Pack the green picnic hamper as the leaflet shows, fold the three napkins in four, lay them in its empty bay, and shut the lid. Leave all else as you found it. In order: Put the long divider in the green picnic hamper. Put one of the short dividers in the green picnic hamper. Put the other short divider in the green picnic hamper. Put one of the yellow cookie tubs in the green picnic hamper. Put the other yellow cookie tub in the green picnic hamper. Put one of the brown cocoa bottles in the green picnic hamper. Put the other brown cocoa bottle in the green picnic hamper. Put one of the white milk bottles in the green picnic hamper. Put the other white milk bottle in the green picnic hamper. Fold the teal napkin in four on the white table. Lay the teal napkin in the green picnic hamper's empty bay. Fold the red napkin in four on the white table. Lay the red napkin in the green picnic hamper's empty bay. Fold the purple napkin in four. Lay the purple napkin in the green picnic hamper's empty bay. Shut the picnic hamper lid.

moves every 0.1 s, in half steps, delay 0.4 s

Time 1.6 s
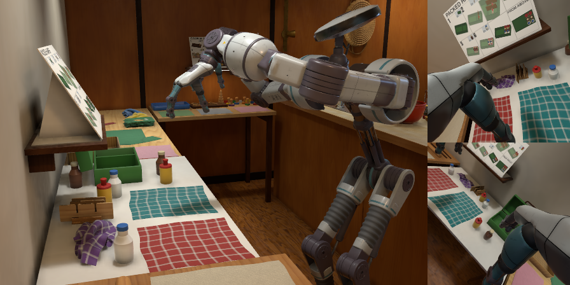C514 R495561763500600500417500444119t521486652i530630654m506630655e565582846 L479568633501600500583500555119t522514652i530370654m506370654e578536564

hold
E510501
E534504
E568508
E602512
E627515
E636517
E629516
E605513
E570508
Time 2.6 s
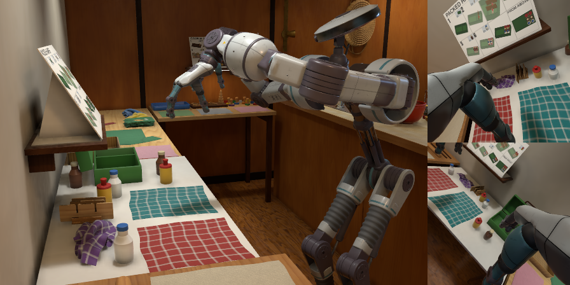C514 R494561763500600500417500444119t521486652i530630654m506630655e565582846 L479568633501600500583500555119t522514652i530370654m506370654e578536564

hold
hold
hold
hold
hold
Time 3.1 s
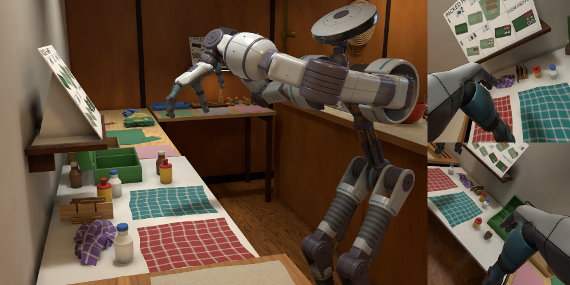C514 R494561763500600500417500444119t521486652i530630654m506630655e565582846 L479568633501600500583500555119t522514652i530370654m506370654e578536564

hold
L516502490500502500500
L536506477500504500500
L557510461500506500500
L571512452500508500500e565516442
L581514447500508500500e576516437
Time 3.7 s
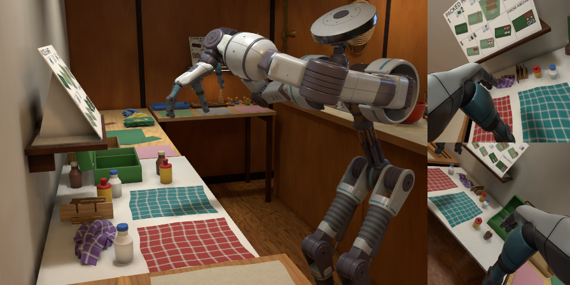C514 R494561763500600500417500444119t521486652i530630654m506630655e565582846 L479568633501600500584500555119t522514652i530370654m506370654e578536564

L582514448500508500500e584514437
L581514447501508498500e585516442
L580512448501508498500e586518446
L581516447500508497500e588518450
L581514447500510497500e593516454
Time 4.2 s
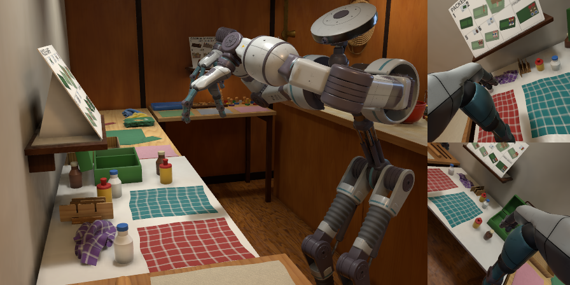C514 R495561763500600500417500444119t521486652i530630654m506630655e566582846 L495571622500600499587501550119t522514652i530370654m506370654e592539552

L581514447501510498500e598520458
L579512446500508500500e602516461
L581516447500508500500e606516467
L581514447500508497500e609518469
L581514447501508498500e614518476
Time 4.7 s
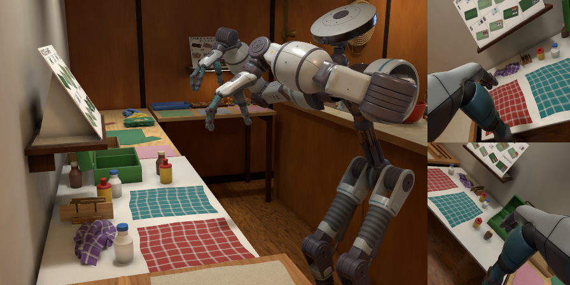C514 R494561763500600500417500444119t521486652i530630654m506630655e565583846 L516574609500600500590500543119t522514652i530370654m506370654e615544538

L581514447501508498500e617516481
L581514447501508498500e620514488
L581514447500508497500e624512492
L581512447498510499500
L581516447500510500500
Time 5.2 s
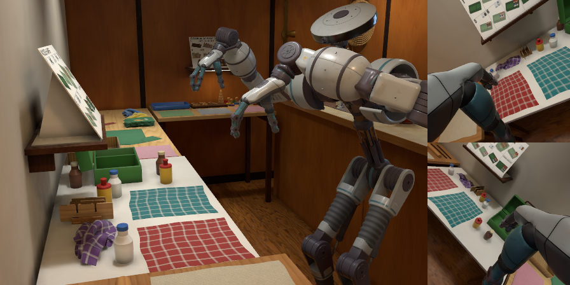C514 R494561763500600500417500444119t521486652i530630654m506630655e566582846 L536578596499600500593501536119t522514652i530370654m506370654e642548530

L581514447500508500500
L581514447501508498500
L581514447500508497500
L581514447501508498500
L581514447500508500500
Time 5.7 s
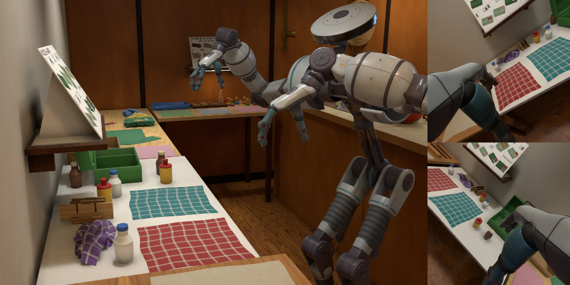C514 R494561763500600500417500444119t521486652i530630654m506630655e566582846 L557582583499600500596501528119t522514652i530370654m506370654e675552529

L584514446500508500500
L582514448501508498500
L580514448501508498500
L565512457498506499500
L548508469498504499500e554500535
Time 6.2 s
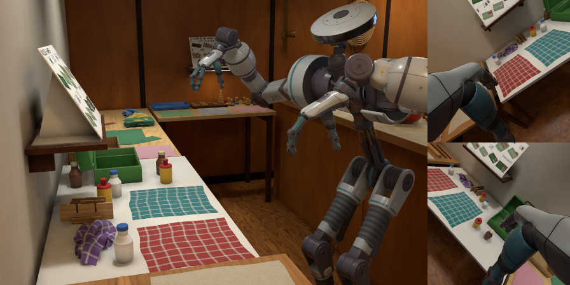C514 R494561763500600500417500444119t521486652i530630654m506630655e566582846 L578585569500600500598500521119t522514652i530370654m506370654e708553537

L524504483
L508502493501502498500
hold
hold
B501500499
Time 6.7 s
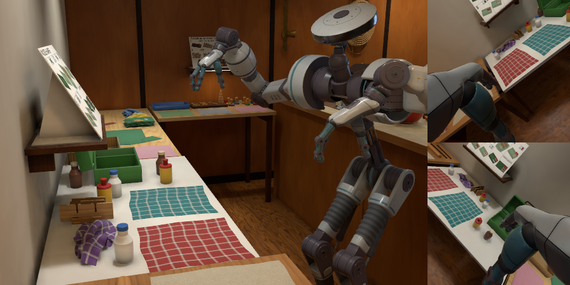C514 R495561763500600500417500444119t521486652i530630654m506630655e566582846 L594588559500600499599500515119t522514652i530370654m506370654e732551550

B507496494
B517490483
B530483470
B542476458
B551470450
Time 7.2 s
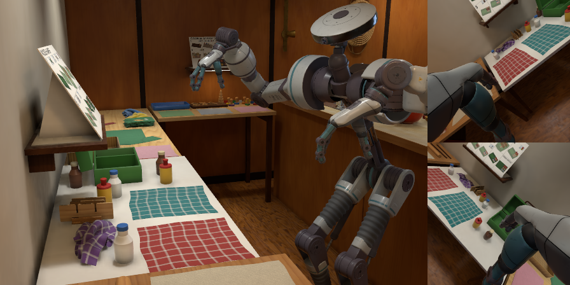C514 R495561764500600500417500444119t521486652i530630654m506630655e565582847 L594588559500600500599500514119t522514652i530370654m506370654e731552550

B555467446
B556467445
B553469447
B547472452
B538477461
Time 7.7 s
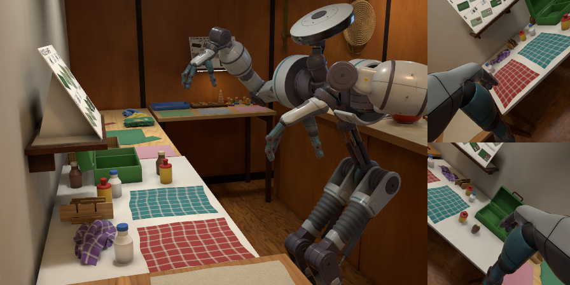C514 R482561782500600501410500455119t521486652i530630654m506630655e564583854 L554588566500600500600500501119t522514652i530370654m506370654e697552542

L504498500 B528484473
B515492486
hold
hold
hold
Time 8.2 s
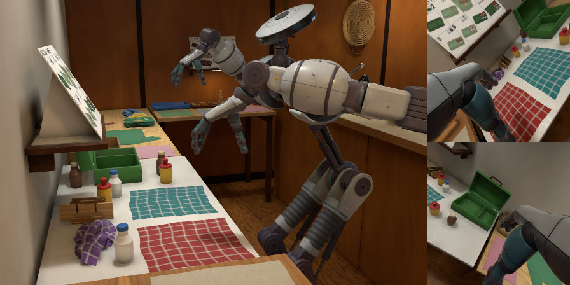C514 R468562809500600500404500471119t521486652i530630654m506630655e562583866 L504588584501600500599499485119t522514652i530370654m506370654e637552535

hold
hold
hold
hold
hold
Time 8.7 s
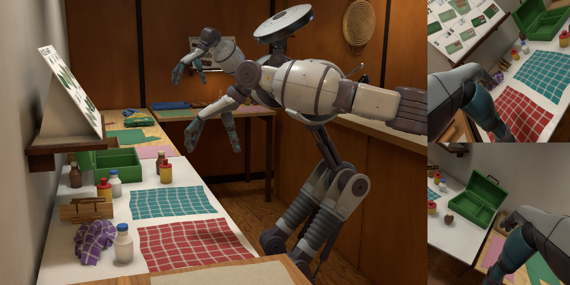C514 R469561811500600500404500472119t521486652i530630654m506630655e562582868 L501588585500600500599500483119t522514652i530370654m506370654e630552535

hold
hold
hold
hold
R498500499
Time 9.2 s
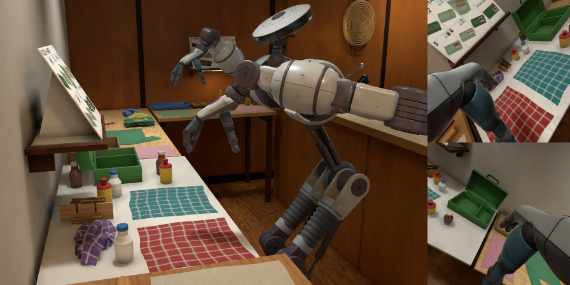C514 R469561811500600500404500472119t521486652i530630654m506630655e562582868 L501588585500600500599500483119t522514652i530370654m506370654e629552535

R499502497
R495504496500498500500
R493504495e492506499
R491504496502498501500e487510500
R491506495501498503500e491510496
R489508494e491508496
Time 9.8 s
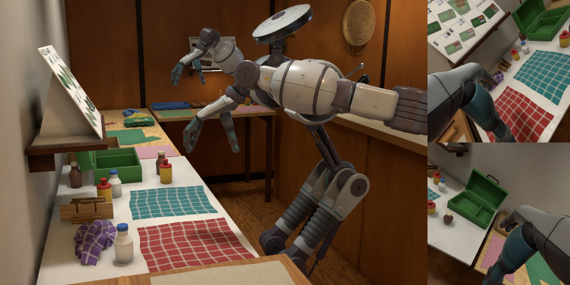C514 R468561811500600500404500472119t521486652i530630654m506630655e561582868 L500588586500600500599500483119t522514652i530370654m506370654e629552535

R488508491499496502500e489506496
R486510491502496501500e485508499
R485510490502496501500e482508497
R483510487502496501500e482510497
R482510487501494503500e482510496
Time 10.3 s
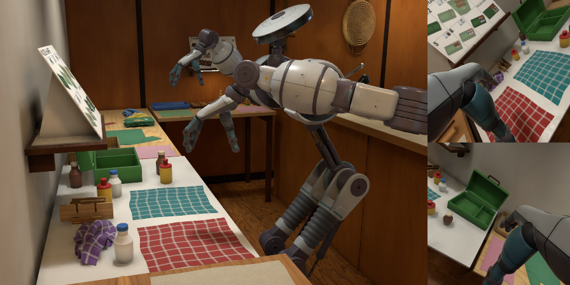C514 R466562810499600501404499471119t521486652i530630654m506630655e559584868 L500588586500600500599500483119t522514652i530370654m506370654e629551535

R482512485503494503500e481510495
R480512484503494503500e478512496
R478510483503494503500e476510495
R477512481503494503500e476510495
R475512480503494503500e476510495
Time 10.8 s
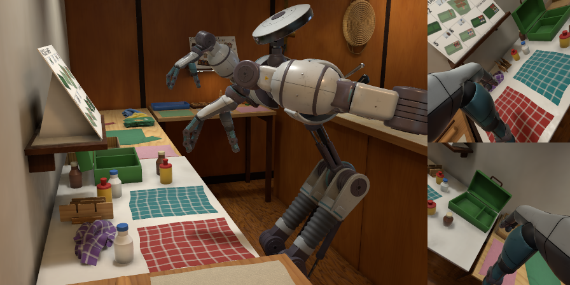C514 R462565807498600502406499467119t521486652i530630654m506630655e555586867 L500588586500600500599500483119t522514652i530370654m506370654e629551535

R476514478503492503500e471512491
R476510478505492504500e472510494
R475510476505492504500e471508493
R474512473505492504500e469508492
R472508472506492507500e469508492
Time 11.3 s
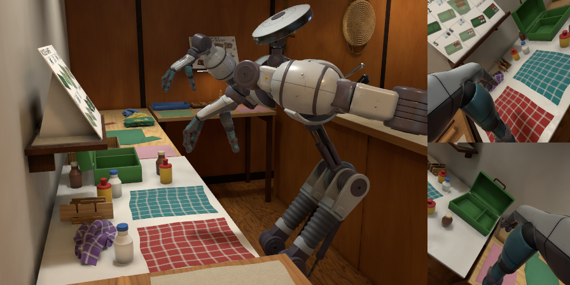C514 R456568802495600505408497462119t521486652i530630654m506630655e549588866 L500588586500600500599500483119t522514652i530370654m506370654e629552535

R474510473506490507500e469506491
R475508471507490505500e469504492
R473508470507490505500e465502491
R471506470508490507500e467502492
R473506469508490507500e466502489
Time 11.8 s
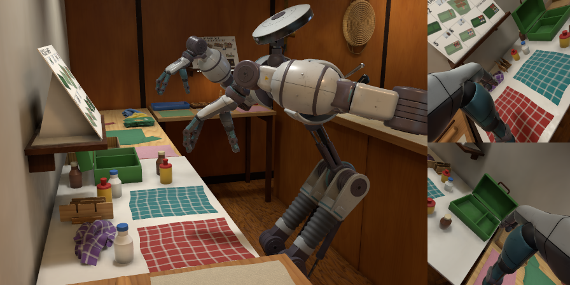C514 R449571796491599509411496455119t521486652i530630654m506630655e541590864 L500588586500600500599500483119t522514652i530370654m506370654e629552535

R473506469508490507500e467500490
R474506467508490507500e467500490
R474504467508490507500e466500489
R477504466508490507500e466498487
R477506464508490507500e466500487
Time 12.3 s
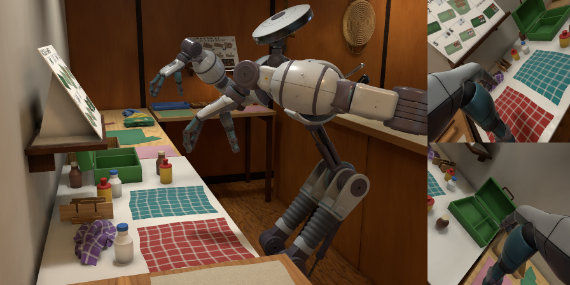C514 R442572788485598515416495446119t521486652i530630654m506630655e530589861 L500588586500600500599500483119t522514652i530370654m506370654e629552535

R481506461506490507500e465500485
R483506455504490506500e468504488
R484506451502488505500e467504485
R487508450500488504500e466506483
R488508446500488504500e466508483
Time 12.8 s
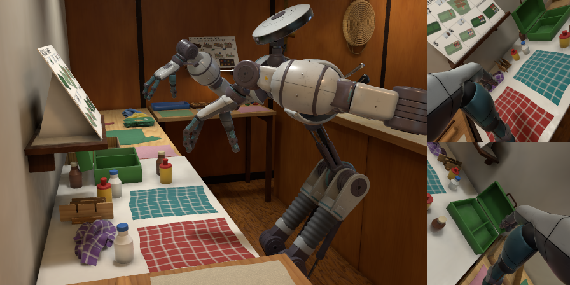C514 R436573781478595521420495440119t521486652i530630654m506630655e523588859 L500588586500600500599500483119t522514652i530370654m506370654e629552535

R491506445500488504500e465506480
R492504441499488504500
R495506440499488504500
R495504440499486504500
R497504441500486504500e465498480
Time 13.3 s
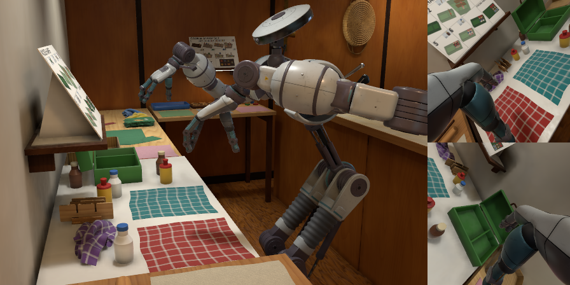C514 R432575769473594521427494432119t521486652i530630654m506630655e514588856 L500588586500600500599500483119t522514652i530370654m506370654e629552535

R498502442500486504500e469490486
R500502442500488504500e471488487
R501500445500488504500e470490484
R501502445500488504500e471488485
R503502448500488504500e471486485
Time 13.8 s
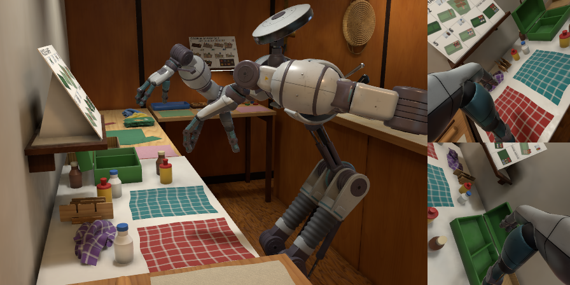C514 R430576754467593519435492424119t521486652i530630654m506630655e505588850 L500588586500600500599500483119t522514652i530370654m506370654e629552535

R504500450502488505500e471482485
R505500453502488505500e473480486
R505500453502488505500e475478486
R507502453503488503500e475480486
R507500458503488503500e477478487
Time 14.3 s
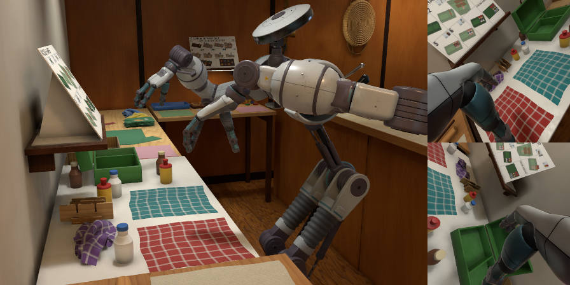C514 R430577739462591517444491418119t521486652i530630654m506630655e496585846 L500588586500600500599500483119t522514652i530370654m506370654e629552535

R508500460502490505500e479478488
R507500464502490505500e482478491
R507500464505490504500e479476488
R508502469505492504500e481476489
R507502471503492503500e485476490
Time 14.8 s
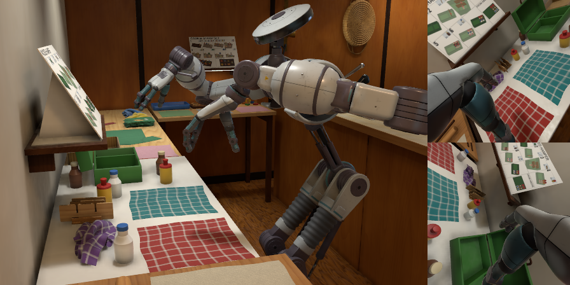C514 R431577728457589516452493412119t521486652i530630654m506630655e489579842 L500588586500600500599500483119t522514652i530370654m506370654e629552535

R508504473503492503500e486478491
R507500475503492503500e486476491
R507502477503492503500e487476489
R506502479503494503500e488478491
R507502481503494503500e490480492
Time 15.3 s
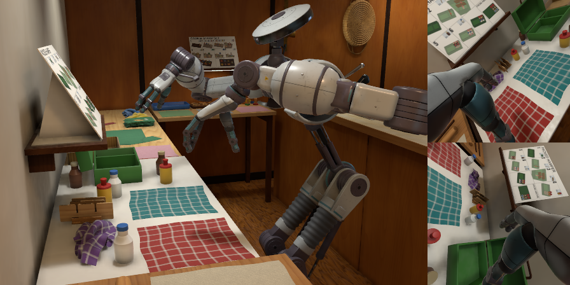C514 R433577718452586516460495408119t521486652i530630654m506630655e483572838 L500588586500600500599500483119t522514652i530370654m506370654e629551535

R506502483503494503500e491484495
R506502485504494501500e491482495
R505502487504496501500e491482495
R504500489504496501500e493486497
R504502491e494488493
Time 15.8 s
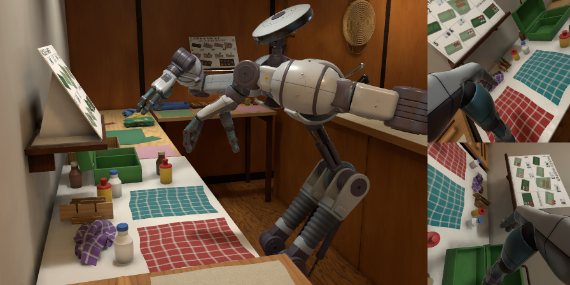C514 R434577713449584516465497406119t521486652i530630654m506630655e480568836 L500588586500600500599500483119t522514652i530370654m506370654e629552535

R504502491502498501500e494488498
R503500493501498503500e497486497
R502502494e498492499
R501500496501498503500e499492497
R501502498
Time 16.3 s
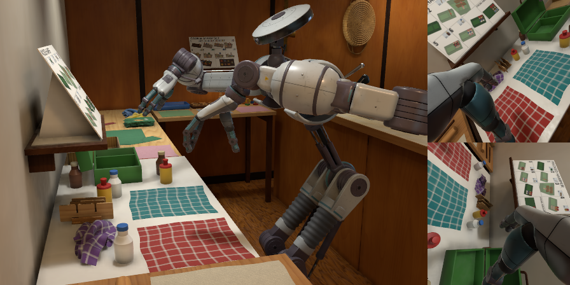C514 R435578710447583517468499405119t521486652i530630654m506630655e478564835 L500588586500600500599500483119t522514652i530370654m506370654e629552535

R501500498
hold
hold
R499502497
R496508483500498500500t500502500i500499500
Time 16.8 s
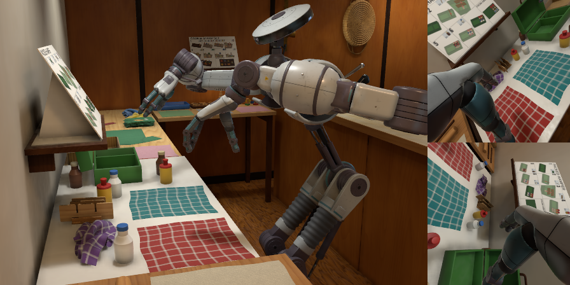C514 R436578709445582517470500405119t521486652i530630654m506630655e477562834 L500588586500600500599500483119t522514652i530370654m506370654e629552535

R491516467500494500500t500507502i500496501m500497500
R487528444501492503500t500502501i500498501
R483538427500490504500t500504501i500496501m500494500
R482542418500490504500t500505500i500494500m500495500
R482540418500490504500t500507500i500493500m500494500e457526439
R481540420500490504500t500509500m500495500e460524436
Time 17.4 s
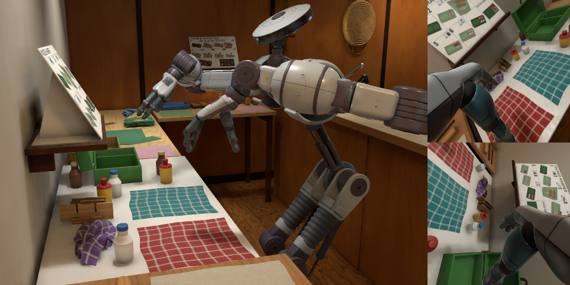C514 R435580704445582516472500404117t521490653i530627654m506629654e475563831 L500588586500600500599500483119t522514652i530370654m506370654e629552535

R481540420500490506500t500508500i500496500m500494500e464526437
R481540420498490506500i500495500m500492500
R481540420498488506500t500502498i500494500m500494500
R481540420500488504500t500502499i500492500m500493500
R481542420500488504500t500506500m500494500
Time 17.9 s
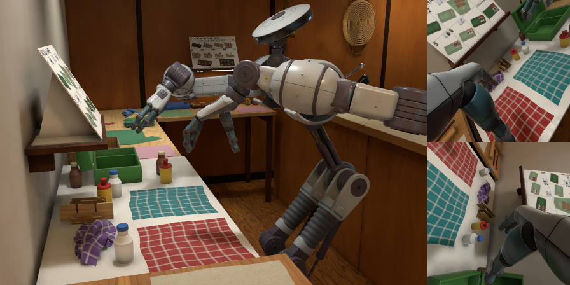C514 R429590684441580512480500402100t522499655i530619655m506621654e464570815 L500588586500600500599500483119t522514652i530370654m506370654e629552535

R482540418500490504500i500493500m500492500
R481540420498490506500t500507500i500494500e482524435
R481540420498490506500t500508500i500492500m500493500e483522436
R481542420498488506500t500510500m500494500e486522439
R481542420500488504500t500511500i500493500m500492500
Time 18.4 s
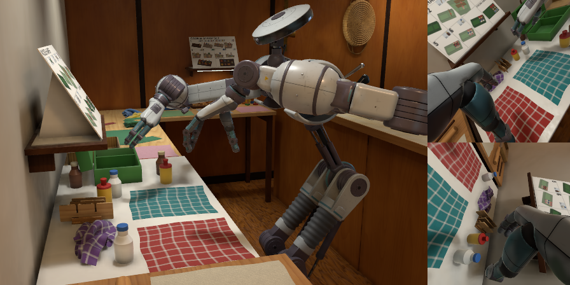C514 R424601661437577506490500400082t522507653i530609655m506609654e455579795 L500588586500600500599500483119t522514652i530370654m506370654e629552535

R479540419500488504500t500510500i500494500m500491500
R479540419500488506500t500509500i500492500m500490500
R481542420498490506500t500508500m500495500
R480540422498490506500t500508500i500493500m500495500
R480540422499488504500t500502500i500494500m500494500
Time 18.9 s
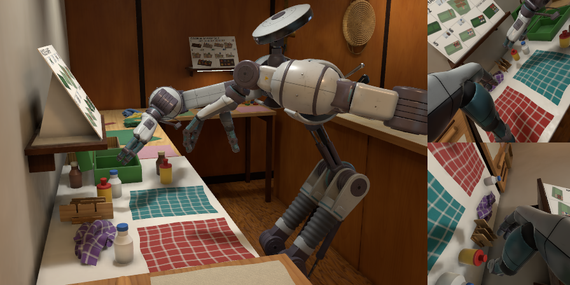C514 R419611642434575501498500400060t522519653i530599655m506600655e452584782 L500588586500600500599500483119t522514652i530370654m506370654e629552535

R481540420499488504500t500504500i500492500m500491500e496510437
R480540422500490504500t500504500m500489500
R483530436500492506500t500508500i500495500m500495500
R487522455499492504500t500503500i500495500m500495500
R493510478t499504500i500495500
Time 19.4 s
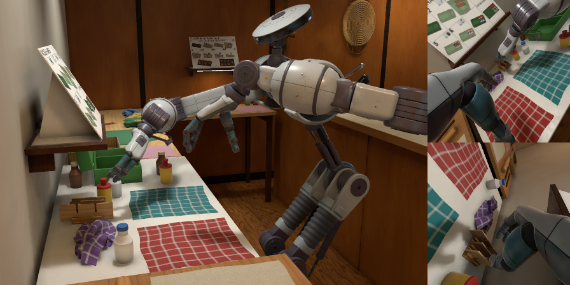C514 R413622619432573494509500400038t522529653i530588655m506587655e450590761 L500588586500600500599500483119t522514652i530370654m506370654e629552535

R496502492t500501500i500498500m500499500
Rt500510498i500494499m500496499
Rt500502500i500498500m500499500
Rt500503499i500497499m500498499
R500504500501500496500t500497501i500501500m500501500
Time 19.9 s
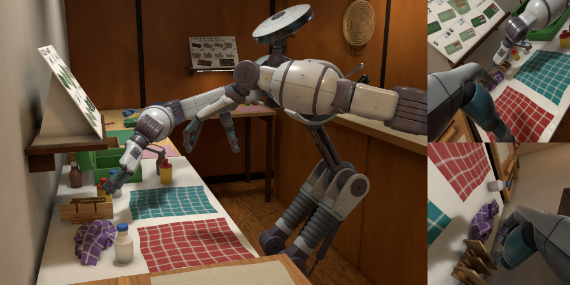C514 R411627609430571491513500401025t522535653i530581655m506579655e450591752 L500588585500600500599500483119t522514652i530370654m506370654e629552535

R500506500501500492500t500499500i500500501m500500501
R500508500501500485500t500501500i500499500m500500501
R498512499503500482500t500500501i501500500
R498514499503502480500t500501500i500498499m500499499
R498514499501502479500t500505499i500496499m500498499
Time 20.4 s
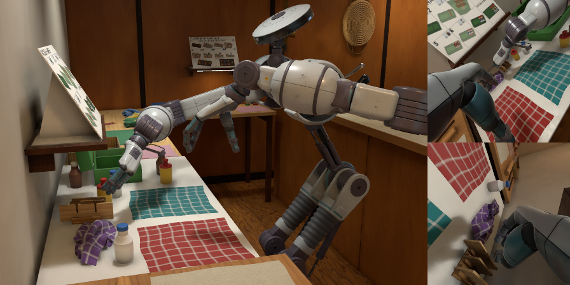C514 R411627609431572491514500401019t522539653i530578654m506578654e450591752 L500588586500600500599500483119t522514652i530370654m506370654e629552535

R498514499501500479500t500501500i500501501m500499500
R498514499501500479500t500504499i500499500m500499500
R498512499502500484500t500498501i500501501
R500508500502500488500t500502499i500498499
R500504500t500507498i500495498m500497499
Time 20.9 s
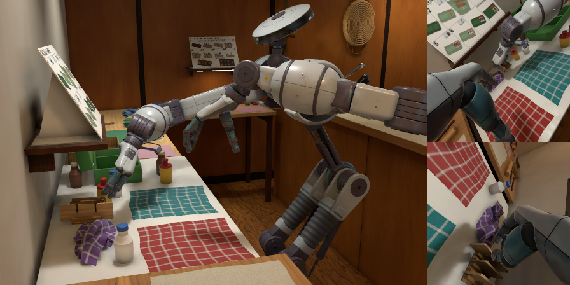C514 R411631609444582493513500401014t522541653i530575654m506576654e449590750 L500588585500600500599500483119t522514652i530370654m506370654e629552535

Rt500499500i500499500m500499500
Ri500501501
hold
R500502500
R500506500
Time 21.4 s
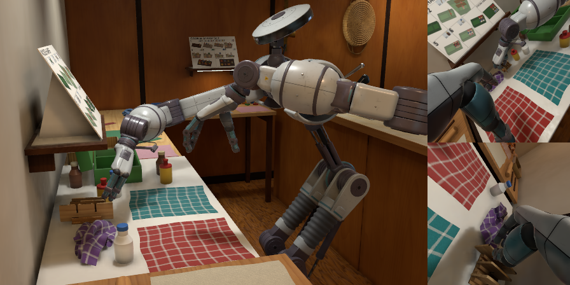C514 R411633608453588494513500401008t522545652i530573653m506575654e449590749 L500588586500600500599500483119t522514652i530370654m506370654e629552535

R498510499
R498516499
R498520499
R498522499501500498500
R498522499
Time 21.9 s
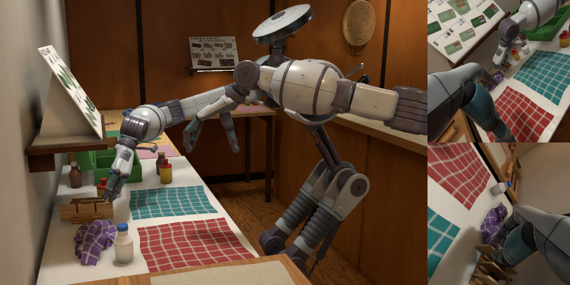C514 R411634608453588494513500401014t522541653i530575655m506575654e449590749 L500588586500600500599500483119t522514652i530370654m506370654e629552535

R496522499e502504501
R496522499e502506501
R496516500e502506501
R497514501e502506501
hold
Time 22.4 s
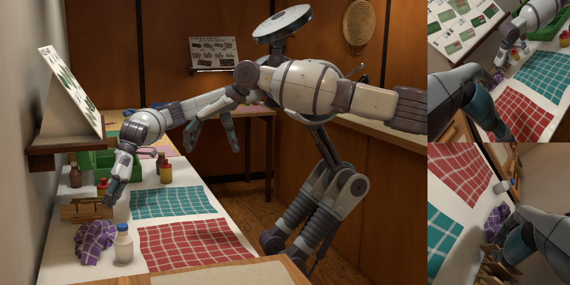C514 R411639608454588494513500401014t522541653i530575655m506575654e450592748 L500588586500600500599500483119t522514652i530370654m506370654e629552535

R498504499
hold
hold
Rt500501500i500498500m500499500
Rt500504500i500495500m500496500
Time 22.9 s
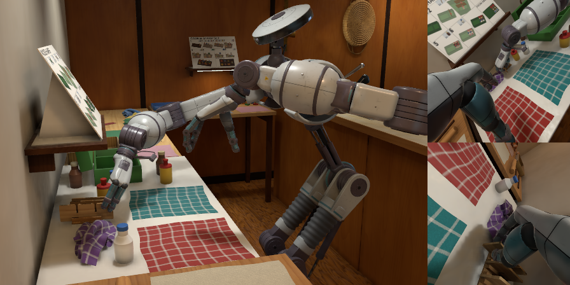C514 R410642608454588494513500401014t522541653i530575655m506575654e450593748 L500588586500600500599500483119t522514652i530370654m506370654e629552535

Ri500495500
Ri500495500m500496500
Rt500503500i500495500m500496500
Rt500503500i500495500m500496500
Rt500503500i500499499m500495500
Rt499500500i500497499m499500500
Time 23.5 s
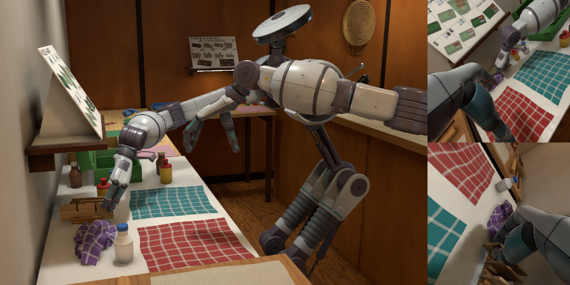C514 R410643608454588494513500401007t522544653i530570655m506571654e450594748 L500588586500600500599500483119t522514652i530370654m506370654e629552535

Rt501510497i500492497m500498499
R500500500t502520493i499485495m500496497
Rt503526490i499482493m501492496
Rt503525490
Rt503526490i499482493m501491496
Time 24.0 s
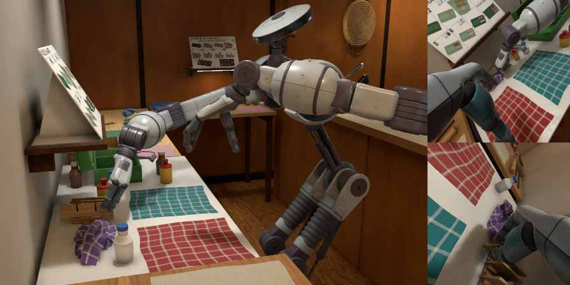C514 R410643608454588494513500401003t521544653i530568655m506568655e450594748 L500588586500600500599500483119t522514652i530370654m506370654e629552535

hold
hold
hold
R502496501
R502492501
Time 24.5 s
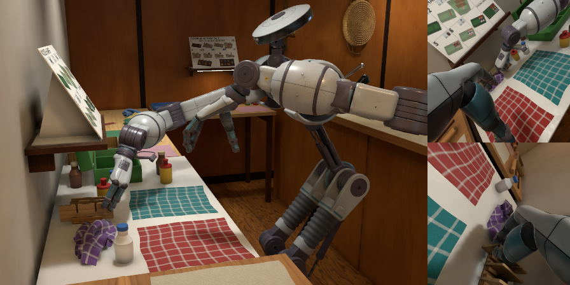C514 R410643608454588494513500401000t521547653i531565655m506567654e450594748 L500588586500600500599500483119t522514652i530370654m506370654e629552535

R504488501
R506486502498502499500
R508484501
R510484502
R515482501
R523480502
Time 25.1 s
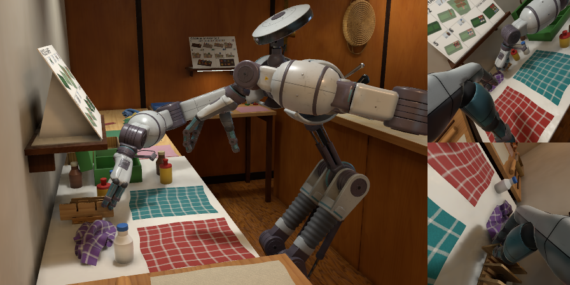C514 R410641608454588494513500401000t521547653i530565655m506568654e450593748 L500588586500600500599500483119t522514652i530370654m506370654e629552535

R532478501
R537480503
R541480505
R538480506t504526490e496490509
R533484504
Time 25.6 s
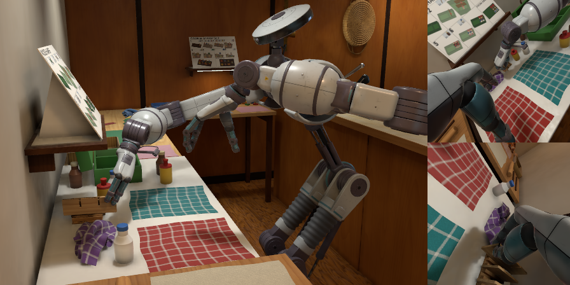C514 R414637609454589494512499401000t521547653i530565655m506568654e450592749 L500588586500600500599500483119t522514652i530370654m506370654e629552535

R523488502
R513494500
hold
hold
R510486508
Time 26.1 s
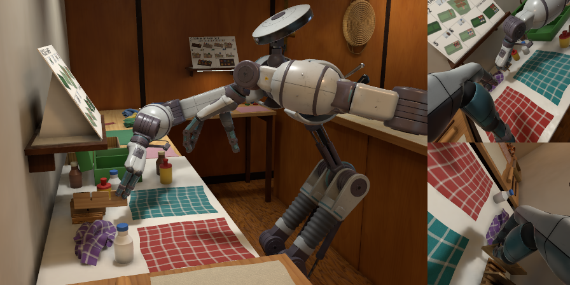C514 R424632610454588494512499401000t521547653i530565655m506568654e450591752 L500588586500600500599500483119t522514652i530370654m506370654e629552535

R523470517
R536450529
R547440535
R551434541
R548438544e495468537
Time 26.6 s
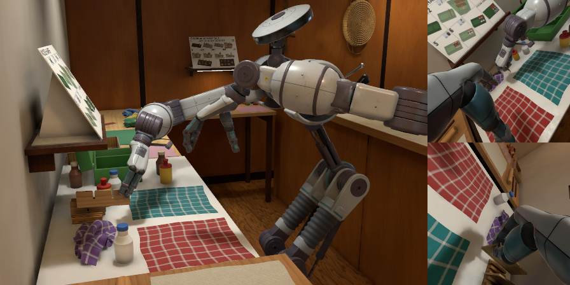C514 R425631610454589494512500401000t521547653i530565655m506568654e449590752 L500588585500600500599500483119t522514652i530370654m506370654e629552535

R536448552e497472548
R519460563500498500500e502476558
R503480576e506486575
R487488585
R481498591499498497500
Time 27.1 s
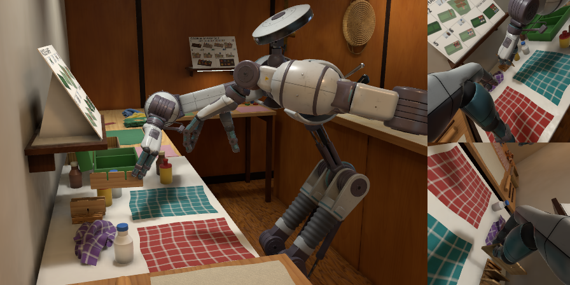C514 R436616620453588494512499401000t521547653i530565655m506568654e448585760 L500588586500600500599500483119t522514652i530370654m506370654e629552535

R476496593t505526490
R477500594499498497500
R477500594501496498500e532488597
R476500593e535484594
R476496593500498500500e538482591
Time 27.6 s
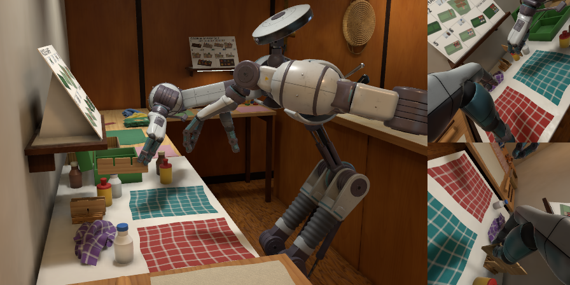C514 R437610639453588492514498401000t521547653i530565655m506568654e450582780 L500588586500600500599500483119t522514652i530370654m506370654e629552535

R476500592498498499500e543486591
R476500593e546486588
R477500594500498500500e548484582
R477500594500498500500e551484579
R478500592499498497500e553484575
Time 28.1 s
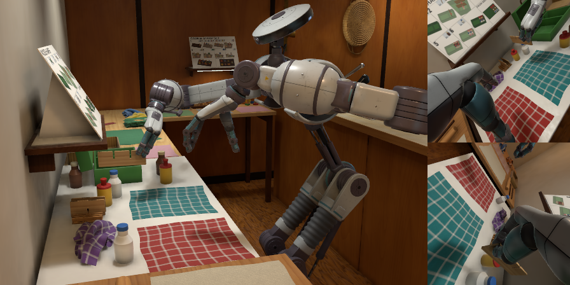C514 R431610662454588490516497401000t522547653i531565655m506568654e459579804 L500588586500600500599500483119t522514652i530370654m506370654e629551535

R476498592499498497500e554482572
R476500593500498500500e556482568
R476500593500498500500e557482564
R477500594e555482557
R478498592498498499500e558482556
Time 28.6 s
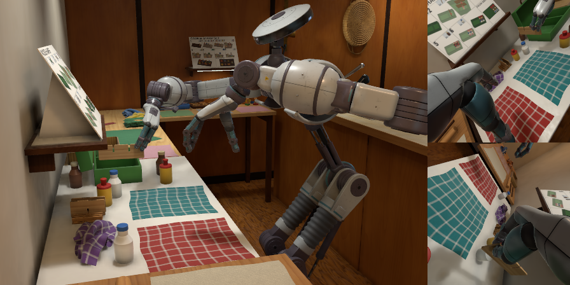C514 R426610686455588488518496402000t522547653i531565655m506568654e472575826 L500588586500600500599500483119t522514652i530370654m506370654e629552535

R478500592e558484552
R476500593500498500500e555482546
R476500593501498498500e552478543
R476498593499498497500
R477500594498498499500
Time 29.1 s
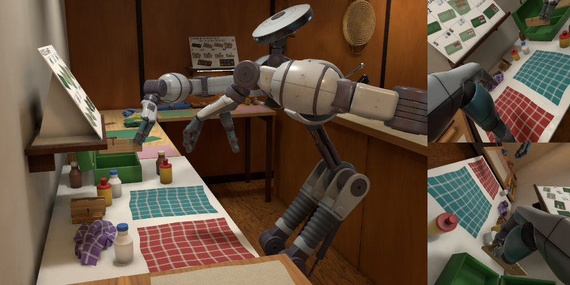C514 R420610709455588486520494402000t522547653i531565655m506568654e487571842 L500588586500600500599500483119t522514652i530370654m506370654e629552535

R477500594500498500500
R476504592500498500500
R474506586500498500500
R477512573
R479514561
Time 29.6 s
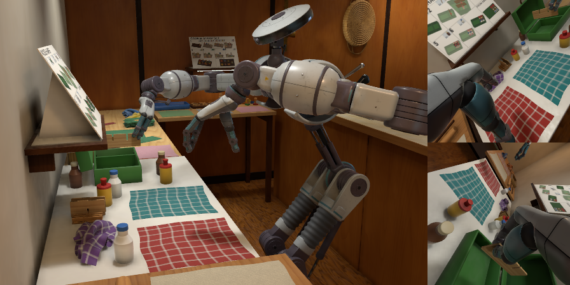C514 R414609733456588483523493403000t522547653i531565655m506568654e500566853 L500588586500600500599500483119t522514652i530370654m506370654e629552535

R478518552
R477520551
R478520552
R478520552
R478520552
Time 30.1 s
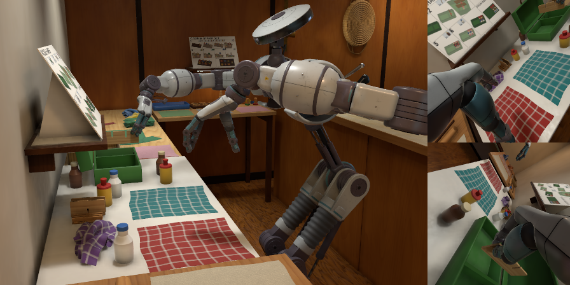C514 R409611753456588482524492403000t522547653i531565655m506568654e509563858 L500588586500600500599500483119t522514652i530370654m506370654e629552535

R477520549
R483518540
R487512529t506526490i498483492m500490495
R492506514
hold
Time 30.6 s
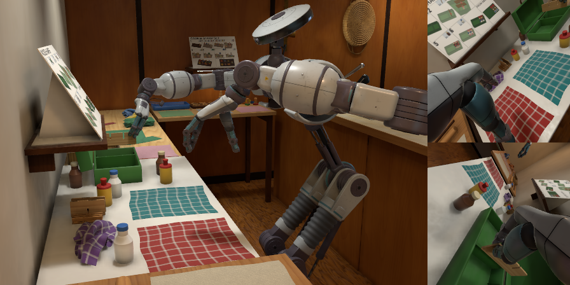C514 R402617767457588482524492403000t522547653i531565655m506568654e511564859 L500588586500600500599500483119t522514652i530370654m506370654e629552535

hold
hold
R499502502503498499500
R497506501503494499500
R496512500503490499500e486502493
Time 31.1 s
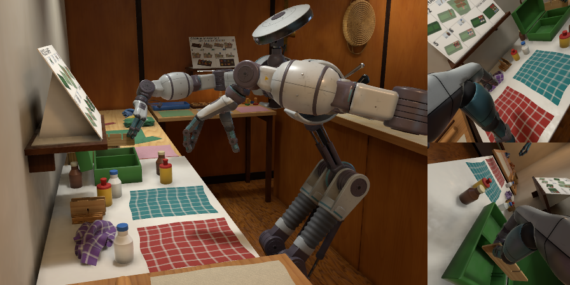C514 R400619772457588482524492403000t522547653i528566655m506566654e511564859 L500588586500600500599500483119t522514652i530370654m506370654e629552535

R496516500503488499500
R494516500502486501500
R496520500503488499500t504525490m501492496
R498516499503492499500
R499512502
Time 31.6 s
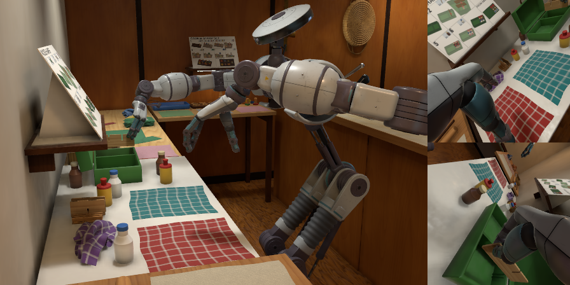C514 R399621773458589481529493404000t522547653i527566655m506566654e509565857 L500588586500600500599500483119t522514652i530370654m506370654e629552535

R500506500
hold
hold
hold
R498502499
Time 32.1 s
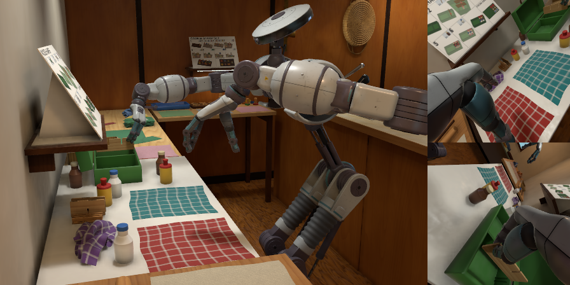C514 R398624773460589480536495407000t522547653i527566655m506566654e506566856 L500588586500600500599500483119t522514652i530370654m506370654e629552535

R496504499
R499508497
R501510498
R500510500
R500510500
R500512500
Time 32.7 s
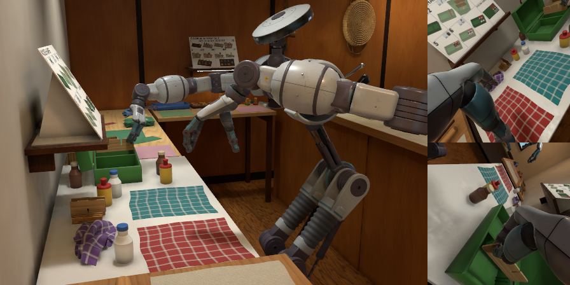C514 R398625772460589480536495407000t522547653i527566655m506566654e506567856 L500588586500600500599500483119t522514652i530370654m506370654e629552535

R500512500
R500512500
R502510501
R502508501t503525490i501481492
R500506500
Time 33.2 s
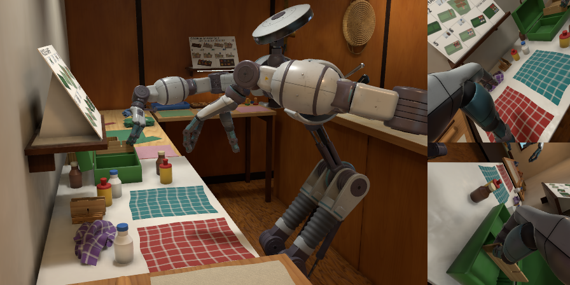C514 R398628772460589480536495407000t522547653i527566655m506566654e505568855 L500588586500600500599500483119t522514652i530370654m506370654e629552535

hold
hold
hold
R500502500
R500504500
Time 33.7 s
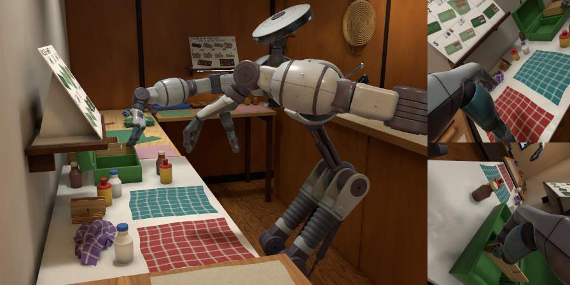C514 R398630772460589480536495407000t521547653i527566655m506566654e505568855 L500588586500600500599500483119t522514652i530370654m506370654e629552535

R502508501
R502512501
R500514500
R500512500
R500512500
R502512501
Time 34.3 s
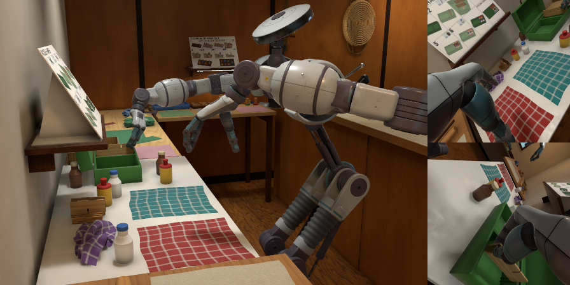C514 R398631772460589480536495407000t521547653i526566655m506566654e505568855 L500588586500600500599500483119t522514652i530370654m506370654e629552535

R502510501
R501506503
hold
hold
R500500500
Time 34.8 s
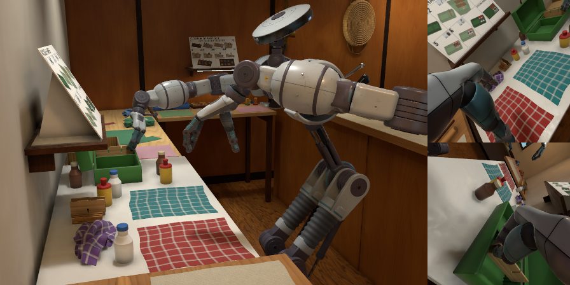C514 R398634772460589480536495407000t521547653i526566655m506566654e505569855 L500588586500600500599500483119t522514652i530370654m506370654e629552535

hold
Rt502519493i502484493m500494497
Rt501506498i501495498m500498499
Rt500499500i500501500m500501500
hold
Ri499501500m500501500
Rt500500499m500501500
Rt500498500i499503500m500503500
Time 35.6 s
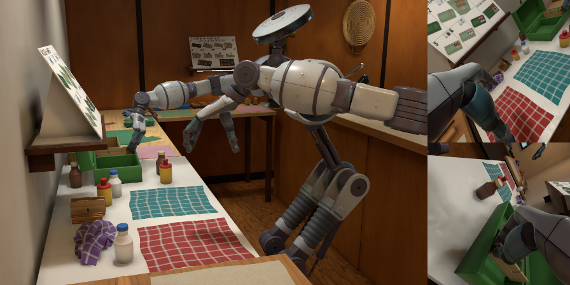C514 R398635772460589480536495407000t521546653i527567655m506567654e505570855 L500588586500600500599500483119t522514652i530370654m506370654e629552535

Rt500493500i500508499m500507500
Rt501493500i502508499
Rt501496500i503505500m500505500
Rt501500500i503501500
hold
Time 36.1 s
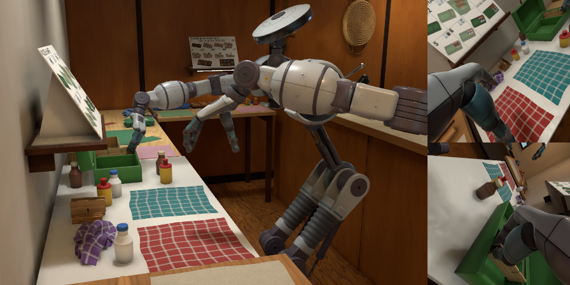C514 R398635772460589480536495407005t520544653i526570655m506570654e505570855 L500588586500600500599500483119t522514652i530370654m506370654e629552535

Ri502500500
Ri502500500
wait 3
R506494502
R507482503m500501500
R509468504
R510458502i500501500
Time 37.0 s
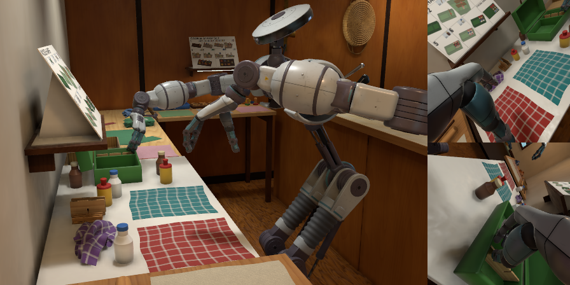C514 R398635772460589480535495407016t522540653i530576654m506576654e505570855 L500588585500600500599500483119t522514652i530370654m506370654e629552535

R511456498i499501500
R512458490t500498500i499502500m500502500
R518460475
R526458454t500497500i500502500m500502500
R531460435e501484503
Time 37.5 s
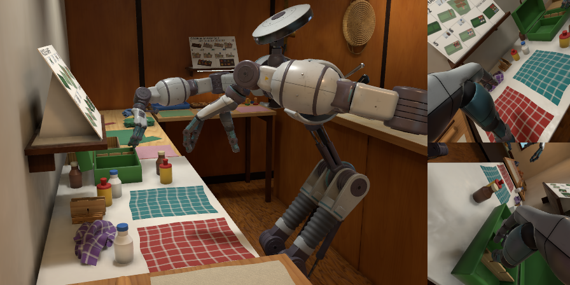C514 R400628773460589480535495407016t522540653i531576654m506577654e507568856 L500588586500600500599500483119t522514652i530370654m506370654e629552535

R535462423t500498500i500503500m500502500e494492498
R533466418i500502500e488500493
R533474418t500498500i500502500m500502500e481506489
R525478416497502501500e477502487
R522486412i500501500m500501500
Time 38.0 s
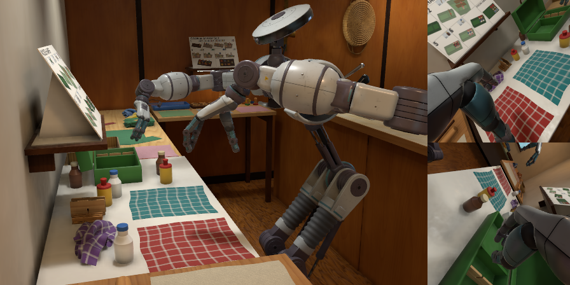C514 R406618763460589480535495407022t521537653i530579654m506579654e508565857 L500588586500600500599500483119t522514652i530370654m506370654e629552535

R520494407499504502500m500501500
R516500406500504500500t500499500i500501500m500501500
R514502405500504500500m500501500
R512502406500504500500i500501500m500501500
R514502407499506502500
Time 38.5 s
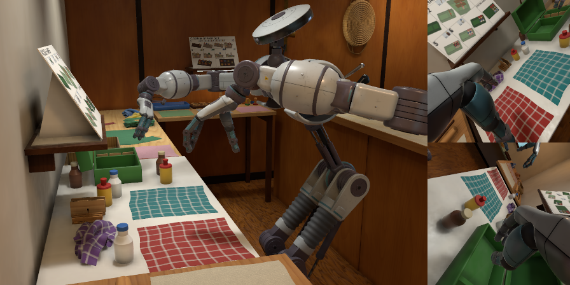C514 R413612741459589481534495406026t521535653i530581654m506581654e503565854 L500588586500600500599500483119t522514652i530370654m506370654e629552535

R514502405499506502500t500499500i500501500m500501500e450514458
R514500405499504502500e449510455
R514500405499504502500t500498500i500501500m500501500
R514504407500504500500m500501500
R514502407502504501500i500501500m500501500
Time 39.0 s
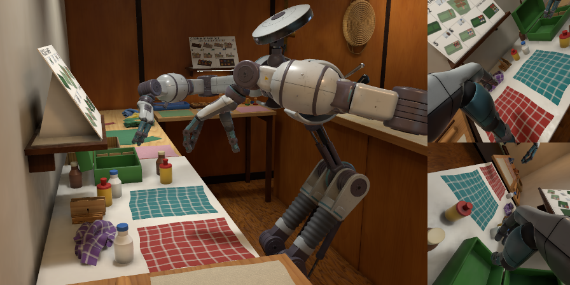C514 R417613717458589484529497404028t521534653i530582654m506582654e491571845 L500588586500600500599500483119t522514652i530370654m506370654e629552535

R514500405501504503500m500501500
R516500406499506502500t500499500i500501500m500501500e447512431
R516502406499506502500i500501500e449508432
R514502407i500501500m500501500
R514502407500504500500i500501500
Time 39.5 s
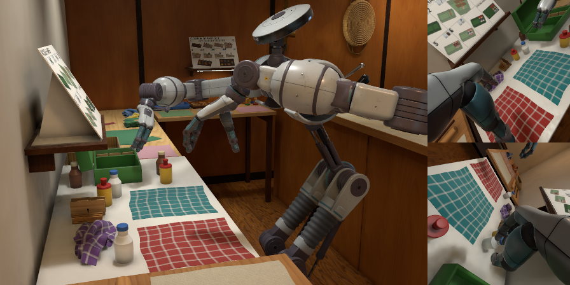C514 R420613694457589487525498403031t521532653i530583654m506584654e476575831 L500588586500600500599500483119t522514652i530370654m506370654e629552535

R514502407500506500500t500498500i500501500m500501500
R514502405501506503500m500501500
R514502405501504503500i500501500m500501500e460508412
R516500406499504502500m500501500e464504414
R516500408499506502500i500501500m500501500
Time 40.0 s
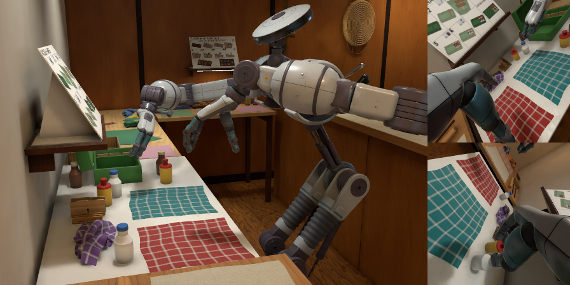C514 R423614670456589489521498402033t521532653i530585654m506585655e463578812 L500588586500600500599500483119t522514652i530370654m506370654e629552535

R514504407i500501500
R511504408502504501500t501499501i500501500m500501500
R505512419502504501500
R496520432499504502500
R487530448
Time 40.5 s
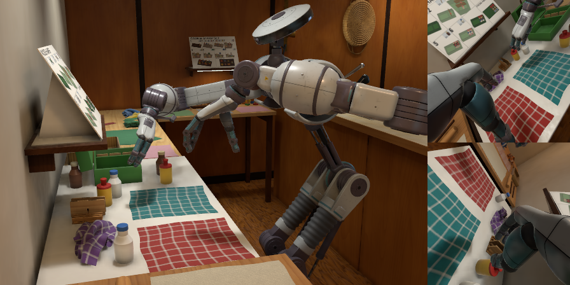C514 R427614646454589492516500401036t521530653i530586654m506586655e453580789 L500588586500600500599500483119t522514652i530370654m506370654e629552535

R482532463e498512465
R476538472e499510474
R471540474
R471546476500500500500
R468542477
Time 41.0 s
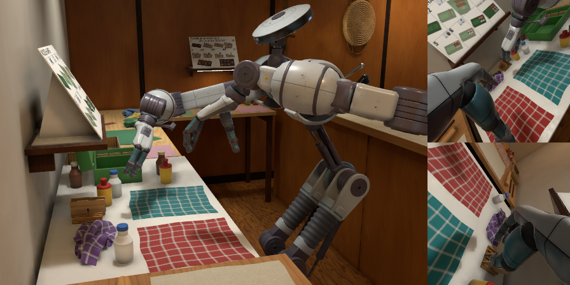C514 R426619628454588494513500401038t522529654i530587654m506587655e449584770 L500588585500600500599500483119t522514652i530370654m506370654e629552535

R471542476
R470544478
R470544478
R472542479
R478538483
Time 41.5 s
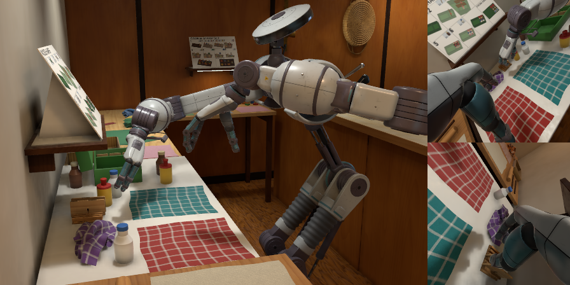C514 R419629621454589494513500401038t522529654i530587654m506587655e449588763 L500588586500600500599500483119t522514652i530370654m506370654e629552535

R486534491
R494524498
R497516501
R499508502
R500504500
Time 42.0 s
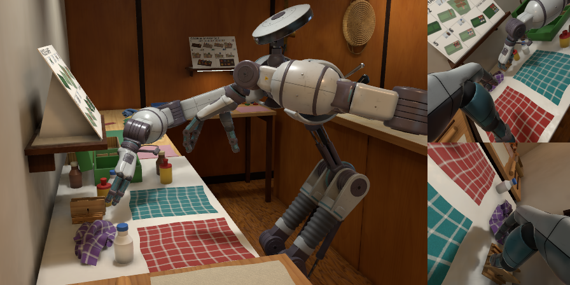C514 R412640616454589494513500401038t522529654i530587654m506587655e451593756 L500588585500600500599500483119t522514652i530370654m506370654e629552535

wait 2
R497500501500498500500
R493500502
R486500503500496500500
R483500504500494500500
R484498503
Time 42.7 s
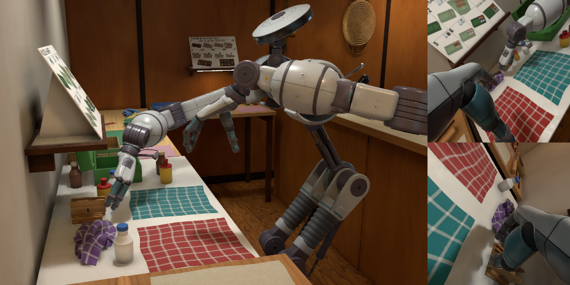C514 R411643616453588494513500401038t522529654i530587654m506587655e451595756 L500588586500600500599500483119t522514652i530370654m506370654e629552535

R487498500e496490499
R488500498
R485500499
R486500497
R488500498
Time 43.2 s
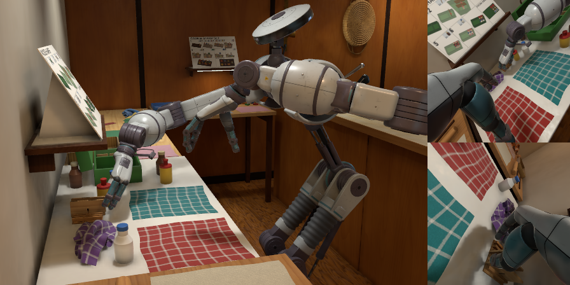C514 R408643617454588493516500401038t522529654i530587654m506587655e451594756 L500588586500600500599500483119t522514652i530370654m506370654e629552535

R488502498
R485500499
R485500499
R488500498
R488500498
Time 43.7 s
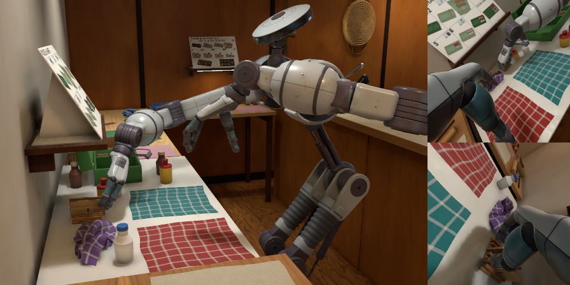C514 R405642616454588492516500401038t522529654i530587654m506587655e450592755 L500588586500600500599500483119t522514652i530370654m506370654e629552535

R488500498
R490500498
R493500497
hold
hold
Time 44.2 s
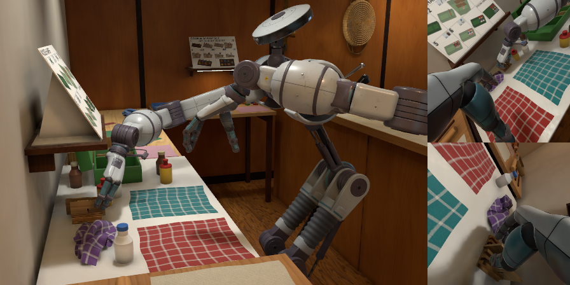C514 R402643615454588492516500401038t522529654i530587654m506587655e450592753 L500588586500600500599500483119t522514652i530370654m506370654e629552535

hold
Rt500503500i500497500m500497500
Rt500506499i500498500m500498500
Rt500502500i500499500
Ri500499500m500499500
Rt500499500i500497500m500496500
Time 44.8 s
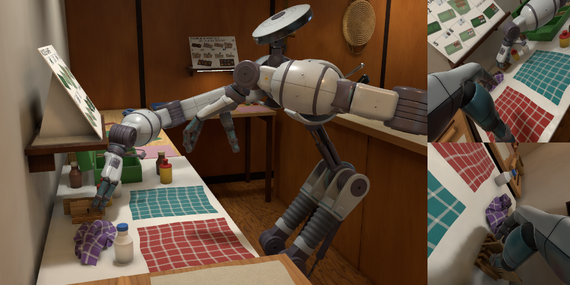C514 R400642615454588492516500401038t522529654i530587654m506587655e450592753 L500588586500600500599500483119t522514652i530370654m506370654e629552535

Rt500503500i500499500m500499500
Rt501512498i500494499m500496499
Rt500503500i500498500m500498500
Rt500505498i500496499m500497499
Rt499496501i500501501m500500501
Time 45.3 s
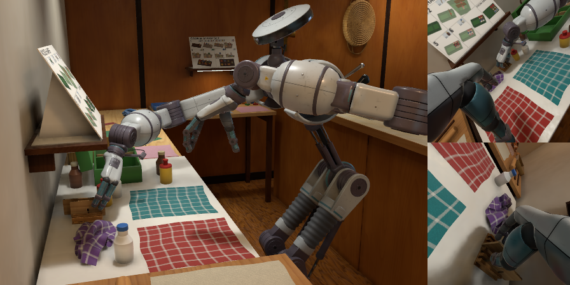C514 R400642615454588492516500401032t522532653i530584654m506584655e450592753 L500588586500600500599500483119t522514652i530370654m506370654e629552535

Rt499500500i500499500m500498500
R497500501i500501500m501500500
R496500500t501509498i500494499m500496499
R494500500t500502500i500498500m500497500
Rt500502501i500497501m500496501
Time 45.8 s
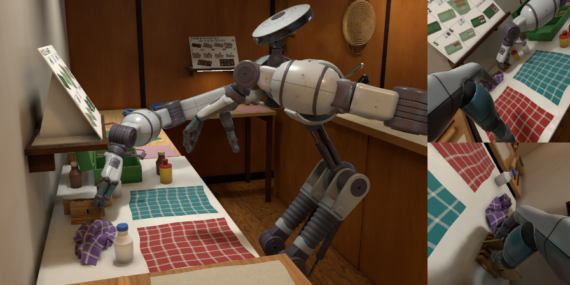C514 R400642615454588492516500401022t522538652i530580654m506580654e450592753 L500588586500600500599500483119t522514652i530370654m506370654e629552535

R498500499t500499500i500501500m500501500
Rt501512497i500492498m500496499
Rt502522493i499485495m500493497
Rt502522492i499485495m500492497
R500500500t503520493i499488496
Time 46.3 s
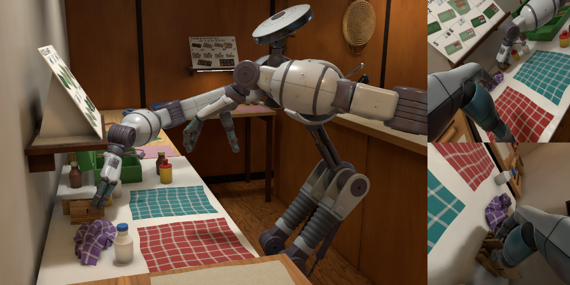C514 R399642615454588492516500401017t522540653i530578654m506577654e450592752 L500588586500600500599500483119t522514652i530370654m506370654e629552535

Rt501508498i500495499m500496499
Rt500500501i501499500m500498500
Rt500498501i501499500m500499500
Ri501500500
Rt500503499i500498499
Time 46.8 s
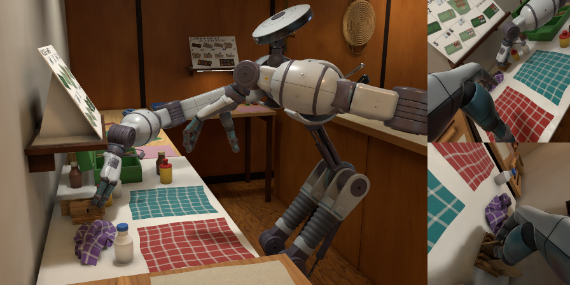C514 R399642615454588492516500401001t522551650i529570652m506573653e450592752 L500588586500600500599500483119t522514652i530370654m506370654e629552535

hold
Rt501506498i499496499m500498499
hold
hold
hold
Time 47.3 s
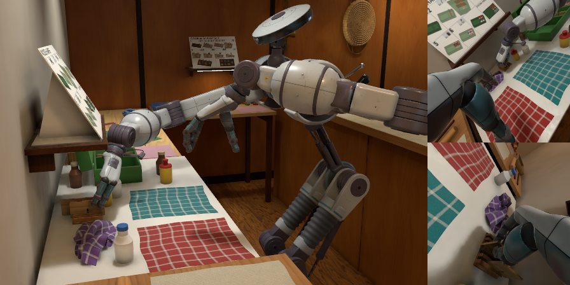C514 R399642615454588492516500401003t521548651i530571653m506573653e450592752 L500588586500600500599500483119t522514652i530370654m506370654e629552535

hold
hold
hold
hold
hold
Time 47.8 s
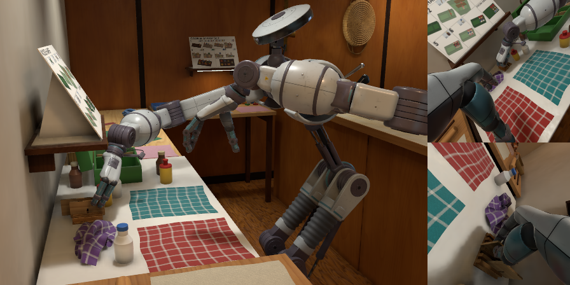C514 R399643615454588492516500401002t522549651i529570653m506573653e450592752 L500588586500600500599500483119t522514652i530370654m506370654e629552535

hold
Rt500504499m500498500
R502498501
R504494501t500505499
R506488500
R508486501i500496499m500497499
R508484501t501506498
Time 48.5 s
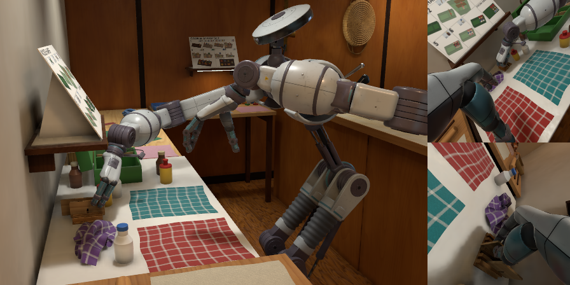C514 R399642615454588492516500401002t521549651i529570653m506572653e450592752 L500588586500600500599500483119t522514652i530370654m506370654e629552535

R508484501499500502500
R513484500
R518484503i500495499
R528482506e497488514
R536480507
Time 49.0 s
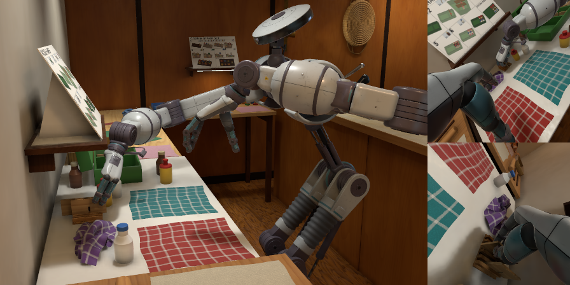C514 R401640615454588492516500401002t521549652i529570653m505572654e450591753 L500588586500600500599500483119t522514652i530370654m506370654e629552535

R542478507
R545480506
R545480506
R540482507
R534484506
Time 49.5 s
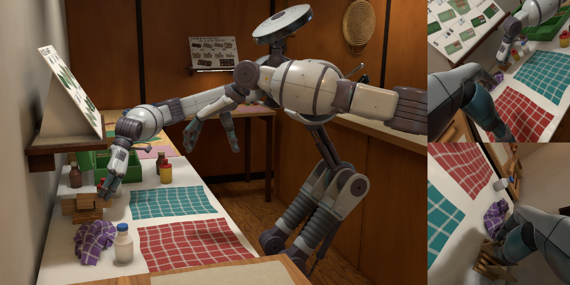C514 R406635616453588492516500401001t521549652i530569654m505572654e449589756 L500588586500600500599500483119t522514652i530370654m506370654e629552535

R524488505
R515494501
hold
hold
hold
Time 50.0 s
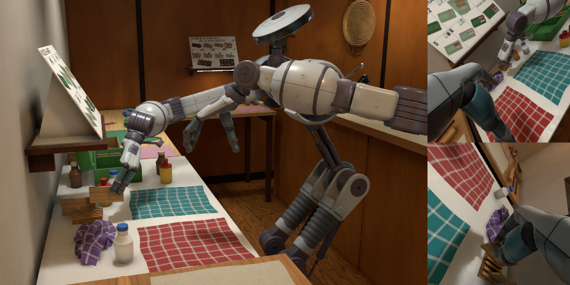C514 R417631618453588492516500401001t521549652i530569654m505571654e449589760 L500588586500600500599500483119t522514652i530370654m506370654e629552535

R510486508501502498500
R522470517501506498500
R536448529500510500500e496478526
R546438537500512500500e496472533
R546434543500514500500e496470535
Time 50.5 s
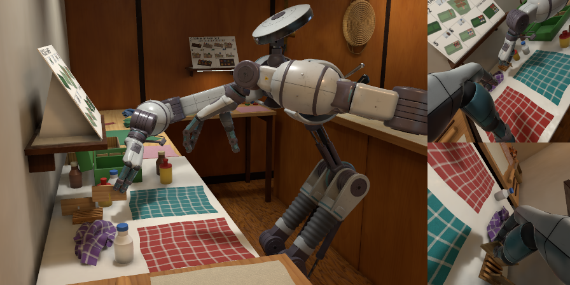C514 R419630618453588492516500401001t521549652i530569654m505571654e449589760 L500588586500600500599500483119t522514652i530370654m506370654e629552535

R542440548501516498500
R524454556501520498500
R508466565501524498500
R488484577500528500500
R477494583498530499500e513496563
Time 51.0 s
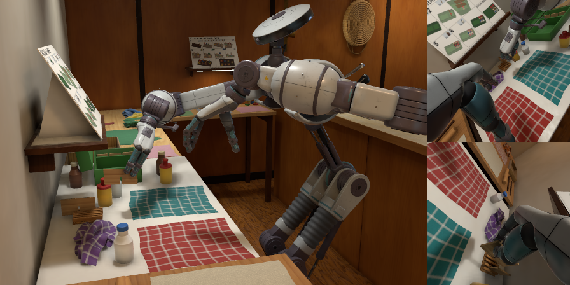C514 R429616627453588496506500400001t521549652i530569654m505571654e449584766 L500588586500600500599500483119t522514652i530370654m506370654e629552535

R467498588497530501500e517496564
R465498587499530502500e518496566
R467500588499532502500e520500561
R467502588500532500500e521500559
R467502588500532500500e521498557
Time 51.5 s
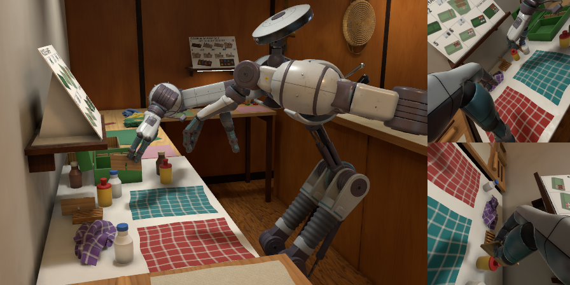C514 R428611646454588506484498401001t521549652i530569654m505571654e450582779 L500588586500600500599500483119t522514652i530370654m506370654e629552535

R465500587499532502500e522496555
R465500587499532502500e523496553
R467500588499532502500e523496552
R467500588499532502500e524496550
R465500587499530502500e524494550
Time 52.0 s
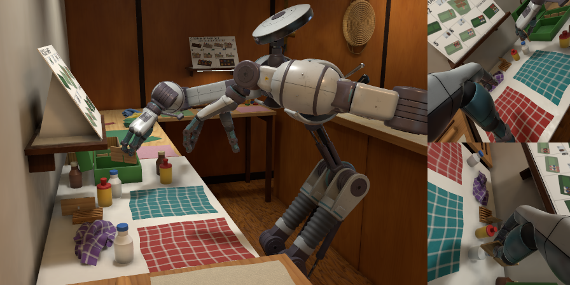C514 R419611669456588517457496410001t521549652i530569654m505571654e456581795 L500588586500600500599500483119t522514652i530370654m506370654e629552535

R464500589499530502500t500507499i500494498m501498500e525496546
R464500589500532500500e524494543
R465498587499532502500e525492541
R467500588499532502500t500508497i500494498m500496499e525492541
R466502590499532502500e526492540
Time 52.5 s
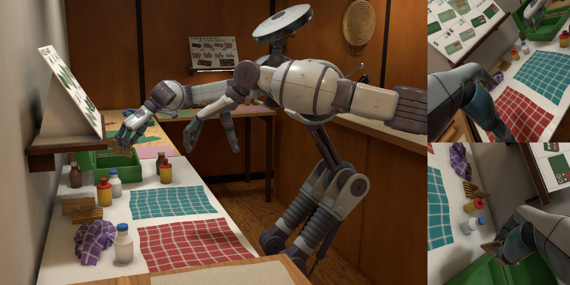C514 R411611692461588526434494425001t521549652i530569654m505571654e462580809 L500588586500600500599500483119t522514652i530370654m506370654e629552535

R464500589499532502500e525492537
R464498589499530502500e524494533
R464500589500530500500e522492532
R463502587499532502500e520492527
R462504584499530502500e519494524
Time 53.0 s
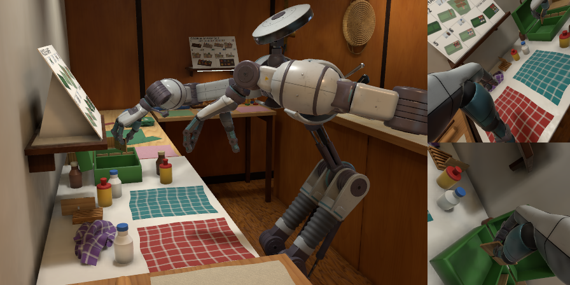C514 R401610717470589535415492449001t521548652i530569654m506571655e470578822 L500588586500600500599500483119t522514652i530370654m506370654e629552535

R464510572499522502500e518494522
R462516561500514500500
R463518548
R462522544502502501500
R462524539
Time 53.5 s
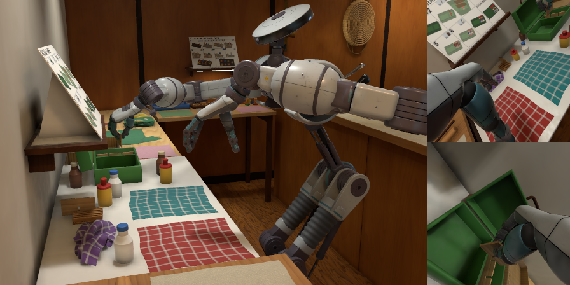C514 R393611738479589540405490470001t521548652i530569654m506571655e475577829 L500588586500600500599500483119t522514652i530370654m506370654e629552535

R463524537
R461524536
R461524535
R470522529
R479516522
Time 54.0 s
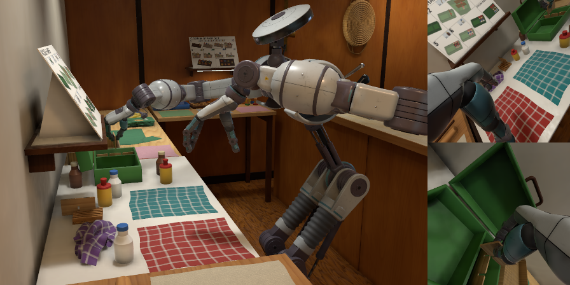C514 R384616749480589542404491475001t521548652i530569654m506571655e478577833 L500588586500600500599500483119t522514652i530370654m506370654e629552535

R489506513
hold
Rt501509498i499493498
hold
R498502499
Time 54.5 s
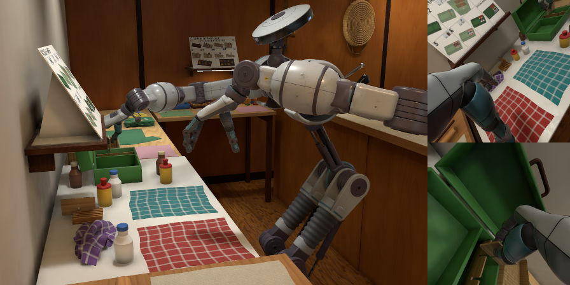C514 R376622757480589542404491475001t521548652i530569654m506571655e480578834 L500588586500600500599500483119t522514652i530370654m506370654e629552535

R498504499
R497506497502502501500
R497508497504502501500
R496512494504502501500
R495514496504502501500e491500490
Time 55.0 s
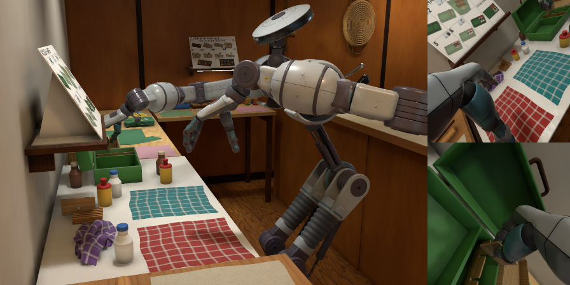C514 R375622757480589541404490474001t521548653i529568654m506571655e480578834 L500588586500600500599500483119t522514652i530370654m506370654e629552535

R496514494504502501500
R497510497504502501500
R500508500
hold
hold
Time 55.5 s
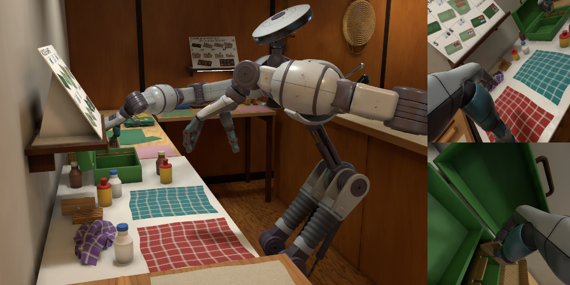C514 R374624756480587544403490476001t521548653i529568654m506571655e479579832 L500588586500600500599500483119t522514652i530370654m506370654e629552535

hold
R501502498
R499506497
R500512500
R499514502
R500514500
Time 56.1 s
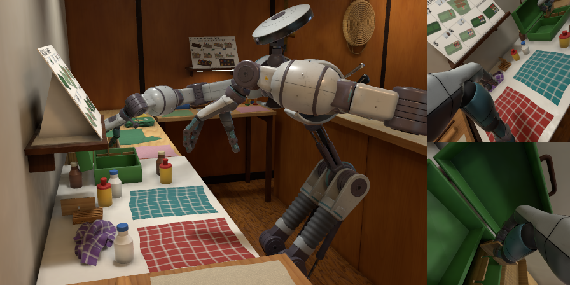C514 R374625756480587545403490476001t521548653i529568654m506571655e478580832 L500588586500600500599500483119t522514652i530370654m506370654e629552535

R500514500
R500516500
R500516500
R500514500
R500514500
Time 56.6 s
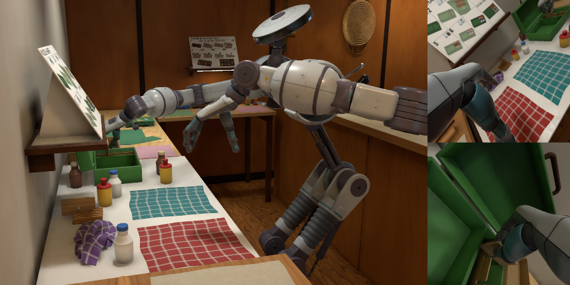C514 R374628756480587545403490476001t521548653i529568654m506571655e478581831 L500588586500600500599500483119t522514652i530370654m506370654e629552535

R500514500
R502516501
R502516501
R500514500
R500510500
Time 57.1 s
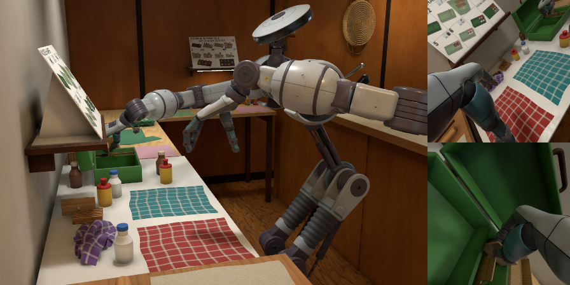C514 R374632756480587545403490476001t521548653i529568654m506571655e478582831 L500588586500600500599500483119t522514652i530370654m506370654e629552535

R500508500
hold
hold
hold
R500502500
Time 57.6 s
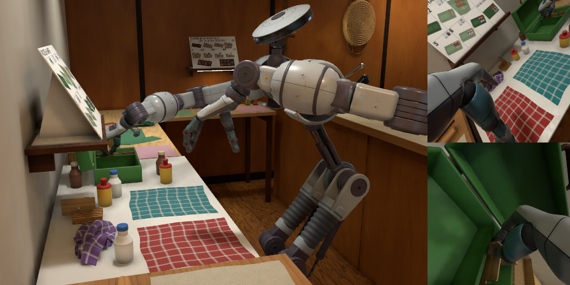C514 R374635756480587545403490476001t521548653i529568654m506571655e479583831 L500588586500600500599500483119t522514652i530370654m506370654e629552535

R500504500
R499506502
R499506502
hold
R500502500
hold
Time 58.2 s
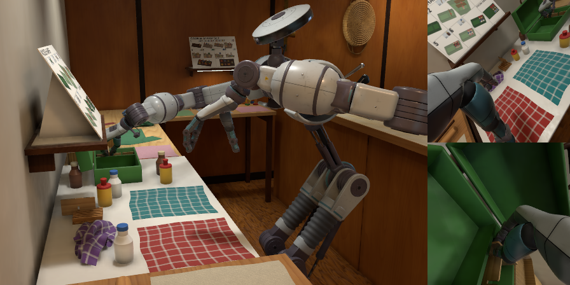C514 R374636756480587545403490476001t521548653i529568654m506571655e479584831 L500588586500600500599500483119t522514652i530370654m506370654e629552535

hold
Rt501505498i500497498m500498499
Rt499500500i500499500m500499500
Rt500499500i500501500m500501500
Rt500499500
Rt500499500i500501500m500502500
Rt500499500i500501500m500502500
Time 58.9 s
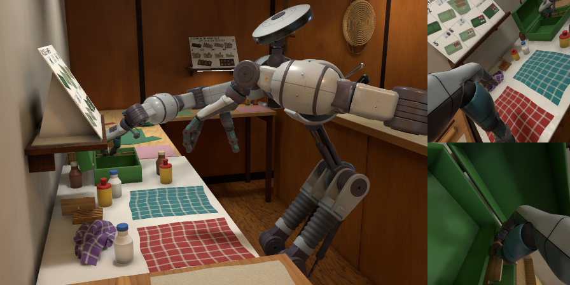C514 R374637756480587545403490476001t521548653i529569654m506571655e479584831 L500588586500600500599500483119t522514652i530370654m506370654e629552535

Rt500496500i500504500m500504500
Rt500497500m500503500
Rt500496500
Rm500500499
Rt501498500
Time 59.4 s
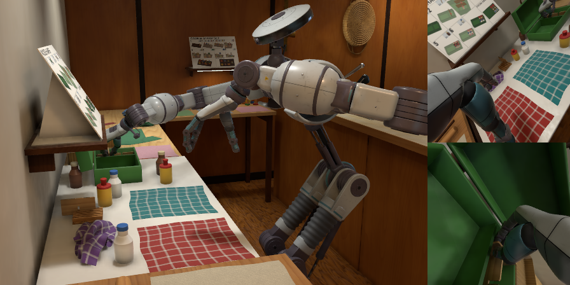C514 R374637756480587545403490476005t521546653i529571654m506573655e479584831 L500588586500600500599500483119t522514652i530370654m506370654e629552535

Ri500501500m500499500
hold
hold
R501490498
R502480494t500499500
R502466490e493484497
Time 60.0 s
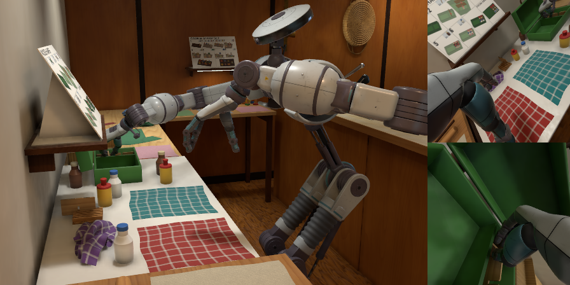C514 R374637756480587545403490476013t521541653i529575654m506575655e479584831 L500588586500600500599500483119t522514652i530370654m506370654e629552535

R503460486
R506456485
R511458481i500501500m500501499
R526456471
R540456457m500501500
R555456446
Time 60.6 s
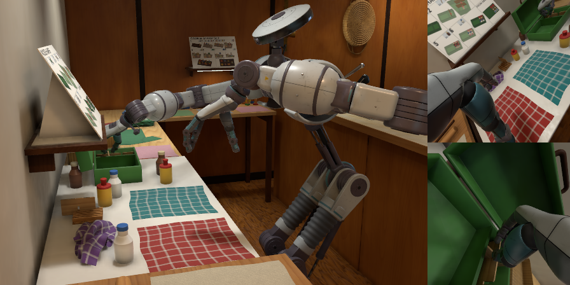C514 R375631754480587545403490476014t521540653i529575654m506575655e478582830 L500588586500600500599500483119t522514652i530370654m506370654e629552535

R561456440e483492483
R564458438e480490480
R561462440e476492474
R556470438501494498500
R546478434502488501500
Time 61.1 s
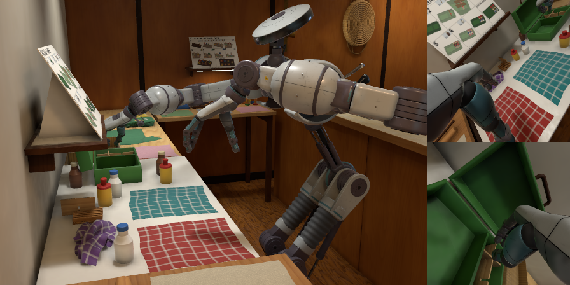C514 R382620746479587545403490476015t521540653i529576654m506576654e476580828 L500588586500600500599500483119t522514652i530370654m506370654e629552535

R535488434504478501500
R529494434504472501500
R522498436504468501500e490498488
R521502433503466503500e490498486
R521502433503466503500e490500486
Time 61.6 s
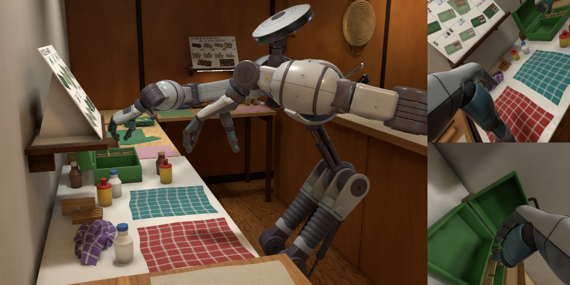C514 R397611730477586545405489472015t521540653i529576654m506576654e471579823 L500588586500600500599500483119t522514652i530370654m506370654e629552535

R519502432503466503500e490504486
R518502434503466503500e489504483
R519502432503466503500e489504483
R520502435503466503500e491502484
R518500434503466503500e490502486
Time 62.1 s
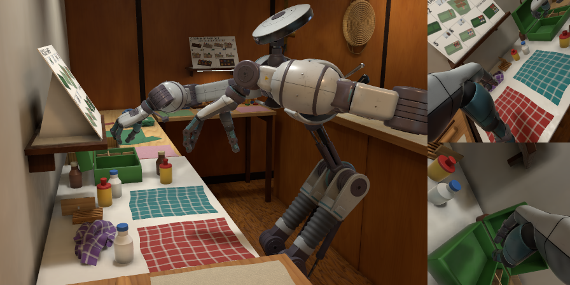C514 R403611713463584540416488447015t521540653i529576654m506576654e467580818 L500588586500600500599500483119t522514652i530370654m506370654e629552535

R518502434503466503500e489502483
R518504434503466503500e488502481
R518502436503466503500
R518502434503466503500
R518500434503466503500
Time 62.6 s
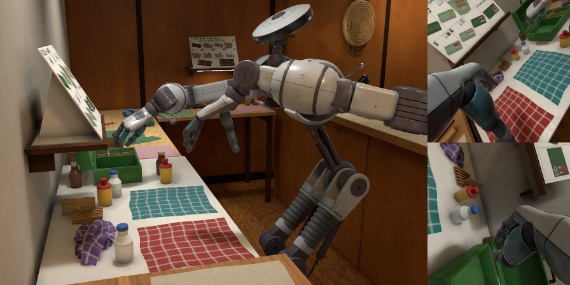C514 R407611695450581530436488424015t521540653i529576654m506576654e464580813 L500588586500600500599500483119t522514652i530370654m506370654e629552535

R518502436503466503500
R518502436501466503500e488494476
R518502436501466503500e486490475
R518500436503466503500
R518502434503466503500
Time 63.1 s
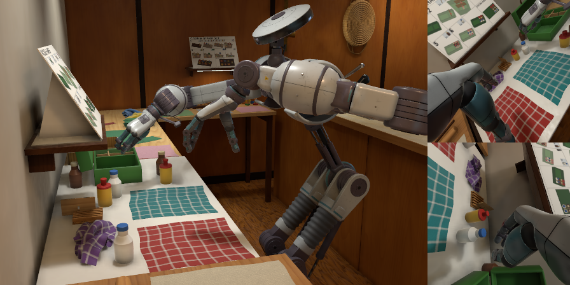C514 R411611678440578517462490408015t521540653i529576654m506576654e461581807 L500588586500600500599500483119t522514652i530370654m506370654e629552535

R516500435503466503500
R516502435503466503500
R511504438503466503500
R505508440503468503500e484482464
R496512443501476503500e484486464
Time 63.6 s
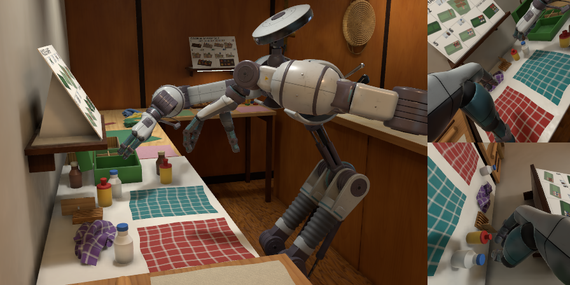C514 R416612661435576501491493401015t521540653i529576654m506576654e457579800 L500588586500600500599500483119t522514652i530370654m506370654e629552535

R486518446500484500500
R474528450500492500500
R464530452500496500500
R460536457
R456536458
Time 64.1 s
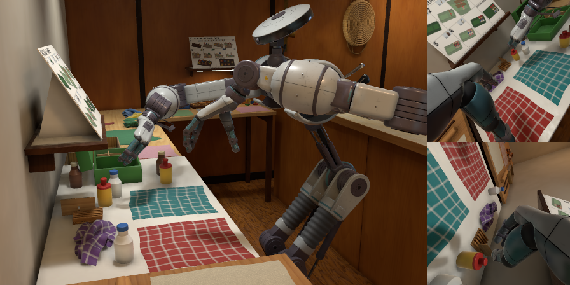C514 R418613644435574485518496402015t521540653i529576654m506576654e453576790 L500588586500600500599500483119t522514652i530370654m506370654e629552535

R456536458
R456536458
R461536466
R466534472
R471530485
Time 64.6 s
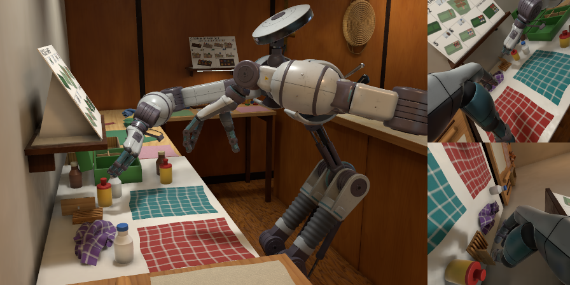C514 R408622631436575483522497402015t521540653i529576654m506576654e449580776 L500588586500600500599500483119t522514652i530370654m506370654e629552535

R476526491e499504485
R482522497
R487514495
R494510498
R498502499
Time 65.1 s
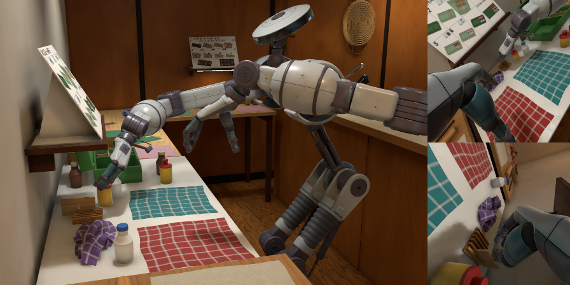C514 R400630623436575483522497403015t521540653i529576654m506576654e449583768 L500588585500600500599500483119t522514652i530370654m506370654e629552535

hold
hold
R496504499
R493508497
R489514496
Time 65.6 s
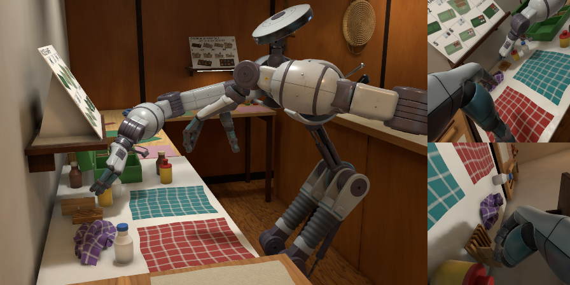C514 R396633623436574483522496402015t521540653i529576654m506576654e449584767 L500588586500600500599500483119t522514652i530370654m506370654e629552535

R484518496
R482522497
R482520497i500501500
R484520496i501500500
R484520496
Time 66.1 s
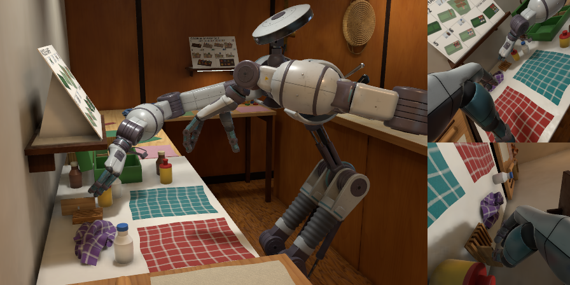C514 R395635622436575483522496403015t521540653i529576654m506576654e449584766 L500588586500600500599500483119t522514652i530370654m506370654e629552535

R484522496i500499500
R484518496
R486516497499500502500
R490510498
R494506498
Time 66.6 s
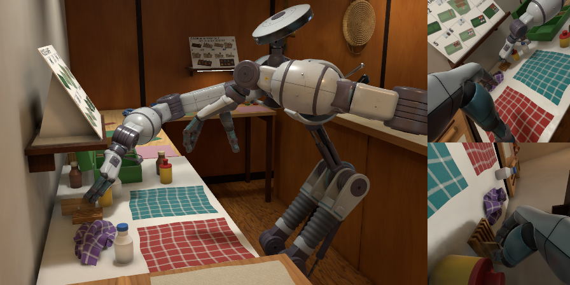C514 R390640621436575483522496402015t521540653i530576654m506576654e449586764 L500588586500600500599500483119t522514652i530370654m506370654e629552535

hold
hold
hold
Rt500503500i500498500m500496500
Rt500504500i500496500m500495500
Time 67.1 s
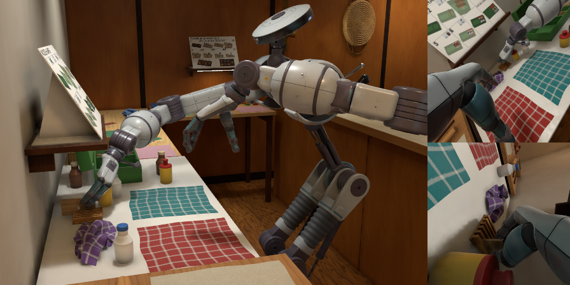C514 R388643620435574483522496403015t521540653i530575654m506576654e449587762 L500588586500600500599500483119t522514652i530370654m506370654e629552535

Rm500495500
Rt500504500i500496500m500495500
Rt500503500i500496500m500495500
Rt500503500i500496500m500495500
Rt500499500i500496500m500499499
Ri500495500m500500499
Rt500504499i500499499m500498499
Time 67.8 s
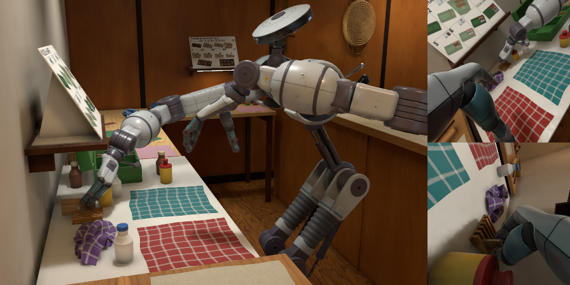C514 R388643620435574483522496403006t521544653i530572654m506570655e449587762 L500588586500600500599500483119t522514652i530370654m506370654e629552535

Rt501511497i500497498m500496499
Rt502516495i500494497m500494498
Ri500493497
Ri500492497
Rt501513496
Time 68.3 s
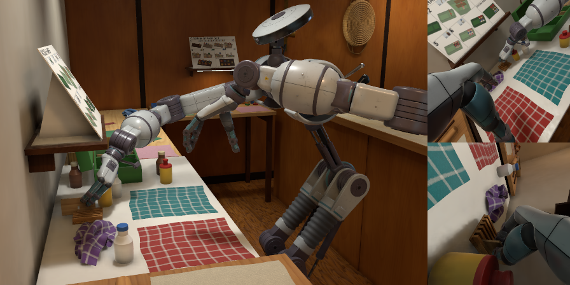C514 R388643620435574483522496403003t521544653i530567655m506568654e449587762 L500588586500600500599500483119t522514652i530370654m506370654e629552535

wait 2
R504498501
R506494502
R509490504
R512486502
R514484503
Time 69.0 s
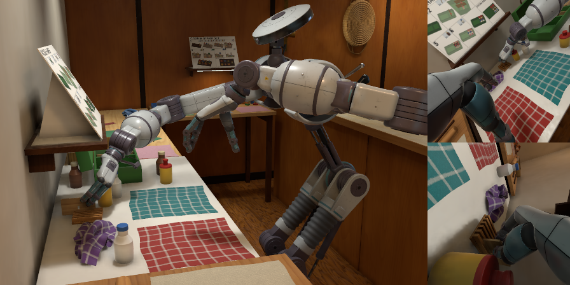C514 R388643620435574483522496403000t522547653i530567654m505567654e449587762 L500588586500600500599500483119t522514652i530370654m506370654e629552535

R516484504
R516484504
R520484503501500498500
R528480504e498488512
R536474507
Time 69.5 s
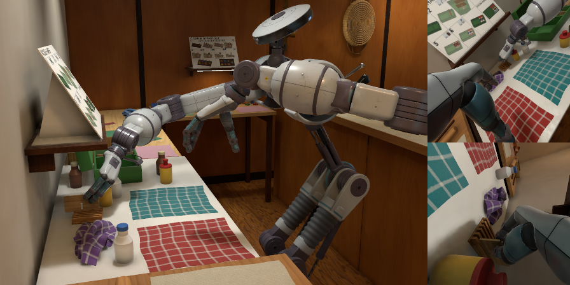C514 R390640621435574483522496403000t522547653i530567654m505567654e449587763 L500588586500600500599500483119t522514652i530370654m506370654e629552535

R541472509
R541474509
R542474507
R540474508
R533480508
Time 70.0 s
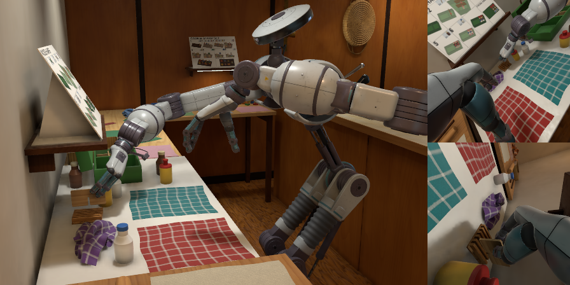C514 R397635623435574483522496402000t522547653i530567654m505567654e449585767 L500588585500600500599500483119t522514652i530370654m506370654e629552535

R526486505m501494497
R514492503
hold
hold
hold
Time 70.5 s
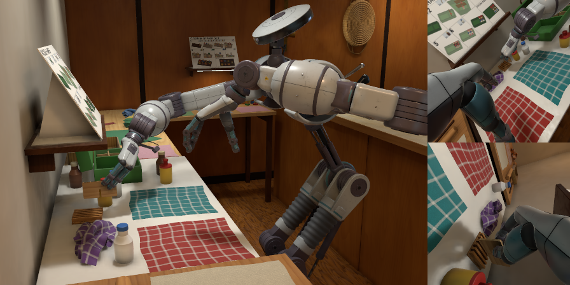C514 R408629625435574483522496402000t522547653i530567654m505567654e450585772 L500588586500600500599500483119t522514652i530370654m506370654e629552535

R512488507500502500500
R527474514500506500500
R544456525500508500500e502484524
R554446533500508500500
R557438536502510501500
R554444539502512501500
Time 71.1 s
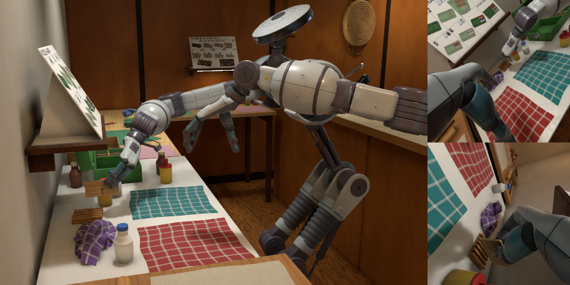C514 R409627626435575483521496402000t522547653i530567654m506567654e450585772 L500588585500600500599500483119t522514652i530370654m506370654e629552535

R540452547500516500500
R526466557501520498500
R504480570503526499500
R490490577503530499500e511492540
R481500585503534499500e513494545
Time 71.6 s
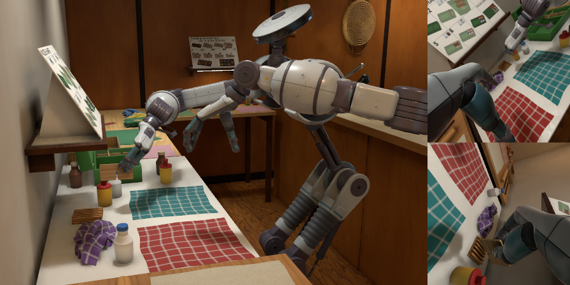C514 R422614634434574488513497401000t522547653i530567654m506567654e450581779 L500588586500600500599500483119t522514652i530370654m506370654e629552535

R477500585503534499500e514496544
R477502585504534501500e514500542
R476502587504534501500e515498540
R477502585503534499500e516496538
R474500586503534499500e516496538
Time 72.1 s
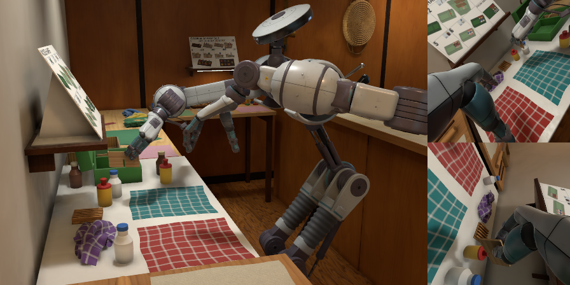C514 R423610653434575504491497400000t522547653i530567654m506567654e453580790 L500588586500600500599500483119t522514652i530370654m506370654e629552535

R477500585503534499500e516496536
R477504585503534499500e516496536
R474502586504534501500e516494536
R474502586504534501500e516496532
R476500587503534499500e517496530
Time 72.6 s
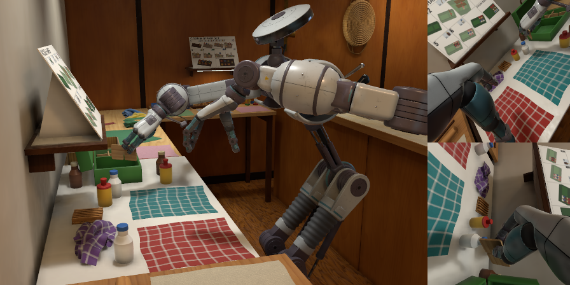C514 R417610675438575524462498407000t522547653i530567654m506567654e457579801 L500588586500600500599500483119t522514652i530370654m506370654e629552535

R476502587503534499500e517494530
R474502586503534499500e517494530
R474500586504534501500e517494530
R474500586502534501500e517494528
R473502588503534499500e517494528
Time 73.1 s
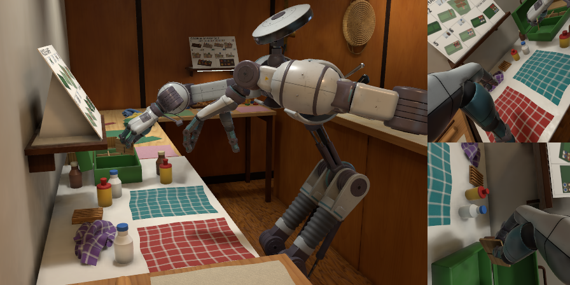C514 R411610698448575541437499422000t522547653i530567654m506567654e462578810 L500588586500600500599500483119t522514652i530370654m506370654e629552535

R473502588503534499500e516494525
R473502588504534500500e516494525
R472506586504532500500t501512496i499493497m500493496e515494523
R472510581502530501500e516496521
R473514567502522501500
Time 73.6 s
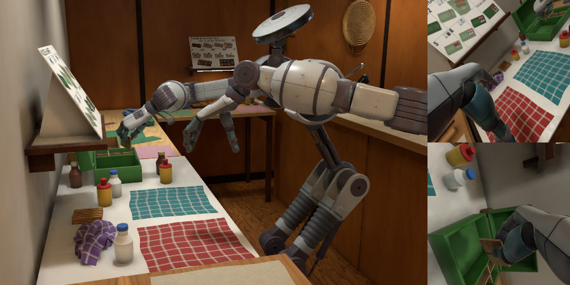C514 R406610721463574555417500444000t522547653i530567654m506567654e467577819 L500588586500600500599500483119t522514652i530370654m506370654e629552535

R477514549
R481516540
R482518536
R480520535500500500500
R478524535
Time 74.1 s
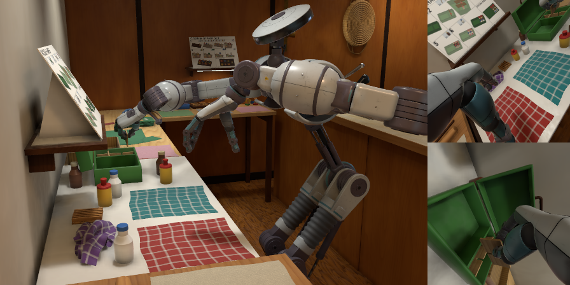C514 R399612742479574564405501468000t522547653i529568654m505566654e471576825 L500588586500600500599500483119t522514652i530370654m506370654e629552535

R478524535
R478524535
R478522536e516494519
R481522533
R483518528
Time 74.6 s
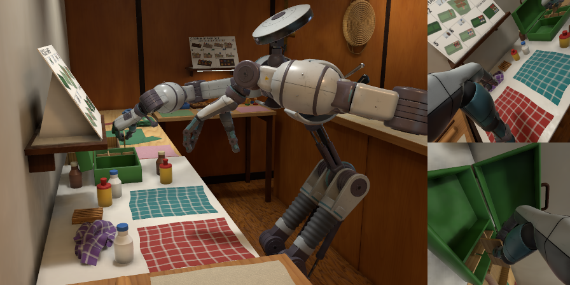C514 R394617752480573565405502469000t522547653i529568654m505566654e476576830 L500588586500600500599500483119t522514652i530370654m506370654e629552535

R488516521
R494508511
hold
hold
hold
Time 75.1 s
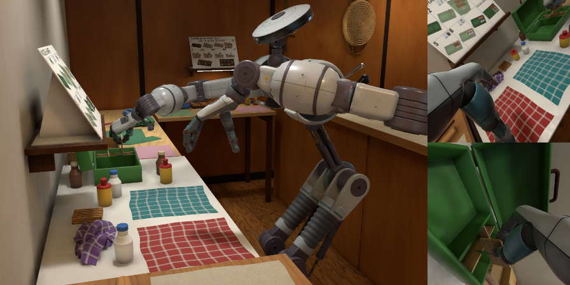C514 R389623760480573565405502469000t522547653i529568654m505566654e479576834 L500588586500600500599500483119t522514652i530370654m506370654e629552535

R500502500
R500506500501498498500
R498510499
R498510499501496498500
R500512500501498498500
R500512500
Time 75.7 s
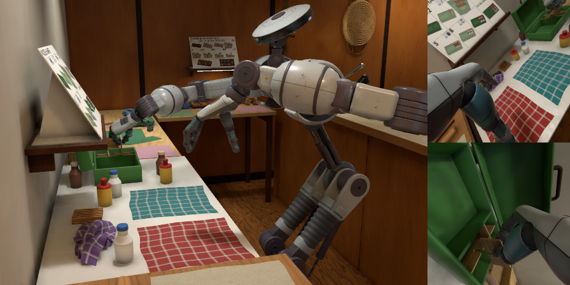C514 R388624761480573565405502469000t522547653i529568654m505566654e480576835 L500588586500600500599500483119t522514652i530370654m506370654e629552535

R500514500
R500514500
R500516500
R500516500
R500514500
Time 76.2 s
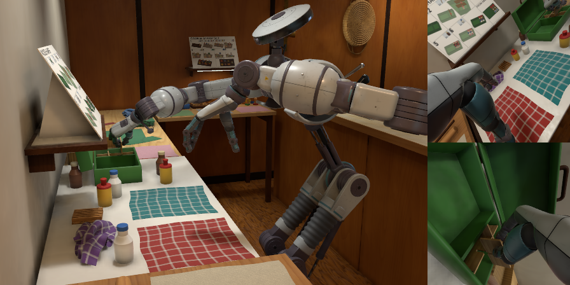C514 R388627761480573565406503467000t522547653i529568654m505566654e480577834 L500588586500600500599500483119t522514652i530370654m506370654e629552535

R500514500
R500514500
R502514501
R500512500t500512496m501494497
R500514500
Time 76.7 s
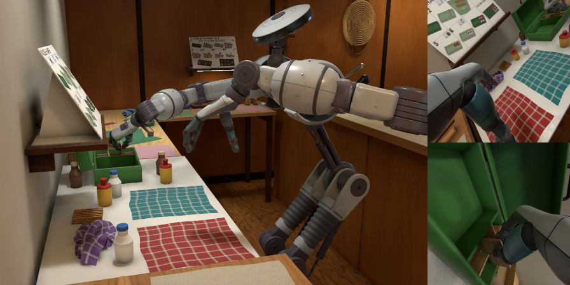C514 R388631761480573565406503467000t522547653i529568654m505566654e480578834 L500588586500600500599500483119t522514652i530370654m506370654e629552535

R500514500
R502514501
R500512500
R500510500e498496499
hold
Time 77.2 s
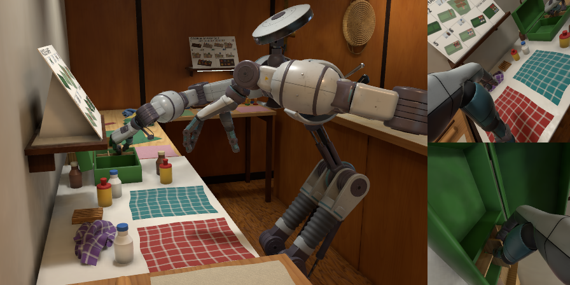C514 R388634761480573565406503467000t522547653i529568654m506566654e481580834 L500588586500600500599500483119t522514652i530370654m506370654e629552535

hold
hold
R500502500
R500506500
R500508500
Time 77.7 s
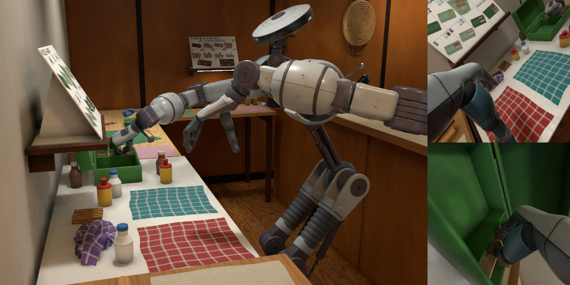C514 R388637761480573565406503467000t522547653i529568654m506566654e480580834 L500588586500600500599500483119t522514652i530370654m506370654e629552535

R500508500
hold
hold
hold
Rt500506498i500496499m500497499
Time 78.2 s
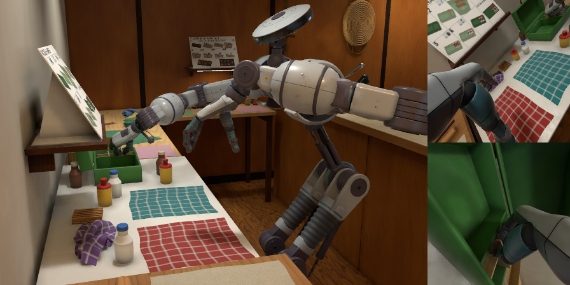C514 R388638761480573565406503467000t522547653i529568654m506566654e480580834 L500588586500600500599500483119t522514652i530370654m506370654e629552535

Rt500499500i500499500m500499500
Ri500501500m500501500
hold
Rt500500499i500502500m500501500
Rt500499500i500502500m500502500
Rt500496500i500505500m500505500
Ri500505500m500504500
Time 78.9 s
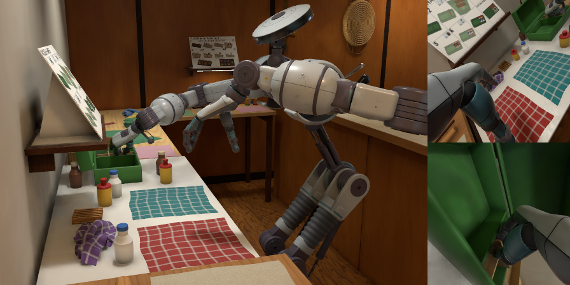C514 R388638761480573565406503467002t522545653i529568654m506567654e481580834 L500588586500600500599500483119t522514652i530370654m506370654e629552535

Rt500498500i500505500
hold
Rt500501500
Ri500502500
Ri500501500
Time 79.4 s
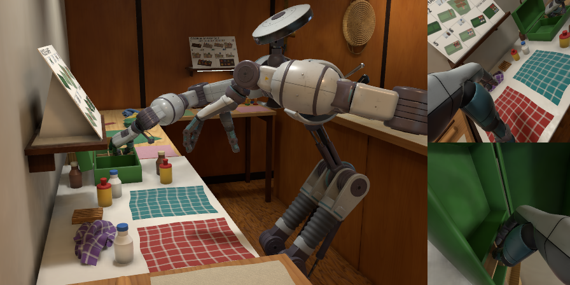C514 R388638761480573565406503467010t521542653i529572654m506571654e481580834 L500588586500600500599500483119t522514652i530370654m506370654e629552535

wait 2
R501490496
R501480492t500498500i501502501m500503500
R503466486m500504500
R505458481t500498500m500504500
R508452479t500498500m500503500
R508454478t500498500i500501500m500503500
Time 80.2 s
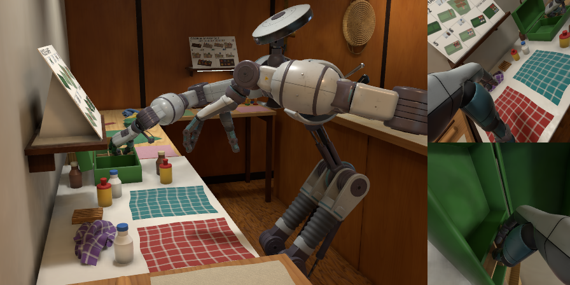C514 R388636761480573565406503467012t521542653i529575654m506572654e480580834 L500588586500600500599500483119t522514652i530370654m506370654e629552535

R516456474495496496500t500498500i500502500
R527460467488494493500t500498500m500502500e502482507
R542464462480490490500t500497500i500503500m500502500e511478517
R554468458476488489500
R559474456473486486500t500497500i500503500m500503500
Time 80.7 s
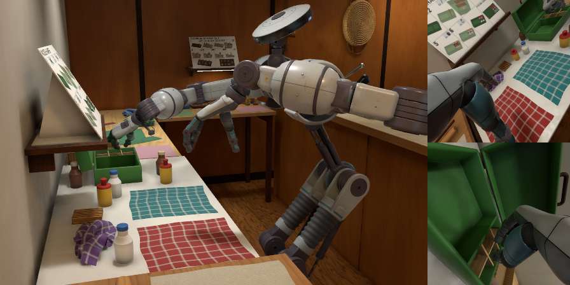C514 R390625755480574564406504466019t521539653i530577654m506578654e478578832 L500588586500600500599500483119t522514652i530370654m506370654e629552535

R560476454471486485500
R559476456471486487500t500497500i500503500m500503500
R562476455471486487500i500502500
R562476455470486484500t500497500i500503500m500503500
R560476454470486484500e523484524
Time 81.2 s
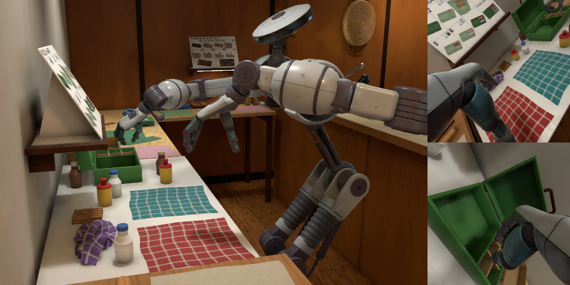C514 R404618744481587545411505455026t521535653i530581654m506581654e482574837 L500588586500600500599500483119t522514652i530370654m506370654e629552535

R559480456471486485500t500496500i500503500m500504500e523484524
R559488456473486486500t500498500m500502500
R552496458479488488500t501497500i500502500m500503500
R547504460484490492500i500502500
R544512463489492494500
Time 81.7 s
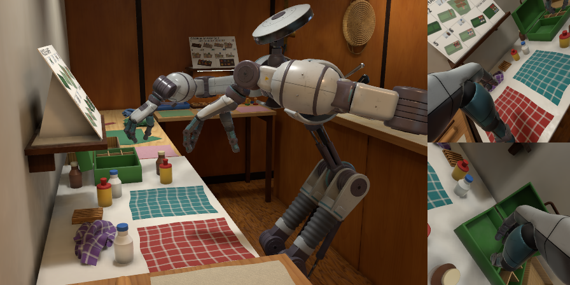C514 R418613732487596523417502444032t521532653i530585654m506584654e487572842 L500588586500600500599500483119t522514652i530370654m506370654e629552535

R543518465492494493500t500498500i500502500m500501500
R543518465494494493500m500501500
R543518465494492493500t500498500i500502500m500502500
R543520465493492495500
R541522464493492495500t500498500
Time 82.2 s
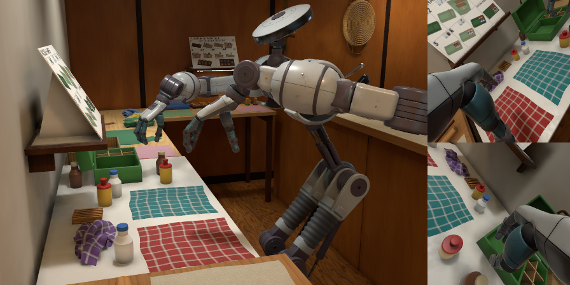C514 R431614722493599508423500436039t522529653i530588654m506588654e489572844 L500588586500600500599500483119t522514652i530370654m506370654e629552535

R543522465496492494500e489510489
R541520466496494494500i500501500m500501500
R535514470495494496500
R526512478495496496500
R512508490
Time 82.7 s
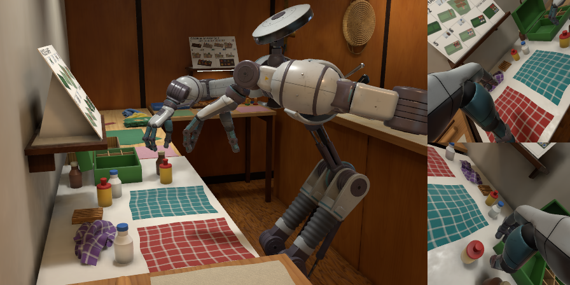C514 R442619712497600503427500431043t521526653i530590655m506590654e488575842 L500588586500600500599500483119t522514652i530370654m506370654e629552535

hold
R500500500
hold
hold
R500504500i500499500
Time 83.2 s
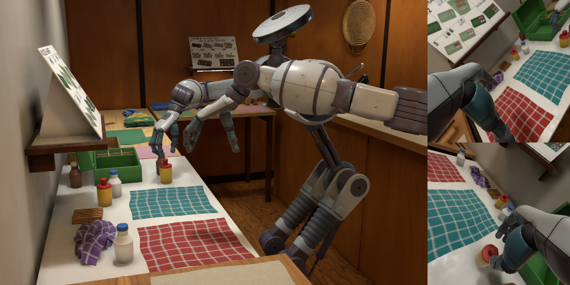C514 R449622707500600500430500429044t521526653i530591655m506591654e486578839 L500588586500600500599500483119t522514652i530370654m506370654e629552535

R500510500t500501500m500499500
R500518500t500503500i500498500
R500522500t500501500
R500524500t500501500
R502524501t500505500i500496500m500498500
R502524501t500501500i500499500
R500522500t500503500i500498500m500499500
R500518500t500499500i499500500m500499500
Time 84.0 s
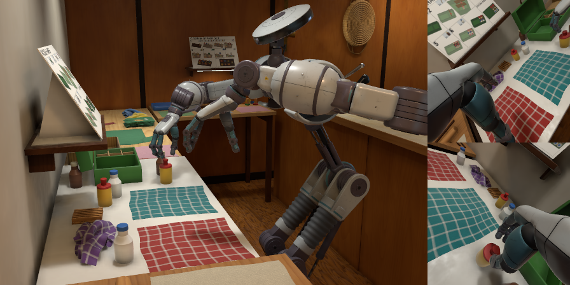C514 R449625707500600500430500429041t521528653i530589655m506590654e486579839 L500588586500600500599500483119t522514652i530370654m506370654e629552535

R500514500t500501500i500498500
R500508500t500499500i500501500m500499500
Ri500501500
Ri500501500
hold
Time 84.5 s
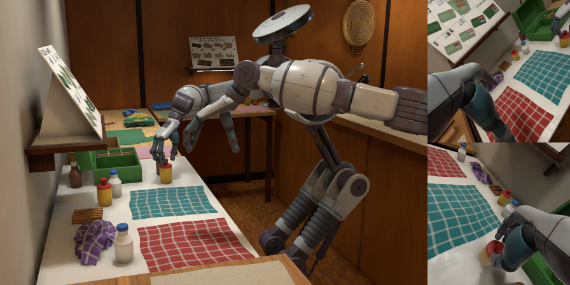C514 R449631707500600500430500429037t522530653i530586655m506588654e487582840 L500588586500600500599500483119t522514652i530370654m506370654e629552535

Rt500501500i500498500m500499500
Rt500504500i500495500m500496500
Rm500496500
Rt500504500i500495500m500496500
Rt500503500i500495500m500496500
Rt500503500i500495500m500496500
Rt500503500i500495500m500496500
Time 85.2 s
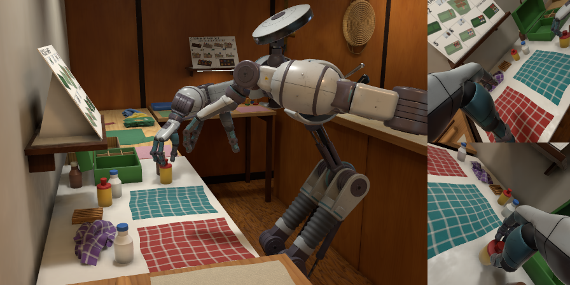C514 R449632707500600500430500429033t522531653i530584655m506585654e487582840 L500588586500600500599500483119t522514652i530370654m506370654e629552535

Rt500503500i500495500m500495500
Rt500503500i500495500m500495500
Rt499504500i500495500m500495500
Ri500495500m500495500
Rt500499500i500494500m501500500
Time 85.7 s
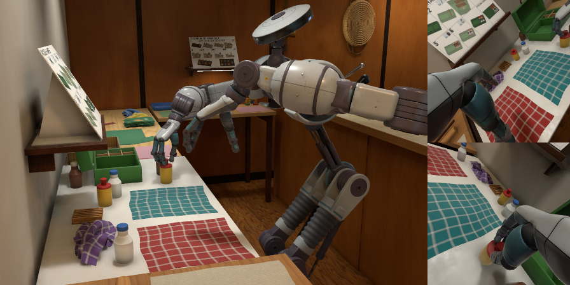C514 R449632707500600500430500429021t522536653i530576655m506579654e487582840 L500588586500600500599500483119t522514652i530370654m506370654e629552535

Rt500503499i500498499m500499499
Rt501509498i500496498m500498499
Rt501514496i500495497m500496498
Rt501510498i500496498m500497499
Ri500495499m500495499
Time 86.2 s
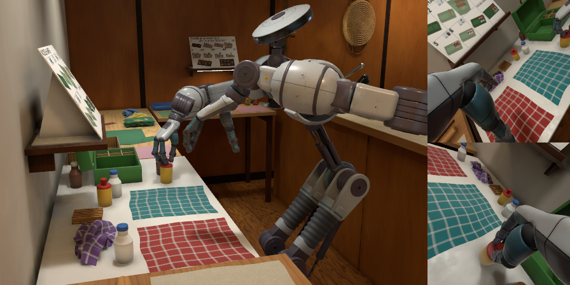C514 R449631707500600500430500429015t521537653i530570655m506575655e487582840 L500588586500600500599500483119t522514652i530370654m506370654e629552535

Rm500495498
hold
Ri499496498
hold
hold
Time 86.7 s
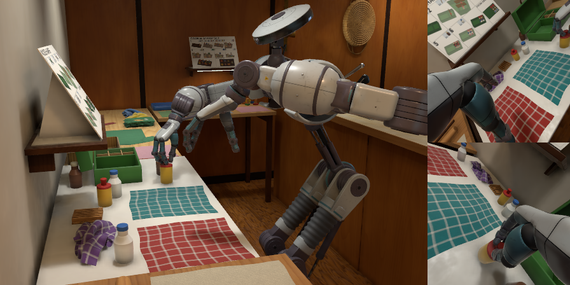C514 R449632707500600500430500429011t522541653i530570654m505575655e487582840 L500588586500600500599500483119t522514652i530370654m506370654e629552535

R500494500
R500490500
R500482500
R500478500
R500474500
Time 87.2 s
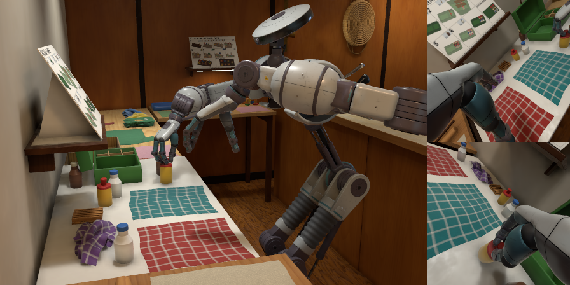C514 R449632707500600500430500429011t522540653i530569654m505574654e487582840 L500588586500600500599500483119t522514652i530370654m506370654e629552535

R500474500t500509497i500496499m501495498
R500474500t500511497i500495499e496484500
R500476500t500512496i500494498m501494498
R500480500
R500486500
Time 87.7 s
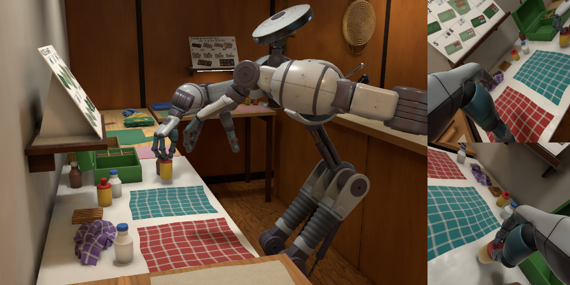C514 R449627707500600500430500429011t522541653i530569654m505574654e487581840 L500588586500600500599500483119t522514652i530370654m506370654e629552535

Rt500511497
hold
hold
R495486502499498502500
R490470505499494502500
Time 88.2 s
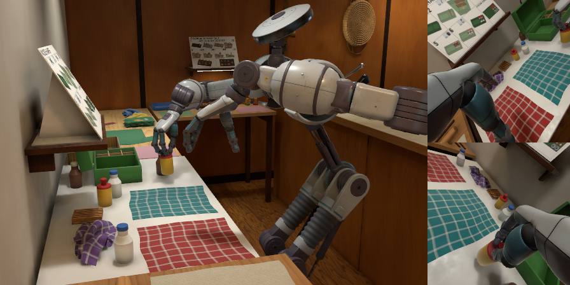C514 R449622707500600500430500429009t522542652i530568654m506575655e486578840 L500588586500600500599500483119t522514652i530370654m506370654e629552535

R484450509500492500500
R481440512500490500500
R475434514500488500500
R475440516500486500500m500493497
R467448524500486500500
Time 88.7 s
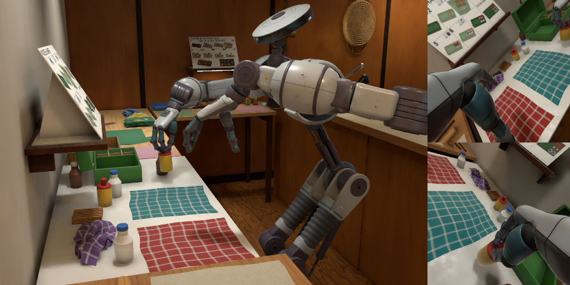C514 R448617708500600500432500426009t522542652i530568654m506575655e486576840 L500588586500600500599500483119t522514652i530370654m506370654e629552535

R461460535500484500500
R448474549499480502500e525478524
R440488558499476502500m501492497e530482528
R432498566499474502500e529488526
R432504568499474502500
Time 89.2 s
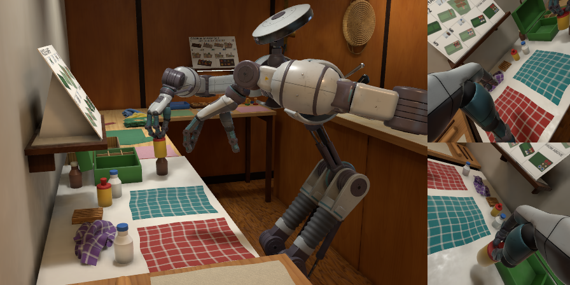C514 R440602713499600500442500419009t522542652i530568654m505574654e488570843 L500588585500600500599500483119t522514652i530370654m506370654e629552535

R432506568499474504500
R432504568499476504500
R432504568499476502500
R432504568501476503500
R432506568501474503500
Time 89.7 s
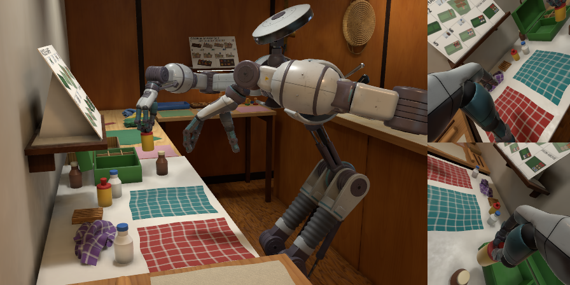C514 R425601727498600499460498409008t522542652i530567653m506574654e493567847 L500588586500600500599500483119t522514652i530370654m506370654e629552535

R430504568501474503500e483504487
R432504566499474502500
R432504566501476503500
R432504566501476503500
R432506562501476503500
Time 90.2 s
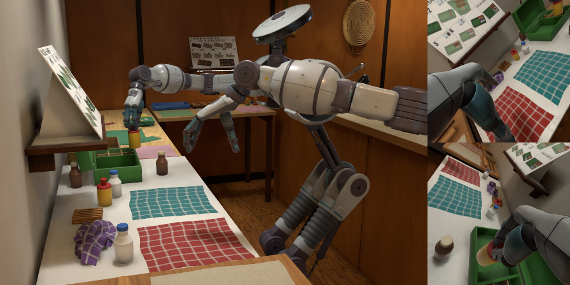C514 R408602745496600496481496402008t522542652i530567653m506574654e493569847 L500588586500600500599500483119t522514652i530370654m506370654e629552535

R435510554501478503500
R440512541501484503500
R448514530e467500468
R456514520504498501500
R460514515
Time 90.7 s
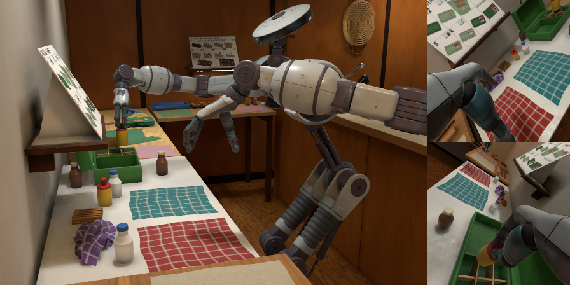C514 R390603761495600494504494400008t522542652i530567653m506574654e486571841 L500588586500600500599500483119t522514652i530370654m506370654e629552535

R459516512
R457516512i499496499m501491496
R457518512
R457518512
R460518511
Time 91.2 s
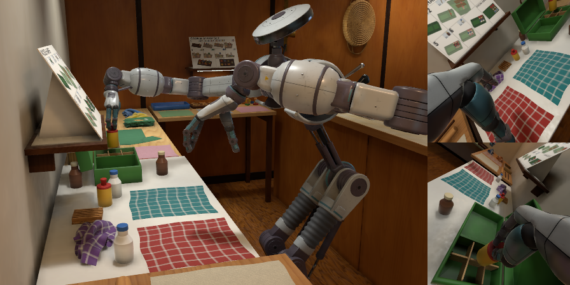C514 R378607768494600494509494401008t522542652i530567653m506574654e478572833 L500588586500600500599500483119t522514652i530370654m506370654e629552535

R467514507
R476510506
R488504504
R495500502
hold
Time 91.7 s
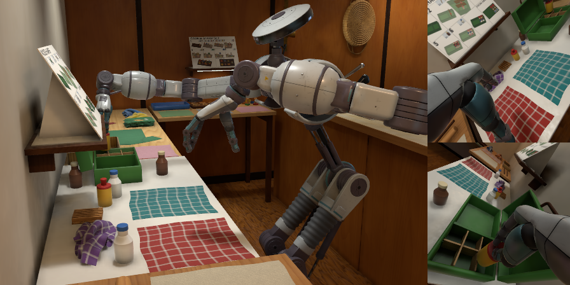C514 R367611771494600494509494401008t522542652i530567654m506574654e470574824 L500588586500600500599500483119t522514652i530370654m506370654e629552535

hold
hold
R497502501
R495502502501498498500
R493504502
R494506498
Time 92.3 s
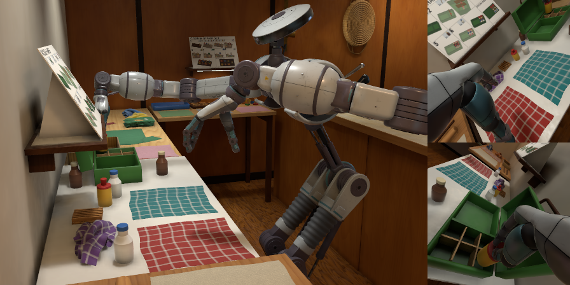C514 R364612771494600494509495401008t522542652i530567654m506574654e468574821 L500588586500600500599500483119t522514652i530370654m506370654e629552535

R498510499
R500510500
R501510503
R499512502
R500512500
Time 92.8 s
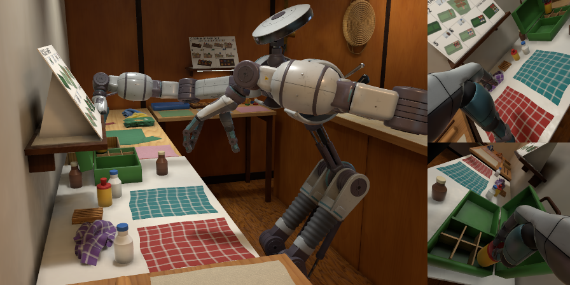C514 R363613771495600494510495401008t522542652i530567654m506574654e467574819 L500588585500600500599500483119t522514652i530370654m506370654e629552535

R501512498
R500510500e501498503
R500508500
R500506500
hold
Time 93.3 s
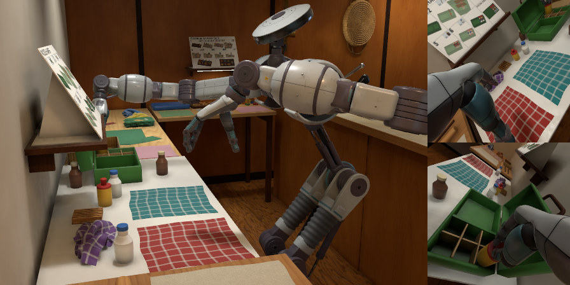C514 R363616772495600495510495401008t522542652i530567654m506574654e467575819 L500588586500600500599500483119t522514652i530370654m506370654e629552535

hold
hold
R500502500
R500508500
R501516503
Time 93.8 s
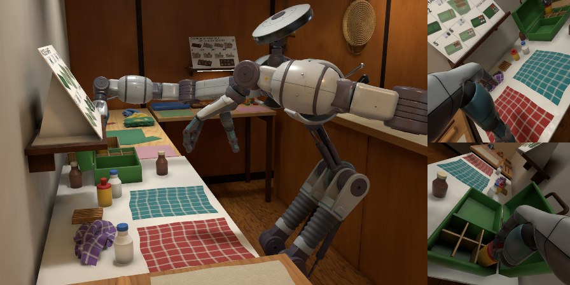C514 R363618772495600495510495401008t522542652i530567654m506574654e467575819 L500588586500600500599500483119t522514652i530370654m506370654e629552535

R501520503
R499522502
R500522500
R500522500
R500520500
R500520500
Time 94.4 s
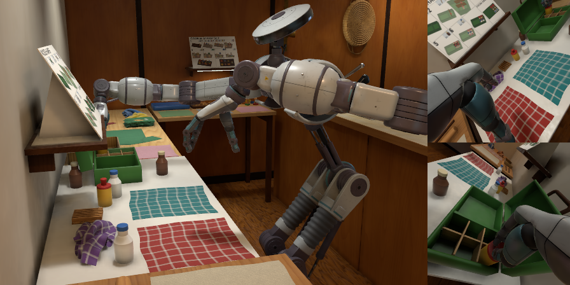C514 R363621772495600494510495401008t522542652i530567654m506574654e467576819 L500588586500600500599500483119t522514652i530370654m506370654e629552535

R500520500
R502518501
R502514501
hold
hold
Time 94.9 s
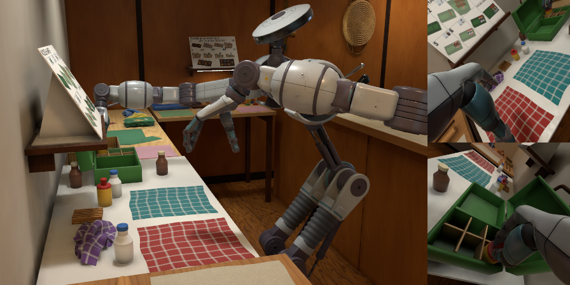C514 R363627772495600494510495401008t522542652i530567654m506574654e467579818 L500588586500600500599500483119t522514652i530370654m506370654e629552535

hold
Rt499505499i500499500m500495498
Rt499500500i500500501m500499500
Rt500499500i500501500m500501500
hold
R498502499t500499499i500501499m500501499
Rt500499500i500502500
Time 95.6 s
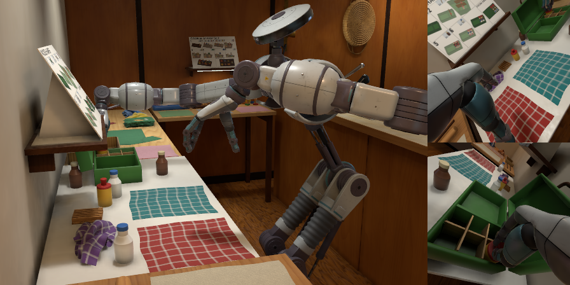C514 R363629772495600494510495401009t522542652i530568654m505574654e468580818 L500588586500600500599500483119t522514652i530370654m506370654e629552535

Rt500495500i500506500m500505500
Rt500489501i500514500m501509500
Rt500489501i500516500
Rt500495501i500510501m500504500
Rt500501500i500503501m499500500
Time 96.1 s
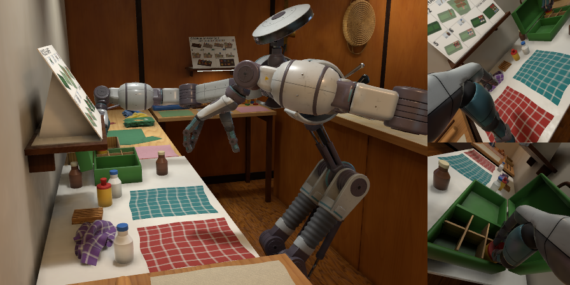C514 R363629772495600495510495401013t522540652i530570654m505577654e468580818 L500588586500600500599500483119t522514652i530370654m506370654e629552535

Rm500499500
Rm500499500
hold
hold
R502490501t500499500
R502480501m500501500
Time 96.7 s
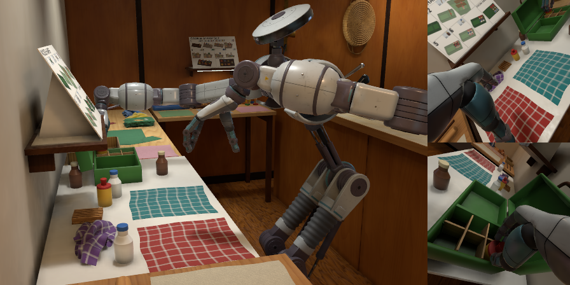C514 R363629772495600494510495401031t522532653i530584655m506584654e468580818 L500588586500600500599500483119t522514652i530370654m506370654e629552535

R502464501
R502458501t500499500i500501500e499474508
R502454501e499474508
R505454498t500499500m500501500
R512458492501502498500i500501500
R518464486501506498500t500498500i500502500m500501500
R537472469501514498500t500499500m500501500
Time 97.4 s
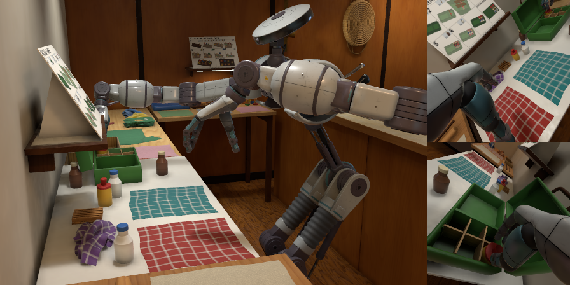C514 R363623772495600494510495401033t522532653i530584655m506585654e468577819 L500588586500600500599500483119t522514652i530370654m506370654e629552535

R556480455501524496500t500498500m500501500
R570486445501528496500m500501500
R574490440501528496500i500501500m500502500
R575492436501528496500e549486552
R573494436500528496500t500499500i500502500
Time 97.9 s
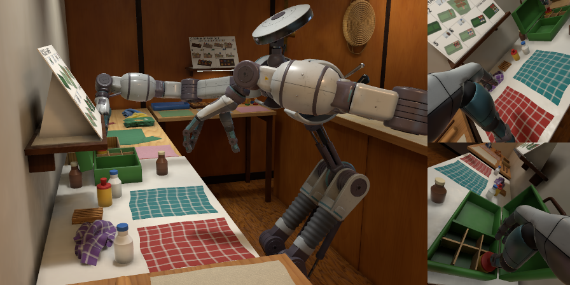C514 R368614769495600496505496400036t521530653i530586655m506586654e471574825 L500588585500600500599500483119t522514652i530370654m506370654e629552535

R570492434500528496500
R567496431500528496500t500499500
R556496425499526497500
R545500419499524497500m500501500
R535502413498524499500e487500489
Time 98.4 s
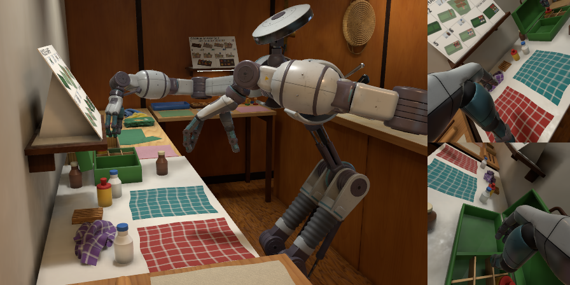C514 R386611754498600500480500402039t521529653i530588655m506588655e483572838 L500588586500600500599500483119t522514652i530370654m506370654e629552535

R528504408498524499500e478502479
R524502407497522501500e472506472
R524504407500522500500t500499501e466510466
R527504405500524500500e464512461
R525502405499524502500t500499500e461512456
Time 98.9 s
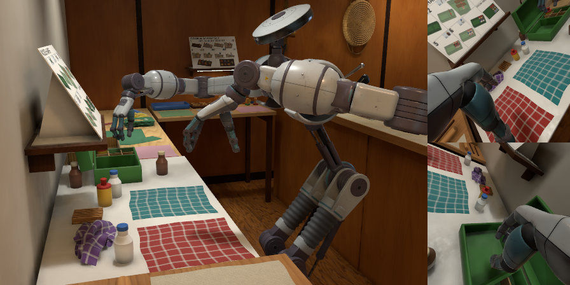C514 R400611732501600501455501411041t521528653i530589655m506589655e483572839 L500588586500600500599500483119t522514652i530370654m506370654e629552535

R524504407499522502500e459514450
R526506407500522500500e457514445
R527504405500524500500
R525502405499524502500i500501500
R525504405499522502500
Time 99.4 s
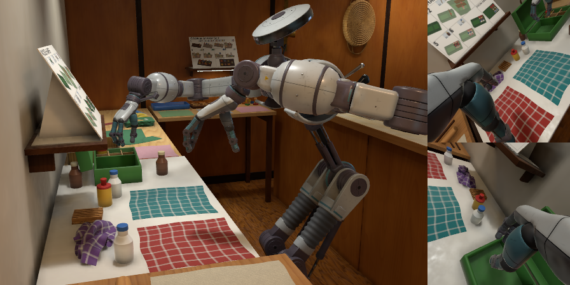C514 R406612711501600501439501421042t521527654i530589655m506589655e476574830 L500588586500600500599500483119t522514652i530370654m506370654e629552535

R527504405500522500500
R527504405500524500500e455512415
R524506407500524500500t500499500m500501500e457508409
R517506410499522502500e461510404
R508510416500522500500e466512408
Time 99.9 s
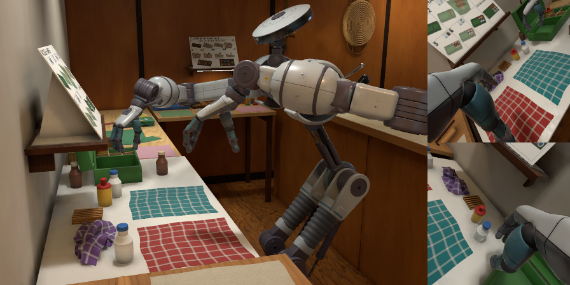C514 R413613687501600500424501435042t521527653i530590655m506589655e464578814 L500588586500600500599500483119t522514652i530370654m506370654e629552535

R497512433500514500500
R486510452
R479512464
R476512467
R471516470
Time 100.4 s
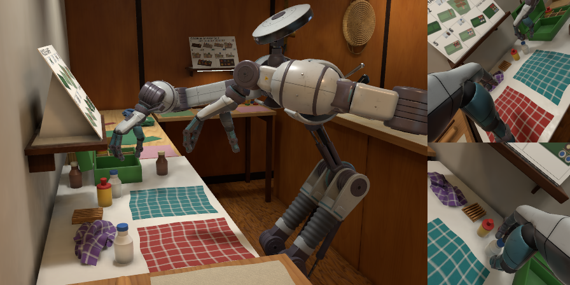C514 R418615664501600500412501452044t521526653i530590655m506590655e454582791 L500588586500600500599500483119t522514652i530370654m506370654e629552535

R469516469
R467516468
R467516468
R466516472e495500468
R468516471e494498470
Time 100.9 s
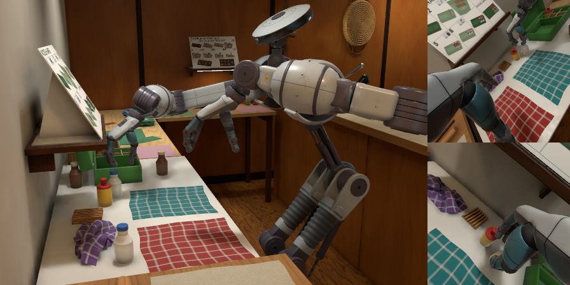C514 R412618654501600500411501454044t521526653i530590655m506590655e451583779 L500588586500600500599500483119t522514652i530370654m506370654e629552535

R472512477
R483512483
R490504492
R497500497
hold
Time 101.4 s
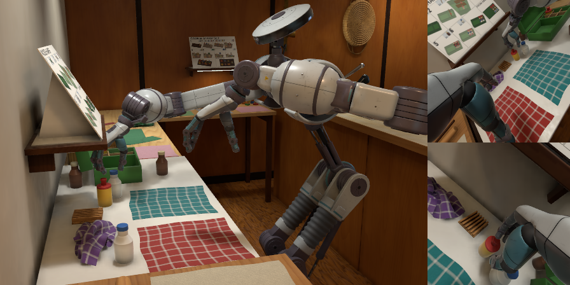C514 R404622646501600500411501454044t521526653i530590655m506590655e449584771 L500588586500600500599500483119t522514652i530370654m506370654e629551535

hold
R496504499
R493508497i500499500
R489514496501500503500t500501500m500499500
R487516495t500502500i500498500m500498500
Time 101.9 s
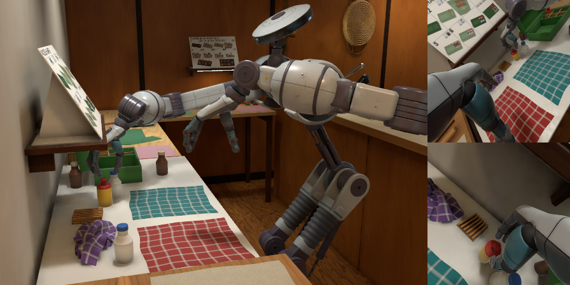C514 R401623643501600500411501454044t521526653i530590655m506590655e449585768 L500588586500600500599500483119t522514652i530370654m506370654e629552535

R489520496t501503500i500497500
R491520496t500501500
R494522498
R496522499t500504499i500496499m500498499
R500520500t500501500i500499500m500498500
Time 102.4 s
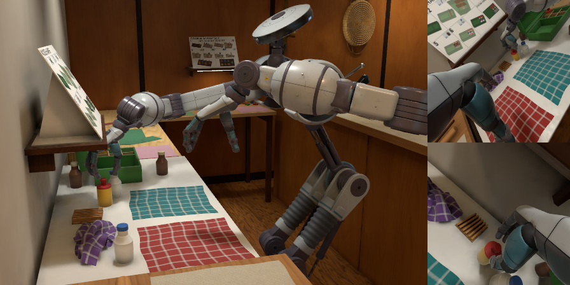C514 R399626642500600500411500454041t521527653i530588655m506589655e449586767 L500588586500600500599500483119t522514652i530370654m506370654e629552535

R500514500i500499500m500499500
R500506500499502502500t500505500i500497500m500498500
Rt500499500i500501500m501500500
R500500500t500501500i500501500m500499500
Rt500498500
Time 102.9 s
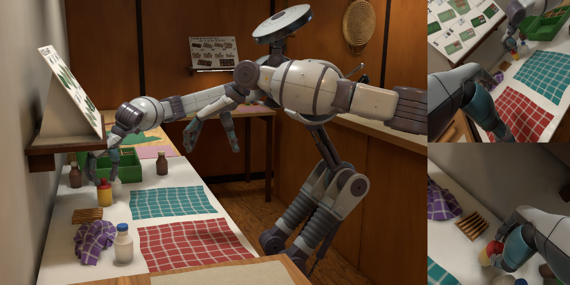C514 R398631642500600500411500454035t521530653i530584654m506587654e450588766 L500588586500600500599500483119t522514652i530370654m506370654e629552535

Rt500501500i500498500m500499500
Rt500504500i500495500m500495500
Ri500495500
Rt500504500i500495500m500495500
Rt500503500i500494500m500495500
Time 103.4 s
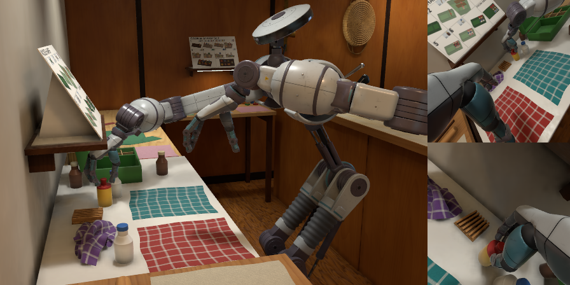C514 R398631642499600500411499455035t521530653i530585655m506586654e450589766 L500588586500600500599500483119t522514652i530370654m506370654e629552535

Rt500503500i500495500m500495500
Rt500503500i500494500m500495500
Rt500503500i500494500m500495500
Rt500504500i500494500m500495500
Ri500494500m500495500
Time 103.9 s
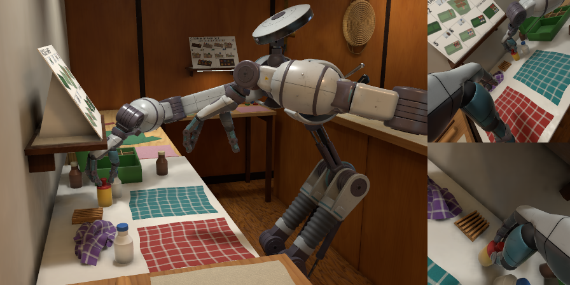C514 R398631642499600500411499455021t522536653i530576655m506578654e450589766 L500588586500600500599500483119t522514652i530370654m506370654e629552535

Rt499500500i500498500m500499500
Rt500505498i500496498m500498498
Rt501511497i500494497m500497498
Rt501515496i499492497m500496498
Rt501511497i499495498
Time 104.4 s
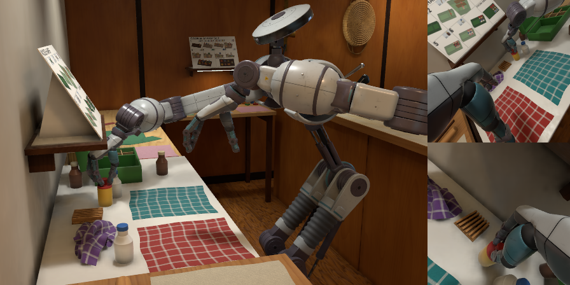C514 R398631642499600500411499455013t522538653i530570655m506573655e450589766 L500588586500600500599500483119t522514652i530370654m506370654e629552535

Rt500508498
Rt500507498
hold
hold
hold
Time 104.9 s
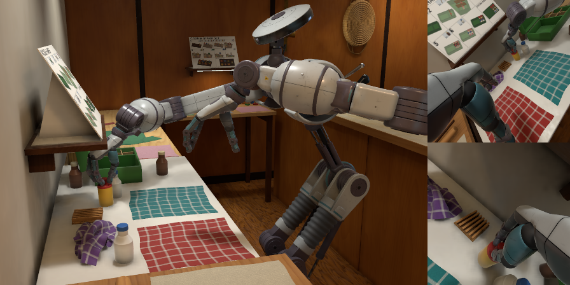C514 R398631642499600500411499455010t522541652i529568654m505573654e450589766 L500588586500600500599500483119t522514652i530370654m506370654e629552535

R502496501
R502490501
R502484501501498498500
R506480502
R511478504e496484505
R517478506t500509498e496484509
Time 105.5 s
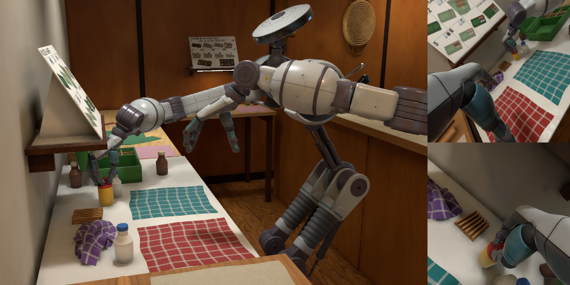C514 R398631642499600500411499455010t522540652i529568654m505573654e450589766 L500588586500600500599500483119t522514652i530370654m506370654e629552535

R527480508t500511497i500494498m501495498
R535484509t501512497i500493498
R540482508
R539482510m500494498
R539482510
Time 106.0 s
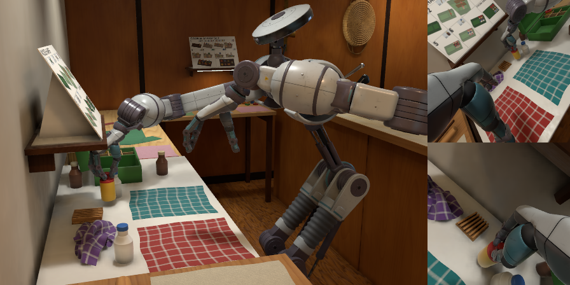C514 R400626643500600500411500454010t522540653i529568654m505573654e449586768 L500588586500600500599500483119t522514652i530370654m506370654e629552535

R537484510
R531486508501500498500e500490511
R523490507
R512494502
hold
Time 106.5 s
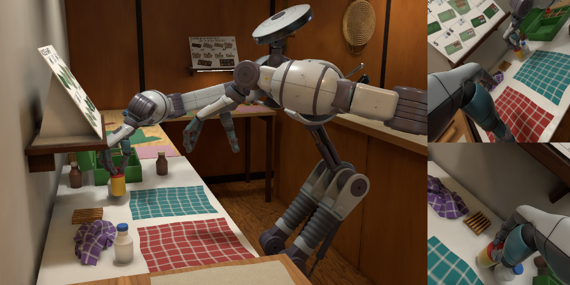C514 R411621646500600500411500454009t522541653i530567654m505573654e450586772 L500588586500600500599500483119t522514652i530370654m506370654e629552535

R500500500
hold
R501496503
R506488507500498500500
R511478515500496500500
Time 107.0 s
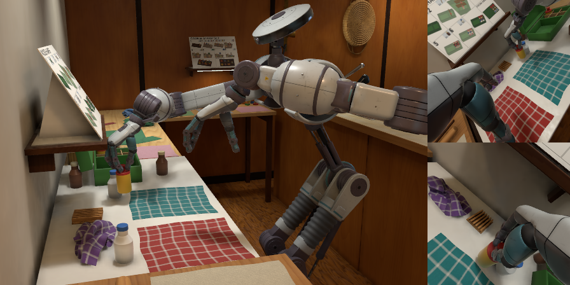C514 R414620647500600500411500454009t522541653i530567654m505573654e450585773 L500588586500600500599500483119t522514652i530370654m506370654e629551535

R521464525500494500500
R527452531500494500500
R530446535500492500500
R526448538500492500500e503472542
R523454541500492500500e507474545
R515460546500490500500e510478548
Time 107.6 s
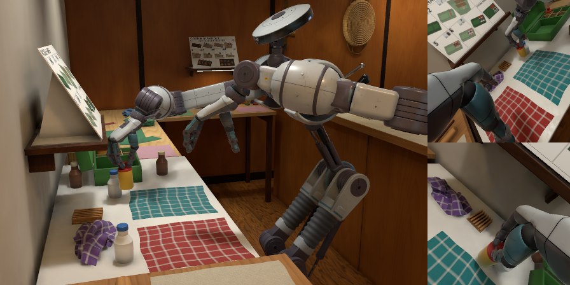C514 R417616650500600500412500452009t522541653i530567654m505573655e450583776 L500588585500600500599500483119t522514652i530370654m506370654e629551535

R502470558501482498500e518484566
R490480571501474498500e527486583
R478488581498470499500
R471496588498470499500
R468502591498470499500
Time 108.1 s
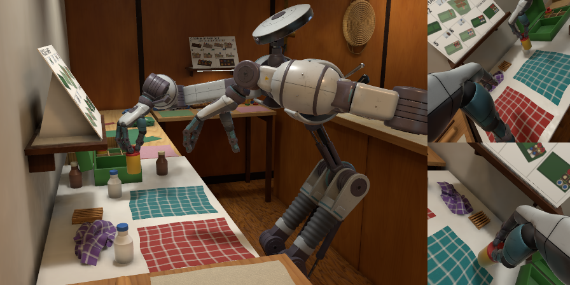C514 R423604660499600500416499446009t522541653i530567654m505573655e452577787 L500588585500600500599500483119t522514652i530370654m506370654e629552535

R466502590498468499500
R466504590500468500500e545488579
R466502590499470502500
R466500590499470502500
R466500590498468499500
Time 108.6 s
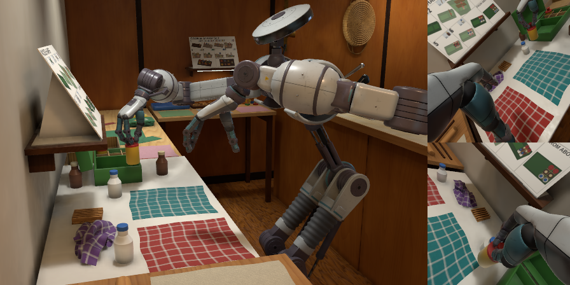C514 R418602680499600499432499426009t522541653i530567654m505573655e461576809 L500588586500600500599500483119t522514652i530370654m506370654e629552535

R467502588500468500500
R469504589500470500500
R469502589500470500500
R469502589500470500500e522494526
R467502588500470500500e516494519
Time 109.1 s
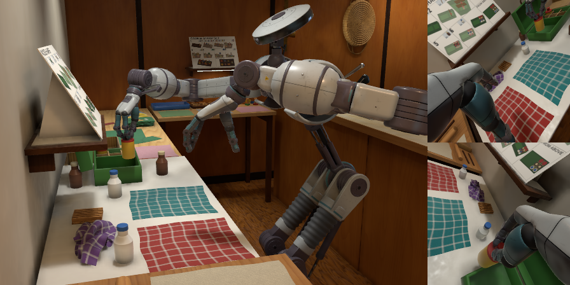C514 R410602702498600498456498410009t522541653i530567654m505573655e472574826 L500588586500600500599500483119t522514652i530370654m506370654e629552535

R467502588500468500500e512496513
R467504588503468499500
R466502585502470501500
R463506576502472501500
R458508566503476499500
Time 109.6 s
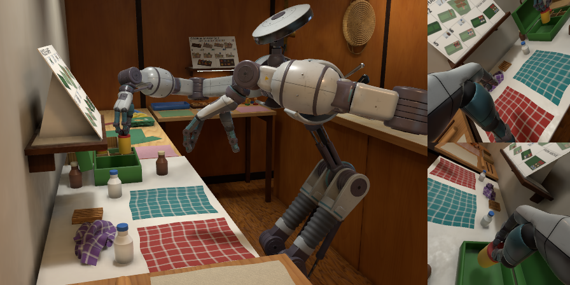C514 R402602725498600497482496402009t522541653i530567654m505573655e478573833 L500588586500600500599500483119t522514652i530370654m506370654e629552535

R456508550503486499500t500511497i500495498m501494497
R454510536
R454512525e479496477
R451512522e476496474
R447512521e473498469
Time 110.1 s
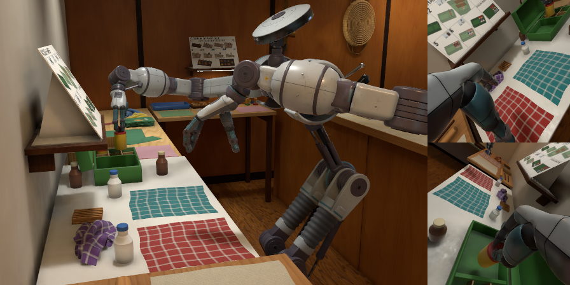C514 R393603745498600495508496400009t522541653i530567654m505573655e478574833 L500588586500600500599500483119t522514652i530370654m506370654e629552535

R447514521e472500466
R447512521e472496466
R450514520
R458516514
R469518508
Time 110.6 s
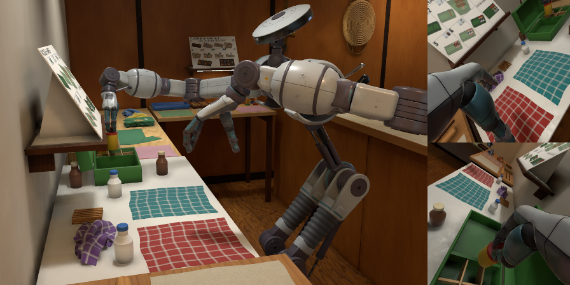C514 R380606752499600496510496401009t522541653i530567654m506573654e472574826 L500588586500600500599500483119t522514652i530370654m506370654e629552535

R482518502
R492512499
R498506499
hold
R500500500
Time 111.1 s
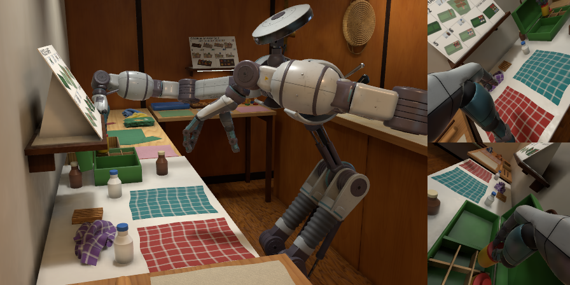C514 R369610757499600496510496401009t522541653i530567654m506573654e466574818 L500588586500600500599500483119t522514652i530370654m506370654e629552535

hold
hold
R500502500
R500504500
R500508500
R500510500
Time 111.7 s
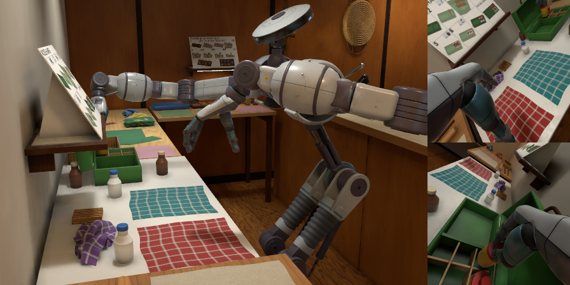C514 R367612757498600496509496401009t522541653i530567654m506573654e466575817 L500588586500600500599500483119t522514652i530370654m506370654e629552535

R500510500
R500510500
R500510500
R500512500
R501510498
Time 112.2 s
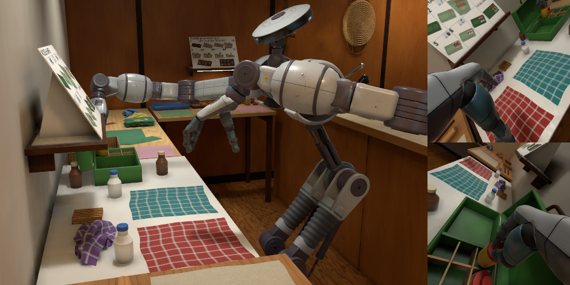C514 R367614757498600496509496401009t522541653i530567654m506573654e466576817 L500588586500600500599500483119t522514652i530370654m506370654e629552535

R501510498
R500508500
R502508501
hold
hold
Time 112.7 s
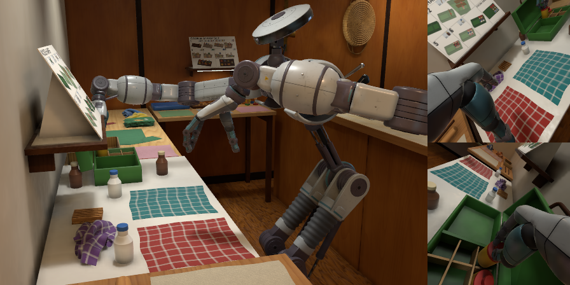C514 R367616756498600496509496401009t522541653i530567654m506573654e466577817 L500588586500600500599500483119t522514652i530370654m506370654e629552535

R500498500
hold
R500500500
R500504500
R500510500
R500516500
R500520500
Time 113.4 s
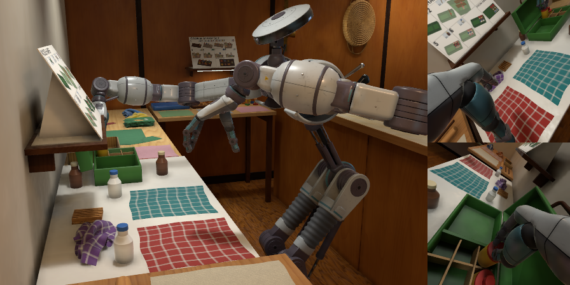C514 R367617756498600496509496401009t522541653i530567654m506573654e466577817 L500588586500600500599500483119t522514652i530370654m506370654e629552535

R500522500
R500522500
R500522500
R500522500
R500522500e502502501
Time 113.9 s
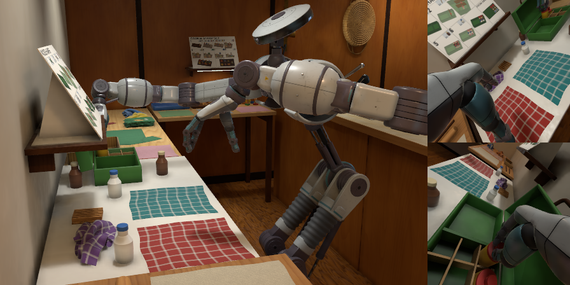C514 R367621756498600496509496401009t522541653i530567654m506573654e466579817 L500588586500600500599500483119t522514652i530370654m506370654e629552535

R502522501
R501518503
R499514502
hold
hold
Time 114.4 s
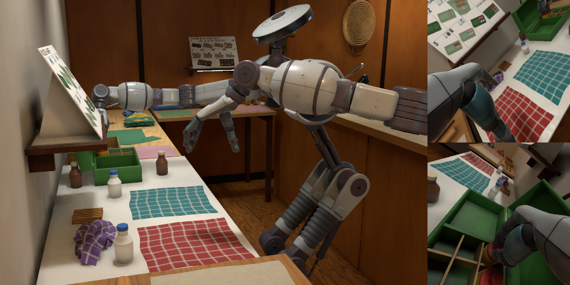C514 R367627756498600496509496401009t522541653i530567654m506573654e467581817 L500588586500600500599500483119t522514652i530370654m506370654e629552535

hold
Rt500506498i500498499m500496498
R502500501t501500500i500499500m500499500
Rt500499500i500501500m500501500
R500500500
Rt500499500i500501500m500501500
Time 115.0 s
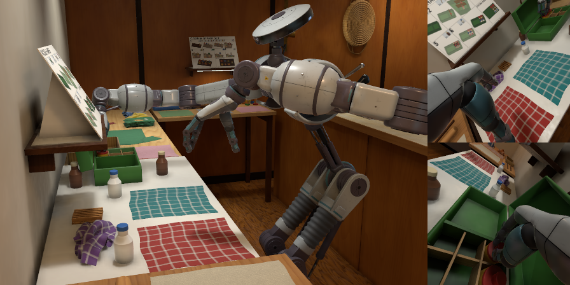C514 R367629756498600496509496401009t522541653i530567654m506573654e467582816 L500588586500600500599500483119t522514652i530370654m506370654e629552535

Ri500502500m500501500
Rt500495500i500506500m500505500
Rt499492500i500513500m500508499
Rt499494500i500511500m500506499
Rt500498500m500503500
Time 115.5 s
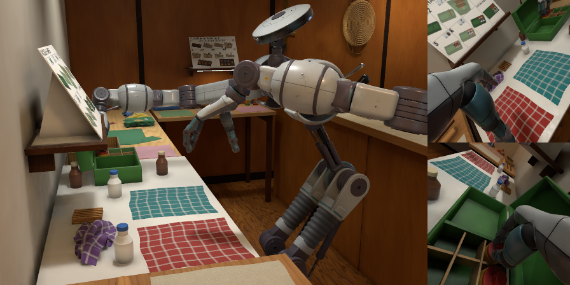C514 R367629756498600496509496401013t522539653i530569654m506575655e467582817 L500588586500600500599500483119t522514652i530370654m506370654e629552535

Rt500502500
hold
Rm500499500
hold
hold
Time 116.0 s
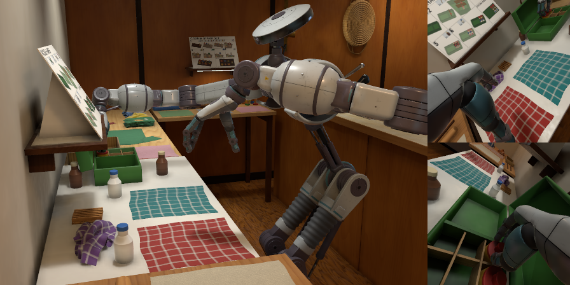C514 R367629756498600496509496401028t521533653i530582654m506582654e467582817 L500588586500600500599500483119t522514652i530370654m506370654e629552535

R500490500t500502500i499499500
R502480501t500500501i499501500m500501500
R502466501t500499500
R503458499t500498500
R504454500m500501500
R509458499t500498500i500501500m500502500
R519462494501504498500
R533466491501508498500t500498500i500502500m500502500e523486536
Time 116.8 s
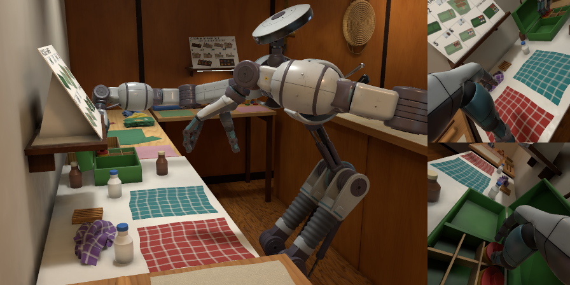C514 R368626757498600496509496400027t521534653i529582654m506582654e467581817 L500588586500600500599500483119t522514652i530370654m506370654e629552535

R558476488500514500500t500498500i500502500m500502500e543490561
R579484483500518500500i500502500e559490576
R589490478501522498500t500498500i500503500m500502500
R592494477499522497500t500498500m500502500
R593494475499522497500t500497500i500503500m500503500
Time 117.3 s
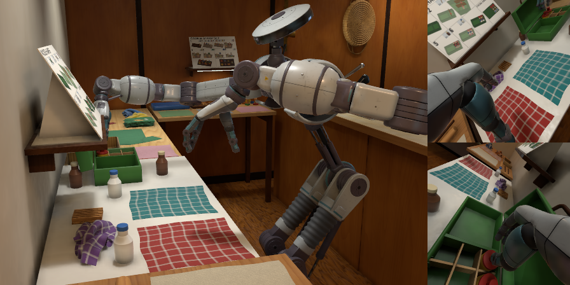C514 R373615755499600497505497400032t521532653i529584654m506584654e472576825 L500588585500600500599500483119t522514652i530370654m506370654e629552535

R593494475499522497500m500502500
R592494477499522497500t500497500i500503500m500503500
R594494478499522497500i500501500
R592498477501522498500t500496500i500503500m500503500
R588502475501520498500t501498500i500501500
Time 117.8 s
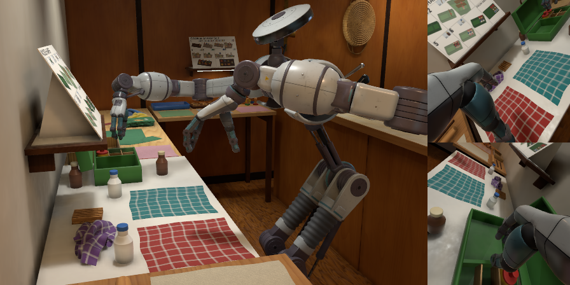C514 R396613750499600499486499401038t521529653i530588654m506588654e488574842 L500588586500600500599500483119t522514652i530370654m506370654e629552535

R575506477499514497500t501497500i500502500m500502500e540476530
R560510482i500502500
R549514484
R546518485
R547518483
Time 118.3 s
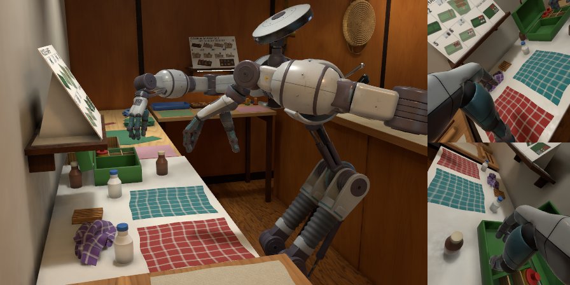C514 R417612744500600501469500405045t521525653i530591654m506591654e499569851 L500588586500600500599500483119t522514652i530370654m506370654e629552535

R546518485500500500500m500501500
R547520483
R544520485
R537518486
R525512490
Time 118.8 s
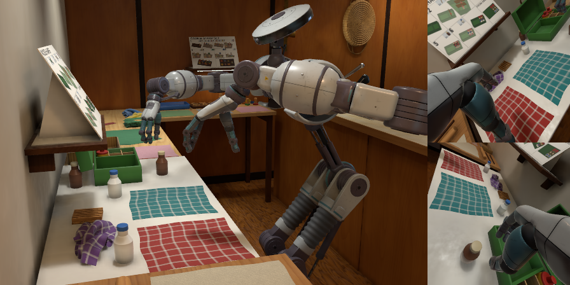C514 R431616740500600500466500406048t522524653i530593654m506592654e505566855 L500588586500600500599500483119t522514652i530370654m506370654e629552535

R513506494
hold
hold
hold
R500504500
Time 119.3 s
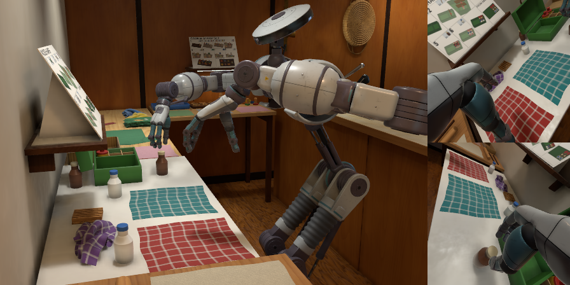C514 R441621737500600500466500406049t522524653i530593654m506593654e508566857 L500588586500600500599500483119t522514652i530370654m506370654e629552535

R500510500t500501500i500499500m500499500
R502518501t500503500
R502522501t500501500
R499522502t500501500
R500522500t500505500i500497500m500498500
R500522500t500501500i500498500
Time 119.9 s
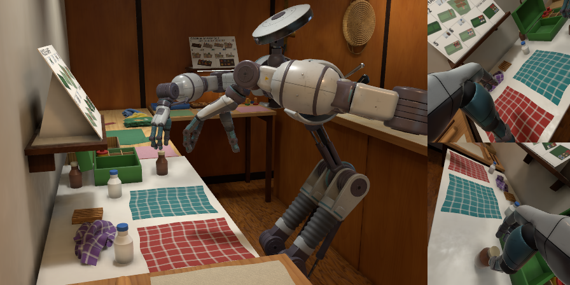C514 R441622736500600500466500406048t522524653i530592654m506593654e508566857 L500588586500600500599500483119t522514652i530370654m506370654e629552535

R500524500t500503500i500498500
R499520502t499499500m500499500
R500514500t500502500i500499500
R500506500t500499500
Rt500499500
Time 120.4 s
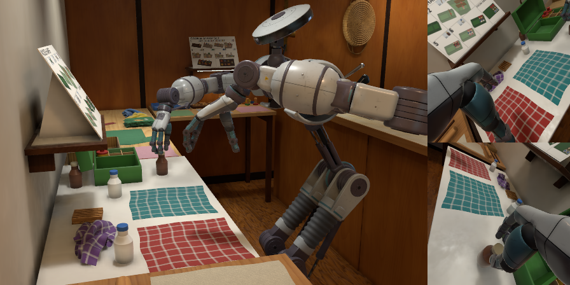C514 R441628736500600500466500406042t522528653i530590654m506590654e508567857 L500588586500600500599500483119t522514652i530370654m506370654e629552535

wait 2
Rt500503500i500498500m500497500
Rt500504500i500496500m500495500
Rt500504500
Rt500504500i500496500m500495500
Rt500503500i500496500m500495500
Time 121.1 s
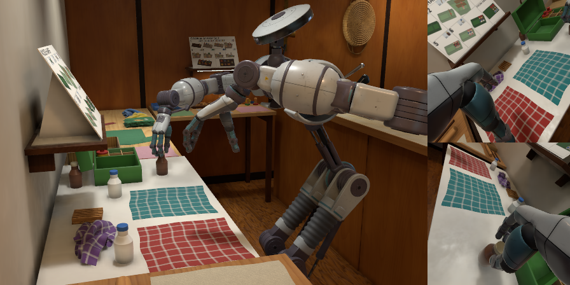C514 R441630737500600500466500406042t521527653i530589654m506590654e508568857 L500588586500600500599500483119t522514652i530370654m506370654e629552535

Rt500503500i500496500m500495500
Rt500503500i500496500m500499500
Rt500504500i500496500m500501500
Ri500496500
Rt499504500i500496500
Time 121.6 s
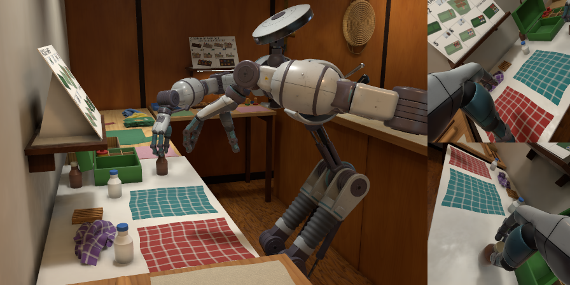C514 R441630737500600500466500406030t522533653i529583654m506582654e508568857 L500588586500600500599500483119t522514652i530370654m506370654e629552535

Rt500501500i500499500m500498500
Rt500505499i500497499m500497499
Rt501510497i500495498m500495498
Rt501511497i500494498
Rt501512497i500493498m501495498
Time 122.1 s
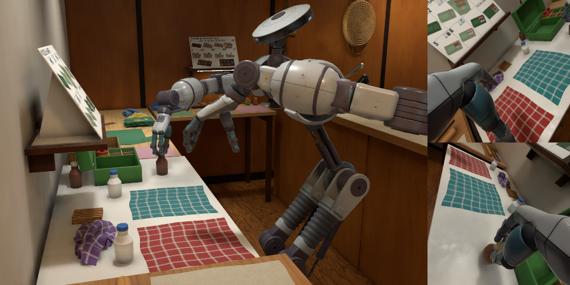C514 R441630736500600500466500406024t521536653i530578655m506583655e508568857 L500588586500600500599500483119t522514652i530370654m506370654e629552535

hold
hold
hold
hold
hold
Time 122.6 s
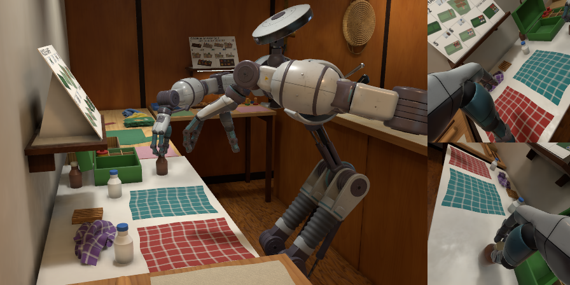C514 R441630737500600500466500406021t522538653i530577654m506582654e508568857 L500588586500600500599500483119t522514652i530370654m506370654e629552535

R500488500
R498474499
R496456499
R494442498
R494436498t501513496i500493498m500494498
R494438498
R491442501
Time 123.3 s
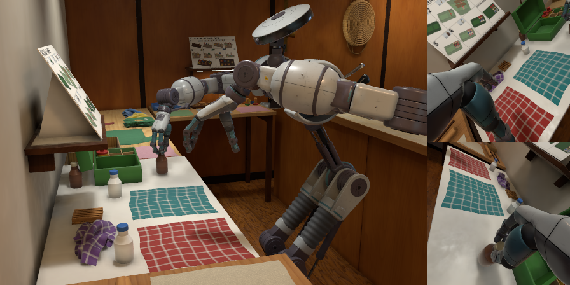C514 R441627737500600500466500406021t522538653i530576654m506582654e508568857 L500588586500600500599500483119t522514652i530370654m506370654e629552535

R486448503t501512497e494486500
R478454509500498500500
R467462513499494502500
R455474524500488500500
R441484531500484500500
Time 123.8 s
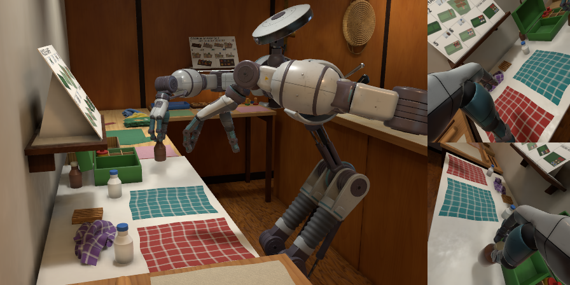C514 R439612736500600500466500406020t522538653i530576654m506582654e507566856 L500588586500600500599500483119t522514652i530370654m506370654e629552535

R430492538500482500500
R427498541500480500500
R425500540500480500500
R425500540502482501500
R426498538502482501500
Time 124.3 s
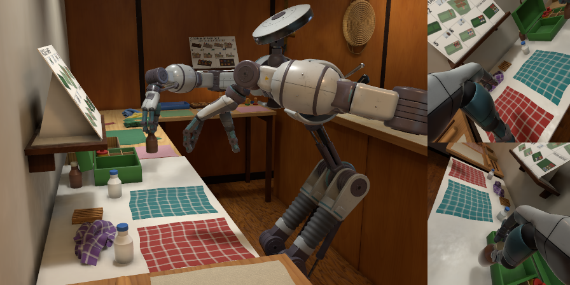C514 R428605742500600500475499403020t522538653i530576654m506582654e503565854 L500588586500600500599500483119t522514652i530370654m506370654e629552535

R427496541502482501500
R427498541503482499500
R427498541502482501500e453506461
R426500536502482501500e452502458
R429500535502484501500
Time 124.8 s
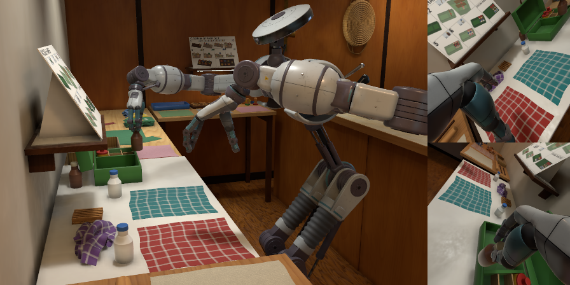C514 R409605752500600499492499400020t522538653i530576654m506582654e495569848 L500588586500600500599500483119t522514652i530370654m506370654e629552535

R442506523502488501500
R456510509502494501500
R467516498
R471516493
R477512493
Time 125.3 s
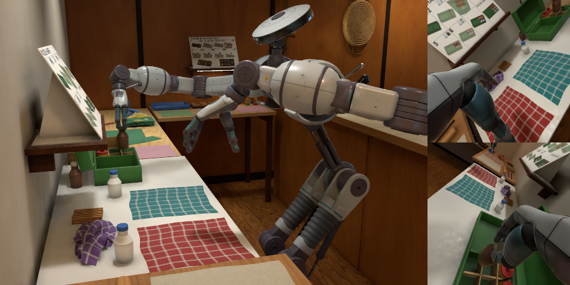C514 R391604762501600498508498400020t522538653i530576654m506582654e483572838 L500588586500600500599500483119t522514652i530370654m506370654e629552535

R483508494
R490504498
hold
hold
hold
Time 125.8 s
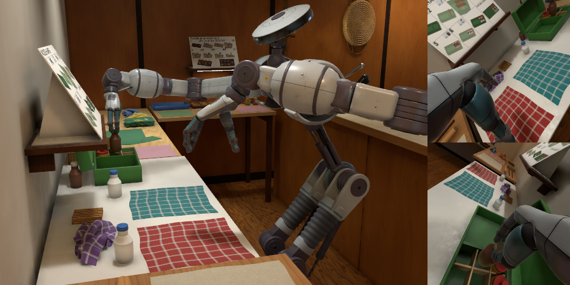C514 R383608761501600499510499400020t522538653i530576654m506582654e476574831 L500588586500600500599500483119t522514652i530370654m506370654e629552535

R503500499
R503502499502500501500t502512496i499494498
R503504499
R503506499
R504508500
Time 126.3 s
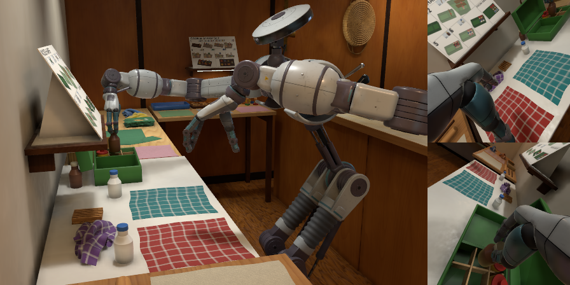C514 R382608761500600499509499400020t522538653i530576654m506582654e475574830 L500588586500600500599500483119t522514652i530370654m506370654e629552535

R503508499
R502510501
R500512500
R502512501
R500510500
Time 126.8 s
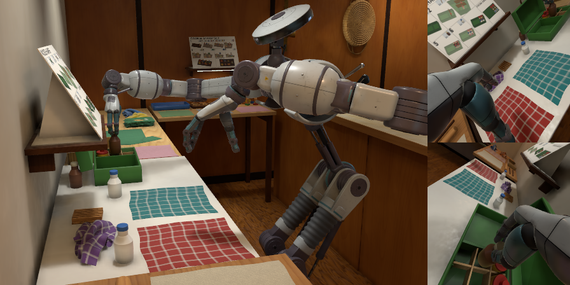C514 R383610761500600500509500400020t523538652i530576654m506582654e476574830 L500588586500600500599500483119t522514652i530370654m506370654e629552535

R500510500
R500510500
R500510500
R500506500
hold
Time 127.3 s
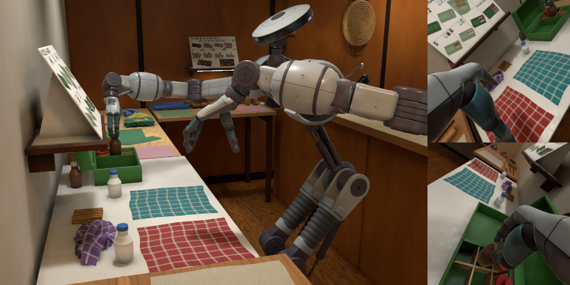C514 R383613761500600500509500400020t523539652i530576654m506582654e476576830 L500588586500600500599500483119t522514652i530370654m506370654e629552535

hold
hold
R500504500
R500510500
R502516501
R502520501
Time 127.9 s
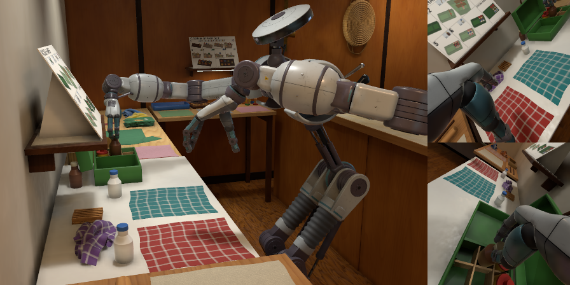C514 R383615761500600500509500400020t523539652i530576654m506582654e476577830 L500588586500600500599500483119t522514652i530370654m506370654e629552535

R502522501e501498503
R500522500t500511497m501493498
R500520500
R500524500
R500522500
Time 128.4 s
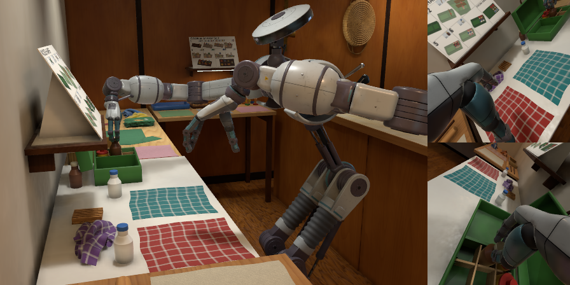C514 R383619761500600500509500400020t523539652i530576654m506582654e477578831 L500588586500600500599500483119t522514652i530370654m506370654e629552535

R500522500
R502518501
R500512500
R500504500
hold
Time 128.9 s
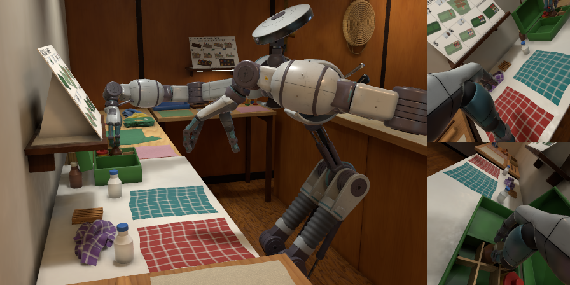C514 R383625761500600500509500400020t523538652i530576654m506582654e477579831 L500588586500600500599500483119t522514652i530370654m506370654e629552535

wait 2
R500500500t500506499i500497499m500497499
Rt500499500i500499500m500499500
Ri500501500m500501500
hold
Rt500500499i500502500m500502500
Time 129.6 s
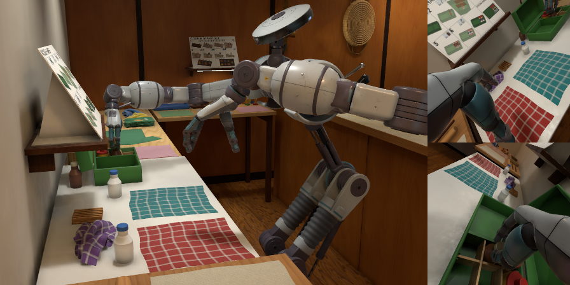C514 R383627761500600500509500400020t523538652i530576654m506582654e477580831 L500588586500600500599500483119t522514652i530370654m506370654e629552535

Rt500499500i500502500
Rt500495500i500506500m500505500
Rt499493501i500508501
Rm500503500
hold
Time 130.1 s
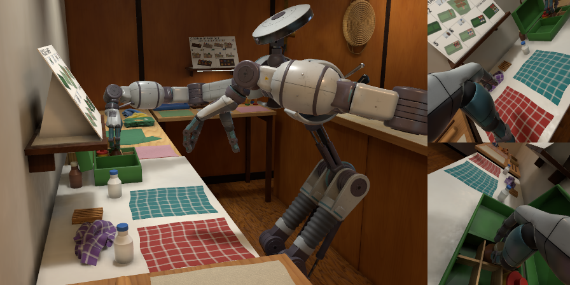C514 R383627761500600500509500400024t523536652i530578654m506584655e477580831 L500588586500600500599500483119t522514652i530370654m506370654e629552535

Ri500502500m500499500
hold
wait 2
R500496500 L486508510504500500500t500499500i500501500m500501500
R500490500 L470518518509498499500m500502500
R500486500 L450530530515496499500t500497501i500502501
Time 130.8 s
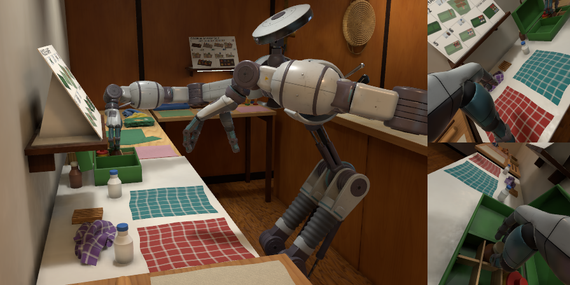C514 R383627761500600500509500400038t522529653i530587655m506587655e477580831 L500588586500600500599500483119t522514652i530370654m506370654e629552535

R500482500 L436536540520496499500t500497501i500503501
R500480500 L429542546524496498500t500496501
R500478500 L429542546523494500500t500496501i500503501m500502500
R502480501 L430542544523494500500i500503500m500505500
R502478501i500501500m500501500 L430540544523494500500t500495501i500503501m500502500
R502480501 L429540546523496500500t500499500i500499500m500501500
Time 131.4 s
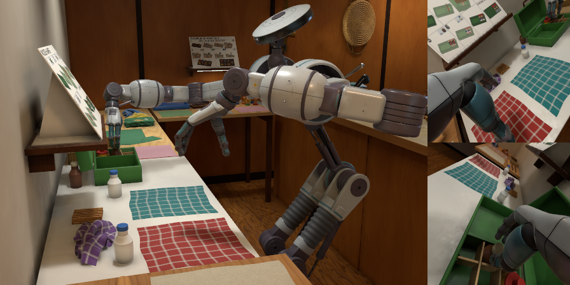C514 R383625761500600500509500400038t522529653i530587655m506587655e477579831 L492593592501600509599500485119t522511653i530373654m506372654e619553533

R502480501 L429542546523494500500t500497499i500502499m500503500
R503482499 L430544544523494500500t499498499i500502499m500505500e430518499
R504482500t500499500 L432544545522494500500t499497499i500502499m500505500e429518501
R507484498 L432540545522494500500t500497500i500503500m500505500e430524504
R508484501 L431542547523494500500t500495501m500502500
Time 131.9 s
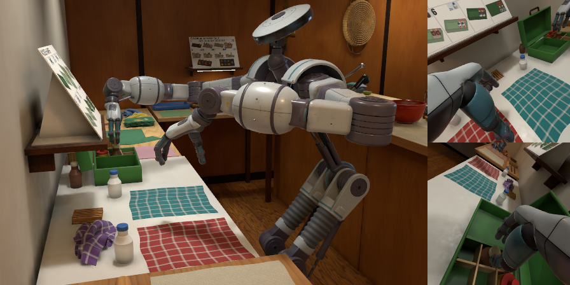C514 R383619761500600500509500400038t522529653i530587655m506588655e477578831 L474603604502595530599501490109t522505654i530376655m506375654e599558530

R509486499 L430542544523494500500t500486501i500510501m500505500
R510488497501502498500t500499500i500501500m500501500 L430544544523494502500t500496500i500502500m500502500
R511490498501504498500 L430542544523494500500i500503499m500505500
R513490499500506500500 L430542544523494500500t500501500i500500499m500502500
R516492497500506500500 L427538541521494501500t500490500i500507500m500505500
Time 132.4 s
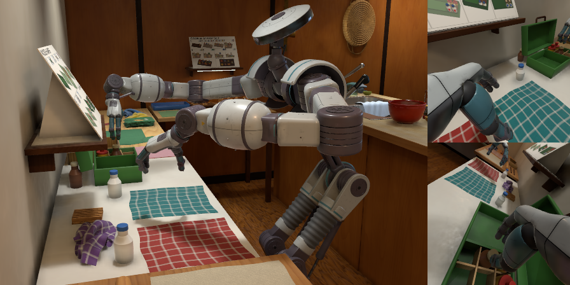C514 R385615761500600500509500400039t522528653i530588655m506588655e478576832 L456614616502588548600500495100t522501653i530381655m506381654e581564530

R516492497498506499500t500499500e517492517 L424534538516494502500t500498500i500502500m500502500
R518494498498506499500e518488520 L418528531510492502500i500504500m500504500
R518496498500506500500i500501500m500501500e520490520 L415522528506492500500t500498500i500504500m500503500
R520498497500506500500 L414520525506492502500t500501500i500502500m500501500
R520496497500506500500 L410516524506492502500t500498500i500503500m500503500e427518535
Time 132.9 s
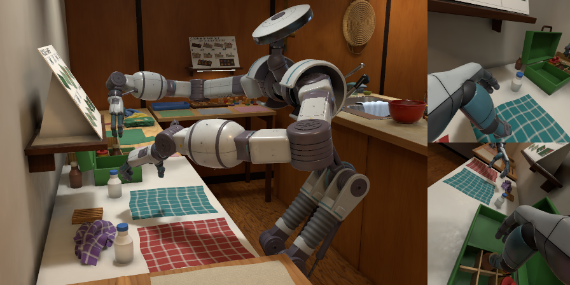C514 R388612760500600501506501400041t522527653i530589655m506589655e480575835 L438624628501577564600500499086t521494654i530387654m506386654e563575535

R520496497498506499500 L411518522504492501500t500499500i500503500m500502500e428516537
R520498497498506499500t500499500 L411516522504492501500t500491500i500507500m500504500e429516542
R520498497500506500500 L411518522504492501500t500499500i500502500m500502500e433520543
R520498497500506500500i500501500m500501500 L411518522504492501500t500498500i500502500m500505500e433520547
R520496497500506500500t500499500 L411520522504492501500t500498500i500503500m500502500e434520550
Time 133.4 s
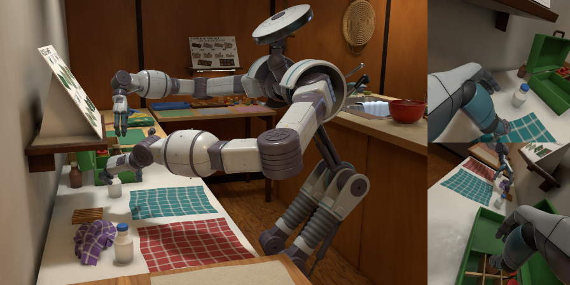C514 R393611760500600501500501400042t521527653i530589655m506590655e484573839 L416630636497572570600499504079t521491654i530392655m506390654e544582543

R520494497498506499500 L412516523503492503500t500491500i500508500m500503500
R521498495498506499500 L419518529503492503500t500499500i500502500m500502500
R520498497500506500500t500499500 L425518534504492501500t500498500i500501500
R520498497500506500500 L441516533t500503500i500497500m500502500
R520496497499506502500i499501500m500501500 L456512533
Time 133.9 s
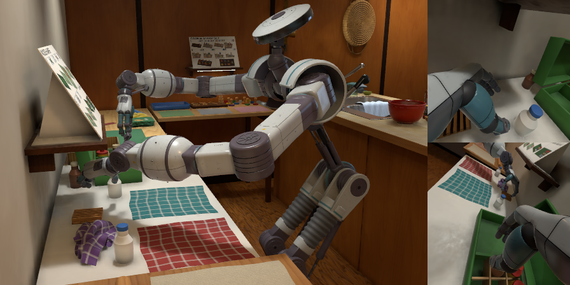C514 R398610759500600501495501400044t521526653i530590655m506590655e489572843 L394634642494569572600499510070t521487654i530397655m506395654e526587555

R520496497498506499500 L468510535e467498530
R522496498500506500500t500499500i500501500 L471510538
R520498497500506500500 L473510539
R520496497500506500500 L473510543
R520496497498506499500 L473512543
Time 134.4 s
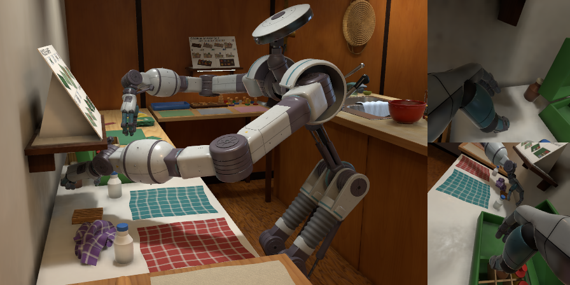C514 R403610758500600500489500401045t521525653i530591655m506591655e493570847 L377638650491567574599499513065t521484654i530400655m506398655e513592568

R521496495498506499500t500499500i500501500m500501500 L475512544
R520498497500506500500 L474510541
R520498497500506500500 L474510541e471498538
R520498497500506500500 L475512544
R520496497500506500500t500499500 L473512543
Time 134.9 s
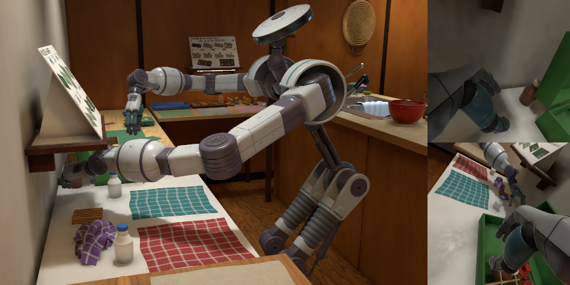C514 R409609757500600500484500401047t521525653i530592655m506591655e497569850 L370641661490567574599499514065t521485654i530399655m506398655e505593577

R520496497500506500500 L475514544
R520496497498506499500 L476510542
R516498497498506499500 L481510533
R511498498 L485508524
L491504514
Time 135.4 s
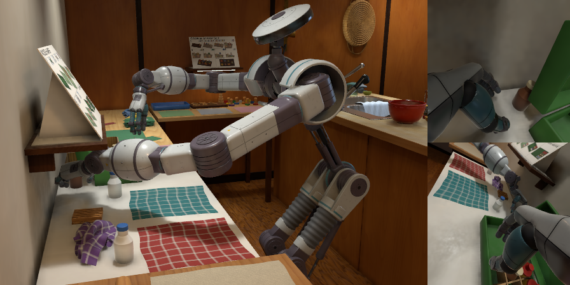C514 R414609756501600501478501402048t521524653i530592655m506592655e501567853 L363644672490567574599500514065t521485654i530399655m506398655e498594587

R503500499
hold
hold
L499502504
L497504507
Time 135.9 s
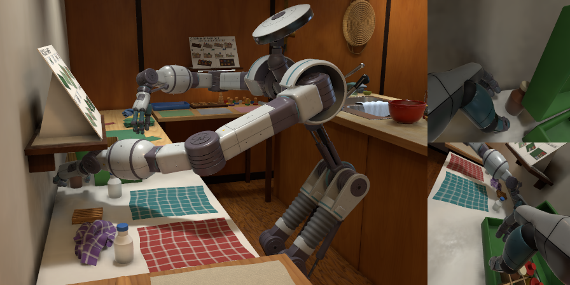C514 R417608756501600500475500403049t521523653i530592655m506592655e504565855 L358646680490567574599500514065t521485654i530399655m506398655e493596595

L496506516
L496506518
L495506519e491496514
L495506519
L495504519
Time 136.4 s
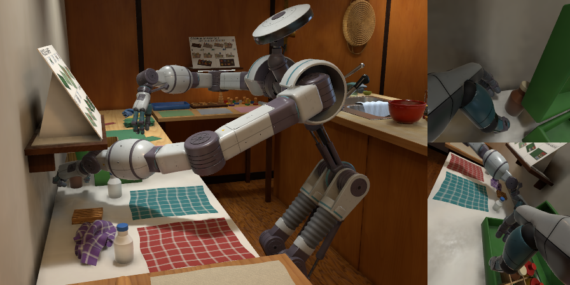C514 R418608756501600500475500403049t521523653i530592655m506592655e504565855 L358646680490567573599500514065t521485654i530399655m506398655e493596596

L495504519
L493504519
L494504521
L494504521
L494502521
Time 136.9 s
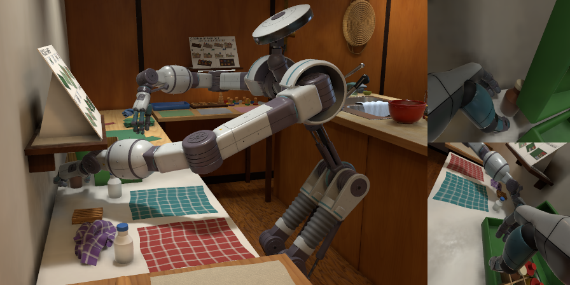C514 R417608756501600500475500403049t521523653i530592655m506592655e504566855 L357648685490567573599500514065t521485654i530399655m506398655e491596600

L495502519
L495500519
L496502516
L497500514
hold
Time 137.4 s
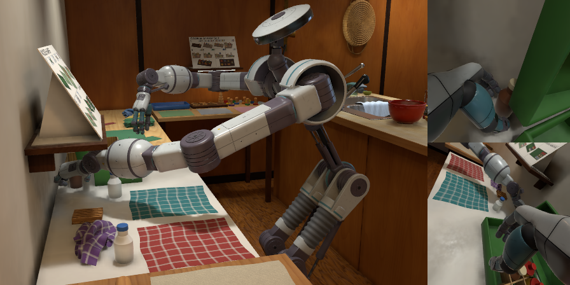C514 R417608756501600500475500403049t521523653i530592655m506592655e504566855 L355648690490567574599500514065t521485654i530399655m506398655e489596604

hold
hold
hold
Lt500499500i500502500m500502500
Lt500495500i500505500m500505500
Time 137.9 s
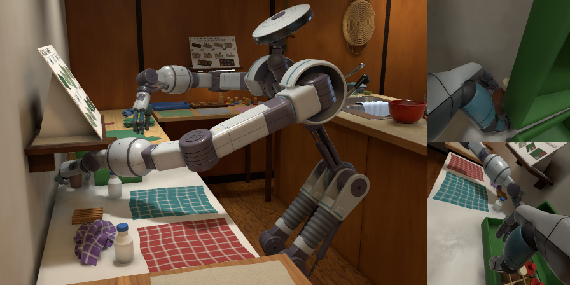C514 R417608756501600500475500403049t521523653i530592655m506592655e504566855 L354648694490567573599500514065t521485654i530399655m506398655e488596607

hold
Li500505500m500505500
Lt500496500i500499500m500505500
Lt500496500m500505500
Lm500505500
Lt500496500m500501500
Lt500495500
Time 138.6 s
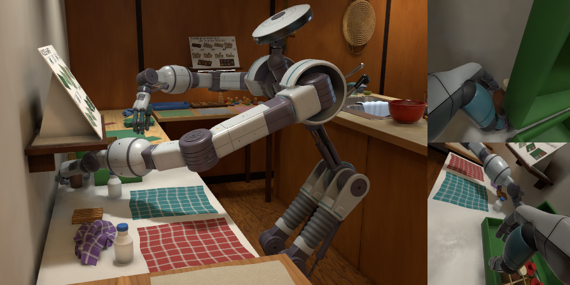C514 R417608756501600500475500403049t521523653i530592655m506592655e504566855 L354648694489567573599500514057t521480654i530403655m506403655e488596607

hold
Lt500497499i500502500m500502499
Lt500492498i500506500m500505499
Lt501485497i500510499m500507499
Lt501483496i500511498m500508498
Lt501482496i500511498m500508498
Lm500508498
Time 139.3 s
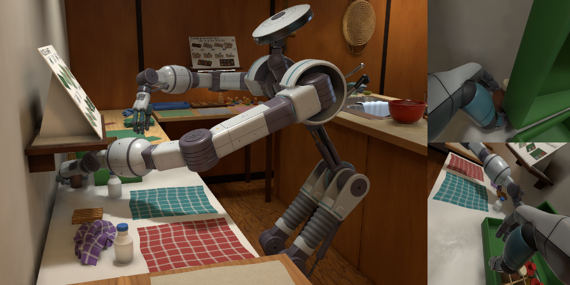C514 R418608756501600500475500403049t521523653i530592655m506592655e504566855 L354648694489567573599500514050t522474654i530402655m506406655e488596607

hold
L500500500
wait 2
L502500494
L502500488
L506498479e504494482
L507498475
L507498471
L508498473
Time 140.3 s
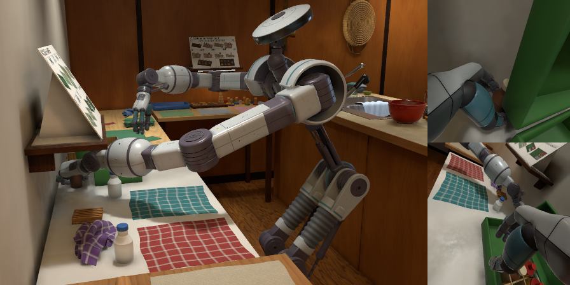C514 R417608756501600500475500403049t521523653i530592655m506592655e504566855 L354649693489567573599500514046t522473653i530405654m506408654e488596606

L508496473
L508496473
L506496472
L507494475
L510490480503500499500
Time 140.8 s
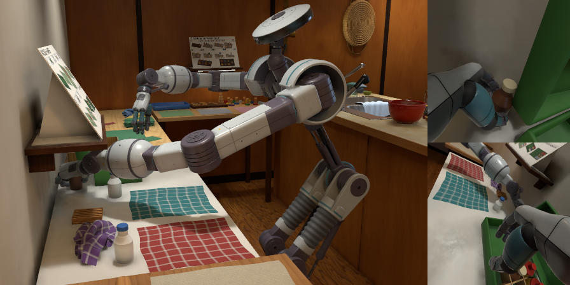C514 R417608756501600500475500403049t521523653i530592655m506592655e504565855 L356648687489567573599500514046t521473653i530405654m506408654e491596601

L513484482
L518470487e511476466
L522456493
L526446499
L530448505500500500500
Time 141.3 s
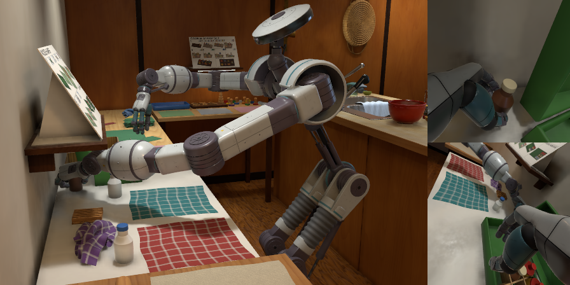C514 R417608756501600500475500403049t521523653i530592655m506592655e504565855 L358647681489567574599500514046t521473653i530405654m506408654e493596597

L541456509
L556466515
L574482519e531492452
L584490525e537504454
L590496527e541518458
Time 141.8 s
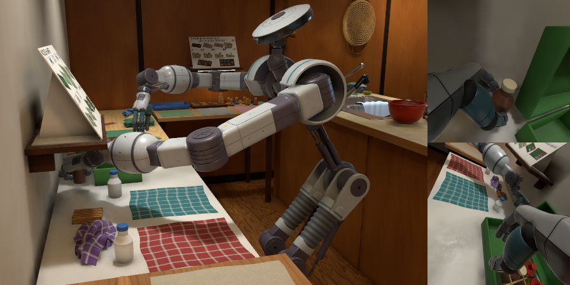C514 R417608756501600500475500403049t521523653i530592655m506592655e504565855 L364637680489567574599500515046t521473653i530405654m506408654e496590588

L592498528500502500500e542526462
L592498528e543530465
L592500528e539526470
L592498528e540528474
L592498528e539528476
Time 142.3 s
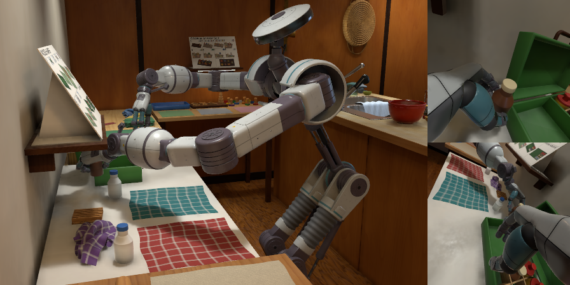C514 R417608756501600500475500403049t521523653i530592655m506592655e504565855 L382633685489567574599500515046t521473653i530405654m506408654e504589576

L592500528e535528481
L592498528e535526481
L592500528e533528485
L589502531500500500500e531530490
L579508534500494500500e526542504
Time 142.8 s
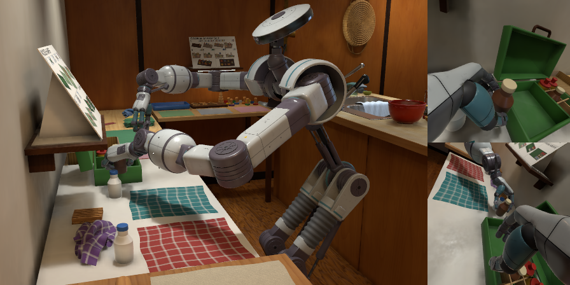C514 R417608756501600500475500403049t521523653i530592655m506592655e504565855 L406632692489567574599500515046t521473653i530405654m506408654e515597569

L570514535501486498500e522554515
L565520537501482498500e521562525
L559520535500482500500e517562530
L550522532500484500500e514556531
L540528526501488498500e514548526
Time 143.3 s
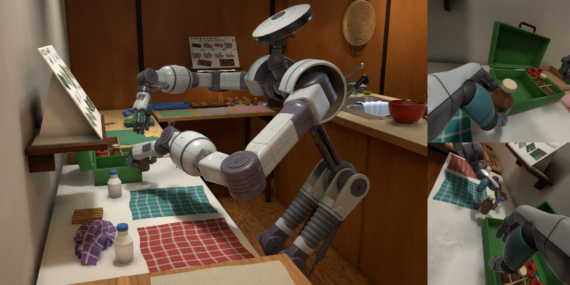C514 R417608756501600500475500403049t521523653i530592655m506592655e504565855 L429632699487567573599501517046t521473653i530405654m506408654e523606566

L522530515500494500500e513532518
L510534508e512522509
L502530501e509514504
L500522500e507508503
hold
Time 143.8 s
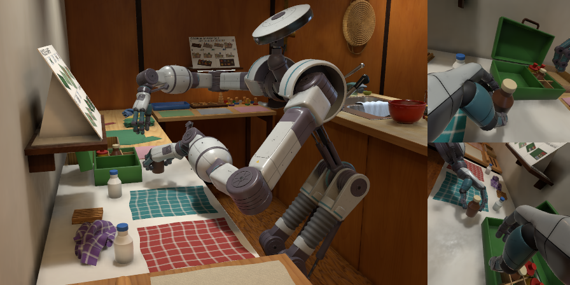C514 R417608756501600500475500403049t521523653i530592655m506592655e504565855 L442638707477566571595500531046t521473653i530405654m506408654e528621573

L500504500
hold
Lt502483497
hold
L500502500
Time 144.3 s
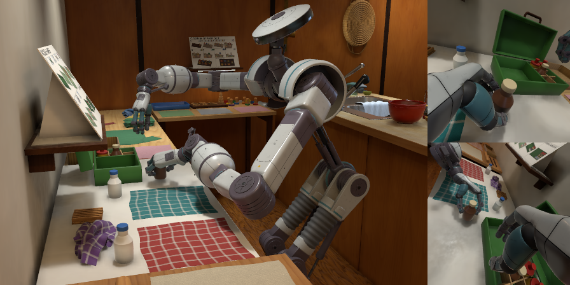C514 R417608756501600500475500403049t521523653i530592655m506592655e504565855 L443644708477566571595500531046t521473653i530405654m506408654e530624574

L500506500498500499500
L500510500497500497500
L500512500
L500514500499500497500
L500516500497500497500
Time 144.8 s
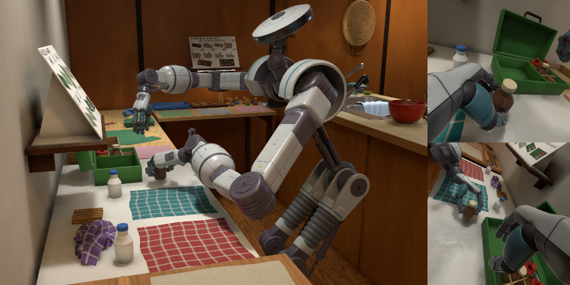C514 R417608756501600500475500403049t521523653i530592655m506592655e504565855 L443644708477567571595500531046t522473653i530405654m506408654e530624574

L501512498
L500508500
L500504500
hold
hold
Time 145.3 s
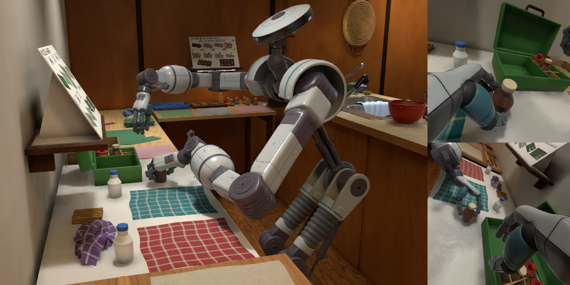C514 R417608756501600500475500403049t521523653i530592655m506592655e504565855 L443648708479569569595498531046t522473653i530405654m506408654e530625575

L500502500t501491498i500505499m500504499
Lt500499500i499500500m500500501
Lt500501500i500499500m500499500
Li500499500m500499500
Lt500501500i500499500m500499499
Li500499500m500499500
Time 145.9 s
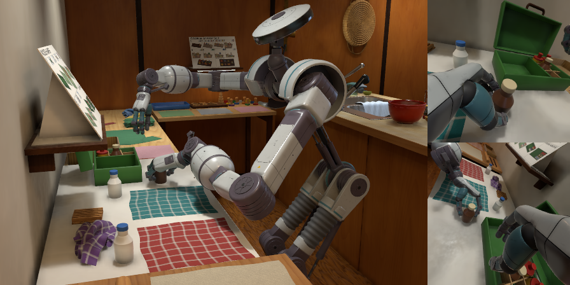C514 R417608756501600500475500403049t521523653i530592655m506592655e504565855 L443649708478569569595498531047t522474653i530405654m506408654e530625575

Lt500505500i500495500m500495500
Lt500511499i500492500m500492500
Lt500513500i500489501m500489500
Lt500511500i500491500m500491500
Li500495500
Li500499500
Li500501500
Li500502500
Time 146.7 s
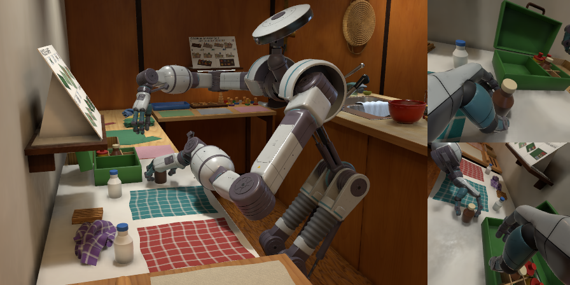C514 R417608756501600500475500403049t521523653i530592655m506592655e504565855 L443649708478569569595498531067t522485653i530396654m506399654e530625575

Li500502500
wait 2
R504500495 L501492492
R505500491 L504480484e500482483
R508500484500502500500 L508468473e504472474
R511500481 L512460468e508470469
R513502477 L511456464e510468467
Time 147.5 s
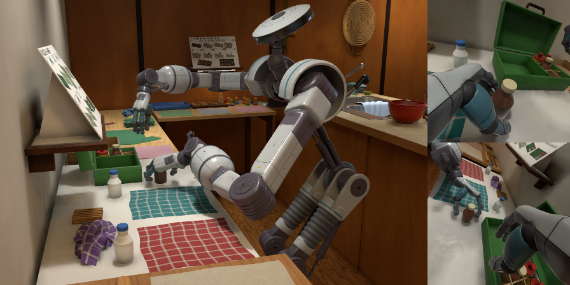C514 R417608756501600500475500403049t521523653i530592655m506592655e504565855 L443649708479569569595498531077t522491653i530393655m506394654e530625575

R513502477 L510456463e511466466
R513502477500502500500 L507456458497500501500e511460464
R512502479 L508458452494502500500t500499500i500501500m500501500
R512502479 L504456438488504498500t500496500i500502500
R513502477499502502500 L502456426484506496500t500499500i500501500
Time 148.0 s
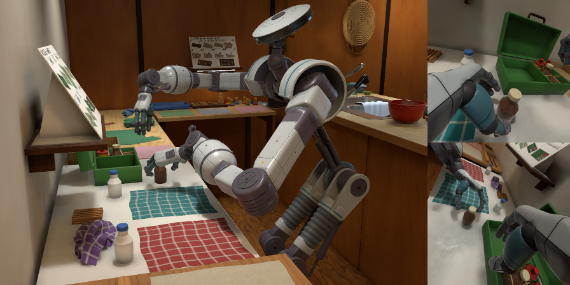C514 R420608751501600500474500403049t521523653i530592655m506592655e504566855 L446640700478569569595498532077t522491653i530393655m506394654e532619568

R513502477 L499456418482508496500t500497500i500502500m500501500e519416443
R515502478 L499458416482508496500t500494500i500504500m500503500e523414445
R512502479 L497460416481508495500t500499500i500501500m500501500e525418450
R512502479500502500500 L499462416481508495500t500496500i500503500m500502500e530426456
R513502477 L497460416481508495500t499502500i501500500e533428459
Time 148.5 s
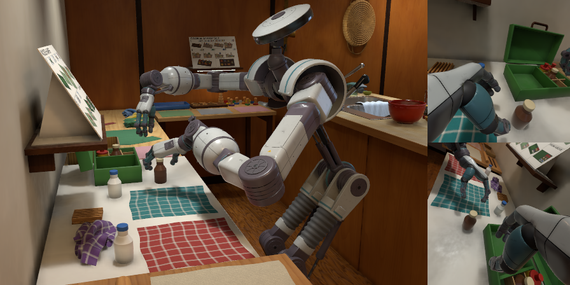C514 R423609746500600500472500404049t521523653i530592655m506592655e503566854 L447630685481575563596500529074t522489653i530394655m506394655e535606557

R513502477 L499460416481508495500t500501500m500501500e536432462
R513502477 L497462416481508495500e535438468
R512502479500502500500 L497466416482508496500e538446472
R512502479 L496474413482506496500t500499500i499501500m500501500e540454474
R512500479 L495480411484506496500i499502500m500502500e543460476
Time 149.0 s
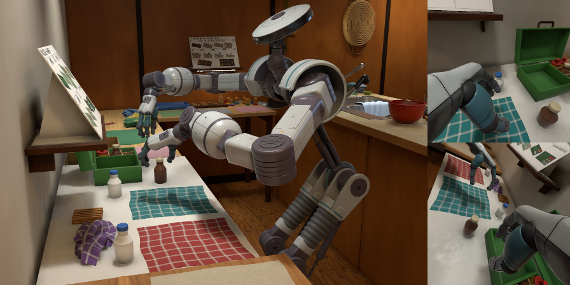C514 R427609740500600500471500404049t521523653i530592655m506592655e502567853 L447620663487585551597501523068t522486653i530397655m506397655e543587545

R513500477 L493486410486506497500t500496500m500501500
R513502477500502500500 L491494409486506497500t500499500i500501500m500501500
R513502477 L490496408485504499500t500498500i500502500m500501500
R512502479 L492498407487504500500t500494500i500505500m500503500
R512502479 L491498409487504500500t500499500i500501500m500501500e542478486
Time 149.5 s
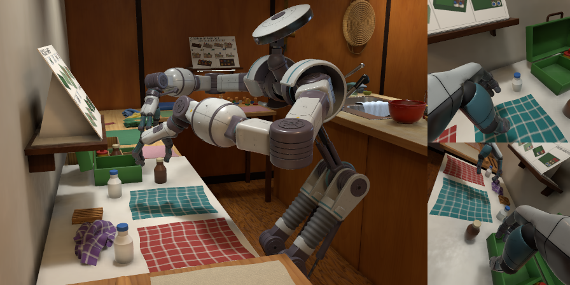C514 R430610735500600500470500405049t521523653i530592655m506592655e500568852 L446613640493592539599501516067t522486653i530398655m506398655e553573538

R513502477500502500500 L492498407486504497500t500495500i500503500m500502500
R513502477 L491498409486504497500t500502500i500499500
R512502479 L491498409487506500500t500501500
R512502479e491498495 L490498407487506500500i500499500
R513500477500502500500 L491498409485504499500i500501500m500501500
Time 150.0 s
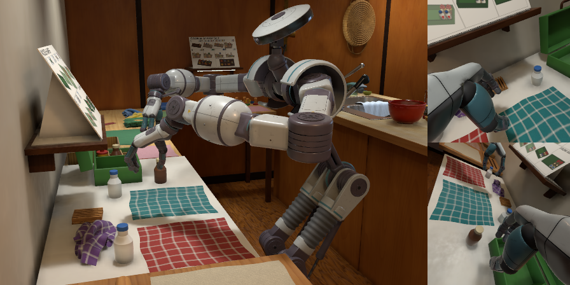C514 R433610729500600500469500405049t521523653i530592655m506592655e497570850 L444613616495596528599501512060t522482653i530402655m506400655e564568534

R513500477 L491498409485504499500i500501500
R512504479 L491500409485504499500t500499500m500501500e521488495
R512504479 L491498409487504500500i500501500m500501500e518488496
R512504479500502500500 L491498409487504500500t500498500m500502500e511490498
R512506479 L492498407486506497500t500497500i500502500e507494498
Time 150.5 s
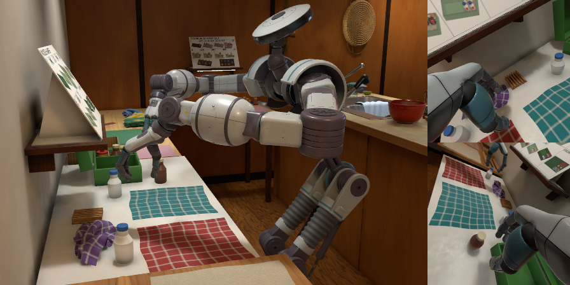C514 R436611723500600500467500406049t521523653i530592655m506592655e495570848 L442612593498599517600501507060t522482653i530402655m506401655e571565532

R510508480 L491500409486506497500t500499500e507494498
R510510480 L492502414487504500500t500498500i500502500m500501500
R509512482 L494508421489502500500t499500500i501500500
R509514482 L494512436494502500500
R506516483 L496514449
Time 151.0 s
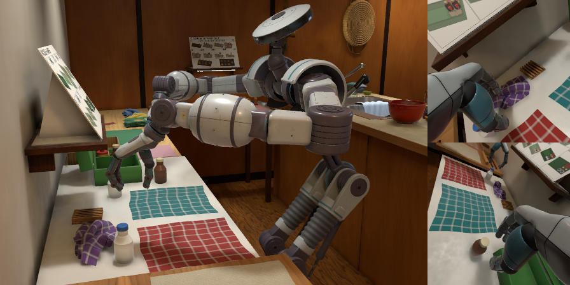C514 R439612718500600501466501406049t521523653i530592655m506592655e492572846 L439612568500600506600500502056t522480653i530403655m506403655e575563531

R504518484 L497518456
R504518484 L498520459i499500500
R504518484 L498522459
R504518484 L498522461
R505516487 L500518466
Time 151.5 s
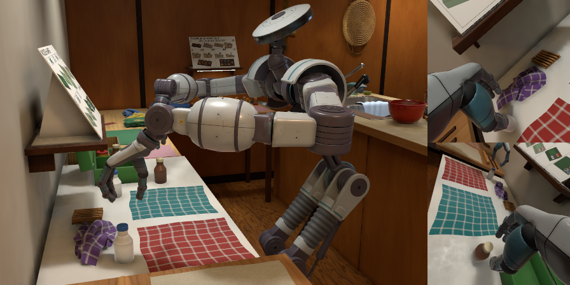C514 R441615713500600501466501406049t521523653i530592655m506592655e489574843 L438614551500600500600500500055t521480653i530404655m506404655e576563531

R504512491 L500512477
L500506487
R501502498
hold
hold
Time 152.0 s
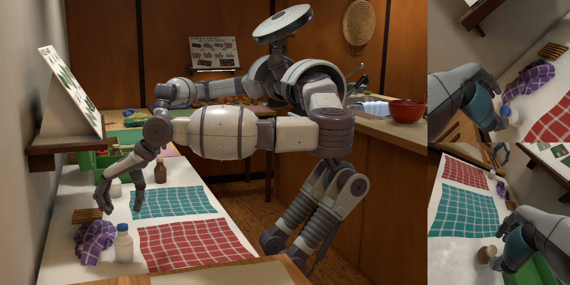C514 R442620710500600501466501406049t521523653i530592655m506592655e487577841 L437620541500600500600500500055t521480653i529404655m506404655e577565531

R500506500 L500506500i500501500
R500512500 L500512500
R500518500 L498520499498500499500t500499500m500501500e500498500
R501522498498500499500 L497524501i500502500
R501524498 L499526502t500496500i500503500
R500526500 L500528500t500499500i500501500m500501500
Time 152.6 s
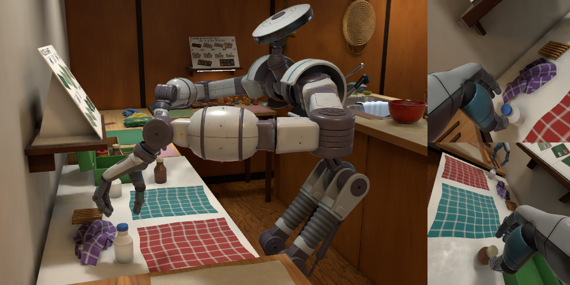C514 R442620709500600501466500406049t521523653i530592655m506592655e487578841 L437620540500600500600500500055t521480653i529404655m506404655e577565531

R500526500 L500528500
R500524500 L500526500
R500518500 L500522500
R500514500 L500516500
hold
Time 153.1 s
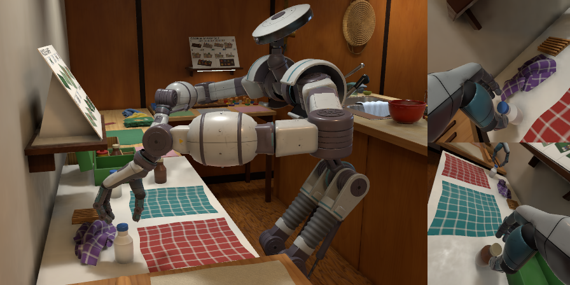C514 R442626709500600500466500406049t521523653i530592655m506592655e488580841 L437626541500600499600500500051t521478653i529407655m506405655e577566531

hold
L500500500
hold
Rt500502500i500498500m500497500 Lt500498500i500502500m500502500
Rt500505500i500494500m500494500 Lt500495500i500505500m500505500
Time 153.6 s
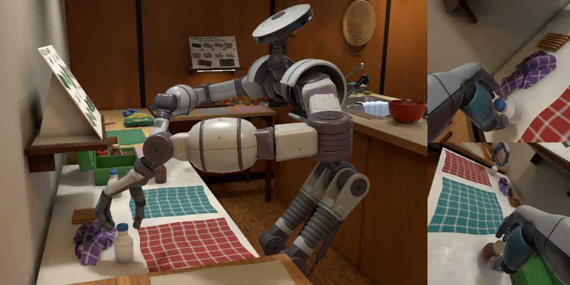C514 R442630709500600500466500406049t521523653i530592655m506592655e488581841 L437631540500600499600500500052t521478653i529406655m506406655e576567531

Li500505500m500505500
Rt500504500i500494500m500494500 Lt500495500i500505500m500505500
Rt500504500i500494500m500494500 Lt500496500i500505500m500505500
Ri500494500m500494500 Lt500496500i500505500m500505500
Rt500504500i500494500m500494499 Lt500496500i500506500m500505500
Rt500504500i500494500m500499499 Lt500495500i500506500m500505500
Rt500504500i500494500 Lt500495500i500506500m500505500
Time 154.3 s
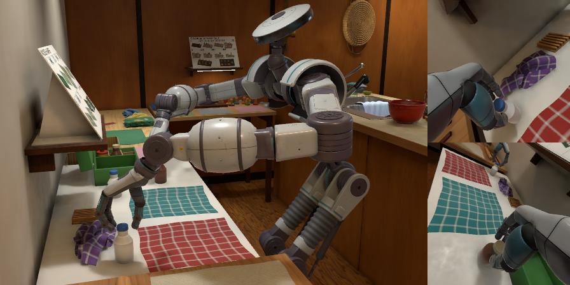C514 R442630709500600500466500406038t521528653i530586655m506586655e488581841 L437631540500600499600500500042t521474653i529411655m506411655e576567531

Rt500504500i500494500 Lt500495500i500501500m500505500
Rt500501500i500498499m500500501 Lt500495500m500505500
Rt501506499i500495498m500498500 Lt500499500i500502500m500501500
R500502500t501511497i499492497m500496499 Lt500495499i500506499m500502499
Rt502514496i499490497m500495498 Lt500492497i500507498m500503498
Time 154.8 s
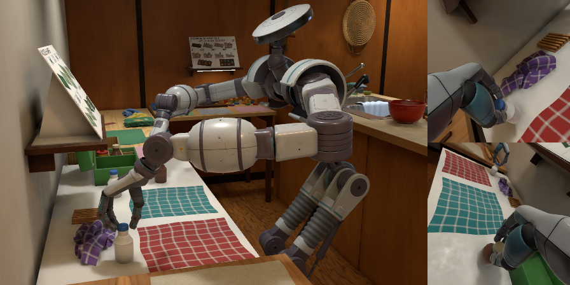C514 R442630709500600500466500406026t521533653i530578655m506581654e488581841 L437631540500600499600500500028t521467654i529419655m506419655e576567531

Lt500491497i500507498
Rt502513497i500489497m500496499 Lt500490497
Rt501509499i500491498m500497500 Lm500504499
hold
Rt501509498
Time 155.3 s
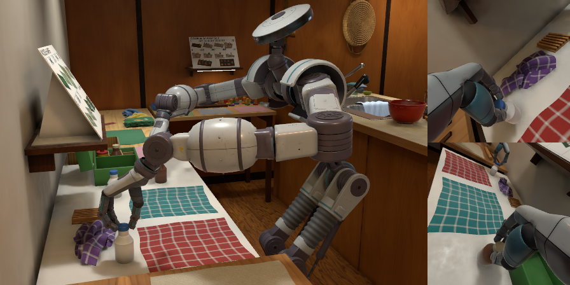C514 R442631709500600500466500406023t521535653i530577655m506579654e488581841 L437631540500600499600500500023t522465653i529421655m506421655e576567531

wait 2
R502488501 L500492500
R502474501 L500482500
R500456500t502511497m501498498e495480502 L500470500
R499446502t501510498i499492498 L500464500
R499440504t502511497i499491497 L500460500t501490498i500507498
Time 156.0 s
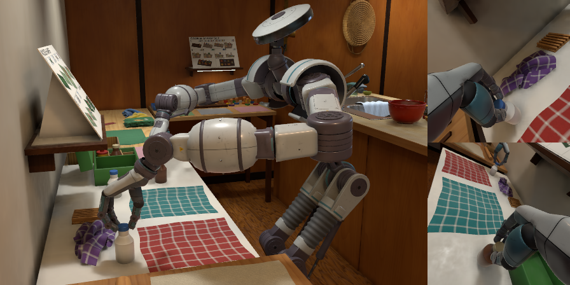C514 R442630709500600500466500406023t521534653i530577655m505579655e488581841 L437631540500600499600500500023t521465653i530422654m506421655e576567531

R495444509t502512497m500497499 L502460501t501489497m500504498
R490450522t502514497i500489496m500496499 L501462503t501487497i500508498m500505498
R483452539500502500500 L501462503i500509498
R475460561 L502466507t501487497e503486499
R467468575500504500500i499490497m500497499 L502468511e503486499
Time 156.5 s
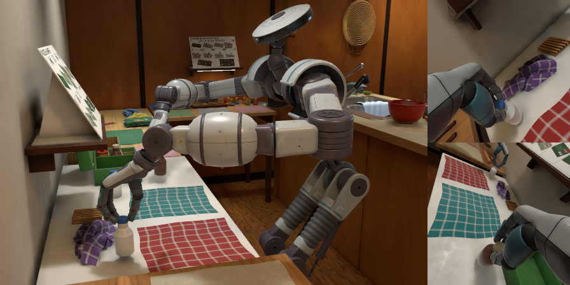C514 R442620709500600500466500406023t521534653i530577655m506579654e487577841 L437625540500600499600500500023t521464653i530422654m506421655e577566531

R465472583 L505470521e503488499
R464472585500504500500 L506470530500502500500
R464472585 L508476546502504501500
R462472584502504501500 L512482560502506501500
R463476582 L514488570501508498500
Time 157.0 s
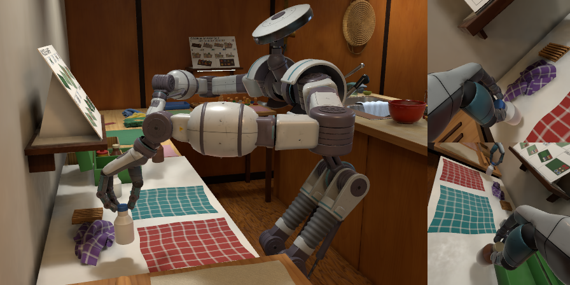C514 R437609721500600500465500406022t521534653i530576655m506578654e493571847 L437616542500600499600500500022t522464653i530422655m505421654e577563531

R459476581 L514490571501508498500
R453480574501504498500 L513490573500508500500
R443482566e505490504 L513490573500506500500
R432488556502504501500e488496493 L513490573500506500500
R422492550502504501500e477502487 L514492571501506498500
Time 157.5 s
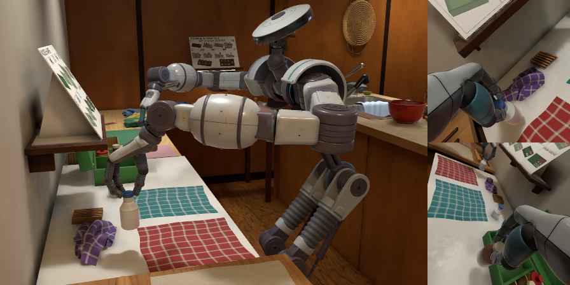C514 R428603742499600500462499407022t521535653i530576655m506578654e504565855 L440611554500600500600500497022t522464653i530422655m505421654e578562531

R417498544502504501500e465514478 L514492571501508498500
R415496543502504501500e462516475 L511490573502508501500
R417498544502504501500e464514476 L513490573502506501500
R418496542502504501500e459510472 L515490574500506500500
R416496541502504501500 L515490574501508498500
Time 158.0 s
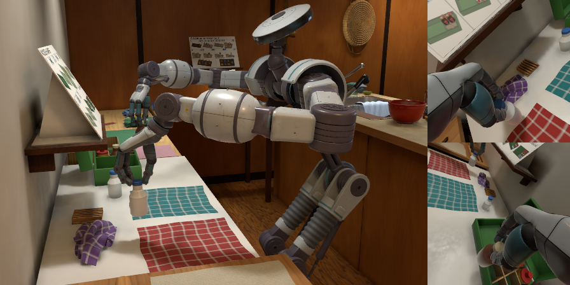C514 R413599758500600499460500408022t521535653i530576655m506578654e504563855 L444609573500600499600500491022t522464653i530422655m505421654e577562531

R418498542502504501500 L513490573500508500500e477496504
R426506536502504501500 L513492573501506498500e475494503
R440510529501504503500 L515490574502506501500e474496505
R463520518 L515490574502506501500e475500503
R486524510 L516488572500508500500
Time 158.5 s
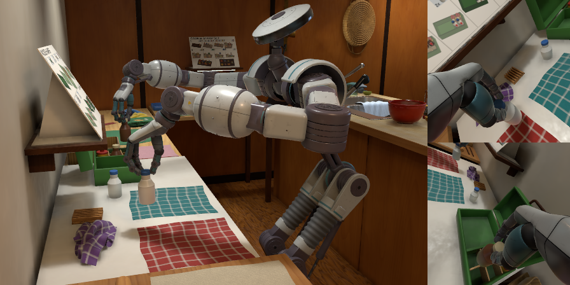C514 R391598769501600499457500410022t521535653i530576655m506578654e494567848 L447606591500600499599500484022t522464653i530422655m505421654e573562531

R499530502 L515490574501508498500
R500530500 L514490571501506498500
R500526500 L510492559502506501500
R501520498 L507494543
R503510499 L505496521
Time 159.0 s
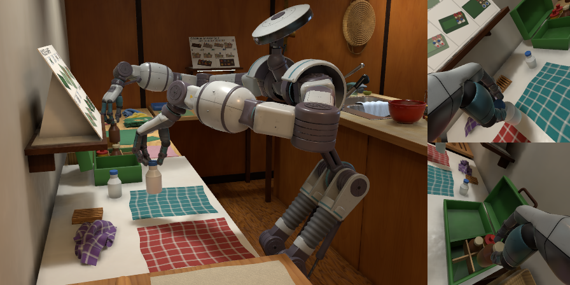C514 R378601775501600499455500411022t521535653i530576655m506578654e487569843 L451604610500600500598500479022t522464653i530422655m505421654e566561533

L504498508
hold
hold
R498500499
R498502499
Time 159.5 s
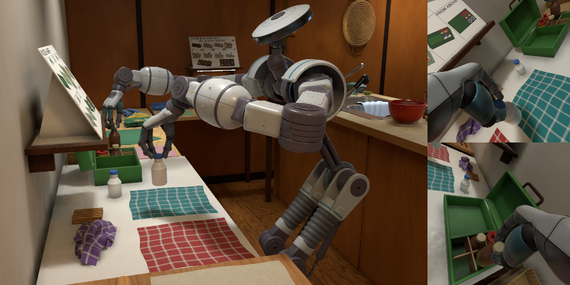C514 R378608775500600500455500411022t521535653i530576655m506578654e488571843 L453603623500600500597500475022t522464653i530422655m505421654e559562534

R499506497
R500508496
R500508496
R499508497
R501508498
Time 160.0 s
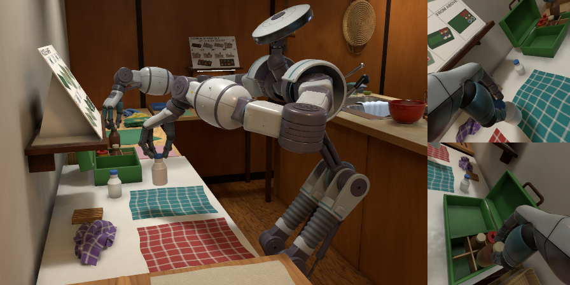C514 R378608775500600500455500411022t521535653i530576655m506578654e488571843 L453603623500600500597500475022t522464653i530422655m505421654e559562534

R501510498501500503500
R500510500
R500512500
R500512500
R500512500
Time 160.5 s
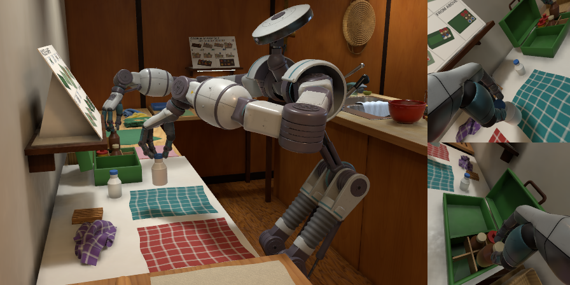C514 R377610774500600500455500411022t521535653i530576655m506578654e488572843 L453603623500600500597500475022t522464653i530422655m505421654e559562534

R502510501
R502510501 Li499509497m501506498
R502508501e498498499
R500506500e498496499
Re498498499
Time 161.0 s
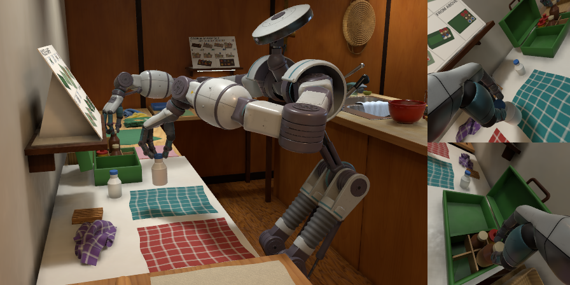C514 R377614774499600500455500411022t521535653i530576655m506578654e488573843 L453603623500600500597500475022t522464653i530422655m505421654e559562534

hold
hold
hold
hold
R500504500
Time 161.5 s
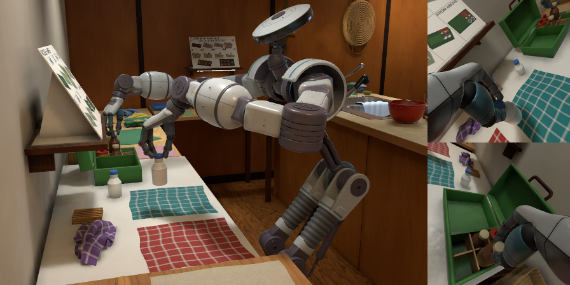C514 R377616774499600500455500411022t521535653i530576655m506578654e489573843 L453603623500600500597500475022t521464653i530423655m506422654e559562534

R500508500
R502516501
R502520501
R502522501
R500522500
R500522500
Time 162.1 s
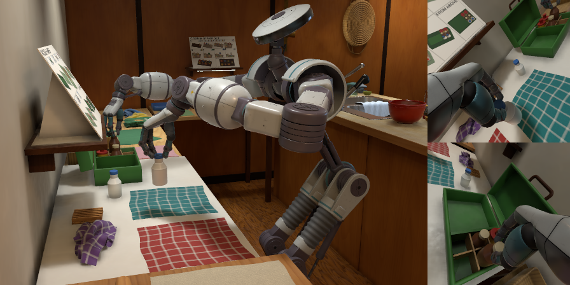C514 R377617774499600500455500411022t521535653i530576655m506578654e489574843 L453603623500600500597500475022t521464653i530423655m506422654e559562534

R500522500
R500522500
R502522501
R502518501
R500510500
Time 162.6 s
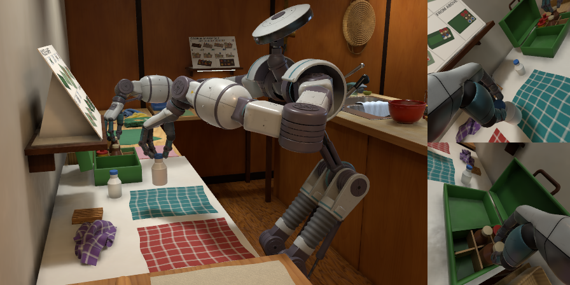C514 R377622774499600500455500411022t521535653i530576655m506578654e489575843 L453603623500600500597500475022t521464653i530423655m506422654e559562534

R500504500
hold
hold
hold
R500500500t501507499i500495499m500499500
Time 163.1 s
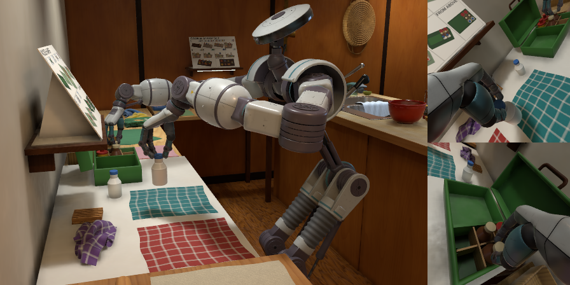C514 R377628774499600500455500411022t521535653i530576655m506578654e489577843 L453603623500600500597500475022t521464653i530423655m506422654e559562534

Rt499500500i500499500m500499500e497492501
Rt500499500i500501500m500501500
hold
Rt500499500i500501500m500502500
Ri500501500
Rt500495500i500505500m500505500
Ri500510499m500505500
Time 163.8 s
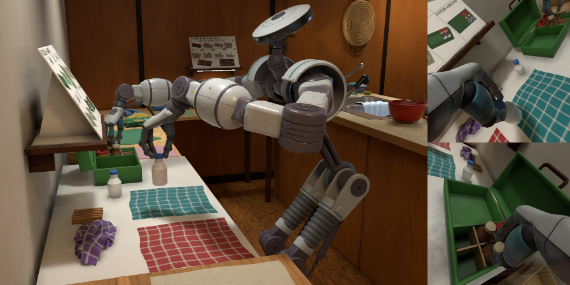C514 R377628774499600500455500411025t521533654i530577655m506579654e489576843 L453603623500600500597500475022t521464653i530423655m506422654e559562534

hold
Rt501500500i500504500m500502500
Rm500501500
hold
Rt500501500i500499500
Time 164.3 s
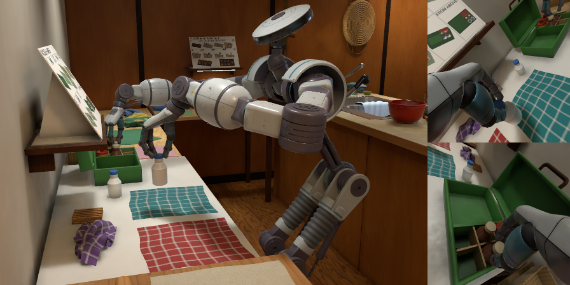C514 R377628774499600500455500411036t521529653i530585655m506585654e489576843 L453603623500600500597500475022t521464653i530423655m506422654e559562534

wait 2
R500490500 L497498520498502499500
R500480500 L493498542498506499500e464496510
R500468500 L489496569500510500500e444496519
R500462500 L485494586500510500500e429498525
R501458503 L485494597500510500500e417502533
R504456508t500499500m500501500 L482492598500512500500e416502537
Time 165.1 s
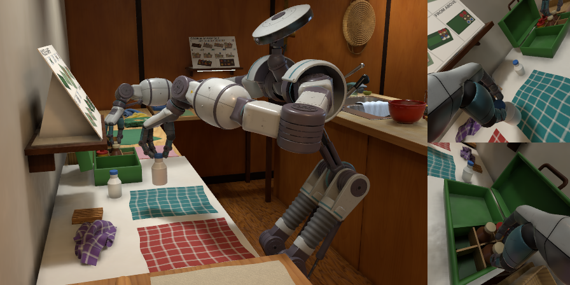C514 R377626774499600500455500411036t522529653i530587655m506586654e489576843 L453603625500600500597500474022t521464653i530423655m506422654e558562535

R510458519 L482492598500512500500e416502541
R520464533i500501500m500501500 L485494597500512500500e417502546
R531466554t500499500i500502500m500502500 L485494597502512501500e419500551
R542474569499500497500i500501500m500501500 L485494597502512501500e423500552
R548476576t500498500i500502500m500502500 L485492597502512501500e423500557
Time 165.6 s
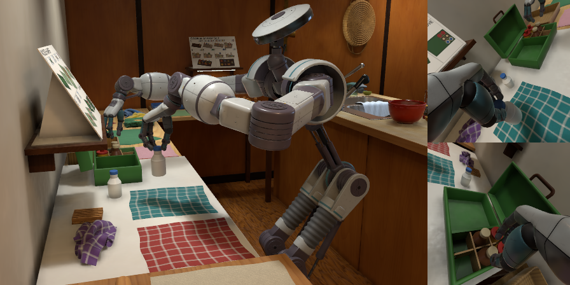C514 R378617775499600500455500411037t522529653i530587655m506586654e489573844 L449602647500600500594500465022t521464653i530423655m506422654e540562542

R548478578t500499500i500501500m500501500 L485492597499512502500e424498559
R547480575t500497500i500503500m500503500 L485496597500512500500e428498561
R546476577t500499500i500500499m500501500 L483494596500512500500
R546476577t500496500i500503500m500503500 L481494595502512501500
R545480574t500499500i500501500m500501500 L479496595501512503500
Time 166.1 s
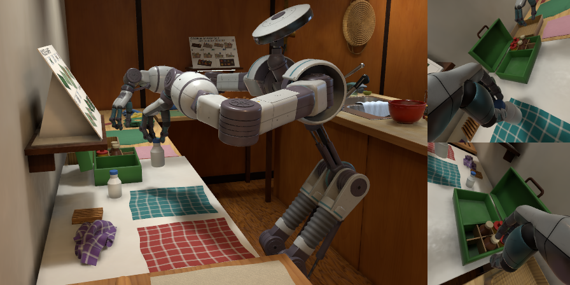C514 R387609790499600500455500411040t521528653i530588655m506588654e499567852 L445600672500600500589500455022t521464653i530423655m506422654e519562555

R537484561t500497500i500503500m500503500 L474496593501510503500e438496573
R528486545 L466498590500510500500e442492574
R515494523 L459498587500510500500e446496576
R504496508 L456498584502510501500e450498575
L454502583502510501500e454502577
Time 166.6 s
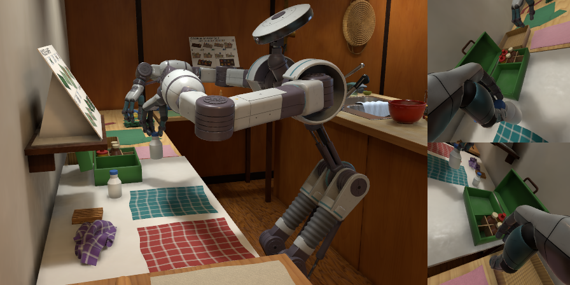C514 R399604809500600500455499411046t521525653i530591655m506591655e514560860 L440599696500600500584500446022t521464653i530423655m506422654e501562572

L452500582501510503500e458500578
R500498500 L453500585501512503500e461498581
L455502586499512502500
L455500586501510503500
L453502585501510503500
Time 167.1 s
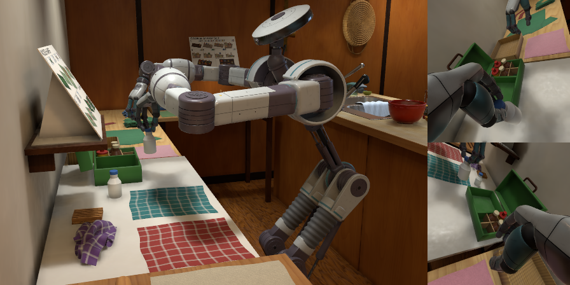C514 R402603813500600500455500411049t521523653i530593654m506593655e518558862 L429600718501600499579499439022t522464653i530423655m506422654e487561592

L454502583501510503500e474500586
L454502583501510503500e475492589
L455500586501510503500e480476588
L455502586502510501500e481446589
R500498500500500500500 L454500583501510503500e488440589
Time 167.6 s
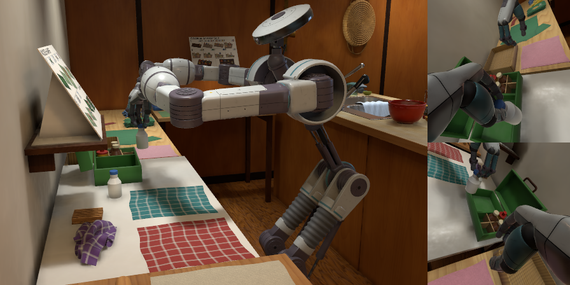C514 R402603814500600500455500411049t521523653i530593654m506593655e518557862 L418600740500600499573499431022t522464653i530423655m506422654e478561614

L455506573501510503500e491472586
L463512548
L471522519
L477524500501500503500
R501498498 L481526493
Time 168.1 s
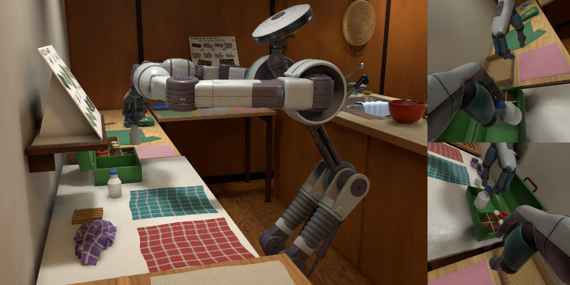C514 R402603814500600500455500411049t521523653i530593654m506593655e518557862 L406601762500600499566499425022t522464653i530423655m506422654e473553637

L485524494
L489516496
L494508498
hold
L500500500
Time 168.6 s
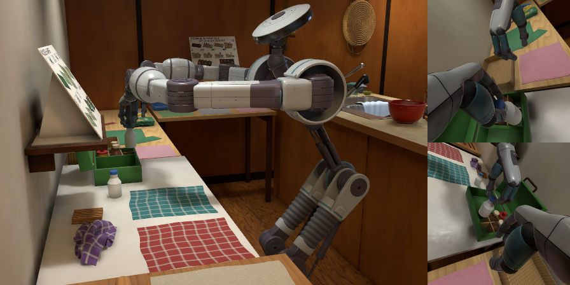C514 R402603813500600500455500411049t521523653i530593654m506593655e518557862 L399607766500600499564500423022t522464653i530423655m506422654e472555647

hold
hold
L500500500
L500502500
L498506499
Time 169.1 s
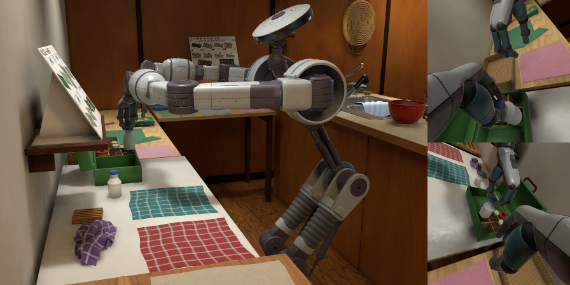C514 R402603814500600500455500411049t521523653i530593654m506593655e518557862 L398608766499600499564500424022t522464653i530423655m506422654e472557647

L498508499499498502500
L497510501
L497510501
L497510501501500503500
L498510499
L498510499
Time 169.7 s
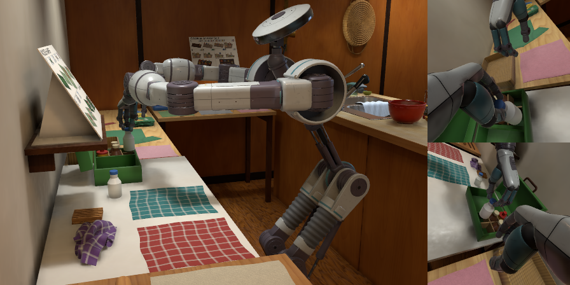C514 R402603814500600500455500411049t521523653i530593654m506593655e518557862 L398610765499600499565500424022t522464653i530423655m506422654e473558647

L499510497e501498498
L500512500
L502512501
L502514501
L500512500
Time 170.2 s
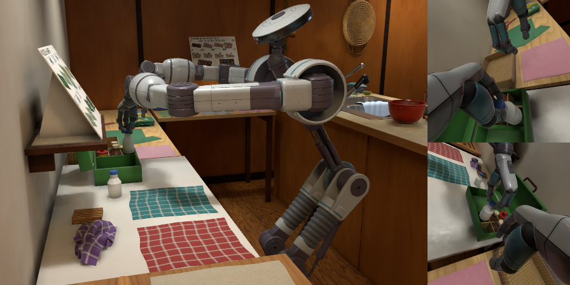C514 R402603814500600500455500411049t521523653i530593654m506593655e518557862 L397613766497600500565501424022t522464653i530423655m506422654e473560647

L500510500
L500506500
L500502500
hold
hold
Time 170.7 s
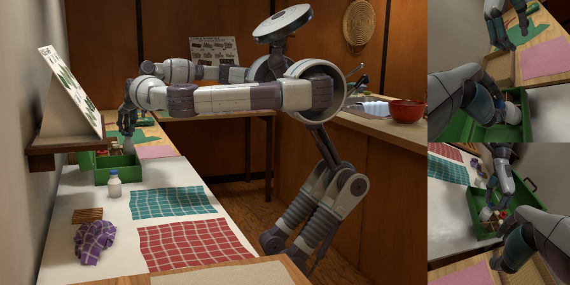C514 R402603814500600500455500411049t521523653i530593654m506593655e518557862 L397616766497600500565501424022t522464653i530423655m506422654e473561647

hold
L500504500
L500508500
L500516500
L500518500
L502522501
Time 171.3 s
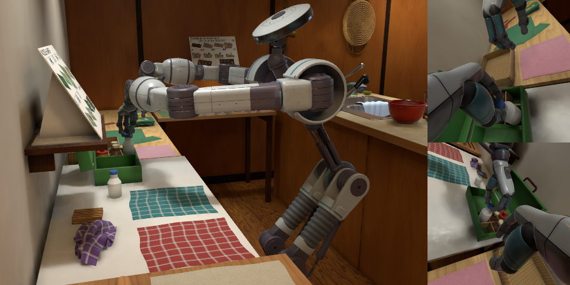C514 R402603814500600500455500411049t521523653i530593654m506593655e518557862 L397617766497600500565501424022t522464653i530423655m506422654e473561647

L500522500
L500524500
L500524500
L502522501e500506500
L501520498
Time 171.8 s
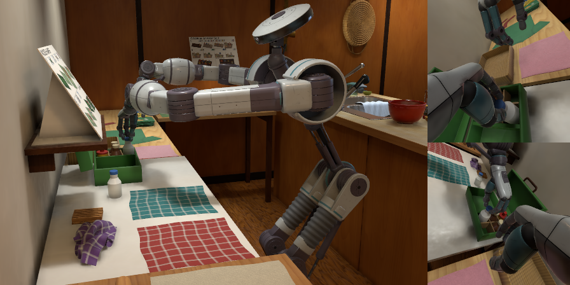C514 R402603814500600500455500411049t521523653i530593654m506593655e518557862 L397622766497600500565501424022t522464653i530423655m506422654e473564647

L501516498
L500512500
hold
L500502500
hold
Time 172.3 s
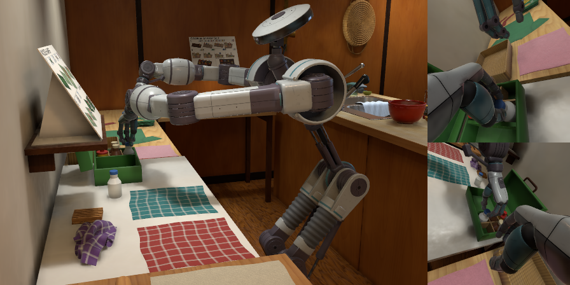C514 R402603814500600500455500411049t521523653i530593654m506593655e518557862 L397628766497600500565501424022t522464653i530423655m506422654e473567647

hold
Lt501493499i500504499m500503499
L500500500t501500500i500501500m500501500
Lt500501500i500499500m500499500
hold
Lt500501500i500499500m500498500
Li500499500
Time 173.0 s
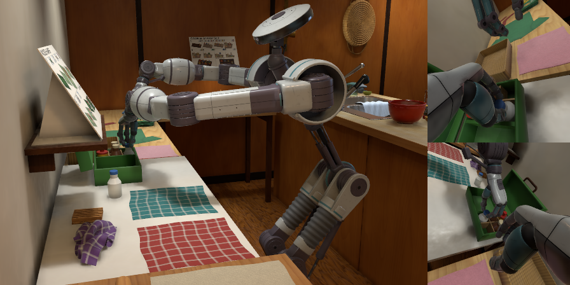C514 R402603814500600500455500411049t521523653i530593654m506593655e518557862 L397629766497600500565502424023t522465653i530422655m506422655e473568647

Lt500505500i500494500m500494500
Lt500506500i500491500m500493500
Lt500504500
Lt500501500i500497500
hold
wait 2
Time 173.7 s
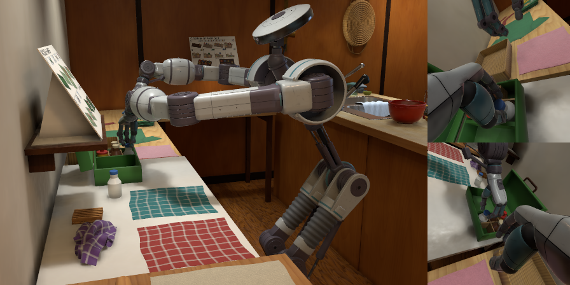C514 R402603814500600500455500411049t521523653i530593654m506593655e518557862 L397629766497600500565502424034t522470653i530416655m506416655e473568647

hold
L500492500
L500480500
L500466500
L500458500
L501456498
L504458495e496470494
L509460486
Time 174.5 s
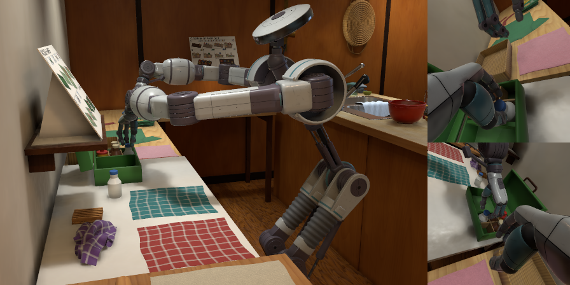C514 R402603814500600500455500411049t521523653i530593654m506593655e518557862 L397628766497600500565502424038t522471653i530413655m506413655e473567647

L515464476
L530474456499502502500
L541482436497504501500t500501500i500499500m500499500
L548488424497506501500e514486407
L550490423497506501500e514486411
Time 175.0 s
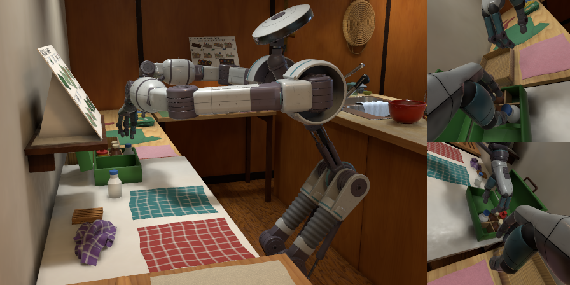C514 R402603814500600500455500411049t521523653i530593654m506593655e518558862 L398617765497600500565502424038t522471653i530413655m506413655e473561645

L552490424e519488411
R501502498 L552494424498504499500t500501500i500499500m500499500e522494412
R504498482 L550490425498506499500e525490416
R512502462 L552494423496506499500e529492417
R521502438500502500500 L553494422496506499500t500501500m500499500e530492419
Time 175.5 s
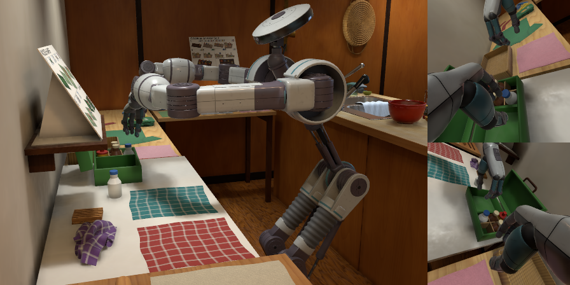C514 R402603813500600500455500411049t521523653i530593654m506593655e518557862 L408612749495600498563502422039t522472653i530412655m506412655e475557625

R526500420500504500500i500501500 L551490421496506500500i500499500e535490417
R530502409 L553492422t500502500e536492422
R531500407500502500500 L550490423498504499500t500501500e539492425
R531504407500502500500 L547498421498506499500t500501500i500499500m500499500e543496424
R528502408497504501500 L539498419497508501500t500501500e547496426
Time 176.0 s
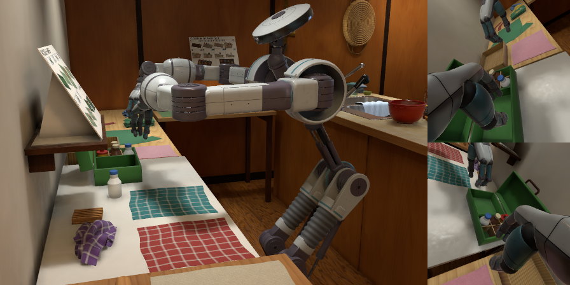C514 R404603807500600500454500411049t521523653i530593654m506593655e519557863 L421610730493600497559501419041t521473653i530411655m506411655e482555603

R530504409 L534506415497508501500e552500425
R530504409498502499500t500499500 L527512412497508501500
R528502408500502500500 L519514411497508503500
R528504408500504500500 L515516409497510503500
R530502409 L513516409497510503500e561506435
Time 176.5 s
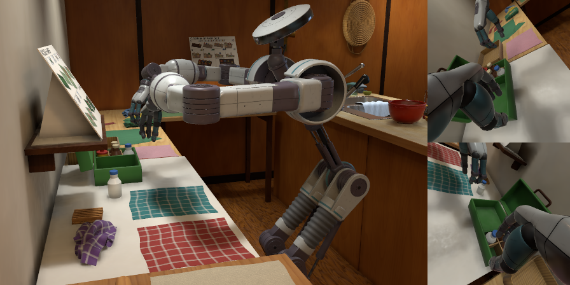C514 R412604783500600500452500412050t521523653i530593654m506593655e518557862 L433608710491600496555501417044t521474653i530410655m506410655e493554583

R530500409498502499500 L516516408497508503500e564502437
R530502409498502499500 L516516408497508503500e565504441
R530502409i500501500m500501500 L515516409497510503500e565508446
R530502409500504500500 L513518409497510503500e567508448
R526502407e451518471 L514516407497508503500
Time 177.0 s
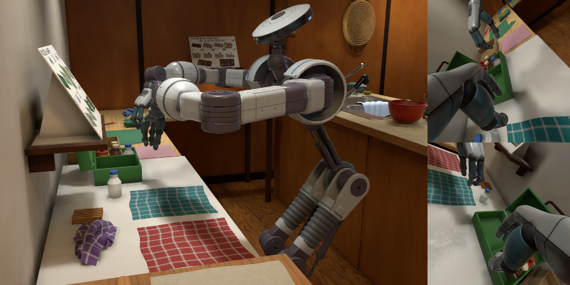C514 R419605760500600501449501414051t521522653i530593654m506593655e513561860 L439612687488599495548501412045t521474653i530409655m506409655e508556565

R520508407498504499500e444524462 L516518408497508503500
R509506407 L515514409496508505500
R496512409500504500500 L515516409497508503500
R484516411500506500500 L515516409497510503500
R476518410500506500500 L516518408497510503500e570506467
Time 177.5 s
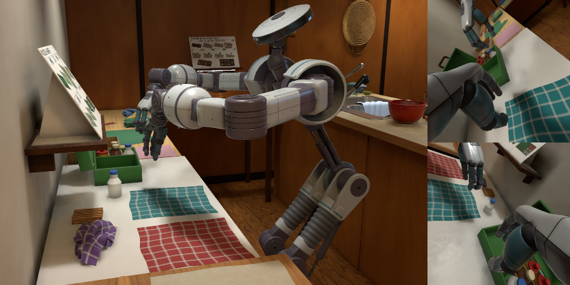C514 R427605737500600501447501415051t521522653i530594654m506594655e501567853 L442616664483598494541501409045t521475653i530409655m506409655e525558550

R472518410499506502500 L516516408497508503500e569502470
R472518410499506502500 L515514408499508504500e567504474
R472520410499506502500 L514514411499508504500t500501500m500499500e564506477
R472522410 L512514428497508503500
R469520411499506502500 L507508447
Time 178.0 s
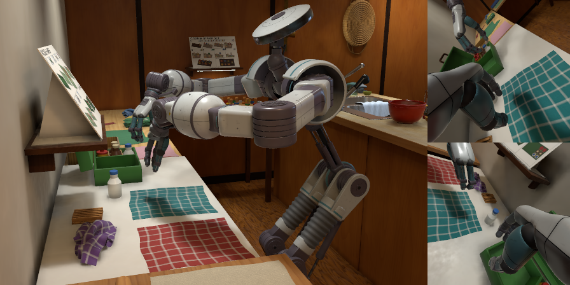C514 R425608714501600500443501418052t521522653i530594654m506594655e484576839 L446620640479597493533501406045t521475653i530409655m506409655e544561540

R471520412499506502500e450520417 L504506472497502501500
R470518414499506502500e454514419
R469516424499504502500
R469518439
R468514454499502502500
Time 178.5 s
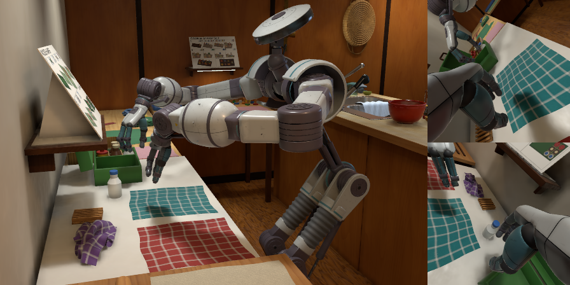C514 R418613691501600500439500421052t521522653i530594654m506594655e469583818 L449623621475597493527500404046t521475653i530409655m506409655e558562535

R469512463
R470512467
R471512470
R476510474
R480508480
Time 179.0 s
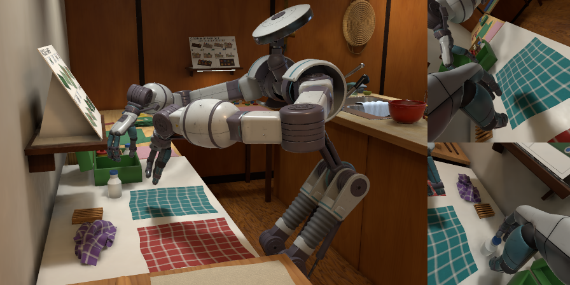C514 R410617673501600500436500423052t521522653i530594654m506594655e460587801 L449623619475596493527500404046t521475653i530409655m506409655e559562534

hold
hold
hold
R500500500500500500500
hold
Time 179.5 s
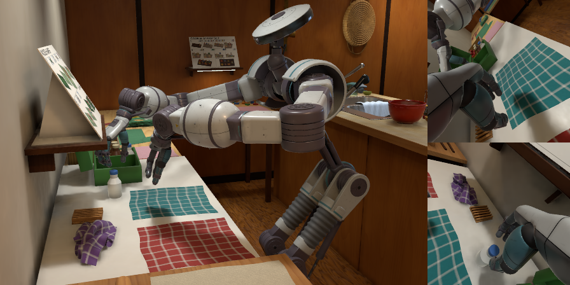C514 R403620665500600500436500423052t521522653i530594654m506594655e456588792 L449623619475596493527500404046t521475653i530409655m506409655e559562534

R498506499
R500514500
R500522500
R500528500
R499532502e503508503
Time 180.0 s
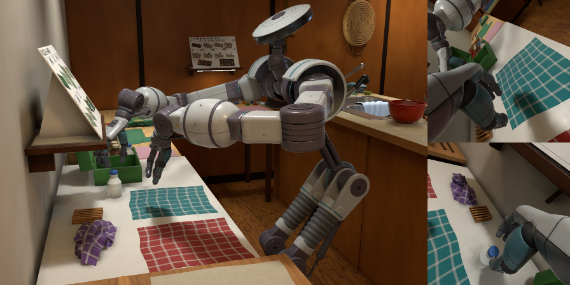C514 R403620665500600500436500423052t521522653i530594654m506594655e456589792 L449623620475596493527500404046t521475653i530409655m506409655e559562534

R500532500
R500526500
R502520501
hold
hold
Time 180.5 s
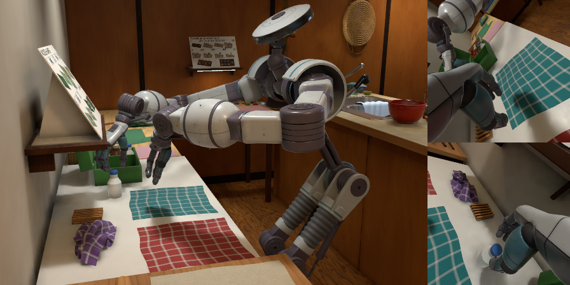C514 R402626665500600500436500423052t521522653i530594654m506594655e457591793 L449623619475596493527500404046t521475653i530409655m506409655e559562534

R500500500
hold
Rt500502500i500499500m500498500
Rt500506500i500495500m500495500
Rm500495500
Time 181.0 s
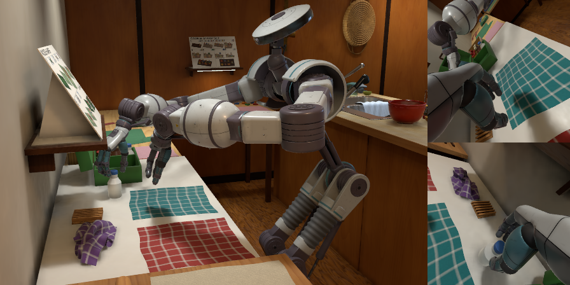C514 R403630665500600500436500423052t521522653i530594654m506594655e458592793 L449623619475596493527500404046t521475653i530409655m506409655e559562534

Rt500505500i500495500m500495500
Rt500504500i500495500m500495500
Rt500504500m500495500
Rt500504500i500495500m500495500
Rt500504500i500495500m500495500
Rt500505500m500495500
Rt500505500i500495500m500500499
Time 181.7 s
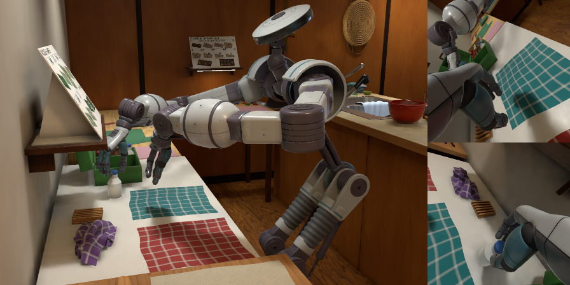C514 R403630665500600500436500423039t521529653i530588654m506588655e458593793 L449623619475596493527500404046t521475653i530409655m506409655e559562534

Rt500505500i500495500m500502500
Rt500500499i500495500
Rt500502499i500499499m500498500
Rt501507498i500497498m500496499
Rt501511498i500496499m500495499
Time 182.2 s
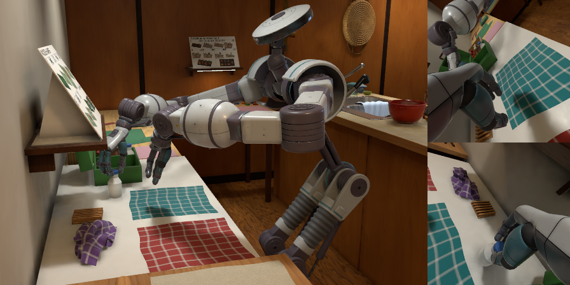C514 R403630665500600500436500423026t521535654i530581655m506582655e458593793 L449623619475596493527500404046t521475653i530409655m506409655e559562534

Ri500495499
hold
hold
hold
hold
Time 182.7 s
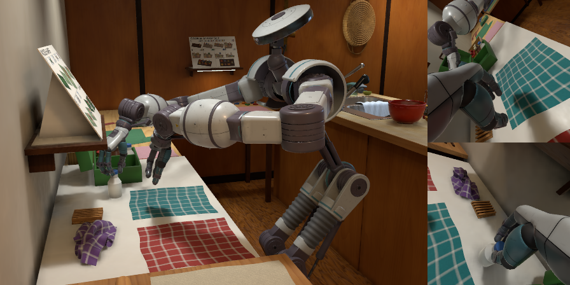C514 R403630665500600500436500423023t522538653i530579654m505582655e458593793 L449623619475596493527500404046t521475653i530409655m506409655e559562534

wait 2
R502492501
R504482501
R507470503502502501500t500509498i499495499m501495498
R514464508t500508498
R527460519500498500500t500509498
R540462536500496500500t501511497i500494498m500494498
R551462551500494500500t501512497e521478559
R558466562501494498500i500493498e527476570
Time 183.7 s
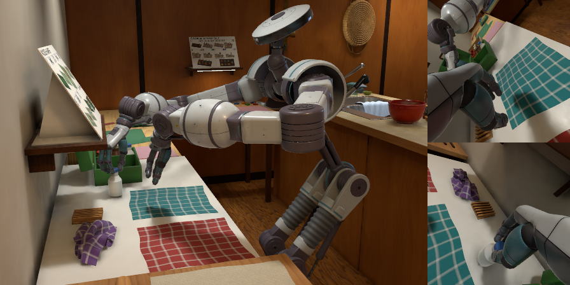C514 R403627666500600500436500423022t522538653i530578654m505582655e457591793 L449623619475596493527500404046t521475653i530409655m506409655e559562534

R561468566501494498500t501513496e531476571
R563470566501494498500m501494498
R556470566501494498500
R551472570501494498500
R536476575501494498500
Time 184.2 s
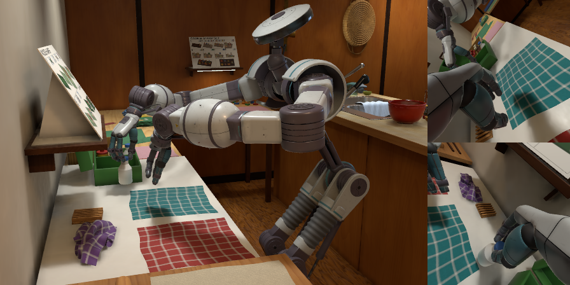C514 R414618675499600500438500421021t522538653i530577654m505582655e461587804 L449623619475596493527500404046t521475653i530409655m506409655e559562534

R522480583
R507486588501496498500
R497490593501496498500e558468573
R490490595501496498500e559466569
R490490595501496498500e564466569
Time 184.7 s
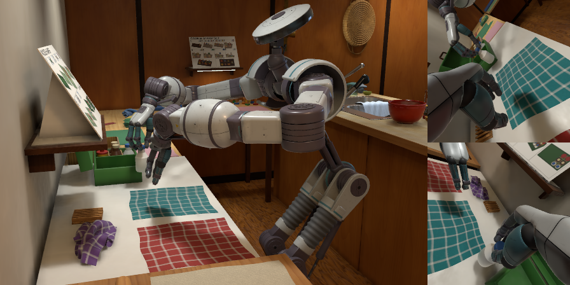C514 R427611693499600500442500418021t522539653i530578654m506582655e471582823 L449623619475596493527500404046t521475653i530409655m506409655e559562534

R492492595
R490490595500498500500
R490490595500496500500
R490490595
R492492595501498498500
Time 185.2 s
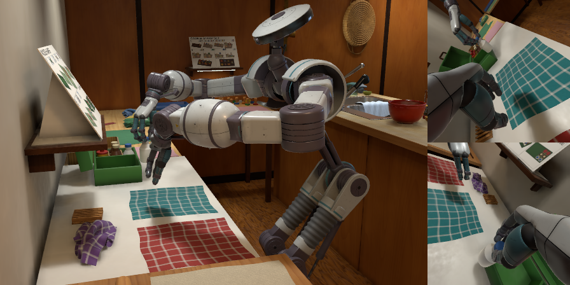C514 R427608716499600501445500416021t522539653i530578654m506582655e487574841 L449623619475596493527500404046t521475653i530409655m506409655e559562534

R492490595501498498500
R492492595501496498500
R490490595
R491492593502498501500
R491492593502498501500
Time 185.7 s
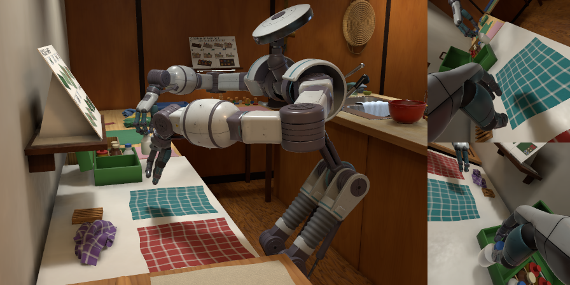C514 R425606740499600500447500415021t522539653i530578654m506582655e503566854 L449623619475596493527500404046t521475653i530409655m506409655e559562534

R486492589500496500500
R479492580501496498500
R465494559
R455496541502498501500
R443498521502496501500
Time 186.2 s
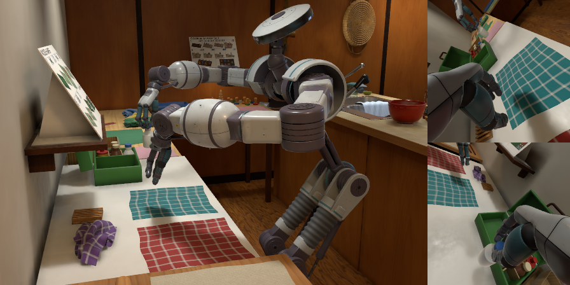C514 R423604764500600500450500414021t522539653i530578654m506582655e518558862 L449623619475596493527500404046t521475653i530409655m506409655e559562534

R436498512
R431500506500498500500e447526476
R431500506500498500500t500512497m500493497
R439504503
R449508500501498503500
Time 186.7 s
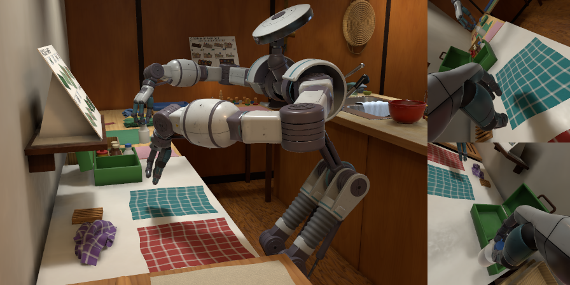C514 R413603778500600500453500412021t522539653i530578654m506582655e518558862 L449623620475596493527500404046t521475653i530409655m506409655e559562534

R460516498
R472518496
R481518495
R487514495
hold
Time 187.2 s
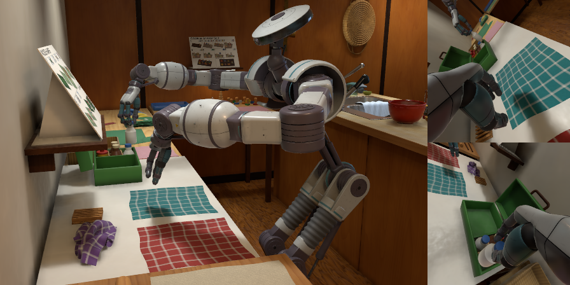C514 R397604779500600500455500411021t522538653i530577654m505582654e504564855 L449623619475596493527500404046t521475653i530409655m506409655e559562534

R498502499
hold
hold
R502500501
R502502501
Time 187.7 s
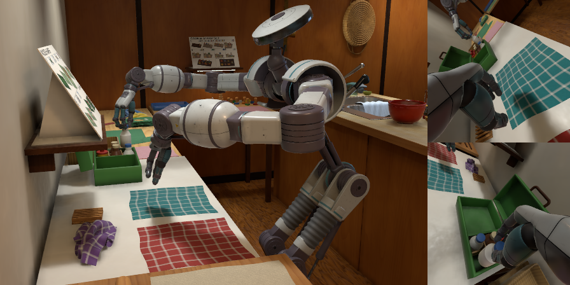C514 R392608778500600500455500411021t522538653i530577654m505582654e501567853 L449623619475596493527500404046t521475653i530409655m506409655e559562534

R504506500501500498500
R504508500
R504508500
R504508501499500497500
R504510501
R502510501
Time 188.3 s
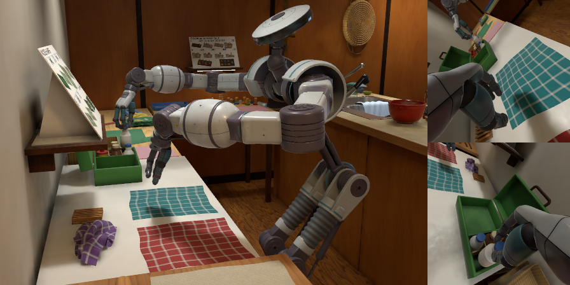C514 R392609779500600500455500411021t522538653i530577654m505582654e501567853 L449623619475596493527500404046t521475653i530409655m506409655e559562534

R501510498
R501510498
R500512500
R500512500
R500512500
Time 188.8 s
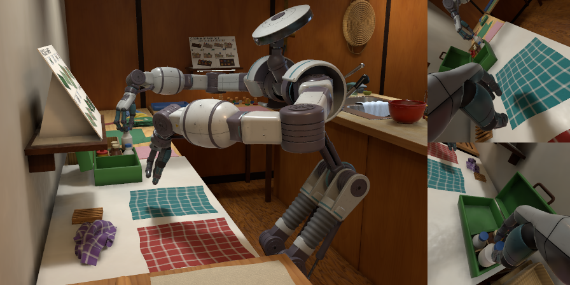C514 R393611779501600500455501411021t522538653i530577654m505582654e501568853 L449623619475596493527500404046t521475653i530409655m506409655e559562534

R500510500
R500508500
R502506501
hold
hold
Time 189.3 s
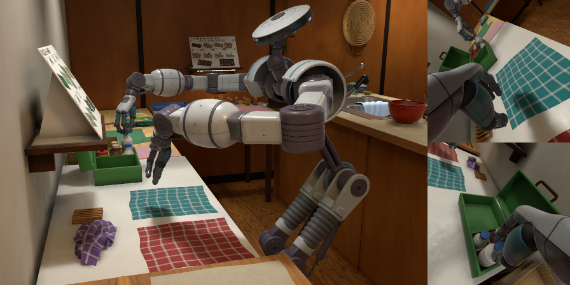C514 R393615778501600500455501411021t522538653i530577654m505582654e501569853 L449623619475596493527500404046t521475653i530409655m506409655e559562534

hold
R500502500
R500508500
R500516500
R500520500
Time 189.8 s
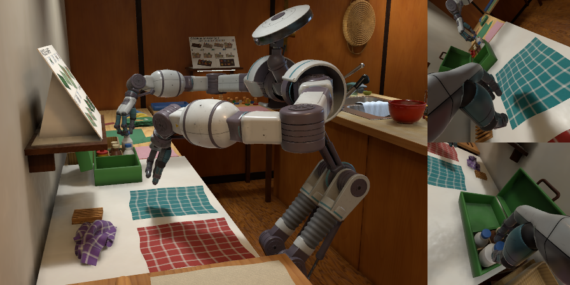C514 R393616779501600500455500411021t522538653i530577654m505582654e501569853 L449623619475596493527500404046t521475653i530409655m506409655e559562534

R500522500
R500522500
R500522500
R500522500
R500522500
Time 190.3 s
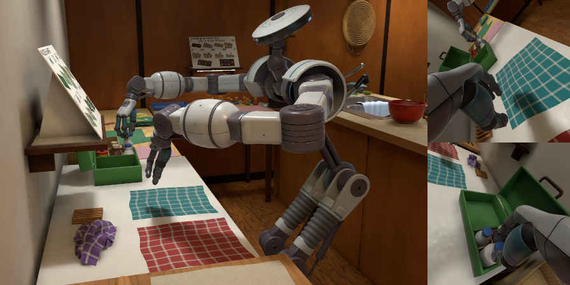C514 R393620779501600500455500411021t522538653i530577654m505582654e502570853 L449623619475596493527500404046t521475653i530409655m506409655e559562534

R502522501
R502518501
R500512500
R500506500
hold
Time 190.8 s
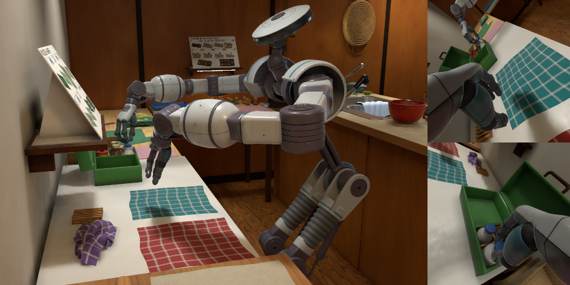C514 R393626779501600500455500411021t522538653i530577654m505582654e502571853 L449623619475596493527500404046t521475653i530409655m506409655e559562534

hold
Rt500506499i500497499m501496499
Rt500500499i500499500m500499500
Rt500499500i500501500m500501500
hold
Rt501500500i500502500m500501500
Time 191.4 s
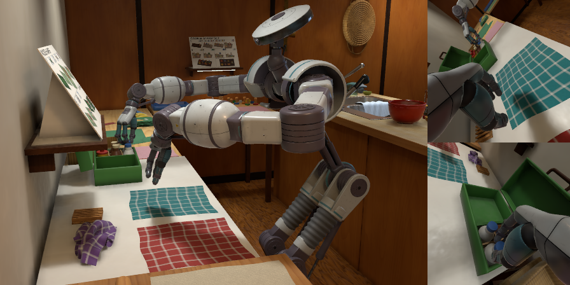C514 R393628779501600500455500411021t522538653i530577654m505582654e502572853 L449623619475596493527500404046t521475653i530409655m506409655e559562534

Rt500499500i500502500m500502500
Rt500495500i500506500m500506500
Rt500492500i500508500m500507500
Rt500494500m500504500
hold
Rm501498500
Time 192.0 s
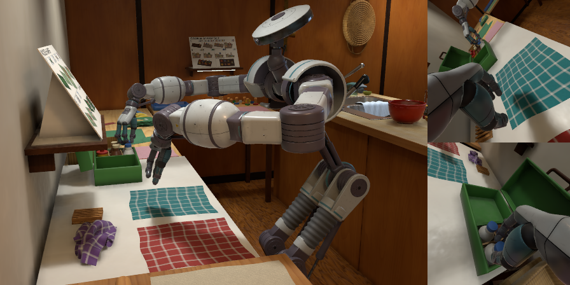C514 R393628779501600500455500411026t522535653i530580654m505584655e502572853 L449623619475596493527500404046t521475653i530409655m506409655e559562534

hold
Ri499500500
hold
hold
R500498500e499498497 L500502500e500494500
R498492499e499502497 Le499492504
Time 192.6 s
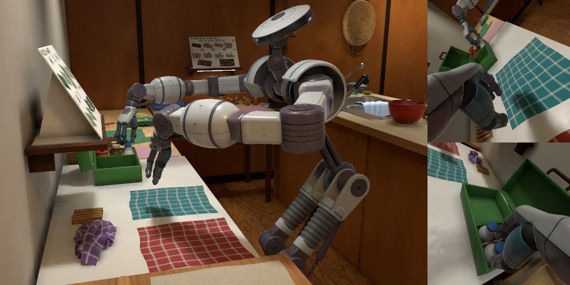C514 R393628779501600500455500411039t521529653i530587654m506588655e502572853 L449623619475596493527500404046t521475653i530409655m506409655e559562534

R498484499e500504496 L500502500e499488502
R501478498e502504494 Le499486502
R501468498e502496494 L500502500e500480504
R500462500e503490493 L500502500e500474506
R500460500e503486493 Le500470506
R500458500e503482493 Le500468506
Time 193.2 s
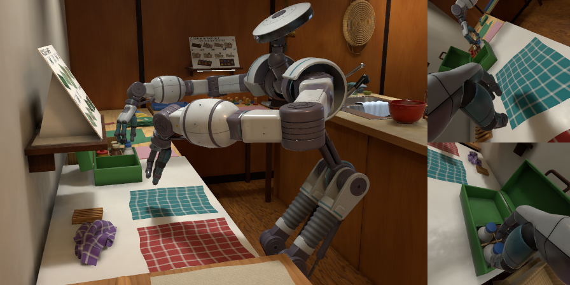C514 R393626779501600500455500411039t521528653i529587654m506588655e502572852 L449623619475596493527500404046t521475653i530409655m506409655e559561535

R500456500e504482491 Le499468508
R500456500e504480489 Le498464510
R500458500e504480489 Le498462510
R500462500502500501500e504482489 Le498466510
R501468498e503486486 Le500470511
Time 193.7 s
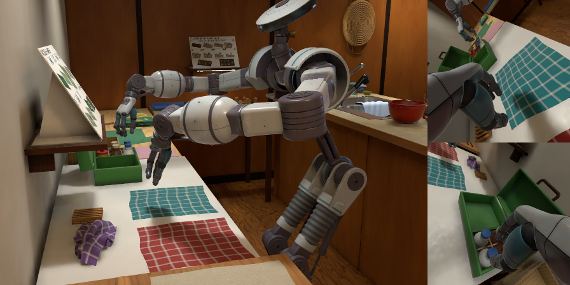C514 R393615779501600500455500411039t521528653i529587654m506588655e502569851 L449624619475596493527500404046t521475653i530409655m506409655e559554536

R500470500e503490486 L500498500e500472511
R500478500e503496486 L500496500e500476511
R502492501e502504488 Le500484506
R502496501501500498500e500512487 L498496499
R502502501e500516489
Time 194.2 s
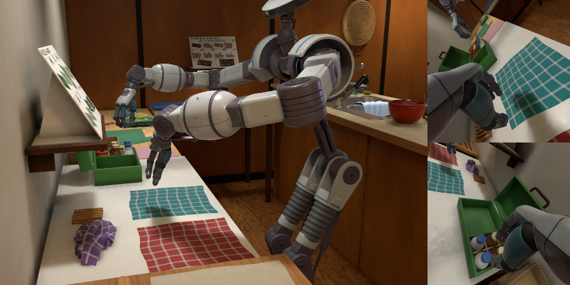C514 R393605778500600500455500411039t521528653i529587654m506588655e503564848 L449623619475596493527500404046t521475653i530409655m506409655e559545538

R500502500
hold
hold
hold
R507500481499496502500 L497502501
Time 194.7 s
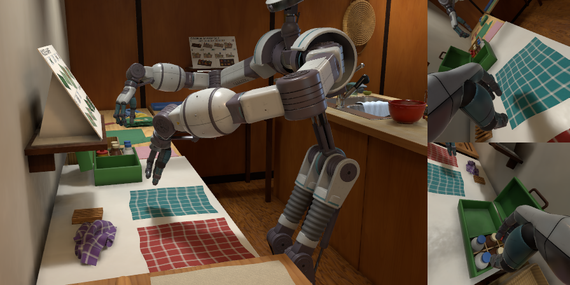C514 R393603779501600500455501411039t521528653i529587654m506588655e504566844 L449623619475596493527500404046t521475653i530409655m506409655e559541540

R517504461499492502500i500501500m500501500 L496506500501502498500
R526508435500488504500 L493510502
R532510420500486504500t500499500 L490512498501500498500
R536514409500484504500 L489514500501500498500
R536514409500482504500i500501500m500501500 L489514500
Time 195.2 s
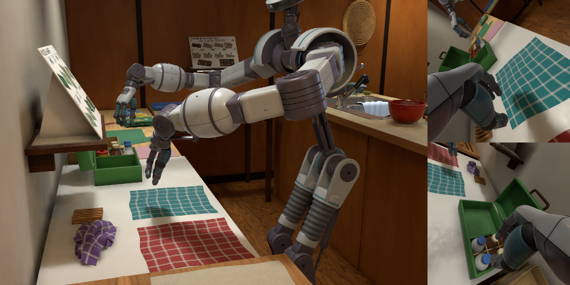C514 R394604776501600500456500410039t521528653i529587654m506588655e504566844 L449624620475596493527500404046t521475653i530409655m506409655e559541540

R538512410500482506500t500499500 L489514500501502498500
R538512410500484506500t500499500e488518481 L491514501
R538514410500484504500e485520477 L491514501501502498500
R536512411500484504500t500499500i500501500m500501500e481522471 L489514500501500498500
R538514410499482504500 L489516500501500496500
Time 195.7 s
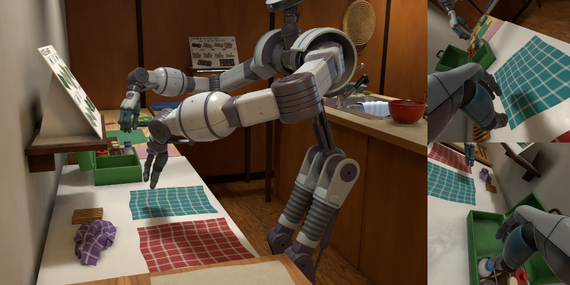C514 R403607756496600501469500405041t521528653i530588654m506589655e503571841 L447627620477597494526500404046t521475653i530409655m506409655e556543542

R536514409500482504500t500499500 L489514500
R538514410500482504500 L489514500501502498500
R538514412500484506500t500499500i500501500m500501500 L491516501501502498500
R538514412498484506500 L491516501
R536518411499484504500 L489514500499500497500
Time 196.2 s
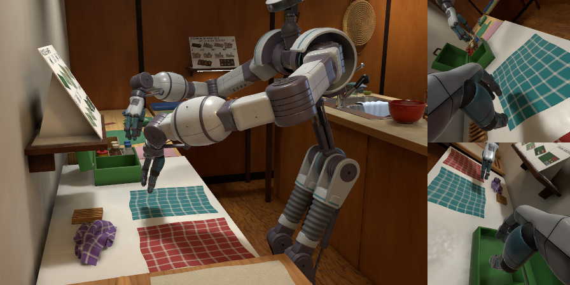C514 R412610733492600501483499401043t521527653i530590654m506590655e499577835 L444631620479598495525500403046t521475653i530409655m506409655e553546543

R527522418500484504500 L489514502
R519530426501486503500 L489514502501500498500
R511538436499488502500 L489516500501500496500
R507542441500488500500 L489514500
R503546446500490500500 L489514500501502498500
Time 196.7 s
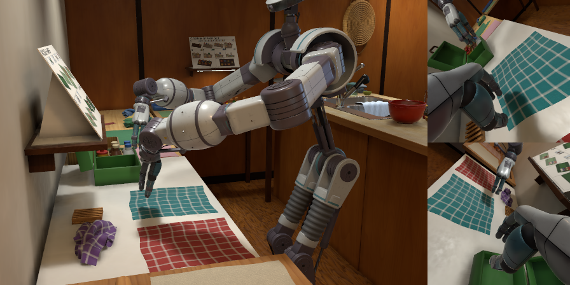C514 R421615710487599500498500400044t521526653i530591654m506591655e493585824 L442635620481598495524500403046t521475653i530409655m506409655e549548545

R501548445500490500500 L491516501501502498500
R499548446497490501500 L491516501
R500548444499490502500 L489516500501500498500e486502508
R501548447500490500500 L489514500501502498500
R501548447500490500500 L489514500501502498500
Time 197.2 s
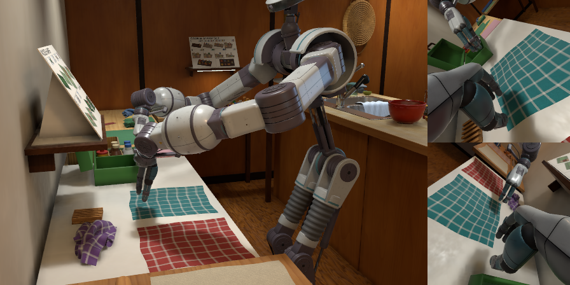C514 R423625694486599499508500400045t521526653i530591654m506591655e489592811 L439639620483598496523500403046t521475653i530409655m506409655e546551547

R501548447499490502500 L491516501501502498500
R501546447499490502500 L489514500501500498500
R502538456500492500500 L491510501501500498500
R501528468500494500500 L495508502
R502516484 L497506501
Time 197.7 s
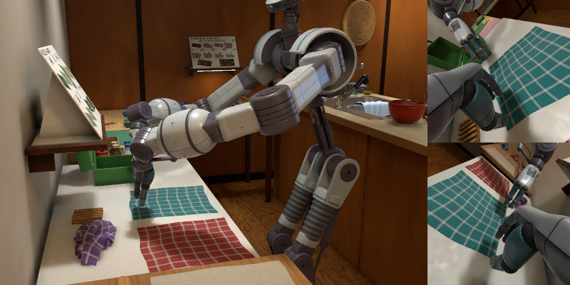C514 R423637680487599498517500401045t521526653i530591654m506591655e486598799 L437643621485599497522500402046t521475653i530409655m506409655e543553550

hold
hold
hold
R496504500499500497500 L499504497501500496500
R490508498498500493500 L495510496503500493500
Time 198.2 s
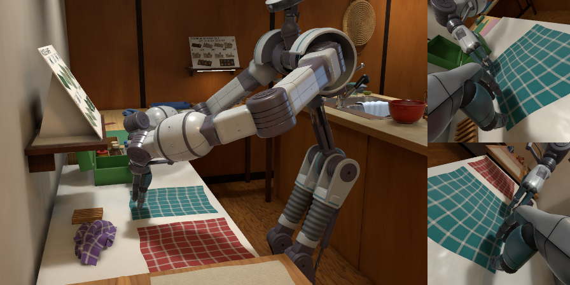C514 R423645672487599497523500403045t521526653i530591654m506591655e485602789 L435645621486599497522501402046t521475653i530409655m506409655e541555551

R484514496500500489500 L489516494504500489500
R482516496500500487500 L485520494505500487500
R482516496500500487500 L485520494505500487500
R486514497500500487500 L489520496504500489500
R492512499 L493516495503500493500
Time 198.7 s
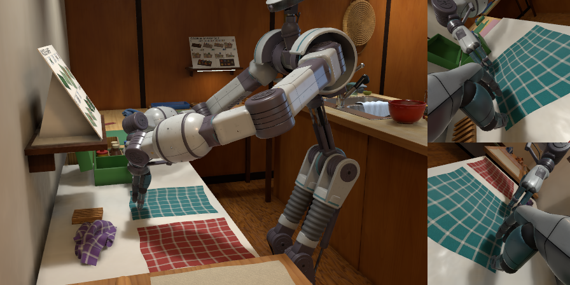C514 R422646672491599496523499403045t521526653i530591654m506591655e484602787 L434647620490600499522501402046t521475653i530409655m506409655e539556553

R496510500499500497500 L499514497
R500510500 L500510500
R500510500 L500508500
R501508498 L500508500
R500506500 L500508500
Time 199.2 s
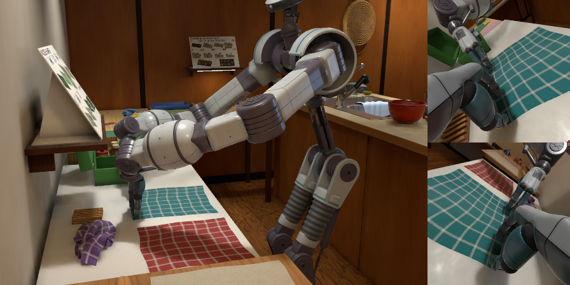C514 R419650671499600497522497403045t521526653i530591654m506591655e483602783 L432651619499600503522503402046t521475653i530409655m506409655e534560557

hold
hold
hold
R500504500t501499500e497496503 L500502500
R500506500 L500506500
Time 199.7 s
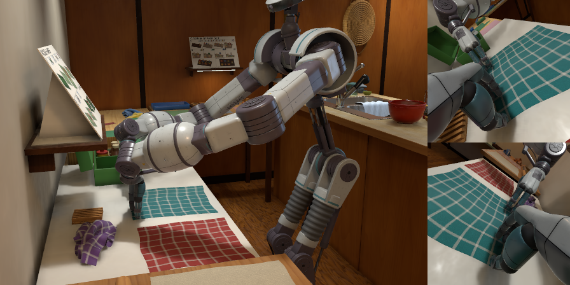C514 R419651671499600496523496403045t521526653i530591654m506591655e483603782 L432653619498600502522503403046t521475653i530409655m506409655e534561558

R500508500 L498508499501498503500e500498500
R500510500500500500500 L498506499e501498498
Rt501499501 L498506499t500499500
hold
Rt501499501
hold
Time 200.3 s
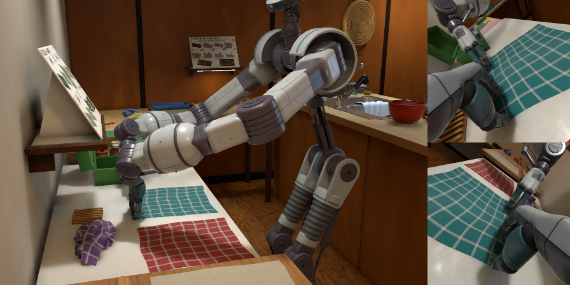C514 R419651671499600496523497403045t521525653i530591654m506591655e483602782 L432654619497600502523503403046t522475653i530409655m506409655e534561558

Rt501501500i500499500m500498500 Lt500498500i500502500m500503500
R501508498t500502500m500499500 L499506502m500502500
R501506496t501507499i500496500m500497499 L499506504t500493499i500506499m500503499
R500506494t501513498i500493499m500496499 L496506505t501487498i500509498m500504498
R500506494t501513498i500493499m500496499 L495506507t501485497
R500504494t501514497i500492498m500495499 L497504507t502484497i500507498m500505499
Rt501512497i500492498m500494499 L497502507t501491499
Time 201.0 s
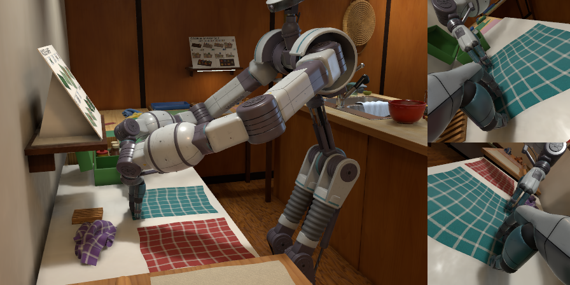C514 R419651671498600497522498403044t521526653i530590654m506590655e482602782 L432654619497600502523502403044t521475653i530411655m506410655e534561558

R500502494t501509498i500493499 L498502506t501491499i500506499m500504500
Rt501506499i500495500m500496500 L498500506t500493499i500505500m500504500
R502500494t500504500i500496500m500496500 Lt500493499i500505500m500504500
R501502496t500504500i500496500m500496500 L498500506t500495499i499505500m500505500
R502502494t500505499i500496499m500496499 Lt500495499i499505499m500505499
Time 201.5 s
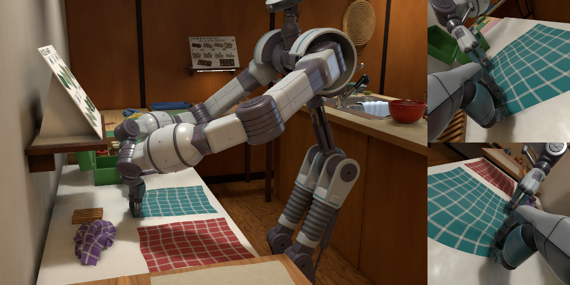C514 R419652670499600497523497403018t522543650i530580652m506584653e482602782 L432654620497600502523503403020t522459650i530421652m506416653e533561558

R501502496t500505499i500496499m500496499 L500502506t500496499i500505499m500505499
R501500496t500504499i500496499m500496499 L500502504t500496499i500504499m500504499
R500500494m500497500 L500500506t500496499m500503500
R500500494t500503499m500497500 L499500504i500504499
R502502494t500504499i500496499 L498500506t500495499m500502500
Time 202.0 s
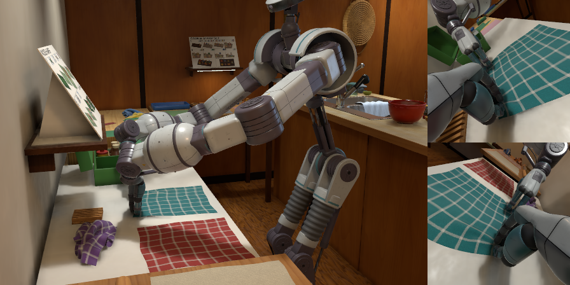C514 R420652668499600496523497403004t523550649i529572652m506577653e482602781 L431654622497600503523503403004t523451649i529429652m506423653e533562559

R501502496 L500502504i500505499m500502500
R502502494t500505499m500499500 L500502506
Ri500495499m500498500 L499502504t500494499i500506499m500502500
R502502494 L499500504
Rt500505498 L499500502t501493498i500507498m500502500
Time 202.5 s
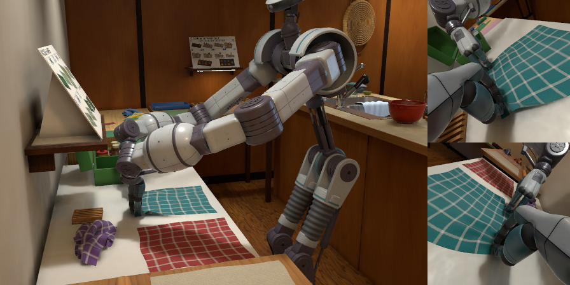C514 R420652667499600496522497403000t523552649i530571652m506572652e482602780 L431654623497600503523503403000t523449649i530431652m506427652e533562559

Rt500506498i500494498m500499500 Lt501492498i500508498m500503500
Rm500499500 Lt501492497
hold
Rm500499500 Lt501491497i499509497m500502500
Rt501507498i499494498
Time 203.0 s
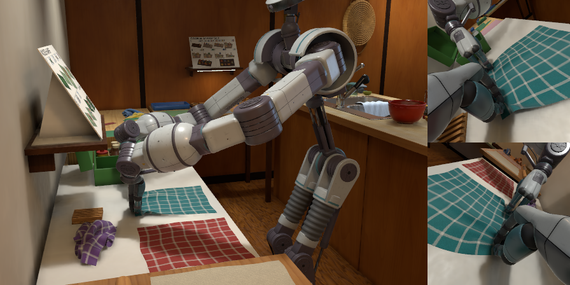C514 R420652666499600496523497403000t523553650i530570653m506570652e482603779 L431654624497600503523503403000t522449650i530431653m506430652e532562559

hold
Ri500493498 L500502500t501490497m501502500
Rt501507498m500499500 Li500510497
hold
Lt501489496m500502499
Rt501508497i499492498m500499500 Li499510496
hold
Lm500502499
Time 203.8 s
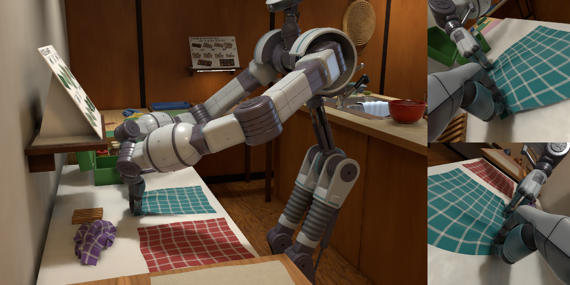C514 R420652666499600496522497403000t523553650i530570653m506568652e482603779 L431654624497600503523503403000t522448651i530432654m506434653e532562559

R498498499i500491497m500499500 L500498500
R498492499 L500494500
R500486500 L500486500
R504482501t501509497m500499500 L502480501
R506478502 L506476502
R508476501 L507476503e504482491
R508474501 L508474501e504480491
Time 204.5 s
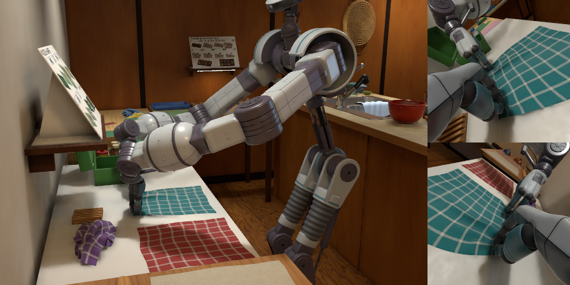C514 R420651666499600496522497403000t522554650i530570654m506566652e482602779 L431653624497600503523503403000t521449651i530433654m506434653e532561559

R508474501i499491497m500499500 L509474504e506482489
R506480502 L507484503
L504494500
Rt501509497i500490497
hold
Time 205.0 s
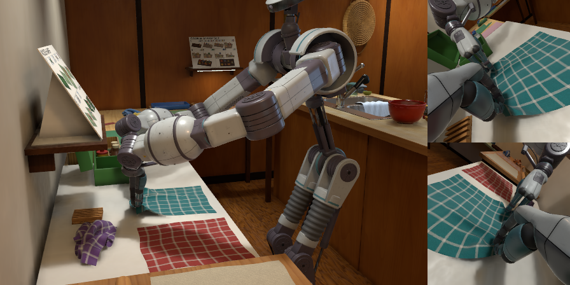C514 R422645666498600496522497403000t522554650i530570654m506566652e481601781 L433647625497600503523503403000t521449651i530433654m506434653e533558557

hold
Rt502509497m500499500
Rt502508497
Ri499492497m500498499
Rt500494503i500500501m500501502
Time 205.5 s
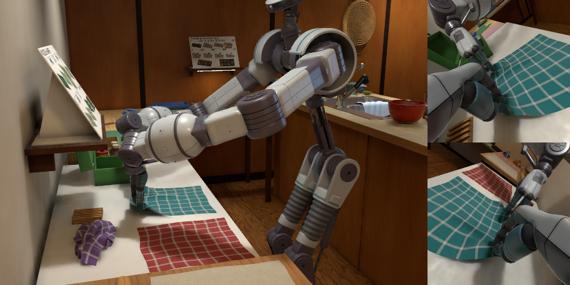C514 R423643666499600496522497403000t521556650i530566653m506566652e481601782 L433646625497600503523503403000t521449651i530433654m506434653e534557556

R500502500500498500500t501489503i500504501m500506502
R497504501500494500500
R497504501500492500500
R497504501t500494500i500505500m500505500
R497506501t500498500i500502500m500502500
R497506501t500495500i500505500m500505500
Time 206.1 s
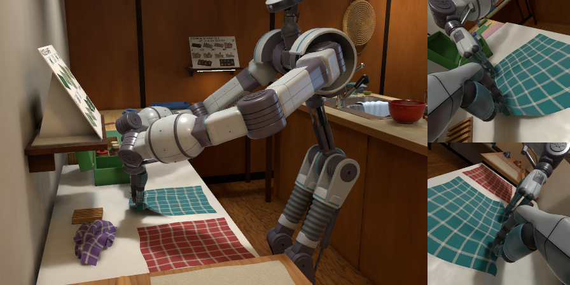C514 R423644666499600496523497403000t521549653i530569655m506569654e481601781 L433646625497600503523503403000t521449651i530433654m506434653e534557556

R497506501t500498500i500502500m500501500
R497504501t500495500i500505500m500504500
R497504503t500498500i500502500m500501500
R497504501t500495500i500504500m500505500
R497506501t500498500i500501500m500502500
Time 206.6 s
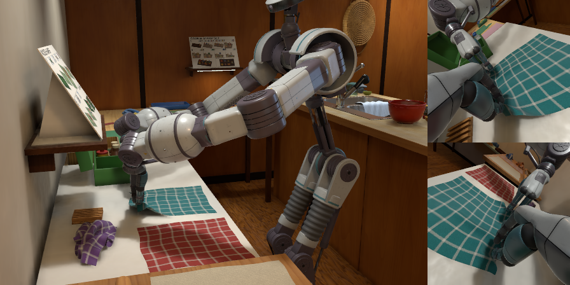C514 R422645666499600496526497404013t521541653i530575655m506575655e481601780 L433646625497600503523503403000t521449651i530433654m506434653e534557556

R497506501t500495500i500505500m500505500
R495506502t500498500i500502500m500502500
Rt500495500i500505500m500505500
R497504501t500493500i500507500m500507500
R497504501t500491500i500509500m500509500
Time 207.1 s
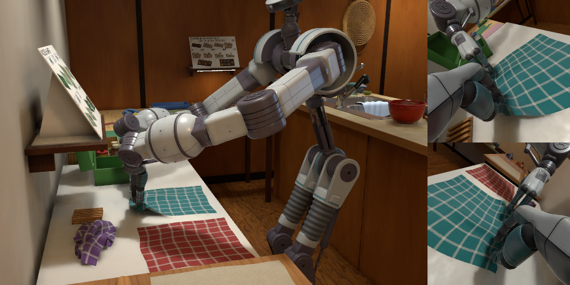C514 R421646667499600496526497404022t521537653i530579655m506579655e481601780 L433646625497600503523503403000t521449651i530433654m506434653e534557556

R497508501
R499512502
R500516500
R500516500
R500514500
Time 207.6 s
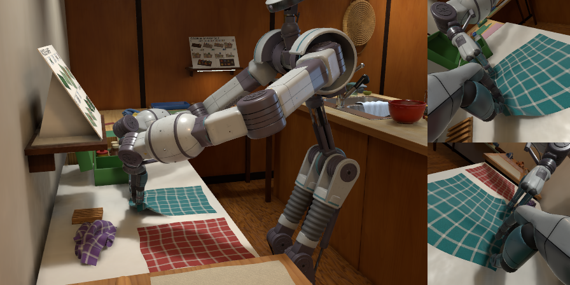C514 R420647667499600496526497404041t521528653i530589655m506589655e481601780 L433646625497600503523503403000t521449651i530433654m506434653e534557556

R500512500
R500510500
R500508500
R502508501
hold
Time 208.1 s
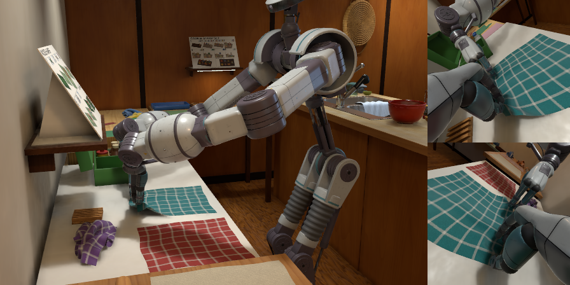C514 R420651667499600496526497404045t521526653i530591655m506591655e482602779 L433646625497600503523503403000t521449651i530433654m506434653e534557556

Rt501501500i500499500
R501508498t501506499i500496499m500498499
Rt502512499i500492499m500496499
R501506496t502518497i500489498m500494499
R502506494t502517497m500495499
R502506494t501514497i500493498m500495499
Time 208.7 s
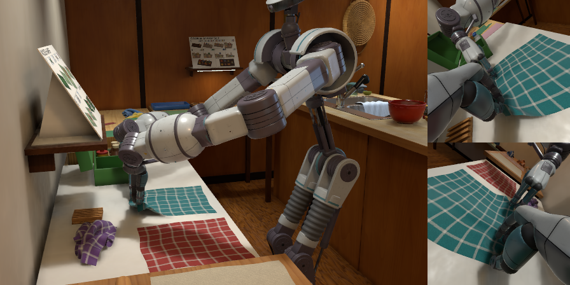C514 R420652667498600497526497404044t520526653i530590655m506591655e482602779 L433646625497600503523503403000t521449651i530433654m506434653e534557556

R502504494t501508498i500495499m500495499
Rt500505499i500496499
R501502496t500504500i500496500m500496500
Rt500503500m500497500
R501502496t500504500i500497500m500496500
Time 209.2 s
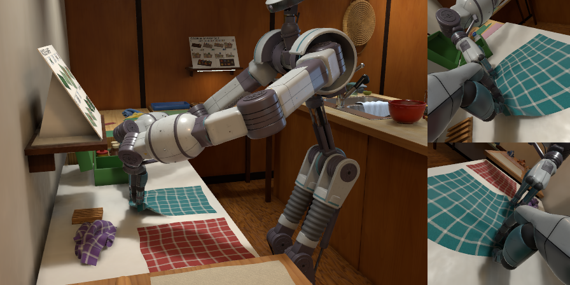C514 R420652667499600497526497404015t522545650i530578652m506583653e482603778 L433646625497600503523503403000t521449651i530433654m506434653e534557556

Rt500504499i500496500m500496500
R501502496t500504499i500496500m500496500
Rt500504499i500496500m500497500
R501504498t500504499i500496499m500497499
R501504498
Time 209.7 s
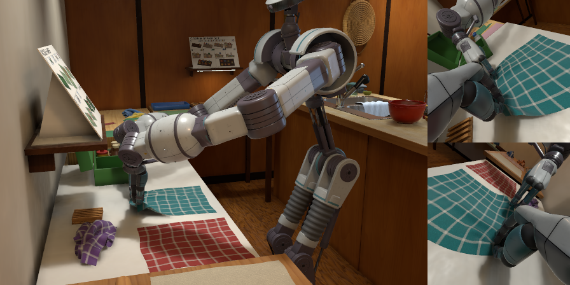C514 R421652666499600496526497404006t523549649i530573652m506578653e482603778 L433646625497600503523503403000t521449651i530433654m506434653e534557556

R501504496t500504500i500497499m500497500
hold
R499504497t501504499i499497499
R499504497t501505499i499495499m500497500
hold
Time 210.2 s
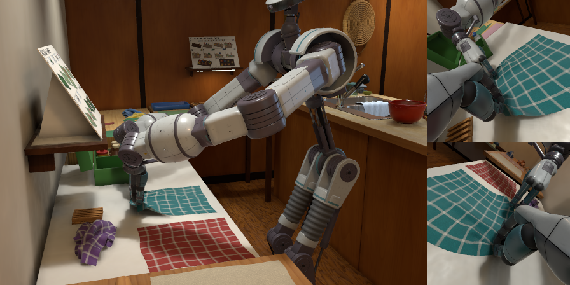C514 R421652665499600496526497404000t523554649i530568652m506573652e482603778 L433646625497600503523503403000t521449651i530433654m506434653e534557556

R501504498
Rt501506498i500494499m500497499
Rt501507498
Ri500494498
Rt501508497i500494498m500497499
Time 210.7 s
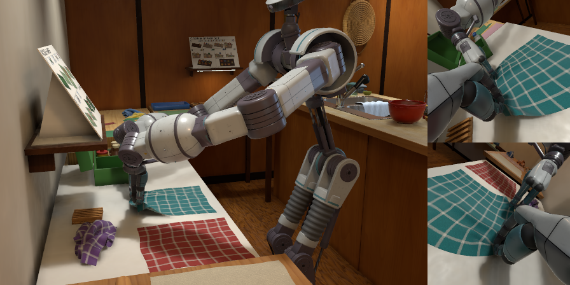C514 R421652664499600496526497404000t522554650i529568652m506570653e482603777 L433646625497600503523503403000t521449651i530433654m506434653e534557556

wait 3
Ri500494498
R499504502
R499498502m500497499
R499492502
R501484503
R503480503i499494498
R505476504t502508498
R506474507
R507470509i500493497
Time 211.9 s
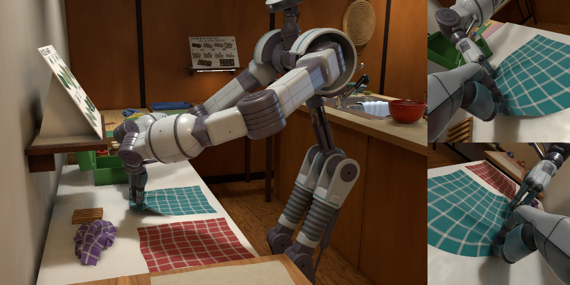C514 R421652664499600496526497404000t522554650i530567653m506568653e482603777 L433646625497600503523503403000t521449651i530433654m506434653e534557556

R507474509t502509497i500492497m500497499
R505484504
hold
hold
hold
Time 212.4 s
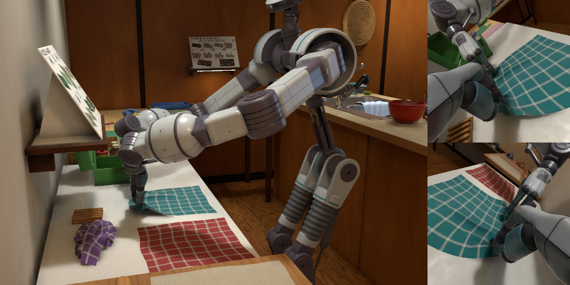C514 R423645666499600496526497404000t521555651i529568653m506568653e481601780 L433646625497600503523503403000t521449651i530433654m506434653e534557556

R503492503499500502500i500491497 L506494500499500504500
R509484510497500507500e503492525 L515486499497500507500
R517472517497500514500m501497499 L525474497498498512500
R523466519496500516500 L531468497496496516500
R525464520496500518500 L537468497496496516500
R527466519496500518500 L537466499496496518500
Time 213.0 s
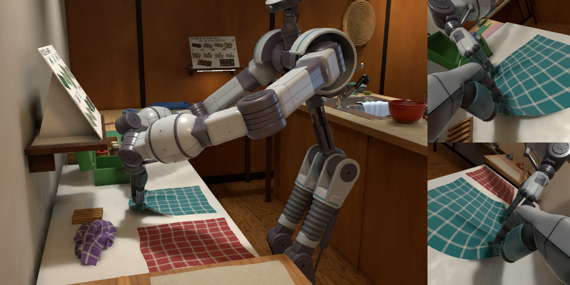C514 R423643666498600496526497404000t521555651i530567653m505567653e481601781 L434645625497600502523503403000t521449651i530433654m506434653e535556555

R530468518495500519500 L537466499497498518500
R532470516495498519500 L538470501497498518500e552472468
R537472516493498519500 L542474503495500519500
R540474513493500519500 L545474504495500519500
R544480514494500521500 L547476507495500519500
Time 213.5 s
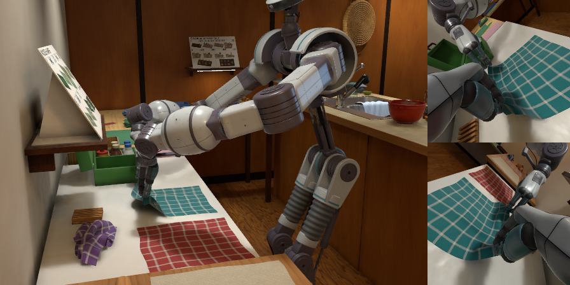C514 R428635671484598493527497404000t522554651i530567654m506567653e485599793 L441638624484599498525503403000t521448651i530433654m506434653e546551547

R547482511494500521500 L548480508494500521500
R547486511494500521500 L548484509494500521500
R548492509494500521500 L548490508494500521500
R550498510494500521500 L548496509494502521500
R550502510494500521500 L550502510493502523500
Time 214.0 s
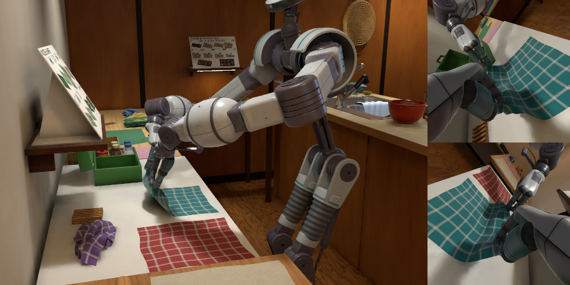C514 R438627675465593487528497404000t522554651i530567654m506567653e493600807 L452630625465594494526503403000t521448651i530433654m506434653e563544539

R550508510494498521500 L550506510493500523500t502489496
R550514510495498524500t502510497 L550512508493500523500
R548518509495500524500 L548516509493500523500
R546522509493500523500 L548522509493500523500e560536499
R543526510493500523500t502510496i499491497m500496499 L546526509493500525500e557536502
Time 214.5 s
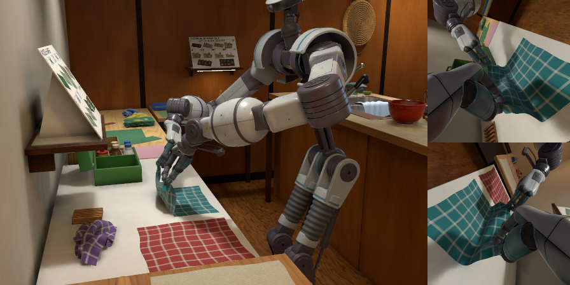C514 R449626677450585483528497404000t521554651i530567654m506567653e501602815 L463628627449585490524503403000t521448651i530433654m506434653e575545536

R543530510493500523500 L544528508493500525500e554536503
R541532509494500521500 L541532509493500523500e554540505
R540532508495500519500t502511496i499490496m500496498 L540534508494500521500
R538532508496500518500 L537534505495500519500
R536538507496500518500 L537538505496502518500
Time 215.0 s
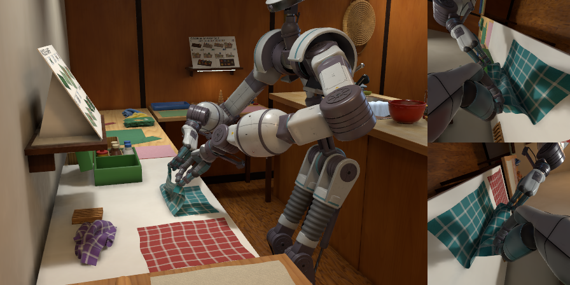C514 R460630679434572479528498404000t522555651i530567654m506567653e515607823 L474632629433573485524502403000t521448651i530433654m506434653e590554535

R534538506497500518500 L534538506496502518500
R532536506498500516500 L532538506494500517500
R526530505497500514500 L526532505494500515500
R518524504496500509500 L518524503496500511500
R510514502498500506500 L510514502
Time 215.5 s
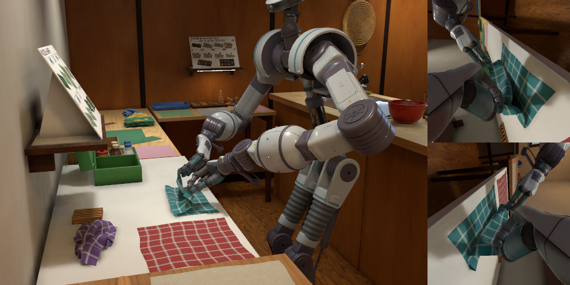C514 R469638681423559475529498404000t521555651i530567654m506566654e532613827 L484640631422560483524503403000t521448651i530433654m506434653e603564538

hold
L497500501499498502500
hold
hold
hold
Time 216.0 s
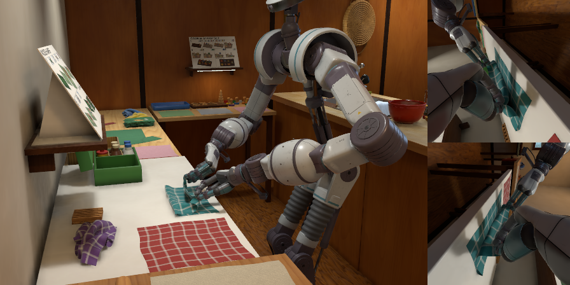C514 R474644682418550474529498404000t521555651i530567654m506566654e545617829 L489646632416550481523502403000t521448651i530433654m506434653e612572541

hold
R502504501500500504500 L504504500499500502500
R503506503499500508500 L506506500498500506500
R505512504498500512500 L510512502498500512500
R507514505497500514500 L510512502496500516500
R507516503496500516500 L515516501496500516500e544538525
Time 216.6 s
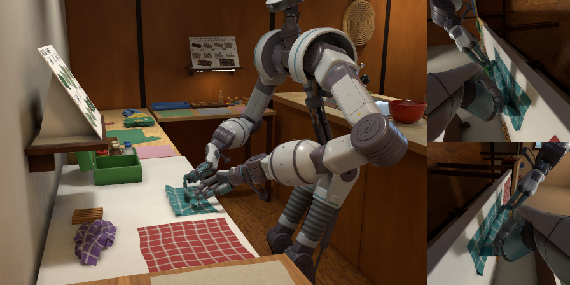C514 R474644682417550474529498404000t521555651i530567654m506566654e545617829 L489646632415550480524502403000t521448651i530433654m506434653e612573541

R507514503494500515500 L513514500494500515500e546538526
R507512503495500513500 L511514500495500513500e538532523
R506510502498500510500 L508508501496500511500e527522519
L504504501
hold
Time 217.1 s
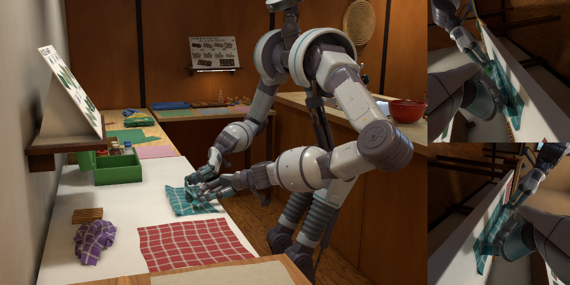C514 R475646683413541473529499404000t521555651i530567654m506566654e553619828 L491648633411541479524502403000t521448651i530433654m506434653e619579545

hold
R500500500
hold
hold
Rt501506498i500494498m500498499 Lt502494498i500506498m499500500
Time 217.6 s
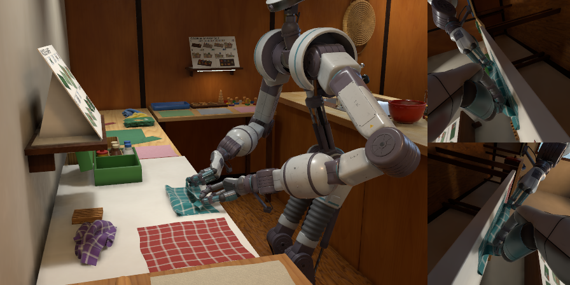C514 R476648683410534472529499404000t521555651i530567654m506566654e560621827 L493650633408534478523501403000t520448651i530433654m506434653e625584549

Rt501497500i500500499m500502500 Lt501502501i500500499m500497501
Rt500491502i500504501m500505501 Lt501507502i500496501m500495502
Rt500490502 Lt501508503i500496501m500495502
Rt500493502 Li500496501
Rt500496501i500502500m500502500 Lt500504500i500497500m500498500
Rt500496500i500504500m500503500 Lt500503500i500496500m500496500
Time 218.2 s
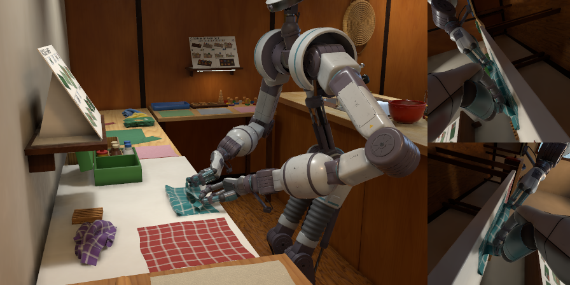C514 R476648683410534472529499404000t521552651i530568654m506568654e560621827 L492650633408534478523501403000t521450652i530432654m506432653e625584549

Rm500503500 Li500497500m500497500
Lt500502500
Lm500499500
R502500501t500497500i500503500m500503500 L502500501t500504500i500497500m500497500
R504500501t500499500i500501500m500502500 L504500501t500501500i500499500m500499500
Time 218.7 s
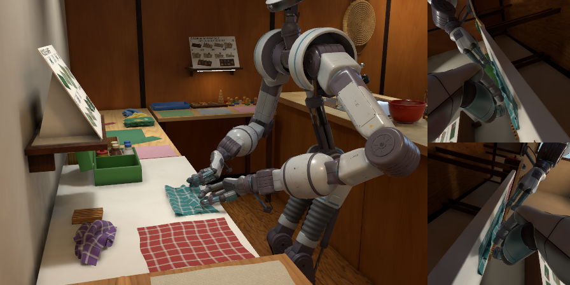C514 R476648683410534472529499404009t521543653i530573655m506573654e560621827 L492650633408534478523501403010t521457653i530427655m506427654e625584549

R507500505t500495500i500504500m500505500 L508500501t500504500i500496500m500496500
R512500509t501499500i500501500m500501500 L513500499t500501500i500499500m500499500
R519500511t501495500i500504500m500504500 L522500500t500504500i500495500m500495500
R527500514t500499500i500501500m500501500 L530500500t500501500i500499500m500499500
R534498517t500495500i500505500m500504500 L540498502t500504500i500496500m500496500
R541494522t500499500i500501500m500501500 L546496502t501501500i500499500m500499500
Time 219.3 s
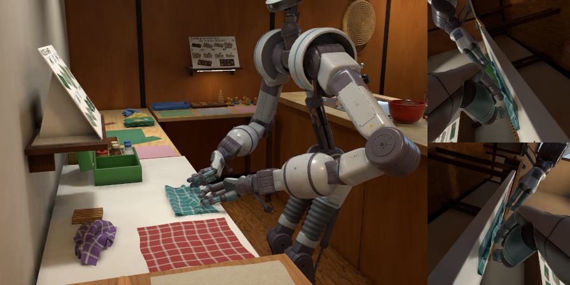C514 R477648684410534472529499404018t521539653i530577655m506578654e562621828 L494650633408534478524501403017t521461653i530423654m506423655e626583549

R540488526502502494500t500496500i500505500m500504500 L548490499503500493500t501505500i500496500m500496500
R536484529503502486500t500499500i500501500m500501500 L545484493504500484500t500501500i500499500m500499500
R523476530505500481500t500496500i500504500m500505500 L535476487505500481500t500504500i500496500m500496500
R512474526506500479500t500493500i500506500m500507500 L523474485505500481500t500506500i500494500m500494500
R503480516504500484500t500492500i500508500m500508500 L512480490505500487500t500509500i500491500m500491500
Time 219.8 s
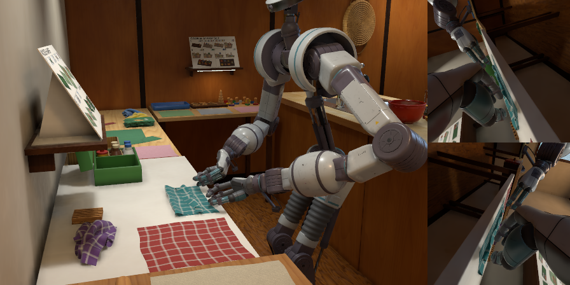C514 R484647687410535472530499404026t521535653i530581655m505581654e568618832 L501650633409534478523501403025t521464653i530419654m506419655e631579548

Rt500494500 L506492496503500493500
L502500501501500498500
Li500499500m500499500
L500500500
Ri500499500 L498498499t500499500i500501500m500501500
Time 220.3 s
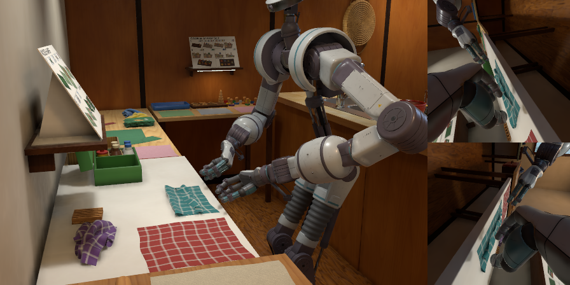C514 R490643694416548474529499404040t521528653i530588655m505589654e563610840 L510645630414547480524502403039t521471653i530412655m506412655e630564541

R494496498500506496500 L492496499504496495500t500499500
R488492493500510489500t500501500i500498500m500498500 L485492501506490489500t500498500m500502500
R482488487501516481500t501504500i500497500m500499500 L476486502508482484500t500497500i500501500m500501500
R474486484501522475500t500501500i500498500m500499500 L471484504512478479500t500493499i500504499m500502499
R471484481502524473500t500502500i500498500m500499500 L468484505513476477500t500499500i500503500m500502500
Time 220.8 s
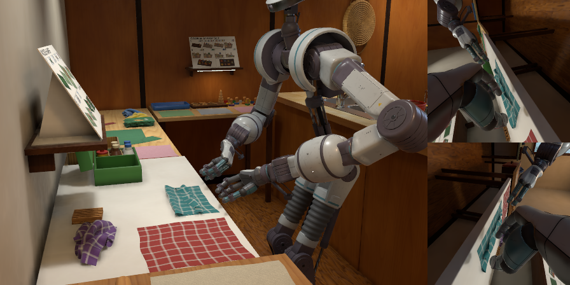C514 R490643694417549474529499404045t521525653i530591655m505591655e563610840 L510645630415548480524502403045t521475653i530409655m506409655e629563541

R473484481500524472500t500506499i500495499m500497499 L469484503513476477500t500497500m500502500
R473486481500524472500t500502500i500499500m500497500 L469482503514476475500t500501500i500499500m500500501
R472486483502524473500t500503500i500497500m500499500 L466482504515476476500t500499500i500502500m500503500
R470486482502524473500t500498500i500500501 L466486504515476476500t500497500m500502500
R473488481500524472500t500502500i500498500m500497500 L466488504515476476500t500500501i500500501
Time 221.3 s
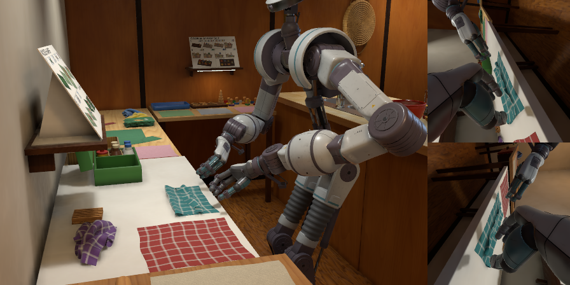C514 R485640692423562486514495401041t521527653i530588655m505590654e559618831 L505642631426562473539505408038t521470653i530412654m506411654e623566540

R473492481500524472500t500503500i500497499m500498500 L468490505514476475500t500498500i500502500m500502500
R474494479500526472500t500500501i500498499m500499500 L468492505515476478500t500498500
R474496479497526473500t500502500i500499500m500497500 L469496508515474482500t501492498i500506499m500504499
R476498478491526478500i500499500m500499500 L469498508518474485500t500497500i500503500m500503500
R477502481489528479500t501508498i500495499m500497499 L470502510521472489500t499500500i500499500m500501500e467532513
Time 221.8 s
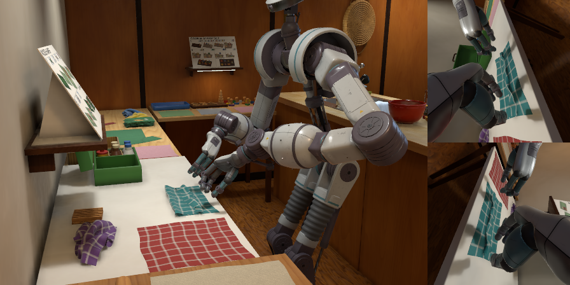C514 R479638688439579501492495400035t521530653i530585655m505587654e552630813 L497639631448579468558505419034t521469653i530414655m506414655e611572541

R477506481488528481500t500502500i500498500m500498500 L470506510521472489500t500497500i500501500m500501500
R478508479488528481500t500499500i500501500m501500500 L470510510521472491500t499500500i500502500m500502500
R479510477487528482500t500501500i499500500m500499500 L470512510521472491500t500499500i500501500m500501500
R479512477488528481500t500499501i500500501 L472514511521472491500t500495498i500504499m500503499
R480514480488528481500t500503501i500497501m500496501 L472514511521472491500t500499500i500501500m500502500
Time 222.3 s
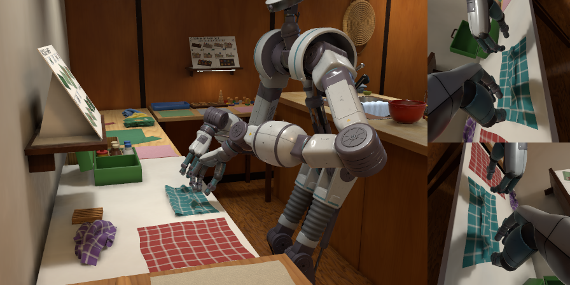C514 R473638683459591508469494405028t522534653i530581654m506584654e549638794 L490639633468591471575506434027t522465653i530417654m506417654e601581544

R478514479487528482500t499503501i500497501 L470514510521472491500t500498500i500503500m500504500
R478514479489528483500t500505500i500495500m500496500 L472516513521472491500i500502501m500504501
R481514478490528481500t500502499i500497499m500499499e493504461 L472516513521474491500t500498501i500503501
R480512480487526482500t500506498i500494498m500497499e478498483 L474514512521474491500i500504500m500503500
R482510485490522486500t500501500i500498500m500499500e476496495 L478512509517478494500t500500501i500501500m500501500
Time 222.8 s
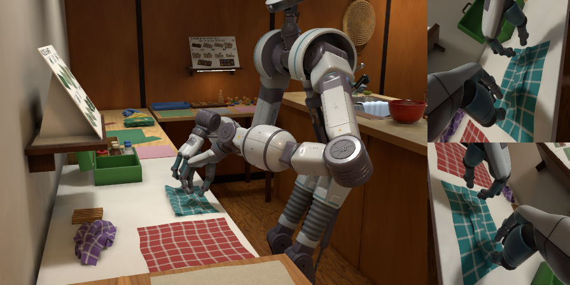C514 R469641677478597506445492417025t522535653i530580655m506582654e551643779 L484642637483597483590508457020t522461652i530420654m506420654e594591550

R487510489492516488500t500499500i500501500m500501500e484498498 L485510507513484494500t500496499i500504499m500503499
Rt500504499i500498499m500499499e490498498 L492504504505492498500t500499500i500501500m500501500
Rt501512497i500492498m500496499 Lt500496499i500503500
Rt501516495i500489497m500494498 Lt501492498i500504499m500502499
Lt499500500i500501500m500499500
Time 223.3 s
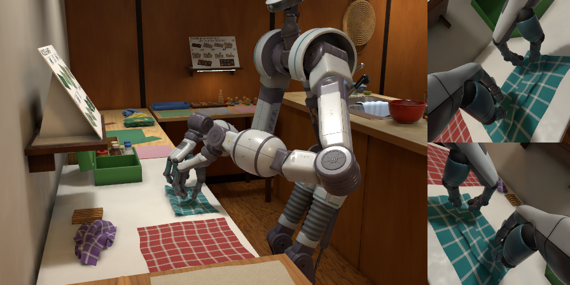C514 R464644672494600499426495432013t522542652i530573654m506577654e549644770 L477646640495600498598505479015t522460653i530424655m506425655e590599556

R500502500t499491503i500507502m500502501 L500502500t500502501i500499500m500499500
R500512500t499491503i500506502 L502510505
R502522501t500493503i500504502m500503502 L505520510
R502526501t500496501i500503501m500500501 L504524508t500501500
R502522501 L501522503
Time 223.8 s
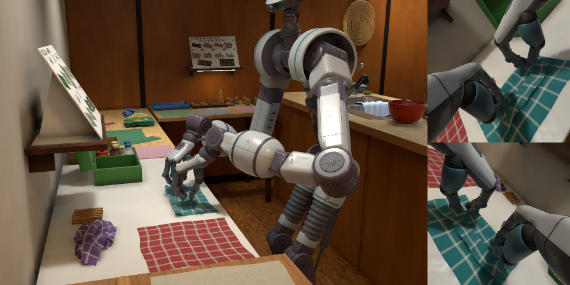C514 R464645671497600497424496435000t522552649i530567652m506573652e548644770 L476647641496600500598504483006t522454652i530428654m506427654e589601557

R500518500500502500500m500499500 L500518500
R500516500 L500518500
R500512500 L500512500
R500510500 L500510500
hold
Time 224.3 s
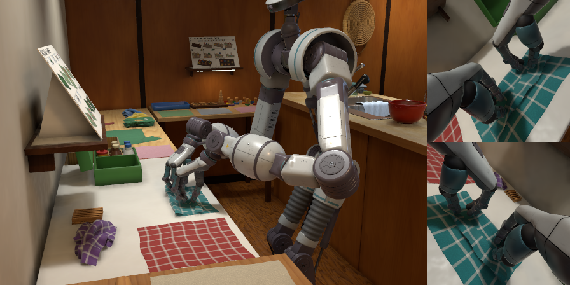C514 R464649671497600497424496435011t521543653i530574655m506575654e550644771 L477651642496600500598504483012t522459653i530426654m506425654e590603559

R500502500t500497501i500502500m500502500 Lt500502500i500498500m500498500
R502502501t500496501 L503506499t500503500
R503502503 L504504500i500498500
R505502504t500492500i500504500m500503500 L507504498t500506500i500497500m500497500
R505502504t500494501i500501500m500501500 L507504498t500507501m500498500
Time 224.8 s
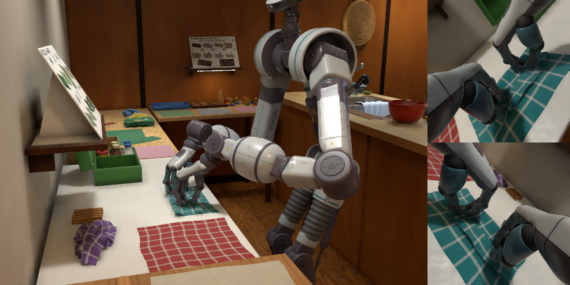C514 R464652671497600497424496436012t521542653i530574655m506575654e551644771 L477653642496600500598504483012t521458653i530426654m506425654e590603559

R505502504t500490500i500504500m500504500 L507504498t500511501i500495500m500496500
R504500506t500493501i500501500m500502500 L505502498i500497500m500498500
R504500506t500489500i500505500m500505500 L505502498t500513501i500495500m500495500
R504500506t499493501i500502500m500502500 L507504498t500510501i500498500m500498500
R504502506t498491500i500505500m500504500 L507504498t499513501i500495500m500495500
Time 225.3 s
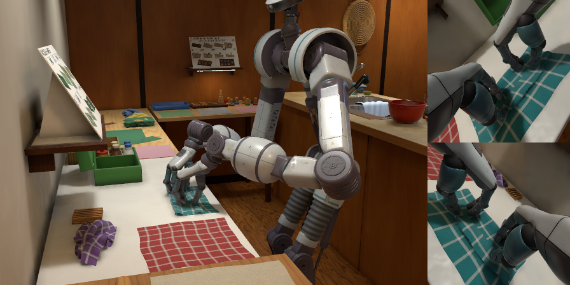C514 R465652672497600497424496436019t522539653i530578655m506578654e552644772 L478653642496600500598504483017t521460652i530422654m506422654e591603559

R504502506i500502500m500502500 L507504498i500498500m500497500
R504502506t497491500i500505500m500505500 L508504496t498513501i500495500m500495500
R504502506t497494500i500502500m500503500 Lt497510501i500497500
R505500504t498494500i500505500m500505500 L505504498t497511500i500495500m500495500
R505500504t498496500i500503500m500503500 L507504498t497509500i500497500m500497500
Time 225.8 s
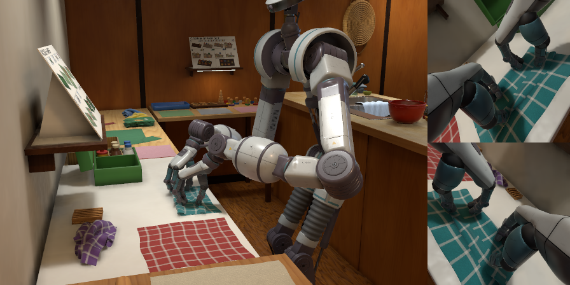C514 R466652673497600497423496436032t523531653i530582655m506583654e553644773 L479653642496600500598504483031t523468653i530417654m506417654e592603559

R503500503t498493500i500506500m500505500 L508504496t497511500i500495500m500495500
R504502506t498496500i500503500m500502500 L508504496i500497500m500497500
R505500504t498493500i500505500m500505500 L507504498t497509500i500496500m500495500
R505500504t498495501i500502500m500502500 L507504498m500496500
R503500503t499493500i500505500m500505500 L507504498t498509500i500496500m500493500
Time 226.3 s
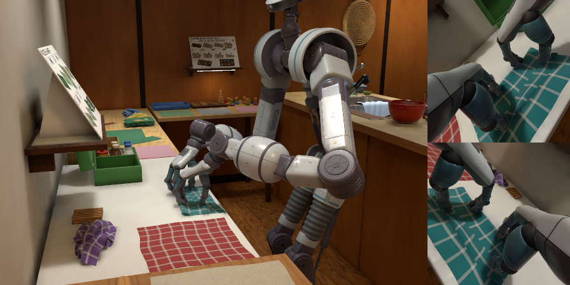C514 R467652674497600497423496436044t522524653i530588655m506589654e555644774 L480653642496600500598504483047t522478653i530411654m506410654e593602558

R505502504t499497500i500502500m500502500 L506504496t499507500
R505502504t499494500i500505500m500505500 L506504496t499508500i500495500m500496500
R505502504t499497500i500502500m500502500 L508504496
R504502506t499494500i500505500m500505500 L507504498t499508500i500495500m500497500
R504502506t498496500i500502500m500502500 L507504498t498507500
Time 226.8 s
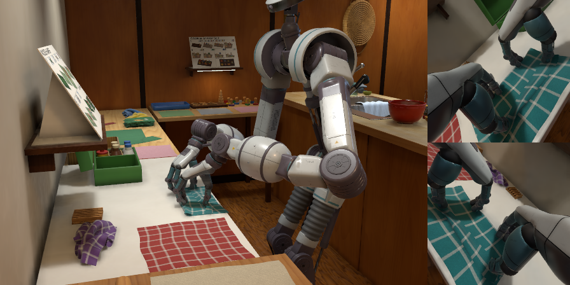C514 R468651675497600497423496436055t521518653i530594655m506594654e556644775 L482653642496600500598504483059t521484653i530405654m506404654e595602558

R504502506t498492500i500505500m500505500 L506504496t498509499i500496500m500496500
R504502506t497495500i500501500m500501500 L506504496t497507499
R504502506t496491500i500504500m500504500 L506506496t497509499i500496500m500496500
R505502504t496494499i500502500m500502500 L507504498
R504502506t495491499i500505500m500505500 L508504496t497509500i500495500m500495500e505492493
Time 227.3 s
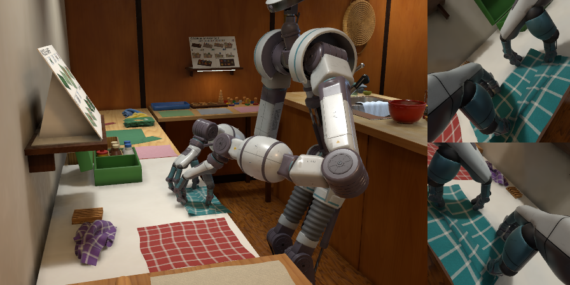C514 R470652676497600497423496436064t523515653i530600655m506600655e557644777 L484653642496600501599504483069t522489653i530399654m505399654e596601557

R504502506t495493499i500502500m500502500 L508504496t497507500i499497500m500497500e505492493
R504502508t495490499i500505500m500505500 L506504496t496510499i499495500m500495500e507492494
Rt494493499i500501500m500501500 L506504496t495508499i500498500m500498500
R502502505t496492499i500504500m500505500 L506504496t495509499i500495500m500495500
R505500504t499497500i500503500 L507502498i500497500
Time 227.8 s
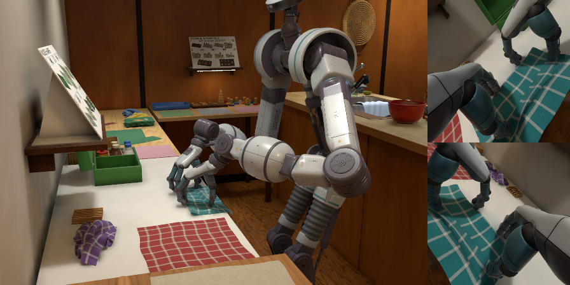C514 R471652677497600497423496436075t524510653i530605655m505605655e558644778 L485653641496600500599504483080t523494653i530393654m505393654e597600556

R507500505t499494500i500507500m500507500 L507502498t497507499i500495500m500495500
R505500504t502497501i500509500m500508500 L507502498t499504500
Rt503495501i500510500m500510500 Lt501501500
Ri500508500m500508500 Lt502498501
Lt502497501
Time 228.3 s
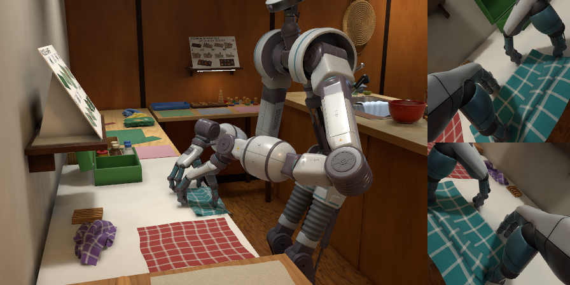C514 R472652678497600497423496436089t518500652i530609655m505610655e559644779 L486653641496600500599504483095t519503652i530388655m505388654e598599556

Lt503496501
Lt503495501
Lt503494501
Lt503494501
Lt503494501
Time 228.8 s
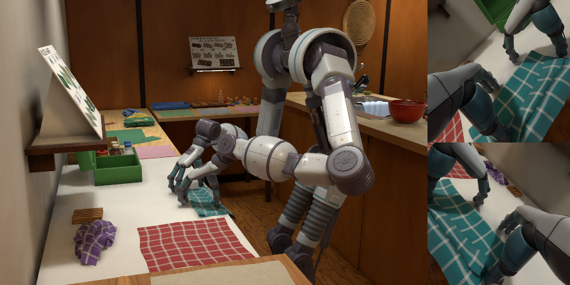C514 R473652679497600497424496436107t521494653i530622655m505621655e560644780 L487653640496600500598504483100t519506652i530385655m505385654e599599555

hold
Lt502495500
hold
hold
hold
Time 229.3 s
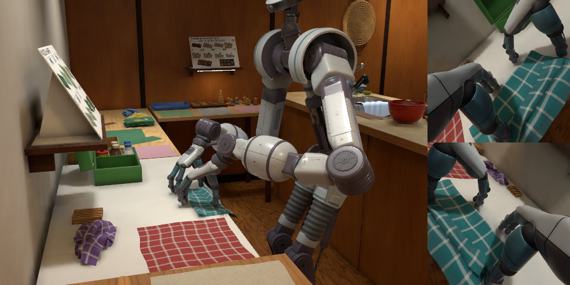C514 R473652679497600497424496436107t521494653i530622655m505622655e560644780 L487653640496600500598504483096t521501653i530385655m505385654e599599555

hold
R500496500 L499498502
R500492500 L499492502
R500484500 L500482500t500499500
R500480500 L499478497t499500500i500502500m500502500
R498478499t500503500m500499500 L500478494500498500500
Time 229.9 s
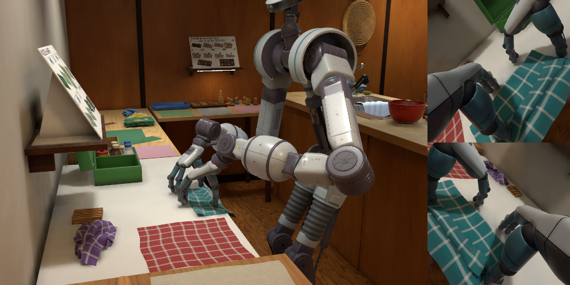C514 R473652679497600497424496436107t521494653i530622655m505622655e560644780 L487653640496600500598504483093t522498653i530385655m505385654e599599555

R499482497t500507501i499497501m500498500 L500484489500496500500t499498500
R497488497t500502500i499498500m500497500 L500490483500494500500t499496500i500504500m500505500
R497494497t500503500i500495500m500494500 L500494477500494500500i500502500m500501500
Rt500505499i500493499 L502498473501494498500t500491500i500506500m500503500
R497498497501500498500t500509499i500491499m500494500 L502498473501494498500t500498500i500502500m500502500
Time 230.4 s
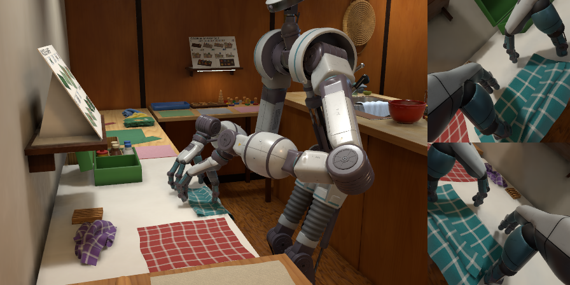C514 R472647679497600497424496436105t521496653i530622655m505621655e558644779 L487649640496600500599504484090t522497653i530387654m505386654e598597554

R497498497t500510500i500491500m500493500 L501500475501492498500t500496500i500505500m500505500
R495498496t500510500i500491500m500491500 L499498474500492500500t500496500i500506500m500506500
R497500497503500499500t500510500i500490500m500490500 L500500472498492499500t500493500i500510500m500509500
R497500497t500510500i500490500m500489500 L502498473498494499500t500495500i500511500m500510500
R497498497t500510500i500489500m500489500 L502498473500494500500t500494500i500510500m500511500
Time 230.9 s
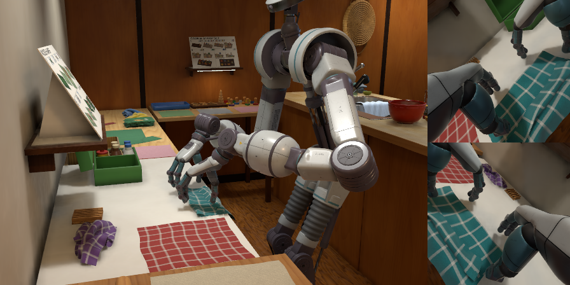C514 R472646678497600497424496436087t521505653i530611655m505614655e556644777 L487648634497600501599503489078t521490653i530392654m505390654e601594552

R495498496t500509500i500495500m500489500 L500498472500492500500t500492500i500505500m500510500
Rt500509500i500495500m500489500 L500498472501492498500t500490500i500505500m500505500
R497500497501500498500t500508500i500494500m500495500 L501500475499494497500t500490500i500505500m500504500
R498504499t500502500m500495500 L501504481498496499500t500497500m500504500
R498508499t500502500i500494500m500496500 L500508487500496500500t500497500i500505500m500504500
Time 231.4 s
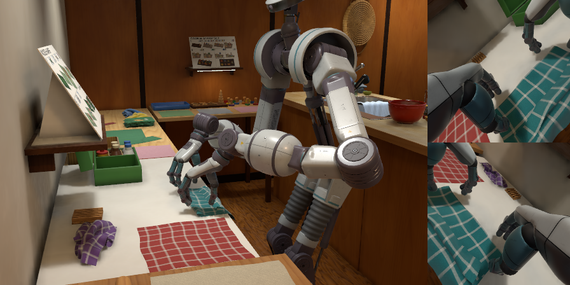C514 R471645677498600499424498436057t521520653i530596655m505598655e554644776 L487647627497600500600503496057t521483653i530405655m505404654e603591550

R500510500i500498500m500498500 L500510494t500499500i500501500m501500500
R500508500t500508499i500495499m500497499 L500508496t500493499i500505499m500501500
Rt500502500i500499500m500499500 L500506500t500498500i500501500m500502500
Rt500504499i500496499m500498499 Lt500496499i500503500m500502500
Rt500498500i500501500m500501500 Lt501491498i500506499m500504499
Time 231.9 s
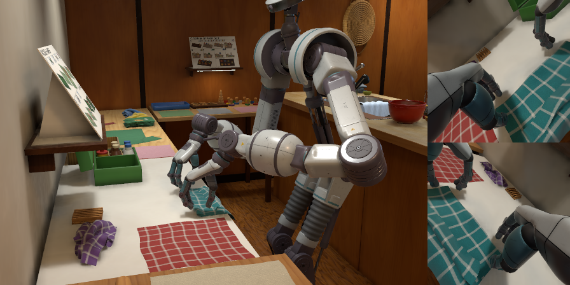C514 R470646677499600499424498436041t521527653i530588655m506588655e554644775 L488648622498600500600502501041t522473653i530412655m506412654e605589549

Rm500501500 Lt500501500i500499500m500500501
R500502500
R500510500503500499500 L500510500499500497500m500499501e492500499
R499520502505500498500 L499518502498500495500
R499522502 L499522502
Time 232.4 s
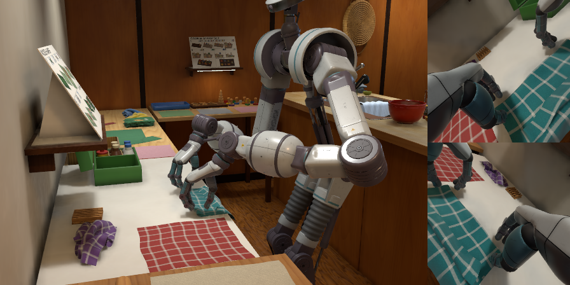C514 R470647677499600499424498436034t521531653i530585654m506586654e554644775 L488649622498600500600502501029t522465652i529417654m506414654e606589549

R499516502 L499516502
R500512500 L501512498
R500510500 L501510498
hold
Ri500499500m500499500 L500504500t500498500i500501500m500502499
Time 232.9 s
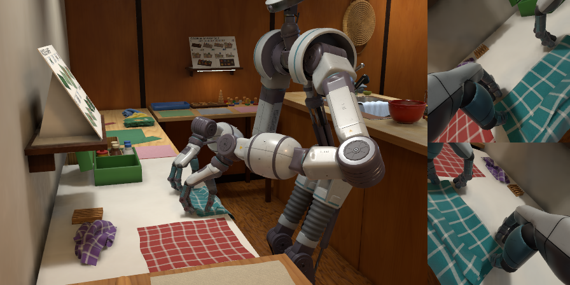C514 R470651677500600501423501436037t521530653i530587654m506587654e554644775 L487652622500600499600500501037t521470653i530413654m506413655e604590550

R498502499t500501500 L497504501t500499500i501500500m500501499
R497502497t501508499i500495499m500498499 L496504500t500494499i500503499m500503499
R495504496t501515497i500491498m500496499 L494504500500500500500t500497500i500502500m500503500
R493504495t501517497i500490498m500495499 L492504499t500496500i500503500m500504500
R493502495t501513497i500493498m500495499 L492504499i500502501m500504501
R494500493t501508498i500495499m500496499 L492504499t500497500i500503500m500504500
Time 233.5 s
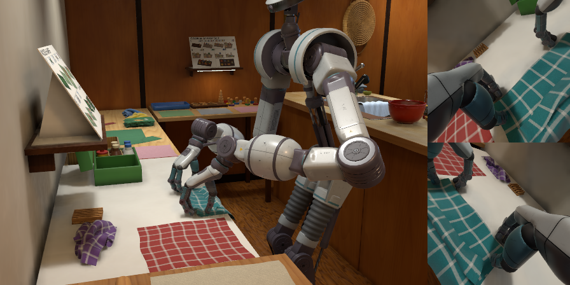C514 R470652677500600501423501436036t521530653i530586654m506586654e555644776 L487654622500600499600500501035t521470653i530414654m506414654e604591550

R496500494t500505499i500496500m500496500 L492506499t501496500i500504500m500504500
R495500496i500496500m500496500 L492506499i500504500m500505500
R495502496t500503500i500496500m500496500 L494506500t501496500i500504500
R493502495t500504499i500496499m500496499 L492506499t500496500i500504500m500504500
R493502495i500496499m501496499 L492506499t500496500i500504500m500503500
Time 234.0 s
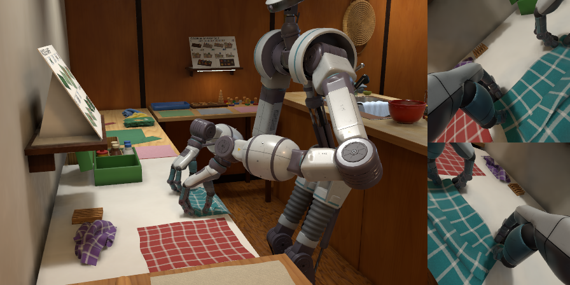C514 R469652676500600501423501436010t523548649i530575652m506580653e554644775 L486654622501600499600499500028t521467653i530418654m506419654e603592551

R493502495t500505499i500496499m501496499 L493508497t500494500i500504500m500504500
R493502495 L494508498i500504500m500504500
R495502496t500505499i500496499m500498500 L494508500t501500500i500504500m500505500
R493502495i500495499m500498500 L492508499i500504500m500505500
R493502495t500505498 L492508499i500505500m500505500
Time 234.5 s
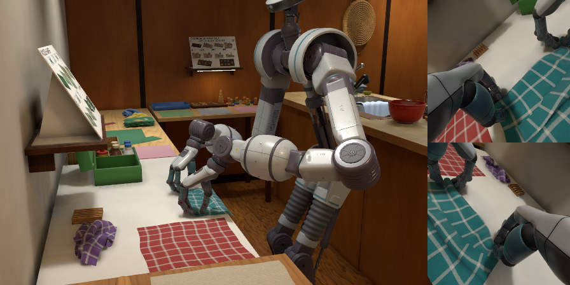C514 R468653675500600501423501436002t523551649i530571652m506576652e553644773 L484654622501600499600499500019t521464653i530424654m506426654e601593551

Rt500506498m500498500 Li500505500m500505500
Ri500494498m500498500 Li500505500m500506500
Rt500507498 Li500505500m500506500
Li500505500
Rm500498500 Li500506499m500503499
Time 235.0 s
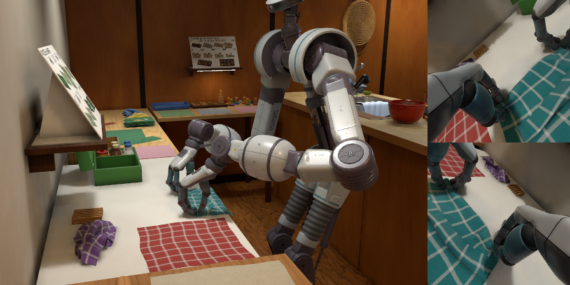C514 R466652674500600501423500436000t523551650i530570652m506572652e552644772 L483654622501600499600499500014t520465653i530430655m506432655e600593551

Rt500508498 Lt501491498i500503498m500503498
Lt502484497i500506497m501505497
Ri499493498 Lt503478494i499508496m501507496
Rt500508497m500498499 Li499508497
Ri499492498 Lm500505498
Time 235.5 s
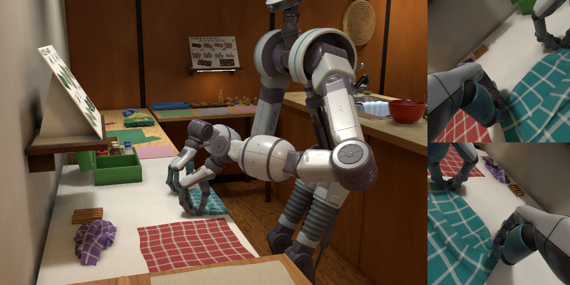C514 R466652674500600501423500436000t523551650i530570653m506571653e551644772 L482654622501600499600499500008t520466654i530437655m506438655e600594552

R498504499t501509497i500492498 Li500509497
Lt502485496
R498500499m500498500 L499502497
R498494499 L499496497t502484496i499510496
R496488500i500492497 L497490497t502484495
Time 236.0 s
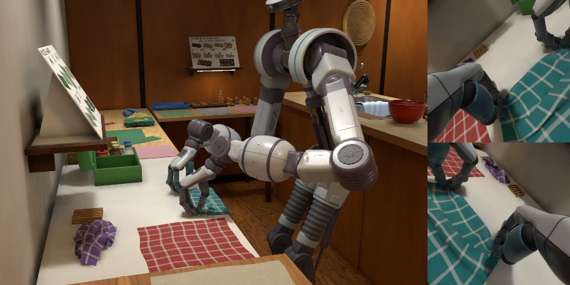C514 R466652674500600501424500436000t522551651i529570653m506569652e551644772 L482654622501600499600499500000t521457652i529439653m506441654e600594552

R496482500499500502500i500491497m500498499 L496482499501500503500
R496474500497500501500t501510496 L496474499500500504500t502484495i500511496
R496468500497500503500 L496466499
R492456499497500503500 L493456497500500504500
R489446500497500503500t501510497 L491446496500500506500t502483495i499511495
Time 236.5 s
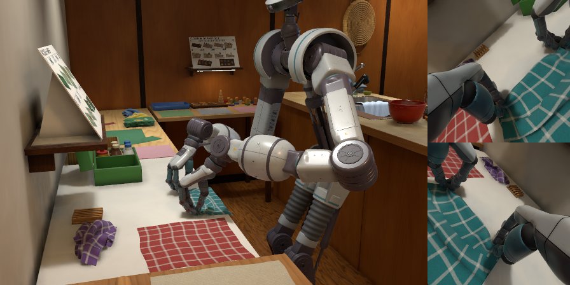C514 R466651674499600501423500436000t523552651i530570654m506568653e551644772 L482653621500600499600500501000t521457653i529439654m506442653e600593551

R485434499496500505500 L489434496500500506500
R485428501495500507500 L489426494502500507500e494470483
R485420499493500506500i499490497m500499500 L489420494501500509500e492466482
R485416499493500506500t501510496 L488418493501500509500e492468482
R485422499494500504500 L487424495502500507500e490474488
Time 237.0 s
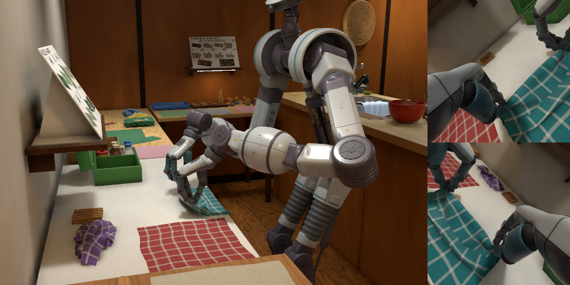C514 R464640674497600498424496436000t522552651i530570654m506567652e547644770 L480642621496600499600504501000t521456653i531440654m506442653e600590549

R485432501496500505500t501511496i499489496m500498500e445482503 L488432493500500506500
R489446500497500503500e440476524 L491446496500500506500
R493462502497500503500e454480521 L494460498500500504500
R496478500i500489496 L497478501
hold
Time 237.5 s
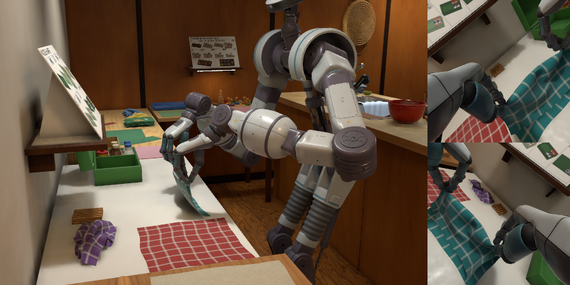C514 R460620673491599493424488436000t522552651i530570654m506567652e537642766 L477622619489599500599511501000t521456653i531439654m506442654e598583545

hold
hold
hold
hold
hold
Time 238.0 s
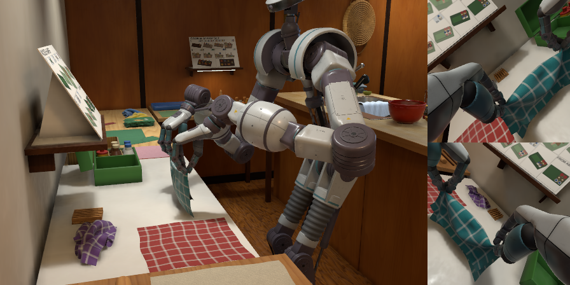C514 R459613673489599491424486436000t522552651i530570654m506566653e528638769 L476615619486599500599514501000t521456653i531439654m506442654e597580544

hold
hold
hold
hold
hold
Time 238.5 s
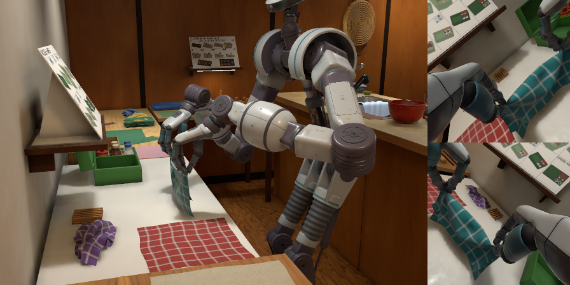C514 R459613673489599491424486436000t522552651i530570654m506566653e529638769 L476615619486599500599514501000t521456653i531439654m506442654e597580544

hold
hold
hold
hold
hold
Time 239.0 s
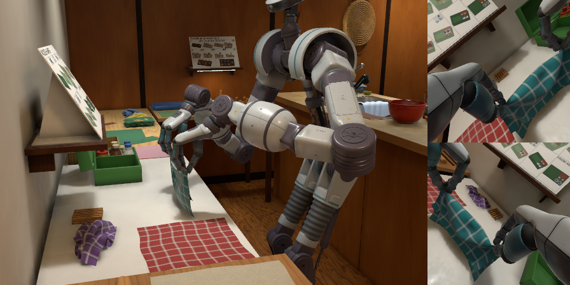C514 R459613673489599491424486436000t522552651i530570654m506566653e529638769 L476615619486599500599514501000t521456653i531439654m506442654e597580544

hold
hold
hold
R502500501 L499500497500502500500
R511498500500508500500 L488498491499510502500
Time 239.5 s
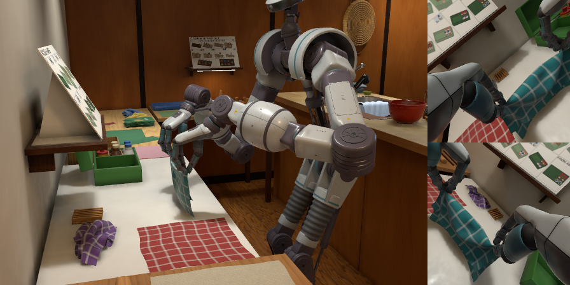C514 R459613673489599491424486436000t522552651i530570654m506566653e529638769 L476615619486599500599514501000t521456653i531439654m506442654e597580544

R520494499499518502500 L478496485501518503500
R527494497499524504500 L474496484501524503500
R529496496499524504500 L473498486501526503500
R530498494499524502500e510504495 L474498490500526504500
R530496494499522502500e492498505 L473498492500526504500
R527496495500522504500e494500498 L473498492501526503500
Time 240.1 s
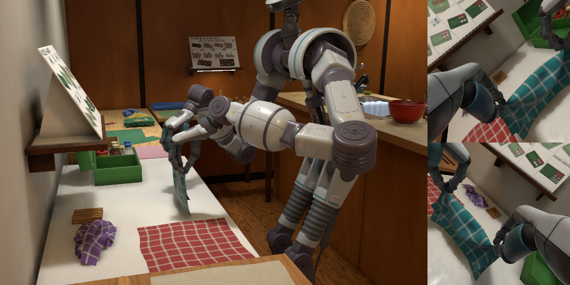C514 R461612673488599491420485442000t522552651i530570654m506566653e530639767 L472614617485599501599515492000t521456653i531439654m506442654e597578543

R529498492499524504500e509506482 L471498491501526503500
R530496488499524504500e500500483 L473496492503526503500
R531496486499522502500e485494488 L472496494503526503500
R528498487501522503500e490498481 L474498496503526503500
R526498486501524503500e503504465 L470496500503526503500
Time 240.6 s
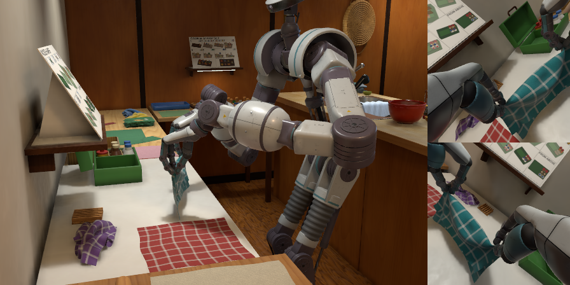C514 R468612672483598493410482460000t522552651i530570654m506566653e533640765 L466614615483598505594517470000t521456653i531439654m506442654e595574541

R527498485501524503500 L472498500503526503500
R528496483501522503500 L474498501503524503500
R527496480501522503500 L474496501501524503500
R527496480501524503500 L475498503502526501500
R527498478501524503500 L474498505504526501500
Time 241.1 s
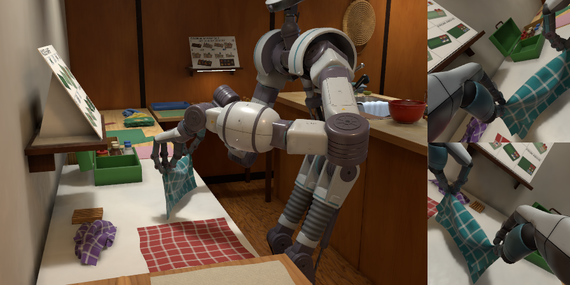C514 R475611669480598496404479481000t522552651i530570654m506566653e533641760 L458613614482598511584521450000t521456653i531439654m506442654e590572541

R522500481501522503500e541508443 L476500506504524501500
R505510491e545510466 L475508510500516500500
R491520507e528508500 L477520515498506499500
R478526518501500498500e508504524 L478528519
R473526520e505502527 L477526517498498499500
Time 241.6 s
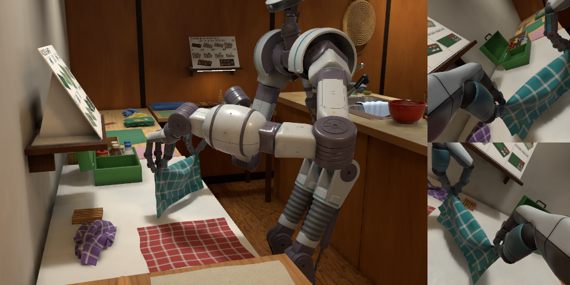C514 R482610665476597500403476501000t522552651i530570654m506566653e537642748 L452612615483597517570524433000t521455653i531439654m506442654e582575543

R475526516499500497500e505500527 L475524516498500499500
R479528516499500497500e505502527 L477528515497500497500
R479526516 L477526515
R477526517501500498500 L477524515
R474518518499500497500 L476516519498500499500
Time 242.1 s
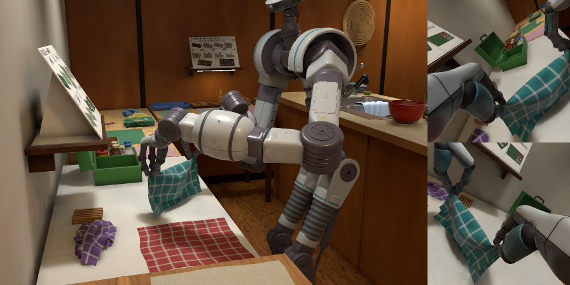C514 R478615667477597501403477504000t522552651i530570654m506566653e543644747 L446617619484597516567523429000t521455653i531439654m506442654e575579547

R474510518499500497500 L474510518496500499500
R473504520499500497500 L473504520496500499500
R473504520500500496500 L473504520497500497500
R471504519 L473504520
R475504516501500498500 L476504519
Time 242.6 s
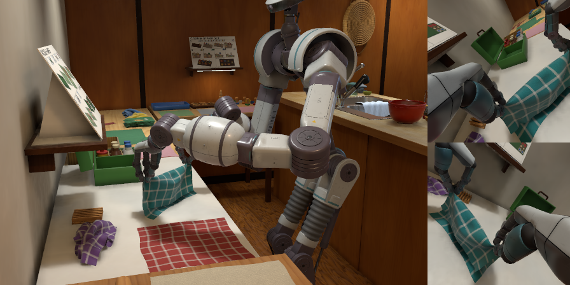C514 R473621671480598501402480505000t522552651i530570654m506566653e544644753 L440623623486598515567520429000t521455653i531439654m506442654e568583551

R483502511 L483504511498498499500
hold
L500498500
hold
hold
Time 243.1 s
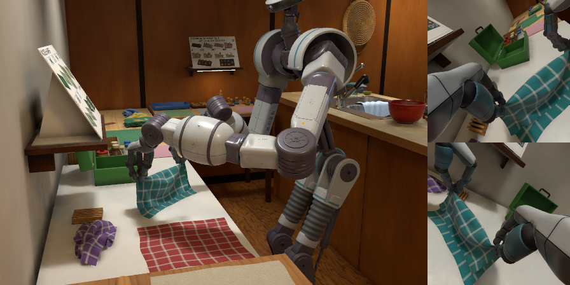C514 R466622675483598501402483505000t522552651i530570654m506566653e542644756 L433624628488598513567518428000t521455653i531439654m506442654e559585555

hold
hold
hold
R505496498 L506498496
R510494495 L512496492
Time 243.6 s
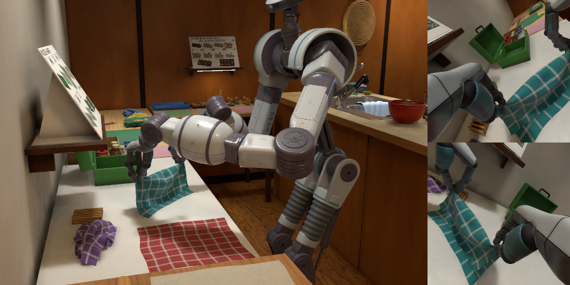C514 R466622675482598501402482505000t522552651i530570654m506566653e542644756 L433624628488598512568517429000t521455653i531439654m506442654e558585556

R516490491 L520492486
R521490489e498498489 L523492483
R522492487e500498489 L526494482
R519498488e504500491 L524496481500502500500
R515506489e508502495 L523500483
R512512492 L521502484
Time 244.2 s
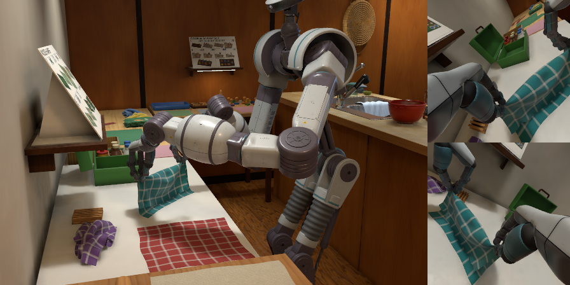C514 R468621674482598501402482505000t522552651i530570654m506566653e542644755 L436623626488598512568517429000t521455653i531439654m506442654e560585554

R503516497 L519506488
R499522502 L514510490
R493526506499500497500 L509518493
R488526508 L503524497
R482528513499500497500 L499528502
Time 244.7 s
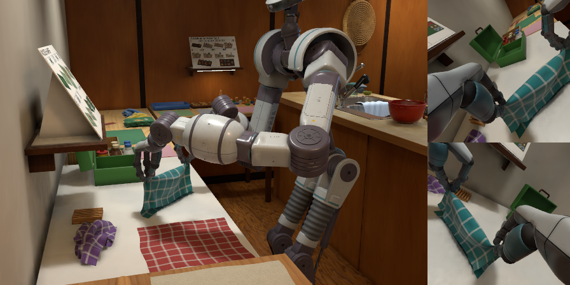C514 R472621672482598501402482505000t522552651i530570654m506566653e543644753 L442623622488598512567518428000t521455653i531439654m506442654e567583551

R480530514501500498500 L494530504
R479530516500500496500 L486530510499500497500
R477530515500500496500e498498523 L480534514497500497500
R477530517500500496500 L477534517495500496500
R477532517 L475536516
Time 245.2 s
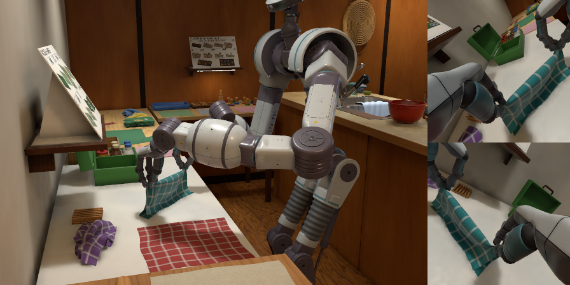C514 R469629674484599501401484505000t522552651i530570654m506566653e546644758 L443629621488598513567517428000t521455653i531439654m506442654e569584551

R478530518500500496500 L474534518497500497500e470510518
R478530518500500496500 L476534519495498496500
R475526516500500496500 L473530520
R477530517500500496500 L473534520494500498500
R477528517499500497500 L471530519495500496500
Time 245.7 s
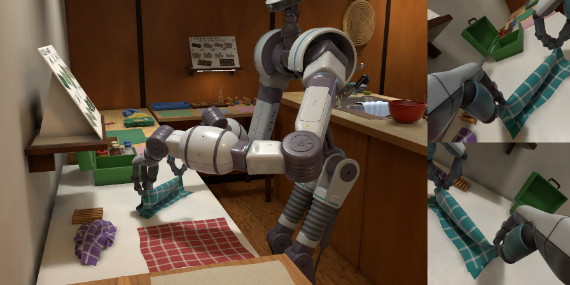C514 R464636678488599501401488505000t522552651i530570654m506566653e546644762 L438637624491599510568514428000t521455653i531439654m506442654e564588555

R477528517499500497500 L471528519495500496500
R477528517500500496500 L474532522497500497500
R477528517500500496500 L473530520496500499500
R482524513 L477524515496500499500
R486516510499500497500 L482516513496500499500
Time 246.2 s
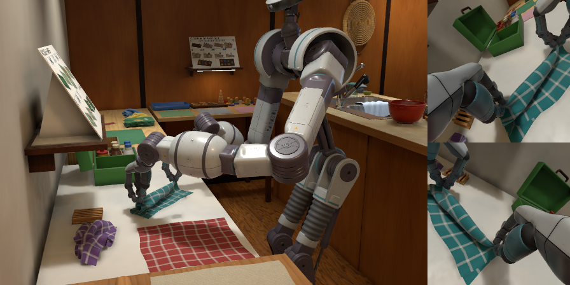C514 R458643682492600501400492505000t522552651i530570654m506566653e547644766 L431645629494600506569509428000t521455653i531439654m506442654e555591561

L492508505498500499500
R497502501
hold
hold
R497500503 L493500506
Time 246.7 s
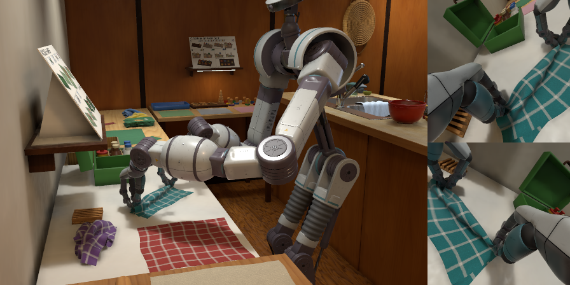C514 R453649685495600500400495505000t522552651i530570654m506566653e546643769 L426651633496600504569505427000t521455653i531439654m506442654e548593567

R494502504e493498508 L486502510
R492504505 L482504514
R492504505 L482504513
R492500505t501507498i500492497m500500499 L488500510t502488497i499507498m500500499
R494498504t500498500i500498499m500503501 L492500505t501493499i499499499m500495500
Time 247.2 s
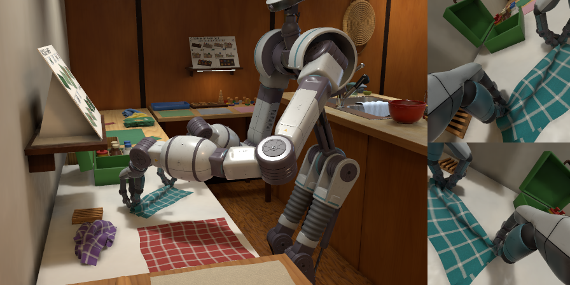C514 R453649685495600500400495505000t522552651i530570654m506566653e546643769 L425651634496600504569505427000t521455653i531439654m506442654e547594567

R494500504t499491502i500503500m500507502 L495500502t501500500i499490500m500488500
R494500504i500502500m500506502 L495500502t501497501i499492501m500492501
R493500506t500489502i500507501m500507501 L494500504t501502501i499492500m500491501
R494500504t500496501i500503501m500502501 L494500504i500496500m500496501
R494502504t500495500i500505500m500504500 L494500504t500506500i500495500m500494500
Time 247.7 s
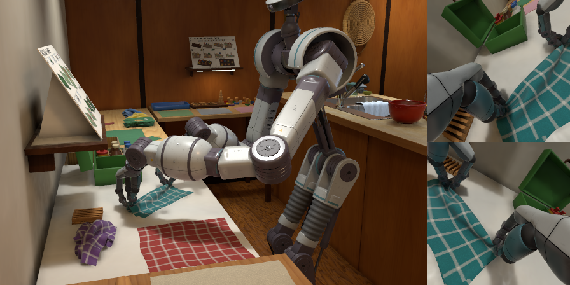C514 R451649686495600500400495505000t522551651i530569654m506568653e545643770 L421652636496600504569505427000t520454653i530437655m506438654e543594570

R494500504t500499500i500501500m500501500 L494498504t500501500i501500500m501500500
R494500504t500496500i500504500m500504500 L494500504t500503500i500498500m500497500
R494498504t500499500i500501500m500501500 L494500504t500501500i500500499m500499500
R494492504t500496500i500504500m500504500 L494492504t500505500i500496500m500495500
R493484506t500499500i500501500m500501500 L492482505t500501500i500499500m500499500
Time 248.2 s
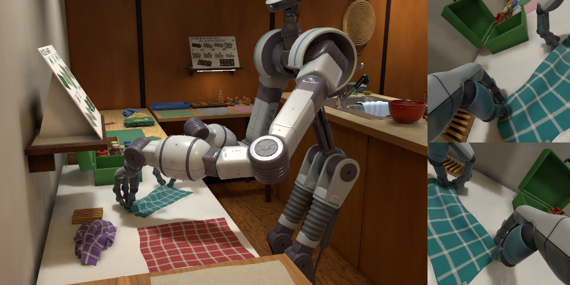C514 R449649687495600500400495505015t521540653i530576654m506576655e544643771 L420651637496600504569505427009t521457654i530427655m506427654e542594571

R492474505t500496500i500504500m500504500 L492472505t500503500i500496501m500497500
R492466505t500499500i500501500m500501500 L493468506t500501500i500499500m500499500
R493468502500492500500t500496500i500504500m500504500 L504470501500496500500t500505500i500495500m500496500
R493474497500484500500t500499500i500501500m500501500 L515472495500490500500t500501500i500499500m499500500
R489474494501476498500t500496500i500504500m500504500 L528468489498484499500t500503500i500497500m500497500
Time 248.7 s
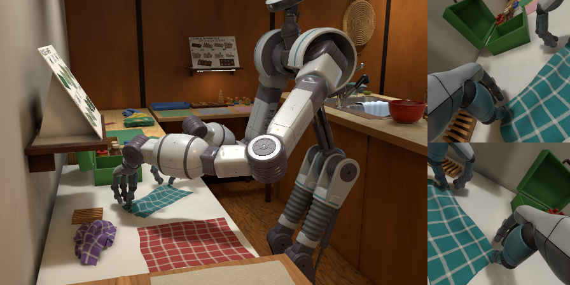C514 R448647689495600500400495505022t521537653i530579655m506579655e543642771 L418649638496600504569505427015t521460654i530425654m506424655e540594572

R488468493501468498500t500499500i500501500m500501500 L535460487499480497500t500501500i500499500m500499500e530484464
R483464494499464497500t500496500i500504500m500504500 L538460484499478497500t500504500i500496500m500495500e535482464
R482466496499464497500t501499500i500501500m500501500 L542466486499478497500t501501500i500499500m500499500e538488467
R479468494499464497500t501496500i500504500m500504500 L541470488500478500500t501503500i500497500m500497500e538492472
R477476493499464497500t500499500i500501500m500501500 L541480488500478500500t500501500i500499500m501500500
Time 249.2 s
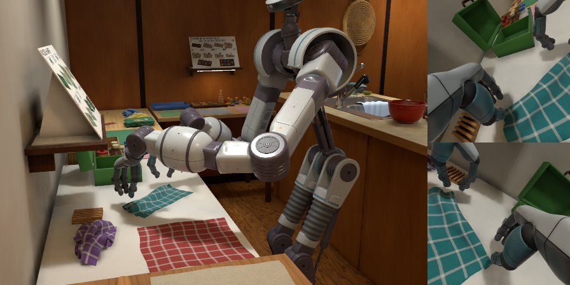C514 R446640688495600500400495492030t521533653i530583655m506583655e538641772 L421641637496600503574505433022t521463654i530421655m506421655e542592569

R472480494498462499500t500496500i500504500m500504500 L541484488500478500500t500504500i500496500m500496500
R470484495498462499500t500499500i500501500m500501500 L543486488501478498500t500501500i500499500m500499500
R465488497498464499500t500497500i500503500m500503500 L545490489501476498500t500504500i500497500m500496500
R465490497498464499500t500499500i500501500m500501500 L545490489500476500500t500501500i500499500m500499500
R465490497498464499500t500497500i500502500m500502500 L545494489498478499500t500504500i500496500m500496500
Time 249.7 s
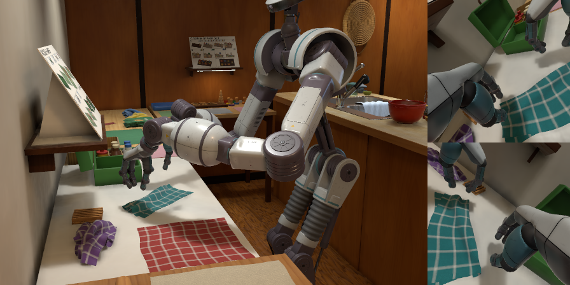C514 R441632687497600500408497461037t521530653i530587655m506587655e526636779 L432633634496600501586504449028t521466654i530418655m506418655e552589561

R465490496498464499500t500498500 L545490489498478499500t500501500i500499500m499500500
R463490495498464499500 L545490489500478500500t500504500i500497500m500497500
R463492497498464499500 L544492491500478500500t500504500i500496500m500496500
R471492498498470499500 L536494490500482500500
R479494499498478499500 L526494495500488500500
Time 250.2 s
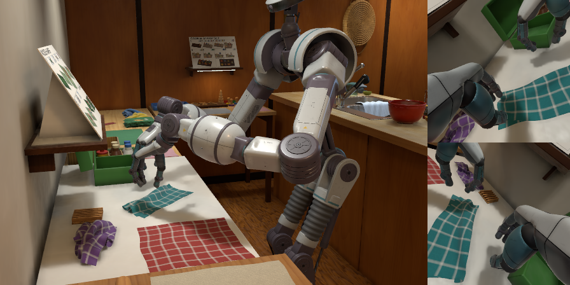C514 R432629686497600499426497433043t521527653i530590655m506590655e516629785 L443631631497600501595503468036t521470654i530414655m506413655e562590556

R487498500 L514498497
L504500500499498497500
hold
R500500500500500500500
R503500499 L500500500500498500500
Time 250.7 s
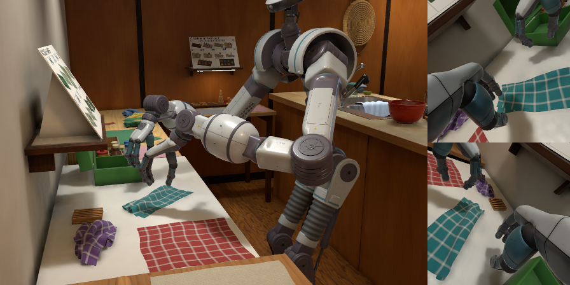C514 R425627685498600498446497416044t521526653i530590655m506590655e506622787 L452629629496600501598504483044t521474654i530409655m506409655e571590554

R515504495 L496504499500494500500
R530508490 L490508498500486500500
R549516484 L483512500500478500500
R563518481 L478514500500472500500
R570520477501500498500 L477516500500468500500e475526527
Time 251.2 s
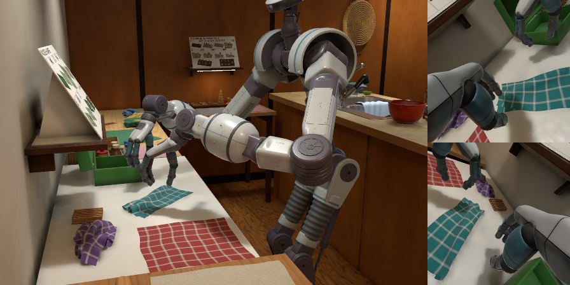C514 R425627685498600498446497416044t521526653i530590655m506590655e505621787 L453629629497600500599503484044t521474654i530409655m506409655e571590554

R570520477 L475516499500466500500
R569520477 L475516499498466499500
R569520475 L477518500498468499500
R570520477 L477516500498468499500
R569520477 L475516499498468499500
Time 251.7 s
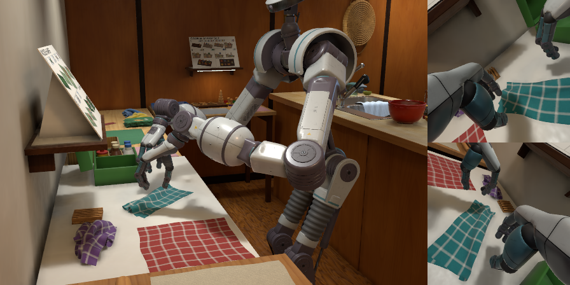C514 R439631680498600498446497416044t521526653i530590655m506590655e512626788 L448632628497600500600503506044t521474654i530409655m506409655e567595559

R565522475503498499500 L475516499498468499500
R555522474 L475516499500468500500
R538522478 L477518500500466500500
R522520482 L480520501498468499500e471518536
R511518483 L487522501497470501500e475516533
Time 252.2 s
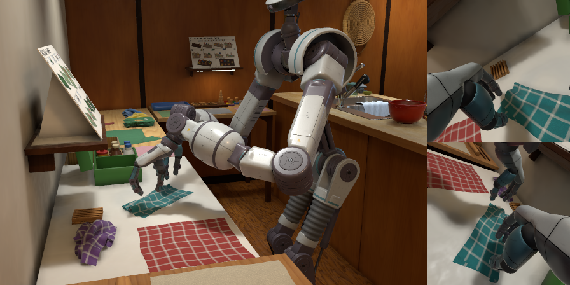C514 R457636674498600498446497416044t521526653i530590655m506590655e522631787 L441636628498600500594502534044t521474654i530409655m506409655e560603568

R507518481 L493524502497474501500
R507520481 L503532503498476499500
R505518481 L506530502498478499500
R504518484 L507526503500482500500
R502512488 L507520505500488500500
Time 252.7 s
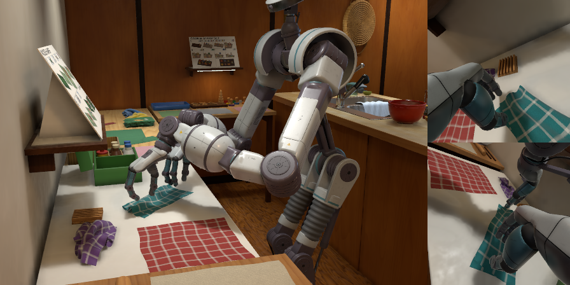C514 R464641669499600499446499416044t521526653i530590655m506590655e526634784 L436641628498600499581502559044t521474654i530409655m506409655e552608577

R502506494 L504510500
L503504499498498499500
hold
hold
R501510503 L495510502
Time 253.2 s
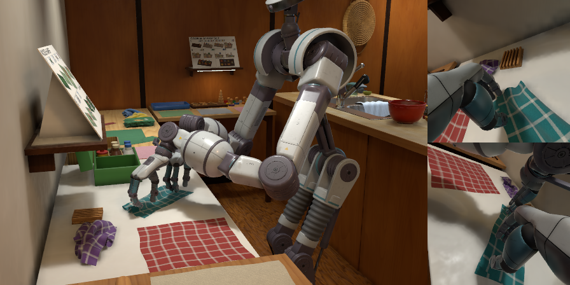C514 R465645665499600499446499416044t521526653i530590655m506590655e528635781 L438647628499600499571502571044t521474654i530409655m506409655e552613583

R501520503 L492520504
R502524501 L494524504
R500520500501500503500 L497518503498500499500
R502516501 L500516500
R502514501500500500500 L500514500
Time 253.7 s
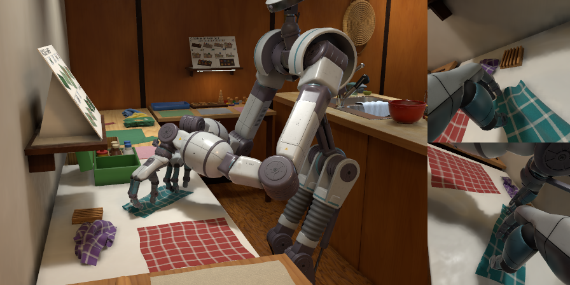C514 R466648665499600499446499416044t521526653i530590655m506590655e529636782 L437650629499600498570502571044t521474654i530409655m506409655e552614584

R500510500 L500510500
R500508500 L500508500
hold
Rt500501500i500498500m500498500 Lt501499500i500502500m500502500
R499502497t500504500 L502506501
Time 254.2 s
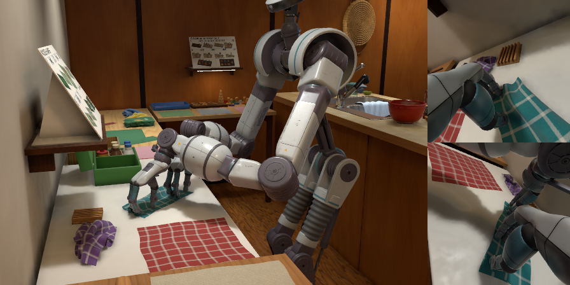C514 R466651665498600499446499416044t521526653i530590655m506590655e531636783 L437653629500600497570502571044t521474654i530409655m506409655e552615585

R497502497t501508499i500495499m500497499 Lt501497500
R495502496t501515497i499491498m500495498 L503506503t501499500
R495502496t501517496i499489498m500494498 L503506503t501492499i500505499m500502499
R498502495t501514497i500491498m500494499 L503506503t502486497i500509498m500505498e501498496
R498500495i500494499 L503506503t502482496i500512497m500506498
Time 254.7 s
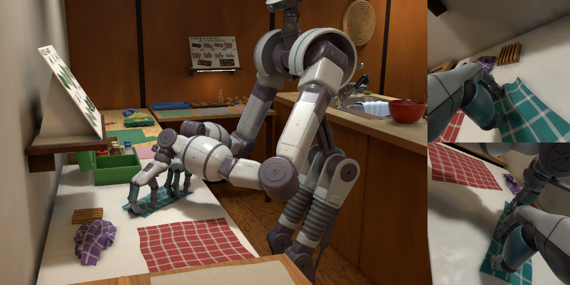C514 R466652665498600499446498416041t521527653i530589655m506589655e531636783 L437653629500600498570502571042t521473653i530411655m506411655e552615585

R497500497t500505499i500495499m500496500 L504506501m500505499
R497500497t500504499i500494499m500496499 Lt501489498i500506499m500504500
R497502497t500504500m500496500 L503502503t500494499m500504500
Rt500504500i500496500m500496500 L503502503t500495499i500503500
R497500497i500496500 L503502503t500495499i500504500m500504500
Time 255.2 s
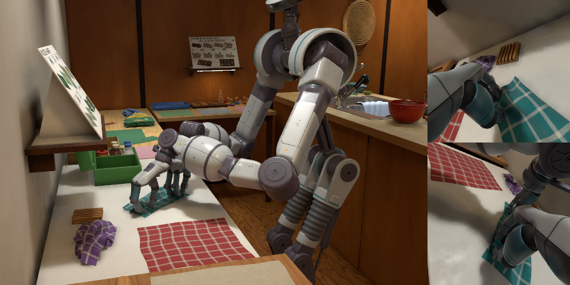C514 R465652664498600499446498416013t523546649i530578652m506581653e530636782 L438654630500600498570502571021t522460651i530421652m506416653e552615585

R497500497t500504499i500495499m500496499 L503502503t500496499i500504500m500504500
R497502497t500505499i500495499m500496500 L503502503t500496500i500504500
R499502497i500495499 L503504503t500496500i500504500m500503500
R498500495 L503504503i500504499m500503499
R498502495t501506499i500494499m500497500 L505504504t500496499i499504499m500504499
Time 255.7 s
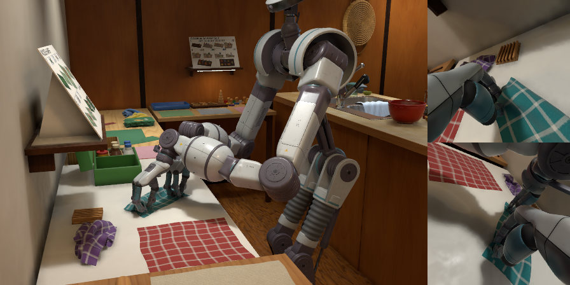C514 R464652663499600499446499416003t522551649i530572652m506576653e530636781 L438654630500600498570502571006t523451649i530426652m506422653e552615585

R497502497t501506498m500497499 Lt500495499i499505499
R497502497t501507498i500494498m500497499 L504504501m500503500
R497504497t501508498i500493498m500496499 L503504503
R497504497 L503506503t501494498i500506498m500502500
R497504497 Li500507498m500502500
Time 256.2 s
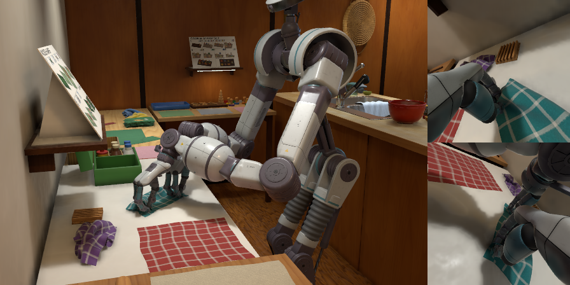C514 R464652662498600499446498416000t522551650i530570653m506572653e529636780 L439654631499600498570502571000t522448650i529429652m506427652e553615585

Rt501509497i499493498m500496499 L502506501t501493498
Rt501510497
R498504499i499492498 Li500508498m500501500
Rm501495498 Lm500502500
Rt501511496i500492497 Lt501492498
Ri500491497 Lt501492497i500509497
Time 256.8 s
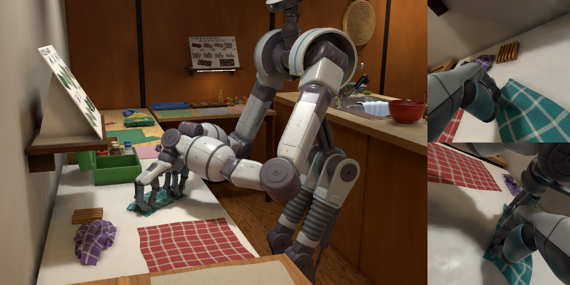C514 R464652662498600499446498416000t522551651i529570654m505571654e529636779 L440654632499600497570503571000t522448650i529429653m506430652e553616585

Lt501491497m500502499
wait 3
R498498499 L500502500m500501500
R498492499 L500494500
R497486501m500495498 L497488501
R497480503 L495480502
R493476506 L490474503t501491497
R490472509t501512496 L488470504
R488466515 L483464506i500510497m500501500e473486503
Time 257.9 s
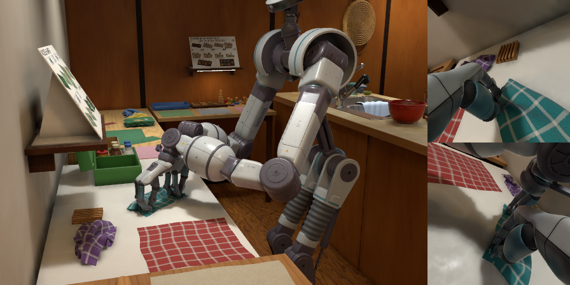C514 R463652662499600499446499416000t522551651i530569654m506570654e529636779 L440654632499600498570502571000t522448651i530429654m506432652e553616585

R485462516 L480464507e471484504
R489472513 L485474505t501491497
Lt501490497i499510497m500501500
L500500500
Li499511496
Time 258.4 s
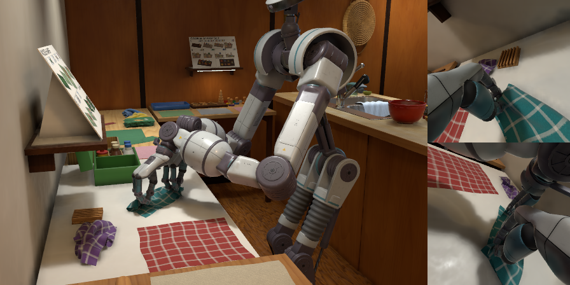C514 R461644664498600499446498416000t522551651i530570654m506570654e524634780 L437645633499600498570502571000t522447651i530430654m506433652e548613586

Lt502489496m500501500
hold
L499502502
L499502502
Lm500501500
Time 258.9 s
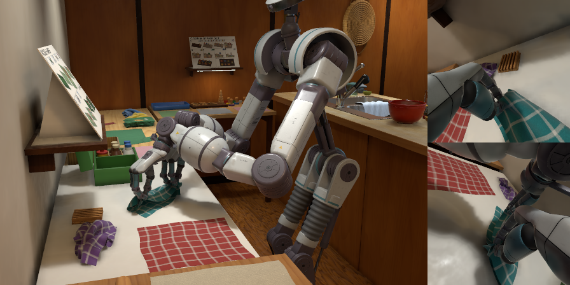C514 R460641665498600499446498416000t522551651i530570654m506570654e523634780 L436643633500600497570502571000t521447651i530430654m506434652e547612586

L500502500i499511496
hold
hold
hold
hold
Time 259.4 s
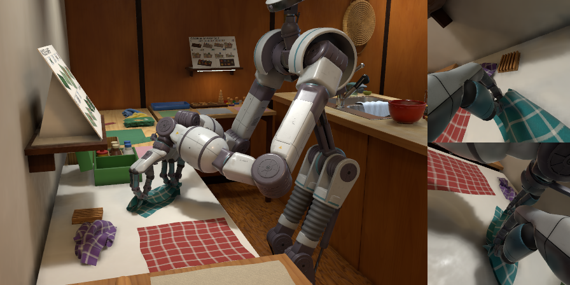C514 R460641665498600499446499416000t522551651i530570654m506570654e523634780 L435643634500600497570502571000t521447651i530430654m506435652e546612587

hold
hold
hold
hold
hold
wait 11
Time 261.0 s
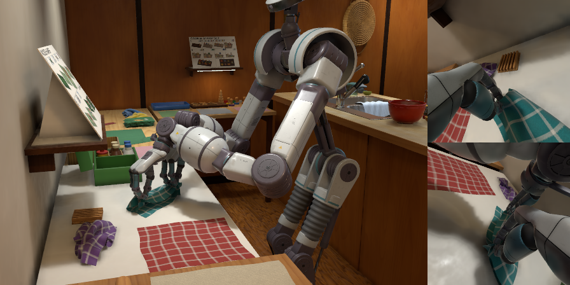C514 R460641665498600499446499416000t522551651i530570654m506570654e524634780 L435644634500600497570502571000t520447651i530430654m506435652e547613587

hold
hold
hold
hold
hold
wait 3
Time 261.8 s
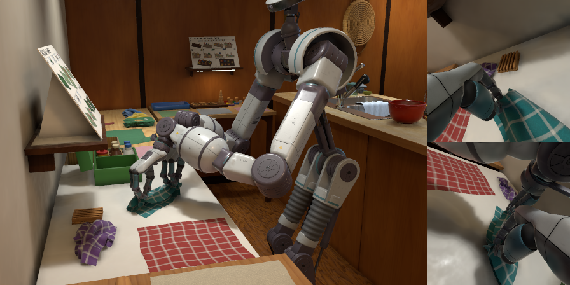C514 R460641665498600499446499416000t522551651i530570654m506570654e524634780 L435644634500600497570502571000t520447651i530430654m506435652e547613587

hold
hold
hold
hold
hold
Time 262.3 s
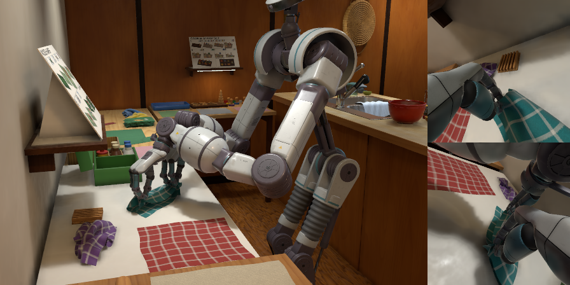C514 R460641665498600499446499416000t522551651i530570654m506570654e524634780 L435644634500600497570502571000t520447651i530430654m506435652e547613587

Lt503489496
hold
hold
hold
hold
Li500511496
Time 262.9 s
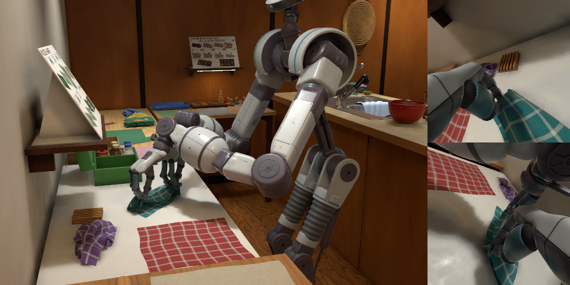C514 R460641665498600499446499416000t522551651i530570654m506570654e524634780 L435644634500600497570502571000t520447651i530431654m506435652e547613587

hold
hold
hold
hold
hold
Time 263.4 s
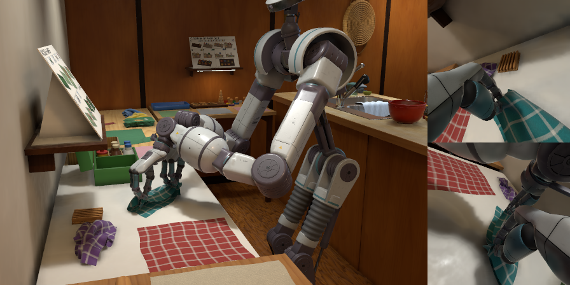C514 R460641665498600499446499416000t522551651i530570654m506570654e524634780 L435644634500600497570502571000t520447651i530431654m506435652e547613587

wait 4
L504504495
L507510492
L512516485
L513518482
L517520478
L516522480
L512522485
L508518490
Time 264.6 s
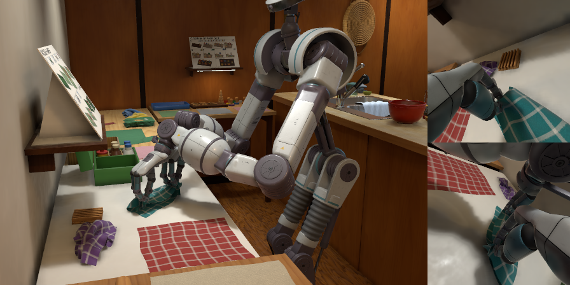C514 R460641665498600499446499416000t522551651i530570654m506570654e524634780 L437646632500600497570502571000t520447651i531431654m506435652e548613586

Rm500495498 L505518493
L501518496
R500500500 L501514498
L500510500
L499504497t502493498i499507498m500499500
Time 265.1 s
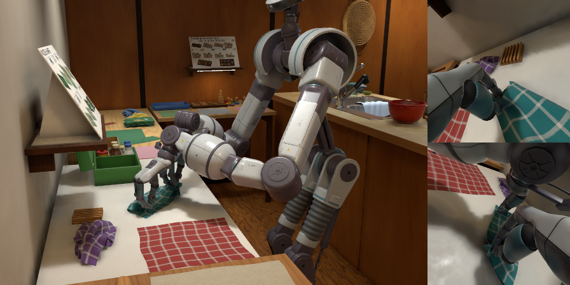C514 R460641665498600499446498416000t522551651i530570654m506570654e524634780 L440651628500600498570502571000t520447651i531431654m506435652e554614583

L495502496t502502500i499502499m500496501
L494500493t501510502i499496500m500492502
L496500494t501508502i499498501m500495502
L496500494t501510502i500493501m500494501e498494493
Rt501512496 L495500496t500504501i500497501m500497501
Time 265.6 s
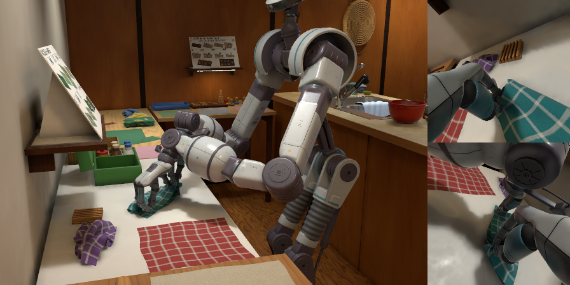C514 R460641665498600499446498416000t522551651i530570654m506570654e523634780 L440653628500600498570502571000t520448651i530431654m506435652e555615583

L495500496t500505500i500495500m500495500
L496500499t500500499i500499500m500499500
Ri500490496 L495500496t500503500i500497500m500497500
L495500496t500501500i500499500m500499500
L496500494t500504500i500496500m500496500
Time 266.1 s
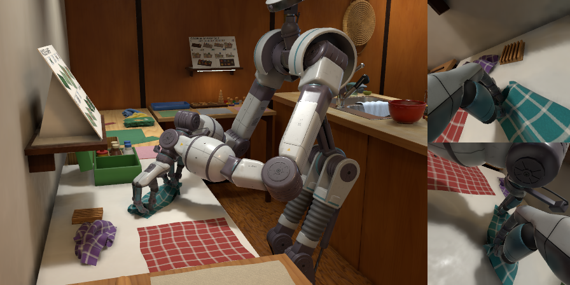C514 R460641665498600499446499416000t522551651i530570654m506569654e523634780 L439653626500600498570502571012t521459654i530426655m506426655e554614582

L496500494t500501500i500499500m500499500
Lt500504500i500496500m500496500
L497500497t500501500i500499500m500499500
L495500496t500504500i500496500m500495500
L495500496t500501500i500499500m500499500
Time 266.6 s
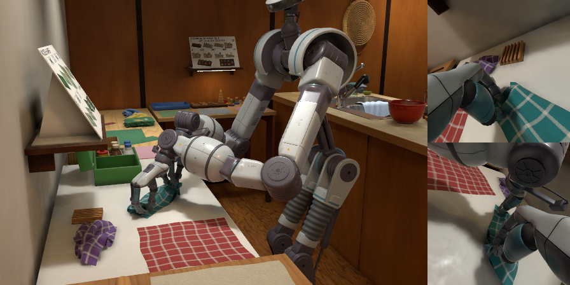C514 R460641665498600499446499416000t522551652i530570654m506569654e523634780 L438653625500600498570502571020t521463653i530422655m506422655e554613582

L495500496t500504500i500496500m500496500
L495500496t500501500i500499500m500499500
L495500496t500505500i500496500m500496500
L495500496t501508500i500494500m500494500
Lt501513500i500490500m500490500
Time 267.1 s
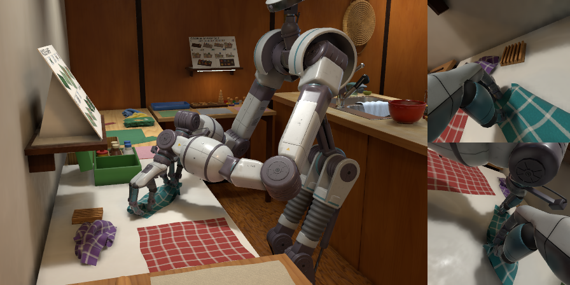C514 R460641665498600499446499416000t522551652i530570654m506569654e523634780 L437653624500600498570502571027t521466653i530419655m506419655e553613582

Lt501514499i500491500m500491500
Lt500507500
Lt499500500
hold
Lt500497500
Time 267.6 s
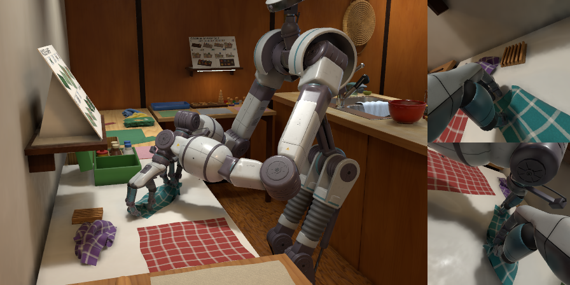C514 R460641665498600499446499416000t522551652i530570654m506569654e523634780 L436653623500600498570502571046t522477653i530410655m506410655e553613582

L501498498
Lt500499500
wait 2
L500502500503500499500
L500506500
L500506500503500499500
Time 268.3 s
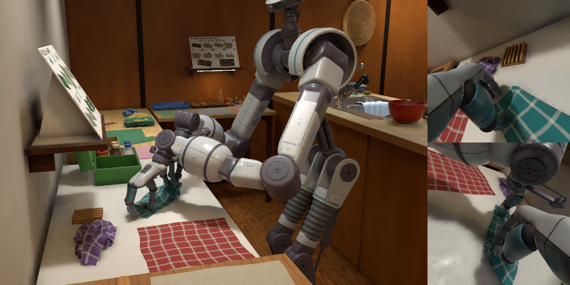C514 R460641665498600499446499416000t522551652i530570654m506569654e523634780 L436653623500600498570502571052t521479653i530406655m506406655e553613582

L500506500t500498500i500502500m500502500
R499500497 L499506497t500498500m500501500
R498500495 L497506497t501492499i500506499m500503499
R496500492 L496506494t501485498i500511498m500505499
R496500492 L496506494t501482497i500512498m500506499
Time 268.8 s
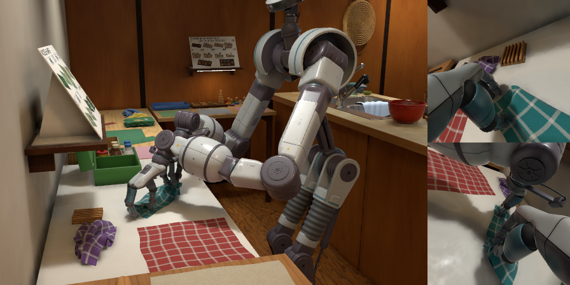C514 R460641665498600499446499416000t522551652i530570654m506569654e523634780 L436654623500600499570500571052t521478653i530406655m506406655e553613582

R494500493 L496504494t501484497i500509498m500506499
R494500493 L496504494t501488498i500507499m500506499
R496500494 L496502494t500491498i500506499m500505499
R498500495 L496502494t500492499i500505500m500504500
R496500494 L494502493t500492499i500504500m500504500
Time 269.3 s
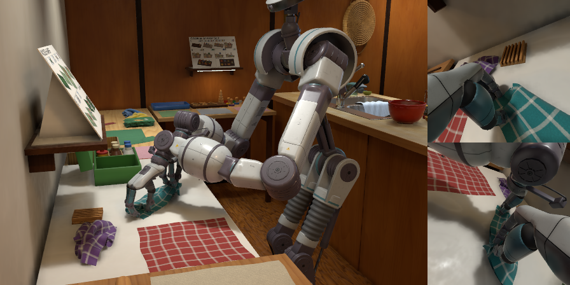C514 R460641664499600499446499416000t522551652i530570654m506569654e523634779 L435654622501600500570500571030t522465651i530417653m506412654e553613582

R496500494 L494502493t500493499i500504500m500504500
R496500494 L495502492t500492498i500505499m500505499
R496500494 L495502492t500492498i500505499m500504500
R496498494 L495502492t500492498i500504499m500504500
R498500495 L496504492t500492498
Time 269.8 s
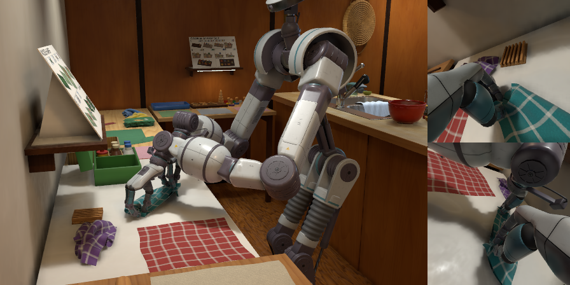C514 R459641662498600499446498416000t522551652i530570654m506569654e522634777 L434654622501600500570500571015t523457651i530425652m506419653e553613582

R498500495 L496504492t500492498i500504500m500503500
R498500495 L495504492t500491498
R498500495 Lm500502500
R495500496 L495504492t500491498i500505499m500503500
R495500496 L495504492t500490497
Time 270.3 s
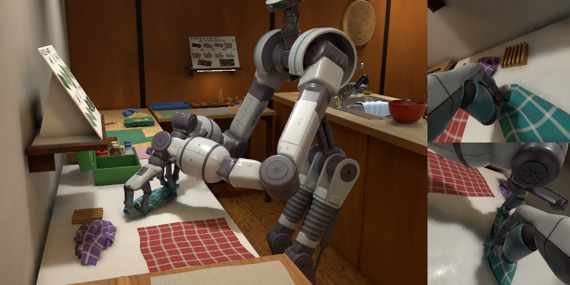C514 R458642661498600499446498416000t522551652i530570654m506569654e521634776 L433654621500600500570500571007t523454651i530429652m506425653e552612582

R495500496 L495506492i500506498m500503499
R498502495 L496506494t500490497m500503499
R498500495 L496506492
R496500494 L495506492i499505498
R496500494 L495506492t500489497i499506498
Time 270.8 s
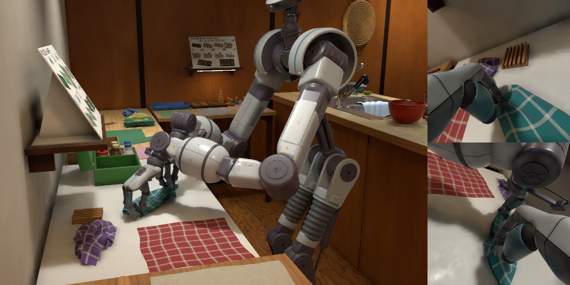C514 R457641659498600499446498416000t522551652i530570654m506569654e520634774 L432654619500600500570500571001t523452651i530432653m506429653e552612582

hold
hold
Lt501489496i500507498m500502500
hold
L500506496
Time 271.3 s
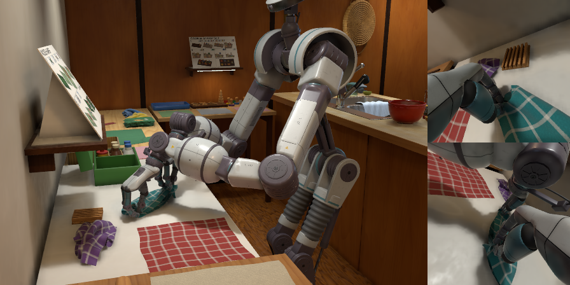C514 R456641658498600499446498416000t522551652i530570654m506569654e520634773 L431654619500600500570500571000t522452651i529432653m506430652e551612582

Lt501488496i500508497
Lm501502500
hold
hold
Lm500502499
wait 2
L501500496e498494495
L501494498e496492494
L496488499
L495482502
L492476505
L488470508t500488496
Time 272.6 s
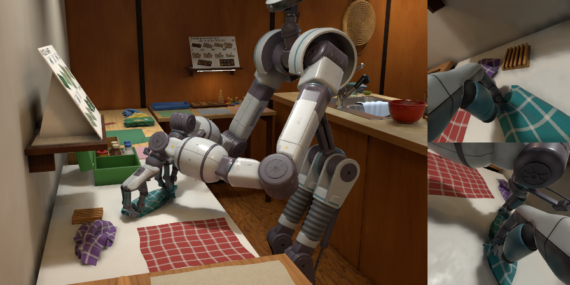C514 R456642658498600499446498416000t522551652i530570654m506569654e520634772 L431654618500600499570500571000t523451652i529432653m506432652e551611582

L483464511
L482462513
L488474510
Lt501488496
hold
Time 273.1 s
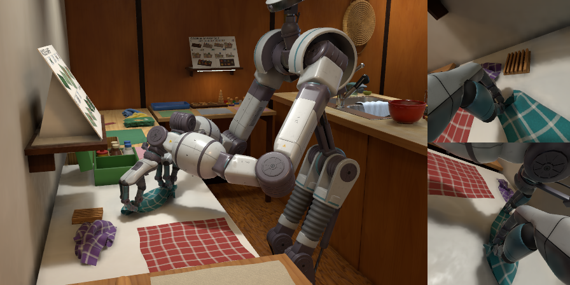C514 R456641658498600499446499416000t523551652i530570654m506569654e520634773 L429648619500600499570500571000t523451651i529432653m506433652e549610582

hold
Li500509498m500501500
hold
Lt501488496i500509497
Lt501487496i500510497m500502500
hold
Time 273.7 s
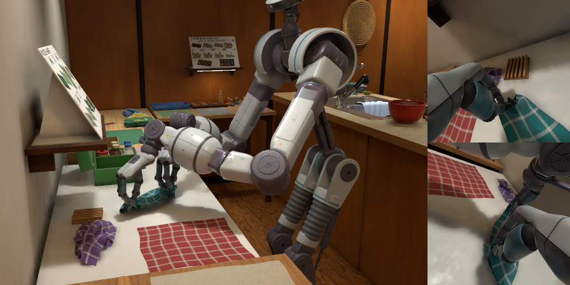C514 R456641658498600499446499416000t523551652i530570654m506569654e520634773 L427643621500600499570500571000t522450652i529432653m506433652e545609583

Li499510496
Lt501487495i499511496m500503499
Lt501486495
hold
hold
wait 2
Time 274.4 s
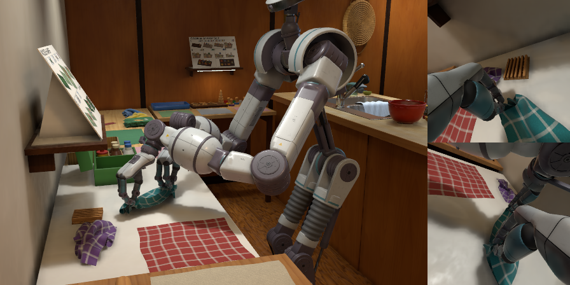C514 R456641658498600499446499416000t523551652i530570654m506569654e520634773 L427643621500600499570500571000t522449652i530432654m506435653e545609583

R500486513498504499500 L494484517499502502500
R498472527498506499500 L490468533499506504500
R497462535497508501500 L486458542499508504500e474488507
R499464538497508501500 L488464543497510501500
R500464534500508500500 L487464540497510501500
R498462533500506500500 L487462540499508502500
R499462532500506500500 L485462539499508502500
R498462533497508501500 L486462542499508502500
R498462533497508501500 L488464543500508500500
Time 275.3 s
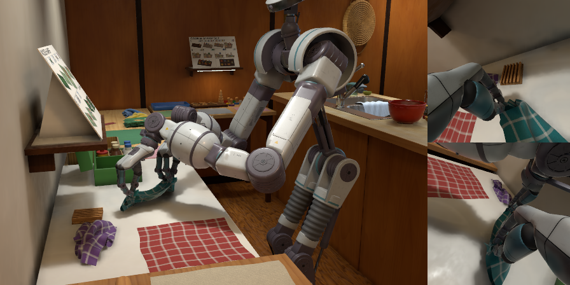C514 R456635664498600497442497419000t523551652i530570654m506569654e520633776 L424636628498600498574503567000t522449652i530432654m506435653e541607585

R498464533500508500500 L489462541500508500500
R498462533500508500500 L485462539499510502500e470482512
R498464533500506500500 L486462542499510502500
R498462533499506502500 L487464540499508502500
R498462533499508502500 L489462541499508502500
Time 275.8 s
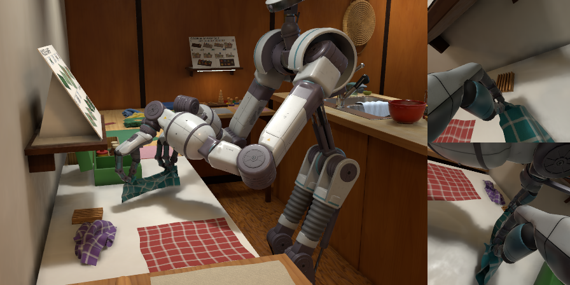C514 R456625672497600496437495423000t522551652i530570654m506569654e520632781 L421627638497600497579504562000t522449652i530432654m506435653e534605589

R498462533500508500500 L488464543499508502500
R497466531500506500500 L488464538499508502500
R497478518500504500500 L491478524
R499492508 L496492509
hold
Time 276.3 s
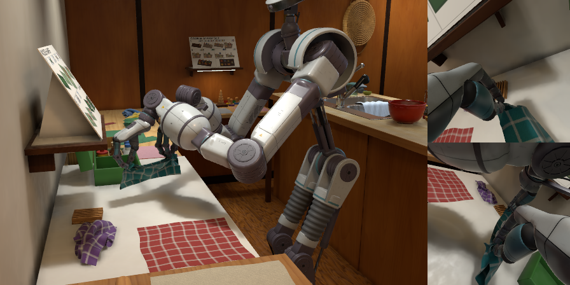C514 R455616681495600495432493427000t523551652i530570654m506569654e518630785 L418617649495600496583506555000t522449652i530432654m506435653e527602593

hold
hold
hold
hold
hold
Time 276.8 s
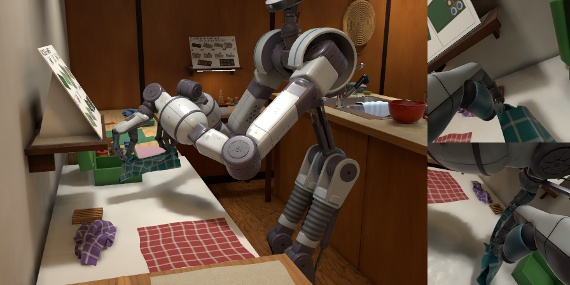C514 R455611685495600495430493429000t523551652i530570654m506569653e517629787 L416613654494600496585507552000t522449652i530432654m506435653e523600596

hold
hold
hold
hold
hold
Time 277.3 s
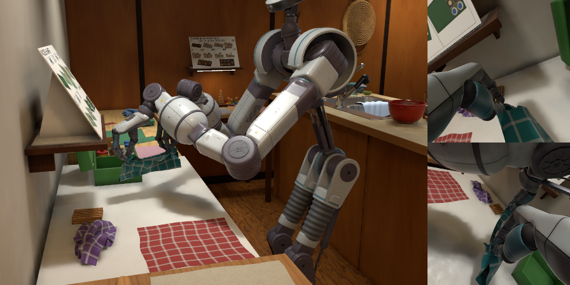C514 R455611685495600495430493429000t523551652i530570654m506569653e517629787 L416612654494600496585507552000t522449652i530432654m506435653e523600596

hold
hold
hold
R506512489 L508512490
R515524478 L514524480
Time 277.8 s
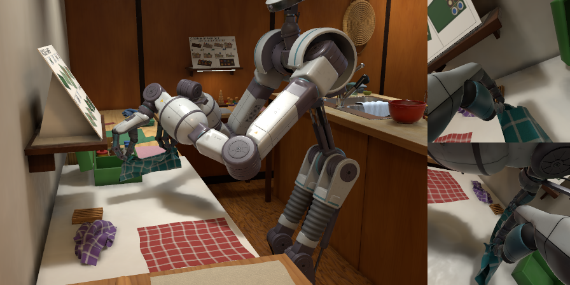C514 R455611685495600495430493429000t523551652i530570654m506569653e517629787 L416613654494600496585507552000t522449652i530432654m506435653e523600596

R521532472 L519532471e530510473
R521530472 L519530471
R523534468 L523532466
R524538464 L524538464501500498500
R527540461501500498500 L526540460
R527540461503500499500 L526540460501500498500
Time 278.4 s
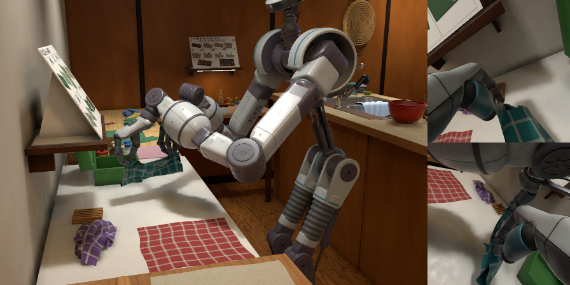C514 R458616681495600495430494429000t523551652i530570654m506569653e519630785 L419617650494600496585507552000t522449652i530432654m506435653e527602593

R528540459 L526542459501500498500
R528540459 L526540459501500498500e542504467
R527540461501500498500 L526540460501500498500
R527540463 L526538460501500498500
R529540462503500499500 L526540460503500497500
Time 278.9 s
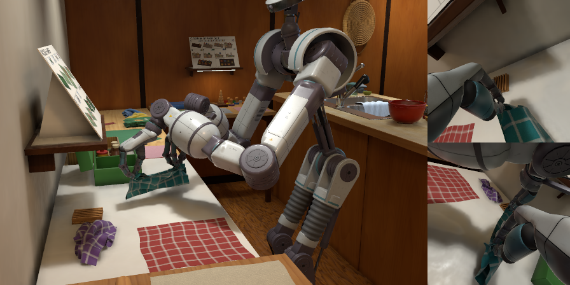C514 R464625672496600496430495429000t523551652i530570654m506569653e525634780 L425627641495600497585506552000t522449652i530432654m506435653e537605586

R527540461503500499500 L526540459
R528538459 L526540460
R527540461501500498500 L528542459501500498500
R527540461 L526540460e540496472
R527538463501500498500 L526536460501500498500
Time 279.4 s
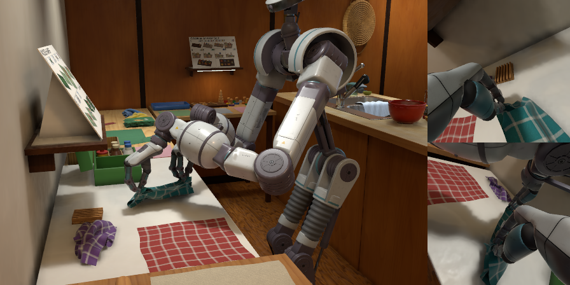C514 R471636662497600498429497429000t523551652i530570654m506568653e530638775 L432637630497600498585504552000t522449652i530432654m506435653e548607579

R524528471 L523528468
R519516477 L519516477
R517508483 L515508482
R515508484 L515508484
R508512490 L510512491
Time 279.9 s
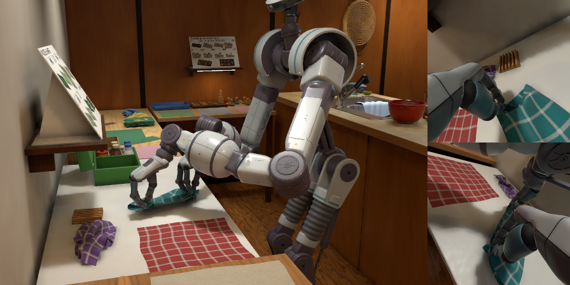C514 R478645652499600499429499429000t523552651i530570654m506568653e536641768 L439647620499600499585502552000t522449652i530432654m506435653e558607572

R501512496 L503512499
R495512502 L499512504
R494512504 L497512507
R494512504 L498512506
R497512503 L499512504
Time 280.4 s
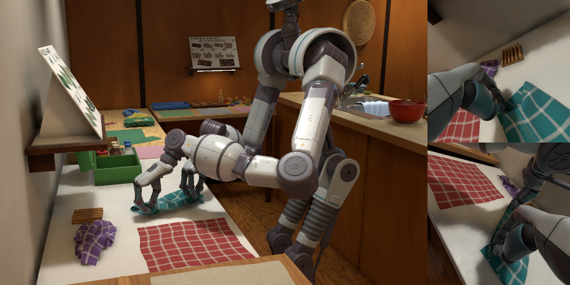C514 R481648648499600499429498429000t523552651i530570654m506568653e539642765 L442650617499600499585502552000t522449652i530432654m506435653e564607569

R497510501 L499508502
hold
hold
R500500500
hold
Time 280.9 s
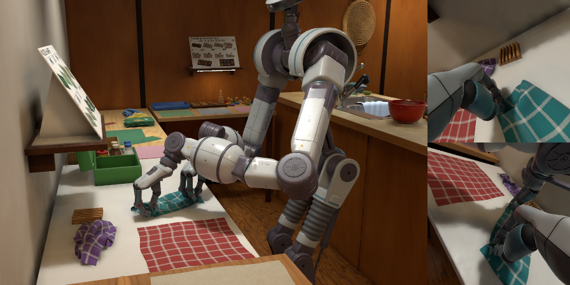C514 R480651649499600499429498429000t522552651i530570654m506566652e539642766 L442653618499600499585502552000t522449652i530432654m506435653e564608571

hold
R502500501 L496500499
R503500503t500507498i499493498m500501501 L494500498t501491497i500508497m500501500
R505500504t500498500i499499499m500505501 L494500498t500501500i500500499m500495501
R504500506t499492502i500502501m500506502 L495498496t500505501i500498500m500495502
R504500506t499488502i500506501m500510502 L495498496t500509501i500494500m500491501
R504500506t499491502i500504501m500505502 L495498496t500507501i500496501m500497501
R505500504t500493500i500505500m500505500 L494500498t500506500i500495500m500495500
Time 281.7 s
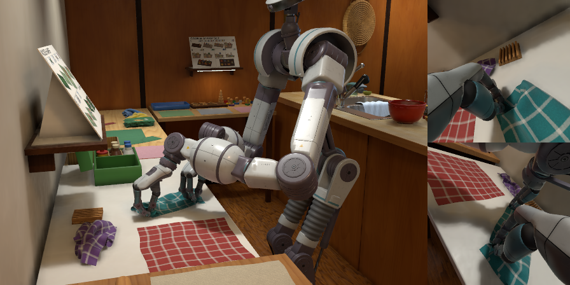C514 R480651649499600499429498429000t522552651i530570654m506566652e540642767 L441653618499600499585502552000t522449652i530432654m506435653e564608571

R505500504t500499500i500501500m500499500 L493500497t500502500i500498500m500499500
R505502504t500497500i500503500m500503500 L493500495t500504500i500495500m500495500
R505502504t500499500i500501500m500501500 L495500496t500502500i500498500m500498500
R505500504t500496500i500504500m500505500 L495500496t500505500i500495500m500495500
R505500504t500499500i500501500m500501500 L495500496t500502500i500499500m500499500
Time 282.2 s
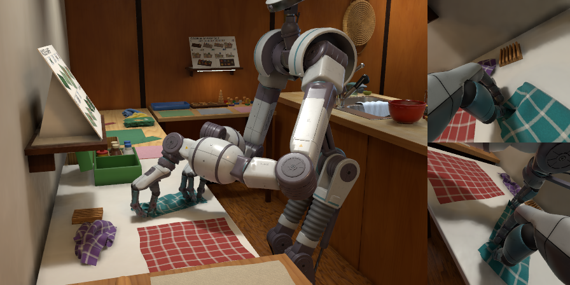C514 R482651650499600499429498429014t521541653i530575655m506575655e541642768 L440653617499600499585502552010t521458653i530427655m506427654e563608571

R505500504t500496500i500503500m500504500 L495498496t500505500i500495500m500495500
R505500504t500499500i500501500m500501500 L495500496t500502500i500498500m500498500
R505500504t500496500i500504500m500504500 L495500496t500505500i500495500m500495500
R504498506t501499500i500501500m500501500 L495500496t500502500i500498500m500498500
R503492503t501496500i500504500m500504500 L496492499t500505500i500495500m500495500
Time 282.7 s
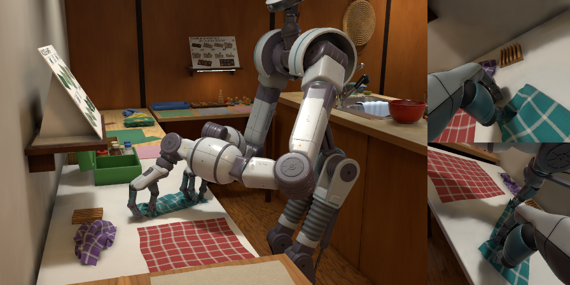C514 R483651651499600499429498429021t521537653i530579655m506579654e542642769 L438653616499600499585502552020t521462653i530422654m506422654e562608571

R500482500t500494500i500506500m500506500 L500484500t500507500i500493500m500493500
R498472499t500491500i500509500m500509500 L500472500t500508500i500492500m500492500e493488489
R497464501500498500500 L502464501500502500500i500495500m500495500
R489464507500496500500 L506466500500506500500
R475462516500492500500t500501500i500499500m500499500 L513472500500510500500
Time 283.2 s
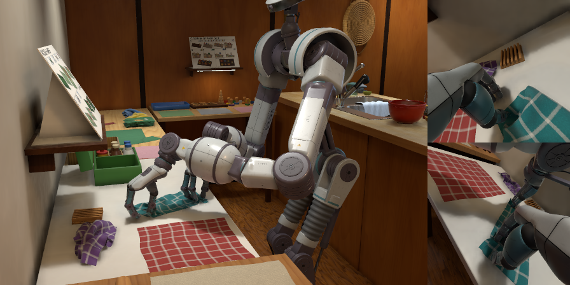C514 R484651653499600499429498429027t521534653i530582655m506582654e542642770 L437652615499600499585502552029t521467653i530417654m506417654e561607571

R457458529500488500500t500499500i500501500m500501500 L522470500500516500500
R442452536499484502500 L528464500500520500500
R430456540497484501500i500501500m500501500 L532460499499522502500
R422468541498486499500 L537466499499522502500
R418480542500486500500 L539472498500522500500
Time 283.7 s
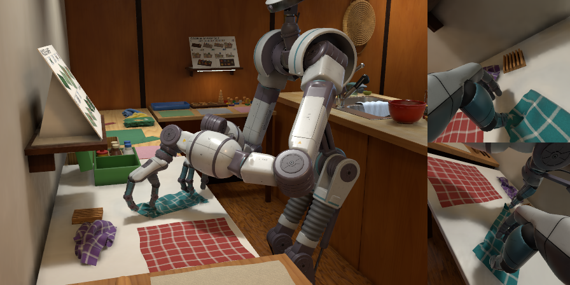C514 R482643654499600499431498427044t521526653i530590655m506590654e537641769 L438645615498600499587502549044t521475653i530410654m506410654e561604568

R414488540500486500500 L537476497501524498500
R412490542500488500500 L537482497503524499500e539462464
R412490542500488500500 L540486496502522501500e542462462
R414488540500488500500 L542486497500522500500
R419492540500488500500 L542490497501522498500
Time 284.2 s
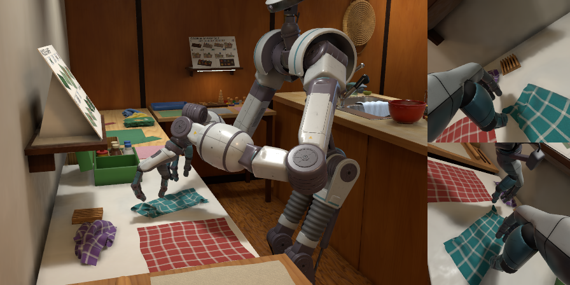C514 R464633664498600498442497419045t521525653i530591655m506591655e523634777 L447636615497600498595504532044t521475653i530410654m506410654e570598560

R430490533498490499500 L533486497503518499500
R448494525498492499500 L524492498503514499500
R474498512 L513496499
hold
L500500500500500500500
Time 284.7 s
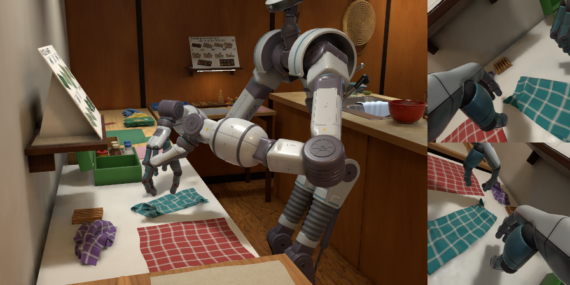C514 R443630674498600498452497412045t521525653i530591655m506591655e510626784 L457632614497600498599504512045t521475653i530410654m506410654e580589551

hold
R499500502
hold
hold
R505506491 L504504508502496501500
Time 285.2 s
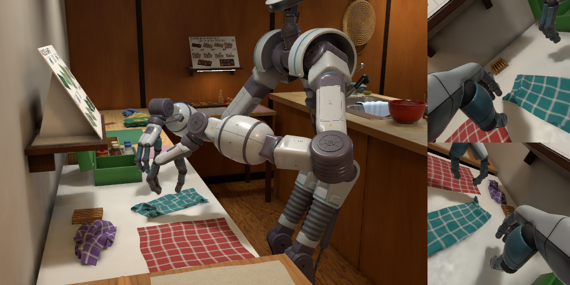C514 R436629677499600497455497411045t521525653i530591655m506591655e507623786 L461631614497600500600503506045t521475653i530410654m506410654e583586549

R513510483499502497500 L507510515502492501500
R521516472497504497500 L514516526504488501500
R524518464498506495500 L515520533506484502500
R527520461498506495500 L518522539506480502500
R527520461498506495500 L517524541506480502500
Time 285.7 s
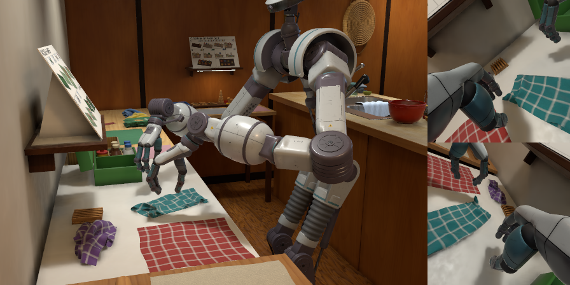C514 R436630677499600497455497411045t521525653i530591655m506591655e507623786 L461631615497600500600503507045t521475653i530410654m506409654e583587549

R527522461495506496500 L517524541506480502500
R527522461495506496500 L515524540506480502500
R527522463496506494500 L516522538506480502500
R527524463498504495500 L516524538506482500500
R523530466499504497500 L513530535504488500500e499528525
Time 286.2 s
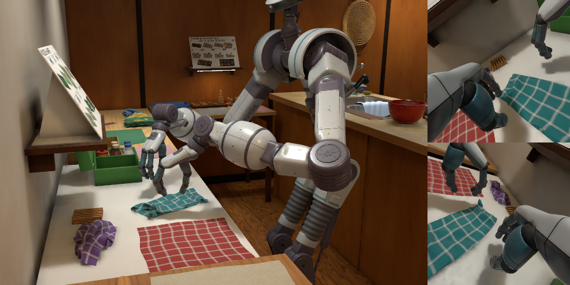C514 R442634668503600495451497413045t521525653i530591655m506591655e511627780 L465636623495600504598504522045t521475653i530410654m506410654e584595554

R519534471 L508536529500494500500
R515530478 L505532521
R512526485 L503526514
L500512506
hold
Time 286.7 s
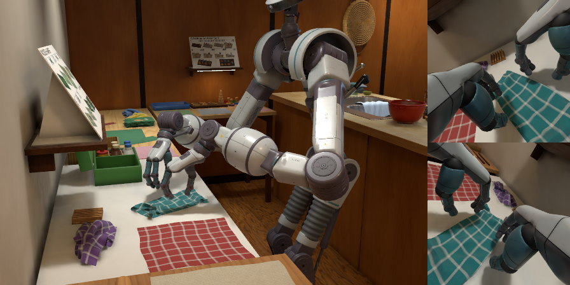C514 R449641659507599492447497415045t521525653i530591655m506591655e516631774 L468642633493599509593503537045t521475653i530410654m506410654e584605562

R500500500
hold
R500502500
R498508499498502499500 L499506504500498500500
R496514499 L498514506500496500500
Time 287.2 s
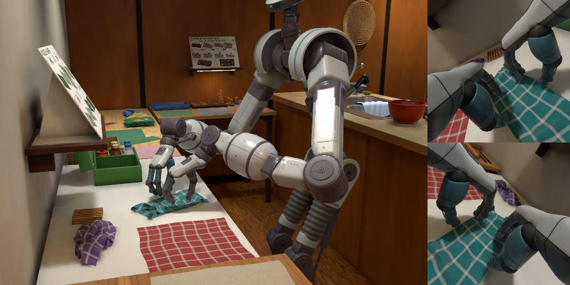C514 R451645655506599492446496416045t521525653i530591655m506591655e518633772 L469647636493599508593504537045t521475653i530410654m506409654e584608564

R498520499500502500500 L499520504
R497520501 L498520499
R500520500 L498520499
R500516500 L500518500
R500512500 L500512500
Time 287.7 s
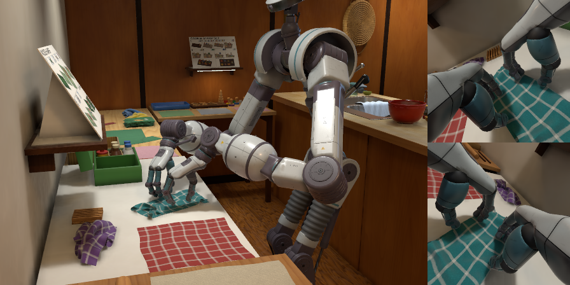C514 R451648655507599491445496416045t521525653i530591655m506591655e519633772 L469649637493599508592504539045t521475653i530410654m506410654e584609565

R500510500 L500510500
R500508500
hold
R500506500 Lt501501501
hold
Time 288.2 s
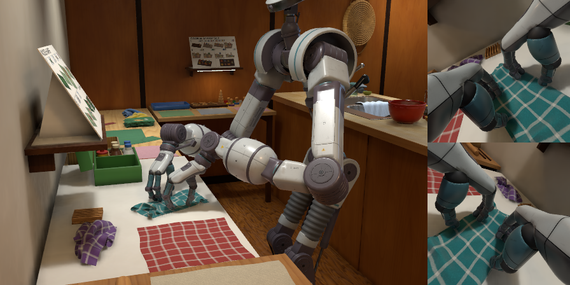C514 R450651655506599491445496416046t521525653i530591655m506591655e521634772 L468653637492599508592504539045t521475653i530410654m506409654e585610567

hold
L500506500499500504500
Rt500502500i500498500m500498500 L500506500498500506500t501499500i500501500m500502500
R499506497t500504500i500497500m500499500 Lt501497500m500501500
R498506495t501510498i500493498m500497499 L496508499t501492499i500504500m500502500
R496506494t501517497i500489498m500495499 L493508497499498502500t501497500i500502500m500502500
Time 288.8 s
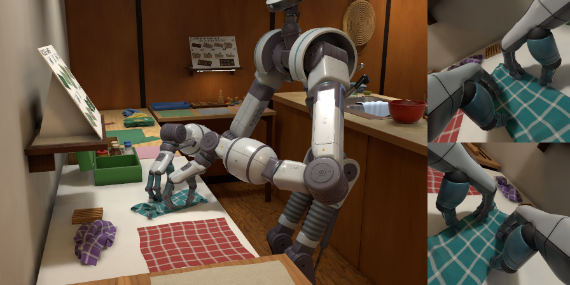C514 R450652655506599491445496416045t521525653i530591655m506591655e521634772 L469653637493599508592504539044t521474653i530410654m506410654e585610567

R496506494t501517497i500489498m500494499 L491508495i500501500m500501500
R496504494t501512498m500495499 L493508495t501494499i500504499m500503499
R496504494t501508498i500494499m500495499 L493508495t500498500i500503500m500502500
R496504494t500506499i500495499m500495500 Lt500496500i500504500m500504500
R496502494m500495500 L493506497i500503501m500504501
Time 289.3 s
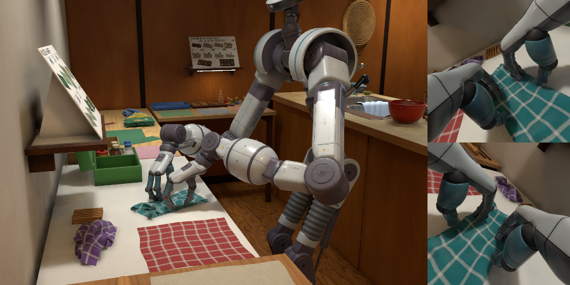C514 R450652654506599491445496416023t522540651i530580653m506586653e520634771 L468653637491599507592506539038t521471653i530412654m506412654e585611567

R495502496t500504499i500497499m500496500 L493508497t499497500i500504500m500504500
R495504496t500504499i500496500m500496500 L493508495t499497500i500504500m500505500e497496497
R496504494m500497500 L493508495t500496500i500505500m500505500
R496504494t500503500i500497500m500497500 L493508495i500505500m500505500
R496504494t500504499i500496499m500497500 L493508497t500496500i500505500m500505500
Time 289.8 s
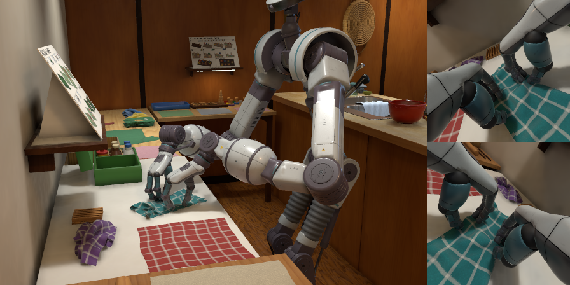C514 R449652653506599491445496416007t523548649i530573652m506579653e520634770 L467653636491599507592506540031t522468653i530417655m506416655e585611567

R496504494t500505499 L493508497t500495500i500505500m500505500
R496504494i500496499m500497500 L493510497m500504500
R494504493t500506499 L493510495t499495500i500504500m500504500
R494506493i500495499 L493510495i500503500m500503500
R496506492m500498500 L493510495t499496500i500504500m500504500
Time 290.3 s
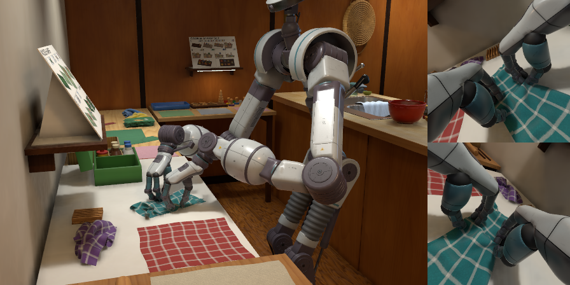C514 R448652652506599491445496416002t523550649i530570652m506575652e519634769 L465653635491599507592506540020t522464653i530424655m506424654e583610566

R496506492t500507498i499494498m500497500 L493510497t499496500i500506500m500505500
R496506494i499494498 L493510497t500496500i500506500m500505500
Rt500508498 Lt500501500i500506500m500505500
R497506497i500493498m500498500 L497510497i500507499m500506500
Li500506499m500505500
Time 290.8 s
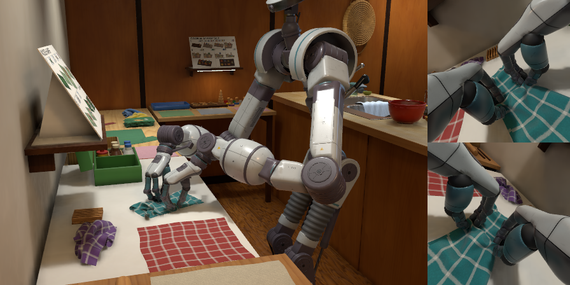C514 R447652651506599491445496416001t523550650i530570653m506573652e518634768 L464653635490599507592506540009t522459653i530429655m506430655e583610567

Rt500509497i500492498m500497500 Lt499499500i500503499m500501500
Lt500491498i500506498m500501499
Ri500492497 Lt501484496i499510496m500503498
Rt501510497i500492497m501497499 Lt501480494i499511495m500505497
hold
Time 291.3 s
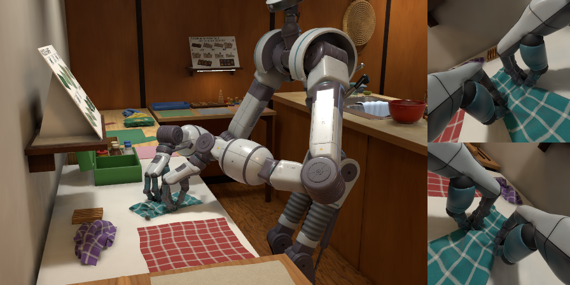C514 R447652650506599491445496416000t523551651i530570653m506571653e518633767 L463653634490599507592507540001t522459653i530438655m506437655e582610567

L500510500t501480494m500504498
Rm500497499
Ri500491497
R498504499 L500508500m501503499
R498502499 L500504500
R498498499t500511496m500497499 L500500500
R500494500 L500496500i499512495
R500488500 L500490500
R500484500 L500484500m500503498
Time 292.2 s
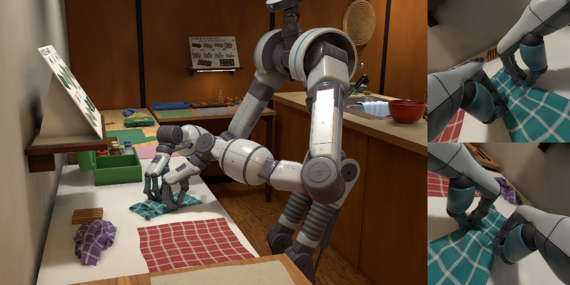C514 R447652650506599491445496416000t523551651i530569654m506570653e518633767 L463653634490599507592506540000t522458653i530440654m506440653e582610567

R500480500m500497499 L500480500
R500478500 L500478500
R500474500 L500474500
R501474498 L500472500
R501476498 L500476500
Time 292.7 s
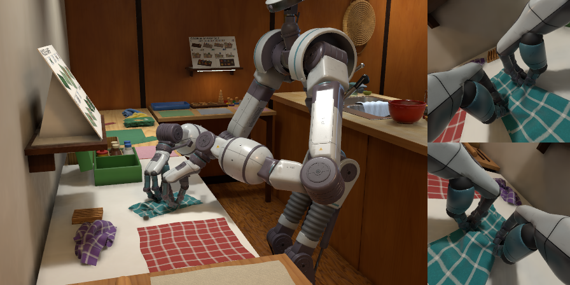C514 R447649650506599491445496416000t522551651i530569654m506570653e517633767 L463651634490599507592507540000t522458653i529440654m506440653e582610566

R500480500 L500480500e490490492
R500488500 Lm500501500
L500496500
hold
Lt502480494
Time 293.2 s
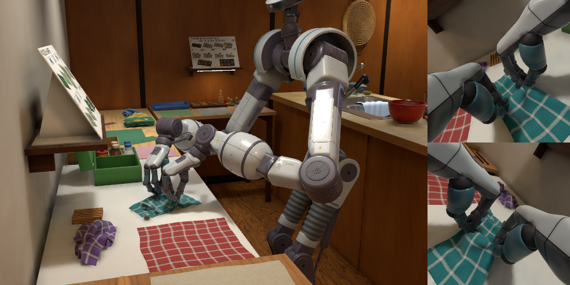C514 R447643650506599491445496416000t522551651i530569654m506570653e515632766 L463645634490599507592507540000t522458653i529439654m506442652e581608566

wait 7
L502500501i500511496
L503502503499500497500t501485496i500505498m500497501
Lt500494499i501494501m500489502
L503504503499500497500t500495500i500493500m500490502
L504504501499500497500t500499500i501490500m500490502
L504504501t500497500i500491499m500497501
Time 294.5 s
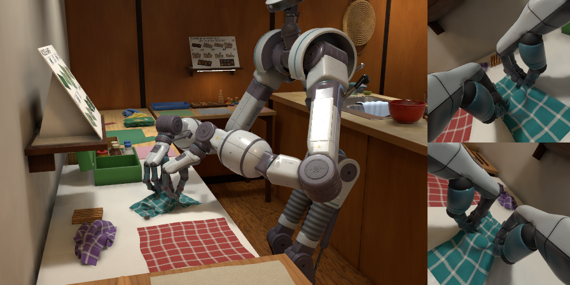C514 R447642650506599491445496416000t522551651i530569654m506570653e514632766 L463643634490599507592506540000t522457653i529439654m506442652e580607565

L504506501499500497500t500502500i500492499m500496500
L504510501t500501500i500498500m500499500
L503512503499500497500t500505500i500498500m500495500
L503514503499500497500t500503500i500500501m500498500
L501516503t500505500i500497500m500495500
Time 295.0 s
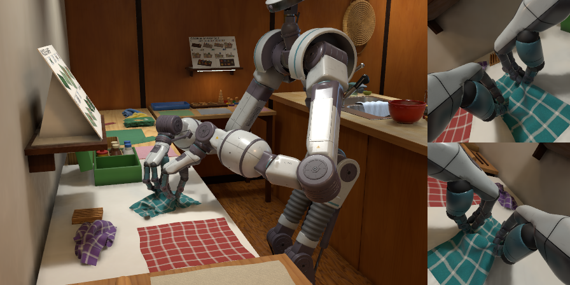C514 R447642650506599491445496416000t522551651i530569654m506570653e514632766 L464644635492600506592505539003t522454653i530430654m506430655e579608565

L500518500t500502500i500499500m500499500
L501518498t500504500i500496500m500496500
L501518498t500501500i500499500m500499500
L502516501t500504500i500496500m500496500
L502514501t500507500i500494500m500493500
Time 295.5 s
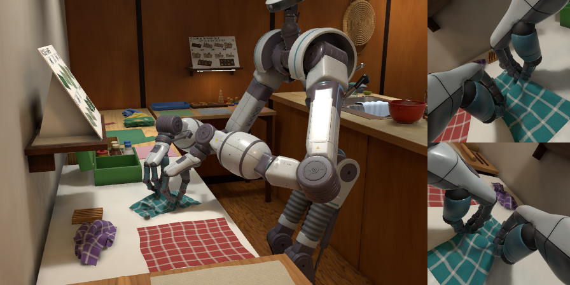C514 R447642650506599491445496416000t522551651i530569654m506570653e514632766 L465647635494600505592504539011t521458653i530426655m506426654e579609566

L500510500t500510500i500490500m500490500
L498508499t500510500i500490500m500490500
hold
L500504500i500497500
hold
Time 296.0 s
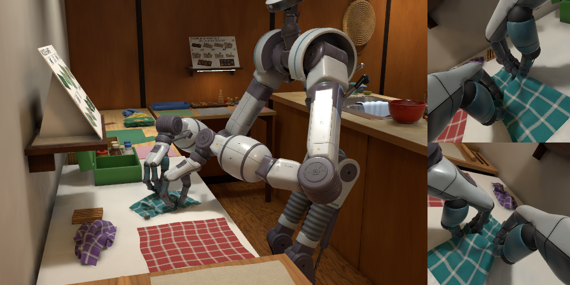C514 R447642650506599491445496416000t522551651i530569654m506570653e514632766 L465651635494600505592503539021t521463653i530421654m506421654e580610567

hold
hold
Lt500498500i500501500m500502500
Lt500497500m500501500
Lt501492499i500504500m500502500
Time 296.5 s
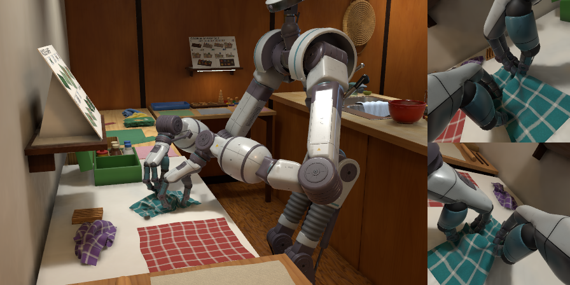C514 R447642650506599491445496416000t522551651i530569654m506570653e514632766 L465652635494600505592504539041t521472653i530411655m506411654e581610567

Lt500497500i500502500m500502500
L498500499t500498500m500501500
Lt500493498i500505499m500503499
Lt501486497i500509498m500505499
Lt501484496i500510498m500506499
Li500507498m500505499
L498502499t501493498i500505499m500504499
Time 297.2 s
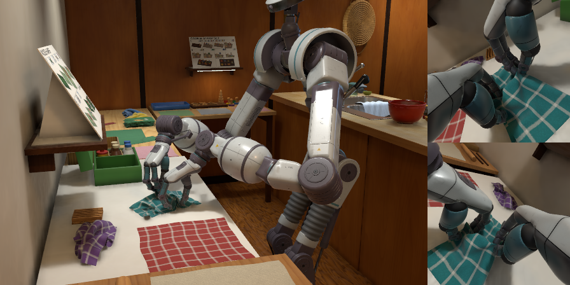C514 R447642650506599491445496416000t522551651i530569654m506570653e514632766 L465652635494600505592504539033t522468653i530414654m506414654e580610567

Lt500495499i500504499m500504499
Li500504500
Lt500497500m500503500
Lt500497500i500503500m500503500
Ri499491497 L498502499t500496499i500504499m500503500
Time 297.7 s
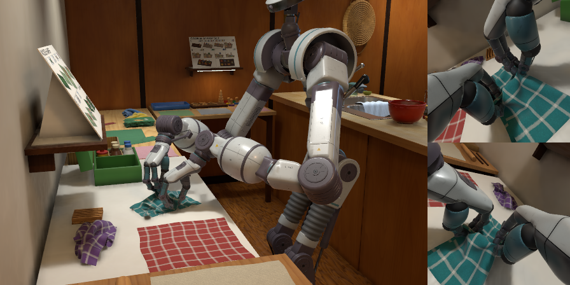C514 R447642650506599491445496416000t522551651i530569654m506570653e514632766 L464653635494600505592504539007t523450649i530426652m506421653e580610567

Lt500495499i500505499m500503500
hold
Rm500497499 Li500505499m500502500
Lt501494498i499506498m500503499
Lm500503500
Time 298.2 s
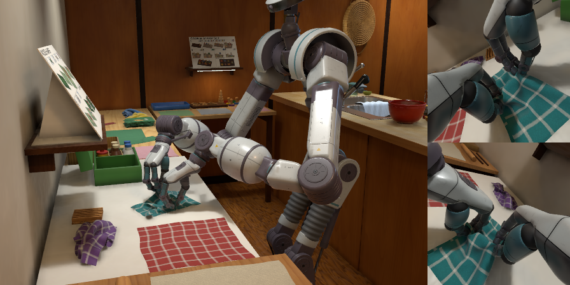C514 R447642650506599491445496416000t522551651i530569654m506570653e514632766 L464653635494600505592504539001t523448649i530428652m506425652e580610567

L498502499t501493498i500507498
Li500507498
hold
Lt501492498i500508498m500502499
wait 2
Lt501491497i499509497m500503499
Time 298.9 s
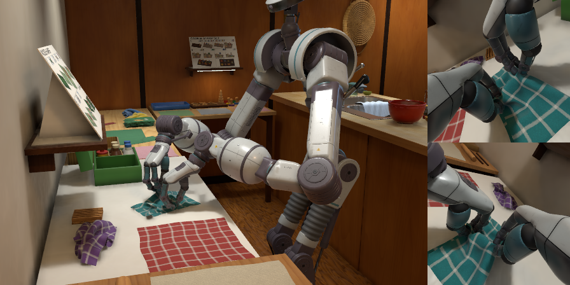C514 R447642650506599491445496416000t522551651i530569654m506569653e514632766 L464653635494600505592504539000t523448650i530428653m506429653e580610568

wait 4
L501496498
L501492498
L499490497
L498488499502500501500
L498484499
L499478497
L499474497502502501500e496486488
L499472497504502501500e496484488
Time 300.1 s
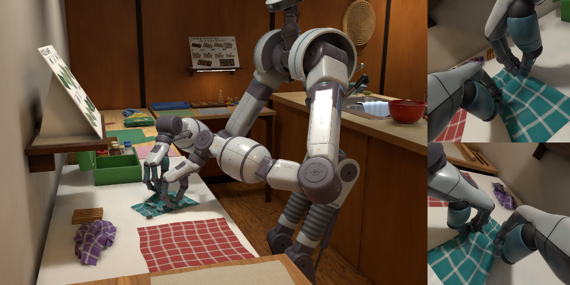C514 R447642650506599491445496416000t522551651i530569654m506569653e514632766 L464652634494600505592504539000t522448651i529428654m506430653e580610567

L499474497e497488490
L499476497504500500500e496492494
L499484497
hold
hold
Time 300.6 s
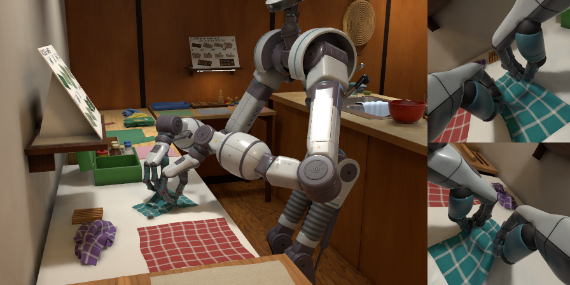C514 R447642650506599491445496416000t522551651i530569654m506569653e514632766 L463646634493600507592504539000t522448651i529428654m506430653e579608565

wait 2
R499490502501502498500 L500492500
R497478501501504498500 L500482500500502500500
R497464501501504498500 L500470500
R499458504503504499500 L501464498
R498448506503506499500 L500458500501502498500
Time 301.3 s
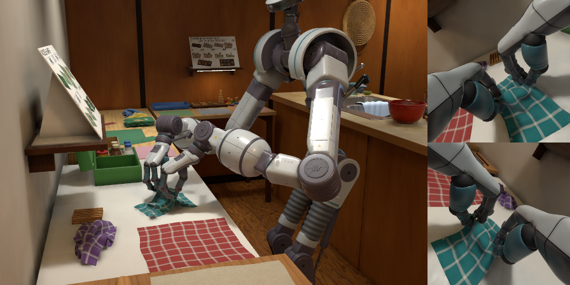C514 R447642650506599491445496416000t522551651i530569654m506569653e514632766 L463643634493599508592503539000t522448651i529428654m506430653e579607564

R497444507503506499500 L497452501
R498442512503508499500e483492487 L496446505501504498500e473482492
R498442516503510499500 L495444509501506498500e469480492
R496440522503512499500t501511496 L492444514501508496500i500510497e463482497
R493440529503512499500 L489444524501510496500e458488503
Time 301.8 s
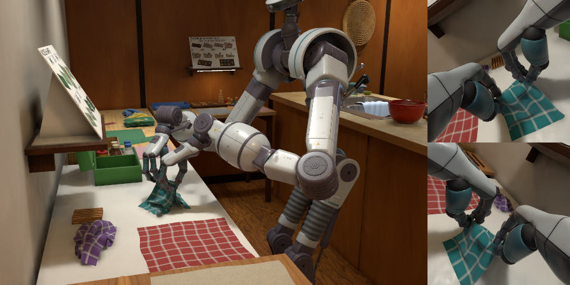C514 R447631651507599492441498419000t522551651i530568654m506569653e511630764 L463634634494599509593502537000t522448651i529428654m506430653e577605563

R493450536501512498500i500491497 L485452529501510498500t501490497e457490507
R493466540501512498500 L484464532501510498500e460494511
R495476543500512500500 L485478535501510498500m500503499e464500516
R496484545502512501500m500499500 L485484539500512500500t501489496e465504519
R498490551503512499500t502511497 L488490544500512500500i500511496
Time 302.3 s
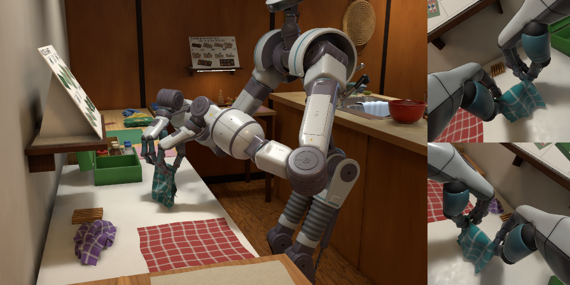C514 R446615658507599493433500426000t522551651i530568654m506567652e506627763 L461619638496599509595501531000t523448651i530429654m506430653e567600562

R496492556501512498500 L488490549500512500500
R496492561500510500500i499490496 L488490553500510500500
R495492564500510500500t502511496i499489496m500499500 L486492559500510500500
R497492565500510500500 L486494561500510500500
R494494566500510500500t502511496 L486494561500510500500
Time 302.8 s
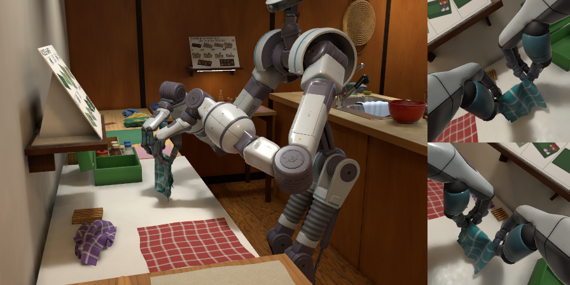C514 R445611668507599493426500432000t521552651i530569654m506566652e506627768 L458615647498600510598500522000t523448651i530428654m506431652e560601566

R494496566502510501500m500499500 L488496562502510501500e458506533
R494498566503508499500 L487496563502510501500e458504533
R491498563501508498500t502512496 L486498561500508500500e460506538
R489498562500506500500i499488496 L483498558500506500500e460506543
R488500562500506500500 L483498558500506500500e463506542
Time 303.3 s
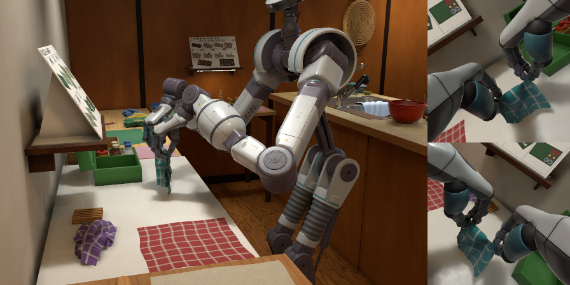C514 R444610685506599491420499439000t521553651i530569654m506565652e510627779 L455614662499600510599500513000t523448651i530429654m506431652e549604575

R488500560m500499500 L483500556e464506540
R487500557501504498500i500487495m500498499 L483500556502504501500
R487500557502504501500t502513495 L481500555502504501500
R485500556502506501500 L481500555500504500500
R486502559 L483500556500504500500
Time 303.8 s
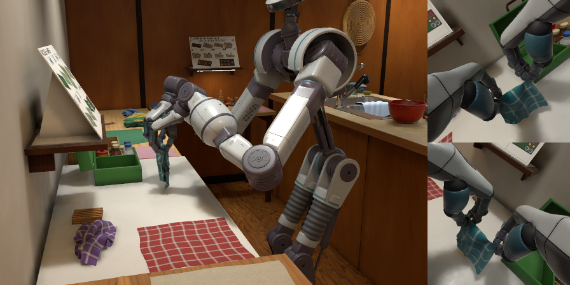C514 R441609701506599491417500444000t521553652i529569655m506565652e515626790 L451613677500600510600500507000t523448651i530429654m506431652e539605584

R486502559500504500500 L483502556500504500500
R486502559500504500500 L483502556499504502500
R485502556 L483502556e467498541
R485502558500502500500 L483502556500502500500e469496542
R485502558e519494529 L481502555502502501500e471498543
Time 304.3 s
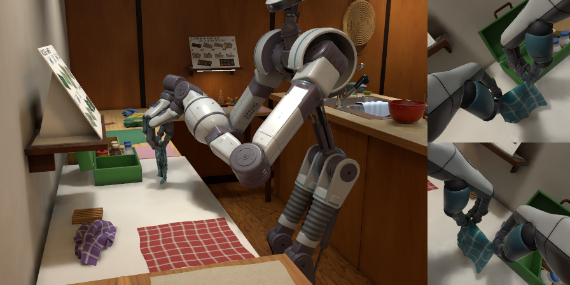C514 R438609716505599492415500447000t522553652i531569655m506564652e519624800 L446613691500599510600500503000t523448651i531429654m506431652e530606595

R485502558500502500500 L485502556
R486504555 L486504555
R485504556 L484500554
R481506555 L480504552
R476508553 L477508551
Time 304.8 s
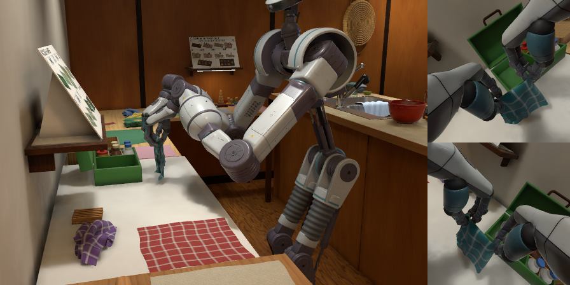C514 R434610730505599491414500449000t522553652i531569655m506564652e523622809 L442614706500599510600500501000t523448651i531429654m506431652e522606607

R474508546 L472510545
R474508541 L473510539e479490533
R480508531 L478506530e485490524
R483506522 L486504520
R491502512 L494502511
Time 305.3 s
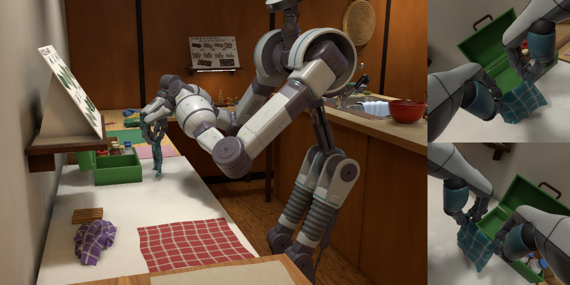C514 R429611744505599491414500449000t521553652i531569655m506564652e527619817 L437615719500599510600500501000t523448651i531429654m506431652e516606619

L499502504
L500500500500500500500
hold
hold
hold
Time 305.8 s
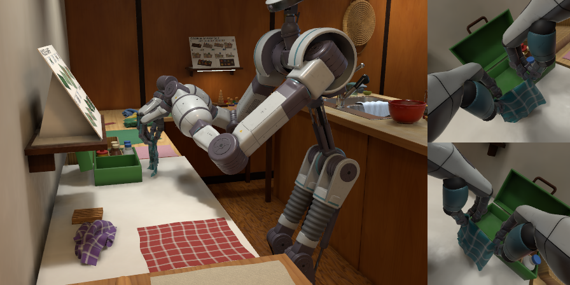C514 R425613750505599491414500449000t521553652i531569655m506564652e527617819 L433616725500599510600500501000t523448651i531429654m506431652e513605625

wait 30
R494502500 L493500497
R486502497 L486500497
R477502493499500502500 L476502495
R469502492 L470502495
R462504492499502504500e480504480 L464504493
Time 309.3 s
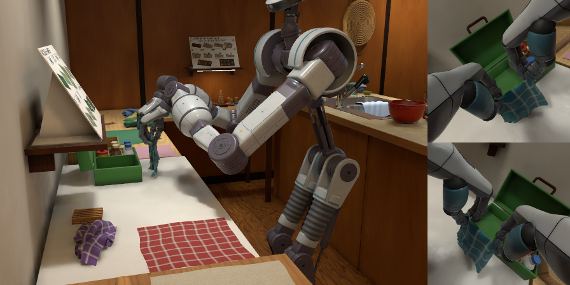C514 R425613750505599491414500449000t521553651i531568655m506564652e527617819 L433616725500599510600500501000t523448651i531429654m506431652e513605625

R459504491498502506500e479506477 L462504492
R461508490496500505500e482506478 L460506492
R461508490498500506500 L462506492
R460506492498500506500 L462506492
R460510492497502507500 L462510492
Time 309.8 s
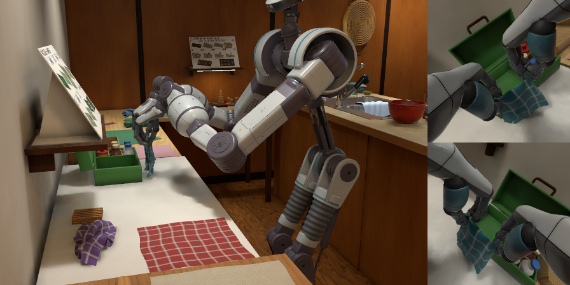C514 R418613749504599491414499450000t521553651i531568655m506564652e523617817 L427617724500599510600500501000t523448651i531429654m506431652e511603626

R460512492495502509500 L462512492
R461516490495502509500 L465514491
R463516490495500509500 L465518491
R465518491496500509500 L465520491e493490502
R467520492496502509500 L467522492
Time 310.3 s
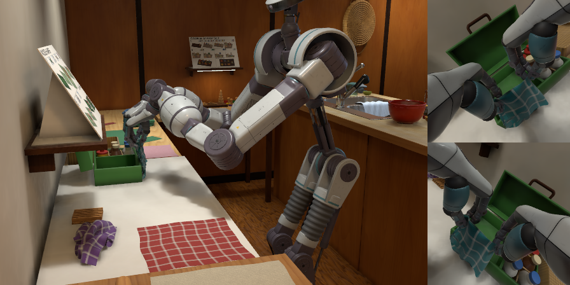C514 R408615746500599488413494450000t521553651i531568655m506564652e519618812 L417619722500599510600500501000t523448651i531429654m506431652e509601627

R467522492496502511500 L467520490
R467524492494502511500 L471526491500500500500
R469526492496502511500 L471528493500498500500
R471528493496504511500 L472530494497498501500
R473532492496504511500 L472532494497496501500
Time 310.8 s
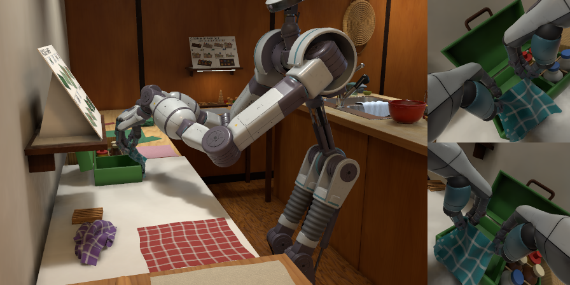C514 R398619743493598484414486451000t521553651i531568655m506564652e517620807 L407623720500599510600500501000t523448651i531429654m506431652e507599629

R473532492496504511500 L475532493497496501500
R473532492498504512500 L474532495497496501500
R473534492498504512500e510518474 L476534495497496501500
R475534493500504513500e512518474 L478534496499494502500
R477534493500504513500e514518475 L481534495499494502500
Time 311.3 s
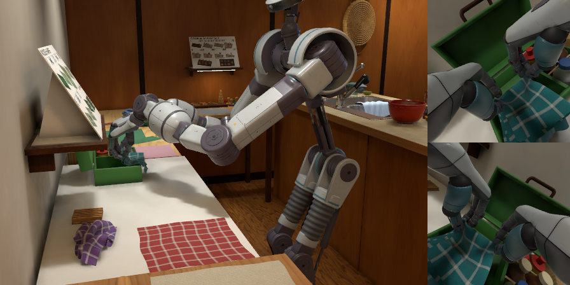C514 R390626741484597480414476454000t521553651i531568655m506564652e518623803 L400630718500600509600500503000t523448651i531429654m506431652e506598631

R477534493500504513500 L481534495497494501500e496496511
R475534493498504512500 L480534497498494499500e487484506
R475534493496504509500 L478532496498494499500e483476500
R477532493498504506500 L481528495497496501500e483476500
R479526494499504504500 L484524496497496501500e487480501
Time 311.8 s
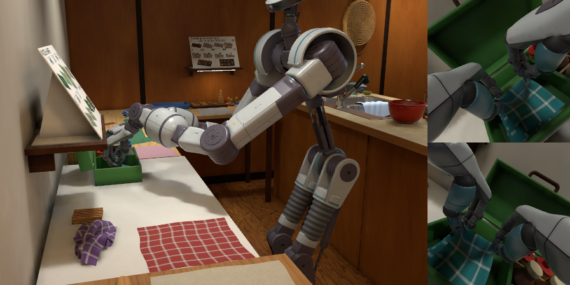C514 R382634739474594479416467457000t521553651i531568655m506564652e521627797 L394639716500600507600500507000t523448651i531429654m506431652e505599636

R483520494499502504500 L488518498e489482502
R489518496 L490514498500498500500e491486501
Le494492500
R498502499499502502500
hold
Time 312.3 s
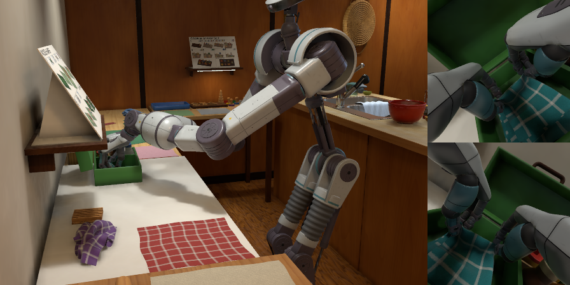C514 R376642737467592478417461461000t521553651i531568655m506564652e521629792 L389647715499600505599500512000t522448651i531429654m506431652e501594637

L501500498
R499500502
hold
R499502502
hold
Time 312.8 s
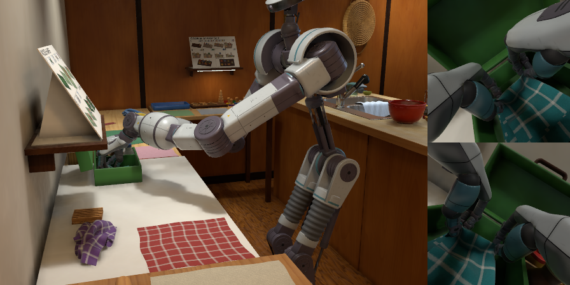C514 R374644737465591478417459462000t521553651i531568655m506564652e521630790 L387649715499600505599500513000t522448651i531429654m506431652e500592637

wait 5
R502500501t502511496i499489496m501500500 L502500501t500492497i499509497m500501500e497494497
R504498501t502504499i499494498m500503501 L504498501t500493497i499508497e494488493
R506496502t501494501i499502499m500507502 L504496501t500497499i499506498m500500501e494490493
R506496502t501493502i499502500m500506502 L506498502t500504501i500501500m500497501
R504496501t501489502i500506500m500507502 L506498502t499512502i500495500m500493501
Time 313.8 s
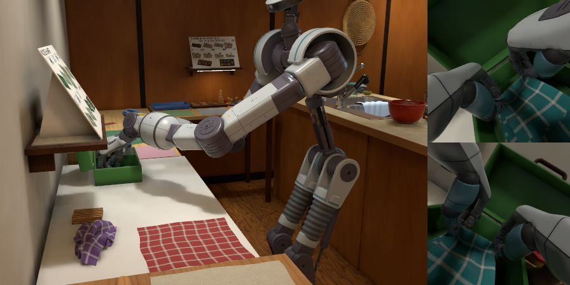C514 R374644737465591478417459462000t521553651i531568655m506564652e521630790 L387649715499600505599500513000t522448651i531429654m506431652e500592637

R504494501t500494501i500503501m500503501 L506494502t499509502i500498501m500496501
R504492501t500494500i500505500m500505500 L504492501t499510502i500494501m500495501
R504492501t500499500i500501500m500501500 L504494500t500503500i500498500m500498500
R504488501501500498500t500496500i500504500m500504500 L501490498t500505500i500495500m500495500
R504486501501500496500t500499500i500501500m500501500 L496486499t501500500i499500500m501500500
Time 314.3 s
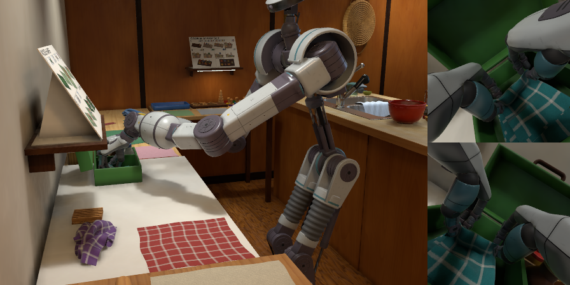C514 R375643737465591478417459462004t521546653i530571654m506571654e522630791 L389648715499600505599500512003t522452652i530429654m506428654e500591635

R501482503502500494500t500496500i500504500m500504500 L493480497t500503500i500497500m500497500
R501478503502498494500t500499500i500501500m500501500 L493478497t500505500i500496500m500496500
R504474501502498494500t500497500i500503500m500504500 L495476496t500505500
R506476502502498494500t500499500i500501500m500501500 L497476497
R506474502505498493500t500497500i500503500m500503500 L499472497500502500500
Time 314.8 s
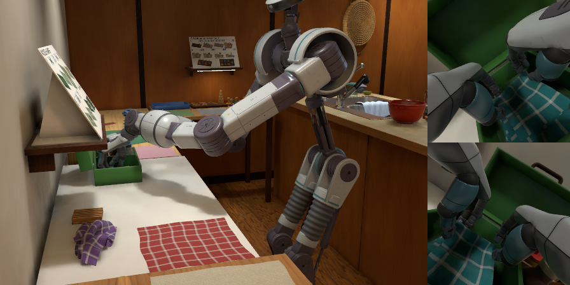C514 R376641738466592478417460462015t521540653i530576655m506576654e522630792 L389646715499600505599500512019t521461653i530422655m506422654e500590635

R507470503505496493500t500499500i500501500m500501500 L499468497i500499500m500499500
R510462502504496489500t500496500i500503500m500503500 L505462498500504500500t500501500e493482485
R514460503505494487500t500499500i500501500m500501500 L511456498500506500500m500499500e494482476
R518454503507494486500t500496500i500504500m500504500 L517450496500508500500t500502500i500499500m500498500
R524458505508494484500t501499500i500501500m500501500 L523452496500508500500i500499500
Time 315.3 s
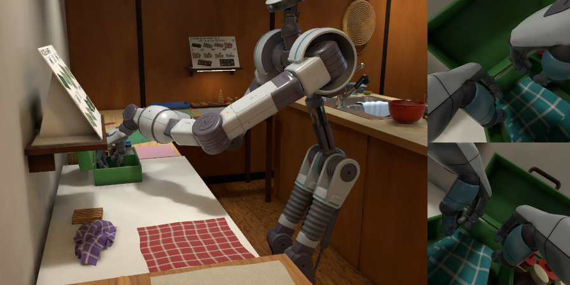C514 R377635738471594480415465460021t521537653i530579655m506579654e518627794 L388639714499600505599500512027t521466653i530418655m506418654e498588634

R525456503508494484500t501496500i500504500m500504500 L526454493500508500500t500502500i500498500m500498500
R527464502508494486500t500499500i500501500m500501500 L531458492501506498500
R530466500507494488500t500497500i500503500m500503500 L535464492501506498500t500502500i500498500m500498500
R535470498504494489500t500499500i500501500m500501500 L538466491m500499500
R537470499504494489500t500497500i500503500m500503500 L543470488500504500500t501502500i500498500m500498500e508494462
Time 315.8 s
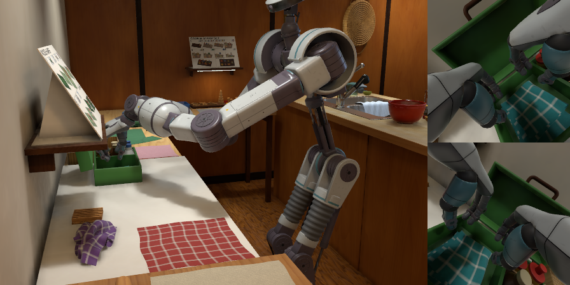C514 R382625739482597485414477454029t521534653i530583655m506583654e512622798 L391628713499600505600501507030t521467653i530417655m506416654e497584628

R537476497505494491500i500502500m500502500 L543474488499504497500
R524484498 L531484492499504497500
Lt500501500
R499500502499500497500
hold
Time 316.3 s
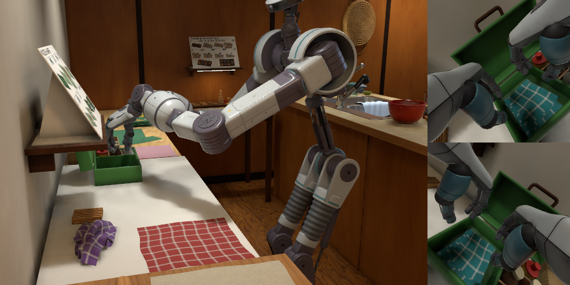C514 R391617740493599490415488449034t521531653i530585655m506586654e509617802 L401619711499600505600501502035t521469653i530415655m506414654e500584619

hold
hold
R501498498
R501498496
hold
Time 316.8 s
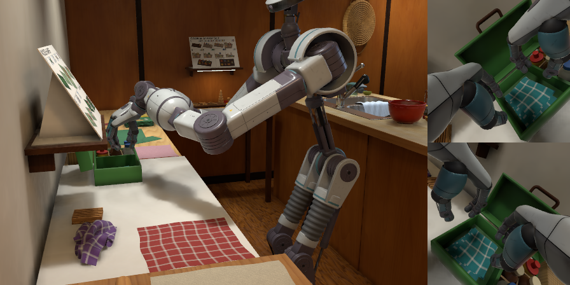C514 R394615740495599491415491447037t521529653i530587655m506587654e509616803 L404617710500600505600500500037t521471653i530414655m506413654e500583616

hold
hold
R513496494500496500500 L509498488500504500500
R529492485501494498500 L520496475500506500500
R539490476503490499500 L527496461500508500500
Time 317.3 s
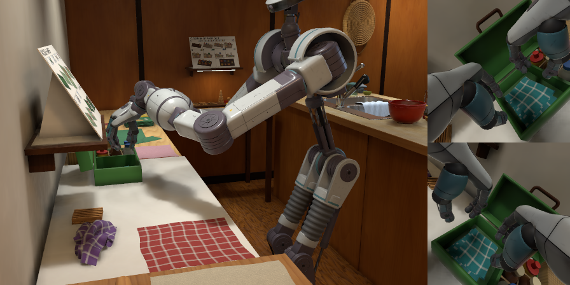C514 R394615739495599491415491447037t521529653i530587655m506587654e508616803 L405617710500600505600500501037t521471653i530414655m506413654e500583616

R543492471503488499500 L529498457502510501500
R549498465501486496500 L532500450500512500500
R556504459501486496500t500499500 L535502447500514500500t500501500i500499500m500499500e533500435
R561504450503484497500e516514491 L538502439498516499500e538496427
R569504442503480499500t500498500i500501500m500501500 L541504430498518499500e544496423
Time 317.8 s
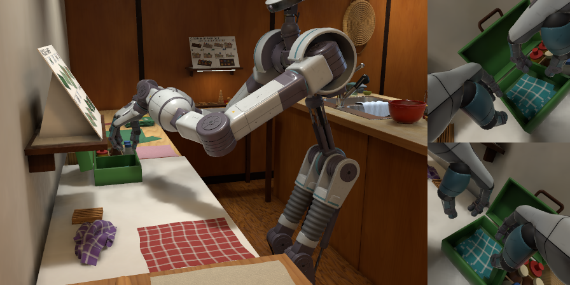C514 R400613736496600492418492443037t521529653i530587655m506587654e510617804 L409616705500600504600500496037t521471653i530414655m506413654e503584611

R576506435503478499500 L546506423498520499500t500501500i500499500m500499500e552496419
R582510428503476499500i500502500m500502500 L549508416498520499500t500501500i500499500m500499500e558494415
R585508423503476499500t500499500 L548508413498520499500t500502500i500498500m500498500e564490415
R586512419503476497500 L548510411498520499500m500499500e567488418
R585512417503476499500t500498500i500502500m500502500 L547510409498520499500t500502500i500498500m500498500e569484419
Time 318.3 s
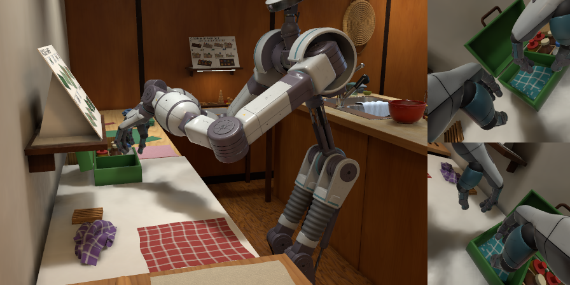C514 R416614724498600494427494431039t521528653i530587655m506587654e513619803 L418617690500600503598501482038t521471653i530413655m506412654e512584594

R584512414503474499500 L545510408498522499500m500499500e570480422
R582512413503474499500t500498500i500502500m500502500 L543512409498522499500t500502500i500498500m500498500e570478428
R577510416502476501500 L540510410498520499500i500499500m500499500
R574512417502478501500t500498500i500501500m500501500 L535512413498518499500t500502500i500499500m500499500
R568512421501480498500i500501500m500501500 L529512417499518497500m500499500
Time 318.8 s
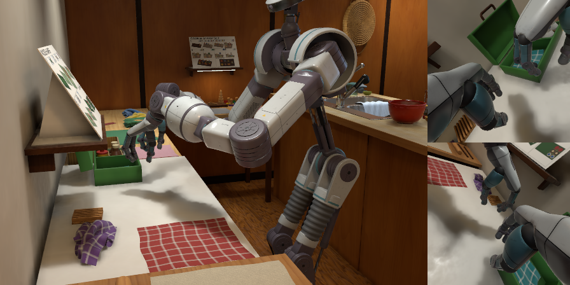C514 R438617704499600497443497418043t521527653i530590655m506590655e517624799 L431620667499600501594501465043t521473653i530410655m506410654e528582573

R562510421501480498500m500501500 L523510423499518497500i500499500
R555512422500482500500t501499500i500501500m500501500 L518510423500516500500t500501500m500499500
R553512422498482499500i500501500m500501500e501516447 L517512425500516500500t500501500i500499500m500499500
R553512422498482499500t500498500i500501500m500501500e504516444 L517512425500516500500i500499500
R554512420498482499500i500501500m500501500 L517512427500516500500t500502500i500499500m500499500
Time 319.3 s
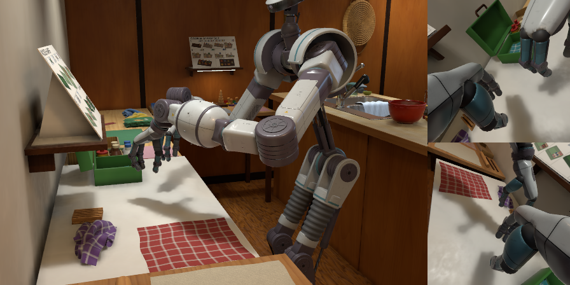C514 R457620683499600499461499408047t521524653i530592655m506592655e517628790 L440622646499600500586500449046t521476653i530409655m505408655e546576557

R551512421500484500500i500501500m500501500 L517512427500516500500i500499500
R550512423500484500500t500499500m500501500 L514514428501514498500i500499500m500499500
R549512422500484500500t500499500i500501500m500501500 L513514430501514498500i500499500e533480480
R549514422498484499500 L513514430500514500500i500499500m500499500
R549514422498484499500t500499500i500501500m500501500 L513512430500516500500t501501500i500499500m500499500
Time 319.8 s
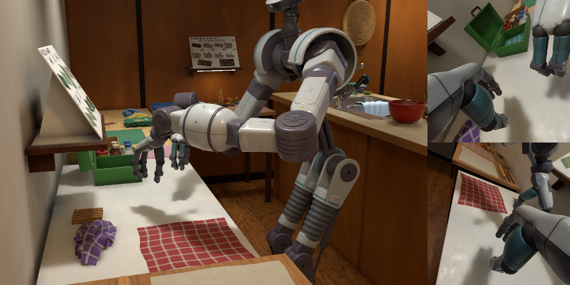C514 R471623663499600499476499403050t521523653i530593655m506593655e516631776 L444625627498600500578501437049t521477653i530407655m505407655e558571548

R547512421498484499500 L513516432500514500500
R545510421499484502500t500499500i500501500e467486462 L510514433500514500500i500499500m500499500
R542514422499486502500e442468478 L510516433500514500500t500501500
R541516424498486499500e450470473 L509516435500512500500
R541516424496486499500 L508516439500512500500
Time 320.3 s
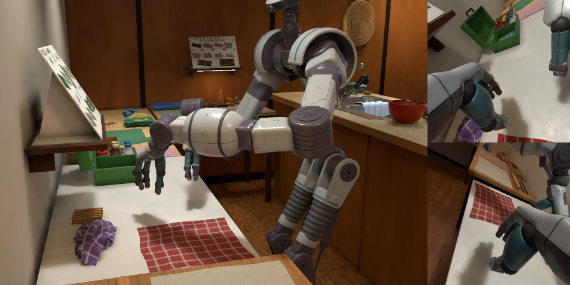C514 R483627644499600499490499401052t521522653i530594655m506594655e515633762 L448629609498600500569501427052t521478653i530406655m505406655e567567544

R541514424498488499500m500501500 L511516438500512500500t500501500i500499500m500499500
R539516425498488499500 L511516438500512500500
R537516424498488499500 L511516438500510500500
R536518426498488499500 L510518440499510497500
R534516425498488499500 L508518439499510497500
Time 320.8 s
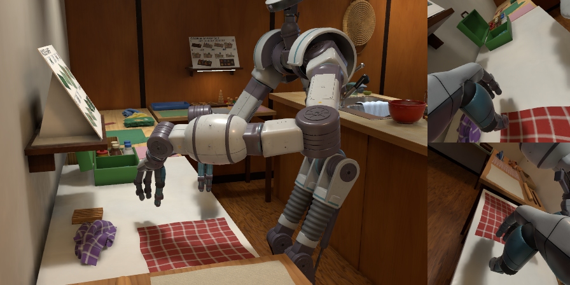C514 R494630624499600499503499400053t521521653i530595655m506595655e507628751 L450633593498600501560502420053t521479653i530405655m505405655e572567542

R535518423498488499500 L505518440500510500500e496498499
R535520423497490501500 L505520440500508500500e496498500
R534520425499490502500e486476448 L505520442498508499500e493500502
R531518428499490502500e456456458 L505520446498508499500
R525520434498492499500e441446465 L507524453498508499500
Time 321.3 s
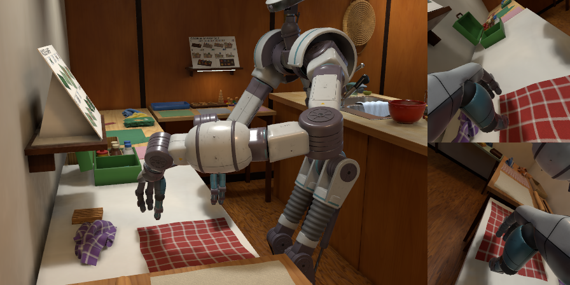C514 R503635604500600499513499401054t521521653i530595655m506596655e508627735 L452637577498600501552502414055t521479653i530405655m505404655e573568542

R522522442498494499500e446446467 L504524461500506500500
R517520449498494499500e456452469 L503520469500506500500
R517520455498494499500e466458470 L505520474500506500500
R515520461496494499500e471462474 L505520481498506499500
R510518467e474464478 L504518484498504499500
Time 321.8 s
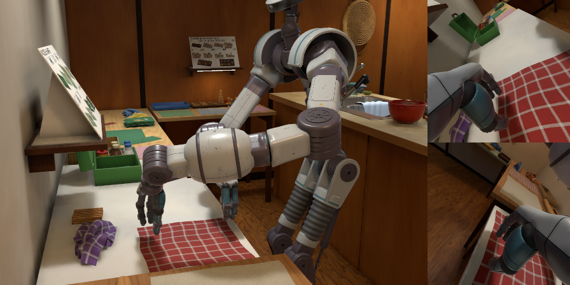C514 R511640586499600499522499402054t521521653i530595655m506596655e502619721 L453642563498600501545502411055t521479653i530405655m505404655e572568542

R504512482498498499500e483478487 L501512492
L501506496
hold
hold
R500500500
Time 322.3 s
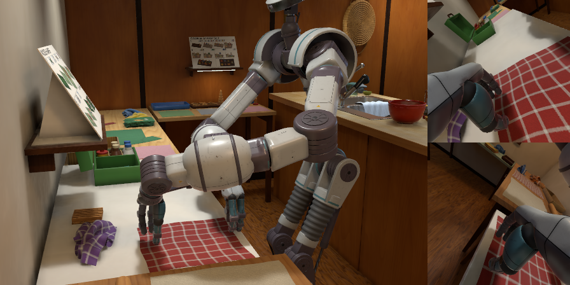C514 R515646576499600499526499403054t521521653i530595655m506596655e493608713 L454647558498600501541502409055t521479653i530405655m505404655e570570544

R498502499 L498502499
R497510497e494492500 L494508498502502501500
R493516497e487486500 L490514498504504501500
R493522497e485484499 L490520498
R494522498e485486499 L491522501500502500500
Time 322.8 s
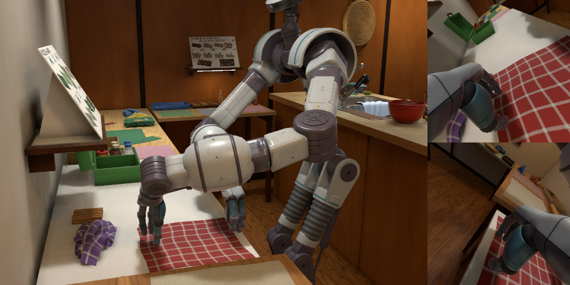C514 R515646575499600498526498404054t521521653i530595655m506596655e492607712 L454647557498600501541502409055t521479653i530405655m505404655e570570544

R496520499e485486499 L496520499
R496516499e487486500 L498516499
R500514500e487484500 L500514500
R500510500e487484500 L499512502
hold
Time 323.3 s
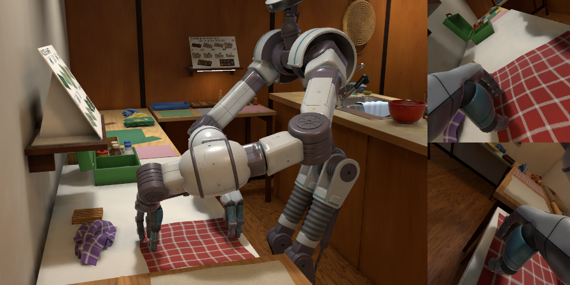C514 R514650575499600498526499404054t521521653i530595655m506596655e490604712 L452652557497600503540503408055t521479653i530405655m505404655e567572546

hold
hold
Rt501499500
hold
hold
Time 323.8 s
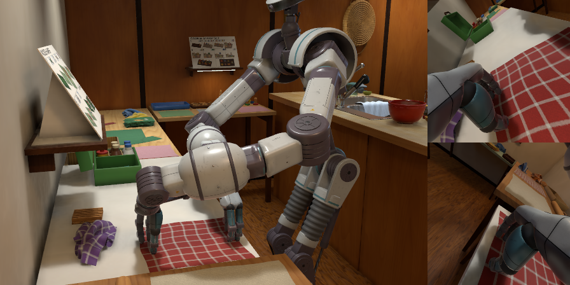C514 R513653575499600498526499403054t521521653i530595655m506596655e487600712 L452654557497600502540503408055t521480653i530405655m505404655e566573546

R498504499e493494502
R498504499498500499500t501501501i500498500m500498500e488490504 L500506500t500498500i500502500m500502500
Rt501503500e490492505 Lt500497500m500501500
R500506500t501508499i500495499m500497499 Lt501491499i499506499m501503499
R500506500t501514498i500491499m500495499 Lt501485498i499509498m501505499
Rt500501500i500499500m500498500 L500506500
Rt500499500i500501500 Lt501486498i500508499m500505499
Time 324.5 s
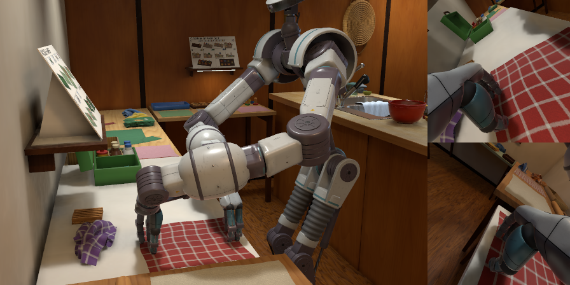C514 R513652575499600498526498403053t521521653i530594655m506595655e485599712 L452654557497600502540502408054t521480653i530405655m505405655e566573546

Rt500501500i500499500m500498500 Lt501493500m500504500
R500504500498500499500t501508499i500492499m500496499 Lt501492499i500506500m500505500
Rt501515497i499489498m500494498 Lt500497500i500503500
Ri499490499m500495499 Lt499508502i500495502m500500501
R501504498t501511498i500493499m500495499 Lt499512503
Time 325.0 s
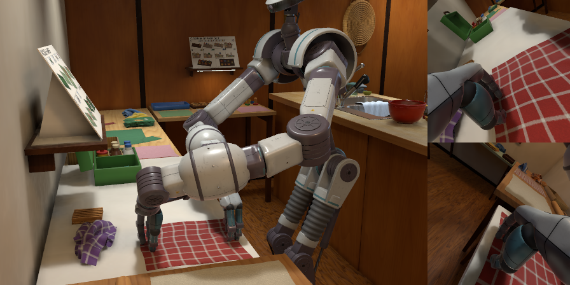C514 R513653575499600498526498403042t521528652i530590654m506591654e485598712 L452654557497600502540503408030t522465651i529416653m506411653e566574546

Rt500505500m500496500 Lt498514503
Rt500499501i500499500 L501506498t498512502
Rt499496502i500501501m500498501 Lt499505501i500502500m500502500
Rt499495502 Lt500501500
Rt499497502 Lt500498500i500503500
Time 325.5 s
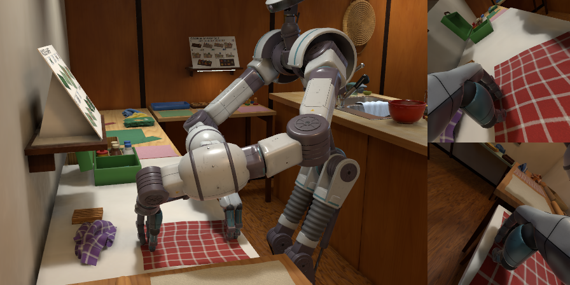C514 R513653575500600497526498403017t523544649i530577653m506584653e485599712 L452654557497600502540503408031t522466653i529414655m506414654e566574546

Rt500499501i500499500m500498500 Lt500499500
R498504499t500498501 Lt500496499i500504499m500501499
Rt499491502i500504501m500501501 Lt501490498i500508498m500504499
Rt499489502 Lt502484496i500511497m500506498
Rt499487503 Lt502484496
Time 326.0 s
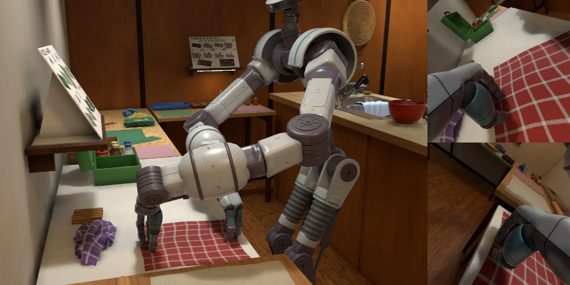C514 R514653575500600497526498404017t522542651i530577653m506581654e485599712 L452654557497600502540503408031t521468653i529417655m506415654e566573546

Rt499494502i500500501m500499500 Lt501492498i500504499
Rt500500501i500499500 Lt500494499i500504499m500503500
Rt500508498i500494499m500497499
Rt501513497i500491498m500495499 Lt500499500i500501500
Rt501516495i500490497m500494498 Lt500497500i500503500m500503500
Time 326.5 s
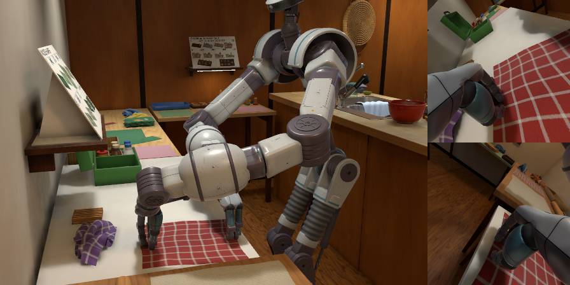C514 R514653574500600497526498404024t522537653i530581654m506582654e485599712 L452654557497600502540503408008t523453649i529427652m506421653e566574546

Ri500493498 Lt498512504i500492503m499498502
Rt500505499i500497499 Lt499509503i500493502
Rt499496502i500502501m500501501 Lt499512504i501491503m500498502
R500502500t500500501i500499500m500499501 L500506500t499505502i501499501m500502500
Rt501505499i500496499m500497500 Lt500498500i500502499m500502499
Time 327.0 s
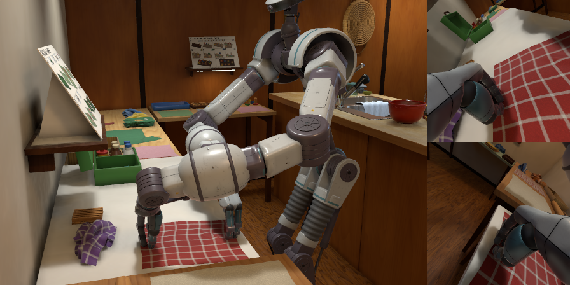C514 R513653575500600498526498403003t523550650i530571652m506576653e485599712 L452654557497600502540503408001t523449649i529431652m506424653e566574547

Lt501490497i500508497m500504498
Rt500503500i500497500 Lt501487496i499509497m500504498
Rt500505498i500496499m500497499 Lt501487496i500508498m500504499
Rt500506498i500495499
Rt500505499i500496499
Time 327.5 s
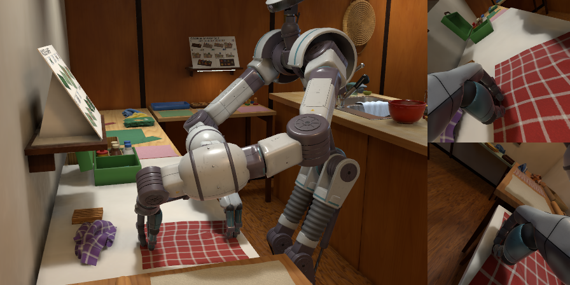C514 R513653575500600497526497404000t523553650i530569652m506573653e485599712 L452654557497600502540503408011t522456652i530425654m506424654e566574546

R500504500t500502500i500497500m500499501 Lt501494498i500504499m500502499
Rt500501500i500498500 Lt499510504i500495503m500499502
Rt500499500i500499500m500500501 Lt500506503i500496502m500498502
Rt501504499i500496499m500498500 Lt500500501i500499501m500500501
Rt501504499 Lt501490497i500506498m500504499
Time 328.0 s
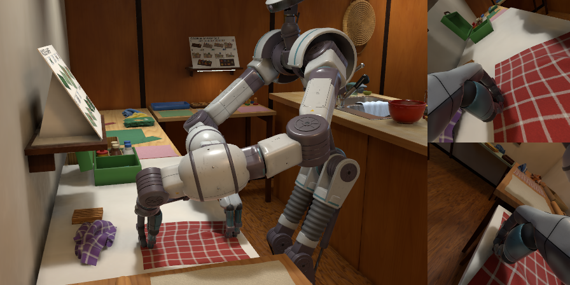C514 R513653575500600497526497404000t522555650i530568653m506570652e485599712 L452654557497600502540503408000t522446650i530431652m506428653e566574547

Rt502508497i499494498m500497499 L501508498t501488496i500508497m500506498
Rt502509497i499493498 Lt501489496i500508497
Rt502509497
Li499507498
Rt502509497i500493497m500498500
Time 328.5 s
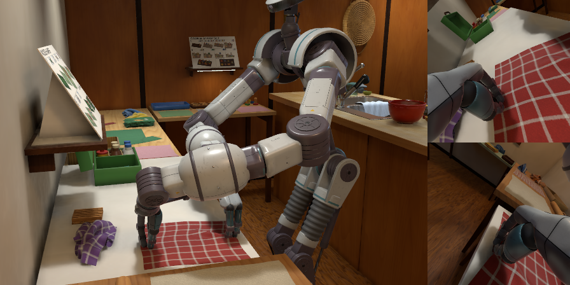C514 R513653575500600497526497404000t521553651i530567653m506568653e485599712 L452654557497600502540503408000t522446651i530431653m506430653e566574547

hold
L501506498m500501500
Lt502491497
hold
Li500508498
Lm500501500
Lt500507503i500497501m500498502
Lt500503503i500500501m500501502
R500502500 L501504498i500502501m500502501
R500496500 L501500498t500500501m500505500
R498490499502500501500t502508498i500493498 L500498500498500499500t500509501i500499500m500496500
R499486497t502501500i500497499m500501500 L499494502t501510500
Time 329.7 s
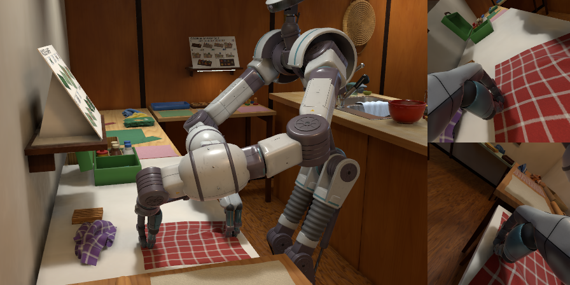C514 R513653575500600497526497404000t520554650i530567653m506566653e485599712 L452654557497600503540503408000t521446652i530432654m506433654e566574547

R501486498t501491503i500503501m500506502 L499492502t501505500i500500499m500497500
R500488500t501488503i500505501m500507502 L500492504t500504500i500497500m500496500
R500488500502500501500t501490502 L502494507498502499500
R498488499t500491501i500507501m500506501 L501496509t500505500i500494500m500494500
R499490497t500497500i500502500m500502500e493486495 L501496509t500502500i500497500m500498500
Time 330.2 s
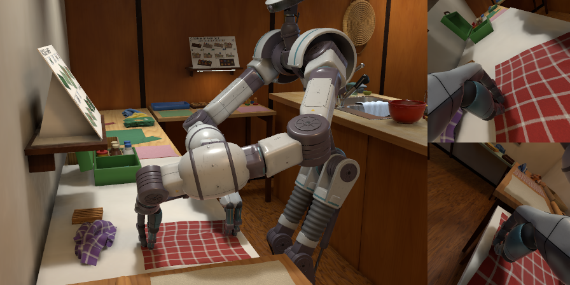C514 R513651575499600498526498403000t520553651i530568654m506568653e484598712 L452653557498600502540502408003t522455653i530431655m506431654e566573546

R499494497t500495500i500505500m500504500e489480496 L502498507500502500500t500504500i500495500m500495500
R501496498t500499500i500501500m500501500e489480496 L502498507t500502500i500498500m500498500
R500498500t500495500i500505500m500504500 L501502509t500505500i500495500m500495500
Rt500498500i500502500m500501500 L501502509498502499500t500502500i500498500m500498500
R499498497t500495500i500505500m500505500 L501502509t500505500i500495500m500495500
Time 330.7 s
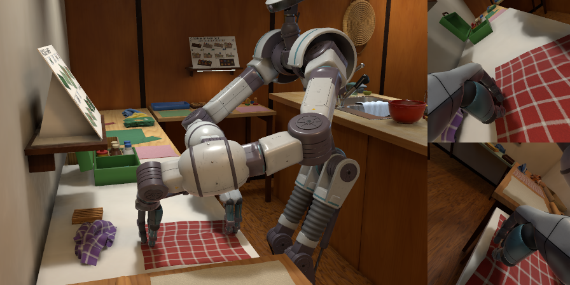C514 R513648574499600499526499403013t521542653i530574655m506575655e483596711 L452652559498600501539502408011t521458653i530426654m506426654e567573546

R499498497502500501500t500499500i500501500m500502500 L501500509t500502500i500498500m500498500
Rt500496500i500504500m500505500 L502502507t500505500i500495500m500495500
Rt501498500i500501500m500501500 L500502504500502500500t500502500i500498500m500498500
Rt501495500i500505500m500504500 L500504504t500505500i500495500m500495500
Rt500493500i500507500m500507500 L499506504t500507500i500493500m500494500
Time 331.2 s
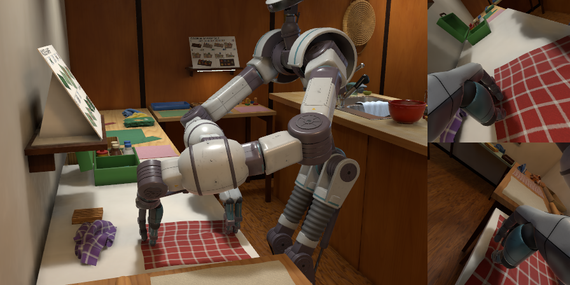C514 R513647574499600499526499403023t521537653i530580655m505579655e482594711 L452652561498600500537501407022t521463653i530421654m505420654e567572546

Rt500490500i500510500m500510500 L499510502t500510500i500491500m500491500
Rt500491500i500508500m500509500 L500512500t500509500i500492500m500492500
L500514500
L500510500
hold
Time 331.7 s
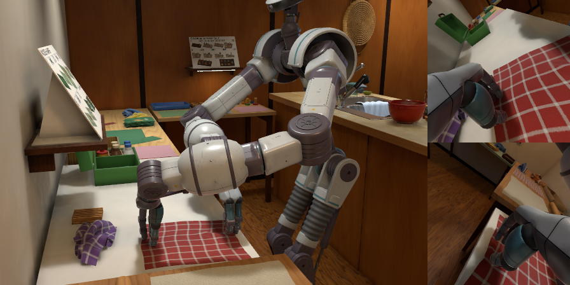C514 R513647574499600500526500403036t521530653i530586655m505586655e482593710 L452652563498600500536501407036t521470653i530413654m505414654e567573546

hold
Lt501501500
hold
R501500498
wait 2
L502506501498500499500i500499500
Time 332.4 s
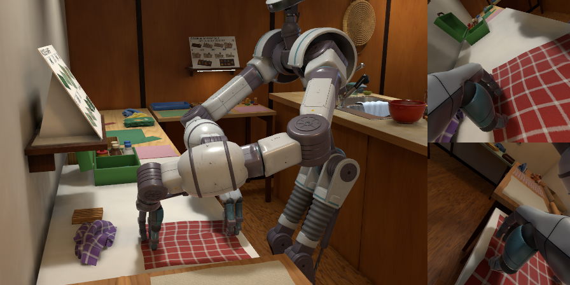C514 R513647574499600500526500403050t521523653i530593655m505593655e482593710 L452654562498600500536501407049t521477653i530408654m505407654e566574547

L502506501496500499500
Li500498501
hold
L500508500
hold
hold
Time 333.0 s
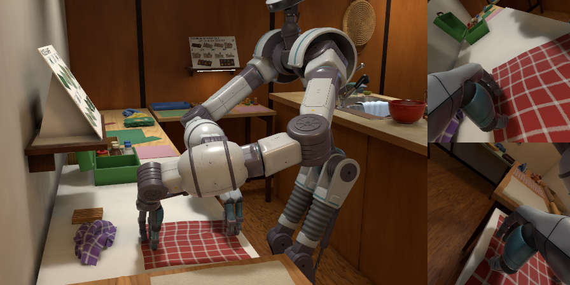C514 R513647574499600500526500403050t521523653i530593655m505593655e482593710 L453654562498600499536500407049t522477653i530407654m505407654e566574546

L500508500500500500500
Lt500498500i500501500m500502500
L499508502500500500500t500497500i500502500m500501500
L499508504t500492499i500506499m500503499
L498508506t501485498i500510498m500504499
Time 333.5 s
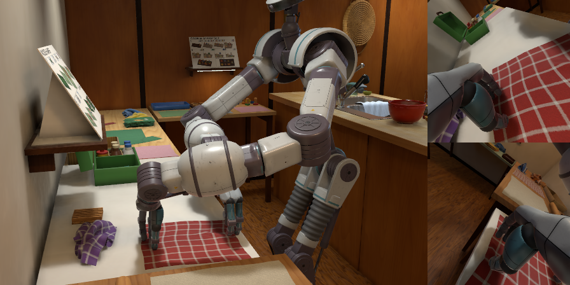C514 R513647574499600500526500403050t521523653i530593655m505593655e482593710 L452654562498600499536500407049t522477653i530408655m505407654e566574546

L498508506t501482497i500512498m501506499
L498508506t501486497i500510498m501505499
L499506508t501489498i500507499m500506499
L500504506t500493498i500506499m500505499
L499504504i500505500m500505500
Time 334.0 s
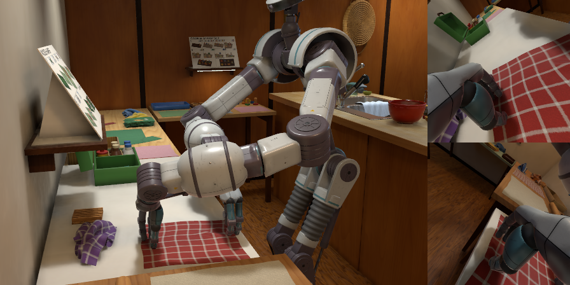C514 R513647574499600499526500403050t521523653i530593655m505593655e482593710 L452654563498600500536500407035t522468652i530415653m505411654e566574547

L499504504t500496499i500505499m500504500
L499504504t500497500i500504500m500504500
L499504504t500496500i500504500m500503500
L498504506i500504500m500503500
L498504506t500496500i500504500m500503500
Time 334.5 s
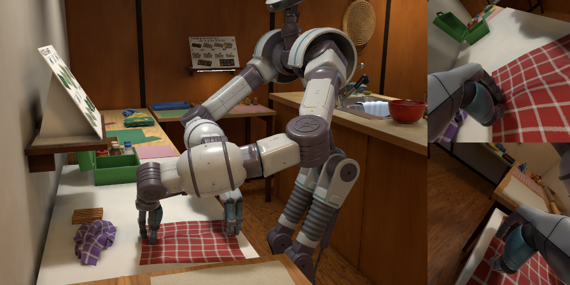C514 R513647574499600500526500403050t521523653i530593655m505593655e482593710 L452654565498600500536500407010t523453649i530426652m506420653e566574547

L499504504t500496500i500503500m500504500
L499504504t500496499i500503500
L498504506t500495499i500504499m500504500
L497506507t501495499
L497506507t501494499i500504499m500503500
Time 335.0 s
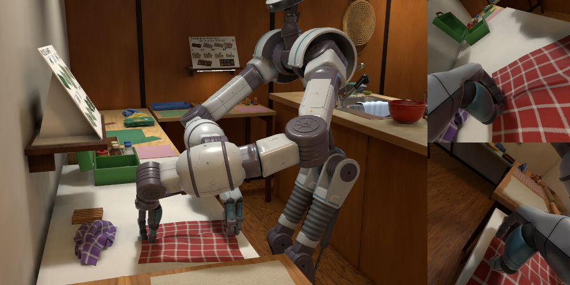C514 R513647574499600500526500403050t521523653i530593655m505593655e482593710 L451654566498600499536500407001t523449649i530431652m506425653e565575547

L498506506t501494498i499504499
L498506506t501494498m500502499
L498506506i500504499
L498506506t502494498m500502500
L498506506
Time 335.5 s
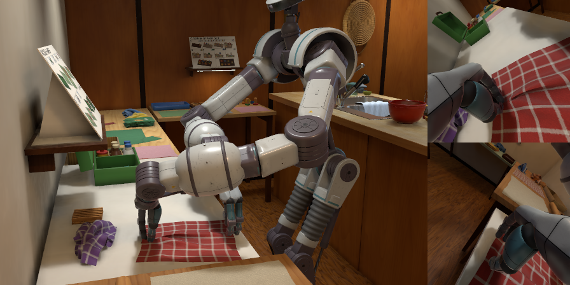C514 R513647574499600500526500403050t521523653i530593655m505593655e482593710 L450655568498600499536500407000t522447650i530434651m506429652e565575548

Lt502493498
Li499504499m500501500
Lt502492498
Lm500501500
Li500505499m500502500
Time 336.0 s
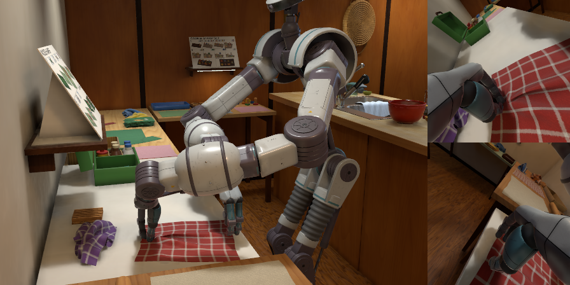C514 R513647574499600500526500403050t521523653i530593655m505593655e482593710 L450654569498600499536500407000t521448650i530435652m506431652e565575548

Lt503491497
hold
Lt503490497i500506498m500502499
hold
L502506501
L502504501i499506498
L503500499
L503496499
L504490500t503490496
L504484500i500508497m500501500e505486491
L505480498
L505480498
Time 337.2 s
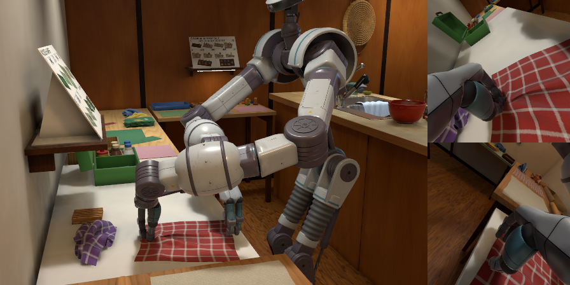C514 R513647574499600500526500403050t521523653i530593655m505593655e482593710 L450654569498600499536500407000t520447651i530435653m506434652e565575548

L504480500m500501500
L503486499t501507503i500497501m500497502
Lt501503503i500501501m500501502
hold
Li499501501m500500501
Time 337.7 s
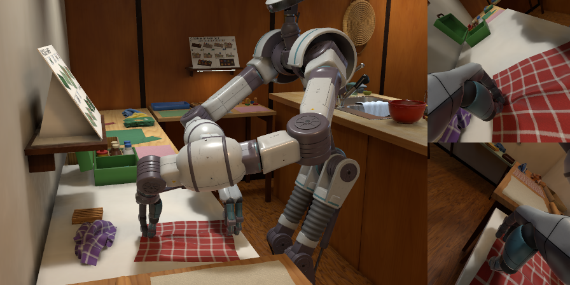C514 R513647574499600500526500403050t521523653i530593655m505593655e482593710 L451650568498600499536500407000t520446650i530435653m506434652e566572546

Lt501497499i499501499m500500499
Lt501499499i500500499m500498500
L500500500500502500500t501500500m500499500
Lt500505500i500496500m500496500
L501500498500502500500t500504500i500497500m500497500
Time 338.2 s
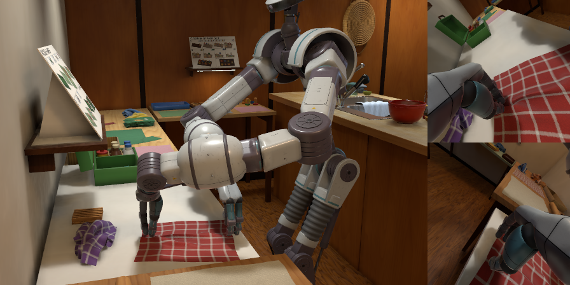C514 R513647574499600500526500403050t521523653i530593655m505593655e482593710 L452649568498600499536500407000t521450653i530434655m506435654e567572545

L501500498500502500500t500506500i500494500m500495500
Lt500502500i500498500m500498500
L498500499500502500500t500505500i500495500m500496500
L498502499500504500500t500502500i500498500
Lt500505500i500495500m500495500
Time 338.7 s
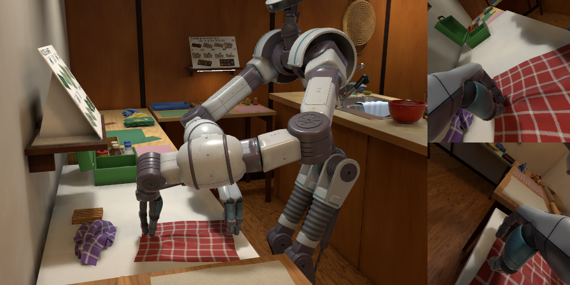C514 R513647574499600500526500403050t521523653i530593655m505593655e482593710 L452648568498600499535500406001t521453653i530431654m506431654e567572545

L499502502501504498500t501502500i500498500m500498500
L499502502t501505500i500495500m500495500
L497504501500502500500t500502500i500498500m500498500
L498506499500502500500t500505500i500495500m500495500
L499506502500504500500t500502500i500498500m500498500
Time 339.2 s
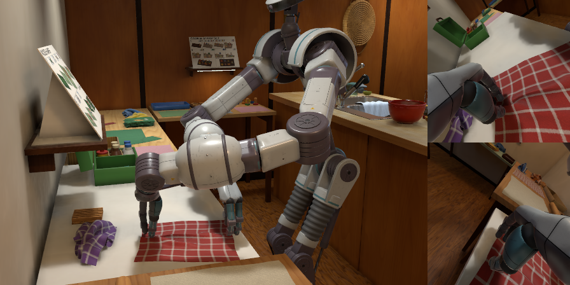C514 R513647574499600500526500403050t521523653i530593655m505593655e482593710 L451649568498600500533500406011t521458653i530426654m506426654e566572546

L499506502t500505500i500495500m500495500
L500508500t500507500i500493500m500493500
L501510498t500510500i500490500m500490500
L500510500t500512500i500489500m500489500
L500512500t500510500i500491500m500491500
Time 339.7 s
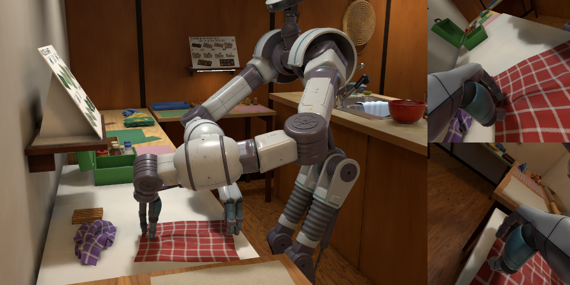C514 R513647574499600500526500403050t521523653i530593655m505593655e482593710 L451649568498600500530500405022t521463653i530420654m506420654e564573547

L500512500
L500514500
L500512500
L500510500
L500506500
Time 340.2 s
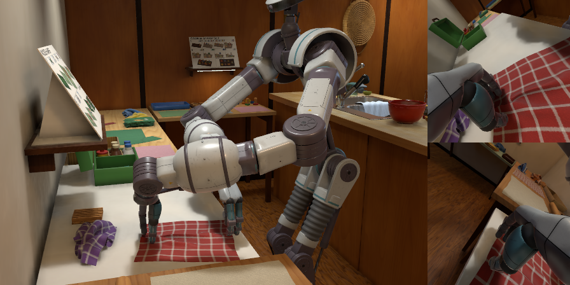C514 R513647574499600500526500403050t521523653i530593655m505593655e482593710 L451652568498600500530500405048t521476653i530407654m506407654e564574547

Li500499501
Lt500499501i500500501m500501501
L499506502t500497500m500500501
L499506504t501490499i500504500m500502500
L498508506t501482497i500509498m500505498
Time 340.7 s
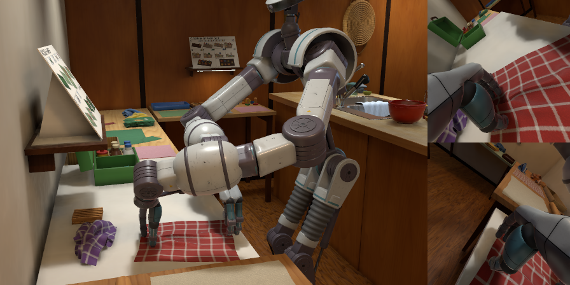C514 R513647574499600499526500403050t521523653i530593655m505593655e482593710 L451654568498600500530500405053t521479653i530405654m506405654e564575548

L497508507t501481497i500511498m500507498
R498500499 L498506506t501486497i500511498m500506499
L499506504t501491498i500508499m500505500
L499504504t500494499i500506500m500505500
L498504506i500505500m500505500
L498504506t500496500i500505500m500505500
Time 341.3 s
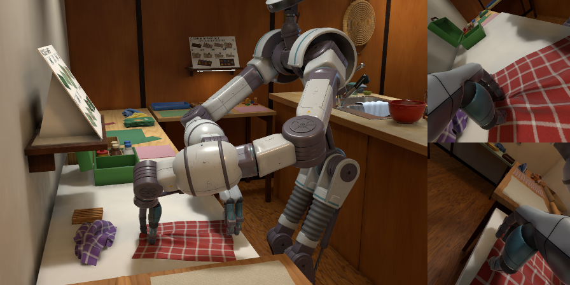C514 R513647574499600500526500403050t521523653i530593655m505593655e482593710 L451654569498600500530501405032t522464651i530412653m506410653e563575548

L499504504t500496500i500505500m500504500
L499504504t500496499i500505499m500504499
L499504504t500496499i500505499m500504499
L498504506t500496499
L500504506m500503500
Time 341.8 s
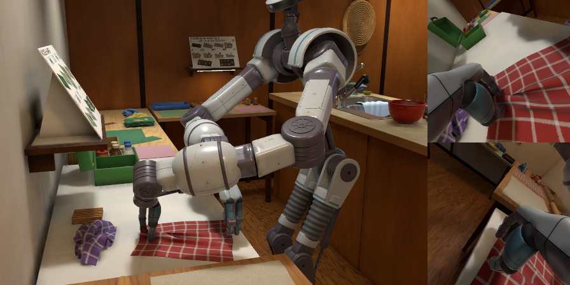C514 R513647574499600500526500403050t521523653i530593655m505593655e482593710 L450654571498600500530501405013t523454650i530422653m506418653e563575548

L500504506t500497500i500502500
L498502506i500502500m500502500
L498504506t500496499m500502500
L498504506i500503500m500503500
L500504506t500495499
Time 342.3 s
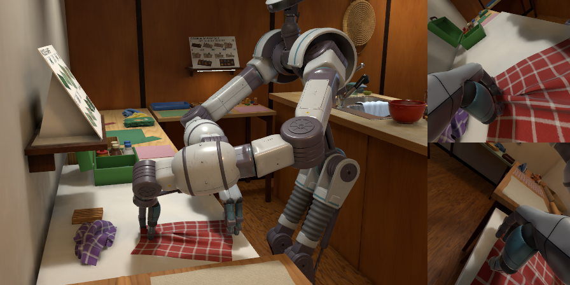C514 R513647574499600500526500403050t521523653i530593655m505593655e482593710 L450655572498600500530501405002t523448649i530429651m506423652e563576549

L499504508m500502500
Lt501494498i499503499m500502500
L498506506t501493498i499504499m500502500
L498506506
L498506506
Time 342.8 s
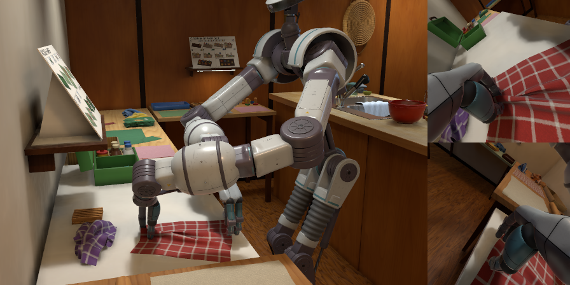C514 R513647574499600500526500403050t521523653i530593655m505593655e482593710 L449654573498600500530500405000t522449650i530430652m506427652e562576549

L499506504t501492498i500505499m500501500
hold
Lm500501500
Lt501491497i500506498m500502500
hold
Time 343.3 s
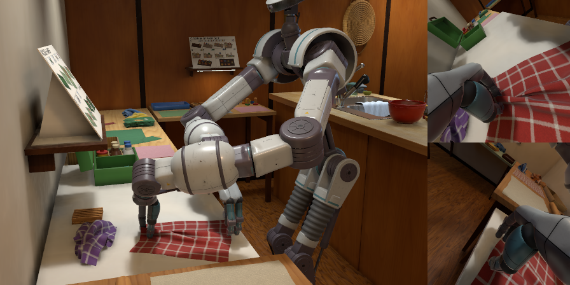C514 R513647574499600500526500403050t521523653i530593655m505593655e482593710 L449654575498600500530500405000t522448650i529430652m506429652e562576549

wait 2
Lm500501500
hold
L502504501e501494498
L502502501t501490497i500507498e501492496
L503498499
L503492497
L504486495m500501500
L506482496t502490497i499508498m500502500
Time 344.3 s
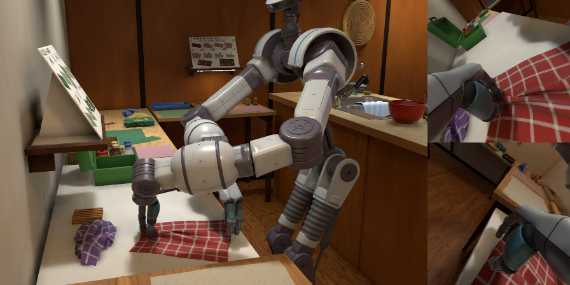C514 R513647574499600500526500403050t521523653i530593655m505593655e482593710 L449654575498600500530501405000t522448651i530430653m506431652e562576549

L508480496
L506480496i499509497
L504484495t502488496i500510497m500502499
L503492497
hold
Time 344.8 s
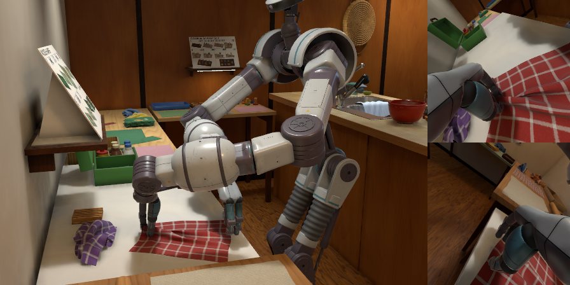C514 R513647574499600500526500403050t521523653i530593655m505593655e482593710 L450652574498600500530500405000t521447651i530430653m506432653e563574548

Lm500503499
hold
R496500499501504498500t500498500i500503500m500502500 Li499510496
R491502495501512498500t500496500i500504500m500503500 Lt502487495
R488504493500518500500t500498500i500502500m500502500
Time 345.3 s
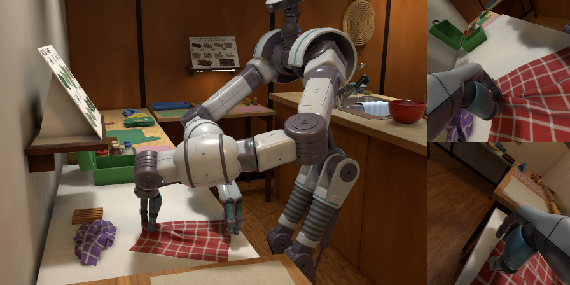C514 R513647574499600500526500403050t521523653i530593655m505593655e482593710 L451648573498600500530500405000t521448652i530431654m506433653e564573547

R488504491499520502500t500496500i500504500m500504500
R490502492500518500500t500498500i500502500m500502500
R492504493500516500500t500495500i500505500m500504500
R491508495500514500500
R493512495499512502500
R495512496499508502500
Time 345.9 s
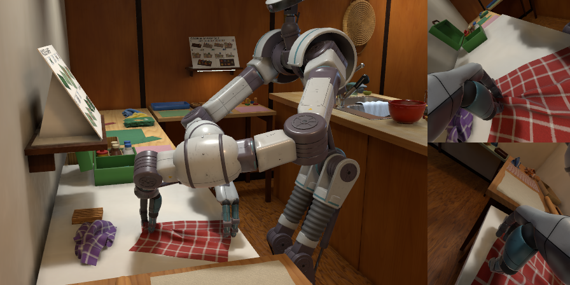C514 R511648573499600500516500401056t521520653i530596655m505596655e483595710 L451648573498600500530500405000t521448652i530431654m506433653e564573547

R499514497500506500500
R499514497500504500500
R500514500
R500512500
R500510500
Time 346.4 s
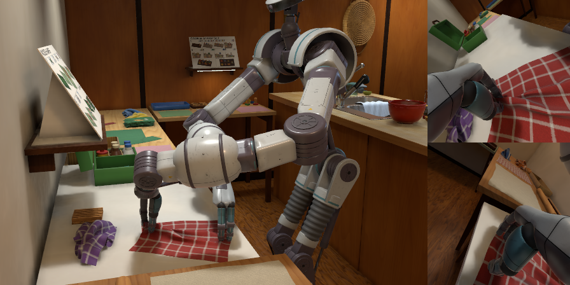C514 R509650571499600500504500400064t521516653i530601655m505600655e485597709 L451648573498600500530500405000t521448652i530431654m506433653e564573547

R500506500
hold
Rm501501500
Ri499500500
hold
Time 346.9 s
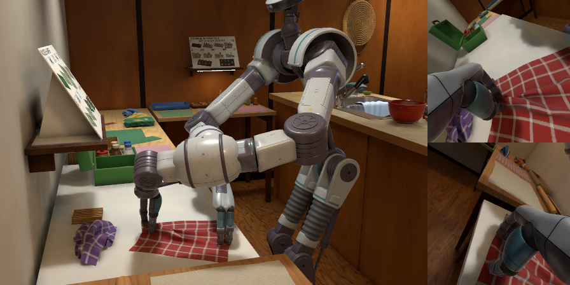C514 R509653571499600500502500400065t521515653i530601655m505600655e487599709 L451648573498600500530500405000t521448652i530431654m506433653e564573547

hold
R499506497t501502500i500498500m500498500
R500506496t501504500m500499500
R500506494t501511499i500494499m500497499
R500506494t501519498i500490499m500495499
R500506494t501519498i500489499m500494499
R500506494t501516498i500490499m500493500
R500506494t501511498i500491499m500493499
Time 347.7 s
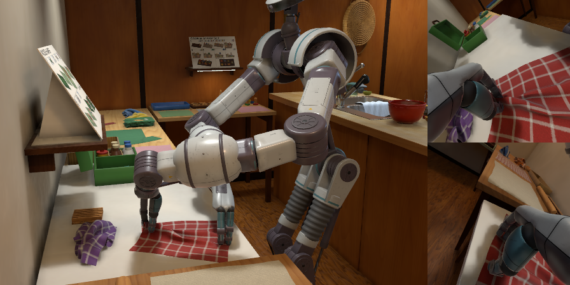C514 R509653570499600500502500400063t521516653i530599655m506599654e487599709 L451648574498600500530500405000t521448652i530431654m506433653e564573547

R500504496t500508498i500491499m500493499 L500500500
R500504496t500507499i500493499m500493499
R498504495i500495500m500495500
R498504493t500503500i500496500m500496500
Rt500504500i500496500m500496501e498494495
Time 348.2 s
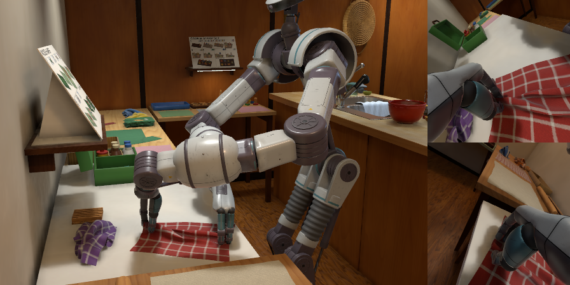C514 R509653569499600500502500400028t523538650i529585653m506590653e487599707 L451649573498600500530500405000t521448652i530431654m506433653e564573547

R500504496t500503500
R500504494t500505499i500496499m500496500
R500504494500500500500i500496500m500497500
R500504494t500504499i500496500m500497500
R500504494t500505499i500496500m500497500
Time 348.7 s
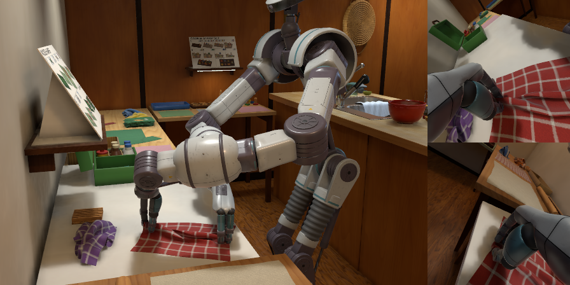C514 R509653567499600500502500400016t523544650i529578653m506582653e488598706 L451648574498600500530500405000t521448652i530431654m506433653e564573547

R500504494t500506499i500496499m500497500
R500504494t500506499i500496499m500497500
R500504494t500505499
R500504494i500496500m500498500
R500504494t500504499m500498500
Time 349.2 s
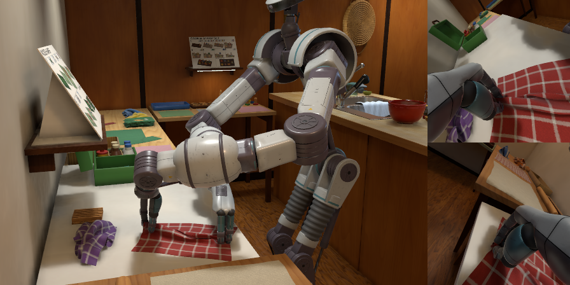C514 R509653566499600499502499400005t523549649i529572652m506576653e488598705 L451648574498600500530500405000t521448652i530431654m506433653e564573547

R500504494t501505499i500496499m500498500
R500506494t501506499i500496499m500498500
R500506494i500495499m500498500
R500506494t501507498m500498500
R500506494i500494498m500498500
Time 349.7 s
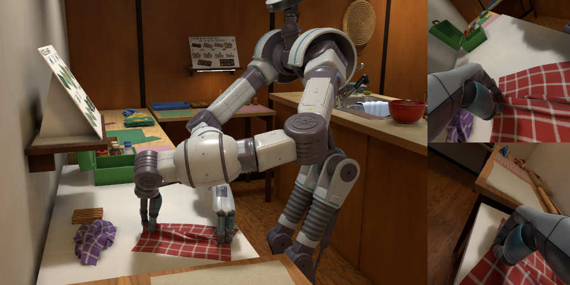C514 R509653564499600499502499400000t522551649i529569652m506572652e489597703 L451648574498600500530500405000t521448652i530431654m506433653e564573547

R500506494t501508498i500494498m500498500
R500506496
hold
Rt501509497i500493498m500498499
hold
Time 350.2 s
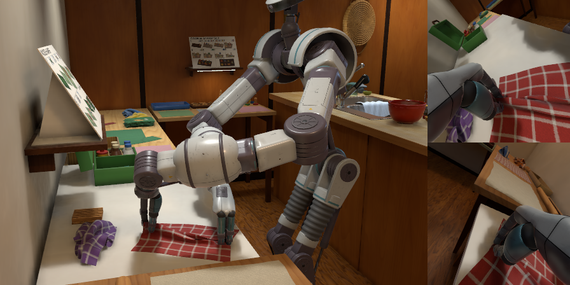C514 R509653563499600499502499400000t522551650i530569653m506570653e489597702 L451648574498600500530500405000t521448652i530431654m506433653e564573547

hold
Ri499492497m500498499
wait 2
R498504499
R497500501
R499494504
R499488504
R499482504
R498480506
R498478506e483480504
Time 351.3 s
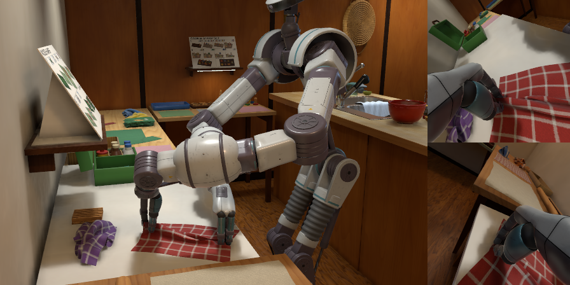C514 R509653562499600500502500400000t522552651i529569653m506569652e489597701 L451648574498600500530500405000t521448652i530431654m506433653e564573547

R498478506e478472502
R499484504e483478500
hold
hold
hold
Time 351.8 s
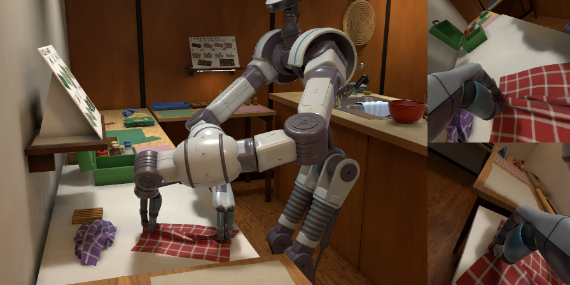C514 R509649564499600500502500400000t522552651i529569653m506568652e487595702 L451648573498600500530500405000t521448652i530431654m506433653e564573547

hold
hold
R500504511498500499500
R500506522
R498508527496500500500
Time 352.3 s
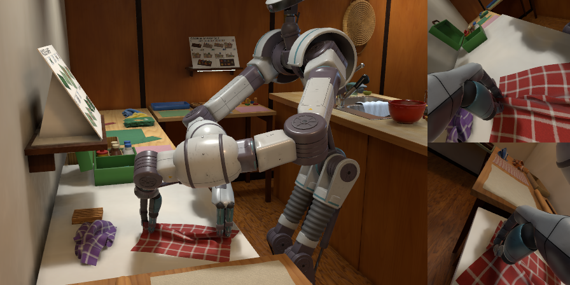C514 R508647564499600500502500400000t522552651i529569653m506568652e485592703 L451648573498600500530500405000t521448652i530431654m506433653e564573547

R500506523496500500500
R499512525494500500500
R500514523494500500500
R500516522494500500500
R501512515494500500500
R500510511494500500500
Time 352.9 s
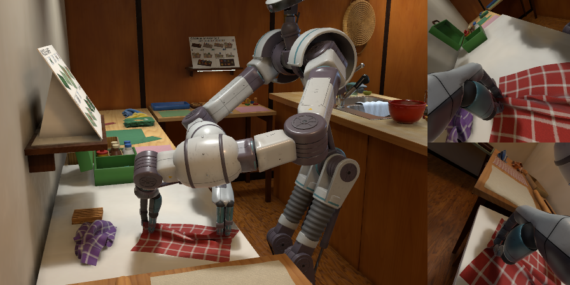C514 R508648569499600497502497400000t522552651i529569653m506568652e484595708 L451648574498600500530500405000t521448652i530431654m506433653e564573547

R499510504494500500500
R500508500
R500506500496500500500
R501502498
R501500496498500499500i500493498
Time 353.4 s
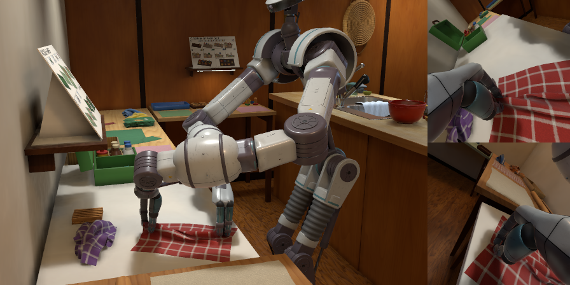C514 R508651573499600491502491400000t522552651i529569653m506568652e484599716 L451648573498600500530500405000t521448652i530431654m506433653e564573547

R500498494t501505499i500495499m500500501
R500500494t500496501i500501500m500504501
R500500494t499490502i500505501m499507502
R500500494t500491502m499504501
R500498496t500490502i501507501m500505501
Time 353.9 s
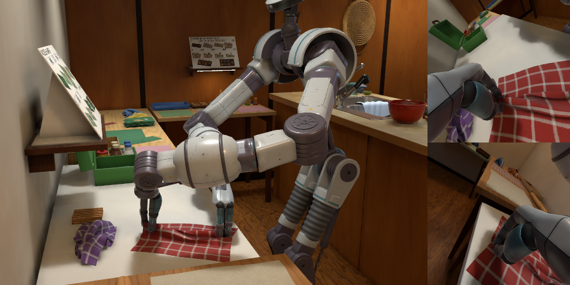C514 R508652573499599488502488401000t522552651i529569653m506568652e485601717 L451648574498600500530500405000t521448652i530431654m506433653e564573547

R500500496t500496501i500503501m500502501
R500498494t500494500i500505500m500505500
R500500494t500499500i500501500m500501500
R500498494t500496500i500504500m500504500
R500500496t500499500i500501500m500501500
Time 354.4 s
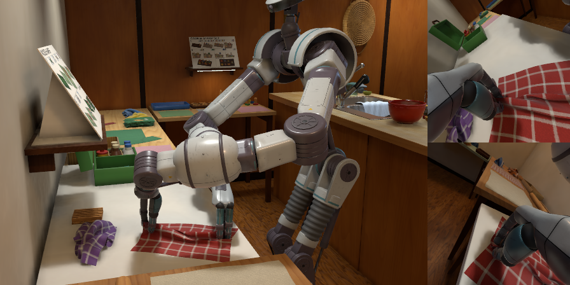C514 R508652571499599488502488401011t521542653i530574654m506574654e485601716 L451649573498600500530500405000t521448652i530431654m506433653e564573547

R500500494t500495500i500504500m500505500
R500500496t500499500i500501500m500501500
R500500494t500496500i500504500m500504500
R500498496t500494500i500506500m500506500
hold
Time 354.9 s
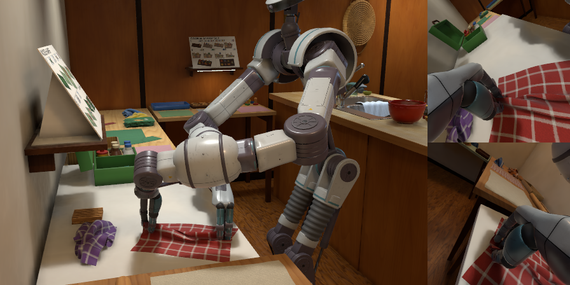C514 R508652570499599488502488401022t521537653i530579655m506579654e485600714 L451649573498600500530500405000t521448652i530431654m506433653e564573547

R501500498
hold
hold
hold
hold
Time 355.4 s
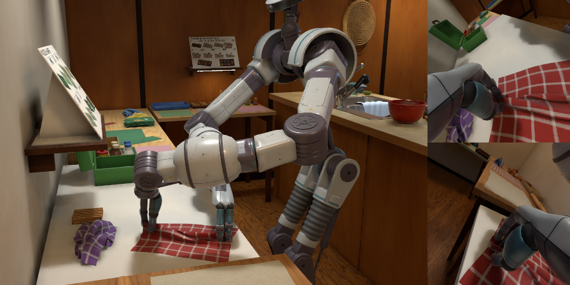C514 R508651569499599488502488401035t521531653i530585655m506586654e486600713 L451649573498600500530500405000t521448652i530431654m506433653e564573547

R501502498508500501500
R499506497517500500500
R500506496517500500500e495472468
R501508498511500500500
R501506498506500500500
R500506500504500500500t500499500i500501500m500501500
R499506502t501498500
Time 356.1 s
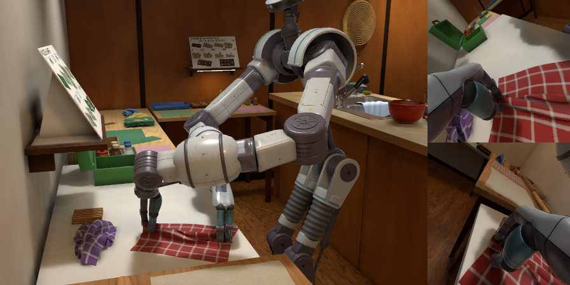C514 R508652568499600493502493400037t521530653i530587655m506587654e486598710 L451648574498600500530500405000t521448652i530431654m506433653e564573547

R499504504i500501500
R498504506t501496501i500502500m500502500
R499504508t501495501i500502500
R498504512t501493501i500504500m500503500
R497504514i500501500m500501500
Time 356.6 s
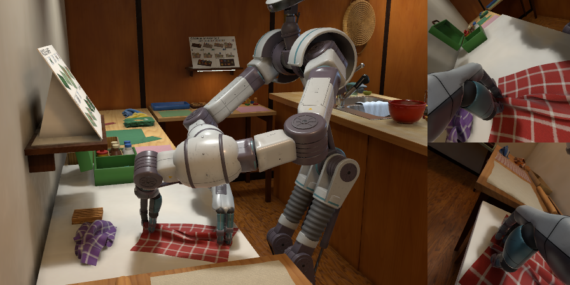C514 R509653568499600500502500400037t521530653i530587655m506588654e485595706 L451649574498600500530500405000t521448652i530431654m506433653e564573547

R497506514t501491500i500504500m500504500
R499506515t500494500i500501500m500501500
R499506515t500491500i500504500m500504500
R497504514t500494500i500501500m500501500
R498504512t500491500i500505500m500505500
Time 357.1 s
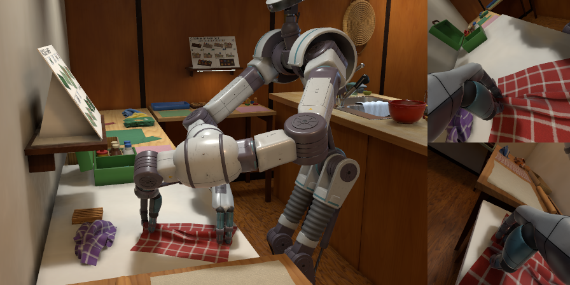C514 R508653570499600500502500400044t522526653i530591655m506590654e484595708 L451648573498600500530500405000t521448652i530431654m506433653e564573547

R498504510t500495500i500502500m500502500
R499504508t499494500i500505500m500505500
Ri500504500
Rm500504500
hold
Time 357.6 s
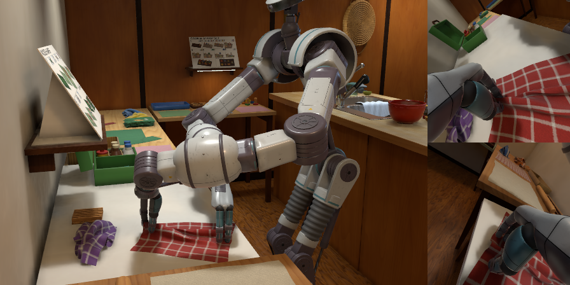C514 R508653573499600500502500400056t522518653i530595655m506594655e484596711 L451649573498600500530500405000t521448652i530431654m506433653e564573547

R499500502t500499500i500499500m501502500
R499496502i500499500
R500486500500500500500t500501500
R500480500t500503500i500501500
R500484500m499500500
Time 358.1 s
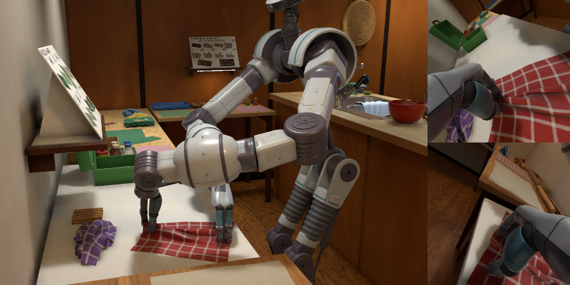C514 R508653574499600500502500400066t521513653i530600655m505600654e483596712 L451648574498600500530500405000t521448652i530431654m506433653e564573547

hold
hold
hold
hold
R502498490500502500500t500501500i500499500
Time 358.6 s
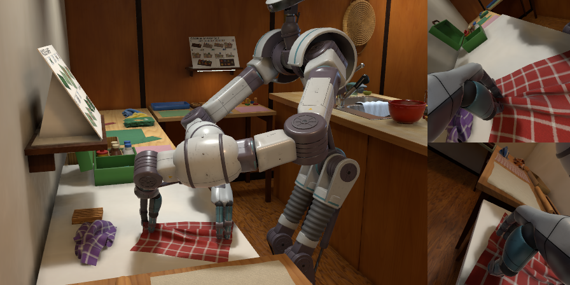C514 R508650575499600500502500400065t521515653i530600655m506600654e482595712 L451648573498600500530500405000t521448652i530431654m506433653e564573547

R504496482500506500500t500505500i500497500m500498500
R506496479500508500500t500501500i500499500m500499500
R503500480500508500500t500504500i500496500m500495500
R501506481502506501500t500503500i500498500m500499500
R502512484502504501500t500509499i500494499m500497499
R502516490t500501500i500499500m500498500
R501518496t500503500i500497500e503502497
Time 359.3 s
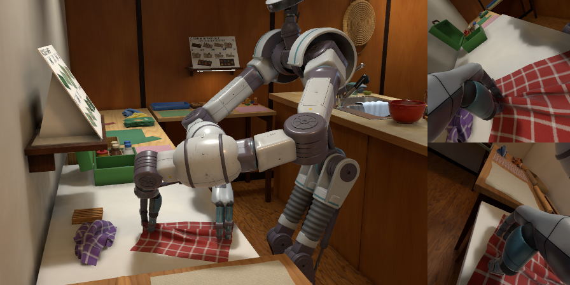C514 R508649572499600500499500400061t521518653i530598655m505599654e484596710 L451648573498600500530500405000t521448652i530431654m506433653e564573547

R500514500t500497501i500501501
R500508500i500501500
Rt500498500
Rt500502500i500499500m500498500
R499506502t500503500i500497500m500499500
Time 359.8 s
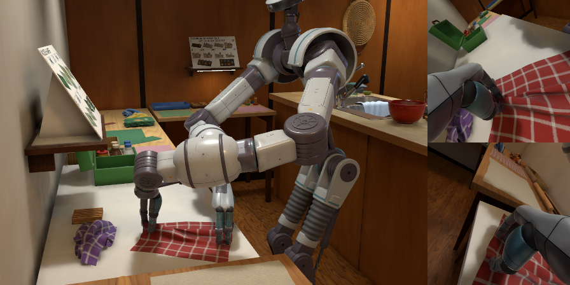C514 R509652568499600501496501400052t521522653i530594655m506595654e486596706 L451649573498600500530500405000t521448652i530431654m506433653e564573547

R500504506t501508499i500494500m500498500
R499504508t501514498i500490499m500496499
R499506508t501518497i500487498m500494499
Rt501515497i500488498m500494499
R500504506t500511498i500491498m500494499
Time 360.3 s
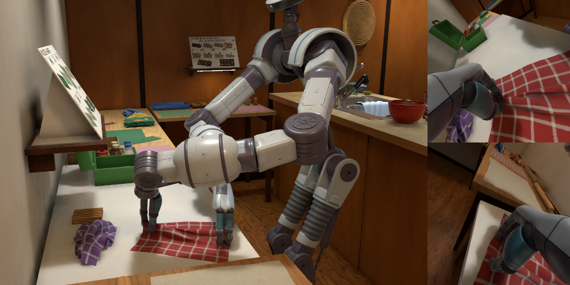C514 R509653568499600500496500400051t521523653i530594655m506594654e486596706 L451649573498600500530500405000t521448652i530431654m506433653e564573547

R500502506t500507499i500493499m500494500
R499502508m500495500
R500502506t500504500i500496500m500496500
R500502506t500504500i500496500m500496500
R500502506m500496500
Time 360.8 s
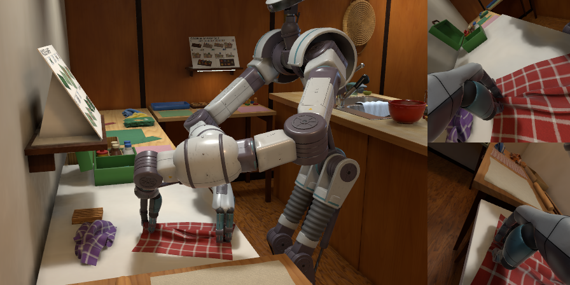C514 R509653570499600500496500400017t523544650i530578652m506585653e486597708 L451649573498600500530500405000t521448652i530431654m506433653e564573547

R500502506t500503499i500496499m500496500
R500502506t500501500i500497500m500497500
R500502504t499498501i500500501m500499501
R500502504t499495502i500502501
Rt499495502i500502501
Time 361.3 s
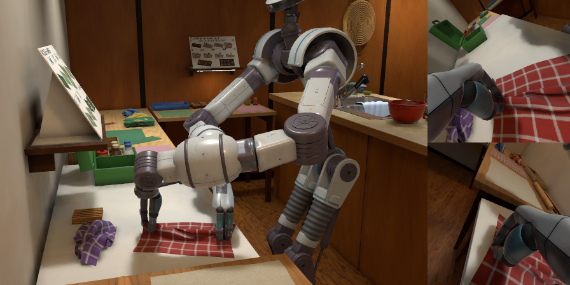C514 R509653572499600501496500400007t523549650i530573652m506579653e485597709 L451648573498600500530500405000t521448652i530431654m506433653e564573547

Rt500495502i500502501
Rt500496501i500502501m500500501
Rt500496501
Rt500496501i500503501
R499506502i500502501
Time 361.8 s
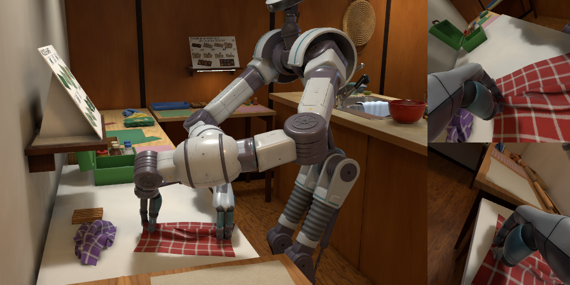C514 R509653573499600501496500400009t522545652i530573653m506577653e485598710 L451648574498600500530500405000t521448652i530431654m506433653e564573547

Rt500498501
Rt500505499i500498499m500498499
R499506502t501511497i500494498m500496499
Rt501513496i500492497m500495498
Rt501512496i500493498
R499504502m500498499
hold
Ri500494498m500499500
R499504502t501507498
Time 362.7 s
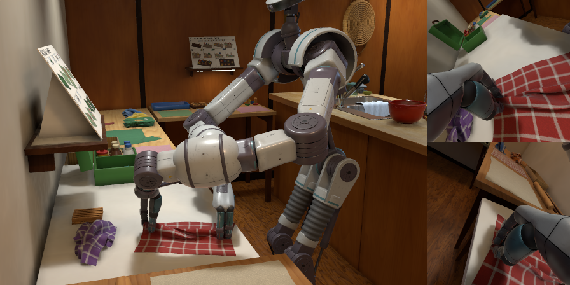C514 R509653573499600501496501400001t522550650i530570652m506574653e485598710 L451649574498600500530500405000t521448652i530431654m506433653e564573547

Rm500499500
Rt501508498
R499504502i499493498m500498500
hold
R499506502t501508497i499492498
Rt501509497m500498500
hold
Ri500491498
Ri500491497m501498499
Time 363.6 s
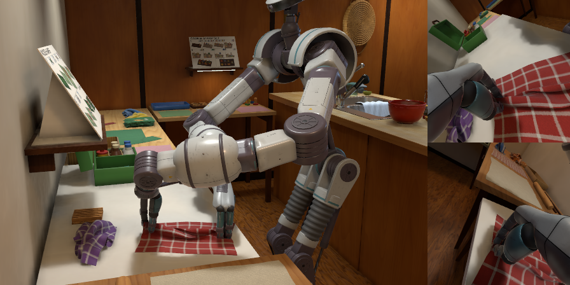C514 R509653573499600500496500400000t522552651i529570653m506571653e485598711 L451648574498600500530500405000t521448652i530431654m506433653e564573547

Rt501510496
Rt501511496i500491497m500498499
hold
R499506502
R499504502
R499500502
R499494502
R500488500
R500482500
R500478500
R500478500
R500478500
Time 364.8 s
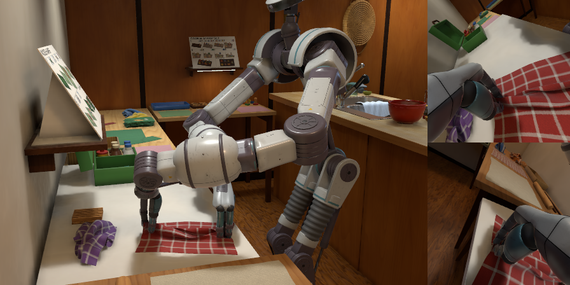C514 R509653574499600501496501400000t522552651i530569654m506569653e485598711 L451649573498600500530500405000t521448652i530431654m506433653e564573547

hold
hold
R500500500
hold
R500498500 L500498500
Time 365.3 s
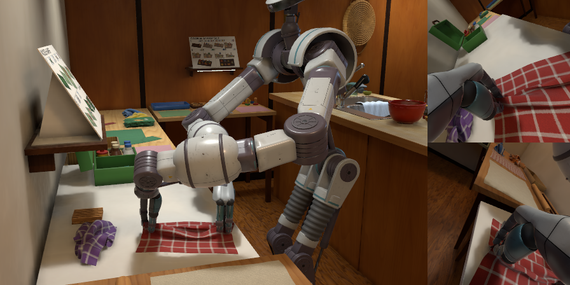C514 R509647574499600501496501400000t521552651i530569654m506569653e483596711 L451648573498600500530500405000t521448652i530431654m506433653e564573547

R501486503500498500500e490490503 L500486500
R501472509500496500500e483482506 L497472501
R500462513500494500500 L497464501
R501464515498494499500 L497464503
R501464515498494499500 L495464502
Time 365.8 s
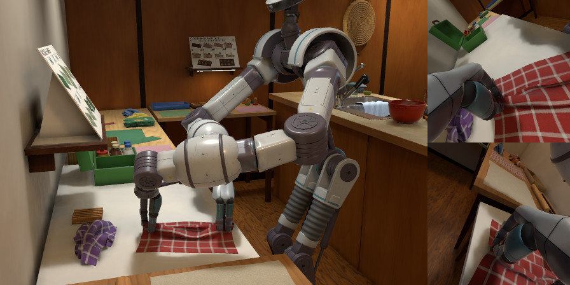C514 R509647574499600501496501400000t521552651i530569654m506569653e483596711 L451648573498600500530500405000t521448652i530431654m506433653e564573547

R498464516500494500500e472466511 L494462504
R497462518500492500500e466456511 L496464505501500498500
R497462520501492498500e465450513 L496464505
R497464525501492498500e470460517 L495464507501498498500
R495462526501492498500 L493460508
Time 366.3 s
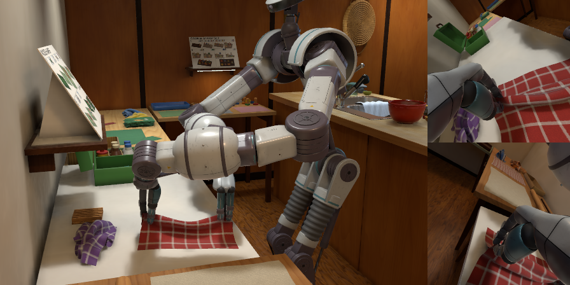C514 R509638577499600500500500400000t521552651i530569654m506569653e479592713 L450640574498600500530500405000t521448652i530431654m506433653e565570545

R496464528501492498500 L494462511501498498500
R494464528501492498500 L493464512500496500500
R493466529501494498500 L493464512500496500500e498482495
R493468529501494498500 L493468512
R492470531502494501500 L492468516500498500500
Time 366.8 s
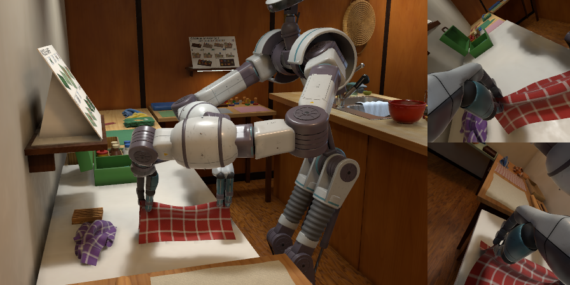C514 R509629582499600500507500400000t521552651i530569654m506569653e471581717 L449631575499600500531500405000t521448652i530431654m506433653e564567544

R490472533502494501500 L491470518500496500500
R492474533501494498500 L490472520
R492474533501494498500 L492474522502498501500
R492474533 L490476526502498501500
R489476534500496500500 L489476528500498500500
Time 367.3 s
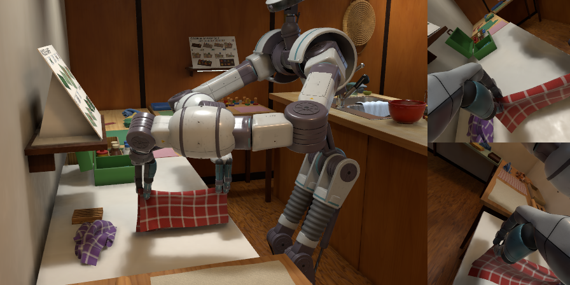C514 R507620590499600500513500401000t521552651i530569654m506569653e467577724 L447622579500600500533500406000t521448652i530431654m506433653e563563544

R490478537500496500500 L489478530500498500500
R490482537500496500500e485482533 L491480531500498500500
R493488523e490484520 L492488521500498500500
R496496509503498499500e495492507
hold
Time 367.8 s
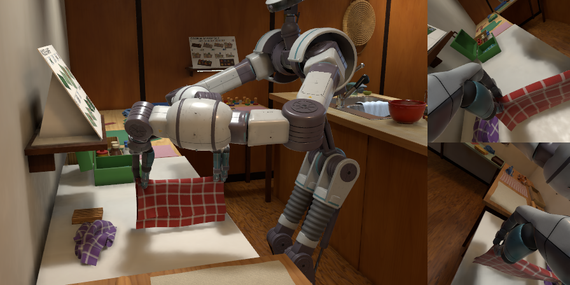C514 R505614599500600500517500402000t521552651i530569654m506569653e464574732 L445615585499600500535500406000t521448652i530431654m506433653e561562544

hold
hold
hold
hold
hold
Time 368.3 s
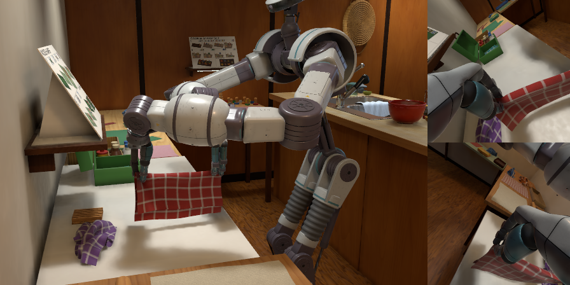C514 R504611604500600500520500402000t521552651i530569654m506569653e462572736 L444613589500600500536500407000t521448652i530431654m506433653e559562544

hold
hold
hold
hold
hold
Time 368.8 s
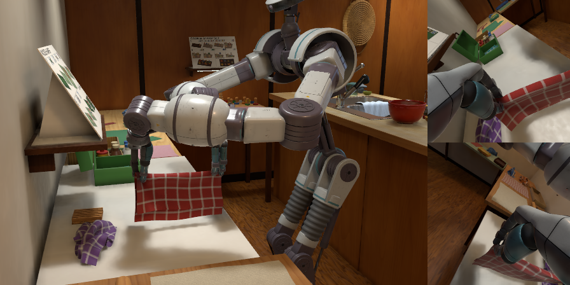C514 R504611604500600500520500402000t521552651i530569654m506569653e462571736 L444612589500600500536500407000t521448652i530431654m506433653e559562544

hold
hold
hold
hold
hold
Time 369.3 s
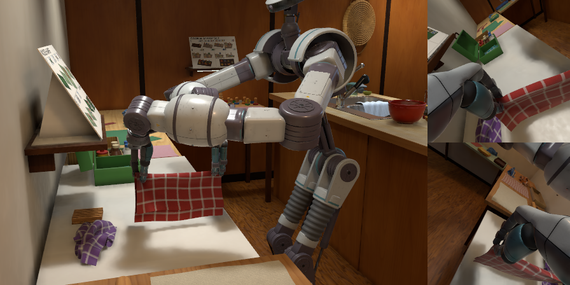C514 R504611604500600500520500402000t521552651i530569654m506569653e462571736 L444612589500600500536500407000t521448652i530431654m506433653e559562544

hold
hold
hold
hold
hold
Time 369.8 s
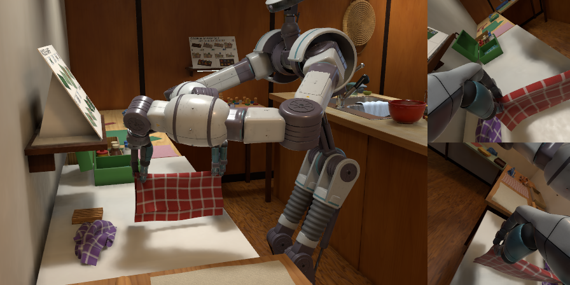C514 R504611604500600500520500402000t521552651i530569654m506569653e462571736 L444613589500600500536500407000t521448652i530431654m506433653e559562544

hold
hold
hold
hold
hold
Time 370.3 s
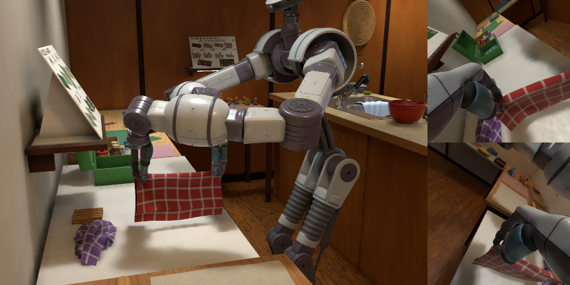C514 R504611604500600500520500402000t521552651i530569654m506569653e462571736 L444613589500600500536500407000t521448652i530431654m506433653e559562544

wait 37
R496510511498500499500 L496510511
R493520525 L492520521
R489526534496500499500 L491528531
R489524534 L488524532e488506508
R489524536496500499500 L489522534
R489524536 L489520534
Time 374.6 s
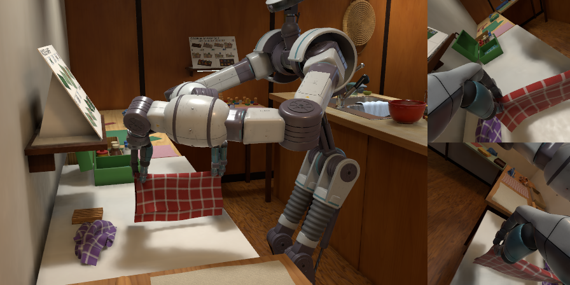C514 R503612605500600500520500402000t521552651i530569654m506569653e462572737 L443614590499600500536500407000t521448652i530431654m506433653e559562545

R489524541496500499500 L490524537
R488520544496500500500 L487520540
R486516548496502500500 L486518544498500499500
R485518550496502499500 L485518550
R485518552496502499500 L485518550
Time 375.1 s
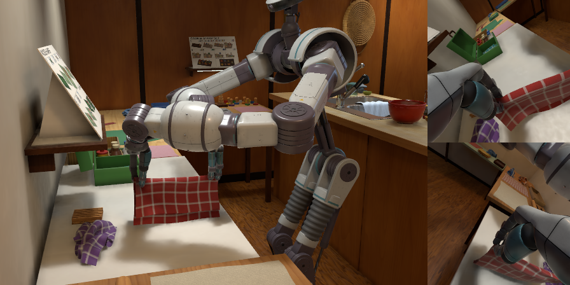C514 R500619614501600497520497402000t521552651i530569654m506569653e463576749 L441620599500600500536500407000t521448652i530431654m506433653e555565547

R485518552494502498500 L485516550497500501500
R487520551e510504566 L486518548496500500500e473504515
R487522551496500499500e510502564 L486518548496500499500
R486520548496500499500e513502563 L486520548
R487524546494502498500e517506562 L487524546498500499500
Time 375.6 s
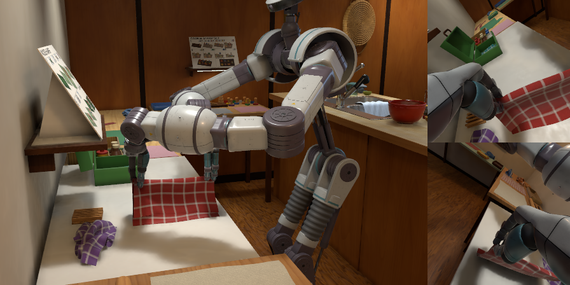C514 R496623627501600492518492402000t521552651i530569654m506569653e465580768 L437625612500600498536498407000t521448652i530431654m506433653e549569552

R487524546 L487524546
R489528547496502500500 L488526544498500499500
R488526544496502500500 L488528544496500499500
R489530545496502499500 L488528543
R488528544494502498500 L488526544497500501500
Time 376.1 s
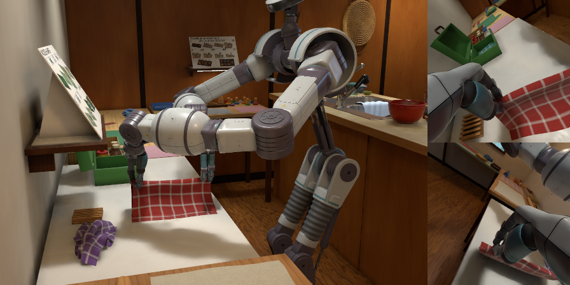C514 R493629638502599488517488402000t521552651i530569654m506569653e468581781 L434630622501600496536496407000t521448652i530431654m506433653e543571556

R488528543494502498500 L488526543497500501500
R489526541496502500500 L489526541496500500500
R490524539496502500500 L490524539
R492524538496502499500 L490524537498500499500e477506521
R492524538496502499500 L491522535498500499500
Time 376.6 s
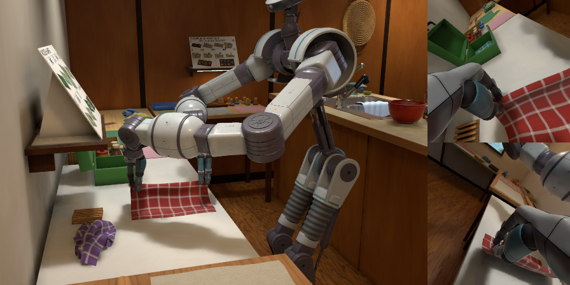C514 R490636650503599484515483403000t521552651i530569654m506569653e474582795 L431637634502600494536493407000t521448652i530431654m506433653e537575562

R490520537496502500500 L489520534498500499500
R491520535 L491520535496500499500
R492520533496500499500 L492518533
R491518531496500499500 L490516533
R491518531496502499500e512488530 L491520529498500499500
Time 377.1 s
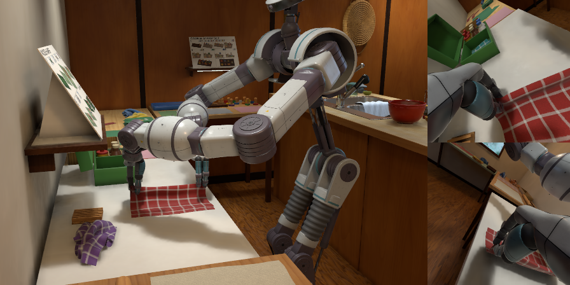C514 R488641659503598480514479403000t521552651i530569654m506569653e480582807 L428643643503600491536491407000t521448652i530431654m506433653e531577568

R493518529 L491518529496500499500
R491518529496502500500 L492516527
R493514525 L492514527497500501500
R496510518498500499500 L496510518
hold
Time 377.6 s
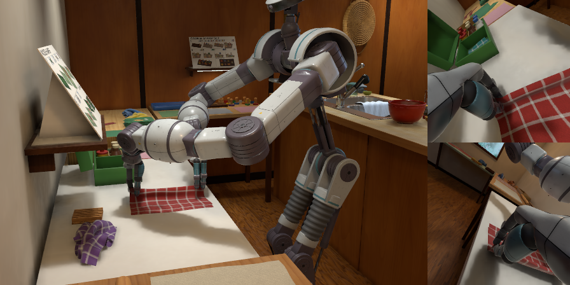C514 R486646667503597476512476404000t521552651i530569654m506569653e484580815 L426648651504599489536488407000t521448652i530431654m506433653e526580574

L501500498500500500500
hold
L500500500
hold
hold
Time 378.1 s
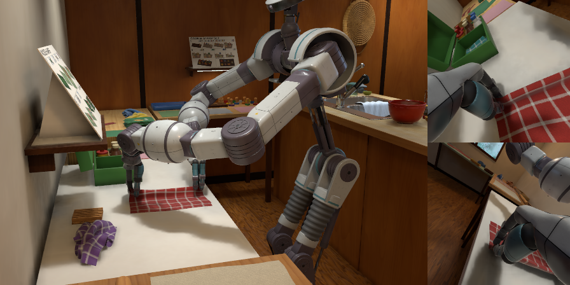C514 R484649671503597474512474404000t521552651i530569654m506569653e486579820 L425650655504599487536487408000t521448652i530431654m506433653e523581578

L499498502
hold
hold
hold
R500500504 L499500504
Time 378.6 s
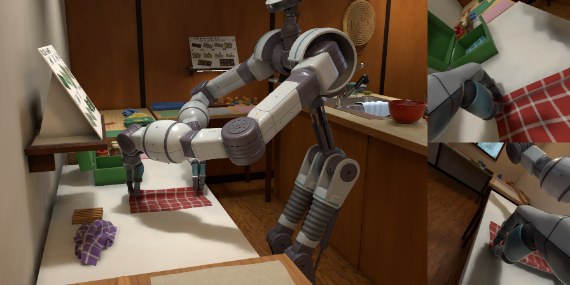C514 R484649671503597474512474404000t521552651i530569654m506569653e486579820 L425650655504599487536486408000t521448652i530431654m506433653e523581578

R500498506t501506498i499494498m500499500 L498500506t502492498i500507498m500501500
R498498510t501496501i500501500m500503501 L497498507t501503500i500500499m500496501
R496496509t500491503i500504501m500504502 L498496510t500507501i500499500
R496496509t500487503i500508501m500508502 L498496510t500512501i500495500m500492501
R496496509t500492502i500505501m500503501 L498496512t500508502i500497501m500497501
R496496511t500494500i500505500m500504500 L498496512t500507501i500495501m500495501
R495494513t500500499i500499500m500499500 L497494514t500502500m500498500
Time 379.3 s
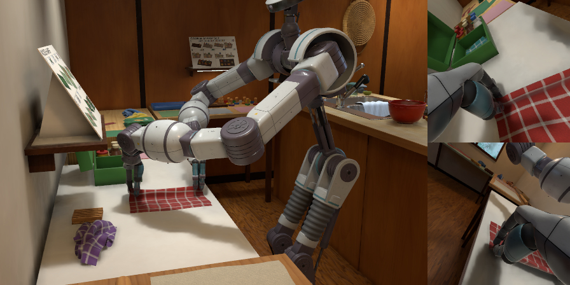C514 R484648672503597474512474404000t521552651i530569654m506570653e486578821 L425650656504599487536486408000t521448652i530430654m506433653e522581578

R496492518t500497500i500503500m500503500 L495492519t500505500i500495500m500495500e489492507
R494488521502502501500t500499500i500501500m500501500 L494488528502498501500t501500500i500499500m500499500e488492510
R493484525504502500500t500495500i500505500m500504500 L493484529504498501500t500503500i500497500m500497500
R491480529506504500500t500499500i500501500m500501500 L497482525506496502500t500501500i500499500m500499500
R488474532508508501500t500496500i500504500m500504500 L503474514507492503500t500505500i500495500m500495500
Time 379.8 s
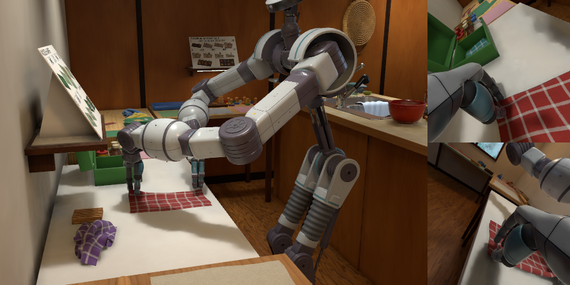C514 R483647675503597474512474404016t521540653i530576655m506576654e487576823 L424649660504599487536486408014t521459653i530425655m506425655e521581580

R483466534510514502500t500499500i500501500m500501500 L509464505507486503500t500501500i500499500m500499500
R481460529511520500500t500495500i500504500m500505500 L514458503507480503500t500504500i500496500m500496500
R478462526511526500500t500499500i500501500m500501500 L518462503507474503500t500501500i500499500m500499500
R477470517509526499500t500496500i500504500m500504500 L522472498505472504500t500505500i500496500m500496500
R475478510507526498500t501499500i500501500m500501500 L524480492505472504500t500501500i500499500m500499500
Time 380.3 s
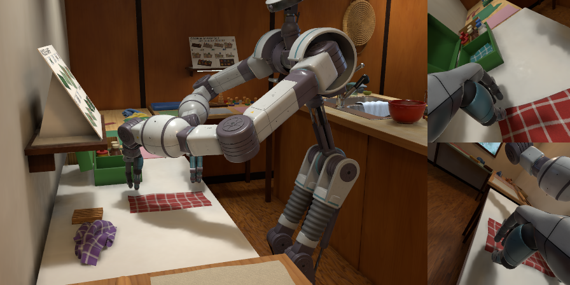C514 R481643682502598478509478403022t521537653i530579655m505579655e489571828 L423644666503599491539490409021t521463653i530421655m506421654e520580581

R473486503507526498500t501496500i500504500m500504500 L526484482506470502500t500504500i500496500m500496500
R472488500507526498500t500499500i500501500m500501500e494504493 L530488473504470501500t500501500i500499500m500499500e541498460
R469486497507528498500t500496500i500504500m500504500 L532486465504468501500t500504500i500496500m500496500e546496457
R467488498505528498500t500499500i500501500m500501500 L534488460504468501500t501501500i500499500m500499500e552498460
R469492497504528495500t500496500i500504500m500504500 L536490456504466500500t501504500i500496500m500496500e557502462
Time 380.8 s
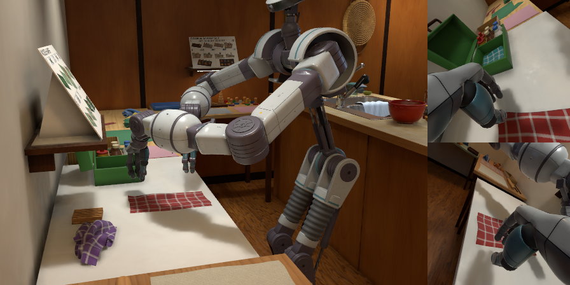C514 R475634688499599486488486402031t521533653i530584655m505584655e492568833 L428636666502600496558496419030t521467653i530417655m506417654e527580573

R467492496504528495500t500499500i500501500m500501500 L538494455504466500500t500501500i500499500m500499500e556502464
R469496492505528498500t500495500i500504500m500504500 L537498454503468499500t500504500i500496500m500496500
R467496492505526498500t500499500i500501500m500501500 L537498454502470501500t500501500i500499500m500499500
R469498491503526497500t500496500i500504500m500504500 L536498456502472501500t500505500i500496500m500496500
R467500490503524497500t500499500i500501500m500501500 L536500456503474499500t500501500i500499500m500499500
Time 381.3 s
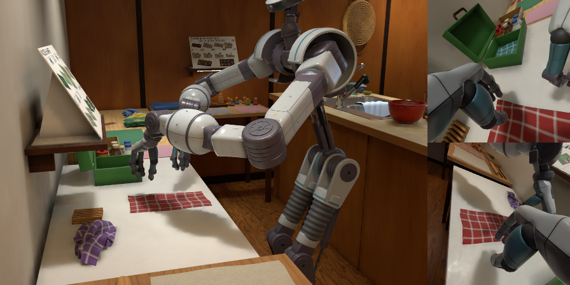C514 R467631688500600492462492408038t521529653i530588655m505588655e490571830 L437633656502600501581499441037t522471653i530413655m505413655e542580561

R469502486503524497500t500496500i500504500m500504500 L534502455501474498500t500505500i500496500m500496500
R470502484501524496500t500499500i500501500m501500500 L536504456501476498500t500501500i500499500m500499500
R470502482501524496500t500495500i500504500m500504500 L535502453503476499500t500504500i500496500m500496500
R471504481501522496500t500499500i500501500m500501500 L536504449503476499500t500501500i500499500m500499500e550488474
R472506477501522498500t500496500i500503500m500503500 L538506450503476499500t500504500i500496500m500496500
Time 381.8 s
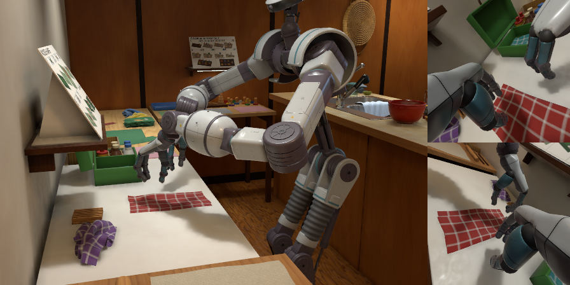C514 R459631686501600494443496418045t521526653i530591655m505591655e488574825 L445632646501600504592501462045t521474653i530409655m505409655e553581555

R472506479501520498500 L535506453500480500500i500498500
R482504487 L522504470500488500500
R491500495500504500500 L509502488
hold
R499500502
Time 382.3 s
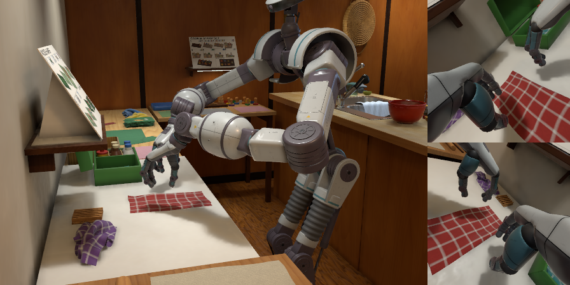C514 R451632681505600495426500433053t521522653i530595655m506595655e484580816 L456633633501600507599500485053t521478653i530405655m505405655e569579548

hold
hold
L501500498
L501502498
hold
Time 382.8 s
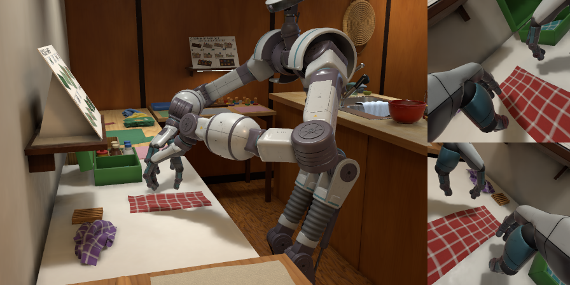C514 R449632680505600494424500435055t521520653i530596655m506596655e484581815 L457633630501600506599500488055t521480653i530404655m505403655e571578547

hold
hold
R501510481502510501500e490510475
R501520462503520503500
R503526452505524504500
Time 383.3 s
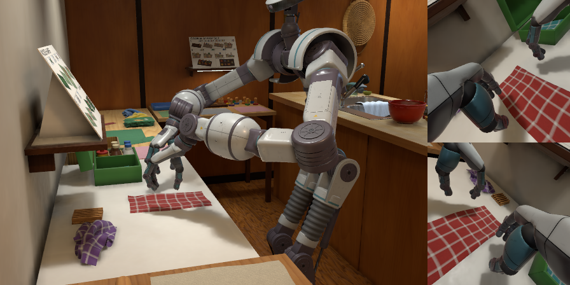C514 R449632680505600494424500435055t521520653i530596655m506596655e484581815 L457634630501600506599500488055t521480653i530404655m505403655e571578547

R504528456506522502500
R505528463505520504500
R506530468505518504500
R506534472505518504500
R504534474506518502500e497528450
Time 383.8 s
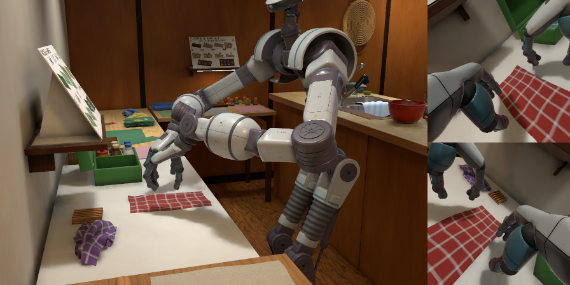C514 R449636673503600496416500445055t521520653i530596655m506596655e482586807 L457634630501600506599500488055t521480653i530404655m505403655e571578547

R504538478506516502500e500526460
R503536482503512503500e504522467
R504538491
R502532494
R500524500
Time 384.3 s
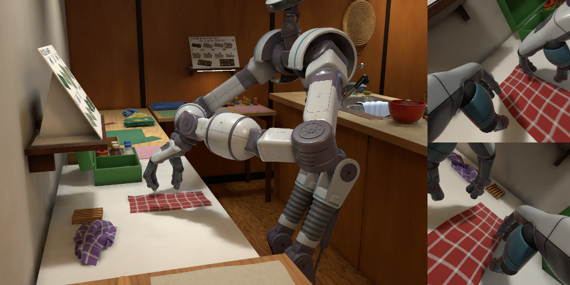C514 R450644666501600500408501460055t521520653i530596655m506596655e481595794 L457634630501600506599500488055t521480653i530404655m505403655e571578547

R502516501500500500500
R500510500
R500508500
Rm500501500
hold
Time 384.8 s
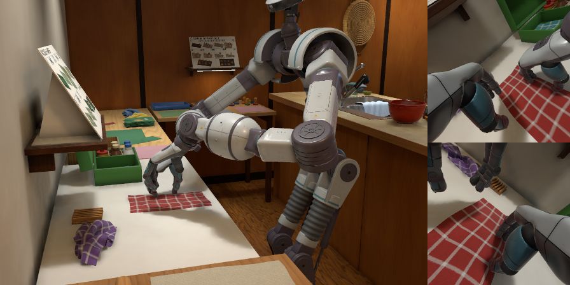C514 R450652664500600501407500464055t521520653i530596655m506596655e483599789 L457634630501600506599500488055t521480653i530404655m505403655e571578547

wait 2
R498506499t501503500i500498500m500499500
R496506499t501509499i500494499m500497499
R494506498t501516498i500490499m500495499
R494506498t501518497i500488498m500494499
R494506498t501514497i500490498m500494499
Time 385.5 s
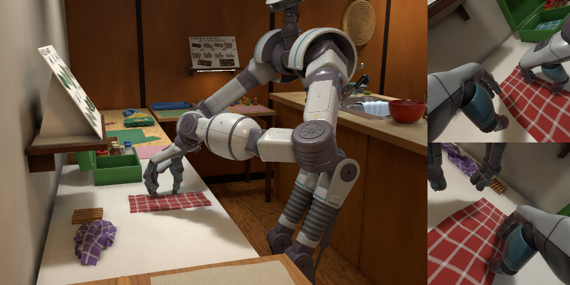C514 R450652664499600500407499464055t521520653i530595655m506596654e483600789 L457634630501600506599500488055t521480653i530404655m505403655e571578547

R496506499t501510498i500491498m500494499
R496504499t500507499i500493499m500494499
R494504498m500495500
R494502498t500504500i500496500m500496500
R494502498t500504499i500496500m500496500
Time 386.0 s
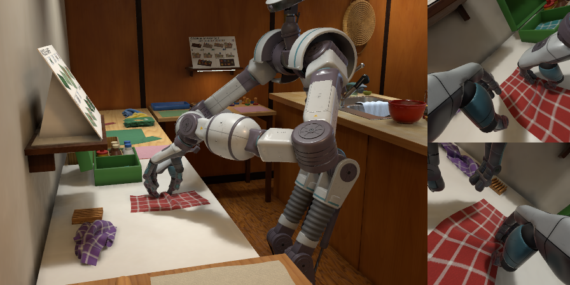C514 R449653663499600501407499464028t522538650i530584653m506589653e483600789 L457634630501600506599500488055t521480653i530404655m505403655e571578547

R494504498t500505499i500496500m500496500
R494504498m500496500
Rt500501501
Rt500498502i500501501m500499501
Rt500495502i500503502
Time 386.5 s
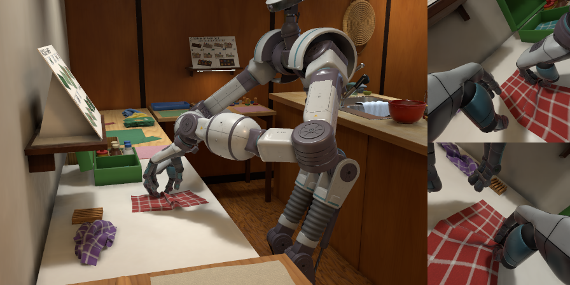C514 R447653662499600501407500464012t523546649i530575652m506581652e483599788 L457634630501600506599500488055t521480653i530404655m505403655e571578547

Rt500495502
Rt499495502m500500501
Rt499496501i500503501
Rt499496501i500503501
Rm500500501
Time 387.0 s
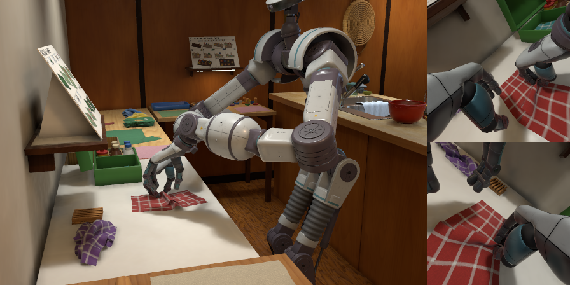C514 R447653662499600501407500464009t522546651i530573652m506578653e482599788 L457634630501600506599500488055t521480653i530404655m505403655e571578547

R500506500t500496501i500503501 L500500500
R498506499t500495502i500504502m500501501
Rt500497501i500504501
R496508499t500502500i500501500m500499500
R496508499t500508498i500497499m500497499
R496508499t501514496i500492498m500495498
R494508498t501515496i500492498
R496506499t501510497m500497499
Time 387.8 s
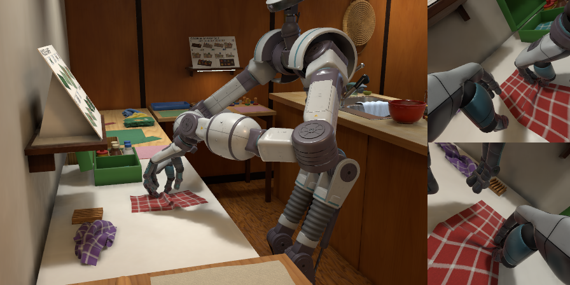C514 R447652662499600501407500464015t522541653i530575654m506578654e482599788 L458634630501600506599500488055t521480653i530404655m505403655e571578547

R498506499i500496499
R496506499t501507498m500497500
Rt501508498i500496499
R494506498i500495499
Rt501509497m500497499
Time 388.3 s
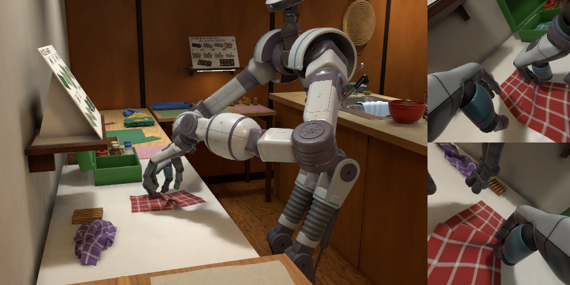C514 R446653662499600501407500464001t522550650i530570652m506573653e482599787 L457634630501600506599500488055t521480653i530404655m505403655e571578547

Ri499494499
Rt501510497i499494498m500496499
hold
Ri500494498
hold
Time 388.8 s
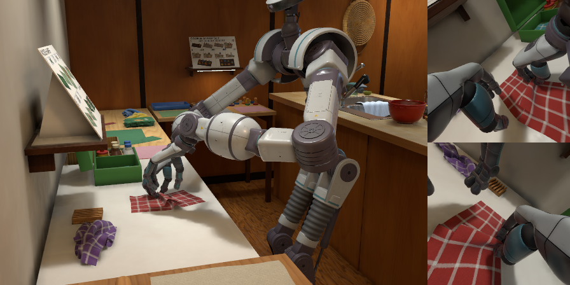C514 R445653661499600501407500464001t522550651i530569653m506572653e482599787 L458634630501600506599500488055t521480653i530404655m505403655e571578547

Rt501511496m501496499
Ri500493498
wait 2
R499506502499498497500m500496498e496494505
R499502502497494497500
R499498502495490496500
R499492502493488497500
R497488503491488495500
R497486503491486495500m500496499
R499484502489484494500
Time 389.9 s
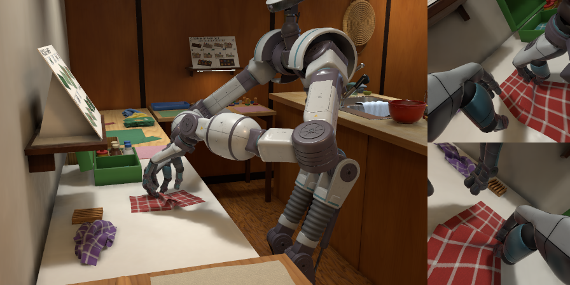C514 R445652661500600500407500462000t522550651i530569653m506571653e481598788 L458634630501600506599500488055t521480653i530404655m505403655e571578547

R499486502489482494500
R499486504489482494500t501512496
R497486501489484494500
hold
Ri499492497
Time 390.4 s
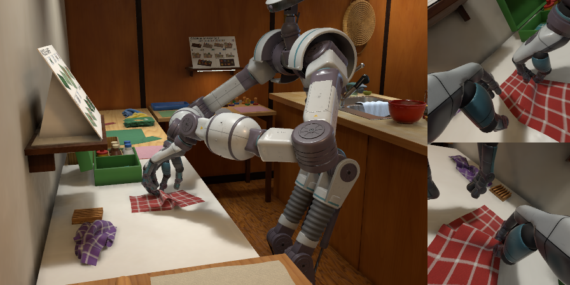C514 R445650661504600493413500451000t522550651i530570653m506571653e481595794 L457634630501600506599500488055t521480653i530404655m505403655e571578547

R500502500498500499500m500496498
R500500500
hold
hold
R500502500498496499500 L497502518500492500500m500501500
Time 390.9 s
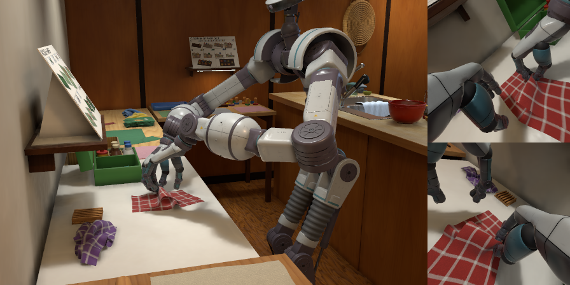C514 R445647661509599488418500442000t522550651i530570653m506571654e481592798 L457634630501600506599500488055t521480653i530404655m505403655e571578547

R500500500498492499500 L497504535498486499500t500499500i500501500
R499500502499490497500 L495508547496486500500
R497500503497492497500 L495510543496488500500m500502500
R497502501497492497500 L497514537496488500500i500501500
R500500500496494499500 L499516532496488499500t500498500i500502500
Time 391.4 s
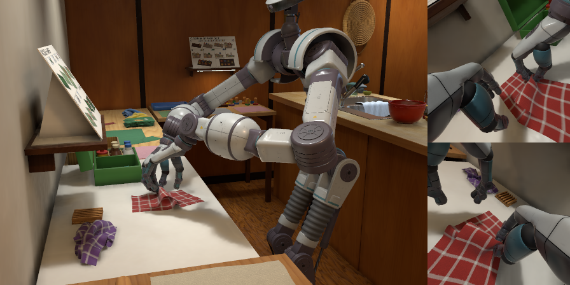C514 R445647661509599487419500441000t522550651i529570653m506570653e482592799 L457634632500600507600500491055t521480653i530404655m505404655e570579548

R500498500496496499500 L498522527498490499500t500497500i500503500e479522522
R500500500497496497500 L496526522497490501500t500499500i500502500m500502500
R500500500 L496530518497492501500t500498500i500502500m500501500
L497534514496494499500t501494499i500504499m500503499
L500534506t500499500i500501500m500501500
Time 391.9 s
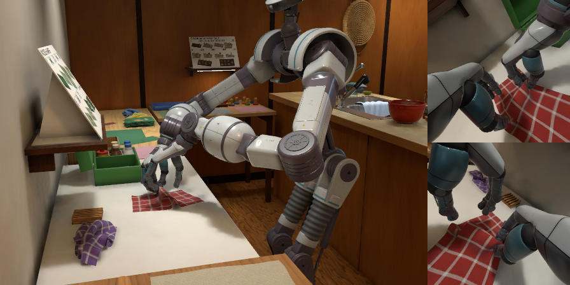C514 R444647661512598485424500436000t522550651i529570653m506570653e481590800 L456637641500600503600500503052t521478653i530406655m505406655e563587555

L500532504497500501500t500497500i500503500m500502500
L500530500497500501500t500501500i500499500
L500530500497500501500t500501500i500499500
L501530498
L500530500
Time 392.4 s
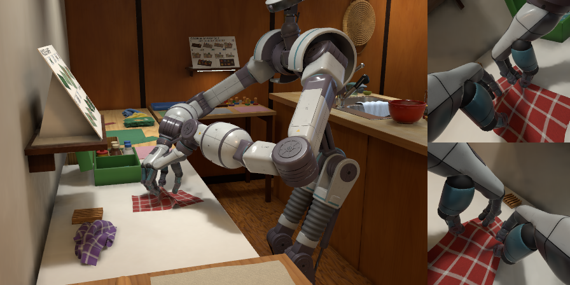C514 R444647662514598485425500434000t522550651i529570653m506570653e481590801 L456645645500600501600499508045t522474653i530410654m505408654e560593560

L500524500
L500516500m500499500e500500500
L500510500
L500506500
hold
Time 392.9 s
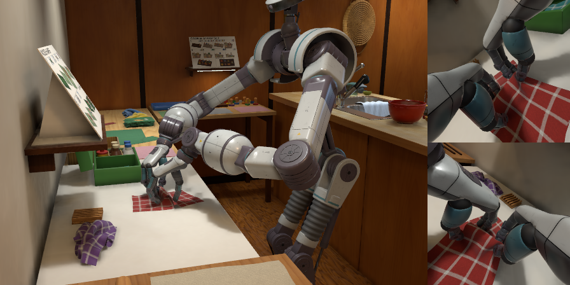C514 R445647661514598485425500434000t522550651i529570653m506570653e481590801 L455653645500600500600500508045t521475653i530409655m505409654e562597562

hold
hold
hold
L498506499t500498500i500502500m500503500
Lt501494500i500504500m500502500
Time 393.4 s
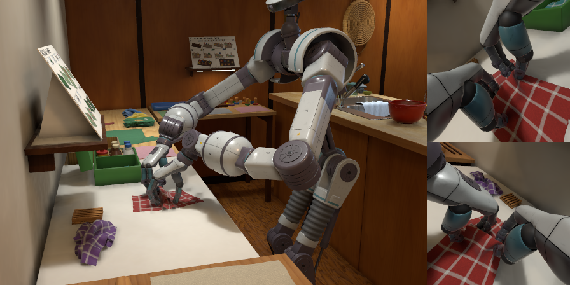C514 R445647662514598485425500434000t522550651i529570653m506570653e481590801 L456654645500600500600500508046t521475653i530409655m505408654e562596561

L496506499t501487498i500508499m500504499
L496506499t502482497i500511498m500505499
L494506498t501484497i500510498m500506499
Lt501489498i500508498m500506499
L497502501t500493499i500506499m500505499
L497502501t500495499i500506499m500505499
L496502500t500495499
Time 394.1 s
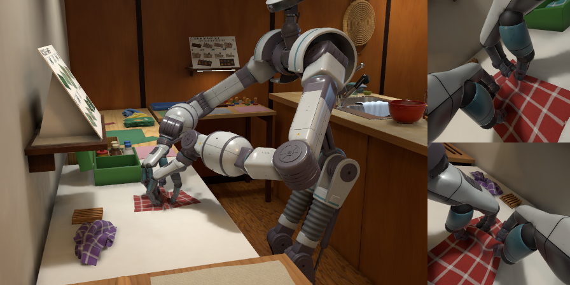C514 R445647662514598485425500434000t522550651i529570653m506570653e481590801 L455654645500600500600500508025t522462651i530418653m506414654e561596562

Lt500496499i500504499m500504500
L496502499t500496499i500504499
Li500504500m500503501
L496500500t500496499m500502500
L496502500i499504500m500503500
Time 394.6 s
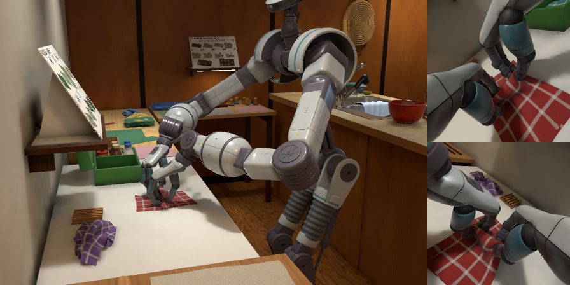C514 R445647661514598485425500434000t522550651i529570653m506570653e481590801 L454655645500600500600500508008t523452649i530426652m506421652e561597562

Lt500495499i499504499
L496502499i500504499m500503500
Lt501494499i500505499
L496502499m500502500
L496504499t501493498m500503499
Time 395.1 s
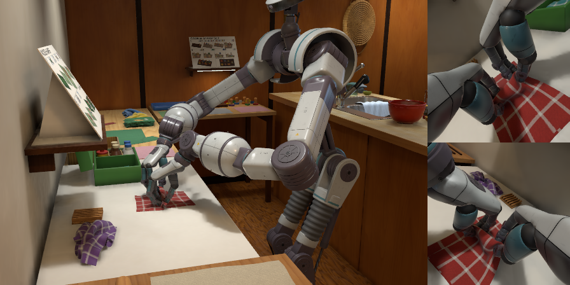C514 R445647661514598485425500434000t522550651i529570653m506570653e481590801 L453654645500600500600500508002t522450649i530430652m506425653e560597562

L496504499i500506498
Lt501492498
L498504499
hold
Li500507498m501503500
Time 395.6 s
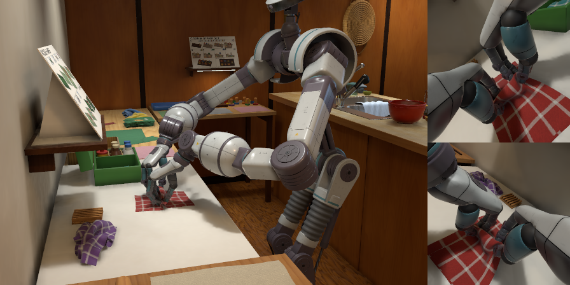C514 R445647661514598485425500434000t522550651i529570653m506570653e481590801 L452654644499600500600501508001t522450650i530430653m505428653e560597563

hold
hold
Lt500491498i499508498m500503499
Lt500491497
Lm500503499
Lt501490497i500509497m500504499
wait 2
L501502496503500499500t501489496m500504498
R499496502 L500496496504502500500i500510496
R500492500502502501500 L500492494506504500500
R500488500502504501500 L500486494506504500500
R500488500501504503500e494492498 L502484494506504500500
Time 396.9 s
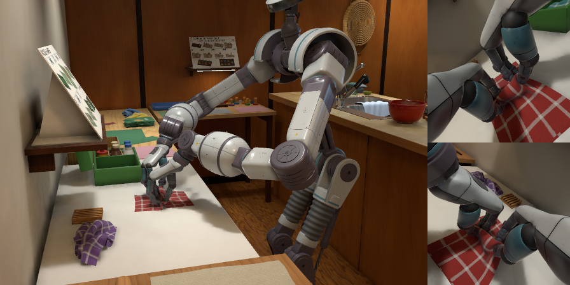C514 R445647661514598485425500434000t522550651i529570653m506570653e481590801 L452654644499600500600501508000t522450651i530430654m506429654e559597563

R500488500501504503500 L500480496506504500500i499510497
R500486500502504501500 L500478494506504500500
R500484500504504501500 L500476494506504500500
R500478500503506503500 L500474494506506500500
R500474500503506503500 L500472494506506500500
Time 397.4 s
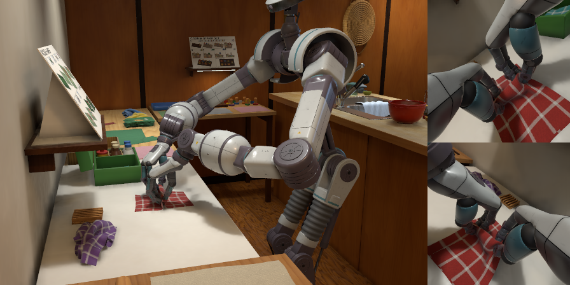C514 R444644662512598485423500437000t522550651i529570653m506570653e480589801 L452651643499600506600500504000t523450651i530430654m506430653e562594560

R500470500506506502500 L501468492507508498500e505472481
R499472502506506502500 L501468492507508498500e503472480
R499482502 L498478493e503480486
R501498503502502501500
R499498502
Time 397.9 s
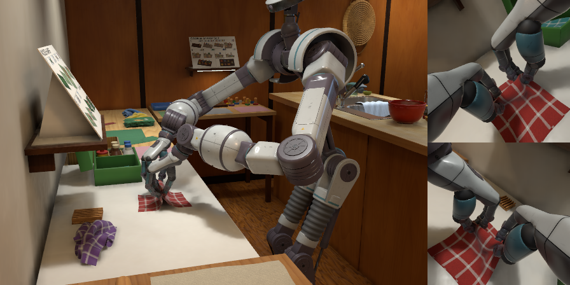C514 R445639662510599487420500440000t522550651i529570653m506570653e480588800 L452644642500599511600500500000t523450651i530430654m506430653e563591557

hold
hold
hold
R499486504 L501484498
R500470504 L503468499
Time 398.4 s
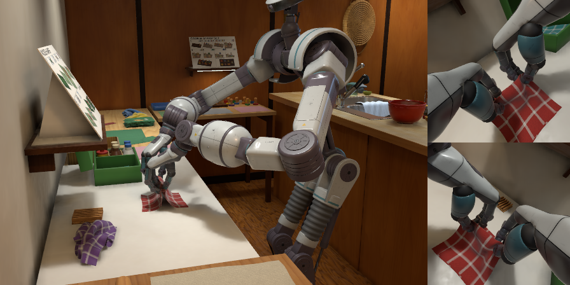C514 R445636662508599488418500442000t522550651i529570653m506570653e478587798 L452641642501599513600500497000t523450651i530430654m506430653e563587555

R500458506 L502456501
R499462508 L503460503
R499462508 L502462505500500500500
R498464510e490478509 L500464506t500489496
R498464516e492476514 L500464513
R498464523500502500500e496478518 L497462518
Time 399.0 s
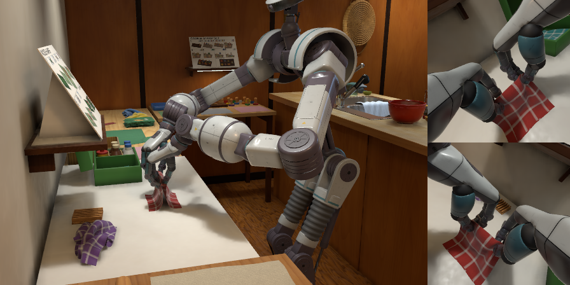C514 R445630662508599488418500442000t522550651i529570653m506570653e477585799 L452634642500599513600500497000t523450651i530429654m506430653e563585554

R497464531500504500500e501478526 L496462526500502500500
R496468539501504498500 L494464534
R494470545500504500500 L493468542
R494478551 L491476546e460500521
R494486555 L491484552
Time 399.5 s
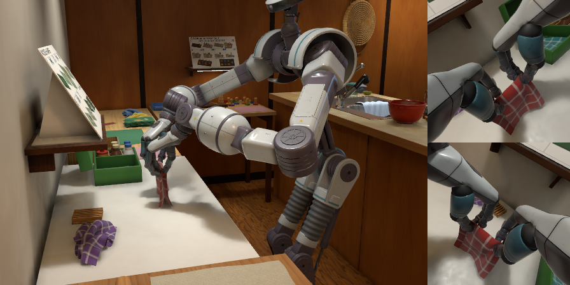C514 R445621666508599488418500443000t522550651i529570653m506570653e476580802 L452625646500599514600500497000t523450651i530429654m506430653e559583554

R489490562 L489490558
R488496572503500499500 L489496569
R485494580 L486494576
R485494586 L484494582e440516552
R483498590 L483496585500500500500e438516556
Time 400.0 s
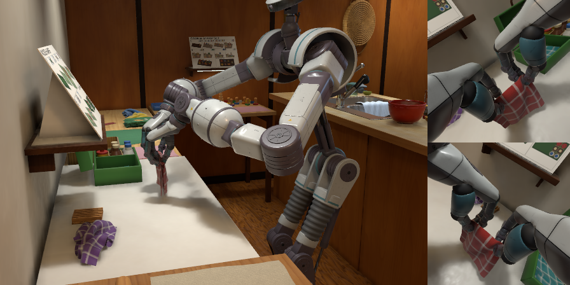C514 R443615677507599488417499445000t522550651i529570653m506570653e479575812 L450619657500599514600500496000t523450651i530430654m506430653e550584559

R481498589 L482496587e439516560
R480500588 L480498587e441518566
R477500590 L478498586e442514568
R476502592 L476500587e446512569
R474502593 L477502590e447512574
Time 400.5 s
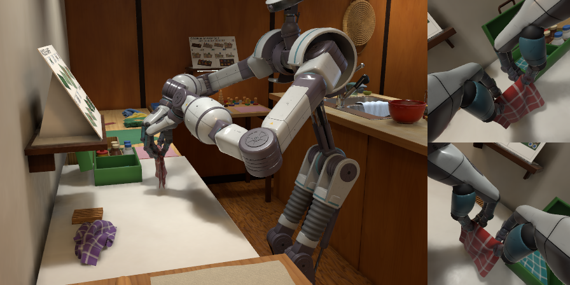C514 R440614697507599489417500445000t522550651i529570653m506570653e487568828 L447618677501599514600500496000t523450651i530430654m506430653e536589571

R472502596 L474502591e448510577
R475504595 L476504592e452508576
R476502592 L476502587e457504576
R477504583 L479502578e464504568
R479506573 L483506568e470504562
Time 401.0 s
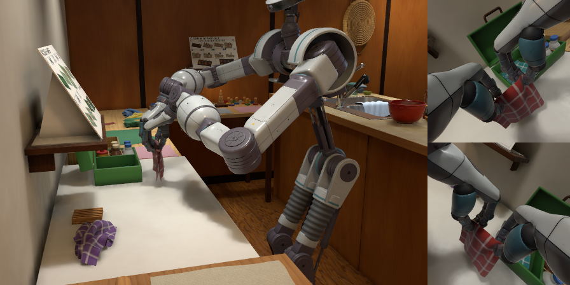C514 R434614719508599489417500445000t522550651i529570653m506570653e499558844 L441617699501599513600500496000t523450651i530430654m506430653e521592589

R481506563 L483506558e477502551
R480504554 L480504548502500501500
R479508545 L478506541
R476506540 L478506537
R474506535 L476506529
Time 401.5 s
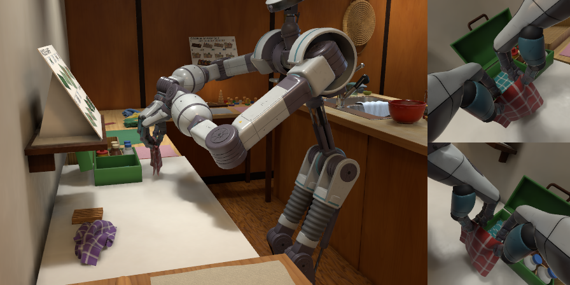C514 R429615739508599489417500445000t522550651i529570653m506570653e510549854 L436619720501599513600500496000t523450651i530430654m506430653e511594608

R477506528 L477506521
R485506516 L485504511
hold
hold
hold
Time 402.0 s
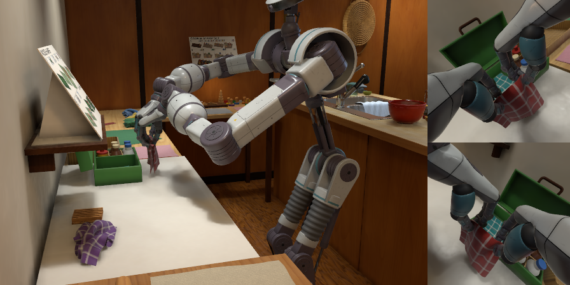C514 R423616749508599489417500445000t522550651i529570653m506570653e514546857 L430620730501599514600500495000t523450651i530429654m506430653e506593618

R499500502
hold
hold
hold
hold
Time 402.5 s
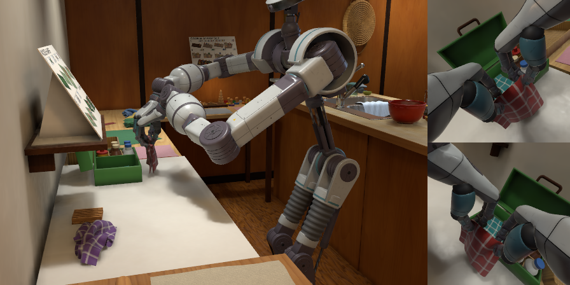C514 R422616750508599489417500445000t522550651i529570653m506570653e514546857 L429620731501599514600500495000t523450651i530430654m506430653e505593620

hold
hold
hold
hold
hold
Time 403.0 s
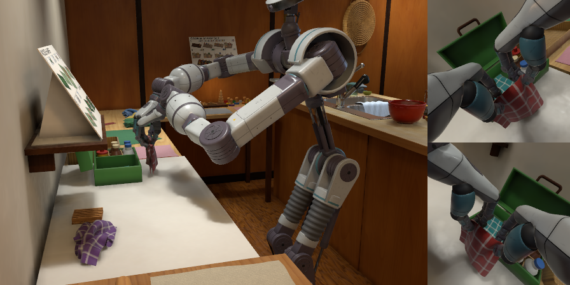C514 R422616751508599489417500445000t522550651i529570653m506570653e514546857 L429620731500599514600500495000t523450651i530430654m506430653e505593620

hold
hold
hold
hold
hold
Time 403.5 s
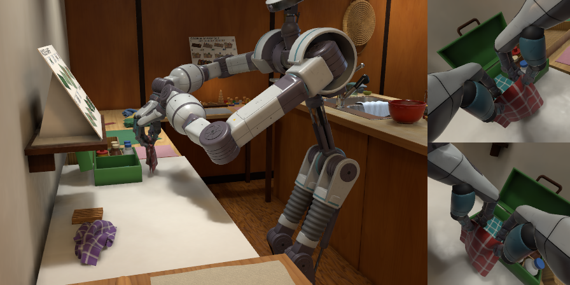C514 R422616751508599489417500445000t522550651i529570653m506570653e514546857 L429620731500599514600500495000t523450651i530430654m506430653e505593620

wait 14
R484502498 L484502492
R468504494 L471504487
R458508493 L461506483e491486496
R456508492 L459508485
R459508491 L461508485
R460508493e475510482 L464508487500500500500
R462510494501502503500 L464508487
R460510493 L463508486
R462512492499502502500 L463510486
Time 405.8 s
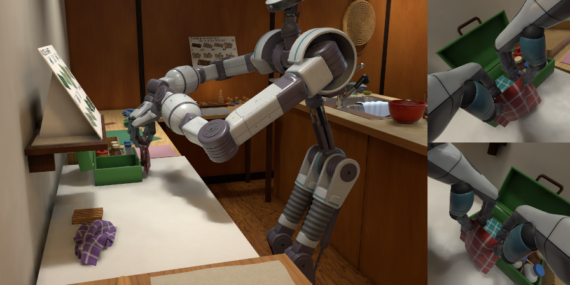C514 R415617749508599488417501445000t522551651i529570653m506570653e509550853 L422621729501599514600500496000t523450651i530430654m506430653e504591620

R460514493499502502500 L464512487
R462516494499502502500 L466514487
R464516493499502504500 L466516487
R464518493499504504500 L464518487e495492502
R463520495 L465520485
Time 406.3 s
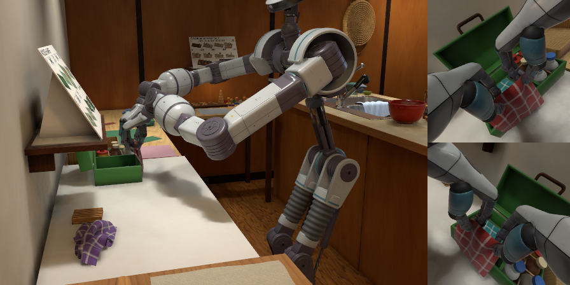C514 R405620746508599488416500445000t522551651i529570653m506570653e503553848 L413623726501599514600500495000t523450651i530429654m506430653e502590622

R464524493499502504500 L466522487
R466526494498502506500 L468528488
R468530494 L470528489
R470528495499502504500 L473528488
R472528496500504504500 L474528488
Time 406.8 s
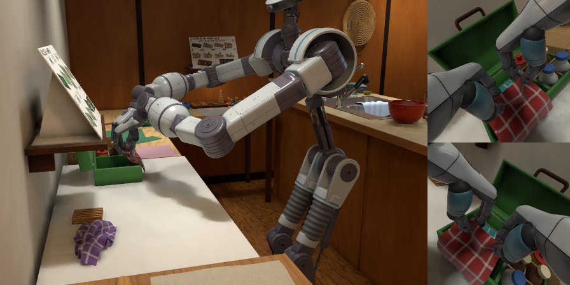C514 R396624744506599487415498447000t522551651i529570653m506570653e498558843 L404627724501599514600500495000t523450651i530429654m506430653e501588624

R474528496 L474528488
R477528498499502502500 L476526489
R477528498499502502500 L478526490
R479528499499502504500 L481528493
R481528499 L484526492
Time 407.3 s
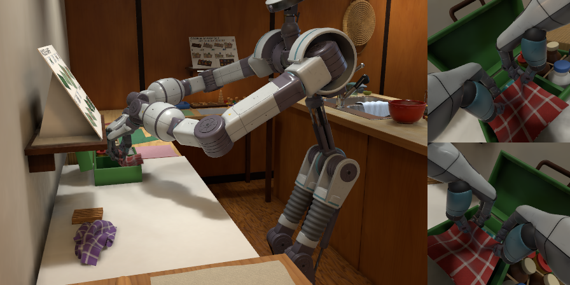C514 R388631741503599485414495449000t522551651i529570653m506570653e494563838 L396634722501599514600500495000t523450651i530429654m506430653e500589627

R483526500499502502500 L486526492
R483524500499504502500e492506488 L486524491
R485524501 L488524493
R487524501501502503500 L489522494e499496504
R489524500500502504500 L491522495e499498502
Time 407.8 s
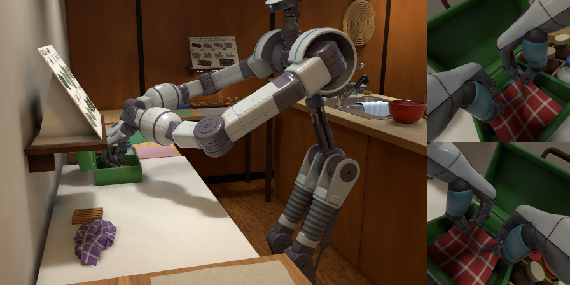C514 R383637740502599485414494450000t522551651i529570653m506570653e492567833 L391640720501599514600500496000t523450651i530429654m506430653e500590630

R491522501 L492518493
R495516502 L498514495
hold
hold
hold
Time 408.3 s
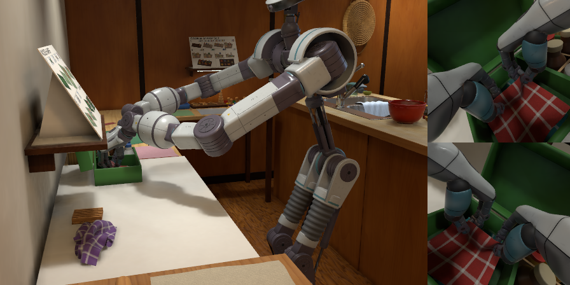C514 R379643739500599484413492452000t522551651i529570653m506570653e490569830 L388646719500599514600500496000t523450651i530429655m506430653e500590632

hold
hold
R492494504 L493494495
R489486502 L489486494500498500500
R489482502 L489482494
R493488502 L494486493500498500500
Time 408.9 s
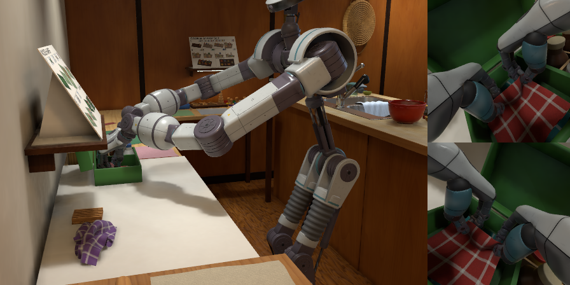C514 R379645739499599484413492452000t522551651i529570653m506570653e490570830 L387647719500599514600500496000t523450651i530429655m506430653e500590633

R497492503 L498492495
L500496496
R502496505t500507498i500494498m500498499 L501498496t500493498i500508497m500502500
R504498506t500498500i501500500m500501500 L503498497t499501501i500502499m500499501
R504498506t499490502i501505501m500505501 L506496496t499509502i500496500m500495501
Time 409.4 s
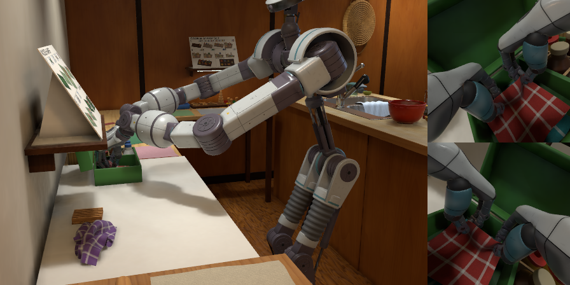C514 R377642738499599484413492452000t522551651i529570653m506570653e489570829 L385644719500599514600500497000t523450651i530429655m506430653e499589633

R505498504t499491502i500504501m500504501 L507496498t499507502i500497500m500497501
R506496502t499488502i500507501m500506501 L504496500t499511501i500493500m500494500
R504494501t500496501i500502501m500502501 L504494501t500503500i500498500m500499500
R502490501t500495500i500504500m500504500 L502490501t500504500i500496500m500496500
R498486499t500500499i500501500m500501500 L498486499t500501500i500499500m500498500
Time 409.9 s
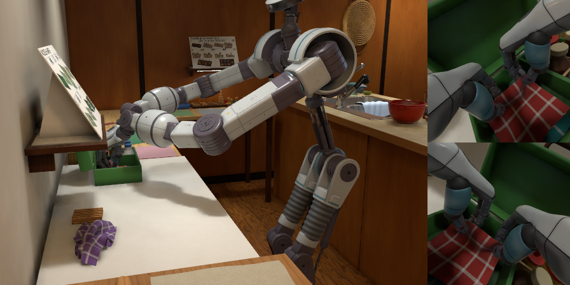C514 R378641739499599484413491452009t521544653i530573654m506574654e489569830 L386644718500599514600500497009t522456653i530427654m506427654e499589632

R496482499t500497500i500504500m500504500 L496480499t500504500i500496500m500495500
R496480499t500499500i500501500m500501500 L497478497t500502500i500499500m500498500
R499478497t500497500i500502500m500503500 L497476497t500503500i500497500m500497500
R498476499t500499500m500501500 L497476497
R498474499t500498500i500502500 L496474499
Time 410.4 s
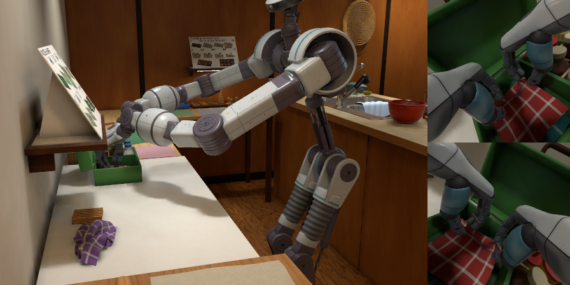C514 R378639739499599484413491452019t521538653i530577655m506578654e490568831 L387641718500599514600500497018t521461653i530423654m506423654e499588632

R498470499m500501500 L497470497t500502500i500498500m500499500
R504466500t500498500i500502500m500502500 L504466495m500499500e492482486
R513462500501500498500 L514462492498500499500t500502500i500498500m500498500
R523458500503498499500t500497500i500503500m500503500 L523458489t500503500i500498500m500497500
R530460500504496500500t500499500i500501500m500501500 L530460488496500499500t500502500m500498500
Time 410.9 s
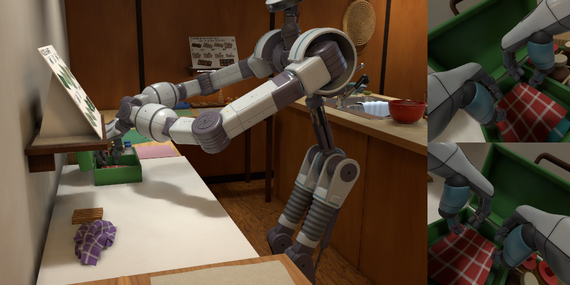C514 R378633739499599484413491452024t521536653i530580655m506580655e489566831 L386635718500599514600500497024t521464653i530420654m506419654e498586631

R532462499504496500500t501497500i500503500m500503500 L534462489t500503500i500498500m500498500
R534466500504496500500t501499500i500501500m500501500e509474521 L537466488496500500500
R537470499504496500500t500497500i500503500m500503500 L540470485496500500500t500502500i500497500m500498500
R540472496504494500500t500499500i500501500m500501500 L543472482494502498500i500498500
R545472493504494500500t500497500i500502500m500502500 L548474480494502498500t501502500i500498500m500498500
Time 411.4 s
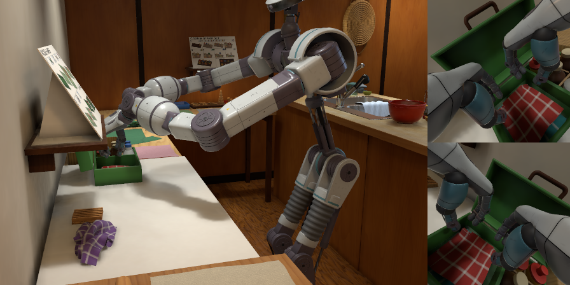C514 R383623739499599486413493450030t521533653i530583655m506583655e491562835 L391625715500599512600500497030t521467653i530417654m506416654e498583626

R547476494504494500500t500498500 L548476482494502498500e510492463
R531486497 L533488487496502499500
Ri500501500
R500502500 L500502500
hold
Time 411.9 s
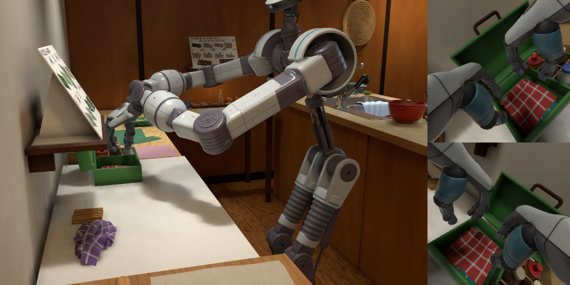C514 R393616739499600490416494447035t521530653i530586655m506586655e494557840 L402618711500600508600501496035t521470653i530414654m506414654e500583617

hold
hold
hold
L500498500
hold
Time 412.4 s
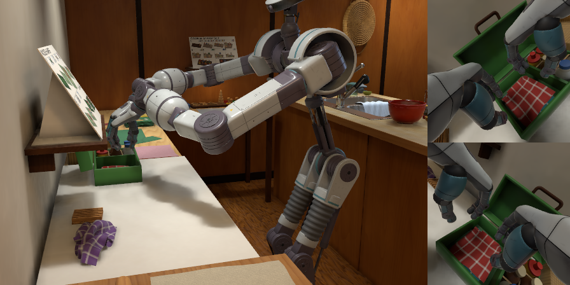C514 R396615739500600491416495446037t521529653i530587655m506586655e496556842 L405617710500600507600500495037t522471653i530413654m506413654e501583614

hold
R513500494502496501500 L516500485499500504500
R528498489502494501500 L534500468498500506500
R538498484500492500500 L542500452497500507500
R537496480500492500500 L539498446497500507500
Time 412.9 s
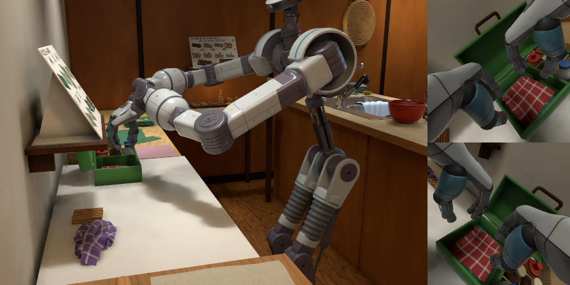C514 R396614738500600491416495446037t521529653i530587655m506586655e496556842 L405617710500600507600500495037t522471653i530413654m506413654e501582614

R536498477500492500500 L536502443499498508500e538506438
R533500474500492500500 L533504440499498508500
R532502471500492500500 L532504431497500507500
R536504467500492500500 L536506428496500509500
R538502461502492501500 L535506423498500510500
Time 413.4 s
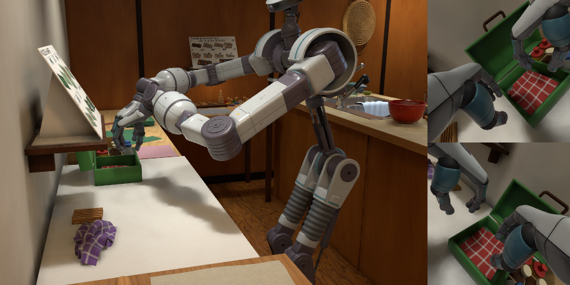C514 R403614735500600492419495441037t521529653i530587655m506586655e497555843 L413616700494600505600506495037t522471653i530413654m506413654e507585604

R537500458504492501500 L537506420498500510500e560502426
R538502456504490501500 L536510415498500510500e565498424
R535504458502490501500 L537510413498500512500e571498426
R536502456501490503500 L537510413498500512500e578498429
R537502454501492503500 L536512411498500512500e582494430
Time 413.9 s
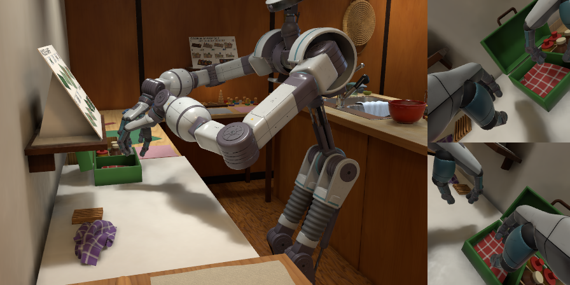C514 R412614727499600493424495436037t521529653i530587655m506586655e498556843 L421618682486599504599515496037t522471653i530413654m506413654e519587587

R537502454504492501500 L534512408498500512500e585490434
R535506453504492501500 L535514406498500512500e589490435
R533504453502490501500e482508480 L533512408500500513500e591486440
R532504454502490501500 L532516409500500513500e591484445
R531500458499492502500 L530512409500500513500e589478450
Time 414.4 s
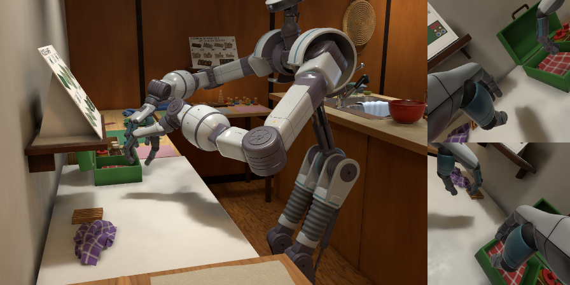C514 R421615716497600494429494430037t521529653i530587655m506586655e495559840 L430620660475597502597525496037t522471653i530413654m506413654e538587568

R533504459500492500500 L529514411500500511500e588478454
R530504460500492500500 L527514410500500511500e586476458
R528502459500492500500 L524514408500500513500e582474463
R528504459500492500500 L521514405501498513500e580474468
R526502459500492500500 L518516402501498513500e578476474
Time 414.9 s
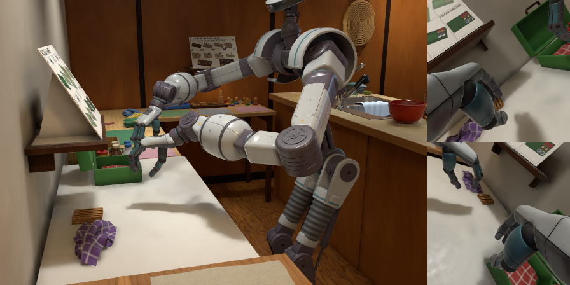C514 R430616705497600496435495424037t521529653i530587655m506586655e491562835 L438623637464593501593536495037t522471653i530413654m506413654e561583553

R527502457500490500500 L516516401501498513500e574478479
R528506459500490500500 L514516401500498513500e568480483
R528506459500492500500 L510518399500498513500e563486487
R526504459500492500500 L506518400499498515500e557492491
R526504460500492500500 L503520401501496515500e550502497
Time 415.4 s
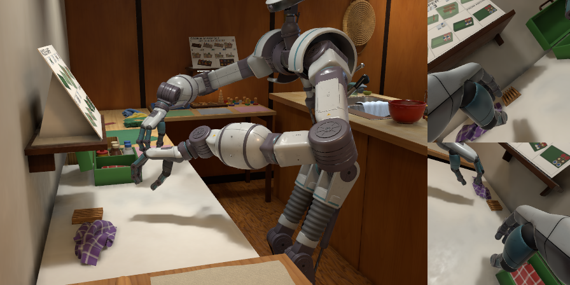C514 R437617694497600496440495420037t521529653i530587655m506586655e487566829 L443626613454589502589546497037t522471653i530413654m506413654e582576544

R523502462500492500500 L502518403501496513500e545510504
R522502465500494500500 L499520406500496513500e540520508
R521504467500494500500 L496520409500498513500
R519506471501492498500 L493522416500498513500
R517504472498492499500 L490520419500496511500
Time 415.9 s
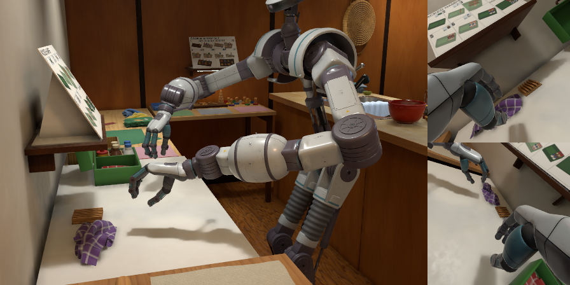C514 R444618684497600496447495416037t521529653i530587655m506586655e483569822 L444630588444583501583556499037t522471653i530413654m506413654e597573541

R516504474498494499500 L482524423498496510500
R515506476500496500500 L473524419498496510500
R513502477500494500500 L461526421500496511500
R511502481500494500500 L454528423500496511500
R510504485 L454528436499498508500
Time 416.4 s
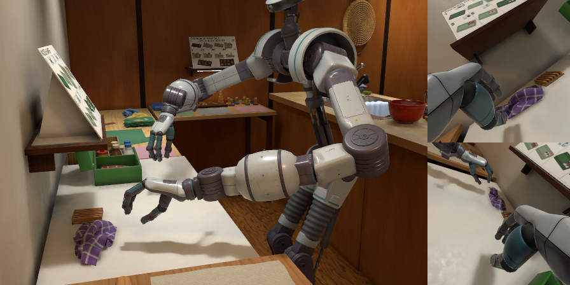C514 R449619676497600495452495412037t521529653i530587655m506586655e480572816 L442635566436577500577564501037t522471653i530413654m506413654e605581545

R509504486500496500500 L459522450
R506502489 L465514468499498504500
R505500493500496500500 L471514481
R504502495 L478514490500498500500
R503500497 L485508490
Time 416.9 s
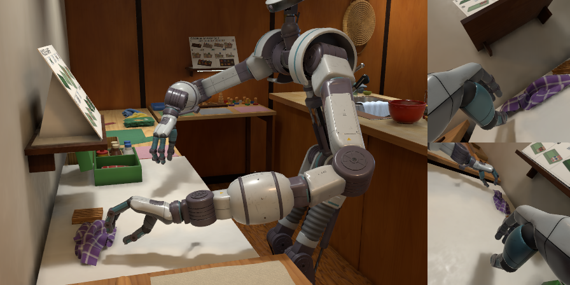C514 R452620671497600495456495411037t521529653i530587655m506586655e478574812 L431641547430571499571570501037t522471653i530413654m506413654e600599556

L493506495
hold
hold
R500500500
L497500501t500499500i500501500m500501500
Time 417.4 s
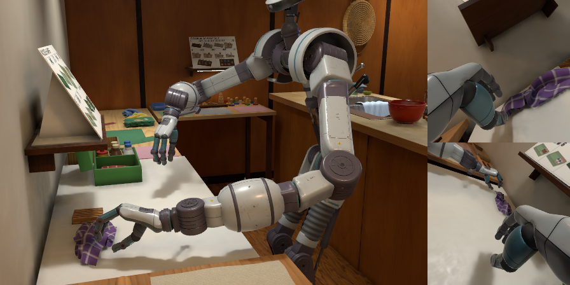C514 R453620669497600496458495410037t521529653i530587655m506586655e477575810 L425645543429571498571571502037t522471653i530413654m506413654e591604560

L494506504t500497500
L489512507t500493499i500503499m500502499
L484516509t499500500i500499500m501500500
L480514507t500496500i500502500m500502500
L477514504t500503501i500499501m500500501
L474512501t500499500
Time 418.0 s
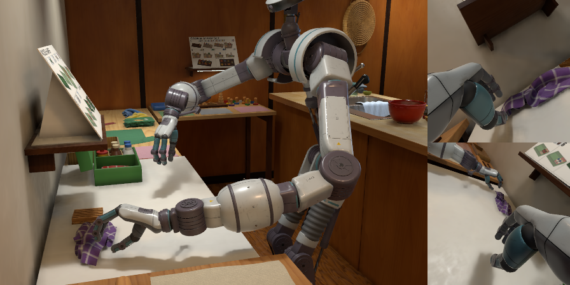C514 R453620669497600495458495410037t521529653i530587655m506586655e477575810 L424645543429571498571571502035t522470653i530414654m506414654e591604560

L473506498t500502500
L477502500
L481500499t500502500i500501500
L483500500
L485500501
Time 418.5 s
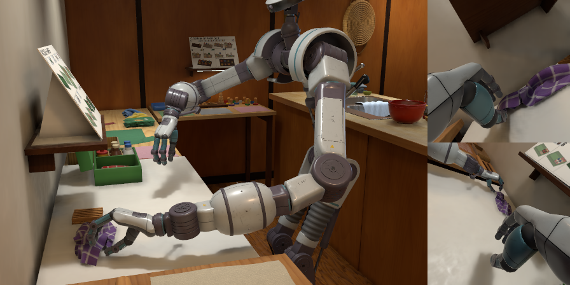C514 R453620669497600496458495410037t521529653i530587655m506586655e477575810 L419648544429571498571571502032t522468653i530415655m506415655e585607563

L485500499
L487500500
L492500499
hold
hold
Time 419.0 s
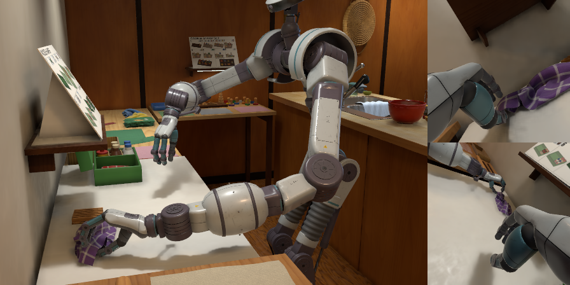C514 R453620669497600496458495410037t521529653i530587655m506586655e477575810 L414648544429571498571571502033t521469653i530415655m506415655e580607564

L500500500
hold
hold
hold
hold
L498500499
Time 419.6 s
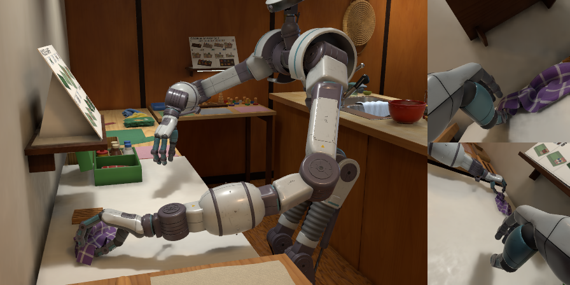C514 R453620669497600495458495410037t521529653i530587655m506586655e477575810 L412648544429571498571571502033t521469653i530415655m506415655e578607565

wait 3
L498500499
L496500500
L494498500
L492498499t500498500i500502500m500502500
L496500500
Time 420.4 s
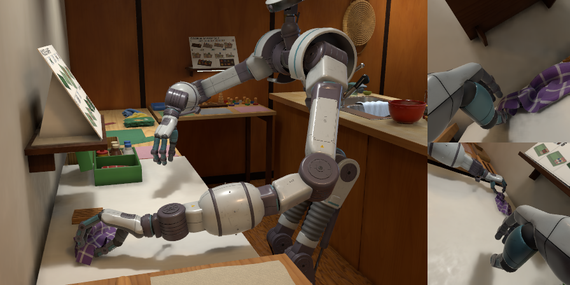C514 R453620669497600495458495410037t521529653i530587655m506586655e477575810 L412648544429571498571571502033t521469653i530415655m506415655e577607565

L501502503t501492499i500505499m500503499
L504504501t500498500i500503500m500503500
L504502500t500496500i500504500m500505500
L504504500
Lt500497499i500502499m500501499
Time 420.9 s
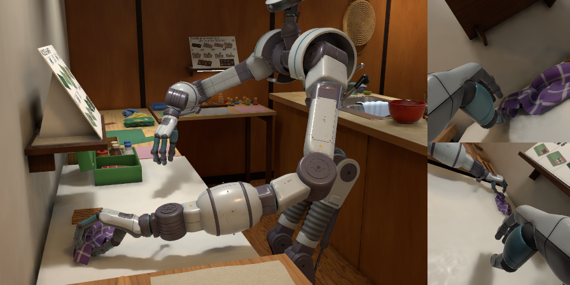C514 R453620669497600495458495410037t521529653i530587655m506586655e477575810 L410648544429571498571571502030t522467653i530417655m506417655e576607565

L502502501t500501500i500501500m500501500
L502502501t499498500i500504500m500504500
L504504501i500503501
L504504500t500496500i500504500m500505500
L504504501t500496500i500505500m500505500
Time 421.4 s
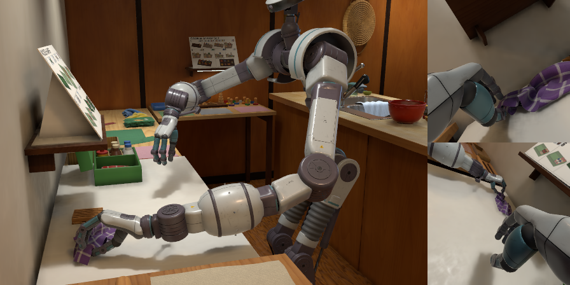C514 R453620669497600495458495410037t521529653i530587655m506586655e477575810 L411649544429571498571571502020t522462652i530422654m506421654e577607565

L504504501i500506500m500505500
L504504501t500497500i500505500m500505500
L503504499t500497500i500506500m500505500
Lt500496501i500506500m500505500
Li500506500m500505500
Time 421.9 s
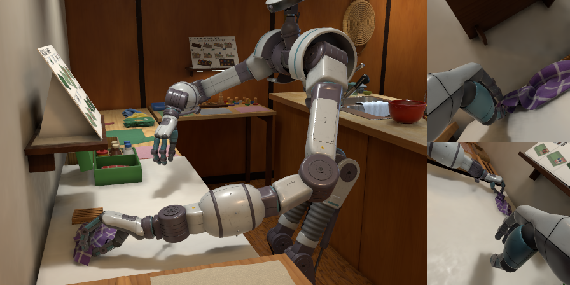C514 R453620669497600495458495410037t521529653i530587655m506586655e477575810 L412650544429571498571571502011t521459653i530427655m506428655e577608566

Lt500495500i500507499m500505500
Lt500493500m500505500
Lt500492499
Lt501491497i499507497m500503498
Lt502481493i499513495m501507496
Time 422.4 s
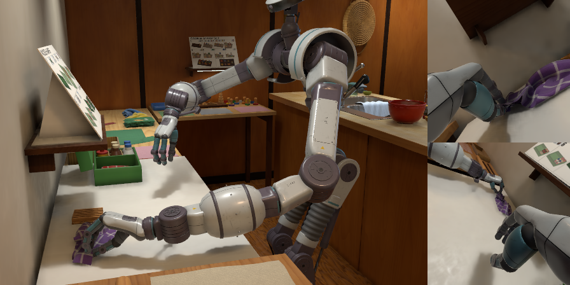C514 R453620669497600495458495410037t521529653i530587655m506586655e477575810 L413650544429571498571571502000t521455654i530435655m506435655e578608566

Lt503472490i499519492m501510495
Lt503471489i499520492
hold
Lt503474490i494516493
hold
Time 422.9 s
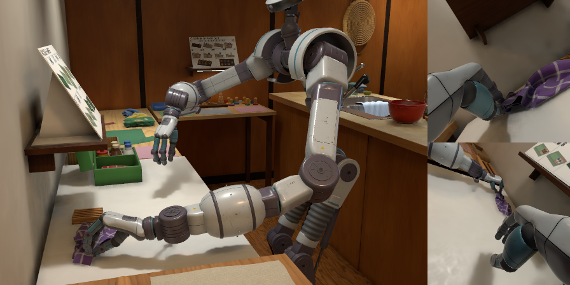C514 R453620669497600495458495410037t521529653i530587655m506586655e477575810 L413650544429571498571571502000t521454654i530436655m506438655e578608566

Li492513494m501509495
hold
L502498501i494515493
L504496500i496517493
L508492501
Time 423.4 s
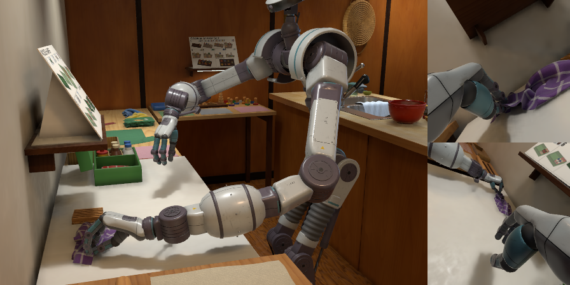C514 R453620669497600495458495410037t521529653i530587655m506586655e477575810 L413650544429571498571571502000t520450653i536440654m506438655e578608566

L511488500
L513484499i492513494
L515482499
L515482499i494513494
L515480499i498517493
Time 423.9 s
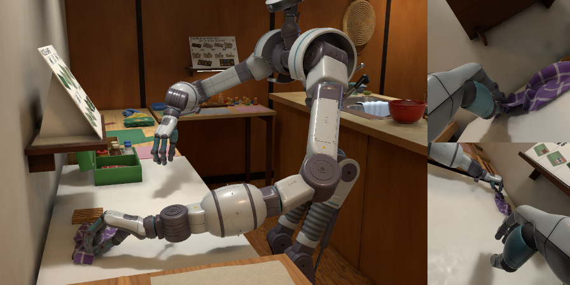C514 R453620669497600495458495410037t521529653i530587655m506586655e477575810 L414649544429571498571571502000t520450653i537442654m506438655e580607565

L514480497
L513484499
L509490499t509475491
L504496501
hold
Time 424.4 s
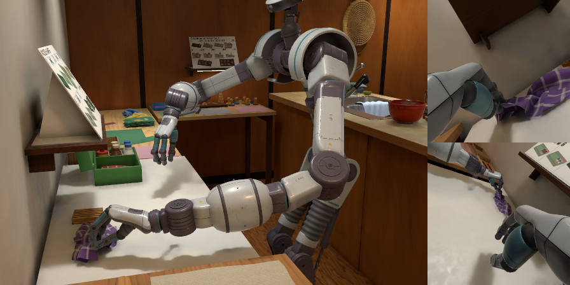C514 R453620669497600495458495410037t521529653i530587655m506586655e477575810 L418645544429571498571571502000t516450653i528437655m505437656e584604561

hold
hold
hold
hold
hold
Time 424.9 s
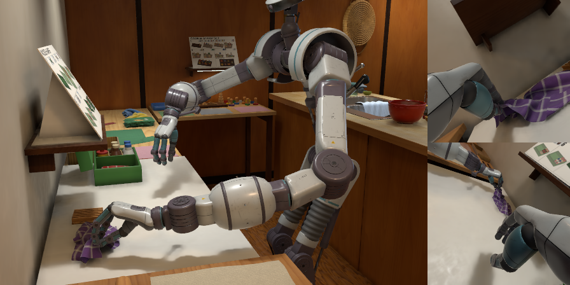C514 R453620669497600495458495410037t521529653i530587655m506586655e477575810 L419643544429571498571571502000t515452653i526438654m505437656e586602559

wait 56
L514494503
L527488508500502500500
L534482511
L534480513500504500500
L533478515500506500500
L532476516500508500500
L532474516500508500500
L532470516500508500500
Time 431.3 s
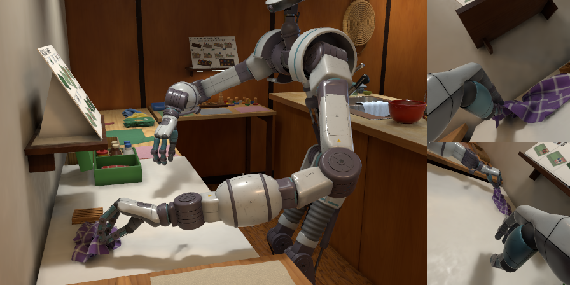C514 R453620669497600495458495410037t521529653i530587655m506586655e477575810 L424640546429571499571571501000t515452653i526438654m505437656e591601557

L535466520500510500500
L536462524502514501500
L536458524500516500500e533466480
L536454524501520498500e530460477
L534450528501524498500e524454475
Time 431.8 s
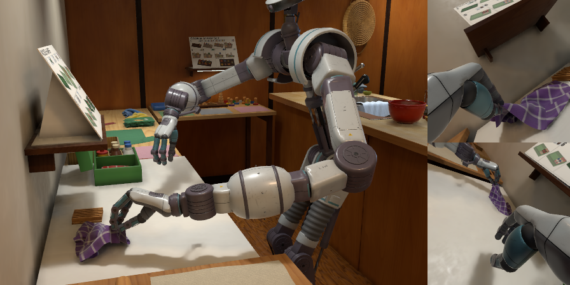C514 R453620669497600495458495410037t521529653i530587655m506586655e477575810 L433634550429571503571571497000t515452653i526439654m505437656e600595553

L532446529501526498500
L527442531501526498500
L523444530501526498500
L518444532501526498500
L513442533499526497500
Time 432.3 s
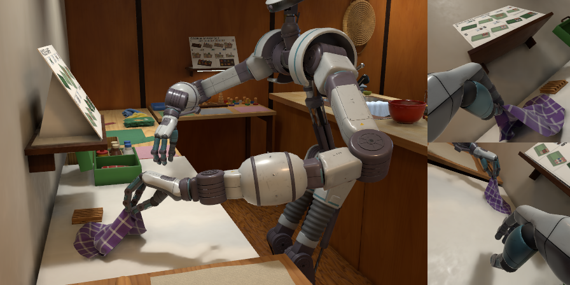C514 R453620669498600495458495410037t521529653i530587655m506586655e477575810 L443622557431571514570570485000t514452653i526439654m505437656e608585547

L508440535500528496500
L507436537500528496500
L504436540500528496500
L503434542499530497500e473480492
L502436541499530497500e468488494
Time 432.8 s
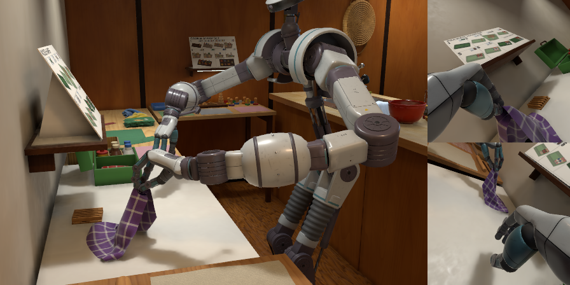C514 R453620669497600495458495410037t521529653i530587655m506586655e477575810 L448608566437573528566569470000t514452653i526439654m505436656e610572541

L500440540500528496500e463490497
L496444539498526495500e458492497
L493444540497526497500
L494452538497524497500
L495452537499522497500
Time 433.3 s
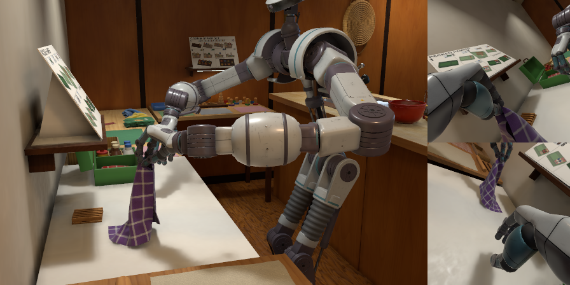C514 R453620669498600496458495410037t521529653i530587655m506586655e477575810 L450591578449575542558566452000t514452653i526440654m505436656e602564537

L495456537498522495500
L493456536497522497500
L491456535497520497500
L493460536497520497500
L492462538499520497500
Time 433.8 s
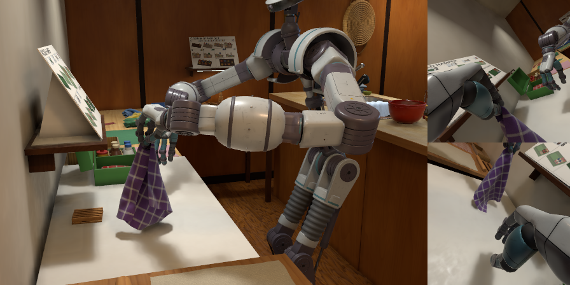C514 R453620669497600496458495410037t521529653i530587655m506586655e477575810 L450579587460577549549563440000t514452653i526440654m505436656e594563537

L493464536498518499500
L491466535496518499500
L492466533496518499500
L489468534497518497500
L490474533497514497500
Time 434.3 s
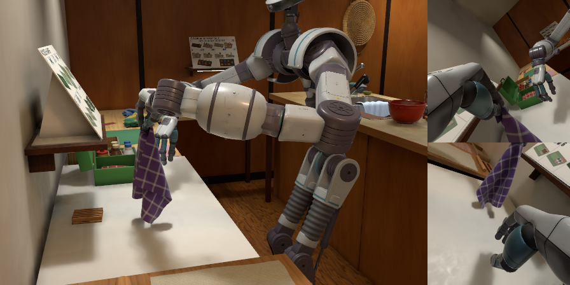C514 R453620669497600496458495410037t521529653i530587655m506586655e477575810 L448569596471580553539561430000t514452653i526441654m505436656e581563539

L494482521
L499494508498504499500
L500500500500502500500
hold
hold
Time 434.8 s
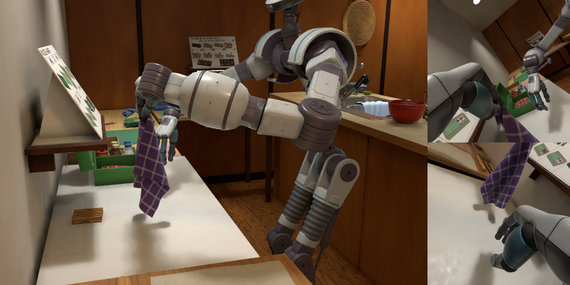C514 R453620669497600496458495410037t521529653i530587655m506586655e477575810 L446561604479582554529558424000t514452653i526441653m505436656e569562541

R500500500 L500500500
hold
hold
hold
hold
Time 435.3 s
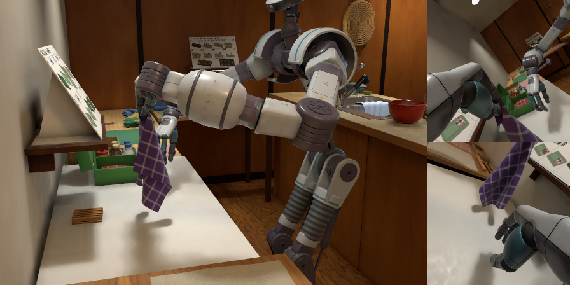C514 R453620669497600495458495410037t521529653i530587655m506586655e477575810 L446561605480582554528557423000t513452653i526441653m505436656e567562542

hold
hold
hold
hold
hold
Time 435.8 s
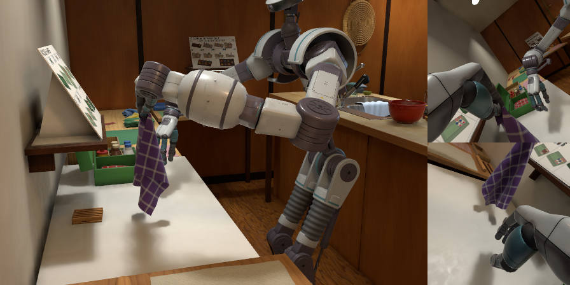C514 R453620669497600495458495410037t521529653i530587655m506586655e477575810 L446561605480582554528557423000t513452653i526441653m505436656e567562542

hold
hold
hold
hold
hold
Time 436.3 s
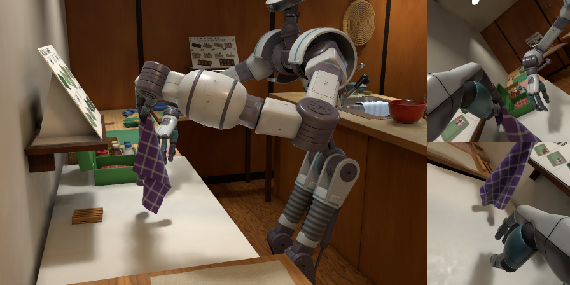C514 R453620669497600495458495410037t521529653i530587655m506586655e477575810 L446561605480582554528557423000t513452653i526441653m505436656e567562542

hold
hold
hold
hold
hold
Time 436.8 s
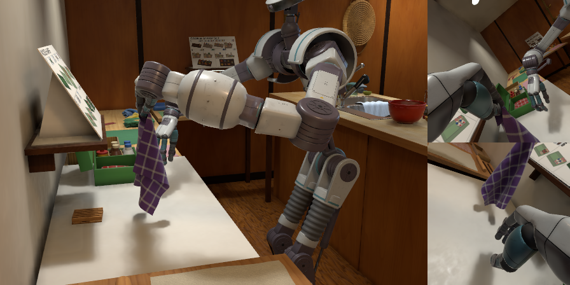C514 R453620669497600495458495410037t521529653i530587655m506586655e477575810 L446561605480582554528557423000t513452653i526441653m505436656e567562542

hold
hold
hold
hold
hold
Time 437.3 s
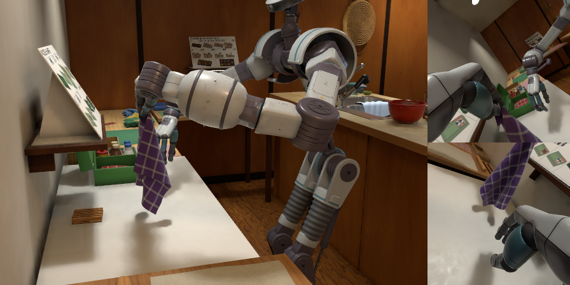C514 R453620669497600495458495410037t521529653i530587655m506586655e477575810 L446561605480582554528557423000t513452653i526441653m505436656e567562542

hold
hold
hold
hold
hold
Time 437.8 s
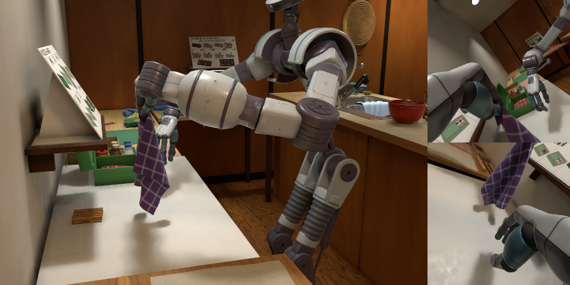C514 R453620669497600495458495410037t521529653i530587655m506586655e477575810 L446561605480582554528557423000t513452653i526441653m505436656e567562542

hold
hold
hold
hold
hold
hold
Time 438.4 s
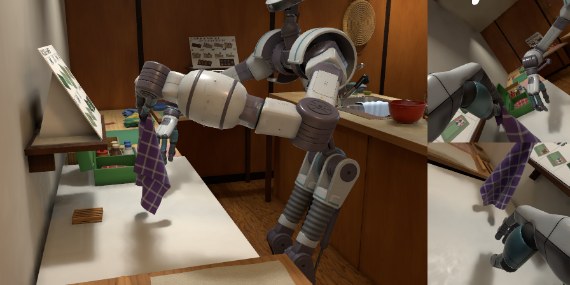C514 R453620669497600495458495410037t521529653i530587655m506586655e477575810 L446561605480582554528557423000t513452653i526441653m505436656e567562542

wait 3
L498502499509490504500
L498504499518478509500
L499506497522474510500
R503500499500498500500 L500504496521474512500
R500500500 L499506497521474512500
L497508501518472513500
L497506503517472513500
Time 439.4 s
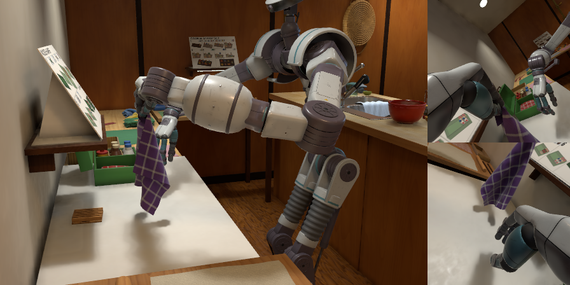C514 R453620669498600495458495410037t521529653i530587655m506586655e477575810 L446562605472577558533564431000t514453653i526441653m505436656e572563541

L497506503517472513500
L497506501515474512500
L497506501512474513500
L497504503510472512500
R500500500 L496506505508472512500
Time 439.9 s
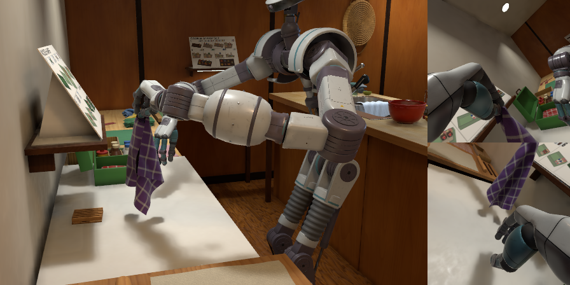C514 R453620669498600495458495409037t521529653i530587655m506586655e477575810 L444562605451563560540577451000t514453653i526441654m505437656e586569540

L496506505508472512500
L496506505508472512500
L496506505507472511500
L494504504505472510500
L493506506505472510500
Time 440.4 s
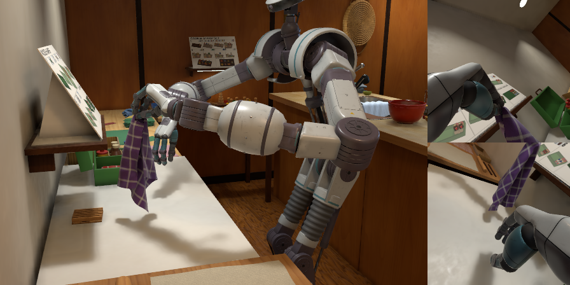C514 R453620669498600495458495409037t521529653i530587655m506586655e477575810 L442563605432552552541585468000t514453653i526441654m505437656e595575542

L496504505504472508500
L496504505502472507500
L496500505500472504500
L495502507501472503500
L496500505500472500500e487478489
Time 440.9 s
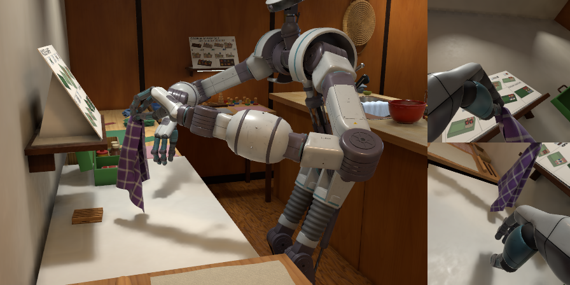C514 R453620669498600495458495409037t521529653i530587655m506586655e477575810 L440564606417543536539590483000t514453653i526441654m506437655e600584546

L495502507501472498500
L494500504499472497500
L496502505500472496500
L496502505498472493500e467492498
L494502504500472489500
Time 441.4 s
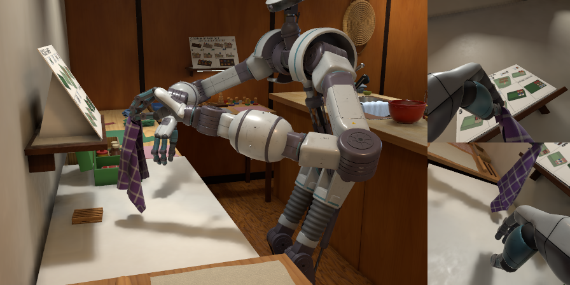C514 R453620669498600495458495409037t521529653i530587655m506586655e477575810 L439564606410541515541591494000t514453653i526441654m506438655e600584546

L494500504500472489500
L494502504502472488500
L495500507503474486500
L496498505502482490500
hold
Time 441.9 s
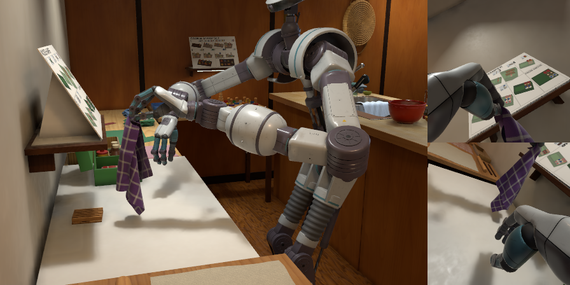C514 R453620669498600495458495409037t521529653i530587655m506586655e477575810 L437565606412546493546589504000t514453653i526441654m506438655e593582545

hold
hold
hold
L500500500
hold
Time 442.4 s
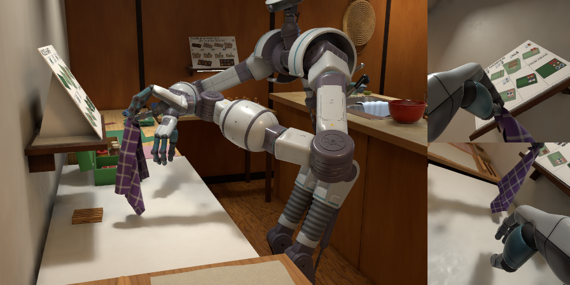C514 R453620669498600495458495409037t521529653i530587655m506586655e477575810 L437565606417553480551585512000t514453653i526441654m506438655e583586548

hold
hold
hold
hold
hold
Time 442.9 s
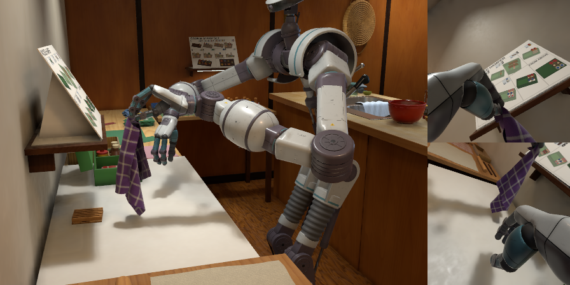C514 R453620669498600495458495409037t521529653i530587655m506586655e477575810 L437565606417553480551585512000t514453653i526441654m506438655e583586548

hold
hold
hold
hold
hold
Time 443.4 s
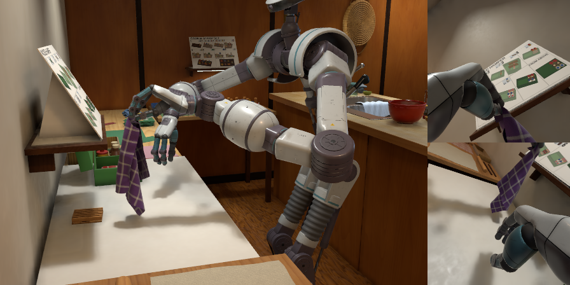C514 R453620669498600495458495409037t521529653i530587655m506586655e477575810 L437565606417553480551585512000t514453653i526441654m506438655e583586548

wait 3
R505498493505502510500
R509496486511504521500m500501500
R514494480514504526500
R513494477513502528500t500499500i500501500
R513494477513502528500e479506454
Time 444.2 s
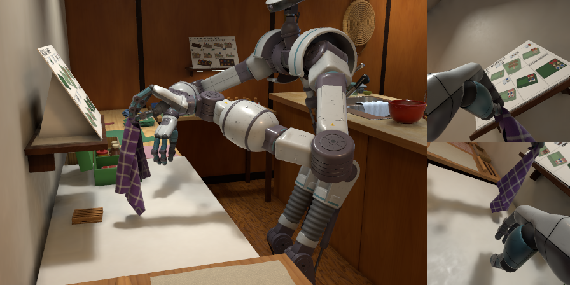C514 R453620669497600496458495409037t521529653i530587655m506586655e477575810 L437565606417553480551585512000t514453653i526441654m506438655e583586548

R513496477515504529500m500501500
R512494474513504528500
R512496473513504528500t500499500
R512496473513504528500
R515496471513504528500i500501500
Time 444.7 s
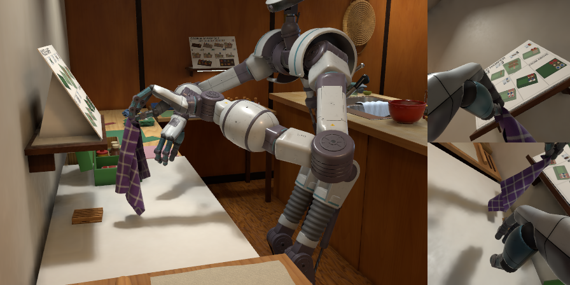C514 R455619665474596507457495410039t521529653i530588655m505587655e474577801 L437565606417553480551585512000t514453653i526441654m506438655e583586548

R513496471513504528500
R514498469513504528500t500499500m500501500
R513498466510506530500e487508427
R513498464510506530500i500501500
R514496463512506530500
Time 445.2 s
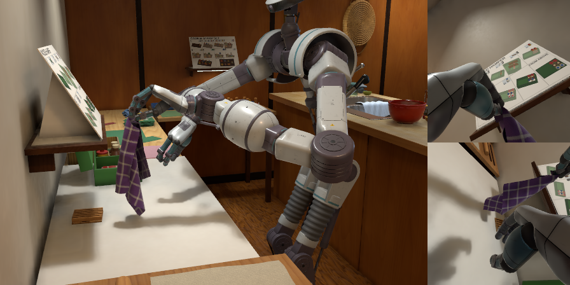C514 R457617658450585519455493411040t521528653i530588655m505588655e469582783 L437565606417553480551585512000t514453653i526441654m506438655e583586548

R515500461512506530500t500499500m500501500
R515500459510506531500
R515500454510506531500t500499500i500501500
R515498454510506531500e500500410
R514498452510506531500t500499500m500501500
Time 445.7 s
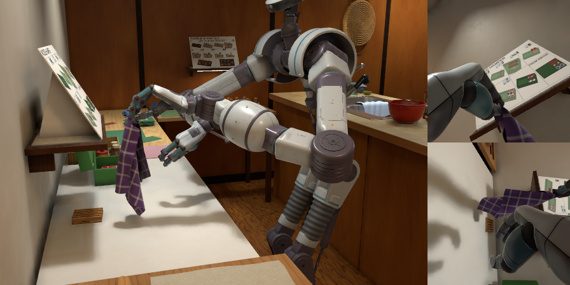C514 R459615651433569528452490413042t521527653i530589655m505589655e467583768 L437565606417553480551585512000t514453653i526441654m506438655e583586548

R514498452508506531500e514514422
R514500452507506528500t500498500i500501500e528534431
R513500454507504526500e535542441
R513500454508504524500m500501500e536540443
R512500451509504522500e537538446
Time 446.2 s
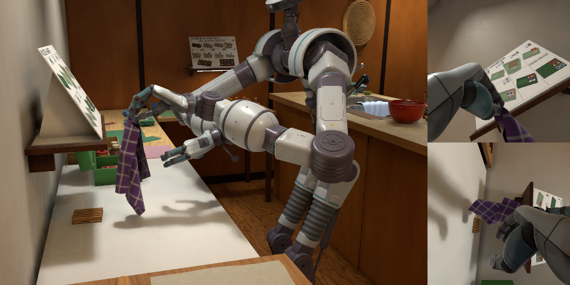C514 R462614640419546537451483414044t521526653i530590655m505590655e467585746 L437565606417553480551585512000t514453653i526441654m506438655e583586548

R511500449507504522500e539538446
R510500446507504522500e542536445
R508500443507504522500i500501500m500501500e545534444
R507500441507504522500e546530445
R505500442507504520500t501499501e548530447
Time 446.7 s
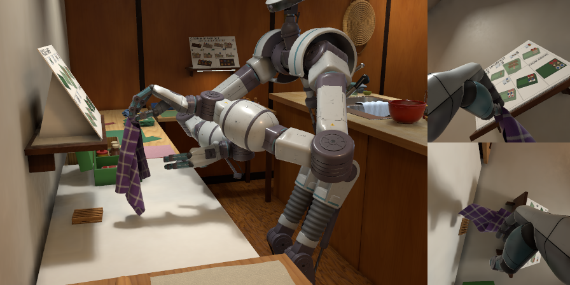C514 R465613628414526543451478416046t521525653i530591655m505592655e475594730 L437565606417553480551585512000t514453653i526441654m506438655e583586548

R504500444506504517500t501499501e548528452
R503500446505504515500t500499500i500501500e547528456
R499500451505502510500e546526462
R497500456504502506500e546526468
R493498461501502503500t500499500m500501500e543524476
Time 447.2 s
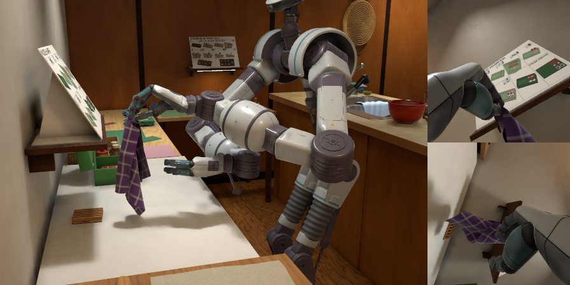C514 R466612613413507549451474417048t521524653i530592655m505593655e487603715 L437565606417553480551585512000t514453653i526441654m506438655e583586548

R494500466e541524477
R489500468500500500500e527512478
R484498468t500499500i500501500
R483498470500500500500
R481500471500502500500m500501500
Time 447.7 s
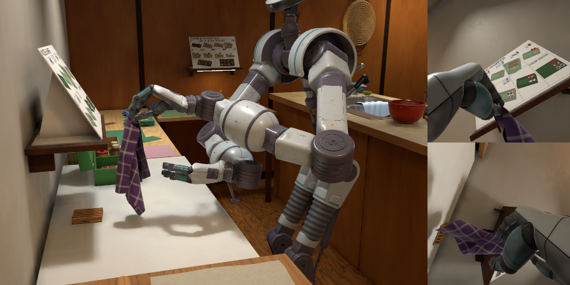C514 R466611602415500553449473418050t521523653i530593655m505593655e500609705 L437565606417553480551585512000t514453653i526441654m506438655e583586548

R479500475
R481500478
R485500488500500500500
hold
hold
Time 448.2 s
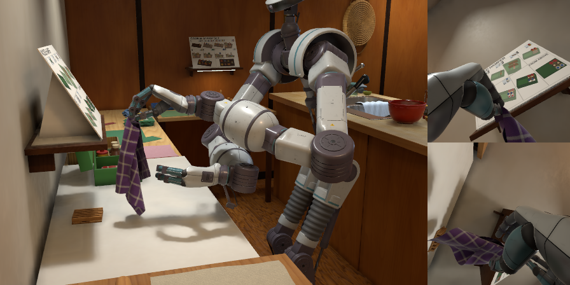C514 R462611594416500554448472419051t521522653i530594655m505594655e504609698 L437565606417553480551585512000t514453653i526441654m506438655e583586548

hold
R492502505t500501500i500499500m500499500
R482504513
R477504517t501505499i500497499m501498499
R479504516t500502500i500498500m500498500
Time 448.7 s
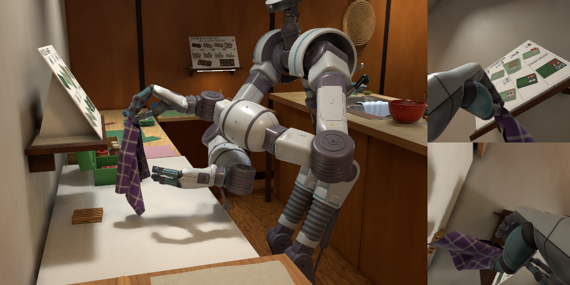C514 R460611592416500555448472419052t521522653i530594655m505594655e505608695 L437565606417553480551585512000t514453653i526441654m506438655e583586548

R484504515t500503500i500498500m500498500
R486504514t500506500i500496500m500497500
R487502517t500499500i500499500m500499500
R487500517t500504499i500496499m500497499
R490500515t500498500i499500500m500499500
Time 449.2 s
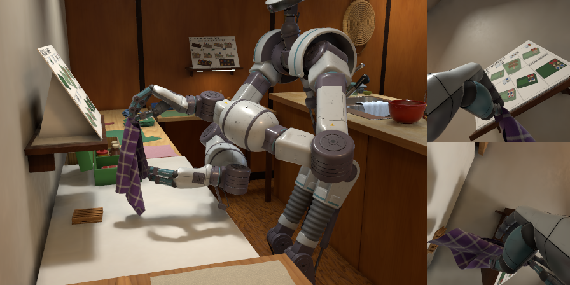C514 R455612595416500554448472419046t521525653i530591655m506592655e503609699 L437565606417553480551585512000t514453653i526441654m506438655e583586548

R491500514t500500501m500498500e488496515
R492502514t500501500i500499500
R491500514t500501500i500499500
R492502514
R493500512m500499500
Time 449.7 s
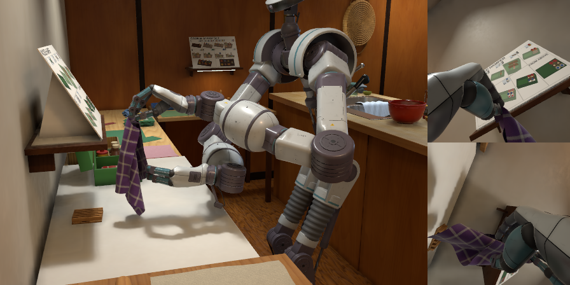C514 R452612599416500554448472419041t521528653i530588654m506589654e501609702 L437565606417553480551585512000t514453653i526441654m506438655e583586548

R493500512t500502500i500499500
R493500512t500501500m500499500
R493500512t500502500
R494502511t500506499i500496499m500497499
Rt500499500i500500501m500499500
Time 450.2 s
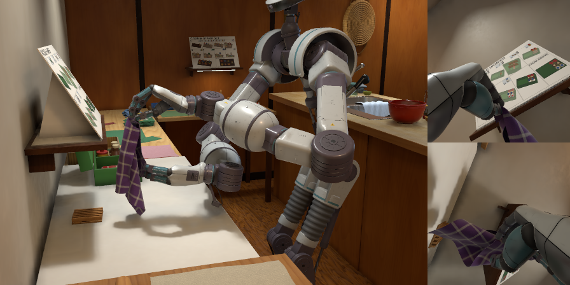C514 R450612602416500554448472419039t521528653i530588654m506588655e499609706 L437565606417553480551585512000t514453653i526441654m506438655e583586548

R499500502t500498500
Ri500502501
hold
hold
hold
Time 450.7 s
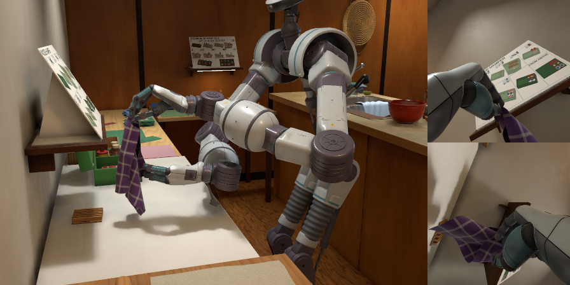C514 R449612605416500554448472419034t522532653i529586655m506586654e497610709 L437565606417553480551585512000t514453653i526441654m506438655e583586548

hold
hold
hold
hold
hold
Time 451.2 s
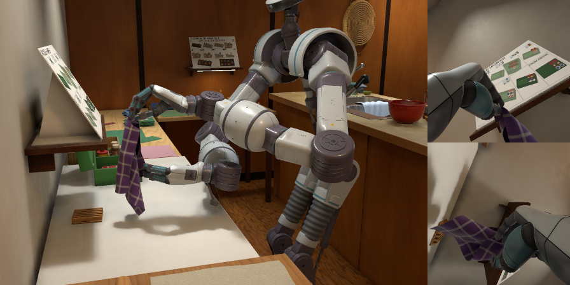C514 R449612605416500554448472419037t521529653i529587655m506586654e497610709 L437565606417553480551585512000t514453653i526441654m506438655e583586548

Rt500501500
R498500499503498499500
R494498500505496498500i500499499
R492498499506494496500
R491500501506494496500t500501500i500499500m500499500
R492500499506496496500t500502500i500498500
R492498499505496498500t500506499i500496499m500498499
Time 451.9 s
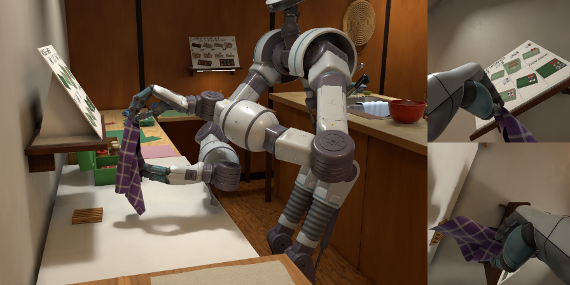C514 R449612604416500554448473419037t521529653i529587655m506586654e497610709 L437565606417553480551585512000t514453653i526441654m506438655e583586548

R493498497503496497500t500501500i500499500m500499500
R492500499503494497500t500503500i500498500m500499500
R493498497503494497500t500498501i500502501
R494498500505496498500t500500501i501500500
R493498502504496500500t500506499i500496499m500497499
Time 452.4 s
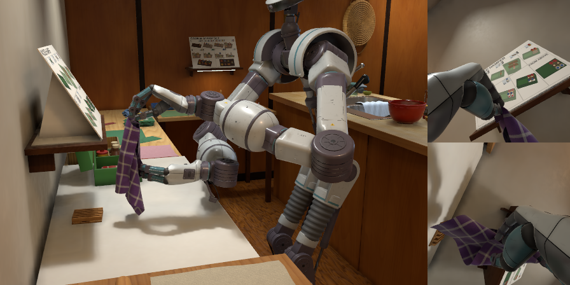C514 R447612604414500550451479416033t522532653i529584654m506585654e495609711 L437565606417553480551585512000t514453653i526441654m506438655e583586548

R491498501503494499500t500503500i500497500m500497500
R491498501503494499500i500499500m500500501
R491498501503496497500t500504499i500498500m500499500
R493500502503496497500t500501500i500499500m500498500e486492510
R493500502503496499500i500500501m500499500
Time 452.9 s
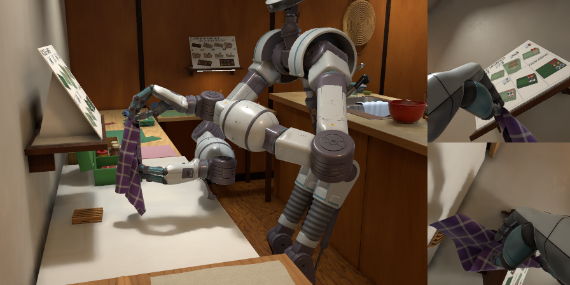C514 R445611604412500547454483413030t522534653i530583654m506584654e493608713 L437565606417553480551585512000t514453653i526441654m506438655e583586548

R495500502t500505499i500497499m500498499
R497500501500498500500t500500501i500498500m500498500
Rt500503499i500497499
Rt501507498i500495499m500497500
Rt500498500i500500501m500499500
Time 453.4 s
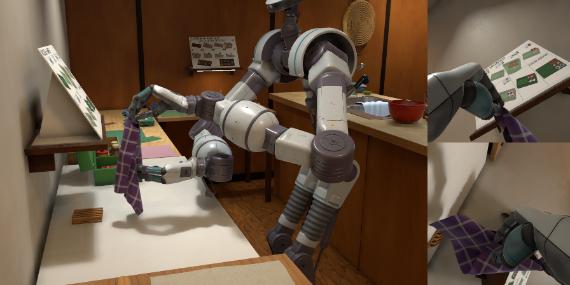C514 R443611604410500543458486411023t522537653i530580654m506581654e490607716 L437565606417553480551585512000t514453653i526441654m506438655e583586548

hold
Ri500503501
hold
hold
hold
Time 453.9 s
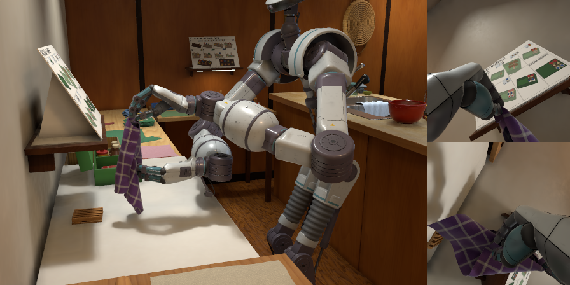C514 R443611604409500542458486410013t522543651i530576654m506578654e490607717 L437565606417553480551585512000t514453653i526441654m506438655e583586548

hold
hold
hold
hold
hold
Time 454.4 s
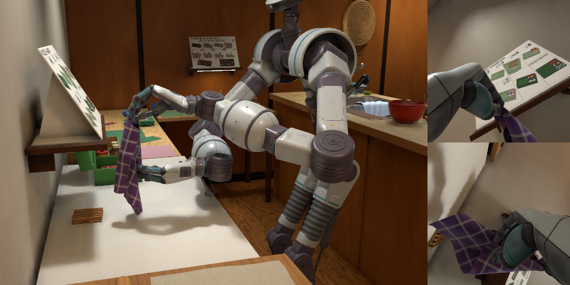C514 R443611604409500542458486410021t521537653i530579655m506578654e490607717 L437565606417553480551585512000t514453653i526441654m506438655e583586548

R503500497503502499500t500498500i500502500m500502500
R507500494503504499500
R510500491503506499500t500497500i500503500m500503500
R510500491503506497500
R511500489503504497500t500497500i500503500m500503500
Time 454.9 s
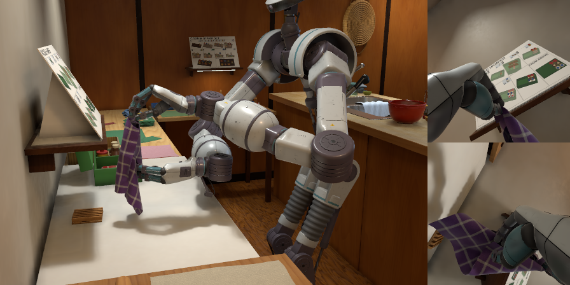C514 R443611604409500542458486410021t521537653i530579655m506579654e490607717 L437565606417553480551585512000t514453653i526441654m506438655e583586548

R510500491503504499500i500502500
R510500491503504499500t500497500i500503500m500503500
R511500489503504499500
R511500487503504499500t500497500i500503500m500503500
R511500489503506499500
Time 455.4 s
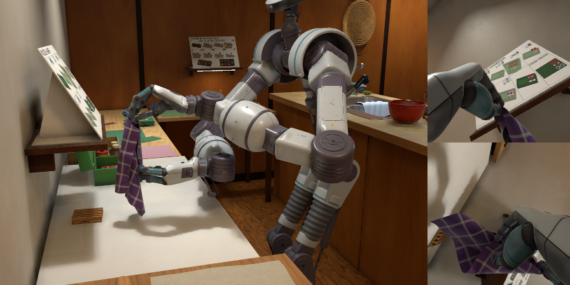C514 R445611602411500546454489412029t521534653i530582655m506583654e492607712 L437565606417553480551585512000t514453653i526441654m506438655e583586548

R511500489503504497500t500497500i500503500m500503500
R511500487503504497500
R513500488503504499500t500497500i500503500m500503500
R513500488i500501500
R514500486503502499500t500497500i500502500m500502500
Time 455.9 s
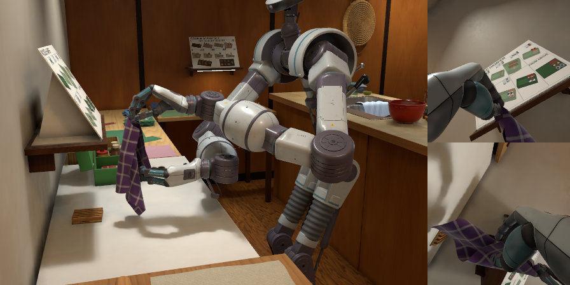C514 R448611599413500550450492414036t521530653i530586655m506586654e495607707 L437565606417553480551585512000t514453653i526441654m506438655e583586548

R511500487503504499500
R507500492
Ri500501500m500501500
hold
hold
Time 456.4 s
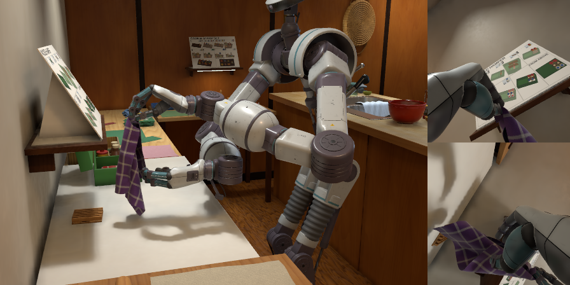C514 R451611596415500552448495415042t521527653i530589655m506590654e498607702 L437565606417553480551585512000t514453653i526441654m506438655e583586548

hold
hold
hold
hold
hold
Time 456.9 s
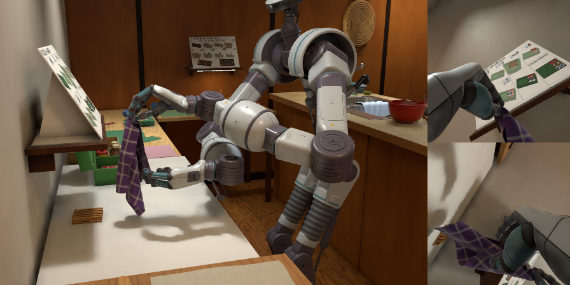C514 R452611595415500553447495415045t521526653i530591655m506591654e499607701 L437565606417553480551585512000t514453653i526441654m506438655e583586548

hold
hold
hold
hold
hold
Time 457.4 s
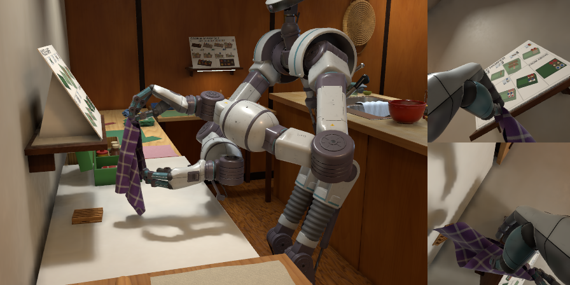C514 R452611595415500553447495415045t521526653i530591655m506591654e499607701 L437565606417553480551585512000t514453653i526441654m506438655e583586548

hold
hold
hold
hold
hold
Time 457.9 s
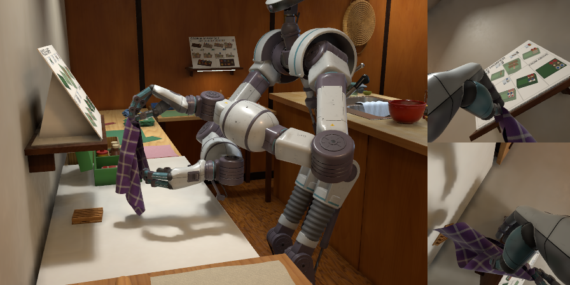C514 R452611595415500553447495415045t521526653i530591655m506591654e499607701 L437565606417553480551585512000t514453653i526441654m506438655e583586548

hold
hold
hold
hold
hold
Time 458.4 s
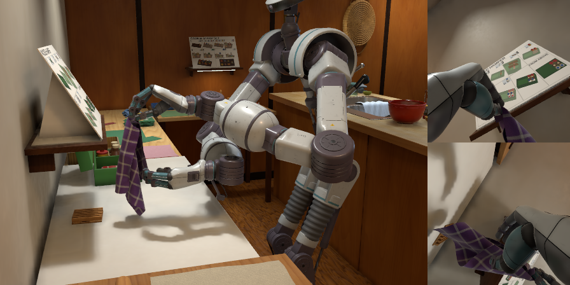C514 R452611595415500553447495415045t521526653i530591655m506591654e499607701 L437565606417553480551585512000t514453653i526441654m506438655e583586548

hold
hold
hold
hold
hold
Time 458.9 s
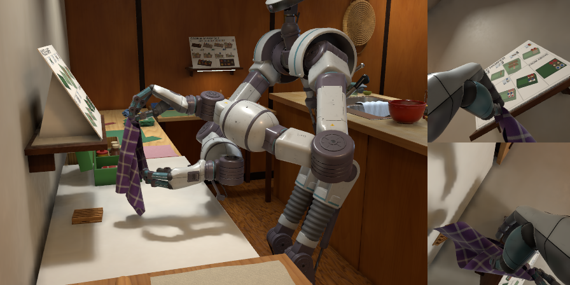C514 R452611595415500553447495415045t521526653i530591655m506591654e499607701 L437565606417553480551585512000t514453653i526441654m506438655e583586548

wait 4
R497500503
R495498507503502499500
R492498510503504497500m500499500
R493498508t501500500i500499500
R495498509503502499500t501503500i500497500
R495498509503502499500t501501500i500499500
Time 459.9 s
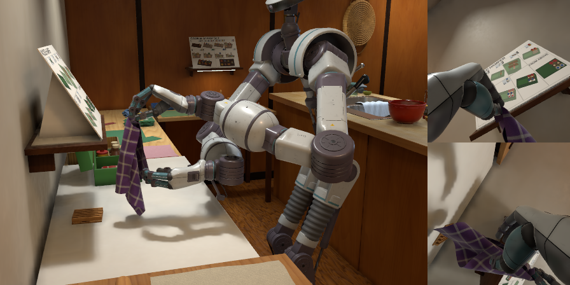C514 R452611595415500553447495415045t521526653i530591655m506591654e499607701 L437565606417553480551585512000t514453653i526441654m506438655e583586548

R495498509t500502500i500498500
R494500511500502500500t500500501i499500500m500499500e492494504
R494500511500502500500t500502500i500498500
R494500511t500500501i500499500
R496502511501502498500t500501500m500499500
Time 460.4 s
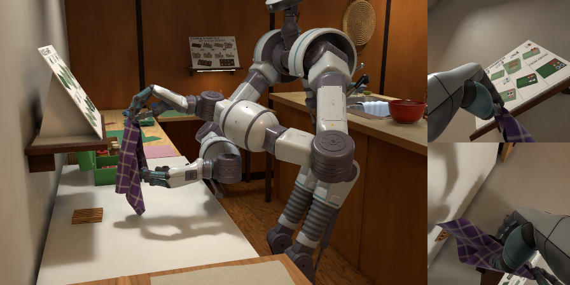C514 R450611598416500555445498416042t521527653i530589655m506590654e498607702 L437565606417553480551585512000t514453653i526441654m506438655e583586548

R496500511t500501500i500499500
R496498509500502500500t500503499i500498499
R496500509t500502500i500498500m500499500
R494498511t500501500i500499500m500501500
R494498511t500504499i500498500m500499500
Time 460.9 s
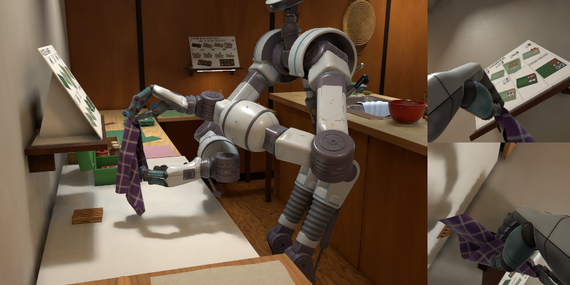C514 R449611601417500556444498417040t521528654i530587655m506589654e497606703 L437565606417553480551585512000t514453653i526441654m506438655e583586548

Rt499500500i500500501
Rt500501500i500499500m500500501
Rt500505499i500496499m500499500
Rt500499500i500500499m500498500
Rt500500501i500499500
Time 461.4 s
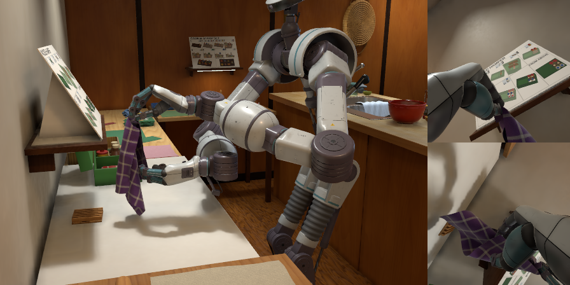C514 R447610603418500557443498418036t522531653i530585654m506588654e496606706 L437565606417553480551585512000t514453653i526441654m506438655e583586548

Rt500497501i500502501m500501500
R498502499t500504500i500498500m500499500
R497502497t500502500i500499500
Rt500504500i500496500m500495500
R499500497t500503500i500496500m500495500
R499500497t500504500i500496500m500495500
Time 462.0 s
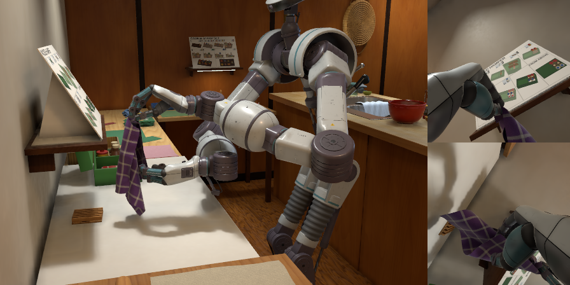C514 R447610603418500557443498418033t521532653i530584654m506586654e496606706 L437565606417553480551585512000t514453653i526441654m506438655e583586548

R499500497t500504500i500496500m500495500
R499500497t500504500i500496500m500495500
R499502497t500504500m500495500
R497502497t500504499i500497500m500499500
Rt501511497i500493498m500497499
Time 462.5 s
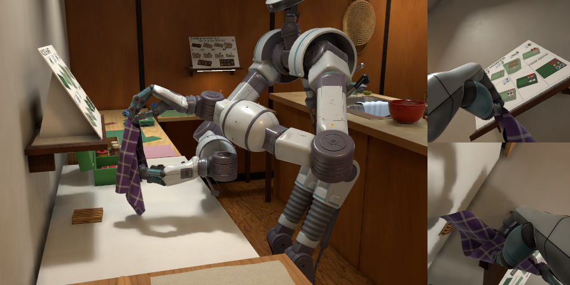C514 R447611603418500557443498418023t522536653i530579654m506581654e496606705 L437565606417553480551585512000t514453653i526441654m506438655e583586548

R499500497t500502500i500498500m500498500
R499502497t499501501i500497500m500496500
R499502497t499499501i500499501m500496500
R499502497t499502500i500496500m500496500
R499500497t500504500i500496500m500496500
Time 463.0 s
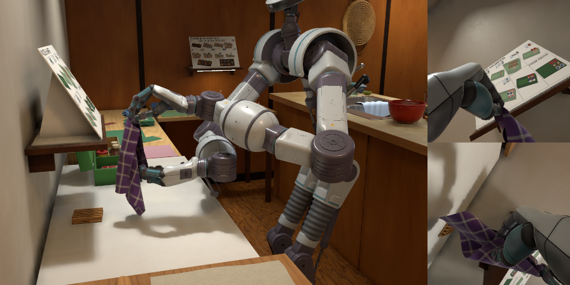C514 R446611602418500557443498418011t522543652i530574654m506576654e496606705 L437565606417553480551585512000t514453653i526441654m506438655e583586548

Ri500496500m500496500
Rt500503500i500496500m500496500
Rt500504500i500495500m500495500
Rt500505500i500495500m500495500
Rt500506500i500494499m500495500
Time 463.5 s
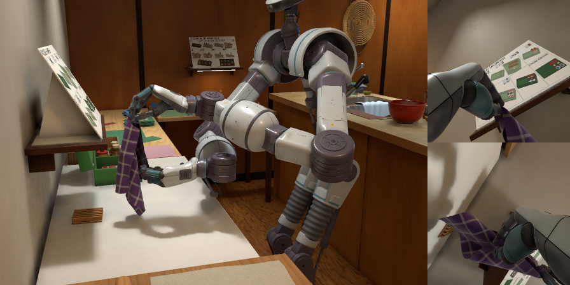C514 R446611601418500557443498418003t521546653i530569654m506570654e496606704 L437565606417553480551585512000t514453653i526441654m506438655e583586548

Rt500505499m500499500
Rt501515495i500489496m500495498
Rt502524491i499483494m501492496
Rt503529489i499480492m501490495
hold
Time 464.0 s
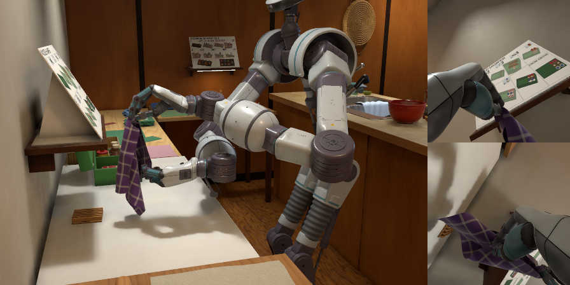C514 R446611601418500557443498418000t521547655i530566656m506565655e496606704 L437565606417553480551585512000t514453653i526441654m506438655e583586548

hold
Ri494485493
hold
hold
Ri497484493
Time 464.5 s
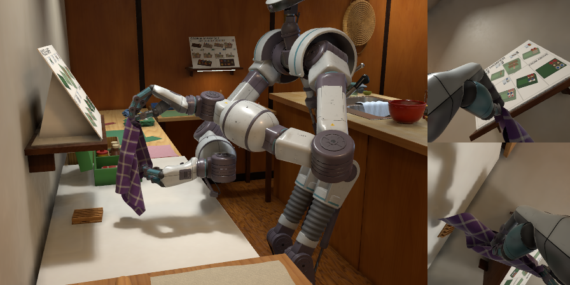C514 R446611601418500557443498418000t521550654i535561655m506563654e496606704 L437565606417553480551585512000t514453653i526441654m506438655e583586548

hold
hold
hold
hold
hold
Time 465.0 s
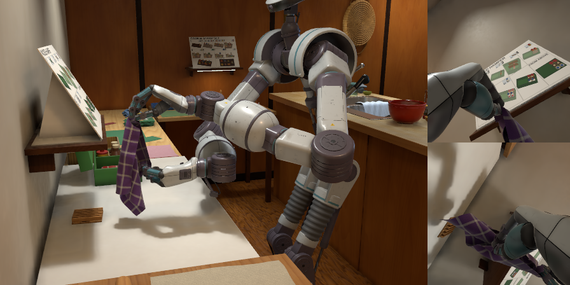C514 R446611601418500557443498418000t519552653i531562655m505563654e496606704 L437565606417553480551585512000t514453653i526441654m506438655e583586548

hold
hold
hold
hold
hold
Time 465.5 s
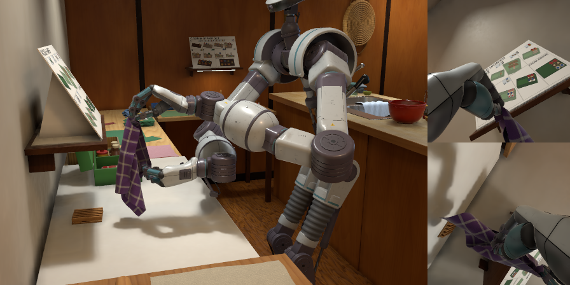C514 R446611601418500557443498418000t520551653i533562655m505563655e496606704 L437565606417553480551585512000t514453653i526441654m506438655e583586548

hold
hold
hold
hold
hold
R502500505497496501500 L501500498499506502500
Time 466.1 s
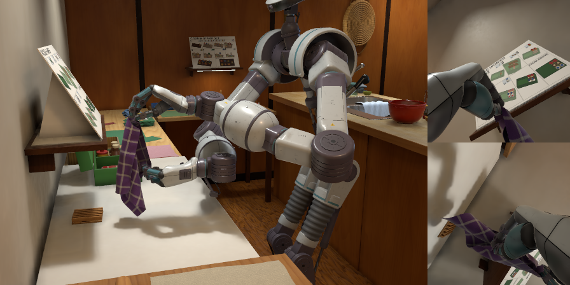C514 R446611601418500557443498418000t520551653i533562655m505563655e496606704 L437565606417553480551585512000t514453653i526441654m506438655e583586548

R506500513497488503500 L501500498499514504500e523476483
R510498519497484503500 L501500496499518504500
R510496519496484500500 L501498496500520504500
R511496517496486500500 L501500496500520504500
R511498517496486500500 L501502496500520504500
R513496516496486500500 L501502496500520504500
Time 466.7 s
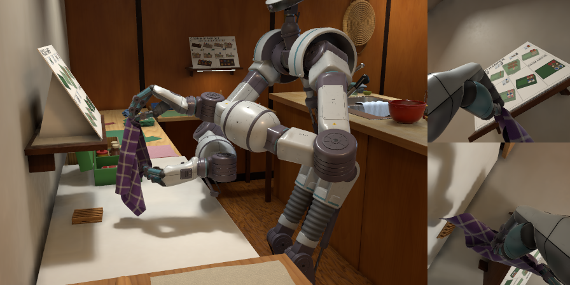C514 R446611602416500554446497416000t520551653i533562655m505563655e495607707 L437565606416552484551586510000t514453653i526441654m506438655e586584547

R513494518496486499500 L500500496499520504500
R513492516496486499500e481498538 L500498496499520502500
R513494518496486499500 L501500498501520503500
R513492516496488499500 L500502496501518503500
R515494516497488497500 L500502496500518500500
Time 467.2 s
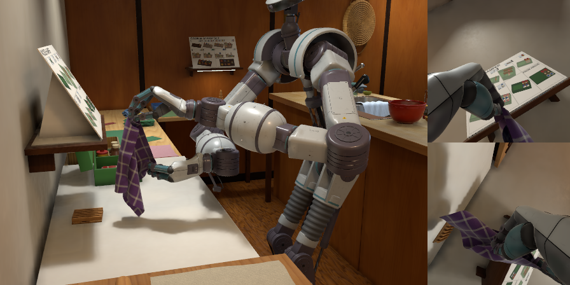C514 R449610606409502542458493409000t520551653i533561655m505563655e491609719 L437565606413548498548588501000t514453653i526441653m506438655e593579544

R516492515498486495500 L501498496500520500500
R517492517498486495500 L501500496500520500500
R519490518498488493500 L501504498500520500500
R521488519499488491500 L499502497500518500500
R519486518499486491500 L499502497502520501500
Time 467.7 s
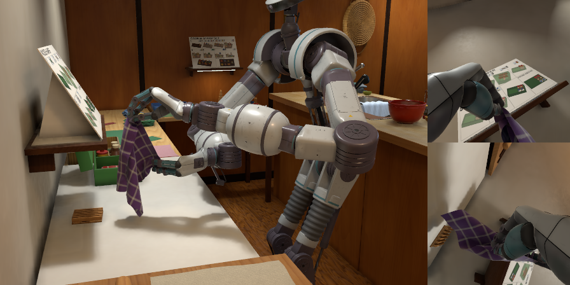C514 R453608610405505530470491405000t520551653i533561655m505563655e488609728 L437565606413547513546588493000t514453654i526441653m506437655e597577543

R522484517498486489500e487492536 L499502497501520498500
R522484517499488487500e488490532 L500504500501520498500
R523480517499488487500e489492528 L501500498500520500500
R523484517499488487500e491496529 L501508498500520500500
R522482515499488485500 L499504497500518500500
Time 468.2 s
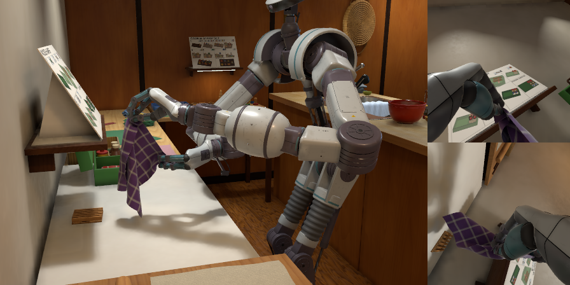C514 R458606614402513517482492402000t520551653i533561655m505563655e485609740 L438566606416547529544589485000t514453654i526442653m506437655e598579543

R520480514499488485500 L498502499500518500500
R520482514499488485500 L499504502501518498500e486514510
R521482512500490483500 L500506500501518498500
R519480511502490484500 L500504500500518500500
R519482511502490484500 L500506500500518500500
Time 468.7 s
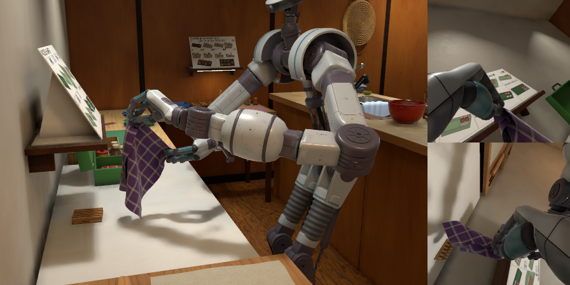C514 R464602617403524507492493401000t520551653i533561654m505563655e483607746 L438566606422547541541588478000t514453654i526442653m506437655e597581544

R518480509501490485500 L498504499501518498500
R518478509502490484500 L497504501499518497500
R518478509503490482500 L499504504497520497500
R518478509503490482500 L499506504496518494500
R516478508503490482500 L499506502496518494500
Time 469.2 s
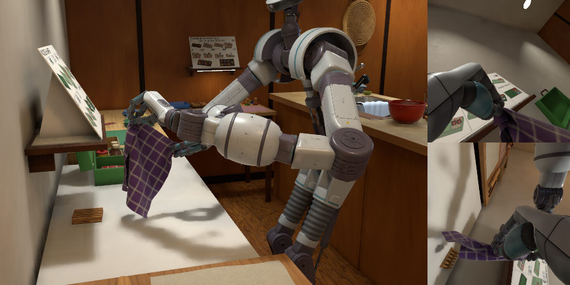C514 R469598620407537497501494400000t519551653i533561654m505563655e481605751 L438567607430547553537588471000t514454654i526442653m505437655e593584546

R516478508505490481500 L499508502496518494500
R517478506505492481500 L497508503494518493500
R515476506505492481500 L497508503492516493500
R515476506505492481500 L499506502491516495500
R512476507505492481500 L499508502493516495500
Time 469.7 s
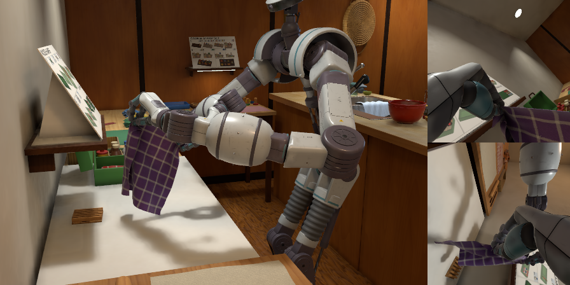C514 R474593622414550490509496401000t519551653i533561654m505563655e478602753 L439569608440550562535586464000t514454654i527442653m505437655e587582546

R513480505503492480500e484482496 L499506504493516495500
R509480504503494480500 L499510504492514493500
R507480503505494481500 L499508504492512493500
R508482501505494481500 L499506502493512495500
R508484501504496482500 L499506502493512495500
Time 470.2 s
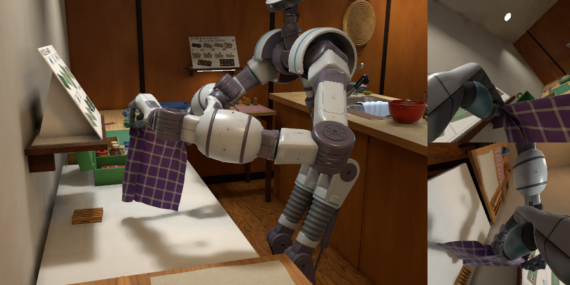C514 R479588624424564487516498401000t519551653i533561654m505563655e475597752 L439571609452557567532582454000t514454654i527443653m505437656e580578545

R506484502504496482500 L499508504493512495500
R504484500505496481500t505525490 L499508504493510497500
R504486500505496481500 L497510501493510497500
R507486498505498481500 L497510501491510495500
R507484498504498482500 L499506502491510495500
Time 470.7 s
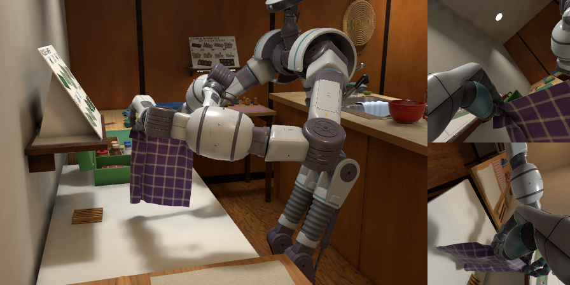C514 R482584625437576486521499402000t519551653i533561654m505564655e472594750 L439573609463563568530578445000t514454654i527443653m505437656e574576545

R505486498505496481500 L499508502493508497500
R503486497505496481500 L499510504493508497500
R503488497505498481500 L499510504493508497500
R503488497504500482500 L497508501491508496500
R501490496504500482500 L499510502491506496500
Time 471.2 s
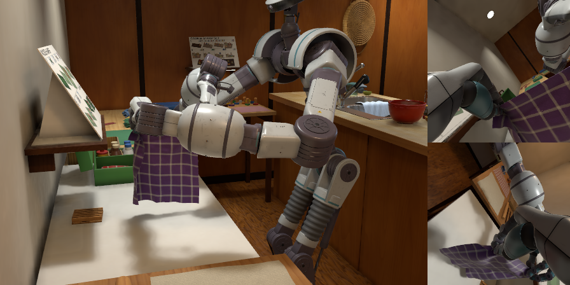C514 R484581625450586488524500403000t519551653i533561654m505564655e471591747 L439576610471569567528573437000t514454654i527443653m505437656e568574546

R501492496
L500502500498502499500
hold
R502500501500500500500
hold
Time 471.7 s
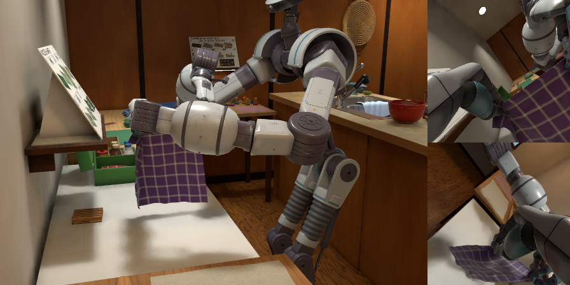C514 R485578624465593491526500403000t519551653i533561654m505564655e470590743 L439579610477574564525568431000t514453654i527443653m505437656e564572546

hold
hold
hold
hold
hold
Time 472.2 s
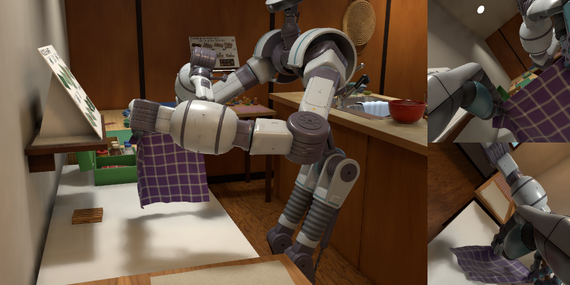C514 R486578624467594491526500404000t519551653i533561654m505564655e470589742 L439579610478574563525567430000t514453654i527443653m505437656e564572546

hold
hold
hold
hold
hold
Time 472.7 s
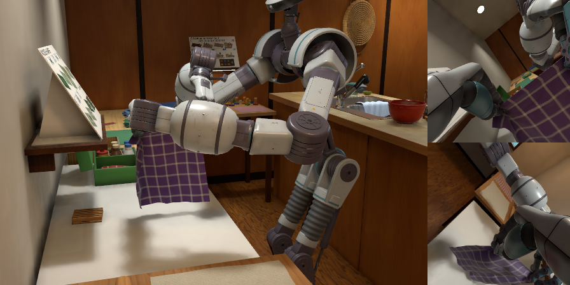C514 R486578624467594491526500404000t519551653i533561654m505564655e470589742 L439579610478574563525567430000t514453654i527443653m505437656e564572546

hold
hold
hold
hold
hold
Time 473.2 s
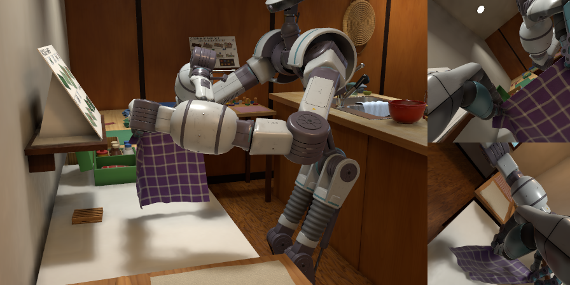C514 R486578624467594491526500404000t519551653i533561654m505564655e470589742 L439579610478574563525567430000t514453654i527443653m505437656e564572546

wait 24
Lt510475491i502511495m501510495
Lt509480494i502507497m501508496
Lt509484496i502504499m501506497
Lt508487497i501502500
L496500499t508489498i501501500m500505498
Lt507491498i500501500
L494500500t506492498m500504498
L492500499i500501500
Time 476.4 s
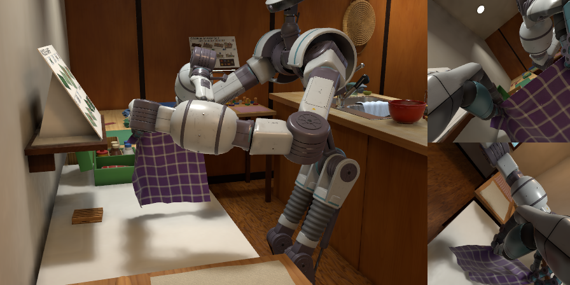C514 R486578624467594491526500404000t519551653i533561654m505564655e470589742 L439579610478574563525567430000t514454654i529443653m506437656e564572546

L490500498t505493499
L489500496
L489500496t504494499
L491500496
L490502498i499504499
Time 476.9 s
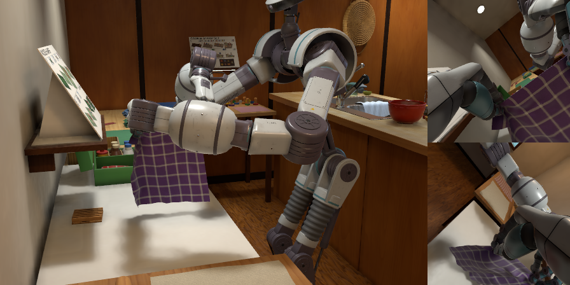C514 R486578624467594491526500404000t519551653i533561654m505564655e470589743 L438579610478574563525567430000t517454654i530439654m505437656e563572547

L492502499
L494500498
hold
hold
hold
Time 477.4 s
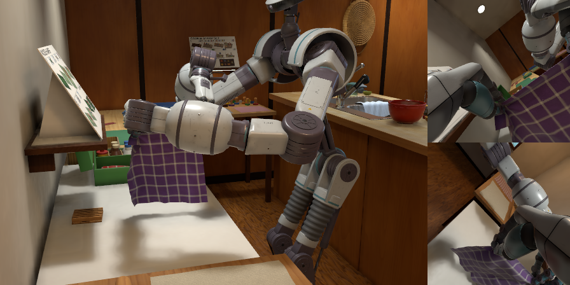C514 R485578624467594491526500403000t519551653i533561654m505564655e470589743 L436579610478574563525567430000t521453654i530436655m506439655e560572548

hold
hold
hold
hold
hold
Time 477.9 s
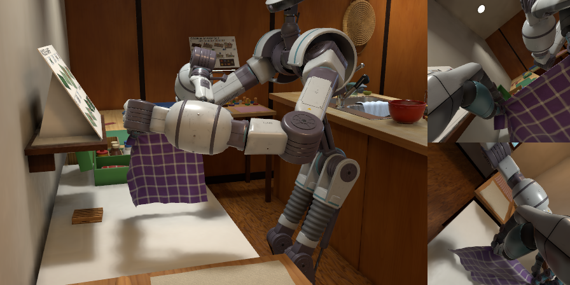C514 R485578624467594491526500403000t519551653i533561654m505564655e470589743 L436579610478574563525567430000t521454655i530436655m506440655e560572548

hold
hold
hold
hold
hold
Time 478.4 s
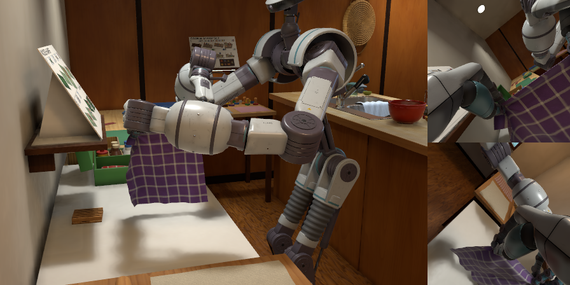C514 R485578624467594491526500403000t519551653i533561654m505564655e470589743 L436579610478574563525567430000t521454655i530436655m506440655e560572548

hold
hold
hold
hold
hold
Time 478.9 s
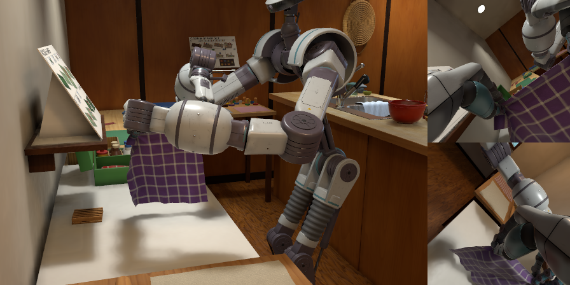C514 R485578624467594491526500403000t519551653i533561654m505564655e470589743 L436579610478574563525567430000t521454655i530436655m506440655e560572548

hold
hold
R504500501
R506500502
R509500504
R512500502
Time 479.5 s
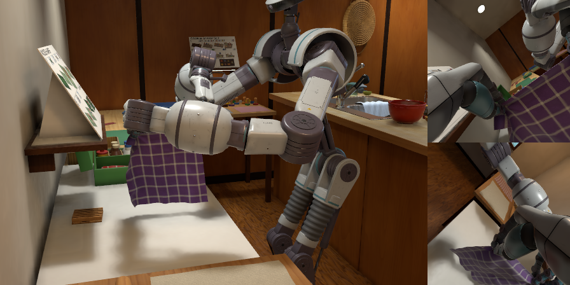C514 R485578624467594491526500403000t519551653i533561654m505564655e470589743 L436579610478574563525567430000t521454655i530436655m506440655e560572548

R514500503
R516498504 Lt500494498
R516498504
R516500504
R514500503
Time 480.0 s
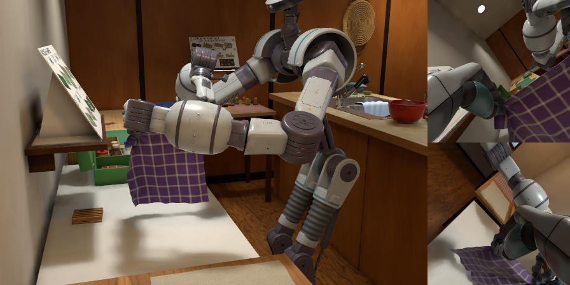C514 R486578624467594491526500403000t519551653i533561654m505564655e470590743 L436579610478574563525567430000t522454655i530436655m506440654e560572548

R512500502
hold
hold
hold
hold
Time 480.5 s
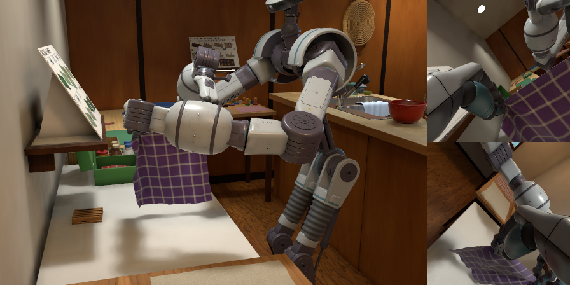C514 R489578625467594491526500403000t519551653i533561654m505565655e470590742 L436579610478574563525567430000t523455655i530436655m506440654e560572548

hold
Lt500496499i500498500m500495500
hold
hold
hold
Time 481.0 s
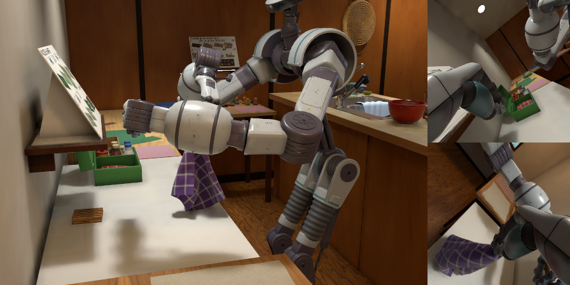C514 R490578625467594491526500403000t519551653i533561654m505564655e470590742 L435579609478574563525567430000t522453654i530438655m506440654e560572548

hold
hold
hold
hold
hold
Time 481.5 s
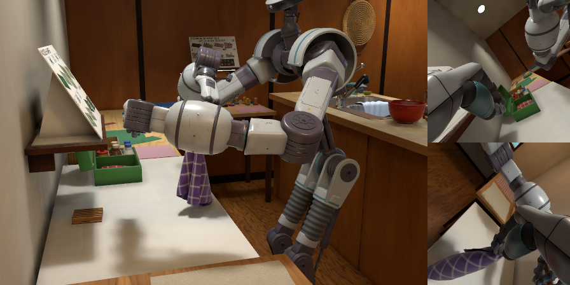C514 R490578625467594491526500403000t519551653i533561654m505564655e470590742 L435579609478574563525567430000t521453654i529438654m506436654e560572548

Lt500496499i501497500
Li501497500
Li501497500
Li500497500
Lt500497499i500497500
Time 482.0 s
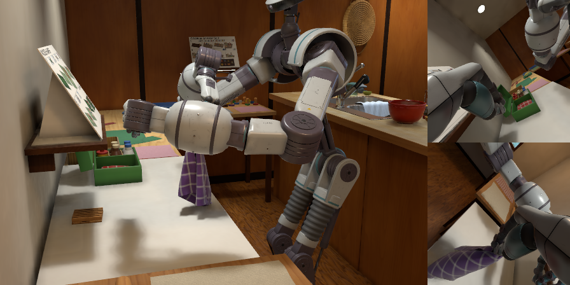C514 R490578625467594491526500403000t519551653i533561654m505564655e470590742 L435579609478574563525567430000t521453654i529438655m506436654e560572548

Li500497500
Li500497500
Li500497500
Li500497500
hold
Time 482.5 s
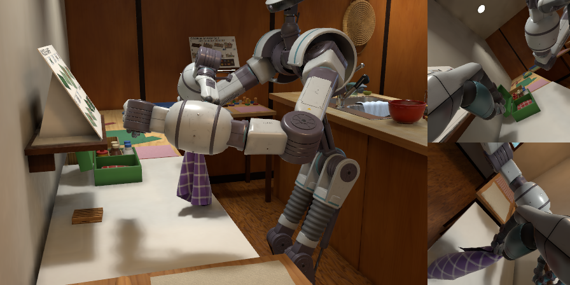C514 R490578625467594491526500403000t519551653i533561654m505564655e470590742 L435579609478574563525567430000t521453654i530438655m506436654e560572548

hold
hold
Li501497500
Li501497500
hold
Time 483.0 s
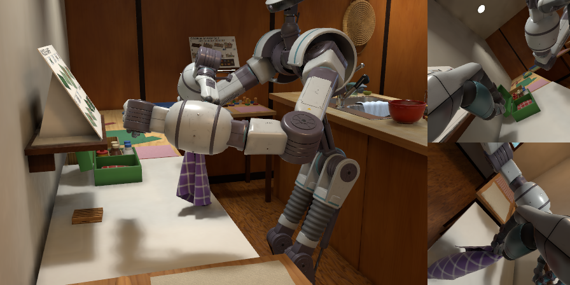C514 R490578625467594491526500403000t519551653i533561654m505564655e470590742 L435579609478574563525567430000t521453654i530438655m506436654e560572548

Li500497500
Li500497500
Li500497500
Li500497500
Li500497500
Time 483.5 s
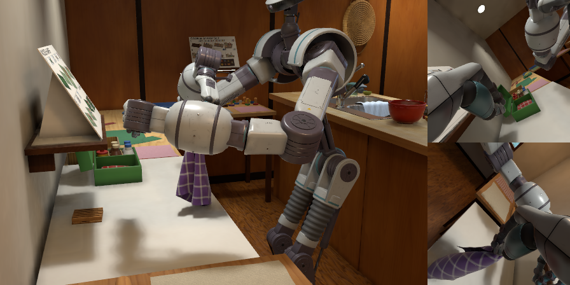C514 R490578625467594491526500403000t519551653i533561654m505564655e470590742 L435579609478574563525567430000t521453654i530438655m506436654e560572548

hold
hold
hold
hold
hold
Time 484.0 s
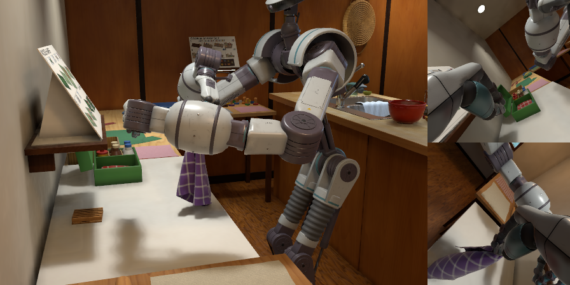C514 R490578625467594491526500403000t519551653i533561654m505564655e470590742 L435579609478574563525567430000t521453654i530438655m506436654e560572548

Li501497500
Li501497500
Li501497500
hold
Li500496500
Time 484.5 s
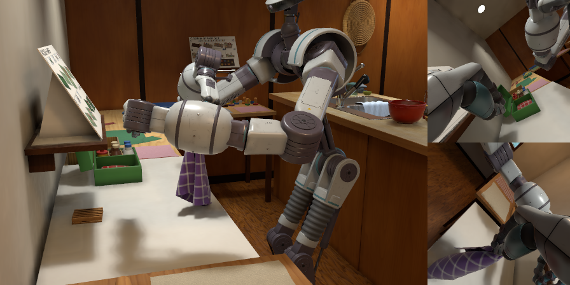C514 R490578625467594491526500403000t519551653i533561654m505564655e470590742 L435579609478574563525567430000t521453654i530438655m506436654e560572548

Li500496500
Li500497500
Li500497500
Li500497500
hold
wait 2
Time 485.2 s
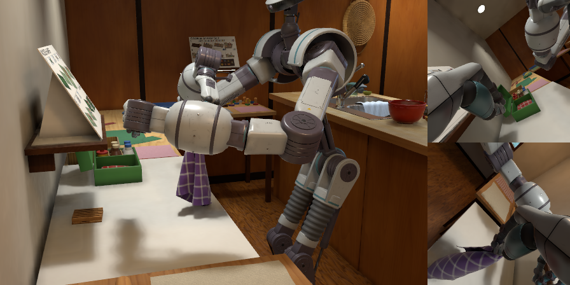C514 R490578625467594491526500403000t519551653i533561654m505564655e470590742 L435579609478574563525567430000t521453654i530438655m506436654e560572548

Lt499497499i501497500
Li501497500
Li500496500
Lt500497499i500496500
Li500497500
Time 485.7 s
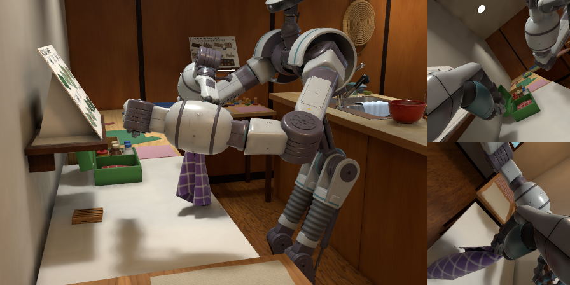C514 R490578625467594491526500403000t519551653i533561654m505564655e470590742 L435579609478574563525567430000t521453654i530438655m506436654e560572548

Li500497500
Lm500501500
hold
hold
hold
hold
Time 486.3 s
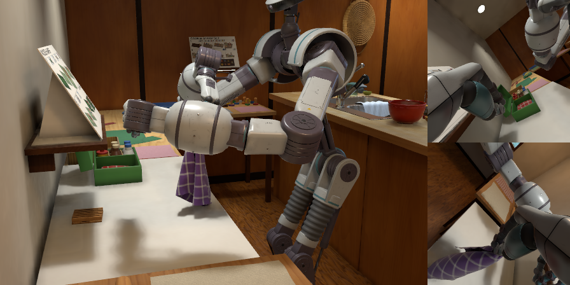C514 R490578625467594491526500403000t519551653i533561654m505564655e470590742 L435579609478574563525567430000t521453654i530438655m506436654e560572548

hold
hold
hold
hold
hold
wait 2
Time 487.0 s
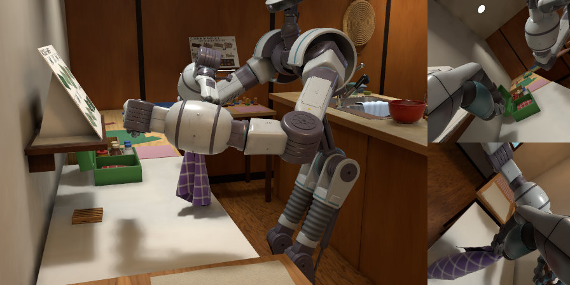C514 R490578625467594491526500403000t519551653i533561654m505564655e470590742 L435579609478574563525567430000t521453654i530438654m506436654e560572548

hold
hold
hold
hold
hold
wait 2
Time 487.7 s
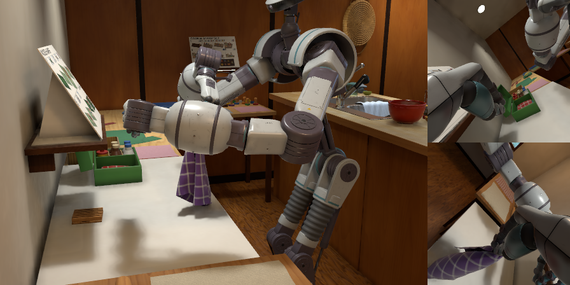C514 R490578625467594491526500403000t519551653i533561654m505564655e470590742 L435579609478574563525567430000t521453654i530438654m506436654e560572548

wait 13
L510512495496502499500i501494501
L521522491493506497500i501492502m500499500
L526528488491508495500t500501499i500499498m500495500
L525526490491508495500t500499499i500494501m500497500
L525528490491506495500t500503500i500492501m500495501
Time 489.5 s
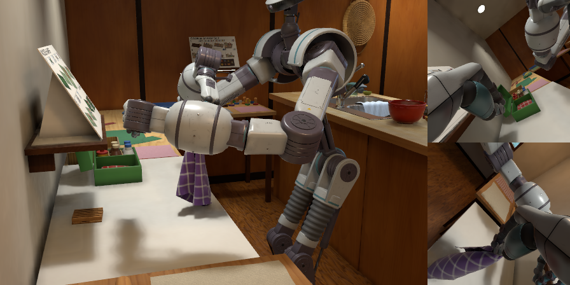C514 R490578625467594491526500403000t519551653i533561654m505564655e470590742 L436579609478574563525567430000t521453654i530438654m506436654e560572548

L522528491491506495500t500501500i500494500m500498500
L522528491491508495500t500504500i500495499m500495500
L522528491491508495500t500501500i500499499m500498500
L523528489491508495500t501503500i500496500m500496500
L521530491489506496500i500498500
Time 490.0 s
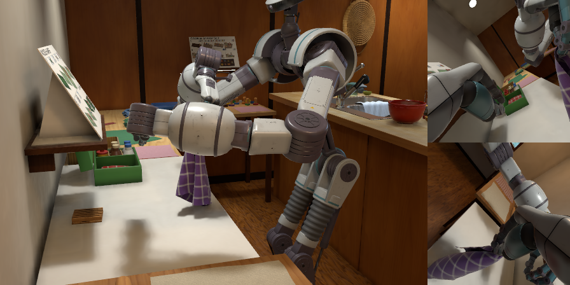C514 R490578625467594491526500403000t519551653i533561654m505564655e470590742 L442586606484580558523560424002t521454653i530430656m506432655e562571546

L520528493489506496500t501505500i500495500m500494500
L519528494491508495500t500502500i500499500m500498500
L519528494491508495500t500504500i500496500m500496500
L519530494491508495500t500502500i500498500m500498500
L518530492489506494500t500505500i500495500m500495500
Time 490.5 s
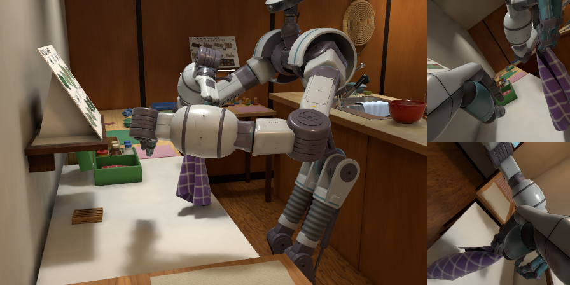C514 R490578625467594491526500403000t519551653i533561654m505564655e470590742 L448594604491585552520553418010t521457653i530427655m506427654e564570545

L518530492489506494500t500502500i500498500m500498500
L517528494491506496500t500505500i500496500m500496500
L517530496491506496500t500502500i500498500m500499500
L517530496491506495500t500505500i500495500m500495500
L517528496489506494500t500502500i500498500m500498500
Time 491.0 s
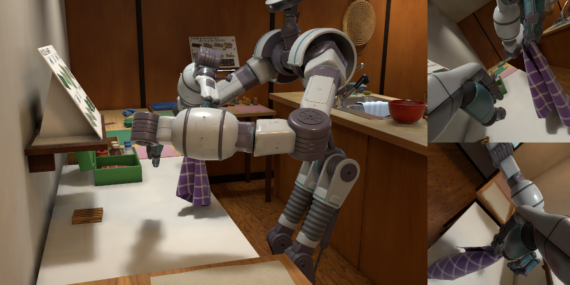C514 R490578625467594491526500403000t519551653i533561654m505564655e470590742 L453602602498589546517545413020t521462653i530421655m506421654e565569545

L517530496489506494500t500505500i500496500m500495500
L514528497491506495500t500507500i500494500m500494500
L510518497t500509500i500492500m500492500
L503506499498502499500m500494500
hold
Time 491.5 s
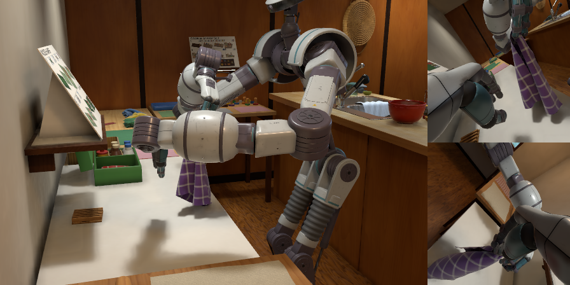C514 R490578625467594491526500403000t519551653i533561654m505564655e470590742 L458609600504592538514537408029t521467653i530417655m506417654e565569545

L500500500
hold
L503500499
L514504490499502504500
L527510480495502509500
L537514475493502512500
L539512476494502515500
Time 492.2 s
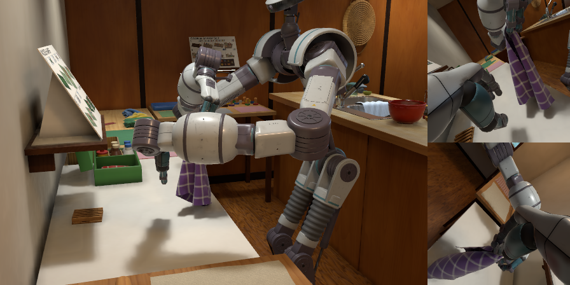C514 R490578625467594491526500403000t519551653i533561654m505564655e470590742 L460612600506593535512534407047t521476653i530409655m506408654e565569545

L540514479494502515500
L539514481494502517500
L540518485494502517500
L539516487494502517500
L542516490493500519500
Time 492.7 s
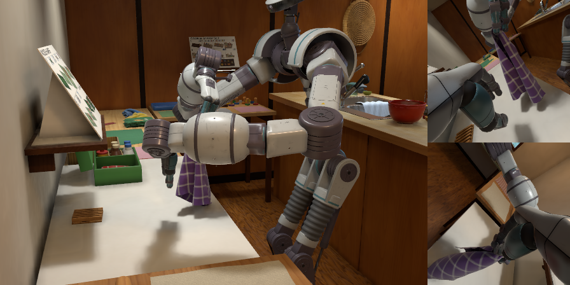C514 R490578625467594491526500403000t519551653i533561654m505564655e470590742 L466615595499595532509532406047t521476653i530409655m506408654e574567542

L543516493491500518500t500499500
L544518495490502520500
L541518498490502520500
L542520501490500522500
L547520505489500524500t500501500
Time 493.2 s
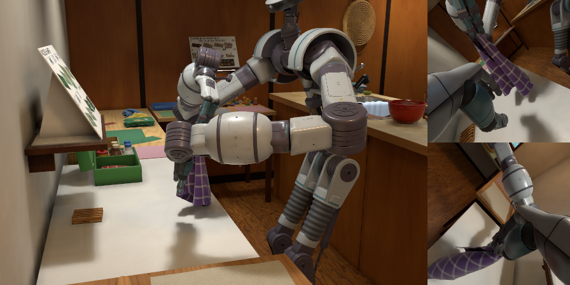C514 R490578625467594491526500403000t519551653i533561654m505564655e470590742 L475619591485595526503527404047t521476653i530409655m506408654e589563538

L553524507488500526500t500500501m500501500
L555524508488500527500
L557526508487500529500t500499500
L556526510487500529500
L555526512487500529500
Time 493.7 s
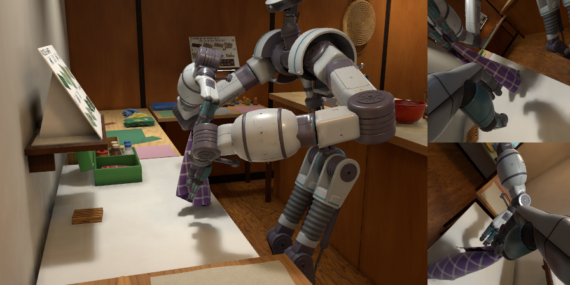C514 R490578625467594491526500403000t519551653i533561654m505564655e470590742 L486624591467593517499518402046t521475653i530409655m506408654e606554535

L553524513485498529500i500501500
L547522511486498527500
L543522512486498525500
L537520514488498521500
R500500500 L533520519489496519500
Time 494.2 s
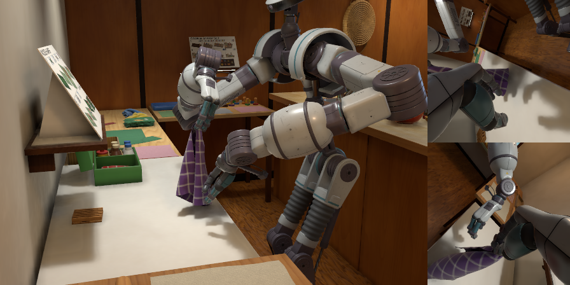C514 R490578625467594491526500403000t519551653i533561654m505564655e470590742 L499630593445583507496506400045t521475653i530409655m506409654e622538534

L529518526489496519500
L525518531487496518500
L517514530489498513500
L511510523493498508500
L506506517495498507500
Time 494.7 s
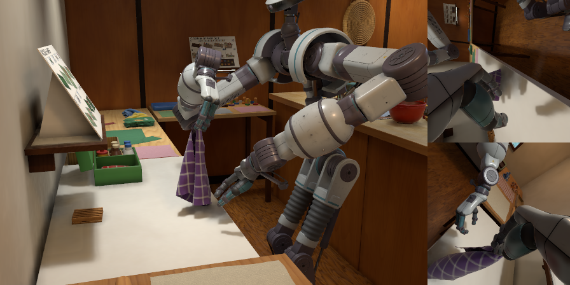C514 R490578625467594491526500403000t519551653i533561654m505564655e470590742 L509635596429570496500493400045t521475653i530410655m506409654e628527535

Re500498500 L506506519495498507500e507518503
Re499498502 L506506524495498509500e506522502
L504506529494498511500e499524502
L501506532496496509500e492524499
L494504532497496507500
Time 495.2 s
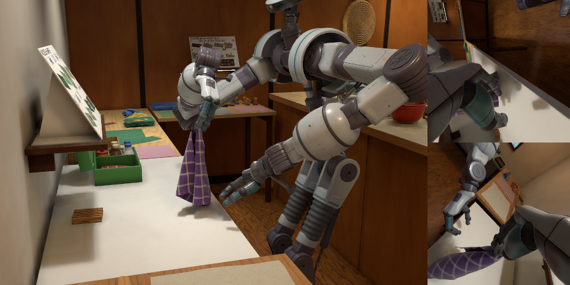C514 R490578625467594491526500403000t519551653i533561654m505564655e470590742 L513638602422561488504485401045t521475653i530410655m506409654e629528535

L493504529496498505500
L491504531496498505500
L488502532498498506500
L485502533498498506500
L484502532e470530500
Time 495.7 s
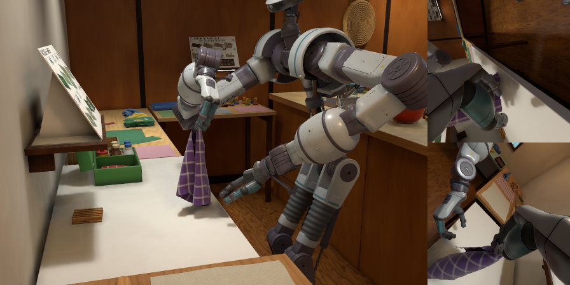C514 R490577625467594491526500403000t519551653i533561654m505564655e470590742 L513639609418554483508482402045t521475653i530410655m506409654e627534535

L482500532
L483498523499500502500
hold
hold
hold
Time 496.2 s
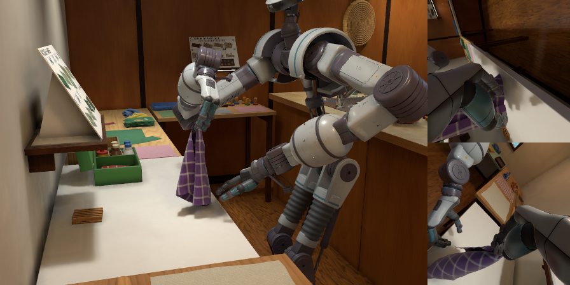C514 R490578625467594491526500403000t519551653i533561654m505564655e470590742 L510640617416550481510480403045t521475653i530410655m506409654e623541535

hold
hold
L491500496m500501500
L483502494t500498500i500502500
L479502492t501493499i500505499m500502499
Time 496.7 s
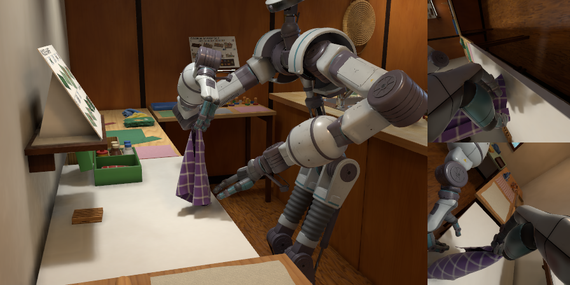C514 R490578625467594491526500403000t519551653i533561654m505564655e470590742 L508640619415550480510479403045t521475653i530410655m506409654e620544534

L481502493t501500500i499500500m501500500
L483502494t500497500i500502500m500502500
L485502494t500502501i500499501m500500501
L486502492t500499500i500501500
L486500492t500494499i500504499m500502499
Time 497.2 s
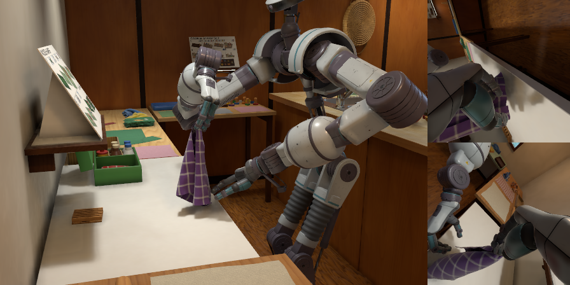C514 R490578625467594491526500403000t519551653i533561654m505564655e470590742 L505640619415550481510479403041t521473653i530412654m506410654e619545534

L488502493t499500500i500501500m500502500
L489502494t500501500
L489502494
L489502494t500500501m500501500
L489502494t500497500i500502500
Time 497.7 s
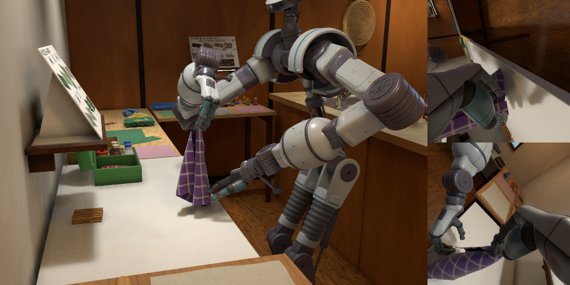C514 R490578625467594491526500403000t519551653i533561654m505564655e470590742 L501640617415550481510479403038t522470653i530413654m506411654e617546534

L488500493t500499500i500501500m500501500
L486500491m500501500
L486502491t499500500i500501500m500501500
L488502491t500499500m500501500
L488500493t500499500
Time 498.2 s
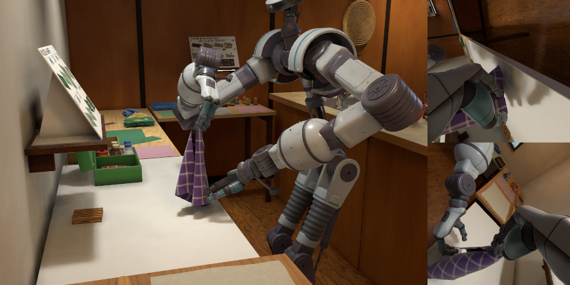C514 R490578625467594491526500403000t519551653i533561654m505564655e470590742 L498641615415550481510479403036t521470653i530413655m506413654e616546534

L493500495
hold
hold
hold
hold
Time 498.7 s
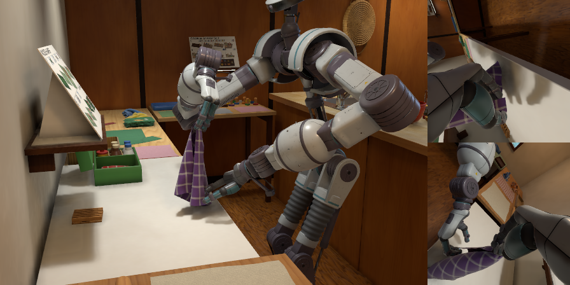C514 R490578625467594491526500403000t519551653i533561654m505564655e470590742 L495641613415550481510479403034t521469653i530415655m506415654e614547534

L498500499
L498500499502502501500
L499500497504504501500
L499502497504508500500m500501500
L499502497504510500500
L497500497506510502500t500499500i500502500
L497502497506508500500i500501500
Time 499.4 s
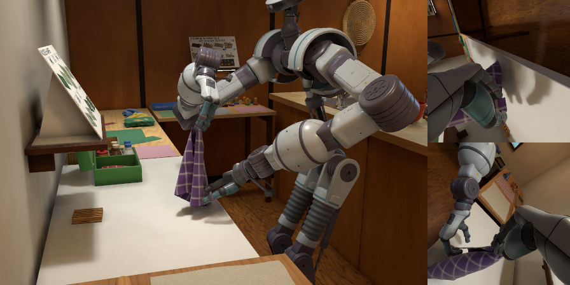C514 R490578625467594491526500403000t519551653i533561654m505564655e470590742 L494641613415550481510480403034t521469653i530415655m506415654e614547534

L498504495504508500500i500501500
L495500496504510501500
L499504497504510500500t500499500i500501500
L497502497504510500500t500495499i500504499m500502499
L494500498504510500500t500499500i500501500m500501500
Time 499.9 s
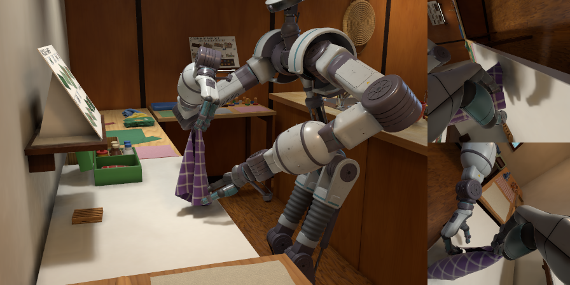C514 R490578625467594491526500403000t519551653i533561654m505564655e470590742 L494642613414550490503484401032t521469653i530417655m506416654e616547534

L497502497504510500500t500497500i500502500m500501500
L495500496504508501500t500501501i500499501
L495500496504510501500t500499500i500501500
L494502498504510500500t500495499i500504499m500502500
L494502498504510500500t500499500i500501500
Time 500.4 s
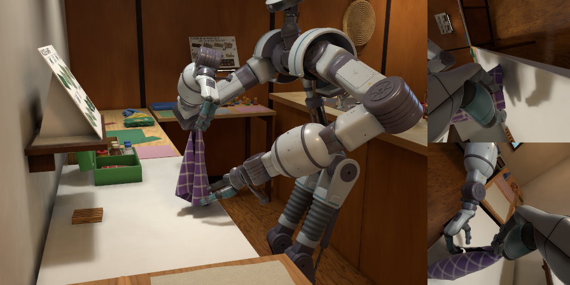C514 R490578625467594491526500403000t519551653i533561654m505564655e470590742 L493642612413550499494488401027t521466653i530419654m506417654e617548535

L496502499504508500500i500499500
hold
hold
Lt500501500
hold
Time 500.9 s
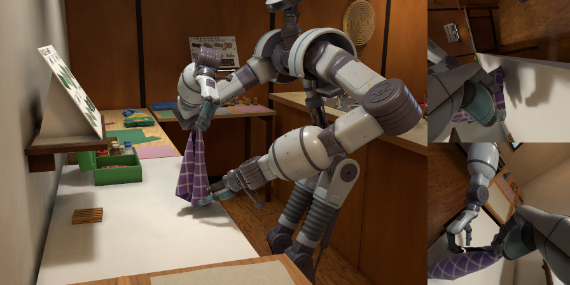C514 R490578625467594491526500403000t519551653i533561654m505564655e470590742 L492642612414550509485492401023t521463653i530421654m506418654e616550535

Lt500499500
L499500502t501495499i500503499m500501500
L499500504t500499500i500501500
L500500504t500497500i500504500m500504500
Lt500497500m500504500
L501500503t500496500i500504500m500504500
L500500504t500496500i500504500m500504500
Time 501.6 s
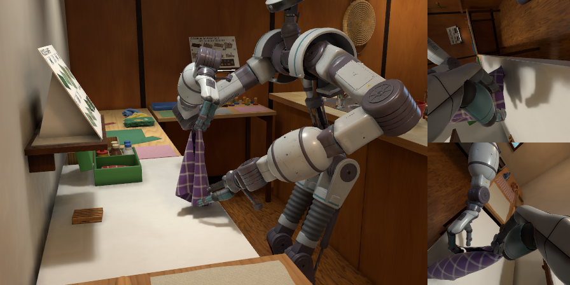C514 R490578625467594491526500403000t519551653i533561654m505564655e470590742 L492642612414550511484493402022t522462653i530420654m506419654e616550535

L500500504t500497500i500504500m500504500
Lt500497500i500504500m500505500
L501500503t500496500i500504500m500504500
L500500504t500495499i500503499m500501500
L500500504t499500500i500501500m500501500
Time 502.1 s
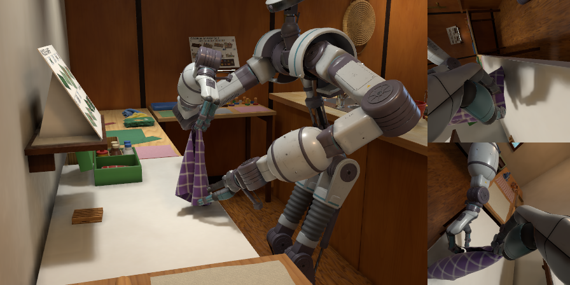C514 R490578625467594491526500403000t519551653i533561654m505564655e470590742 L492642613414550511484493402013t522458653i530425654m506425654e616550535

Lt499498500i500503500m500504500
Lt500498501
Li500504500m500505500
Lt500496500i500505500m500505500
Lt500495500m500505500
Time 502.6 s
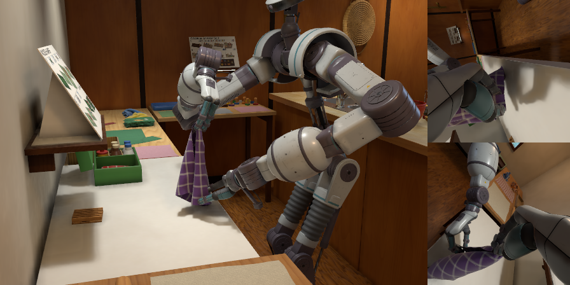C514 R490578625467594491526500403000t519551653i533561654m505564655e470590742 L492642614414550511484493402005t522454653i530429654m506429654e615550535

Lt500495500i500505500m500505500
Lt500493499i500506499m500504500
Lt501489496i500508497m500504498
Lt502479493i499514495m500507496
Lt503471489i499519493m501510495
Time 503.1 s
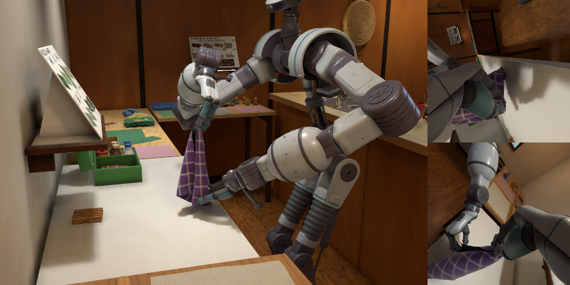C514 R490578625467594491526500403000t519551653i533561654m505564655e470590742 L492642614414550511484493402000t521452654i530433655m506436655e616550535

Li498519492
Li498518492
Lt504472489
hold
hold
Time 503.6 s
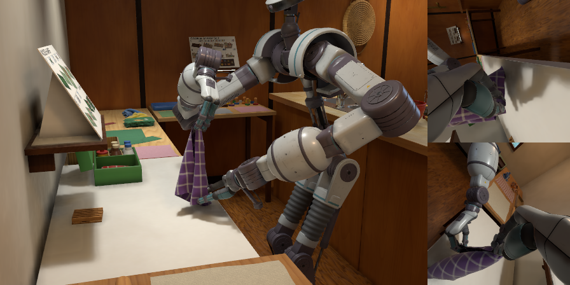C514 R490578625467594491526500403000t519551653i533561654m505564655e470590742 L492642614414550511484493402000t520451654i532436655m506437655e616550535

hold
hold
hold
hold
hold
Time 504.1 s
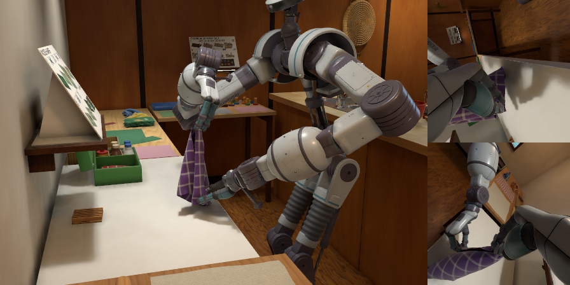C514 R490578625467594491526500403000t519551653i533561654m505564655e470590742 L492642614414550511484493402000t519450654i530436655m506437655e615550535

hold
hold
hold
hold
hold
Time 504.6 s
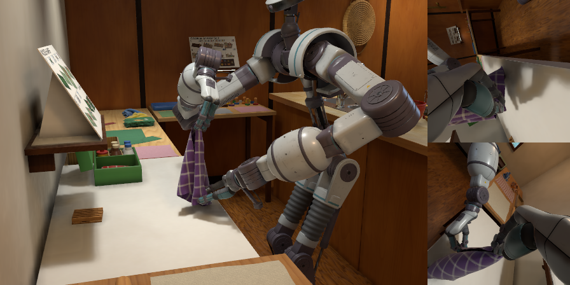C514 R490578625467594491526500403000t519551653i533561654m505564655e470590742 L492642614414550511484493402000t519450654i530437655m506437655e616550535

hold
R487492501501502496500e486478510 L505492504501498498500
R476486502503502493500e473456520 L510486508500496496500
R467482503501502492500e476458519 L509480510500496494500
R466484504502502490500 L508480514503496493500
R466486504502504490500 L508480512503496493500
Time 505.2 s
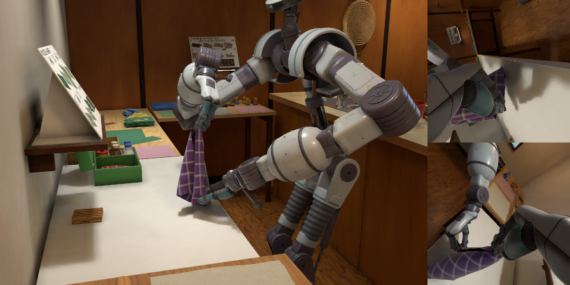C514 R490578625467594491526500403000t519551653i533561654m505564655e470590742 L492642614414550511484493402000t519450654i530437655m506437655e616550535

R465484502502504490500 L508476512501496492500
R465488502502504490500 L508474512502496490500
R464488504502504490500 L505472515502498488500
R462490505504504491500 L503472514502498488500
R460492504504504491500 L501472513502496488500
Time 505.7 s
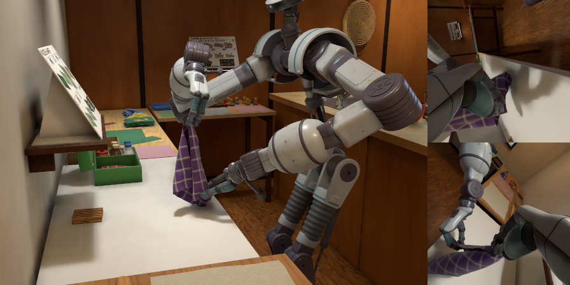C514 R482573626474596494524500403000t519551653i533561654m505564655e466582745 L494637616417555508487495401000t519450654i530437655m506437655e616546534

R461494502502504490500 L502472511503496486500
R461496502502504490500 L502470511503496486500
R460498504502502490500 L500468513504496484500
R457498505502502490500 L497466514502496484500
R453502506502504488500 L496464516503498482500
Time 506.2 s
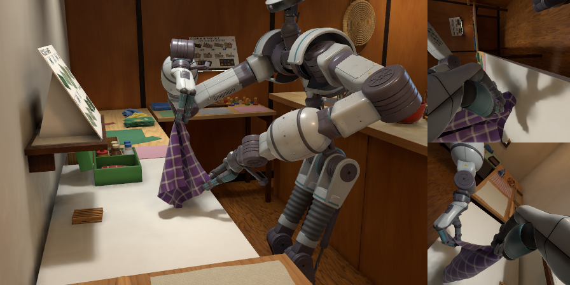C514 R473571627483598497520500402000t519551653i533561654m505564655e464580746 L496631620422563506490497401000t519450654i530437655m506437655e615540533

R449502504503504486500 L496462516503498480500
R447500506503504486500 L496458516506498479500
R447500506503504486500 L494456517507498477500
R448502506500504487500 L493456519505498476500
R449502504500504487500 L493456519505496476500
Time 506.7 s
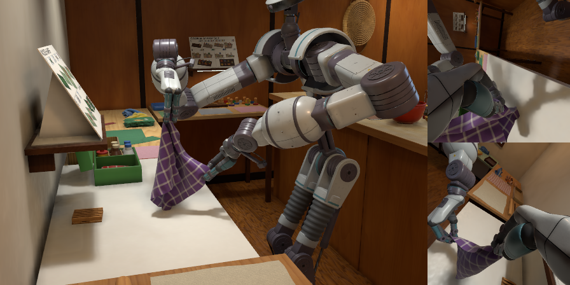C514 R462571628493600499518500402000t519551653i533561654m505564655e464579747 L496622623432573505492500400000t519450654i530437655m506437655e613538533

R451502505502504488500 L493456519505496476500
R456500505502504488500 L492456516505498476500
R460500504502502488500 L492460516505498476500
R463500503502502488500 L492460514504496478500
R467502503502504490500 L492462514505496481500
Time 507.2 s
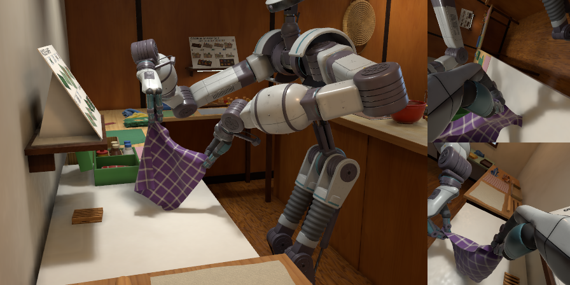C514 R450571629505600500515500401000t519551653i533561654m505564655e463577747 L496612627448585507496506400000t519450654i530437655m506437656e608537532

R473504503501504492500 L491462512505498481500
R475506503501504492500 L491464512505498481500
R473506503501504492500 L491464512503498482500
R473508503502502490500 L491466512503496482500
R476510502502502490500 L491466512503496482500
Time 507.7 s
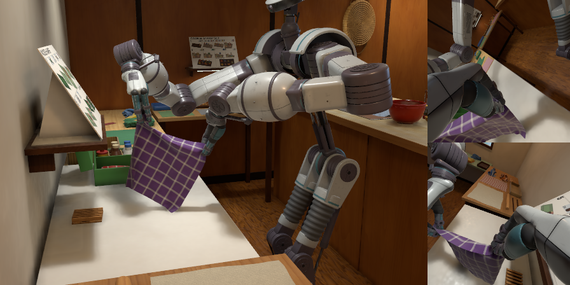C514 R440571630516599502512500401000t519552653i533561654m505564655e462574744 L495602631465593509500510400000t519450654i530437654m506437656e599537532

R478512502501504492500 L491466512504498482500
R478514502500504494500 L492466510504498482500
R480514501500502494500 L492468510503498482500
R482514502501502492500 L494468511503498482500
R485516501501504492500 L490468509502498484500
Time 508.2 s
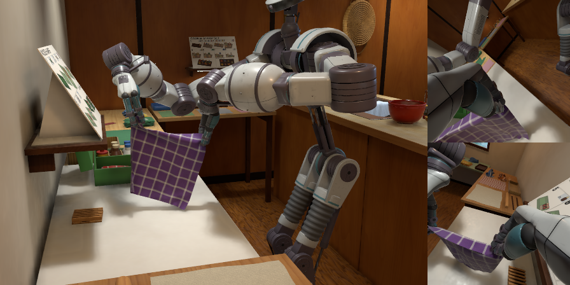C514 R434573631524597503510500400000t519552653i533560654m505564655e462574742 L494593634481597511504512401000t519450654i530438654m506437656e590536533

R487518501500504494500 L490468509504496484500
R489520500500504494500 L490470509502498484500
R491518501500502494500 L491472507501498485500
L494482504502498490500
hold
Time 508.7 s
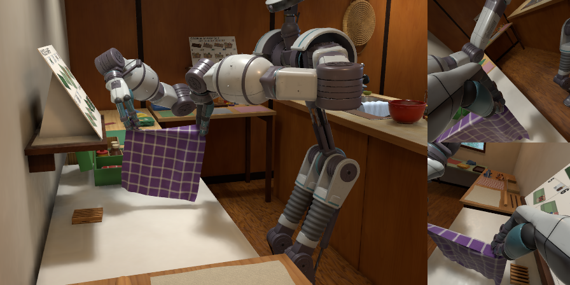C514 R430576631531595502507500400000t519552653i533561654m505564655e462574741 L492585636495599513507513401000t519450654i530438654m506437656e581535534

L502500501
hold
hold
hold
hold
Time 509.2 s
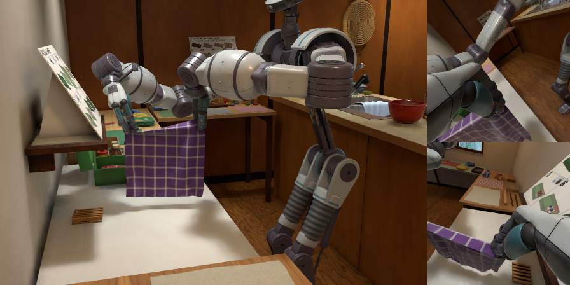C514 R429579631534594502506500400000t519552653i533560654m505564655e463575740 L491580637504599514510514401000t519450654i530438654m506437656e576534535

R498502499
hold
R500500500
hold
hold
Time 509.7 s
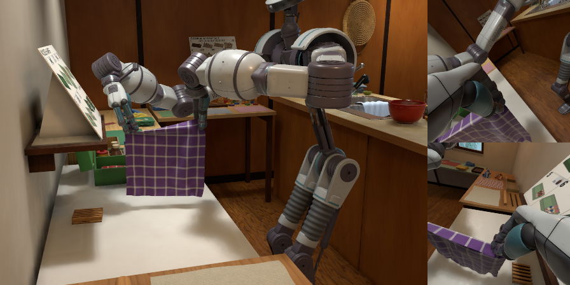C514 R429579631534594502506500400000t519552653i533560654m505564655e463575740 L491580638504599514510514401000t519450654i530438654m506437656e576534535

hold
hold
hold
hold
hold
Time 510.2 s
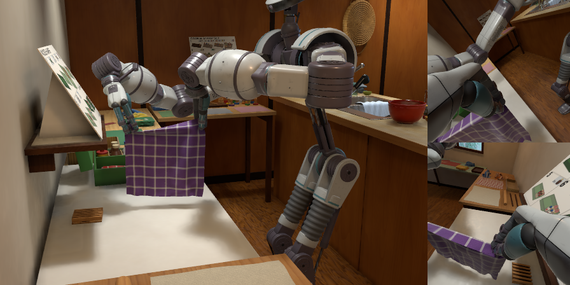C514 R429579631534594502506500400000t519552653i533560654m505564655e463575740 L491580638504599514510514401000t519450654i530438654m506437656e576534535

hold
hold
hold
hold
hold
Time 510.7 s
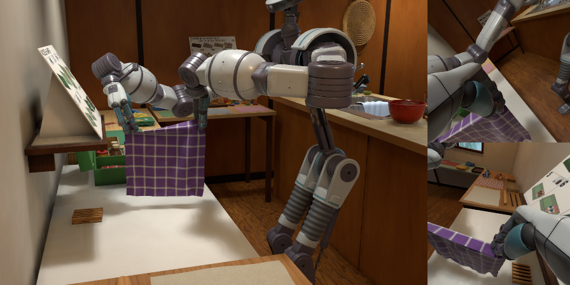C514 R429579631534594502506500400000t519552653i533560654m505564655e463575740 L491580637504599514510514401000t519450654i530438654m506437656e576534535

R502506507499502502500 L500506504
R502512511499502504500 L500512511
R503518516498502506500 L500518517498500499500
R500516517496502505500 L497518518
R501518520496502505500 L497518518
R501520520497502503500 L497518518
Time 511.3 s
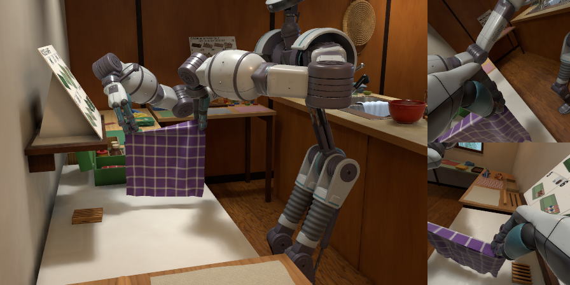C514 R429580632533594502505500400000t519552653i533561654m505564655e463575741 L491581638504599514510514402000t519450654i530438654m506437656e576534535

R499518519499502504500 L497518518
R499520521499502504500 L499520521
R499522521499502504500 L498522523498500499500
R497522525497502503500 L498522523e478500507
R496520526497502503500 L495522526
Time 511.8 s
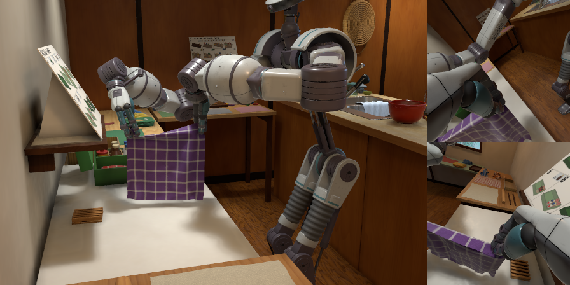C514 R429584636529596499504497400000t519552653i533561654m505564655e465581748 L491585643504599513510513401000t519450654i530438654m506437656e572536535

R496524528497502503500 L494522528499500502500
R496524528497502503500 L496524528
R496526528497502503500 L496524528
R495524530 L495524530
R494526532499502502500 L495526530498500499500
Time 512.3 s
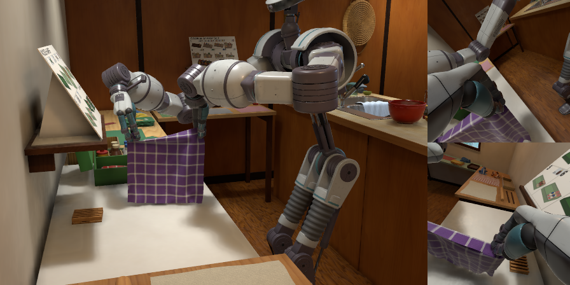C514 R428590642526597496502495400000t519552653i533561654m505564655e467585755 L490591648504599512510512401000t519450654i530438654m506437656e567537537

R494526532497502501500 L494526532
R494526532 L492526533
R492526533497500501500 L492524531
R492524531 L492524531
R492524531 L492524531
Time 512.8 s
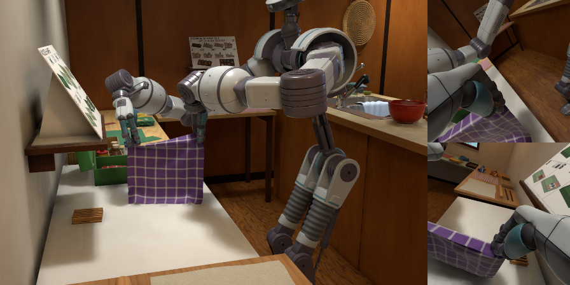C514 R427596649523597494500493400000t519552653i533561654m505564655e470590763 L489597656504599511510511401000t519450654i530438654m506437656e560540539

R492526531 L492526531
R490528533498500499500 L491526531
R490526533 L490526533
R489526534 L489524534e470510517
R491526535 L489526534503500499500e470510517
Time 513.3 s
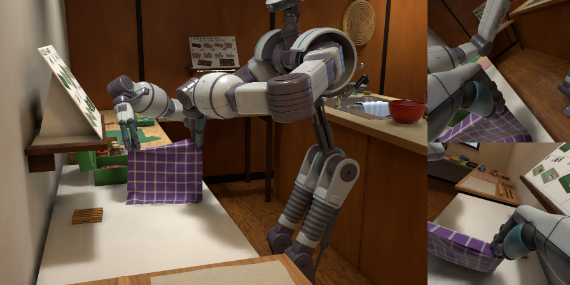C514 R425603658523597492500492400000t519552653i533561654m505564655e473593770 L487604664504599511510510401000t519450654i530438654m506437656e552543543

R491526535 L490526533503498499500
R492528533 L492526533
R490524533499498497500 L490524533
R491522531 L491524531502498501500
R491522531 L491522529503498499500
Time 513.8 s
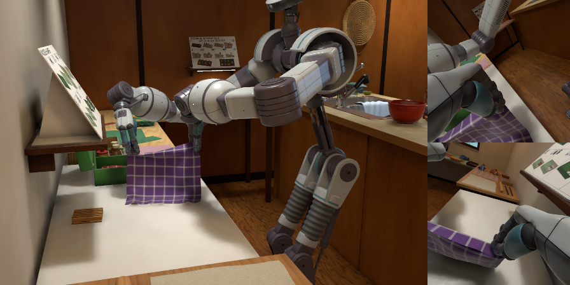C514 R422609666523597491500491400000t519552653i533561654m505564655e476596776 L484611672505599512510511401000t519450654i530438654m506437656e545547547

R491522529 L493520529
R492518527e503498520 L492518527
R495518526501500498500 L492518527502500501500
R493518525501498498500 L493516525
R493518525 L495516526503498499500
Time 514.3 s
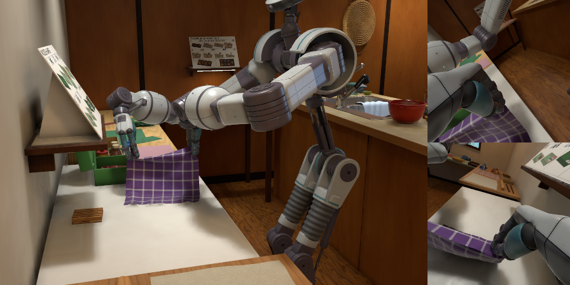C514 R420615674524597490501490401000t519552653i533561654m505564655e479598781 L482617680505599513512512401000t519450654i530438654m506437656e538551552

R493516525 L493516523503498499500
R495516526501500498500 L494516521
R493514523 L493514523502500501500
R494514521503498499500 L493514523502498501500
R494514521503498499500 L494514521504498500500
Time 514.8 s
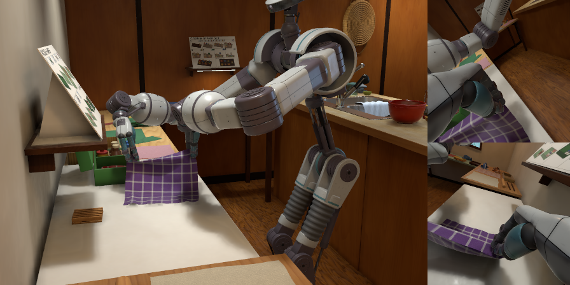C514 R418620680525596491502490401000t519552653i533561654m505564655e480598785 L480621687506599514513513402000t519450654i530438654m506437656e533555556

R495514519 L497514520
R495512519503500499500 L495512519e489506513
R495512519503498497500 L495512519502500501500e487504512
R495510519 L494510517504498501500
R496512518503498499500 L496512516
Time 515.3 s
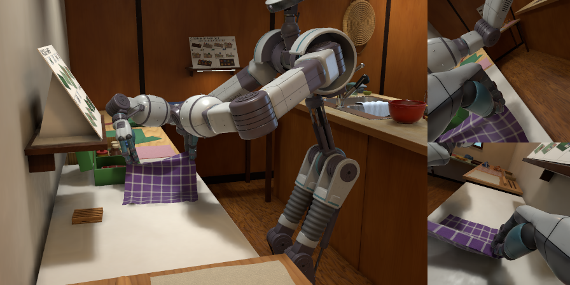C514 R417624686526596492503491400000t519552653i533561654m505564655e481598787 L478625693506599516513515402000t519450654i530438654m506437656e529558560

R496504509 L496504509
L500500504501500498500
L502500501501500498500
R500500500
hold
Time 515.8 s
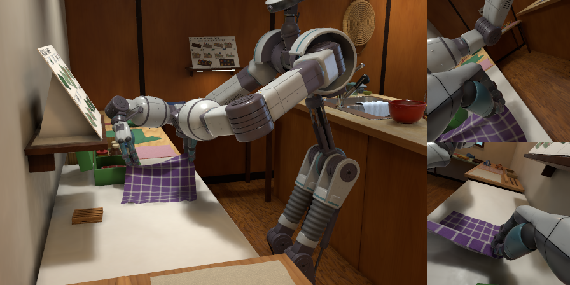C514 R415626691527596494504493400000t519552653i533561654m505564655e481597789 L477627698505598518514517402000t519450654i530438654m506437656e526561563

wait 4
R497500490501500498500 L497502490502500501500
R496500483 L495502479506500502500
R494502476 L493502472506500500500
R494502476 L495502473506502500500
R494502476 L495502474506502500500
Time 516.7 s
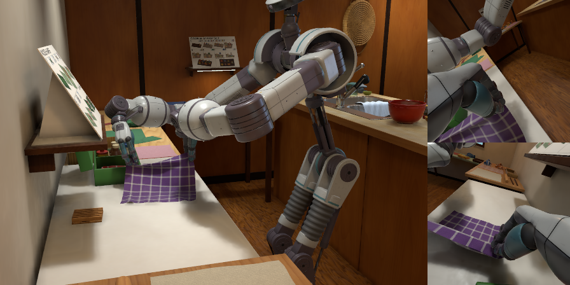C514 R415627691527596495504493400000t519552653i533561654m505564655e481597789 L477627698506598518514517403000t519450654i530438654m506437656e526561563

R495504479 L494506476508500501500
R497504480501502498500 L496506477508500501500
R498504478 L497504475506500500500
R496504477 L497504473506500500500
R498504478 L497506473506500500500
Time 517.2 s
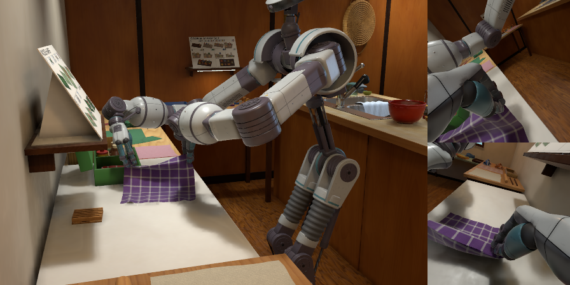C514 R414627686528596495504493400000t519552653i533561654m505564655e479597784 L476628692505597523513522403000t519450654i530438654m506437656e532563560

R498506478 L497508473508500501500
R498506476499498497500 L498508476508498501500
R498508476 L498510476508498501500
R498510476 L499510474508500501500
R500512477 L499512474508500501500
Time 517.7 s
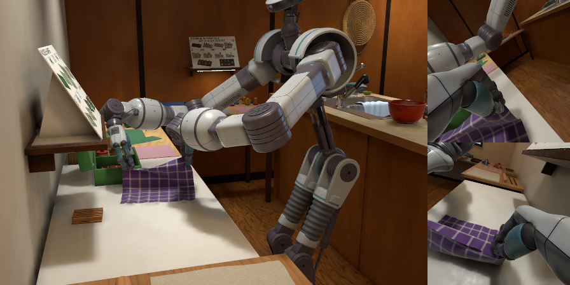C514 R413628680529596495503494400000t519552653i533561654m505564655e478597778 L475629685505595530513529405000t519450654i530438654m506437656e540567556

R500514477501500498500 L499514474508500501500
R500512477 L499516474508498501500
R500514477501498498500 L501516475508498501500
R500516477 L503516475506500500500
R500514477 L500516477506500500500
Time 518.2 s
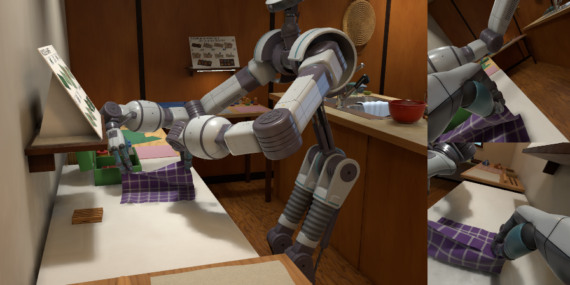C514 R413630674530595495504493400000t519552653i533560654m505564655e477598774 L474631680504593536513536407000t519450654i530438654m506437656e546571554

R501514481501500498500 L500516478509500499500
R501514481 L501516479509498499500
R501514481 L501516479508498501500
R501514481 L501516479506500502500
R503514482501500498500 L503516482506500500500
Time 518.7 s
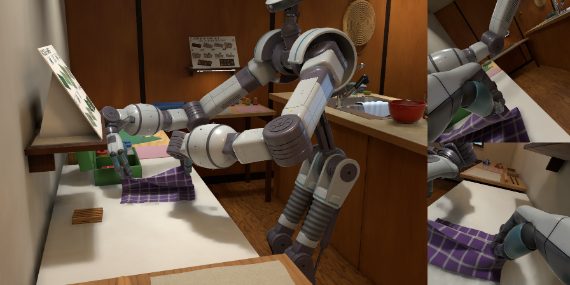C514 R413634669532595496505494400000t519552653i533560654m505564655e476598768 L474635674503590542513542410000t519450654i530438654m506437656e553575552

R502514484 L501514481506500500500
R502514484 L502516484506500500500
R502514484501500498500 L500516483506500500500
R502514484 L502516484506498500500
R501516485501500498500 L503516482506498500500
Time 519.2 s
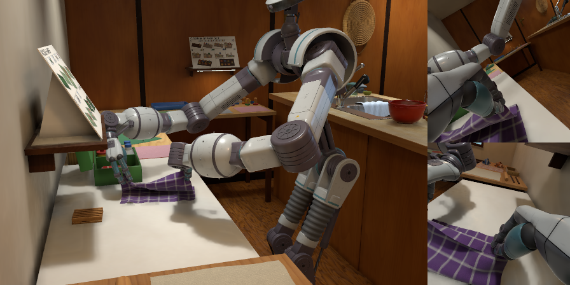C514 R413637664533594496505494400000t519552653i533560654m505564655e476598763 L474638669502587549514548413000t519450654i530438654m506437656e559580552

R503516486 L502516484506500500500
R503516486501500498500 L501516485506500500500
R501516485 L503518486506500500500
R500514487503500499500 L503516486506500500500
R501508492 L499510491
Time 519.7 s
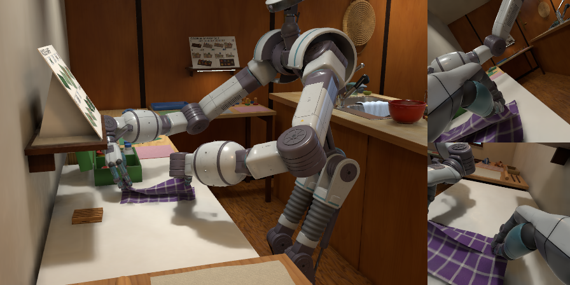C514 R414641659535594496505494400000t519552653i533560654m505564655e476599758 L475643665501584554514553417000t519450654i530438654m506437655e564584552

L501504498
hold
hold
hold
R500492504499500502500 L499486508496500500500
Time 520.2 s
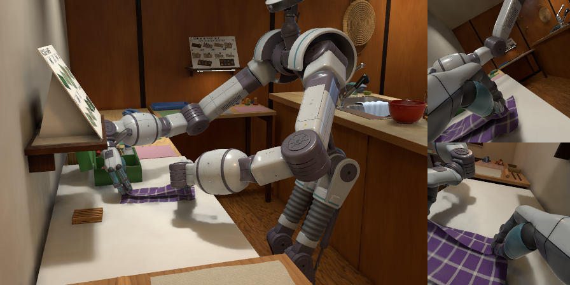C514 R414644657536593498505496400000t519552653i533560654m505564655e476599755 L475646662501581558514557419000t519450654i530438654m506437655e566587553

R502482507498500506500 L496470516492500499500
R501478513499502508500 L496460522492500499500
R503480516500502506500e501498530 L497466525492500499500
R499482519500502504500e500496530 L498472529492502499500
R498480516499500504500 L495472530492502499500
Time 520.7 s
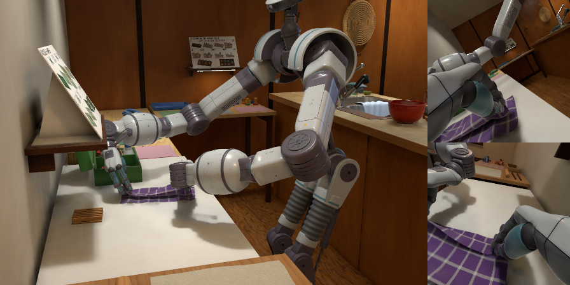C514 R414644657535593498505496400000t519552653i533560654m505564655e476599755 L475645662501582557514556419000t519450654i530438654m506437655e566586553

R497486520499500502500 L495478530492500499500
R499488521499500502500 L496482533494500500500
R497486525 L496484539494500500500
R498488529 L494486545492500499500
R496488535 L494488549492502499500
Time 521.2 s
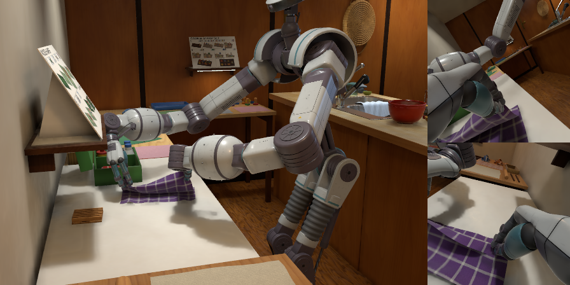C514 R414639661530595497504495400000t519552653i533561654m505564655e476599762 L474637669502586550514550414000t519450654i530438654m506437655e560580552

R497492535 L492490550494502500500
R497494535 L494494549496500500500
R497496531 L493496540496500500500
R497500525 L497504531498500499500e474496512
R499508521 L498512523502500501500e485506511
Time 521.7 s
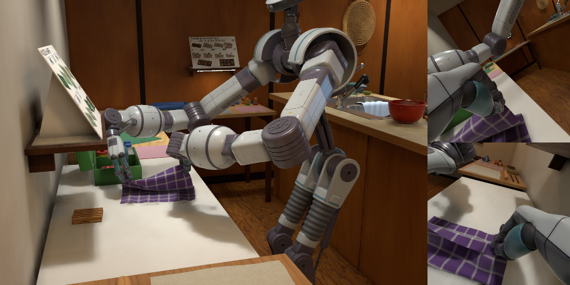C514 R413635668529596496504495400000t519552653i533561654m505564655e477598770 L473633680503590544513543411000t519450654i530438654m506437656e548576555

R499516521 L499522519506500500500
R498518516 L499526515508498501500
R498520512 L501530509508498501500
R500520506 L500530504508498501500
R500518500 L501526496510500502500
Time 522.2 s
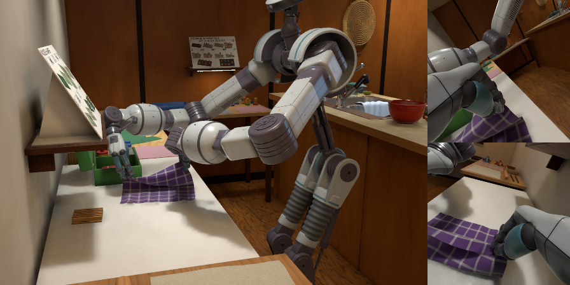C514 R413636675529596496504495400000t519552653i533561654m505564655e478599773 L472634688503591542514541410000t519450654i530438654m506437656e543576558

R503518493 L503524486512500502500
R502516484 L504522472514498503500
R504516478 L505520463515498501500
R503512475 L505518459513498500500
R503512475 L505516463513500500500
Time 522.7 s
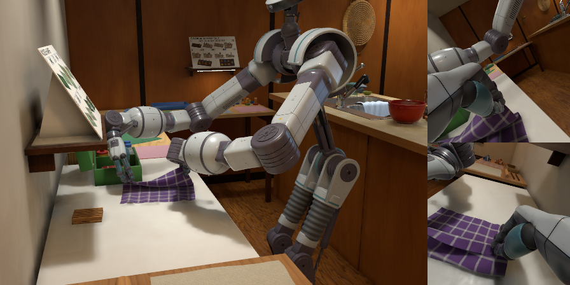C514 R412641677529596496504495400000t519552653i533561654m505564655e479600774 L472641690502587549514549414000t519450654i530438654m506437655e548586561

R503510475 L504514467510500502500
R502508477 L505510470508500501500
R501506479 L505506470
R502506477 L504508467504498500500
R502506477 L503508469504498500500
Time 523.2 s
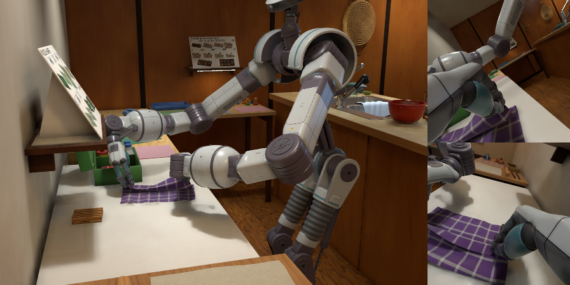C514 R413644672529596496504495400000t519552653i533561654m505564655e479601770 L473645682501581558514558420000t519450654i530438654m506437655e557592560

R502504477 L504508472504500500500
R501504479 L502504473504500501500
R501504481 L504506474504500501500
R503504482 L504506474504500500500
R503504482 L503504475
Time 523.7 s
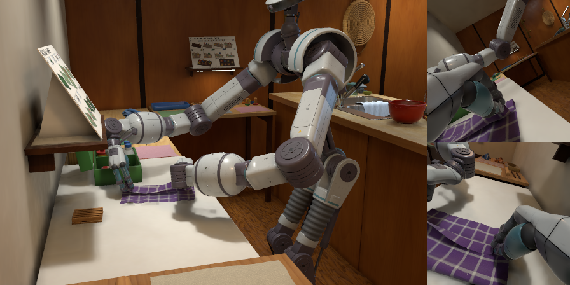C514 R414646666529596496504495400000t519552653i533561654m505564655e479602766 L474647675500578563514562423000t519450654i530438654m506437655e563594559

R503506482 L504506478503500499500
R502506484501500498500 L503506480
R501504485 L503506480502500501500
R501504485 L501506481502500501500
R501504485 L501506481
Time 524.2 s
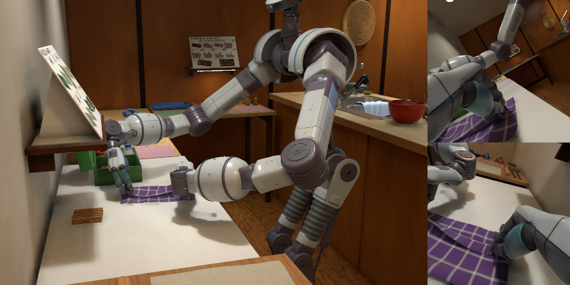C514 R414647661529596496504495400000t519552653i533561654m505564655e478602762 L475648668499576565514565425000t519450654i530438654m506438655e567594558

R501504485501500498500 L500504483503500499500
hold
L501502496
R500500500
hold
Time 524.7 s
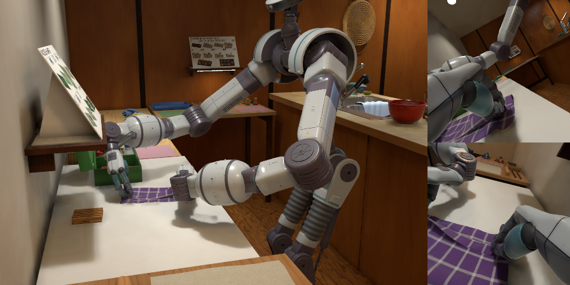C514 R414648657530595497504495400000t519552653i533561654m505564655e478602758 L475649663499575567514566426000t519450654i530438654m506438655e569594557

hold
hold
R501502496 L500502496
R501506492e498496499 L498504493
R502506490 L499506491
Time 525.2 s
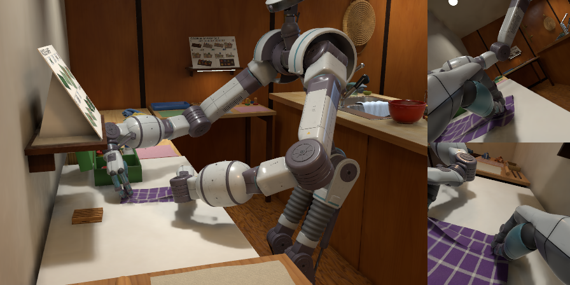C514 R415648656531595497504496400000t519552653i533561654m505564655e478601757 L475649662499574567514567427000t519450654i530438654m506438655e570594557

R502504490 L501504492
R502502490 L501500492
R503500493t505524490 L501498492
R500498494t504517493i497491496m501494496 L500498494t504481493i499509496m500505496
R500500494t503508497i497497498m501497498 L500498496t503490497i500503499m500502498
R501500492t503498500i498506500m500503499 L500498496t503501499i500495500m500495499
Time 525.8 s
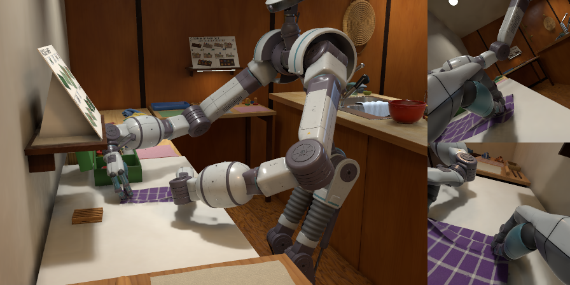C514 R415649655531595497504496400000t519552653i533561654m505564655e477601756 L475650660499574567514567427000t519450654i530438654m506438655e570594557

R503500493t503499500i498504500m500500499 L500498494t503499499i500498500m500498499
R503498493t504495501i498507500m500503499 L501496492t503502500i500495500m500495500
R501500492t504498500i498504500m500501499 L501496492t503501500i500497500m500497500
R502500490t503494500i498507500m500505500 L502496490t503505500i500494500m500495501
R502500490t501498500i500502500m500502500 L502498490t501502500i500498500m500499500
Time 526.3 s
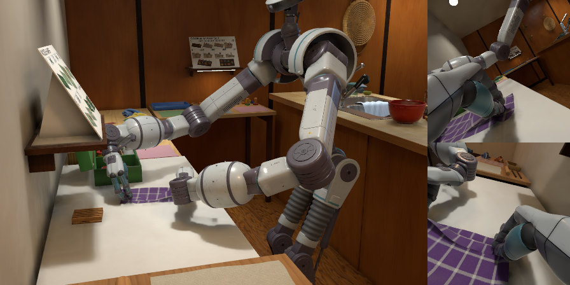C514 R415649653531595497504496400000t518551653i531563654m506566655e477601755 L475650658499574567514567427000t519450654i530436655m506436655e571594556

R502498488499500502500t499496500i501503500m500505500 L503498486t499504500i500496500m500496500
R504498484i501501500m500502500 L504498484t499502500i500499500m500498500
R506498483499500502500t499495500i501504500m500505500 L503496482t499505500i500496500m500495500
R506498483499500504500t499498500i500501500m500502500 L503496482t499501500i500499500m500499500
R506496485t500496500i500504500m500504500 L503496482t500504500i500496500m500496500
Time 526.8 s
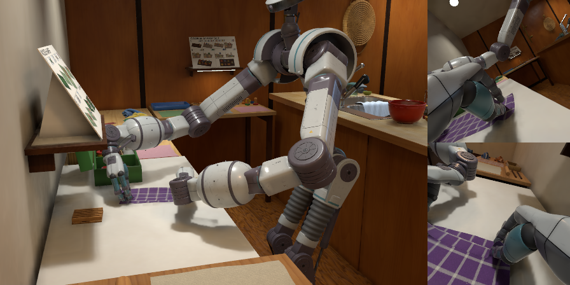C514 R416649650531595497504496400005t523545653i529572654m505570654e477601753 L476649656499574567514567427004t523454653i530429655m506430655e571593555

R504496484500500504500t500499500i500502500m500502500 L503498482t500501500i500499500m500499500
R504496484t500495500i500505500m500505500 L502496484t500505500i500496500m500495500
R506496485499502504500t500499500i500501500m500501500 L502494484t500501500i500499500m500499500
R507494488499502504500t500496500i500504500m500504500 L503494482497500501500t500504500i500496500m500496500
R506492489499502504500t500499500i500501500m500501500 L503492482496498500500t500501500i500499500m500499500
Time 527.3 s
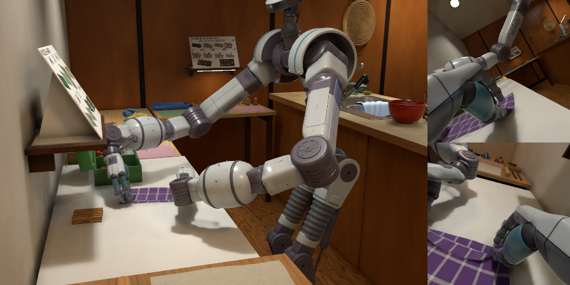C514 R417649646529596496505495400013t521541653i530574654m505575654e478601751 L476648652499574567514567427011t521458653i530426655m506426655e573591554

R506488489498504506500t500495500i500505500m500505500 L503490482494498500500t500505500i500496500m500496500
R509488488498504506500t500498500i500501500m500501500 L502490484494498498500t500501500i500499500m500499500
R509486488498504506500t500495500i500504500m500504500 L500488483494498500500t500504500i500496500m500496500
R508486490498502506500t500494500i500506500m500505500 L500488483494496500500t500506500i500493500m500494500
R505492493499502504500 L500492487t500507500m500493500
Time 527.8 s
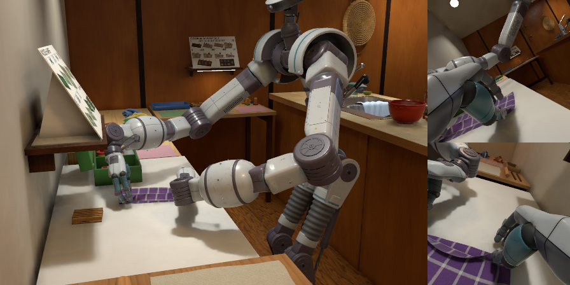C514 R418647643525597496504495400022t521537653i530579654m505579654e478602751 L477647647498575566515566426020t521462653i530422655m506422655e575589552

hold
Ri500501500
hold
R501500503m500501500
R508498507501506503500 L498496493509492505500
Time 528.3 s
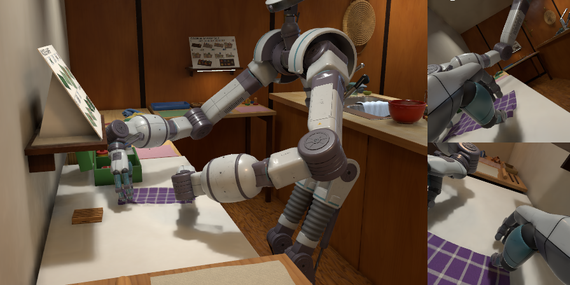C514 R420644640521598494501493400035t521530653i530586654m505585654e479603753 L477644643497578562517562423033t521469653i530415655m506415655e577585549

R514496514502512507500t500499500i500501500m500502500 L494490487517482511500i500499500
R519494518501516509500 L494490483520476514500
R521492519501516509500t500498500i500502500 L494488483520474516500t500501500m500499500
R520496520502516507500i500501500 L491490484516476515500
R521496519502516505500i500501500m500501500 L490490486512476513500
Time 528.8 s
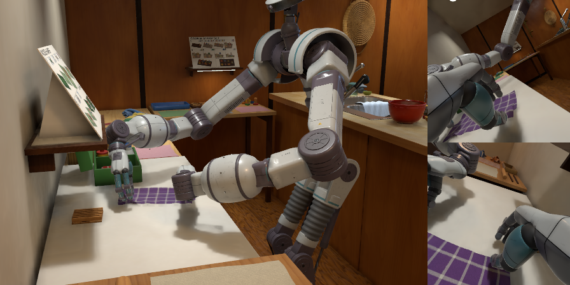C514 R420644641520598493499493400038t521529653i530587654m505587654e480604754 L477644643495577564517563425037t521471653i530413655m506413655e578585549

R518496520502518505500e516510542 L488490487508476512500
R519496518502518505500t501499500i500501500m500501500 L490492488505474510500
R518498522502520505500 L490490488500474511500
R518496520502520505500t500498500i500501500m500501500 L490490488496474509500t500501500i500499500m500499500
R517496523502522505500i500501500 L489490489495472507500
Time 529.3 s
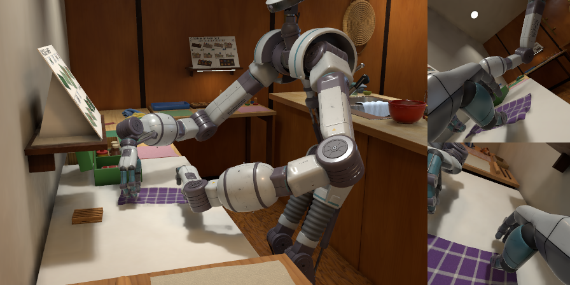C514 R425643645512599493485495401041t521527653i530589654m505589654e485609766 L473640639473565571523576439039t521471653i530413655m506412655e590590550

R517496523502522505500t500498500i500502500m501502500 L486490491495472507500
R519498524503524503500 L486492491495472507500
R517496523503526503500 L486490491493472506500i500499500
R517498523503526503500t500499500m500501500 L488492491494472504500
R515498523503524503500t500499500i500501500 L488494493495474502500
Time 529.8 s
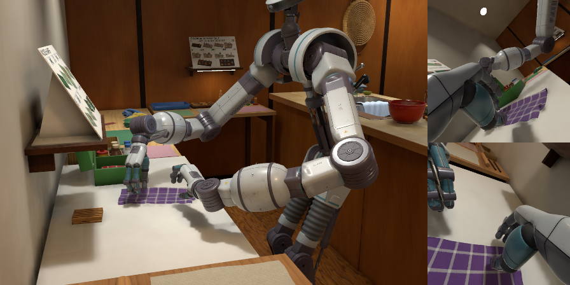C514 R429642651506600493468495405044t521526653i530590654m505590654e489612775 L470638636453562563531578446040t521472653i530412655m506411655e601591550

R514498525504524501500 L488496493496476500500
R512498524504526501500t500498500i500501500m500501500 L486496492496476500500t501501500m500499500
R511502521504526501500t500499500i500501500 L485498494496478499500
R512502519504526501500t500498500i500501500m500502500 L487500495498480495500
R512502519504526501500 L487496495496482492500t500501500
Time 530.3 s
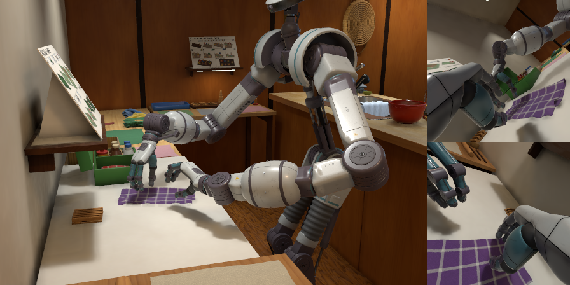C514 R433641657502600494448496415047t521524653i530592654m506592654e496616781 L465636633438563546540577450041t521472653i530411655m506411655e609594553

R511502521504526501500i500501500 L487500495496482488500i500499500
R511504521504528501500i500501500 L484498496495482485500
R511504521504528501500t500499500i500502500m500501500 L484498496496482483500
R509504521504528501500i500501500 L484496498496484482500
R509504521504526500500t500499500i500501500e515510495 L486498497497486480500t500501500m500499500
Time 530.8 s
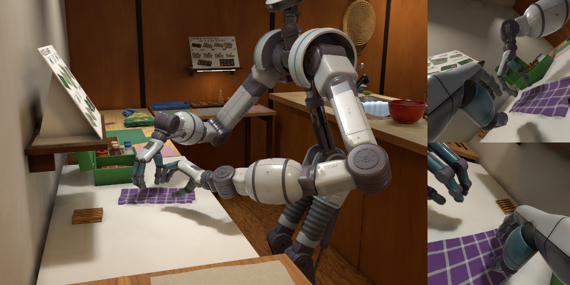C514 R436641663500600496430497429050t521523653i530593654m506594654e502620784 L461635631433567532552573456042t522473653i530411655m506410655e612597555

R509504516504524500500e511508493 L484496496498486478500
R507506515503524499500 L486498497498488478500
R506506513503522499500 L488500498498490478500
R504502512502518501500t500499500i500501500m500501500 L490500498498492478500
R505504510502516501500 L491500501497492480500
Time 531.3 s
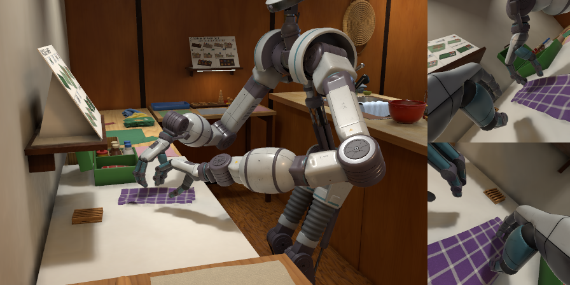C514 R439642668499600498414498448053t521522653i530595654m506595654e508624783 L458636629440577521568563462043t521474653i530410655m506410655e603588548

R505506510502516501500 L491500501497492480500
R503506510503514499500 L491500501499494480500
R503504510503514499500 L490500498499494480500
R501506509500514500500 L490504498499494480500
R502506507500512500500 L489504500499494480500
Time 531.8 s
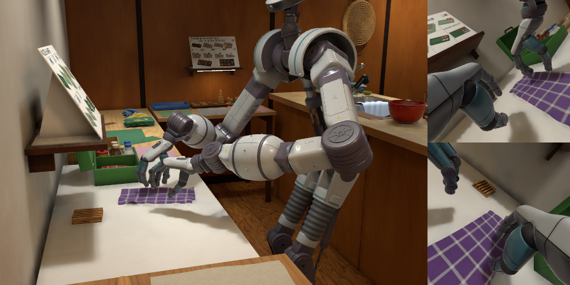C514 R440643672499600500406499465054t521521653i530595654m506595654e511627781 L456636628455588514582547468044t521474653i530410655m506409655e591578543

R502508507500512500500 L489502500499496480500
R502508507502512501500 L491502501500496478500
R502508507502510501500 L491504501500496478500
R502506505500508500500 L491506501500496478500t500501500i500499500e459482502
R502508505500508500500 L491506501500498478500
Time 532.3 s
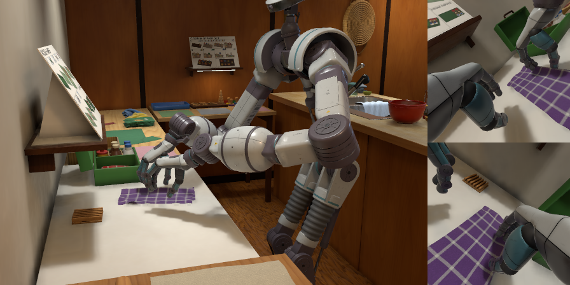C514 R441645674500600500402500478055t521521653i530596654m506596654e514629779 L454638628471595510591530473044t521474653i530410655m506409655e580573543

R500508504500508500500 L493506502500500478500
R499508502500506500500 L495508502500500478500
R500508500500504500500 L495506502499500480500
L496504500499500487500
hold
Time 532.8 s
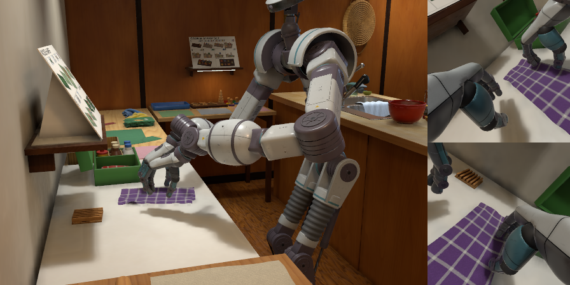C514 R441647676499600501401500486055t521521653i530596654m506596654e516631778 L452639628489599509596513475045t521475653i530409655m506409655e570569543

hold
R502500501
hold
hold
R497506497
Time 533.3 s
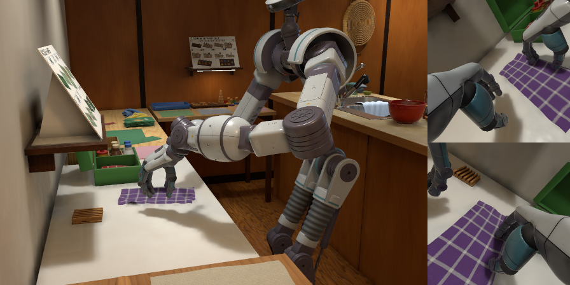C514 R441648676500600501401500489055t521521653i530596654m506596654e517631777 L452641628501600509597501475046t521475653i530409655m506409655e565568544

R496510492
R496514492
R498514495
R499516497e497498501
R501514498
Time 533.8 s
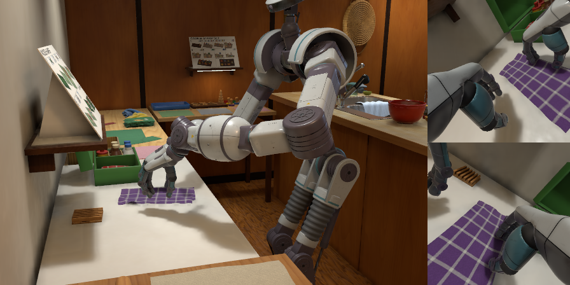C514 R441649676500600501401500489055t521521653i530596654m506596654e517632777 L452641628501600508597502475046t521475653i530409655m506409655e565568544

R500510500
R502508501
R502510501t501499500
R500510500t501501500i500499500m500499500
R498512499t501504500i500498500
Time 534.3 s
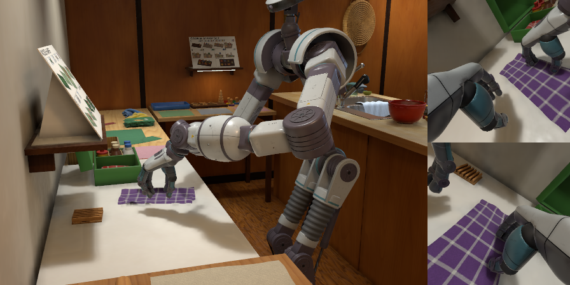C514 R440652675500600501401500489055t521521653i530596654m506596654e517631777 L452641628501600508597502475046t521475653i530409655m506409655e565568544

R496512500t501511499i500494499m500497499
R494512500t502519497i500489498m500495499
R494512500t502524496i500485498m500493499
R492510499t502521496i500487498m500493499
R494508500t501514497i500490498m500493499
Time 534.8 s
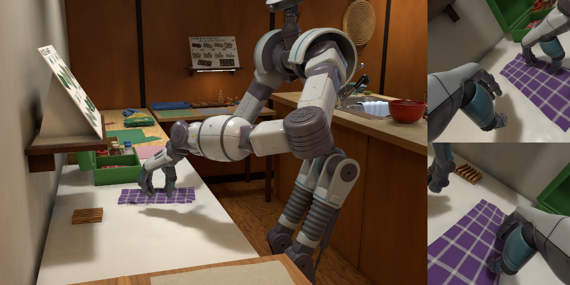C514 R440652675500600501401500489054t521521653i530595654m506595654e517631777 L452641628501600508597502475046t521475653i530409655m506409655e565568544

R496508500t500508499i500491499m500493500
R496508500t500505499m500494500 L500498500
R496506500m500495501
R496508500t501504499i499495499m500496500
R494508500t501502500i499497500
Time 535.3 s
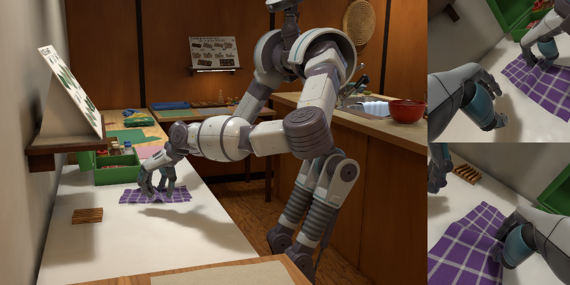C514 R439653674499600500401499489016t523546649i530580652m506586652e517631777 L452641628501600508597502475046t521475653i530409655m506409655e565568544

R494508500t501504500i500496500
R494508500t501506499i500496500m500499501
R494508500t501506499m500498501
Rt501504500i500498500
Rt500498501i500501501m500500501
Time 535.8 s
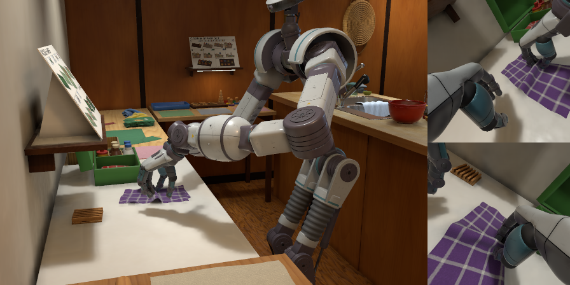C514 R437653674499600500401499489010t521546650i530575652m506578652e516631776 L452640628500600508597502475046t521475653i530409655m506409655e565568544

Rt500495502
Rt500494502i500503502
Rt500494502i500504502
Rt500494502
R499510502m500501501
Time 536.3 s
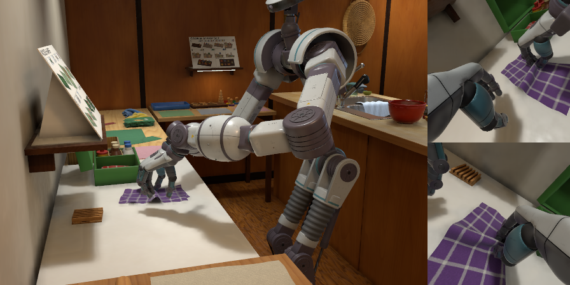C514 R436653674499600500401499489003t522550650i530572652m506575652e516631776 L452640628501600508597502475046t521475653i530409655m506409655e565568544

hold
Rt500495501
Rt500495502i500504501
hold
R497512501t500494502m500502501
R496512500t499495501i500504501
R494512500t500500501i500500501m499500500
R494514500t501507498i500495499m500498499
R493514502t502516495i500490497m500495498
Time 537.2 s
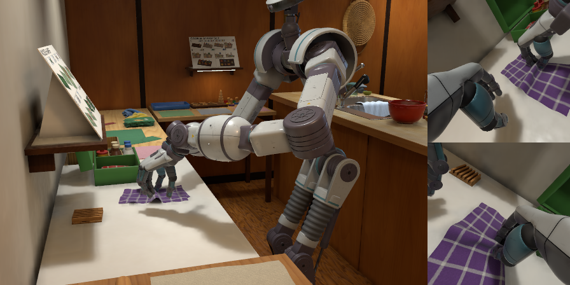C514 R436652674499600500401499489008t522546652i530574653m506575653e515631776 L452640628501600508597502475046t521475653i530409655m506409655e565568544

R493514502t502521493i500488496m500493498
R493512502
R493512502
R491512501t502516494i500491496m501495498
hold
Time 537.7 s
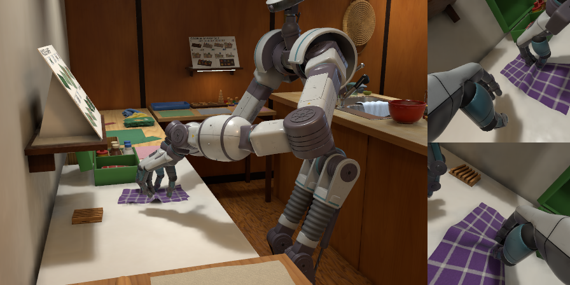C514 R435652674499600500401500489001t522550651i530570652m506573653e515631775 L452640628501600508597502475046t521475653i530409655m506409655e565568544

R494512500i499490497
hold
hold
Rt502517494
Ri500490496m500495498
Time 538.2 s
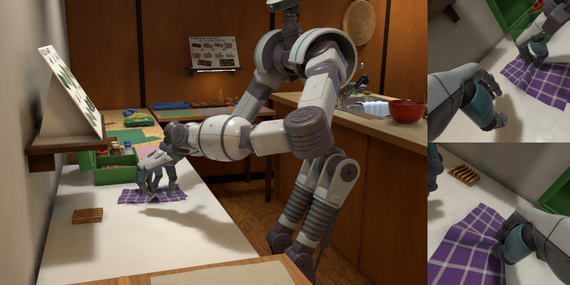C514 R434652674499600500401499489001t522550651i530570653m506572653e514630775 L452640628500600508597502475046t521475653i530409655m506409655e565568544

hold
R497508501
R497506501
R497502501501500498500
R497496501499496497500
R499490502496492499500m500494498
R499486502492488499500
R499486504491484496500
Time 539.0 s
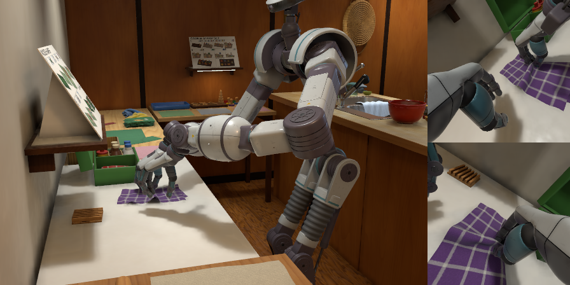C514 R433652674499600500401499489001t522550651i530570653m506572653e514630775 L452640628501600508597502475046t521475653i530409655m506409655e565568544

R499488504489480496500
R499488504486478497500t502517493
R499490504484478496500i500488496
R499492504485478494500
R499494504487478495500e493484536
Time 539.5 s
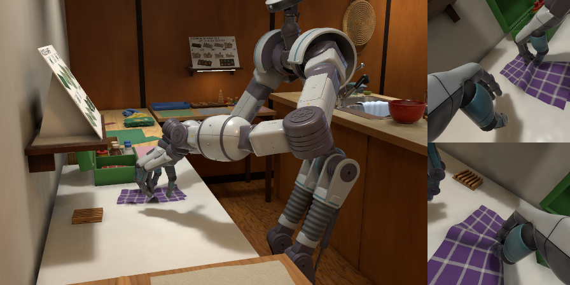C514 R433650674501600496402501481000t522550651i530570653m506571653e513629778 L452640628500600508597502475046t521475653i530409655m506409655e565568544

R499496502489482496500
R499498502491486496500t501518493
R500500500493490497500
R500500500
R500500500498498499500
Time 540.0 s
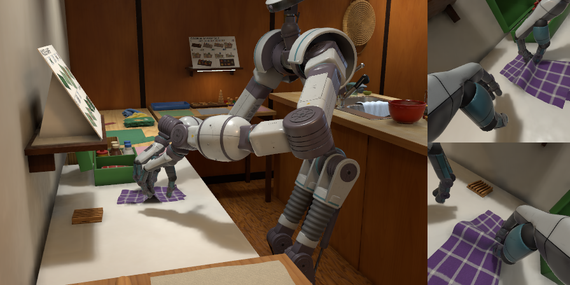C514 R433647674506599486408501462000t523550651i530570654m506571653e513626787 L452640628500600508597502475046t521475653i530409655m506409655e565568544

hold
hold
hold
hold
hold
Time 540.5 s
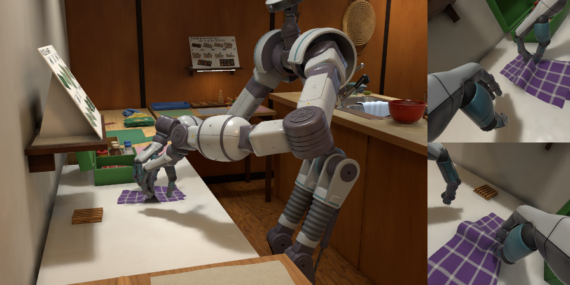C514 R433647674509598482411500455000t523550651i530570654m506571653e512625790 L452640628501600508597502475046t521475653i530409655m506409655e565568544

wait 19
R500500500500496500500 L493500512500496500500
R500500500500492500500 L486498525500492500500
R499502502500492500500 L484498532500492500500
R497502501500492500500 L484498532500492500500
R500500500500492500500 L485500533500492500500
R500498500500492500500 L486498531500490500500
R500500500498494499500 L487500529500492500500
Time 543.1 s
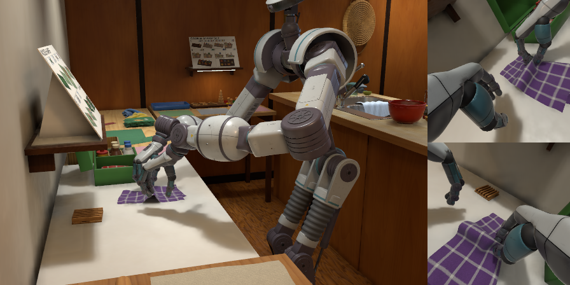C514 R433647674510598482412500452000t523550651i530570654m506571653e512624790 L451640630500600509597502477046t521475653i530409655m506409655e563569546

R500500500498494499500 L487500529500492500500e472510517
R500500500500494500500 L487502529500492500500
R500498500500494500500 L487502529498492499500m500499500
L488506532498492499500
R500502500500496500500 L488508532498490499500
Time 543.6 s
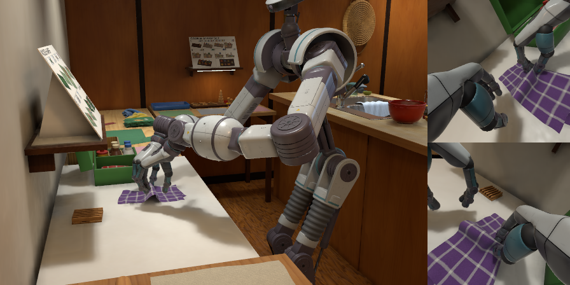C514 R433647674511598483415500447000t523550651i530570654m506571653e510623792 L447640638500600509599501485046t521475653i530409655m506409655e557574550

R500500500500496500500 L489510530498490499500
R500500500500496500500 L489512528498492499500
L491514524
R500502500500498500500 L492514521497496501500
L494514517497496501500
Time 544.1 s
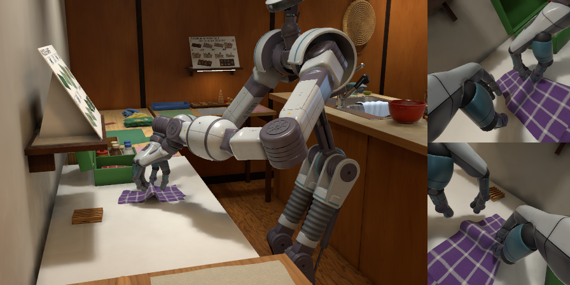C514 R433647674512598483418500443000t523550651i530570654m506571653e509622792 L444641646500600508600500492046t521475653i530409655m506408655e550578555

L496518518
L496522516498498499500
L497524514498498499500e489510513
L496522509
L498520506499498502500
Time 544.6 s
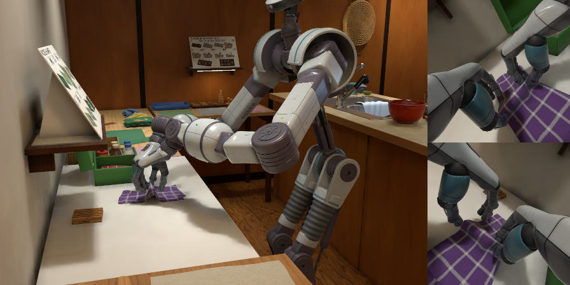C514 R433647674512598483419500441000t523550651i530570654m506571653e509622793 L441644652500600506600500497046t521475653i530409655m506408655e545583561

L500520504
L501518503
L498514499
L498514499
L500514500
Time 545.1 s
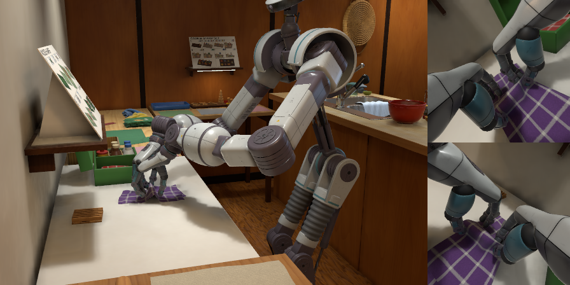C514 R433647674512598483419500441000t523550651i530570654m506571653e509622793 L440650655500600505600500499046t521475653i530409655m506408655e543586564

L502512501
L502508501
R500500500 Lt500501500
hold
L500506500t500499500i500501500
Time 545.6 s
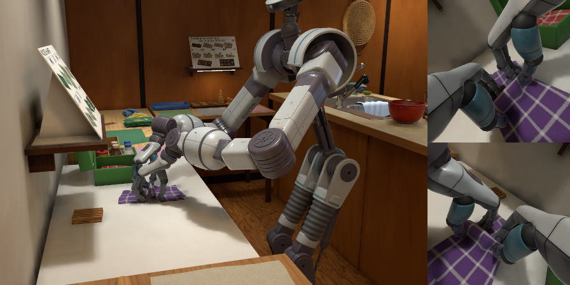C514 R433647674512598483419500441000t523550651i530570654m506571653e509622793 L440654655500600505600500499046t521475653i530409655m506408655e544588565

Lt501493499i500505499m500502499
L500506500t501487498i499509498m500504499
Lt502483497i499511498m500506499
Lt502481496i500511498m500507499
L498504499t501486497i500509498m500507499
L498504499t500490497i500508498m500506499
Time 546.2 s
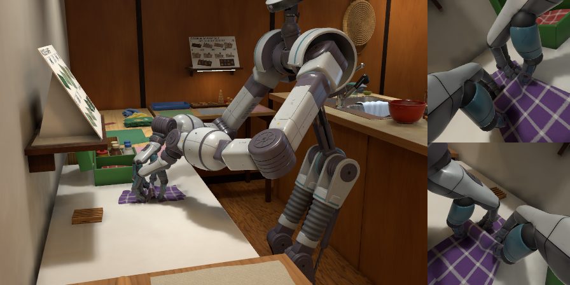C514 R433647674512598483419500441000t523550651i530570654m506571653e509622793 L440654655499600505600501499038t522470652i530413654m506410654e544588565

Lt500497500i500504500m500504500
Lt499503502i500500501
L498502499m500501501
Lt499505502i500498501
Lt499505502m500501502
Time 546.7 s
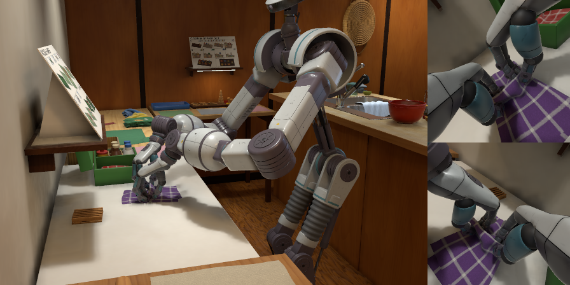C514 R433647674512598483419500441000t523550651i530570654m506571653e509622793 L440655655499600505600501499008t523451648i529426651m506419652e543588565

Lt499505502i500498502m500500502
Lt500505501i500498501
Lt500503501
Lm500500501
Lt500502501
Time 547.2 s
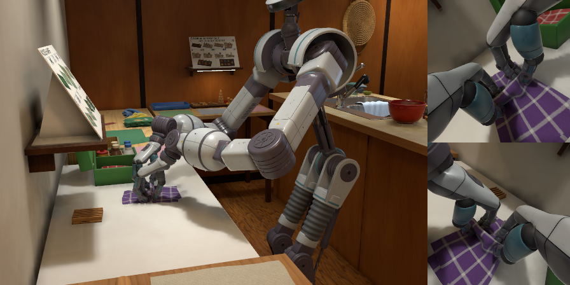C514 R433647674512598483419500441000t523550651i530570654m506571653e509622793 L439654655499600505600501499013t522456651i530425653m506422653e543588565

Li500500501
Lt500503501m500499501
hold
Lt500502501
hold
L500506500t500502501i500499500
Lt500504501i500498500m500498501
Lt500504500i500497500
L500508500t500505500
Lm500497501
Lt500502501i500501500m500499501
Lt500496499i500504499m500501500
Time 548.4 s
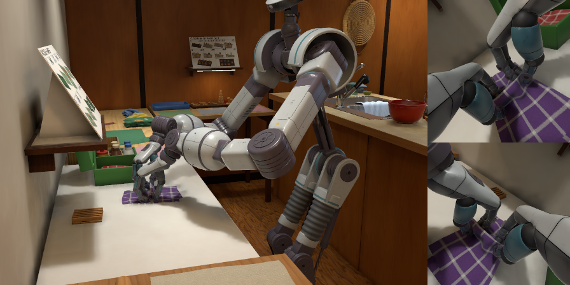C514 R433647674512598483419500441000t523550651i530570654m506571653e509622793 L439654655499600505600501499017t522460653i530422655m506422654e543588565

L498508499t501490498i500507498m500502499
Lt501485496i500509497m500504499
Lt502482495i500510497m500505499
Lt501485495i500509497m500505499
L500504500t501488496i500508498
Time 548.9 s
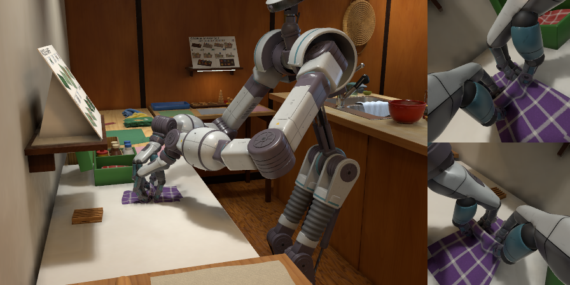C514 R433647674512598483419500441000t523550651i530570654m506571653e509622793 L439654655499600505600501499018t522461653i530423654m506423654e543588566

Li500509497m500503499
L497504501t501487495i500510497m500503499
Lm500504499
Lt501486495
Li499510497
L497506501
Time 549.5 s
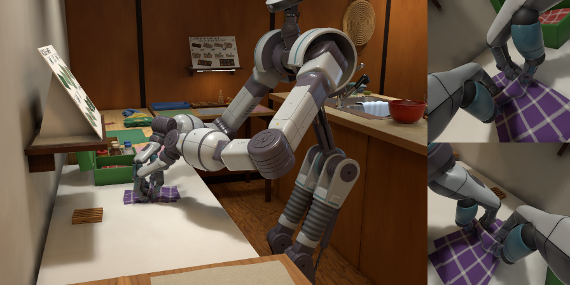C514 R433647674512598483419500441000t523550651i530570654m506571653e509622793 L439655655499600505600501499001t523450650i530429653m506428652e543588566

Li499511496m500504499
Lt501485494
hold
Lm501504499
hold
hold
Lt501484494
L500506500
hold
Li500511496
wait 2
L500502500
R500498500 L503498499501502498500
R500496500 L504492500503502499500
R499494502502502501500 L504488500
R499492502 L504484500502502501500e501488492
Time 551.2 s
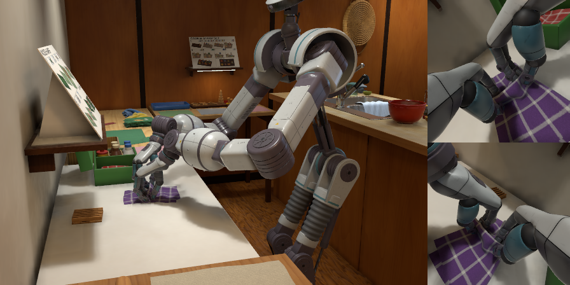C514 R433647674512598483419500441000t523550651i530570654m506571653e509622793 L438654655499600505600501499000t522451651i529430653m506430652e543588566

R502490501 L503484499503502499500e501486492
R502490501 L503484499e501488492
R500492500502502501500 L504484501504500500500e503492493
R499490502 L506482502
R501484503 L504478501504502501500
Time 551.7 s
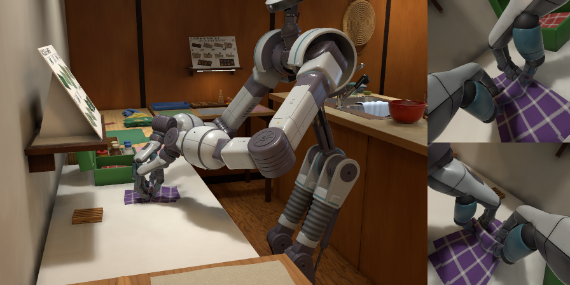C514 R433645674511598484419500442000t523550651i530570654m506571653e508621793 L439651655500600507600500497000t522450651i529430653m506430653e543586564

R502482505502500501500 L503478503504502500500
R502480505 L502478505
R502476505502502501500 L502474505504502500500
R504476508502502501500 L504472506
R505476508504500501500 L504472506504502500500
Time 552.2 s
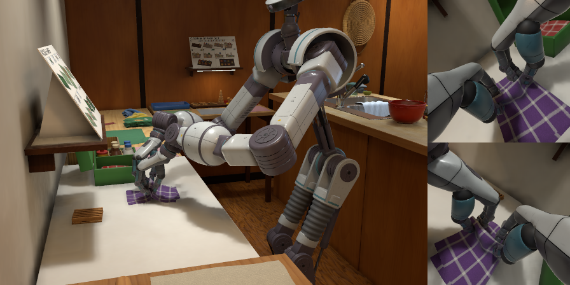C514 R433642675511598485418500443000t523550651i530570654m506571653e508621793 L440647655500600509600501497000t522450651i529430653m506430653e544585563

R504474508 L503474510
R504472508502500501500 L503474510
R503474510 L502474511
R502474511502502501500 L502472511e490486498
R503474514 L503472514
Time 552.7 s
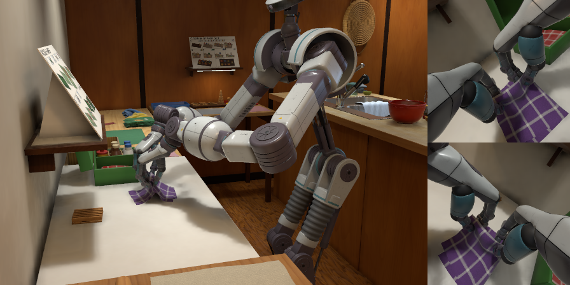C514 R434635677509599487418500443000t523550651i530570654m506571653e506619794 L441640657500599513600500495000t522450651i529429653m506430653e544582561

R503472516 L503472516
R501472520 L503472520503500499500
R500470522502502501500 L502470522
R500472523 L502472524
R501474526 L501474526
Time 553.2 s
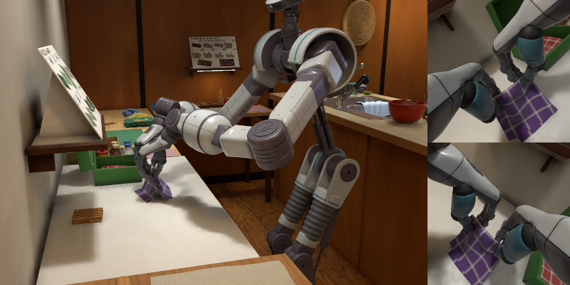C514 R435629680508599488417500444000t523550651i530570654m506571653e505617795 L442633660500599513600500495000t522450651i529429653m506430653e542580561

R500476528 L500476528
R500480528 L500480528
R498484527 L500484530
R497488531 L499488532e475498516
R496490533 L496490533e474498518
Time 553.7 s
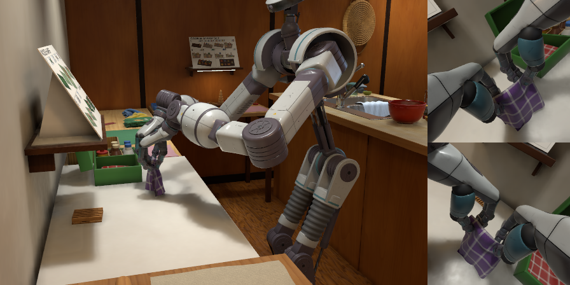C514 R435622686508599488417500445000t523550651i530570654m506571653e504615799 L442626666501599514600500495000t522450651i529429653m506430653e538579563

R497492537 L495492537e474502522
R495490541 L495490541e472504528
R494492545 L495492543e472506530
R494494545 L495494547e469508531
R492494548 L492494548e468506535
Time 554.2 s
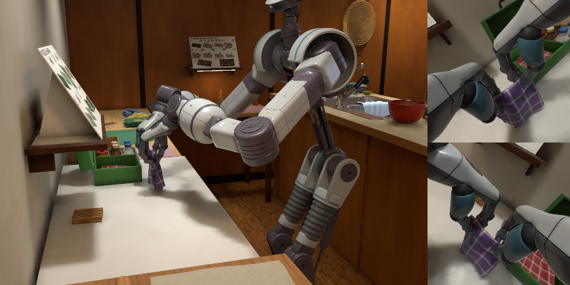C514 R435619693508599488417500445000t523550651i530570654m506571653e504612806 L442623674501599514600500495000t522450651i529429653m506430653e532579567

R492494548 L492492548e468506535
R492494550 L491494548e470504536
R492496548500502500500 L492496548
R491496548 L491494548
R491498546500500500500 L491498546
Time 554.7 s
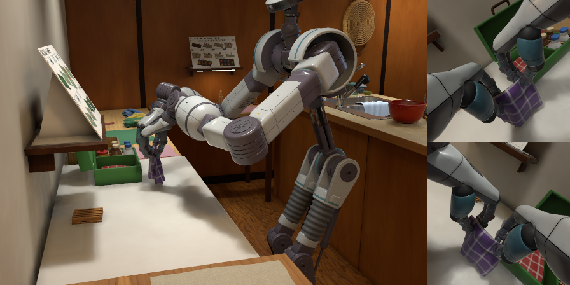C514 R433617705508599489417500445000t523550651i530570654m506571653e507608815 L441621685501599514600500495000t522450651i529429653m506430653e525581575

R490498543 L490500543
R491498541 L491498541
R490500539 L492500538
R490500537 L491500535e478500530
R491502535 L491500535e479498528
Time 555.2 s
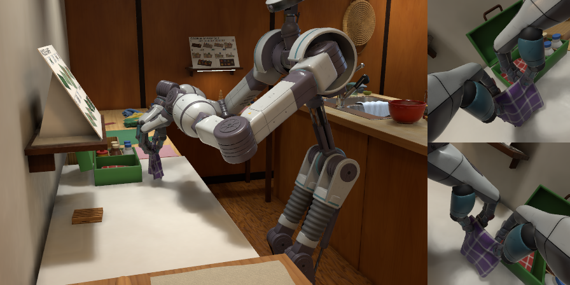C514 R431615717508599488416500445000t523550651i530570654m506571653e512603824 L438620697501599514600500495000t522450651i529429653m506430653e517582585

R490500537 L491498535e481498529
R490498537 L491500535e482502530
R491500535 L491500535e482502530
R492502533 L492500533
R492500533 L490498533
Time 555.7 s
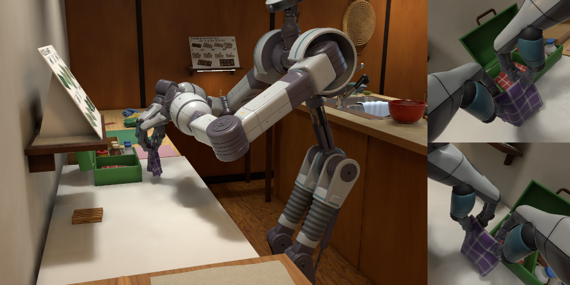C514 R429616726508599488416500445000t523550651i530570654m506571653e515599831 L436620707501599513600500495000t522450651i529429653m506430653e512583593

R492500531 L491498531
R492500533 L492500531
R492500533 L492500531
R492500531 L492500531i500512496
R491500529 L493500529
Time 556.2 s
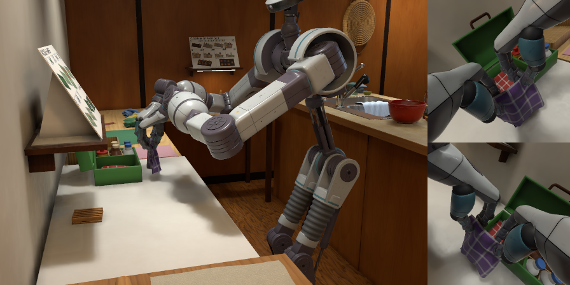C514 R427615735508599488416500445000t523550651i530570654m506571653e518595837 L433620715501599514600500495000t522450651i529429653m506430653e507583601

R491500529 L491500529m500504499e486494525
R494500528 L492500527
R494500528 L494498528t501483494
R494500528 L494500528m500505498
R495500526 L493500525
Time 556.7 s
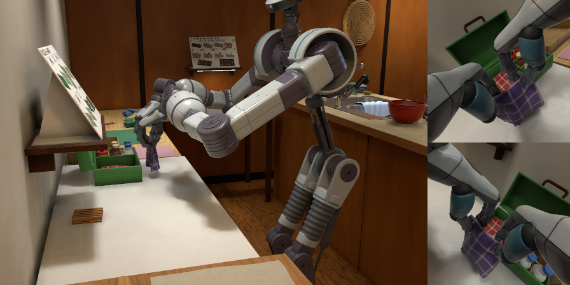C514 R424615743508599488416500445000t523550651i530570654m506571653e521592841 L432620723501599513600500495000t522451651i529430653m506430653e504584608

R496500518 L496500518i500513495
L500500506
hold
hold
hold
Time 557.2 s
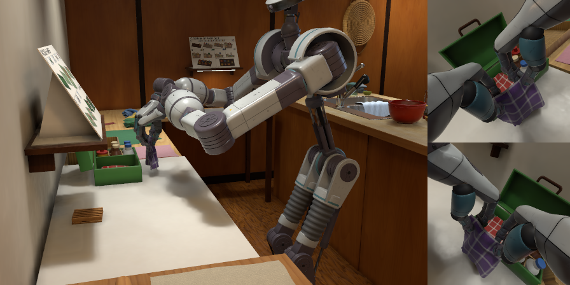C514 R423615750508599488416500445000t523550651i530570654m506571653e523589845 L430619730501599513600500495000t522450651i529429654m506431653e501583615

hold
hold
hold
hold
hold
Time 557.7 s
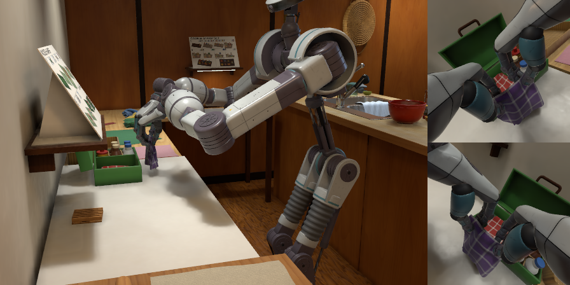C514 R423615750508599488416500445000t523550651i530570654m506571653e524588845 L430620730500599513600500495000t523450651i530429654m506431653e501583615

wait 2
R491500496 L491500496
R481500493499500502500 L481500493
R476502491 L476502491
R476506489 L476502491
R476504491 L476502491
R475504493 L476502491501500503500e497492497
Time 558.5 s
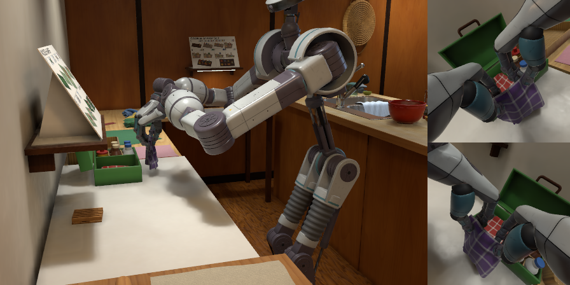C514 R422615750508599488416500445000t523550651i530570654m506571653e523588845 L429620730500599513600500495000t523450651i530429654m506431653e501583615

R475504493 L478504492
R476506491499500502500 L476504491
R473504492 L476504491
R473504492 L475504493
R473506492499502502500 L475506493499498502500
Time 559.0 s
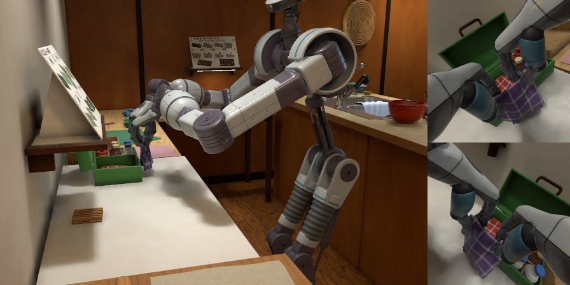C514 R416616748507599488416499445000t523550651i530570654m506571653e519591840 L423620728500599514600500495000t523450651i530429654m506431653e500582615

R473508492 L474506495
R474508495 L475506493501500503500
R472508494 L474506495
R472510494499502502500 L475508493
R472512494 L474508495499500502500e494494504
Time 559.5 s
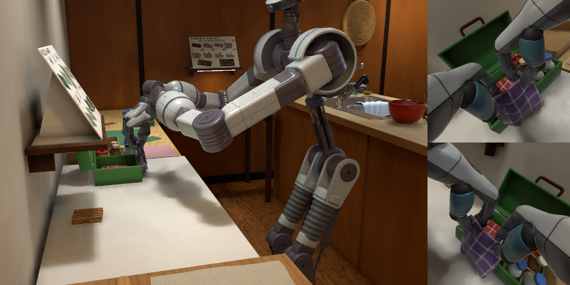C514 R409617745507599487416499445000t523550651i530570654m506571653e514593835 L417621726499599514600501496000t523450651i530429654m506431653e499581616

R472512496500502504500 L472510494e494494504
R472512494 L474512495501500503500e496496505
R474514495499502502500 L474512495501500503500
R474514495 L475512493
R474518496499502502500 L474516495
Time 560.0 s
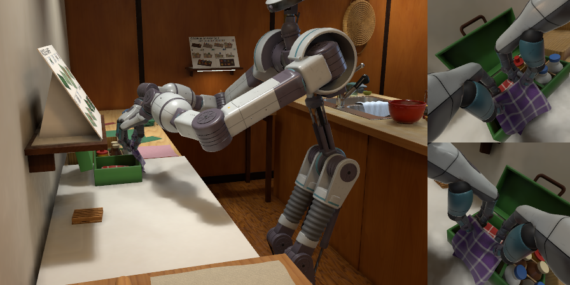C514 R402620744506599487416498446000t523550651i530570654m506571653e510595831 L410623724498599514600502496000t523450651i530429654m506431653e499581617

R474518495499502502500 L476518495
R474520496 L476518495501498503500
R476520495 L478518496
R478520496499502502500 L479518494499500502500
R479520494 L478518496
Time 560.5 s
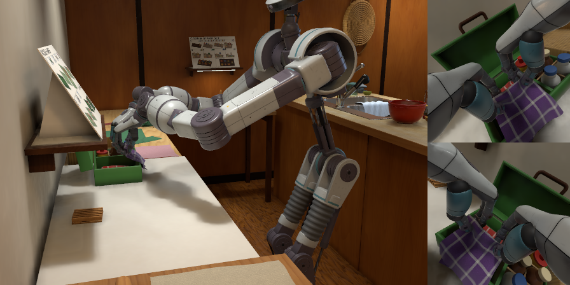C514 R395623742504599486415496447000t523550651i530570654m506571653e507598826 L403626723497599514600503495000t523450651i530429654m506431653e498580619

R480520497499502502500 L481518495499500504500
R480520497499502502500 L482520496
R482520497499502504500 L482518496500500504500
R482518496499502504500 L482518496
R484518496499502504500 L485520494501498503500
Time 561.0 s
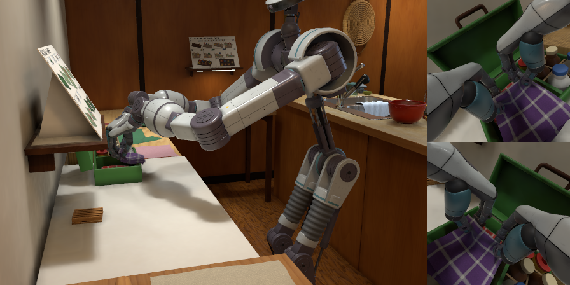C514 R389628741503599485414495449000t523550651i530570654m506571653e504600821 L397631722496599514600504496000t523450651i530429654m506431653e498581622

R484518496 L486518497501498503500
R486520497499502502500 L486518497500500504500e500502504
R488516498499502504500 L488514498e499498502
R490516498 L491514496
R490516498 L491516496
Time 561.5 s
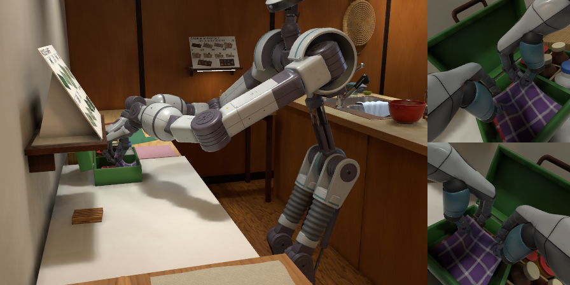C514 R384633740501599484414493450000t523550651i530570654m506571653e503602818 L392636721494599514600507496000t523450651i530429654m506431653e498583624

R490514498 L491514496
R490512498 L491512496501498503500
R493514497499500502500 L493512497
R494514498 L493512497499500502500
R494512498 L494510498
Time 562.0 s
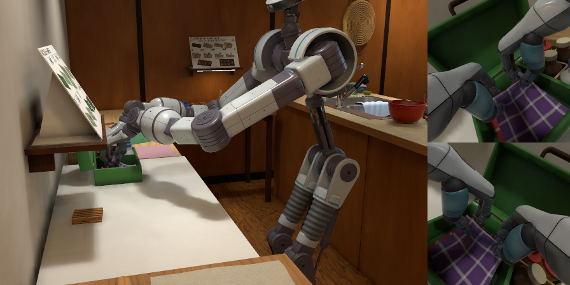C514 R381637739499599483413491451000t523550651i530570654m506571653e503603815 L389640720492599514600509496000t523450651i530429654m506431653e498584625

R494510500 L494510498499500502500
R494510498 L496512499
R496510499 L496510499
L498506499
hold
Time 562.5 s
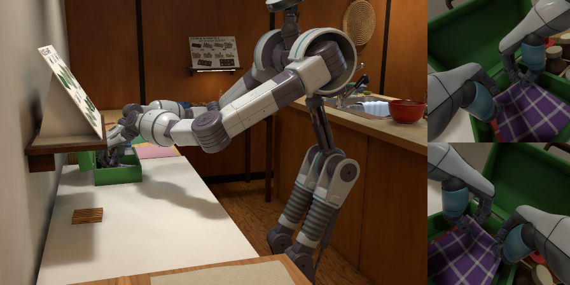C514 R379641739498599483413490451000t523550651i530571654m506571653e502604814 L387643720491599514599510497000t523450651i530429654m506431653e498585627

hold
hold
R500498500499500502500 L498496499501500503500
R497496501499500504500 L496492499500500504500
R497494501498502506500 L496492499500500504500
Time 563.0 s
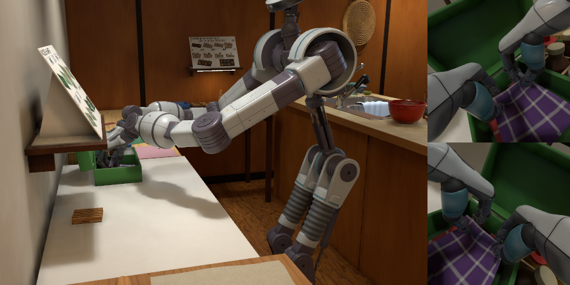C514 R378642738498599483413490451000t523550651i530571654m506571653e502605813 L386645719490599514599510497000t523450651i530429654m506431653e498586627

R496492499496502505500 L496492499500500504500
R498494499496500505500 L497492497500498504500
R498494499 L497492497500498504500
R497496501499500504500 L497494497500500504500
R497494501499502504500 L496494499500500504500
R500496500499502504500t501512496i499491497m500496499 L498494499500500504500t500489496i500510497m500503499
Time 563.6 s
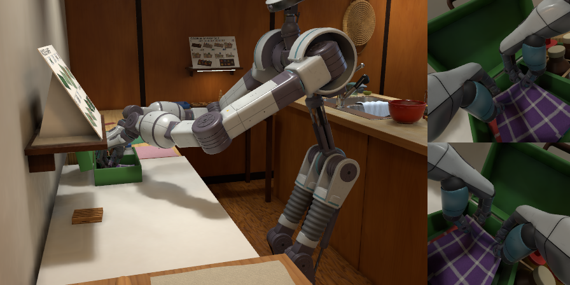C514 R377641738495598481413487452000t523550651i530571654m506571653e503605813 L386643719487598514599513497000t523450651i530429654m506431653e499586627

R500496500499500504500t499500500i499498500m500500501 L500494500500500504500t499500500i500502500m500498501
R500496500499500504500t499491501i500504500m500504501 L500496500499500504500t499509502i500495501m500494502
R498494499497500503500t499492502i500503501m500503501 L498496499499498504500t499508502i500497500m500496501
R498494499497500503500t499488502i500507501m500506501 L498494499500498504500t499511502i500493501m500494501
R498494499t500496501i500503501m500502501 L498494499t500503500i500498500m500499500
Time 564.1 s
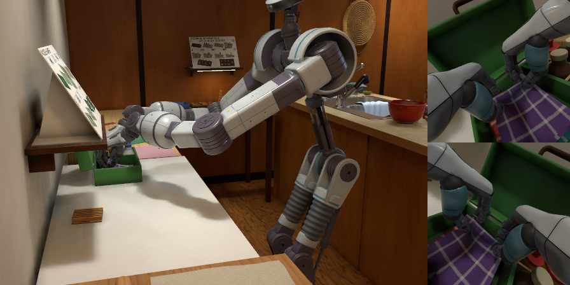C514 R377640738492598480414483453000t523550651i530571654m506571653e504606814 L385642719484598515599517498000t523450651i530429654m506431653e499586626

R498494499499502502500t500496500i500504500m500503500 L496492499501500503500t500504500i500496500m500496500
R496492500499502504500t500501500i500500499m500500499 L496490500500500504500
R496492500t500498500i500502500m500502500 L496490499
R496490499499500504500 L496490499e495492496
R496488499 L494488498499500502500t500501500i500499500m500499500e495490496
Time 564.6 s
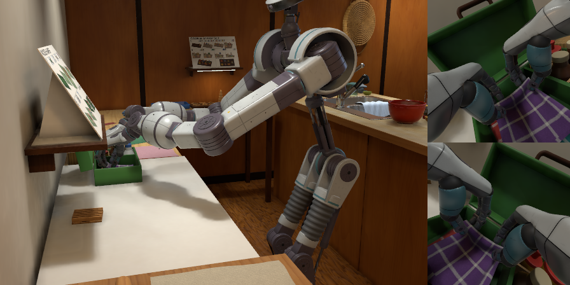C514 R376638738489597478414480453017t521539654i530576655m506576655e505606814 L384640719480597514598520499016t521461653i530424655m506424655e500587625

R498490499499500502500m500501500 L494488500500500504500t500501500e497492497
R497488501 L496488500e499496497
R497486501497500501500 L498486499t500501500m500499500
R497486501 L501486498
R500484500t500499500i500501500m500501500 L500486500
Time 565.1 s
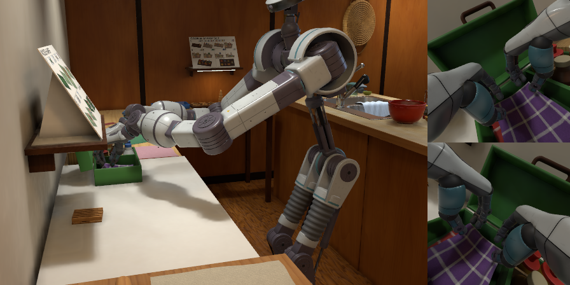C514 R375636738487596477414477454020t521538653i530578655m506578655e505606814 L383637718478596514597523499020t521462653i530422654m506421654e499586624

R502482501 L500484500
R504482501503498499500 L503482499t500501500i500499500
R503482503t500499500i500501500 L504480500499502497500
R503480503 L506480500
R505480504501498498500 L506478500501502498500
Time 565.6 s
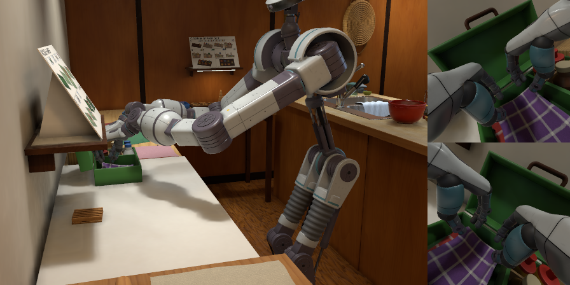C514 R375633738486596476414476454021t521538653i530578655m506579655e505606815 L382634718476596515597524499022t521463653i530421654m506420655e499585623

R507480505 L507480498501502498500
R505486504 L504486500
hold
hold
R498500499
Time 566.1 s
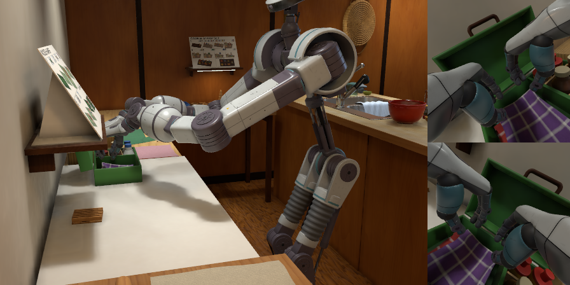C514 R376627739487596477415477452023t521536653i530580655m506579655e504603817 L384629718478596515597523497023t521464653i530420654m506420655e498582621

hold
hold
hold
R501500498
hold
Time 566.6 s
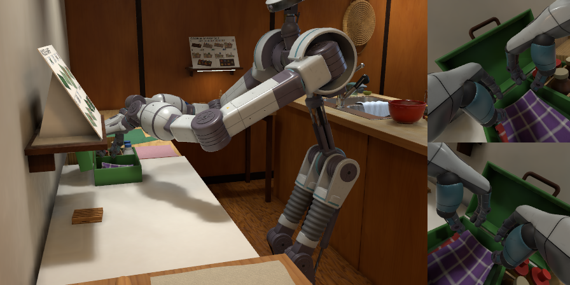C514 R376626739487597477415478452023t521536653i530580655m506579655e504603817 L384628718478596515597522497024t521464653i530420654m506420655e498582621

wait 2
R500506500500498500500t500502500i500498500m500499500 L500506500t500499500
R500512500t500503500i500497500m500498500 L498512499498498499500t501495499i500503499m500502499
R501518498502498501500t501504499i500497499 L498518499t500499500i500501500m500502500
R501518498t501509498i500494498m500497499 L497516501t500496500i500504500m500505500
R501518498t500502500i500498500m500497500 L498518499e499502504
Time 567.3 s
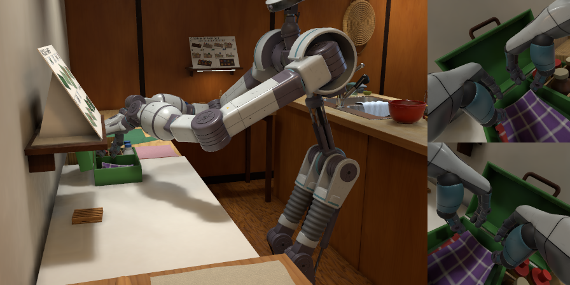C514 R376626739487597477415478452023t521536653i530580655m506579655e504603817 L384628718478596515597522497024t521464653i530420654m506420655e498582621

R501518498t500503499i500497499m500498499 L498518499497498501500t500496500i500504500m500504500e499502504
R501518498502498501500t499497501i500502501m500499500 L498520499t500497499m500501499e500504506
R500520500t500501500i500499500m500498500 L499522502t501491498i499506499m500503499
R498520499t500503500i500498500m500499500 L497522501t500499500i500502500m500501500
R500524500t500500501i500500501 L499524502498500499500t500499500i500501500
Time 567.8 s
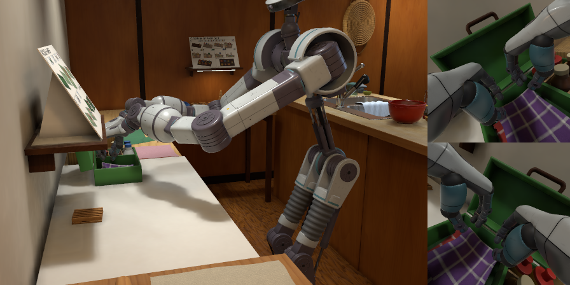C514 R376630739487597478416478451011t522543652i530574654m506576654e504604817 L384631718479597514598522498016t521460653i530423654m506424654e498583623

R500526500t500499500i500501500 L499526502t500494498i500504498m500503499
R500526500501500498500t500504499i500497499m500498500 L499524502498500499500t499501501i500500501m500501501
R501526498t500501500i500498500m500500501 L499524502499500497500t499500500i500501500m500501500
R501522498501500498500t500501500i500499500m500501500 L498524499t499505502i500496502m500499501
R501520498t501508498i500496499m500498499 L498522499499500497500t500502501i500499500
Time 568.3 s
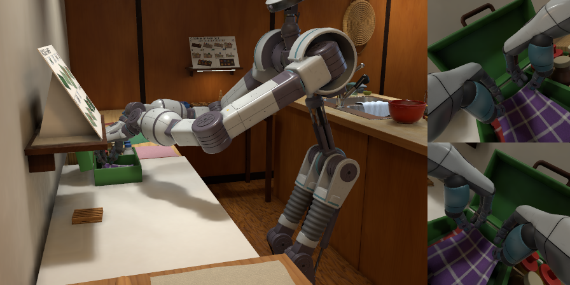C514 R376636739487597478416478450010t522543653i530574655m506574654e505606816 L383638718478597512598522498007t522455652i530428654m506427654e499585625

R500520500501500498500t500499500i500499500m500498500 L500520500
R500518500t500503500i500498500m500498500 L500514500
R500516500503500499500t500506498i500496499m500498499 L500516500
R500512500t499497501i500501500m500500501 L500512500501500498500e497496501
R500508500501500498500m500500501 L500508500
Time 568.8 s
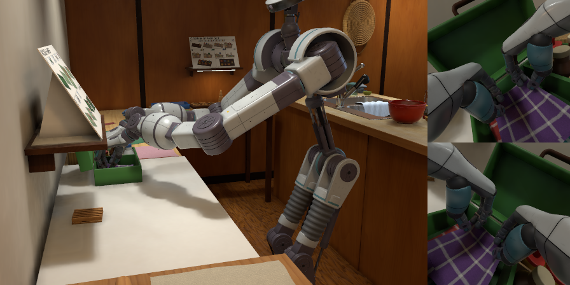C514 R376641738489597479416479450007t522546653i530571654m506574654e505607814 L383643718480597511598520498008t521456653i530427655m506428654e499587627

Ri500504501m500501501
R500502500
hold
L500500500
hold
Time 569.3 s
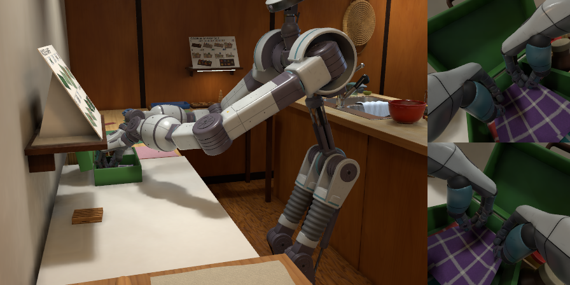C514 R376645738490597480416481450004t521547653i530570654m506572655e505607813 L383646718481598511598519498008t521456653i530428654m506428654e499587628

hold
R500496500 L500498500
R500492500 L500492500
R502484501 L502484501500502500500
R502480501499502502500 L503478499
R502474501 L503476499501502503500
R504474500 L503474497
R504472501499502502500 L504472500
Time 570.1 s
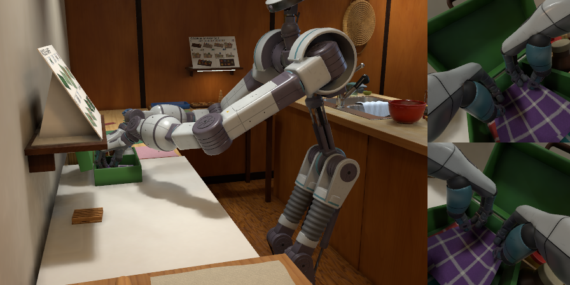C514 R376644738490597480416481450007t521544653i530572654m506572655e505607813 L383646718481598511598519498008t521456653i530428654m506428654e499587628

R504472501 L504470500502502501500
R504472501499502502500 L506472500
R506472502t500499500i500501500m500501500 L508472496502502501500
R508472501499502502500 L512470496502502501500e500486478
R508468501499502502500t500498500i500501500m500501500 L515468495502504501500t500501500i500499500m500499500
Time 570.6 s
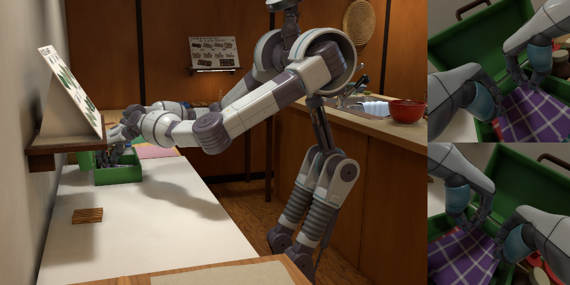C514 R377637739488597479415479451008t521544653i530572654m506572655e505606815 L384639718480597512598520497008t521456653i530428654m506428654e499586625

R510468502499502502500i500501500m500501500 L518466496502504501500
R512468502499502504500i500502500m500502500 L521466495502504501500t500502500m500498500
R512470502499502504500t501499500 L524468494502504501500i500499500m500499500
R510468502499502504500t501498500 L524470494502504501500i500499500m500499500
R508468501499502502500i500501500m500501500 L524474492500506500500m500499500
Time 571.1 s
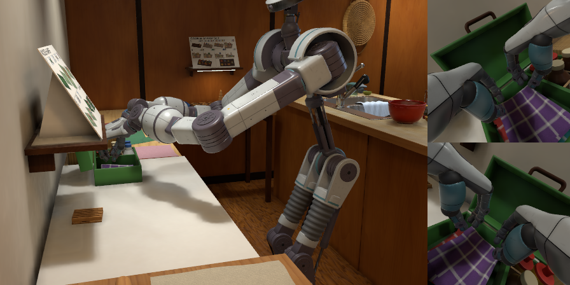C514 R379630739486597479415478453010t521543653i530573654m506573655e506605818 L387631718479597514597522494008t521456653i530427654m506428654e499583620

R508470501499502502500t500498500i500502500m500502500 L525478490t500501500i500498500
R507470503500502504500 L525478490500504500500i500499500m500499500e505488470
R507470503500504504500t500498500m500502500 L526482488500504500500t500502500i500498500m500499500
R506470502499504504500i500501500 L527482485500506500500m500498500
R504470500500502504500t500498500i500502500m500501500 L529484485500506500500
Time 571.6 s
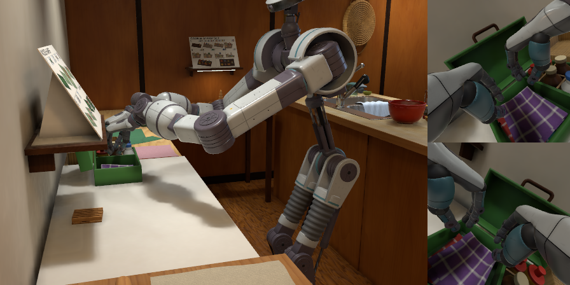C514 R382621739483596478414475455015t521540653i530575654m506575655e508603821 L394623716479597516597523491012t521458653i530426654m506426655e501582612

R506472500500502504500t500499500m500501500 L529484479500506500500t500502500i500499500m500498500
R506472500500504504500t500499500m500502500 L531486480500506500500i500499500
R504472501500504504500t500499500 L533486474497506501500i500498500m500498500
R504472500500504504500t500498500i500501500m500502500 L535488475497506501500t501501500
R504470500500504504500 L537488471498506499500t501502500i500498500m500498500e518488458
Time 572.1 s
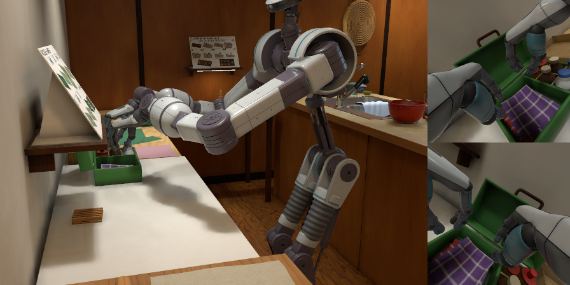C514 R383614740479595479414472457019t521538653i530578654m506577655e509602823 L400619712479596517596523487016t521460653i530424654m506424655e503580605

R504472501500504504500i500502500m500501500 L537492471498506499500e521488456
R502472501500504504500t500499500m500501500 L537492469497506501500t500503500i500498500m500498500e523490457
R502476501500504504500 L537496471497506501500i500498500
R503484499 L524498481
R501492498501500503500 L509498493
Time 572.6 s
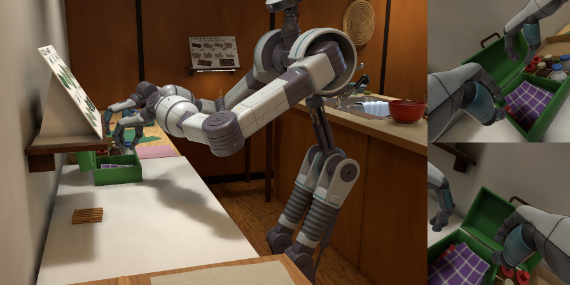C514 R384607740474595480414468460023t521536653i530579654m506580655e510602824 L409616706479596516595524482020t521462653i530422654m506421655e508579595

hold
hold
R499502502
hold
hold
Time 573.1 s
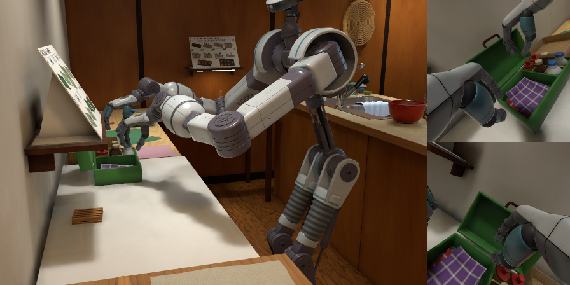C514 R385602740471594481414466462024t521536653i530580654m506581655e510602824 L416615701478596516594525478025t521465653i530420654m506420655e513578588

hold
R499502502
hold
hold
hold
R496484499500502500500 L504500495500502500500t500501500i500499500m500499500
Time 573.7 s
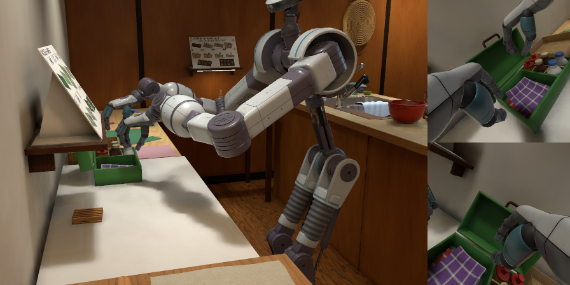C514 R385603740471594481414466462024t521536653i530580654m506581655e510602824 L415615701479596516595524478025t521465653i530419654m506420655e513578588

R491470496503504499500t500499500i500501500m500501500 L507500492m500498500
R484462496 L509498488499502502500t500502500i500498500m500498500
R482466496503504499500 L511496489499502502500
R482466496503504499500 L513496488499504502500t500503500i500497500m500497500
R482466496503504499500 L514496486t500501500i500499500m500499500
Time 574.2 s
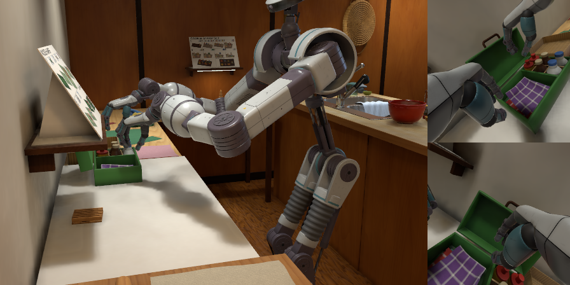C514 R384602741471594481414466462024t521536653i530580654m506581655e509601824 L416615701479596516594524478025t521465653i530419654m506419655e513578587

R482466496503504499500 L515498484499502502500t500504500i500496500m500496500
R481468495503504499500 L515498484501502503500t500501500i500499500m500499500
R479468494503504499500 L517496483501504503500t500505500i500496500m500496500
R478470496503504499500t501499500i500501500 L516496480499504502500t500501500i500499500m500499500
R476468495503504499500 L518494481499504504500t500504500i500496500m500496500e516490474
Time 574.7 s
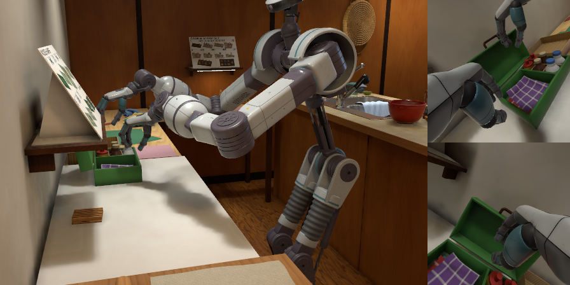C514 R380593740471594484413467464026t521535653i530581654m506582655e502598821 L418614698478596516594526475031t521468653i530416654m506416655e516578583

R474468495503504497500 L520494480499504504500t501501500i500499500m500499500
R472468494503504497500 L524494475499504504500t501504500i500496500m500496500
R471466491503504497500m500501500 L527494474499506502500t500501500i500499500m500499500
R471466491504504495500 L528494470501506503500t500504500i500496500m500496500
R469466491504504495500 L528494472500506504500t500501500i500499500m500499500
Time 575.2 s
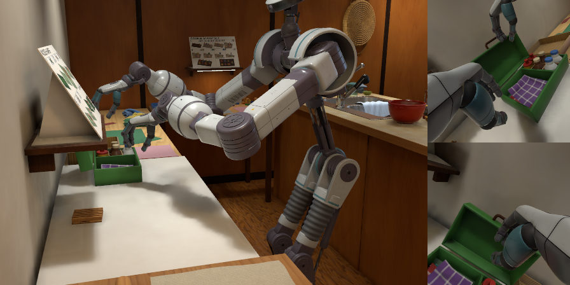C514 R375585739472595487411469467027t521534653i530582654m506582655e495595816 L423613693476596516592528473038t521471653i530413654m506413655e520577578

R469472492504504495500 L528494472500504504500t500505500i500496500m500496500
R469478492501504496500 L528494472499504504500t500501500i500499500m500499500
R471482493501504496500 L527494474499504504500t500505500i500496500m500496500e531486469
R472490494503504497500 L524494475499504504500t500501500i500499500m500499500
R472494494503504497500 L524494477500504504500t500504500i500496500m500496500
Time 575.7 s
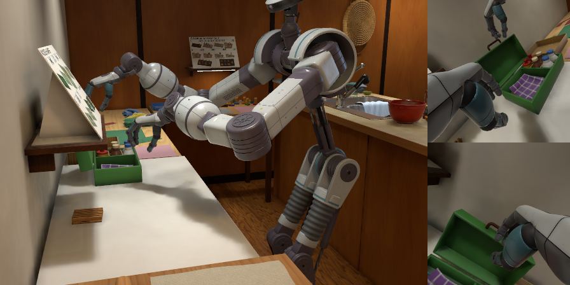C514 R368577737475597491409474469028t522534653i530582654m506582655e485588809 L429611686473595517590531469046t521475653i530409654m506408655e527576570

R473500492 L523498479500504504500t500501500i500499500m500499500
R471500493501502496500 L523498479499504504500t500504500i500496500m500496500
R471500493501502496500 L522498481499504504500t500501500i500499500m500499500
R471500493501504496500 L520498482t500504500i500496500m500496500
R475502493 L520498482501504503500t500501500i500499500m500499500
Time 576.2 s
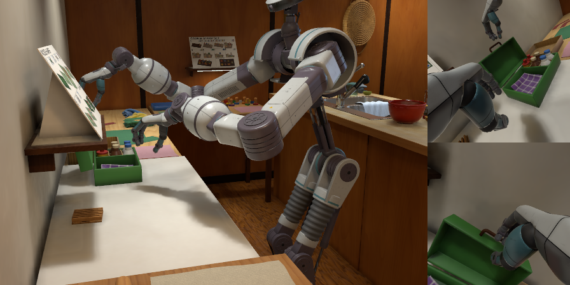C514 R360573735479598494407478471028t522534653i530582654m506582655e478583803 L436610680470594517587535465053t521479653i530405654m505405655e536574562

R475498493503502499500 L518496481t500505500i500496500m500496500
R479500494 L517498483499504504500t500501500i500499500m500499500
R481500495 L516500485t500504500i500496500m500496500
R486502497500502500500 L515500484499502502500t501501500i500499500m500499500
R488502498 L513500488499502502500t501504500i500496500m500496500
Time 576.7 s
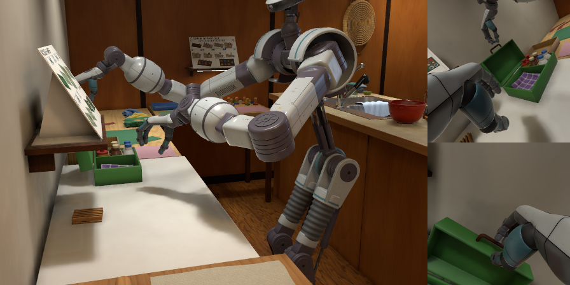C514 R353573734482598495405481473028t522534653i530582654m506582655e473580796 L441609675467593518585537463061t521482653i530401654m505401655e543573557

R490502498 L513500488t500501500i500499500m500499500e516490487
R493504497 L512500490499502502500t500504500i500496500m500496500e515490489
R494508498 L511500489t500501500i499499500m500499500e515494489
R494510498 L511502489499502502500t500505500i499496500m500496500e514496490
R496514500 L511502489t500501500i500499500m500499500
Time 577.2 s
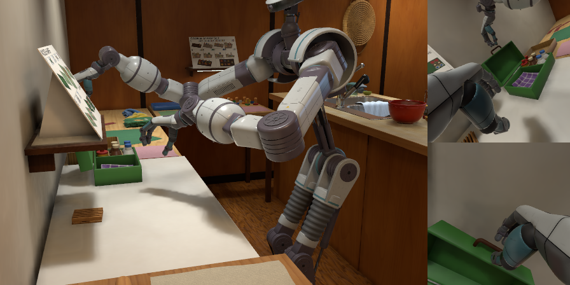C514 R349573733483598496405483474028t522534653i530582654m506582655e470578793 L445609671465592518583539461067t521486653i530398654m505398655e549572553

R496512499 L507498492t500505500i500496500m500496500
R498512499 L507498494499500502500t500507500i500494500m501494500
L506502496t500510500i500490500m501491500
Lt500511500i500489500m500489500
Lt500511500i500490500m500489500
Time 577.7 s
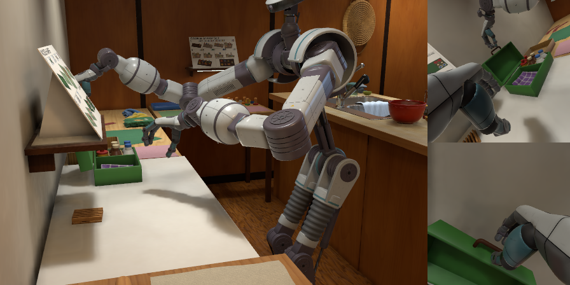C514 R347575732483598496405482474028t522534653i530582654m506582655e470578792 L448609668464592518582540459076t521490653i530394655m505394655e552570550

Lt500510500i500493501m500489500
Lt500510499i500493500m500489500
Lt500507498i500495499
Li500495499
Li500496499
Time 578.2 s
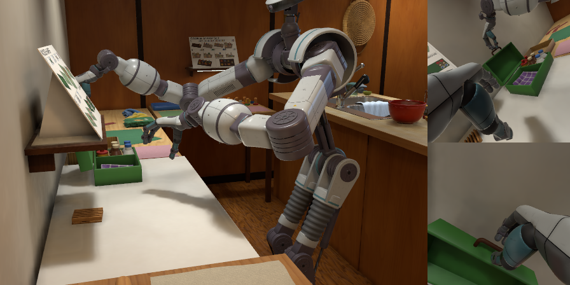C514 R347577732483598496405482474028t522534653i530582654m506582655e470579791 L449609667463591518582541459102t521503653i530381655m506381655e554570550

R498504499 Lt500501500
R496508500
R494510500
R494508498
R496506499
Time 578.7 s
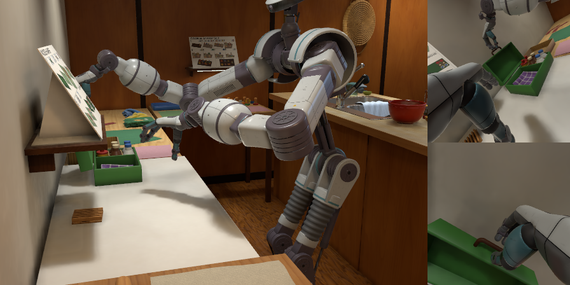C514 R347577732483598496405482474028t522534653i530582654m506582655e471579791 L449609667463591518582541459119t521513652i530371654m506370655e554570550

R498506499i500499500m500499500
R497506501
R498506499t500501500
R500506500t500502500m500499500
R500506500t500506499i500497499m500498499
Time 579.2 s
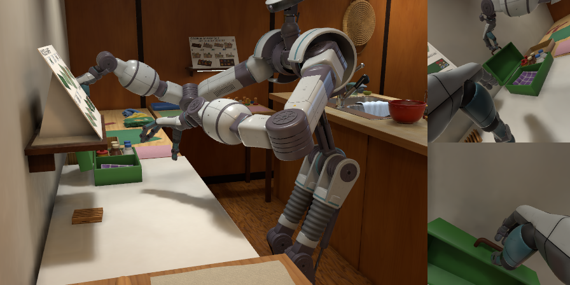C514 R345579732483598496405482474028t522534653i530582654m506582655e470579791 L449609667463591518582541459119t521514652i530371654m506370655e554570550

R500506500t499500500i500501500m500499500
R500504500t500503500i500498500m500498500
R500504500t500499501i500501501
Rt500502500i500497500m500497500
Ri500499500m500499500
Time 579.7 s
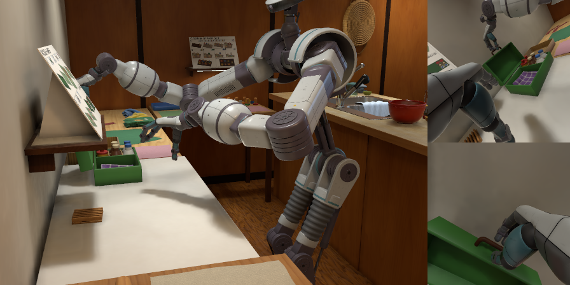C514 R345580732483598496405482474024t522536653i530581654m506581655e471580791 L449609667463591518582541459119t521514652i530371654m506370655e554570550

Rt500506498i500497499m500497499
Rt500503500i500498500m500497500
Rt500503500i500496500m500496500
Rt500501501
Rt500499500i500501500m500499500
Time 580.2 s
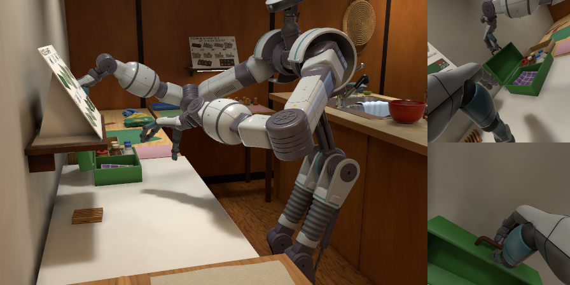C514 R345581732483598496405482474020t522538653i530579654m506578655e471580791 L449609667463591518582541459119t521514652i530371654m506370655e554570550

Rt500503499i500499499m500499499
Rt500506498i500497499m500498499
Rt501509498i500494499m500497499
hold
Rm500496499
Rt501507498i500496499
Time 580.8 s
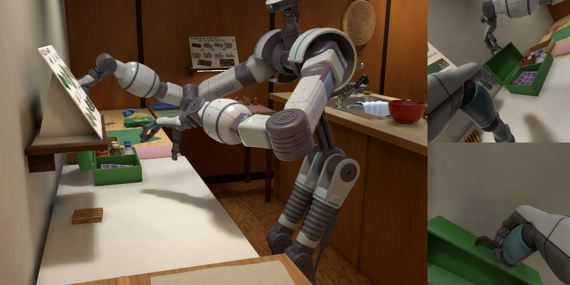C514 R345581732483598496405482474012t522543652i530576654m506574654e471580791 L449609667463591518582541459119t521514652i530371654m506370655e554570550

Rm500495499
hold
Ri500496499
hold
R500500500
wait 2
R506498502
R512496502499500502500
R518496504499500504500
R519496505499500504500
R521496506499500504500
R521496506500500504500e516508525
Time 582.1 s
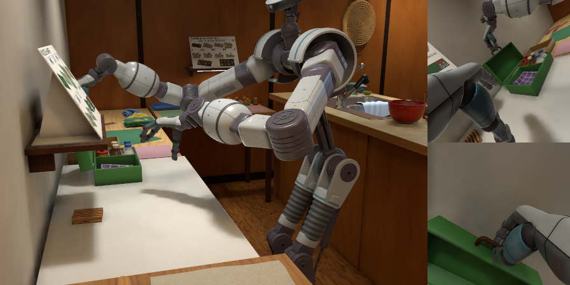C514 R346580732483598496405482474008t522545652i530573654m505573655e471581791 L449609667463591518582541459119t521514652i530371654m506370655e554570550

R523496507500500504500
R525496507498500506500
R527498508496500505500
R529498509498500506500
R531498509498500506500
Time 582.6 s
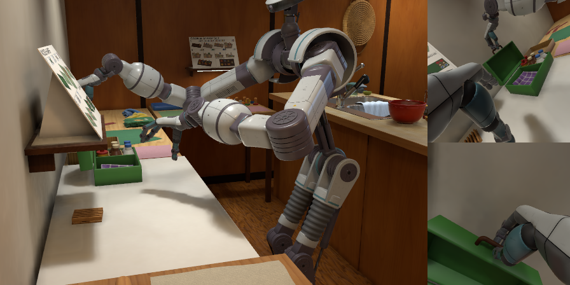C514 R350580733479598495406478474008t522545652i530573654m505573655e474583796 L449609667463591518582541459119t521514652i530371654m506370655e554570550

R531498509498500506500
R533500510498500506500
R534502511498500506500
R537502510497500507500
R539504510499500508500
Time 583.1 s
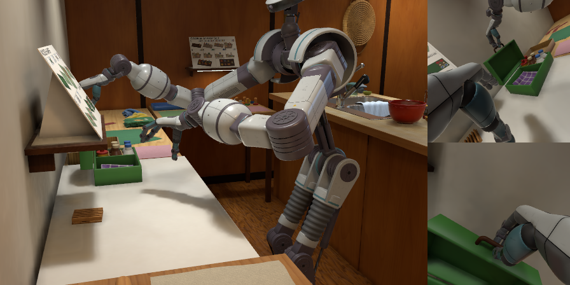C514 R357579735473596494407473475008t522545652i530573654m505573655e480587802 L449609667463591518582541459119t521514652i530371654m506370655e554570550

R539506510499500508500
R539506510497500507500t500508498i499495499m501495498
R538508512497500507500
R540510513497500507500
R541512511497500507500
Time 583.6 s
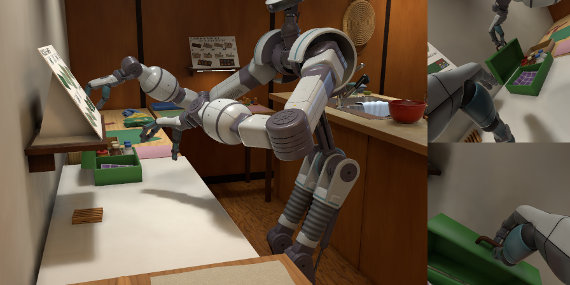C514 R365579737467594492409466475008t522545652i530573654m505573655e488592810 L449609667463591518582541459119t521514652i530371654m506370655e554570550

R541514511497500507500
R541516511499500508500
R541518511498500510500
R540520513496500509500e551514534
R540522513496500509500
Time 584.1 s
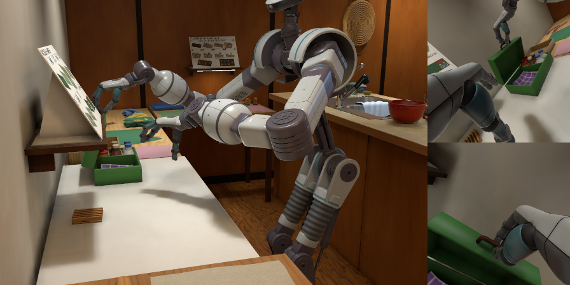C514 R375581740460591490412459476007t522545653i529572654m506573655e498597818 L449609667463591518582541459119t521514652i530371654m506370655e554570550

R538522512497500507500
R537524510497500507500
R536526511498500510500
R536528512498500510500
R534528511498500510500
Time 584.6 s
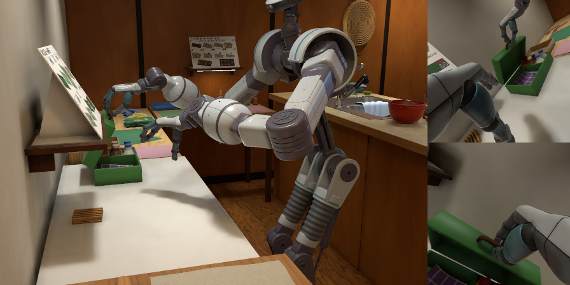C514 R385585743452587488416451477007t522545653i529572654m506572655e511601826 L449609667463591518582541459119t521514652i530371654m506370655e554570550

R533528510497500507500
R533530510497500507500
R531532509497500507500
R531532509498500510500
R529532509498500510500
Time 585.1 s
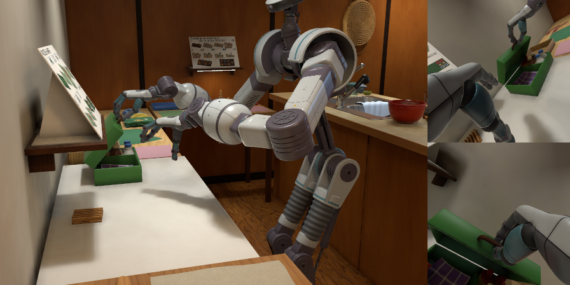C514 R394591745445582486421443478007t522545653i529572654m506572654e525607830 L449609667463591518582541459119t521514652i530371654m506370655e554570550

R527532508499500508500
R525530507497500507500
R523530507497500507500
R521532506499500508500
R519530505499500508500 L500500500
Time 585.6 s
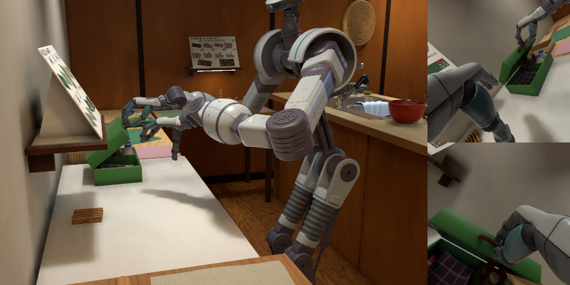C514 R403600748438577484426436479006t522545653i529571654m506572654e542614831 L449609667463591518582541459119t521514652i530371654m506370655e554570550

R519528505498500506500
R518528504498500506500t499508498i501496498m500496498
R516526504498500506500
R516524504500500506500
R516524504500500506500
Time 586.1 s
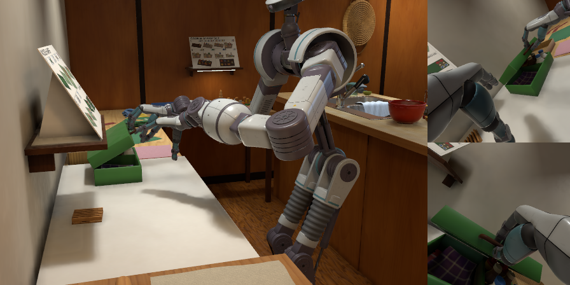C514 R408607749433572483430431480006t522546652i529571654m506572654e554620828 L449609667463591518582541459119t521514652i530371654m506370655e554570550

R514522503498500506500
R512522502498500506500
R511518504498500506500
R509518504
R509516504499500504500
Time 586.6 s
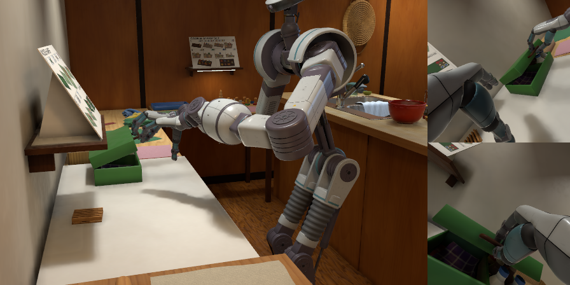C514 R411613750430569482434428481005t522546653i530571653m506571654e561624824 L449609667463591518582541459119t521514652i530371654m506370655e554570550

R507512503
hold
R504500501
hold
hold
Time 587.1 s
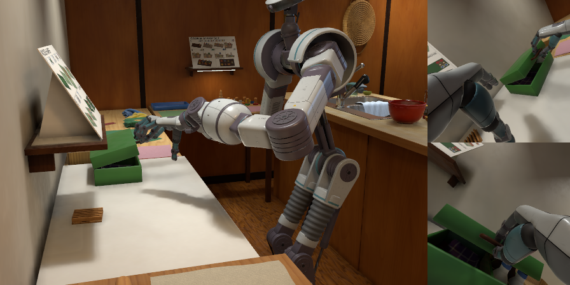C514 R413618750427566481437425482005t522546653i530571653m506571654e568627820 L449609667463591518582541459119t521514652i530371654m506370655e554570550

R504500501499500502500
R506504502
R506508500499500502500
R508510501499500502500
R510514502499500504500
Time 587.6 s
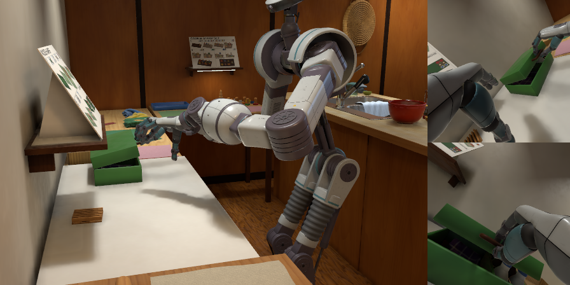C514 R413620751427565481437424482005t522546653i530571653m506571654e569628819 L449609667463591518582541459119t521514652i530371654m506370655e554570550

R510516502499500504500
R510516502499500504500
R510516502499500504500
R510518502499500504500
R510518502499500504500
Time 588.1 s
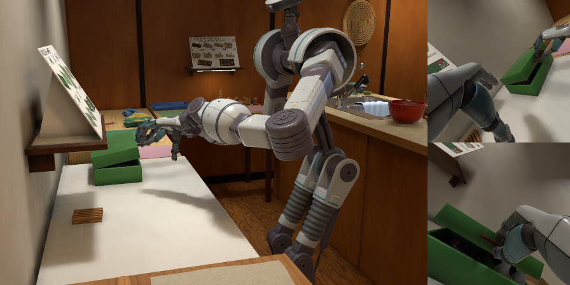C514 R414622751425563480439423482005t521546653i530571653m506572654e572629817 L449609667463591518582541459119t521514652i530371654m506370655e554570550

R510516502499500504500
R508514501499500504500
R508514501499500504500
R508512501499500504500
R508510501
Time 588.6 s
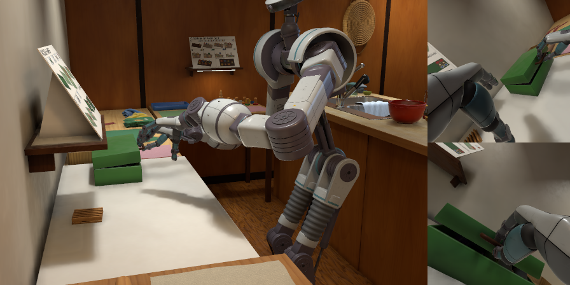C514 R415627751423561479442420483005t521546653i530572653m506572654e576632812 L449609667463591518582541459119t521514652i530371654m506370655e554570550

R506506500499500502500
R506502500t501508498i499495499
hold
hold
hold
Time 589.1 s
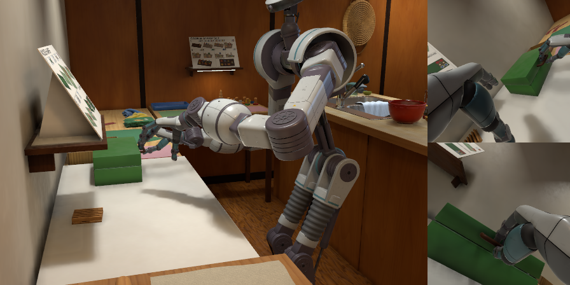C514 R416631751421558479444419484006t521546653i530572654m506572654e579634808 L449609667463591518582541459119t521514652i530371654m506370655e554570550

Rt501505498i500495498m500495498
R506500500t500502499i500498499m500498499
R508500501t500499500i500501500m500501500
R508498501
R507498503
R506498502t500499500
R506498500t500497500i500500499m500500499
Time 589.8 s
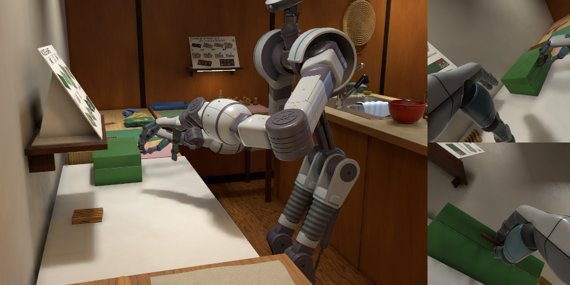C514 R416631751421557479445418484007t521547652i530574655m506575655e580634808 L449609667463591518582541459119t521514652i530371654m506370655e554570550

R506498500t500498500i500499499m500499499
R508498501t500494500i500503499m500502498
R507498503t500496500i500501499m500500498
R509496504t500493500i500504499m500504498
R509492504i500503500m501502499
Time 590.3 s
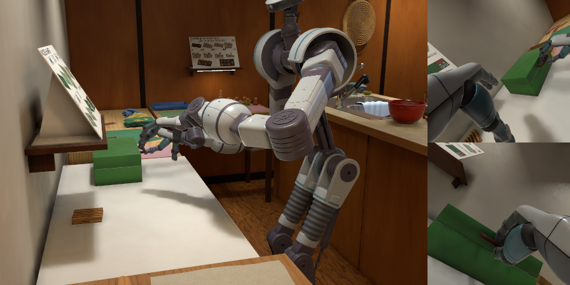C514 R417631752421557479445418484012t521545653i530577655m506578656e581634808 L449609667463591518582541459119t521514652i530371654m506370655e554570550

R512490502501500498500t500493501i500505501m500506501
R514486503m500503501
R518486504501500498500t501493500i500506500m500505501
R518486504501500498500t501498500i500502500m500501500
R516484504501500496500t500496500i500504500m500504500
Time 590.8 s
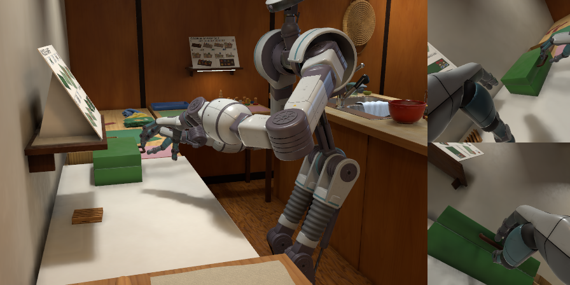C514 R420630752421558479445418484024t521537653i530582654m506581653e583633809 L449609667463591518582541459119t521514652i530371654m506370655e554570550

R513484505t500498500i500502500m500502500
R513484505501500496500t500495500i500505500m500505500
R512486502t500498500i500501500m500501500
R510484502501500496500t500496500i500504500m500504500
R510484502501500496500t500498500i500502500m500502500
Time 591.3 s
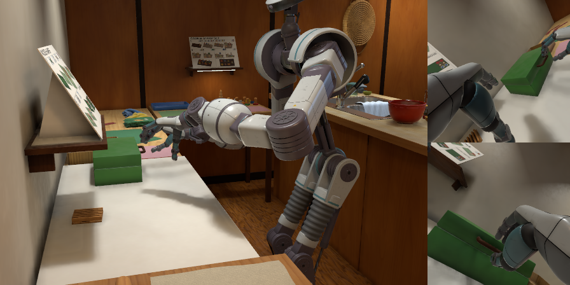C514 R424626753423560479442420483036t521531653i530587655m506586654e586631813 L449609667463591518582541459119t521514652i530371654m506370655e554570550

R510482502501498496500t500495500i500505500m500505500e494480532
R511482500500498496500t500498500i500501500m500502500e494478534
R510480502500498496500t500495500i500504500m500504500e492478533
R508482501501498496500t500498500i500502500m500501500e494480528
R508482501501498496500t500495500i500505500m500505500e492480527
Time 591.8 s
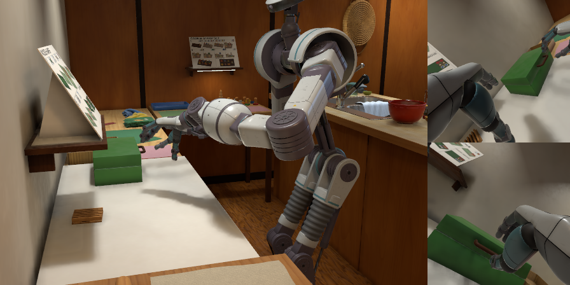C514 R427622754424562480440422483045t521526653i530592655m506591654e586628818 L449609667463591518582541459119t521514652i530371654m506370655e554570550

R506480500501498496500t500498500i500502500m500502500e490480526
R506484500502498494500t500495500i500504500m500505500e490482526
R504482500501498496500t500498500i500501500m500501500e489482524
R504484500501498496500t501495500i500505500m500504500e490484522
R504484501501498496500t501498500i500502500m500501500e490484522
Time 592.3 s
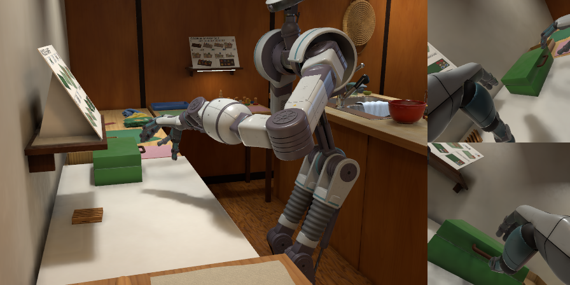C514 R430617754427565479438424481055t521521653i530597655m506596654e585623825 L449609667463591518582541459119t521514652i530371654m506370655e554570550

R504486500t500495500i500505500m500505500e490484522
R503486499501498498500t500499500i500501500m500502500e489484519
R503486499501498496500t500496500i500504500m500505500e489484517
R502486501t500498500i500502500m500501500e489484517
R502486501501498496500t500495500i500505500m500505500e489484517
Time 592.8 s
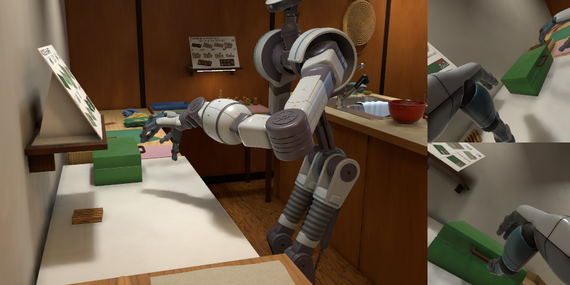C514 R431613754430568479435427479065t521516653i530602655m506600654e582617832 L449609667463591518582541459119t521514652i530371654m506370655e554570550

R503490499t500498500i500502500m500501500e489484517
R503486499501498498500t500495500i500504500m500504500e489484517
R503490499501498496500t500498500i500502500m500502500e489486517
R501488498t500495500i500505500m500505500e487486517
R501488498499498497500t500493500i500507500m500507500e488486515
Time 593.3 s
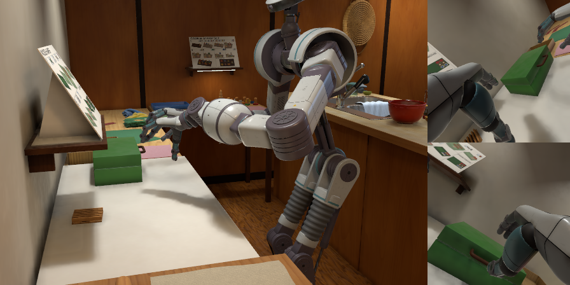C514 R432610754432570478434429477074t521512653i530606655m506605654e580614836 L449609667463591518582541459119t521514652i530371654m506370655e554570550

Rt500490500i500510500m500510500
R500498500501500498500t500489500i500511500m500511500
Rt500489500i499507501m500511500
Rt500489499i499505500m500511500
Rt500490498i500505499m500509500
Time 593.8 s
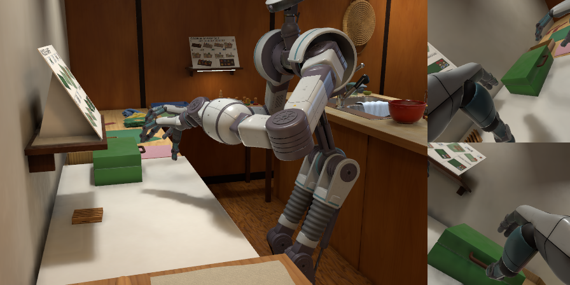C514 R432607754434572477432430476091t521503653i530615655m506614655e577610840 L449609667463591518582541459119t521514652i530371654m506370655e554570550

Ri500507499
hold
hold
hold
hold
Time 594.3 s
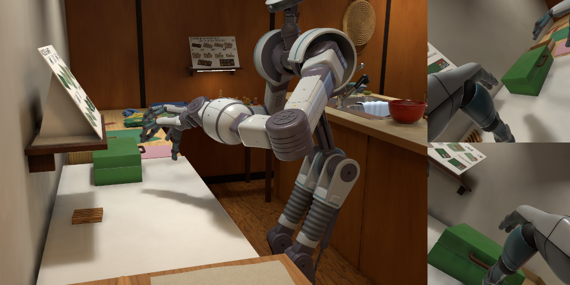C514 R432607754434572478432431476118t521488652i530625654m505628655e576610841 L449609667463591518582541459119t521514652i530371654m506370655e554570550

hold
hold
hold
hold
hold
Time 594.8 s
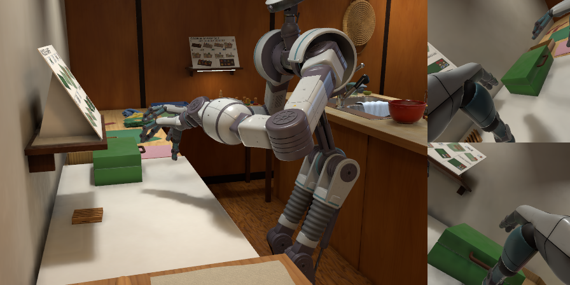C514 R432607754434572478432431476119t521486651i530629654m505630655e576610841 L449609667463591518582541459119t521514652i530371654m506370655e554570550

hold
hold
hold
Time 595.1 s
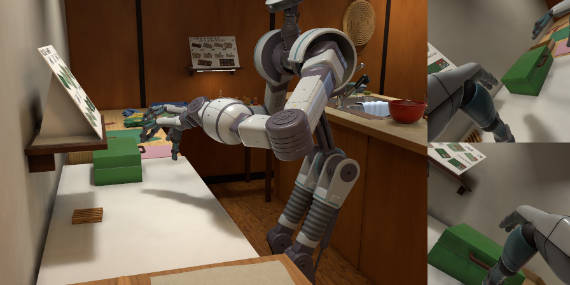C514 R432607754434572478432431476119t521486651i530629654m505630655e576610841 L449609667463591518582541459119t521514652i530371654m506370655e554570550

hold
hold
hold
hold
hold
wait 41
done
